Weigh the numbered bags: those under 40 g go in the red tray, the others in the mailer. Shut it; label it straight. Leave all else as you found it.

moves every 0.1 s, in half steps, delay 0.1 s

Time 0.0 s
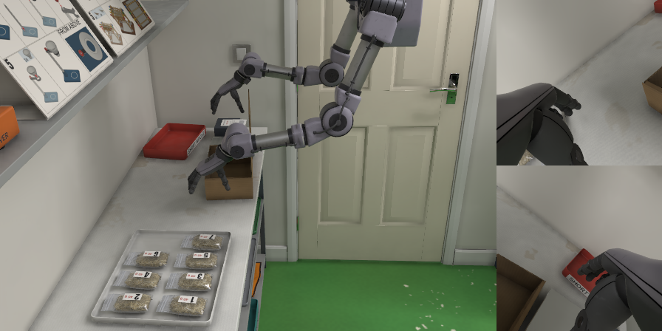C526 R471692762500600500401500511096t515488623i526605624m505606625r484606622l460602603e572651739 L456715642500600502599500488096t515512623i526395624m505394625r484394622l460398603e557648618

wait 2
L499496503502502504500
L501492506505502506500
L500484509509504509500
L501478511511506515500
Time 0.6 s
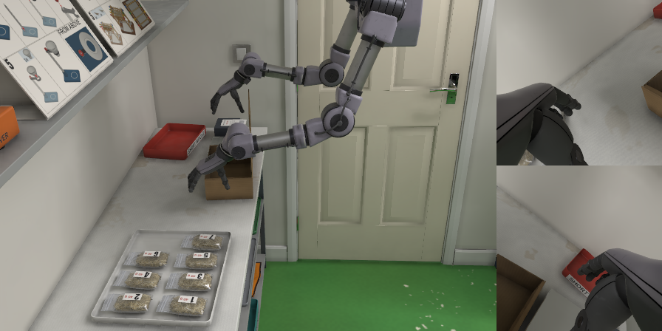C526 R471692762500600500401500511096t515488623i526605624m505606625r484606622l460602603e572651739 L456713643497600504599503487096t515512623i526395624m505394625r484394622l460398603e558649617

L499468512516506519500
L502462510517504523500
L501450506520504528500
L503442501521502530500
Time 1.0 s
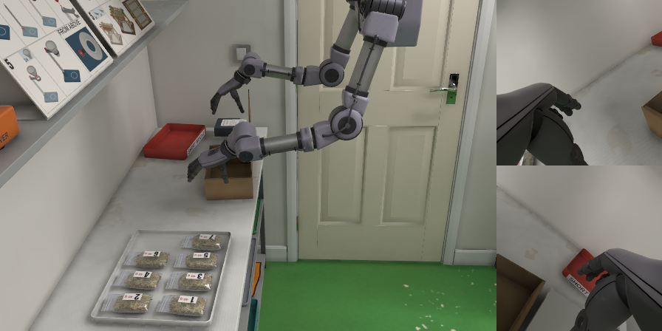C526 R471692762500600500401500511096t515488623i526605624m505606625r484606622l460602603e572651739 L456706645482597516597520485096t515512623i526395624m505394625r484394622l460398603e563650615

L506434493520498533500
L509426482521494534500
L514420469522490536500
L519420456521484534500
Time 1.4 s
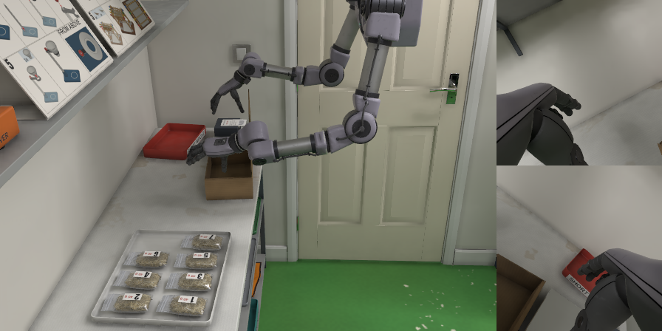C526 R471692762500600500401500511096t515488623i526605624m505606625r484606622l460602603e572651739 L456691644460587529589544491096t515512623i526395624m505394625r484394622l460398603e573652610

L523422442522478532500
L529428431521474525500
L533440420518470520500e563494474
L537452414518466514500e561494480
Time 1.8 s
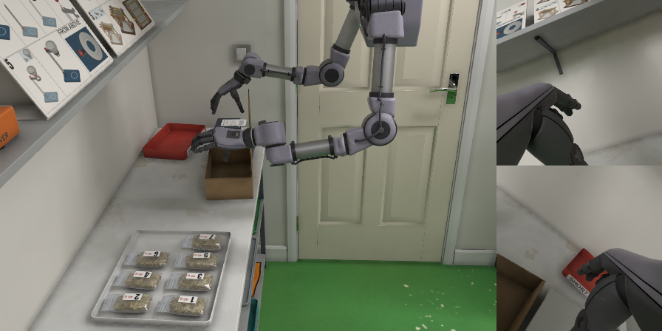C526 R471692762500600500401500511096t515488623i526605624m505606625r484606622l460602603e572651739 L461674631438572532578562513096t515512623i526395624m505394625r484394622l460398603e586652604

L542468411516466506500e561490480
L546482411515466499500e558488477
L550498414514466493500
L552512424514468487500
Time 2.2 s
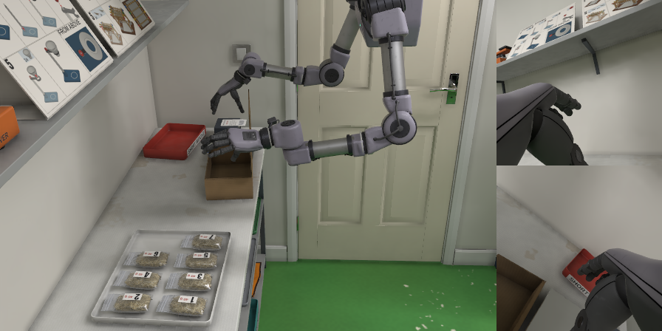C526 R471693762500600500401500511096t515488623i526605624m505606625r484606622l460602603e572651739 L470668612429566524570561538096t515512623i526395624m505394625r484394622l460398603e598649599

L554524432513472481500
L554532446511478477500
L554538455510480475500
L551538467509484476500
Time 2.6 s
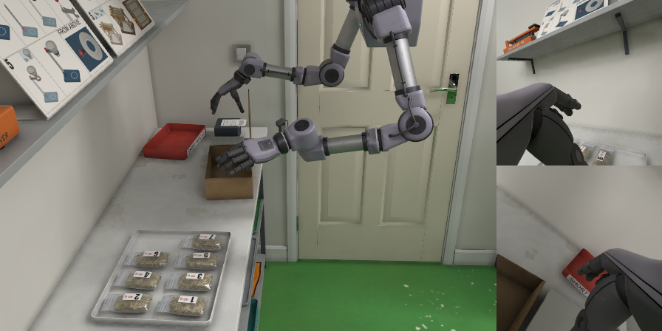C526 R471692762500600500401500511096t515488623i526605624m505606625r484606622l460602603e572651739 L481674598436574519569546556096t515512623i526395624m505394625r484394622l460398603e609646594

L546536476507488477500
L541530483506492480500
L532522489506496484500
L523518493504498489500
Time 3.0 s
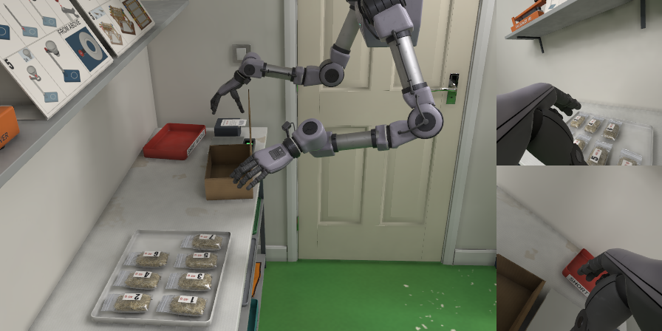C526 R471692762500600500401500511096t515488623i526605624m505606625r484606622l460602603e572651739 L491681593446582519571532563096t515512623i526395624m505394625r484394622l460398603e614643591

L512510497501498493500
hold
hold
hold
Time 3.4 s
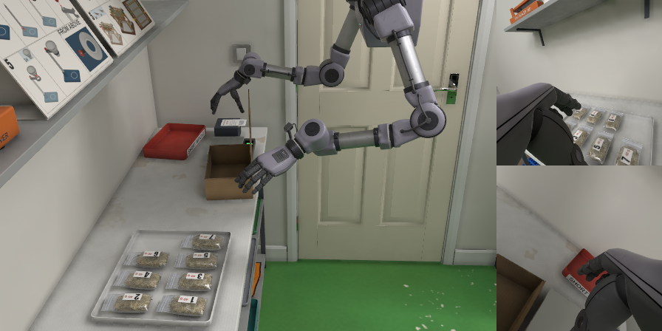C526 R471692762500600500401500511096t515488623i526605624m505606625r484606622l460602603e572651739 L494683593450584519571528564096t515512623i526395624m505394625r484394622l460398603e616642590

R511502519503502501500 L489496492498506496500t500497501i500503501m500503500r500503500l501502501
R522504542504502503500 L475490481497514488500t500494501i499507501m500507500r501507500l501505503
R537508569506504504500 L459482471493524481500t500490501i499509501m500510500r501510500l502507503
R546508587509506505500 L450476470491532477500t500489500i499510500m500511500r501510500l501506503
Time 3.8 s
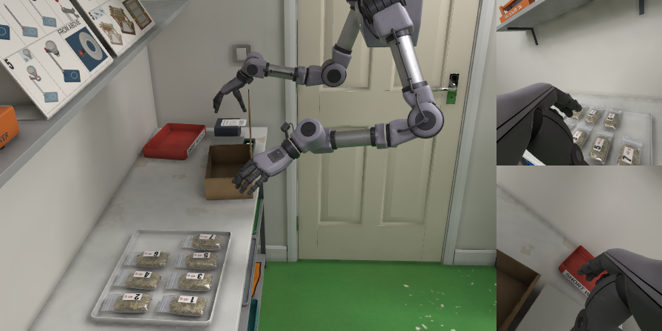C526 R474693768499600502401499512096t515488623i526605624m505606625r484606622l460602603e575652742 L491682590456587521577525559093t515507624i525400626m505399625r484399622l461401605e613640586

R555508598509506505500 L451468477491540476500t500489500i499510500m500511500r501510500l501506503
R556502600509504505500 L460464486493544477500t500490500i499510500m500511500r501511500l501506503
R560494598511500504500 L470460497494544478500t500490500i499510500m500511500r501511500l502508502
R562486597512498506500 L478456504493546481500t500489500i499510500m500511500r501511500l502509501
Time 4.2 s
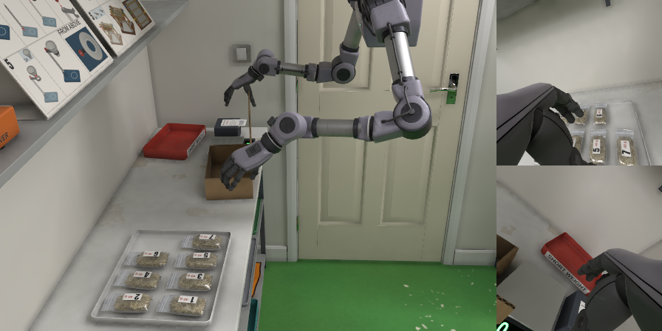C526 R484694786496600508401495515096t515488623i526605624m505606625r484606622l460602603e587653757 L483677586475594525592515536069t515496624i524411626m505411625r485410622l463408608e599631570

R564478593512496506500 L486452513494548483500t500491500i500502500m500501500r500505500l501507500
R565468586512492506500 L494450516495548485500t500501500i500500499m500501500r500501500l500499499
R568454578512486503500 L500444518498550487500t499500500i500502500m500502500r500502500l500498499
R571444566512478501500 L506444522499550489500t500497500i500503500m500502500l500502500
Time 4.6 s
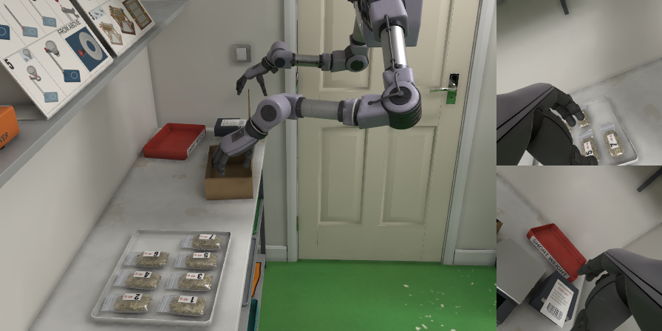C526 R499688808491598517401489510096t515488623i526605624m505606625r484606622l460602603e604648777 L480665588499597525600502498054t515487624i524418625m505418625r486419622l464416609e587617559

R568436532508468498500 L510444522500544491500t501482497i499509499m500504499r500502500l501505500
R565438498504464494500 L512450521502538495500t500499500i500502500m500502500l500502500
R560476458500472496500 L509464514501528497500t500503500m500501500l500502500
R557520433497484499500 L506480508501516497500
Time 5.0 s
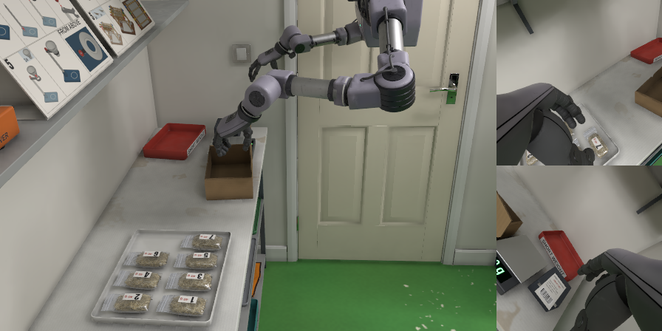C526 R513676812489597521401491487096t515488623i526605624m505606625r484606622l460602603e622625805 L483654593511597524594497467041t515479624i523424625m505422625r486421622l465420609e580603551

R558546417497494504500
R555550416501500506500
R561546414501506506500 L500500500500500500500
R565538414503510505500
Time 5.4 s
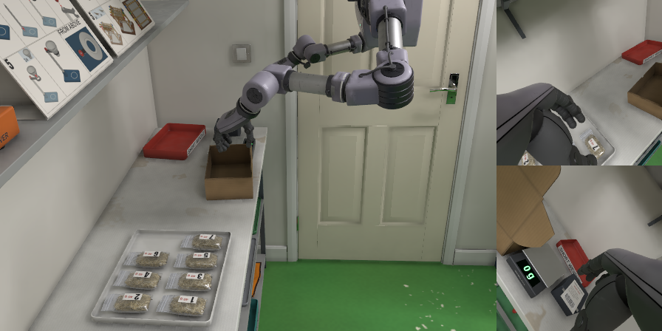C526 R525685795485597520402488483096t515488623i526605624m505606625r484606622l460602603e635629796 L483652593513596523593497463047t515484624i523422625m505422625r486421622l465421609e578601551

R569528416504512505500
R567518422506514504500
R552508442505514502500
R534502464504510500500
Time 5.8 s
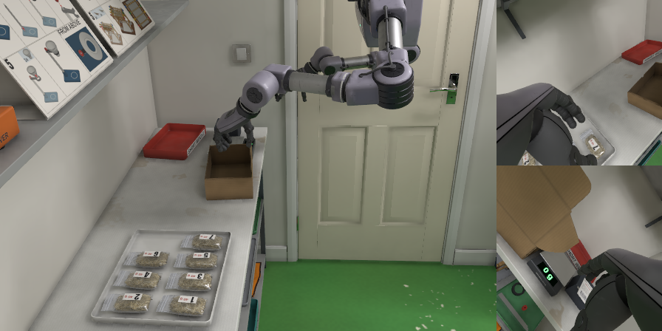C526 R539689778484596525401485492096t515488623i526605624m505606625r484606622l460602603e649639763 L483652593513596523593497463047t515484624i523422625m505422625r486421622l465421609e578601551

R515500486
R505500496499502498500
hold
R498500501500500500500
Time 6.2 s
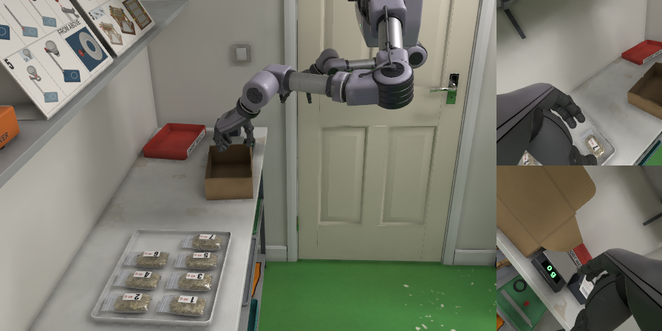C526 R542689775485595526401486495096t515488623i526605624m505606625r484606622l460602603e652639751 L483652593513596523593497463047t515484624i523422625m505422625r486421622l465421609e578601551

hold
hold
B500500499
B500499493
B501497482
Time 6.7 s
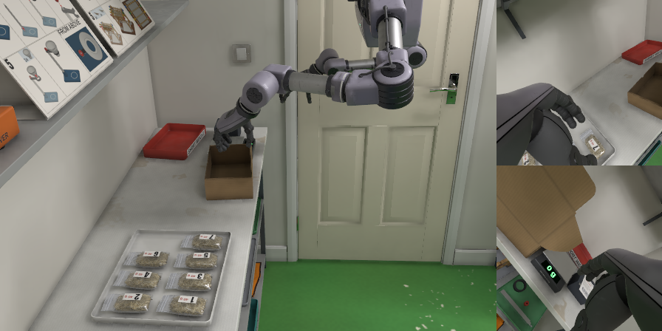C526 R542690775485595527401486495096t515488623i526605624m505606625r484606622l460602603e652639751 L483652593513596523593497463047t515484624i523422625m505422625r486421622l465421609e578601551

B502495468
B503493455
R500500500 B504492444
B505490435
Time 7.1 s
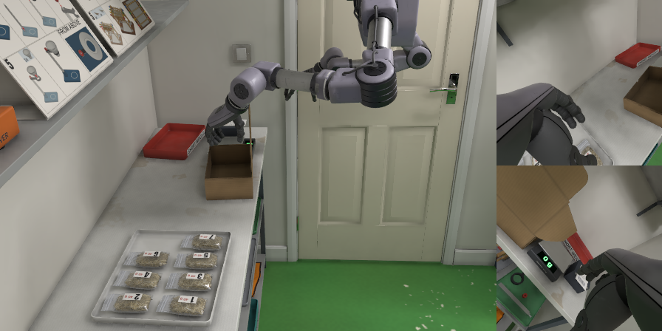C526 R550690782487595528401486503096t515488623i526605624m505606625r484606622l460602603e657639749 L475652606515596522589497455047t515484624i523422625m505422625r486421622l465421609e567601556

L500500500 B505489430
B504488425
B504488424
B505489424
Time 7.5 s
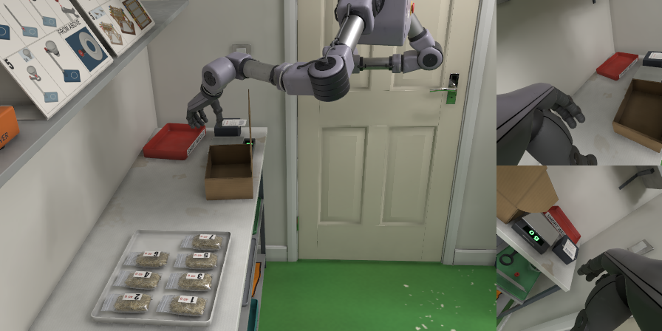C526 R569690797493595530404486524096t515488623i526605624m505606625r484606622l460602603e668639742 L461652639519596518578496438047t515484624i523422625m505422625r486421622l465421609e540601571

B505489427
B504490431
B503491441
B503492452
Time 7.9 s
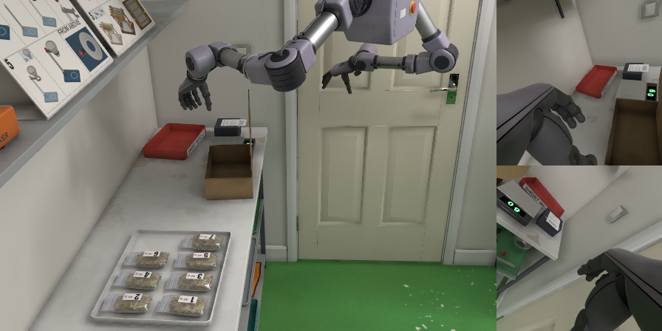C526 R593690807500595530411486544096t515488623i526605624m505606625r484606622l460602603e678639732 L453652677523596514562496422047t515484624i523422625m505422625r486421622l465421609e515601593

B503494462
B502496475
B501499488
hold
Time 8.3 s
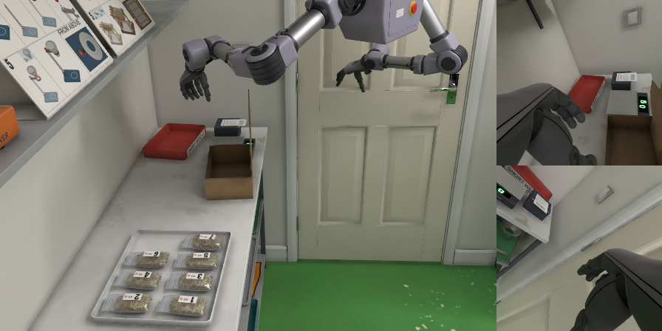C526 R607690810503595530417486554096t515488623i526605624m505606625r484606622l460602603e682639726 L453652698524596511553496415047t515484624i523422625m505422625r486421622l465421609e504601608

hold
hold
hold
hold
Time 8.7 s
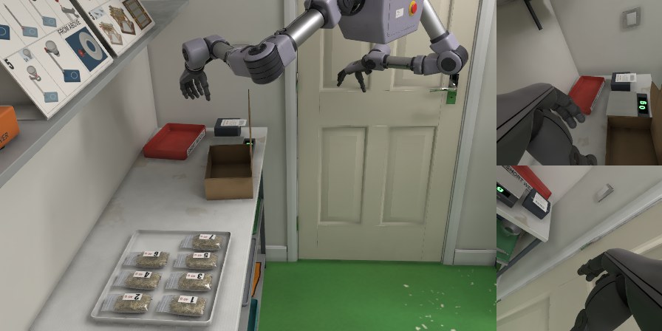C526 R607690810503595530417486554096t515488623i526605624m505606625r484606622l460602603e682639725 L452652698524596511553497415047t515484624i523422625m505422625r486421622l465421609e504600608

R500502500 L500502500
R500514500e500514500 L500514500e500514500
R500530500e500530500 L500530500e500528500
R500544500e500542500 L500544500e501546502
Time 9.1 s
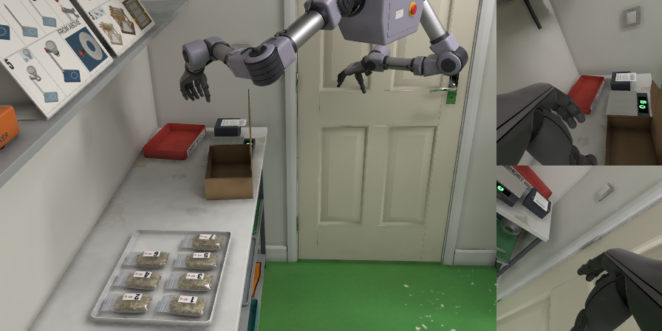C526 R607692810503595530417486554096t515488623i526605624m505606625r484606622l460602603e682640725 L452655698524596511553497415047t515484624i523422625m505422625r486421622l465421609e504602608

R500552500e497544499 L500552500e504558505
R500550500e497542499 L500548500e504554503
R500544500e500540500 L500544500e501546502
R500538500e502540499 L500538500e500540500
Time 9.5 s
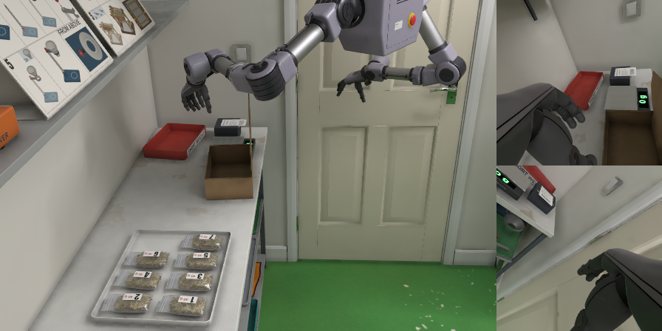C526 R607702810504595530417486554096t515488623i526605624m505606625r484606622l460602603e681650725 L452665698524596511553497415047t515484624i523422625m505422625r486421622l465421609e505613609

R500538500e502540499 L500538500e500540500
R502536499e503540501 L500536500e497534499
R500526500e505538502 L500526500e493518494
hold
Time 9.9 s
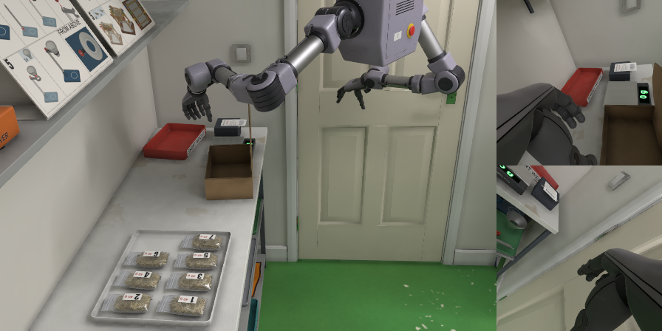C526 R608710810504595530417486555096t515488623i526605624m505606625r484606622l460602603e681658725 L452673698524596511553497415047t515484624i523422625m505422625r486421622l465421609e505621608

hold
hold
hold
hold
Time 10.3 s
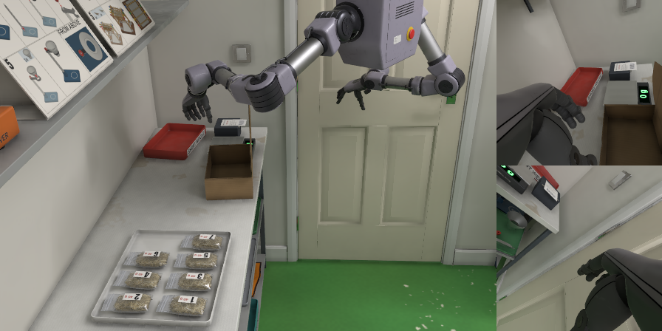C526 R608711810504595530417486554096t515488623i526605624m505606625r484606622l460602603e682661726 L452673698524596511553497415047t515484624i523422625m505422625r486421622l465421609e504621608

R500500500 L503516492498506501500
L505536482496512502500
L510560471496520502500
L515578462496528502500
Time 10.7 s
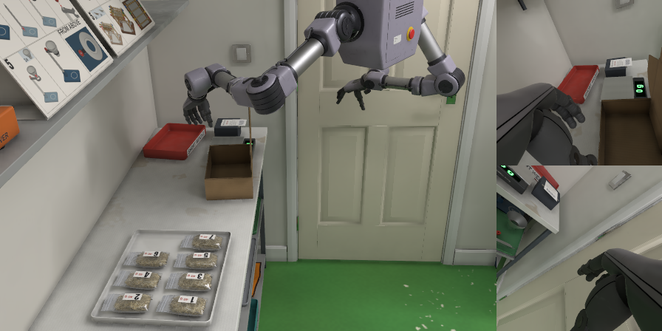C526 R608711810504595530417486555096t515488623i526605624m505606625r484606622l460602603e682661726 L453678696524597508548496412047t515484624i523422625m505422625r486421622l465421609e505623608

L524590458497532504500
L532594456497534504500
L537594456499536503500
L540590459504536503500
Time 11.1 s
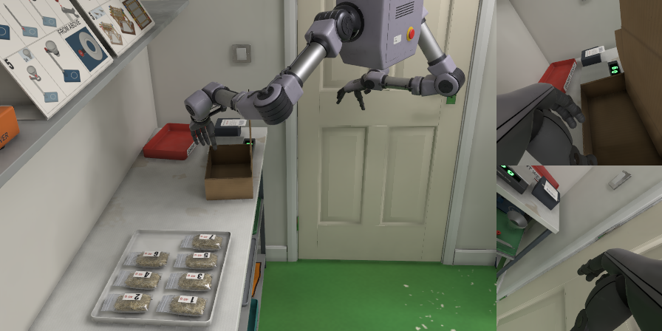C526 R608711810504595530417486555096t515488623i526605624m505606625r484606622l460602603e682661726 L459697686523597501526495403047t515484624i523422625m505422625r486421622l465421609e510631608

L543584464505534502500
L541572469505528502500
L530550479505520502500
L520532486503514501500
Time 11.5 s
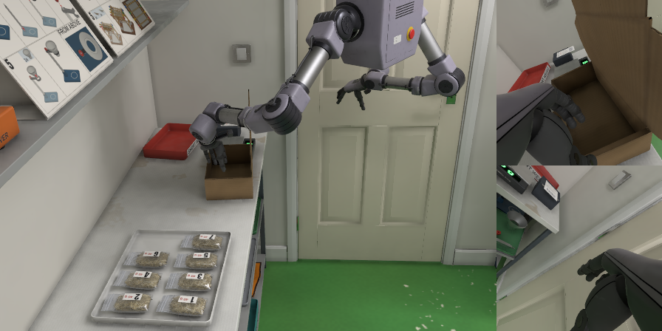C526 R608711810504595530417486555096t515488623i526605624m505606625r484606622l460602603e682661726 L467714679522598500503499400047t515484624i523422625m505422625r486421622l465421609e516640610

L508514494
hold
hold
hold
L500516500
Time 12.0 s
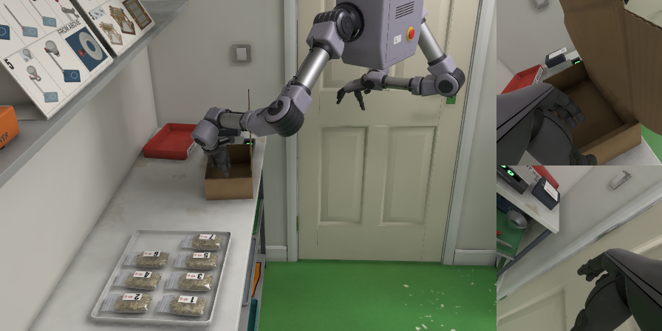C526 R608711810504595530417486555096t515488623i526605624m505606625r484606622l460602603e682661726 L469717678521598499499500400047t515484624i523422625m505422625r486421622l465421609e518642610

L500534500
L500548500
L500552500501500502500t500499500i500502500m500502500r500502500l500502500
L500544500t500495500i500505500m500505500r500505500l501505500
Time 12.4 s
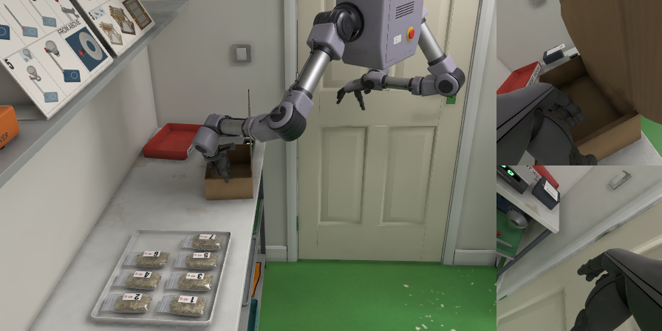C526 R608711810504595530417486555096t515488623i526605624m505606625r484606622l460602603e682661726 L469724678521598500499500400047t515484624i523422625m505422625r486421622l465421609e520647614

L500534500
L500518500i500505500m500505500r500505500l501505500
Lt500497500i500504500m500505500r500505500l501505500
Lt500497500
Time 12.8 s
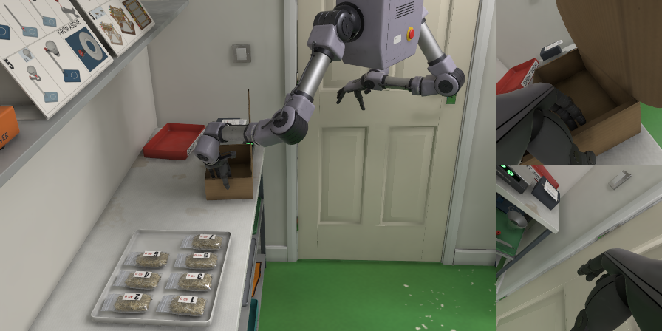C526 R608711810504595530417486555096t515488623i526605624m505606625r484606622l460602603e682661725 L469731678521598500499500400038t515480624i523427625m505427625r487426622l466426609e522653619

Lt500497500i500504500m500504500r500504500l501504500
Lt500497500i500505500m500505500r500505500l501505500
Lt500496500i499505500m500505500r500505500l501505500
Li499505500m500505500r500505500l501505500
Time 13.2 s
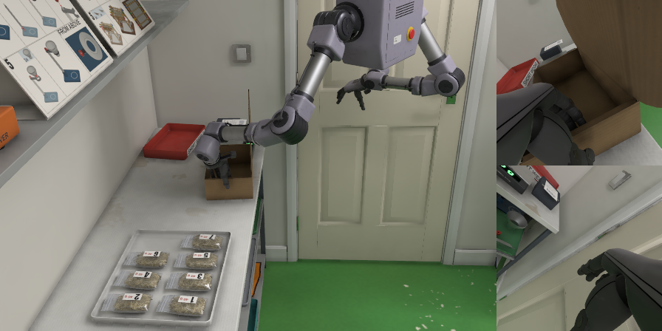C526 R608711810504595530417486555096t515488623i526605624m505606625r484606622l460602603e682661726 L469731678521598500499500400028t515476624i522433625m505433625r487433622l468432609e522653619

Lt500496500i499505500m500505500r500505500l501505500
Lt500496500i499506500m500505500r500505500l501505500
Lt500496500i499506500m500505500r500505500l501505500
Lt500496500i499506500m500505500r500505500l501505500
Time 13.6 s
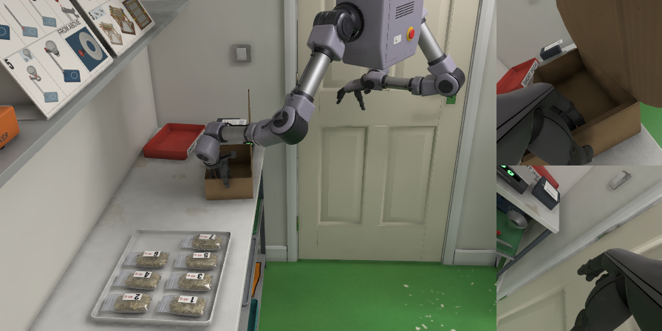C526 R608711810504595530417486555096t515488623i526605624m505606625r484606622l460602603e682661726 L469731678521598500499500400017t515472624i522440626m505439625r488439622l469439609e522653619

Lt500496500i499506500m500505500r500505500l501505500
Lt500496500i499507499m500505500r500506500l501505500
Lt500496500i500502499m500505500r501506500l501505500
Lt500499500i500502499m500501500r500505500l501505500
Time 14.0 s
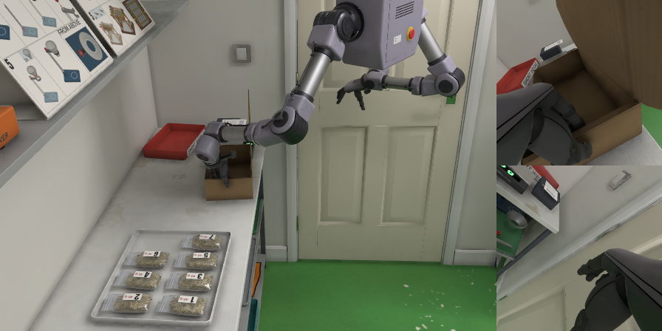C526 R608711810504595530417486555096t515488623i526605624m505606625r484606622l460602603e682661726 L469730678521598500499500400008t515468624i521446626m505445626r489445622l470445610e522653619

Lt500493498i500504499m500500499r500502499l501505500
Lt501487496i499507498m500501498r500503499
Lt501484495i499508497m500503498
hold
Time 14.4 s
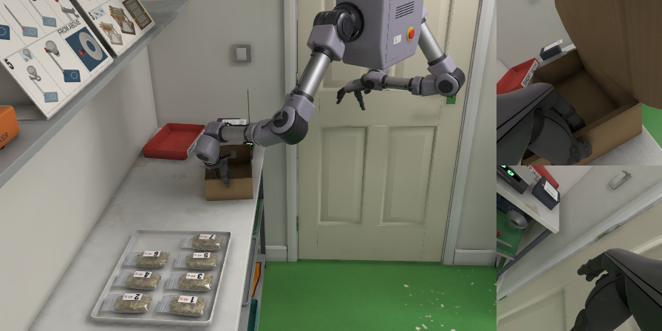C526 R608711810504595530417486555096t515488623i526605624m505606625r484606622l460602603e682661726 L469730678521598500499500400006t515468624i521447625m505446625r489447622l471448610e522652619

Lt501484495i499508497m500503499r500503499l500503499
hold
Ll500503499
Lt502485495l500502499
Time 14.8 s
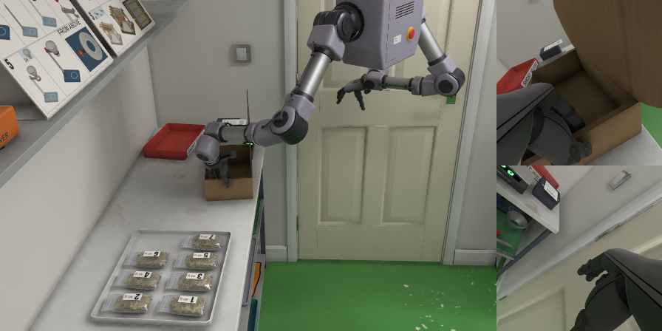C526 R608711810504595530417486555096t515488623i526605624m505606625r484606622l460602603e682661726 L469730678521598500499500400005t515468624i521448625m505447624r489448622l471449610e522653619

L501500497500494500500
L501500493500488500500
L503500488500480500500
L506500484500474500500
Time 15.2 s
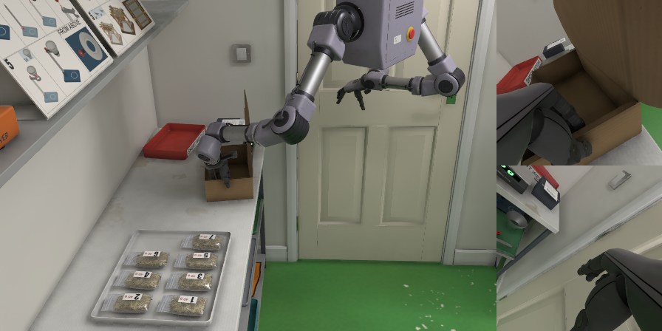C526 R608711810503595530417486555096t515488623i526605624m505606625r484606622l460602603e682661726 L469730677521598501504500400005t515468624i521448625m505447624r489448622l471449610e522652618

L507500483500468500500
L508500485500466500500t501484495r500503499l499501500
L509500487500466500500
L511500490500468500500
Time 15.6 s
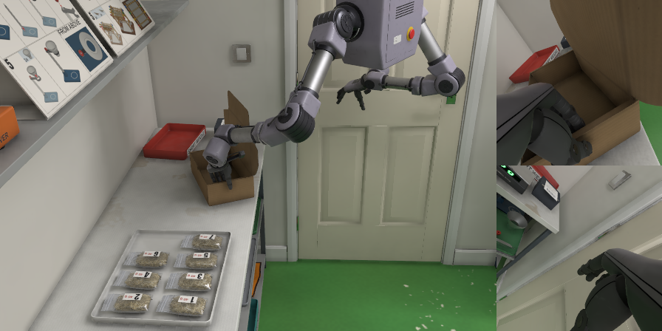C526 R608711810503595530417486555096t515488623i526605624m505606625r484606622l460602603e682661726 L471730674520598505527500404005t516467624i521447625m505447624r489448622l471449609e525647610

L513502494500466500500
L512502497500466500500t502485495i499507497l499502499
L513500500500468500500l499502499
L515500504500466500500l499502500
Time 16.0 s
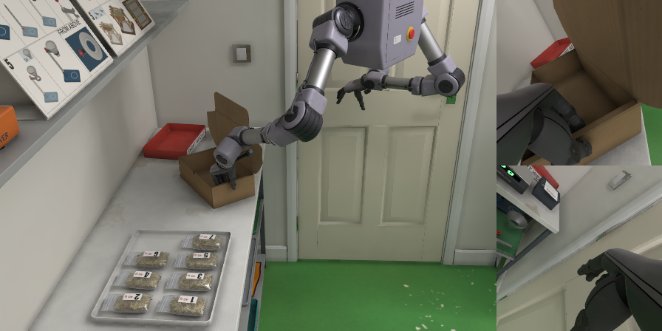C526 R607711810503595530417486554096t515488623i526605624m505606625r484606622l460602603e682661726 L473730673518598510549499413005t515468624i521448625m505447624r489448622l471449610e531644604

L515502508500466500500t502484495l499501500
L515502513500466500500l498500500
L517500516500466500500l499502499
L517500516500466500500i499507498r500504498l499503499
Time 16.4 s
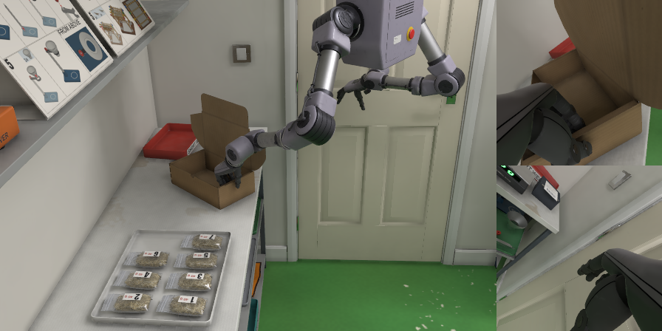C526 R607711810503595530417486555096t515488623i526605624m505606625r484606622l460602603e682661726 L476730675516598514569499427005t515468624i521448625m505447624r489448623l471448610e539647603

L514502520500466500500l499502499
L514502524500466500500l498500500
L514500529501466502500r500503499l498500500
L512500530501466502500l498500500
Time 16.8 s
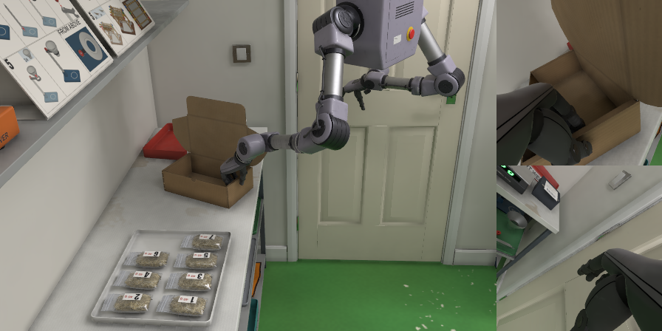C526 R607711810504595530417486555096t515488623i526605624m505606625r484606622l460602603e682661725 L479730680512598518584499446005t516467624i521447626m505447624r489448622l471449609e551654607

L511500532500466500500l498500500
L512500534498466501500l498501500
L511500537498468501500
L510500540500468500500
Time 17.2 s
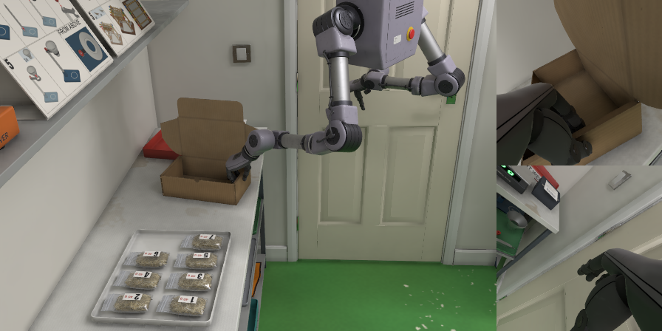C526 R608711810504595530417486555096t515488623i526605624m505606625r484606622l460602603e682661725 L482730687506598520595500469005t515467624i521448626m505447625r489448623l471448610e563663618

L506500537500470500500
L507502532500476500500
L505502520500484500500
L502500510500490500500t501488497i500505498m500501500
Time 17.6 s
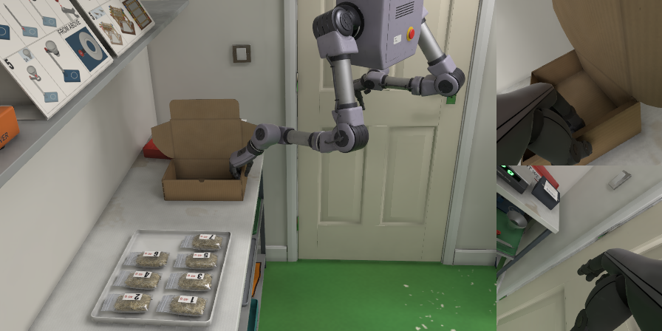C526 R608711810504595530417486555096t515488623i526605624m505606625r484606622l460602603e682661725 L483730693503598521599500486005t515467624i521448626m505447624r489448622l471449609e571670633

Lt500496499i500502499r500501500
Lt500500499i500499500m500499500r500499500l500499500
L500502500t500500499
Lt500501500i500499500m500499500r500499500l500499500
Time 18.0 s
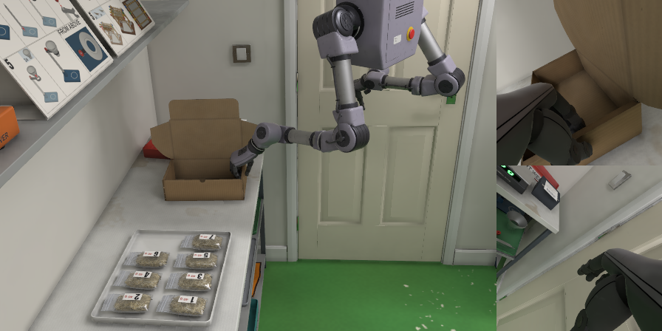C526 R607711810504595530417486555096t515488623i526605624m505606625r484606622l460602603e682661726 L483730695502598521600500491008t515469624i521447626m505446625r489447623l471448609e573671635

Li500499500m500498500r500499500l500498500
Lt500503500i500496500m500496500r500497500l499497500
Lt500505500i501492500m500491500r499493499l498493500
Lt500508500i501486500m500489500r499487500l498491500
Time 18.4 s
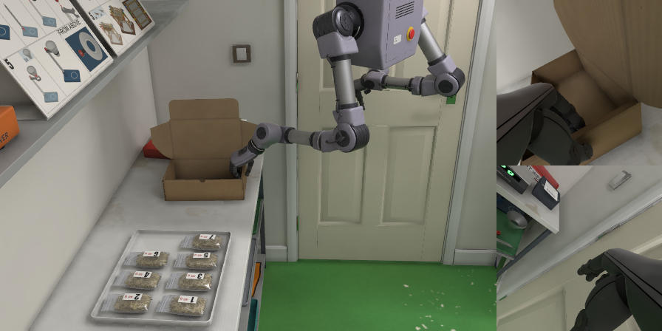C526 R608711810504595530417486555096t515488623i526605624m505606625r484606622l460602603e682661726 L483731695502598521600500491012t515471624i521444626m505443625r489445623l470445609e573671636

Lt500509500i501486500m500487501r499485500l497487500
Lt500506500r499489500
Lt500502500r499494499l498492500
Lt500499500l499495500
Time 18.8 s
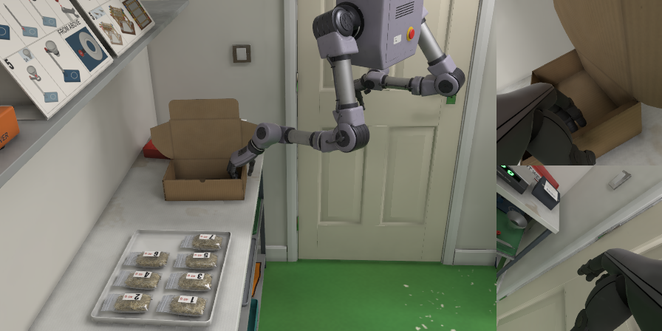C526 R608711810504595530417486554096t515488623i526605624m505606625r484606622l460602603e682661726 L483731695502598521600500491035t515480624i523429626m505430625r487430622l468432609e573671636

Lt500498500
Lt500498500
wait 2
L500480500
L498456501t500501500i500499500m500498500r500499500l500498500
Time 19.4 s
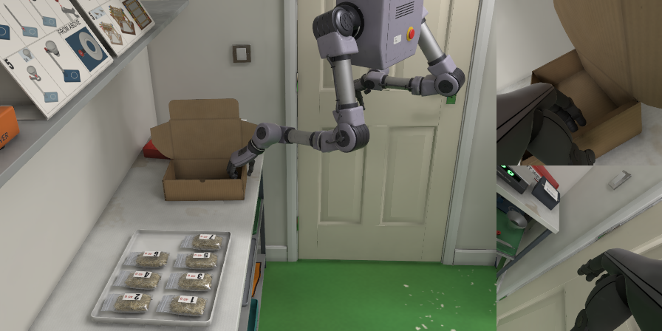C526 R608711810504595530417486555096t515488623i526605624m505606625r484606622l460602603e682661726 L483731695502598521600500491034t515478624i523429626m505429626r487428621l467428609e573671636

L492430502t500505500i500495500m500495500r500495500l499495500
L483410501501502502500t500507500i501493500m500493500r499493500l499493500
L461404501502502504500
L441404502502502508500
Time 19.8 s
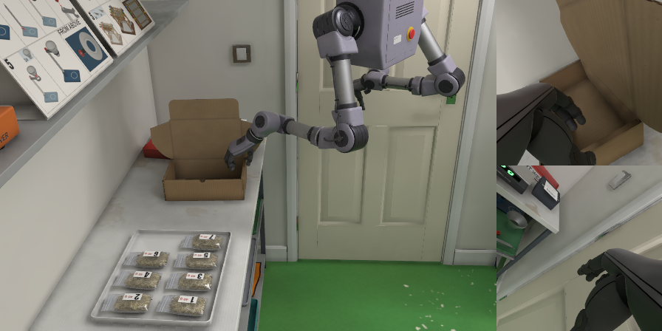C526 R608711810503595530417486554096t515488623i526605624m505606625r484606622l460602603e682661726 L482717695502598521600501490042t515482624i523425626m505424626r487424621l466424610e570670632

L432406506502504510500
L436406506502504508500
L441402506502504508500
L439406507502506508500
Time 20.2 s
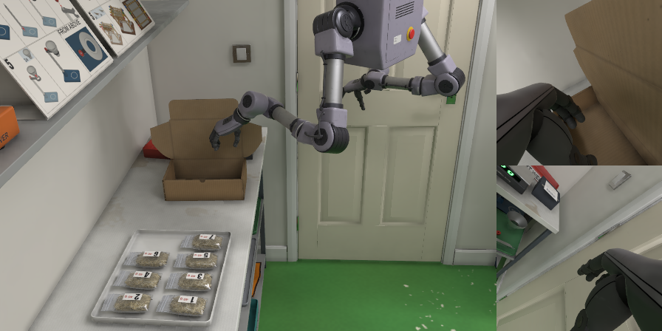C526 R608711810503595530417486554096t515488623i526605624m505606625r484606622l460602603e682660726 L470699696497597523599506488048t515485624i523422626m505422626r486421621l465421609e551666624

L427442504498504505500
L410482501497500504500
L402524500496496502500
L403552497496494500500
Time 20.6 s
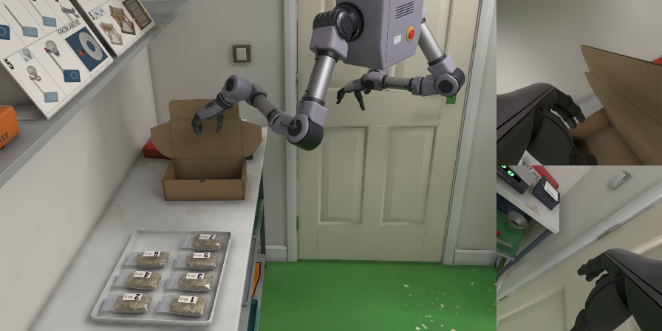C526 R607711810503595530417486554096t515488623i526605624m505606625r484606622l460602603e682660726 L452684697493597522598510486048t515485624i523422626m505422626r486421621l465421609e532659620

L406568498496494497500
L406570498497494495500
L408574502499496494500
L415578507499498494500
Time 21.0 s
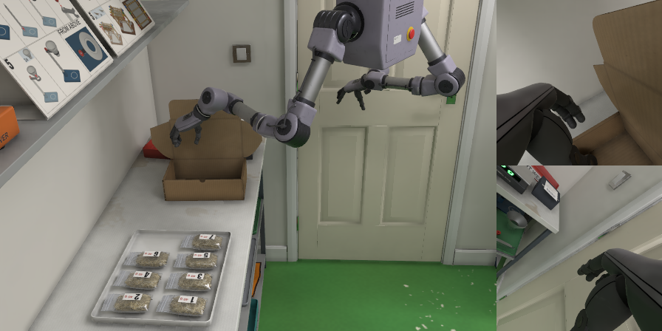C526 R608711810504595530417486554096t515488623i526605624m505606625r484606622l460602603e682661725 L432696696495598520599507489048t515485624i523422626m505422626r486421621l465421609e524663634

L425582516501498493500
L439574520501498493500
L457558521502500495500
L476536516
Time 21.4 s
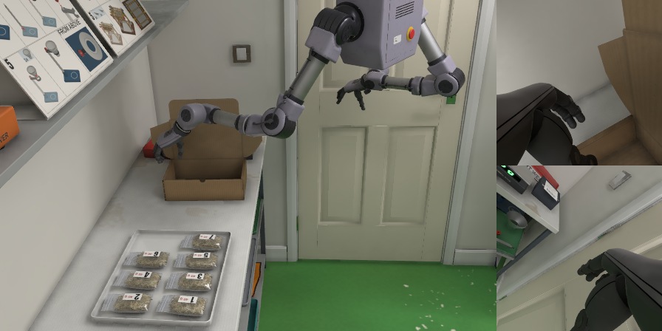C526 R608711810504595530417486555096t515488623i526605624m505606625r484606622l460602603e682661725 L416712698501598521600501491048t515485624i523422626m505422626r486421621l465421609e515663652

L490522507
hold
hold
L502500499499500498500
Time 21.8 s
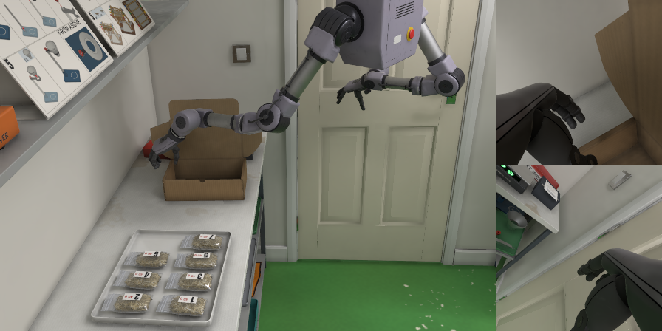C526 R608711810504595530417486555096t515488623i526605624m505606625r484606622l460602603e682661726 L412717700502598521600500490048t515485624i523422626m505422626r486421621l465421609e512662658

hold
hold
L498518501
L498536501
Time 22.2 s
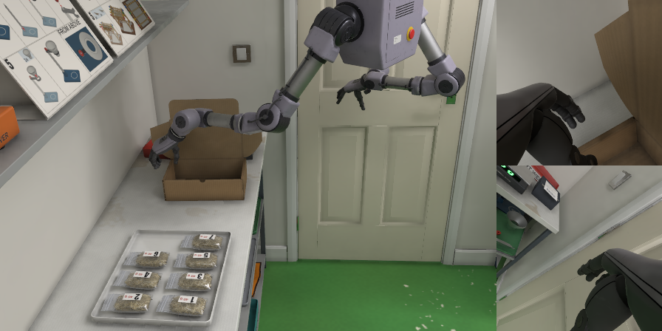C526 R607711810503595530417486555096t515488623i526605624m505606625r484606622l460602603e682661726 L412717700503598521600499490048t515485624i523422626m505422626r486421621l465421609e512662658

L499550503500498500500
L499554503t500497500i500503500m500502500r500502500l500501500
L498548501t500494500i499506500m500506500r500505500l501504500
L498534501
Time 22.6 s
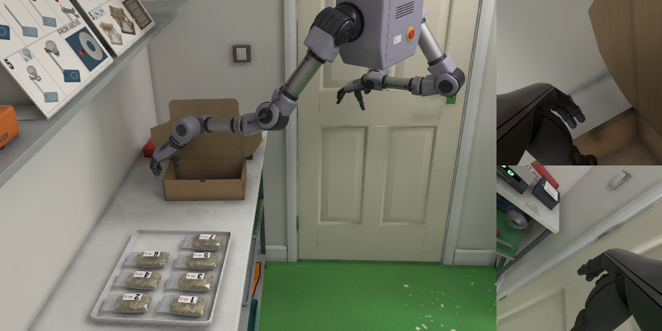C526 R608711810504595530417486555096t515488623i526605624m505606625r484606622l460602603e682661726 L412726700503598521600499491047t515484624i523422626m505422626r486422621l465421609e511661663

L498518501t500496500i499506500m500506500r500505500l501504500
Lt500496500m500504500r500505500l501504500
Lt499500500m500501500l501505500
Lt500495499i500504499m500502499r501507500l501507500
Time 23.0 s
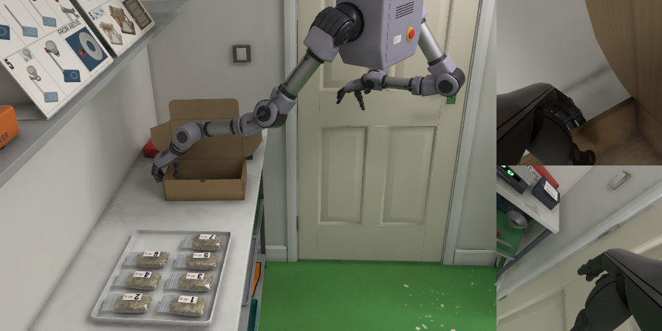C526 R608711810504595530417486555096t515488623i526605624m505606625r484606622l460602603e682661726 L412731701502598521600499491034t515478624i523430626m505429626r487428621l466426609e510661666

Lt500499500m500502500r500501500l500501500
Lt500496500i499506500m500505500r500503500l500502500
Lm500505500r500504500l501504500
Lt500496500i500504500m500505500l501505500
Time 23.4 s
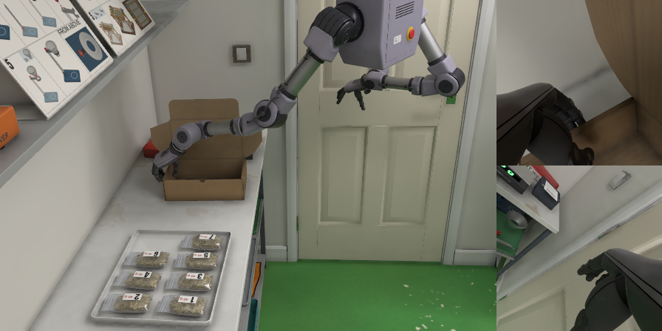C526 R608711810504595530417486555096t515488623i526605624m505606625r484606622l460602603e682661726 L412731701502598521600499491028t515476624i522434625m505432625r487432621l467430610e510661666

Lt500496500i499506500m500505500r500505500l501505500
Lt500496500m500505500r500505500l501506500
Lt500496500i500505500m500505500r500505500l501506500
Lt500496500i499506500m500505500r500505500l501506500
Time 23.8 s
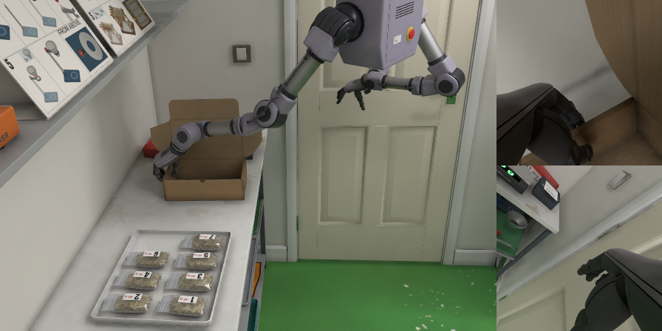C526 R608711810504595530417486555096t515488623i526605624m505606625r484606622l460602603e682661726 L412731701502598521600499491016t515471624i522440626m505438625r488438622l469437610e510661666

Lt500496500i499506500m500505500r500505500l501506500
Lt500496500i500501499m500505500r500505500l501506500
Lt500501500i500499499m500505500r500505500l501505500
Lt500498499i500504499m500501499r501506500l501504500
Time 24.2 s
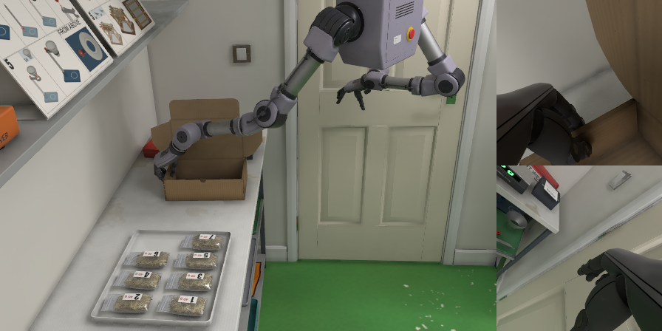C526 R607711810503595530417486554096t515488623i526605624m505606625r484606622l460602603e682661726 L412731701502598521600500491008t515468624i521445626m505444626r488444622l470444610e510661666

Lt501492498i499507499m500501499r500501500l501504500
Lt501485496i499509498m500501499r500502499
Lt502483495i499508497m500503498r500503498l500503499
Lt501485495
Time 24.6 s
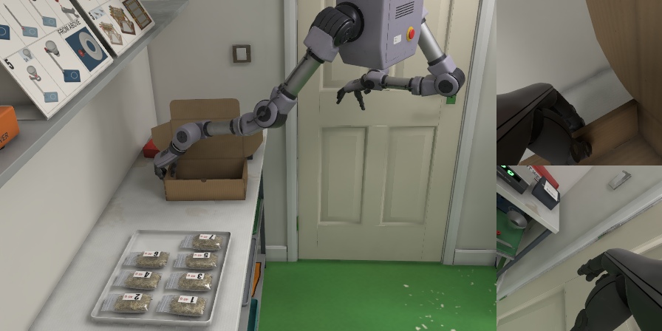C526 R608711810504595530417486555096t515488623i526605624m505606625r484606622l460602603e682661726 L412731700502598521600499491006t515468624i521447626m505446625r489447622l471448610e510661666

Lm500502499
Lr500502499
hold
hold
L500500496500494500500
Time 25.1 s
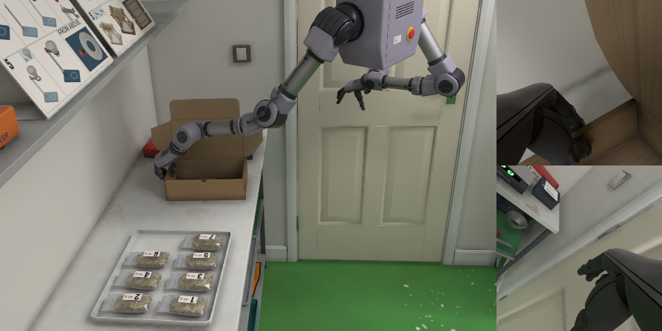C526 R608711810504595530417486555096t515488623i526605624m505606625r484606622l460602603e682661726 L412731700502598521600499491005t515467624i521447625m505447625r489448621l471449610e510661666

L500500487501488502500
L500500478501480502500
L501500469500472500500
L503500463500466500500
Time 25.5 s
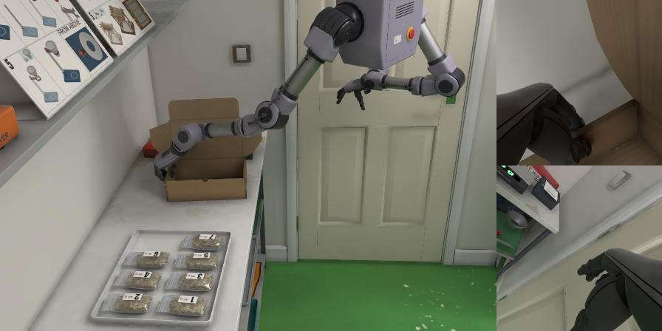C526 R608711810504595530417486555096t515488623i526605624m505606625r484606622l460602603e682661726 L412731698500598521600500499005t515467624i521447625m505446625r489447622l471448610e512662665

L504500463498464501500
L506500462498466501500
L508500461500466500500
L512500459500464500500
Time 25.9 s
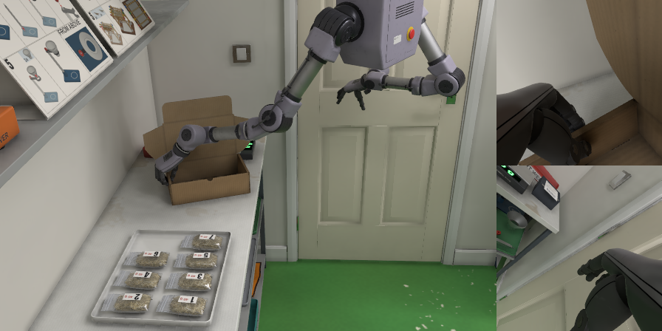C526 R608711810504595530417486555096t515488623i526605624m505606625r484606622l460602603e682661726 L412731690495598520597500523005t515467624i521447625m505446625r489447621l471449610e515664662

L515500462500466500500
L519500465500466500500
L519500465500466500500
L521500466500466500500
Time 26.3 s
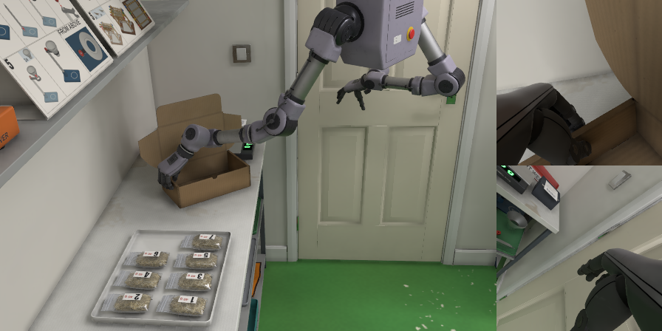C526 R608711810504595530417486555096t515488623i526605624m505606625r484606622l460602603e682661726 L415731682490598519588500547005t515467624i521447625m505446625r489448621l471449609e518665658

L522500467499466498500
L526500470499466498500t502485496i499509497r500501500l499501500
L528500471500466500500l499502500
L531500472500466500500l499502499
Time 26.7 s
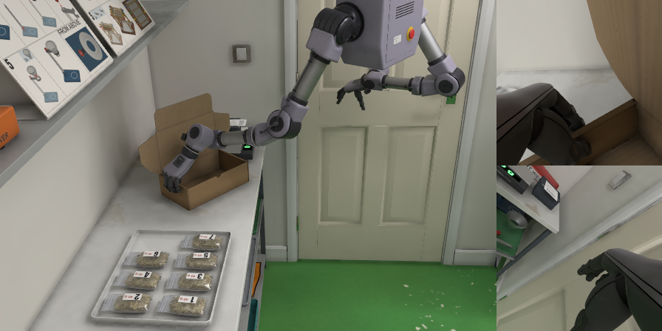C526 R608711810504595530417486555096t515488623i526605624m505606625r484606622l460602603e682661726 L420731674486598516574500567005t515467624i521447625m505446625r489447622l471449610e521667655

L530500475499466498500i499509496r500502499l499502499
L531500476499466498500l499503499
L534500477500466500500l499502499
L535500481500466500500l499502499
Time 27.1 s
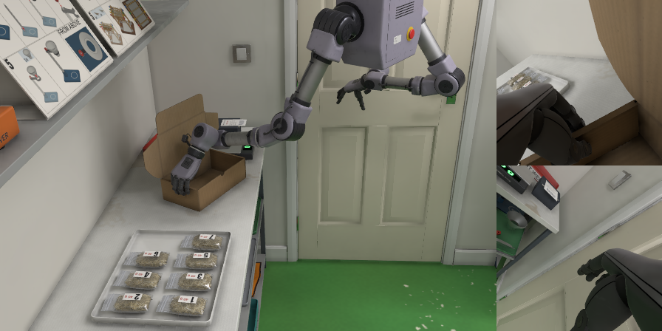C526 R608711810504595530417486555096t515488623i526605624m505606625r484606622l460602603e682661726 L426731669483598512558500582005t515467625i521448625m505446625r489447622l471448610e524668654

L534500484499466498500r500501500l499501500
L533500486499468498500l499500500
L529502491500474500500l499502500
L520500495500482500500r500503499l499502499
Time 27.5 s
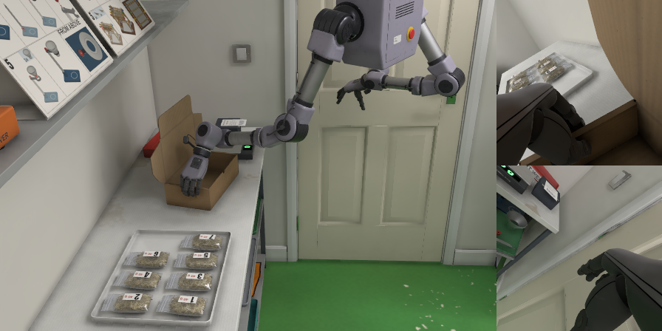C526 R608711810504595530417486555096t515488623i526605624m505606625r484606622l460602603e682661726 L434731665481598507533500594005t515467625i521447625m505446625r489447622l471448610e527669654

L510500498499490498500t501489496i499507497r500502499l499502500
L504500498t501496499i500502499m500501500r500501500l500501500
Lt501500500i500499500m500499500r500499500l500499500
Lt500501500
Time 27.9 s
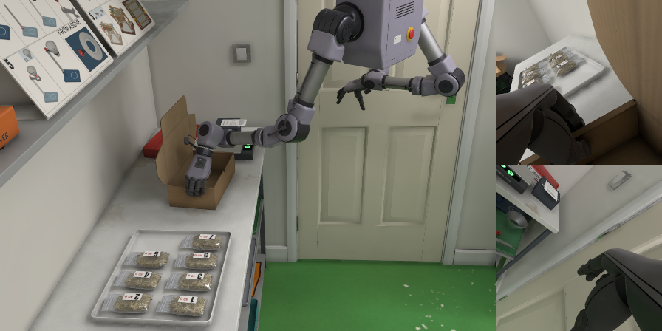C526 R607711810503595530417486555096t515488623i526605624m505606625r484606622l460602603e682661726 L437731664480598505525500597006t515468624i521447625m505446625r489447622l471448610e527670654

Li500499500m500499500r500499500l500498500
Li500499500m500498500r500498500
Lt500502500i500497500m500496500r500496500l499497500
Lt500506500i501492500m500492500r499492500l498493500
Lt500508499i501488500m500489500r499493499l498488500
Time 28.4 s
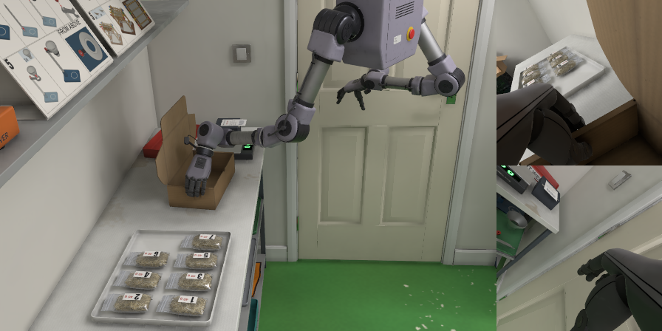C526 R608711810504595530417486555096t515488623i526605624m505606625r484606622l460602603e682661726 L437731664481598505525500597010t515470625i521445625m505444625r488444622l470446610e527670654

Lt500509500i501486500m500488501r499490499l497485500
Lt500505500r499491500
Lt500502500m500495500r499491500l499493499
Lt500499500
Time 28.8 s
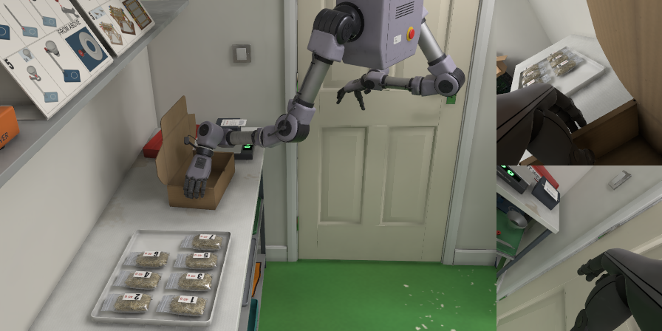C526 R608711810504595530417486555096t515488623i526605624m505606625r484606622l460602603e682661726 L437731664481598505525500597033t515479624i523430625m505431626r487433621l467430610e527670654

Lr500498500l500499500
hold
hold
L500478500
L500452500t500502500i500498500m500498500r500498500l500498500
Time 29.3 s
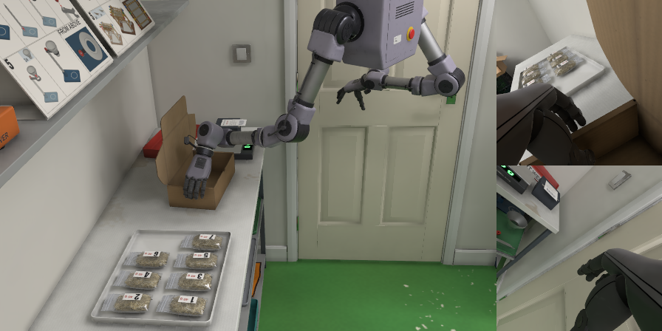C526 R608711810504595530417486555096t515488623i526605624m505606625r484606622l460602603e682661726 L437731664481598505525500597034t515478624i523429625m505429625r487428621l467428609e527670654

L499430503502506499500t500505500i500495500m500495500r500495500l499495500
L499422507505516496500t500508500i501492500m500492500r499492500l498492500
L497436512506530490500t500510500i501490500m500490500r499490500l498491500
L496456520511544486500t500511500i501489500m500489500r499489500l498490500
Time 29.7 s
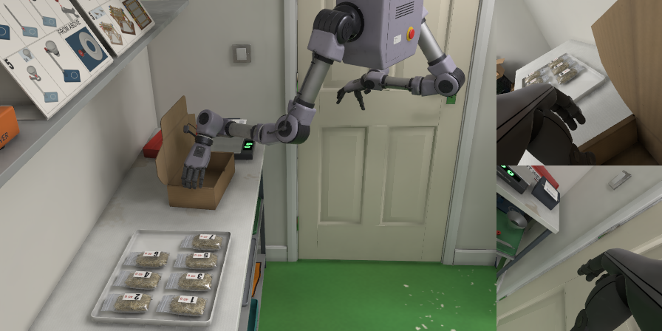C526 R608711810503595530417486555096t515488623i526605624m505606625r484606622l460602603e682661726 L437718665482598508530498595043t515482624i523424625m505424625r487424622l466423610e527668648

L500468524511552486500t500512500i501489500m500489500r499489500l498490499
L507466528510554489500t500512500i501489500m500489500r499489500l498491498
L513464532510554489500t500509500i501492500m500491500r499491500l499494498
L516464534508556489500l499496498
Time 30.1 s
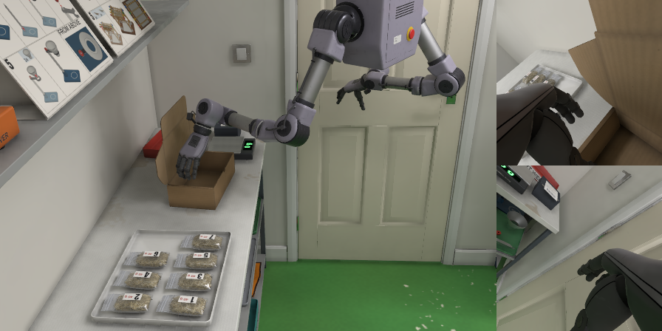C526 R608711810503595530417486554096t515488623i526605624m505606625r484606622l460602603e682661726 L438709670496598518560488579071t515496625i524410626m505410625r485410622l463410609e525665638

L521464534506556490500i500498500
L526466536505554491500
L531466536506554493500l500501501
L536468538506554493500
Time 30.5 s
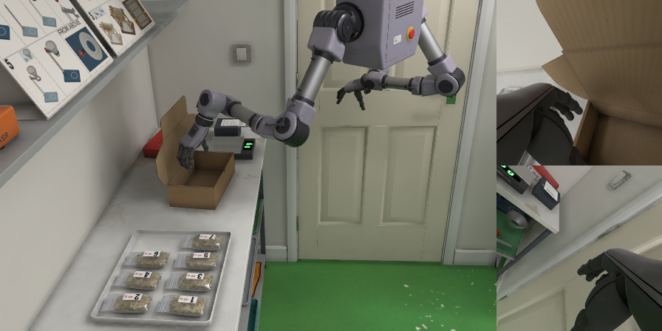C526 R608711810503595530417486554096t515488623i526605624m505606625r484606622l460602603e682661726 L443702678511597521586480548081t515501625i525405626m505405625r485405622l462406607e524660628

L541468536504554494500l500501501
L544468537505554496500l500499500
L551468538505556496500
L554470534504554494500
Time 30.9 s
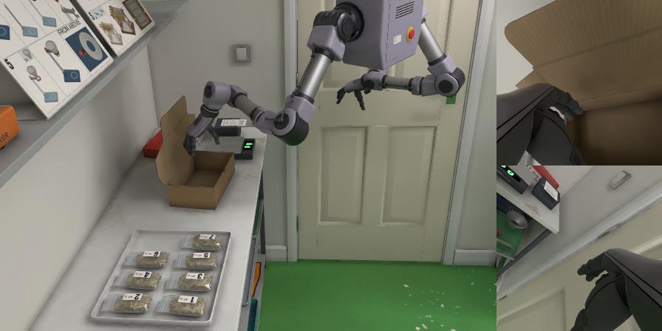C526 R608711810503595530417486555096t515488623i526605624m505606625r484606622l460602603e682661726 L452695686523596517596475509081t515501625i525405626m505405625r485405622l462407608e522654621

L553472532505552496500
L550476527505546496500
L535484519503532496500
L521490512501520497500
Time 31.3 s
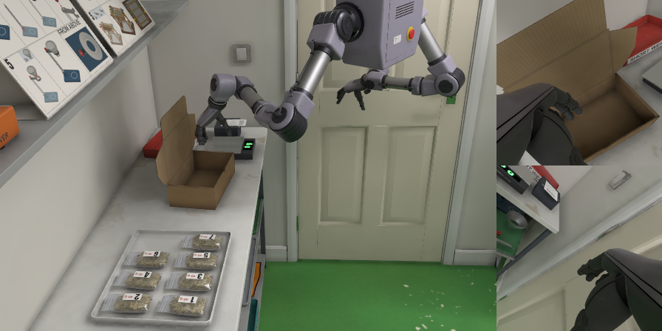C526 R607711810503595530417486555096t515488623i526605624m505606625r484606622l460602603e682661726 L463689692530595509592473473081t515501625i525405626m505405625r485404622l462406607e520648614

L510496506
hold
hold
hold
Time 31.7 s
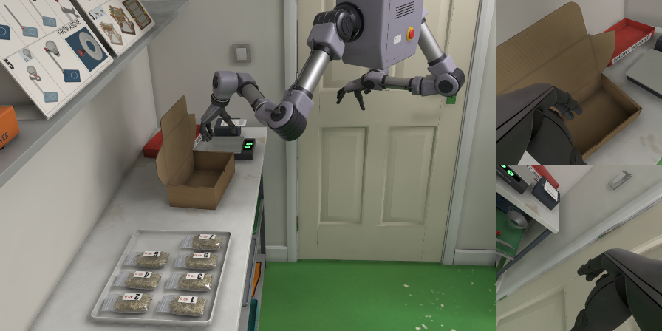C526 R608711810504595530417486555096t515488623i526605624m505606625r484606622l460602603e682661726 L467687694532594507589472464081t515501625i525405626m505405625r485404622l462406607e520647614

hold
B500501501
B499507504
B496519511
B493533518
B490546525
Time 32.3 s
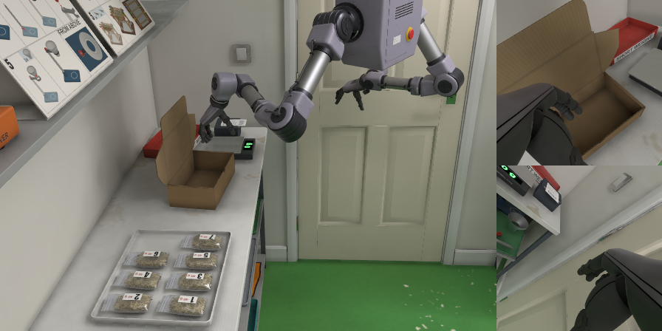C526 R605710808503595531417486553096t515488623i526605624m505606625r484606622l460602603e680660724 L465688689532594507590472466081t515501625i525405626m505405625r485404622l462406607e519647610

B488555530
B487560533
B487561534
B487558532
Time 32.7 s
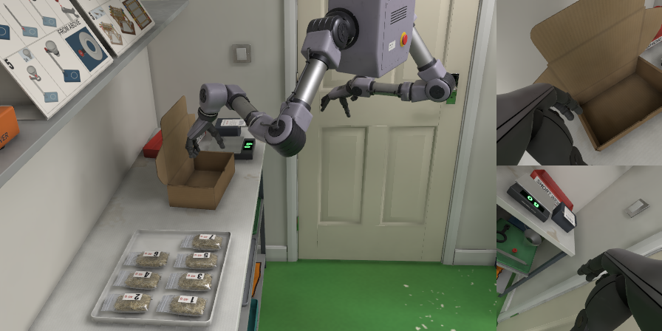C526 R587711791501595530413486547096t515488623i526605624m505606625r484606622l460602603e666661710 L456687662531594510592472472082t515501625i525405626m505405625r485404622l462406607e516647583

B488554530
B490545525
B493532518
B496519511
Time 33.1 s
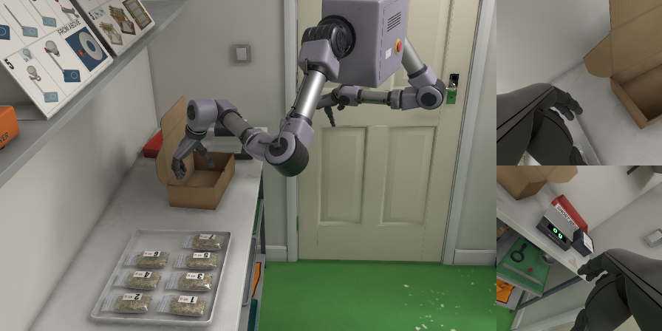C526 R565711764498595530409486538096t515488623i526605624m505606625r484606622l460602603e654661695 L448687623530594513594472482082t515501625i525405626m505405625r485404622l462406607e515647555

hold
hold
hold
hold
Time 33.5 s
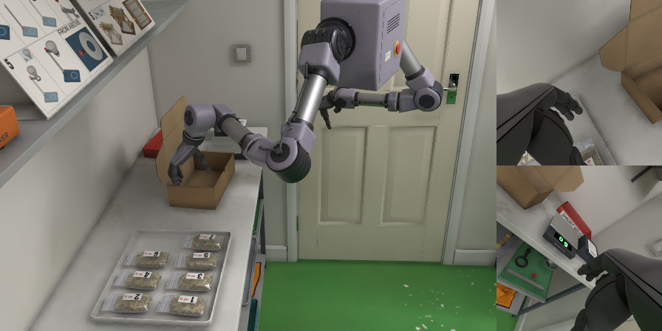C526 R561711760497595531408486537096t515488623i526605624m505606625r484606622l460602603e651661692 L447687617530594513595472484082t515501625i525405626m505405625r485404622l462406607e516647549

hold
hold
L499510494498508496500
L497520484495516494500
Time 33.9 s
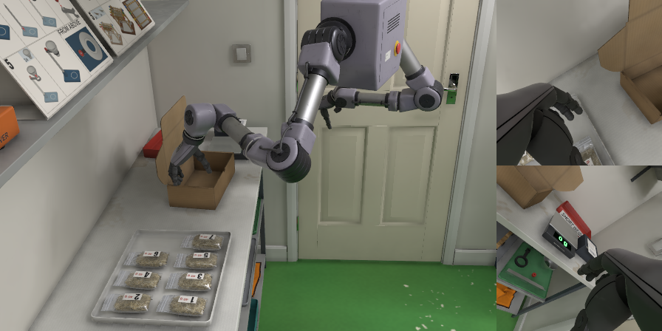C526 R561711760497595530408486537096t515488623i526605624m505606625r484606622l460602603e651661692 L447687617530594513595472483082t515501625i525405626m505405625r485404622l462406607e516647550

L494536474491530491500
L493548468490540487500
L494552465493546486500
L494550465495548485500
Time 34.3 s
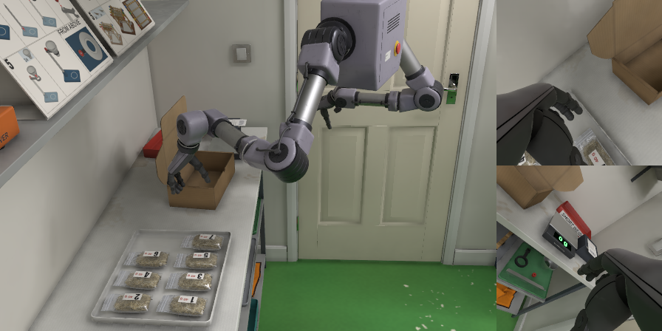C526 R561711760497595530408486537096t515488623i526605624m505606625r484606622l460602603e651661692 L446695611538592501587464467082t515501625i525405626m505405625r485404622l462406607e514648551

L496546469500550487500
L501544473506550488500
L501542475510550489500
L501540479513550490500
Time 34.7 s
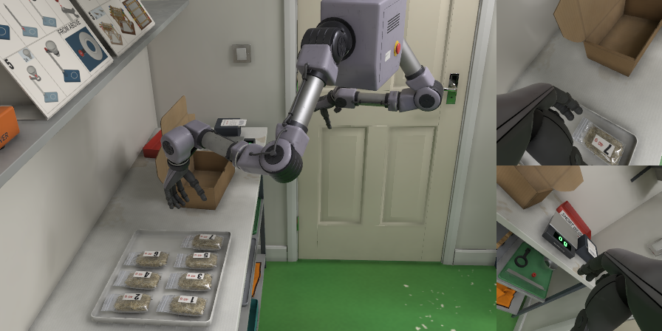C526 R561711760497595530408486537096t515488623i526605624m505606625r484606622l460602603e651661692 L446703605545589487569457442082t515501625i525405626m505405625r485404622l462406607e511650556

L502536486517548494500
L504534489522548496500
L503532492525546497500
L501528497527544501500
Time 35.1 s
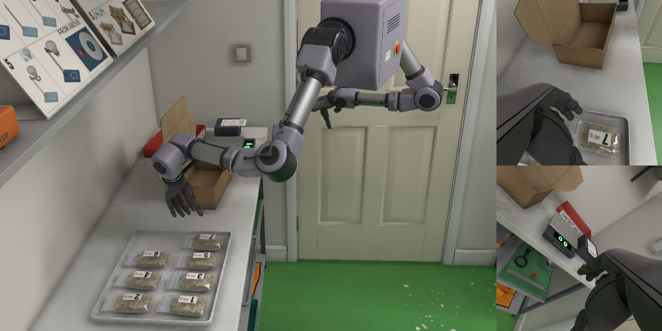C526 R561711760497595530408486537096t515488623i526605624m505606625r484606622l460602603e651661692 L446712601545587481541461417082t515501625i525405626m505405625r485404622l462406607e508652561

L503526501530542503500
L504524503533540504500
L502522508535538508500
L502520513536534510500
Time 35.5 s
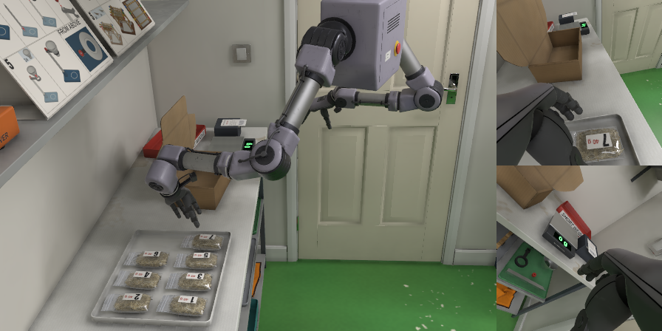C526 R561711760497595530408486537096t515488623i526605624m505606625r484606622l460602603e651661692 L447719601538592488508484402082t515501625i525405626m505405625r485404622l462406607e504654565

L502518513534530510500
L500514513529526510500
L498510510522518509500
L498504505513510505500
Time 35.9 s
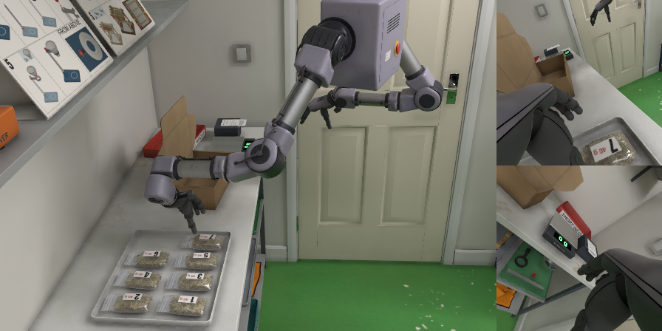C526 R561711760497595530408486537096t515488623i526605624m505606625r484606622l460602603e651661692 L447722604530595504486508401082t515501625i525405626m505405625r485404622l462406607e501654569

L501502502505504502500
hold
hold
L500500500500500500500
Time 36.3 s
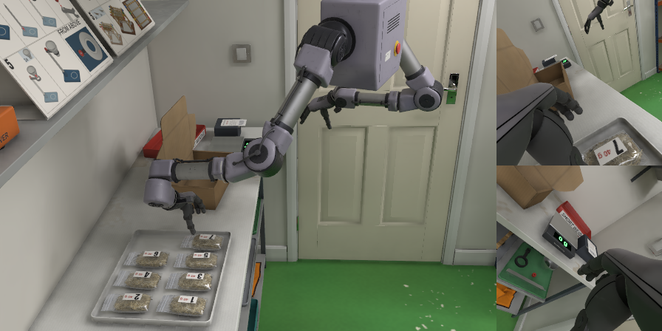C526 R561711760497595530408486537096t515488623i526605624m505606625r484606622l460602603e651661692 L447723605528596508481514403082t515501625i525405626m505405625r485404622l462406607e500654571

L500502500
L505516497
L509530496
L514544496
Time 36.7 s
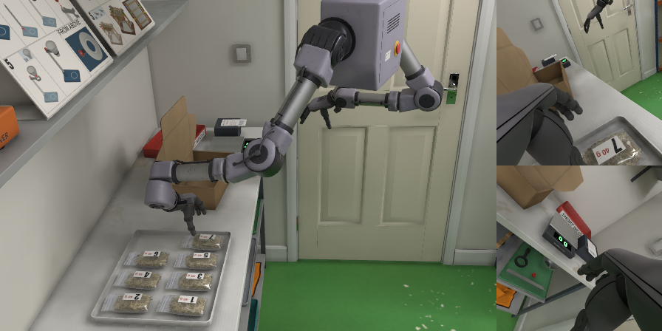C526 R561711760497595530408486537096t515488623i526605624m505606625r484606622l460602603e651661692 L447725605528596508481514403082t515501625i525405626m505405625r485404622l462406607e500655571

L515552495
L516556492
L516556492t500499500i500501500m500502500r500502500
L512544497t500496500i500504500m500505500r500505500l500502501
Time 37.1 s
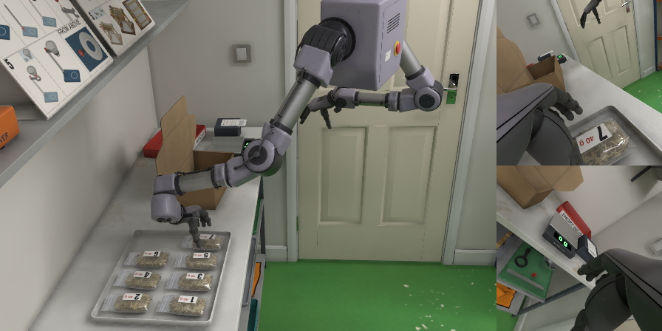C526 R561711760497595530408486537096t515488623i526605624m505606625r484606622l460602603e651661692 L451737603528596508481514403081t515501625i525405626m505405625r485405622l462406607e500657576

L507530497i500504500m500505500l501505502
L504516498t500496500i500504500m500505500r500505500l501503501
Lt500496500i500504500m500504500r500504500l501504501
Lt500499500i500501500m500501500l501503501
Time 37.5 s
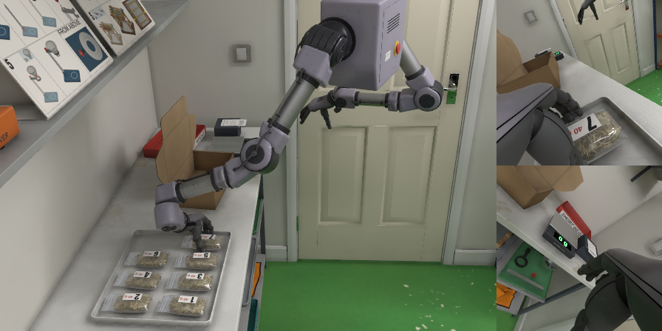C526 R561711760497595530408486537096t515488623i526605624m505606625r484606622l460602603e651661692 L452742603528596508481514403072t515497625i524410626m505411625r485410622l463411609e498658581

Lt500495500i500503500m500502500r500505500l501504500
Lt500499500m500503500r500503500l500500499
Lt500496500i499506500m500505500r500505500l500501499
Lt500496500m500505500r500505500l500499499
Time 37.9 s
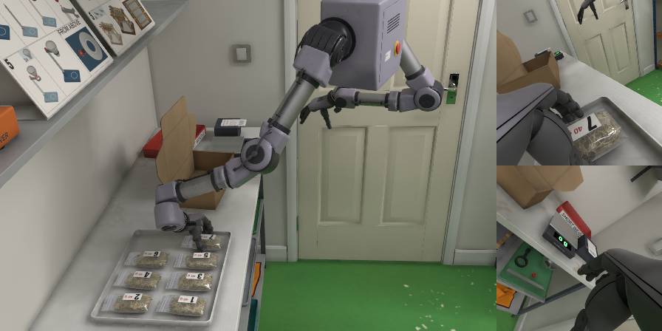C526 R561711760497595530408486537096t515488623i526605624m505606625r484606622l460602603e651661692 L452742603528596508481514403065t515493625i524413626m505414625r486415622l465418611e498658581

Li500504500m500505500r500505500l500498498
Lt500496500i500505500m500504500
Lt500496500m500503500
Lt500496500l500502499
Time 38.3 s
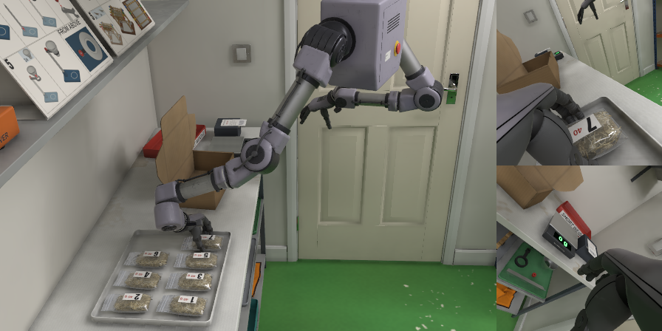C526 R561711760497595530408486537096t515488623i526605624m505606625r484606622l460602603e651661692 L452742603528596508481514403056t515490625i524419626m505419625r486420622l464417610e498658581

Lt500498500r500503500l501505500
Lt500493500i500504500m500502500r501506500l502508500
Lt501489499i500506499m500504499
Lt501488498i499507499m500504499r500505500l501504500
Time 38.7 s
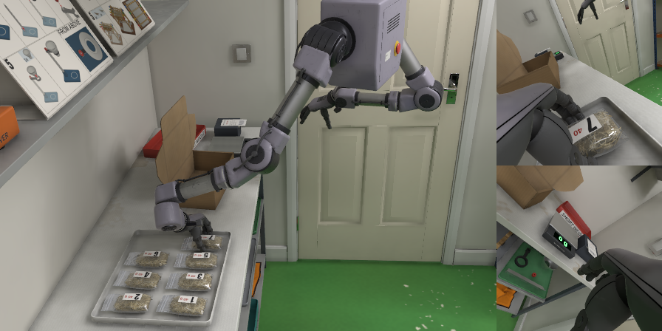C526 R561711760497595530408486537096t515488623i526605624m505606625r484606622l460602603e651661692 L452742603528596508481514403049t515486625i523421626m505421625r487423622l466423609e498658581

Lt500492499m500504500r500505500l501504500
Lt500496499m500504500r500505500l501505500
Lt500499500r500505500
Li500502500l501503500
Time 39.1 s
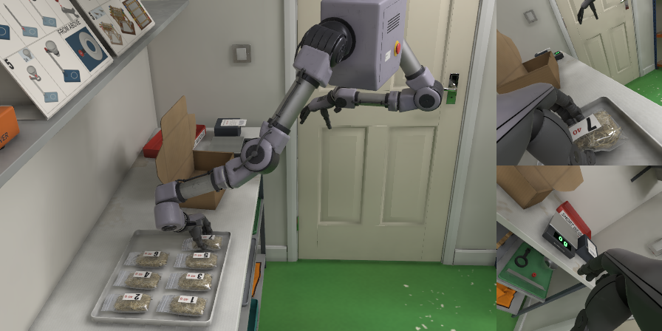C526 R561711760497595530408486537096t515488623i526605624m505606625r484606622l460602603e651661692 L452742603528596508481514403038t515479624i523426625m505426625r487428622l467429609e498658581

Lt500500501r500503500
hold
Lr500502500l500501500
Lm500501500r500502500l500502500
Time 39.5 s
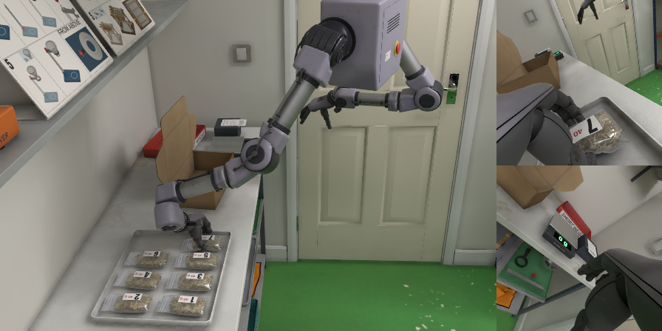C526 R561711760497595530408486537096t515488623i526605624m505606625r484606622l460602603e651661692 L452742603528596508481514403040t515482625i523427625m505427625r487431622l467431609e498658581

Lr500503499
Lm500502500
hold
hold
hold
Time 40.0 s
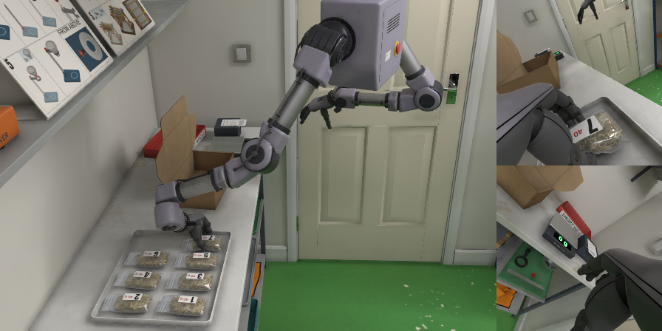C526 R561711760497595530408486537096t515488623i526605624m505606625r484606622l460602603e651661692 L452742603528596508481514403039t515482625i523427625m505428625r487432621l468432609e498658581

L499480498
L500456500
L499428507
L499414525496496500500
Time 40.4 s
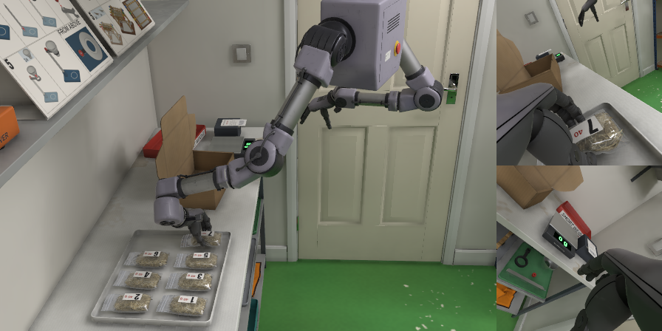C526 R561711760497595530408486537096t515488623i526605624m505606625r484606622l460602603e651661692 L452738603528596508481514403039t515482625i523427625m505428625r487432621l468432609e501658576

L497434563487488500500
L494462600479480499500
L491474620481474502500
L483466619485470505500
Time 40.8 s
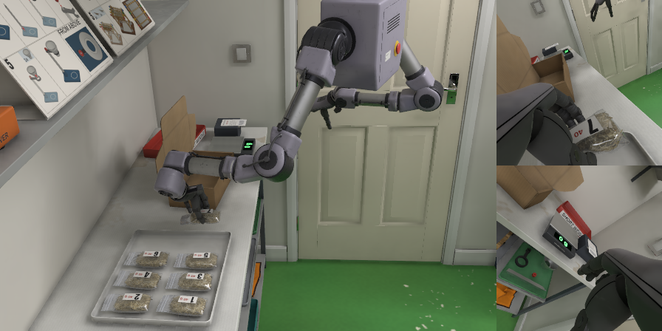C526 R561711760497595530408486537096t515488623i526605624m505606625r484606622l460602603e651661692 L451724618528596500491503400039t515482625i523427625m505428625r487432621l468433609e507659571

L481456609488466508500
L481448604494462510500
L483442594498462510500
L485442580502466508500
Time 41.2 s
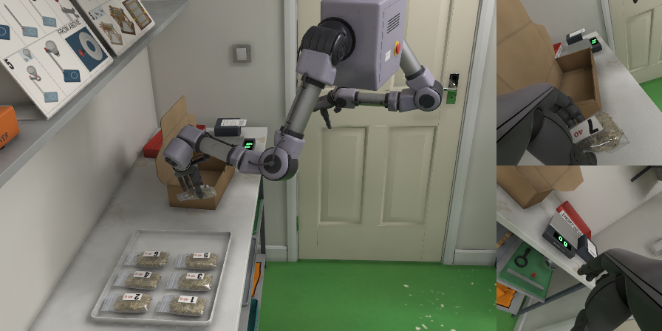C526 R561711760497595531408486537096t515488623i526605624m505606625r484606622l460602603e651661692 L447714641522598499516495401039t515482625i523427625m505428625r487432621l468433609e511666584

L488454559503474507500
L493470537503482505500
L498488514
hold
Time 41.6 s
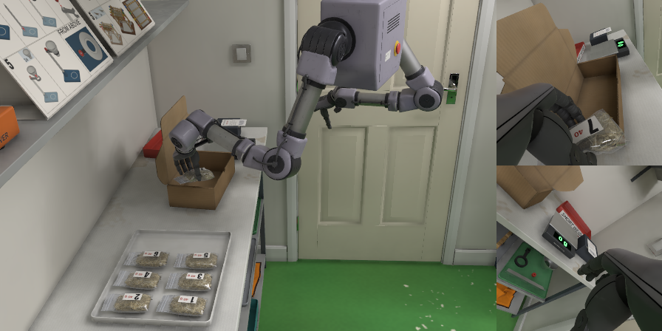C526 R561711760497595530408486537096t515488623i526605624m505606625r484606622l460602603e651661692 L445705652517598504533498406039t515482625i523427625m505428625r487432621l468433609e514670592

L500500500500500500500
hold
B500499499
B501493491
B503482477
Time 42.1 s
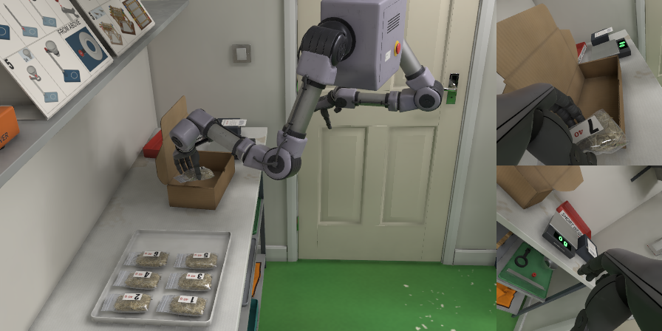C526 R562711760497595530408486537096t515488623i526605624m505606625r484606622l460602603e652661692 L445705652517598504533498406039t515482625i523427625m505428625r487433621l468433609e514670593

B506470460
B507458446
B508451436
B508446430
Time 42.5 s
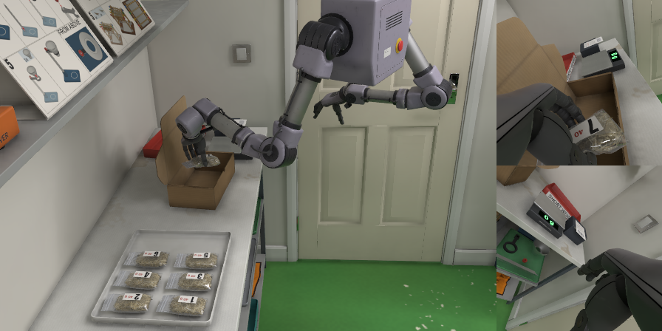C526 R581711775501595531413486548096t515488623i526605624m505606625r484606622l460602603e660661695 L451705683517598502521498402039t515482625i523427625m505428625r487433621l468433609e513670611

B507446429
B507449434
B506455441
B506465454
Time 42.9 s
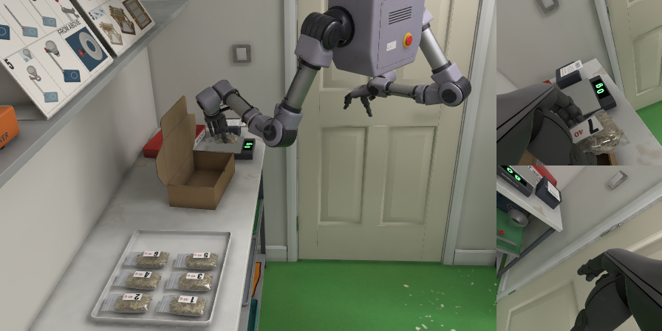C526 R616711793507595530425486565096t515488623i526605624m505606625r484606622l460602603e677660699 L470705729518598498501498400039t515482625i523427625m505428625r487433621l468433609e516670647

B504477469
B502489484
hold
hold
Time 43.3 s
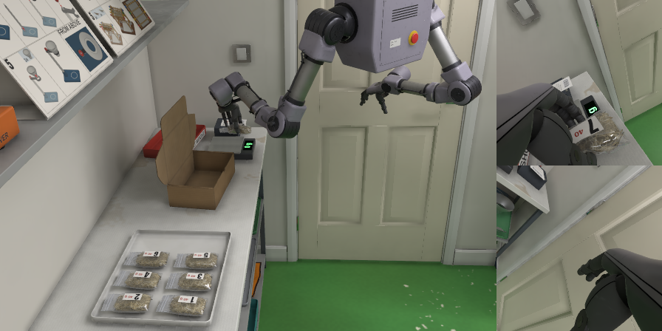C526 R631710798510595529430486570096t515488623i526605624m505606625r484606622l460602603e686660700 L480705747517598497492498400039t515482625i523427625m505428625r487433621l468433609e520670664

hold
hold
hold
hold
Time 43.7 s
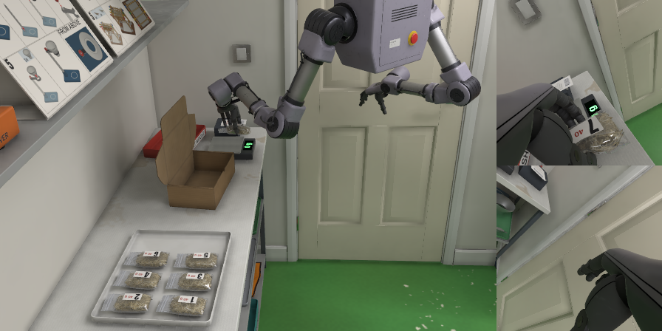C526 R630711798510595529430486570096t515488623i526605624m505606625r484606622l460602603e685661700 L479705745517598497493498400039t515482625i523427625m505428625r487433621l468433609e520670664

hold
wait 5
L491506518504492498500
L480516538505484497500
L467526565510474498500
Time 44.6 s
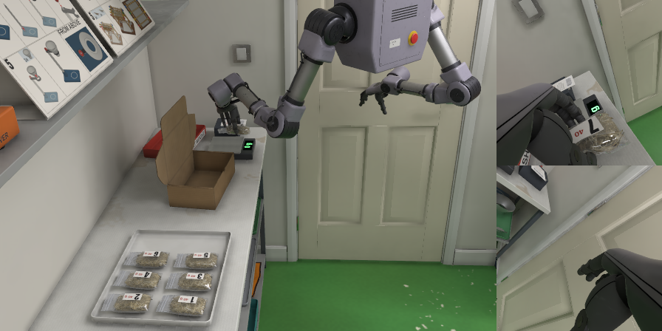C526 R630711798510595529430486570096t515488623i526605624m505606625r484606622l460602603e685661700 L478706748518598499496499400039t515482625i523427625m505428625r487433621l468433609e520670665

L458532584514464496500
L459534590515462495500
L462536593516464497500
L468542586514466498500
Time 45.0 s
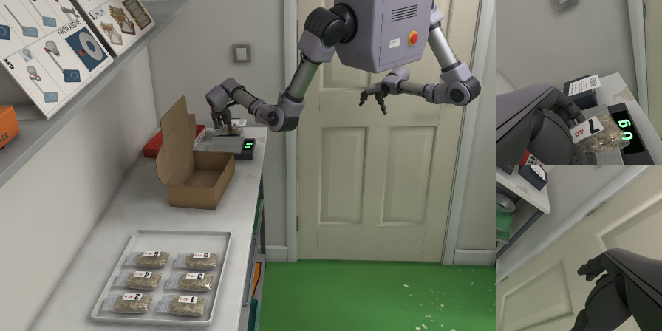C526 R630711798510595529430486570096t515488623i526605624m505606625r484606622l460602603e685661700 L470713766521597512521508402039t515482625i523427625m505428625r487433621l468433609e521670678

L476550571511472499500
L487558542506484499500
L495564518503492501500t500499499r500501500
L497554504t500501500i500498501m500497501r500497501l499496501
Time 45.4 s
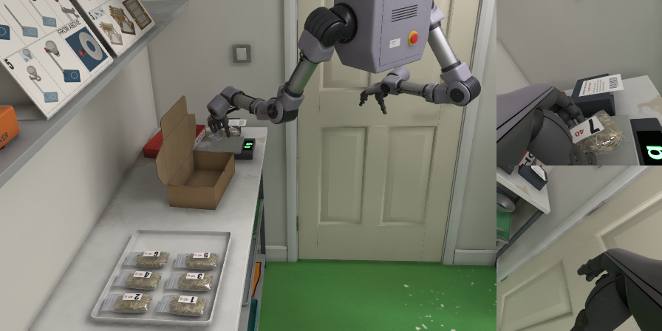C526 R630711798510595529430486570096t515488623i526605624m505606625r484606622l460602603e685661700 L466724779520595522536514408039t515482625i523427625m505428625r487433621l468433609e522667691

L500538500t500499500i500499501m500498501r500495500l499495500
L500520500t500502500i500495500m500494500r499490500l498490500
Lt500506500i501493500m500492500r499489500l498489500
Lt500511500i501490500m500489500r499487500l498490500
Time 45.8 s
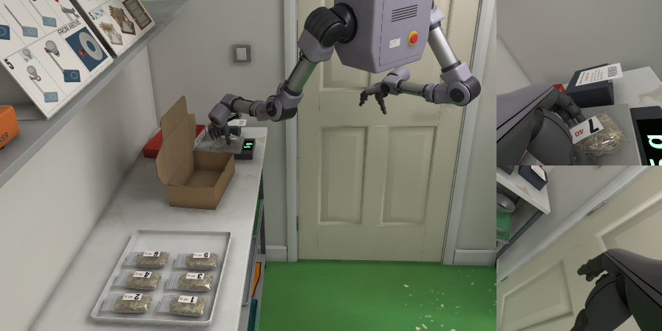C526 R630711798510595529430486570096t515488623i526605624m505606625r484606622l460602603e685661700 L466732779519596522537514408045t515483625i523423626m505424625r487425622l466425610e521666693

L500500500t500511500i501490500m500489500r499489500l498489500
Lt500507500
hold
hold
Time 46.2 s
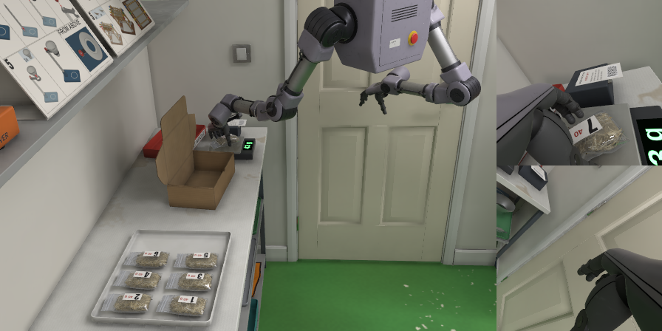C526 R630711798510595529430486570096t515488623i526605624m505606625r484606622l460602603e685661700 L466732779519596522537514408067t515495625i524413626m505412625r486412622l463412609e521666693

Lr500499500
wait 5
Lt500498500i500503500m500504500r500503500l501504500
Lt500495500i499506500m500507500r501506500l502507500
Lt500491500i499509500m500510500r501510500l501505500
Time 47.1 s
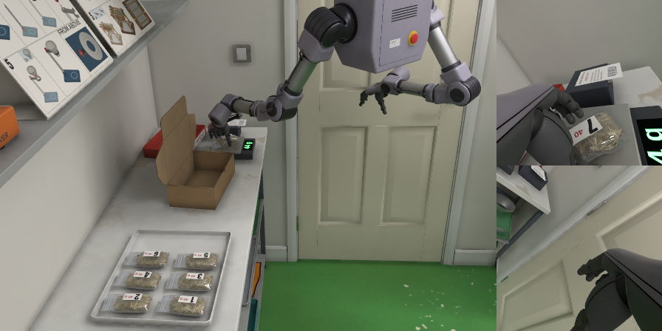C526 R630711798510595529430486570096t515488623i526605624m505606625r484606622l460602603e685661700 L466732779519596522537514408066t515494625i524414626m505414625r486413622l464414610e521666693

Lt500490500i500504500m500505500r500505500l501504500
Lt500497500i500505500m500504500r500505500l501504500
Lt500497500m500502500
Lt500499500i500502500m500501500r500504500l501504500
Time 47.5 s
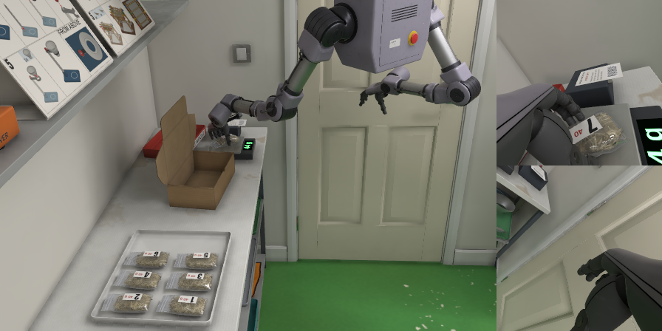C526 R630711798510595529430486570096t515488623i526605624m505606625r484606622l460602603e685661700 L466732779519596522537514408050t515486625i523421626m505421625r486421622l465421609e521666693

Lt500493499i500503499m500502499r501506500l501505500
Lt500489498i500506499m500504499l501505500
Lt501488498i500506499m500505499r500505500l501504500
Lt500493499m500504500r500504500l501504500
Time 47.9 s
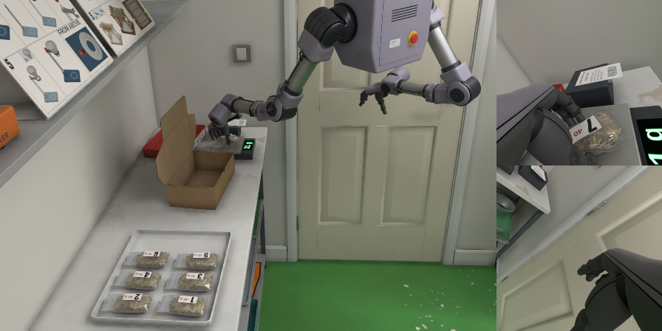C526 R630711798510595529430486570096t515488623i526605624m505606625r484606622l460602603e685661700 L466732779519596522537514408040t515480624i523425625m505424625r487427622l466426609e521666693

Lt500497500i500503500r500504500l501504500
Lt500499500m500502500r500504500
Lt500500501l500502500
Lr500503499l500502500
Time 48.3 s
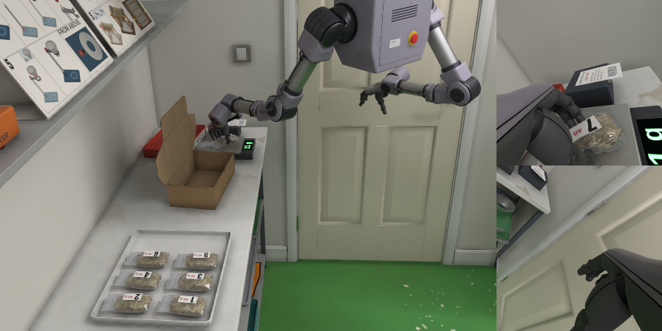C526 R630711798510595529430486570096t515488623i526605624m505606625r484606622l460602603e685661700 L466732779519596522537514408036t515478624i523427625m505427625r487430622l467431609e521666693

Lt500499500m500501500
Lm500502500r500503500l500502500
Lt500499499r500502500
L500496500t500499500
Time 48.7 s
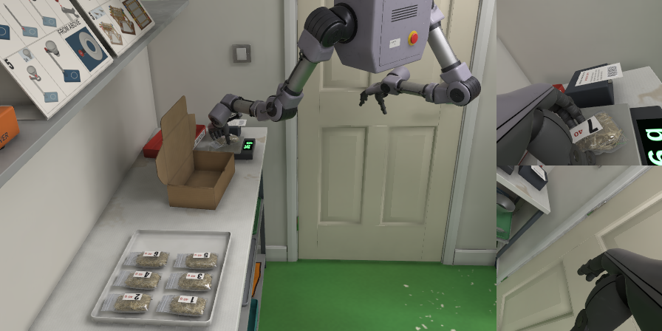C526 R630711798510595529430486570096t515488623i526605624m505606625r484606622l460602603e685661700 L466732779519596522537514408037t515480624i523428625m505428625r487432622l468433609e521666693

L500480500t500499500
L501458497
L504436480498494501500
L509424458495484503500
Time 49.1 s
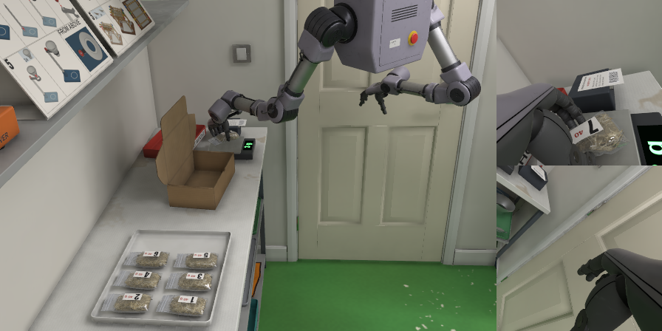C526 R630711798510595529430486570096t515488623i526605624m505606625r484606622l460602603e685661700 L466725778519596522537514408037t515481624i523428625m505429625r487433622l468433609e522666692

L517432428493472503500
L522440407493464503500
L526442401497460504500t500499500
L525434404501458506500
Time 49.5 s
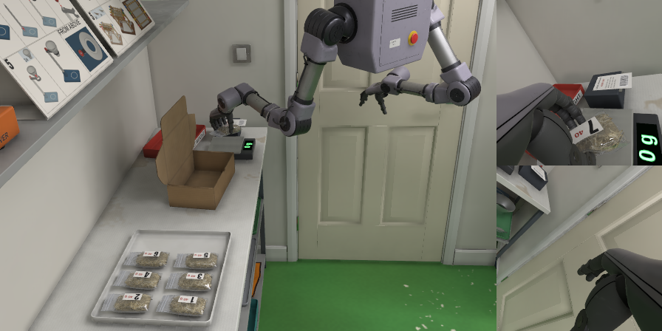C526 R630711798510595529430486570096t515488623i526605624m505606625r484606622l460602603e685661700 L469711762511597521556512418037t515481624i523428625m505429625r487433622l468433609e532673677

L526428410505460506500
L522426412507460506500
L508440414509460505500
L488464419509460505500
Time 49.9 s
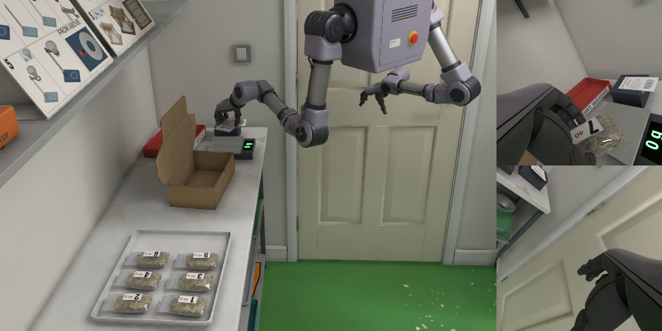C526 R630711798510595529430486570096t515488623i526605624m505606625r484606622l460602603e685661700 L474696744500596527577518438038t515481625i523428625m505429625r487433622l468433609e544676659

L456510435505464502500
L431552453504470500500
L418568459503474501500
L419568456503476501500
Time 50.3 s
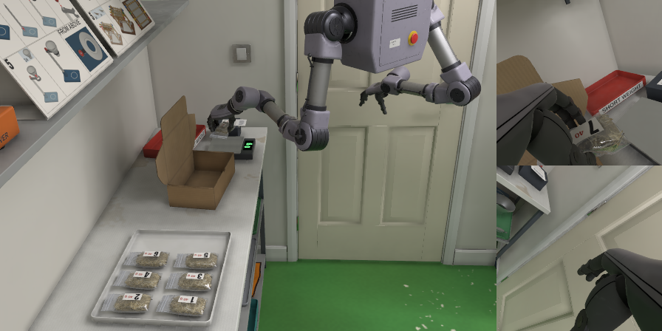C526 R630711798510595529430486570096t515488623i526605624m505606625r484606622l460602603e685660700 L463700731491595530589521460038t515481625i523428625m505429625r487433622l468433609e542674645

L424562452503478501500
L429554454503480501500
L448538465501486502500
L470522479501492502500
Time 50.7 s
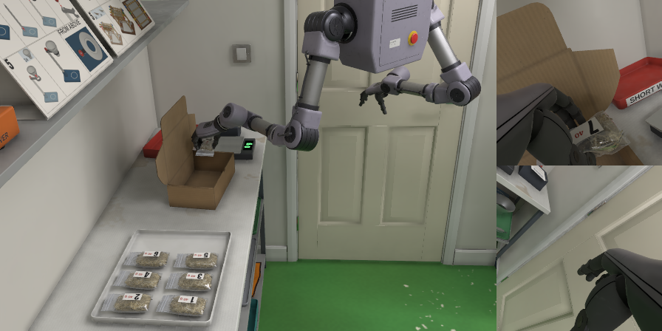C526 R630711798510595529430486570096t515488623i526605624m505606625r484606622l460602603e685660700 L448712721487594530594522474038t515481625i523428625m505429625r487433622l468433609e533670640

L486512489501496502500
hold
hold
hold
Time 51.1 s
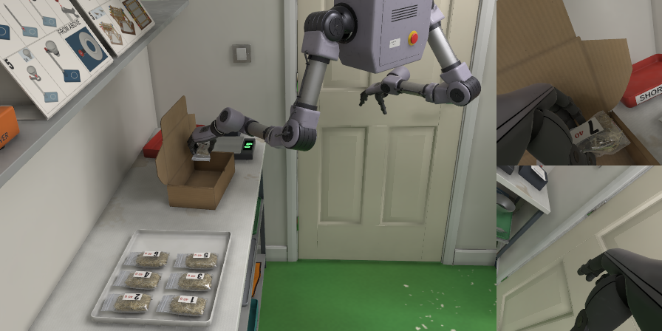C526 R630711798510595529430486570096t515488623i526605624m505606625r484606622l460602603e685661700 L445714719485594531595522477038t515481625i523428625m505429625r487433622l468433609e531670639

L501520502
L501544502
L500566500
L500576500
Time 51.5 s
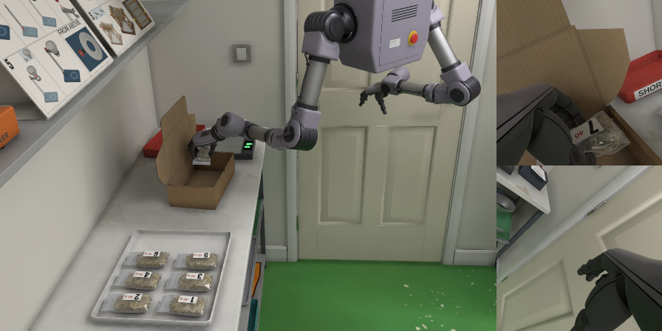C526 R630711798510595529430486570096t515488623i526605624m505606625r484606622l460602603e685661700 L445720720485594531595522477038t515481625i523428625m505429625r487433622l468433609e532671641

L499582498
L500576500
L500564500t501500500i500498501m500498501r500497500l499497500
L501542502t500499500r500495500l499494500
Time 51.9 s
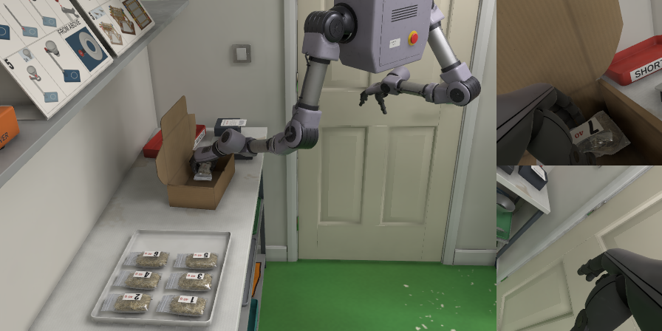C526 R630711798510595529430486570096t515488623i526605624m505606625r484606622l460602603e685661700 L445737719485594530595522477038t515481625i523428625m505429625r487433622l468433609e534673648

L500522500t500503500i500495500m500494500r499489500l498489500
Lt500507500i501492500m500491500r499489500l497488500
Lt500511500i501490500m500489500r499488500l498489500
Lt500508500r499492500
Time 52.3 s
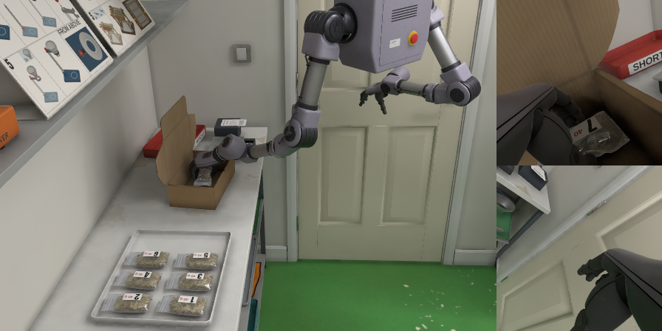C526 R630711798510595529430486570096t515488623i526605624m505606625r484606622l460602603e685661700 L445741720485594531595523477050t515486625i523421626m505421626r486421622l465420610e534673651

Lt500504500l499496500
hold
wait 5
L499500498
hold
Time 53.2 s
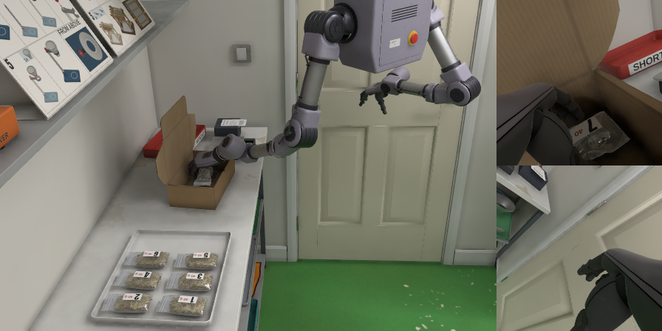C526 R630711798510595529430486570096t515488623i526605624m505606625r484606622l460602603e685661700 L445741720485594531595523477062t515492625i524415626m505415626r486415622l464415610e534673651

hold
hold
L498478501
L497450499
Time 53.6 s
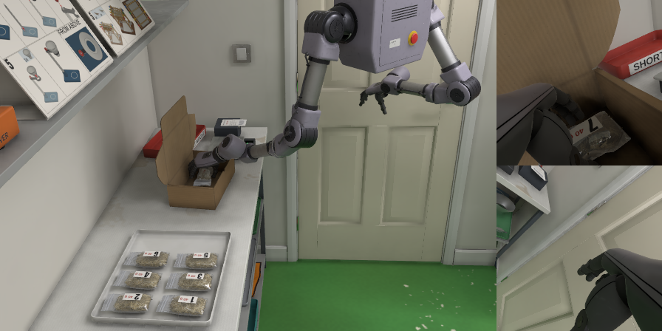C526 R630711798510595529430486570096t515488623i526605624m505606625r484606622l460602603e685661700 L445741719485594530595522477062t515492625i524415626m505415626r486415622l464415610e534673651

L497418499
L505402502t500502500i500498500m500498500r500498500l500498500
L527400516496510495500t500505500i501494500m500494500r499494500l499495499
L555412531491520491500t500508500i501491500m500491500r499491500l499493498
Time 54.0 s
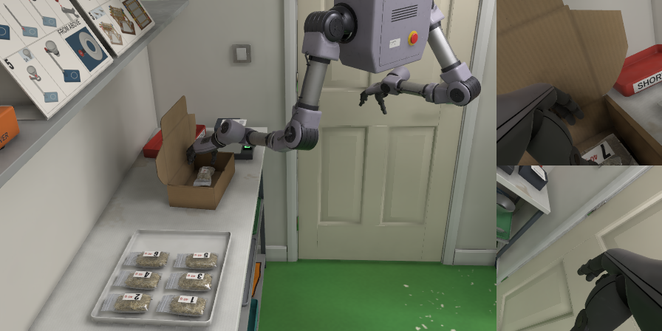C526 R630711798510595529430486570096t515488623i526605624m505606625r484606622l460602603e685661700 L445726719485594531595523477062t515492625i524415626m505415626r486415622l464414610e533672644

L581430544490532487500t500508500i501492500m500492500r499492500l499494498
L597446549490542485500
L602452547491548486500
L604450541493552490500
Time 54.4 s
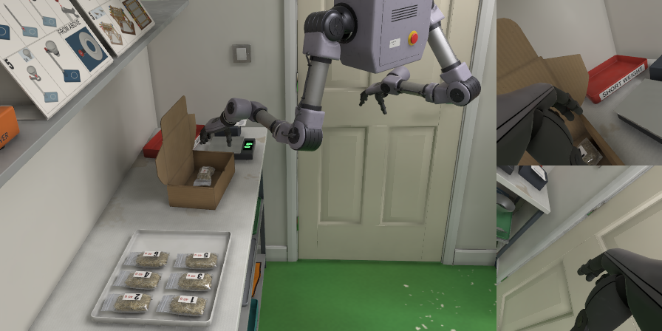C526 R630711798510595529430486570096t515488623i526605624m505606625r484606622l460602603e685661700 L461710727499597526589513456080t515501625i525405626m505405626r485406622l462406607e536672642

L604446537495554494500
L604444532497556495500
L594446526501554497500
L585450520502552499500
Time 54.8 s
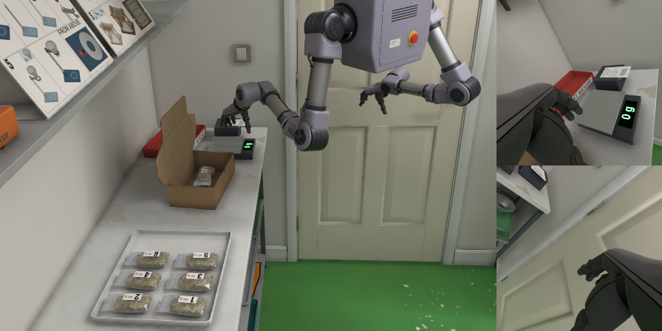C526 R630711798510595529430486570096t515488623i526605624m505606625r484606622l460602603e685661700 L486697735513597519562507422082t515502625i525405626m505405626r485405622l462406607e542674644

L561466513502536499500
L537478509502524499500
L518490505
hold
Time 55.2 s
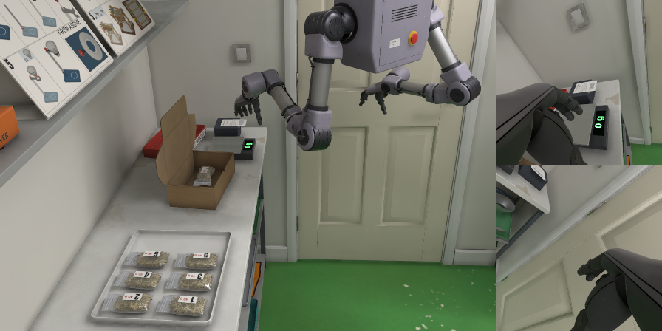C526 R630711798510595529430486570096t515488623i526605624m505606625r484606622l460602603e685661700 L497691738516597517542508410082t515502625i525405626m505405626r485405622l462406607e544674647

hold
hold
B500501501
B498507508
B495517520
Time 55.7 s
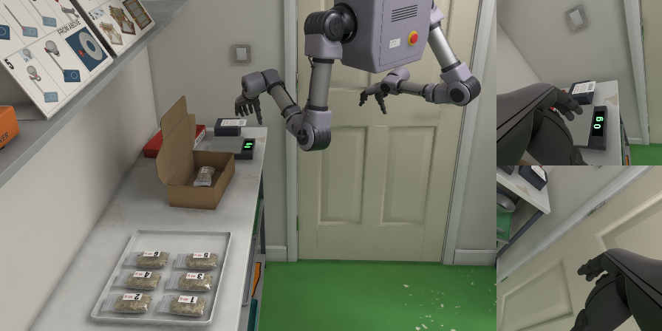C526 R629711798510595529430486570096t515488623i526605624m505606625r484606622l460602603e685661700 L497690737517597517542508410082t515502625i525405626m505405626r485405622l462406607e544674647

B491529535
B487540549
B483550561
B481556568
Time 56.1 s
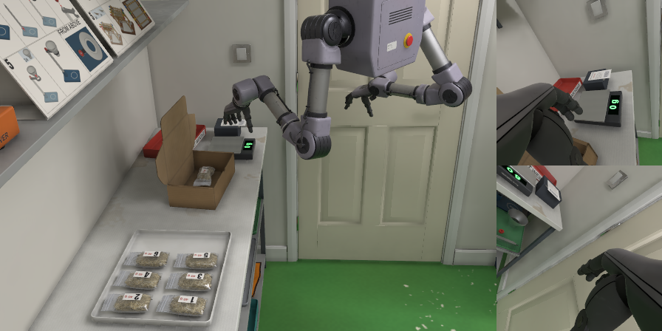C526 R609711789506595530423486562096t515488623i526605624m505606625r484606622l460602603e677661698 L484690713515597519552508415082t515502625i525405626m505405626r485405622l462406607e542674632

B479560574
B478561576
B478560573
B480557570
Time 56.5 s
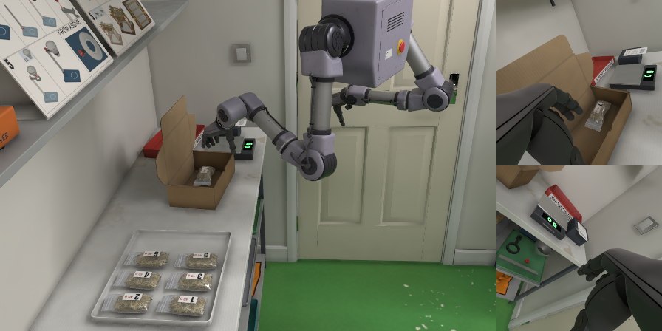C526 R573711764500595531411486544096t515488623i526605624m505606625r484606622l460602603e659661691 L467690664510597522569508429082t515502625i525405626m505405626r485405622l462406607e541674598

B483549560
B486541551
B490530537
B494518523
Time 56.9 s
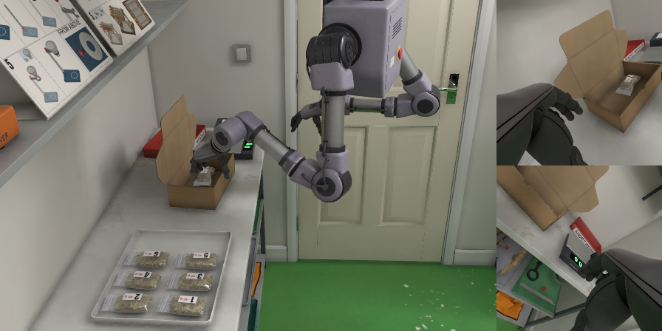C526 R549711739495595530405486528096t515488623i526605624m505606625r484606622l460602603e646661681 L462690622507597523581508441082t515502625i525405626m505405626r485405622l462406607e546674568

hold
hold
hold
hold
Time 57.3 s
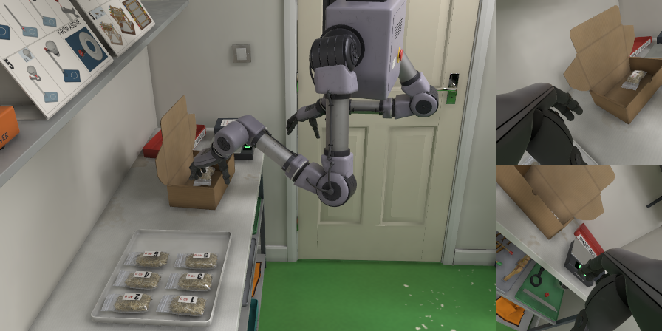C526 R546711736494595530404486525096t515488623i526605624m505606625r484606622l460602603e643661679 L462691617506597523582508444082t515502625i525405626m505405626r485405622l462406607e549674562

hold
hold
L500502500
L496516495496508497500
L489534492491518495500
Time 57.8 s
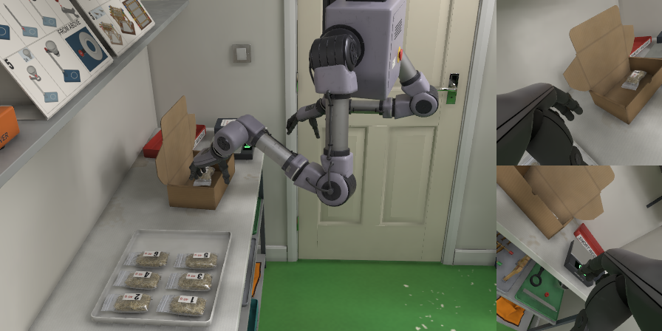C526 R546711736494595530404486525096t515488623i526605624m505606625r484606622l460602603e643661679 L462691617506597523582508444082t515502625i525405626m505405626r485405622l462406607e549674562

L482556484484528494500
L477572480480538492500
L475580470481546489500
L473578462483548488500
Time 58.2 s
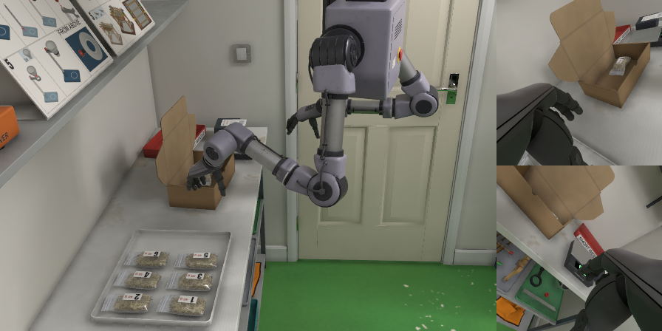C526 R546711736494595530404486525096t515488623i526605624m505606625r484606622l460602603e643661679 L459702614514598511570498428082t515502625i525405626m505405626r485405622l462406607e541674560

L472572451488550488500
L472564447495550489500
L471554439501550488500
L470546432508550489500
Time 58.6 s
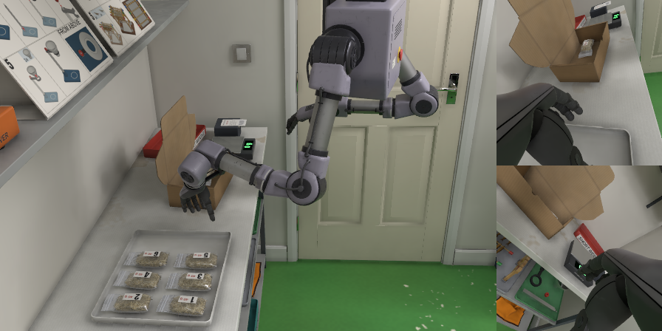C526 R546711736494595530404486525096t515488623i526605624m505606625r484606622l460602603e643660679 L454717603524597495539486409082t515502625i525405626m505405626r485405622l462406607e526670558

L468532429516546492500
L467520425524544495500
L470504432529536500500
L473494444530526503500
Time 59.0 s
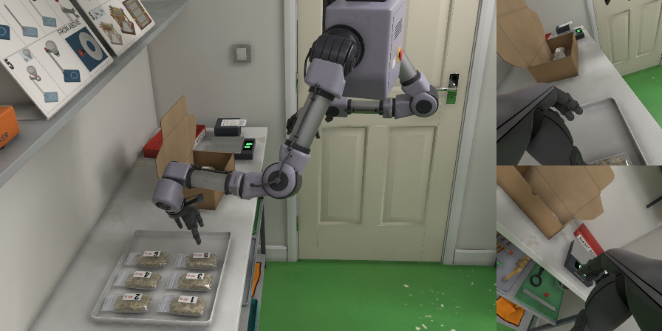C526 R546711736494595530404486525096t515488623i526605624m505606625r484606622l460602603e643660679 L448725588529596497504496400082t515502625i525405626m505405626r485405622l462406607e510663555

L483494459524516504500
L490494478514510502500
L497498493
hold
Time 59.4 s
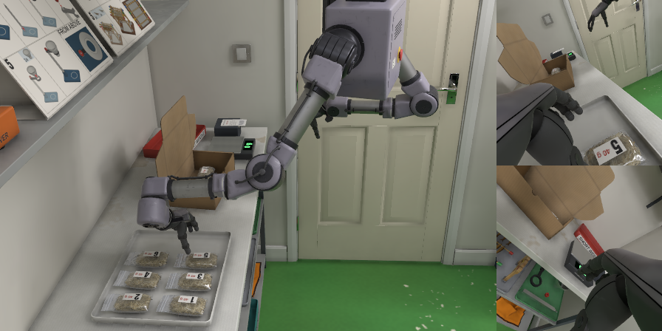C526 R546711736494595530404486525096t515488623i526605624m505606625r484606622l460602603e643660679 L443723580527596510490514402082t515502625i525405626m505405626r485405622l462406607e500656553

hold
hold
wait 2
L501500502
L501502502
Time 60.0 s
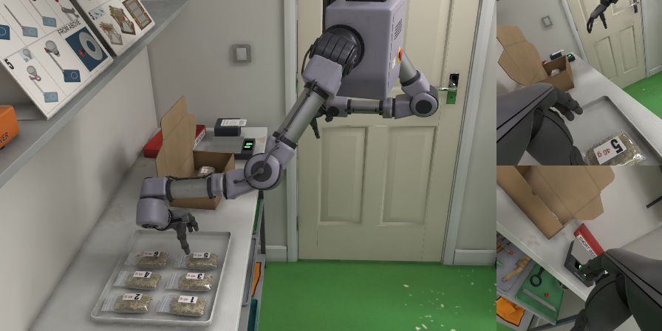C526 R546711736494595530404486525096t515488623i526605624m505606625r484606622l460602603e643661679 L443723580527596510489514402082t515502625i525405626m505405626r485405622l462406607e500656554

L501502502
hold
hold
L504514500500498500500
L511532499500496500500
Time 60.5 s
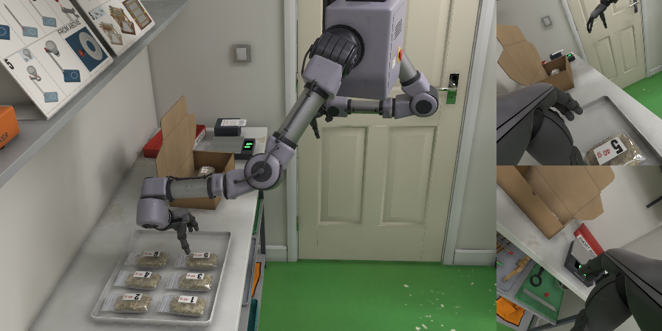C526 R546711736494595530404486525096t515488623i526605624m505606625r484606622l460602603e643661679 L443724580527596510489514402082t515502625i525405626m505405626r485405622l462406607e500656554

L516546497500496500500
L518554496500494500500
L518556496500494500500
L518554496500494500500m500501500r500501500l500501501
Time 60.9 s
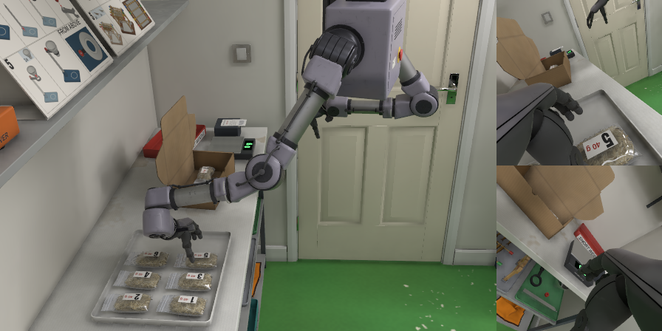C526 R546711736494595530404486525096t515488623i526605624m505606625r484606622l460602603e643661679 L446732580527596511492514401082t515502625i525405626m505405626r485405622l462406607e501658556

L514542498t500496500i500503500m500504500r500504500l501504502
L510530498499498503500l501503501
L504514500i500503500m500504500r500504500
L502504499500498500500t500497500i500503500m500504500r500504500l501502501
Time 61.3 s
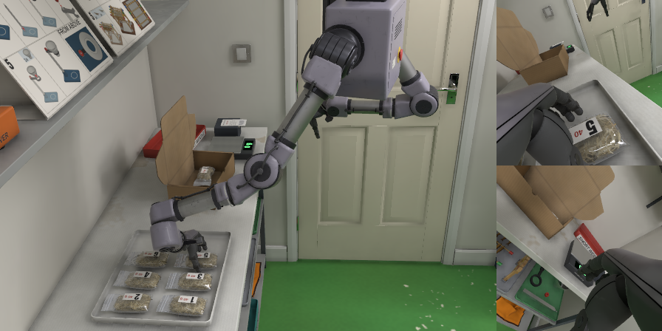C526 R546711736494595530404486525096t515488623i526605624m505606625r484606622l460602603e643661679 L449741579527596512495514401078t515500625i525407626m505407626r485407622l463408608e500658559

L500500500t500497500i500503500
Lt500495500i500504500m500504500r500504500l500502500
Lt500493500i499507500m500505500r500504500l501504500
Lt500491500i499509500m500505500r500505500l501504500
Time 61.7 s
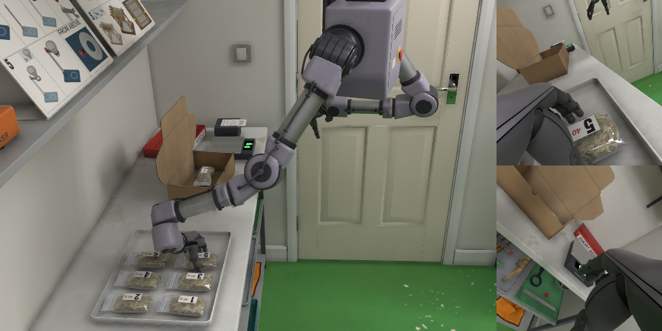C526 R546711736494595530404486525096t515488623i526605624m505606625r484606622l460602603e643661679 L450742579526596512496514401068t515495625i524411626m505412626r486412622l464413610e500659559

Lt500497500i500503500m500505500r500505500l501503500
Lt500497500i500503500m500505500r500505500l501504500
Lt500497500i500503500
hold
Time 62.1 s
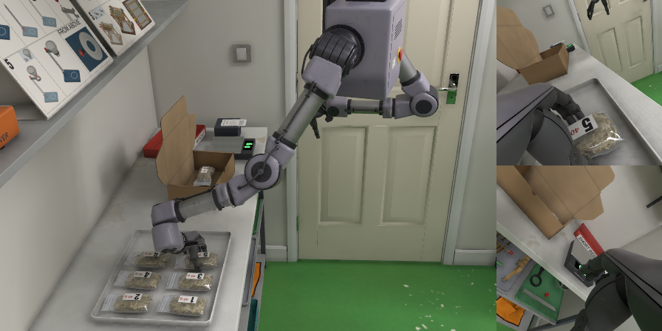C526 R546711736494595530404486525096t515488623i526605624m505606625r484606622l460602603e643661679 L450742579526596513496514401057t515489625i524417626m505418626r486418622l465418610e500659559

Lt500499500i500500499r500503500l500502500
Lt500495499i500502499m500503499r501506500l501505500
Lt501490499i500505500m500505499
Lt501488499i500506500m500505499r500505500l501504500
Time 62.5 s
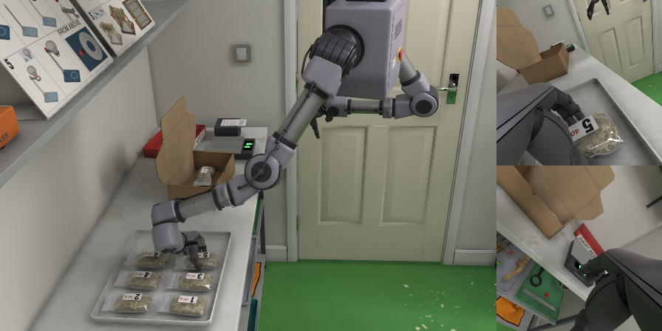C526 R546711736494595530404486525096t515488623i526605624m505606625r484606622l460602603e643661679 L450742579526596513496514401052t515488625i524419625m505421626r486422622l465422610e500659559

Lt500491499i500506500m500504500r500504500l501503500
Lt500495500m500504500r500506500l501504500
Lt500498500m500504500l501504500
Lt500499500r500505499l501504500
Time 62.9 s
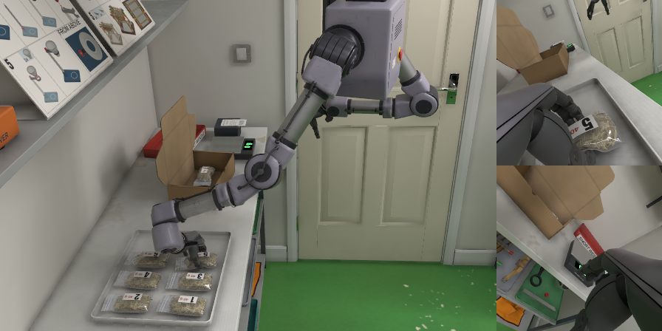C526 R546711736494595530404486525096t515488623i526605624m505606625r484606622l460602603e643661679 L450742579526596513496514401039t516479624i523425625m505426625r487427622l467427610e500659559

Li500502500m500503500r500504499l501503500
L500498500t499499500m500502500
L497482499t499499500r500503500l500502500
L497460499
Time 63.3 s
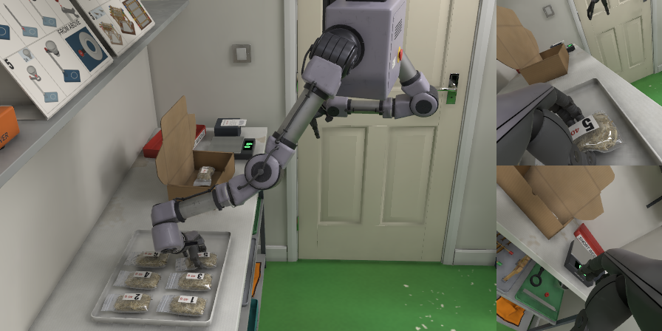C526 R546711736494595530404486525096t515488623i526605624m505606625r484606622l460602603e643661679 L450742579526596513496514401038t516480624i523426625m505429625r487431622l467431610e500659559

L498432501m500501500
L500412509r500502500
L496408533497500499500
L492412557496500497500l500501500
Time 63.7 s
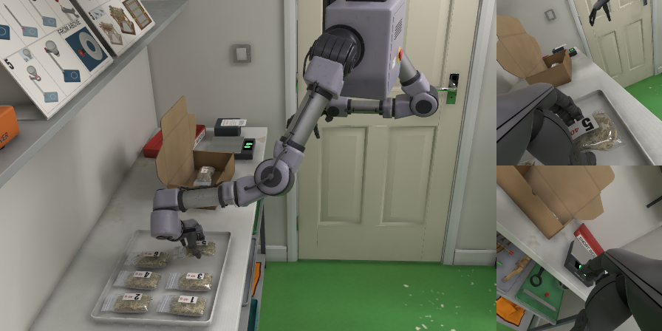C526 R546711736494595530404486525096t515488623i526605624m505606625r484606622l460602603e643661679 L449729580526596512496513401038t515481624i523427625m505429625r487432622l468433610e507659549

L491416575496500495500m500501500
L491418579495500498500
L495416578493498499500
L500416571494494501500
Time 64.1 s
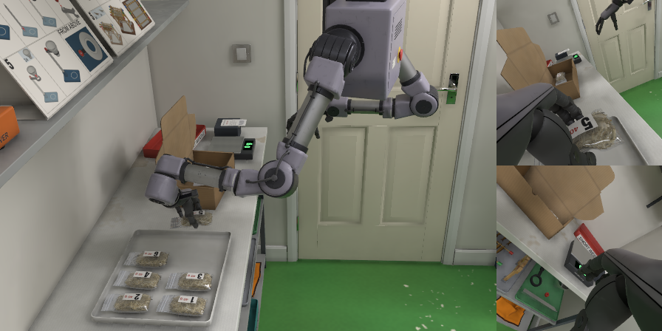C526 R546711736494595530404486525096t515488623i526605624m505606625r484606622l460602603e643661679 L448711594527596508496509401038t515481624i523427625m505429626r487433622l468433610e509660550

L504412569495492503500i500501500
L509412565495490503500
L511416557495490503500
L514424549495490504500
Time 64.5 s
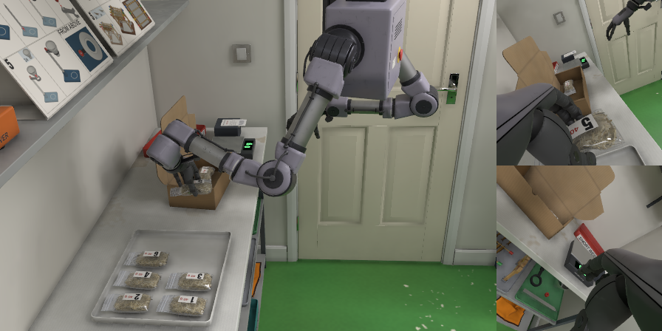C526 R546711736494595530404486525096t515488623i526605624m505606625r484606622l460602603e643661679 L448692609525597504502504400038t515481624i523427625m505430626r487433622l468433610e508662555

L510442535497492504500t500498500
L507464523
L502484510500498500500
Li500501500m500501500r500502500
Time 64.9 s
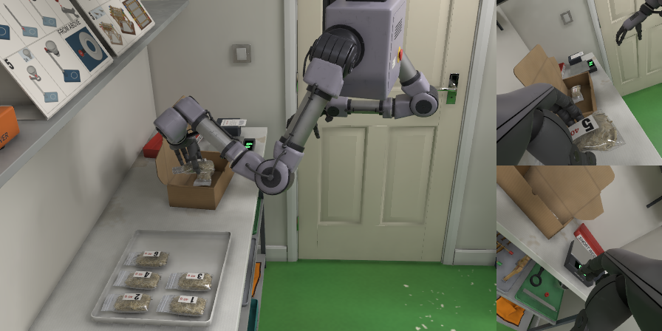C526 R546711736494595530404486525096t515488623i526605624m505606625r484606622l460602603e643661679 L450680616523597503507502400038t515481625i523427625m505430626r487433622l468433610e507663560

hold
Ll500501500
hold
B500499499
Li500501500m500501500 B501494492
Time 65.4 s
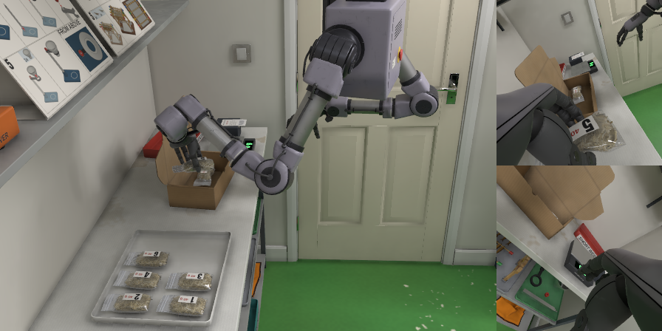C526 R546711736494595530404486525096t515488623i526605624m505606625r484606622l460602603e643661679 L450679617522597504507502400037t515481625i523427625m505430626r488434622l468434610e507663560

B503485479
B505474464
Lt500497500 B507463450
Li500501500 B508455440
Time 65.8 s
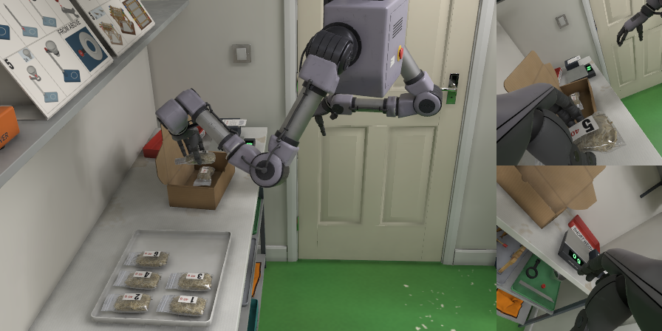C526 R555711745496595530406486532096t515488623i526605624m505606625r484606622l460602603e647661681 L451679634523597502500502400037t515481625i523428626m505430626r488434622l468434610e504663570

B508449432
Li500502500m500502500r500502499l500501500 B508447427
B509445425
B509447427
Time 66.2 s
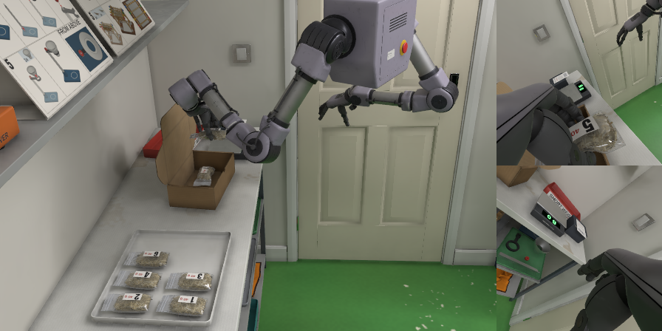C526 R586711769502595530415486551096t515488623i526605624m505606625r484606622l460602603e662660687 L461679681523597497479502402036t515481625i523428626m505431626r488435622l468435610e500663606

Lt500497499r500502500l500501500 B508451434
B507457441
B506465453
Lt500497500 B504475466
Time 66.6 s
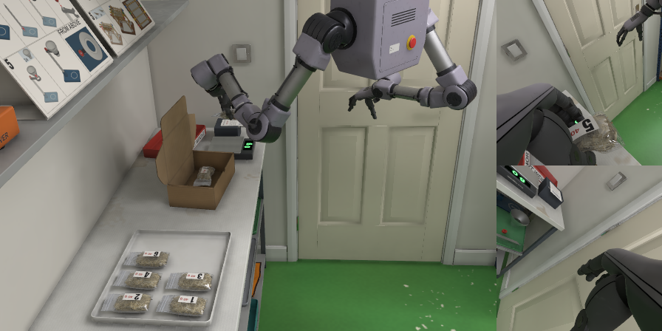C526 R618710785508595530426486566096t515488623i526605624m505606625r484606622l460602603e678660690 L479679723522597493461502408035t515480624i523429626m505432626r488435622l468435610e503663643

B502486480
hold
hold
Li500502500
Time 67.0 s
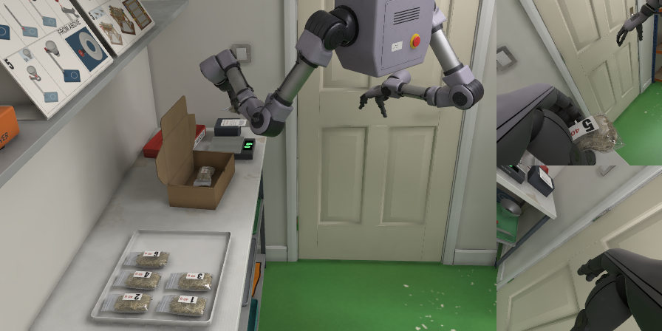C526 R627711788509595529430486570096t515488623i526605624m505606625r484606622l460602603e684660690 L485679732521597492457502410034t515480625i523429626m505432626r488436622l468436610e506663656

hold
Lm500501500
Lr500502500l500501500
Lt500497500
Lm500501499
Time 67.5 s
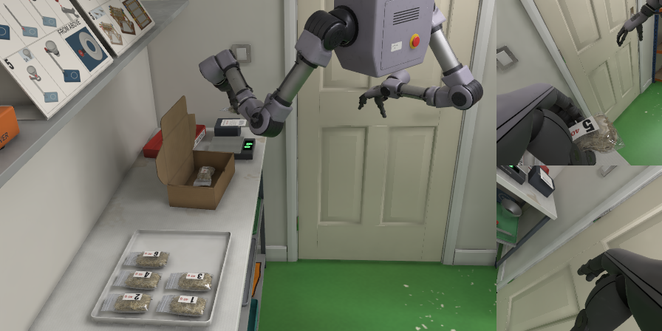C526 R627711788509595529429486569096t515488623i526605624m505606625r484606622l460602603e683661690 L485679732521597492457502410034t515480625i523429626m505432626r488436622l468436610e506663655

hold
Lt500496499i500502499m500502499l500501500
L499500503m500501500
L492508515502492499500
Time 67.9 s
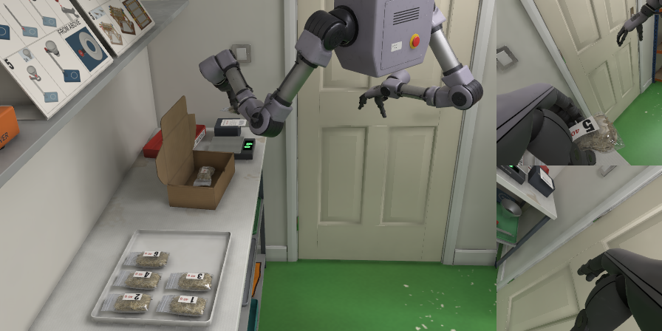C526 R627711788509595529429486569096t515488623i526605624m505606625r484606622l460602603e683661690 L485679732521597492457502410033t515479625i523430626m505433625r488436622l468436610e506663655

L480520532505482496500i500501500
L465534557507468492500
L453546578509458491500
L450556586510452493500
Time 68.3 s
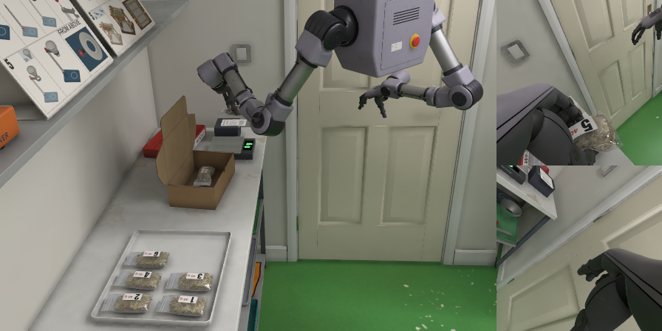C526 R627711788509595529429486569096t515488623i526605624m505606625r484606622l460602603e683661690 L481683739525597498469506405031t515478624i523430625m505433625r488437622l469437610e507664659

L452564585509452496500
L454572586505452497500
L461576585504454500500
L470582585504456503500
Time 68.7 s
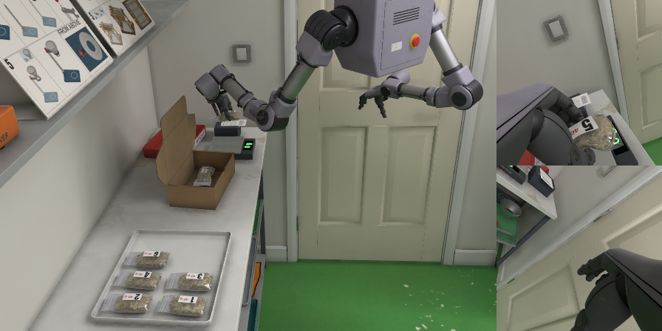C526 R627711788509595529429486569096t515488623i526605624m505606625r484606622l460602603e683661690 L471696757529595512503512401031t515478624i523430625m505433625r488437622l469437610e512665671

L481582577503460505500
L491582569501466506500
L498582556501474506500
L500578533501484506500
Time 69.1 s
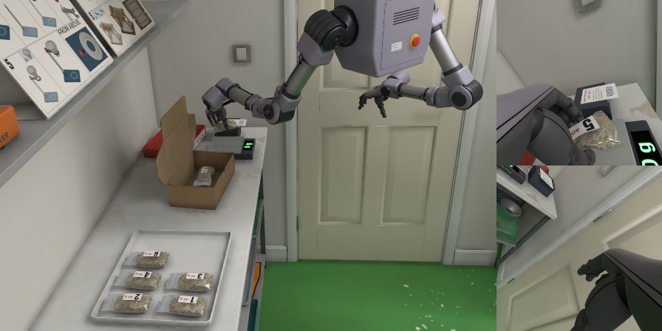C526 R627711788509595529430486569096t515488623i526605624m505606625r484606622l460602603e683661690 L466714774523595521531513406031t515478624i523430625m505433625r488437622l469437610e519664686

L500572513
L500558504t500501500i500498500m500497500r500497500l499496500
L501544502t500499500i500499500r500496500l499495500
L500524500t500502500i500496500m500493500r499491499l498489500
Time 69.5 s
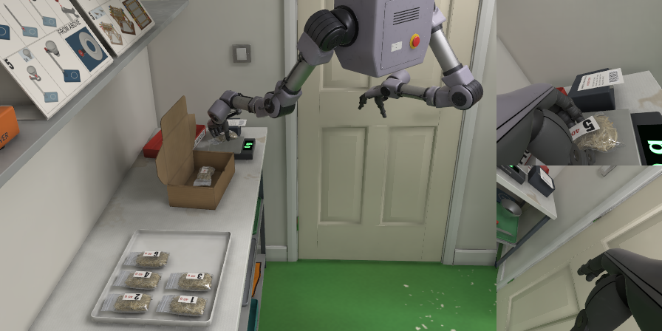C526 R627711788509595529429486569096t515488623i526605624m505606625r484606622l460602603e683661690 L466729779519595522537514408032t515478624i523430625m505433625r488436622l468436610e519661692

Lt500506500i501493500m500491500r499490499l497488500
Lt499510500i501489500m500489500r499489500l497488500
Lt500512500i501489500m500489500r499487500l498489500
Lt500511500i501490500m500489500r499487500l498489499
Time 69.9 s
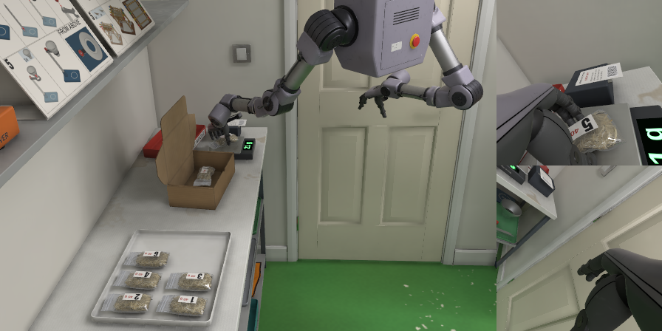C526 R627711788509595529429486569096t515488623i526605624m505606625r484606622l460602603e683661690 L466732779519596523537514408047t515484624i523422625m505423625r487424622l466422610e518660694

hold
hold
Ll500499500
hold
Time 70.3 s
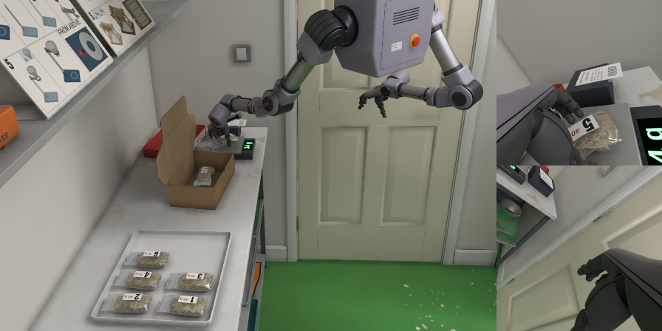C526 R627711788509595529429486569096t515488623i526605624m505606625r484606622l460602603e683661690 L466732779519596523537514408067t515494624i524412626m505412625r486412622l463412609e518660693

Ll500501501
Ll500501500
hold
Ll500499500
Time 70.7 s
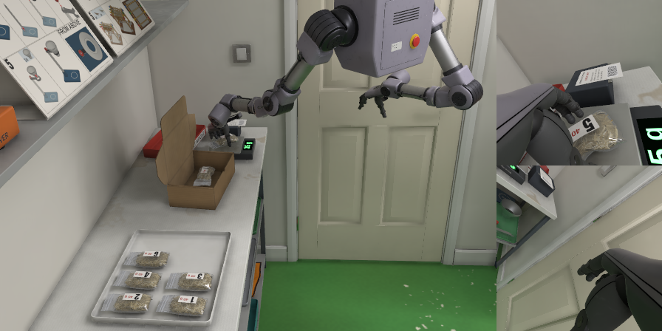C526 R627711788509595529429486569096t515488623i526605624m505606625r484606622l460602603e683661690 L466732779519596523537514408068t515495624i524412626m505412625r486412622l464414610e518660693

hold
hold
hold
hold
hold
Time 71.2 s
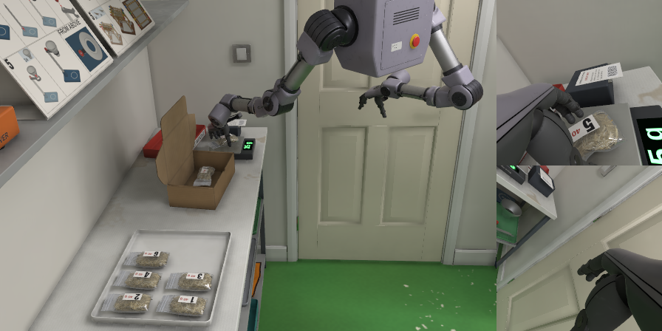C526 R627711788509595529429486569096t515488623i526605624m505606625r484606622l460602603e683661690 L466732779519596523537514408068t515495624i524412626m505412625r486412622l463413610e518660693

hold
Lt500497500i500503500m500503500r500503500l500502500
Lt500493500i499506500m500507500r501507500l501505500
Lt500490500i499509500m500510500r501510500l502508500
Lt500495500i500505500m500505500r500505500l501505499
Lt500496500i500505500m500504500r500504500
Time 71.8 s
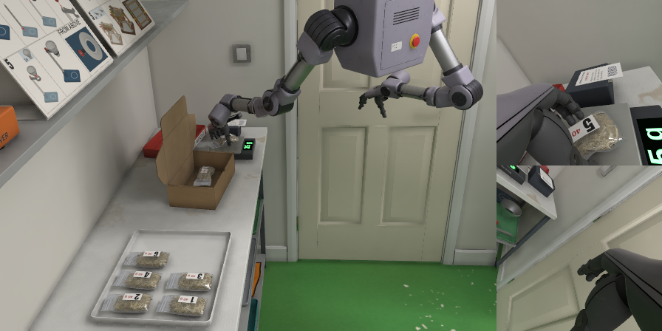C526 R627711788509595529429486569096t515488623i526605624m505606625r484606622l460602603e683661690 L466732779519596523537514408056t515489624i524418626m505418626r486418622l465419611e518660693

Lt500501500i500501500m500501500r500503500l499497499
Lt500495500i500503500m500502500r501506500l500501499
Lt500498500r500501500l500501500
Lr500501500l501503500
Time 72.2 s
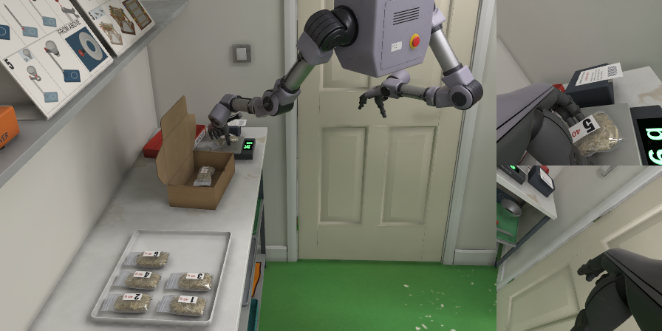C526 R627711788509595529429486569096t515488623i526605624m505606625r484606622l460602603e683661690 L466732779519596523537514408050t515486624i523421626m505422626r487423622l465421610e518660693

Lt500494499i500504499m500503499r500503500l501505500
Lt500491499i500505499m500504499r500505500l501506500
Lt500494499r500505500
Lm500502500r500504500l501503500
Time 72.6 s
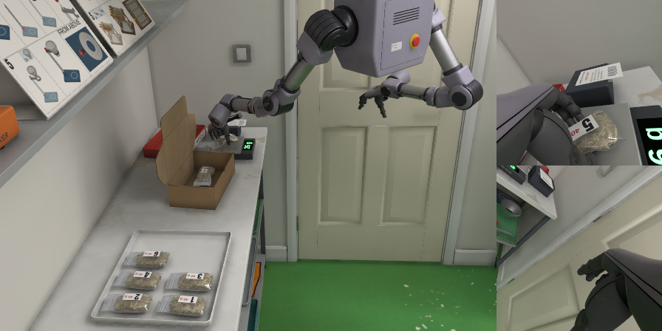C526 R627711788509595529429486569096t515488623i526605624m505606625r484606622l460602603e683661690 L466732779519596523537514408041t515481624i523425625m505425625r487427622l466427609e518660693

Lt500499500i500502500r500504500l501503500
Lt500500501
hold
Lm500501500l500501500
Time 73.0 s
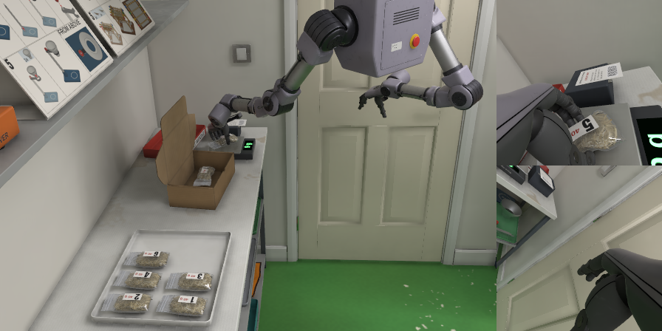C526 R627711788509595529429486569096t515488623i526605624m505606625r484606622l460602603e683661690 L466732779519596523537514408039t515480624i523426625m505427625r487431622l467430610e518660693

Lr500502500l500501500
Lm500501500
Ll500501500
Ll500501500
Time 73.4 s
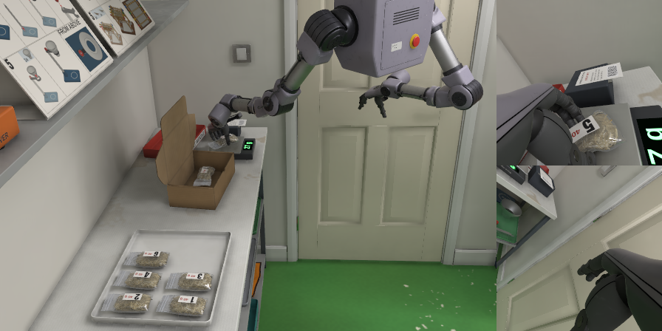C526 R627711788509595529429486569096t515488623i526605624m505606625r484606622l460602603e683661690 L466732779519596523537514408039t515481625i523427625m505427625r487432622l467431610e518660693

hold
hold
L499484498
L499460498t500499499
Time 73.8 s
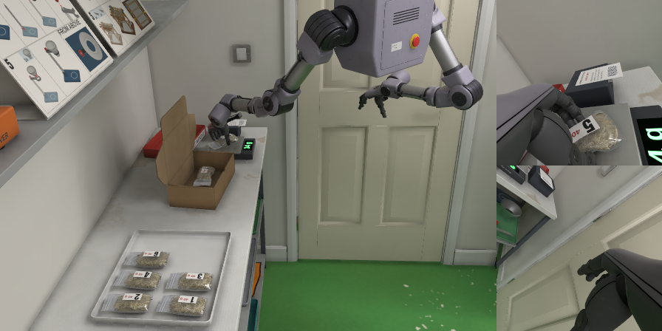C526 R627711788509595529429486569096t515488623i526605624m505606625r484606622l460602603e683661690 L466732779519596523537514408039t515481625i523427625m505428625r487432622l468432610e518660693

L496432497498500501500
L493408494499498503500
L487392486500496504500
L482388475500494509500
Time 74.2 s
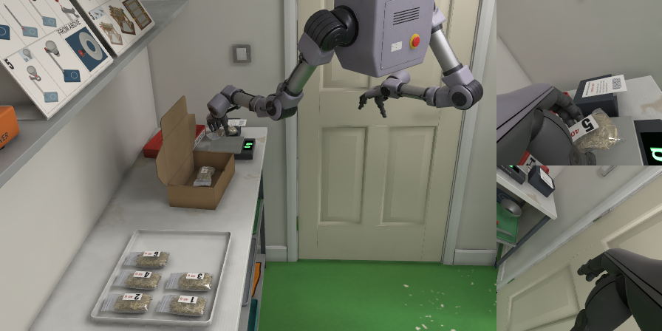C526 R627711788509595529429486569096t515488623i526605624m505606625r484606622l460602603e683661690 L465721778518596522537514408039t515481624i523427625m505428625r487432622l468432610e521663689

L480386467498492510500
L485388463498488510500
L492396460500486509500
L497406457500486509500
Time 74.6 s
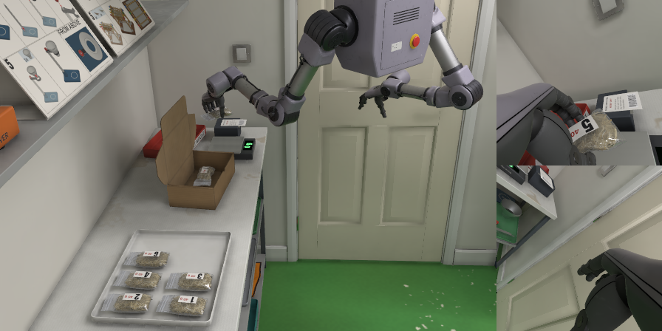C526 R627711788509595529429486569096t515488623i526605624m505606625r484606622l460602603e683661690 L461694772509597522542517411039t515481624i523427625m505428625r487432622l468432610e522666683

L499428465499490507500
L498452477500494504500
L499478489
L500492496500498500500
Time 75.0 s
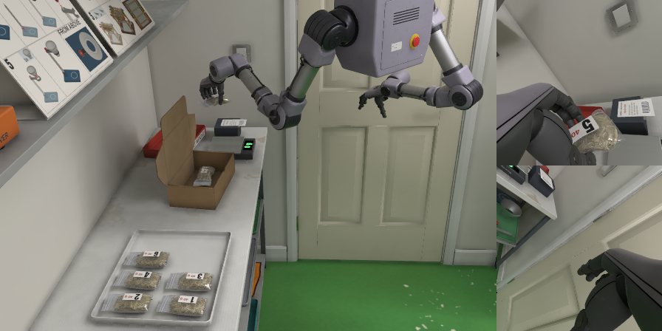C526 R627711788509595529429486569096t515488623i526605624m505606625r484606622l460602603e683661690 L460679764502597523548519415039t515481624i523427625m505428625r487432622l468432610e523668680

hold
L499500503
hold
B506501496
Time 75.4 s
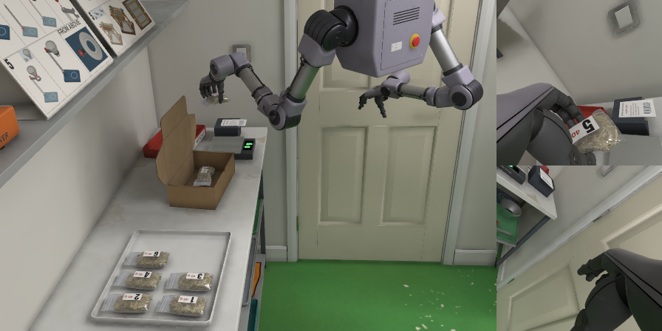C526 R627711788509595529429486569096t515488623i526605624m505606625r484606622l460602603e683661690 L460678764502597523549519415039t515481624i523427625m505428625r487432622l468432610e523668680

B518504486
B534506475
B547508465
B555510460
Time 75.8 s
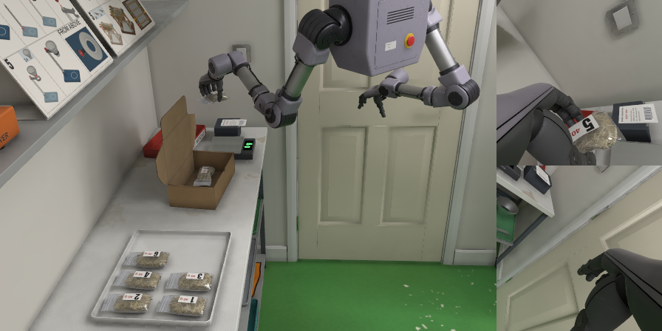C526 R627711790510595529431486571096t515488623i526605624m505606625r484606622l460602603e678660692 L459678770503597523547519414039t515481624i523427625m505428625r487432622l468432610e518668688

B559510457
B556509459
B550508462
B538507471
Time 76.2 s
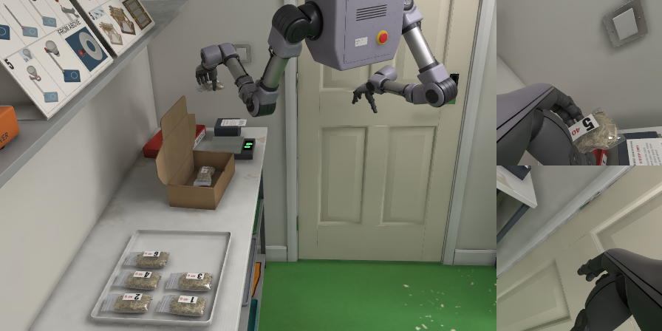C526 R622711806514595527441486580096t515488623i526605624m505606625r484606622l460602603e663660700 L453678808506597522535519408039t515481624i523427625m505428625r487432622l468432610e502668715

B524505482
hold
hold
hold
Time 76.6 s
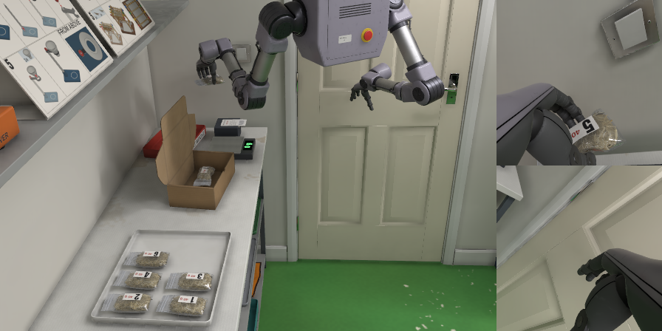C526 R621711813515595526446486583096t515488623i526605624m505606625r484606622l460602603e655661705 L453678826507597522529519406039t515481624i523427625m505428625r487432622l468432610e496668730

hold
hold
hold
L497502499500498500500
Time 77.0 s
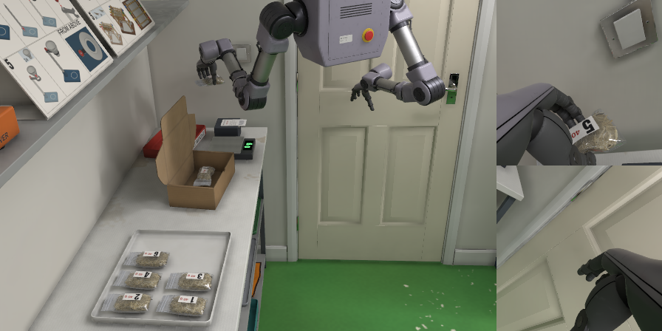C526 R621711812515595526446486583096t515488623i526605624m505606625r484606622l460602603e655661704 L453678825507597522529519406039t515481624i523427625m505428625r487432622l468432610e496668729

L485516501499492498500
L469536499500482496500
L449560495498468492500
L432580492498458490500
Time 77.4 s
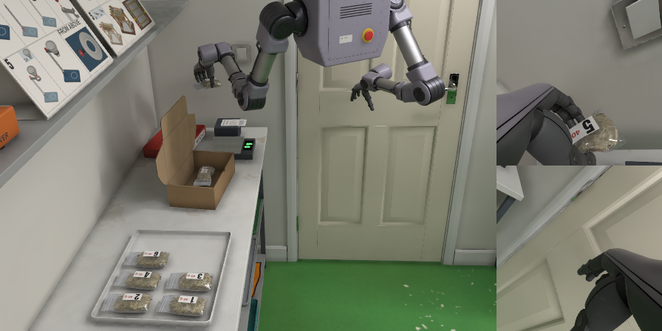C526 R621711812515595526446486583096t515488623i526605624m505606625r484606622l460602603e655661705 L449683825507597523539518410039t515481624i523427625m505428625r487432622l468432610e495668728

L424588490500454491500
L423592483501454493500
L424594474502456495500
L428592470505458496500
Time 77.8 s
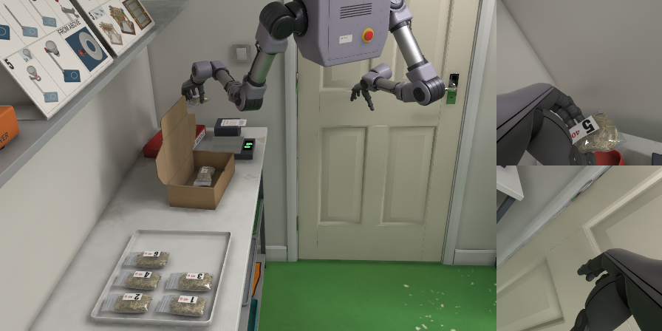C526 R621711812515595526446486583096t515488623i526605624m505606625r484606622l460602603e655661705 L433702822507597524567514427039t515481624i523427625m505428625r487432622l468432610e493668726

L436586464505464497500
L443580463504468498500
L459558471502476499500
L474538482503484501500
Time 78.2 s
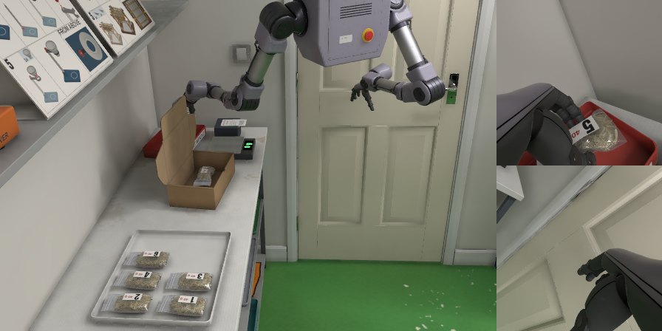C526 R621711812515595526446486583096t515488623i526605624m505606625r484606622l460602603e655661705 L420719815503596528583513446039t515481624i523427625m505428625r487432622l468432610e489667725

L487518491
hold
hold
L500500500
hold
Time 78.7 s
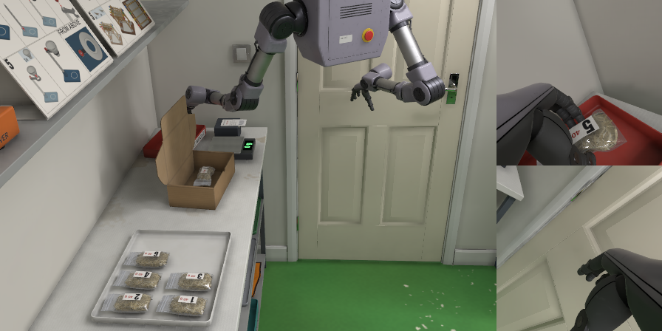C526 R621711812515595526446486583096t515488623i526605624m505606625r484606622l460602603e655661705 L417723813501596529585514450039t515481624i523427625m505428625r487432622l468432610e489667725

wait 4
L502520499
L502544499
L500566500
L498572501t500499500
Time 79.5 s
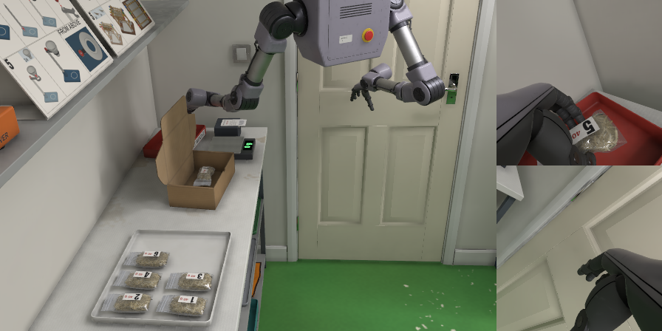C526 R621711812515595526446486583096t515488623i526605624m505606625r484606622l460602603e655661705 L417727813501596529585514450039t515481624i523427625m505428625r487432622l468432610e489666726

L500562500t500500501i500499501m500498501r500497500l499497500
L502544499r499495500l499494500
L502522499t500504500i501494500m500493500r499489500l498489500
L500508500t500507500i501491500m500491500r499489500l497487500
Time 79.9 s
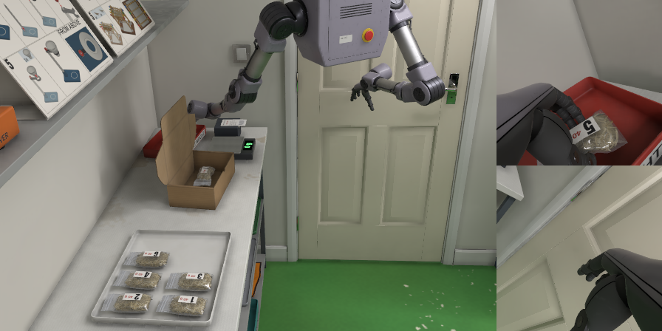C526 R621711812515595526446486583096t515488623i526605624m505606625r484606622l460602603e655661705 L417739813501596529585514450041t515482625i523426626m505427625r487431622l467431610e487662734

Lt500510500i501490500m500490500r499488500l498489500
Lt500506500i501494500m500494500
hold
hold
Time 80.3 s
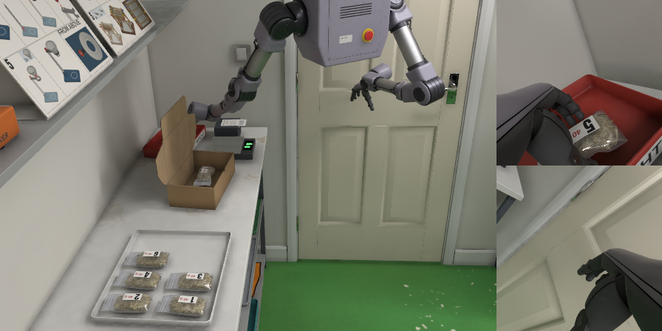C526 R621711812515595526446486583096t515488623i526605624m505606625r484606622l460602603e655661705 L417741813501596529585514450060t515491625i524415626m505416625r486416622l464415610e487662735

hold
L497476499
L497450499t500501500i500499500m500499500r500499500l500498500
L495422498497502499500t500505500i500495500m500495500r500495500l499496499
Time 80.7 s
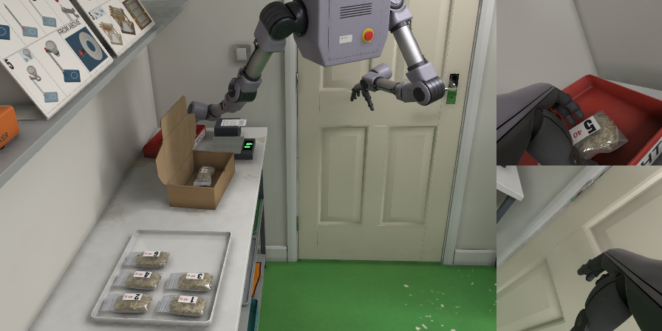C526 R621711812515595526446486583096t515488623i526605624m505606625r484606622l460602603e655661705 L417739813501596529585514450061t515491625i524415626m505415625r486415622l464415610e487663734

L492398497495508498500t500508500i501492500m500492500r499492500l499494498
L485386496489520496500t500509500i501491500m500491500r499491500l499493498
L482382495484534494500l499496499
L494386496483546493500
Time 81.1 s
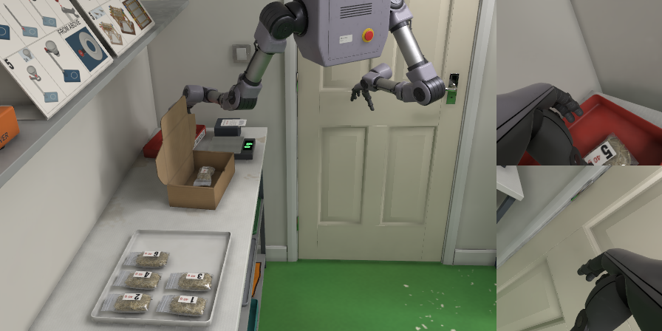C526 R621711812515595526446486583096t515488623i526605624m505606625r484606622l460602603e655661705 L415719812504597525582511444076t514498625i525407626m505408625r485407622l463409608e486666725

L512390497487554495500l500499500
L524400495490556498500
L531412492493554499500
L533420491496552500500
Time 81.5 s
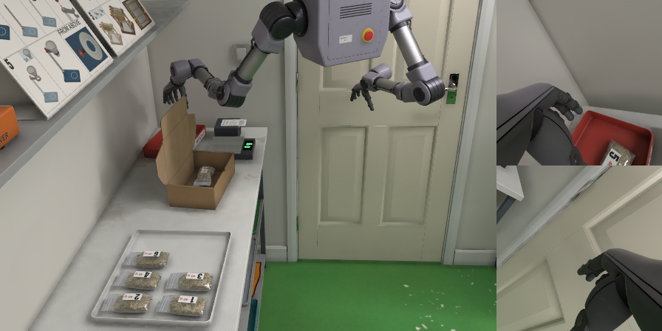C526 R621711812515595526446486583096t515488623i526605624m505606625r484606622l460602603e655660705 L417697811513598512557503418082t514502625i525405626m505405625r485405622l462407608e475661722

L531430490496548500500
L523450493496536502500
L514470496498522501500
hold
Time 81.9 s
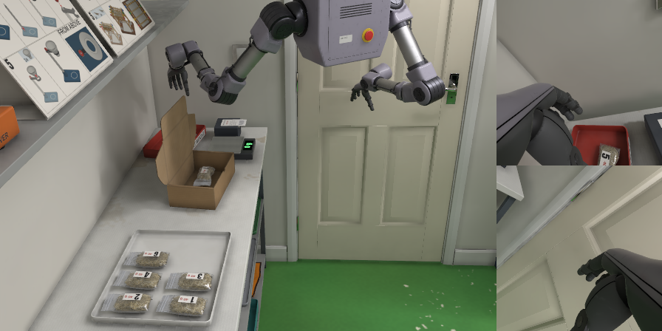C526 R621711812515595526446486583096t515488623i526605624m505606625r484606622l460602603e655660705 L424682809514599504527500404082t514502625i525405626m505405625r485405622l462407608e469657720

L500496500
hold
hold
B499500501
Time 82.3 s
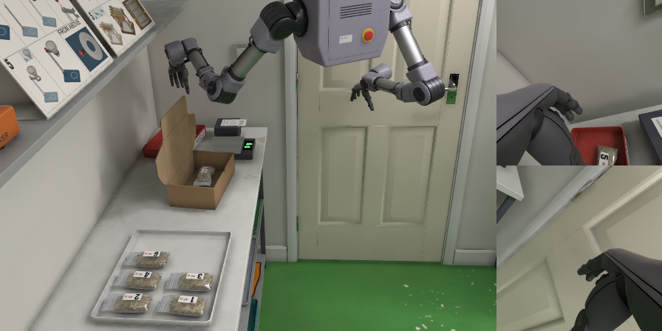C526 R621711812515595526446486583096t515488623i526605624m505606625r484606622l460602603e655661705 L425681808514599504523500403082t514502625i525405626m505405625r485405622l462407608e468656720

B496503504
B490508510
B483514518
B475520525
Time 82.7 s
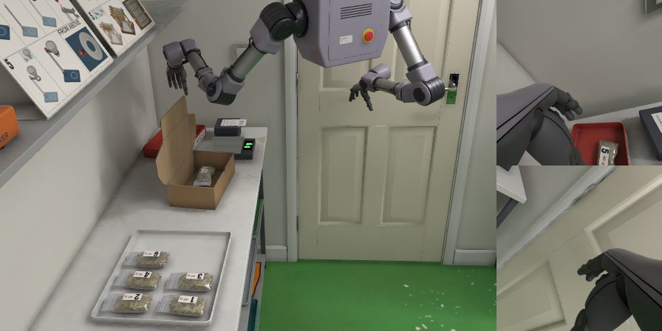C526 R618710810515595527445486582096t515488623i526605624m505606625r484606622l460602603e655661703 L422681802515599504525500403082t514502625i525405626m505405625r485405622l462407608e467656717

B468525532
B462530539
B458534544
B452537549
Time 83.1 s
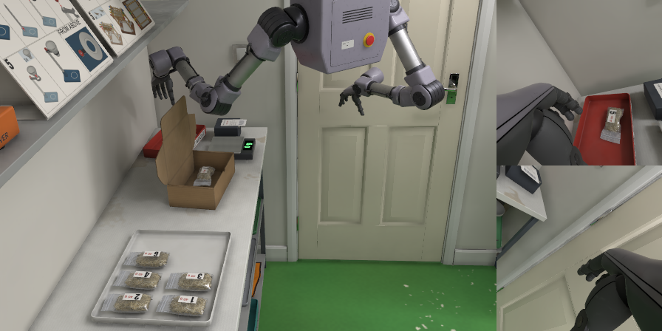C526 R604711796512595528437486576096t515488623i526605624m505606625r484606622l460602603e651661695 L409681769514599505535500406082t514502625i525405626m505405625r485405622l462407608e464656691

B448539552
B446541554
B444543557
B444543557
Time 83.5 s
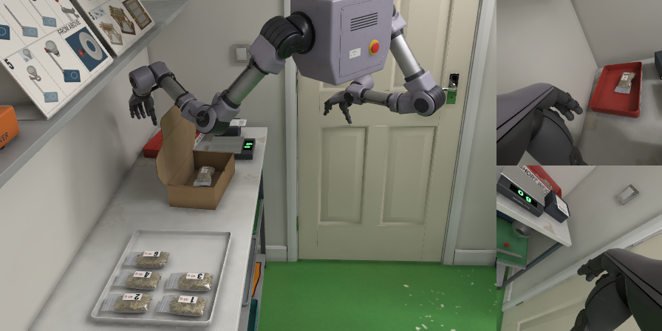C526 R587711776508595529427486567096t515488623i526605624m505606625r484606622l460602603e647661680 L398681722513599507547500412082t514502625i525405626m505405625r485405622l462407608e462656648

B445542556
B445542555
B447540554
B452537549
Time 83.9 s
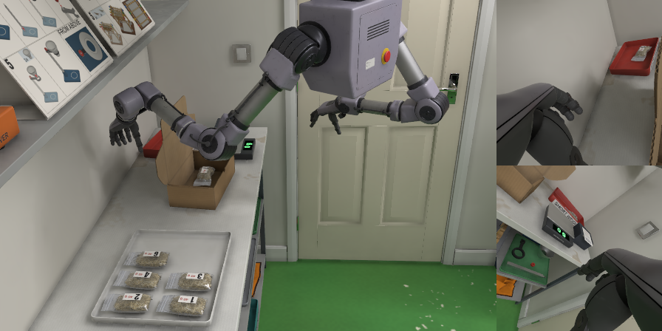C526 R568711743503595530416486552096t515488623i526605624m505606625r484606622l460602603e645661663 L392681655512599510563500422082t514502625i525405626m505405625r485405622l462407608e468656600

B455534546
B462530539
B468526533
B475521526
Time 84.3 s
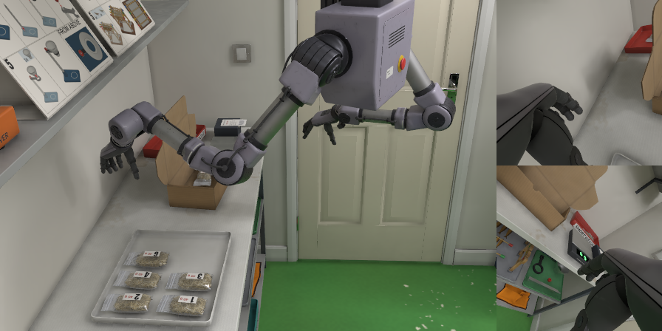C526 R559711720499595530410486541096t515488623i526605624m505606625r484606622l460602603e646661650 L396681610510599511572500431082t514502625i525405626m505405625r485405622l462407608e479656563

B482515519
B489509512
hold
hold
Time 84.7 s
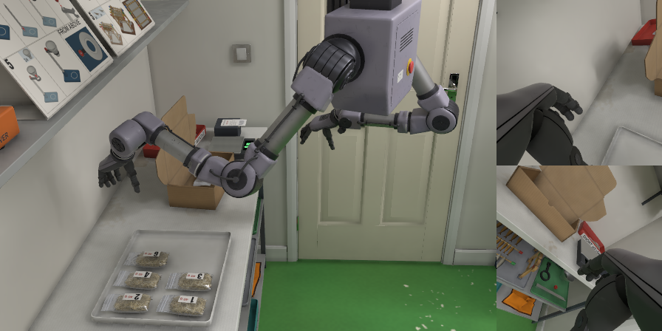C526 R556711710497595530408486536096t515488623i526605624m505606625r484606622l460602603e647661643 L399681592510599512576500435082t514502625i525405626m505405625r485405622l462407608e486656547

L501502502500502500500 B500500500
L509518491499508498500
L520536477496518495500
L535560466494530492500
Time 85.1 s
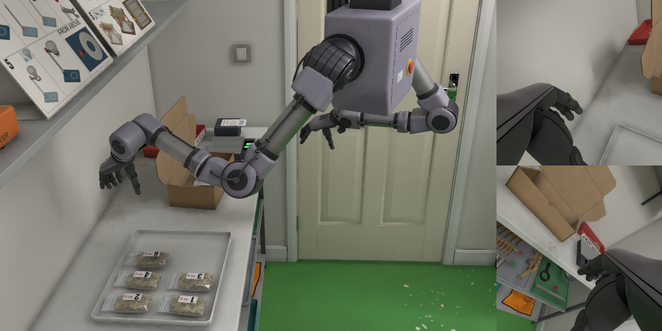C526 R556711711497595530408486536096t515488623i526605624m505606625r484606622l460602603e647661643 L400683592511599511573499432082t514502625i525405626m505405625r485405622l462407608e486656546

L548578457492540488500
L558586446494546487500
L561584442499548489500
L566580438504548489500
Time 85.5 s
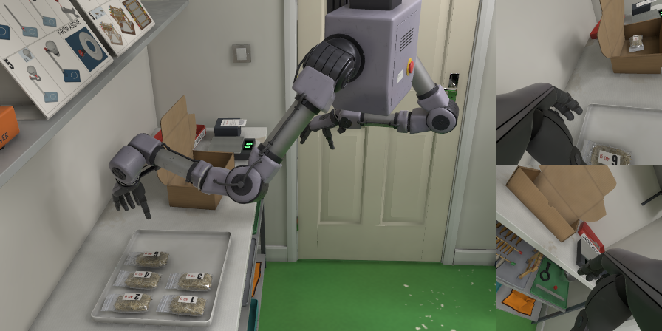C526 R556711711497595530408486536096t515488623i526605624m505606625r484606622l460602603e647661643 L410697583519598502553492416082t514502625i525405626m505405625r485405622l462407608e489657539

L569574436509548491500
L574568432514548493500
L575564429520548495500
L571552431523544498500
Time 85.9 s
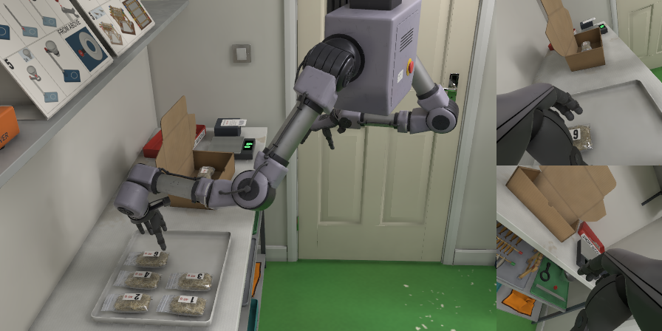C526 R556711711497595530408486536096t515488623i526605624m505606625r484606622l460602603e647661643 L425713569526597500520495402082t514502625i525405626m505405625r485405622l462407608e493656529

L564542439524538500500
L548528453521528501500
L531516472514516502500
L514508487
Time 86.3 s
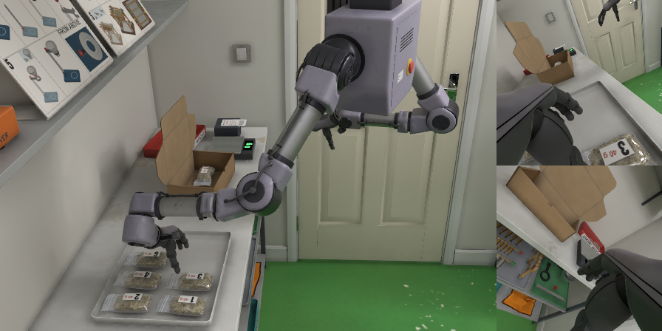C526 R556711711497595530408486536096t515488623i526605624m505606625r484606622l460602603e647661643 L439723556527596510491512401082t514502625i525405626m505405625r485405622l462407608e496654522

L503502496502502499500
hold
hold
hold
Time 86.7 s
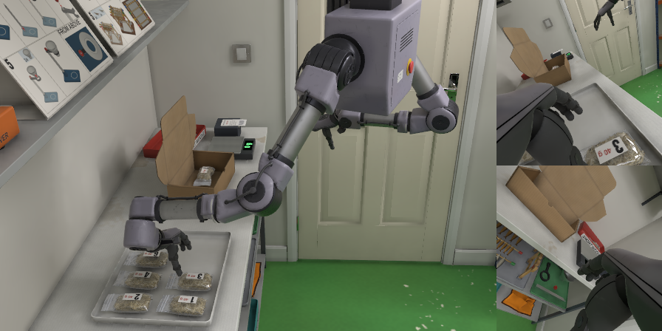C526 R556711711497595530408486536096t515488623i526605624m505606625r484606622l460602603e647661643 L440723555527596511489514402082t514502625i525405626m505405625r485405622l462407608e496654521

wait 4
L504516500
L511532499500502500500
L515546499
L517554499500504500500
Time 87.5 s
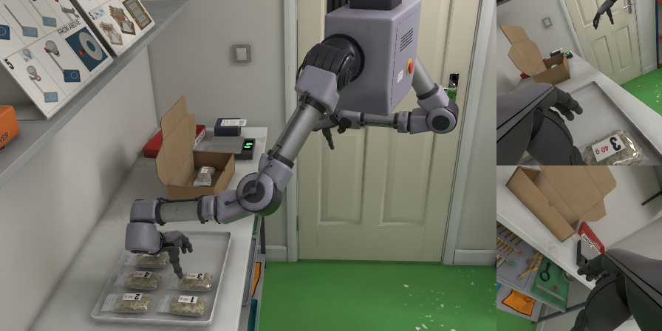C526 R556711710497595530408486536096t515488623i526605624m505606625r484606622l460602603e647661643 L440726555527596511489514402082t514502625i525405626m505405625r485405622l462407608e496655522

L519556498
L519554498498504501500i500501500m500502500r500501500l500502501
L514544498t501496500i500504500m500505500r500504500l501505502
L508528498
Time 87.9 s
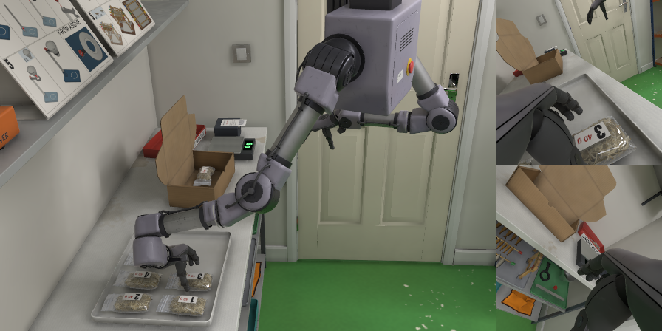C526 R556711711497595530408486536096t515488623i526605624m505606625r484606622l460602603e647661643 L445738555527596510486514402082t514502625i525405626m505405625r485405622l462407608e495657529

L504514498i500504500m500505500r500504500
Lt500497500i500504500m500504500r500504500
Lt500497500i500504500r500504500
L500500500t500495500i500505500m500503500r500504500l500502500
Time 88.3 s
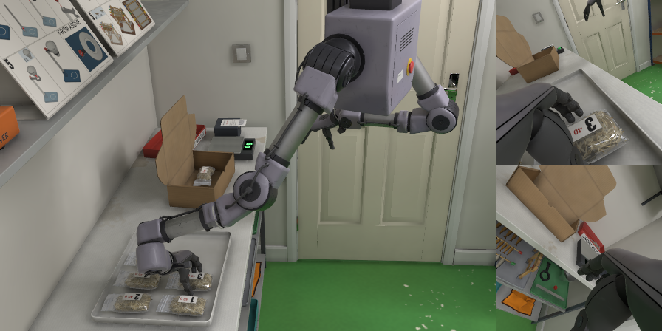C526 R556711711497595530408486536096t515488623i526605624m505606625r484606622l460602603e647661643 L446742555527596510486514402072t515497625i524410626m505411625r485410622l463412609e494658532

Lt500493500i499507500m500505500r500504500l501504500
Lt500491500i500504500m500505500r500504500l501504500
Lt500497500i500504500m500505500r500504500l501504500
Lt500497500i500504500m500504500r500505500l501504500
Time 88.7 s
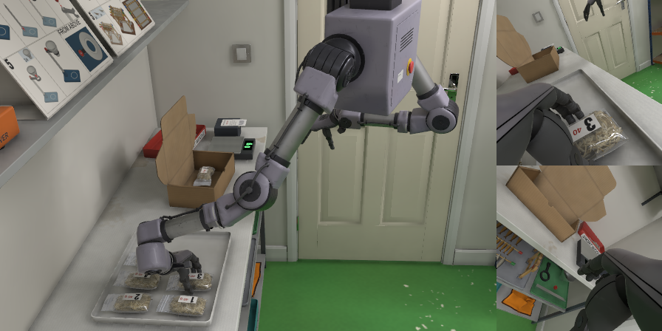C526 R556711711497595530408486536096t515488623i526605624m505606625r484606622l460602603e647661643 L446742555527596509486514402059t515490625i524417626m505416625r486415622l464416610e494658532

Lt500501500i500500499m500501500r500505500
Lt500496500i500502500m500501500r501506500l501504500
Lt500491499i500504500m500502499r500505500l501504500
Lt500487499i500506500m500503499
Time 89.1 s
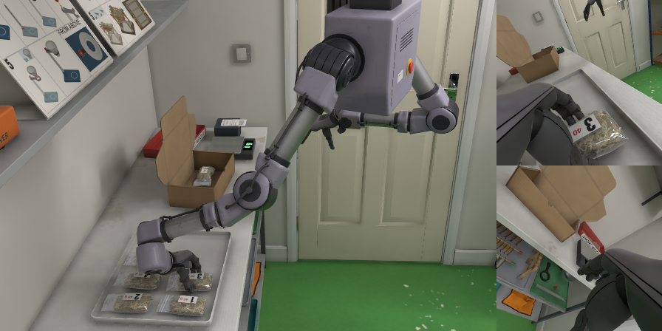C526 R556711711497595530408486536096t515488623i526605624m505606625r484606622l460602603e647661643 L446742555527596509486514402056t515489625i524418625m505419626r486421622l465421610e494658532

Lt500488498i500506499m500505499r500504500l501503500
Lt500492499i500505499m500505500r500505500l501504500
Lt500497500i500504500r500505499l501505500
Lt500499500m500503500r500505499
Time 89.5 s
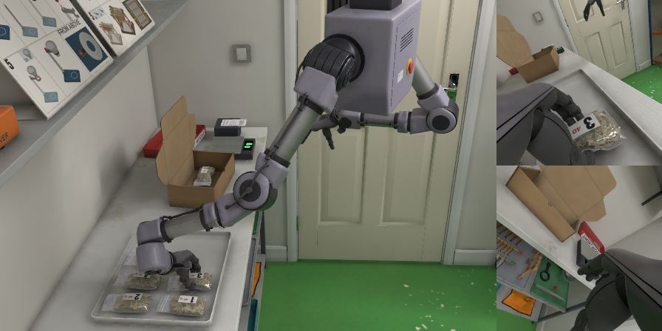C526 R556711711497595530408486536096t515488623i526605624m505606625r484606622l460602603e647661643 L446742555527596509486514402040t515479624i523424625m505423625r487425622l466425610e494658532

Lm500503500r500504500l501503500
Lt500499500r500504500
Lt500499500l500502500
hold
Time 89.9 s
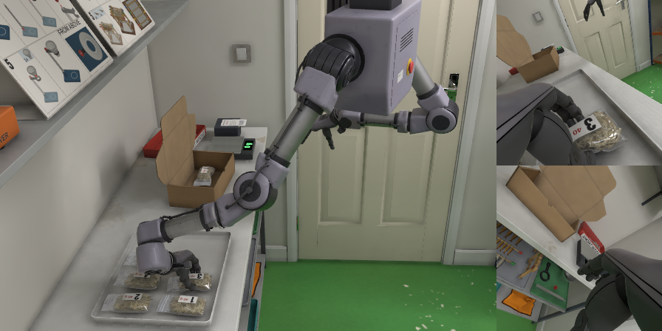C526 R556711711497595530408486536096t515488623i526605624m505606625r484606622l460602603e647661643 L446742555527596509486514402039t515480624i523426625m505426625r487429622l467429610e494658532

Lt500499500r500502500
Ll500501500
hold
L500490500t500499500
L500470500
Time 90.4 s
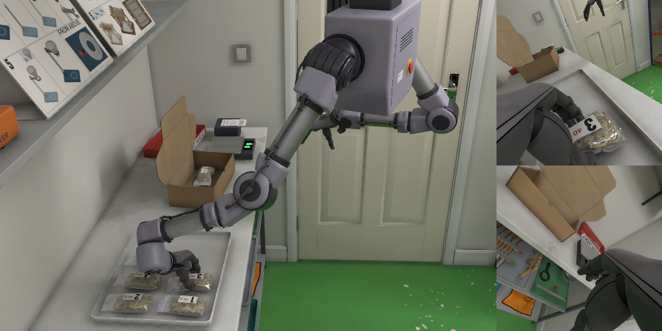C526 R556711711497595530408486536096t515488623i526605624m505606625r484606622l460602603e647661643 L446742555527596510486514402040t515481624i523426625m505427625r487431622l467431610e494658532

L498442501t500499500
L496414506
L491402524498498496500t500499500
L485404552497496493500
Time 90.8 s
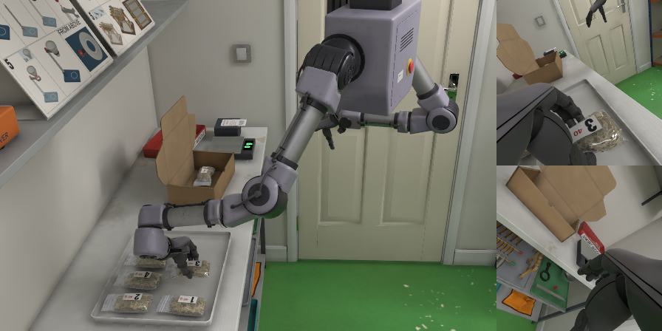C526 R556711711497595530408486536096t515488623i526605624m505606625r484606622l460602603e647661643 L445728556527596509486513402040t515482624i523426625m505427625r487431622l467431610e499657522

L477410573495494489500
L474408581493490490500
L479410577491488491500
L484408574490488494500
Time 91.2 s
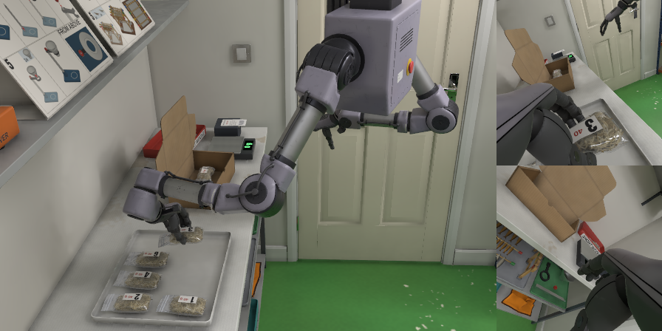C526 R556711711497595530408486536096t515488623i526605624m505606625r484606622l460602603e647661643 L441708570533594506492509401040t515482625i523426625m505427625r487431622l467431610e497655521

L488404572488486494500
L491400569489484496500
L495400564489482496500
L499404558490480498500
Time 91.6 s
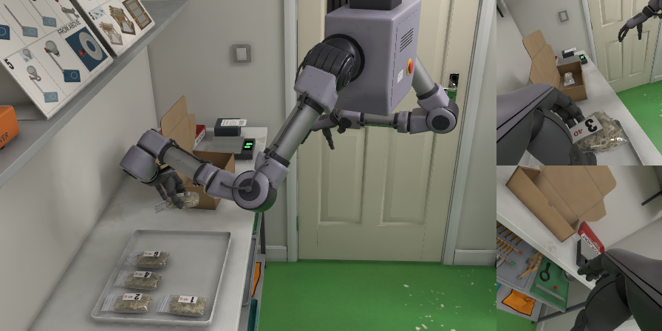C526 R556711711497595530408486536096t515488623i526605624m505606625r484606622l460602603e647661643 L439688585535594502503501400040t515482625i523426625m505427625r487431622l467431610e493655527

L502420546493484499500
L503446530497488499500
L502470514497494499500
L501490506
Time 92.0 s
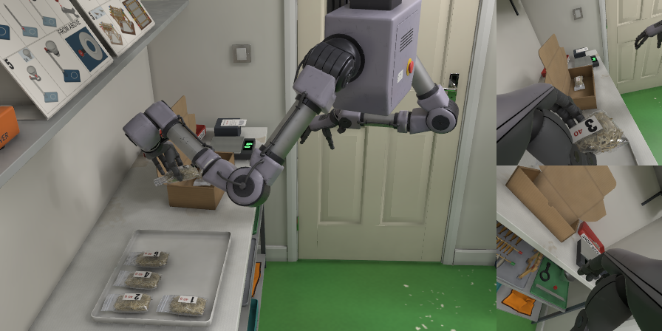C526 R556711711497595530408486536096t515488623i526605624m505606625r484606622l460602603e647661643 L439673593536593501513496401040t515482625i523426625m505427625r487431622l467431610e490655532

hold
L500500500502500499500
hold
hold
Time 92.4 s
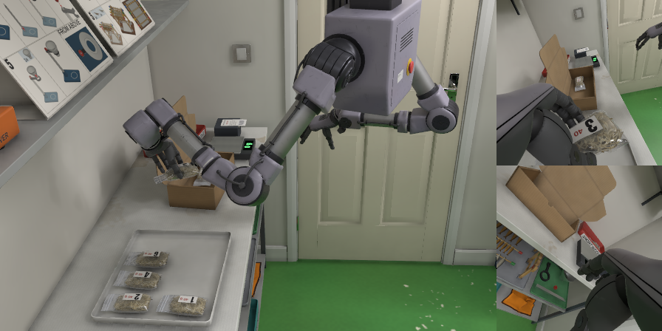C526 R556711711497595530408486536096t515488623i526605624m505606625r484606622l460602603e647661643 L439672594536593501514496401040t515482625i523426625m505427625r487431622l467431610e489655533

B501498497
B505490489
B510479477
B514467464
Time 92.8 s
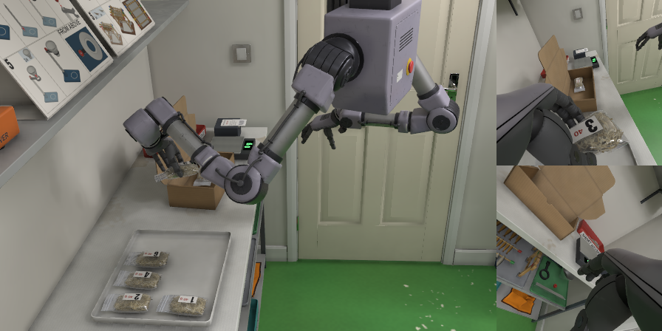C526 R559711713498595530409486538096t515488623i526605624m505606625r484606622l460602603e647661644 L439672599536593500512496401040t515482625i523426625m505427625r487431622l467431610e488655535

B518458453
B521451444
B523444437
B524440434
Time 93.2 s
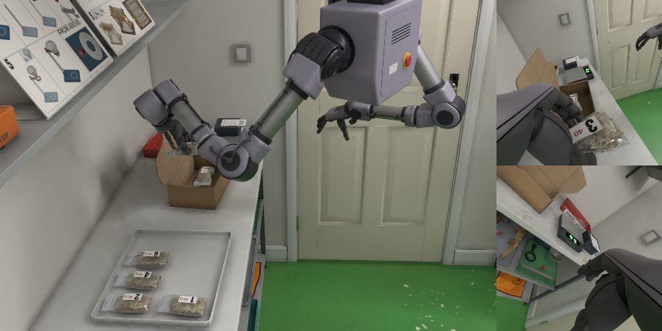C526 R578711735502595530415486551096t515488623i526605624m505606625r484606622l460602603e655660653 L443672639536593495497496400040t515482625i523426625m505427625r487431622l467431610e483655565

B525438431
B524440433
B523442435
B521448442
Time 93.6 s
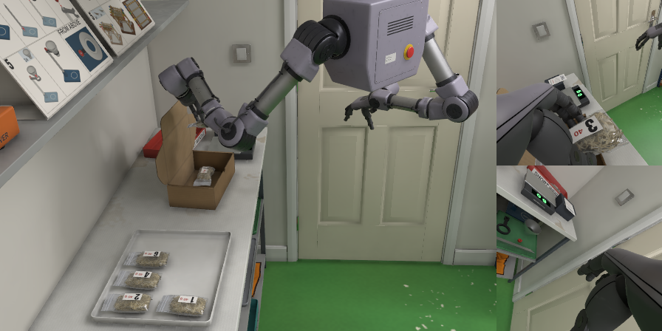C526 R610711760508595529427485567096t515488623i526605624m505606625r484606622l460602603e669660664 L459672694534593488477496403040t515482625i523426625m505427625r487431622l467431610e483655613

B519455450
L498500496 B516463458
B511474471
B507485483
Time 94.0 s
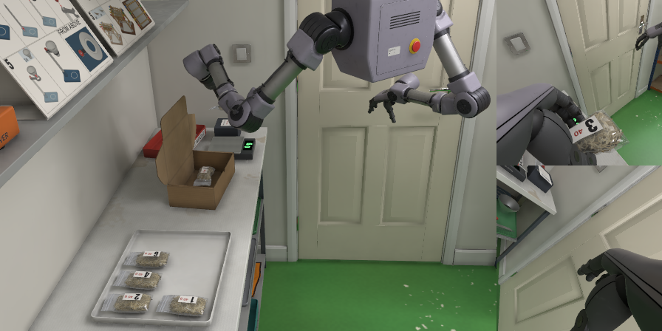C526 R634710773512595528436485576096t515488623i526605624m505606625r484606622l460602603e681660670 L475672726532593484464496407040t515482625i523426625m505427625r487431622l467431610e489655648

hold
hold
hold
hold
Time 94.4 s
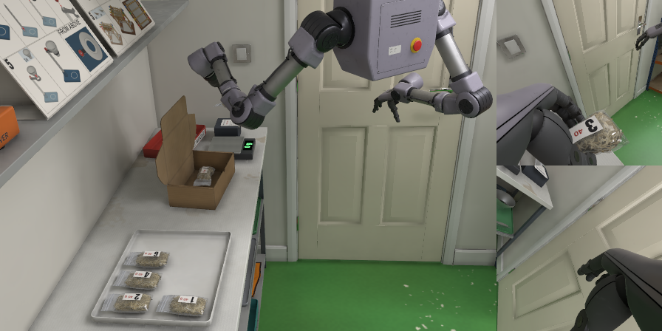C526 R639711775513595528438486578096t515488623i526605624m505606625r484606622l460602603e683660671 L478672733531593483462496408040t515482625i523426625m505427625r487431622l467431610e491655655

hold
hold
L492512515502490499500
L486526536504478498500
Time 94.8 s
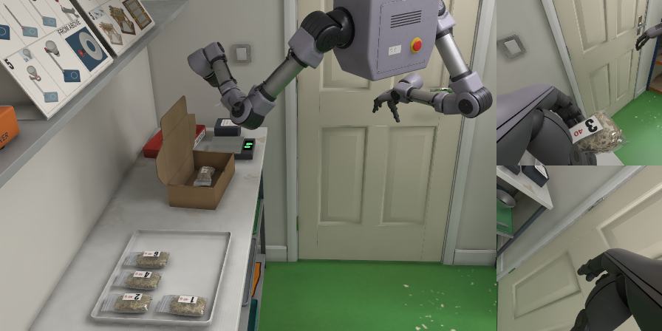C526 R639711775513595528438486578096t515488623i526605624m505606625r484606622l460602603e683661671 L478673733532593483462496407040t515482625i523426625m505427625r487431622l467431610e491655654

L477544559508464498500
L469558575508454498500
L466572583509448500500
L469578583510446502500
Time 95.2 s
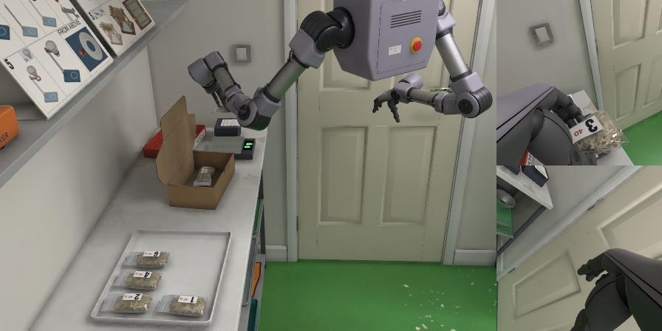C526 R639711775513595528438486578096t515488623i526605624m505606625r484606622l460602603e683661671 L473683747536593497489501401040t515482625i523426625m505427625r487431622l467431610e496659660

L472586582509446505500
L478590579506448508500
L489594579506450513500
L501596577507454514500
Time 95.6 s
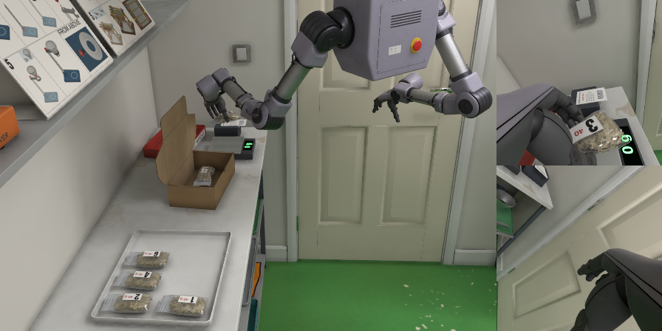C526 R639711775513595528439486578096t515488623i526605624m505606625r484606622l460602603e683661671 L467701764531594515527506404040t515482625i523426625m505427625r487431622l467431610e508664671

L511592566506462517500
L517586554504472518500
L514580533503484512500
L507574514
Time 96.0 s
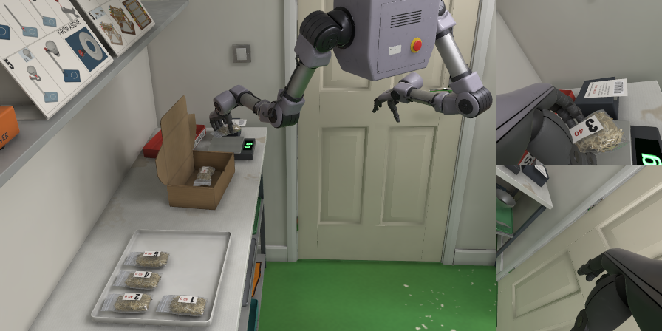C526 R639711775513595528438486578096t515488623i526605624m505606625r484606622l460602603e683661671 L469720777517596524548513413040t515482625i523426625m505427625r487431622l467431610e522667682

L501558502t500501500i500498500m500498500r500497500l499497500
L500542500t499500500i500499500r500496500l499495500
L503524501t500503500i500495500m500495500r499490500l498490500
Lt500507500i501492500m500492500r499489500l498490500
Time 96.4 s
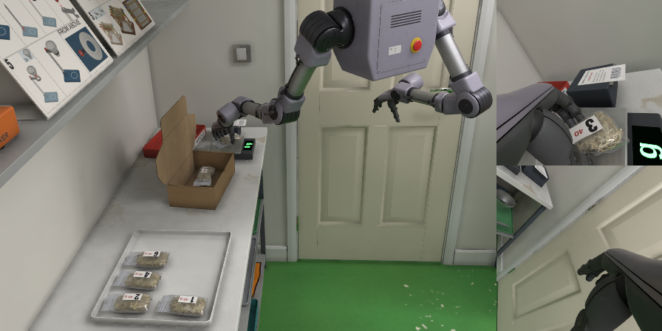C526 R639711775513595528438486578096t515488623i526605624m505606625r484606622l460602603e683661671 L469732778516596525549514414043t515483625i523425625m505425625r487428622l467427610e523666686

L500500500t500511499i501490500m500490500r499488500l497488500
Lt500510500i501491500m500490500r499490499l498493500
hold
Ll500498500
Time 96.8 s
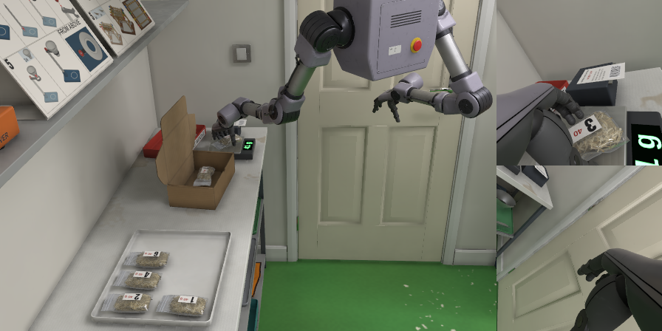C526 R639711775513595528438486578096t515488623i526605624m505606625r484606622l460602603e683661671 L469732778516596525549514414065t515494624i524414625m505413625r486413622l464414610e523665686

Li500499500r500499500
Ll500498500
hold
hold
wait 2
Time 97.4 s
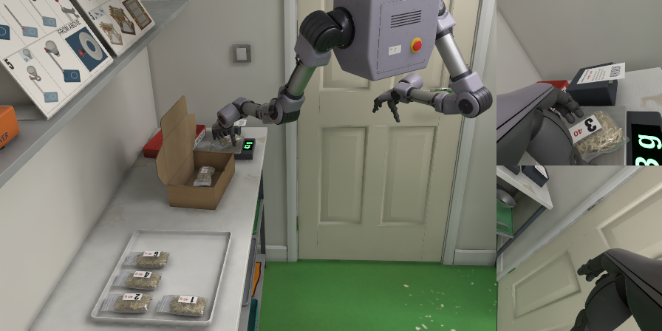C526 R639711775513595528438486578096t515488623i526605624m505606625r484606622l460602603e683661671 L469732778516596525549514414068t515495625i524412625m505412625r486412621l464413610e523665686

hold
Lt500497500i500504500m500504500r500504500l500501500
Lt500494500i499508500m500507500r501507500l501505500
Lt500491500i499506500m500510500l502507499
Lt500491500i500505500m500505500r500505500l501505499
Lt500496500i500504500m500505500r500505500
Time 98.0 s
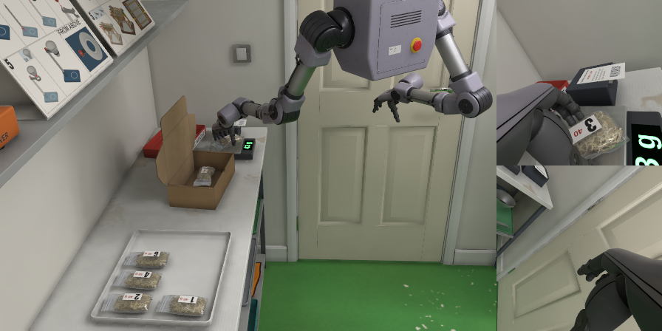C526 R639711775513595528438486578096t515488623i526605624m505606625r484606622l460602603e683661671 L469732778516596525549514414054t515488625i524419625m505420625r486418621l465421611e523665686

Lt500497500m500502500l499498499
Lr500505500l500501499
Lt501493499i500504500m500502500r501506500l501504500
Lt501488498i500506499m500504499l501506500
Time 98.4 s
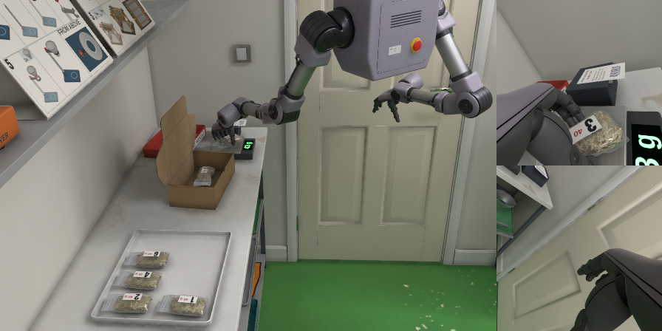C526 R639711775513595528438486578096t515488623i526605624m505606625r484606622l460602603e683661671 L469732778516596525549514414048t515485625i523422625m505422625r487424621l466423609e523665686

Li500506499r500504500
Lt500494500m500504500r500504500l501504500
Lt500498500i500502500r500504500l501503500
Lt499500500r500504500l501503500
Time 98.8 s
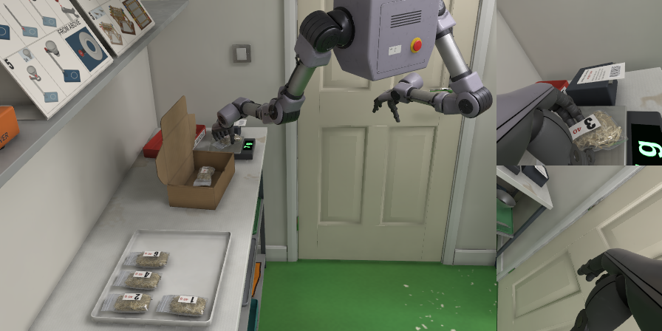C526 R639711775513595528438486578096t515488623i526605624m505606625r484606622l460602603e683661671 L469732778516596525549514414036t516478624i523427625m505426625r487428622l467428610e523665686

Lm500502500r500504500l501503500
hold
Lt500499500
Lt500500501
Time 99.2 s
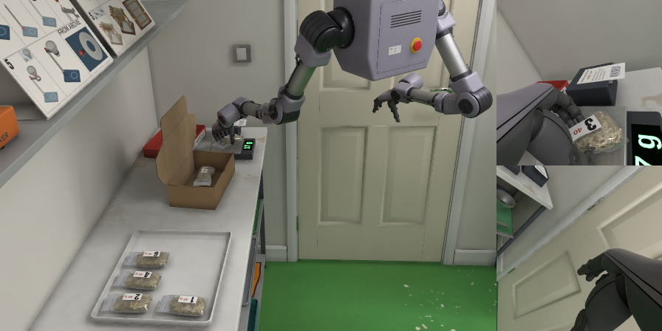C526 R639711775513595528438486578096t515488623i526605624m505606625r484606622l460602603e683661671 L469732778516596525549514414037t515479624i523427625m505428625r487431622l467432610e523665686

hold
L500488500t500499500
L500466500r500502500l500501500
L498442487498496501500m500501500
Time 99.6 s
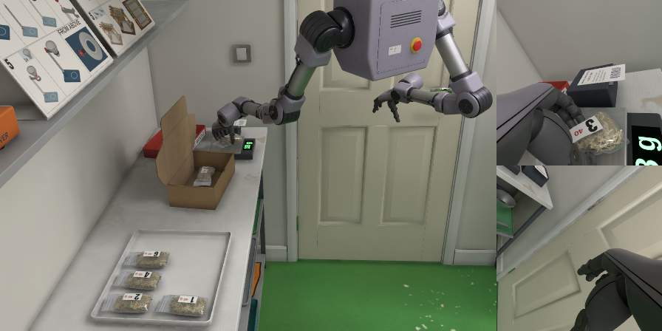C526 R639711775513595528438486578096t515488623i526605624m505606625r484606622l460602603e683661671 L470730778516596525549514414038t515481625i523427625m505428625r487432622l468432610e523666686

L495422462495490503500
L495424434493484503500
L496432409491476504500
L498438394491470504500
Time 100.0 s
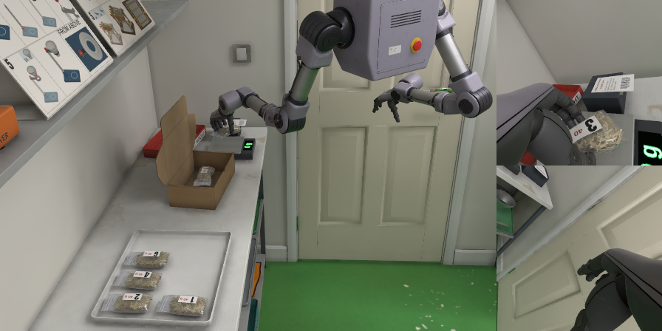C526 R639711775513595528438486578096t515488623i526605624m505606625r484606622l460602603e683661671 L469715769511597523556512418038t515481624i523427625m505429625r487432622l468433610e527670677

L500436389494468505500
L505432394496468506500
L509430398499466507500
L514426398501466506500
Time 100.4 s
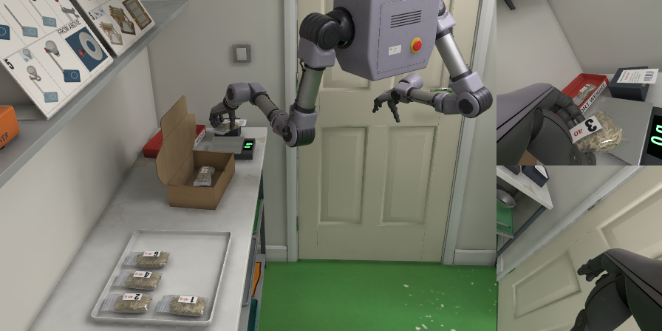C526 R639711775513595528438486578096t515488623i526605624m505606625r484606622l460602603e683661671 L469700746502598521574513434038t515481624i523427625m505429625r487433622l468433610e533675659

L515424402503468507500
L511428402506466508500
L503444403510464506500
L479486419509470505500
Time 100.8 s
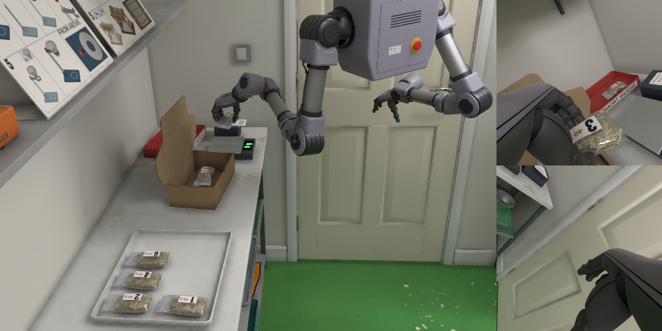C526 R639711775513595528438486578096t515488623i526605624m505606625r484606622l460602603e683661671 L471685725491597524587520455038t515481624i523427625m505429625r487433622l468433610e538676642

L447540439504480505500
L427578453502488504500
L423586450504490503500
L423584441505492502500
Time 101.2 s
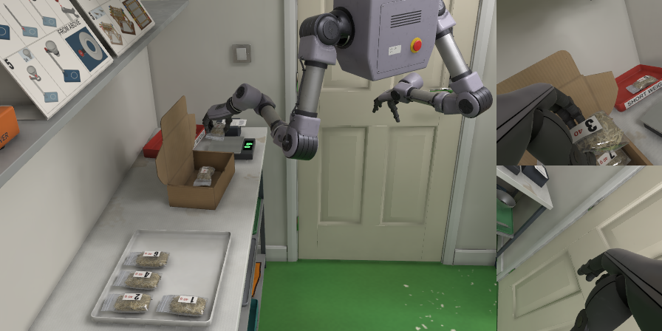C526 R639711775513595528438486578096t515488623i526605624m505606625r484606622l460602603e683660671 L460694712484595526592524468038t515481624i523427625m505429625r487433622l468433610e530670623

L424574434506494499500
L426564429505494497500
L431554424503494496500
L445540435503496496500
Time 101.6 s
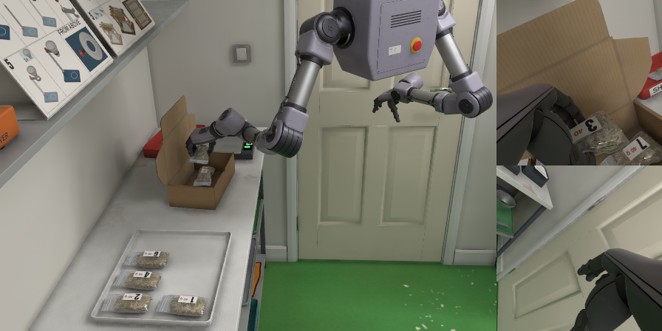C526 R639711775513595528438486578096t515488623i526605624m505606625r484606622l460602603e683660671 L444709698484594529593524474038t515481624i523427625m505429625r487433622l468433610e517659609

L460528453
L477514475502498499500
L491506491
hold
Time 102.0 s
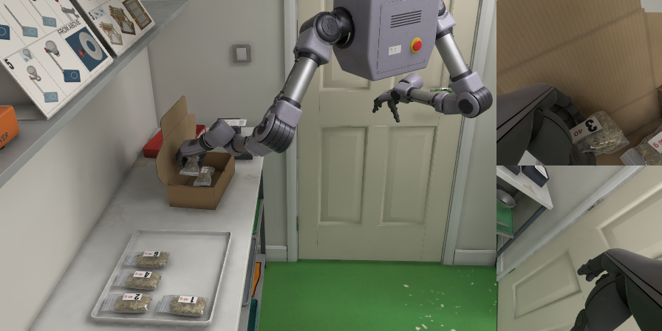C526 R639711775513595528438486578096t515488623i526605624m505606625r484606622l460602603e683660671 L437714690485594531594523476038t515481624i523427625m505429625r487433622l468433610e511652604

hold
L500520500
L500544500
L500566500
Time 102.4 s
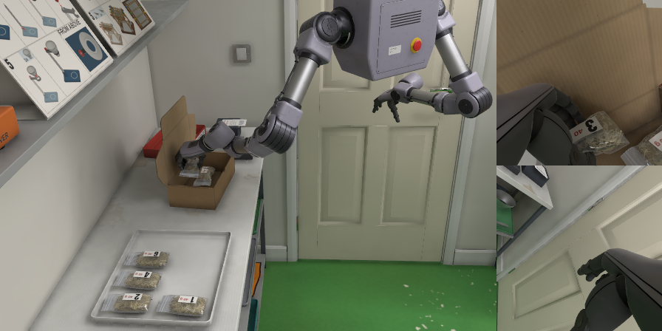C526 R639711775513595528438486578096t515488623i526605624m505606625r484606622l460602603e683661671 L436717689485594530594523476038t515481624i523427625m505429625r487433622l468433610e512653604

L500576500
L500580500
L500578500i500501501
L500562500t500501500i500499501m500498500r500497500l499497500
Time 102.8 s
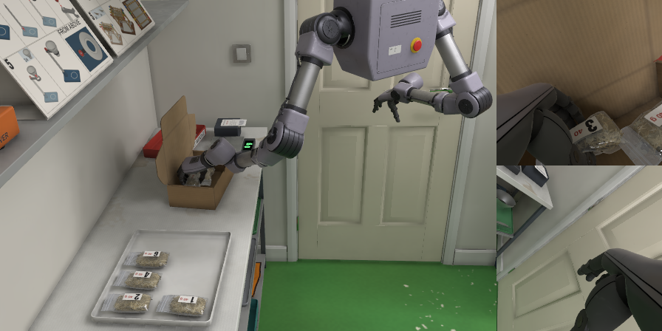C526 R639711775513595528438486578096t515488623i526605624m505606625r484606622l460602603e683661671 L436733690485594530594523476038t515481624i523427625m505429625r487433622l468433610e518662613

L500542500t500499500r500495500l499494500
L500522500t500503500i501495500m500494500r499490499l498489500
Lt500507500i501491500m500491500r499489500l498489500
Lt500511500i501489500m500490500r499488500l498491500
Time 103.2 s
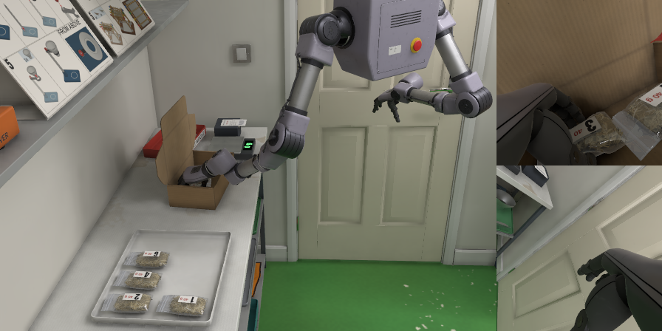C526 R639711775513595528438486578096t515488623i526605624m505606625r484606622l460602603e683661671 L437741690485594530594523476044t515483625i523424626m505424625r487425622l466424610e520665620

Lt500508500i501493500m500493500l499495500
Lt500504500l499495500
hold
hold
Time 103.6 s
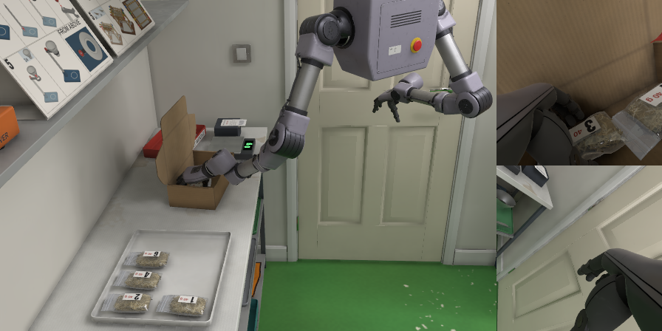C526 R639711775513595528438486578096t515488623i526605624m505606625r484606622l460602603e683661671 L436741690485594530594523476061t515492625i524415626m505416625r486415622l464414610e520666620

Lt500499500
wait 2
L499478498
L499450498
L499418498
L504400503500502500500t500502500i500498500m500497500r500498500l500498500
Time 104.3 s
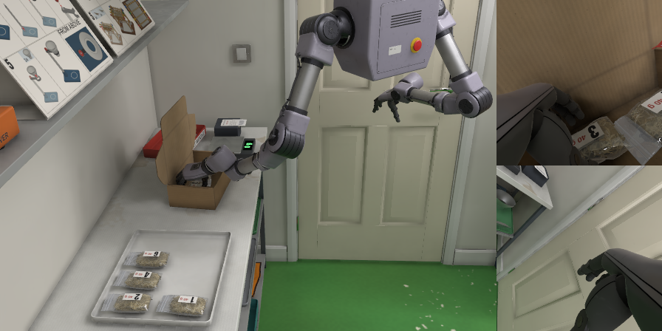C526 R639711775513595528438486578096t515488623i526605624m505606625r484606622l460602603e683661671 L436736689485594531594523476060t515491625i524415626m505416625r486415622l464414610e519664617

L521404521496512497500t500506500i501495500m500494500r499494500l499496499
L544424541495522494500t500509500i501491500m500491500r499491500l499493498
L572444559495536489500t500509500i501492500m500492500r499492500l499494498
L589460566495546489500
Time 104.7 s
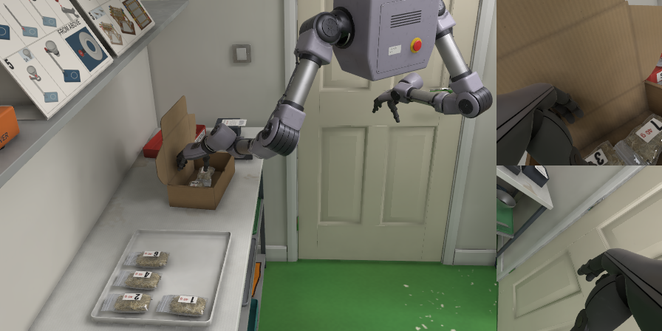C526 R639711775513595528438486578096t515488623i526605624m505606625r484606622l460602603e683661671 L441717694490595530592520468071t515496625i524410626m505410625r485410622l463412609e514655606

L597464569496552491500
L601462567498554492500
L602460560502556495500
L601458554505556496500
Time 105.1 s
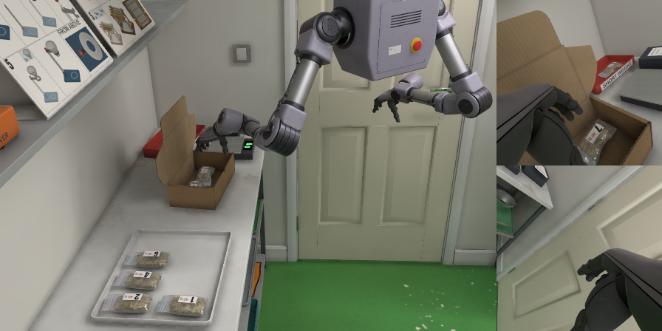C526 R639711775513595528438486578096t515488623i526605624m505606625r484606622l460602603e683661671 L462709707506596527576513437082t515502625i525405626m505405625r485405622l462406607e515656606

L600454548508554498500
L601450545512554501500
L595450537512552503500
L584452528512546503500
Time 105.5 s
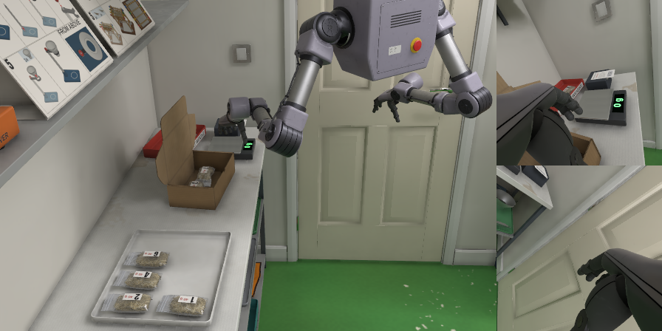C526 R639711775513595528438486578096t515488623i526605624m505606625r484606622l460602603e683661671 L481700717516595527550516415082t515502625i525405626m505405625r485405622l462406607e517658607

L563462521512536503500
L537480513509522500500
L516492506
hold
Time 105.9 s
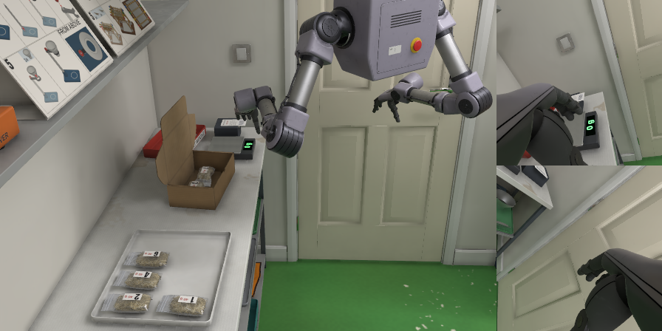C526 R639711775513595528438486578096t515488623i526605624m505606625r484606622l460602603e683661671 L498691722522593529521525405082t515502625i525405626m505405625r485405622l462406607e517658608

L500500500500500500500
hold
hold
B500501501
B498505504
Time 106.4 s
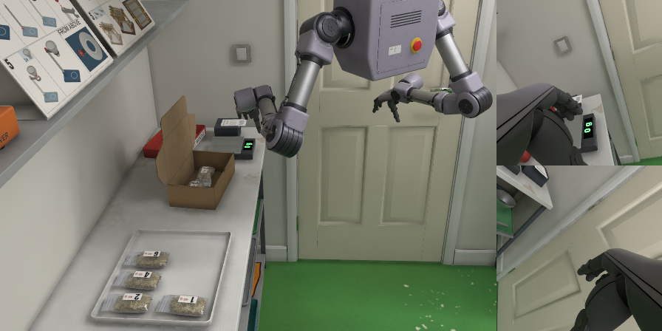C526 R639711775513595528438486578096t515488623i526605624m505606625r484606622l460602603e683661671 L499691723522593529519525405082t515502625i525405626m505405625r485405622l462406607e517658608

B495512509
B491521516
B487530524
B484538531
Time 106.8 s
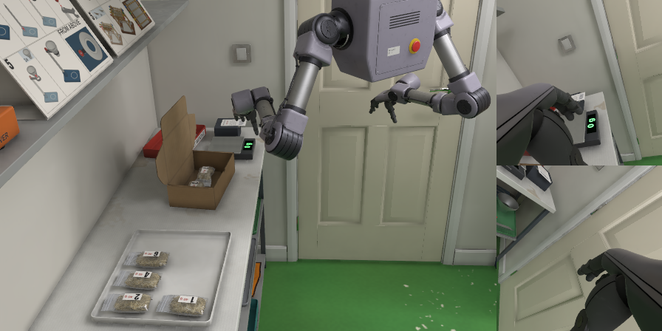C526 R633710772512595528436486576096t515488623i526605624m505606625r484606622l460602603e680661669 L495691716522593530522525406082t515502625i525405626m505405625r485405622l462406607e516658602

B481545536
B478551540
B475557545
L499500498 B473560548
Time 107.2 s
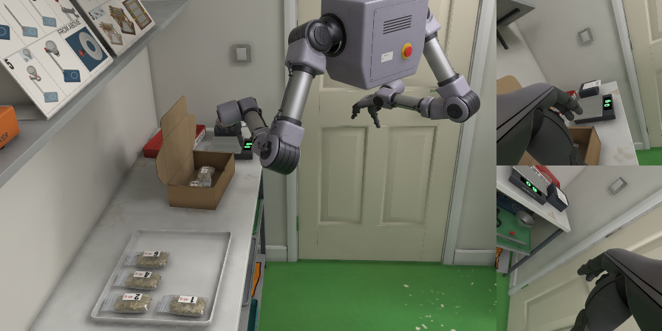C526 R610710758509595529429486569096t515488623i526605624m505606625r484606622l460602603e668661661 L478691689519593532532525409082t515502625i525405626m505405625r485405622l462406607e511658577

B472563551
B472563551
B471564552
B471564551
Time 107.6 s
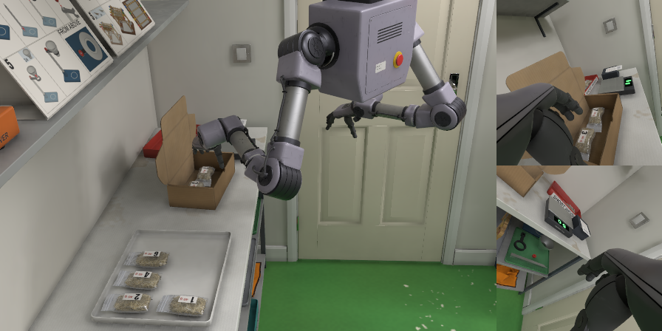C526 R581711735505595530420486558096t515488623i526605624m505606625r484606622l460602603e652661647 L460691647514593534545525414082t515502625i525405626m505405625r485405622l462406607e509658542

B472561549
B474558547
B477553543
B480547537
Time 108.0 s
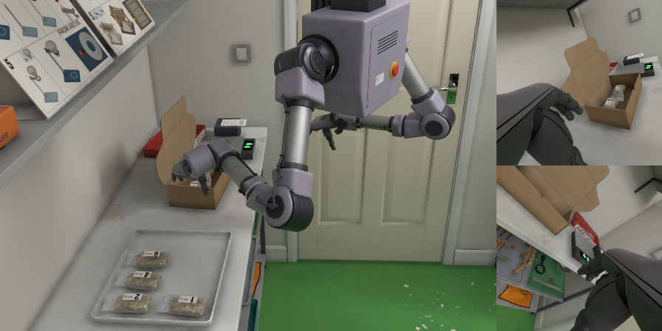C526 R555711707500595530412486545096t515488623i526605624m505606625r484606622l460602603e638661631 L449691602509593536557525422082t515502625i525405626m505405625r485405622l462406607e513658506

B482541532
B486533526
B490525520
B494515513
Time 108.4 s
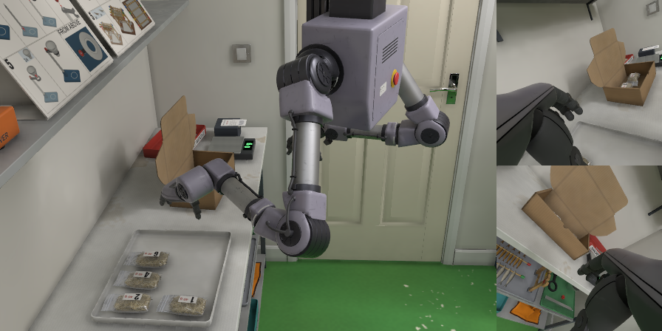C526 R540711686497595530408486537096t515488623i526605624m505606625r484606622l460602603e630661619 L445691571505593537564525428082t515502625i525405626m505405625r485405622l462406607e518658482

B497506506
hold
hold
hold
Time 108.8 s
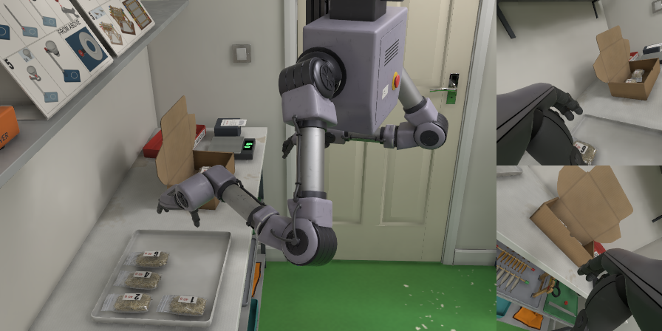C526 R537711682497595530407486534096t515488623i526605624m505606625r484606622l460602603e629661616 L445691565504593537566525429082t515502625i525405626m505405625r485405622l462406607e520658477

hold
hold
hold
L496518491493506499500
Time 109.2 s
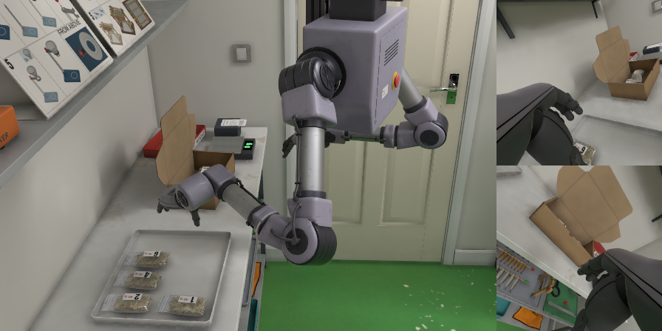C526 R537711682497595530407486534096t515488623i526605624m505606625r484606622l460602603e629661617 L444691565504593537566525429082t515502625i525405626m505405625r485405622l462406607e520658477

L491540477486512498500
L484566461479522497500
L480584450473530495500
L480590439472538493500
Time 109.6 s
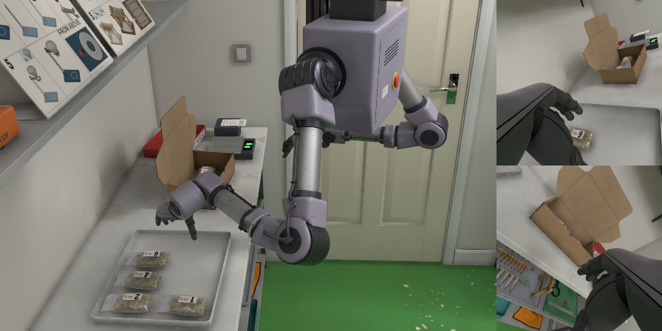C526 R537711682497595530407486534096t515488623i526605624m505606625r484606622l460602603e629661616 L442701559509596525557515419082t515502625i525405626m505405625r485405622l462406607e516658477

L483588433474546492500
L486574429482550491500
L487560431490552489500
L489542434500552491500
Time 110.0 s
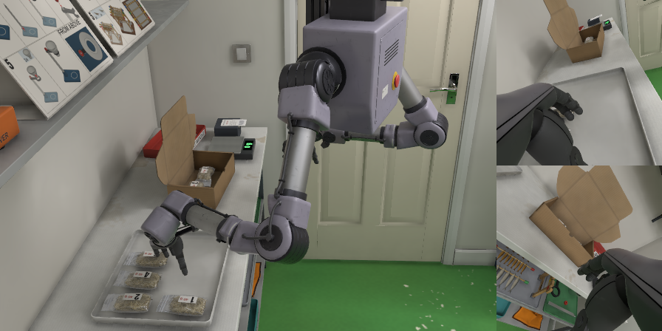C526 R537711682497595530407486534096t515488623i526605624m505606625r484606622l460602603e629661616 L440719544520598505528499404082t515502625i525405626m505405625r485405622l462406607e506658479

L491528440509550491500
L492512451517544494500
L492502464521536499500
L492500475518526500500
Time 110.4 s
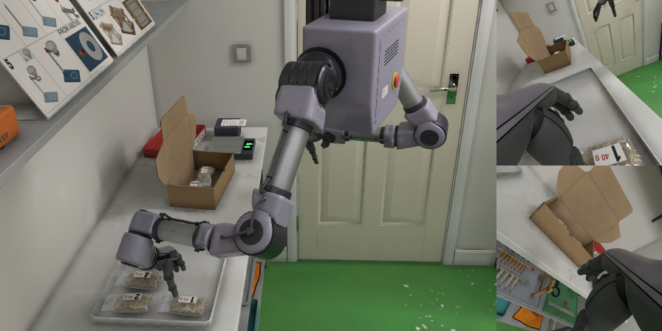C526 R537711682497595530407486534096t515488623i526605624m505606625r484606622l460602603e629661616 L438723532527596505494507400082t515502625i525405626m505405625r485405622l462406607e495656482

L496500486511514499500
L500500496504506498500
hold
L500500500
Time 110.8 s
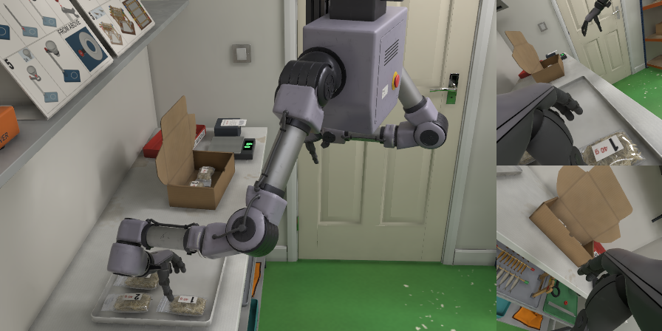C526 R537711682497595530407486534096t515488623i526605624m505606625r484606622l460602603e629661616 L437723530528596509484514402082t515502625i525405626m505405625r485405622l462406607e491655484

hold
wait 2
L504516500
L509532500500502500500
L514546502500504500500
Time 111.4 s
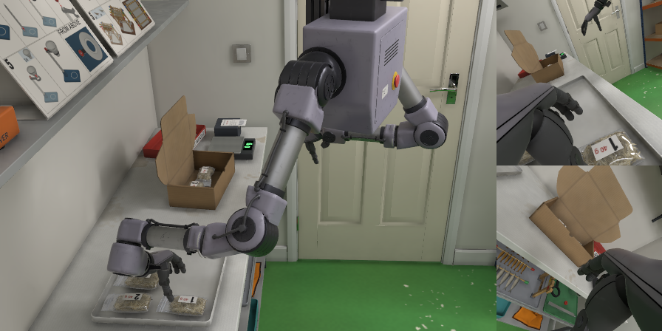C526 R537711682497595530407486534096t515488623i526605624m505606625r484606622l460602603e629661616 L438724530528596509484514402082t515502625i525405626m505405625r485405622l462406607e491656485

L516552501
L518558500500502500500
L517556499500504500500t500499500m500502500r500501500l500501501
L512542501t500496500i500503500m500505500r500504500l501504502
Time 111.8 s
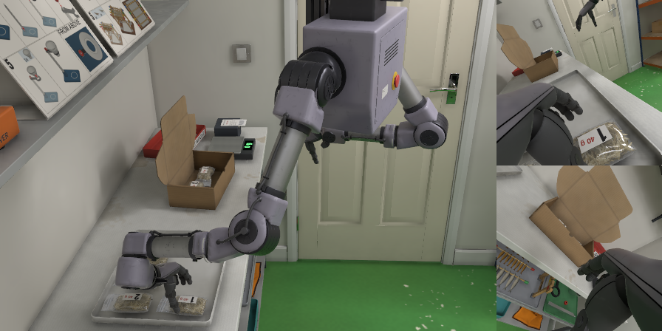C526 R537711682497595530407486534096t515488623i526605624m505606625r484606622l460602603e629661616 L441735530528595509482514403082t515502625i525405626m505405625r485405622l462406607e492660491

L507528501l501503501
L506516499t500496500i500503500m500505500r500504500
Lt500496500i500503500m500504500r500504500l501503501
Lt500496500i500503500
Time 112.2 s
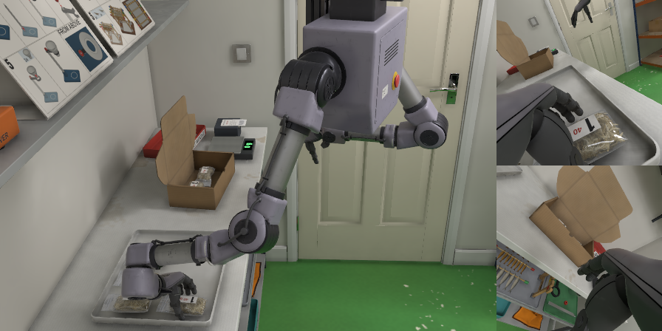C526 R537711682497595530407486534096t515488623i526605624m505606625r484606622l460602603e629661616 L443742530528595508481514403074t515498625i525408626m505410625r485409622l463412609e492662495

Lt500495500i500504500m500503500r500504500l500502500
Lt500493500i499507500m500505500r500504500l501503500
Lt500496500i499509500m500505500r500504500l500502499
Lt500497500i500503500m500505500r500505500
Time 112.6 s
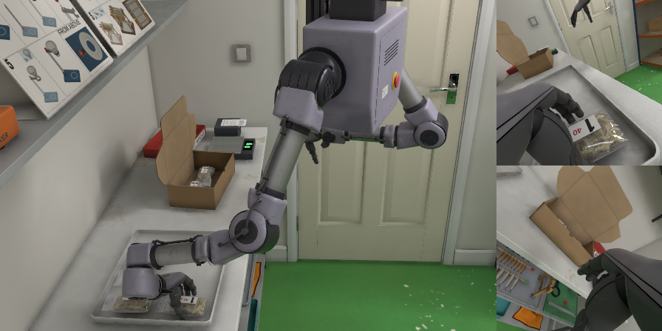C526 R537711682497595530407486534096t515488623i526605624m505606625r484606622l460602603e629661616 L443742530528596508481514403063t515492625i524413626m505415625r486414622l464417611e492663495

Lt500496500i500503500m500504500r500505500
Li500503500l500501499
Lt500496500l501503500
Li500501500r500504500l501506500
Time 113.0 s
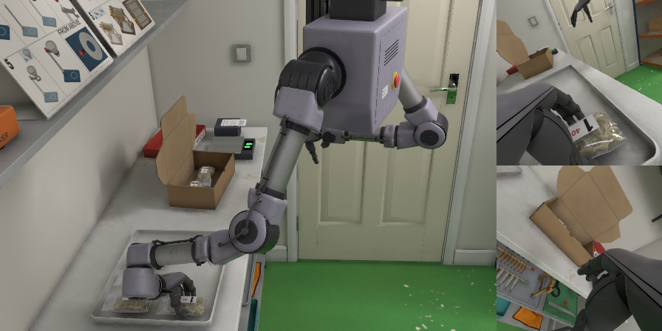C526 R537711682497595530407486534096t515488623i526605624m505606625r484606622l460602603e629661616 L443742530528596508481514403054t515489625i524419626m505420625r486419622l464417609e492663495

Lt500492499i500503499m500503499r501506500l501506500
Lt501488498i500506499m500505499l501505500
Li500506499r500505500l501504500
Lt500494500m500504500r500505499l501504500
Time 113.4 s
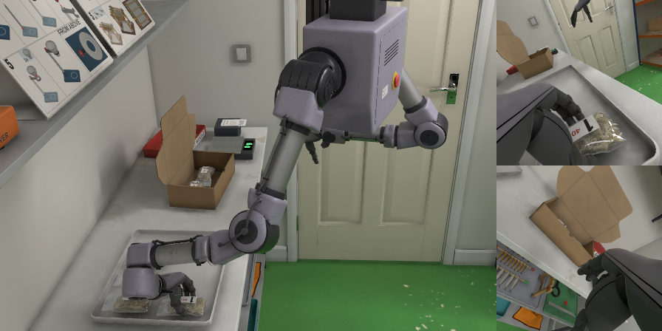C526 R537711682497595530407486534096t515488623i526605624m505606625r484606622l460602603e629661616 L443742530528596508481514403046t515483624i523422625m505422625r487424622l466424609e492663495

Li500503500m500504500r500505499l501504500
Lt500499500r500504500
Lt500499500r500504500l501503500
Lm500502500r500504500
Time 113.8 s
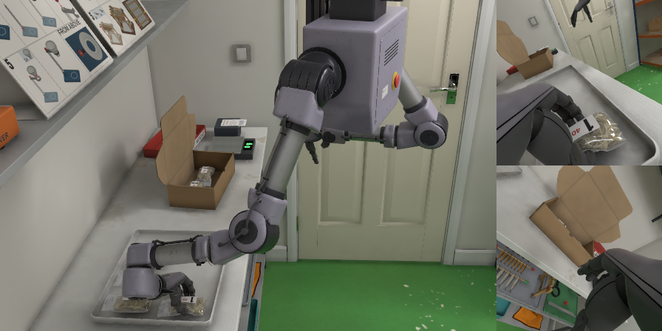C526 R537711682497595530407486534096t515488623i526605624m505606625r484606622l460602603e629661616 L443742530528596508481514403039t515480624i523425625m505427625r487428622l467429609e492663495

Lt500499500
Lt500499500l500501500
L500496500l500501500
L497476499t500499500
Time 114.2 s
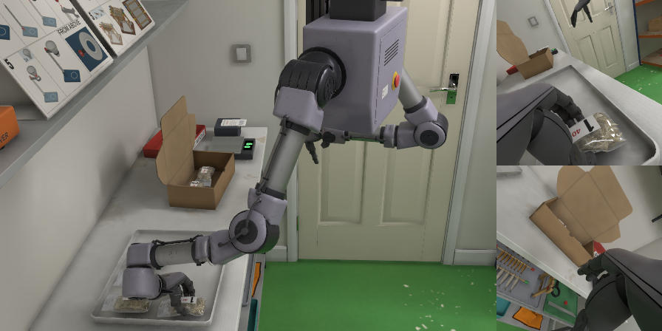C526 R537711682497595530407486534096t515488623i526605624m505606625r484606622l460602603e629661616 L443742530528596508481514403039t515481624i523426625m505428625r487431622l467431609e492663495

L497452499
L497426508498498501500t500499500
L494412525494492501500
L487426561487476502500
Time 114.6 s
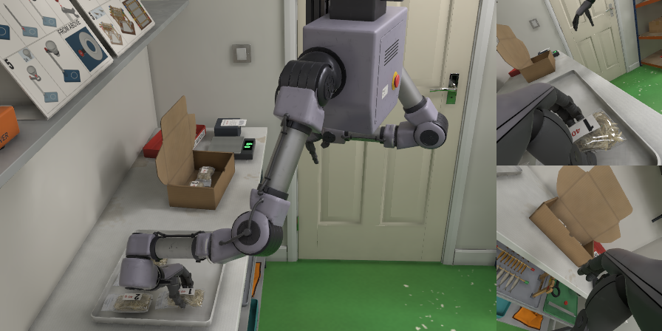C526 R537711682497595530407486534096t515488623i526605624m505606625r484606622l460602603e629661617 L443733530528596508481513403040t515482624i523426625m505428625r487431622l467431609e494660488

L478450597484460503500
L474456612488452503500
L470444609494448507500
L470436592502450508500
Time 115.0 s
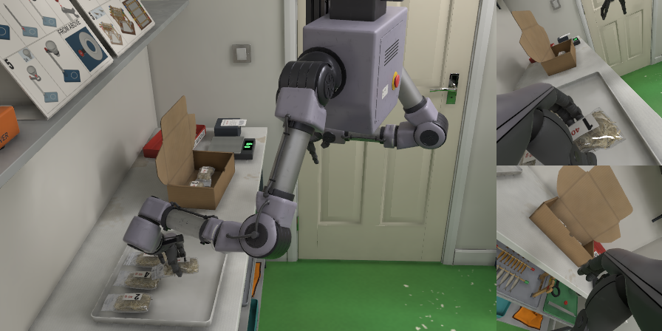C526 R537711682497595530407486534096t515488623i526605624m505606625r484606622l460602603e629661616 L438720548524597505506503400040t515482624i523426625m505428625r487431622l467431609e498662489

L473434584506454508500
L480448560507466506500
L489466536505480502500
L494484516503490501500
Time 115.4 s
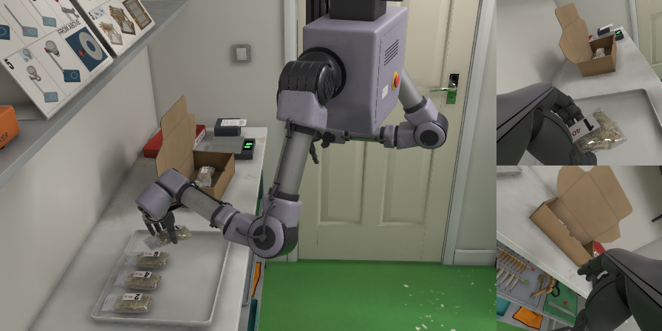C526 R537711682497595530407486534096t515488623i526605624m505606625r484606622l460602603e629661616 L433708565517598512535506406040t515482624i523426625m505428625r487431622l467431609e502668498

hold
hold
hold
hold
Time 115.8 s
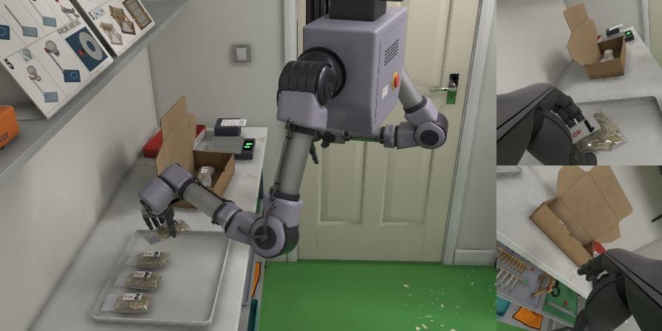C526 R537711682497595530407486534096t515488623i526605624m505606625r484606622l460602603e629661616 L432705568516598515541508409040t515482624i523426625m505428625r487431622l467431609e503668499

B500499499
B503496494
B507489484
L499500503 B512481471
B517473459
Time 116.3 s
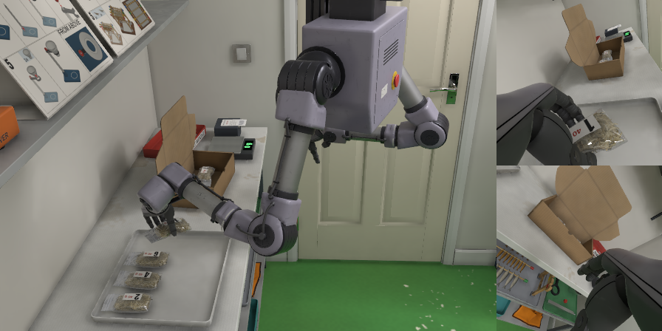C526 R539711684497595530408486536096t515488623i526605624m505606625r484606622l460602603e630661617 L432705572516598515539508408040t515482624i523426625m505428625r487431622l467431609e501668503

B521466449
B524461441
B527455432
B528452428
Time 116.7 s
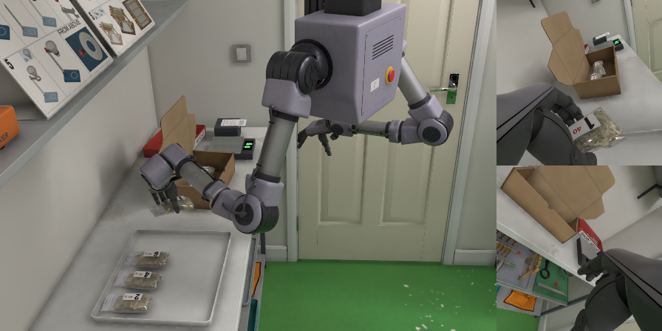C526 R555711702501595530414486549096t515488623i526605624m505606625r484606622l460602603e635660623 L432705607518598512525507404040t515482624i523426625m505428625r487431622l467431609e491668528

B529449424
B531446420
B531446419
B530447422
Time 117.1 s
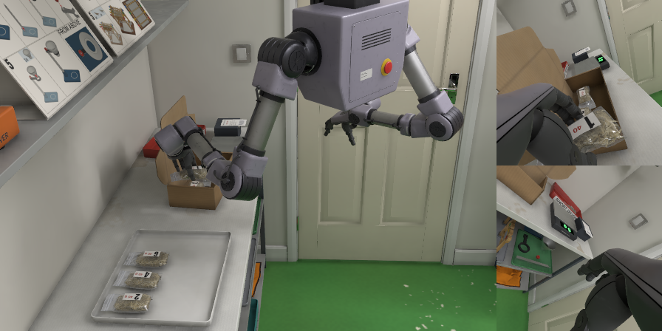C526 R584711725508595529427486567096t515488623i526605624m505606625r484606622l460602603e645660630 L443705659520598508503507400040t515482624i523426625m505428625r487431622l467431609e484668569

B528451427
B527454431
B524459438
B521464446
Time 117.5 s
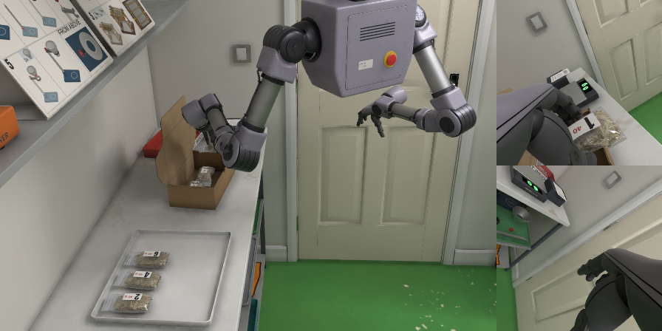C526 R618711741514595527443485581096t515488623i526605624m505606625r484606622l460602603e656660635 L466705707521598503482507402040t515482624i523426625m505428625r487431622l467431609e485668610

B517472458
B513480469
B509488480
B504495491
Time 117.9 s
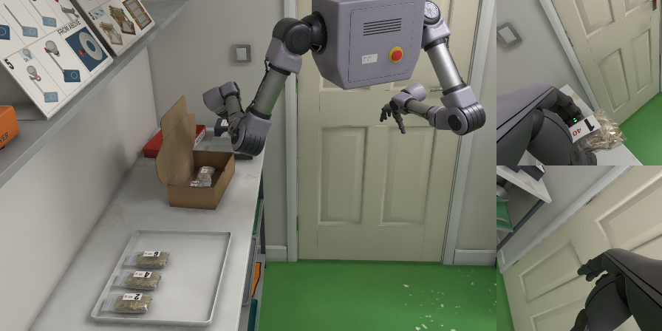C526 R640711747518595525455486588096t515488623i526605624m505606625r484606622l460602603e663660636 L485705733522598500469507405040t515482624i523426625m505428625r487431622l467431609e491668635

hold
hold
hold
hold
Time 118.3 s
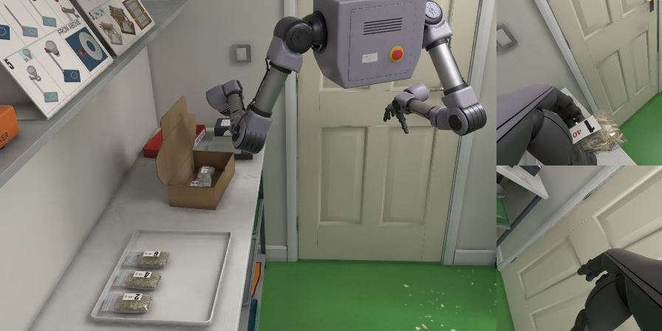C526 R642711747518595524456486589096t515488623i526605624m505606625r484606622l460602603e663661636 L486705736522598500467507406040t515482624i523426625m505428625r487431622l467431609e491668638

hold
hold
L490506516500492500500
L474512534502480499500
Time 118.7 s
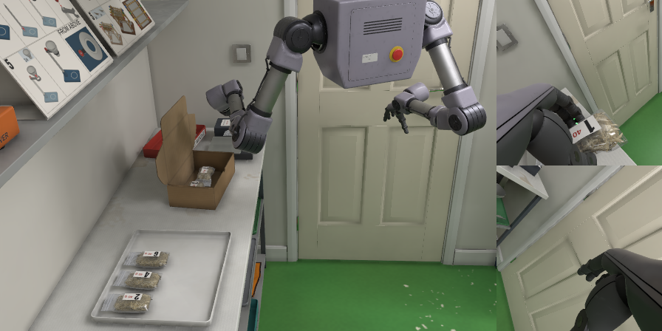C526 R642711747518595524456486589096t515488623i526605624m505606625r484606622l460602603e663661636 L486705736522598500468508406040t516482624i523426625m505428625r487431622l467431609e491668637

L459520557503468496500
L445526575503458496500
L443530589504452498500
L444532597505450497500
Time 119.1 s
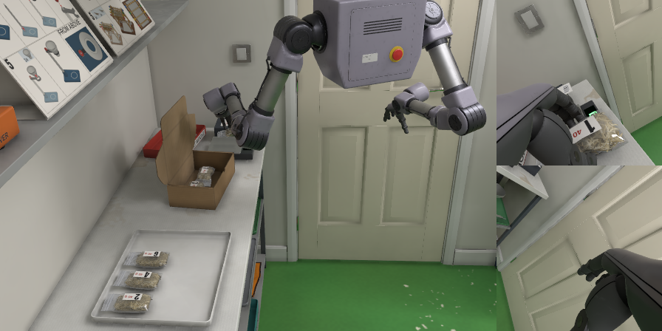C526 R642711747518595524456486589096t515488623i526605624m505606625r484606622l460602603e663661636 L477710749523597507492509401040t516482624i523426625m505428625r487431622l467431609e494670646

L452532598505452497500
L459532599506454499500
L473534588504460500500
L486542573504468500500
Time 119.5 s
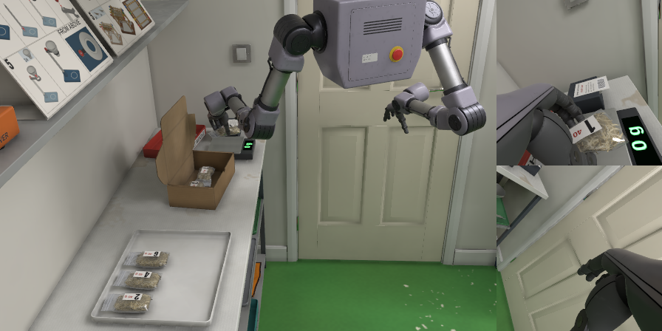C526 R642711747518595525456486589096t515488623i526605624m505606625r484606622l460602603e663661636 L467717770522596518526513404040t516482624i523426625m505428625r487431622l467431609e500670665

L493554545503482501500
L498560519
L500556504501498502500t500501500i500498501m500497501r500497500l499497501
L501540502t499500500i500499500m500498500r500495500l499495500
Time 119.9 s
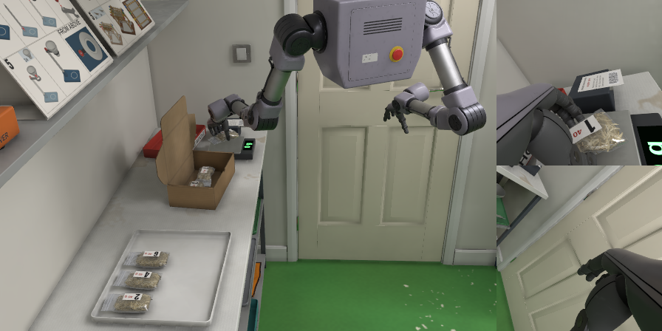C526 R642711747518595524456486589096t515488623i526605624m505606625r484606622l460602603e663661636 L466728779520596522536513408040t516482624i523426625m505428625r487431622l467431609e504667677

L500520500t500503500i500496500m500494500r499490500l498490500
Lt500507500i501493500m500491500r499488500l497488500
Lt500511500i501490500m500489500r499488500l498489500
L500500500t500510500i501490500m500490500r499490500
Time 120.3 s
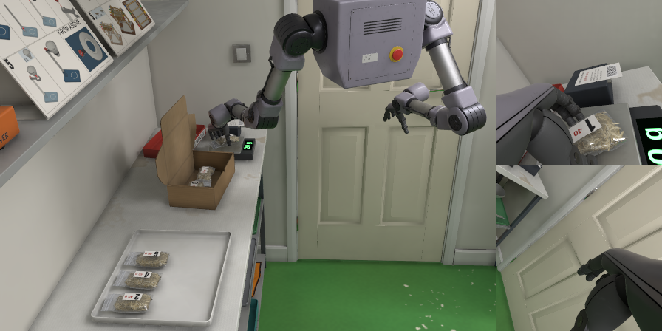C526 R642711747518595524456486589096t515488623i526605624m505606625r484606622l460602603e663661636 L466732779519596522537514408052t515487625i524420626m505420625r486419622l465419610e505667679

hold
Li500497500
hold
hold
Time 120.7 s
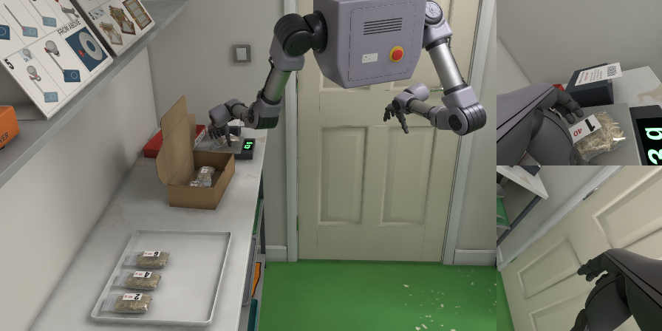C526 R642711747518595524456486589096t515488623i526605624m505606625r484606622l460602603e663661636 L466732779519596522537514408068t515495625i524412625m505412625r486412622l464415610e505667679

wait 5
Lt500497500i500503500m500503500r500503500l500502500
Lt500493500i499507500m500507500r501506500l501504500
Lt500490500i499510500m500510500r501510500
Lt500496500i500505500m500505500r500505500l501503500
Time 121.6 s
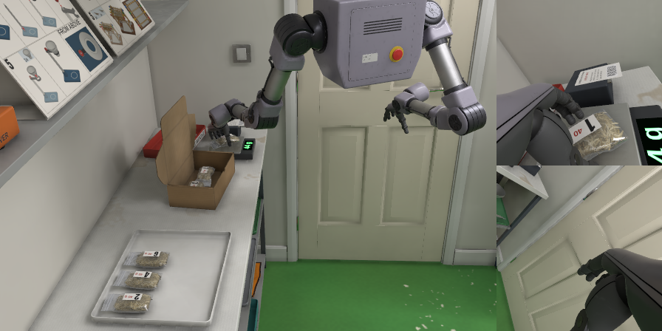C526 R642711747518595524456486589096t515488623i526605624m505606625r484606622l460602603e663661636 L466732779519596522537514408063t515492625i524415625m505415625r486415622l464417610e505667679

Lt500496500i500505500m500504500r500505500l501503500
Lt500497500m500502500
Lm500501500r500505500l501505500
Lt500493499i500505499m500503499r501506500l501506500
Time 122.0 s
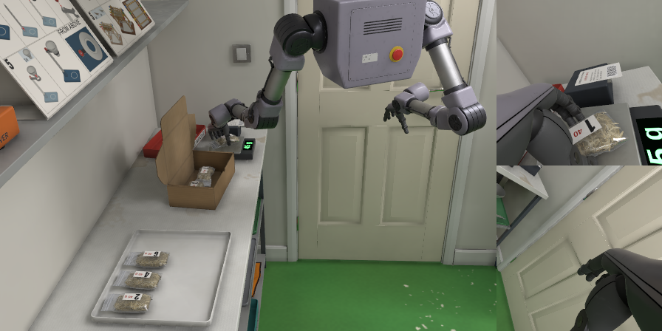C526 R642711747518595524456486589096t515488623i526605624m505606625r484606622l460602603e663661636 L466732779519596522537514408048t515486625i523422626m505422625r486422622l465422610e505667679

Lt500488498i499507499m500504499r501506500l501506500
Lm500505499
Lt500494499m500504500r500504500l501503500
Lt500498500r500504500l501503500
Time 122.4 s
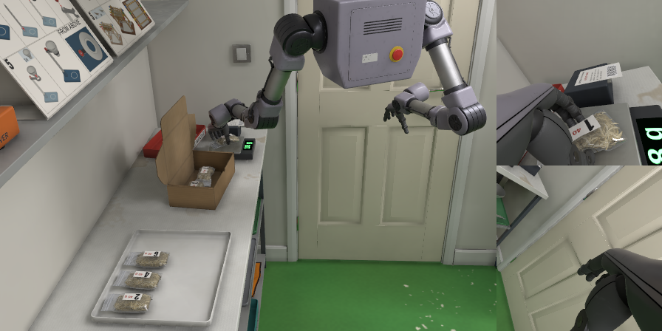C526 R642711747518595524456486589096t515488623i526605624m505606625r484606622l460602603e663661636 L466732779519596522537514408036t515478623i523427625m505426624r487428622l467428610e505667679

Lt500500501i500502500r500504500l501503500
hold
Lt501500500m500501500r500503499l500502500
Lm500502500r500503499l500502500
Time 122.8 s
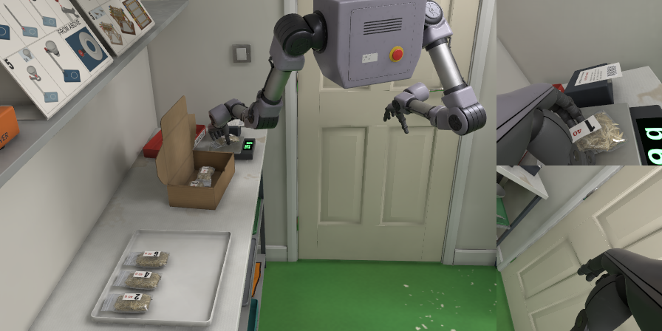C526 R642711747518595524456486589096t515488623i526605624m505606625r484606622l460602603e663661636 L466732779519596522537514408037t515480624i523428625m505427625r487431622l467431610e505667679

L500488500t500499500
L500466500
L501438493498498501500t499499500
L499410480497496504500
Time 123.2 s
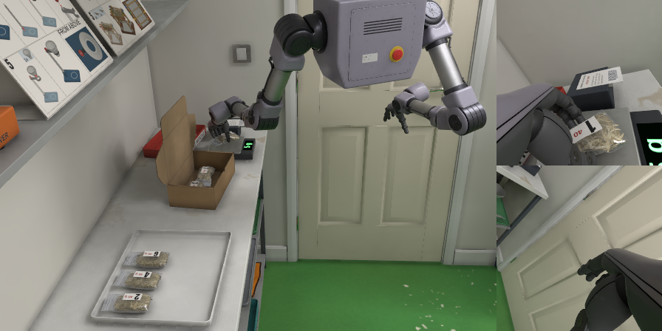C526 R642711747518595524456486589096t515488623i526605624m505606625r484606622l460602603e663661636 L466727779519596522537514408037t515481625i523429625m505429625r487433622l468433610e505667678

L502396462494492507500
L504394443494486510500
L506400429494482512500
L505406422494480512500
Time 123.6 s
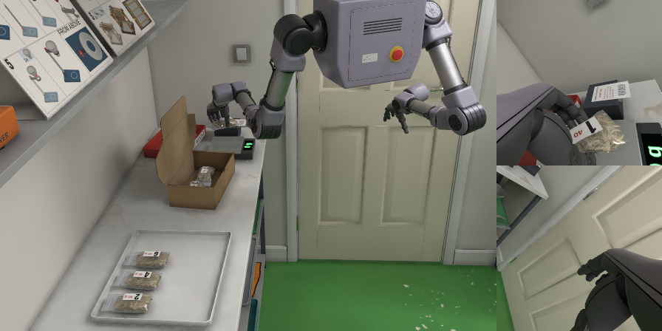C526 R642711747518595524456486589096t515488623i526605624m505606625r484606622l460602603e663661636 L466705769511597520543513411038t515481624i523429625m505429625r487433622l468433610e507671667

L503406419496476511500
L505410418499474507500
L505410413503472505500
L506412411504470505500
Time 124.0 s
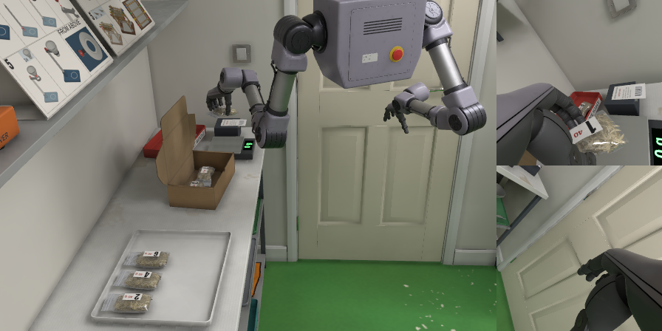C526 R642711747518595524456486589096t515488623i526605624m505606625r484606622l460602603e664661636 L467686752501598520557516420038t515482624i523429625m505429625r487433622l468433610e510675655

L501440413505466502500
L489486421505460496500
L475540434502458490500
L466584452502462486500
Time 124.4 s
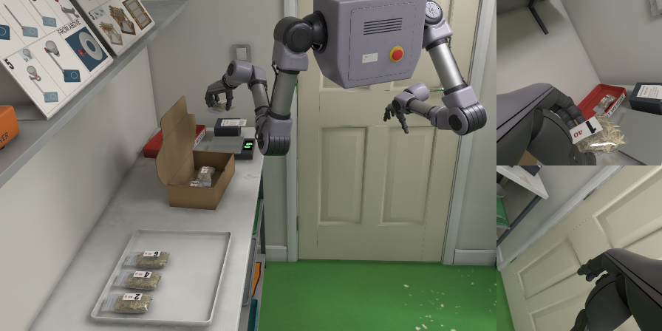C526 R642711747518595524456486589096t515488623i526605624m505606625r484606622l460602603e664661636 L466677734496597524577519439038t515481624i523429625m505429625r487433622l468433610e511675643

L461608461501466484500
L462610458502468486500
L463604451503468488500
L468594447502472490500
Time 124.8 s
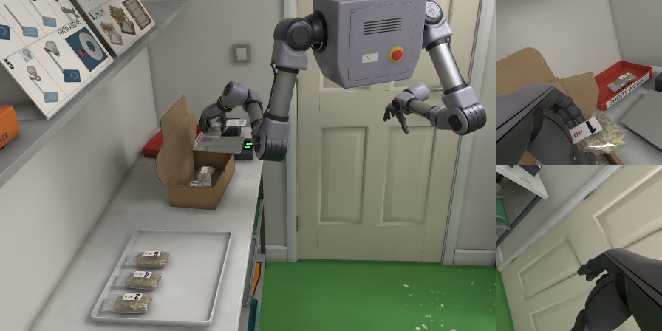C526 R642711747518595524456486589096t515488623i526605624m505606625r484606622l460602603e664661636 L458699725500597525591510460038t515481624i523429625m505429625r487433622l468433610e509673629

L474576455503478492500
L483552468502484495500
L491530482501490497500
L497512493
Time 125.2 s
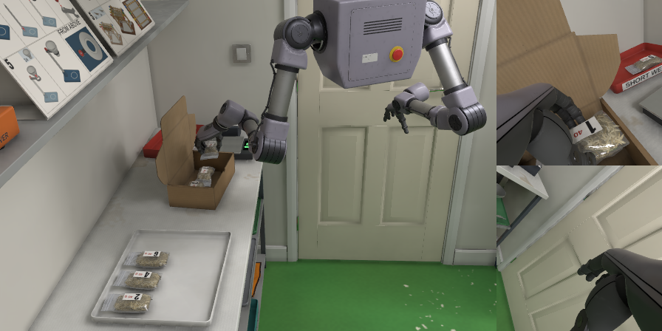C526 R642711747518595524456486589096t515488623i526605624m505606625r484606622l460602603e663661636 L453713717502596526597505474038t515481624i523429625m505429625r487433622l468433610e507671621

hold
hold
hold
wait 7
L500516500
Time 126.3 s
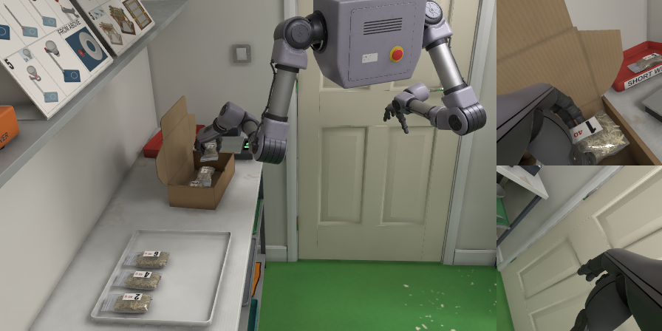C526 R642711747518595524456486589096t515488623i526605624m505606625r484606622l460602603e663661636 L453714716502596527597505475038t515481624i523429625m505429625r487433622l468433610e507671621

L500534500
L502552499
L502562499
L499566498
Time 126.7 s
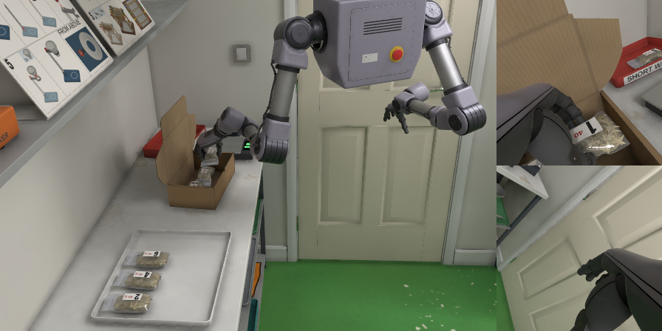C526 R642711747518595524456486589096t515488623i526605624m505606625r484606622l460602603e663661636 L453721716502596526597505475038t515481624i523429625m505429625r487433622l468433610e509671622

L500564500
L500548500t501500500i500498501m500498501r500498500l499497500
L502532499t500499500r500495500l499495500
Lt500503500i501494500m500494500r499490500l498490500
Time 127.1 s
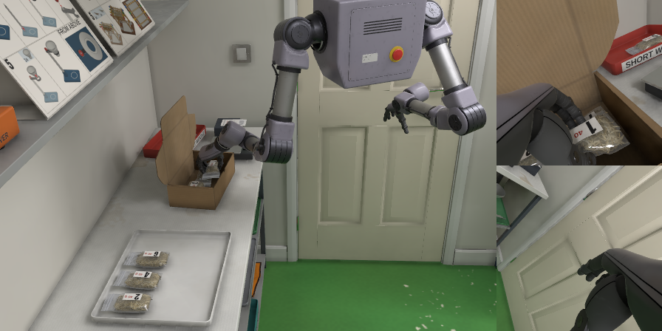C526 R642711747518595524456486589096t515488623i526605624m505606625r484606622l460602603e663661636 L453734716502596526597505475038t515482624i523428625m505428625r487432622l468432610e512673625

L499504498t500507500i501491500m500491500r499488500l498488500
L500500500t500511500i501487500m500487500r499487500l497488500
Lt500508500i501492500m500492500
Lt500503500i500497500
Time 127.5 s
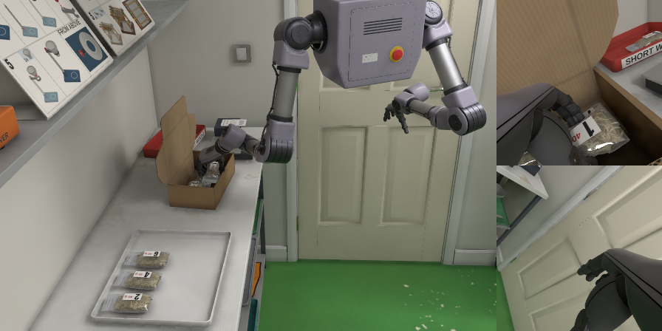C526 R642711747518595524456486589096t515488623i526605624m505606625r484606622l460602603e663661636 L453735716502596526597505475055t515488625i524418626m505419626r486419622l465419610e512673625

Lr500499500
Ll500499500
hold
hold
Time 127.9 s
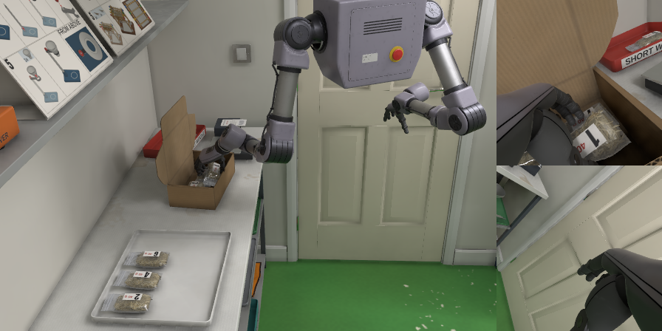C526 R642711747518595524456486589096t515488623i526605624m505606625r484606622l460602603e663661636 L453735716502596526597505475062t515492625i524415626m505415625r486415622l464415610e513673625

hold
L498500501
L497500499
hold
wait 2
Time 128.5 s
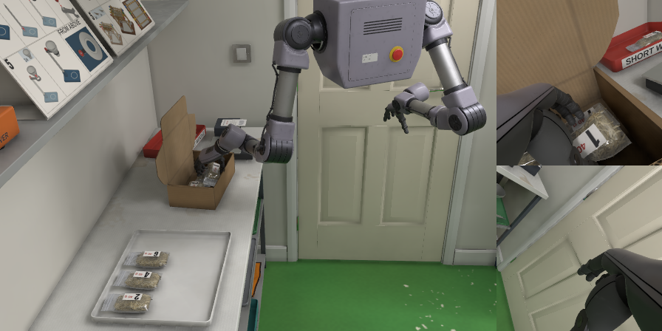C526 R642711747518595524456486589096t515488623i526605624m505606625r484606622l460602603e663661636 L453735716502596527597505475062t515492625i524415626m505415625r486415622l464414610e512673625

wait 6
Lt500499500
hold
hold
hold
Lt501498499
hold
hold
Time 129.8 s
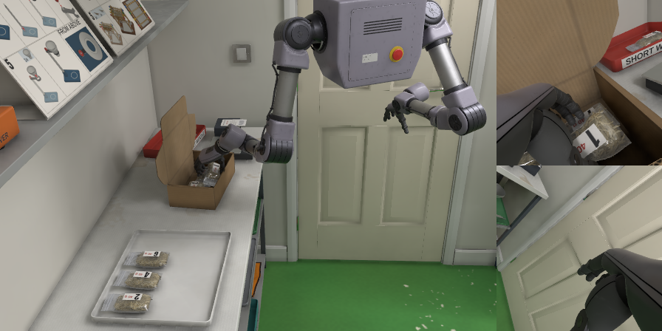C526 R642711747518595524456486589096t515488623i526605624m505606625r484606622l460602603e663661636 L453735716502596527597505475061t515491624i524415626m505415625r486415622l464414610e512673625

hold
hold
Lt500500501
Lt499500501
L500488500t499500501
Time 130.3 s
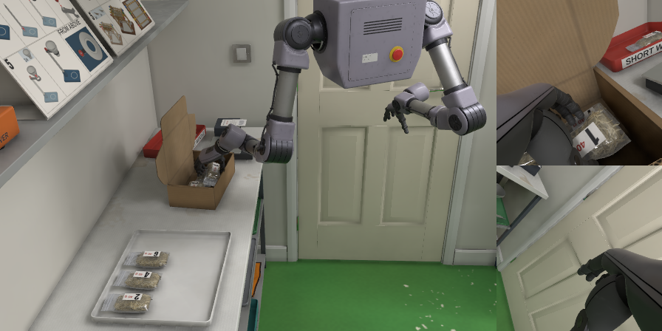C526 R642711747518595524456486589096t515488623i526605624m505606625r484606622l460602603e663661636 L453735716502596527597505475060t516491624i524415626m505415625r486415622l464414610e512673625

L500468500
L498442501
L501418502
L510402513497508499500t500505500i500496500m500496500r500496500l500498500
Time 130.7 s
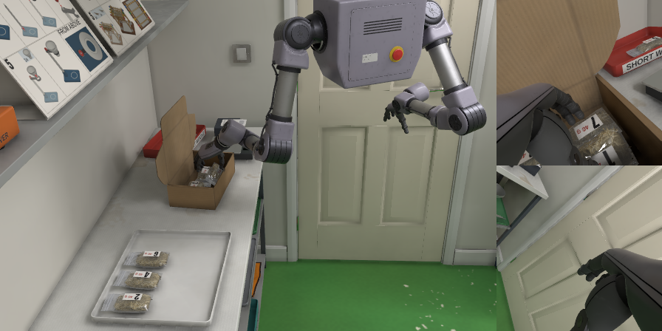C526 R642711747518595524456486589096t515488623i526605624m505606625r484606622l460602603e663661636 L453729716502596527597505475061t515491625i524415626m505415625r486415622l464414610e511672623

L524398531492522497500t500508500i501493500m500492500r499492500l499496499
L537400545488534494500t500510500i501491500m500490500r499490500l498493498
L547402548488542494500l499494498
L555406540487548495500m500497500
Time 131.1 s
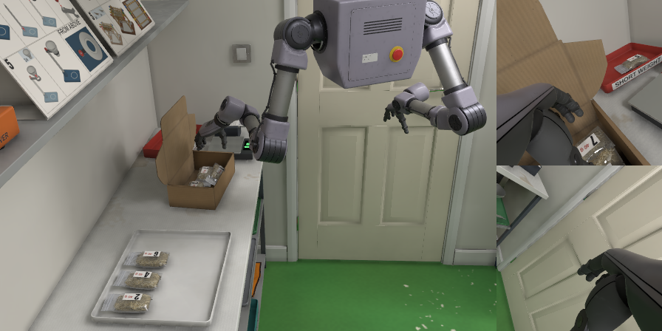C526 R642711747518595524456486589096t515488623i526605624m505606625r484606622l460602603e663661636 L458708721506597522593502462075t515498625i525408626m505408625r485408622l463411609e507672625

L559410532488550497500
L556416524491550500500
L552426517494548501500
L540442510494540501500
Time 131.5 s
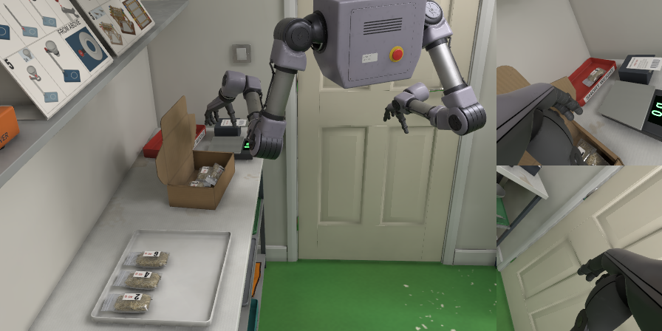C526 R642711747518595524456486589096t515488623i526605624m505606625r484606622l460602603e663661636 L470689727513599510574497433081t515501625i525405626m505405625r485404622l462406607e504673634

L525462506496526502500
L513480505498514501500
L507494501
hold
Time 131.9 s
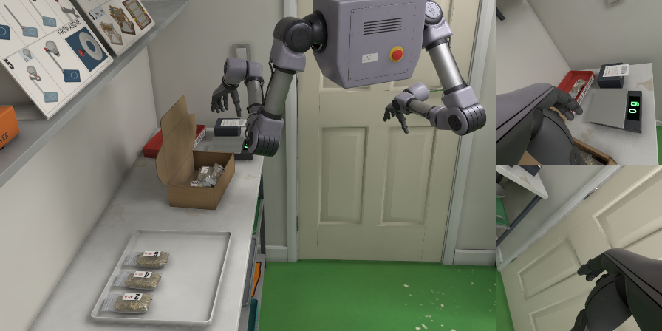C526 R642711747518595524456486589096t515488623i526605624m505606625r484606622l460602603e663661636 L476680729513599504558496419081t515501625i525405626m505405625r485404622l462406607e503673639

hold
hold
B498503503
B492509512
B483519524
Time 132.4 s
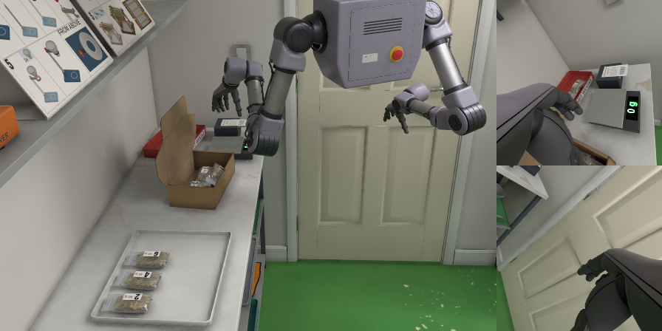C526 R642711747518595525456486589096t515488623i526605624m505606625r484606622l460602603e663661636 L476680728514599504558496419081t515501625i525405626m505405625r485404622l462406607e502673639

B475529536
B467537547
B461543555
B457546559
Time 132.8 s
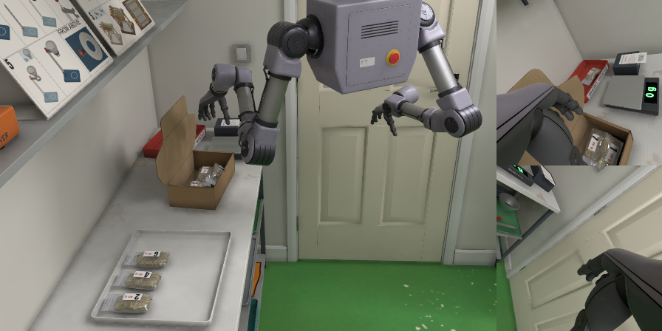C526 R624710740516595526447486584096t515488623i526605624m505606625r484606622l460602603e657661631 L461680705513599506566496425081t515501625i525405626m505405625r485404622l462406607e497673618

B455548563
B457546561
B460543557
B463539552
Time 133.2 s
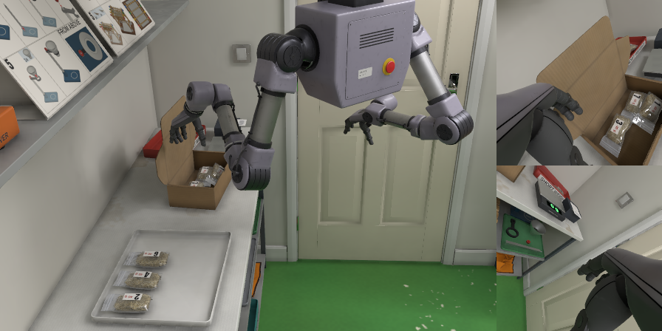C526 R599711723512595528435486575096t515488623i526605624m505606625r484606622l460602603e647661621 L443680663512599508577495436081t515501625i525405626m505405625r485404622l462406607e491673579

B470532542
B479524530
L501500506 B488515519
hold
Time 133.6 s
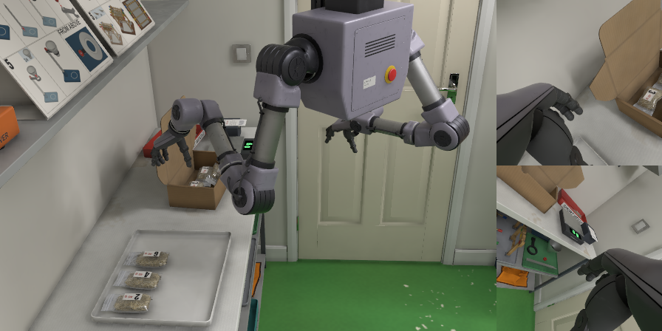C526 R577711705507595530424486564096t515488623i526605624m505606625r484606622l460602603e641661612 L433680622511599510586496449081t515501625i525405626m505405625r485404622l462406607e492673550

hold
hold
hold
hold
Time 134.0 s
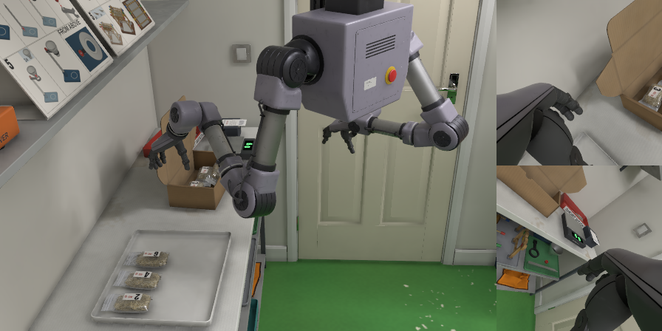C526 R576711704507595530424486563096t515488623i526605624m505606625r484606622l460602603e640661612 L432680619511599510586496450081t515501625i525405626m505405625r485404622l462406607e493673548

hold
L497514499496508497500
L495530498491518495500
L492548497488530493500
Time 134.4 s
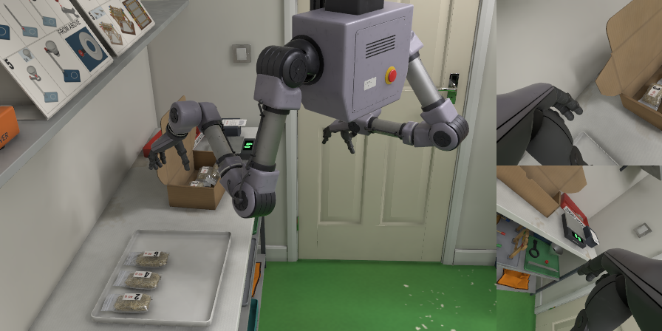C526 R576711704507595530424486563096t515488623i526605624m505606625r484606622l460602603e641661612 L432681619512599508585494448081t515501625i525405626m505405625r485404622l462406607e492673548

L489564496484540490500
L486576489482546486500
L484580485483550484500
L483578477488550484500
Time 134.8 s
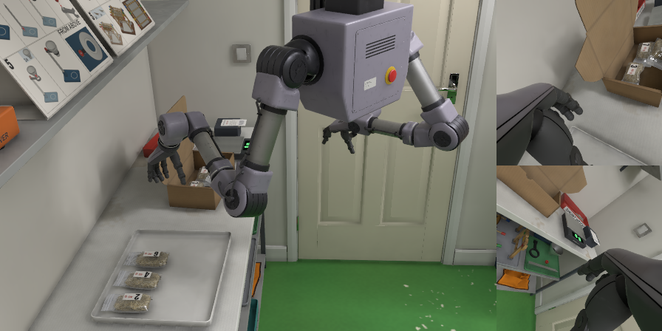C526 R575711704507595530424486563096t515488623i526605624m505606625r484606622l460602603e641661612 L430691618518598495571484431081t515501625i525405626m505405625r485404622l462406607e486670545

L482574471492548484500
L479572461498548481500
L476570454503550479500
L470562446513548481500
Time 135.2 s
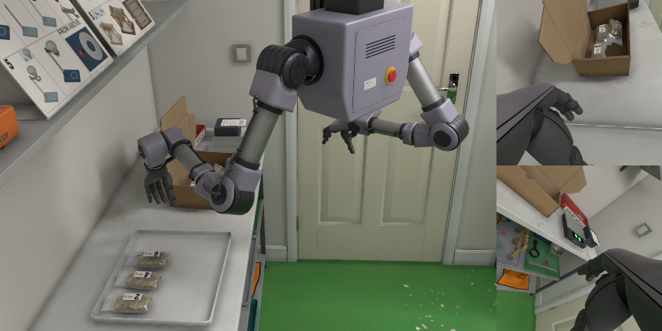C526 R576711704507595530424486563096t515488623i526605624m505606625r484606622l460602603e641661612 L426710610527594478534469411081t515501625i525405626m505405625r485404622l462406607e477666543

L464556438523544483500
L453546429532538487500
L445532426540532492500
L438516430544520499500
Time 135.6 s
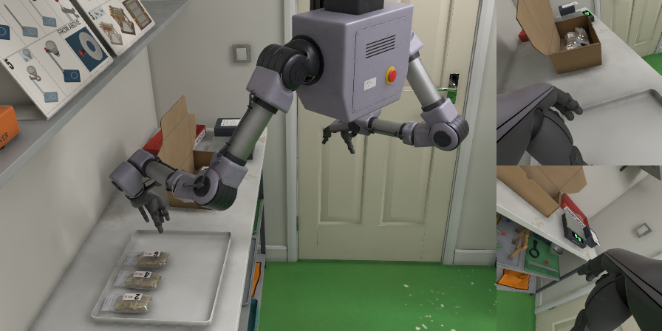C526 R575711704507595530424486563096t515488623i526605624m505606625r484606622l460602603e641660612 L419722598532593482499481402081t515501625i525405626m505405625r485404622l462406607e466658538

L438502439543510506500
L453496456533504509500
L469496473521500508500
L488500488509500505500
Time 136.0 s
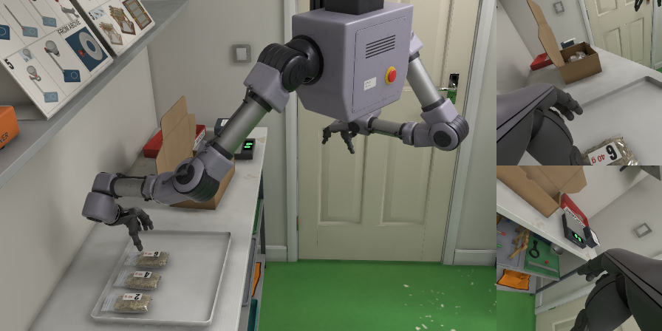C526 R575711703507595530424486563096t515488623i526605624m505606625r484606622l460602603e641660612 L406723586529596506489510401081t515501625i525405626m505405625r485404622l462406607e457650536

L496500497503500501500
hold
hold
hold
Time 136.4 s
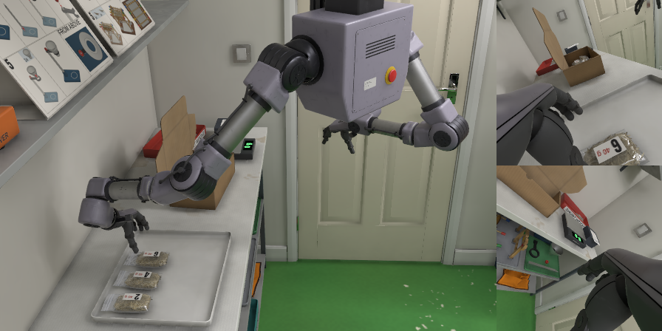C526 R575711704507595530424486563096t515488623i526605624m505606625r484606622l460602603e641661612 L404723585527596511489514402081t515501625i525405626m505405625r485404622l462406607e456649536

hold
L503500501
L504500503
hold
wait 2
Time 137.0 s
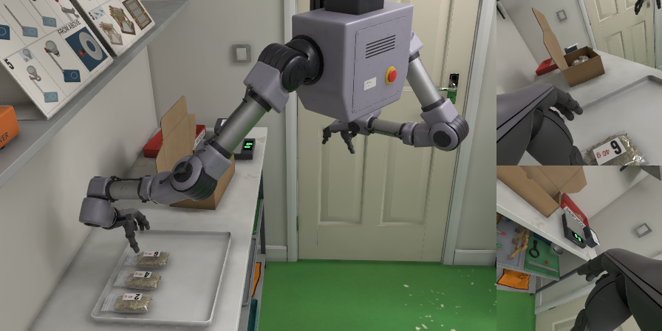C526 R575711704507595530424486563096t515488623i526605624m505606625r484606622l460602603e640661612 L405723585527596511489514402081t515501625i525405626m505405625r485404622l462406607e456649535

L504516498
L510532498500502500500
L517546499
L519554498500504500500
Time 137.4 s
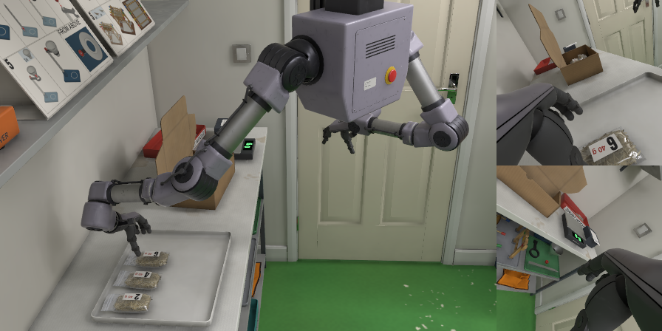C526 R575711704507595530424486563096t515488623i526605624m505606625r484606622l460602603e640661612 L406728585528596510489514402081t515501625i525405626m505405625r485404622l462406607e457650537

L518558496
L517554499500504500500m500502500r500502500l500501501
L514544498t500497500i500503500m500505500r500505500l501504502
L508530498l501503501
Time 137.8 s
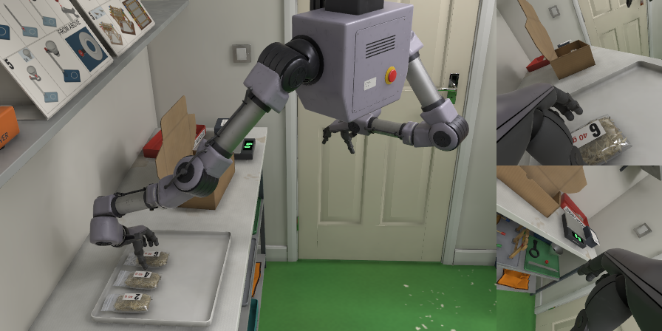C526 R575711704507595530424486563096t515488623i526605624m505606625r484606622l460602603e640661611 L410739584528595510486514402081t515501625i525406626m505406625r485405622l462407608e457653546

L504514498t500497500i500503500m500505500r500505500
Lt500497500i500503500m500504500r500504500l501503501
Li500503500l500501500
Lt500496500i500504500m500503500r500503500l500502500
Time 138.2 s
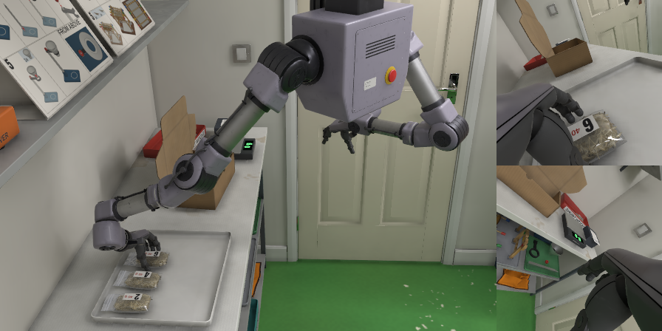C526 R575711704507595530424486563096t515488623i526605624m505606625r484606622l460602603e640661612 L411742584528595510486514402071t515497625i524410626m505412625r486412622l464413610e456653550

Lt500493500i499507500m500505500r500505500l500502499
Lt500491500i499509500m500505500
Lt500492500i500503500m500505500r500505500l500500499
Lt500498500i500503500m500504500r500505500l501502499
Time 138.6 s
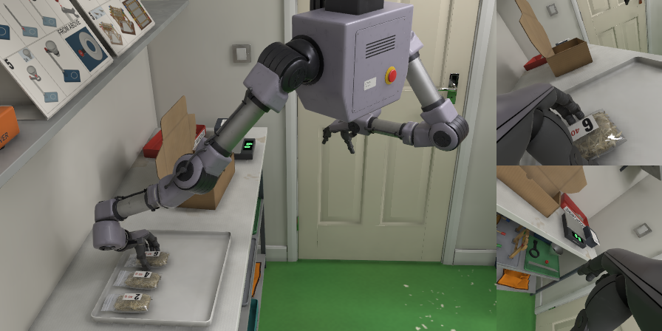C526 R575711704507595530424486563096t515488623i526605624m505606625r484606622l460602603e640661612 L411742584528596510486514402058t515490625i524418626m505417625r486416622l464417609e456653550

Lt500497500i500503500l501504500
Lt500500499i500500499m500501500r500503500l501504500
Lt501494499i500502499m500501499r500504500l501505500
Lt501490499i500505499m500503499r500504500
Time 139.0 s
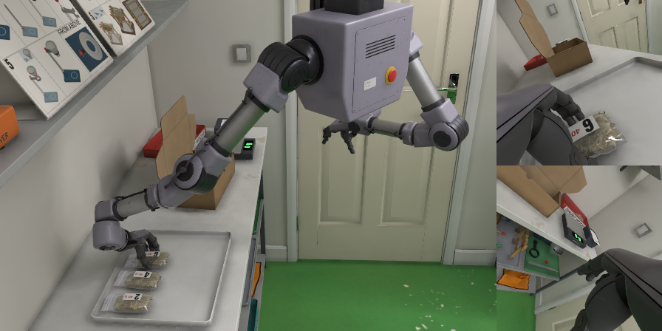C526 R575711704507595530424486563096t515488623i526605624m505606625r484606622l460602603e640661612 L411742584528596510486514402054t515488624i524419625m505420625r486421622l465421609e456653550

Lt501488499i499507500m500504499r500504500l501503500
Lt500490499m500505500r500504500l501503500
Lt500494499i500504500m500504500r500505500l501504500
Lt500498500m500504500r500505500l501504500
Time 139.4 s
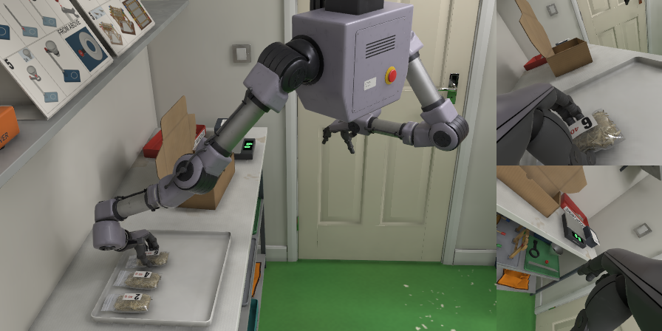C526 R575711704507595530424486563096t515488623i526605624m505606625r484606622l460602603e640661612 L411742584528596510486514402040t516479624i523424625m505424625r487425622l466425609e456653550

Lr500505500l501504500
Lt500500501
Lr500503500
Lt499500500l500501500
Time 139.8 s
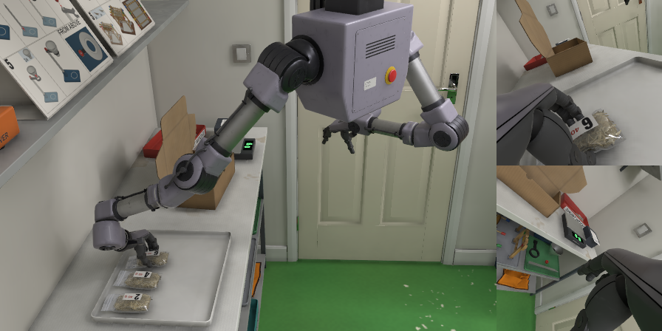C526 R575711704507595530424486563096t515488623i526605624m505606625r484606622l460602603e640661612 L411742584528596510486514402039t516480624i523425625m505426625r487429622l467429609e456653550

Lm500501500r500502500l500501500
hold
Ll500501500
hold
hold
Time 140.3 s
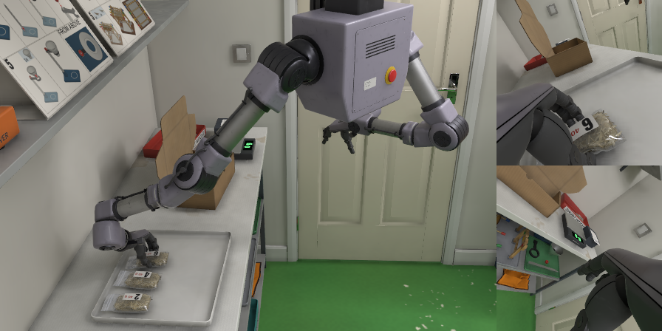C526 R575711704507595530424486563096t515488623i526605624m505606625r484606622l460602603e640661612 L411742584528596510486514402040t515482624i523425625m505427625r487431622l467431609e456653550

Lt500499500
hold
L497488499
L497466499
L504440505498500501500
L514418515496502500500
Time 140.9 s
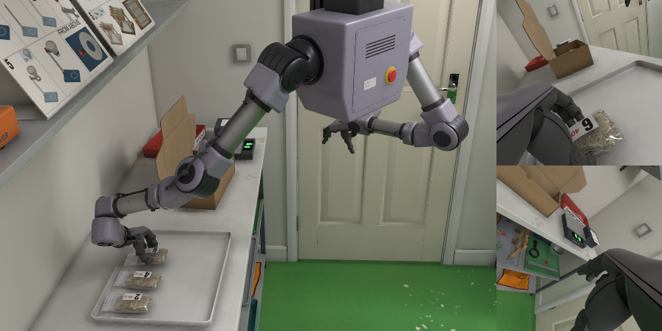C526 R575711704507595530424486563096t515488623i526605624m505606625r484606622l460602603e640661612 L411737584528596509486514402041t515482624i523425625m505427625r487431622l467431609e457654546

L532424544491506495500
L554454581485508492500
L568476605479506492500
L569474611477500498500
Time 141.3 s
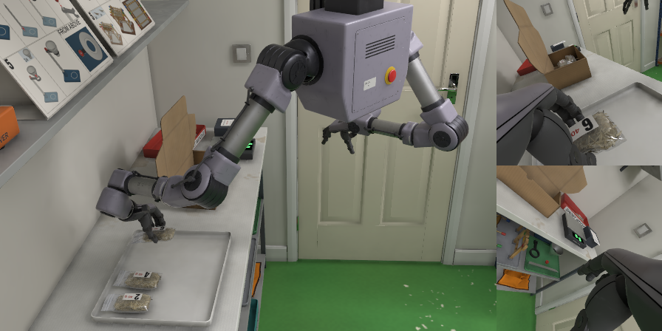C526 R575711703507595530424486563096t515488623i526605624m505606625r484606622l460602603e640661612 L419725595531595499482505402041t515482624i523425625m505427625r487431622l467431609e463654534

L555460607480494505500
L550444605482486509500
L544434597485476511500
L537426587491470513500
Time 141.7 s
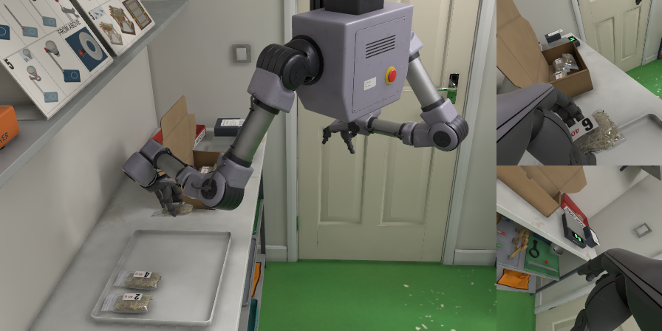C526 R575711704507595530424486563096t515488623i526605624m505606625r484606622l460602603e640661611 L431715617528595487489490401041t515482624i523425625m505427625r487431622l467431609e472664545

L526436563497472512500
L516452543498480510500
L509474523497488504500
L503488512
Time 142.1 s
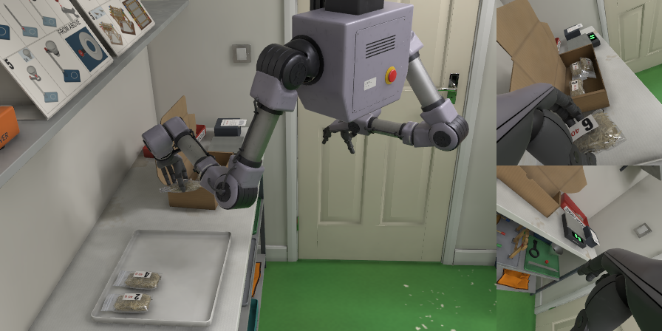C526 R575711704507595530424486563096t515488623i526605624m505606625r484606622l460602603e640661611 L436704629522597488507486401041t515482624i523425625m505427625r487431622l467431609e481670555

L501498502
hold
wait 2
B501499499
B505494492
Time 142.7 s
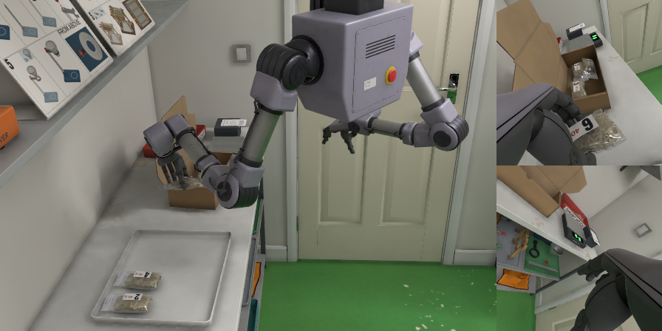C526 R575711704507595530424486563096t515488623i526605624m505606625r484606622l460602603e640661612 L436702630523597488509486401041t515482624i523425625m505427625r487431622l467431609e481671557

B512484478
B520472462
B528461449
B533453439
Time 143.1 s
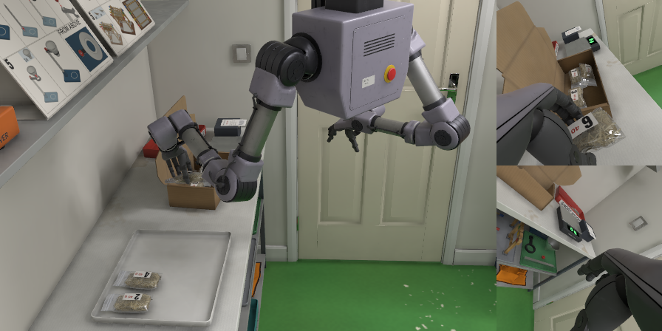C526 R583711709508595529427486567096t515488623i526605624m505606625r484606622l460602603e643661614 L440702644522597487503486401041t515482624i523425625m505427625r487431622l467431609e481671569

B535450435
B535449433
B533452436
B530457443
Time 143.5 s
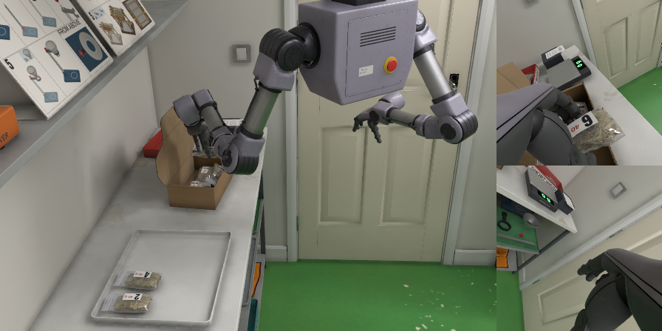C526 R612711728514595527441485580096t515488623i526605624m505606625r484606622l460602603e652660623 L459702691519597483485486402041t515482624i523425625m505427625r487431622l467431609e485671609

B525466454
B517476468
B509487483
hold
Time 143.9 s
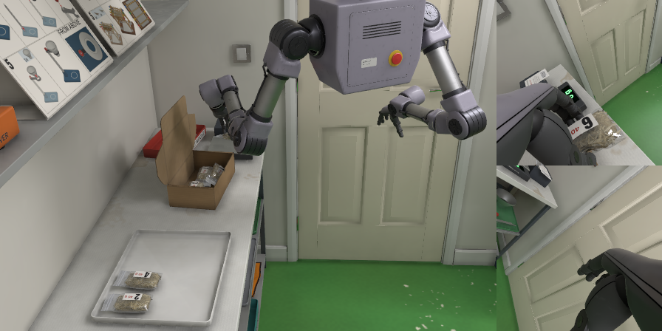C526 R635710739517595525453485587096t515488623i526605624m505606625r484606622l460602603e660660628 L479702724516597480471486405041t515482624i523425625m505427625r487431622l467431609e493671638

hold
hold
hold
hold
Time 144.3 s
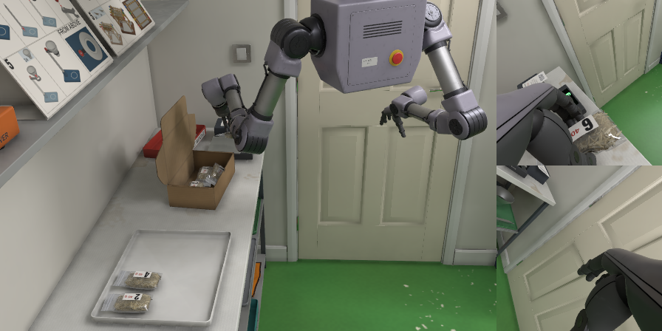C526 R636711738518595525454486588096t515488623i526605624m505606625r484606622l460602603e661661628 L479702724516597480470486406041t515482624i523425625m505427625r487431622l467431609e493671640

hold
L499500503
L494506516502494499500
L486512536505484497500
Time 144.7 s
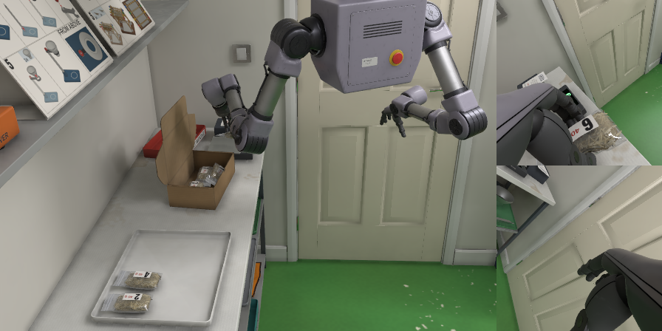C526 R636711738518595525454486588096t515488623i526605624m505606625r484606622l460602603e661661628 L480703725516597481470486405041t515482624i523425625m505427625r487431622l467431609e493671640

L476520560510474498500
L467526580513466498500
L464532592513462498500
L465532599514460498500
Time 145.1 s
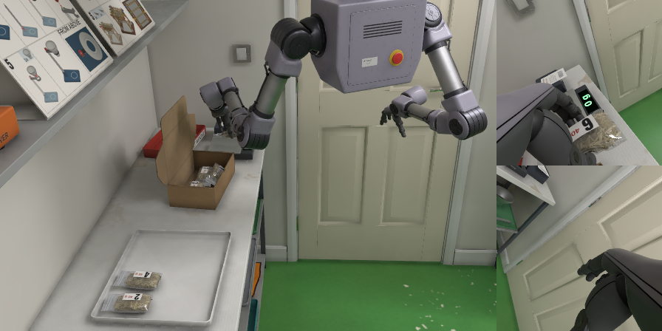C526 R636711738518595525454486588096t515488623i526605624m505606625r484606622l460602603e661661628 L474707739521597491490493401041t515482624i523425625m505427625r487431622l467431609e495671647

L469532601517458499500
L471532602518460500500
L478528599516464501500
L486526597517468503500
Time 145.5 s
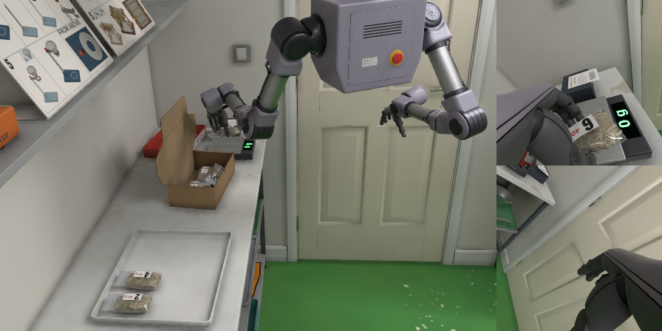C526 R637711738518595525454486588096t515488623i526605624m505606625r484606622l460602603e661661628 L468714761524597508519504402041t515482624i523425625m505427625r487431622l467431609e499668661

L494532585515472504500
L495542564512478503500
L497554539508486503500
L499560516
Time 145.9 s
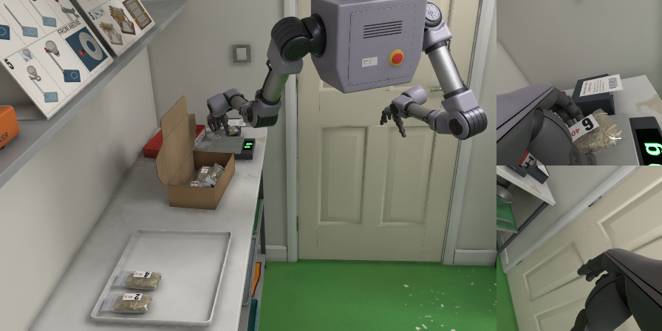C526 R637711739518595525454486588096t515488623i526605624m505606625r484606622l460602603e661661628 L466722778520596521536513408041t515482624i523425625m505427625r487431622l467431609e504663675

L501552502t500501500i500498501m500498501r500497500l499497500
L500538500t501500500i500499501r500495500l499495500
L500518500t500504500i500496500m500494500r499490499l498490500
L500506500t500508500i501493500m500491500r499489499l498490500
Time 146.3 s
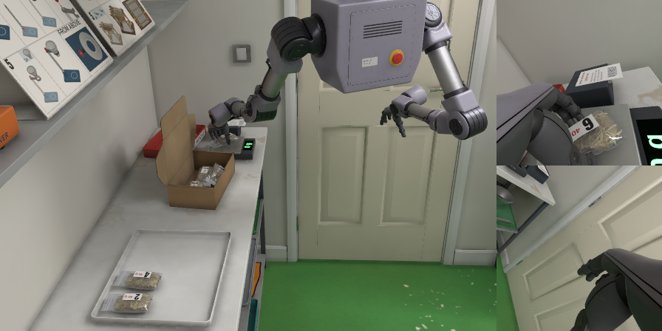C526 R636711738518595525454486588096t515488623i526605624m505606625r484606622l460602603e661661628 L466732779519596522537514408043t515483624i523424626m505425626r487427622l467427609e503660681

Lt500511500i501490500m500489500r499488500l498489500
Lt500509500i501491500m500491500r499490500l498490500
hold
hold
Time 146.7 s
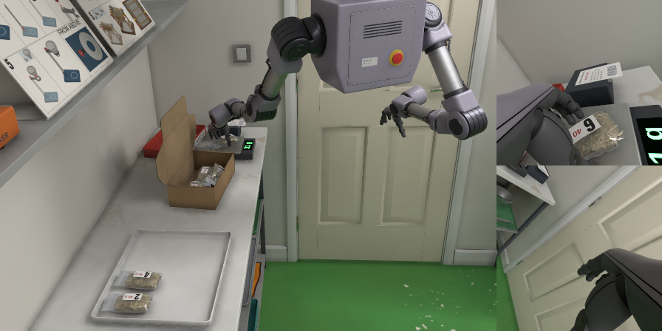C526 R636711739518595525454486588096t515488623i526605624m505606625r484606622l460602603e661661628 L466732779519596522537514408065t515493625i524413626m505413625r486413622l463413609e503660681

Lm500499500
hold
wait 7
L497500499
hold
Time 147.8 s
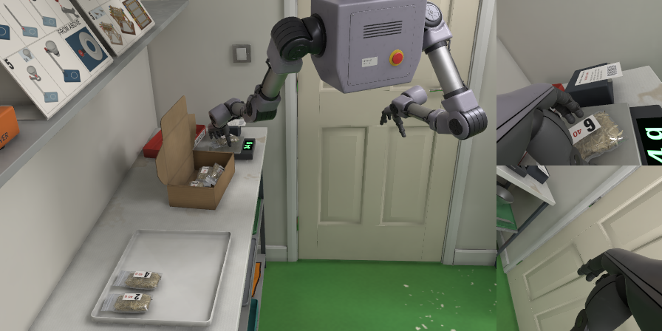C526 R636711738518595525454486588096t515488623i526605624m505606625r484606622l460602603e661661628 L466732779519596522537514408068t515495624i524412626m505412625r485411622l463412609e503660681

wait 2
Lt500499500i500501500m500502500r500502500l500501500
Lt500495500i500504500m500505500r500505500l501505500
Lt500492500i499508500m500509500r501509500l502508500
Lt500490500i499509500m500505500r500505500l501504500
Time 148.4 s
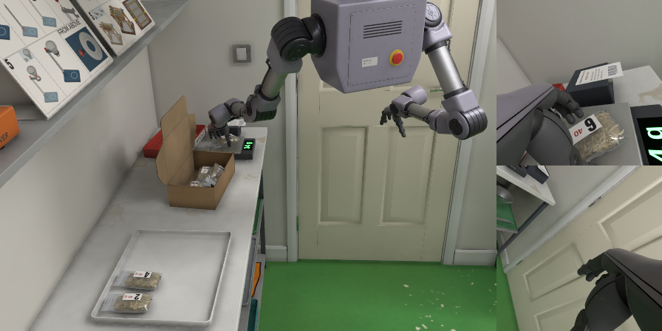C526 R636711738518595525454486588096t515488623i526605624m505606625r484606622l460602603e661661628 L465732779519596522537514408065t515494624i524413626m505414625r486413622l464414610e503660681

Lt500496500i500504500m500505500r500505500l501504500
Lt500497500i500504500m500503500r500504500l501503500
Lt500499500i500502500m500501500r500505500l501505500
Lt500494499i500505499m500501499r501506500l501506500
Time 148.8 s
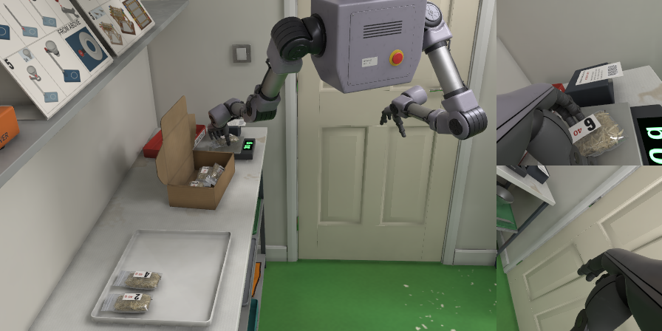C526 R636711738518595525454486588096t515488623i526605624m505606625r484606622l460602603e661661628 L465732779519596522537514408050t515486625i523421626m505421625r486421622l465421610e503660681

Lt501489498i499507499m500503499r500505500l501505500
Lt501488498m500504499r500504500l501504500
Li500505499m500504500r500504500l501503500
Lt500496500i500503500r500504500l501503500
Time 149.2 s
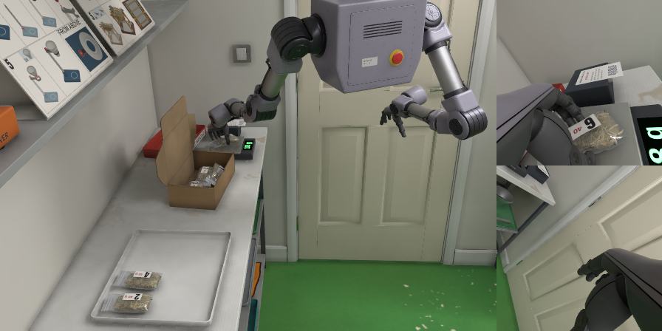C526 R636711738518595525454486588096t515488623i526605624m505606625r484606622l460602603e661661628 L465732779519596522537514408039t516479623i523426625m505424624r487426622l466427610e503660681

Lt500499500r500504500l501503500
Lt500501501r500504500
Lm500501500l500502500
Lt500501500
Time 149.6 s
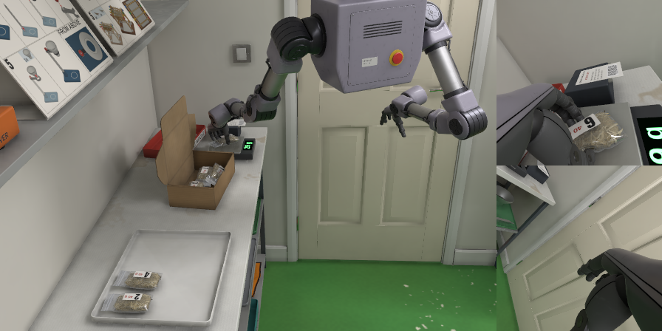C526 R636711738518595525454486588096t515488623i526605624m505606625r484606622l460602603e661661628 L465732779519596522537514408036t516478624i523428625m505426625r487430622l467430610e503660681

Lr500502500l500502500
hold
hold
hold
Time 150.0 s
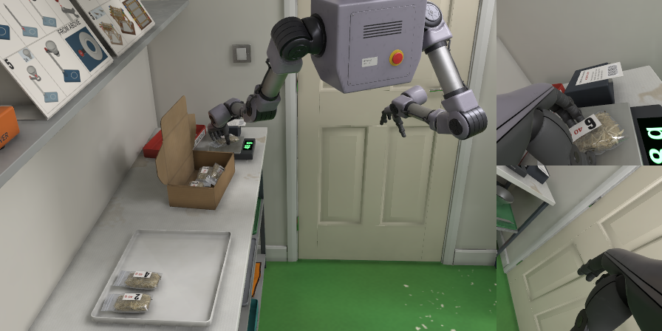C526 R636711738518595525454486588096t515488623i526605624m505606625r484606622l460602603e661661628 L465732779519596522537514408038t516480624i523428625m505427625r487432622l468432610e503660681

Lt500499500
hold
L500488500
L500468500
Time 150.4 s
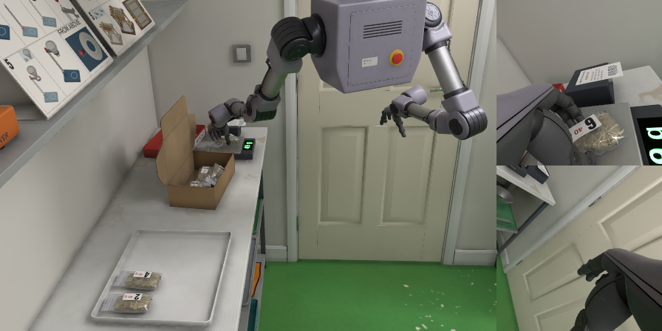C526 R636711738518595525454486588096t515488623i526605624m505606625r484606622l460602603e661661628 L465732779519596522537514408038t516481624i523428625m505427625r487432622l468432610e503660681

L498440496
L497412493499498503500t500499500
L491392486496494506500
L487386477494490507500
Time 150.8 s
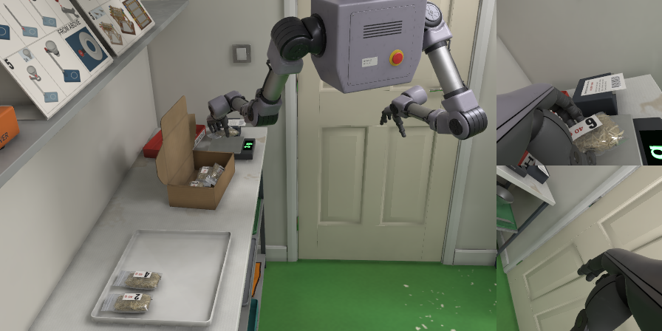C526 R636711738518595525454486588096t515488623i526605624m505606625r484606622l460602603e661661628 L465720778518596522537514408038t515481624i523429625m505427625r487432622l468432610e504663676

L485388467493486508500
L481388456494482510500
L483396450495480509500
L486406447496476506500
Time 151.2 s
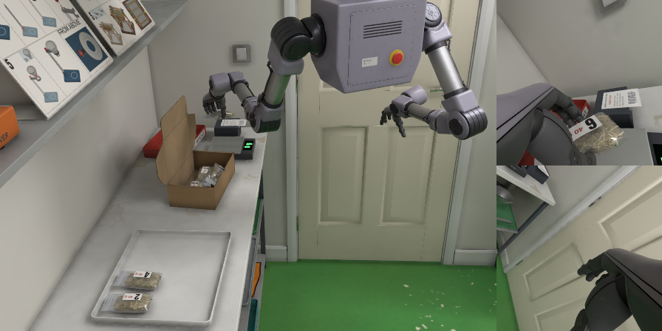C526 R636711738518595525454486588096t515488623i526605624m505606625r484606622l460602603e661661628 L462699772511597519544513411038t515481624i523429625m505427625r487432622l468432610e506667670

L488424452498478505500
L493446466498486505500
L496472482499492503500
L499488494
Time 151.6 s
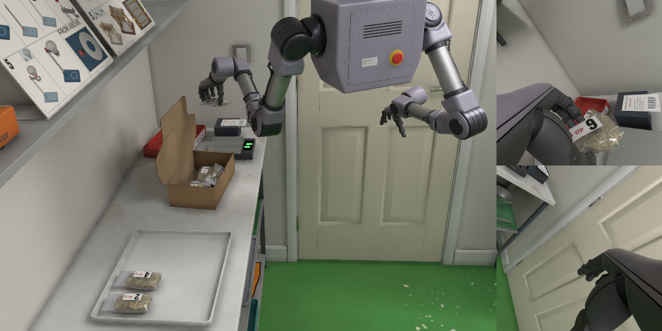C526 R637711738518595525454486588096t515488623i526605624m505606625r484606622l460602603e661661628 L459680761502598519557514419038t515481624i523429625m505427625r487432622l468432610e507668667

hold
hold
hold
B502500501
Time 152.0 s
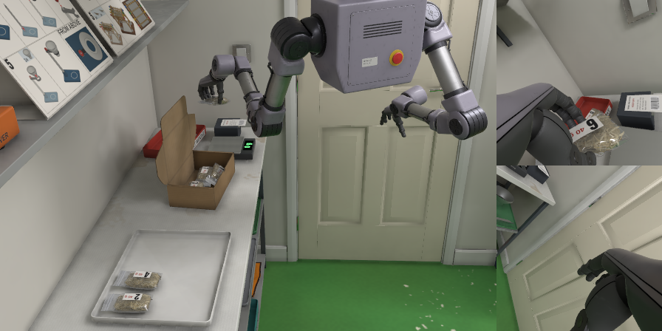C526 R636711738518595525454486588096t515488623i526605624m505606625r484606622l460602603e661661628 L459678760502598519559515420038t515481624i523429625m505427625r487432622l468432610e507668667

B511497502
B523493504
L499496507500500500500 B535490507
L500498504 B545488509
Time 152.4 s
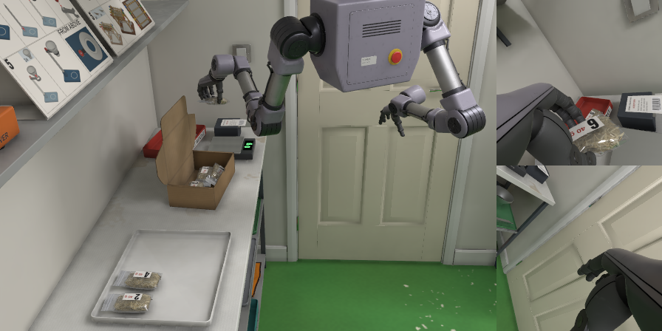C526 R636711743518595525453486587096t515488623i526605624m505606625r484606622l460602603e661660633 L458678764502598519559514421038t515481624i523429625m505427625r487432622l468432610e506669671

B554485511
B560483512
B562482512
B564482512
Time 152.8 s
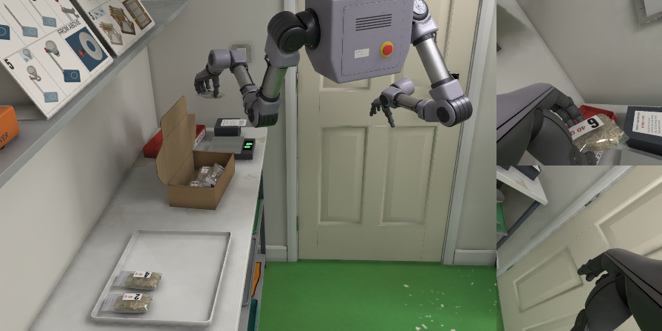C526 R631711768517595526451486586096t515488623i526605624m505606625r484606622l460602603e660661658 L453678783501598519561514422038t515481624i523429625m505427625r487432622l468432610e504668691

B562483512
B559484512
B552486510
B542488508
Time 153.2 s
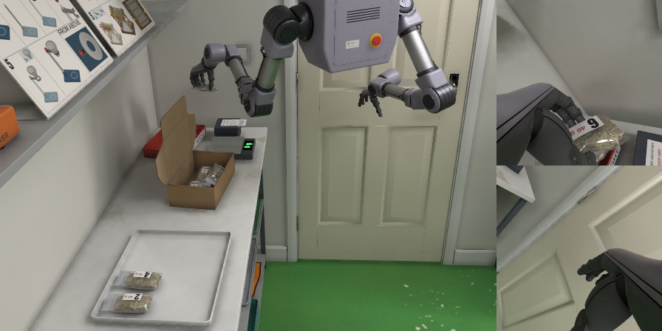C526 R625711797516595526448486584096t515488623i526605624m505606625r484606622l460602603e657661689 L446678806500598519564514425038t515481624i523429625m505427625r487432622l468432610e501668716

B532491506
B520494504
hold
hold
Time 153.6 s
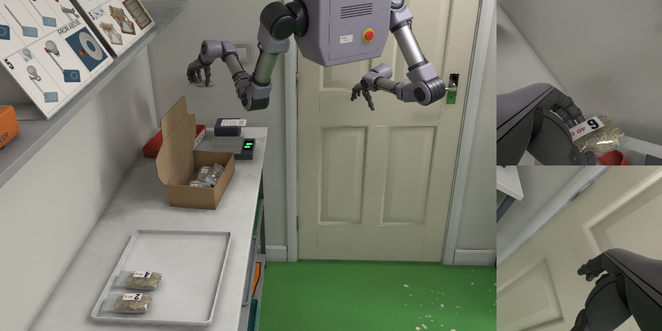C526 R621710813515595527446486583096t515488623i526605624m505606625r484606622l460602603e656661705 L442678819500598519566514426038t515481624i523429625m505427625r487432622l468432610e499668729

hold
hold
hold
hold
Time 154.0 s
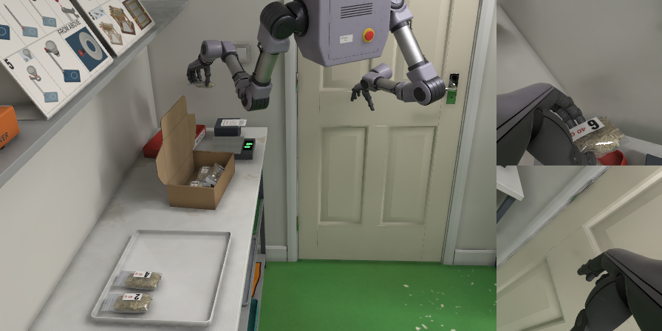C526 R621711812515595526446486583096t515488623i526605624m505606625r484606622l460602603e656661705 L443678818500598519566514426038t515481624i523429625m505427625r487432622l468432610e499668729

hold
L488512499499492498500
L471528496501482497500
L452550492502470495500
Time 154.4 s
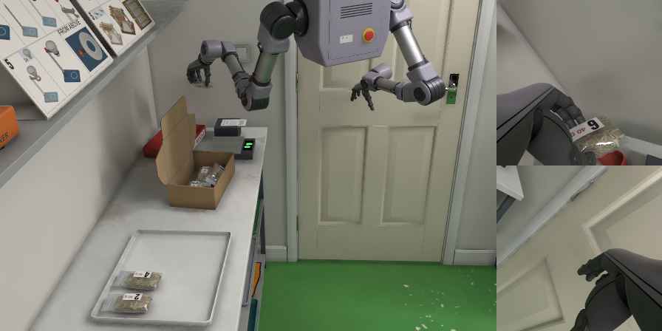C526 R621711812515595526446486583096t515488623i526605624m505606625r484606622l460602603e656661705 L442679818500598519567514427038t515481624i523429625m505427625r487432622l468432610e499668729

L437566488501460493500
L428576483502456495500
L425576478503454496500
L428578470504456498500
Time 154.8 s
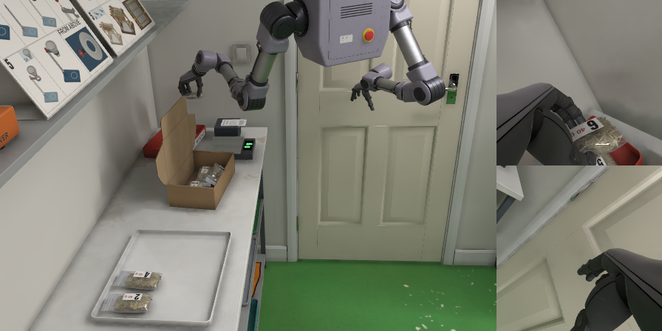C526 R621711812515595526446486583096t515488623i526605624m505606625r484606622l460602603e656661705 L429692816500598520584511447038t515481624i523429625m505427625r487432622l468432610e495668728

L428576465507458501500
L429578458508460503500
L434576454508462503500
L439572451508466503500
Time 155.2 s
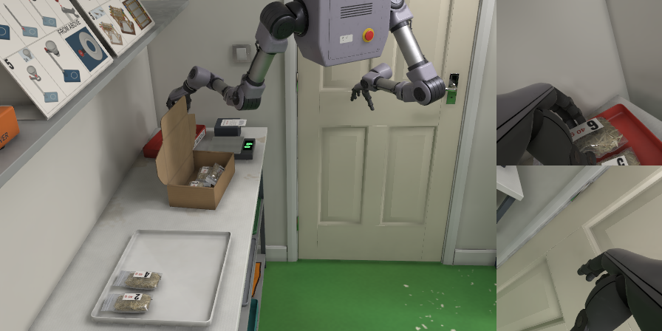C526 R621711812515595526446486583096t515488623i526605624m505606625r484606622l460602603e656661705 L414708808494597523596512476038t515481624i523429625m505427625r487432622l468432610e490667726

L447562454508472503500
L463544464505480502500
L478528477503488501500
L491512491501494502500
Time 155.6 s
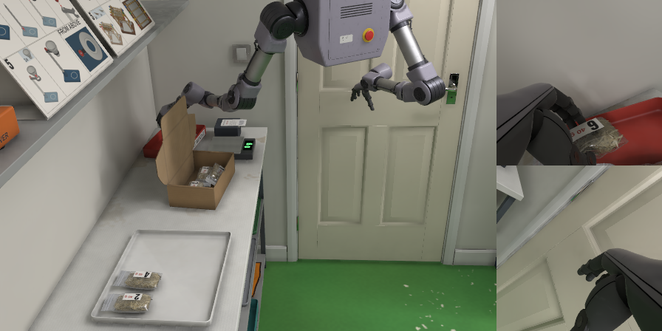C526 R621711812515595526446486583096t515488623i526605624m505606625r484606622l460602603e656661705 L403721799488596526599513497038t515481624i523429625m505427625r487432622l468432610e486665725

L496504497
hold
hold
hold
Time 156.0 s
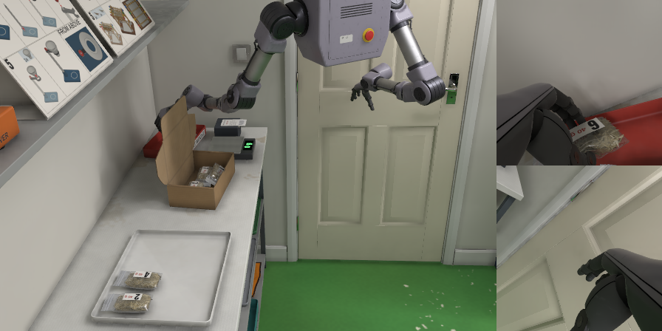C526 R621711812515595526446486583096t515488623i526605624m505606625r484606622l460602603e656661705 L401723798486596526599514500038t515481624i523429625m505427625r487432622l468432610e486665725

L500518500
L500538500
L500556500
L500562500i500499500
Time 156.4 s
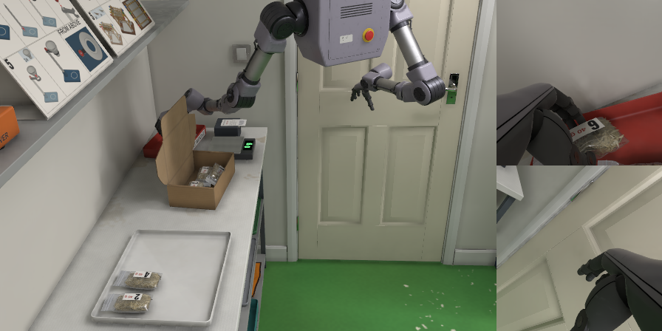C526 R621711812515595526446486583096t515488623i526605624m505606625r484606622l460602603e656661705 L401728798486596526599514500038t515481624i523429625m505427625r487432622l468432610e485665727

L502554499t500501500i500497500m500498500r500498500l499497500
L502538499r500495500l499494500
L500518500t500504500i501494500m500495500r499490499l498489500
Lt500508500i501491500m500492500r499488499l498489500
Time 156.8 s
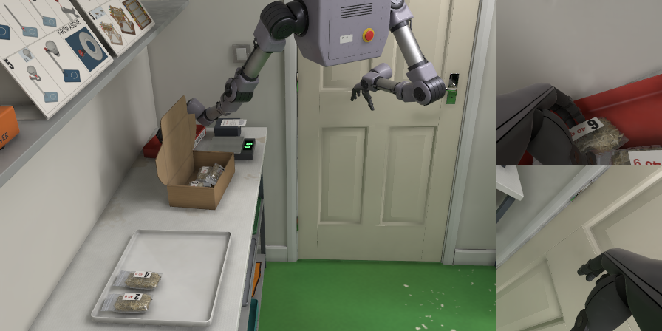C526 R621711812515595526446486583096t515488623i526605624m505606625r484606622l460602603e656661705 L402738798487596526599514500041t515482624i523426625m505425625r487428622l467428610e484661733

Lt500509500i501490500m500491500r499488500l498491500
Ll499494500
Ll499496500
hold
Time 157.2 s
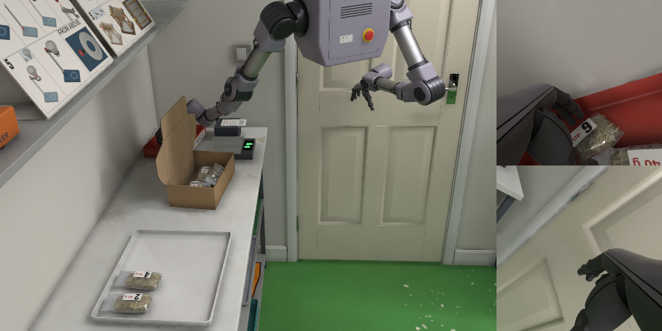C526 R621711812515595526446486583096t515488623i526605624m505606625r484606622l460602603e656661705 L401738798487596526599514500060t515490624i524416625m505416625r486415622l464417610e483661733

hold
hold
hold
L498482501
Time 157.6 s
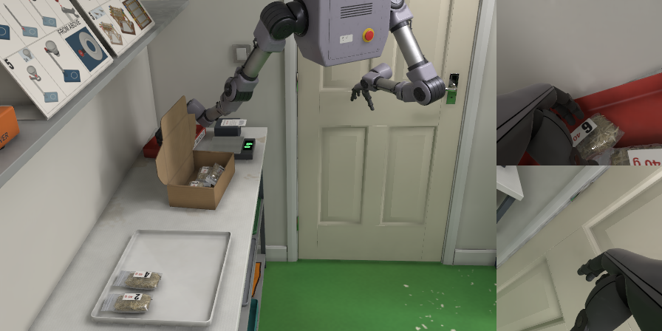C526 R621711812515595526446486583096t515488623i526605624m505606625r484606622l460602603e656661705 L401738798487596526599514500060t515491624i524415625m505416625r486415622l464415610e483661733

L498460501t500501500m500499500l500499500
L495432498499500498500t500504500i500496500m500495500r500496500l499496500
L490412494498502496500t500508500i501492500m500492500r499493500l499494499
L480398490494506492500t500510500i501490500m500491500r499491500l498493498
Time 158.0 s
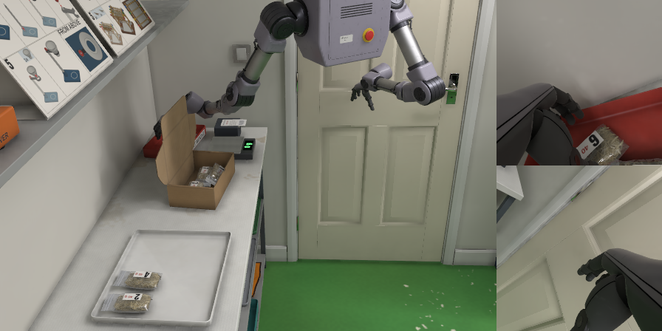C526 R621711812515595526446486583096t515488623i526605624m505606625r484606622l460602603e656661705 L401728798487596526599513500065t515493624i524413625m505413625r486413622l463412609e485663728

L477396489490512487500l499495498
L488390494490522483500i500497500
L508396498491532480500
L527400501491540480500
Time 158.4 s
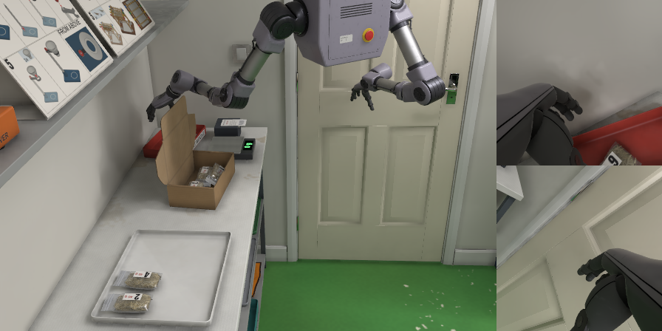C526 R621711812515595526446486583096t515488623i526605624m505606625r484606622l460602603e656660705 L398706796499598521599503487082t515502624i525405625m505405625r485405622l462408608e479663722

L537408503490544483500
L539422503491544486500
L537436504493540490500
L528458502495528494500
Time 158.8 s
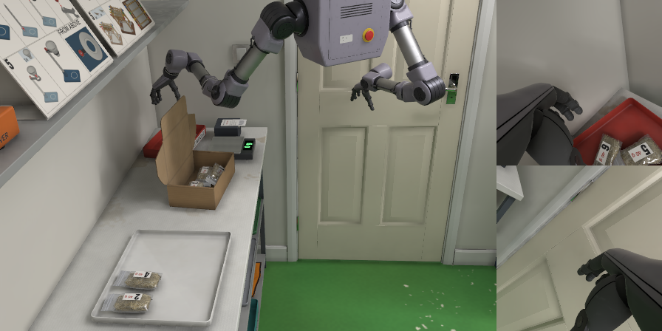C526 R621711812515595526446486583096t515488623i526605624m505606625r484606622l460602603e656660705 L407688796515598512590491458082t515502624i525405625m505405625r485405622l463408608e472659717

L516472501498516496500
L506488499
L502498499499502498500
hold
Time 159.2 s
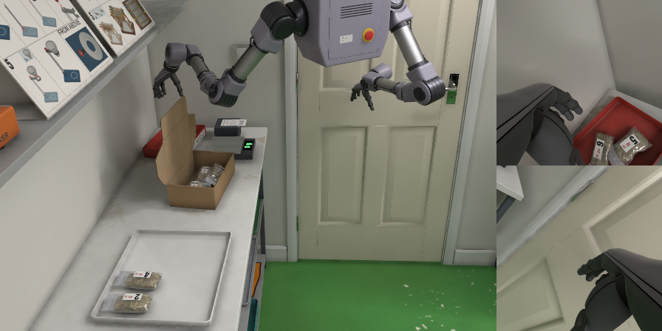C526 R621711812515595526446486583096t515488623i526605624m505606625r484606622l460602603e656661705 L410683796518598509585489449082t515502624i525405625m505405625r485405622l463408608e469658716

hold
B499500500
B496502500
B492506501
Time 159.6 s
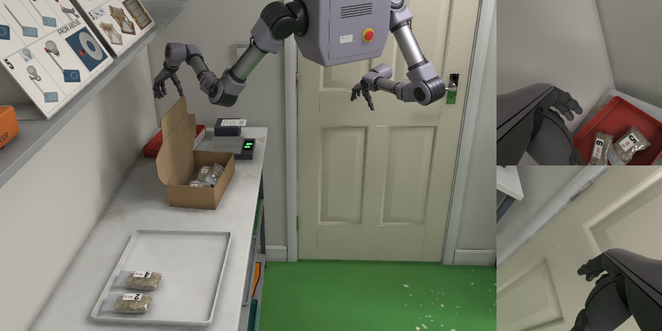C526 R621711812515595526446486583096t515488623i526605624m505606625r484606622l460602603e656661705 L410683796519598508585488448082t515502624i525405625m505405625r485405622l463408608e469658717

B486510502
B479514503
B472517503
B466521504
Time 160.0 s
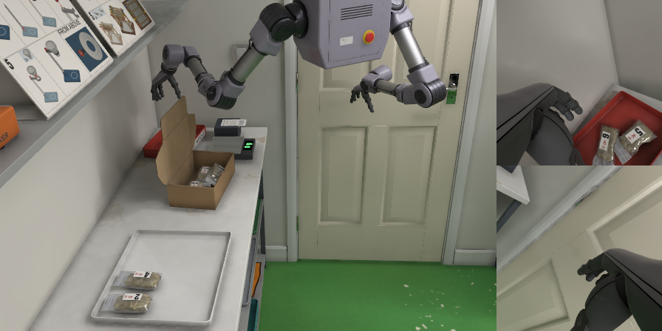C526 R619710805515595527446486583096t515488623i526605624m505606625r484606622l460602603e655661699 L408683787519598508585488449082t515502624i525405625m505405625r485405622l463408608e468658710

B462525504
B457528505
B453531506
B448533507
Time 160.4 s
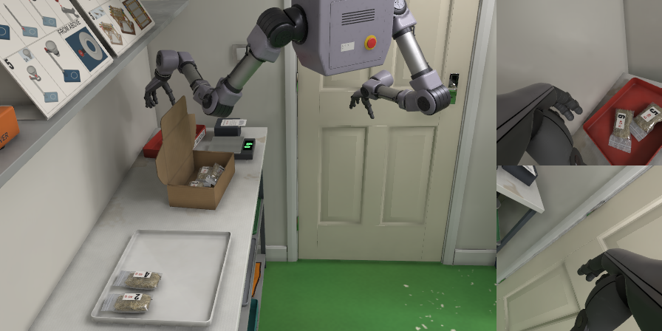C526 R615710786515595527444486582096t515488623i526605624m505606625r484606622l460602603e652661681 L404683765518598509586488450082t515502624i525405625m505405625r485405622l463408608e465658690

B445535506
B442537506
B440539507
B440538508
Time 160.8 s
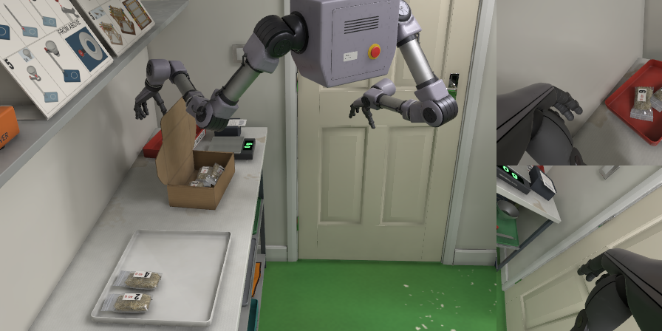C526 R609711758514595527443486581096t515488623i526605624m505606625r484606622l460602603e648661655 L399683733518598509587488452082t515502624i525405625m505405625r485405622l463408608e462658660

B439539508
B439539507
B439539507
B440539507
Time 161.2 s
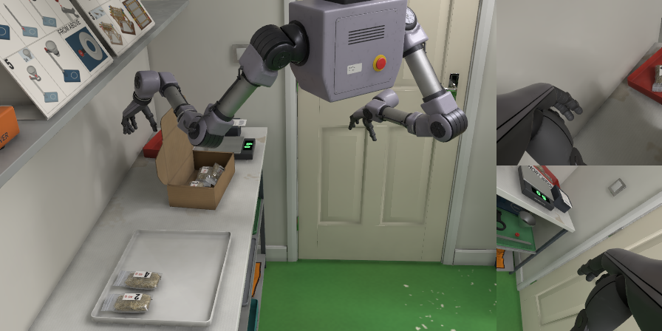C526 R604711728514595527441486580096t515488623i526605624m505606625r484606622l460602603e645661626 L394683698518598509588488454082t515502624i525405625m505405625r485405622l463408608e458658627

L500500500 B441538507
B444536507
B447534506
B451532506
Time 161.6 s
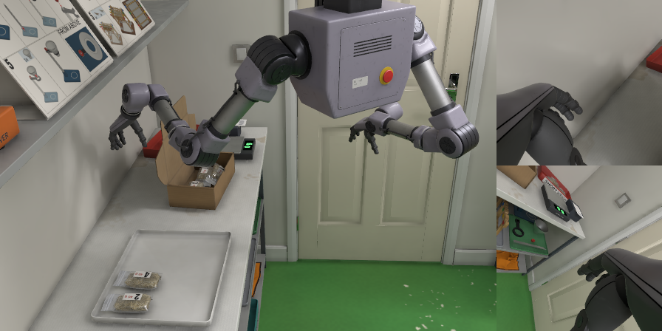C526 R599711699513595527439486578096t515488623i526605624m505606625r484606622l460602603e642661599 L390683666518598510589488455082t515502624i525405625m505405625r485405622l463408608e455658595

B455529505
B459526505
B464523504
B470519504
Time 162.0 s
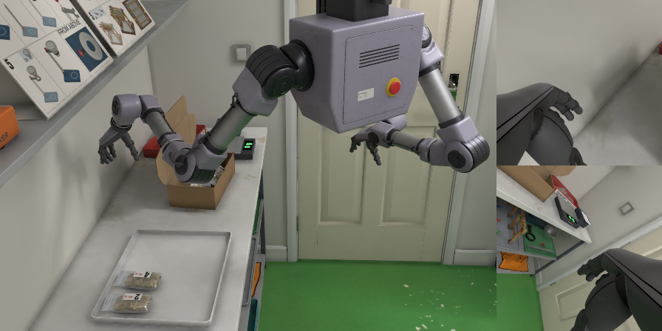C526 R596711677513595528438486577096t515488623i526605624m505606625r484606622l460602603e640661576 L387683640518598510589488457082t515502624i525405625m505405625r485405622l463408608e454658570

B475516503
B482512502
B488508501
B494504501
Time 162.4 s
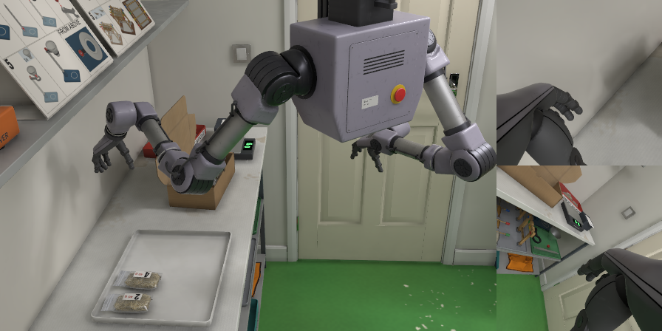C526 R594711666513595528438486577096t515488623i526605624m505606625r484606622l460602603e640661564 L386683628518598510590488458082t515502624i525405625m505405625r485405622l463408608e453658556

hold
hold
hold
hold
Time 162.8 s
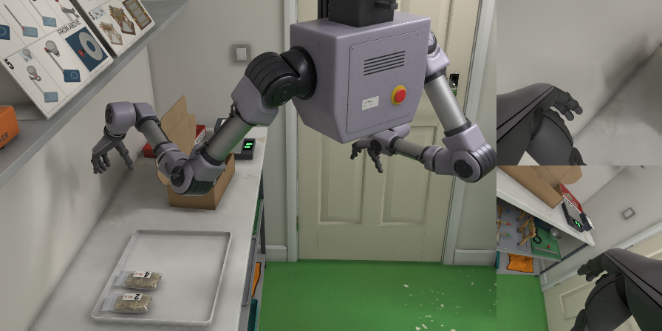C526 R594711666512595528438486577096t515488623i526605624m505606625r484606622l460602603e640661562 L386683627518598510590488458082t515502624i525405625m505405625r485405622l463408608e453658554

L504514489496508497500
L508530480495518494500
L514552464491528491500
L518568454490538487500
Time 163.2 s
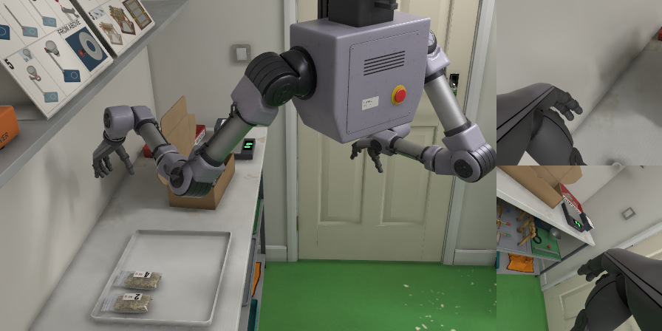C526 R594711666512595528438486577096t515488623i526605624m505606625r484606622l460602603e640661563 L387687624521598506585484450082t515502624i525405625m505405625r485405622l463408608e452658552

L522578443490544485500
L522576439492546484500
L525572433495548485500
L527566432499548485500
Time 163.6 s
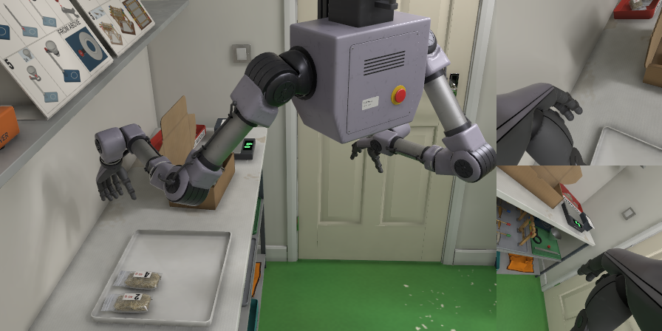C526 R594711666512595528438486577096t515488623i526605624m505606625r484606622l460602603e640661563 L392701613530595492566473430082t515502624i525405625m505405625r485405622l463408608e451657542

L527566423501550484500
L528562418506548484500
L525552417513546485500
L526546415518544487500
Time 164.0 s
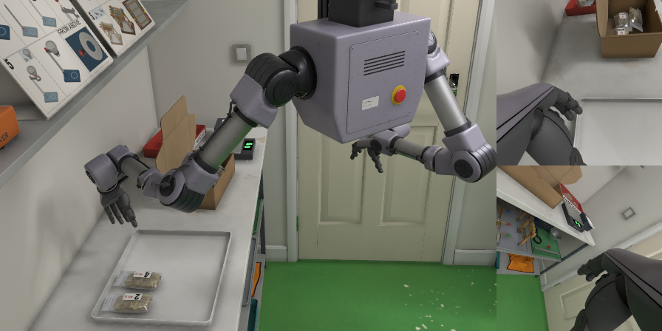C526 R594711666512595528438486577096t515488623i526605624m505606625r484606622l460602603e640660563 L398715597536592481534468411082t515502624i525405625m505405625r485405622l463408608e449655531

L522536412524542491500
L519530409530540493500
L512520413534536497500
L505510418537532503500
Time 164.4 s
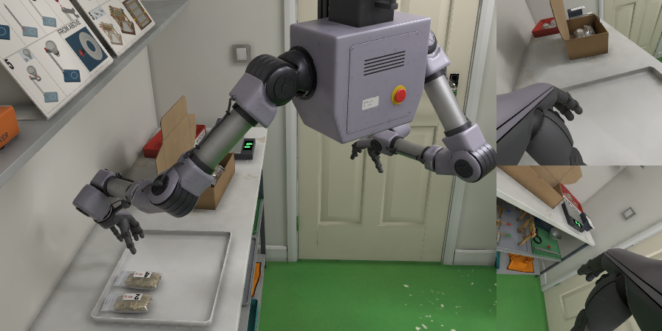C526 R594711666512595528438486577096t515488623i526605624m505606625r484606622l460602603e640660563 L403724576537592487499486401082t515502624i525405625m505405625r485405622l463408608e446649519

L497500428537526509500
L492494442534518510500
L494492463524510509500
L494496478514506507500
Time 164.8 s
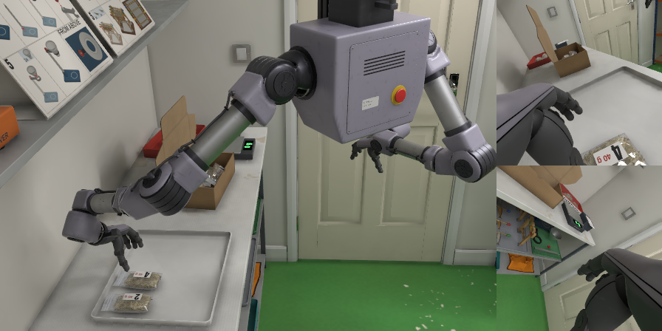C526 R594711666512595528438486577096t515488623i526605624m505606625r484606622l460602603e640660563 L402724563530595505483510402082t515502624i525405625m505405625r485405622l463408608e443641509

L497498493
hold
hold
hold
hold
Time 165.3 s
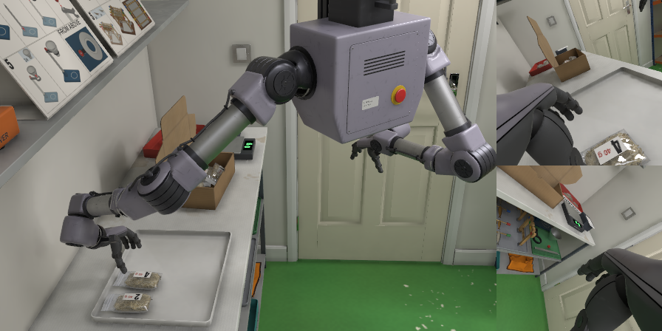C526 R594711666512595528438486577096t515488623i526605624m505606625r484606622l460602603e640661563 L401723561528596508481514403082t515502624i525405625m505405625r485405622l463408608e443639507

hold
L503500501
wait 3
L504516498
L510532498
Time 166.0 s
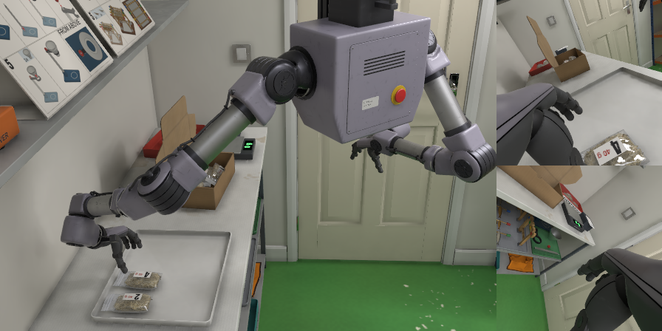C526 R594711666512595528438486577096t515488623i526605624m505606625r484606622l460602603e640661562 L402723561528596508481514403082t515502624i525405625m505405625r485405622l463408608e443639507

L516546497
L517554494
L517556494
L517556494t500496500i500503500m500502500r500501500l501502501
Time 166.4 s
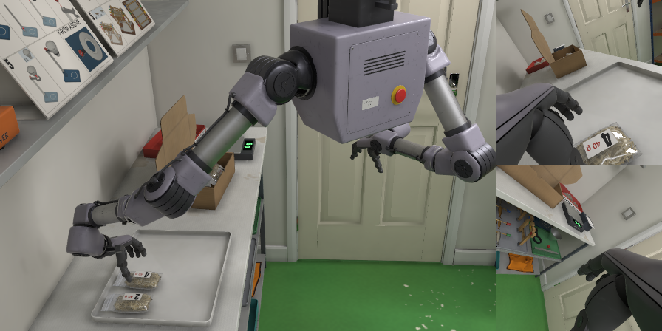C526 R594711666512595528438486577096t515488623i526605624m505606625r484606622l460602603e640661562 L404732560528596508481514403082t515502624i525405625m505405625r485405622l463408608e446645512

L514544496t500493500i499506500m500506500r500504500l501504501
L508528498t500493500l501504501
L504514498t500498500i500501500m500501500r500504500
Lt500494500i500503500m500501500r500504500
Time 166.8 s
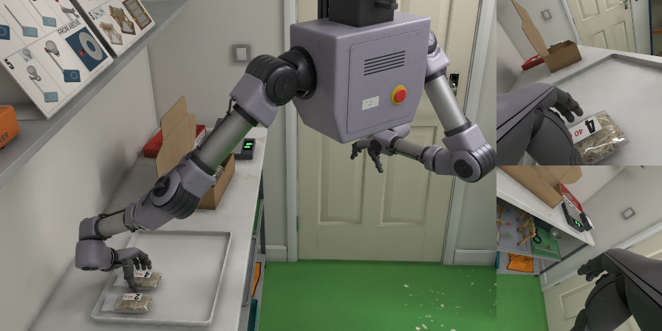C526 R594711666512595528438486577096t515488623i526605624m505606625r484606622l460602603e640661562 L407742559528596508481514403071t515496624i524410625m505410625r485408622l463412609e447650518

Lt500498500i500502500m500502500r500500499
L499500498t500496500m500501500r500503500l500502500
Lt500492500i500505500m500503500r500505500l501505500
Lt500496500i500504500r500503500l501503500
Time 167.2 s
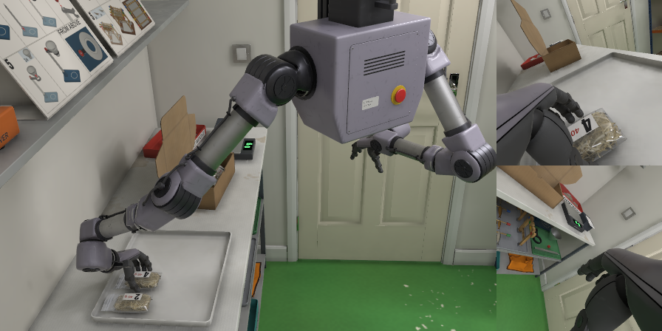C526 R594711666512595528438486577096t515488623i526605624m505606625r484606622l460602603e640661562 L408742559528596508481514403066t515493624i524412625m505411625r485411622l464413609e447650519

Lt500495500i499506500m500505500r500505500l501504500
Li499505500m500505500r500505500l501503500
Li500505500
Lm500505500r500503500
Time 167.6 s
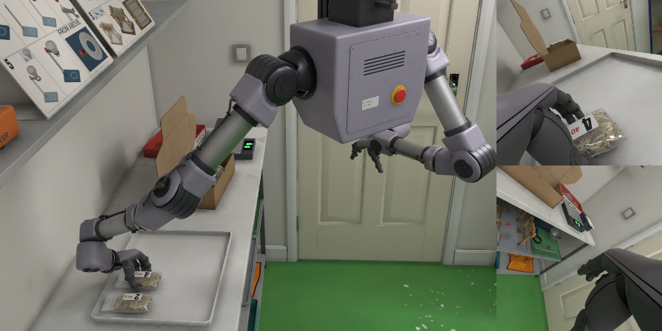C526 R594711666512595528438486577096t515488623i526605624m505606625r484606622l460602603e640661563 L408742559528596508481514403056t515488624i524417625m505416625r486417622l465419609e447650519

Lt500496500m500501500r500505500l501503500
Lt500491500i500504500m500501500
Lt500487499i500506500m500502500r500504500l501503500
Li500506500m500503500r500503500l501503500
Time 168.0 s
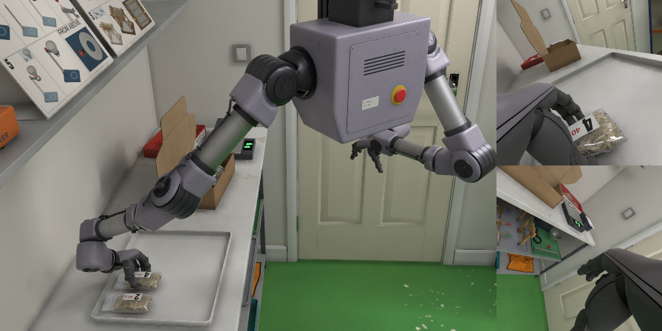C526 R594711666512595528438486577096t515488623i526605624m505606625r484606622l460602603e640661563 L408742559528596508481514403050t515485624i523420625m505419625r486422622l465422609e447650519

Li500505499m500504500r500504500l501504500
Lt500497500r500505500l501504500
Lt500499500i500503500m500503500r500505500l501504500
hold
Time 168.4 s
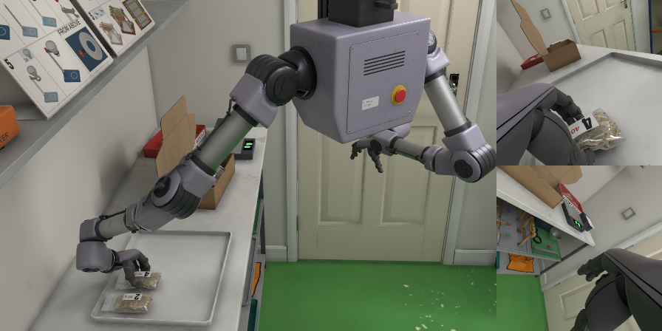C526 R594711666512595528438486577096t515488623i526605624m505606625r484606622l460602603e640661563 L408742559528596508481514403039t515478624i523425625m505422625r487425622l466426609e447650519

Lt500499500i500501500r500503500
L500496500t500500501i500501500r500503500l500501500
L497478499l500501500
L498456501t500499500
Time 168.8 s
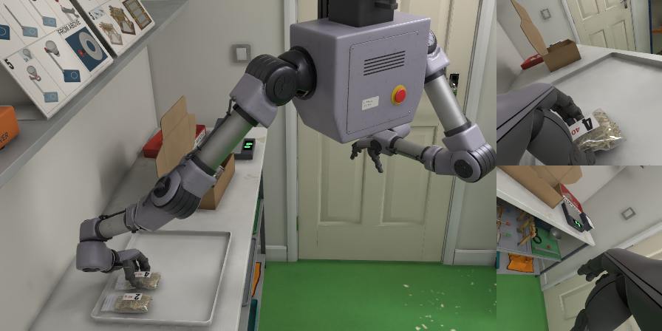C526 R594711666512595528438486577096t515488623i526605624m505606625r484606622l460602603e640661562 L408742559528596508481514403039t515479624i523426625m505424625r487428622l467429609e447650519

L506430508499500498500i500502500m500501500r500503499l500502500
L520418524496502497500
L546444555489506492500
L565480586484508490500
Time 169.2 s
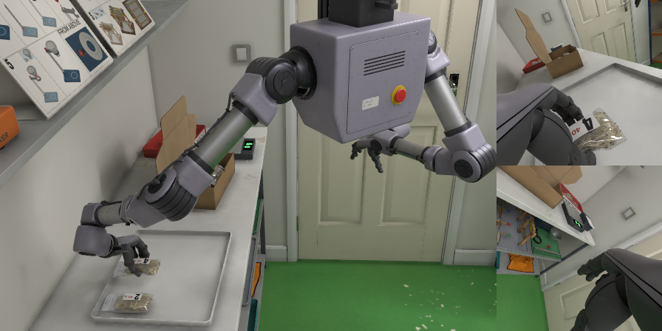C526 R594711666512595528438486577096t515488623i526605624m505606625r484606622l460602603e640660563 L409729561528596506480512403040t515480625i523427625m505425625r487430622l467431609e446641504

L570492606483504493500r500501500
L561484609483500497500
L546470611485494505500
L537460611489490510500
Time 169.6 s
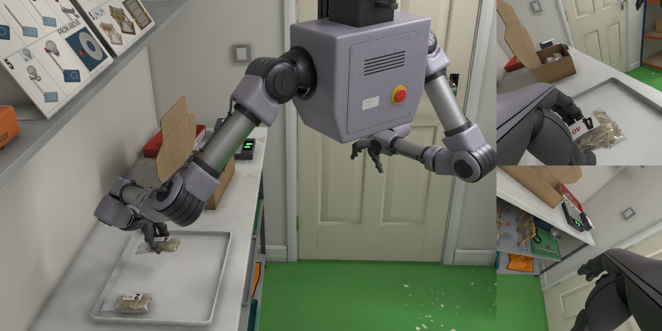C526 R594711666513595528438486577096t515488623i526605624m505606625r484606622l460602603e639661562 L423725581533594493477501403040t515480625i523427625m505425625r487431622l467431609e452650509

L531446607493484512500
L525436603495478513500
L517432592501474515500
L513434578504474514500
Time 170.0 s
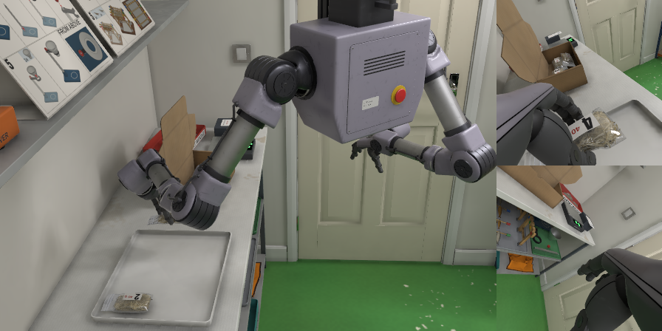C526 R594711666513595528438486577096t515488623i526605624m505606625r484606622l460602603e639661562 L429716601527596490486493401039t515480625i523427625m505425625r487431622l467431609e458659519

L510446557504480509500
L506466535503488505500
L501484515502494504500
L500496504
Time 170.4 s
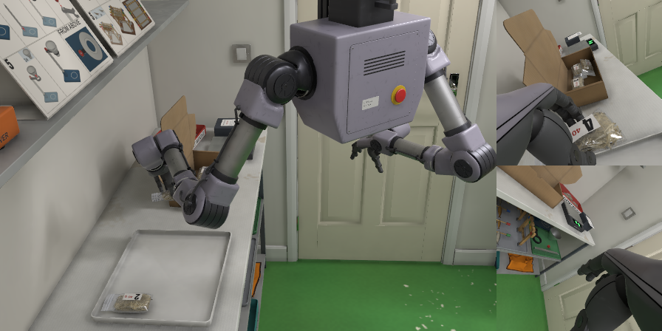C526 R594711666513595528438486577096t515488623i526605624m505606625r484606622l460602603e639661562 L431703617520598496503495400039t515480625i523427625m505425625r487431622l467431609e463664526

hold
hold
hold
hold
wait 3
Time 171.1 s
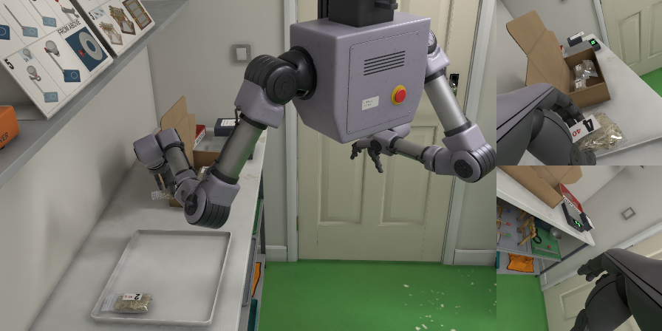C526 R594711666512595528438486577096t515488623i526605624m505606625r484606622l460602603e640661562 L431703617520598496505495400039t515480625i523427625m505425625r487431622l467431609e464665527

hold
hold
hold
hold
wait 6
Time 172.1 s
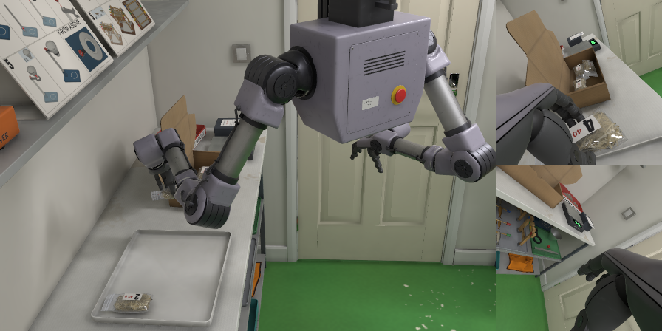C526 R594711666512595528438486577096t515488623i526605624m505606625r484606622l460602603e640661563 L431703617520598496505495400039t515480625i523427625m505425625r487431622l467431609e464665527

B501499499
B506495493
B516489483
B526481471
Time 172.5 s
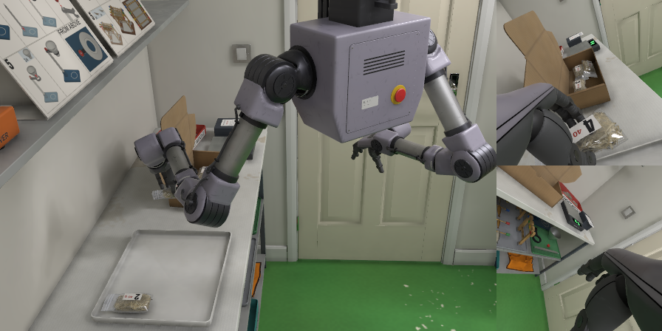C526 R596711667513595528439486578096t515488623i526605624m505606625r484606622l460602603e640661563 L432703620520598496503495400039t515480625i523427625m505425625r487431622l467431609e464665528

B535473460
B542466452
B548462446
B551459442
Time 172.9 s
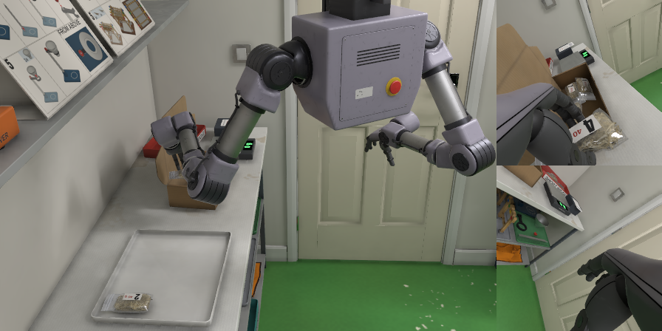C526 R612711681516595526449486585096t515488623i526605624m505606625r484606622l460602603e642660571 L443703655519598494491495401039t515480625i523427625m505425625r487431622l467431609e463665556

B551459442
B550460443
B545464448
B538469455
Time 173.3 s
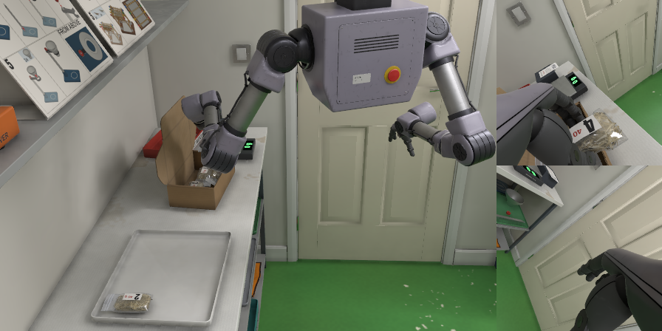C526 R637710698520595523464485592096t515488623i526605624m505606625r484606622l460602603e648660584 L467702701518598491474496404039t515480625i523427625m505425625r487431622l467431609e469665600

B531476464
B523483474
B512491487
hold
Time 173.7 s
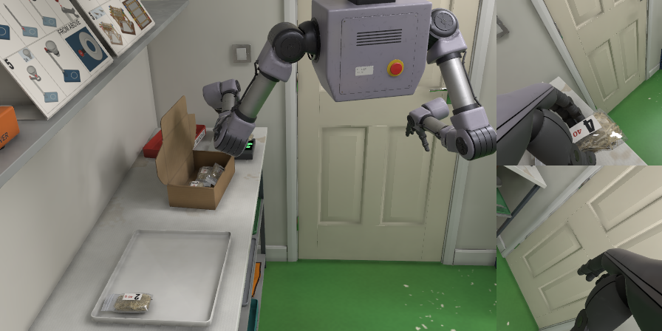C526 R652710705522595521473485595096t515488623i526605624m505606625r484606622l460602603e653660592 L483702725517598489465495406039t515480625i523427625m505425625r487431622l467431609e477665627

hold
hold
hold
hold
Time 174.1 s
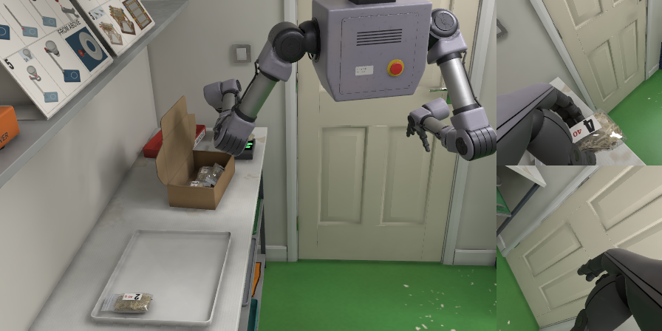C526 R652711705522595521473486595096t515488623i526605624m505606625r484606622l460602603e653661592 L483703724517598489465495407039t515480625i523427625m505425625r487431622l467431609e477665628

hold
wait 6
L499500503
L490504516502492499500
L479510534504484498500
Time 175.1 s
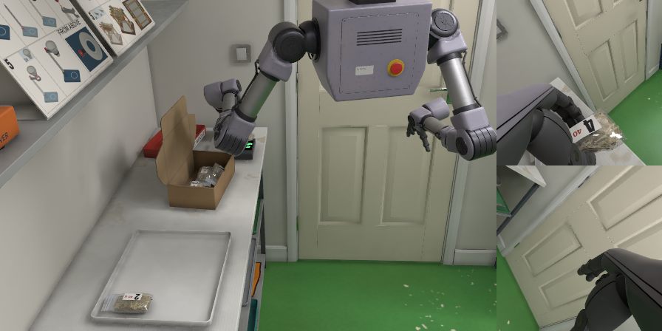C526 R652711705522595521473486595096t515488623i526605624m505606625r484606622l460602603e653661592 L483703725517598489465495407039t515480625i523427625m505425625r487431622l467431609e477665629

L466518558505472497500
L456524579510464498500
L452528589512460497500
L450530595510458498500
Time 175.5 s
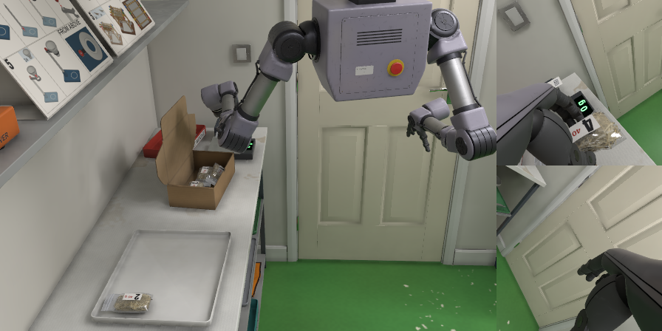C526 R652711705522595521473486595096t515488623i526605624m505606625r484606622l460602603e653661592 L476706737520598496483500401039t515480625i523427625m505425625r487431622l467431609e481666636

L453532597510456498500
L461532600512456497500
L473530601511460499500
L485530603512464501500
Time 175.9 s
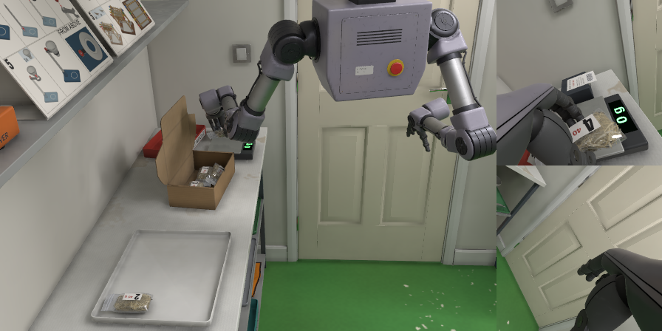C526 R652711705523595521473486595096t515488623i526605624m505606625r484606622l460602603e653661592 L467713757523597510514507401039t515480625i523427625m505425625r487431622l467431609e488665653

L499534591512470501500
L508542572507476501500
L507552543505486502500
L502558519
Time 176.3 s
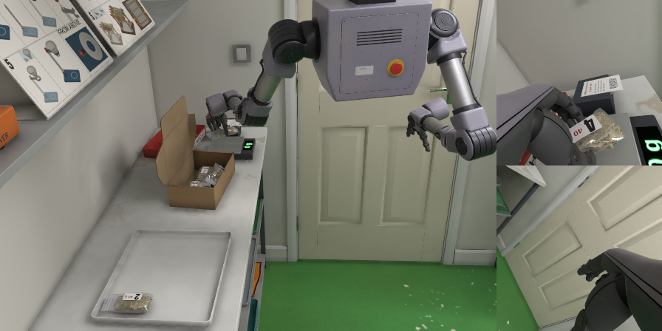C526 R652711705523595521473486595096t515488623i526605624m505606625r484606622l460602603e653661592 L465719775521596520533513407039t515480625i523427625m505425625r487431622l467431609e497659672

L499554503t500501500i500498500m500498500r500497500l499496500
L500538500i500499500m500500501r500496500l499495500
L500518500t500504500i500495500m500497500r499491500l498491500
Lt500508500i501492500m500494500r499489500l498492500
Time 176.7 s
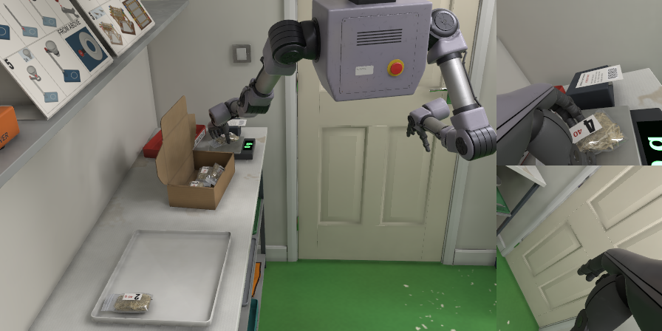C526 R652711705522595521473486595096t515488623i526605624m505606625r484606622l460602603e653661592 L466731779519596523537515408042t515481625i523426625m505424625r487428622l467428609e498652681

Lt500512500i501489500m500491500r499488500l498488500
Lt500511500i501490500m500490500r499490500
Ll499495500
Lt500502500
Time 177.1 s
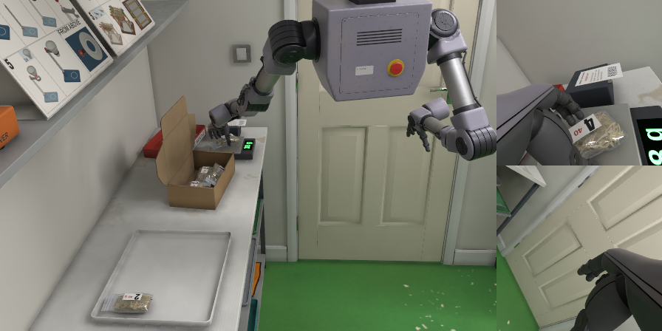C526 R652711705522595521473486595096t515488623i526605624m505606625r484606622l460602603e653661592 L466732779519596523537515408062t515492625i524415625m505415625r486415622l464414610e498652682

hold
Ll500499500
hold
Ll500498500
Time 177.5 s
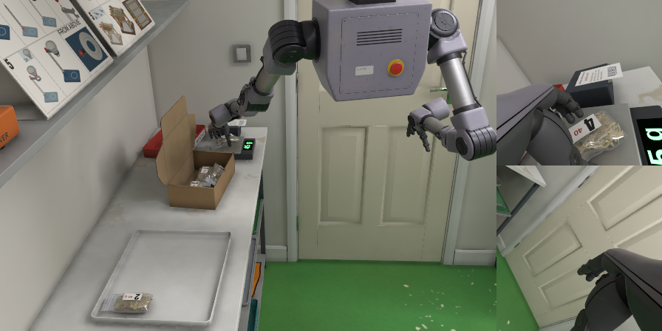C526 R652711705522595521473486595096t515488623i526605624m505606625r484606622l460602603e653661592 L466732779519596523537515408068t515495625i524412625m505412625r486412622l464413610e498652682

hold
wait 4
L497500499
hold
hold
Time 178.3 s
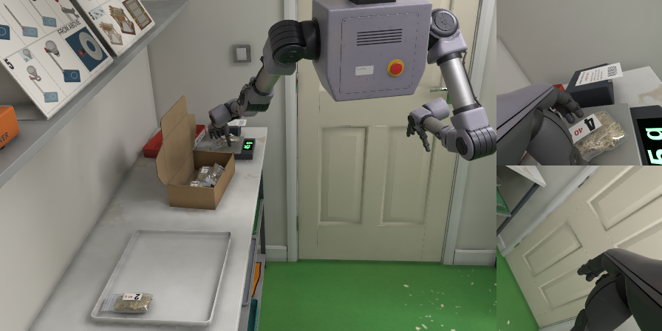C526 R652711705522595521473486595096t515488623i526605624m505606625r484606622l460602603e653661592 L465732779519596523537515408068t515494625i524412625m505412625r486412622l464413610e498652682

hold
Li500502500m500502500r500501500l500500499
Lt500496500i500505500m500505500r500505500l501504500
Lt500493500i499508500m500509500r501508500l501506500
Lt500490500i500505500m500505500r500505500l501506499
Lt500497500i500505500m500505500r500505500
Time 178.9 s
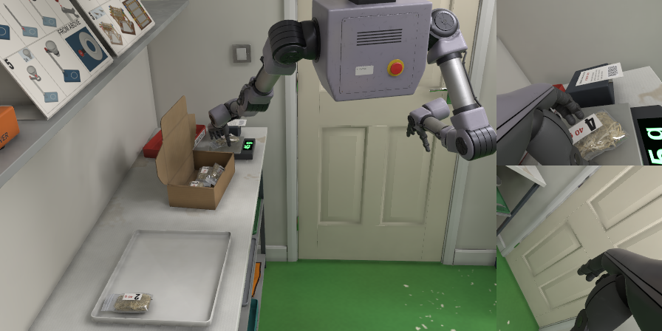C526 R652711705522595521473486595096t515488623i526605624m505606625r484606622l460602603e653661592 L465732779519596523537515408060t515491625i524417625m505416625r486416622l465420611e498652682

Lt500497500i500504500m500504500r500504500
Lt500501500i500501500m500501500r500504500l499497499
Lt500495499i500502500m500501500r500505500l500500499
Lt501490499i500504500m500502500r500505500l501504500
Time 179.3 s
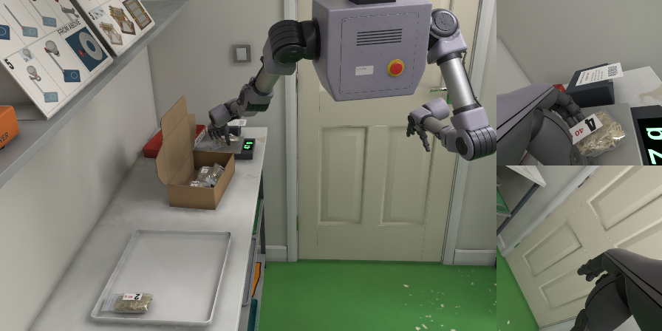C526 R652711705522595521473486595096t515488623i526605624m505606625r484606622l460602603e653661592 L465732779519596523537515408050t515487625i523422625m505421625r486422622l465422610e498652682

Lt501487498i500506499m500504499l501505500
Lt500489498i500506499m500504499r500504500l501505500
Lt500494499m500504499r500504500l501504500
Lt500499500m500503500r500504500l501504500
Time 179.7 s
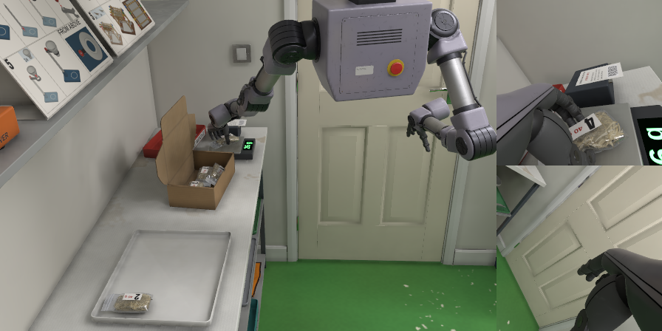C526 R652711705522595521473486595096t515488623i526605624m505606625r484606622l460602603e653661592 L465732779519596523537515408037t516477623i523426625m505424625r487426622l466426609e498652682

hold
Lt500501501r500503500
Li500501500l500501500
Ll500501500
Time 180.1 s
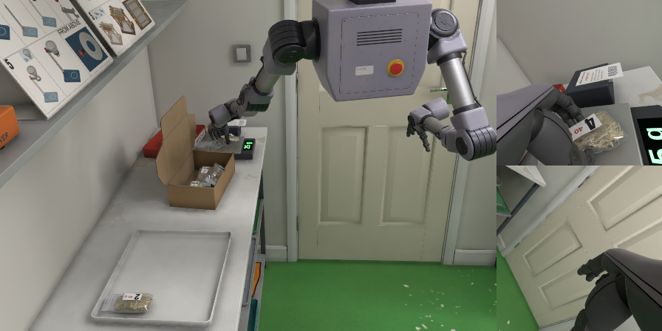C526 R652711705522595521473486595096t515488623i526605624m505606625r484606622l460602603e653661592 L465732779519596523537515408036t516478624i523427625m505426625r487429622l467430609e498652682

Lr500502499l500502500
Lt500499500
L500492500
L500472500
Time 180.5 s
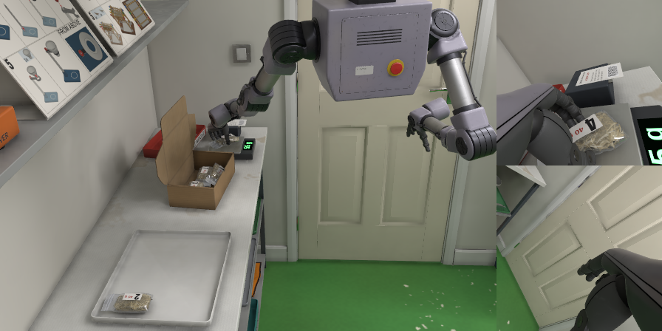C526 R652711705522595521473486595096t515488623i526605624m505606625r484606622l460602603e653661592 L465732779519596523537515408037t515479624i523427625m505427625r487431622l467432609e498652682

L500448496497500499500t500499500
L503418488494498501500
L504400471491494504500
L505400451488490508500t500499500
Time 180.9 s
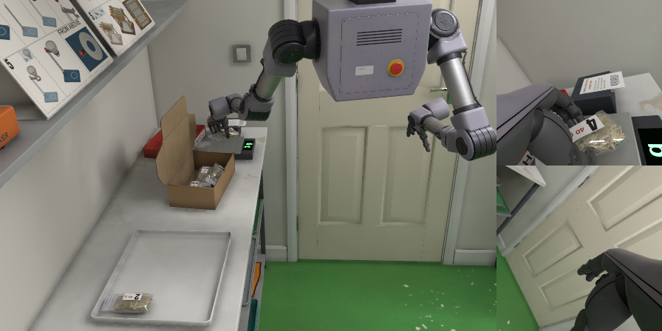C526 R652711705522595521473486595096t515488623i526605624m505606625r484606622l460602603e653661592 L466721778518596521537513408038t515480625i523428625m505427625r487431621l468432609e498659674

L503404432485484510500
L502406421487478510500
L501410418491474509500r500501500
L500416416493470508500
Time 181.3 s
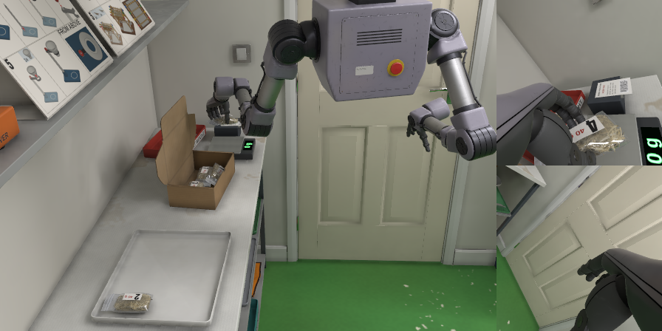C526 R652711705522595521473486595096t515488623i526605624m505606625r484606622l460602603e653661592 L466700764510599514547508412038t515480625i523428625m505427625r487431621l468432609e499667660

L499418414496468506500
L502422411498468505500
L502424406500466504500
L503426403504464505500
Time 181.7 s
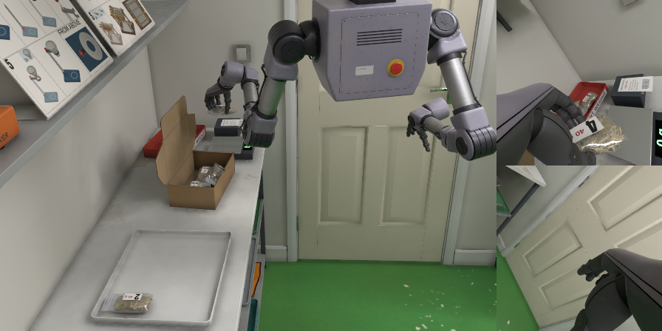C526 R652711705522595521473486595096t515488623i526605624m505606625r484606622l460602603e653661592 L466683746501599513565509425038t515480625i523428625m505427625r487432622l468432609e499671649

L503432403505464502500
L505434398507464501500
L497458404508466498500
L480510421508468498500
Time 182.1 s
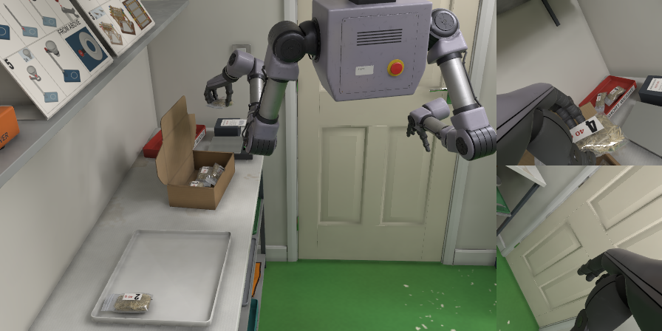C526 R652711705522595521473486595096t515488623i526605624m505606625r484606622l460602603e653661592 L466669728496598517581513443038t515480625i523428625m505427625r487432622l468432609e500673639

L462562443506474499500
L454592455504480498500
L454602460503486496500
L458604458505490496500
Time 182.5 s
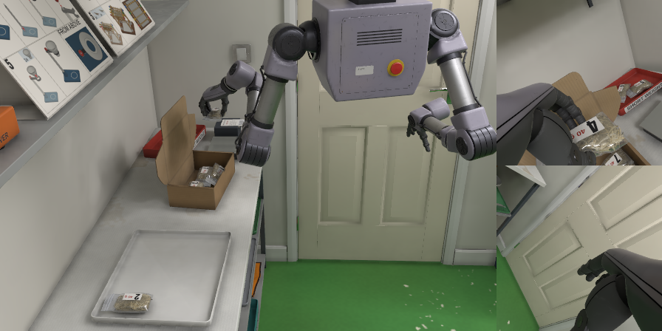C526 R652711705522595521473486595096t515488623i526605624m505606625r484606622l460602603e653661592 L460677711492597522592515464038t515480625i523428625m505427625r487432622l468432609e493672619

L461604450506490493500
L463596440505490491500
L464588438504492489500
L466580434502492490500
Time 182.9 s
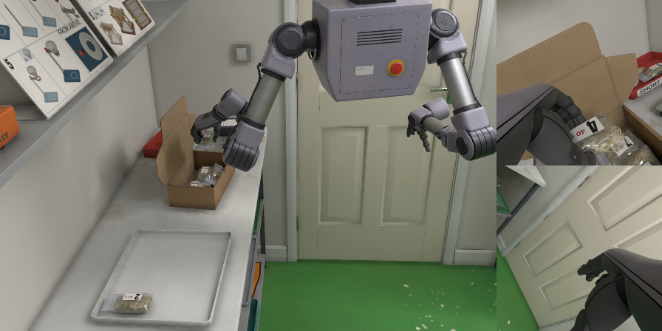C526 R652711705522595521473486595096t515488623i526605624m505606625r484606622l460602603e653660592 L451698701495597525595512471038t515480625i523428625m505427625r487432622l468432609e483664600

L473568438502492490500
L481546456501494493500
L489526477
L496510491501500497500
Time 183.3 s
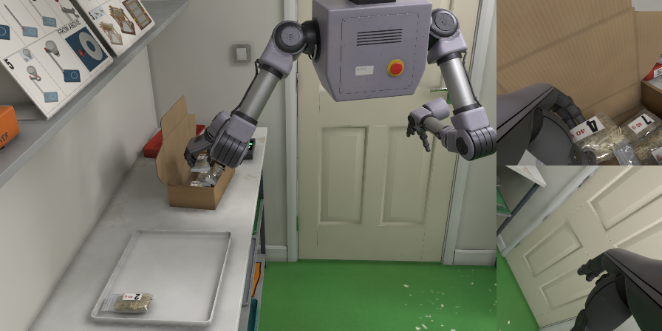C526 R652711705522595521473486595096t515488623i526605624m505606625r484606622l460602603e653660592 L446713689500597526597506476038t515480625i523428625m505427625r487432622l468432609e477655589

hold
L500498500500500500500
L500500500
hold
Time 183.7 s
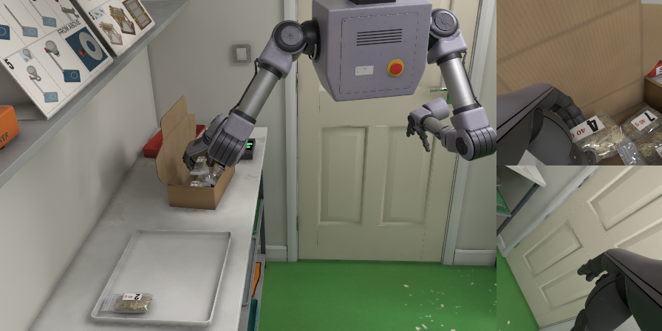C526 R652711705522595521473486595096t515488623i526605624m505606625r484606622l460602603e653661592 L445714688502596526597505477038t515480625i523428625m505427625r487432622l468432609e476654588

hold
hold
hold
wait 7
L500516500
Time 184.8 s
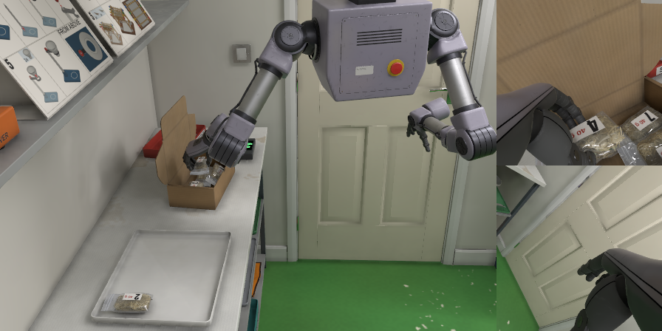C526 R652711705522595521473486595096t515488623i526605624m505606625r484606622l460602603e653661592 L445714687501596526597505477038t515480625i523428625m505427625r487432622l468432609e476654588

L500534500
L502552499500498500500
L502562499
L502566499
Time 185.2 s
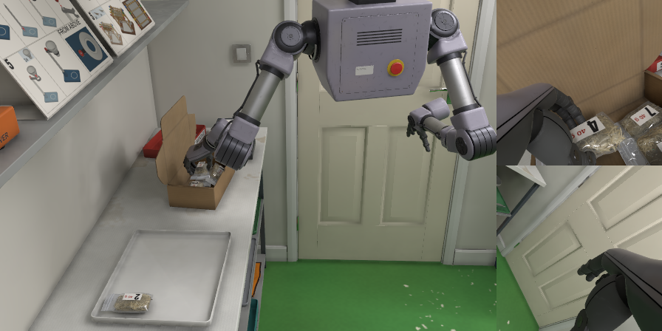C526 R652711705522595521473486595096t515488623i526605624m505606625r484606622l460602603e653661592 L445719687501597526597505477038t515480625i523428625m505427625r487432622l468432609e481658589

L501562497i500500501m500501501
L501550497t500501500i500498501m500499501r500498500l499497500
L502534499r500496500l499495500
L500514500t500504500i500495500m500495500r499491500l498490500
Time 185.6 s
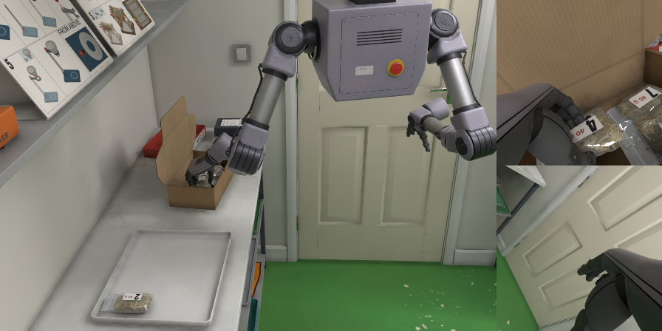C526 R652711705523595521473486595096t515488623i526605624m505606625r484606622l460602603e653661592 L445733687501597526597505477039t515480625i523427626m505427626r487431622l467431609e489664593

L500504500500498500500t500507500i501492500m500492500r499488500l498490500
Lt500511499i501488499m500490499r499488500l498491500
L500500500t500508500i501492500m500493500
Lt500504500i500497500l499496500
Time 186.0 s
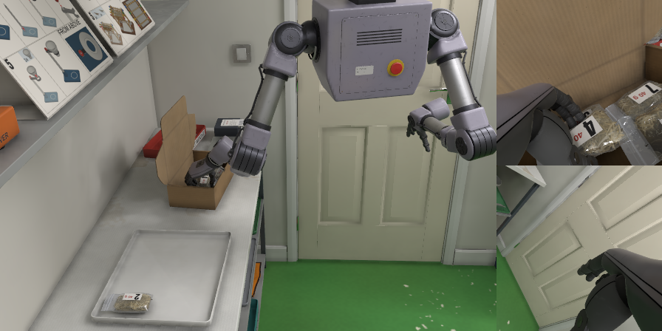C526 R652711705522595521473486595096t515488623i526605624m505606625r484606622l460602603e653661592 L446735687501596526597505478054t515488625i524418626m505419625r486419622l465420610e490664594

Ll499497500
Lt500499500
hold
hold
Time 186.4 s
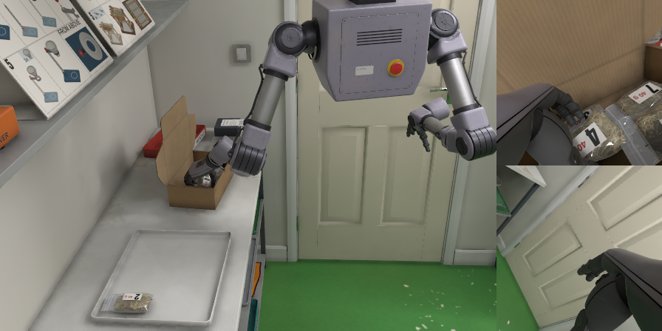C526 R652711705522595521473486595096t515488623i526605624m505606625r484606622l460602603e653661592 L445735687501596526597505478062t515492625i524415626m505415626r486415622l464415610e490664594

hold
hold
hold
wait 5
L498480501
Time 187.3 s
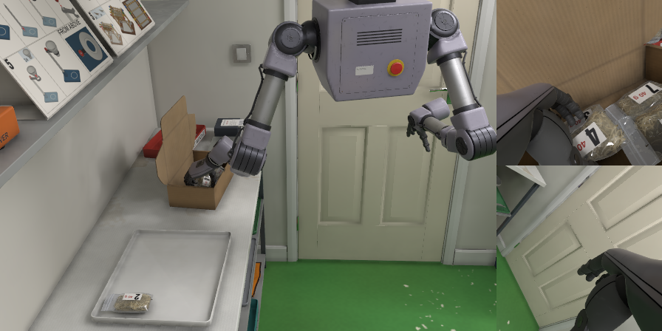C526 R652711705522595521473486595096t515488623i526605624m505606625r484606622l460602603e653661592 L445735687501596526597505478062t515492625i524415626m505415626r486415622l464415610e490664594

L498456501
L499428503
L503412507500502500500t500502500i500498500m500498500r500497500l499498500
L514406529494514496500t500505500i501495500m500494500r499494500
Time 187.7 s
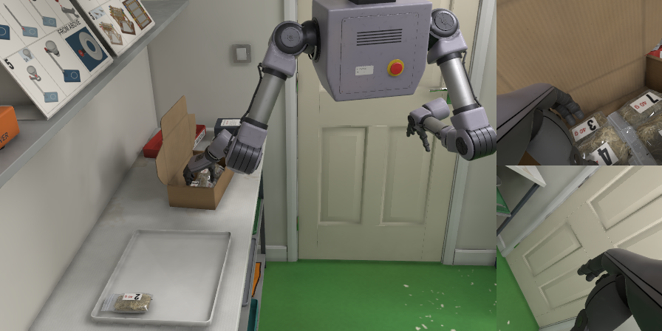C526 R652711705522595521473486595096t515488623i526605624m505606625r484606622l460602603e653661592 L445727687501596526597505478062t515492625i524415626m505415626r486415622l464415610e486661591

L526410550487528491500t500509500i501491500m500491500r499491500l499495499
L536416562483540488500t500508500i501492500m500492500r499492500l499494498
L544424559484546490500l499494498
L549432547483546493500
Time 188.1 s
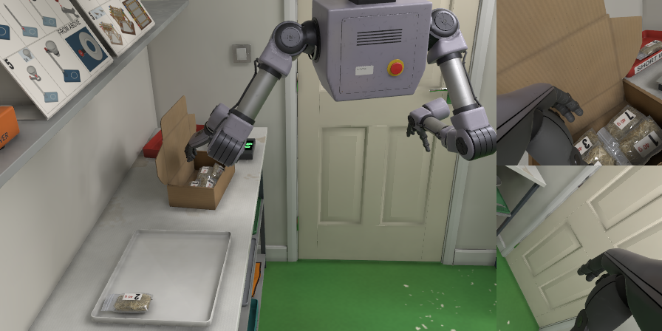C526 R652711705522595521473486595096t515488623i526605624m505606625r484606622l460602603e653661592 L451708696510598518592498461078t515499625i525407626m505407626r485407622l463409608e473655595

L552434539483548493500
L551436529486550493500
L547440520488548497500
L545448512488544497500
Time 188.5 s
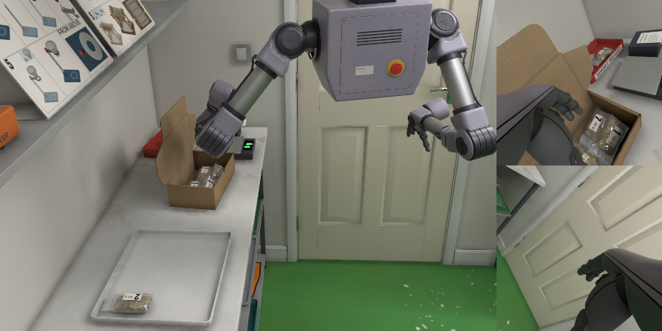C526 R652711705522595521473486595096t515488623i526605624m505606625r484606622l460602603e653661592 L462693704518598502573488432081t515502625i525405626m505405626r485405622l462406607e465652603

L542456509490540498500
L527470505493528499500
L514484502496514500500
L508492503497506499500
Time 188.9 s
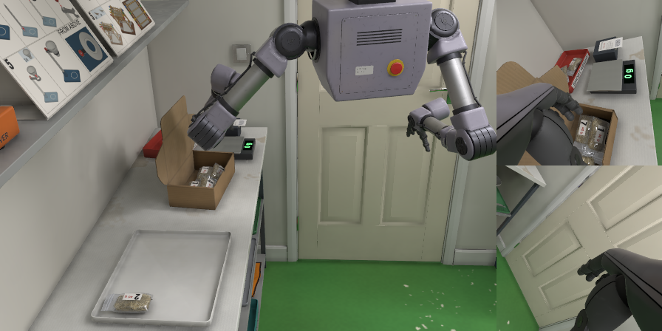C526 R652711705522595521473486595096t515488623i526605624m505606625r484606622l460602603e653661592 L470684705517598489551482416081t515502625i525405626m505405626r485405622l462406607e460649609

L503498501
hold
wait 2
B499501501
B495504507
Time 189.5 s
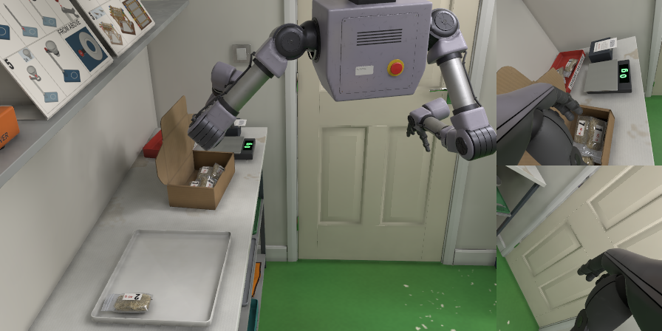C526 R652711705522595521473486595096t515488623i526605624m505606625r484606622l460602603e653661592 L471683705517598488549481415081t515502625i525405626m505405626r485405622l462406607e460649610

B488510519
B480517533
B471524546
B464529556
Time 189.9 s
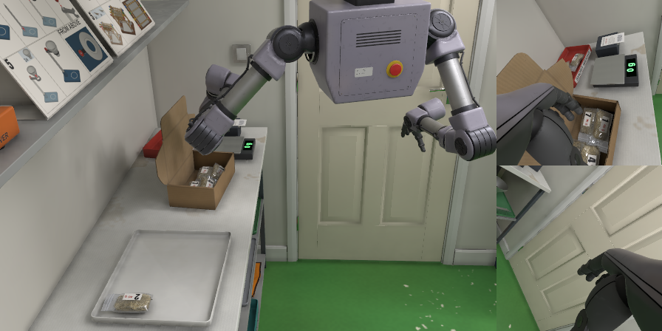C526 R645710704521595522468486594096t515488623i526605624m505606625r484606622l460602603e651661591 L463683695518598489553481418081t515502625i525405626m505405626r485405622l462406607e458649599

B458533564
B454536571
B450539576
B450539577
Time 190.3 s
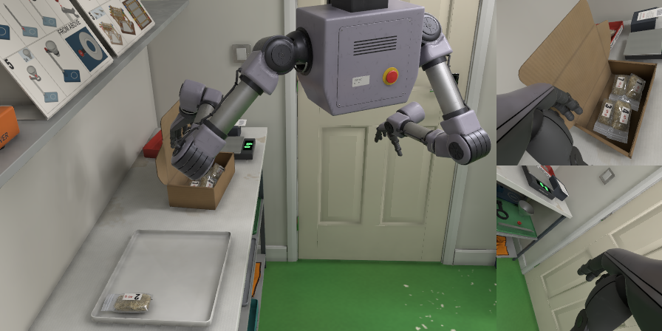C526 R617710696517595525451486586096t515488623i526605624m505606625r484606622l460602603e645661586 L441683653520598493568481429081t515502625i525405626m505405626r485405622l462406607e453649558

B450538576
B454535570
B459532564
B464528557
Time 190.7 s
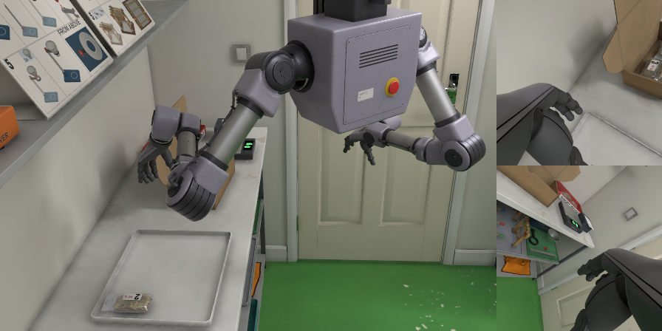C526 R588711679511595528434486573096t515488623i526605624m505606625r484606622l460602603e639661578 L425683599521598497582481445081t515502625i525405626m505405626r485405622l462406607e458649509

B472523545
B480517532
B489510519
hold
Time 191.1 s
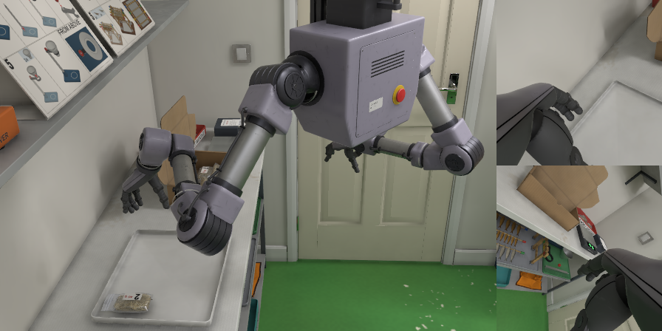C526 R571711665507595530424486563096t515488623i526605624m505606625r484606622l460602603e636661573 L421683563521598500588481457081t515502625i525405626m505405626r485405622l462406607e466649479

hold
hold
hold
hold
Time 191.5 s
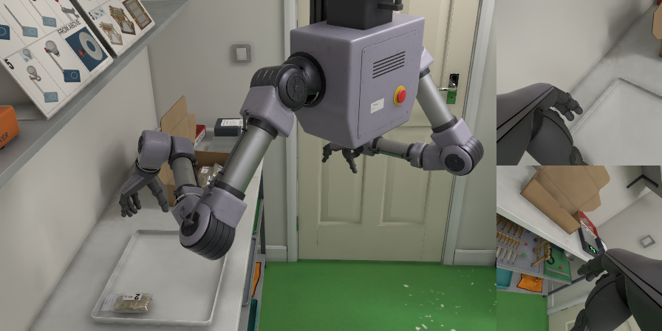C526 R570711665507595530423486562096t515488623i526605624m505606625r484606622l460602603e636661573 L421683561521598500589481458081t515502625i525405626m505405626r485405622l462406607e467649477

hold
L495512494496508497500
L486528485492516493500
L476548474485526487500
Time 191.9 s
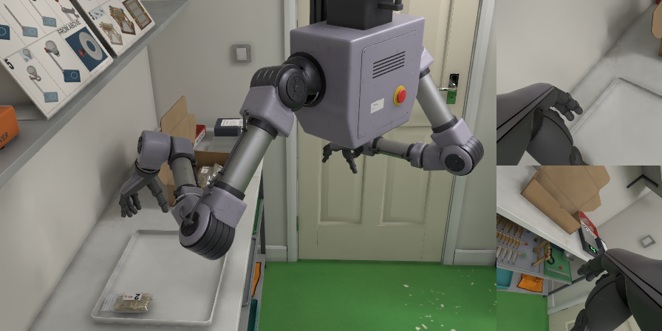C526 R570711665507595530423486562096t515488623i526605624m505606625r484606622l460602603e636661573 L421684560522598499588480457081t515502625i525405626m505405626r485405622l462406607e467649477

L471562467481534483500
L470570461482542480500
L470568456487546477500
L471562454495546476500
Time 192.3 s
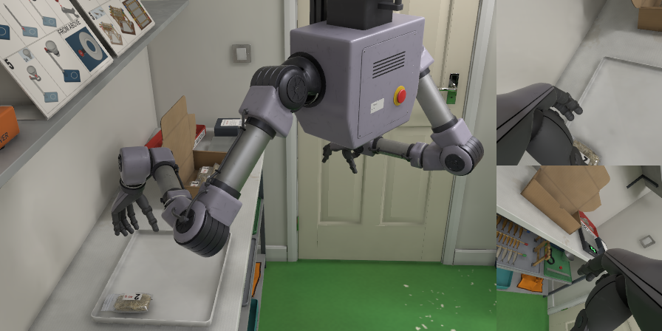C526 R570711665507595530423486562096t515488623i526605624m505606625r484606622l460602603e636661573 L416696553531593481572464441081t515502625i525405626m505405626r485405622l462406607e464649479

L473558457502546477500
L473554457509546478500
L477552460515546480500
L476544463524544484500
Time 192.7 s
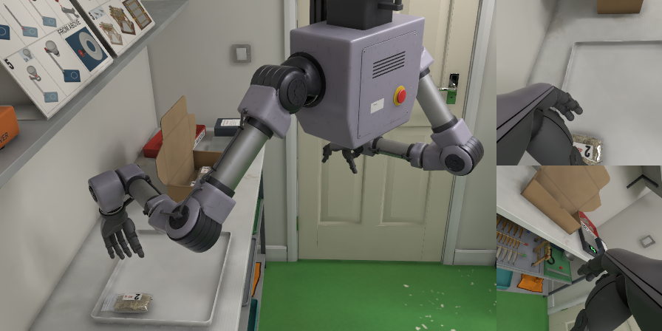C526 R570711665506595530423486562096t515488623i526605624m505606625r484606622l460602603e636661573 L411707544538587470545454424081t515502625i525405626m505405626r485405622l462406607e460648483

L478540468530542488500
L478534473534536493500
L479532479540532496500
L476526483544528504500
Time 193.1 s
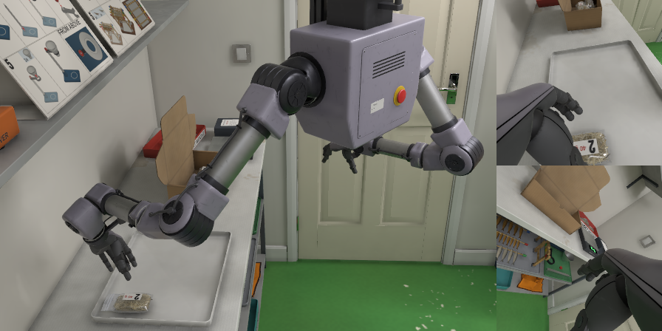C526 R570711665506595530423486562096t515488623i526605624m505606625r484606622l460602603e636661573 L406717536539589476511469405081t515502625i525405626m505405626r485405622l462406607e456648487

L476520487544524508500
L478516491541520512500
L480512494537514513500
L485506496528508511500
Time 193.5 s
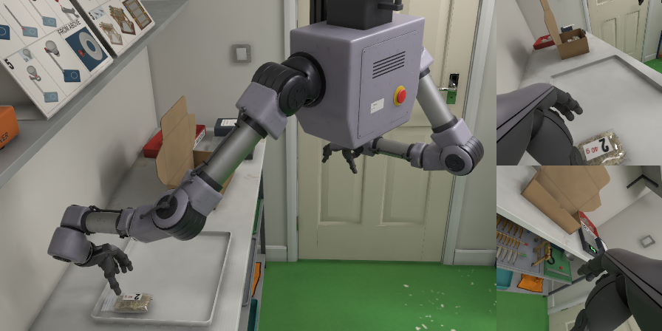C526 R570711665506595530423486562096t515488623i526605624m505606625r484606622l460602603e636661573 L401722535533595498494501400081t515502625i525405626m505405626r485405622l462406607e452646492

L490504498515504508500
L496502500506502504500
hold
hold
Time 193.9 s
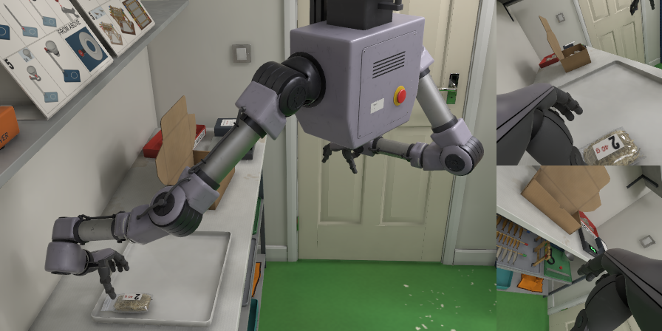C526 R570711665506595530423486562096t515488623i526605624m505606625r484606622l460602603e636661573 L398723535527596511489514402081t515502625i525405626m505405626r485405622l462406607e450646494

hold
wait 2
L501502502
hold
hold
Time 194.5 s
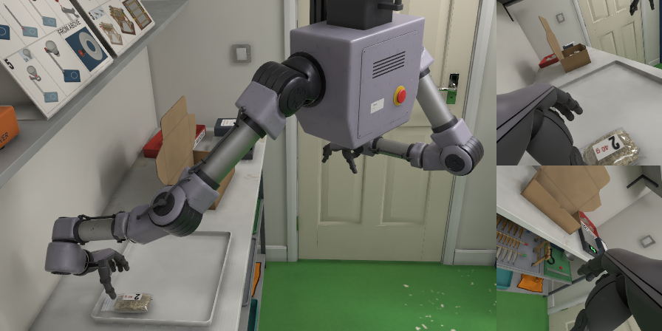C526 R570711665506595530423486562096t515488623i526605624m505606625r484606622l460602603e636661573 L398723535527596510489514402081t515502625i525405626m505405626r485405622l462406607e450646494

hold
L504514500
L510532502
L517546503
L518552500
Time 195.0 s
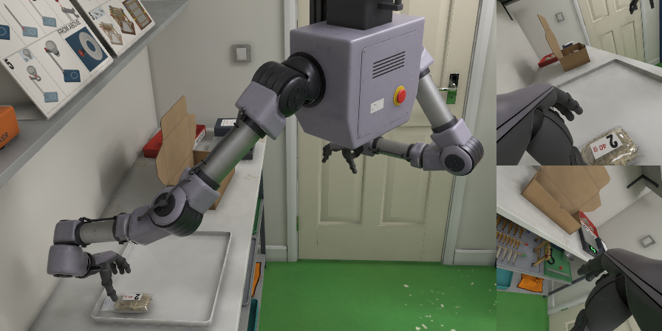C526 R570711665506595530423486562096t515488623i526605624m505606625r484606622l460602603e636661573 L399727535527596511489514402081t515502625i525405626m505405626r485405622l462406607e450647496

L518556500
L516556501t500499500i500501500m500501500r500501500l500501501
L512542503t500496500i500504500m500505500r500505500l501504502
L510528502l501503501
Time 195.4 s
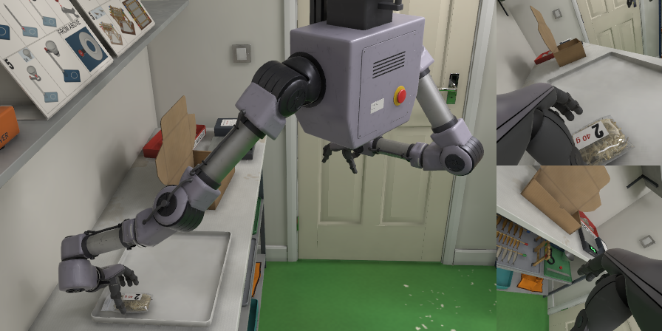C526 R570711665507595530423486562096t515488623i526605624m505606625r484606622l460602603e635661573 L403738535527596511489514402081t515501625i525405626m505405626r485405622l462406607e450650505

L504516500t500496500i500504500m500505500r500505500
Lt500496500i500504500m500504500r500504500l501503501
Lt500499500i500499500m500500499l500501500
Lt500496500i500502500m500501500r500505500l501503500
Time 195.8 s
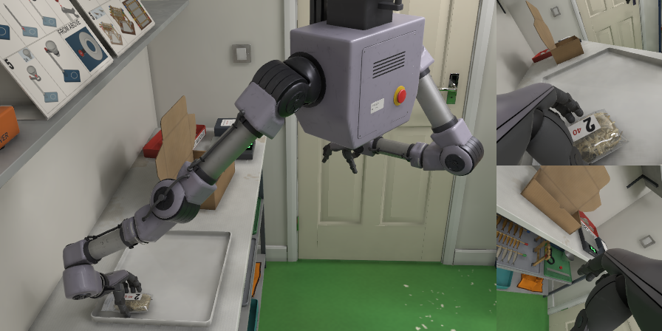C526 R570711665506595530423486562096t515488623i526605624m505606625r484606622l460602603e636661573 L404742536527596511489514402070t515496625i524410626m505411626r485411622l463413610e447650511

Lt500500499i500501500m500501500r500501500l500499499
Lt500497500i500505500m500505500r500503500l500500499
Lt500496500i499507500m500505500r500505500l500499499
Lt500494500i500504500m500505500l500499499
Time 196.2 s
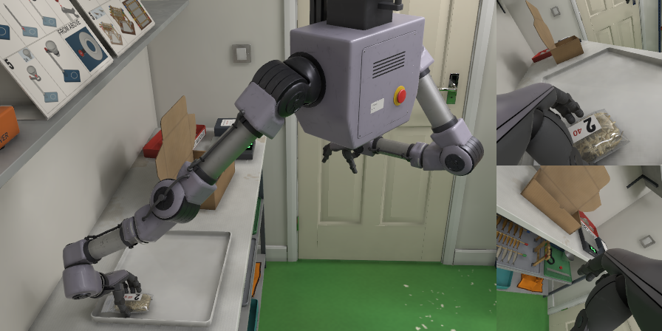C526 R570711665506595530423486562096t515488623i526605624m505606625r484606622l460602603e636661573 L404742536527596510489514402066t515494624i524412626m505413625r486414622l465418611e447650511

Li500504500m500505500r500505500l499497498
Lt500495500i500504500l499496498
Lt500497500i500501500m500501500r500504500l500498498
Lt500492500i500503500m500502500r500504500l500502498
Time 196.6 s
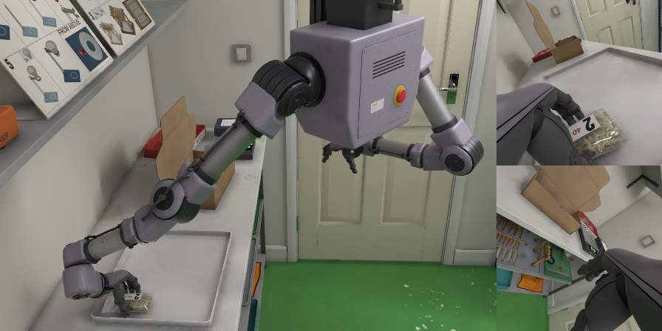C526 R570711665506595530423486562096t515488623i526605624m505606625r484606622l460602603e636661573 L404742535527596510489514402055t515489624i524418626m505419625r486420622l465420611e448650511

Lt501488499i500506499m500503499r500504500l501506498
Lt501488499m500504499r500503500
Lt500491499i500506500m500504500r500504500l501504500
Lt500496500m500504500r500505500l501504500
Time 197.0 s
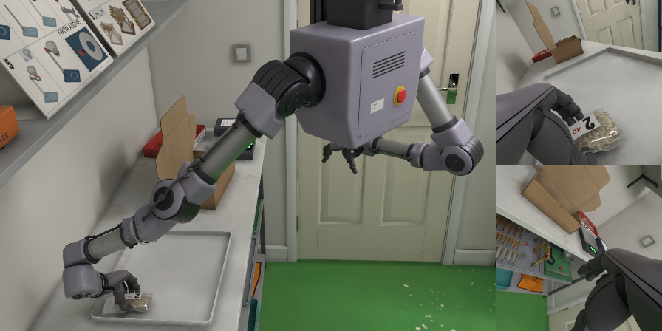C526 R570711665506595530423486562096t515488623i526605624m505606625r484606622l460602603e636661573 L404742535527596510489514402043t516481624i523423625m505422625r487424622l466424609e448650511

Lt500499500r500505500l501504500
Lt500499500m500503500r500505500l501504500
Li500502500r500504500
Lt499499500m500502500l500502500
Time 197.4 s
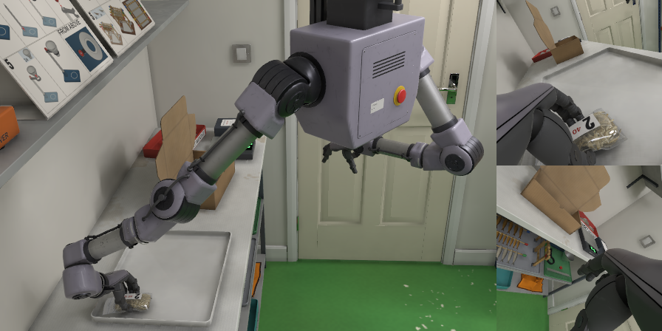C526 R570711665506595530423486562096t515488623i526605624m505606625r484606622l460602603e636661573 L404742535527596510489514402039t516480624i523425626m505425625r487428622l467429609e448650511

Lr500503499l500502500
L499496498
L496478497t500499500
L499458498m500501500r500502500
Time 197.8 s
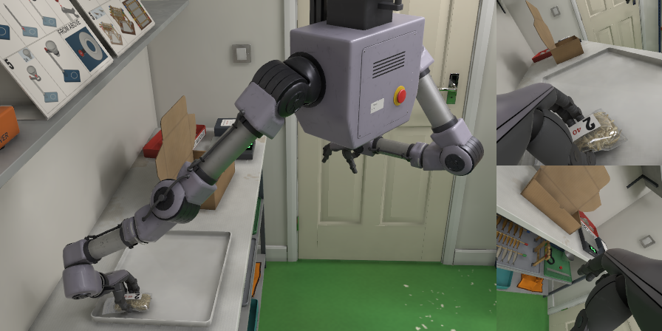C526 R570711665506595530423486562096t515488623i526605624m505606625r484606622l460602603e636661573 L404742536527596510489514402039t515480624i523426626m505427625r487431622l467431609e448650510

L506436508497500499500
L513420523496500500500
L530434554490502498500m500501500
L549464590481504498500l500501500
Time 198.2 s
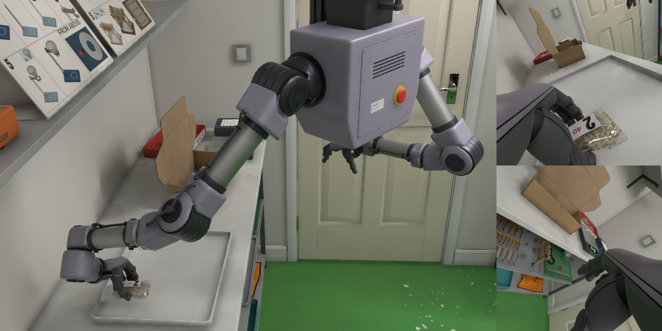C526 R570711665506595530423486562096t515488623i526605624m505606625r484606622l460602603e636661573 L405730537527596508489511401039t515481624i523426626m505427625r487432622l467431609e455649492

L556482613479500501500
L551474617481492507500
L540456607488484512500
L534442604493480517500
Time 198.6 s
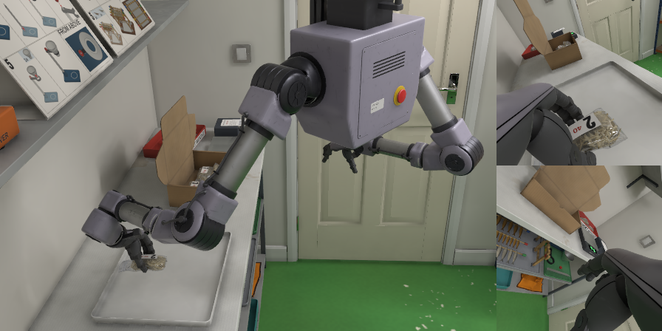C526 R570711665507595530423486562096t515488623i526605624m505606625r484606622l460602603e635661573 L416723558526596494490497401039t515481624i523426626m505427625r487432622l468432609e462656493

L530432596500476518500
L527426585505474515500
L519438559506478513500
L512458539504484509500
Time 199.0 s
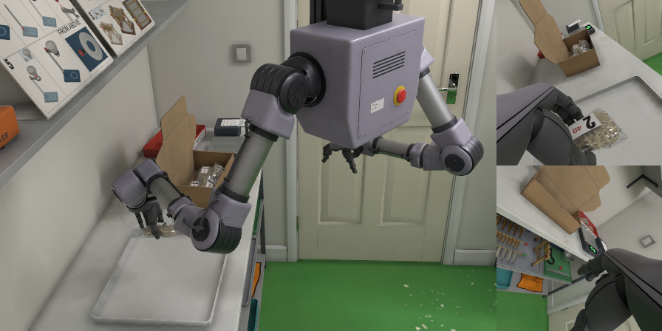C526 R570711665507595530423486562096t515488623i526605624m505606625r484606622l460602603e635661573 L422709578515599496508495400039t515481624i523426626m505427625r487432622l468432609e471664498

L505480520
L501494506501498502500
hold
hold
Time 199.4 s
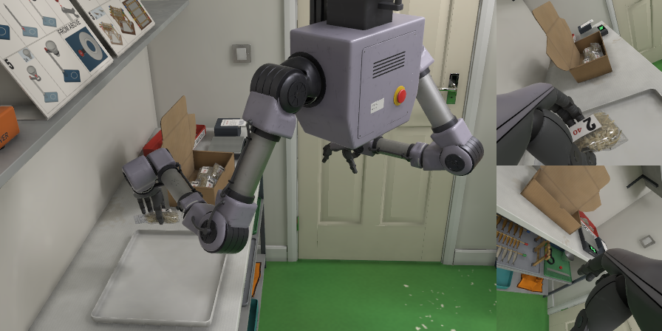C526 R570711665507595530423486562096t515488623i526605624m505606625r484606622l460602603e636661573 L423703583511599499515497401039t515481624i523426626m505427625r487432622l468432609e474666501

hold
hold
L500500500
hold
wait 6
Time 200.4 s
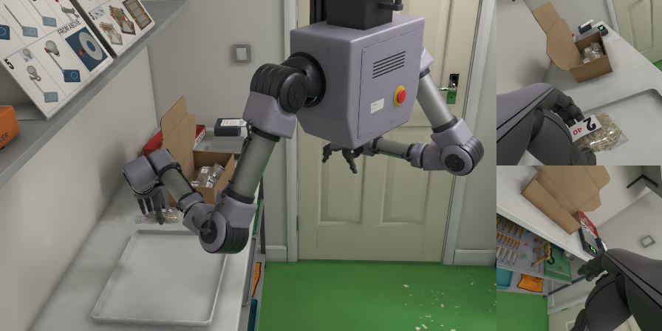C526 R570711665506595530423486562096t515488623i526605624m505606625r484606622l460602603e636661573 L423704583511599499515497401039t515481624i523426626m505427625r487432622l468432609e474666501

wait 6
B501499499
B504496493
B511489481
B519481468
B526474455
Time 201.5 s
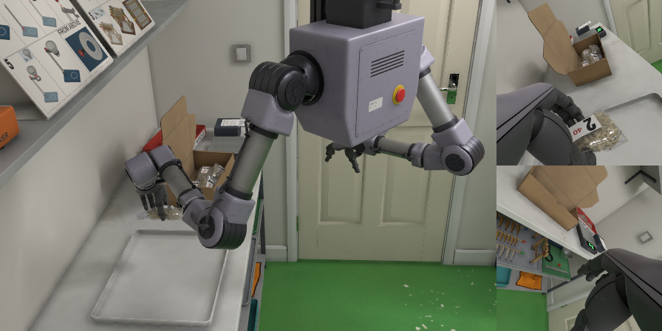C526 R574711668508595529426486565096t515488623i526605624m505606625r484606622l460602603e636661574 L424704592511599498511497401039t515481624i523426626m505427625r487432622l468432609e473666506

B532467444
B537461435
B540457429
B543454423
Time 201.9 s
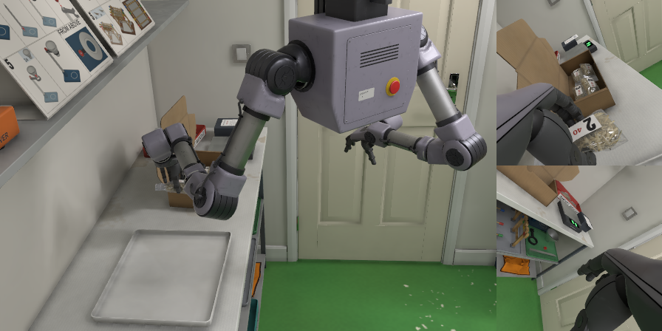C526 R595711683512595528438486577096t515488623i526605624m505606625r484606622l460602603e640660580 L435704634510599496494497400039t515481624i523426626m505427625r487432622l468432609e468666538

B542454424
B542454424
B540457428
B537461434
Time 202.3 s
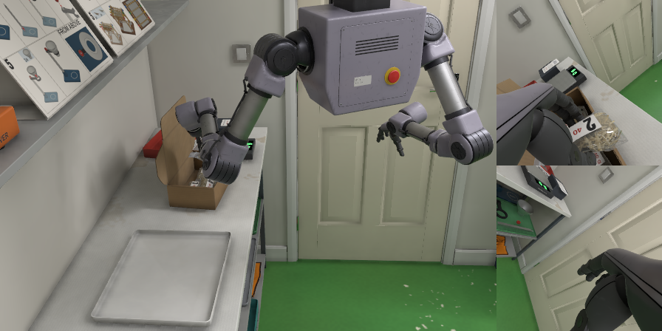C526 R627711699518595524457485589096t515488623i526605624m505606625r484606622l460602603e647660587 L460704687509599494472497404039t515481624i523426626m505427625r487432622l468432609e471666585

B532466443
B526472453
B520479464
B513488478
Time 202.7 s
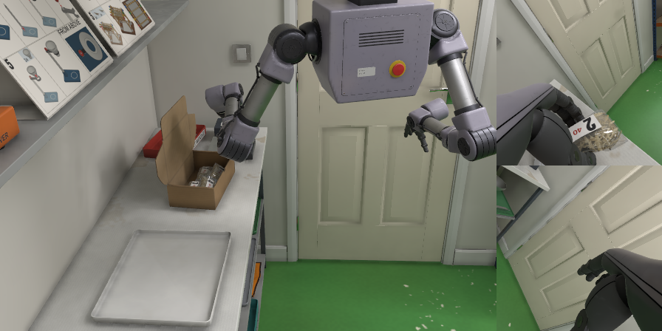C526 R652711704522595521471486595096t515488623i526605624m505606625r484606622l460602603e654660591 L485704719508599493457497410039t515481624i523426626m505427625r487432622l468432609e480666620

hold
hold
hold
hold
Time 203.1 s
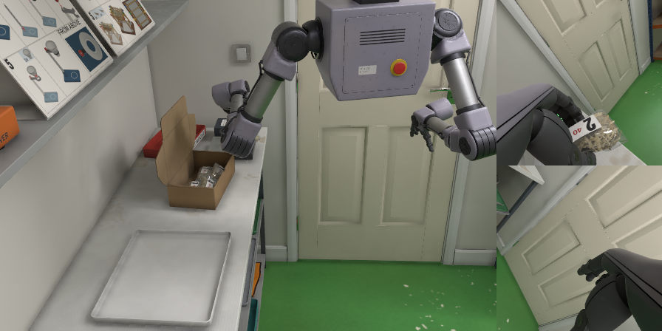C526 R655711704522595520474486595096t515488623i526605624m505606625r484606622l460602603e655660592 L488704724508599492455497411039t515481624i523426626m505427625r487432622l468432609e482666628

hold
hold
hold
L499500503500498500500
L490504516502492499500
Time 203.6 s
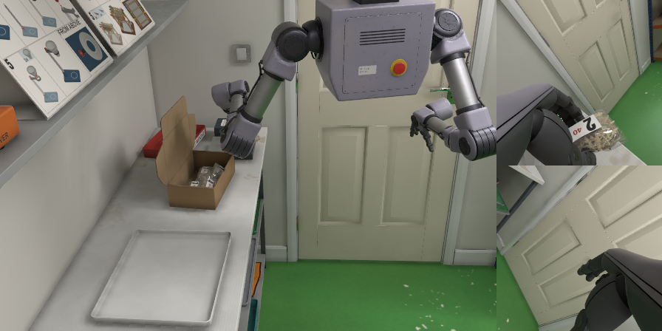C526 R655711704523595520474486595096t515488623i526605624m505606625r484606622l460602603e655661592 L488704724508599493455497411039t515481624i523426626m505427625r487432622l468432609e482666627

L477510535503484496500
L462518560505472496500
L451524583508462494500
L446526592508456494500
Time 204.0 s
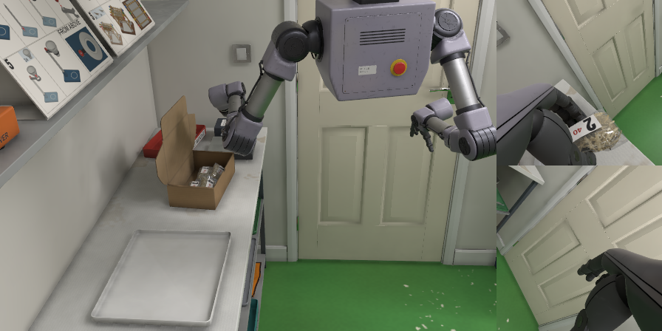C526 R655711704523595520474486595096t515488623i526605624m505606625r484606622l460602603e655661592 L483706733512599496469500405039t515481624i523426626m505427625r487432622l468432609e484667632

L444528597510452493500
L449528597510454493500
L451530601510452493500
L459528604512452492500
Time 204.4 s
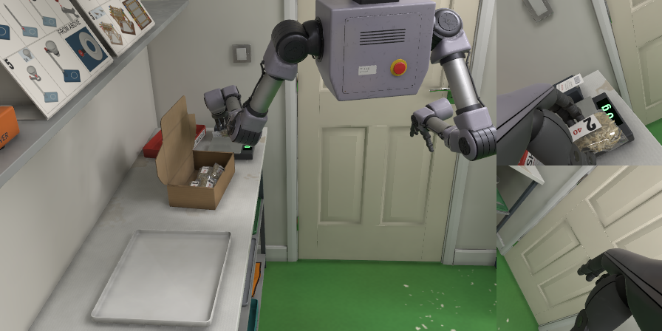C526 R655711704523595520474486595096t515488623i526605624m505606625r484606622l460602603e655661592 L472713754517598507502507400039t515481624i523426626m505427625r487432622l468432609e489667648

L469526603512456492500
L482532593510462493500
L492538577509470496500
L499552545505482497500
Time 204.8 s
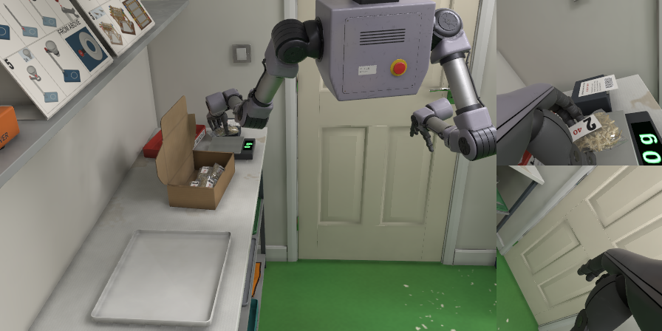C526 R655711705523595521474486595096t515488623i526605624m505606625r484606622l460602603e655661592 L466718773520596518529512405039t515481624i523426626m505427625r487432622l468432609e496661668

L500560518
L499554503t500501500i500498500m500498500r500497500l499496500
L498538501t500499500i500499500m500499500r500496500l499495500
L500520500t500503500i500496500m500495500r499490500l498490500
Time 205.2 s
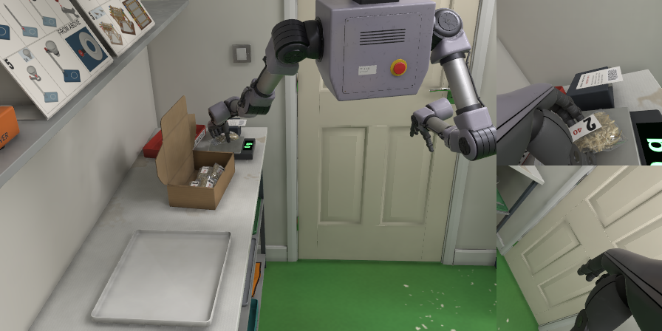C526 R655711704523595521474486595096t515488623i526605624m505606625r484606622l460602603e655661592 L466730779520595522536514408041t515482624i523425626m505426625r487430622l467430609e499653680

Lt500507500i501493500m500492500r499488500l498489500
L500502500t500512500i501490500m500490500r499488500l498489500
Lt500512500i501490500m500490500r499489500l498490500
Lt500507500m500493500
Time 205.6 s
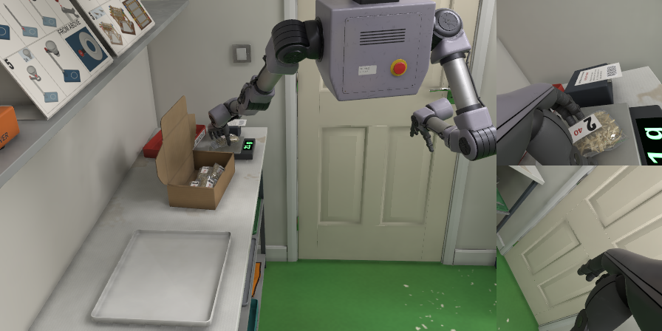C526 R655711704523595520474486595096t515488623i526605624m505606625r484606622l460602603e655661592 L466732779520596522537514408058t515490625i524417626m505417625r486417622l464417610e499651683

hold
Ll500499500
hold
hold
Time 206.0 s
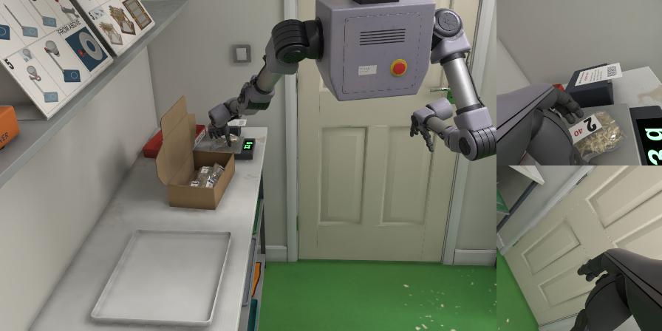C526 R655711704523595520474486595096t515488623i526605624m505606625r484606622l460602603e655661592 L466732779519596522537514408068t515495625i524412626m505412625r486412622l463412609e499650683

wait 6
L499500498
hold
hold
hold
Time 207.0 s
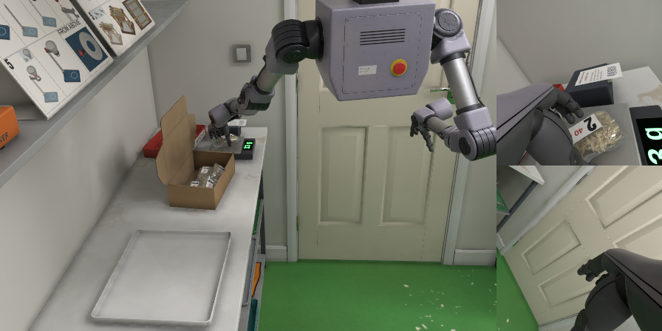C526 R655711704523595520474486595096t515488623i526605624m505606625r484606622l460602603e655661592 L466732779520596522537514408068t515495625i524412626m505412625r486412622l463412609e499651683

Lt500499500i500501500m500502500r500501500l500501500
Lt500495500i500504500m500505500r500505500l501505500
Lt500492500i499507500m500509500r501508500l502507500
Lt500490500i499509500m500505500r501506500l501506499
Lt500496500i500504500m500505500r500505500
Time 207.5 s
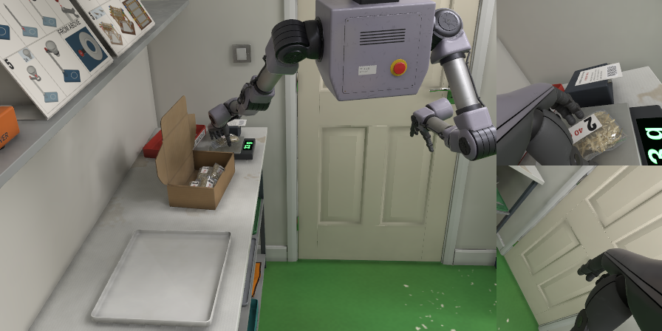C526 R655711704523595520474486595096t515488623i526605624m505606625r484606622l460602603e655661592 L466732779519596522537514408060t515491625i524416626m505417625r486416622l465418611e499651683

Lt500497500i500504500m500504500r500504500l500499499
Li500502500m500501500r500505500l500501500
Lt500494499i500504499m500501499r501506500l501505500
Lt501489498i499507499m500503499r501506500l501506500
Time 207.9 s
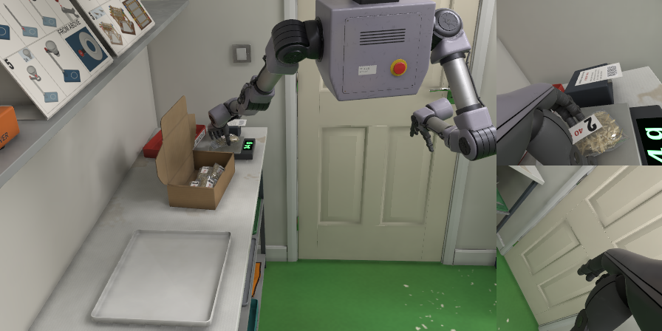C526 R655711704523595520474486595096t515488623i526605624m505606625r484606622l460602603e655661592 L466732779519596522537514408049t515486625i523422626m505422625r486422622l465421610e499651683

Lt501488498i499507499l501505500
Lm500504500r500503500l501503500
Lt500496500r500503500l501503500
Lt500499500m500502500r500504500l501503500
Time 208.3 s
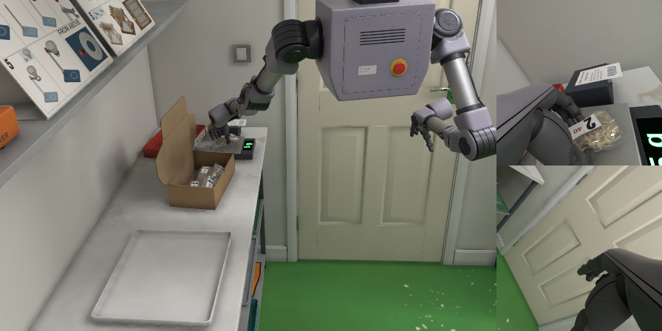C526 R655711704523595520474486595096t515488623i526605624m505606625r484606622l460602603e655661592 L466732779519596522537514408036t516477623i523427625m505424625r487428622l467428610e499651683

Lt500501500i500502500l501503500
Lt500501500m500501500r500503499
Li500501500
Lt500500501
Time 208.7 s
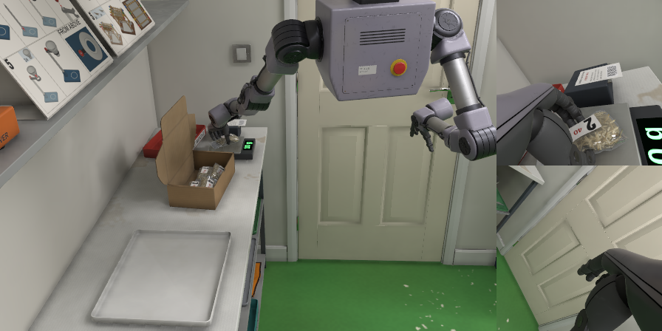C526 R655711704523595520474486595096t515488623i526605624m505606625r484606622l460602603e655661592 L466732779519596522537514408036t516479623i523428625m505426625r487430622l467431610e499651683

hold
L498496501t499500500
L498480501r500502500l500501500
L499460498t500499500
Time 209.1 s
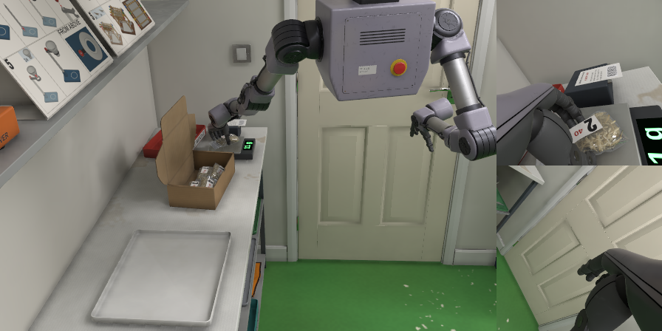C526 R655711704523595520474486595096t515488623i526605624m505606625r484606622l460602603e655661592 L466731779520596522537514408038t515481624i523428625m505427625r487431621l467431610e499651683

L498436487497500504500
L498418472493500508500
L495416447488500512500
L493422426484500517500
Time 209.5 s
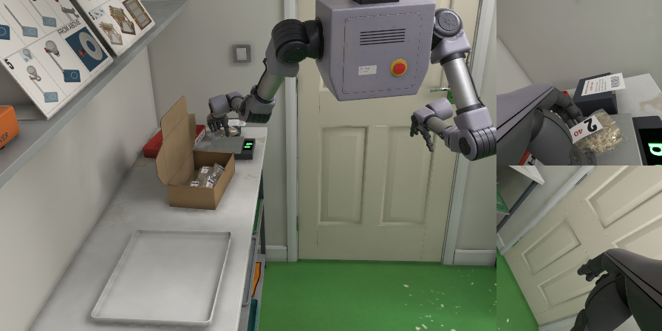C526 R655711704523595520474486595096t515488623i526605624m505606625r484606622l460602603e655661592 L465719776517597520536513408039t515481625i523428625m505427625r487432622l468432610e498660671

L496430413482498518500
L497430410484494517500
L500430411485490516500
L501432413488488517500
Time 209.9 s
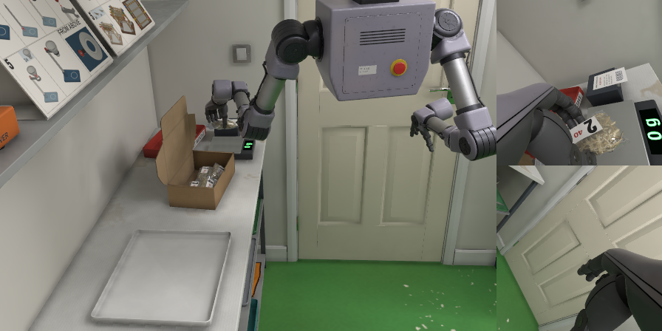C526 R655711705523595520474486595096t515488623i526605624m505606625r484606622l460602603e655661592 L464703758504600509537507408039t515481625i523428625m505427625r487432622l468432610e496667655

L503438419491488513500
L504446425494490510500
L505460445495492509500
L502474466496494506500
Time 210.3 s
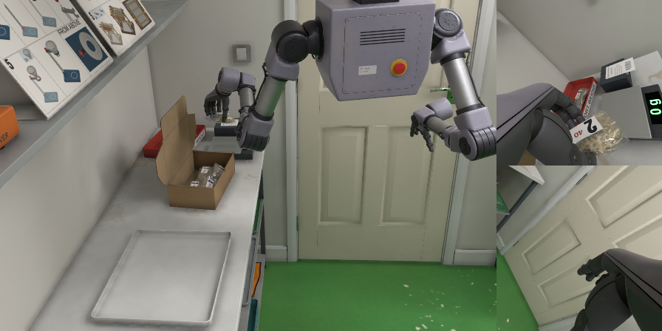C526 R655711704523595520474486595096t515488623i526605624m505606625r484606622l460602603e655661592 L464690741493600503545506411039t515481625i523428625m505427625r487432622l468432610e494670642

L500490487
L498496496
hold
hold
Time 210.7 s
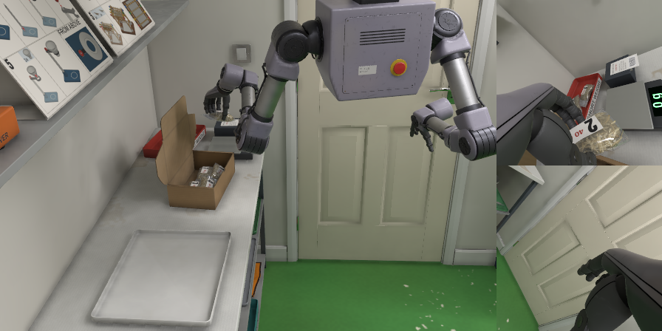C526 R655711704523595520474486595096t515488623i526605624m505606625r484606622l460602603e655661592 L464686736490600501547506412039t515481625i523428625m505427625r487432622l468432610e494671640

hold
hold
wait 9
B505500501
B515499503
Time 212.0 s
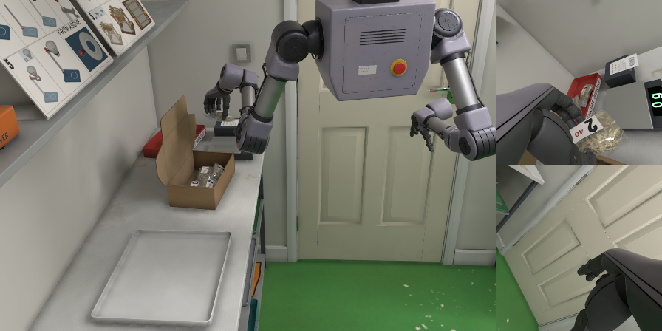C526 R655711704523595520474486595096t515488623i526605624m505606625r484606622l460602603e655661592 L464686736490600501547506412039t515481625i523428625m505427625r487432622l468432610e494670640

B526497504
B536496505
B544496507
B552495508
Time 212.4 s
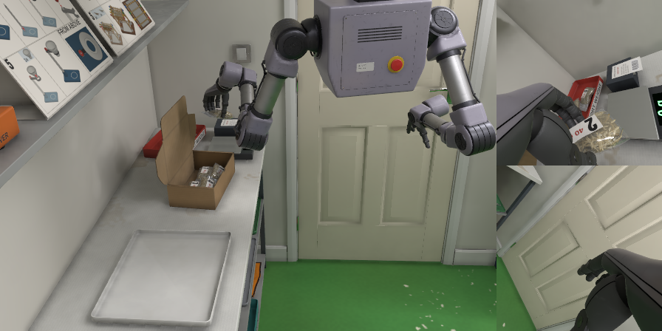C526 R654711713522595521473486595096t515488623i526605624m505606625r484606622l460602603e655661602 L463686743490600501548506412039t515481625i523428625m505427625r487432622l468432610e494670649

B558494509
B563494510
B566494510
B569493510
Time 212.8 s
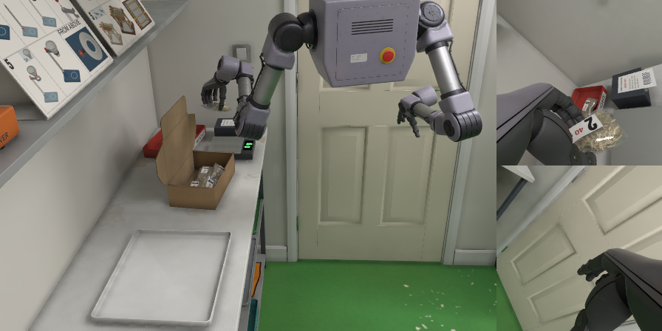C526 R651711741522595521470486594096t515488623i526605624m505606625r484606622l460602603e655661628 L459686765490600501550506414039t515481625i523428625m505427625r487432622l468432610e493670670

B569493511
B569493511
B565494510
B561494509
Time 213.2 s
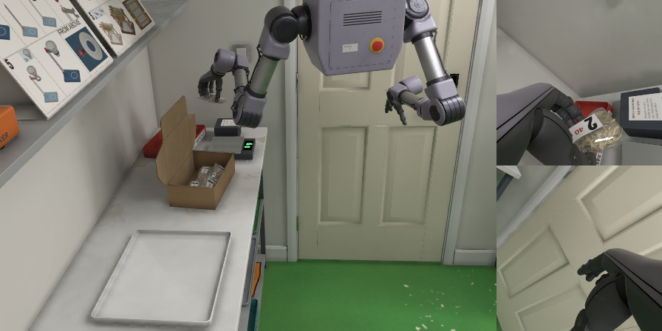C526 R647711773521595522467486593096t515488623i526605624m505606625r484606622l460602603e655661660 L454686791490600501553506416039t515481625i523428625m505427625r487432622l468432610e491670697

B557494509
B550495508
B541496506
B532497505
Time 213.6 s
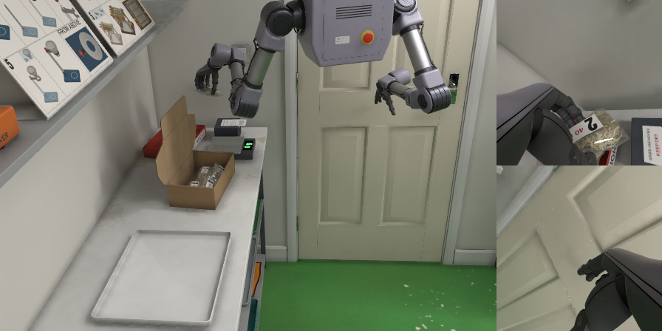C526 R643710800521595523465486593096t515488623i526605624m505606625r484606622l460602603e653661687 L450686813490600501555506417039t515481625i523428625m505427625r487432622l468432610e488670719

B522498504
B512499502
hold
hold
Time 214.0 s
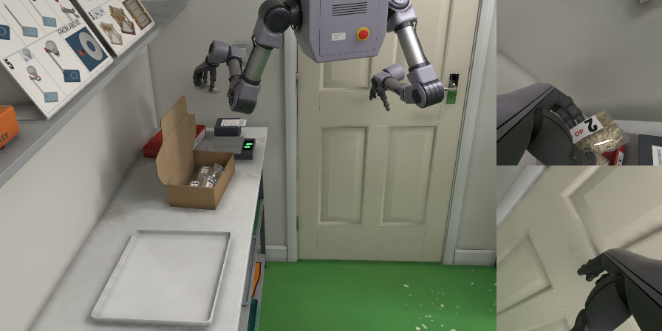C526 R640711811520595523464486592096t515488623i526605624m505606625r484606622l460602603e653661698 L447686822490600500556506418039t515481625i523428625m505427625r487432622l468432610e487670729

hold
hold
hold
hold
hold
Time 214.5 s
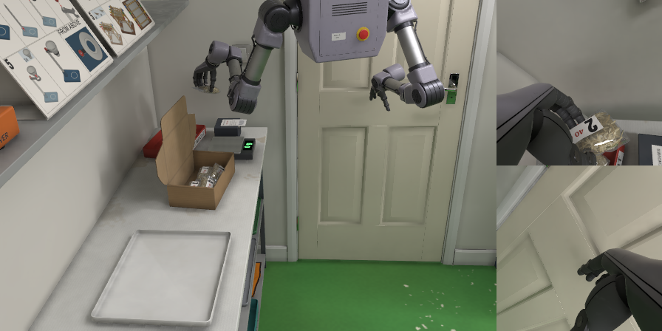C526 R641711810520595523464486592096t515488623i526605624m505606625r484606622l460602603e653661698 L447686821490600500556506418039t515481625i523428625m505427625r487432622l468432610e487670729

L486512507504492498500
L467526515505484497500
L443542525510474498500
L426556531515464495500
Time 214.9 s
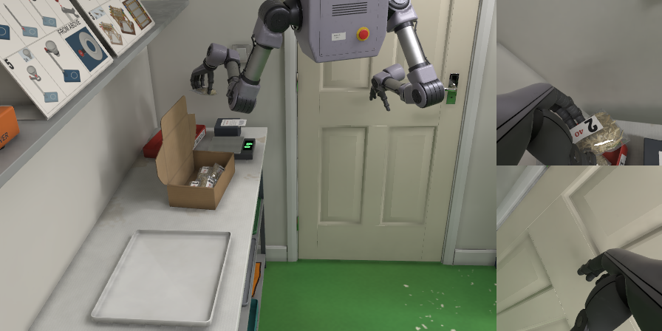C526 R641711810520595523464486592096t515488623i526605624m505606625r484606622l460602603e653661698 L443690823492600502563507422039t515481625i523428625m505427625r487432622l468432610e486670730

L416568529517460494500
L415572525520458495500
L413574517521458497500
L415578507522460496500
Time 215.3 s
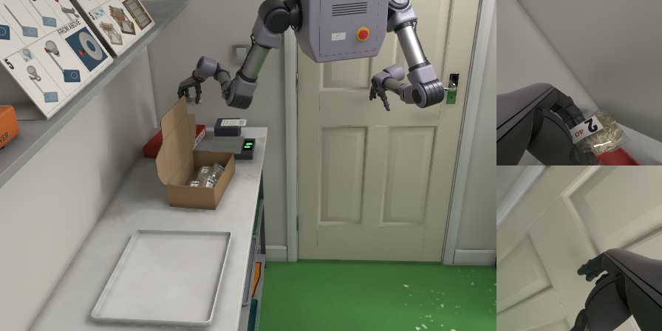C526 R641711810520595523464486592096t515488623i526605624m505606625r484606622l460602603e653661698 L425704830494599513583512445039t515481625i523428625m505427625r487432622l468432610e483668735

L420576498522464494500
L429572491521468492500
L449552491515476495500
L468536493510484498500
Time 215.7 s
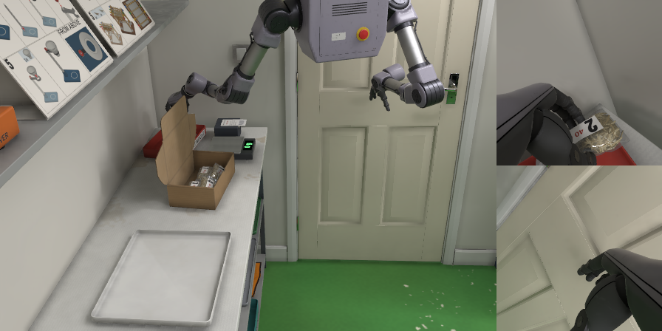C526 R641711810520595523464486592096t515488623i526605624m505606625r484606622l460602603e653660698 L409720830495597525594513469039t515481625i523428625m505427625r487432622l468432610e480665742

L486516498
L495506498503498501500
L500500500
hold
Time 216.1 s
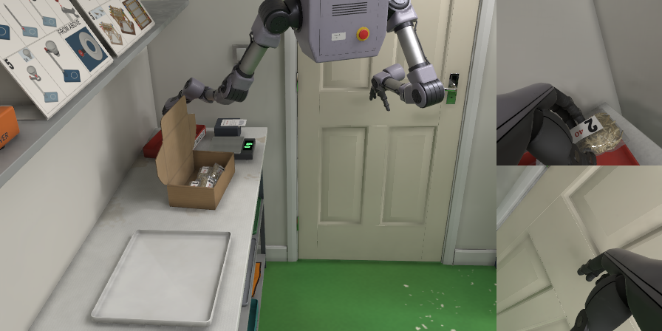C526 R641711810520595523464486592096t515488623i526605624m505606625r484606622l460602603e653661698 L406723829494596529596514474039t515481625i523428625m505427625r487432622l468432610e480663744

hold
hold
L500518500
L500540500
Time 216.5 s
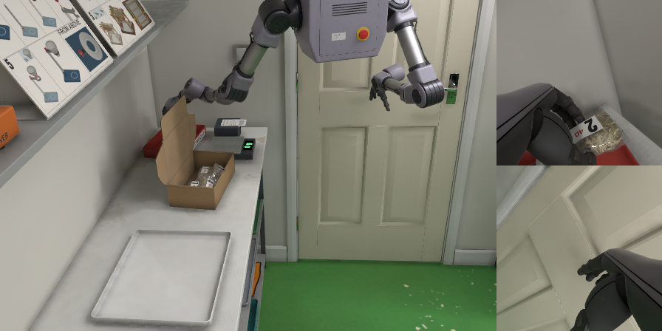C526 R641711810520595523464486592096t515488623i526605624m505606625r484606622l460602603e653661698 L406723829494596529596514474039t515481625i523428625m505427625r487432622l468432610e480664744

L500558500
L500564500
L500556500t500501500i500498501m500498501r500497500l499497500
L500536500t499500500m500499501r500495500l499495500
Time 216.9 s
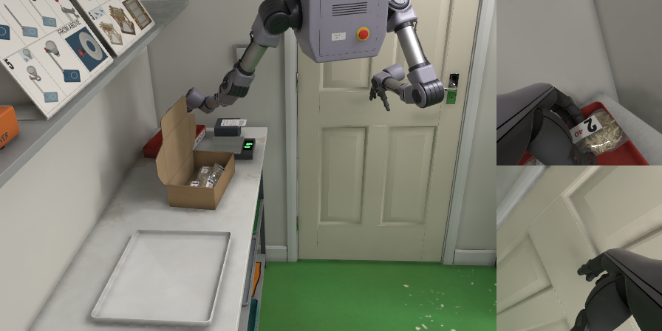C526 R641711810520595523464486592096t515488623i526605624m505606625r484606622l460602603e653661698 L406735829494596528596514474039t515481625i523428625m505427625r487432622l468432610e481661751

L500518500t500504500i501494500m500495500r499490500l498489500
Lt500507500i501491500m500492500r499488500l497488500
Lt500511500i501490500m500490500r499488500l498488500
Lt500507500
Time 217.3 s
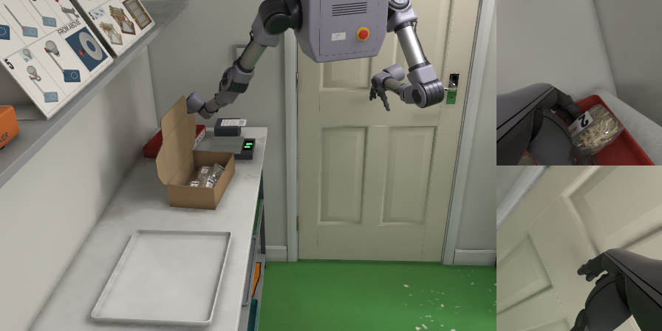C526 R641711810520595523464486592096t515488623i526605624m505606625r484606622l460602603e653661698 L406739829494596529596514474051t515486625i523420626m505420625r486420622l465420610e481659756

Lm500497500
hold
hold
hold
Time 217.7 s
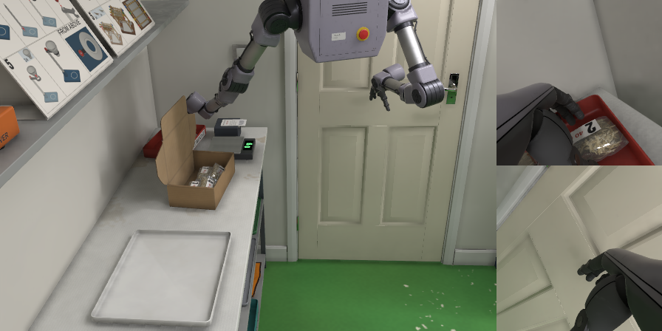C526 R641711810520595523464486592096t515488623i526605624m505606625r484606622l460602603e653661698 L406739829494596529596514474061t515492625i524415626m505415625r486415622l464415610e481659755

hold
hold
hold
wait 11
R494510487494494501500 L500478500
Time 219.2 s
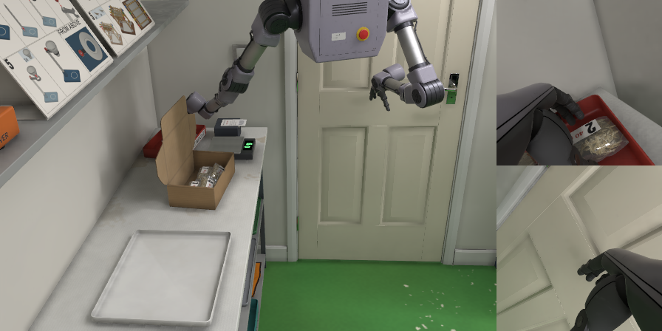C526 R641711810520595523464486592096t515488623i526605624m505606625r484606622l460602603e653661698 L406739829494596529596514474061t515492625i524415626m505415625r486415622l464415610e481659755

R486522476486488502500 L498450501
R476538458476480505500 L498420501500502504500
R466546447468474507500 L499398503501506511500
R460544439467468509500 L501384506503512516500
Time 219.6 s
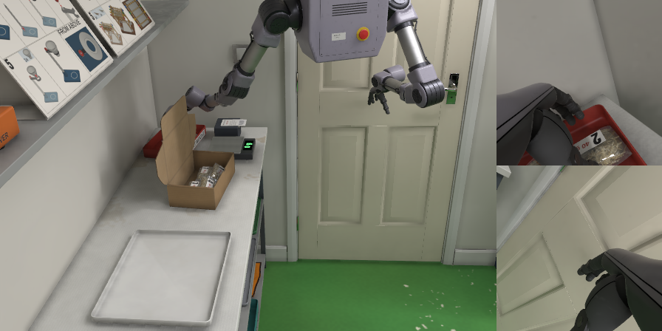C526 R639714806518597517459491591096t515488623i526605624m505606625r484606622l460602603e653660698 L406732829493596529596514474061t515492625i524415626m505415625r486415622l464415610e481663747

R455536437468464513500 L504382509503516521500
R454528440474462515500 L510386506504516522500
R451520439476460516500 L520384504505516524500
R451512439477462517500 L528388498506516522500
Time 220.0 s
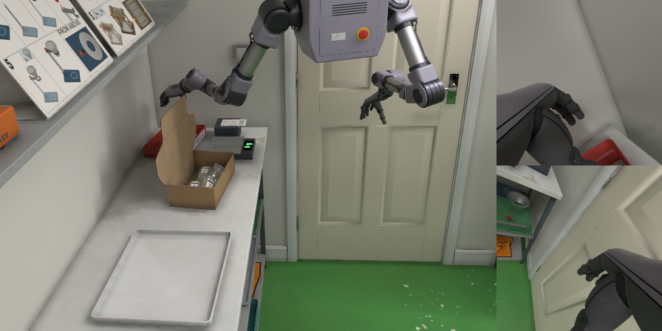C526 R628723791508600496435508575096t515488623i526605624m505606625r484606622l460602603e653660698 L407704831482593532589529465061t515492625i524415626m505415625r486415622l464415610e478665735

R449506440481460520500 L537388494506518522500
R449500444484460523500 L544394490504518522500
R451496444488458526500 L551396487503518521500
R455488446492460526500 L556402482504518518500
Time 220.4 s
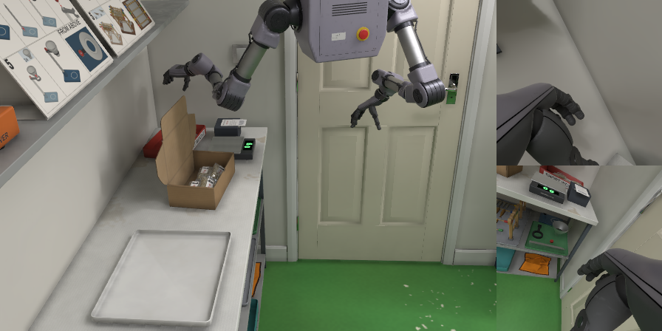C526 R617725778498599484415507552096t515488623i526605624m505606625r484606622l460602603e653660698 L414681830471588538578544456061t515492625i524415626m505415625r486415622l464415610e475665725

R455484448493460528500 L559404481506518517500
R455480448494462529500 L565406474504516518500
R459476451497462530500 L569410472503516516500
R462472452499462531500 L569416467503518516500
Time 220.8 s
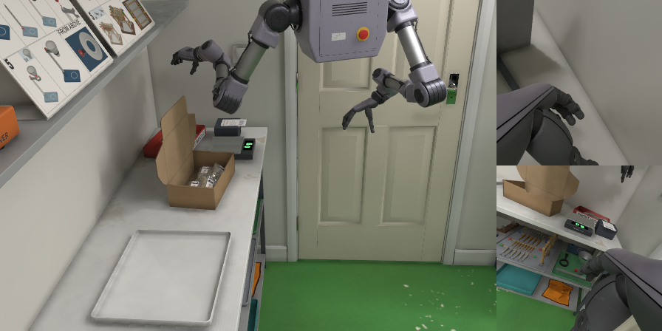C526 R607722767485596477404491525096t515488623i526605624m505606625r484606622l460602603e654660698 L427660825465582544565556449061t515492625i524415626m505415625r486415622l464415610e473664716

R462470454500464533500 L564426467504516514500
R466466456503466534500 L550444474502512510500
R471464458504466536500 L534462484503508505500
R472462460506468535500 L514484493501504502500
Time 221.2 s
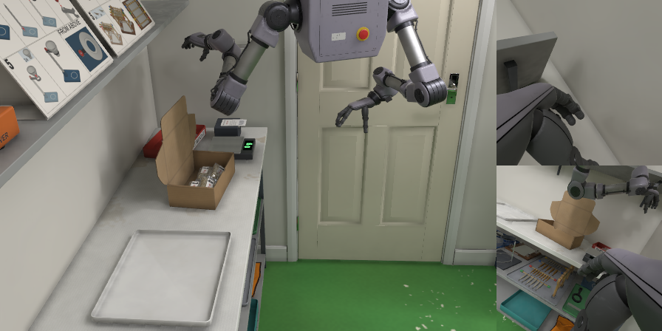C526 R598715756470591472405468499096t515488623i526605624m505606625r484606622l460602603e655660698 L440644819462578550553563443061t515492625i524415626m505415625r486415622l464415610e471662709

R475460461506470537500 L504494500
R478460464507472539500
R482460467509474538500
R483460468508476536500
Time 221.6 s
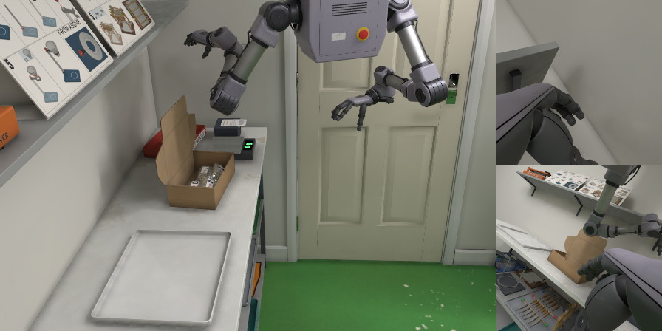C526 R593707749455584469418448479096t515488623i526605624m505606625r484606622l460602603e656659698 L442642818462577551552564443061t515492625i524415626m505415625r486415622l464415610e471662709

R484464472507478532500
R491474480505484524500
R495486489502490514500
R497494495501496506500
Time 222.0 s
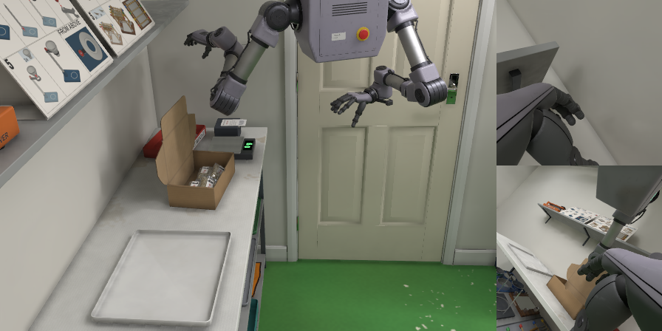C526 R589699742440572465439431461096t515488623i526605624m505606625r484606622l460602603e655660698 L442642818462577551552564443061t515492625i524415626m505415625r486415622l464415610e471662709

hold
R500500500500500500500
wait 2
B498501504
B496502512
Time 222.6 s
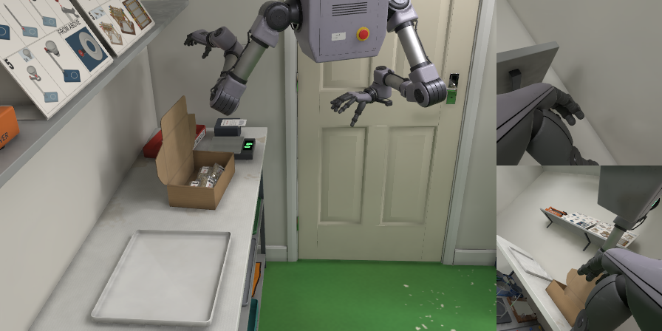C526 R589698741439570464442429460096t515488623i526605624m505606625r484606622l460602603e655660698 L442642818462577551552564443061t515492625i524415626m505415625r486415622l464415610e471662709

B494504522
B491505531
B488506539
B486508546
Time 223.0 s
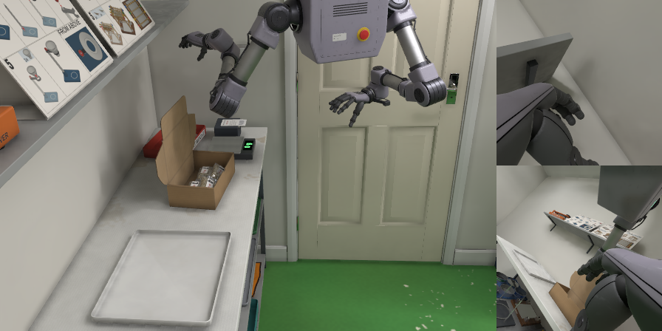C526 R586698740441571460444429456096t515488623i526605624m505606625r484606622l460602603e655660700 L435642808459577549555564446061t515492625i524415626m505415625r486415622l464415610e471662700

B484509553
B482510561
B480510568
B479511572
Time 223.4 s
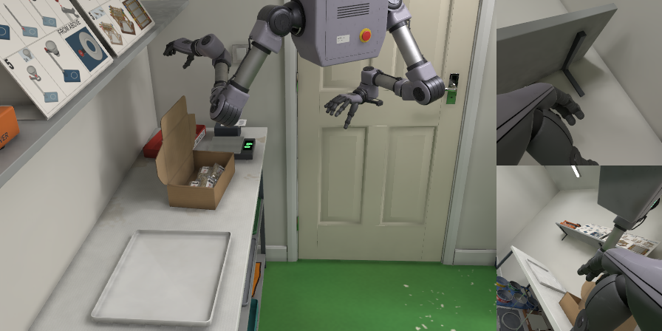C526 R582698735447571453451429449096t515488623i526605624m505606625r484606622l460602603e655660706 L424642782453577543562564453061t515492625i524415626m505415625r486415622l464415610e473662676

B477512575
B475513580
B475513583
B475513584
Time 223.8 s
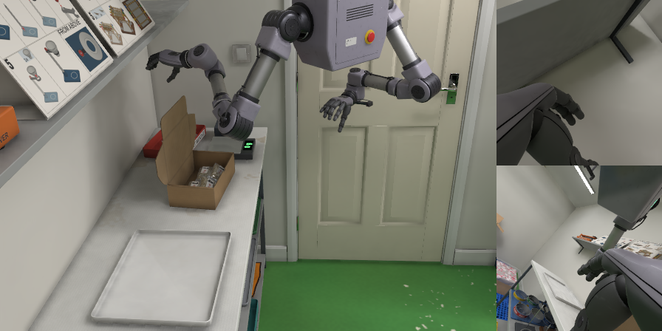C526 R577698726458571443463429440096t515488623i526605624m505606625r484606622l460602603e654660713 L412642738445577532570564468061t515492625i524415626m505415625r486415622l464415610e483661644

B475512584
B475512582
B475513582
B476513579
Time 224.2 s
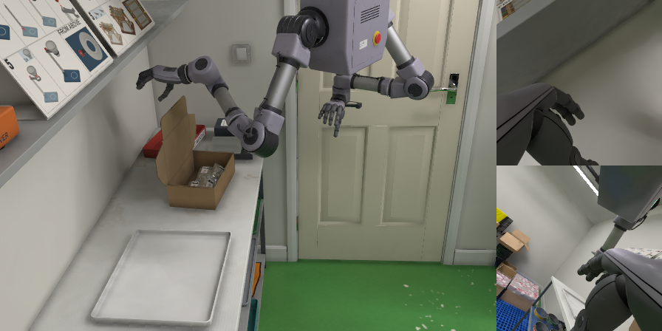C526 R573698712476571433481429432096t515488623i526605624m505606625r484606622l460602603e651660721 L411642679438577516576563488061t515492625i524415626m505415625r486415622l464415610e502661612

B477512576
B478511572
B480510567
B482509561
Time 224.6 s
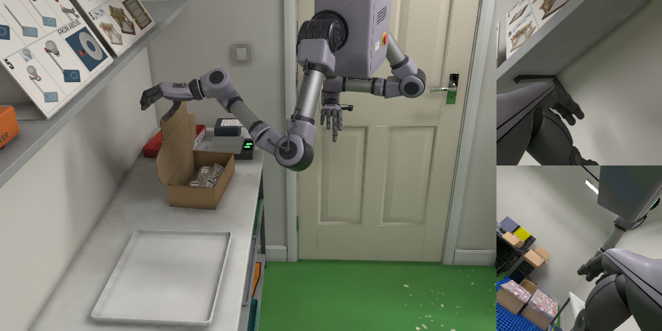C526 R572698701491571430496429429096t515488623i526605624m505606625r484606622l460602603e647660727 L422642632436577502577563506061t515492625i524415626m505415625r486415622l464415610e526661587

B484509554
B487508545
B489506537
B492504528
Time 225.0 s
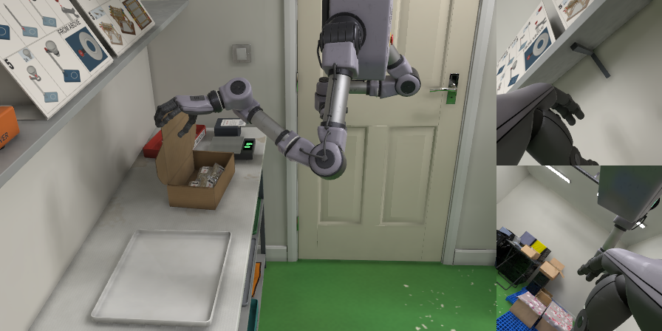C526 R574698693503571429508429430096t515488623i526605624m505606625r484606622l460602603e643660731 L436642600437577491575564518061t515492625i524415626m505415625r486415622l464415610e546662573

B494503520
B497502512
hold
hold
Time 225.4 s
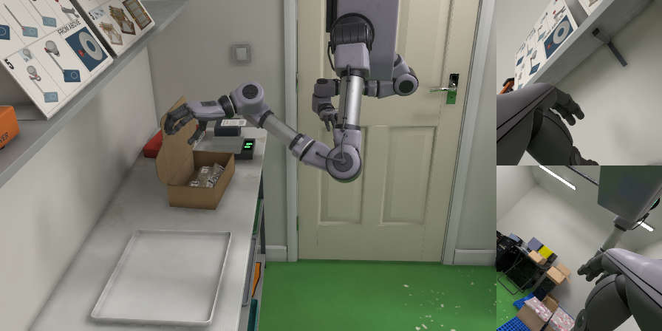C526 R575698690507570429512429431096t515488623i526605624m505606625r484606622l460602603e641660733 L444642589438577487574564523061t515492625i524415626m505415625r486415622l464415610e555662569

hold
hold
hold
Lt513492501i501492499m500497500
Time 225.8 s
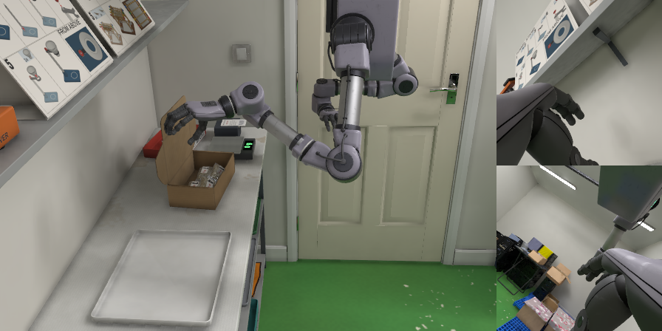C526 R574698690507571429512429430096t515488623i526605624m505606625r484606622l460602603e641660733 L443642589438577487574564523061t515492625i524415626m505415625r486415622l464415610e555662570

Lt541471495i503474494m500480501r499491500l500498499
Lt554447479i505456483m500456495r498473498l497487495
Lt540431461i505457478m500449486r496455487l495477488
Lt500430455i504469479m500454476r495454478l493471481
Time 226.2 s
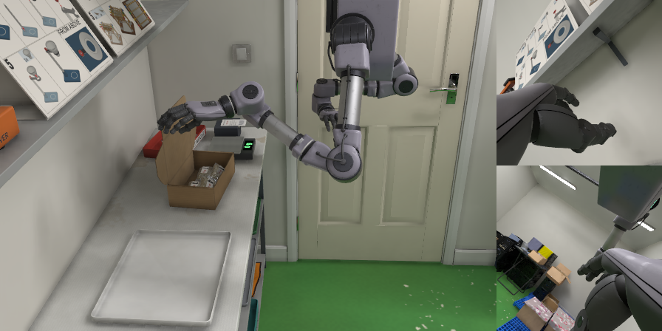C526 R574698690507571429512429430096t515488623i526605624m505606625r484606622l460602603e641660733 L443642589438577487574564523058t566455614i527381616m505383625r484396622l462407607e555662570

Lr497474484l495476480
Lt483478486i501493493r499490492l497486487
Lm500496496r499493494
Lt497498499i500498498
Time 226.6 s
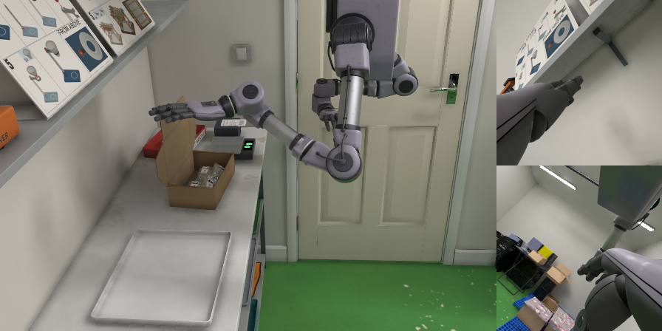C526 R574698690507571429512429430096t515488623i526605624m505606625r484606622l460602603e641660733 L443642589438577487574564523029t558398575i530358598m505348603r480361603l456379586e555662570

Rt514509502i501506498m500502500
Rt545536498i502518491m500514497r499507498l500501499 Lr500498497
Rt559566481i503527484m500523494r498516493l499504497 Lt501500500
Rt541586461i503530477m500535485r497531482l497512491 Lr500498498
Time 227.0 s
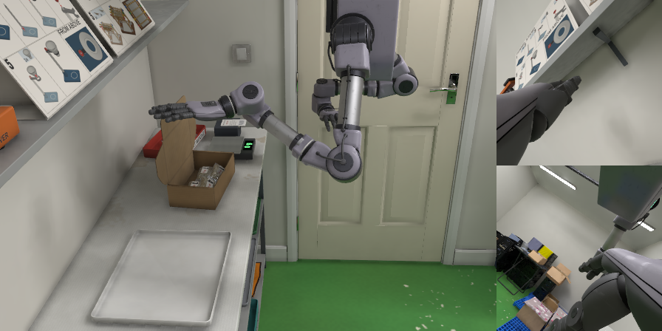C526 R574698690507571430512429430093t546508625i527616620m505615624r484610621l460601603e641660733 L443642589438577487574564523030t556396575i530357597m505346602r480356599l456378586e555662570

Rt502582453i502519483m500531482r497525485l496519484 Lt499500500r500499498
Rt480554468m500518487r498520484l496517484 Lt498499500r500498498
Ri501505494m500510491r499509491 Lr500500499
Rt487508497m500505495r499506494 Lr500501500
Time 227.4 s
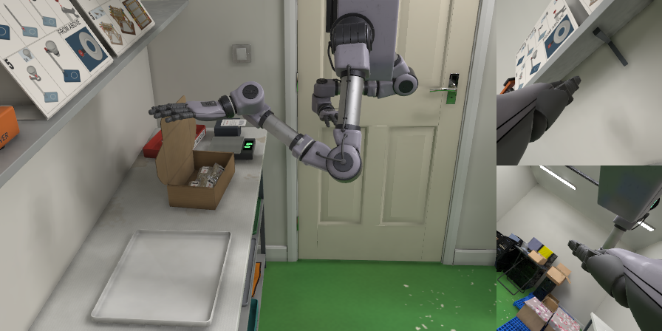C526 R574698690507571429512429430029t564599576i530638604m505649606r480641602l457618591e641660733 L443642589438577487574564523030t556396575i530357597m505346602r480354597l456378586e555662570

Lt501500500r500501501
R500508500i500504496e500508500 L500506500e500506500
R500520500r500500499e500520500 L500520500t499500500e500520500
R500536500i500503496r500501498e500536500 L500536500t497499500e500536500
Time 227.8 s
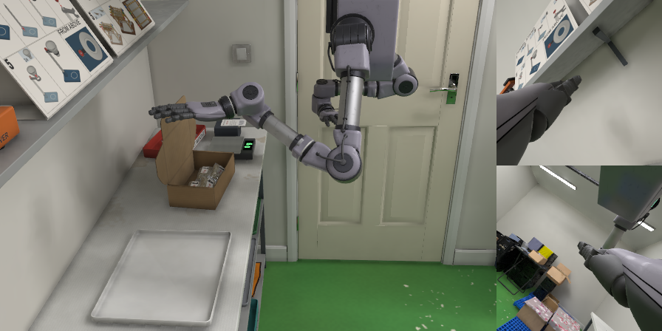C526 R574699690507571430512429430028t556604574i530640601m505653602r480645598l456619589e641660733 L443643589438577487574564523030t557397574i530357597m505346602r480355597l456378586e555662570

R500546500i500503496r500500499e499544498 L500548500e503544501
R500554500e497546495 L500554500t499499500e506548504
R500548500i501504495r500499501e498544496 L500548500t501500500e504544503
R500544500e499542498 L500544500e503542501
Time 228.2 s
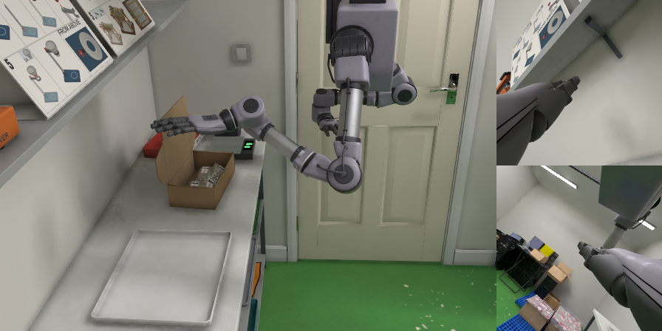C526 R574709690507571430512429430028t556604574i530641600m505653602r480645597l456619589e640669732 L443653589438577487574564523029t555396574i530357597m505346602r480355598l456378586e556671570

R500540500e500542500 L500542500t499500500e500540500
R500542500e500542500 L500544500t499500500e500542500
R500538500e500540500 L500540500t501500500e499540498
R500540500i500502497e500542500 L500540500e499540498
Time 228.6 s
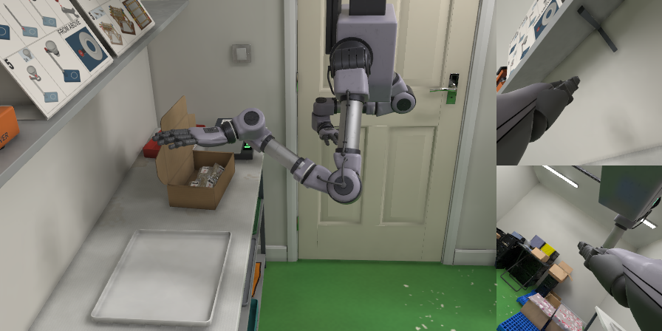C526 R574718690507571430512429430029t556604574i530643598m505653602r480645597l456619589e640678732 L443662589438577487574564523029t554396574i530357597m505346602r480355598l456378586e556680570

R500538500e501540502 L500536500e497540499
R500530500e504538505 L500528500e494538496
R500516500i500502498e504526505 L500516500e493524494
hold
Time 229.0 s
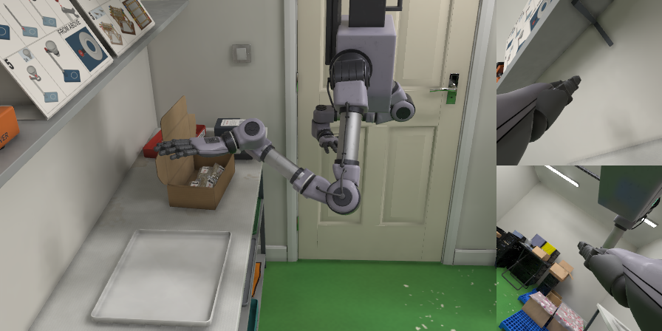C526 R574725690507571429512429430029t556604574i530642598m505653602r480645597l456619589e641686732 L443669589438577487574564523030t556396574i530357597m505346602r480355598l456378586e555688570

Ri500502497
Ri500501498
Ri500499500
Ri500499501
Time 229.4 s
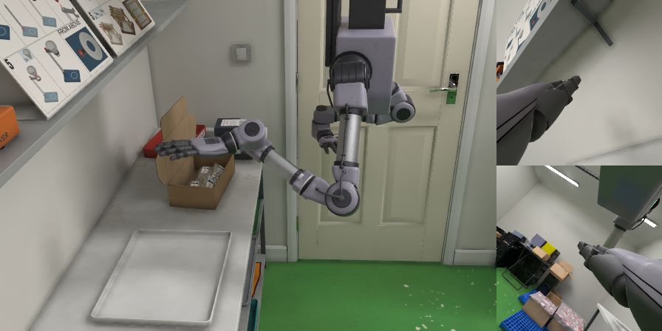C526 R574725690507571429512429430030t556604574i530644595m505653602r480645597l456620589e641688733 L443669589438577487574564523030t556396574i530357597m505346602r480355598l456378586e555689569

R485504505502502499500 L490514502501502493500
R463510511505504497500 L478532504501504484500
R435518522512506497500 L460552514502510472500
R414524528514510496500 L448566527504518463500
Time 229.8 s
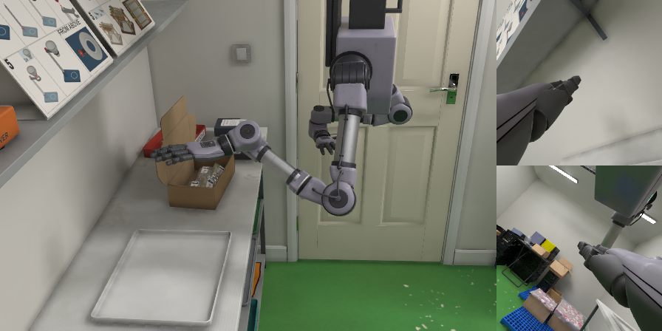C526 R569727692507572431510431428030t556604574i530643597m505653602r480645597l456620589e638690733 L441674590444582488579557522030t556396574i530357597m505346602r480355598l456378586e553691572

R397522531515512495500 L445568546505526460500
R392518534515514495500 L448560562506534462500
R392512534515514495500 L455544577507540468500
R392508534514516493500 L461532585508542474500
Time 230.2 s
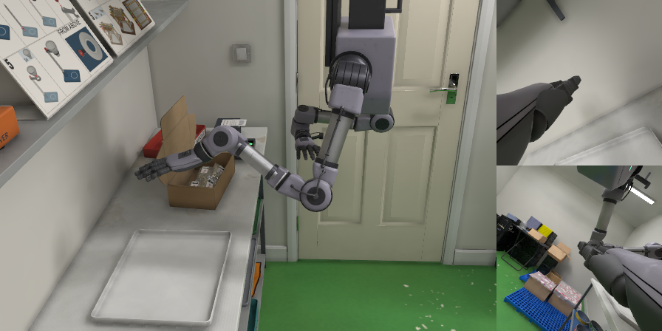C526 R548731699504579439501439421030t556604574i530643597m505653602r480645597l456620588e623698735 L430688601468595501595532505029t556396574i530357597m505346602r480355598l456378586e538694585

R389500533514516496500 L466518591508546480500
R390492535512516497500 L473506597510548484500
R394486533512516497500 L478494597510548489500
R395482530511516495500l499502497 L483486599511550495500
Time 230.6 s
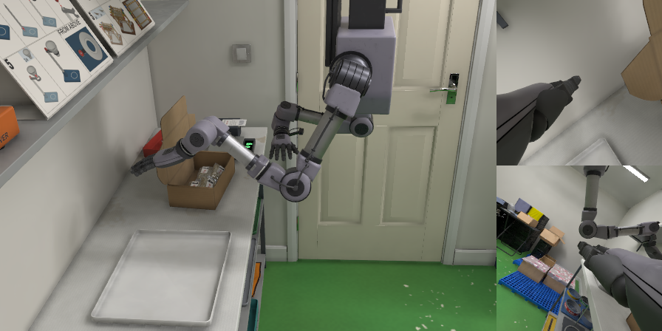C526 R527731706502584445491446417030t556604574i530643597m505653602r480645597l456620588e603703737 L425692619484598513596519477029t556396574i530357597m505346602r480355598l456378586e524692599

R395474530509518496500 L486478597511550499500
R397468529508518498500 L490472596512548501500
R397462531508518498500 L495466597512550503500
R397456529507518497500 L497458597512550507500
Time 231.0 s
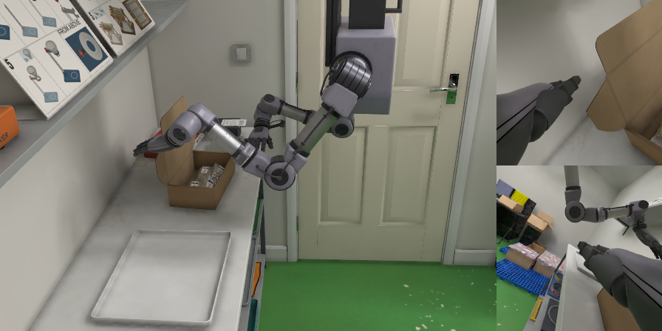C526 R501725713498588452477453415030t556604574i530643597m505653602r480645597l456620588e585704739 L422687643494596526579521442029t556396574i530357597m505346602r480355598l456378586e514687609

R402452527505516497500 L501452590511548510500
R404446526505518497500 L507450590512548512500
R406440525505518497500 L510448586515546513500
R407436524504518498500 L512446581515544513500
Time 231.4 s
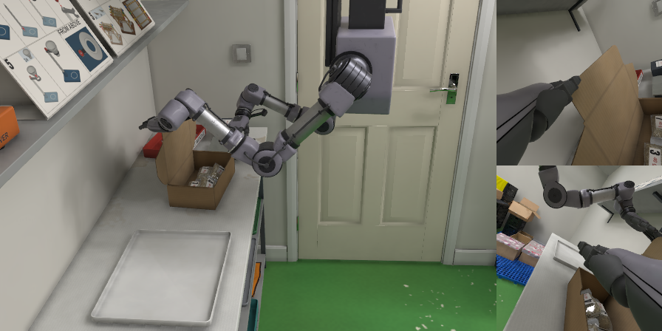C526 R480715719495590456465457417030t556604574i530643597m505653602r480645597l456620588e566700741 L423676663498593536552532420029t556396574i530357597m505346602r480355598l456378586e505680619

R411432522503518501500 L510456564511536510500
R415428523503518501500 L506470541508524507500
R419424521502516499500 L505486520504512505500
R421418520502516499500
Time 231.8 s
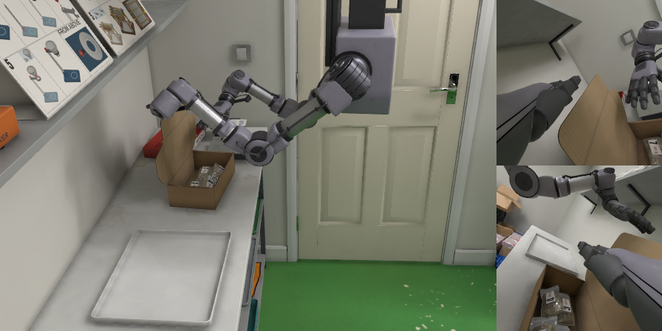C526 R461700724490590458454459421030t556604574i530643597m505653602r480645597l456620588e550693743 L425668675500591542529541413029t556396574i530357597m505346602r480355598l456378586e500673626

R427414519502518499500
R431410517500518500500
R434412516500516500500
R440414513500516500500
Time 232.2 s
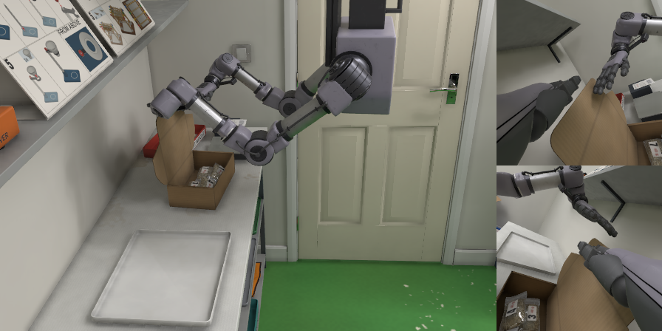C526 R446682728486591460445459427030t556604574i530643597m505653602r480645597l456620588e535683744 L425668676500590543529541413029t556396574i530357597m505346602r480355598l456378586e499673626

R450426511498514501500
R468452507498508501500l499503496
R486478504500504500500l499502497
R496492502
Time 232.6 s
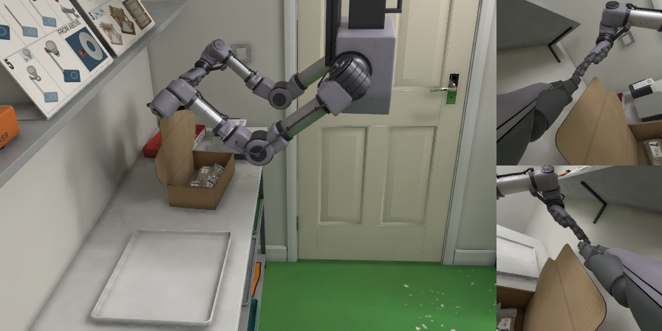C526 R437669730483590460439459432030t556604574i530643597m505653602r480645597l456620588e525673745 L425668676500590543529541413029t556396574i530357597m505346602r480355598l456378586e499673626

L500500500
hold
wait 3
L499500503
hold
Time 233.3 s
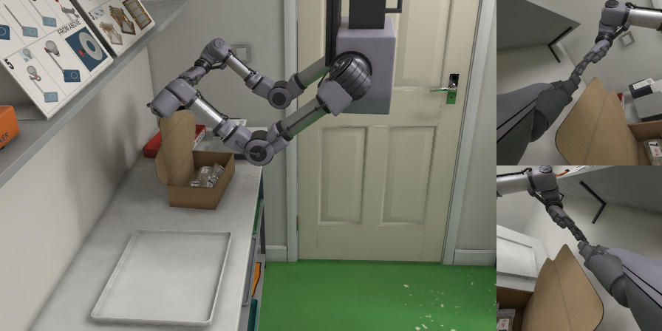C526 R436668730483590461439459432030t556604574i530643597m505653602r480645597l456620588e525672745 L425668676500590543529541413029t556396574i530357597m505346602r480355598l456378586e499673626

hold
hold
R504514500500502500500 L502516499500502500500
R511528499500504500500 L504534500500504500500
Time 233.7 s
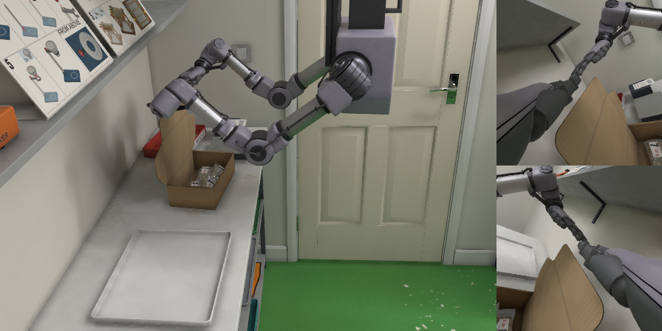C526 R436668730483590461438459433030t556604574i530643597m505653602r480645597l456620588e525672745 L425668676500590543529541413029t556396574i530357597m505346602r480355598l456378586e499673626

R516538497500504500500 L513542498500504500500
R518538496500504500500 L519540498500504500500
R526534494501502502500 L528536493501502502500
R534528493500502504500 L538532491502502508500
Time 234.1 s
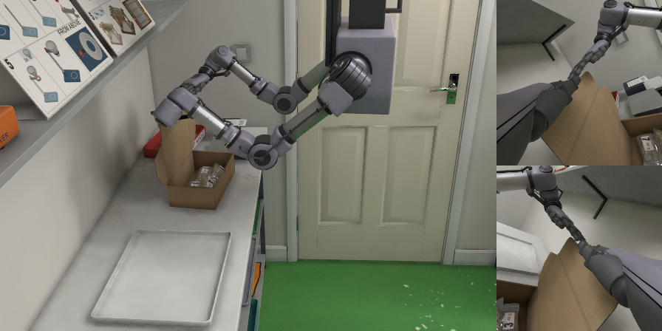C526 R440676730482590462436459434030t556604574i530643597m505653602r480645597l456620588e529678743 L428676676501590543526541413029t556396574i530357597m505346602r480355598l456378586e502676625

R538528491502500510500 L541534489503500516500
R538530491503500516500 L540540490505500524500
R535536490507500523500 L533546491507500530500
R533542491508500527500m500499501 L530554493506500531500m500504506
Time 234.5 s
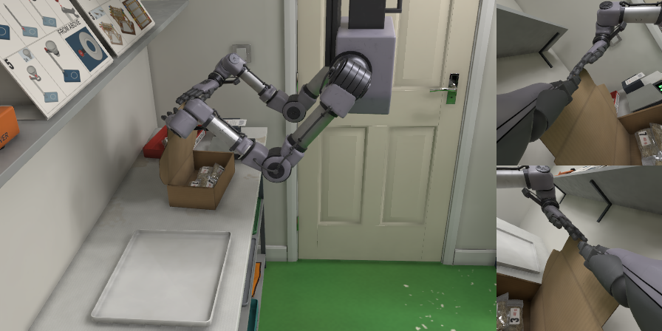C526 R447681728473589463440454434031t556604574i530643597m505655600r480645597l456620588e538686742 L435682674488587547519549415032t556396574i530357597m505341595r480354597l456378586e513686622

R528548493508500527500 L525562492503500530500m500507509
R524554495508500525500r500500501 L519572493500500524500
R518558496509500523500r500499502 L510576498501500520500r501505507
R512550497509500523500m500495506r500500501 L500564500501500517500m500508510r501504505
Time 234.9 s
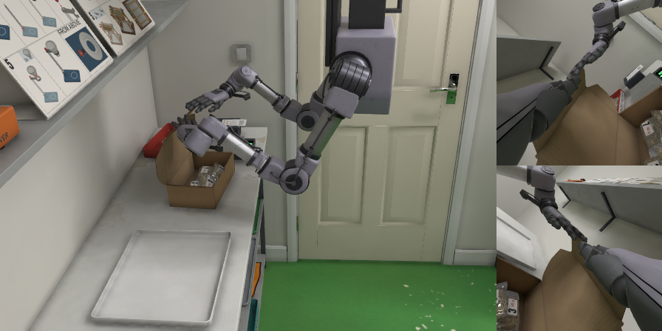C526 R452690727455583468450446432030t556604574i530643597m505655600r480645597l456620588e552695739 L439692673469580552507557418032t556396574i530357597m505341595r480353595l456378586e526695616

R500546500506500522500m500498502 L489558501501498517500m500509511r500503504
R495548503505500520500 L486558502501498515500m500510511r500502502
R491548504506500517500m500501499 L486556502501498515500m500511511
R490544502505500515500 L487542500499500512500m500511511
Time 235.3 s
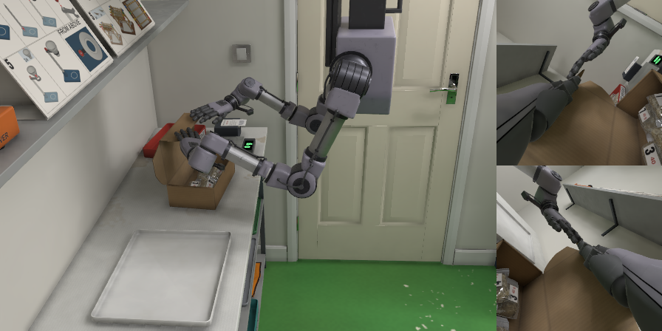C526 R451700727442576471459443429029t556604574i530643597m505652603r480645598l456620588e560699738 L437704674459573555500560420030t556396574i530357597m505345600r480357599l456378586e531698615

R487542502502500514500 L493512486496500502500m500510510r500499499
R491532504502500510500 L500476471495500489500m500506507r500498498
R503504512500500500500 L504450458492498479500
R516478524498500487500 L503434445492500473500m500498498
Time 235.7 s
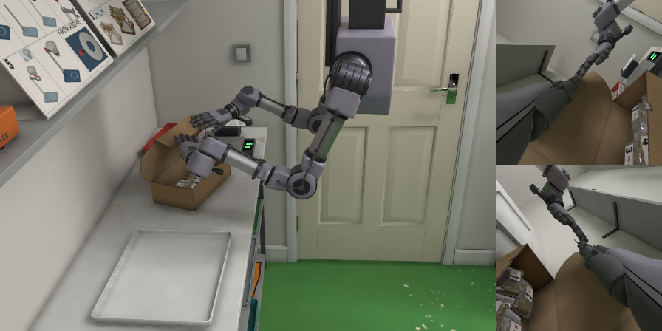C526 R449707728436571473465441428030t556604574i530644596m505654601r480645598l456622586e562699738 L436704670460574553500558419025t556396574i530357597m505355610r480355598l456378586e531697612

R526452536496500478500l500501499 L496434431493500472500m500493493
R529436548494500474500l500502497 L487440417494500474500m500493492
R530434563493500472500 L480446407495500476500m500495495
R529440579492500475500m500498503 L475450406495500476500
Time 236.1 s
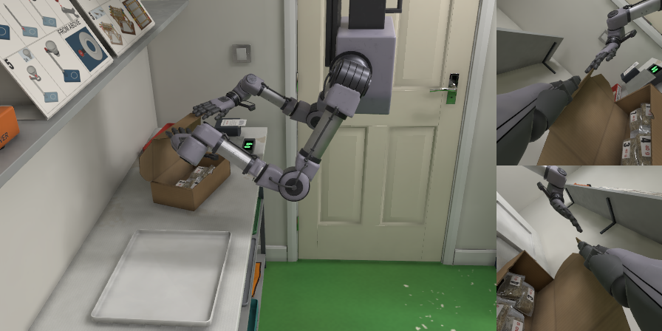C526 R455697736447580470456444430030t556604574i530643597m505654601r480645598l456622586e562698747 L435690654475583549512553416029t556396574i530357597m505348603r480355598l456378586e523691599

R526446592493500477500m500498502 L471458416496498473500m500499499
R523450595492500475500m500499501l500502498 L472468431501494469500
R515458588490502474500 L479484461510488464500
R507468574485504474500m500501499l500502497 L485500487520482462500
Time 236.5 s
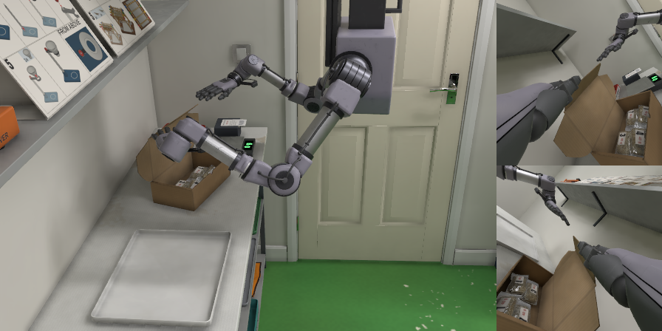C526 R460685755462586466446450433029t556604574i530643597m505652603r480645598l456622586e562688769 L430682637492587549525549416029t556396574i530357597m505347602r480355598l456378586e514680586

R500484547475512474500m500501499l500502498 L490508502524480462500
R494498520466518474500 L492510506524478462500
R490508502460522477500l500501498 L492510506523478460500
R488508499460522477500l500501498 L491512509523478460500
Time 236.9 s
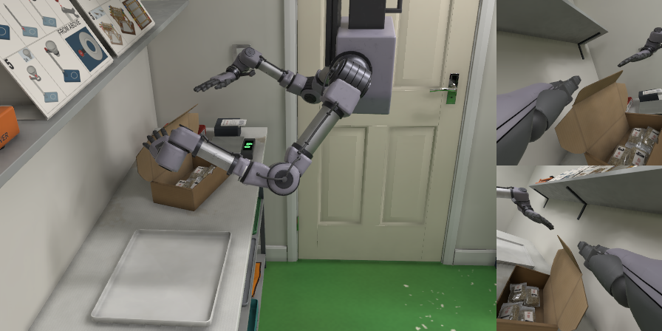C526 R461683763475584451430449449030t556604574i530643597m505654602r480645598l456623585e561681778 L429683638507578562551551431029t556396574i530357597m505347602r480355598l456378586e513679585

R488510499460522477500 L491514513524478462500
R488512497460522477500l500501499 L491516513524478462500
R488516493463522478500l500502498 L493516512524478462500
R487514491461522479500 L491514513524478462500
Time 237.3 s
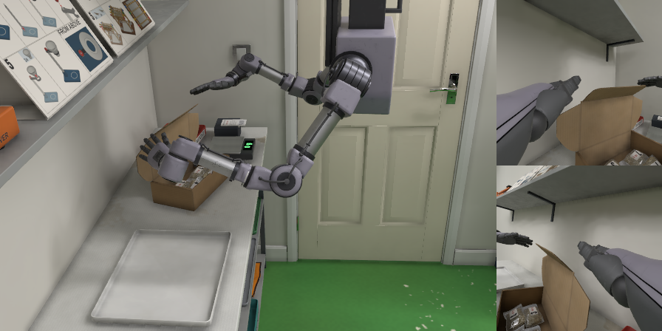C526 R458684762479570432416452476030t556604574i530643597m505654602r480645598l456622586e563682778 L427686641517562577575543449029t556396574i530357597m505347602r480355598l456378586e515681585

R485514492461522479500l500502498 L492514515522478463500
R485514492462522476500 L493516514522478463500
R487514491462522476500 L493514514524478462500
R489516490460522477500 L493514514523478460500
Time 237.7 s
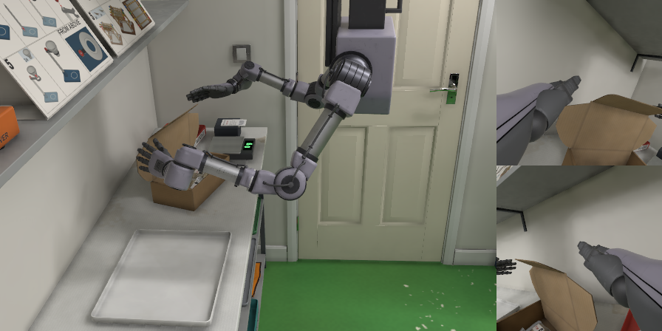C526 R455686759477553418407464503030t556604574i530643597m505654602r480645598l455623584e564685775 L425688644518542589591527469029t556396574i530357597m505347602r480355598l456378586e519684587

R489516490461522479500 L494514516524478462500
R487514491463522478500 L496516515524478462500
R489516490463522478500 L496516515524478462500
R489516490460522477500 L495514513520480464500
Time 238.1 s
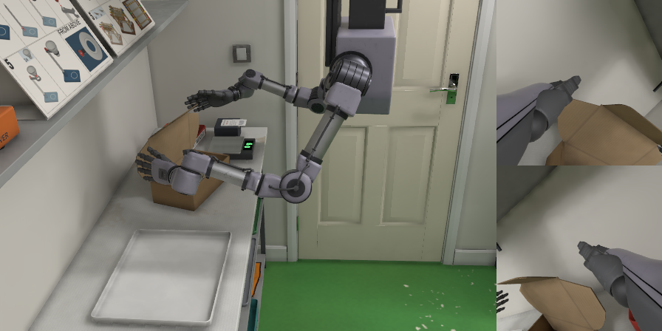C526 R452689757471532410405485526030t556604574i530643597m505654602r480645598l455623584e567689770 L424690648512521597599503487029t556396574i530357597m505347602r480355598l456378586e523688590

R488516488460522477500 L495512513518484472500
R488512488464520480500 L497508508513488481500
R491510491472516482500 L497502504506494490500
R495508494481512489500
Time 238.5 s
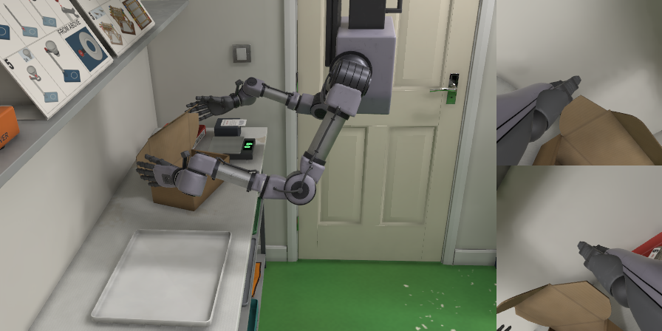C526 R449691755460513409409509541030t556604574i530643597m505654602r480645598l455623584e569693764 L423692650504508600599485497029t556396574i530357597m505347602r480355598l456378586e527692594

R496504497490506494500
hold
R498498501500500500500
R500500500
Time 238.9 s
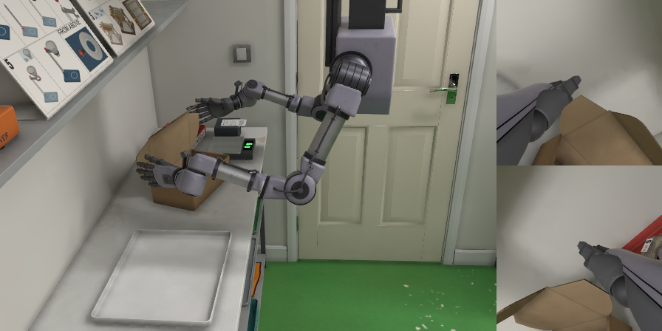C526 R449692754457509410411516544030t556604574i530643597m505654602r480645598l455623584e569695761 L423692650504508600599485497029t556396574i530357597m505347602r480355598l456378586e527692594

R501500502 L501500497497498499500
R508498521508502498500 L499498480492498502500
R516494543518504496500 L496494460484496503500
R525492570530506493500 L491488435472494507500
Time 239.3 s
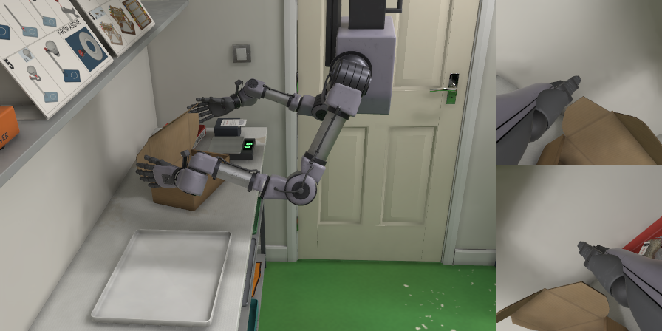C526 R450692757456512411412514545030t556604574i530643597m505654602r480645598l455623584e570694762 L423692647503512599599485499029t556396574i530357597m505347602r480355598l456378586e528692593

R531490589540506490500 L492488422466492507500
R535488596541506489500 L493490435472492507500
R533490593540506490500 L495494458482494504500
R524492568530504493500 L499496483492498502500
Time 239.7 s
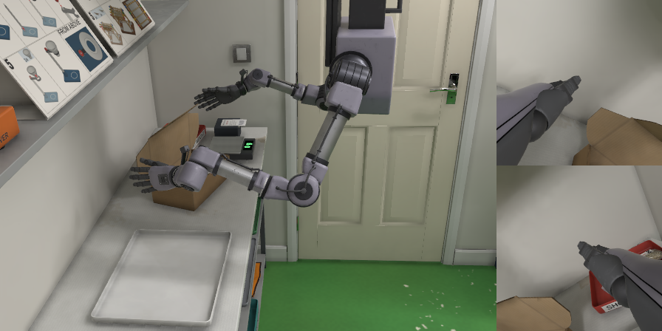C526 R456690776454539420415507552030t556604574i530643597m505654602r480645598l456623584e576688775 L421690633497532595599491507029t556396574i530357597m505347602r480355598l456378586e528688583

R514496544520504495500
R507498519
hold
R500500500
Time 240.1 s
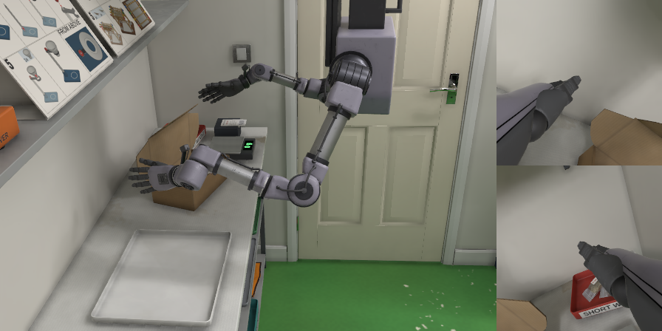C526 R459690784454549426416503555030t556604574i530643597m505654602r480645598l456623584e579684781 L421690632496534594599491507029t556396574i530357597m505347602r480355598l456378586e528687582

L498500501
B500501499
B502508492
B506522480
B510537467
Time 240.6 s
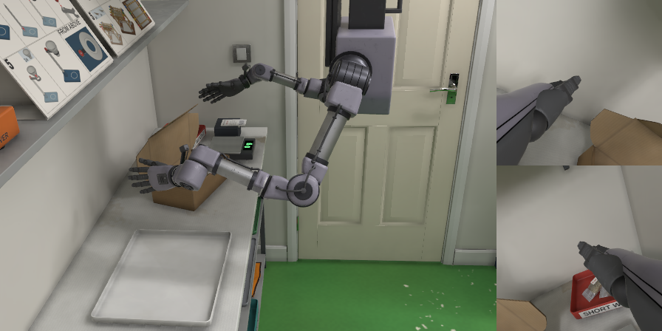C526 R460690785453549427417503555030t556604574i530643597m505654602r480645598l456623584e579684780 L420690633497534594599491507029t556396574i530357597m505347602r480355598l456378586e527687581

R497502495500500500500 B513549457
L497498495 B515555452
B515554452
R497498499 B513547458
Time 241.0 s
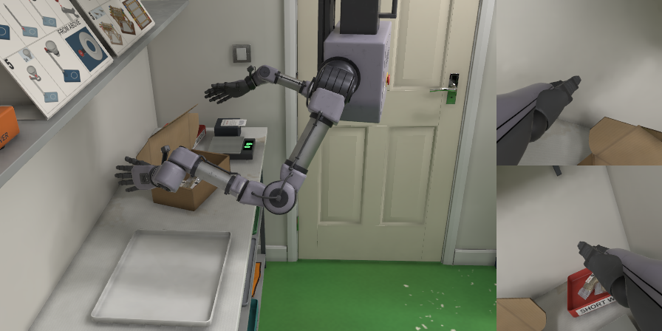C526 R464690782446549432422503563030t556604574i530643597m505654602r480645598l456623584e583684764 L409690634506534594600491497029t556396574i530357597m505347602r480355598l456378586e508687572

B510535468
B505521481
hold
hold
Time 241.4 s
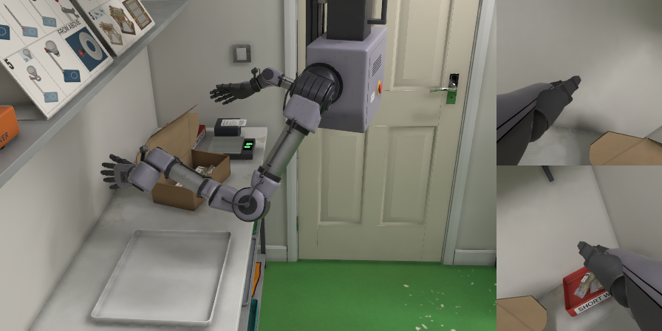C526 R467690778439549438430503572030t556604574i530643597m505654602r480645598l456623584e584684749 L396690638517534592598491485029t556396574i530357597m505347602r480355598l456378586e490687566

hold
hold
hold
hold
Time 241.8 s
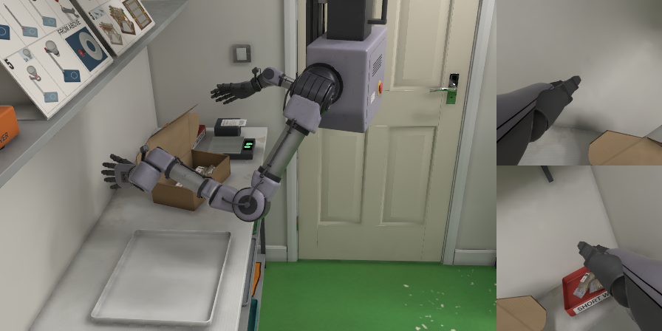C526 R468690779439549438430503572030t556604574i530643597m505654602r480645598l456623584e584684749 L397690638517534592598491485029t556396574i530357597m505347602r480355598l456378586e491687566

hold
R489502485493498503500 L508502521507502497500
R475504466484496508500 L516506543516504492500
R458508445473494513500 L524510568525504488500
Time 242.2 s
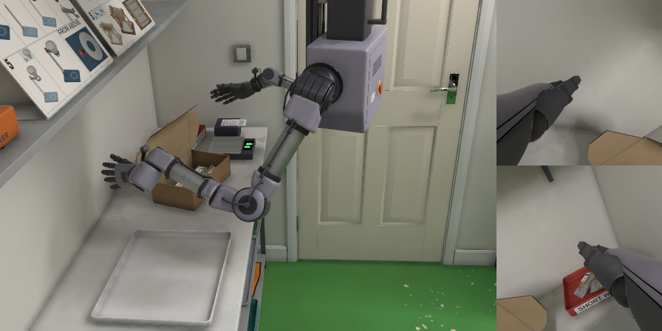C526 R468690778439549438430503572030t556604574i530643597m505654602r480645598l456623584e584684749 L397690639517534592598491485029t556396574i530357597m505347602r480355598l456378586e491688567

R446510428464492517500 L529512579531504485500
R441512422461490521500 L526512569527504487500
R443510427463492520500 L517508545518504491500
R458508445473494513500 L508502521
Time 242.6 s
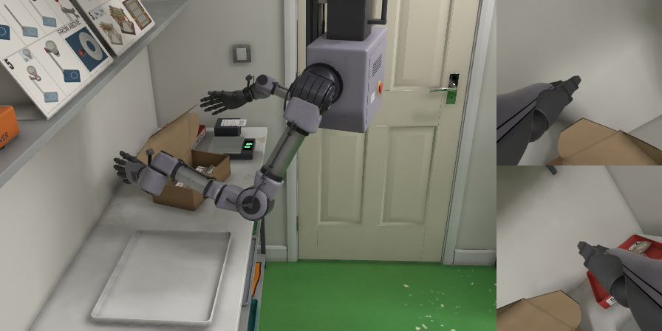C526 R457691763439524425425512565030t556604574i530643597m505654602r480645598l456623584e575690740 L403692655523512597597485479029t556396574i530357597m505347602r480355598l456378586e494693577

R474504464484496508500
R489502485493498503500 L500500500500500500500
R498502496
hold
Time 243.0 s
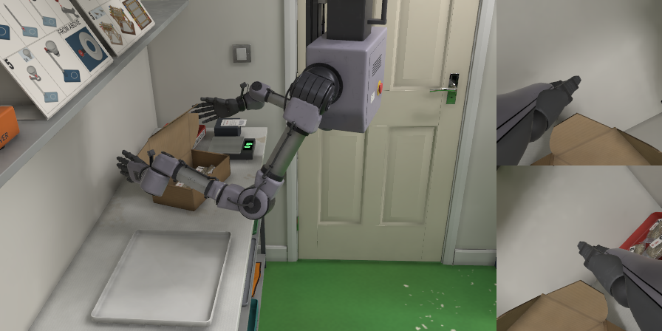C526 R450692754440508421422515561030t556604574i530643597m505654602r480645598l456623584e569693734 L404692657524508597596484477029t556396574i530357597m505347602r480355598l456378586e494693579

R500500500 L500500500
R498500496 L501500502
R492500484 L506500513
R486500467 L511500523
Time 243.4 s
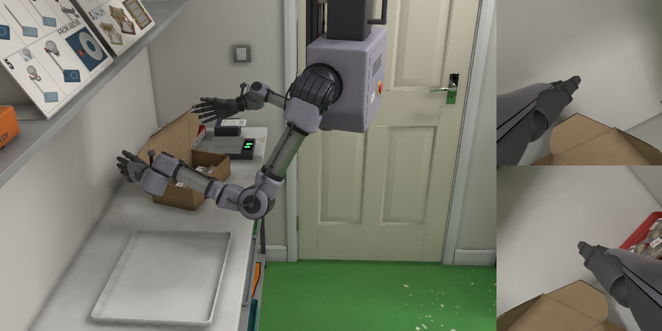C526 R450692754440509421422515561030t556604574i530643597m505654602r480645598l456623584e569693734 L404692658524508597596484478029t556396574i530357597m505347602r480355598l456378586e494693579

R483500455500502500500 L515500531
R484500448 L517500536
R500500453 L516500534500502500500
R517500461500498500500 L514500529
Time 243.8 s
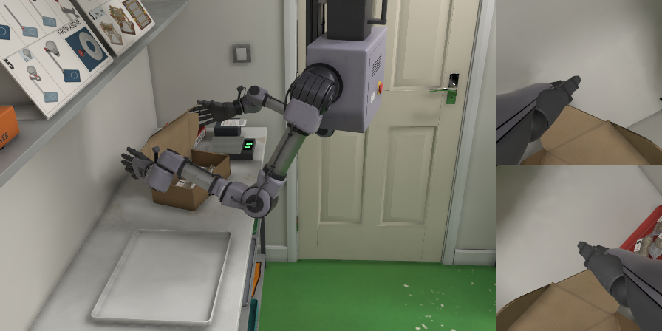C526 R447692744439508421422515561030t556604574i530643597m505654602r480645598l456623584e566696726 L407692664524508597596484477029t556396574i530357597m505347602r480355598l456378586e497695585

R528502467500496500500 L508500516
R530500466498496501500r500497503
R529500464498496501500
R526500461r500498502
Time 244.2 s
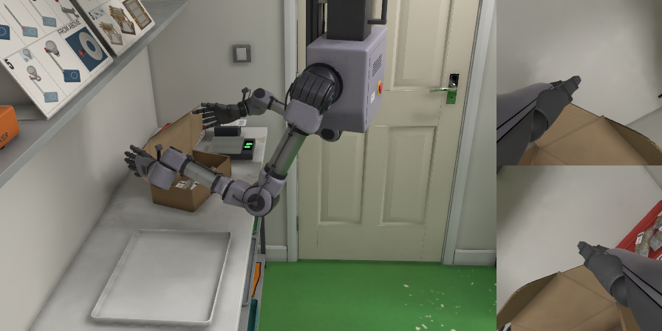C526 R453692737440509420422515560030t556604574i530643597m505654602r480645597l455623584e571699721 L409692667525508597596484477029t556396574i530357597m505347602r480355598l456378585e498696588

R520500459500494500500r500500499l500499500
R517500456r500499500 L504498503
R510500455498494501500 L516498501
R504500456r500496504l500499500 L532498502502504499500r500500499l501503504
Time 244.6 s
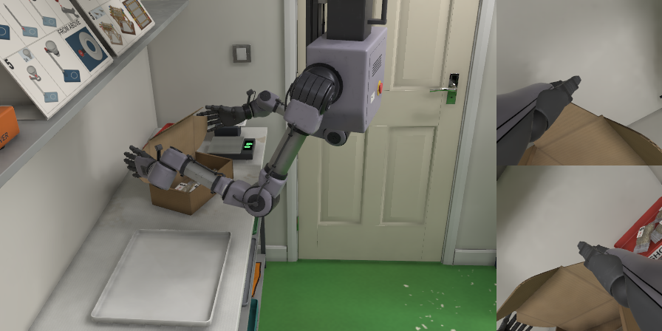C526 R458692730441510420421515559030t556604574i530643597m505655600r480647594l456622585e576701716 L409692667524509597596485478029t556396574i530357597m505347602r480354596l455375581e498696588

R498498468496494502500m500498502r501495506l500500499 L544500504504506498500l501505507
Rm500498502r501495506l500500499 L544498504r500502502l501505507
Rl500501498 L545498501504506498500l501505506
Rr500497503l500502497 L547498502r500500501l501503504
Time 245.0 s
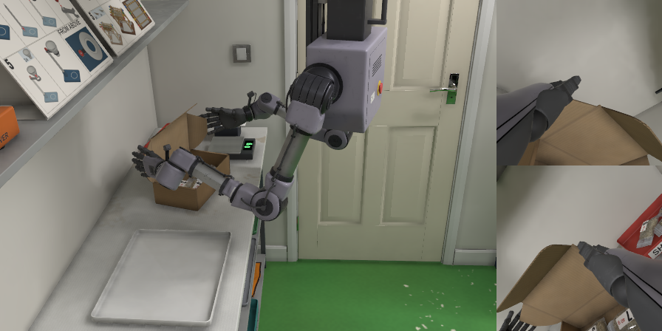C526 R458692725442509419420516558030t556604574i530644596m505653602r480645596l456620588e576703710 L417692666525509596596485476029t556396574i530357597m505347602r480355597l455376583e504698585

Rr500497503l499502496 L545498507502506499500
Ri500499502r500497503l499503494 L544500512l501503504
Rr500498503l499504494 L542498518503506501500l501503503
Rl499503496 L541498520503506501500l501503504
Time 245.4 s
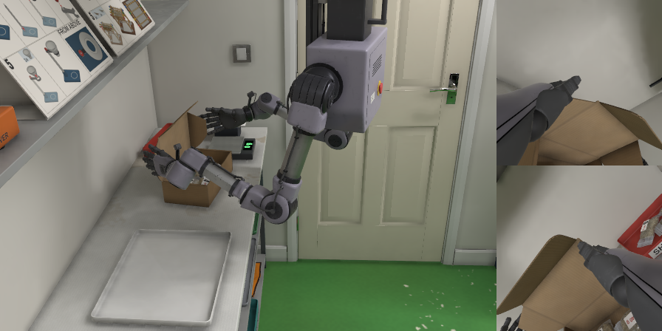C526 R458692725443509419420516558031t556604574i530644596m505654600r480643598l456621587e576703711 L426692667528509596595484474029t556396574i530357597m505347602r480355597l456377585e511701585

R499500489500494500500m500498503r500500501 L534500521502506499500l501503503
R498500481r500502498 L527498520502506499500
R494498474498494501500m500496505 L522498523502506499500l501505504
R492500473498494501500i500501498m500494507 L517498523502506499500l501502502
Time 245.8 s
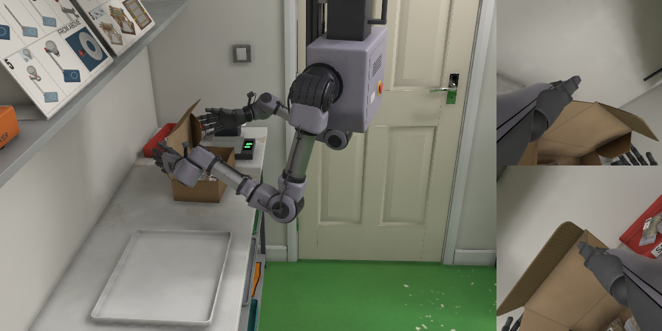C526 R458692723444509418419516557031t556604574i530643597m505656599r480643599l456621587e576703710 L432692671531509595594484471029t556396574i530357597m505347602r480355598l456380588e516702588

R491500477500494500500r500501499 L513500523502506499500
R492500484 L509500518l500499499
R504498503i500501498m500495505 L501498497l500499498
R517496527 L491496471l500498498
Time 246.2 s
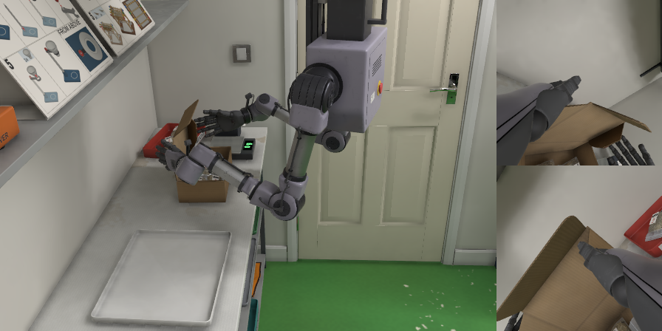C526 R457692719446508416418516555029t556604574i530642599m505654601r480645597l456621587e573703706 L435691674533508594594484468029t556396574i530357597m505347602r480355598l456381588e518703592

R530494550m500497504l500501498 L481496447500500500500
R536492562500502500500m500498503l500502497 L474494431500498500500
R540492565m500499501 L472492427500496500500l500499499
R538492562500502500500m500501499l499502497 L474492431
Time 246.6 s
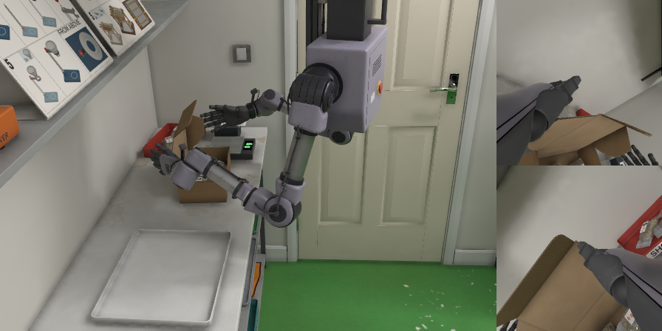C526 R463690730445509417418516555027t556604574i530641600m505650606r480645597l456621587e581701718 L430690663532508594594484469029t556396574i530357597m505347602r480355598l456379586e513701580

R530494550m500503496 L480494448
R521496534 L485496463
R510500517 L493498481
R503500505m500501499 L499500494500498500500
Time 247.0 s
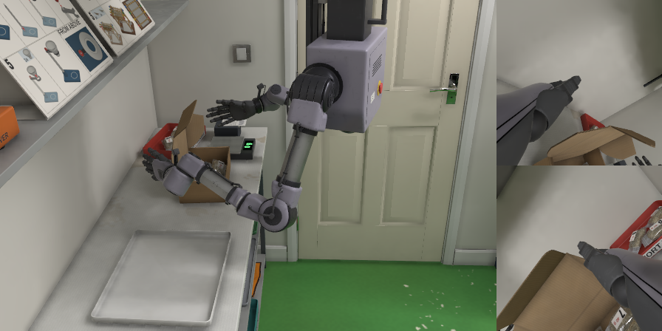C526 R469689739445509417418516556028t556604574i530641600m505653602r480645597l456621587e590696731 L426689652532508595594485470029t556396574i530357597m505347602r480355598l456378586e509696565

hold
hold
R507510514510502498500 L496496478491498504500
R515522533520504495500 L490490452481494507500
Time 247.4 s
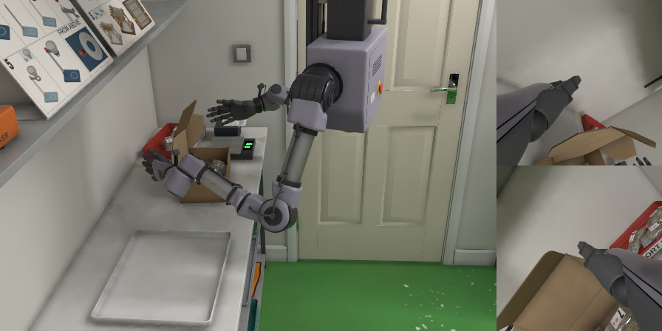C526 R469689739445509417418516556028t556604574i530641600m505654602r480645597l456621587e591695732 L427689652531508595594484471029t556396574i530357597m505347602r480355598l456378586e509696564

R527536552532506489500 L488484424470490512500
R534544566541508485500 L489480412465488515500
R537546573547508482500 L491482429470490512500
R539546577550508483500 L493488452481492507500
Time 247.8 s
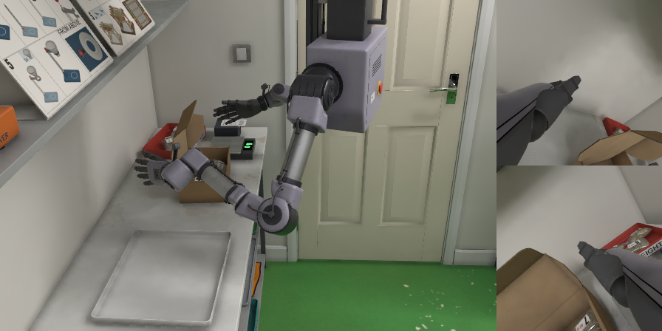C526 R475698752443534425422507563028t556604574i530641600m505654602r480645597l456621587e596691737 L424686636522532592597488481029t556396574i530357597m505347602r480355598l456378586e508687548

R540538580550506483500 L497496479493496503500
R542534580548504484500
R543528577548502484500 L500500500
R540524570543502484500 L500500500500500500500
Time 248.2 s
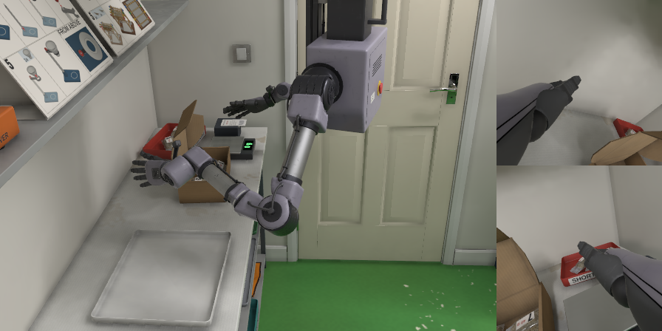C526 R484707769446564445425493566028t556604574i530641600m505654602r480645597l456621587e602686744 L423686631519537591598489484029t556396574i530357597m505347602r480355598l456378586e507681540

R529518552533502486500
R517510532521502492500 L500500500
R508506516
R503502505504500498500
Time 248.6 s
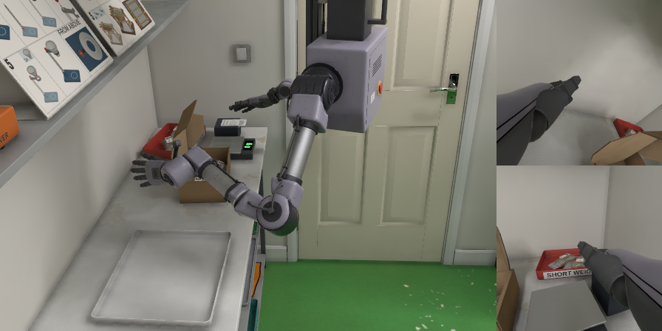C526 R490711780452579461425485564028t556604574i530641600m505654602r480645597l456621587e605682747 L423686631519538591598489484029t556396574i530357597m505347602r480355598l456378586e507681540

hold
R499500498
B500499501
B500493505
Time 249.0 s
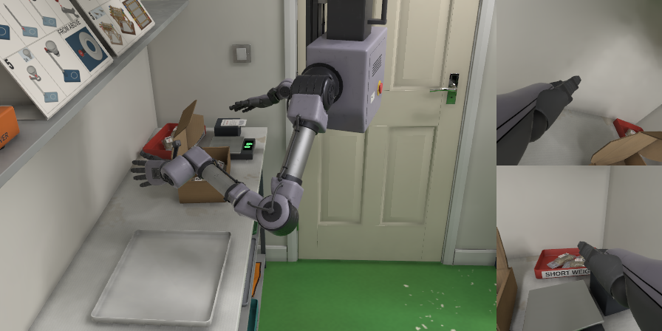C526 R490711780452579462425485564028t556604574i530641600m505653602r480645597l456621587e605682747 L423686631519538591598489484029t556396574i530357597m505347602r480355598l456378586e507681540

B501483514
B503470524
B504458534
B505449540
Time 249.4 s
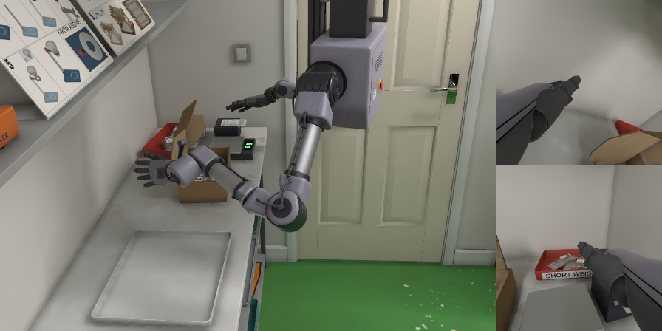C526 R486712784454579459421485560028t556604574i530641600m505654602r480645597l456621587e603682754 L427686632514538592599489489029t556396574i530357597m505347602r480355598l456378586e513681544

B506442546
B507436551
B508434553
B508435552
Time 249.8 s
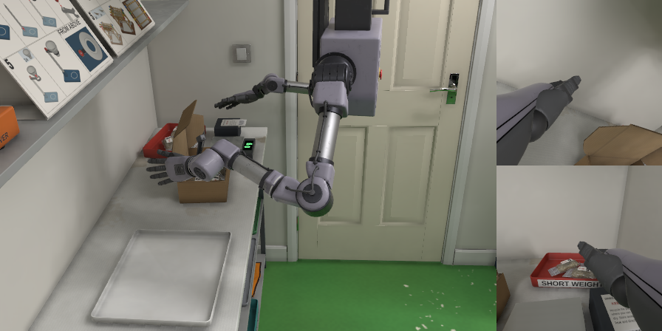C526 R474711795460579454414485548028t556604574i530641600m505654602r480645597l456621587e595682781 L437686637501538593599489503029t556396574i530357597m505347602r480355598l456378586e534681560

B507438550
B506443546
B505453538
B504462531
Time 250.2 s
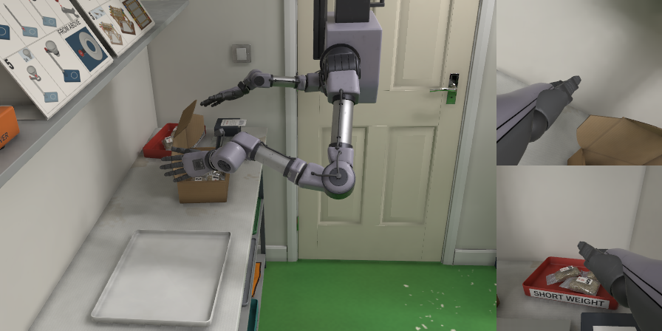C526 R460711805467579448408485536028t556604574i530641600m505653602r480645597l456621587e582682809 L446686643488537592598489518029t556396574i530357597m505347602r480355598l456378586e554681582

B503474521
B501486512
hold
hold
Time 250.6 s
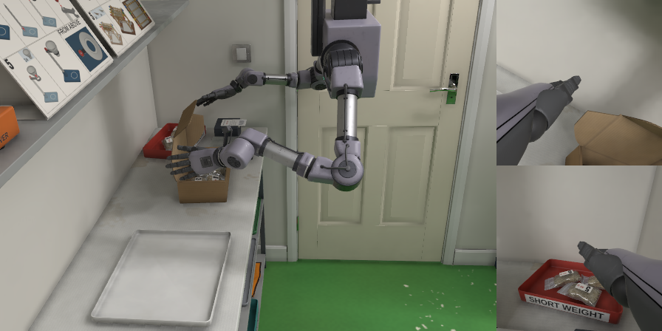C526 R454711808470579447406485530028t556604574i530641600m505654602r480645597l456622586e574682821 L449686646483537591597489523029t556396574i530357597m505347602r480355598l456378586e561681593

hold
hold
hold
hold
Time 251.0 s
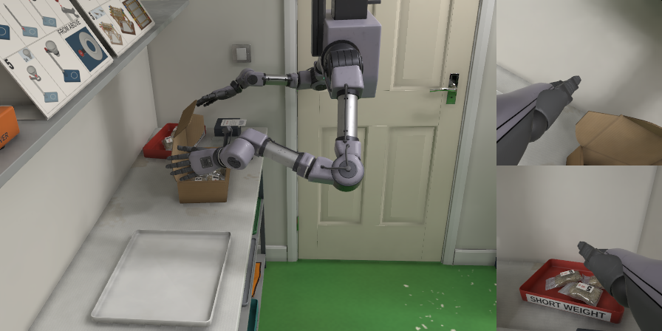C526 R454711808470579447406485530028t556604574i530641600m505654602r480645597l456622586e574682821 L449686645483538591597489523029t556396574i530357597m505347602r480355598l456378586e562681592

Ri500500499
Rt510493505i499495505m500498503r500499501
Rt522468521i498485514m500487512r501494506l500500499
Rt514438539i497477517m500470520r501488512l501495506
Rt480415545i498478514m500465518r503473519l502490510
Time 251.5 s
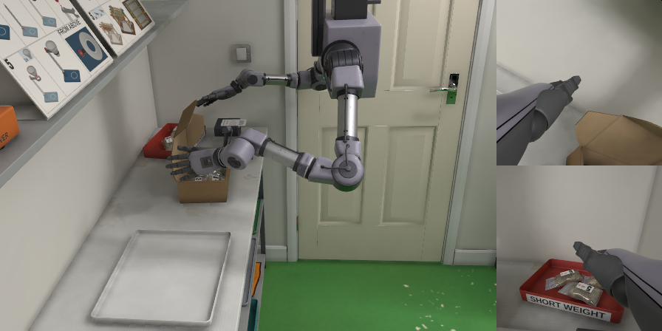C526 R454711808470579447406485530031t566595580i529633608m505650606r480643599l456622586e574682821 L449686645483538591597489523029t556396574i530357597m505347602r480355598l456378586e562681592

Rt442414530i498481510m500468511r503473517l504484514
Rt450444512m500481504r502477511
Rt466470499r501487505
Rt487489497l501497502
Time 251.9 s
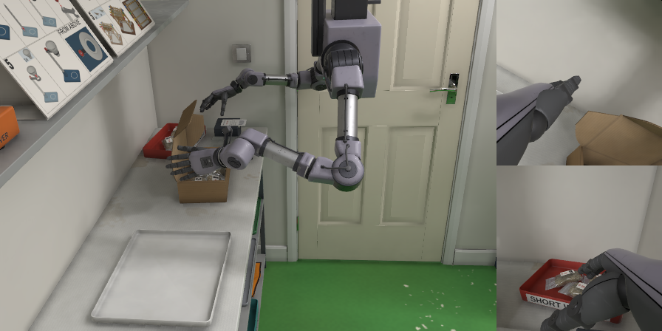C526 R454711808470579447406485530094t529499626i526606624m505609625r483613620l460605601e574682821 L449686645483538591597489523029t556396574i530357597m505347602r480355598l456378586e562681592

R497500499t493502500i500498501m500497500r500495501l500498501 L498502501502500499500
R484504490496494497500t497508501i500495501m500494500r501494500l501496502 L486508513509500500500
R467510478495488494500t499512501i499492501m500491500r501491500l501494503 L473516526519500502500
R444510462492480493500t500511500i499491500m500490500r501490500l502493503 L454524544532502502500
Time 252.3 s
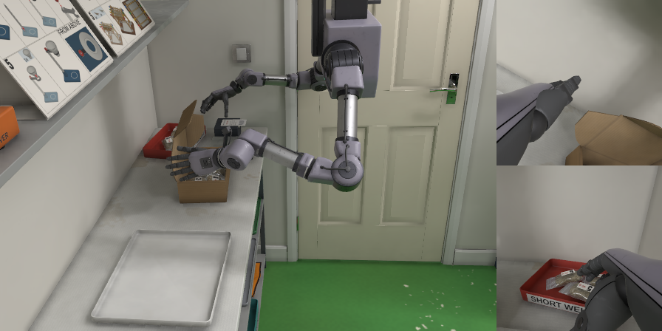C526 R453712807472579445405486529094t515494624i526602625m505604625r484604622l461601604e572683820 L448686646483535592597488523029t556396574i530357597m505347602r480355598l456378586e561683594

R434506445488472493500t500510499i499490499m500489500r501490500 L447528552537502503500
R434492427486464498500t500509499i499490499m500489500r501490500l501495502 L456524543532502502500
R442478421487462502500t500504500i500495500m500489500r501489500l501494503 L474516528521500501500
R452470414486462504500t500503500i500495500m500495500r500495500l502491502 L489510510
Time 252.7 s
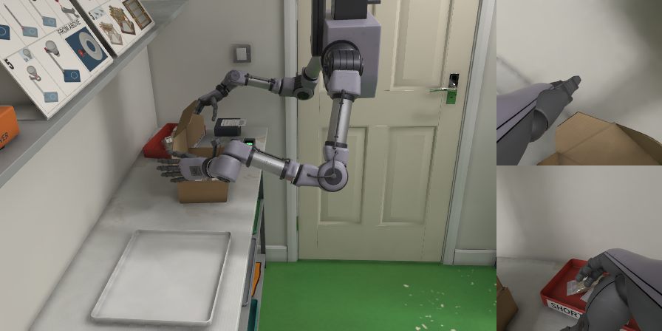C526 R441712795487575435401492511068t515507624i524589625m505591625r485591622l462593607e552688809 L438691656484512598597485518029t556396574i530357597m505347602r480355598l456378586e552693611

R458462412486462507500t500503500i500498500m500501500r500496500 L495504503
R465454417487464510500t500508500i500496500m500501500
R469448417489464514500t500501500i500498500m500498500
R473448420489464514500t500503500i500497500m500498500 L502500499
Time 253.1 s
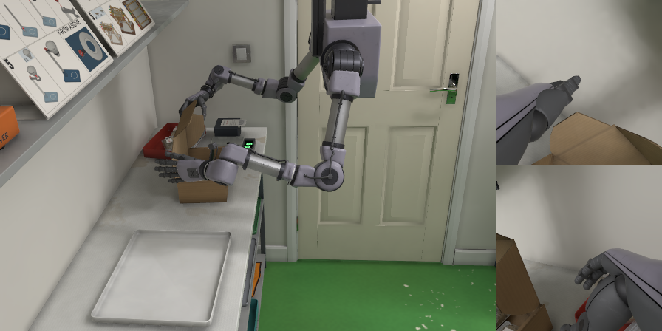C526 R433704777503568426402486484059t515512624i524585625m505587625r486584622l464584609e534686799 L437692657484508598597485518029t556396574i530357597m505347602r480355598l456378586e551694613

R475452430490468511500t500497500i500499500m500497500
R482464449491476509500
R489478468494484507500
R497490484
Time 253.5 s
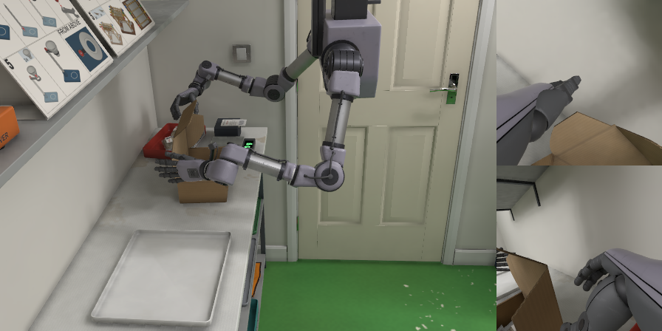C526 R428694762514563423410476464056t515512624i524583625m505584625r486584622l464584609e521681791 L437692657483508598597485518029t556396574i530357597m505347602r480355598l456378586e551694613

hold
hold
hold
L502500513
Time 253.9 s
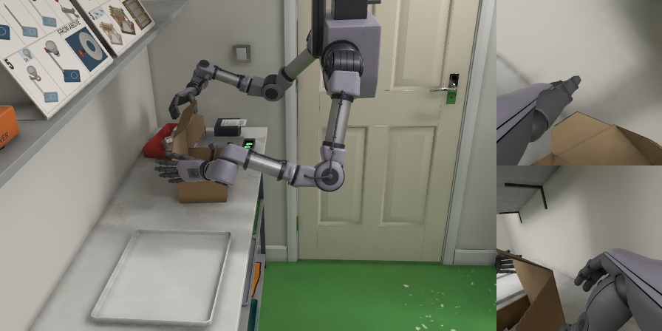C526 R428693760516562423412474461057t515511624i524583625m505583625r486584622l464584609e519680790 L437692657483508598597485518029t556396574i530357597m505347602r480355598l456378586e551694613

R499500498 L501500526
R502500486 L502500537
R505500469 L501500539
R510502455 L501500535
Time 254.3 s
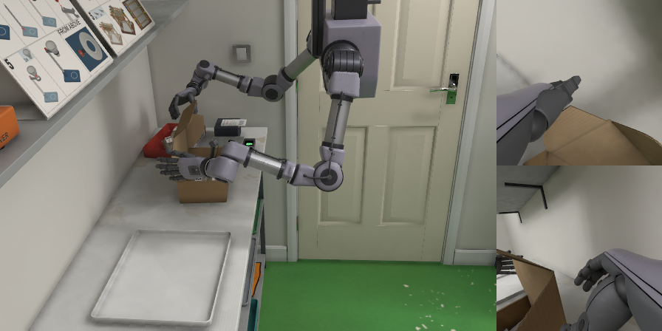C526 R428693758515562423411474461057t515511624i524583625m505583625r486584622l464584609e520681789 L437692663483508598597485518029t556396574i530357597m505347602r480355598l456378586e551696618

R512500455 L500500529
R512500461 L501500515
R512500465t500502500i500498500m500498500r500498500l501497500
R511500468499502498500t500506500i499494500m500495500r500495500l501494500
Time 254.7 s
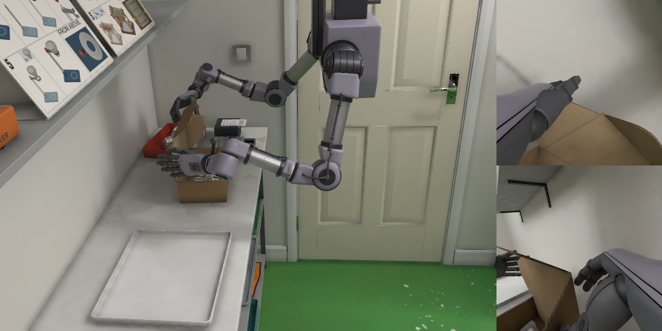C526 R430693749515562423411474461057t515511624i524583625m505583625r486584622l464584609e522685784 L437692668483508598597485518029t556396574i530357597m505347602r480355598l456378586e551699625

R509502472498504496500t500509500i499491500m500492500r501492500
R503504474497512493500t500505500i500495500m500495500r500495500l501494500
R500506476496520486500t500505500i500502500m500495500r500495500l501493500
R498508477495524485500t500507500m500494500r501493500l502491500
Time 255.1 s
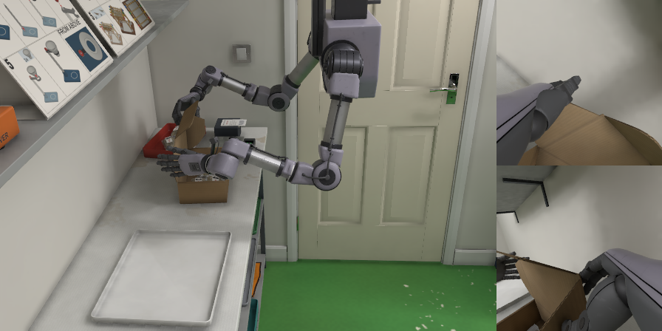C526 R431694743513561422408478467044t515517624i523576625m505576625r487577622l466577609e525688779 L437692668484508598597485518029t556396574i530357597m505347602r480355598l456378585e551699625

R494508478494524483500t500510500m500491500r501491500l501494500
R491508482494526483500t500497500m500489500r501489500l501495500
R490506485495526485500t501501500i500497500m500501500r500499500l500501500
R492506488497520488500t501503499i500495500
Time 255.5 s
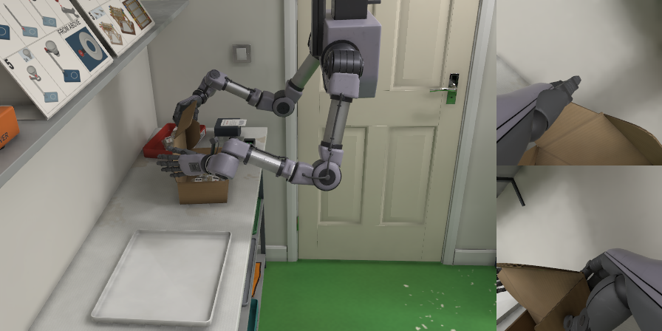C526 R430695739506556418402489486037t514520624i523579625m505566625r488566622l467569609e529692772 L437692668483509598597485518029t556396574i530357597m505347602r480355598l456378585e551699625

R495504494498512492500t501506499
Rt501507499i500495500m500499500r500499500l500499500
Rl501498500
Rt501505500i500497500m500497500l501497500
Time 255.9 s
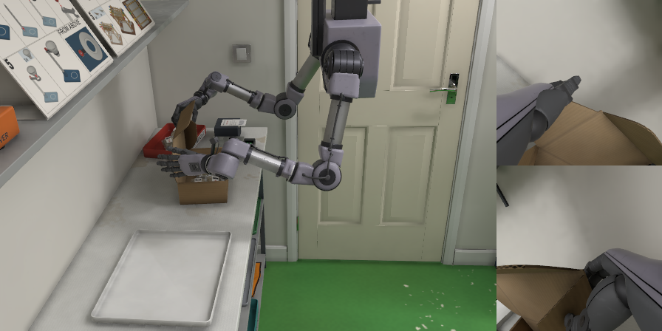C526 R429695738502555417400493493032t515525623i523573625m505570625r487569622l467570609e530693769 L437692668483509598597485518029t556396574i530357597m505347602r480355598l456377584e551699625

Rt500505500i500497500m500497500r500498500l501497500 Ll500501502
Rm500497499r500498500
Rt500505499i500497499m500496499r500497500l501498500
Rt501507499i500496499m500495499r500497500l501497500 Ll501503503
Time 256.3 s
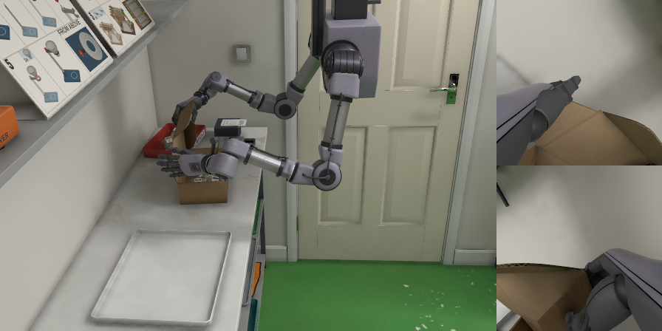C526 R429695738502555417400493493027t515527624i523571625m505568625r487567622l468567609e530693769 L437692668483509598597485518029t556396574i530357597m505347602r480355598l455377584e551699625

Rt501508498r500498499 Ll501504504
Rt501508498r500498499 Ll501503503
Rt500508498i500497500m500497499 Ll500501501
hold
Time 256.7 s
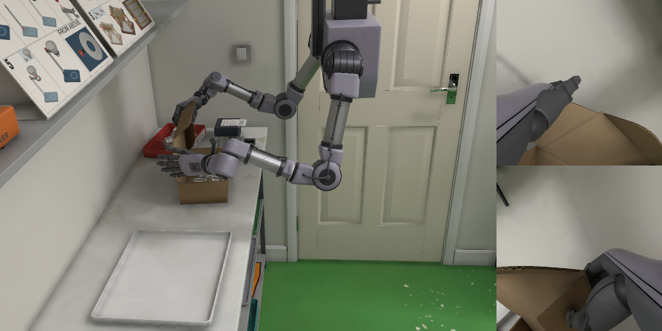C526 R429695738502555417400493493022t515530623i522568625m505566625r488565621l468564609e530693769 L437692668483509598597485518029t556396574i530357597m505347602r480355598l456379586e551699625

Rm500496500l500499500 Ll500499500
Ri500497500
Rm500496499l500499500
Rt501507499m500496499l500499500 Ll500500499
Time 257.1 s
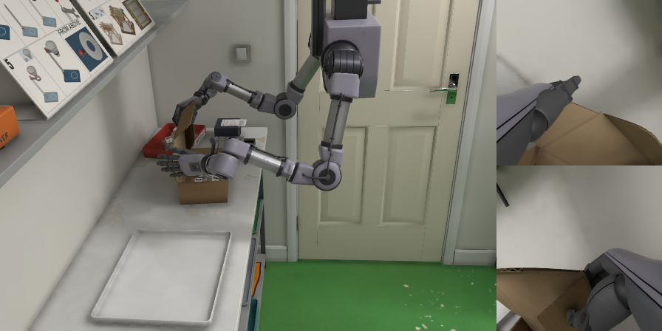C526 R429695738502555417400493493020t515531623i522567625m505565626r488564621l469563609e530693769 L437692668483509598597485518029t556396574i530357597m505347602r480355598l456377585e551699625

Rm500496499l500499500 Ll500501501
Rt501508498i500497499l500499500 Ll500500499
Ri500496499m500495499l500498500 Ll500501501
hold
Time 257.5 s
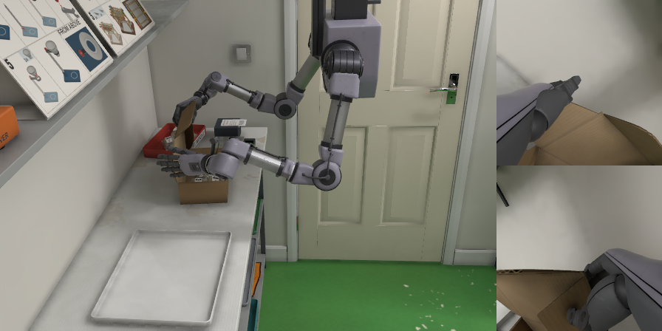C526 R429695738502555417400493493018t515532623i522566625m505564625r488564621l469562609e530693769 L437692668483509598597485518029t556396574i530357597m505347602r480355598l456377584e551699625

Ll500501502
hold
hold
Rt501506499m500496499 Ll500501500
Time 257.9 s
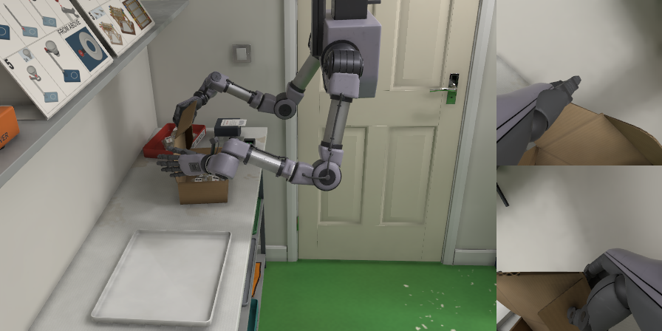C526 R429695738502555417400493493015t515533623i522565625m505563625r488564621l469561609e530693769 L437692668483509598597485518029t556396574i530357597m505347602r480355598l456378585e551699625

hold
L504500503
Rt500507498m500496499l500499500 L512500507l500501501
Rt500506499 L522500509502498499500l500500501
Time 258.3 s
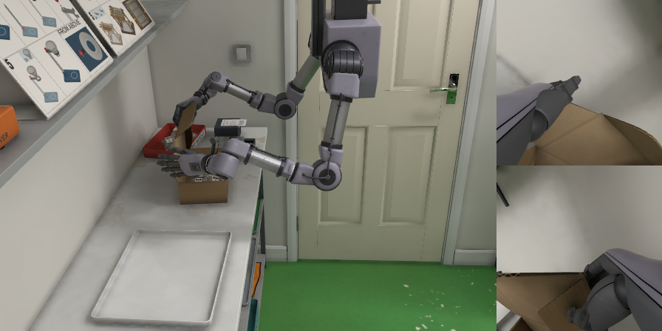C526 R429695738502555417400493493015t515534623i522564625m505562625r488564621l469561609e530693769 L438692668483509598597485518029t556396574i530357597m505347602r480355598l456378585e551699625

Rt500505499 L528500511
Ri500499500l500499500 L529500510l501502502
L529498510l501502503
Rt500503499i500499500r500501500 L529500510500502500500l501503503
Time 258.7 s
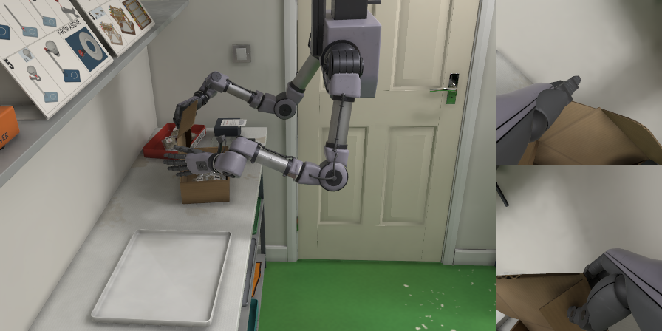C526 R429695738502555417400493493012t515534624i522563624m505561625r488564621l469559609e530693769 L443692670482509598597484519029t556396574i530357597m505347602r480355598l455377584e557700626

L528500511l501503504
Rt501501500i500500501m500498500 L523500511503504501500l501503503
Rt501500500i500501500 Ll501503504
Rt501499500i500502500m500499500r500501501 L504498505l501504504
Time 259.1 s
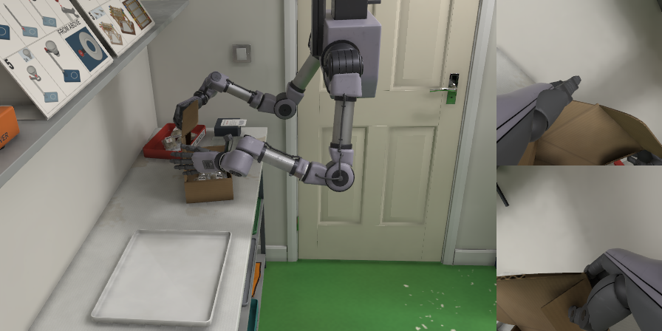C526 R429695738502555417400493493012t514535623i522563625m505561625r488565621l469559609e530693769 L448692671483509598597485518029t556396574i530357597m505347602r480355598l456377584e562701626

Rt501499500
hold
Rt501502500r500499500
Rt501505499i500498500
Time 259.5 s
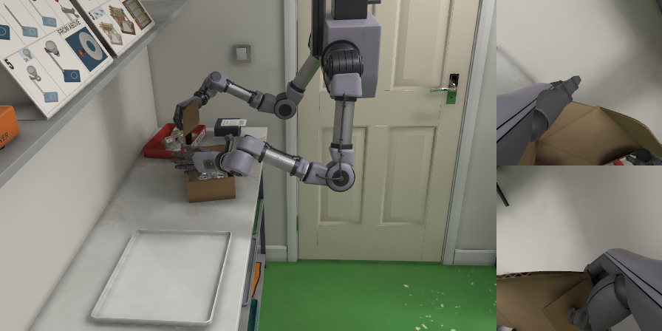C526 R429695738502555417400493493015t515533624i522565625m505561625r488566622l469559609e530693769 L449692671483509598597485518029t556396574i530357597m505347602r480355598l456379586e562701625

Rt501506499r500498499 L500500504
Rt501504499 L504500514
Rt501502499m500498499l500499500 L509500520
Rt501499500i500501500r500501500l500501500 L515498522
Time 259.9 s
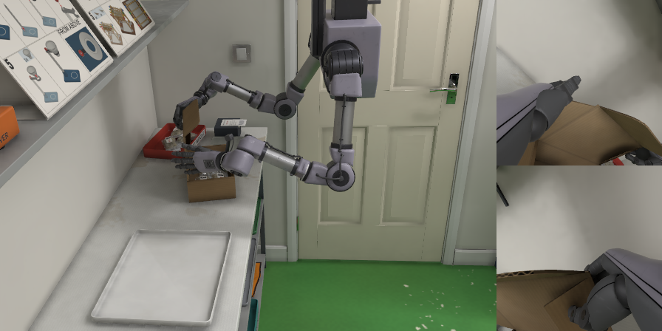C526 R429695738502555417400493493011t515535623i522563625m505561625r488564621l469559609e530693769 L449692672483509598597485518029t556396574i530357597m505347602r480355598l456379585e562701626

Rm500499500 L518498520l500502503
Rl500499500 L518500518
Rt501502500l500499500 L516500519
L517498521
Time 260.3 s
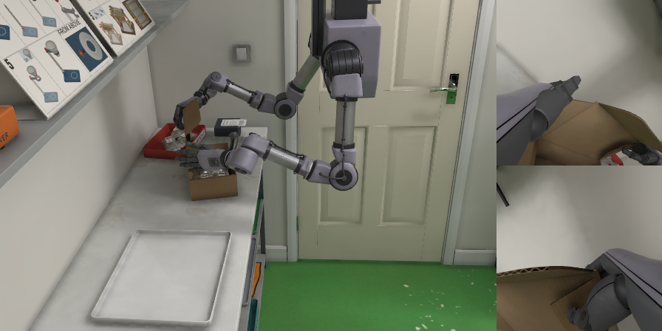C526 R429695738502555417400493493014t515533623i522564625m505560625r488565621l469560609e530693769 L453692676483509598597485518029t556396574i530357597m505347602r480355598l456378585e566702630

L516500519
Rt501501500
Rt501500500r500501500
Ri500501500
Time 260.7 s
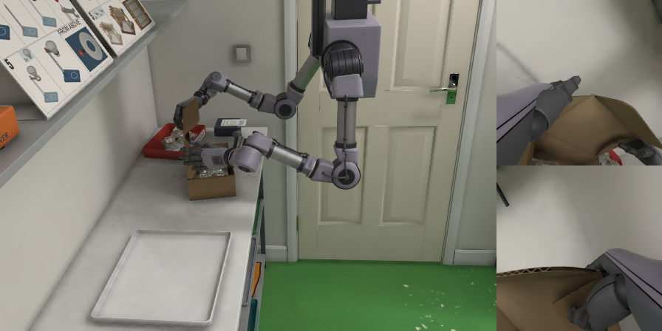C526 R429695738502555417400493493013t515534624i522564625m505560625r488565621l469560609e530693769 L455692678483509598597485518029t556396574i530357597m505347602r480355598l456378586e568703634

Rt501499500
Rt501503499i500499500
Rt501507498i500497499m500498499
Rt501508498
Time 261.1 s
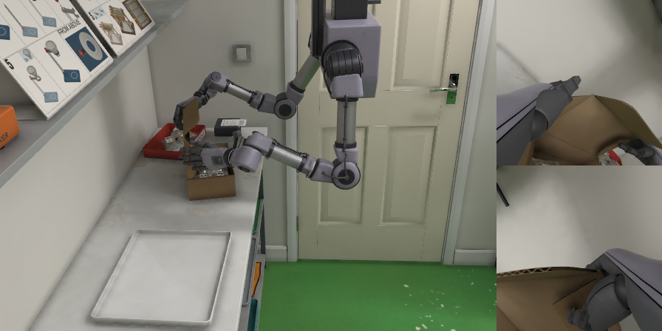C526 R429695738502555417400493493014t515533624i522564625m505560625r488566621l469560609e530693769 L455692678483509598597485518029t556396574i530357597m505347602r480355598l456379586e568703634

Ri500498500 Ll500501502
Rt500504499l500499500
Rl500498500 Ll500501501
Rm500498500
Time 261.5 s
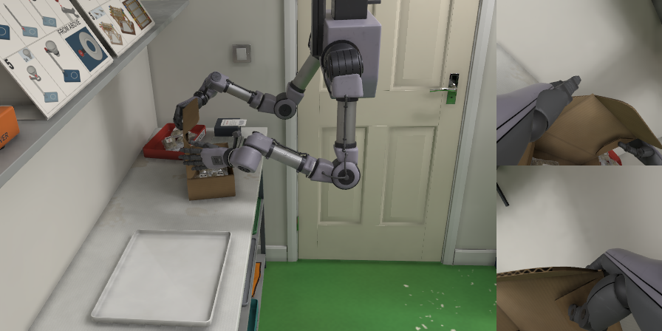C526 R429695738502555417400493493009t515537623i522561624m505560625r488566621l469559609e530693769 L455692678483508598597485518029t556396574i530357597m505347602r480355598l456378586e568703634

Ll500502502
Rt501504499i500499499m500497499l500498499
Rt501505499i500498500 Ll500499499
Rt501506499i500498500 Ll500499498
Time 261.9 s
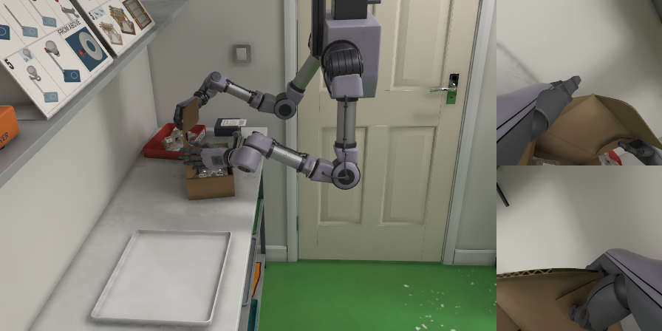C526 R429695738502555417400493493008t515537623i522561624m505559625r488566621l470558609e530693769 L455692678483508598597485518029t556396574i530357597m505347602r480355598l456381589e568703634

R500500496t501506498l499500500 L500498504l500499498
R501500488t501507498i500497499m500496499 L500500509l500499498
R501500484 L501500511l500499497
R500500482 L501498511l500498497
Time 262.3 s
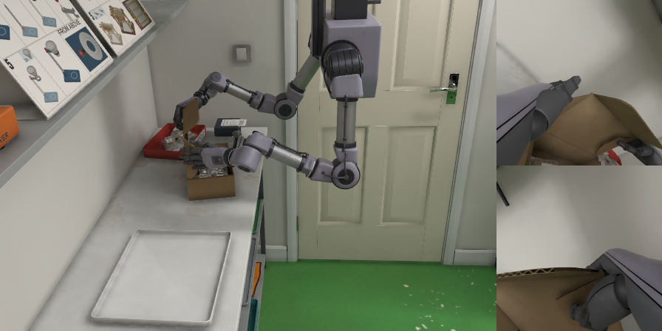C526 R429695737502555417400493493006t515538623i522560624m505559625r488566621l469559609e530693768 L455692679483508598597485518029t556396574i530357597m505347602r480355598l456380588e568703635

R499500483 L502498508l500498496
R499500485t502507498 L501500506l500498495
R500500487 L499500507l499497495
Ll499497494
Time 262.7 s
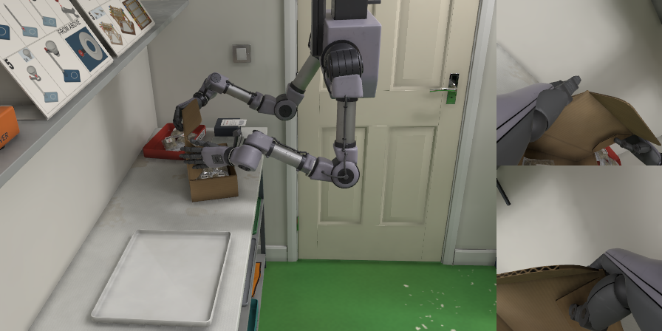C526 R429695734502555417400493493006t514538623i522560624m505559625r488566621l469560609e530693765 L456692680484508598597485518029t556396574i530357597m505347602r480355598l456378586e568704637

Lr500499499l500499496
Ll500499497
Ll500499500
Lr500501501l500501504
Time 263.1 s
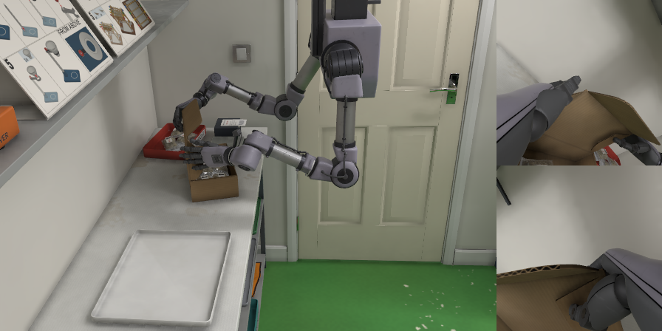C526 R429695734502555417400493493006t515538623i522560624m505559625r488566621l469560609e530693764 L455692681484508598597485517029t556396574i530357597m505347602r480354596l455376580e568704638

R502500495 L508500498r500502501
R506500488 L518500496r500501501l500501501
R507500486 L525500492500498500500r500501500l500501502
R507500486 L527500492l500501502
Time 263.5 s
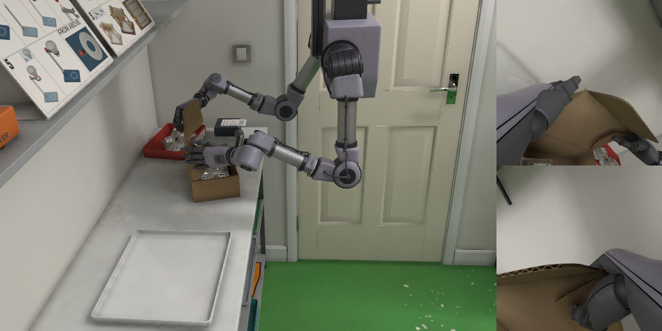C526 R429695732502555417400493493006t515538623i522560624m505559625r488566621l469561609e530693763 L458692680484508598597485518029t556396574i530357597m505347602r480355597l455377583e570703636

R507500486t503507498l500497499 L528500493r500500501
R507500486 L528500493r500499500l501503503
R505500487i500499500 L526500494l501503503
R505500487l500497499 L526500499r500499498l500502502
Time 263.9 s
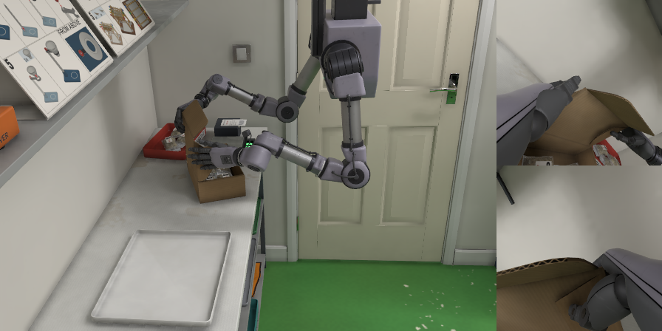C526 R431695729502555416401493492007t515537623i522559624m505559625r488566621l469562609e531694761 L463692678483508598597485518029t556396574i530357597m505347602r480355598l456378586e576702633

R505500491 L523502507502502499500l501500500
L518500514502506499500r500498498
Rt503507498 L509500520500508500500r500499498l500499499
Rl501497499 L502500523500506500500r500499498
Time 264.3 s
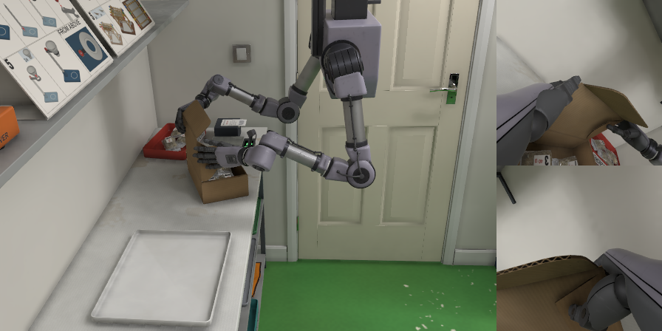C526 R431695728503555416401493492007t515537623i522559624m505559625r488566621l469563609e532694759 L468692680485508599598485516029t556396574i530357597m505347602r480355598l456378585e580702632

L499500525502506499500
L499500525i500499499l501503503
L498500519502506499500r500502502l501503504
Li500501501r500502503
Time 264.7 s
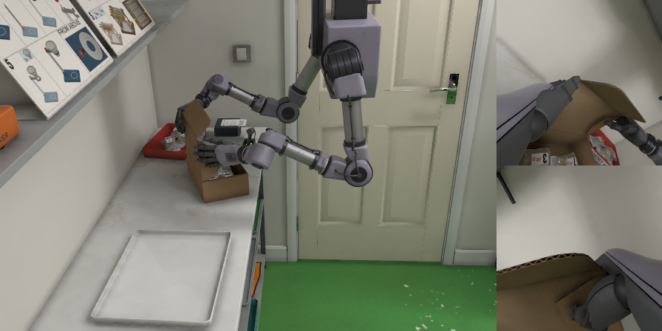C526 R431695729502555417401493493007t514537623i522559624m505559625r488566621l468564609e532694760 L468692683487509599598485515031t556396574i531354594m505346601r480353595l455376582e579703637

Rl501497499
Li500503503m500501501r500503504l501504505
Li500503503
L495500498i499504505m500501501
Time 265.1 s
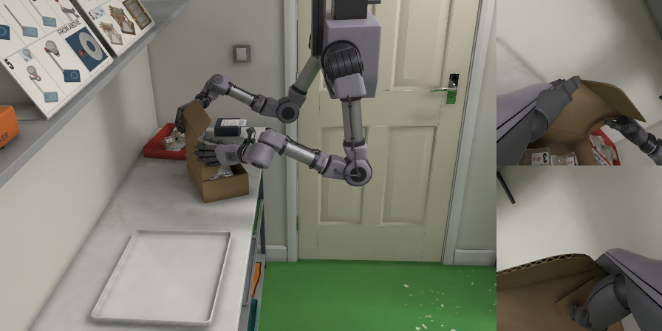C526 R431695729502555417401493493007t514537623i522559624m505559626r488566621l468564609e532694760 L468692684487510599598485514030t556396574i531355594m505346601r480353595l455376583e579703639

L490500483r500504504l501505505
L486500471i500504504r500504504l501505505
Rl501498500 L486498462i500501500r500501501
R507500497 L489498454502500499500i500499498r500499499
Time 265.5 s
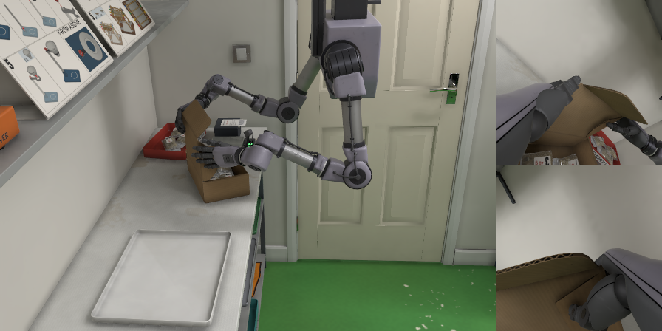C526 R431695728503555416401493492007t515537623i522559624m505559626r488566621l468564609e532694759 L466692679489509599598485513028t556396574i530359599m505347602r480357599l456380587e577702631

R514500498500502500500 L495500443502496499500i500497498r500498498
R522502496t503506498i500498499l502497499 L502502435500494500500i500499499l500498498
R523500498l502497499 L503500432500492500500i500499500l499497497
R525500501l502497500 L502500439
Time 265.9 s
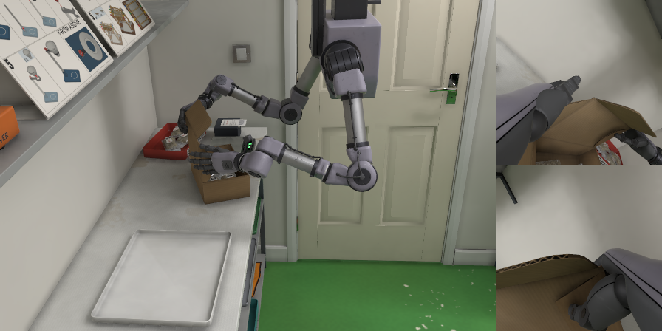C526 R435695728502555416400493493007t515537623i522560624m505559626r488566621l469563609e534695758 L465692667486509599598485515029t556396574i530357598m505347602r480356598l456381588e577695613

R524500504l502499500 L504500452500496500500
R523500507l502499500 L502500472500496500500l500499499
R522500509l502498500 L502500490
R522500509l502498500
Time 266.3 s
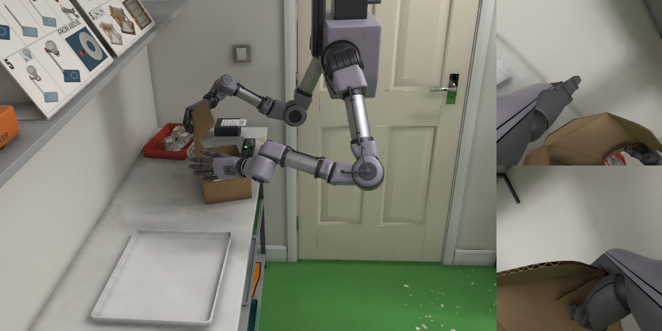C526 R440695729502555416400493493007t516537623i522560624m505559626r488566621l469561609e539697758 L465692658483509598597484519029t556396574i530356597m505347602r480355598l456378585e578685597

R522500509t502505499l502498500
R521500508t501506498l502498500
R520500508t501505499l502498500
R513500505t501507498l502498500
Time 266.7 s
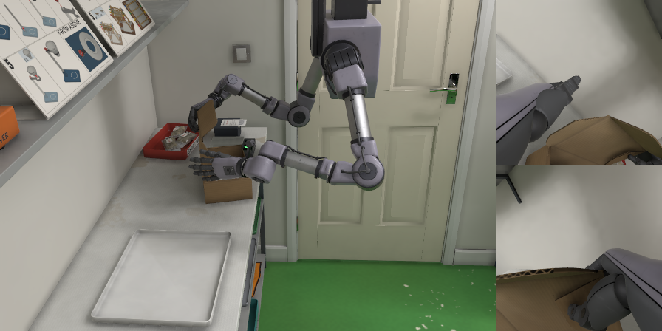C526 R444695730502555417400493493007t516537623i522559624m505559625r488566621l469559609e543699760 L466692658483509598597484519029t556396574i530356597m505347602r480355598l456378585e579685597

Rl502498499
Rl502498499
Rl502498500
Rm500496499l502500500
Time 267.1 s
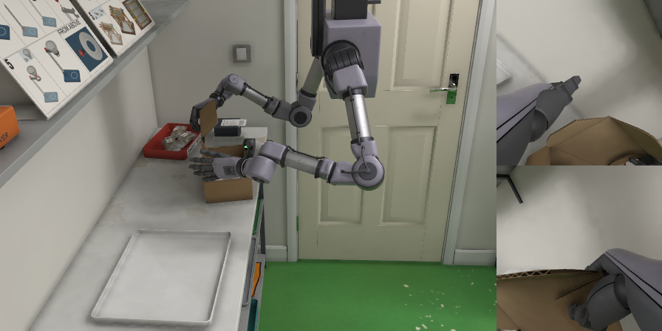C526 R445695731502555416400493493007t515537623i522559624m505559625r488566621l470558609e545700761 L466692658482509598597484519029t556396574i530356597m505347602r480355598l456378585e579685597

Rl502499500 L511500508
Rl502498499 L526500521500498500500
Ri500497499l502499500 L540500532500494500500
Rl502499500 L544500537500494500500
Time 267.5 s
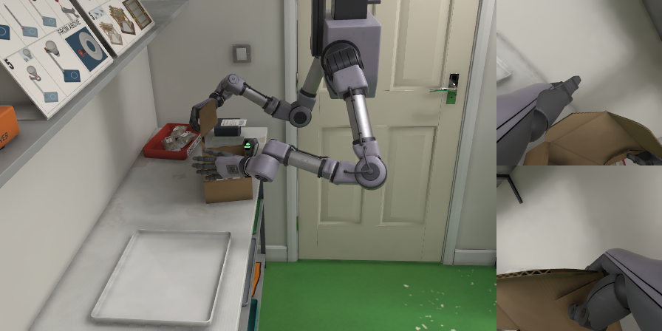C526 R445695731502555416400493493007t515537623i522559624m505558626r488566621l470557609e544700761 L468692660482509598597484519029t556396574i530356597m505347602r480355598l456378585e581686599

Rl502499500 L537500536500496500500
Rm500496498l502498499 L526500532
Rl502498499 L515500526
Rt501508498l502499500 L509498523
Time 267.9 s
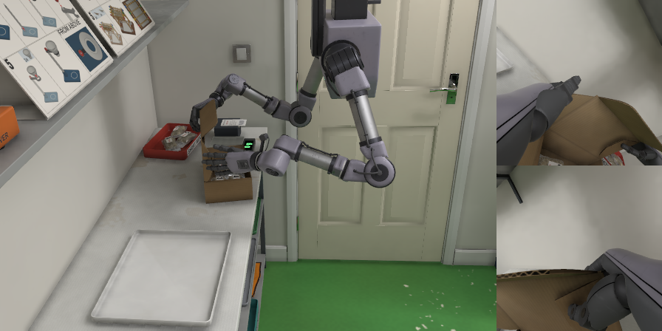C526 R445695731502555416400493493006t515537623i522559624m505558625r488566621l470557609e544700761 L476692668478509597596484523029t556396574i530356597m505347602r480355597l456378585e591691611

Rl502500500 L509500523
Rl502499500 L511500523
Rl502498500 L514500524503504501500r500502502
Rl502498500 L514500524r500502503
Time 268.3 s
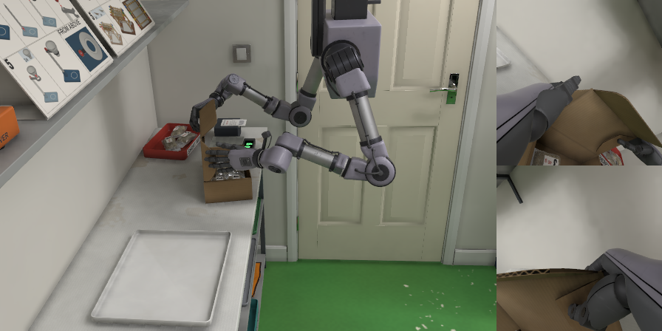C526 R445695731502555416400493493006t515537624i522559624m505558625r488566621l470557609e544700761 L478692673478509597596485523029t556396574i530356597m505347602r480354596l456378585e593695620

Rl502498499 L511500523500504500500
Rl502498499 L510500526500506500500r500502503
L508500527500506500500i500503503
Rl501499500 L506498526500506500500i500503503
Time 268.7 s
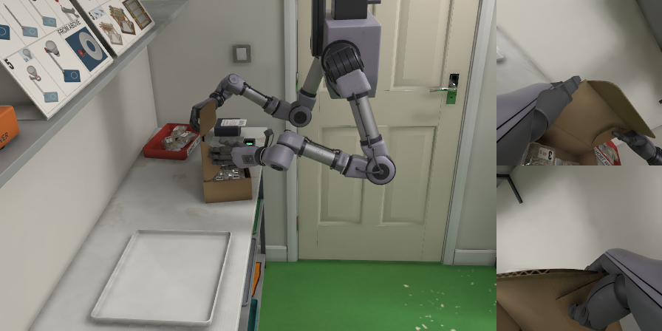C526 R445695731502555417400493493006t515537624i522559624m505558625r488566621l470556609e544700761 L481692678481508598597485520029t556396574i530356597m505347602r480354597l456378585e595697627

L503498530500508500500r500502502
L500500529i500499497r500500499
Rl501498499 L498500528500506500500i500497495
L498500528500508500500i500497495
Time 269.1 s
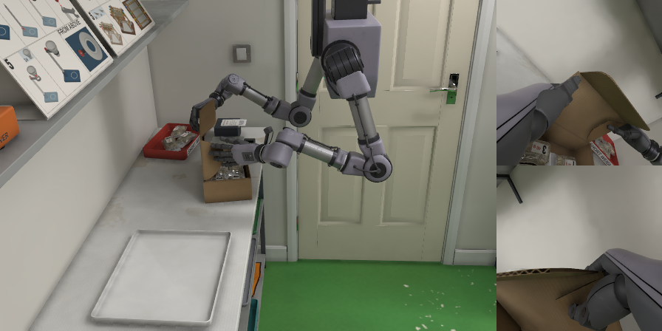C526 R445695731502555417400493493006t515537624i522559624m505558625r488566621l470556610e544700761 L481692683484508598597484517028t556396574i530359600m505347602r480356599l456378585e595699637

L497500526i500498495
L499500525500506500500i500498495m500501502
Rl501500500 L500500518500506500500i500499497
L498500510i500499500
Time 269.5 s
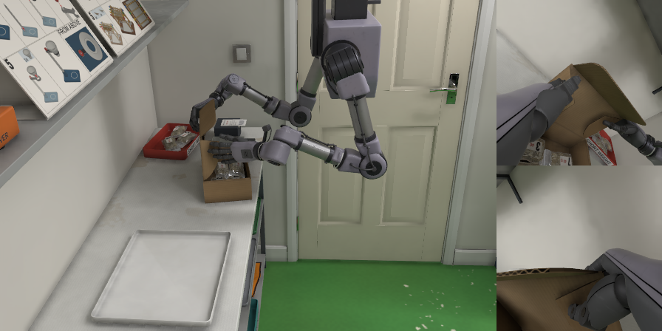C526 R445695731502555417400493493006t515537624i522559624m505558625r488566621l470556609e544700761 L481692688487508599598484515031t556396574i530357596m505342596r480356598l456378585e593701646

Li500502504m500506508
Li500501502m500507509
L501500502m500508509
hold
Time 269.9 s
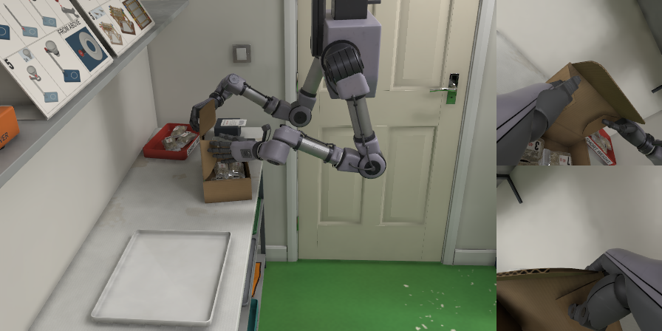C526 R445695731502555417400493493006t515537624i522559624m505558625r488566621l470557609e544700761 L481692689487509599598484514031t556396574i530358598m505343598r480356598l456378585e592701648

Lm500505505
hold
L499500494
L501500473
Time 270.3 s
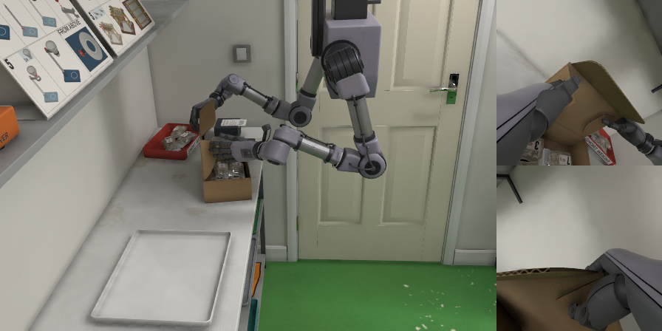C526 R445695731502555417400493493006t515537624i522559624m505558625r488566621l470557609e544700761 L481691689487509599598484514029t556396574i530357597m505348603r480356598l456378585e592701648

L503500454m500502502
Rt501506498i500498500m500497499 L503500441
Rt501507498m500496499 L507500435
Rt501504499i500499500m500497499 L513496425m500498498
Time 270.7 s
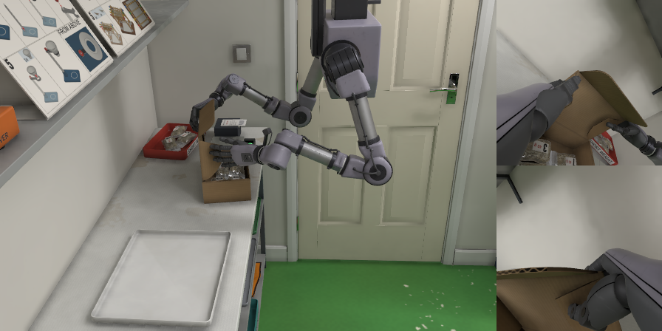C526 R445695731502555416400493493006t516537624i522560624m505558625r488566621l470556609e544700761 L482691679488509599598485513028t556396574i530357597m505350605r480356598l456378585e593698628

L512494423m500497497
Rt500505499i500498500m500496499 L508494428497502504500
L494496436493504508500
L467502454481508516500m500499499
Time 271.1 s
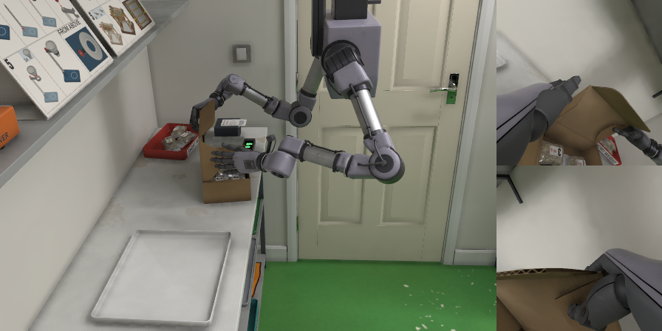C526 R445695731502555416400493493007t516537624i522560625m505558626r488566621l470556609e544700761 L484691663489510599598486512029t556396574i530357597m505347603r480356598l456378585e590676591

Rt501507498i500497499 L440510471468510522500
L423514483461514525500
L414516483458514524500
L404512484457514521500
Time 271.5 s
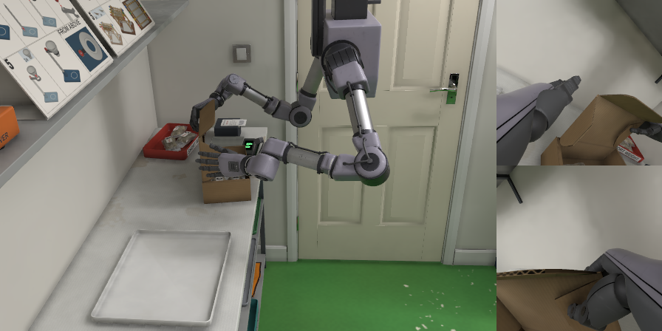C526 R446695731502555416400493493006t516537624i522559625m505558626r488566621l470556609e545700761 L471693657494532595600504504029t556396574i530357597m505346602r480356598l456378585e578673586

Rt500507498 L400510490457516516500
L399502497458518513500
Rm500496498 L402494504458522509500
Rt500509497i500497499m500495498 L408480517459526506500
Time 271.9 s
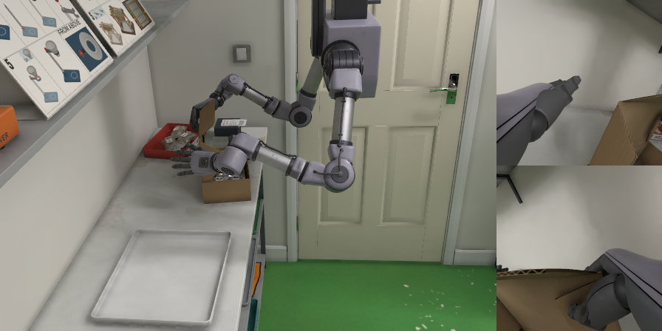C526 R445695731502555416400493493006t516537624i522559625m505558626r488566621l470556609e545700761 L450696655501558581598515488029t556396574i530357597m505346602r480356598l456378585e557688602

Rt500508497 L414466528459530502500
Rt500507498m500496499 L429454536462530500500
L449450537469528499500
L468460531477522498500
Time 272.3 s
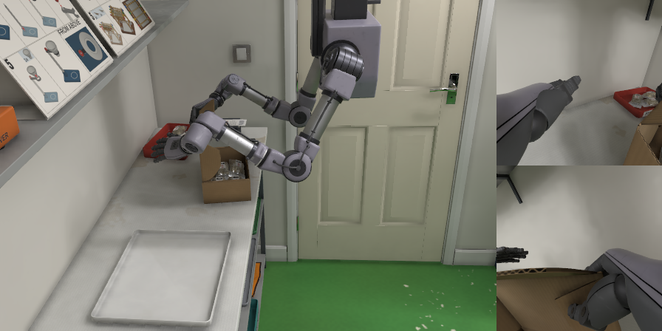C526 R445695731502555416400493493006t515537624i522559625m505558626r488566621l470556609e545700761 L434689660515578560593510464029t556396574i530357597m505346602r480356598l456378585e526688622

L483474519486514498500
hold
hold
L502500499500500500500
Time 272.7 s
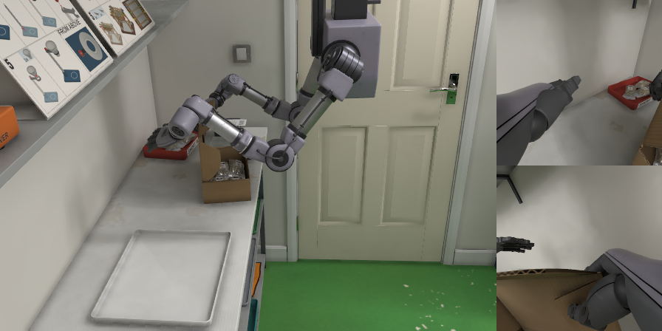C526 R445695731502555416400493493006t515537624i522559625m505558626r488566621l470556609e545700761 L431685663521583552589505455029t556396574i530357597m505346602r480356598l456378585e514683632

L500500500
hold
Lt512510505i499505506m500503503r500500501
Lt523536522i498516515m500514512r501506507l500502502
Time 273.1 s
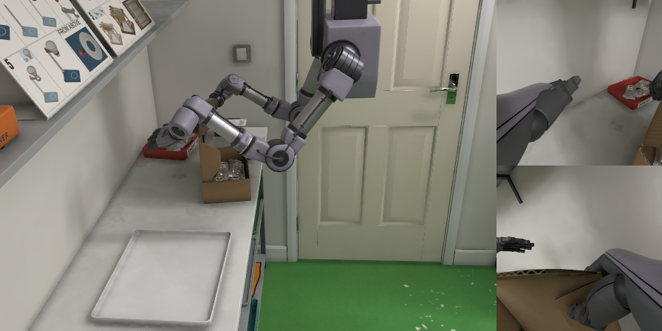C526 R445695731502555416400493493006t515537624i522559625m505558626r488566621l470556609e544700761 L431685663521583552589505455029t556396574i530357597m505346602r480356597l456378585e514683632

Lt512565540i497525521m500528519r502516514l501505506
Lt476587545i496531521m500535517r503531520l503512513
Lt445582529m500528511r503529516l503514513
Lt450550512m500518505l503514511
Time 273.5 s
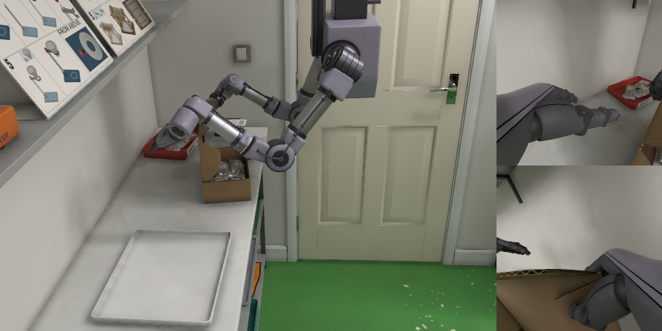C526 R445695731502555416400493493006t515537624i522559625m505558626r488566621l470556609e545700761 L431685663521583552589505455074t561472620i527386621m505379622r482379616l458386594e514683632

Lt471528498m500510502r501510504l502509506
Lt487511497
L502502499t492501499i499506501m500505500r500504501l500501501
L512508497507500501500t495493500i499510501m500506500r501506500l500502501
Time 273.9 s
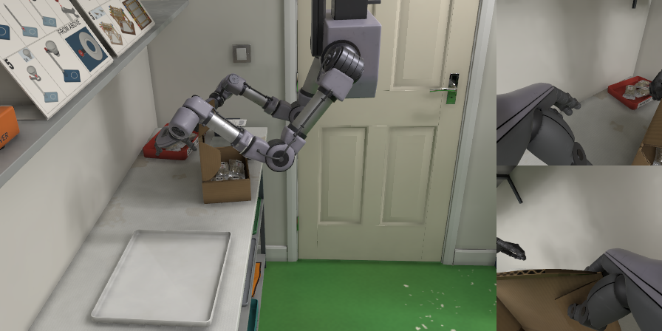C526 R445695731502555416400493493006t515537624i522559625m505558626r488566621l470556609e544700761 L431685663521583552589505455096t519511623i526394624m505393625r484394622l461400605e514683632

L523518493515500504500t498489501i499511501m500509500r501509500l501504502
L541530489524498509500t499489500i499510500m500510500r501510500l501507503
L555536489531498510500t500489500i499510500m500511500r501510500l502508503
L564530490534496506500t500494500i499510500m500511500r501510500l502508503
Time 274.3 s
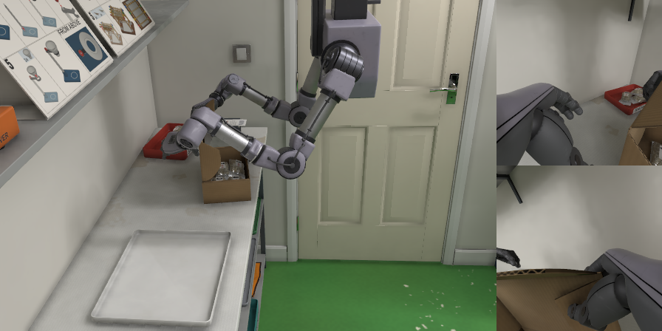C526 R445695731502555416400493493006t515537624i522559625m505558626r488566621l470556609e544700761 L437689662517577562589515457077t515498624i525408625m505404625r485404622l462406607e522687625

L558522492532496502500t500494500i499505500m500511500r501511500l502507502
Rt500509497m500495498 L544514495523496502500t500496500i500504500m500505500r500505500l501507501
Rt499508498i500498500 L527508496514498502500t500498500i500501500m500499500r500504500
Rt500509497i500497499 Lt500494500i500504500m500499500
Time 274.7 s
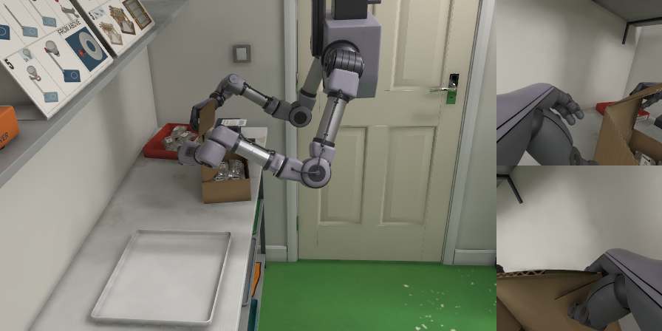C526 R445695731502555416400493493006t515537624i522559625m505558626r488566621l470556609e544700761 L447693661513564576590525463061t515491624i524416625m505415625r486415622l464416610e540690612

Rt500507498i500498500m500496498 L502502499t500499500i500501500m500502500
Rt500508497i500497499m500495498 Lt500496500i500502500m500502500
Rt500507498i500498499 Lt500501500i500499500m500503500
L500500504
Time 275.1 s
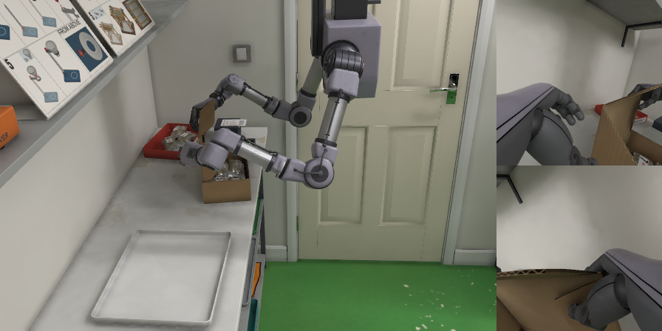C526 R445695731502555416400493493006t515537624i522559625m505558626r488566621l470556609e545700761 L448693661514562577589526463057t515488624i524418625m505415625r486416622l464417609e542690610

L502500519
L503500534500502500500
Rt500509497i500497499 L505500542
Rt500507498 L505500542500504500500
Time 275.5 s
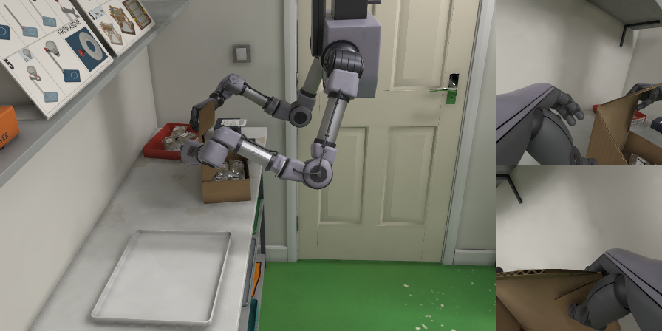C526 R445695731502555416400493493006t515537624i522559625m505558626r488566621l470556609e544700761 L449693666514562577589526463057t515489624i524417625m505417625r486416622l464417609e542691613

Rt500509497 L509502538
Rt500507498i500498500 L511500532500500500500t500498500i500502500m500502500r500502500l500502500
L511500528501496497500t500494500i499506500m500505500r500506500l501506500
L507502528502492495500t500491500i499509500m500509500r501509500l502508500
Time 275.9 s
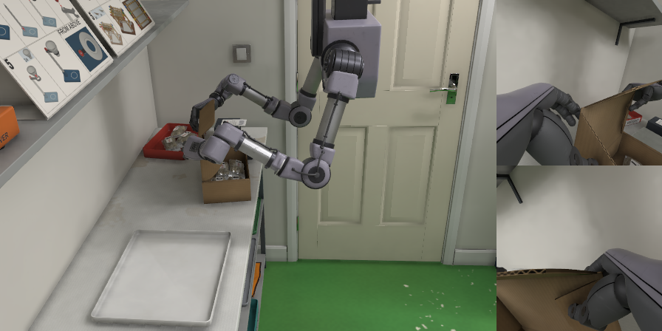C526 R445695731502555416400493493006t515537624i522559625m505558626r488566621l470556609e544700761 L450693673515562577589525462055t515488624i524418625m505418625r486417622l465418609e542695621

Rt500508497i500497499 L501504526503486492500t500489500i499511500m500511500r501510500l502510500
Rt500509497i500497499 L498506523505480487500t500489500i500499500m500511500r501511500l502510500
Rt500511497i500496499 L497508521506478484500t501500500i500501500m500499500r500505500l501504500
Rt500509497i500497499 L494508520506476484500t501498499i500502499m500497499
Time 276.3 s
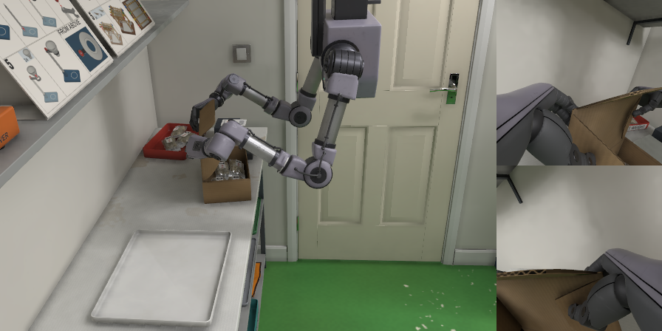C526 R445695731502555416400493493006t515537624i522559625m505558626r488566621l470556609e544700761 L450694678511559580594519473038t514480625i523424626m505430625r487430622l467430609e544698629

Rt500510497 L493506517506474484500t501498499r500499500
L492506515506476484500t501493499i500505500m500502500
Rt500508497 L494504512504482489500r500502500l500502500
Rt500509497 L494504507501488493500i500503500m500503500r500503500
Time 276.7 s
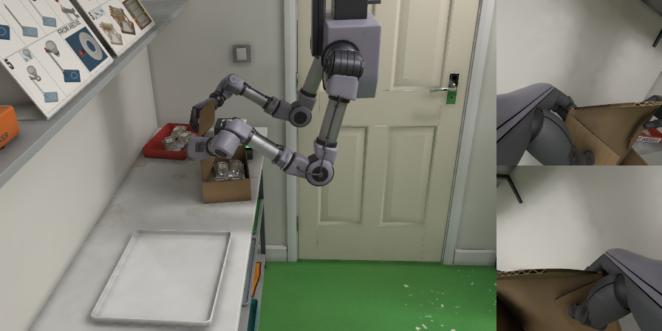C526 R445695731502555416400493493006t515537624i522559625m505558626r488566621l470556609e544700761 L449695682503555583599509490035t514478624i523428625m505427625r487430622l467429609e547701639

Rt501510497i500496499 Lt501495500i500503500m500503500r500504500l501504500
Li500503500m500503500r500503500
Lt501496500i500503500r500503500l501503500
Lt501495500i500503500m500503500r500503500l501503500
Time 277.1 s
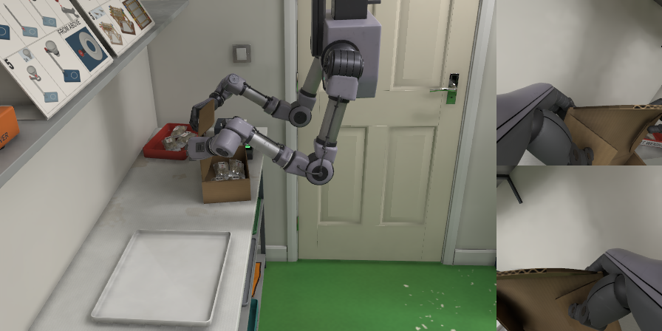C526 R445695731502555416400493493006t515538624i522559625m505558626r488566621l470556609e544700761 L448695682502555584600507494028t515475624i522432625m505431625r488434622l468433609e548702642

Li500503500m500503500r500503500l501503500
Lt501495499m500503500r500503500
Rm500494497 Lt501495499i500503500m500503500r500503500l501503500
L500500500t501494499i500503500m500503500r500503500
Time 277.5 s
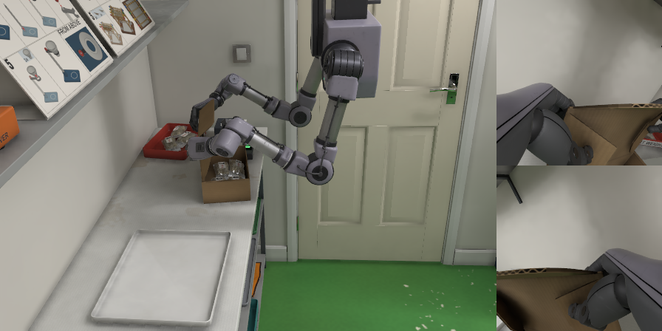C526 R445695731502555416400493493006t515538624i522559625m505558626r488566621l470556609e544700761 L448695682502555584600507494022t515472624i522435625m505434625r488438622l468436609e548702642

Lt500494499i500504499
Lt500496500i500502500r500502500l500502500
Li500503499m500501500r500502500l500502500
Lt501495499i500503499m500502500
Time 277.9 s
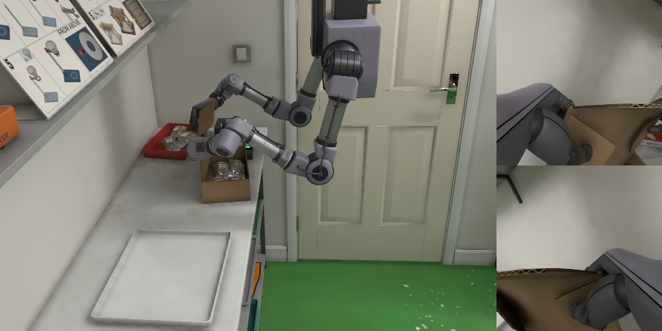C526 R445695731502555416400493493006t515538624i522559625m505558626r488566621l470556609e544700761 L448695682502555584600507494019t515471624i522436625m505437625r488440622l469439609e548702642

Lt501494499i500504499r500502499
R504502500499498503500t500504498i500498499m500497499 L504500500502500504500t501494498r500502499
R509502500499496507500t500500499i500501500m500501500 L512500501500500509500t501493498i500505499m500502499r500502499l500502500
R520502499501494515500t500499500r500501500l500501500 L521502501499500516500
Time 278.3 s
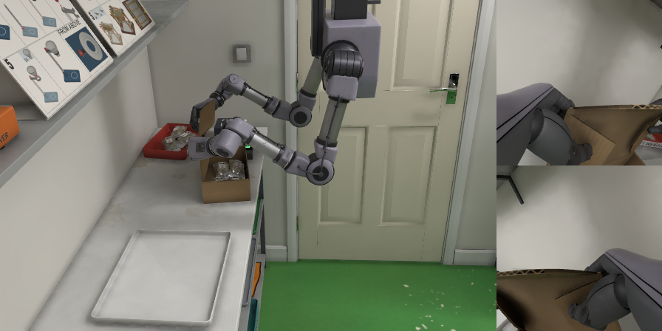C526 R446695731502555416401492493006t515537624i522559625m505558626r488566621l470556609e545700761 L448695682501555584599508494017t515470624i522437625m505438625r488441622l469440609e548702642

R529504501500490522500i500501500m500501500 L529504501500500524500t500495499
R537506503500490529500t500499500i500501500m500501500r500502500l500502500 L536508501500500529500m500501500
R540510501499494531500t500499500i500501500m500501500r500502500l499502500 L538510502498500534500t500499500i500501500m500500501
R540512501498498534500t500497500i500503500m500504500r500504500l499504500 L538512502498500534500t500499500i500502500
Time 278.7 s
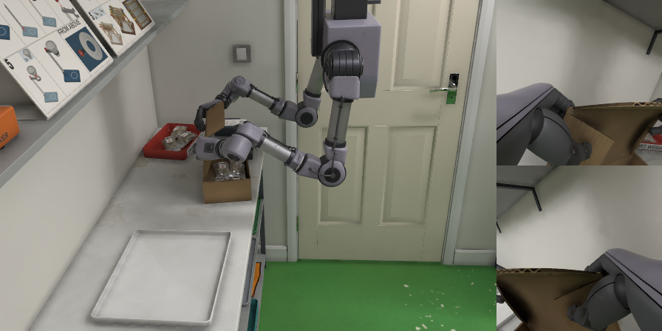C526 R452696731497555417404475486012t515534624i522562625m505560626r487567621l470558609e552702765 L454696682491555583596526494014t515468623i522438625m505439624r488442621l470442609e558704641

R538514502497498535500i500503500m500503499r500502500 L538516502498502534500t500498500
R538518500498498534500m500503499 L537520503500502533500m500501499l500501500
R536520501498500534500t500499499i500501499m500500499r500498500 L535522503500502533500
R536522501497500535500i500500499m500499500r500497500 L535526503500500533500t499499499
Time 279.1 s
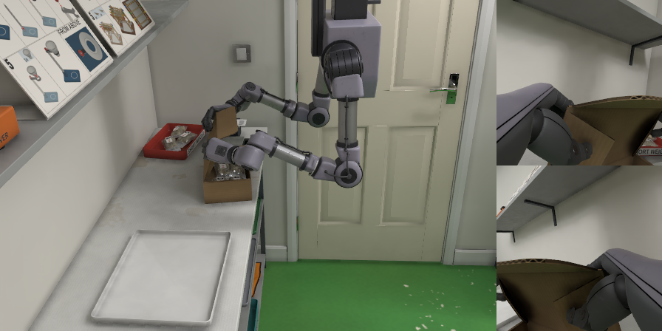C526 R458699731487552416412454485018t515531625i522566626m505564626r487570621l469561609e564704769 L460698682479552583588547493016t516468624i522437626m505439625r488442621l470442609e571704638

R534524502497500535500i500499499r500497500 L533528504499500531500t499500500i500503499m500501500
R529526501498500532500t500504500i500498500 L530530503499500529500r500499500
R529528501499498529500t501509499i500496500m500498499r500496500 L529534501499502529500
R529534501499498527500t501512497i500494499m500497498r501493500 L529538501499502527500t500498499
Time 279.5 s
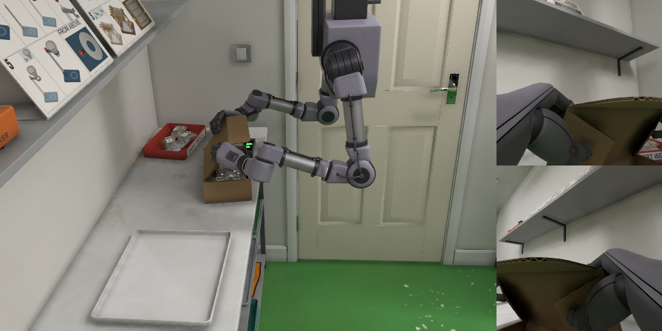C526 R466704732473545415428431487019t515531624i522566625m505564626r487566621l469561609e575704775 L468703683466545582572569492017t515470624i522437625m505439625r488441621l470443609e580702632

R527538501499500525500m500496498 L525540501500500522500t500498500
R521536501499500521500t500506499i500495499l500499500 L521538501501500520500t500499500i500502500
R514530502501500515500t500502500r500499500 L516530501499502516500t500497500
R507516506502498510500t499500500i500499500m500499500 L506516499496504511500t500498499m500501500
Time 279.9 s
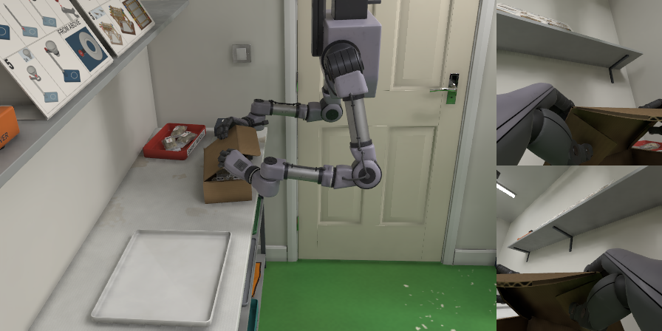C526 R471711732466539415441420487008t516539623i522562624m505562624r488561622l469561609e580703779 L473711683459539582560580492017t515471624i522438625m505439625r488440622l470443609e584700626

R500502509506494504500t500499499i500502500m500501500r500501500l500501500 L500502496495504503500t500499500i500499500m500499500
R495490513511492499500t500499500i500502500m500502500 L496492495491506500500t500500499r500499500l500499500
R494484516514490498500t500499500i500502500r500501500l500502500 L495486494488510499500t500500499i500498500m500499500
R495484518515490499500i500501500m500501500r500501500l500502500 L496484491487510500500t500500499m500499500r500499500l500499500
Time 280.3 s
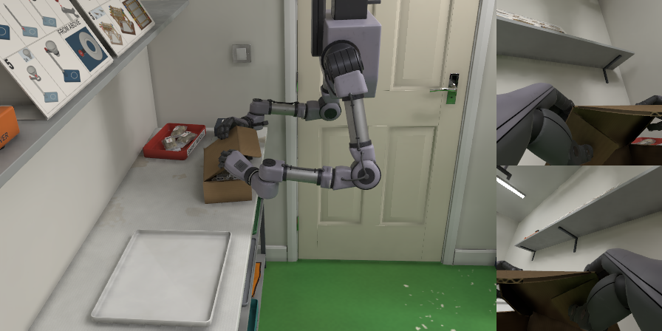C526 R471711734468543415444420481014t515536623i522565625m505564625r488562622l469561609e579702782 L473711683461543582557581485021t515472624i522436626m505437626r488439622l470442609e583699624

R495484518514490502500t500499500i500501500m500501500r500502500l499503500 L496482491485510501500t500501500i500500499m500499499r500498500l500498500
R496486520512492501500t500494500i500503500m500505500r499506500l499506500 L498482490485510501500t500504500i500496499m500494499r499494500l499494500
R496486520512492501500t500486500i501508499m500510499r499510500l498510500 L497482488487510500500t500508500i501493499m500490500r499488500l498492500
R494484520512490503500t500480500i501512499m500511500r499513500l498512500 L495484485487510502500t500511500i501489499m500488500r499487500l497486500
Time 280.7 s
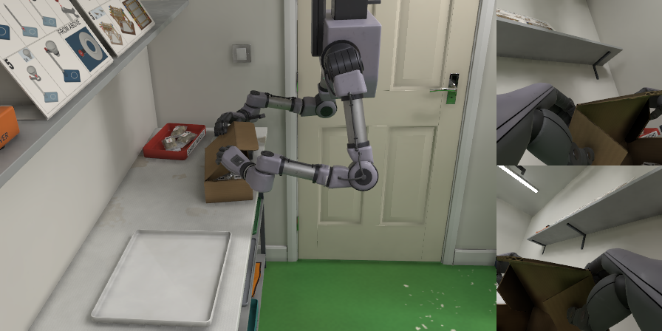C526 R470708738473551418446422469024t515531624i523572626m505568625r487567622l468566609e575701787 L472707680467551579556578473030t515477624i522430626m505433625r488435622l469438610e580698620

R494484520511490504500t500477499i501515499m500511500r499511500l498511500 L493484481487510502500t500514500i501486499m500489501r499487500l497487500
R492486526510492502500t500485500i502516499m500510500r499512500l498510500 L494484478489508501500t500514500i501489500m500489500r499488500l497484500
R492486530509494500500t500491500i501510500m500510500r499511500l498509501 L494484474494506501500t500510500i501489500m500489500r499488500l497485500
R490486536507494501500t500497501i500503501 L493486466496504500500t500504500i500496501r499492500
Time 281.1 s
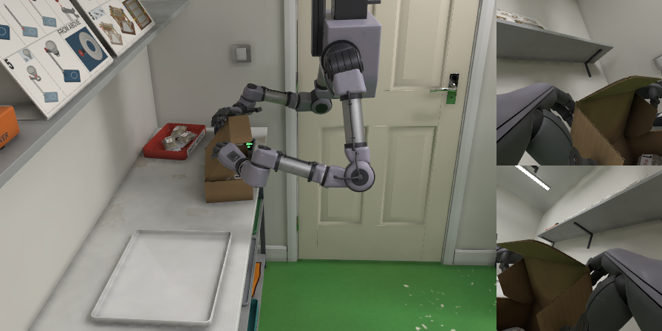C526 R469705743478557421450424459063t515508623i524590624m505582625r486582622l465581609e571699794 L471704676472558577553576462061t515492624i524415625m505418626r486418622l465420610e575695613

R488484539504494500500i500498501 L488486457495504498500i500498500
R484484550l499502499 L486486451t500499500i500501500
R480484560501500497500i500498500 L485488450501500497500i500501500
R480486560500500496500 L489490454501500497500
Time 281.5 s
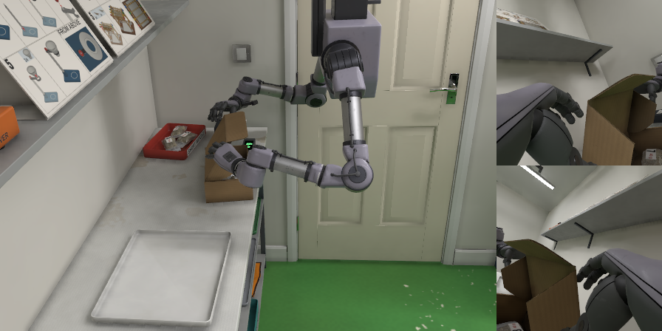C526 R466702753480559422451425456067t515506624i524590625m505587625r486587622l464586610e566694803 L469701666474560576553574459067t515494624i524412625m505413625r486412622l463412610e571689601

R485490547500500496500i500498500 L491490462501500497500
R489494528 L493494472
R496498511
Ri500499500
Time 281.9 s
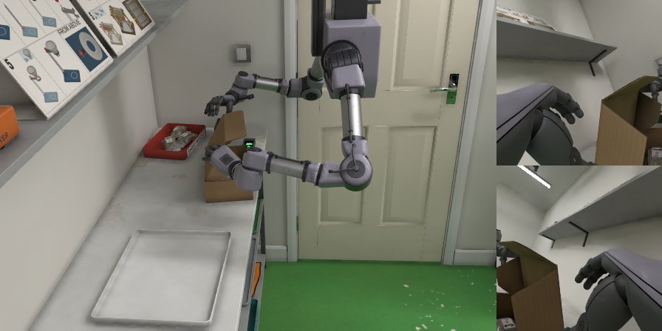C526 R463700761481560422449426456066t515506624i524588625m505587625r486587622l463587609e563689811 L467700659475560576554574460066t515494624i524413625m505413625r486412622l463412610e568681592

hold
hold
R501490493500496500500 L504510500498498496500
R502476481498492501500 L514526498496496491500
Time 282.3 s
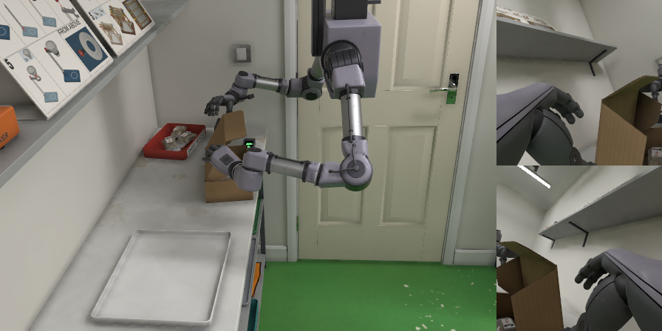C526 R463700761482560422449426455066t515506624i524587625m505587625r486587622l463587609e563689811 L467700659475560576554574460066t515494624i524413625m505413625r486412622l463412610e568681592

R503452465496486502500 L528550498493492486500
R506432448494480501500 L540572496490486478500
R509420440494476501500 L552582493486482476500
R511416439494476501500 L559582490485480474500
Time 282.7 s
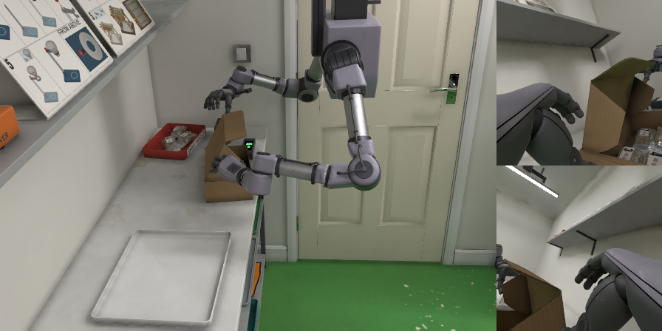C526 R464688753491557419455425452066t515506624i524587625m505587625r486587622l463587609e559690808 L474712659477567571566564461066t515494624i524413625m505413625r486412622l463412610e575682594

R514414440496474502500 L565576487486480476500
R518410440499474503500 L572574484486476476500
R523410442504474503500 L579564480484472476500
R530414446505474502500 L586550477483470479500
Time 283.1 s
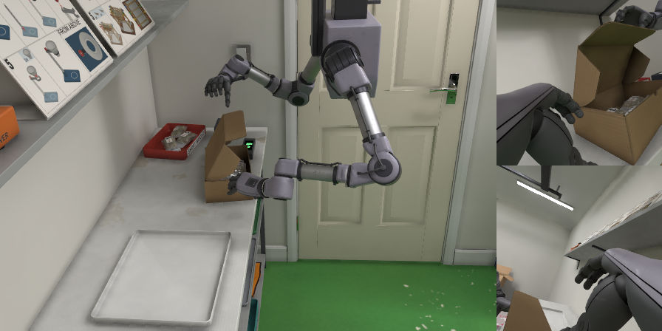C526 R468669740505556418466423446066t515506624i524587625m505587625r486588622l463587609e548692801 L488729655480578560583546468066t515494624i524413625m505413625r486412622l463412610e591683599

R533412449508476503500 L590532475484468485500
R539412451511476504500 L589514473486468489500
R544410453514478507500 L576502477489474492500
R547412455517480507500 L550498485493482494500
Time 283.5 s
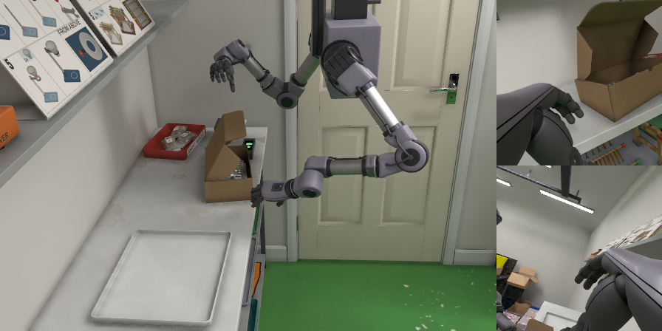C526 R477651729518563424478427435066t515506624i524587625m505587625r486588622l463587609e535690792 L507734649477585547593534484066t515494624i524413625m505413625r486412622l463412610e613677607

R549416459521484508500 L523496493495490498500
R552420464524488509500 L508498498
R543438473519494507500
R531456481513496505500
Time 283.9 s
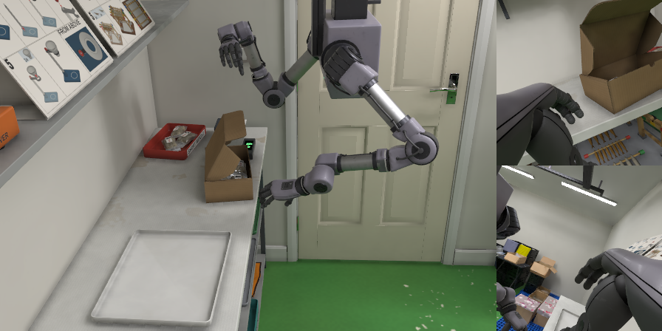C526 R487634722521575437490438422066t515506624i524587625m505587625r486588622l463587609e520684779 L512734648475587542594532489066t515494624i524413625m505413625r486412622l463412610e622673612

R517476490508498503500
hold
R502498499
hold
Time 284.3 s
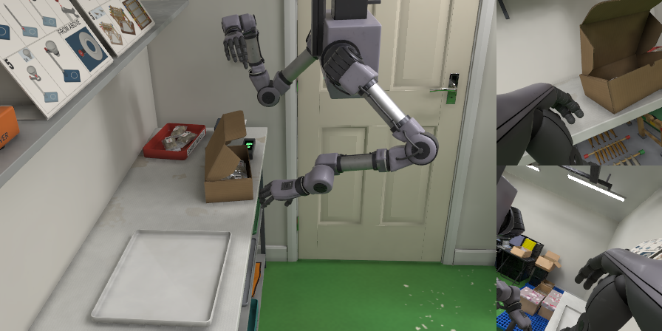C526 R490630720520578441492442419066t515506624i524587625m505587625r486588622l463587609e514680774 L512734648475587543594532489066t515494624i524413625m505413625r486412622l463412610e622673612

hold
B498500497
B494498488
B488496476
B482493464
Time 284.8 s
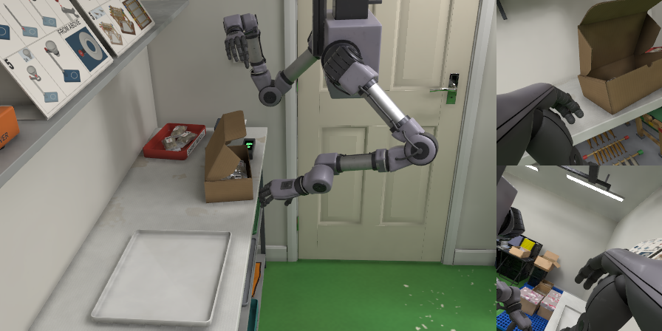C526 R492630722519578440490441420066t515506624i524587625m505587625r486588622l463587609e516680775 L512734649476587543594532486066t515494624i524413625m505413625r486412622l463412610e621673611

B477491454
B472490444
B468489436
B464488429
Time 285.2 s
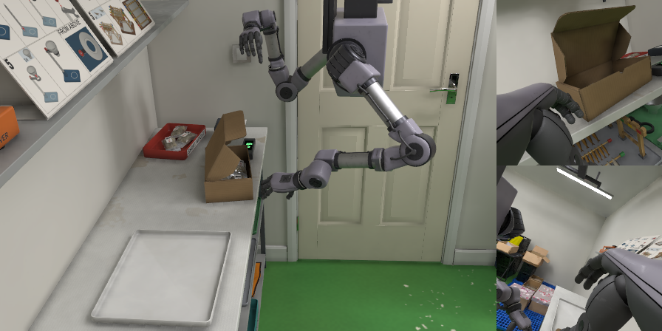C526 R506630738510578438478441422066t515506624i524587625m505587625r486588622l463587609e535680786 L515734663483587546591532473066t515494624i524413625m505413625r486412622l463412610e618673610

B462487426
B459486421
B459487421
B459487420
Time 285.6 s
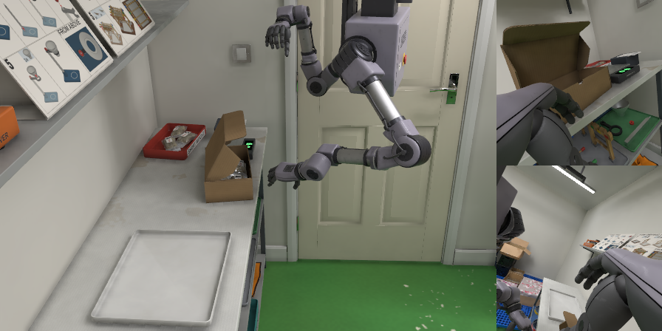C526 R532630758496578438462441429066t515506624i524587625m505587625r486588622l463587609e570680798 L524734683494587549583532454066t515494624i524413625m505413625r486412622l463412610e613673608

B461487422
B463488427
B467489434
B471490442
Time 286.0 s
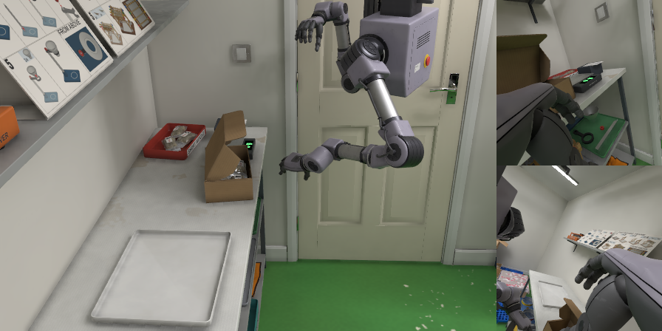C526 R562630771482578440447441439066t515506624i524587625m505587625r486588622l463587609e608680802 L537734700505587549570532436066t515494624i524413625m505413625r486412622l463412610e607673607

B475491451
B480493461
B486495472
B493497484
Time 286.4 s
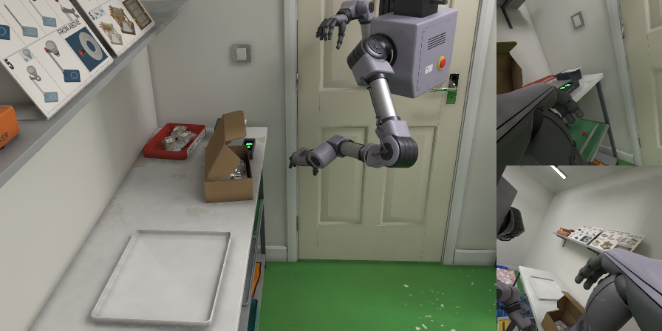C526 R581630776474578443439441447066t515506624i524587625m505587625r486588622l463587609e634680799 L547734709511587548561532427066t515494624i524413625m505413625r486412622l463412610e602673607

hold
hold
hold
hold
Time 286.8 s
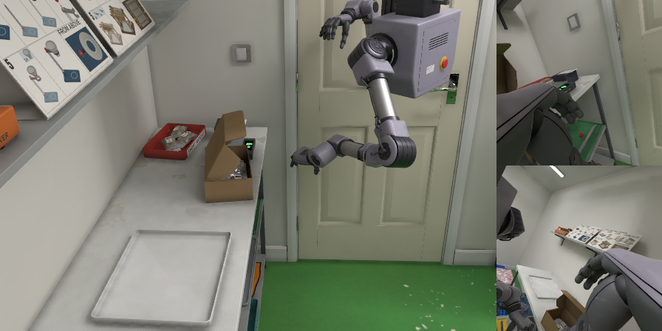C526 R583630776473578444438441448066t515506624i524587625m505587625r486588622l463587609e638680798 L548734710512587548559532426066t515494624i524413625m505413625r486412622l463412610e601673607

hold
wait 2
Lt500501500i500498500m500503499
Lt500506501i501493501m500520492r501510499l501505501
Lt500513500i501487500m500537475r503533485l506527499
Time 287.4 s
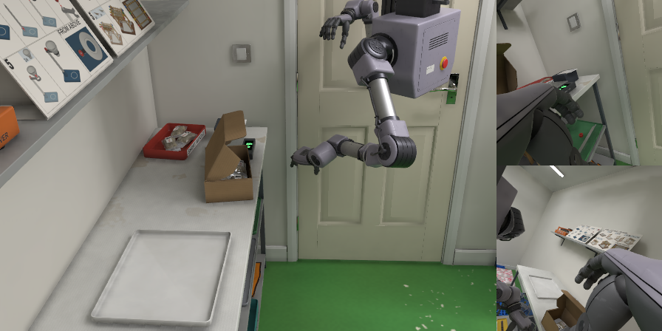C526 R583630776473578444438441448066t515506624i524587625m505587625r486588622l463587609e638680798 L548734710512587548559532426066t515495624i524412625m505415625r486413622l463413610e601673607

Lt500515499i501486499m500537459r503546461l509547480
Lt500512498i501490499m500523460r502533452l508542457
Lr501514464l504521455
Lm500501491l500504473
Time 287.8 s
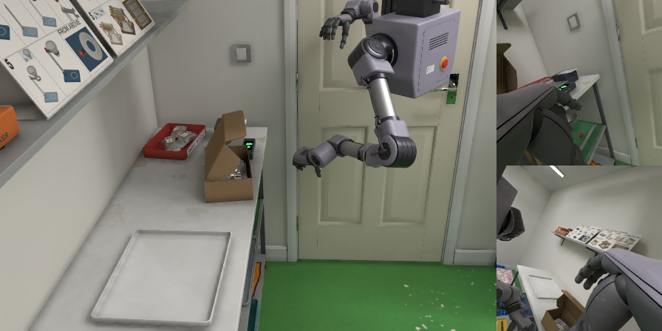C526 R583630776473578444438441448066t515506624i524587625m505587625r486588622l463587609e638680798 L548734710512587548559532426070t515511623i526395625m505456580r489459578l474464579e601673607

Lm500500496r500501493l499498489
L498500501t501499500i500501500m500500498r500500496l500499495
L483496506496496502500t501496501i500504500
L461490512495492503500t500493501i499507500l500500499
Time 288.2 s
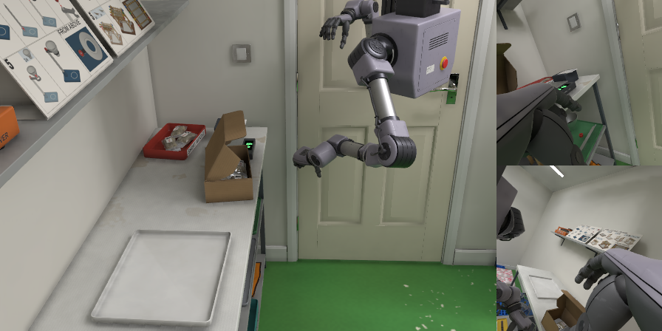C526 R583630776473578444438441448066t515506624i524587625m505587625r486588622l463587609e638680798 L548734710512587547559532426068t515511623i525399626m505456574r489460567l473462560e601673607

L434480520491484504500t500491501i500507499
L414470523488478508500t500489501i500506499
L403462524488470512500t500489500i500506499
L400454519491466513500t499489500i499508500
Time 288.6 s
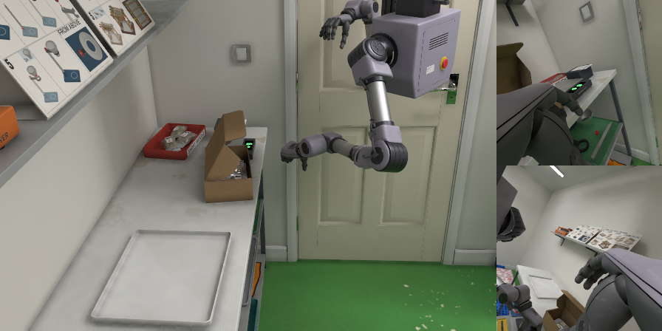C526 R583630776473578444438441448066t515506624i524587625m505587625r486588622l463587609e638680798 L532729714503591542567530432052t515500625i525408626m505457574r489460567l473462559e597679612

L402446513493460514500t500489500i499510500
L405440510499458516500t500499500i500501500
L409436510504456518500t501496500i500505500m500500499r500500499l500500499
L416438509507458519500t500500499i500502500m500499500l500500501
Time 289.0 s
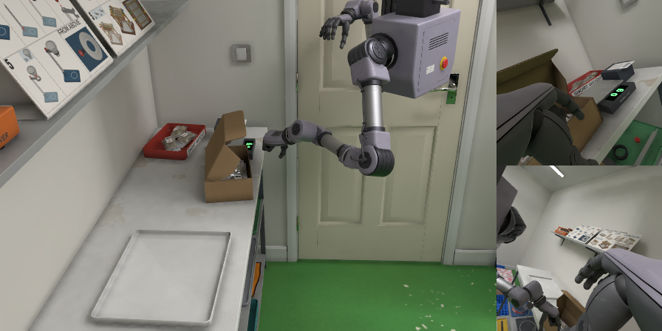C526 R583630776473578444438441448066t515506624i524587625m505587625r486588622l463587609e638680798 L511718717483591538580535452040t515491625i524416626m505457574r489460567l473462559e590687621

L422456513504462514500t500498500i500505500m500500501l500500501
L433482518501470506500t500497500i500503500m500500501l500500501
L437502526501474502500t500498500i500503500l500500499
L441516530500478500500t500501500i500501500l500500499
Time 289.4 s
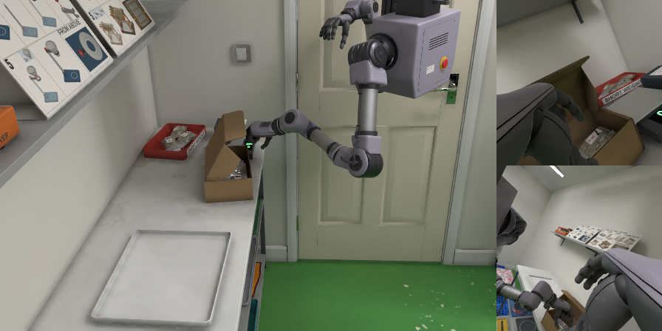C526 R583630776473578444438441448066t515506624i524587625m505587625r486588622l463587609e638680798 L495710720467588534587543474034t515488624i523421626m505456575r489460566l473462560e585695634

L444520531499480498500t500499500
L444522531499480498500t500498500i500503500m500500499
L448524529500480496500t499500500i500500499
L452530529498480490500t500498500i500499500
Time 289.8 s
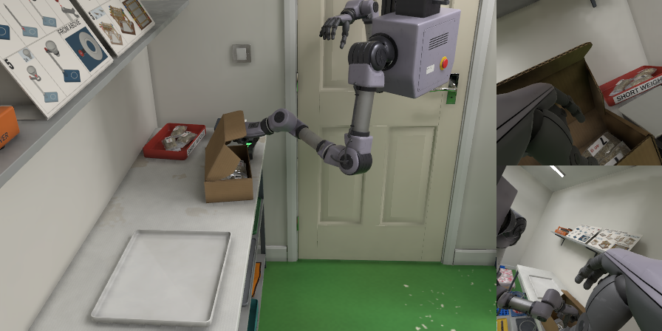C526 R583630776473578444438441448066t515506624i524587625m505587625r486588622l463587609e638680798 L482714726464589528590541488032t515487624i523423626m505456574r489460566l473462559e580701652

L460534528498478486500t500499500i500498500
L469536524499476480500
L476538520501476479500
L481536520499478480500
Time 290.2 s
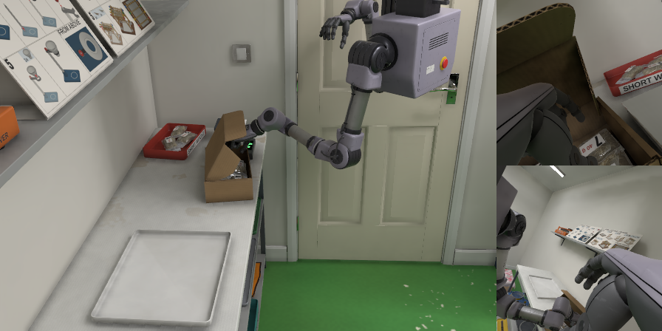C526 R583630776473578444438441448066t515506624i524587625m505587625r486588622l463587609e638680798 L475722731471593522595530503032t515486624i523421626m505456574r489460566l473462559e574703668

L488536517499486480500
L494532516501494484500
L498530510500498487500
L502526510501500488500
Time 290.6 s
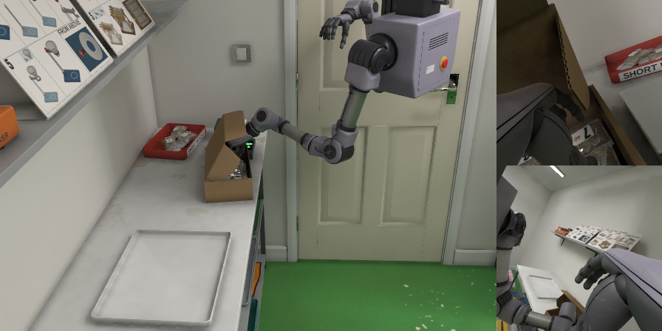C526 R583630776473578444438441448066t515506624i524587625m505587625r486588622l463587609e638680798 L473730735481596521598517511032t515486624i523421626m505456574r489460566l473462559e570702677

L501516506501502493500
L501506502500500496500
hold
L500500500500500500500
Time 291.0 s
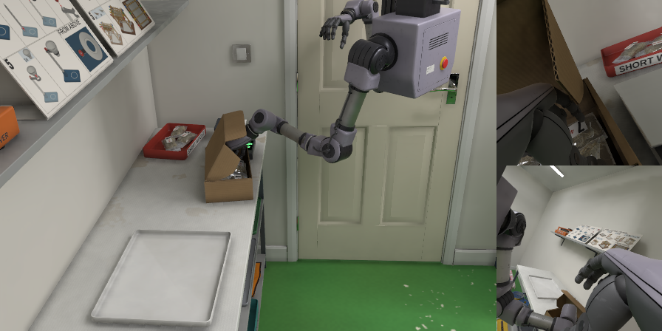C526 R583630776473578444438441448066t515506624i524587625m505587625r486588622l463587609e638680798 L473732736486597521599512511032t515486624i523421626m505456574r489460566l473462559e569702679

hold
hold
L500502504
L500504509499498498500
L499504512
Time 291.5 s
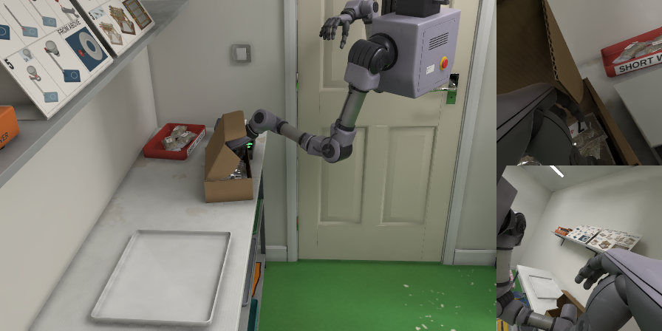C526 R583630776473578444438441448066t515506624i524587625m505587625r486588622l463587609e638680798 L473733736486597521599512511032t515486624i523421626m505456574r489460566l473462559e569702679

L499502512501498497500
L499502512501496497500
L499502512498496496500
L500504513498498496500
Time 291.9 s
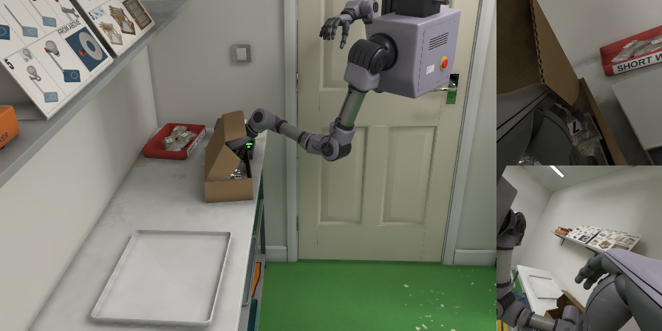C526 R583630776473578444438441448066t515506624i524587625m505587625r486588622l463587609e638680798 L473733738487597521599510513032t515486624i523421626m505456574r489460566l473462559e568701682

L499504512499498498500
L499504512501498497500
L500504509501498497500
L500506509499498498500
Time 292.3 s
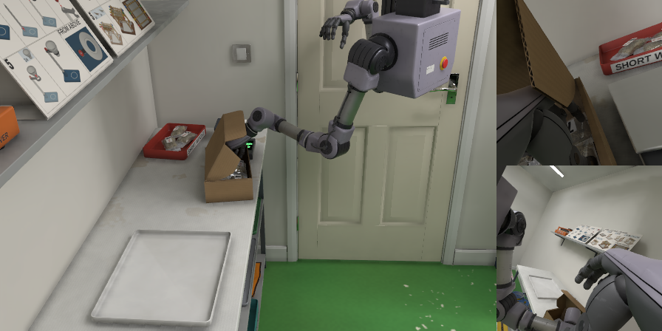C526 R583630776473578444438441448066t515506624i524587625m505587625r486588622l463587609e638680798 L473734741489597520599508515032t515486624i523421626m505456574r489460566l473462559e567701686

L501510506499498498500
L501510506
L500510504
L499512503
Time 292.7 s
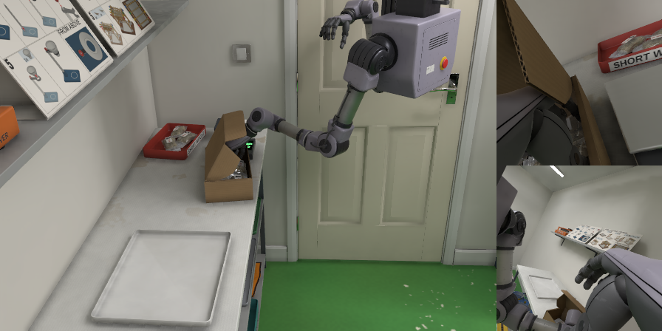C526 R583630776473578444438441448066t515506624i524587625m505587625r486588622l463587609e638680798 L473736742490598520598507516032t515486624i523421626m505456574r489460566l473462559e567700687

L500512500
L500512500
L500514500
L500512500
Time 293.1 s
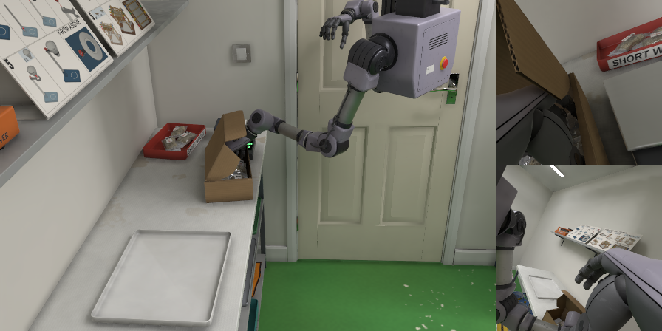C526 R583630776473578444438441448066t515506624i524587625m505587625r486588622l463587609e638680798 L473738742490598520598507516032t515486624i523421626m505456574r489460566l473462559e567700688

hold
hold
hold
L500504496i500501500
L501506493
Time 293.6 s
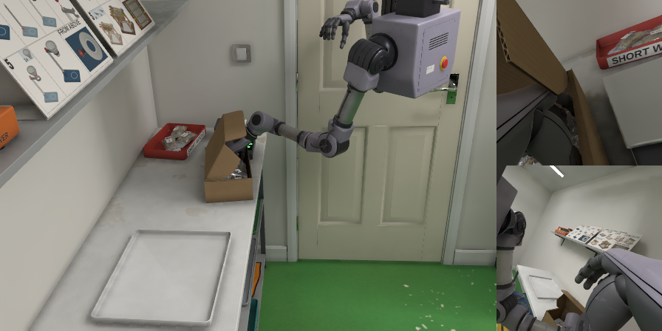C526 R583630776473578444438441448066t515506624i524587625m505587625r486588622l463587609e638680798 L473740742490598520598507516032t515486624i523421626m505456574r489460566l473462559e568700688

L501504488
L501502488
L500500487
L501500488
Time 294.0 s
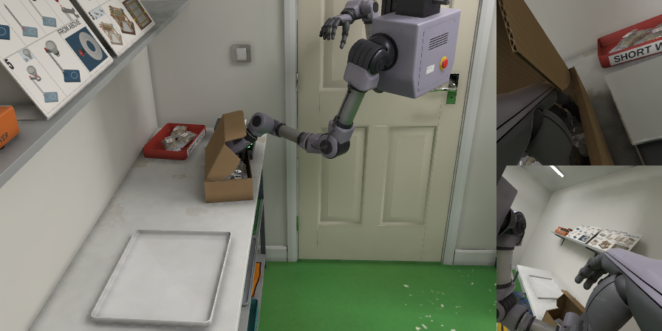C526 R583630776473578444438441448066t515506624i524587625m505587625r486588622l463587609e638680798 L473740741490597520598507516032t515486624i523422626m505456574r489460566l473462559e568701686

L500502487
L501502488t499500500
L500500491
hold
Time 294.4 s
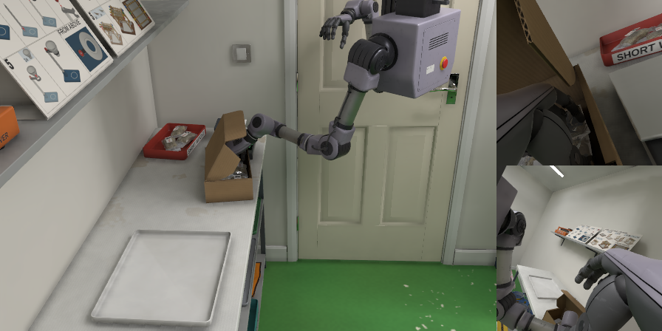C526 R583630776473578444438441448066t515506624i524587625m505587625r486588622l463587609e638680798 L473740738490598520598507516032t515486624i523422626m505456574r489460566l473462559e568701683

Li500499500
hold
hold
L500500500
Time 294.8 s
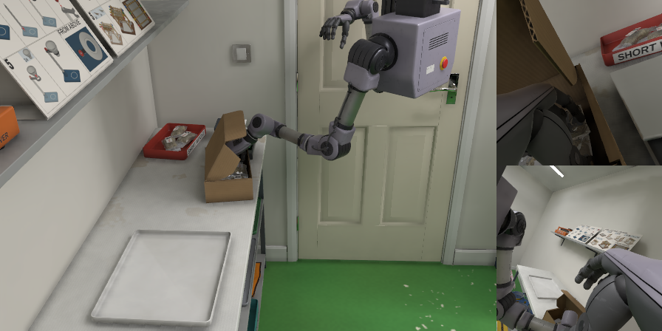C526 R583630776473578444438441448066t515506624i524587625m505587625r486588622l463587609e638680798 L473740738490598520598507516032t515486624i523421626m505456574r489460566l473462559e568701683

L500494500
L500480500
L500468496499502503500
L501460488502508508500
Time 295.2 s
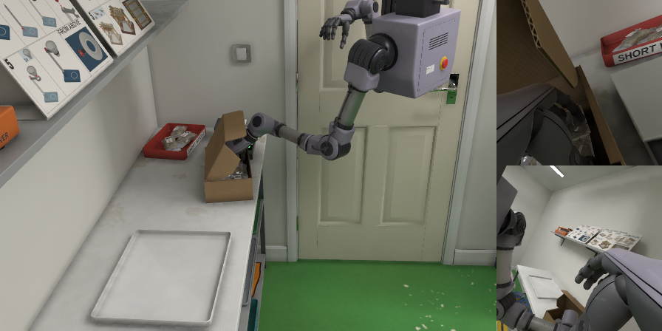C526 R583630776473578444438441448066t515506624i524587625m505587625r486588622l463587609e638680798 L473739738490598520598507516032t515486624i523421626m505456574r489460566l473462559e568701683

L502454481501510515500
L502450477500506522500
L505448478499508525500
L515448475499518527500
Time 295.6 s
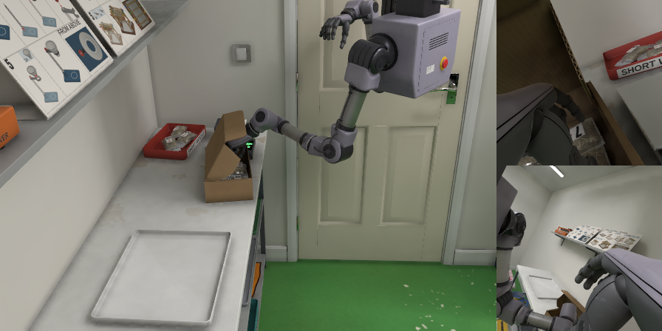C526 R583630776473578444438441448066t515506624i524587625m505587625r486588622l463587609e638680798 L473729734481596520598517511032t515486624i523421626m505456574r489460566l473462559e570702677

L528450471500526529500
L539452466500530529500
L553456463501532521500
L567462459502530513500
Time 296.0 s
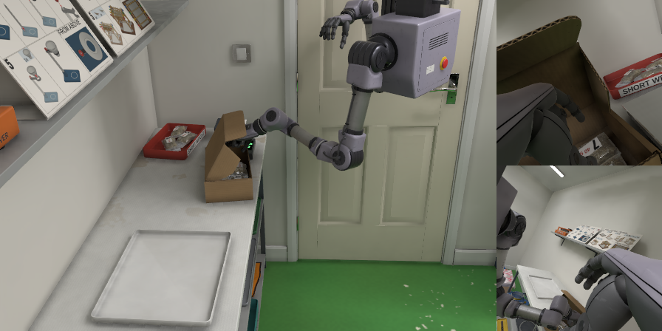C526 R583630776473578444438441448066t515506624i524587625m505587625r486588622l463587609e638680798 L477719729467591524594535498032t515486624i523421626m505456574r489460566l473462559e577703663

L575468458501528506500
L578470459502526504500
L565476465501522502500
L546484476500516500500
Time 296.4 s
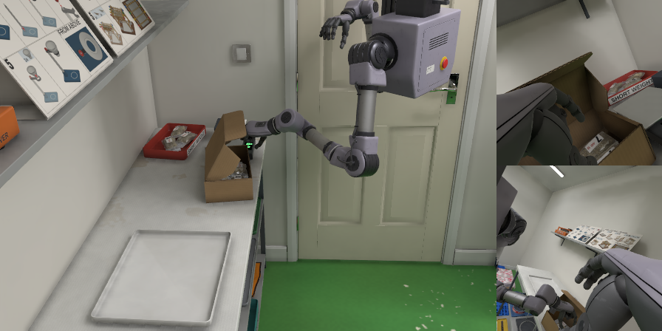C526 R583630776473578444438441448066t515506624i524587625m505587625r486588622l463587609e638680799 L491711721464588532588543478032t515486624i523421626m505456574r489460566l473462559e584698639

L527492487502510499500
L511496495
hold
hold
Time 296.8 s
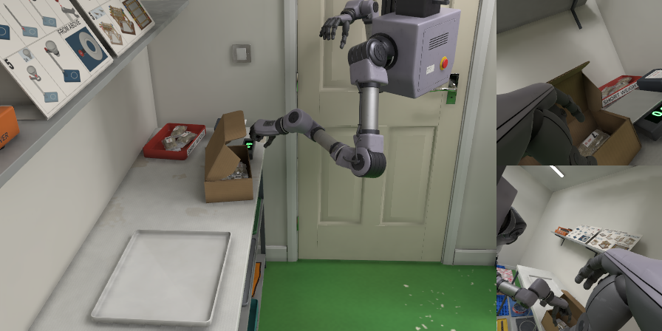C526 R583630776473578444438441448066t515506624i524587625m505587625r486588622l463587609e638680798 L500708717467588536585544470032t515486624i523421626m505456574r489460566l473462559e585692628

hold
hold
hold
L499500498
hold
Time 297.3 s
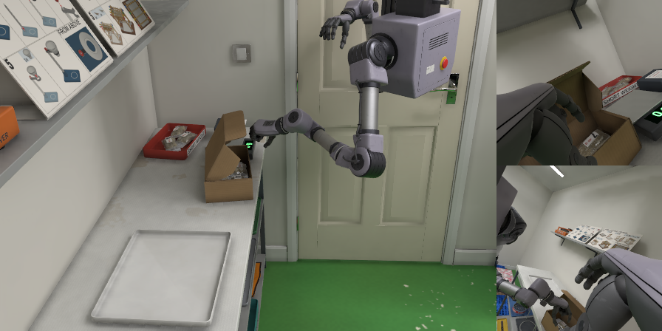C526 R583630776473578444438441448066t515506624i524587625m505587625r486588622l463587609e638680798 L500708717468588536585544470032t515486624i523421626m505456574r489460566l473462559e585692628

hold
hold
R486504493499500507500t500499500i500501500m500502500r500501500l500501500 L508510507498506496500
R472506487496502515500t500497500i500503500m500503500r500503500 L518522516498516490500
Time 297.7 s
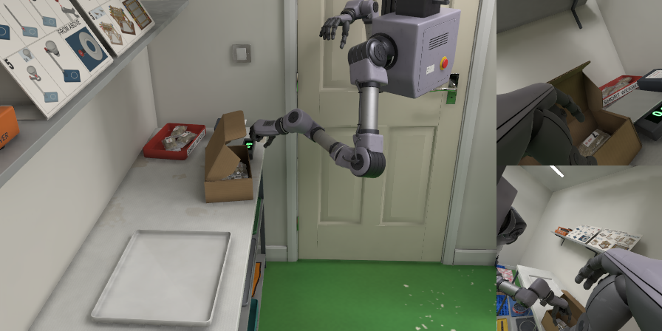C526 R583630776473578444438441448066t515506624i524587625m505587625r486588622l463587609e638680798 L500708717468588536585543470032t515486624i523421626m505456574r489460566l473462559e585691628

R467508487497502517500 L531534527497526484500
R472506489498502514500 L545540538498536481500
R485504496l500501500 L560538551499542480500
R497502499499500503500 L565530553503544483500
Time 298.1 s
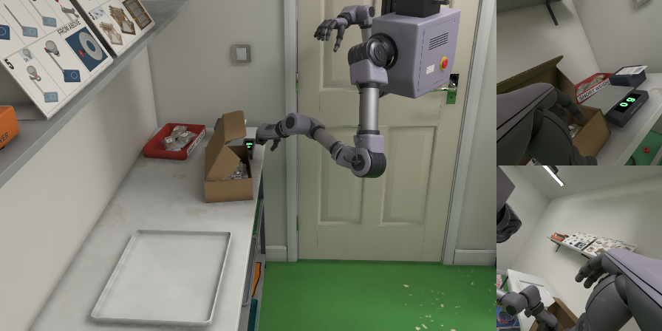C526 R577631774465574442444434450071t515503624i524590625m505590625r485590622l463588609e633684789 L507714722483591538582535454032t515486624i523421626m505456574r489460566l473462559e586693630

R500500500l500501500 L570522558507546488500
Rl500501500 L568510559512546492500
L570500560517546494500
L571490557521544497500
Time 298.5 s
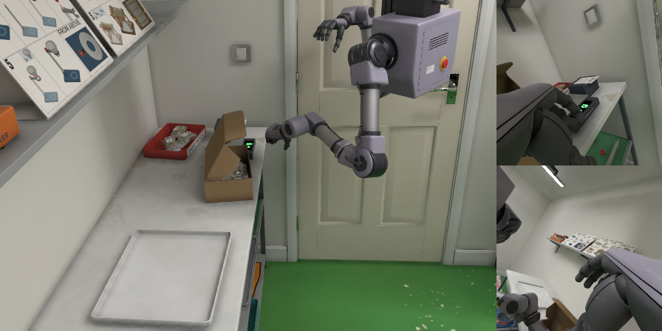C526 R576631773464573442445433450072t515503624i524590625m505590625r485590622l463590609e632684788 L522719734504590544566531432032t515486624i523421626m505456574r489460566l473462559e589696636

L567482552522540500500
L560478547523536502500
L545482534519526502500
L527488520513516500500
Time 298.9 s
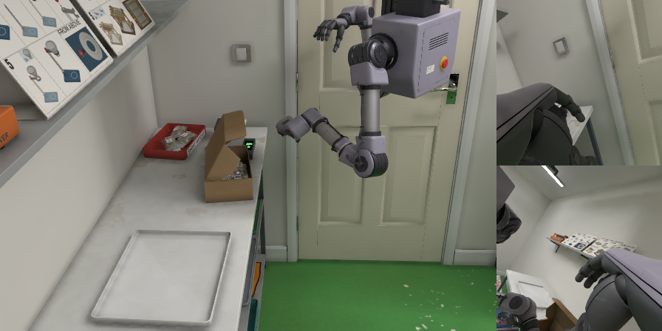C526 R576631773464573442445433450072t515503624i524590625m505590625r485590622l463589609e632684788 L538715747519581555542544421032t515486624i523421626m505456574r489460566l473462559e590698640

L513494509506508499500
hold
hold
hold
B500503503
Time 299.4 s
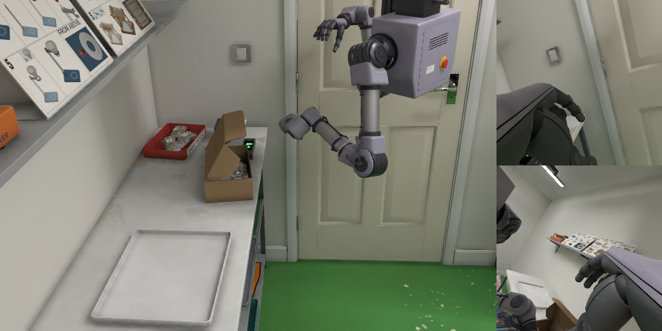C526 R576631773464573442445433450072t515503624i524590625m505590625r485590622l463589609e632684788 L540714749522579557538547421032t515486624i523421626m505456574r489460566l473462559e590699641

B498511513
B495522527
B492534542
B489544554
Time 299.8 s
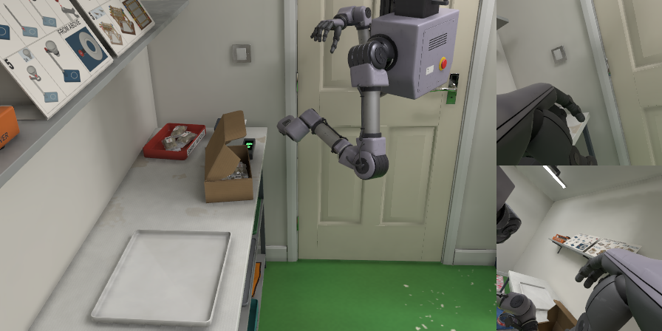C526 R571631768466573441447433448072t515503624i524590625m505590625r485590622l463589609e626684784 L536714742520579558541547422032t515486624i523421626m505456574r489460566l473462559e590699636

B487552563
B485558570
B483561575
B483561575
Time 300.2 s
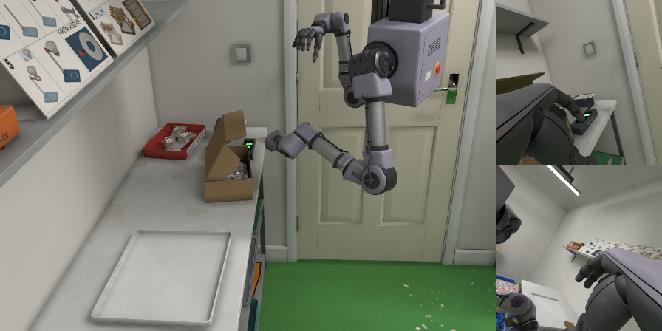C526 R550631736477573436457433439072t515503624i524590625m505590625r485590622l463589609e601684762 L520714704509579561554547431032t515486624i523421626m505456574r489460566l473462559e592698609

B484560574
B486555568
B487550562
B489542551
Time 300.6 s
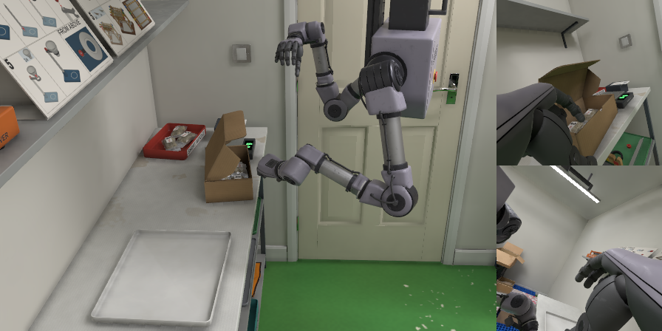C526 R532631693492573432471433432072t515503624i524590625m505590625r485590622l463589609e576684730 L509714656496579561568547444032t515486624i523421626m505456574r489460566l473462559e600698579

B492531538
B495520525
hold
hold
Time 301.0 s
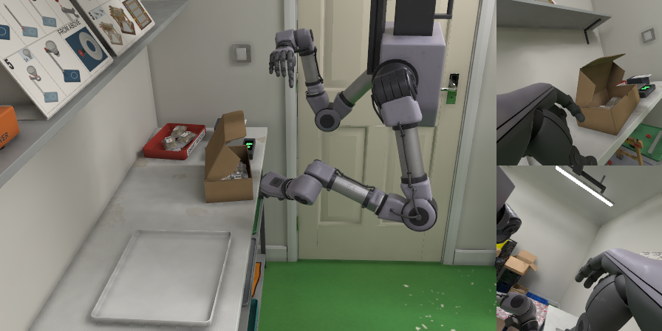C526 R526631667500573432479433429072t515503624i524590625m505590625r485590622l463589609e566684710 L509714627488579560574547453032t515486624i523421626m505456574r489460566l473462559e608698562

hold
hold
hold
hold
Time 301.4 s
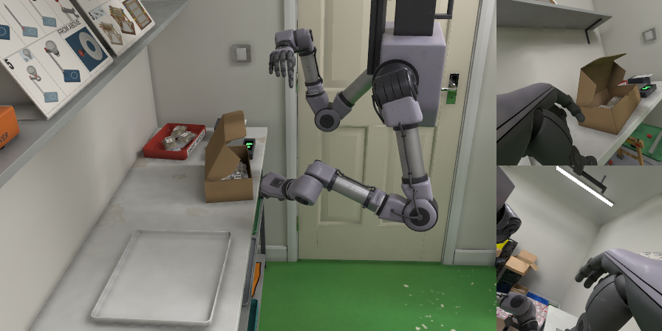C526 R526631668500573432479433429072t515503624i524590625m505590625r485590622l463589609e566684710 L509714628488579560574547453032t515486624i523421626m505456574r489460566l473462559e608698563

hold
hold
hold
Lt500501500i500499500m500500501
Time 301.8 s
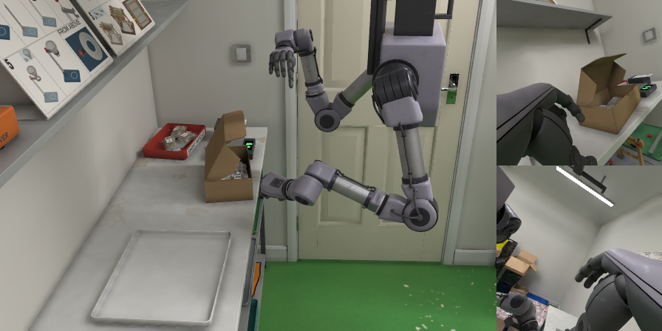C526 R526631668500573432479433429072t515503624i524590625m505590625r485590622l463589609e566684710 L508714628488579560574547453032t515486624i523421626m505456574r489460566l473462559e608698563

Lt500506501i501492501m500499510r500501505l500500501
Lt500514501i501486501m500488533r501501523l501503514
Lt501520500i502478499m500459547r499476549l499490539
Lt501516499i502481498m500446539r496440550l492457547
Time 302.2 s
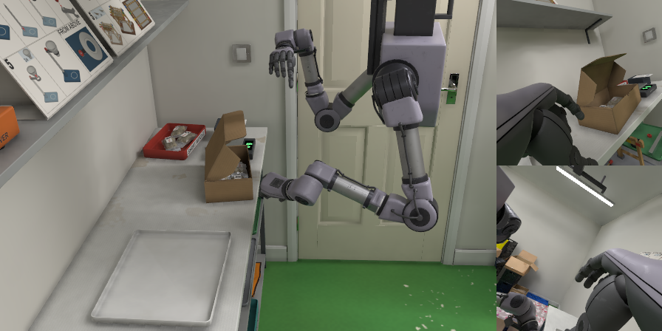C526 R526631668500573432479433429072t515503624i524590625m505590625r485590622l463589609e566684710 L509714628488579560574547453043t514492625i524413627m505456587r489462573l473464563e608698563

Lt501512498m500456518r495440531l487437528
Lt500507498r497461507l490451507
Lm500487499r499486498l495477496
Lr499491498l498492497
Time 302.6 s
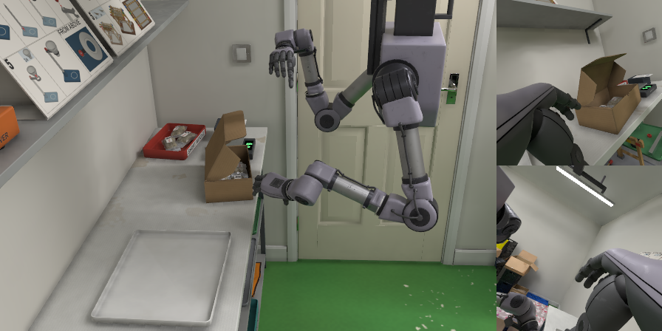C526 R526631668500573432479433429072t515503624i524590625m505590625r485590622l463589609e566684710 L508714628488579560574547453096t515510624i526394624m505402626r485403623l462408607e608698563

Ll499494497
hold
hold
hold
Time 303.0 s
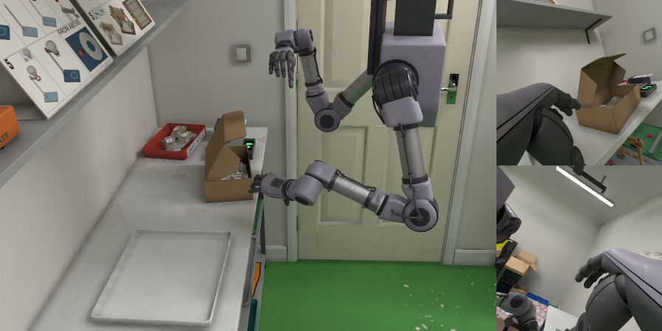C526 R526631668500573432479433429072t515503624i524590625m505590625r485590622l463589609e566684710 L509714628488579560574547453096t515512623i526394624m505394625r484394622l460398603e608698563

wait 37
R481506507501504497500 L481512502501498497500t500493501i500505501m500502500r500503500l500501501
R460514514499508494500 L461524505502496495500t500489501i499508501m500506500r501506500l501504502
R437522526500514491500 L436538510502496490500t500491501i499510501m500509500r501509500l501506503
R418528532501518488500 L420548514503494488500t500493500i499510500m500511500r501510500l502507503
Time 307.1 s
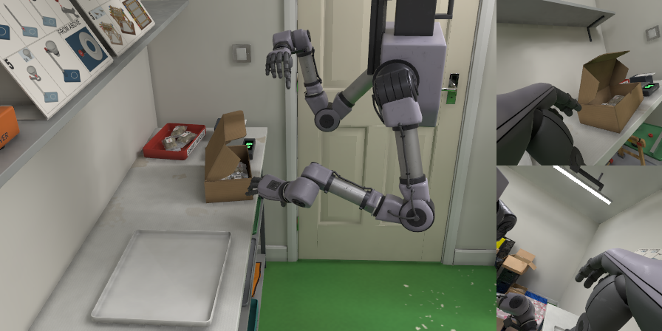C526 R522633669500573432476434429072t515503624i524590625m505590625r485590622l463589609e565684710 L505717628489579561576546454093t515506624i525399625m505396625r484397622l461399604e605700565

R407534538500522487500 L406552521504494485500t500494500i500505500m500505500r500505500l501506503
R408540539502522486500 L402546527506494484500i500504500m500505500r500505500l501505502
R414548543504522485500 L401540534507494483500t500496500i500501500m500501500r500504500l501504502
R417554544507522486500 L402534540509496482500t500492501i500504500m500503500
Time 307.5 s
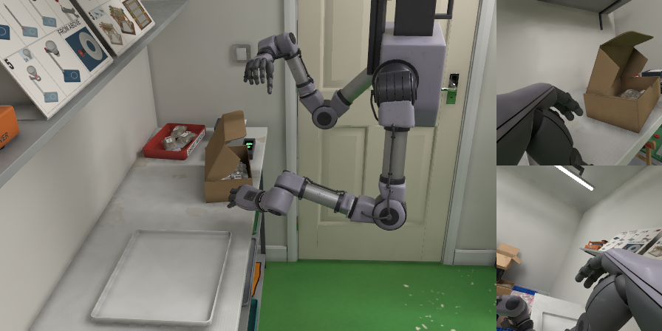C526 R504639676498573432460437433072t515503624i524590625m505590625r485590622l463589609e563682712 L486727632495577563582539458076t515498624i525408626m505405625r485406622l462407608e587703575

R420558547508522485500 L405524552509498482500t500500501i500501500m500503500
R425560547508522485500 L408514559509500482500t500502500
R430566549510522484500 L413502568511502481500
R437570550513520485500 L422492573510504480500
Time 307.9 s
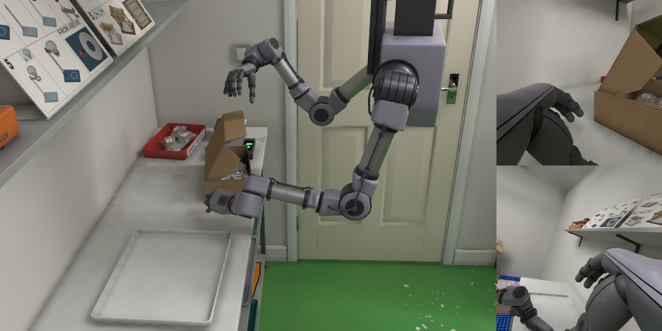C526 R487652686497577436443446438072t515503624i524590625m505590625r485590622l463589609e561679714 L466732643505572569587531462070t515495625i524410626m505409625r485409622l463410609e564700587

R445570548515518484500 L432482577508506480500
R452568547513516485500 L443476576507506483500
R464550535510512489500 L461478558506504488500
R479532521506508495500 L479486534504502494500
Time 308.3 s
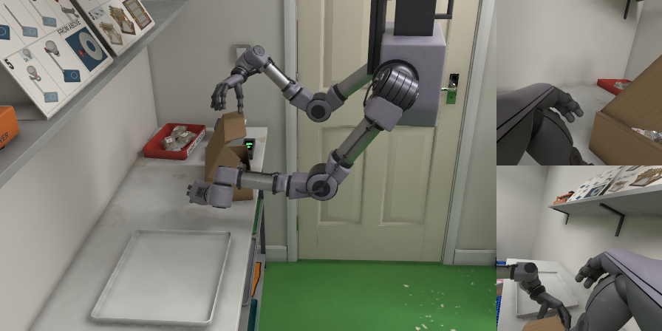C526 R475667696498582443430459442072t515503624i524590625m505590625r485590622l463589609e558676716 L452728660518565574589521460072t515497624i524410626m505409625r485409622l463410609e543689600

R493516508504504498500 L493496514
R499506503502502499500 L497500504499500498500
hold
L499500498500500500500
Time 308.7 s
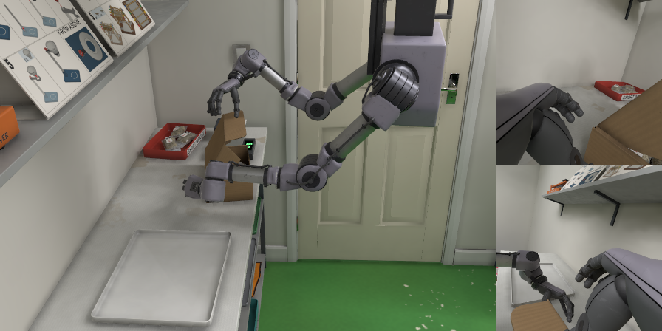C526 R472671699499584446427462444072t515503624i524590625m505590625r485590622l463589609e558675716 L449727664521563575589519459072t515497624i524410626m505409625r485409622l463410609e538685603

hold
R500500500
hold
L500500500
L501500502
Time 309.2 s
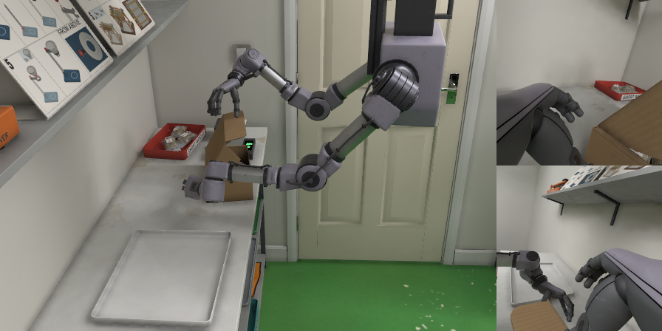C526 R472671699499584446427462444072t515503624i524590625m505590625r485590622l463589609e558675716 L449726664521563575589519459072t515497624i524410626m505409625r485409622l463410609e538685603

hold
hold
hold
R503512501 L505510511
R504524500 L509522520
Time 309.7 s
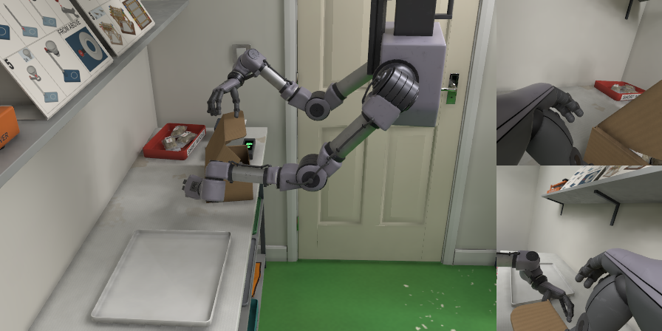C526 R472671699499584446427462444072t515503624i524590625m505590625r485590622l463589609e558675716 L449726664521563575589519459072t515497624i524410626m505409625r485409622l463410609e538685603

R505532502 L514528529
R504532500 L516526528
R507532501 L515520522
R509530500502500499500 L518514514
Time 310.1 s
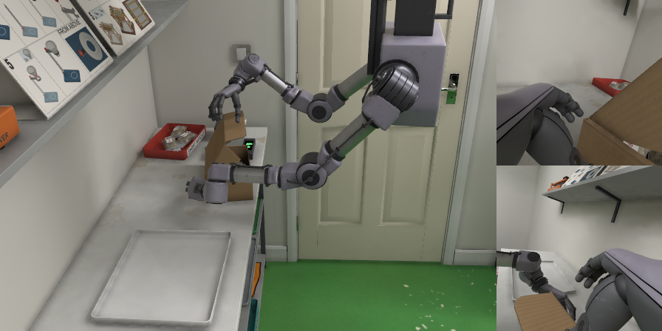C526 R473677700499584446426462444072t515503624i524590625m505590625r485590622l463589609e560677716 L451731670521563575589519459072t515497624i524410626m505409625r485409622l463410609e539685607

R513530500 L517510512
R513530500501500497500 L513506509
R513532500 L509502505
R515530499502500499500
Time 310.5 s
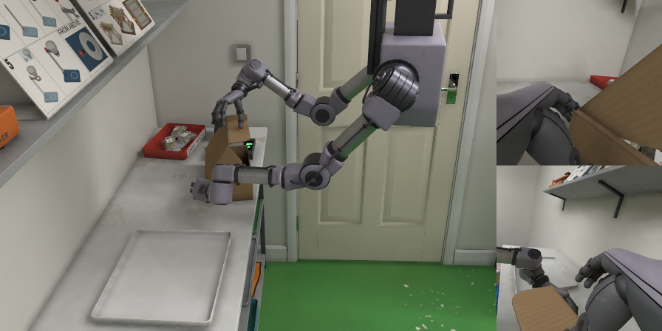C526 R476683700500584446426464443072t516503624i524590625m505590625r485590622l463589609e563680715 L455734672521563575589519459072t515497624i524410626m505409625r485409622l463410609e542687608

R515530499502500499500
R513532500t499501500
R511532499501500497500
R511534499t498501500
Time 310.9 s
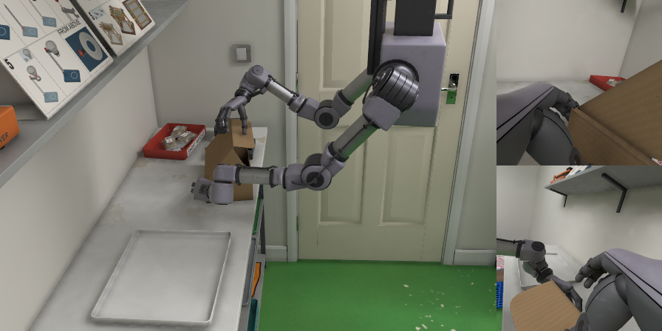C526 R479689700500585447426465443072t516503624i524590625m505590625r485590622l463589609e567684715 L455734672521563575589519459073t515497624i525409625m505409625r485409622l463410609e542687608

R508534498 Li500502500
R504534500
R502534499t497502500
R500534500
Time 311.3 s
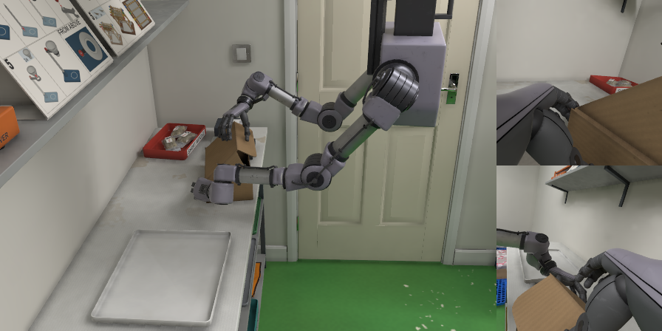C526 R481697700502585448425466443073t516502624i524590625m505590625r485590622l463589609e569686714 L455734672521563575589519459072t515497624i525409625m505409625r485409622l463410609e542687608

R497534499
R496534500t497503500 Li500502500
R493534499
R490534498 Li500503500
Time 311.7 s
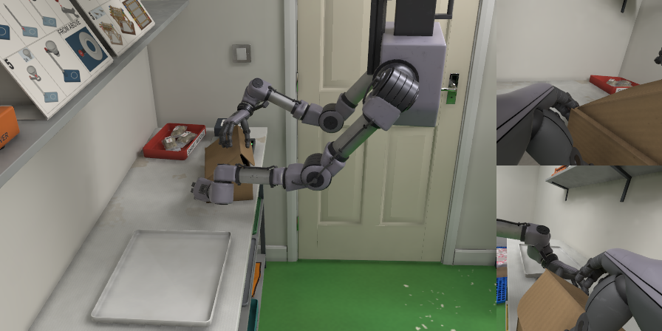C526 R480704700502585448425466443073t516502624i524590625m505590625r485590622l463589609e570687714 L455734672521563575589519459073t515497624i525409625m505409625r485409622l463410609e542687608

R492534497502500499500t496505500
R494532496504500498500t496506501
R496530497t496507501 Li500504501
R499526498t496508501 Li500505501
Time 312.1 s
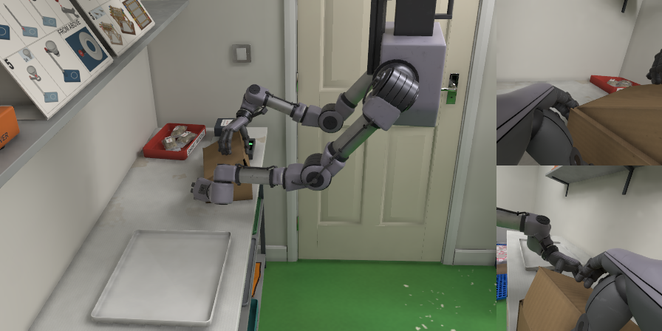C526 R479710700503586449425468443075t516500624i524590625m505590625r485590622l463589609e570686713 L455734672521563575590519460073t515497624i525408625m505409625r485409622l463410609e542687608

R502516499t496511501
Rt496512501 Li499506500
Rt496513501 Li499507500
Rt497513500
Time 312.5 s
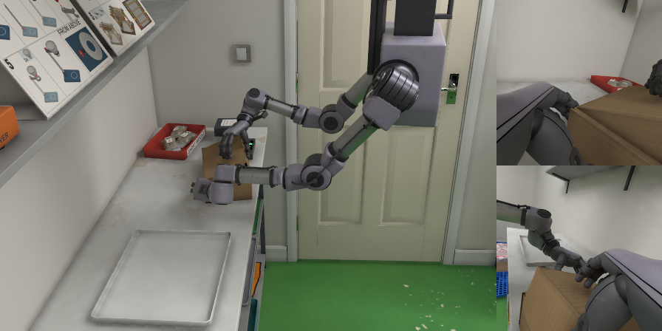C526 R480714700503586449424469443076t515499624i524590625m505590625r485590622l463589609e570687713 L455734672520563575590519460073t515497624i525408625m505409625r485409622l463410609e542687608

Rt497514500 Li499507501
R496500497t497514500 Li499507501
Rt497514500 Li499508501
Rt497514500
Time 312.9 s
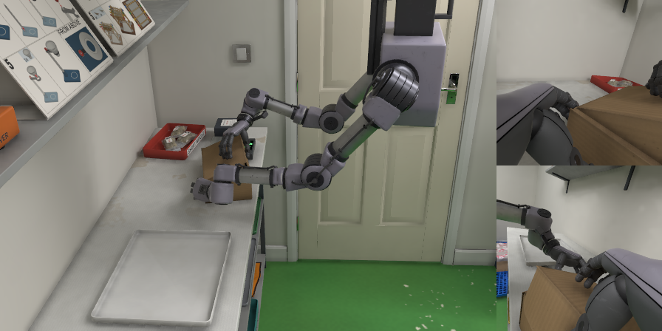C526 R480714700503586450424469442074t515500624i524590625m505590625r485590622l463589609e570687713 L455734672520563575590519460073t515497624i525408625m505409625r485409622l463410609e542687608

Rt497515500
Li499508501
Rt497515501 Li499509501
Rt497515501
Rt497516501
R496496495 Li499509500
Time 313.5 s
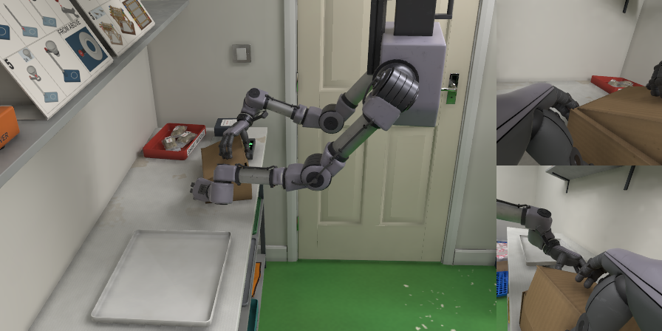C526 R480714700503586450424469442073t515501624i524590625m505590625r485590622l463589609e570687713 L455734672520563575590519460073t515497624i525409626m505409625r485409622l463410609e542687608

R494490496
R491482495t498516500
R491480495t498516500
R493480494t498516500
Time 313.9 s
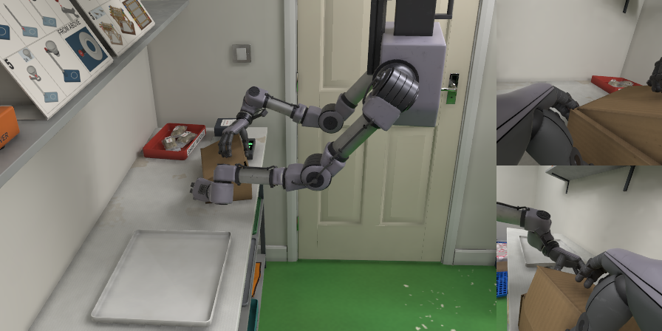C526 R479712700503586450424469442072t514503625i524590625m505590625r485590622l463589609e570687713 L454734672520563575590519460072t515497624i524410625m505409625r485409622l463410609e542687608

R493480494
R489480496
R487484495t500514499
R486486493t500512499
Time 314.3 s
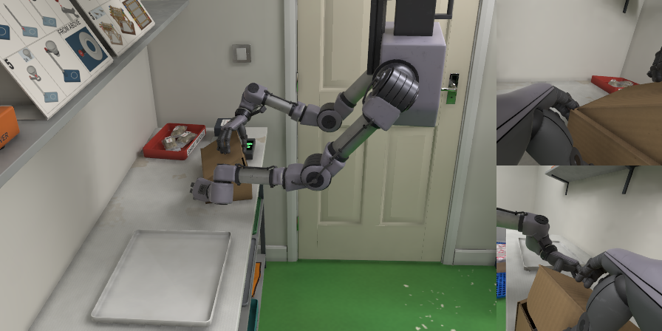C526 R478708700503586450424469442068t513506625i524590625m505590625r485590622l463589609e568686713 L454734672520563575590519460072t515497624i524410625m505409625r485409622l463410609e542687608

R488486493t501510499
R490490494t501508500
hold
R496498495t500507500
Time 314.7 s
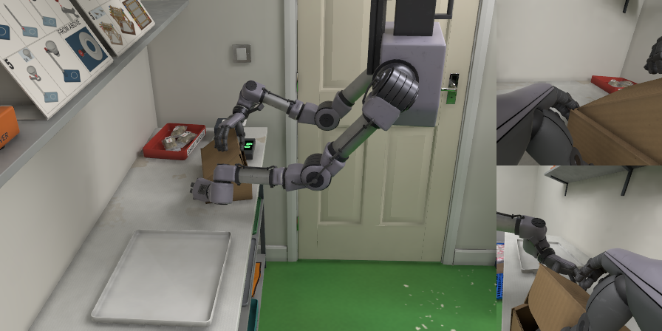C526 R476706700503586450425469442067t514508624i524590625m505590625r485590622l463589609e566684713 L454734672520563575590519460072t515497624i524410625m505409625r485409622l463410609e542687608

Rt500506500
R498500496t500506501
Rt500506501
Rt499505501
Li499506501
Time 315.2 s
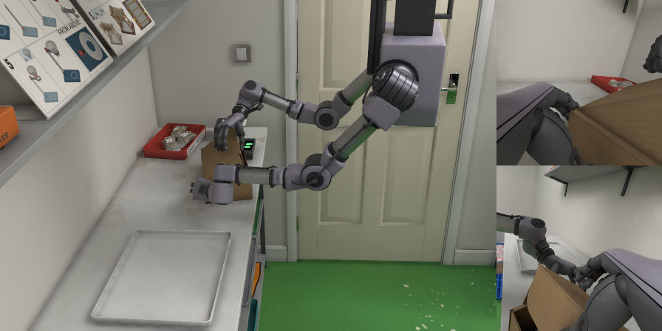C526 R476706700503586450425469442069t515506625i524590625m505590625r485590622l463589609e566684713 L455734672520563575590519460071t515497624i524411625m505409625r485409622l463410609e542687608

Rt499505500
R503508496
R505516496 Li500505500
R505520497
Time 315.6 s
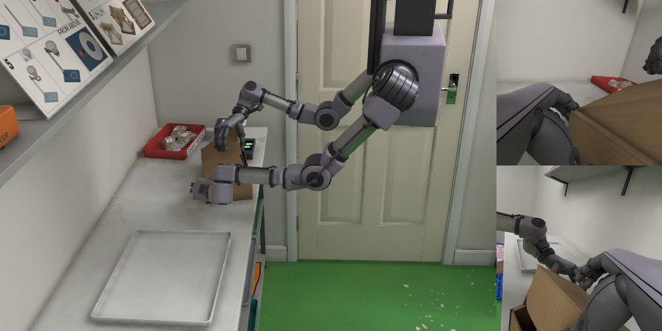C526 R476707700503586449425469442071t515504625i524590625m505590625r485590622l463589609e566684713 L455734672520563575590519460071t515497624i524412626m505409625r485409622l463410609e542687608

R504520498t499506500
R504520498 Li500504500
R504520498
R504520498
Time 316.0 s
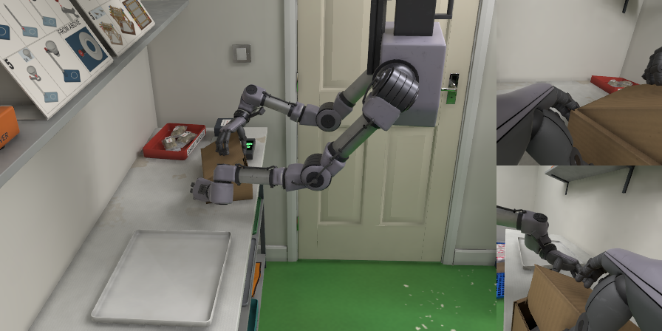C526 R477710700503586449425469442072t516503624i524590625m505590625r485590622l463589609e568685713 L455734672520563575590519460071t515497624i524411625m505409625r485409622l463410609e542687608

R504518498t498506500 L504502505i500504501
R501512497
hold
Li500504500
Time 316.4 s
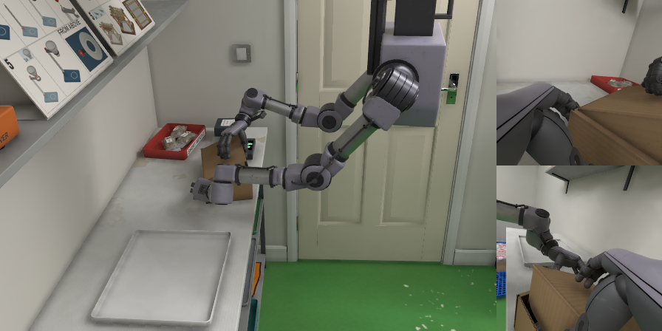C526 R478714700503586449424469442072t516503624i524590625m505590625r485590622l463589609e569686713 L455734672520563575590519460072t515497624i524411626m505409625r485409622l463410609e542687608

Rt497507501
Li500503500
R499502498498496501500t497508501
R501508497498494501500
R502510499499492503500
R502512499499490503500t498506500i500502500m500502500r500502500l499503499
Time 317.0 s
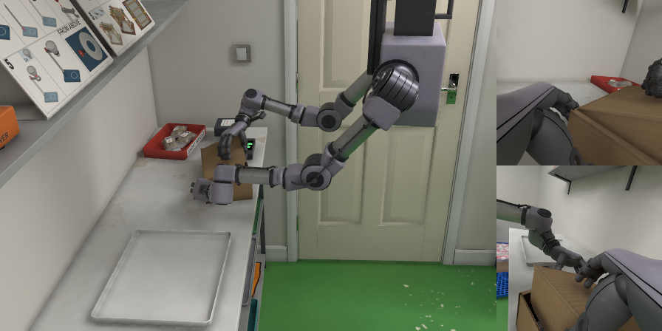C526 R478715700504586449426469441072t515503625i524590625m505590625r485590622l463589609e568685713 L455734672520563575590519460072t515497624i524410625m505409625r485409622l463410609e542687608

R502508499t497504500i500503500m500503500r500503500
R503506501500498500500i500502500m500502500r500502500
R504504503501500497500t497501501i500504500m500504500r500504500l499503499
R504502505503498496500t498503500i500501500m500501500r500501500l500501500
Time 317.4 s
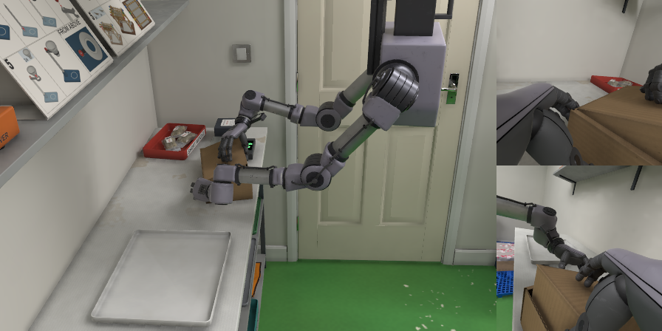C526 R480717700506586450428469438075t515502624i525592625m505593625r485593622l462592608e568685714 L455734672520563575590519460072t515497624i524410625m505409625r485409622l463410609e542687608

R505500506503498496500t498499500i500503500m500504500r500504500l499503499
R504500505505500496500t498499500m500502500r500502500l500501499
R507500506506500495500t498494500i500505500m500505500r500505500l499504498
R506500504507500492500t499497500i500501500m500500501r500500499l500501500 Li500502500
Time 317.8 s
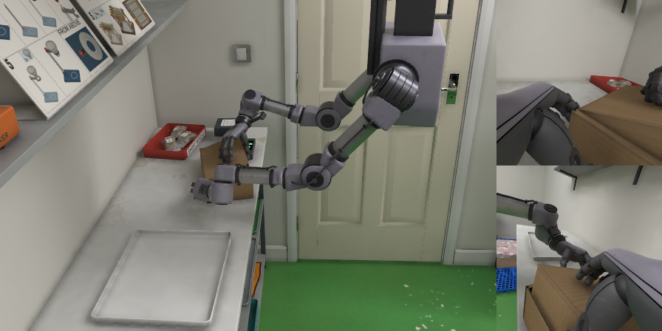C526 R481717701509587452427473437080t513500625i525596625m505596625r485597622l462593607e567685714 L455734672521563575589519460071t515497624i524411626m505409625r485409622l463410609e542687608

R507500506506500490500t501495500i500503500m500503500r500503500l499505498
R509502505508500489500t502493499i500504500m500505500r500505500l499506497 Li500501500
R508506503508500489500t502491498m500509500r499507500l499507497
R507508501510500489500i501505499m500508500r499506500 Li500500499
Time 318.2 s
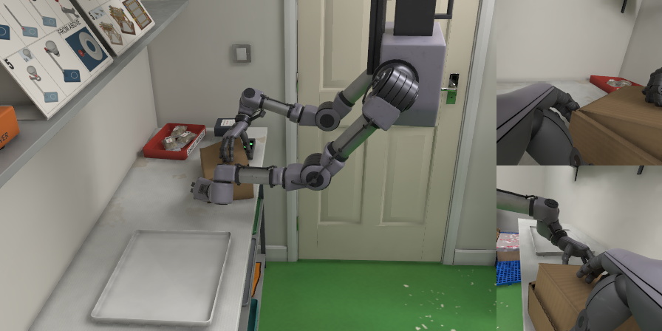C526 R482717702514589457426481436094t514492624i526601625m505603625r484603622l461598605e567684713 L455734672521563575589519459071t515497624i524412626m505409625r485409622l463410609e542687608

R505510497510500489500m500505500r499506500 Li500500499
R505512497510500489500m500499500 Li500499500
R505514497509500487500r500501500 Li500500501
R504516498507498488500i500501500 Li500500501
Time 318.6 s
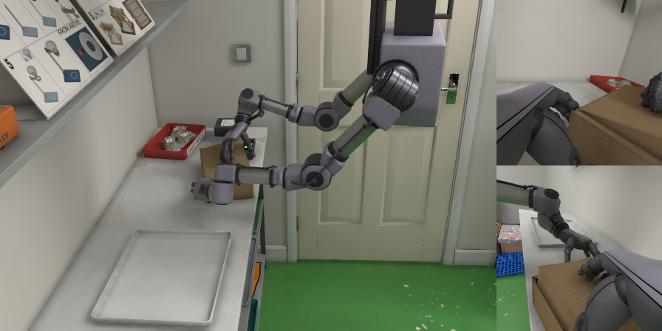C526 R483719703520591463425490435096t515488623i526605624m505608625r483611621l460602603e565684710 L455734673521563575589519459072t515497624i524410625m505409625r485409622l463410609e542687608

R503516496506498493500r500498501
R504514498505500496500r500496501
R504510498
Rr500495501
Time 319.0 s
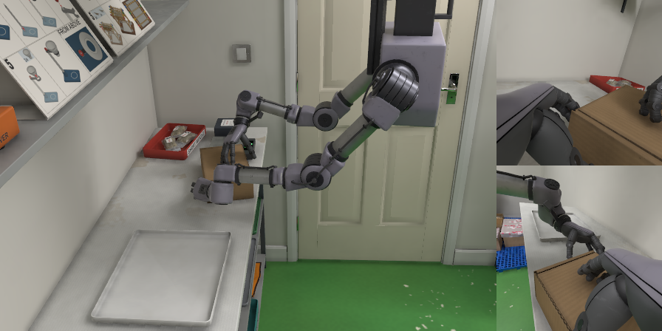C526 R484721702524591466424496435096t515488623i526606624m505607625r483612621l460602603e564683709 L455734672521563575589519459072t515497624i524410626m505409625r485409622l463410609e542687608

Rr501493502
Rr501493502
R502502499r501492502 Li500499500
R503486501r501491502 L492496493
R504466500r501491502 L482488484
R500440500499500498500r500498501 L475474476
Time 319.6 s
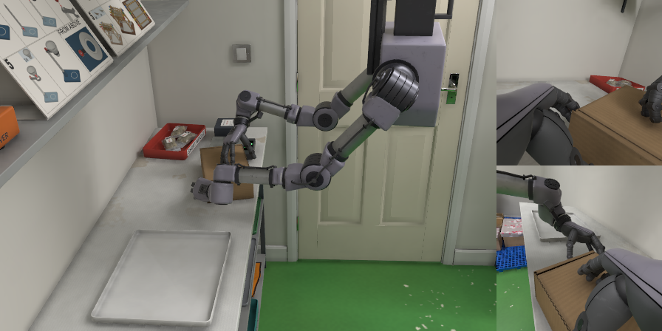C526 R484721702525591466424496435096t515488623i526606624m505607625r484605622l460602603e564683709 L455734672521563575589519459072t515497624i524410626m505409625r485409622l463410609e542687608

R497424499r500503500 L473460471
R498434501r500504499 L479450470
R500458500r500503499 L486446471
R502480499 L493456477
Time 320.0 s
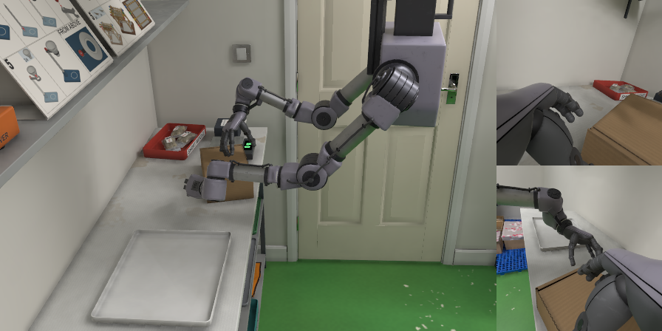C526 R484707702525591466424496435096t515488623i526606624m505607625r484605622l460602603e562681709 L449726666521563575589519459072t515497624i524409626m505409625r485409622l463410609e539685605

L496472486
L497486495
hold
hold
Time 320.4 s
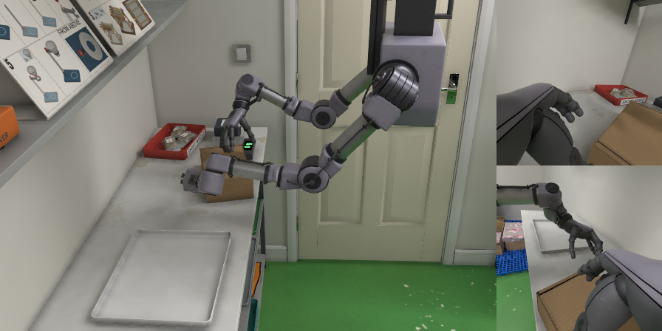C526 R484704702525591466424496435096t515488623i526606624m505607625r484606622l460602603e562681709 L448719663521563575589519459072t515497624i524409626m505409625r485409622l463410609e539686602

hold
R505502520501508497500 L499484494498506505500
R512506543502520495500 L500464487496512511500
R520512570500532491500 L501438479493520517500
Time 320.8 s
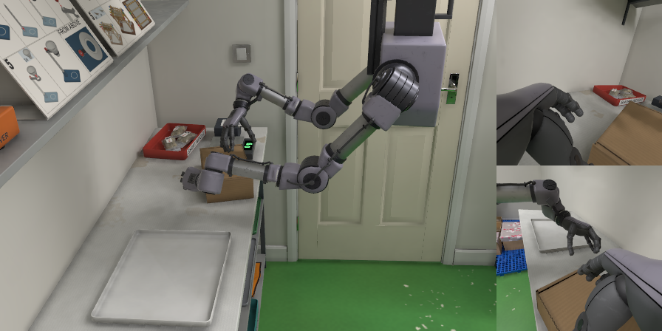C526 R485705705525590465422498438096t515488623i526606624m505607625r484606622l460602603e562681710 L448717662521564573588521457072t515497624i524409626m505409625r485409622l463410609e539686602

R527514589501540488500 L505420473491526522500
R531510598501546488500 L506412466488530526500
R535508601501548488500 L509410463488532526500
R540504598501548488500 L514414460486532527500
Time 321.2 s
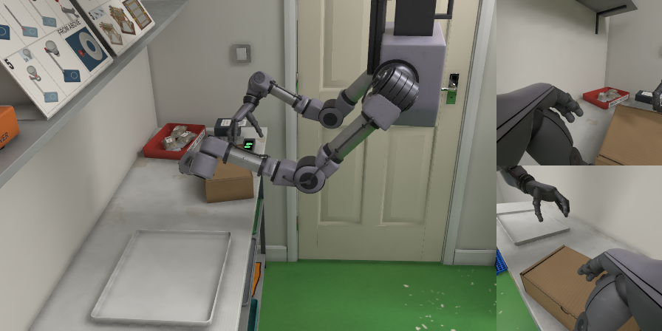C526 R490707724520589459407505465096t515488623i526606624m505607625r484606622l460602603e572686721 L449700655523574564573530439072t515497624i524409626m505409625r485409622l463410609e535684598

R542496597500548491500 L519420460483530526500
R548490597500548491500 L519426460485530525500
R552482595500548491500 L518434463486528522500
R553472588499548494500 L513454472490520516500
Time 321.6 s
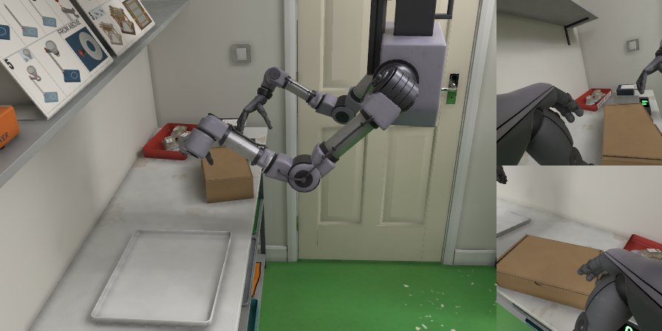C526 R499706744511588454401512499096t515488623i526606624m505607625r484606622l460602603e587688736 L453684646520584550552534422072t515497624i524409626m505409625r485409622l463410609e530679593

R556464584498550496500 L507470483494512510500
R558456574496548497500 L506488495
R552452557496542497500 L502496499
R540460537497532499500
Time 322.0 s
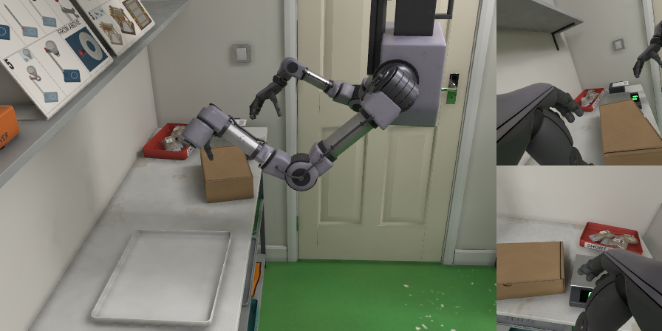C526 R511697761496587451407515534096t515488623i526606624m505607625r484606622l460602603e606684753 L455679643518587545544534417072t515497624i524409626m505409625r485409622l463410609e528677590

R526474521497520499500
R511488508
hold
R498500501500500500500
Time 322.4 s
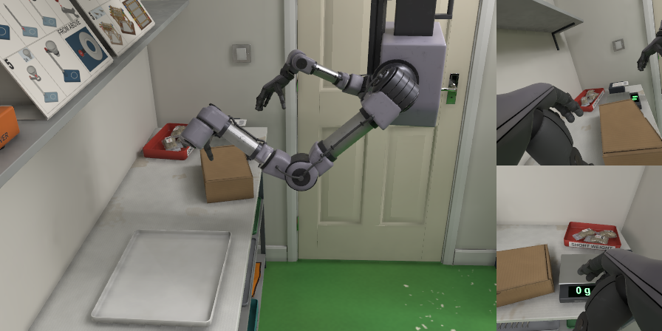C526 R515692765491586451412516545096t515488623i526606624m505607625r484606622l460602603e617677761 L455679643518587545544534417072t515497624i524409626m505409625r485409622l463410609e528677590

R500500500
hold
B501500499
B505499490
B512498473
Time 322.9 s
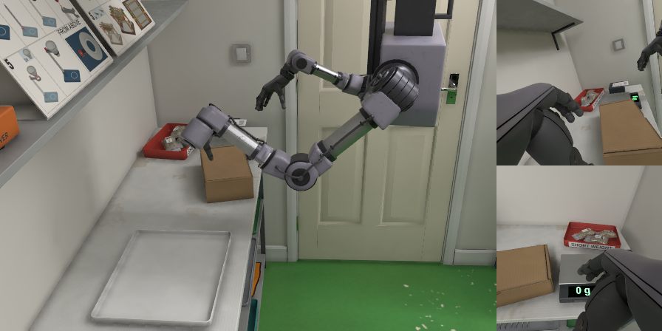C526 R515692766490586451412516545096t515488623i526606624m505607625r484606622l460602603e617677761 L454679644518587545544534417072t515497624i524409626m505409625r485409622l463410609e528677590

B520497455
B526496443
B529495438
B528496441
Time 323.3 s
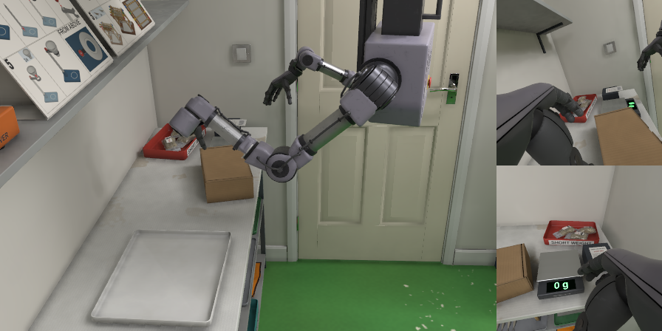C526 R525692782484586452419516557096t515488623i526606624m505607625r484606622l460602603e624677764 L448679670524587542532534412072t515497624i524409626m505409625r485409622l463410609e516677604

B524497449
B516498466
B507499484
hold
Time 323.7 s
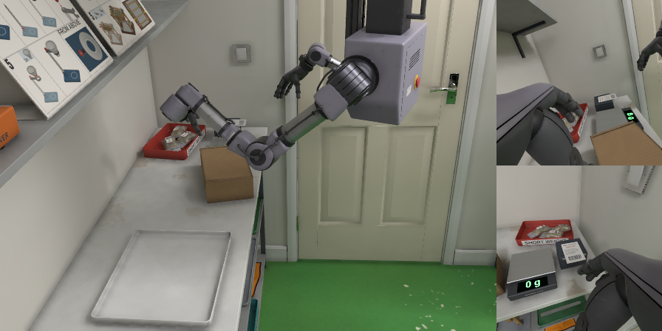C526 R536692797478586455427516567096t515488623i526606624m505607625r484606622l460602603e633677765 L445679696530587539520534408072t515497624i524409626m505409625r485409622l463410609e502677624

hold
hold
hold
hold
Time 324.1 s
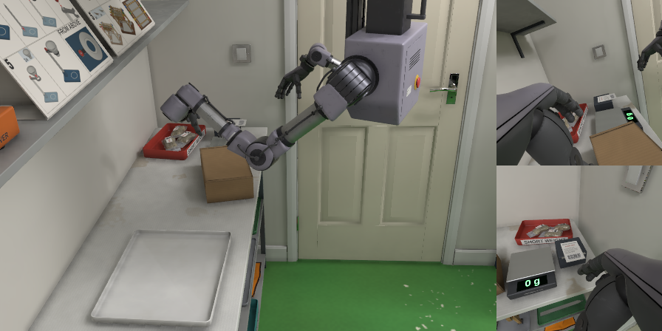C526 R536692796478586455427516567096t515488623i526606624m505607625r484606622l460602603e633677765 L445679695530587539520534408072t515497624i524409626m505409625r485409622l463410609e502677625

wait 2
Rr500499500
Rr502482501l501494503
Rr504453490l507467506
Rr505438461l512441488
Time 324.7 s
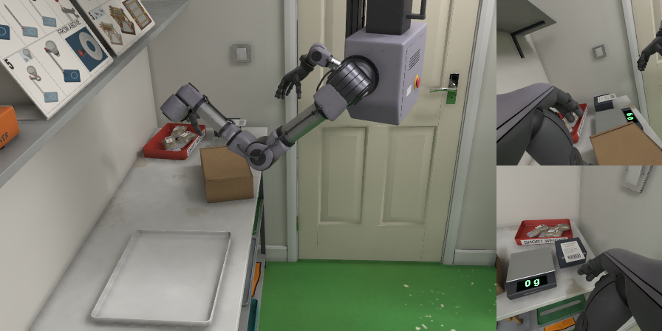C526 R536692796478586455427516567096t515488623i526606624m505607625r485595623l461598605e633677765 L445679695530587539520534408072t515497624i524409626m505409625r485409622l463410609e502677625

Rr503456449l511445462
Rl505471452
Rr500498480l501494469
Rr500500492l500500490
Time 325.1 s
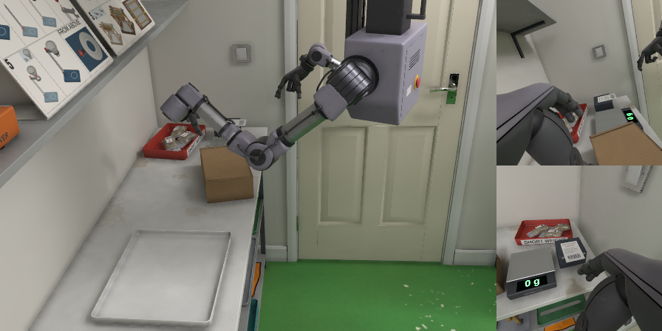C526 R536692797478586455427516567096t515488623i526606624m505607625r489540572l473537566e633677765 L445679695530587539520534408072t515497624i524409626m505409625r485409622l463410609e502677625

Rl500500497
Lt513493501i501493499m500497501
Lt540472496i502478494m500486500r499492500l500498499
Lt555446481i504460482m500465496r498477496l498490495
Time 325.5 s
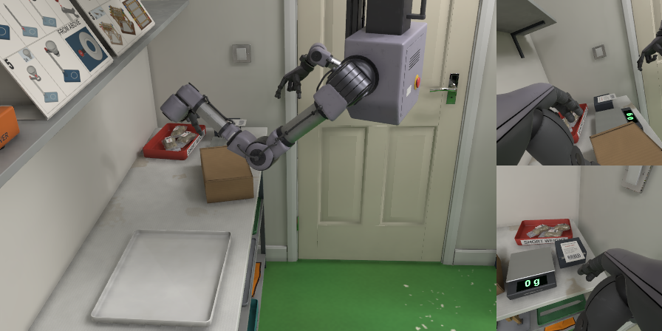C526 R536692797478586455427516567096t515488623i526606624m505607625r489540566l473537560e633677765 L445679695530587539520534408072t523493625i525405625m505407626r485409622l463410609e502677625

Lt541427462i505457474m500449483r496457484l495478487
Lt502425454i503472480m500458481r496461482l493470479
Lt483449467i501488489m500474482r497476485l495477481
Li501496495m500489489r499490491l497486486
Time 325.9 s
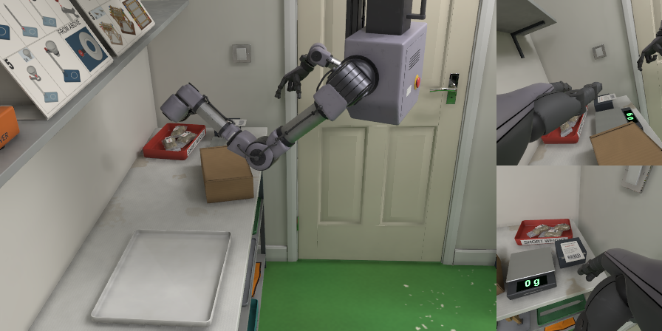C526 R536692797478586455427516567096t515488623i526606624m505607625r489540566l473537560e633677765 L445679695530587539520534408038t571410582i530360601m505354610r481365606l458386595e502677625

Lt491494497r499493493l499496495
Rt500507502i500499501m500498500 L500502500t496498499i500498498r500495496
R495502503495506503500t500510501i500495501m500495500 L503514496500504504500t498499500r500497497l499498497
R488506508489514505500t500512501i499492501m500492500 L505532491500510509500
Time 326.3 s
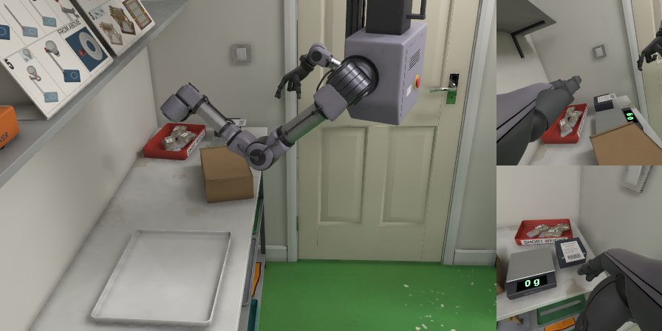C526 R536692797477586455428516567096t515491624i526604625m505606625r489540566l473537560e633677765 L445679695530587539520534408030t556397574i530357597m505347602r480356598l456381589e502677625

R480510514481526507500t500512500i499491500m500490500 L507556483499518516500
R475514517476534509500t500511500i499494499m500489500 L511576477500524522500
R471518518470538512500t500511500m500489500 L514588473501528526500t501500500
R470520521470540512500t500511500i500496499m500489500 L518590472504530527500
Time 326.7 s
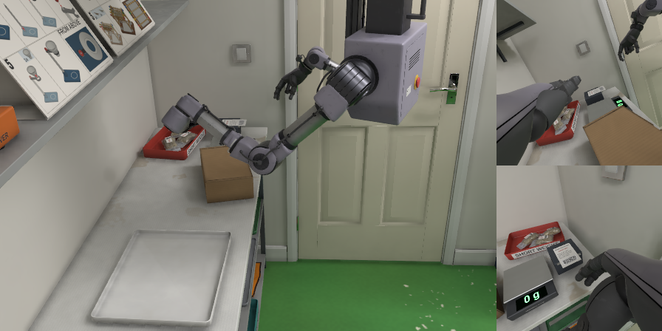C526 R531694799463577448441523577071t515506624i525592626m505593625r489540566l473537560e630679764 L447692691523591535502535407029t556396574i530357597m505347602r480356597l456381589e504680622

R470518521469540510500t500511500i499493499m500489500 L518586472504528527500
R469518519469540510500t500511500i499491500m500489500 L518576472504526522500t499500500
R472520520468540511500t500509500i499490500m500489500 L514560478503520516500t498499500
R472522520467538514500t500503500i499489500m500489500 L509538487502512513500
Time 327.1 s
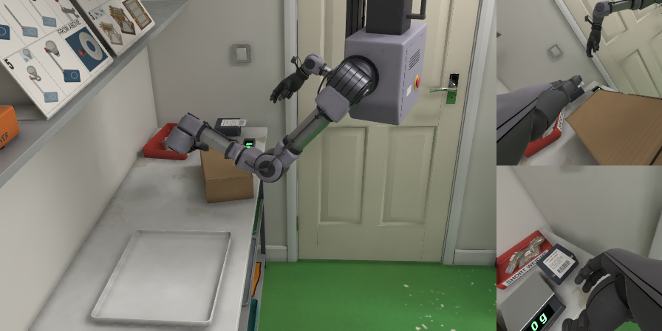C526 R525697803444563446460537584050t515518624i524585625m505581625r489540566l473537560e626683761 L450708686514593534479536409030t557397574i530357597m505347602r480356597l456381589e508684618

R474524519468538513500t500501500i499489500m500495500 L505516496501506506500t500499500
R474526519468538511500t500502500i500495500m500495500 L502504499t499500500
R473526517467538509500t500503500i500495500 Lt501500500
R475526517465538510500t500501500i500499500m500498500
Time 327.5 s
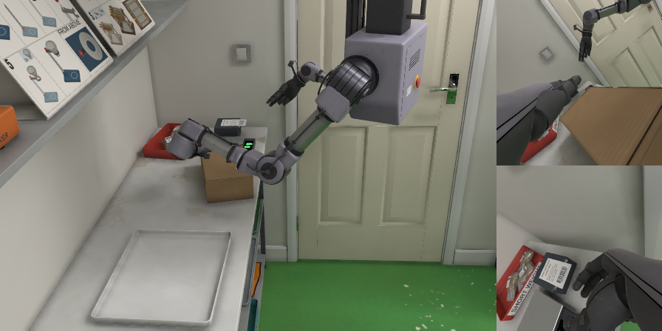C526 R517702808423542452481557580034t515522624i523573625m505571625r489540566l473537560e621686757 L451713684511593534471536411030t557396574i530357597m505347602r480356597l456381589e509686617

R476528516466538512500t500506499i500495499m500497499r500500498l500500498 Lt499500500
R478530515466536512500t500501500i500498500m500501500r500500499l500500499 Lt500501500
R477532513466536512500t500503500i500498500m500498500 Lt499500500
R477534513465536510500t500498500m500501500r500500501l500500501
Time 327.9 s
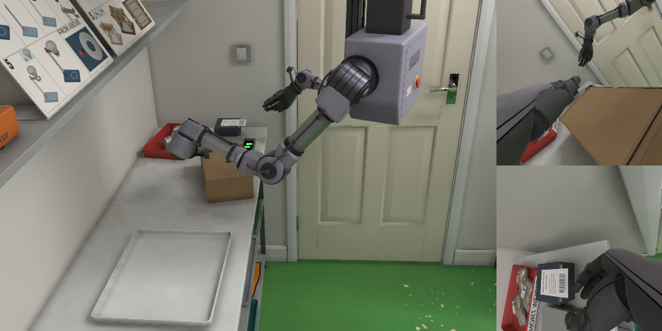C526 R512707812409524467496575566028t515526624i522569625m505569625r489540565l473537559e616689753 L451713684511593534471536411030t556397574i530357597m505347602r480356597l456381589e509686617

R478536510465536510500
R479536508463536511500t500498500m500501500
R480538505463536511500
R481538502463536511500
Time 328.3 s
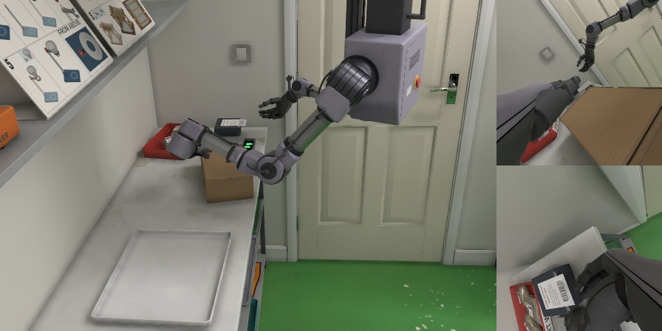C526 R507714815401510487504590543029t515524624i522569625m505569625r489540566l473537560e611691749 L451713684511593534471536411029t555396574i530357597m505347602r480356597l456380589e509686617

R479538499465534510500
R481542498463534511500
R482540495465532510500
R484538494467530509500
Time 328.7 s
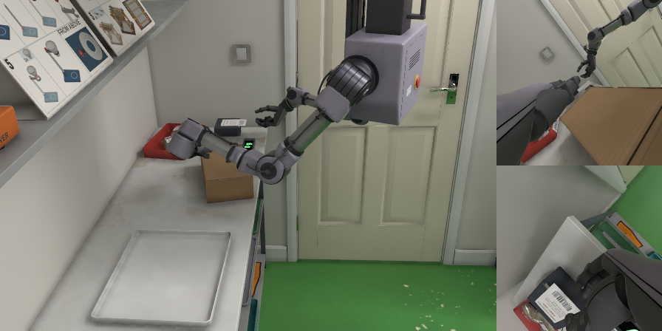C526 R502723815401502511504599516030t515524624i522569625m505569625r489540566l473537560e605693744 L451713684511593534471536411029t555396574i530357597m505347602r480356597l456380589e509686617

R487528495475522508500
R492518497485514505500
hold
R500502500498502501500
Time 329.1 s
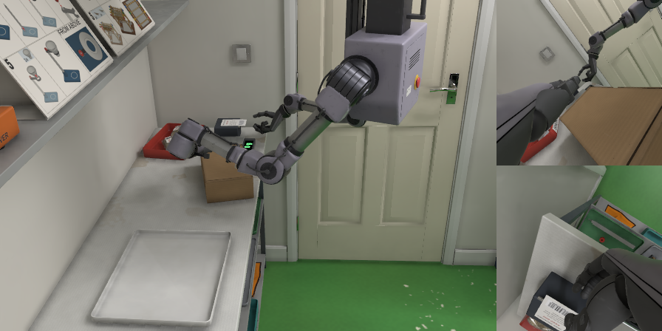C526 R500728815403500525500600500030t515524624i522569625m505569625r489540566l473537560e601694741 L451713684511593534471536411029t555396574i530357597m505347602r480356597l456380588e509686617

R500500500
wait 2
R486502504
R470504507
R458504509
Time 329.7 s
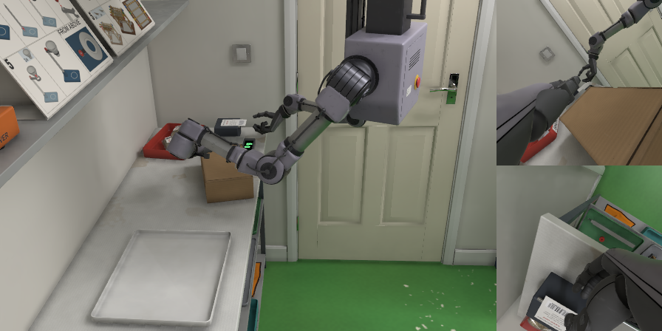C526 R500728815403500525500600500030t515524624i522569625m505569625r489540566l473537560e600693741 L451713684511593534472536411029t555396574i530357597m505347602r480356597l456380588e509686617

R457506507
R461506507
R470504507499498498500
R480502505
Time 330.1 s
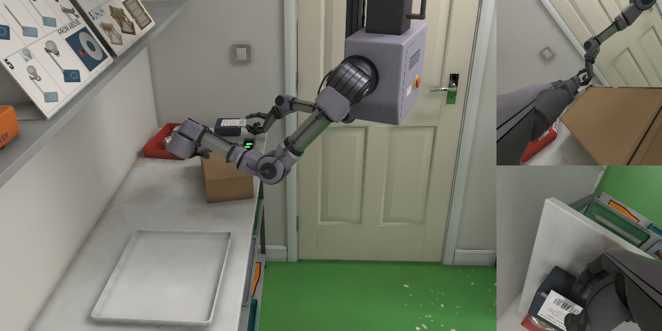C526 R491729817403499525499600500030t515524624i522569625m505569625r489540566l473537560e590689743 L451713684511593534471536411029t555396574i530357597m505347602r480356597l456380588e509686617

Ll500498497
hold
Rt500501500i500499500m500499500
Rt500505500i500496500m500496500
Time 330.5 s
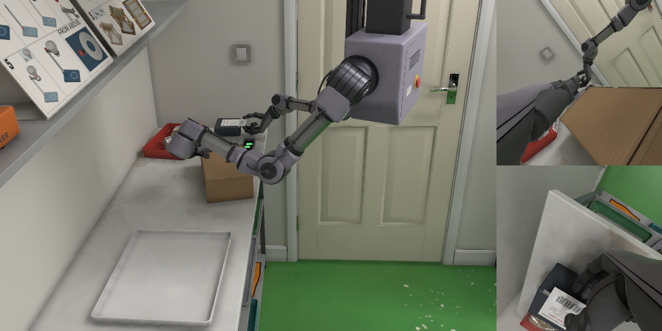C526 R488730818403500524500600500030t515524624i522569625m505569625r489540566l473537560e587687744 L451713684511593534472536411029t555396574i530357597m505347602r480356597l456380588e509686617

Ri500495500m500495500
Rt500504500i500495500m500495500
Rt500504500i500495500m500495500
Ri500495500m500495500
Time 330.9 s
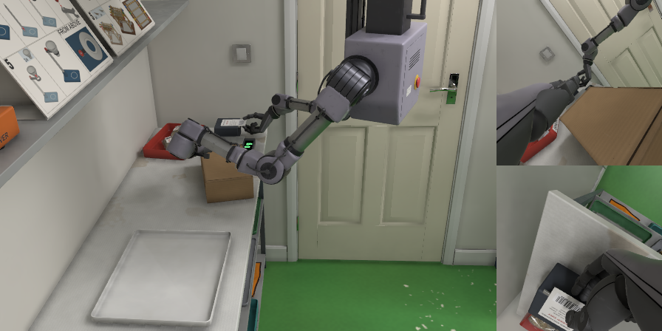C526 R488730818403500524500600500021t515528624i522565625m505565625r489540566l473537560e587687744 L451713684511593534472536411029t555396574i530357597m505347602r480356597l456380588e509686617

Rt500504500i500495500m500495500
Rt500504500i500495500m500495500
Rt500504500i500495500m500495500
Rt500504500i500495500m500495500
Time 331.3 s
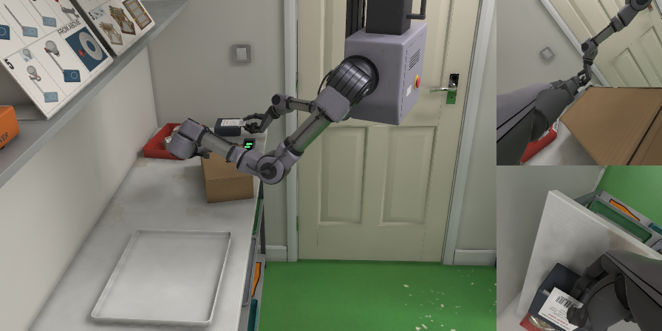C526 R488730818403500524500600500010t515533624i521558625m505558625r489540566l473537560e587687744 L451713684511593534472536411029t555396574i530357597m505347602r480356597l456380588e509686617

Rt500504500i499495500m500495500
Rt500504500i500495500m500495500
Rt500504500
hold
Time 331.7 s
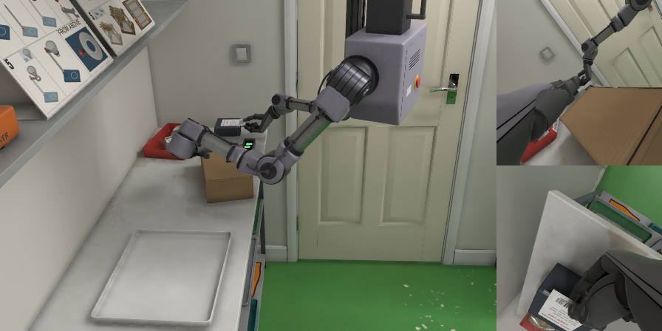C526 R488730818403500524500600500000t515538624i521553626m505552625r489540566l473537560e587687744 L451713684511593534472536411029t555396574i530357597m505347602r480356597l456380588e509686617

Rt501507498i500496498m500497498r500500499l500500499
Rt502514494i499492496m500493495r500500497l500500498
Rt502521491i499489495m500490494l500500497
R502500499r500500497
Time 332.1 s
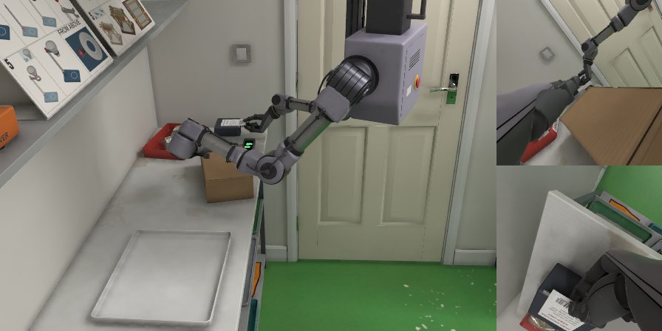C526 R488730818403500524500600500000t515539624i521551625m505551625r489540565l473537559e587687744 L451713684511593534472536411029t555396574i530357597m505347602r480356597l456380588e509686617

R510494498r500500497l500500498
R519490498l500500498
R525486497r500500497l500500498
R523478498
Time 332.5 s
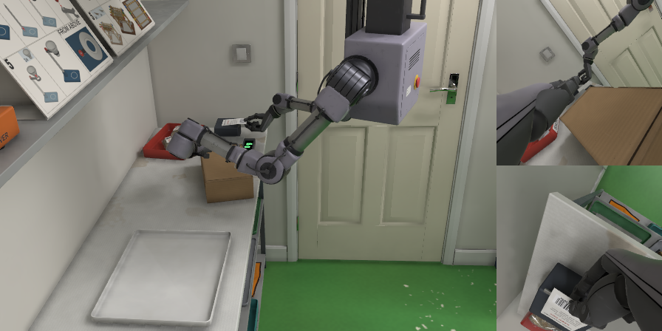C526 R490728817403500524500600500000t515540624i521551625m505550624r489540561l473537556e589688743 L451713684511593534471536411029t555396574i530357597m505347602r480356597l456380588e509686617

R517460499i499489495r500501497l500501498
R513444500
R511434499
R508432498r500501498l500501498
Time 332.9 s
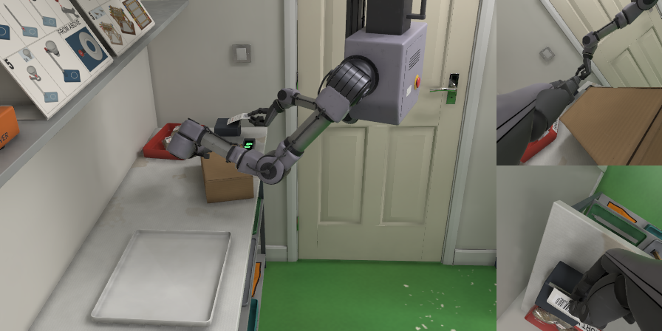C526 R494720817403501524500600500000t515540624i521551625m505550624r488541558l473538553e595691743 L451713684511593534472536411029t555396574i530357597m505347602r480356597l456380588e509686617

R506448499
R504464500
R502482499501500502500
Rt503519492r500501500l500501499
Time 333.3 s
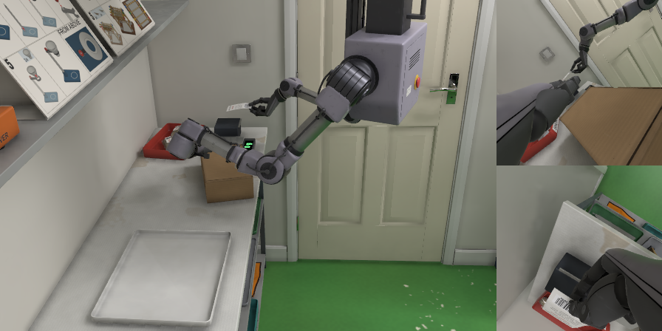C526 R496709817403501524500600500000t515540624i521551625m505550624r488542556l472539552e598691745 L451713684511593534472536411029t555396574i530357597m505347602r480356597l456380588e509686617

hold
hold
R499482498501494497500 L501488502503500501500l499498497
R497460495502488495500 L503478501504500500500
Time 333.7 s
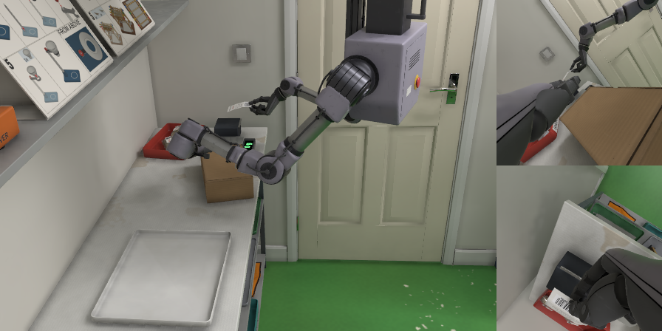C526 R496708817403500524500600500000t515540624i521551625m505550624r488543556l472540551e598691745 L451713684511593534472536411029t555396574i530357597m505347602r480356597l456379588e509686617

R496428491505478491500 L502476499505500502500
R497410484506472488500 L500482500504500500500
R503402479507468486500 L501490502
R509400476508464485500
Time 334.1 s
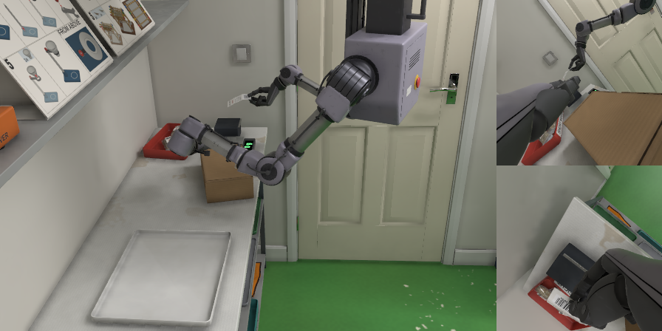C526 R495695814401505511506600503000t515540624i521551625m505550624r488543556l472540551e597687750 L451709684510592537471539412029t555396574i530357597m505347602r480356597l456380588e509686615

R517398470510462484500
R525404468512464483500
R531408468514464482500
R532422469513466485500
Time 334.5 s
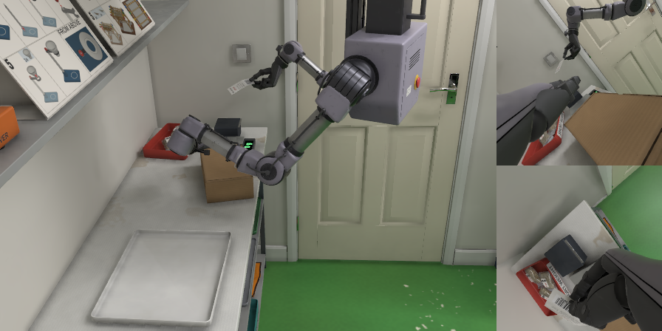C526 R499675807402517486515598513000t515540624i521551625m505550624r488543556l472540551e595680759 L451708684511592538471539412029t555396574i530357597m505347602r480356597l456380588e509686615

R526442476510474489500
R519462484507482492500
R510482493 L499500498
hold
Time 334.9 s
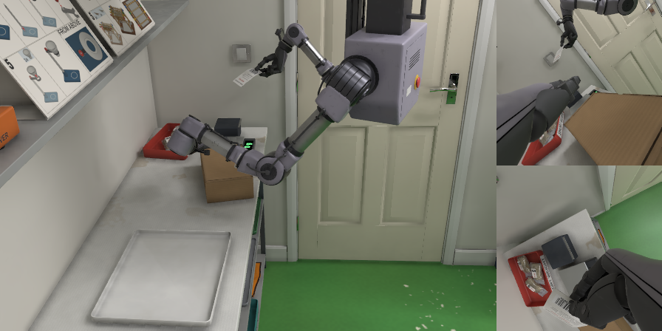C526 R505663801408527470520595524000t515540624i521551625m505550624r488543556l472540551e593674764 L451708684511592538471539412029t555396574i530357597m505347602r480356597l456380588e509686615

hold
hold
B499497504
B498490513
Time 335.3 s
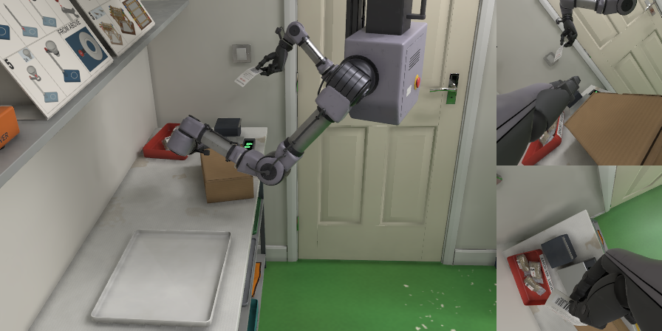C526 R505662801409528469520595525000t515540624i521551625m505550624r488543556l472540551e593673764 L451708684511592538471539412029t555396574i530357597m505347602r480356597l456379588e509686615

R500500500 B497479527
B497467542
B496457555
B496451564
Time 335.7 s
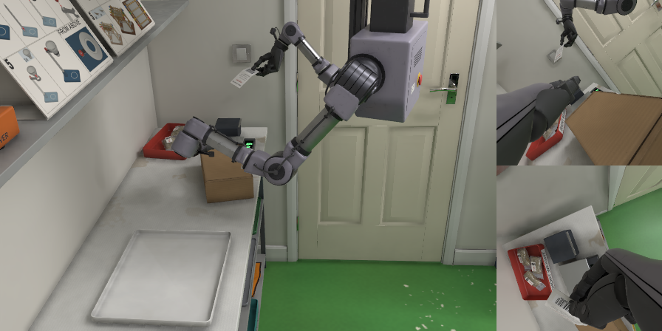C526 R499662800411527463518595526000t515540624i521551625m505550624r488543556l472540551e590673770 L454708679508592538478539411029t555396574i530357597m505347602r480356597l456379587e517686615

B495445571
B496442575
Rm500492496 B496442575
B496444573
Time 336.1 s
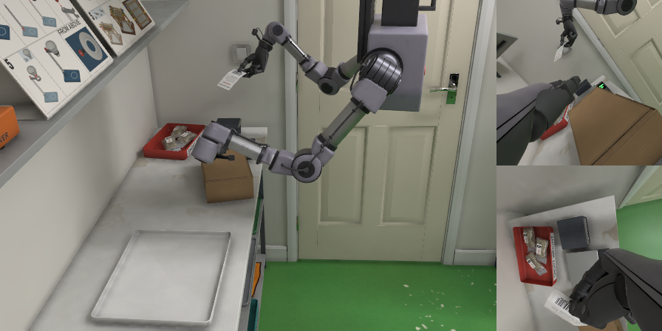C526 R484662796421528446513595529000t515540624i521551625m505550624r488543556l472540551e578673784 L464708669500592539496539408029t555396574i530357597m505347602r480356597l456379587e538686618

B496449566
B496455559
B496463549
B497474534
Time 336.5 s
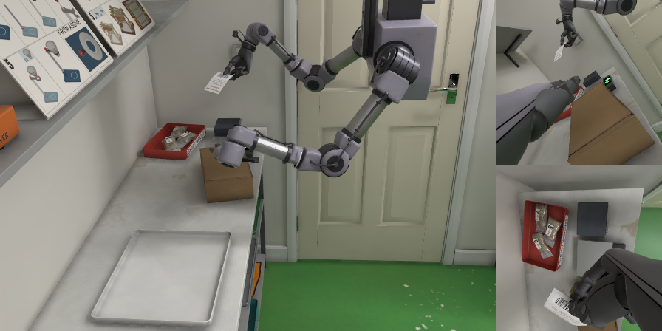C526 R469662788433528431507595531000t515540624i521551625m505550625r488543556l472540551e564673796 L475708660492592538515539409029t555396574i530357597m505347602r480356597l456379587e558686625

B498485520
hold
hold
hold
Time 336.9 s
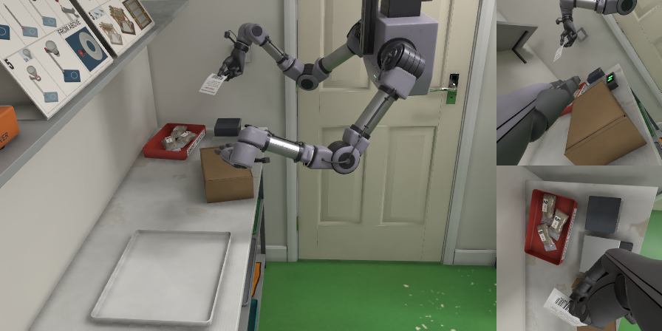C526 R464662785438528426505595532000t515540624i521551625m505550625r488543556l472540551e559673799 L479708657489592538521539410029t555396574i530357597m505347602r480356597l456379587e565686628

hold
hold
hold
R495514485500496500500 L498518505
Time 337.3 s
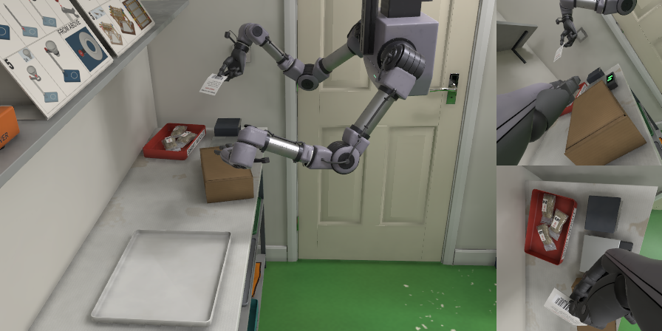C526 R464662785438528427505595532000t515540624i521551625m505550625r488543556l472540551e559673799 L479708657490592538521539410029t555396574i530357597m505347602r480356597l456379587e564686628

R490530469501490497500 L496538515497502499500
R482552449502486495500 L495560522496502497500
R478564435502482495500 L492568526496502497500
R478570422502478495500 L494558520
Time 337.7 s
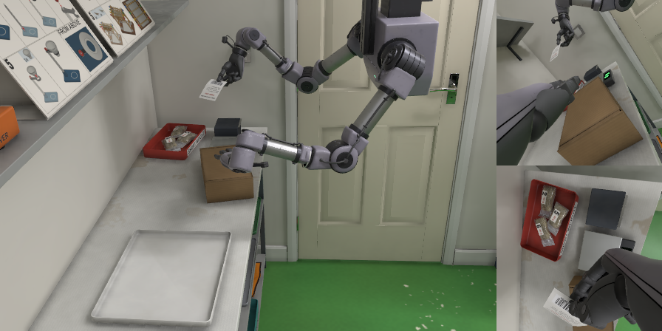C526 R462668779443529423504594533000t515540624i521551625m505550625r488543556l472540551e557675793 L478716660491593537521538410029t555396574i530357597m505347602r480356597l456379587e563686631

R483568417504476494500 L498536514497502499500
R488566410503476492500 L499518507
R495560411503476492500
R501558409504474494500
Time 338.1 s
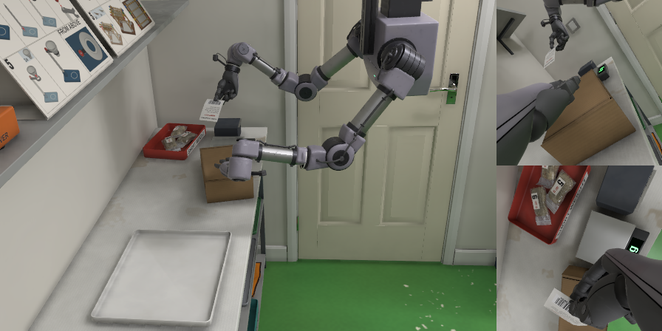C526 R459683761459533415503594535000t515540624i521551625m505550625r488543556l472540551e553678777 L478725663493593535520536409029t555396574i530357597m505347602r480356597l456379587e562686636

R504554407504474494500
R510548404504474494500
R515544402505472496500
R519542405503472496500
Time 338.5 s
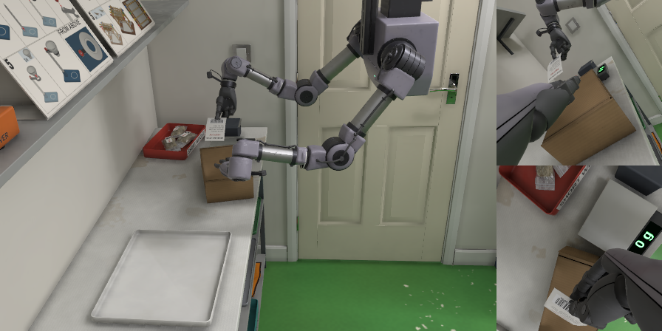C526 R461694741477536410500593537000t515540624i521551625m505550625r488543556l472540551e550678761 L478725663493593535520536409029t555396574i530357597m505347602r480356597l456378586e562686636

R519538414503474496500
R513528434503480496500
R507516459501488497500
R503506483
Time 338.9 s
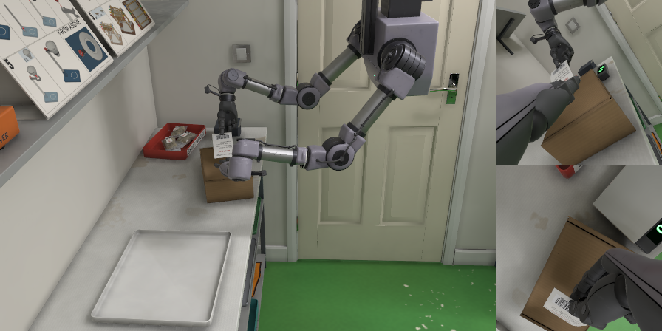C526 R465702723495538408495592539000t515540624i521551625m505550625r488543556l472540551e550676749 L478725663493593535520536409029t555396574i530357597m505347602r480356597l456378586e562686636

R502502495500498500500 Ll500499498
hold
hold
R500510500
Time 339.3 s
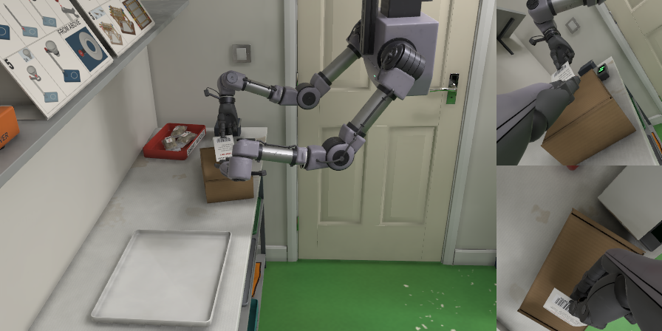C526 R466703720498538408495592538000t515540624i521551625m505550625r488543556l472540551e550676748 L478725663493593535520536409029t555396574i530357597m505347602r480356597l456379587e562686636

R500522500 L499502503
R500530500 L499506516
R500528500 L495510531
R499528503 L494514543
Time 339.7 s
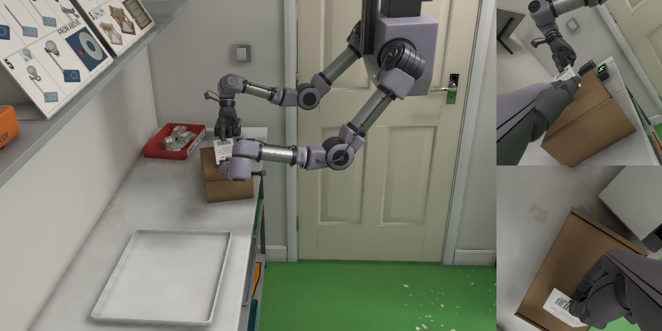C526 R466707720498538408495592538000t515540624i521551625m505550625r488543556l472540551e550676748 L477725664493593535520536409029t555396574i530357597m505347602r480356597l456379587e562686637

R500530500 L494516547
R500526500 L494518547
R502522499 L495520545
R500512500 L495524536
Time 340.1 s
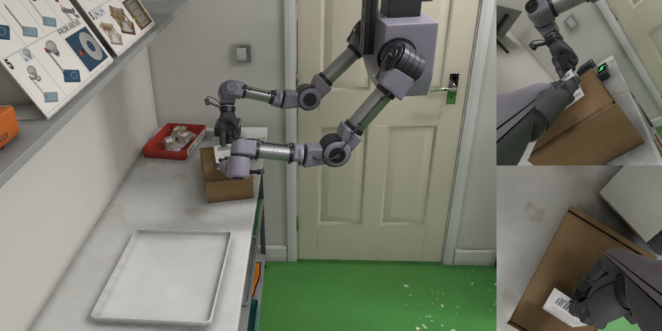C526 R466713720498538408495592538000t515540624i521551625m505550625r488543556l472540551e551677748 L476729673493593535520536409029t555396574i530357597m505347602r480356597l456379587e560686643

L496528524
L497528517
L500528513
L500526509
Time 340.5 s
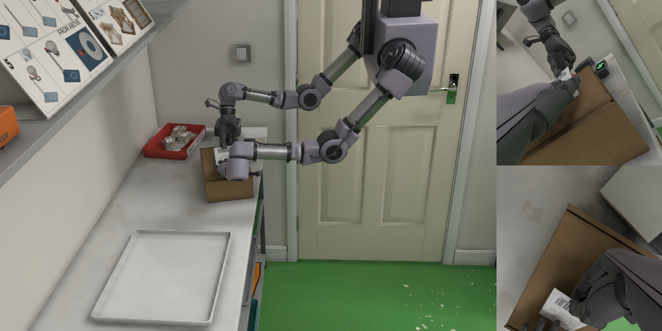C526 R466714720498538408495592538000t515540624i521551625m505550625r488543556l472540551e551677748 L475734680493593535520536409029t555396574i530357597m505347602r480356597l456379587e559685648

L500520504
L499516503m500501502
R500500500 L500514500m500501502
L500510500m500501502r500501502
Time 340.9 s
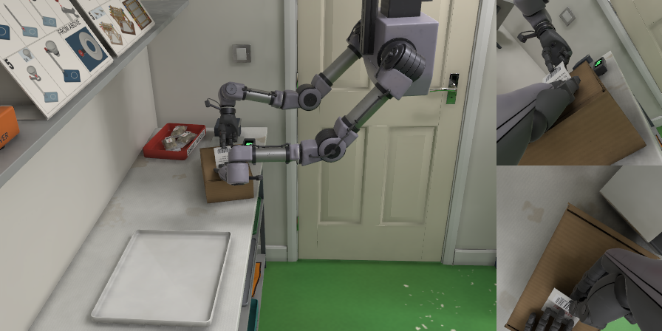C526 R466714720498538408495592538000t515540624i521551625m505550625r488543556l472540551e551677748 L475738681493593535520536409030t555396574i530356596m505345600r480355597l456379587e558684648

L502508499m500502503r500501502l500499498
hold
Lm500502503l500499498
Li500502502m500502502r500502502l500499497
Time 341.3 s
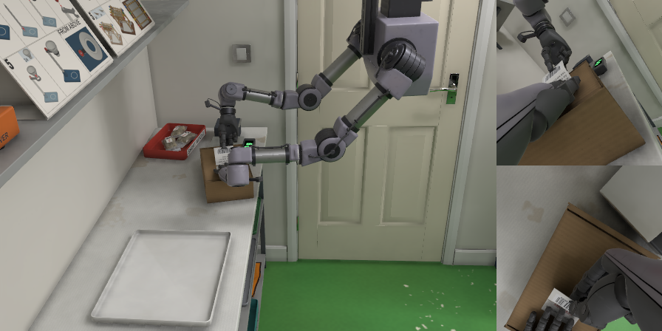C526 R466715720498538408495592539000t515540624i521551625m505550625r488543556l472540551e551677748 L475739681492593536520537409031t555396574i530356596m505345600r480354596l456379587e558684648

Ll500499497
Rt502515495i499491497m500494497 Li500502502m500504504l500498496
Rt501505498i500497499m500498499 Lm500502502r500502502l500498496
Rt500499500i500501500m500500499 Lm500503503l500498496
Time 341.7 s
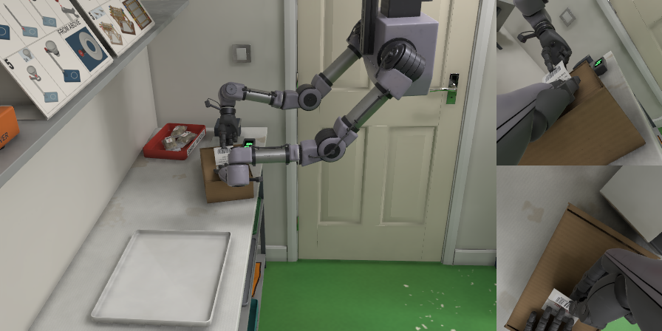C526 R466715720498539408495592539000t515540624i521551625m505551625r488543556l472540551e551677748 L475739681492593536520537409030t555396574i530357597m505346602r480355597l456379587e558684648

Rm500501500 Lm500502501l500500499
Ri500502500 Lm500503503
Rt500499500i500502500m500501500 Lm500502501l500501500
Rt500497500i500504500m500503500 Lm500502500l499498497
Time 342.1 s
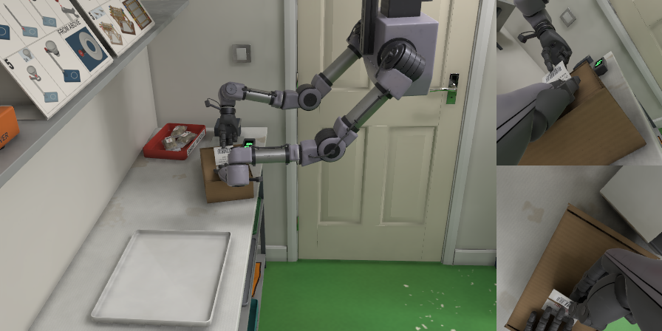C526 R466714720498538408495592539000t515538624i521552625m505552625r488543556l472540551e551677748 L475739681492593537519538409029t555396574i530357597m505347602r480355597l456380588e558684648

Rt500493500i501510500m500509500r500499503l500499502 Ll499497496
Rt500492500i501514500m500513500r500499505l500499504 Li500499500m500501499l499497495
Rt500495500i501514500m500510500r500499505l500499505 Lm500503501
Ri501510500m500503500r500499505l500499505 Ll499498496
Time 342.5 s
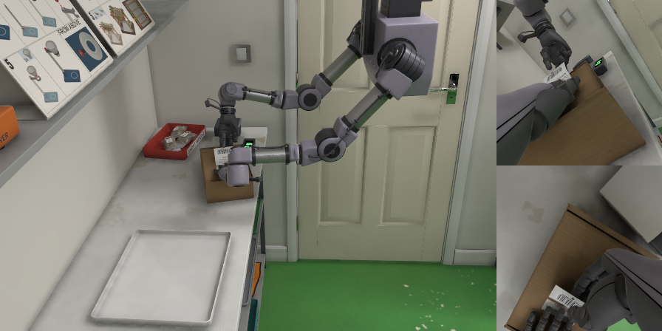C526 R466714720498538408495592538013t515532624i522560625m505561625r488542559l472539553e551677748 L475739681492593536520537409030t555396574i530357597m505346600r480355597l456379587e558684648

Rr500499505l500499504 Li500500499l500498496
R501500502m500497500r500499504l500499503 L502504499i500501500r500502503l500498495
R499500516i500497500m500498500l500499502 Li500500499m500502503
R497500535i499494500 Li500501501l500500498
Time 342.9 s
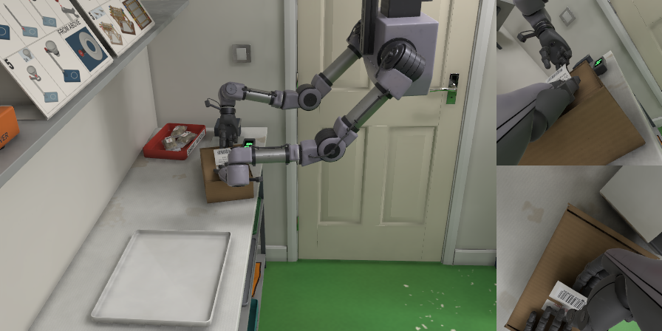C526 R466714720498538408495592538021t515530624i523570625m505564625r489541565l473538558e551677748 L475739681492593536520537409030t555396574i530356596m505347599r480355596l456378585e558684648

R493498550 Lm500502504l500501502
R491496555i500497501 Ll500499501
R489496565504500500500 Lm500503504l500501502
R485496571507500501500 Lm500505506l500501501
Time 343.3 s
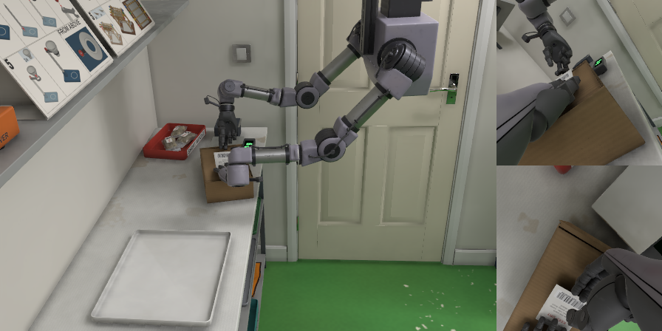C526 R465714728498538408495592538018t515530624i522564625m505563625r489541566l473537559e550677755 L475739681492593536520537409030t555396574i530357596m505347600r480354597l456377584e558684648

R481496577509500500500 Lm500503504
R481498577509500500500 Lm500503504
R484508569507500501500 Lm500503504r500503502
R488522554507500501500
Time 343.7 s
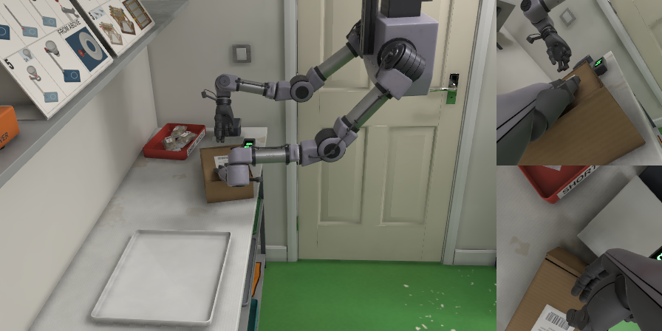C526 R461713746498544410495590544018t515530624i522564626m505563625r489541566l473537559e545672763 L475739681492593536520537409029t555396574i530357597m505347601r480355597l456378585e558684648

R492540530 Lr500502501
R497548504 Lm500503503r500503503
R504542489 Lr500501502
R504526485
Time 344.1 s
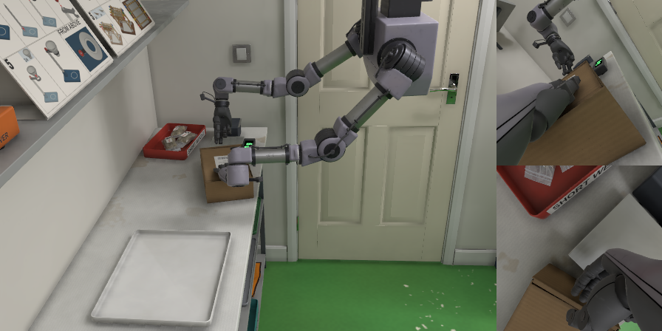C526 R459721753498546411494589546018t515530624i522564626m505563625r489541566l473537559e543668766 L475739681492593537520537409029t555396574i530357597m505347602r480356597l456378585e558684648

R501512488 Lm500503504r500502503
hold
hold
hold
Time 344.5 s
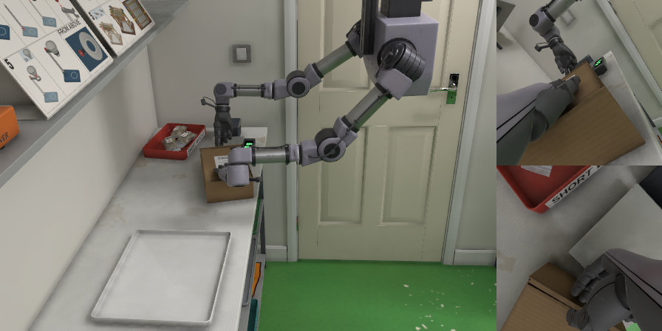C526 R459724750498546411494588546018t515530624i522564626m505563625r489541566l473537559e543669765 L475739681492593536520537409030t555396574i530357597m505346602r480355597l456378585e558684648

L500504513r500503503
L499504529
Rm500501500 L497506539
L497506541
L497506541
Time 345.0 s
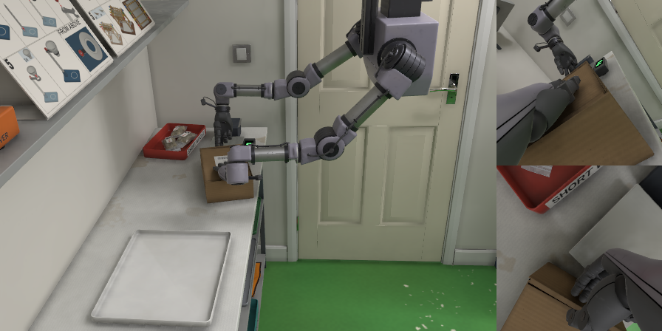C526 R459724750498546411494588546018t515530624i522564626m505563625r489541566l473537559e543669765 L474739686492593537520538409029t555396574i530357597m505347602r480356598l456378585e557683651

L497506541
L497506541r500502502
L498504543m500503503
L497504541
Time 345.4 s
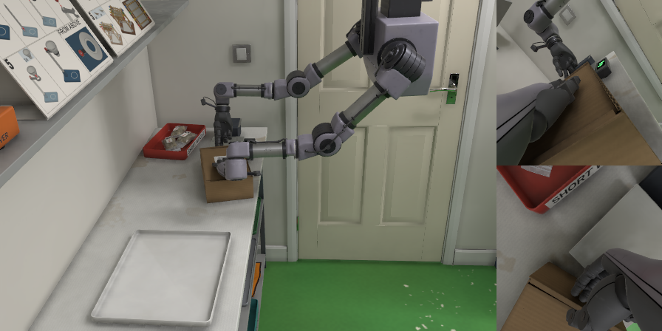C526 R459724750498546411494588546018t515530624i522564626m505564625r489541566l473537559e543669765 L473739694492593537520538410029t555396574i530357597m505346602r480356598l456378585e556682656

L497506541
L497506537r500502503
L499504531
Rm500499500 L501504520r500502503
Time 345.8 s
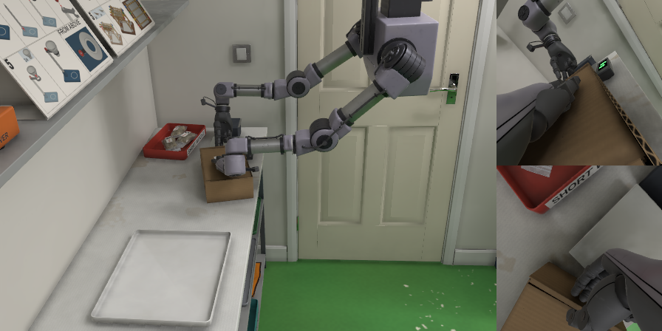C526 R459724750498546411494588546018t515530624i522564626m505564625r489541566l473537559e543669765 L472739702492593537520538409029t555396574i530357597m505347602r480355597l456378585e554679660

hold
Lr500501501
hold
hold
R499490516 L503486501
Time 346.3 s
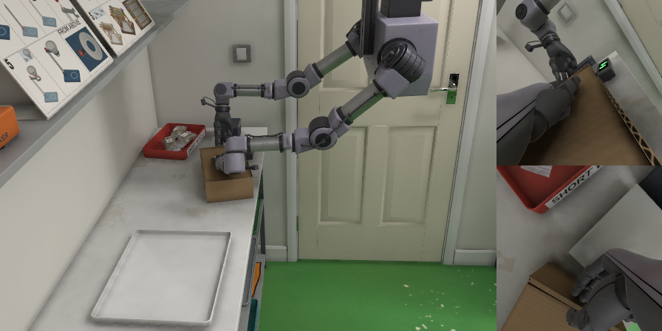C526 R459724750498546411494588546018t515530624i522564626m505564625r489541566l473537559e543669765 L472739704492593537520537409029t555396574i530357597m505347602r480355598l456378585e554679662

R497476530 L504466498r500502502
R496452537 L502448490m500501501r500501500
R496432533t500498500i500502499m500502500 L502442472m500498498r500499499
R496410529t500495500i500505499m500506500 L507446439
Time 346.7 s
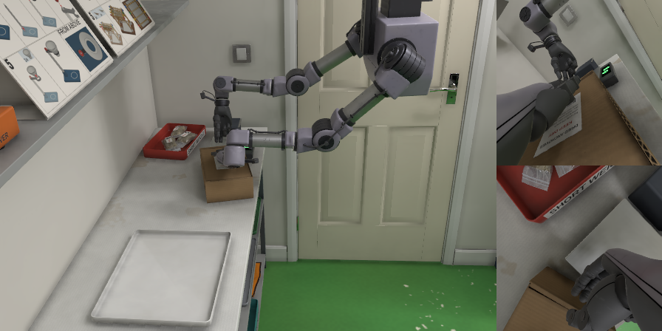C526 R459717757498547412494588547018t515530624i522564626m505563625r489541566l473537559e543668768 L472731703492593535520536409028t555396574i530357597m505349605r480357599l456378585e556681662

R495396527t500491500i501508500m500509500 L512450413m500498498
R495392522t500489500i501510500m500511500 L513454401
R497400517t500489500i501511500m500511500 L513454401
R499426512t500489500i501511500m500511500 L513458405
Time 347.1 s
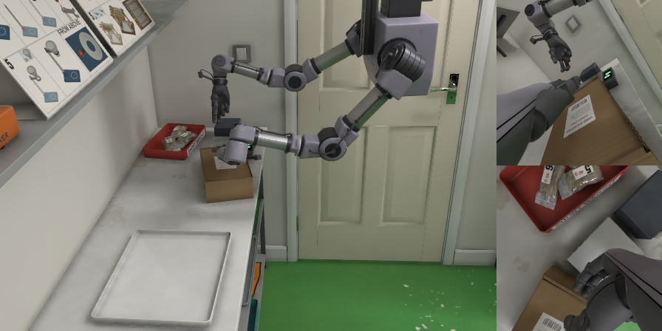C526 R458696761497547412494588547038t515520624i523573625m505574625r489541566l473537559e541664772 L475721685492593535520536409029t555396574i530357597m505347602r480355598l456378585e560685653

R499450507t500489500i501511500m500511500 L511460411
R501480502t500488500i501511500m500511500 L507470435
R501492502t500488500i501511500m500511500 L504480458
Rt500488500i501511500m500511500 L503492483
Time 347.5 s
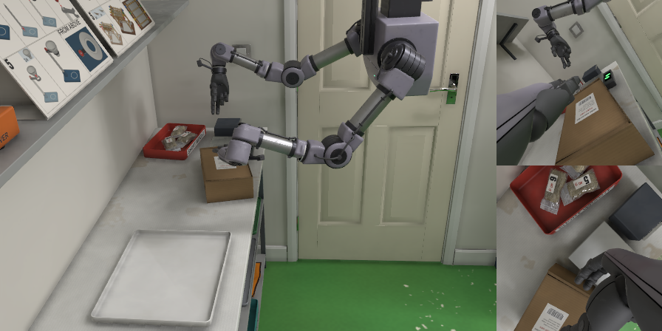C526 R458687763498546411494588547066t515507624i524587625m505588625r489541566l473537559e539661773 L477713668492593535520536409029t555396574i530357597m505347602r480355598l456378585e561686639

R500500500t500489500i501511500m500511500
Rt501489500i501507501m500511500
Rt501491499i501509499m500510500
hold
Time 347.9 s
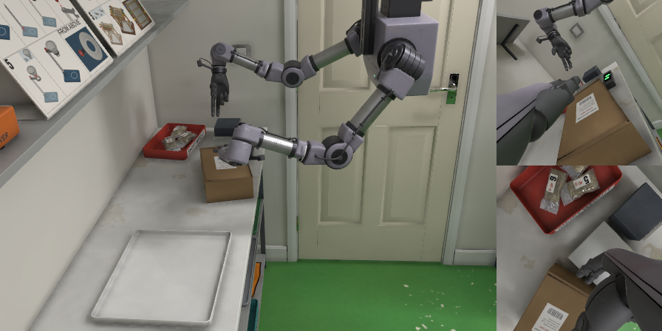C526 R458687763498546411494588546094t515492624i525601626m505602626r489541566l473537559e539661773 L477712667493593535520536409029t555396574i530357597m505347602r480355598l456378585e561685637

hold
L500500500
hold
hold
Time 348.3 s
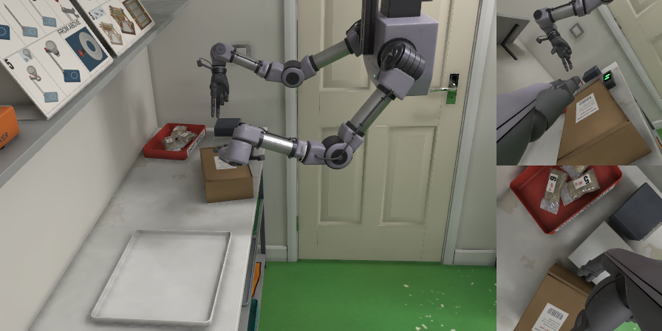C526 R458687763498546411494588546096t515488623i526604625m505606625r489541566l473537559e539661773 L477712667493593535520536409029t555396574i530357597m505347602r480355598l456378585e561685638

hold
hold
hold
hold
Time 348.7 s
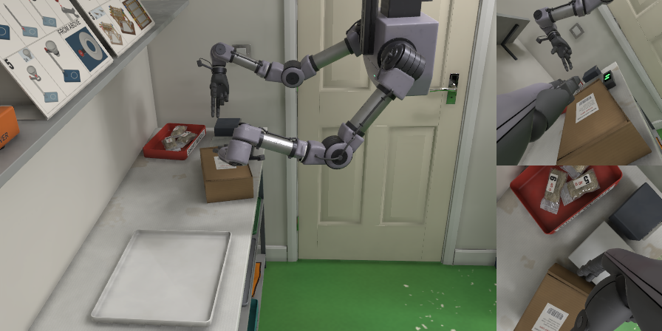C526 R458687763498546411494588546096t515488623i526604625m505606625r489541566l473537559e539661773 L477712667493593535520536409029t555396574i530357597m505347602r480355598l456378585e561685638

done
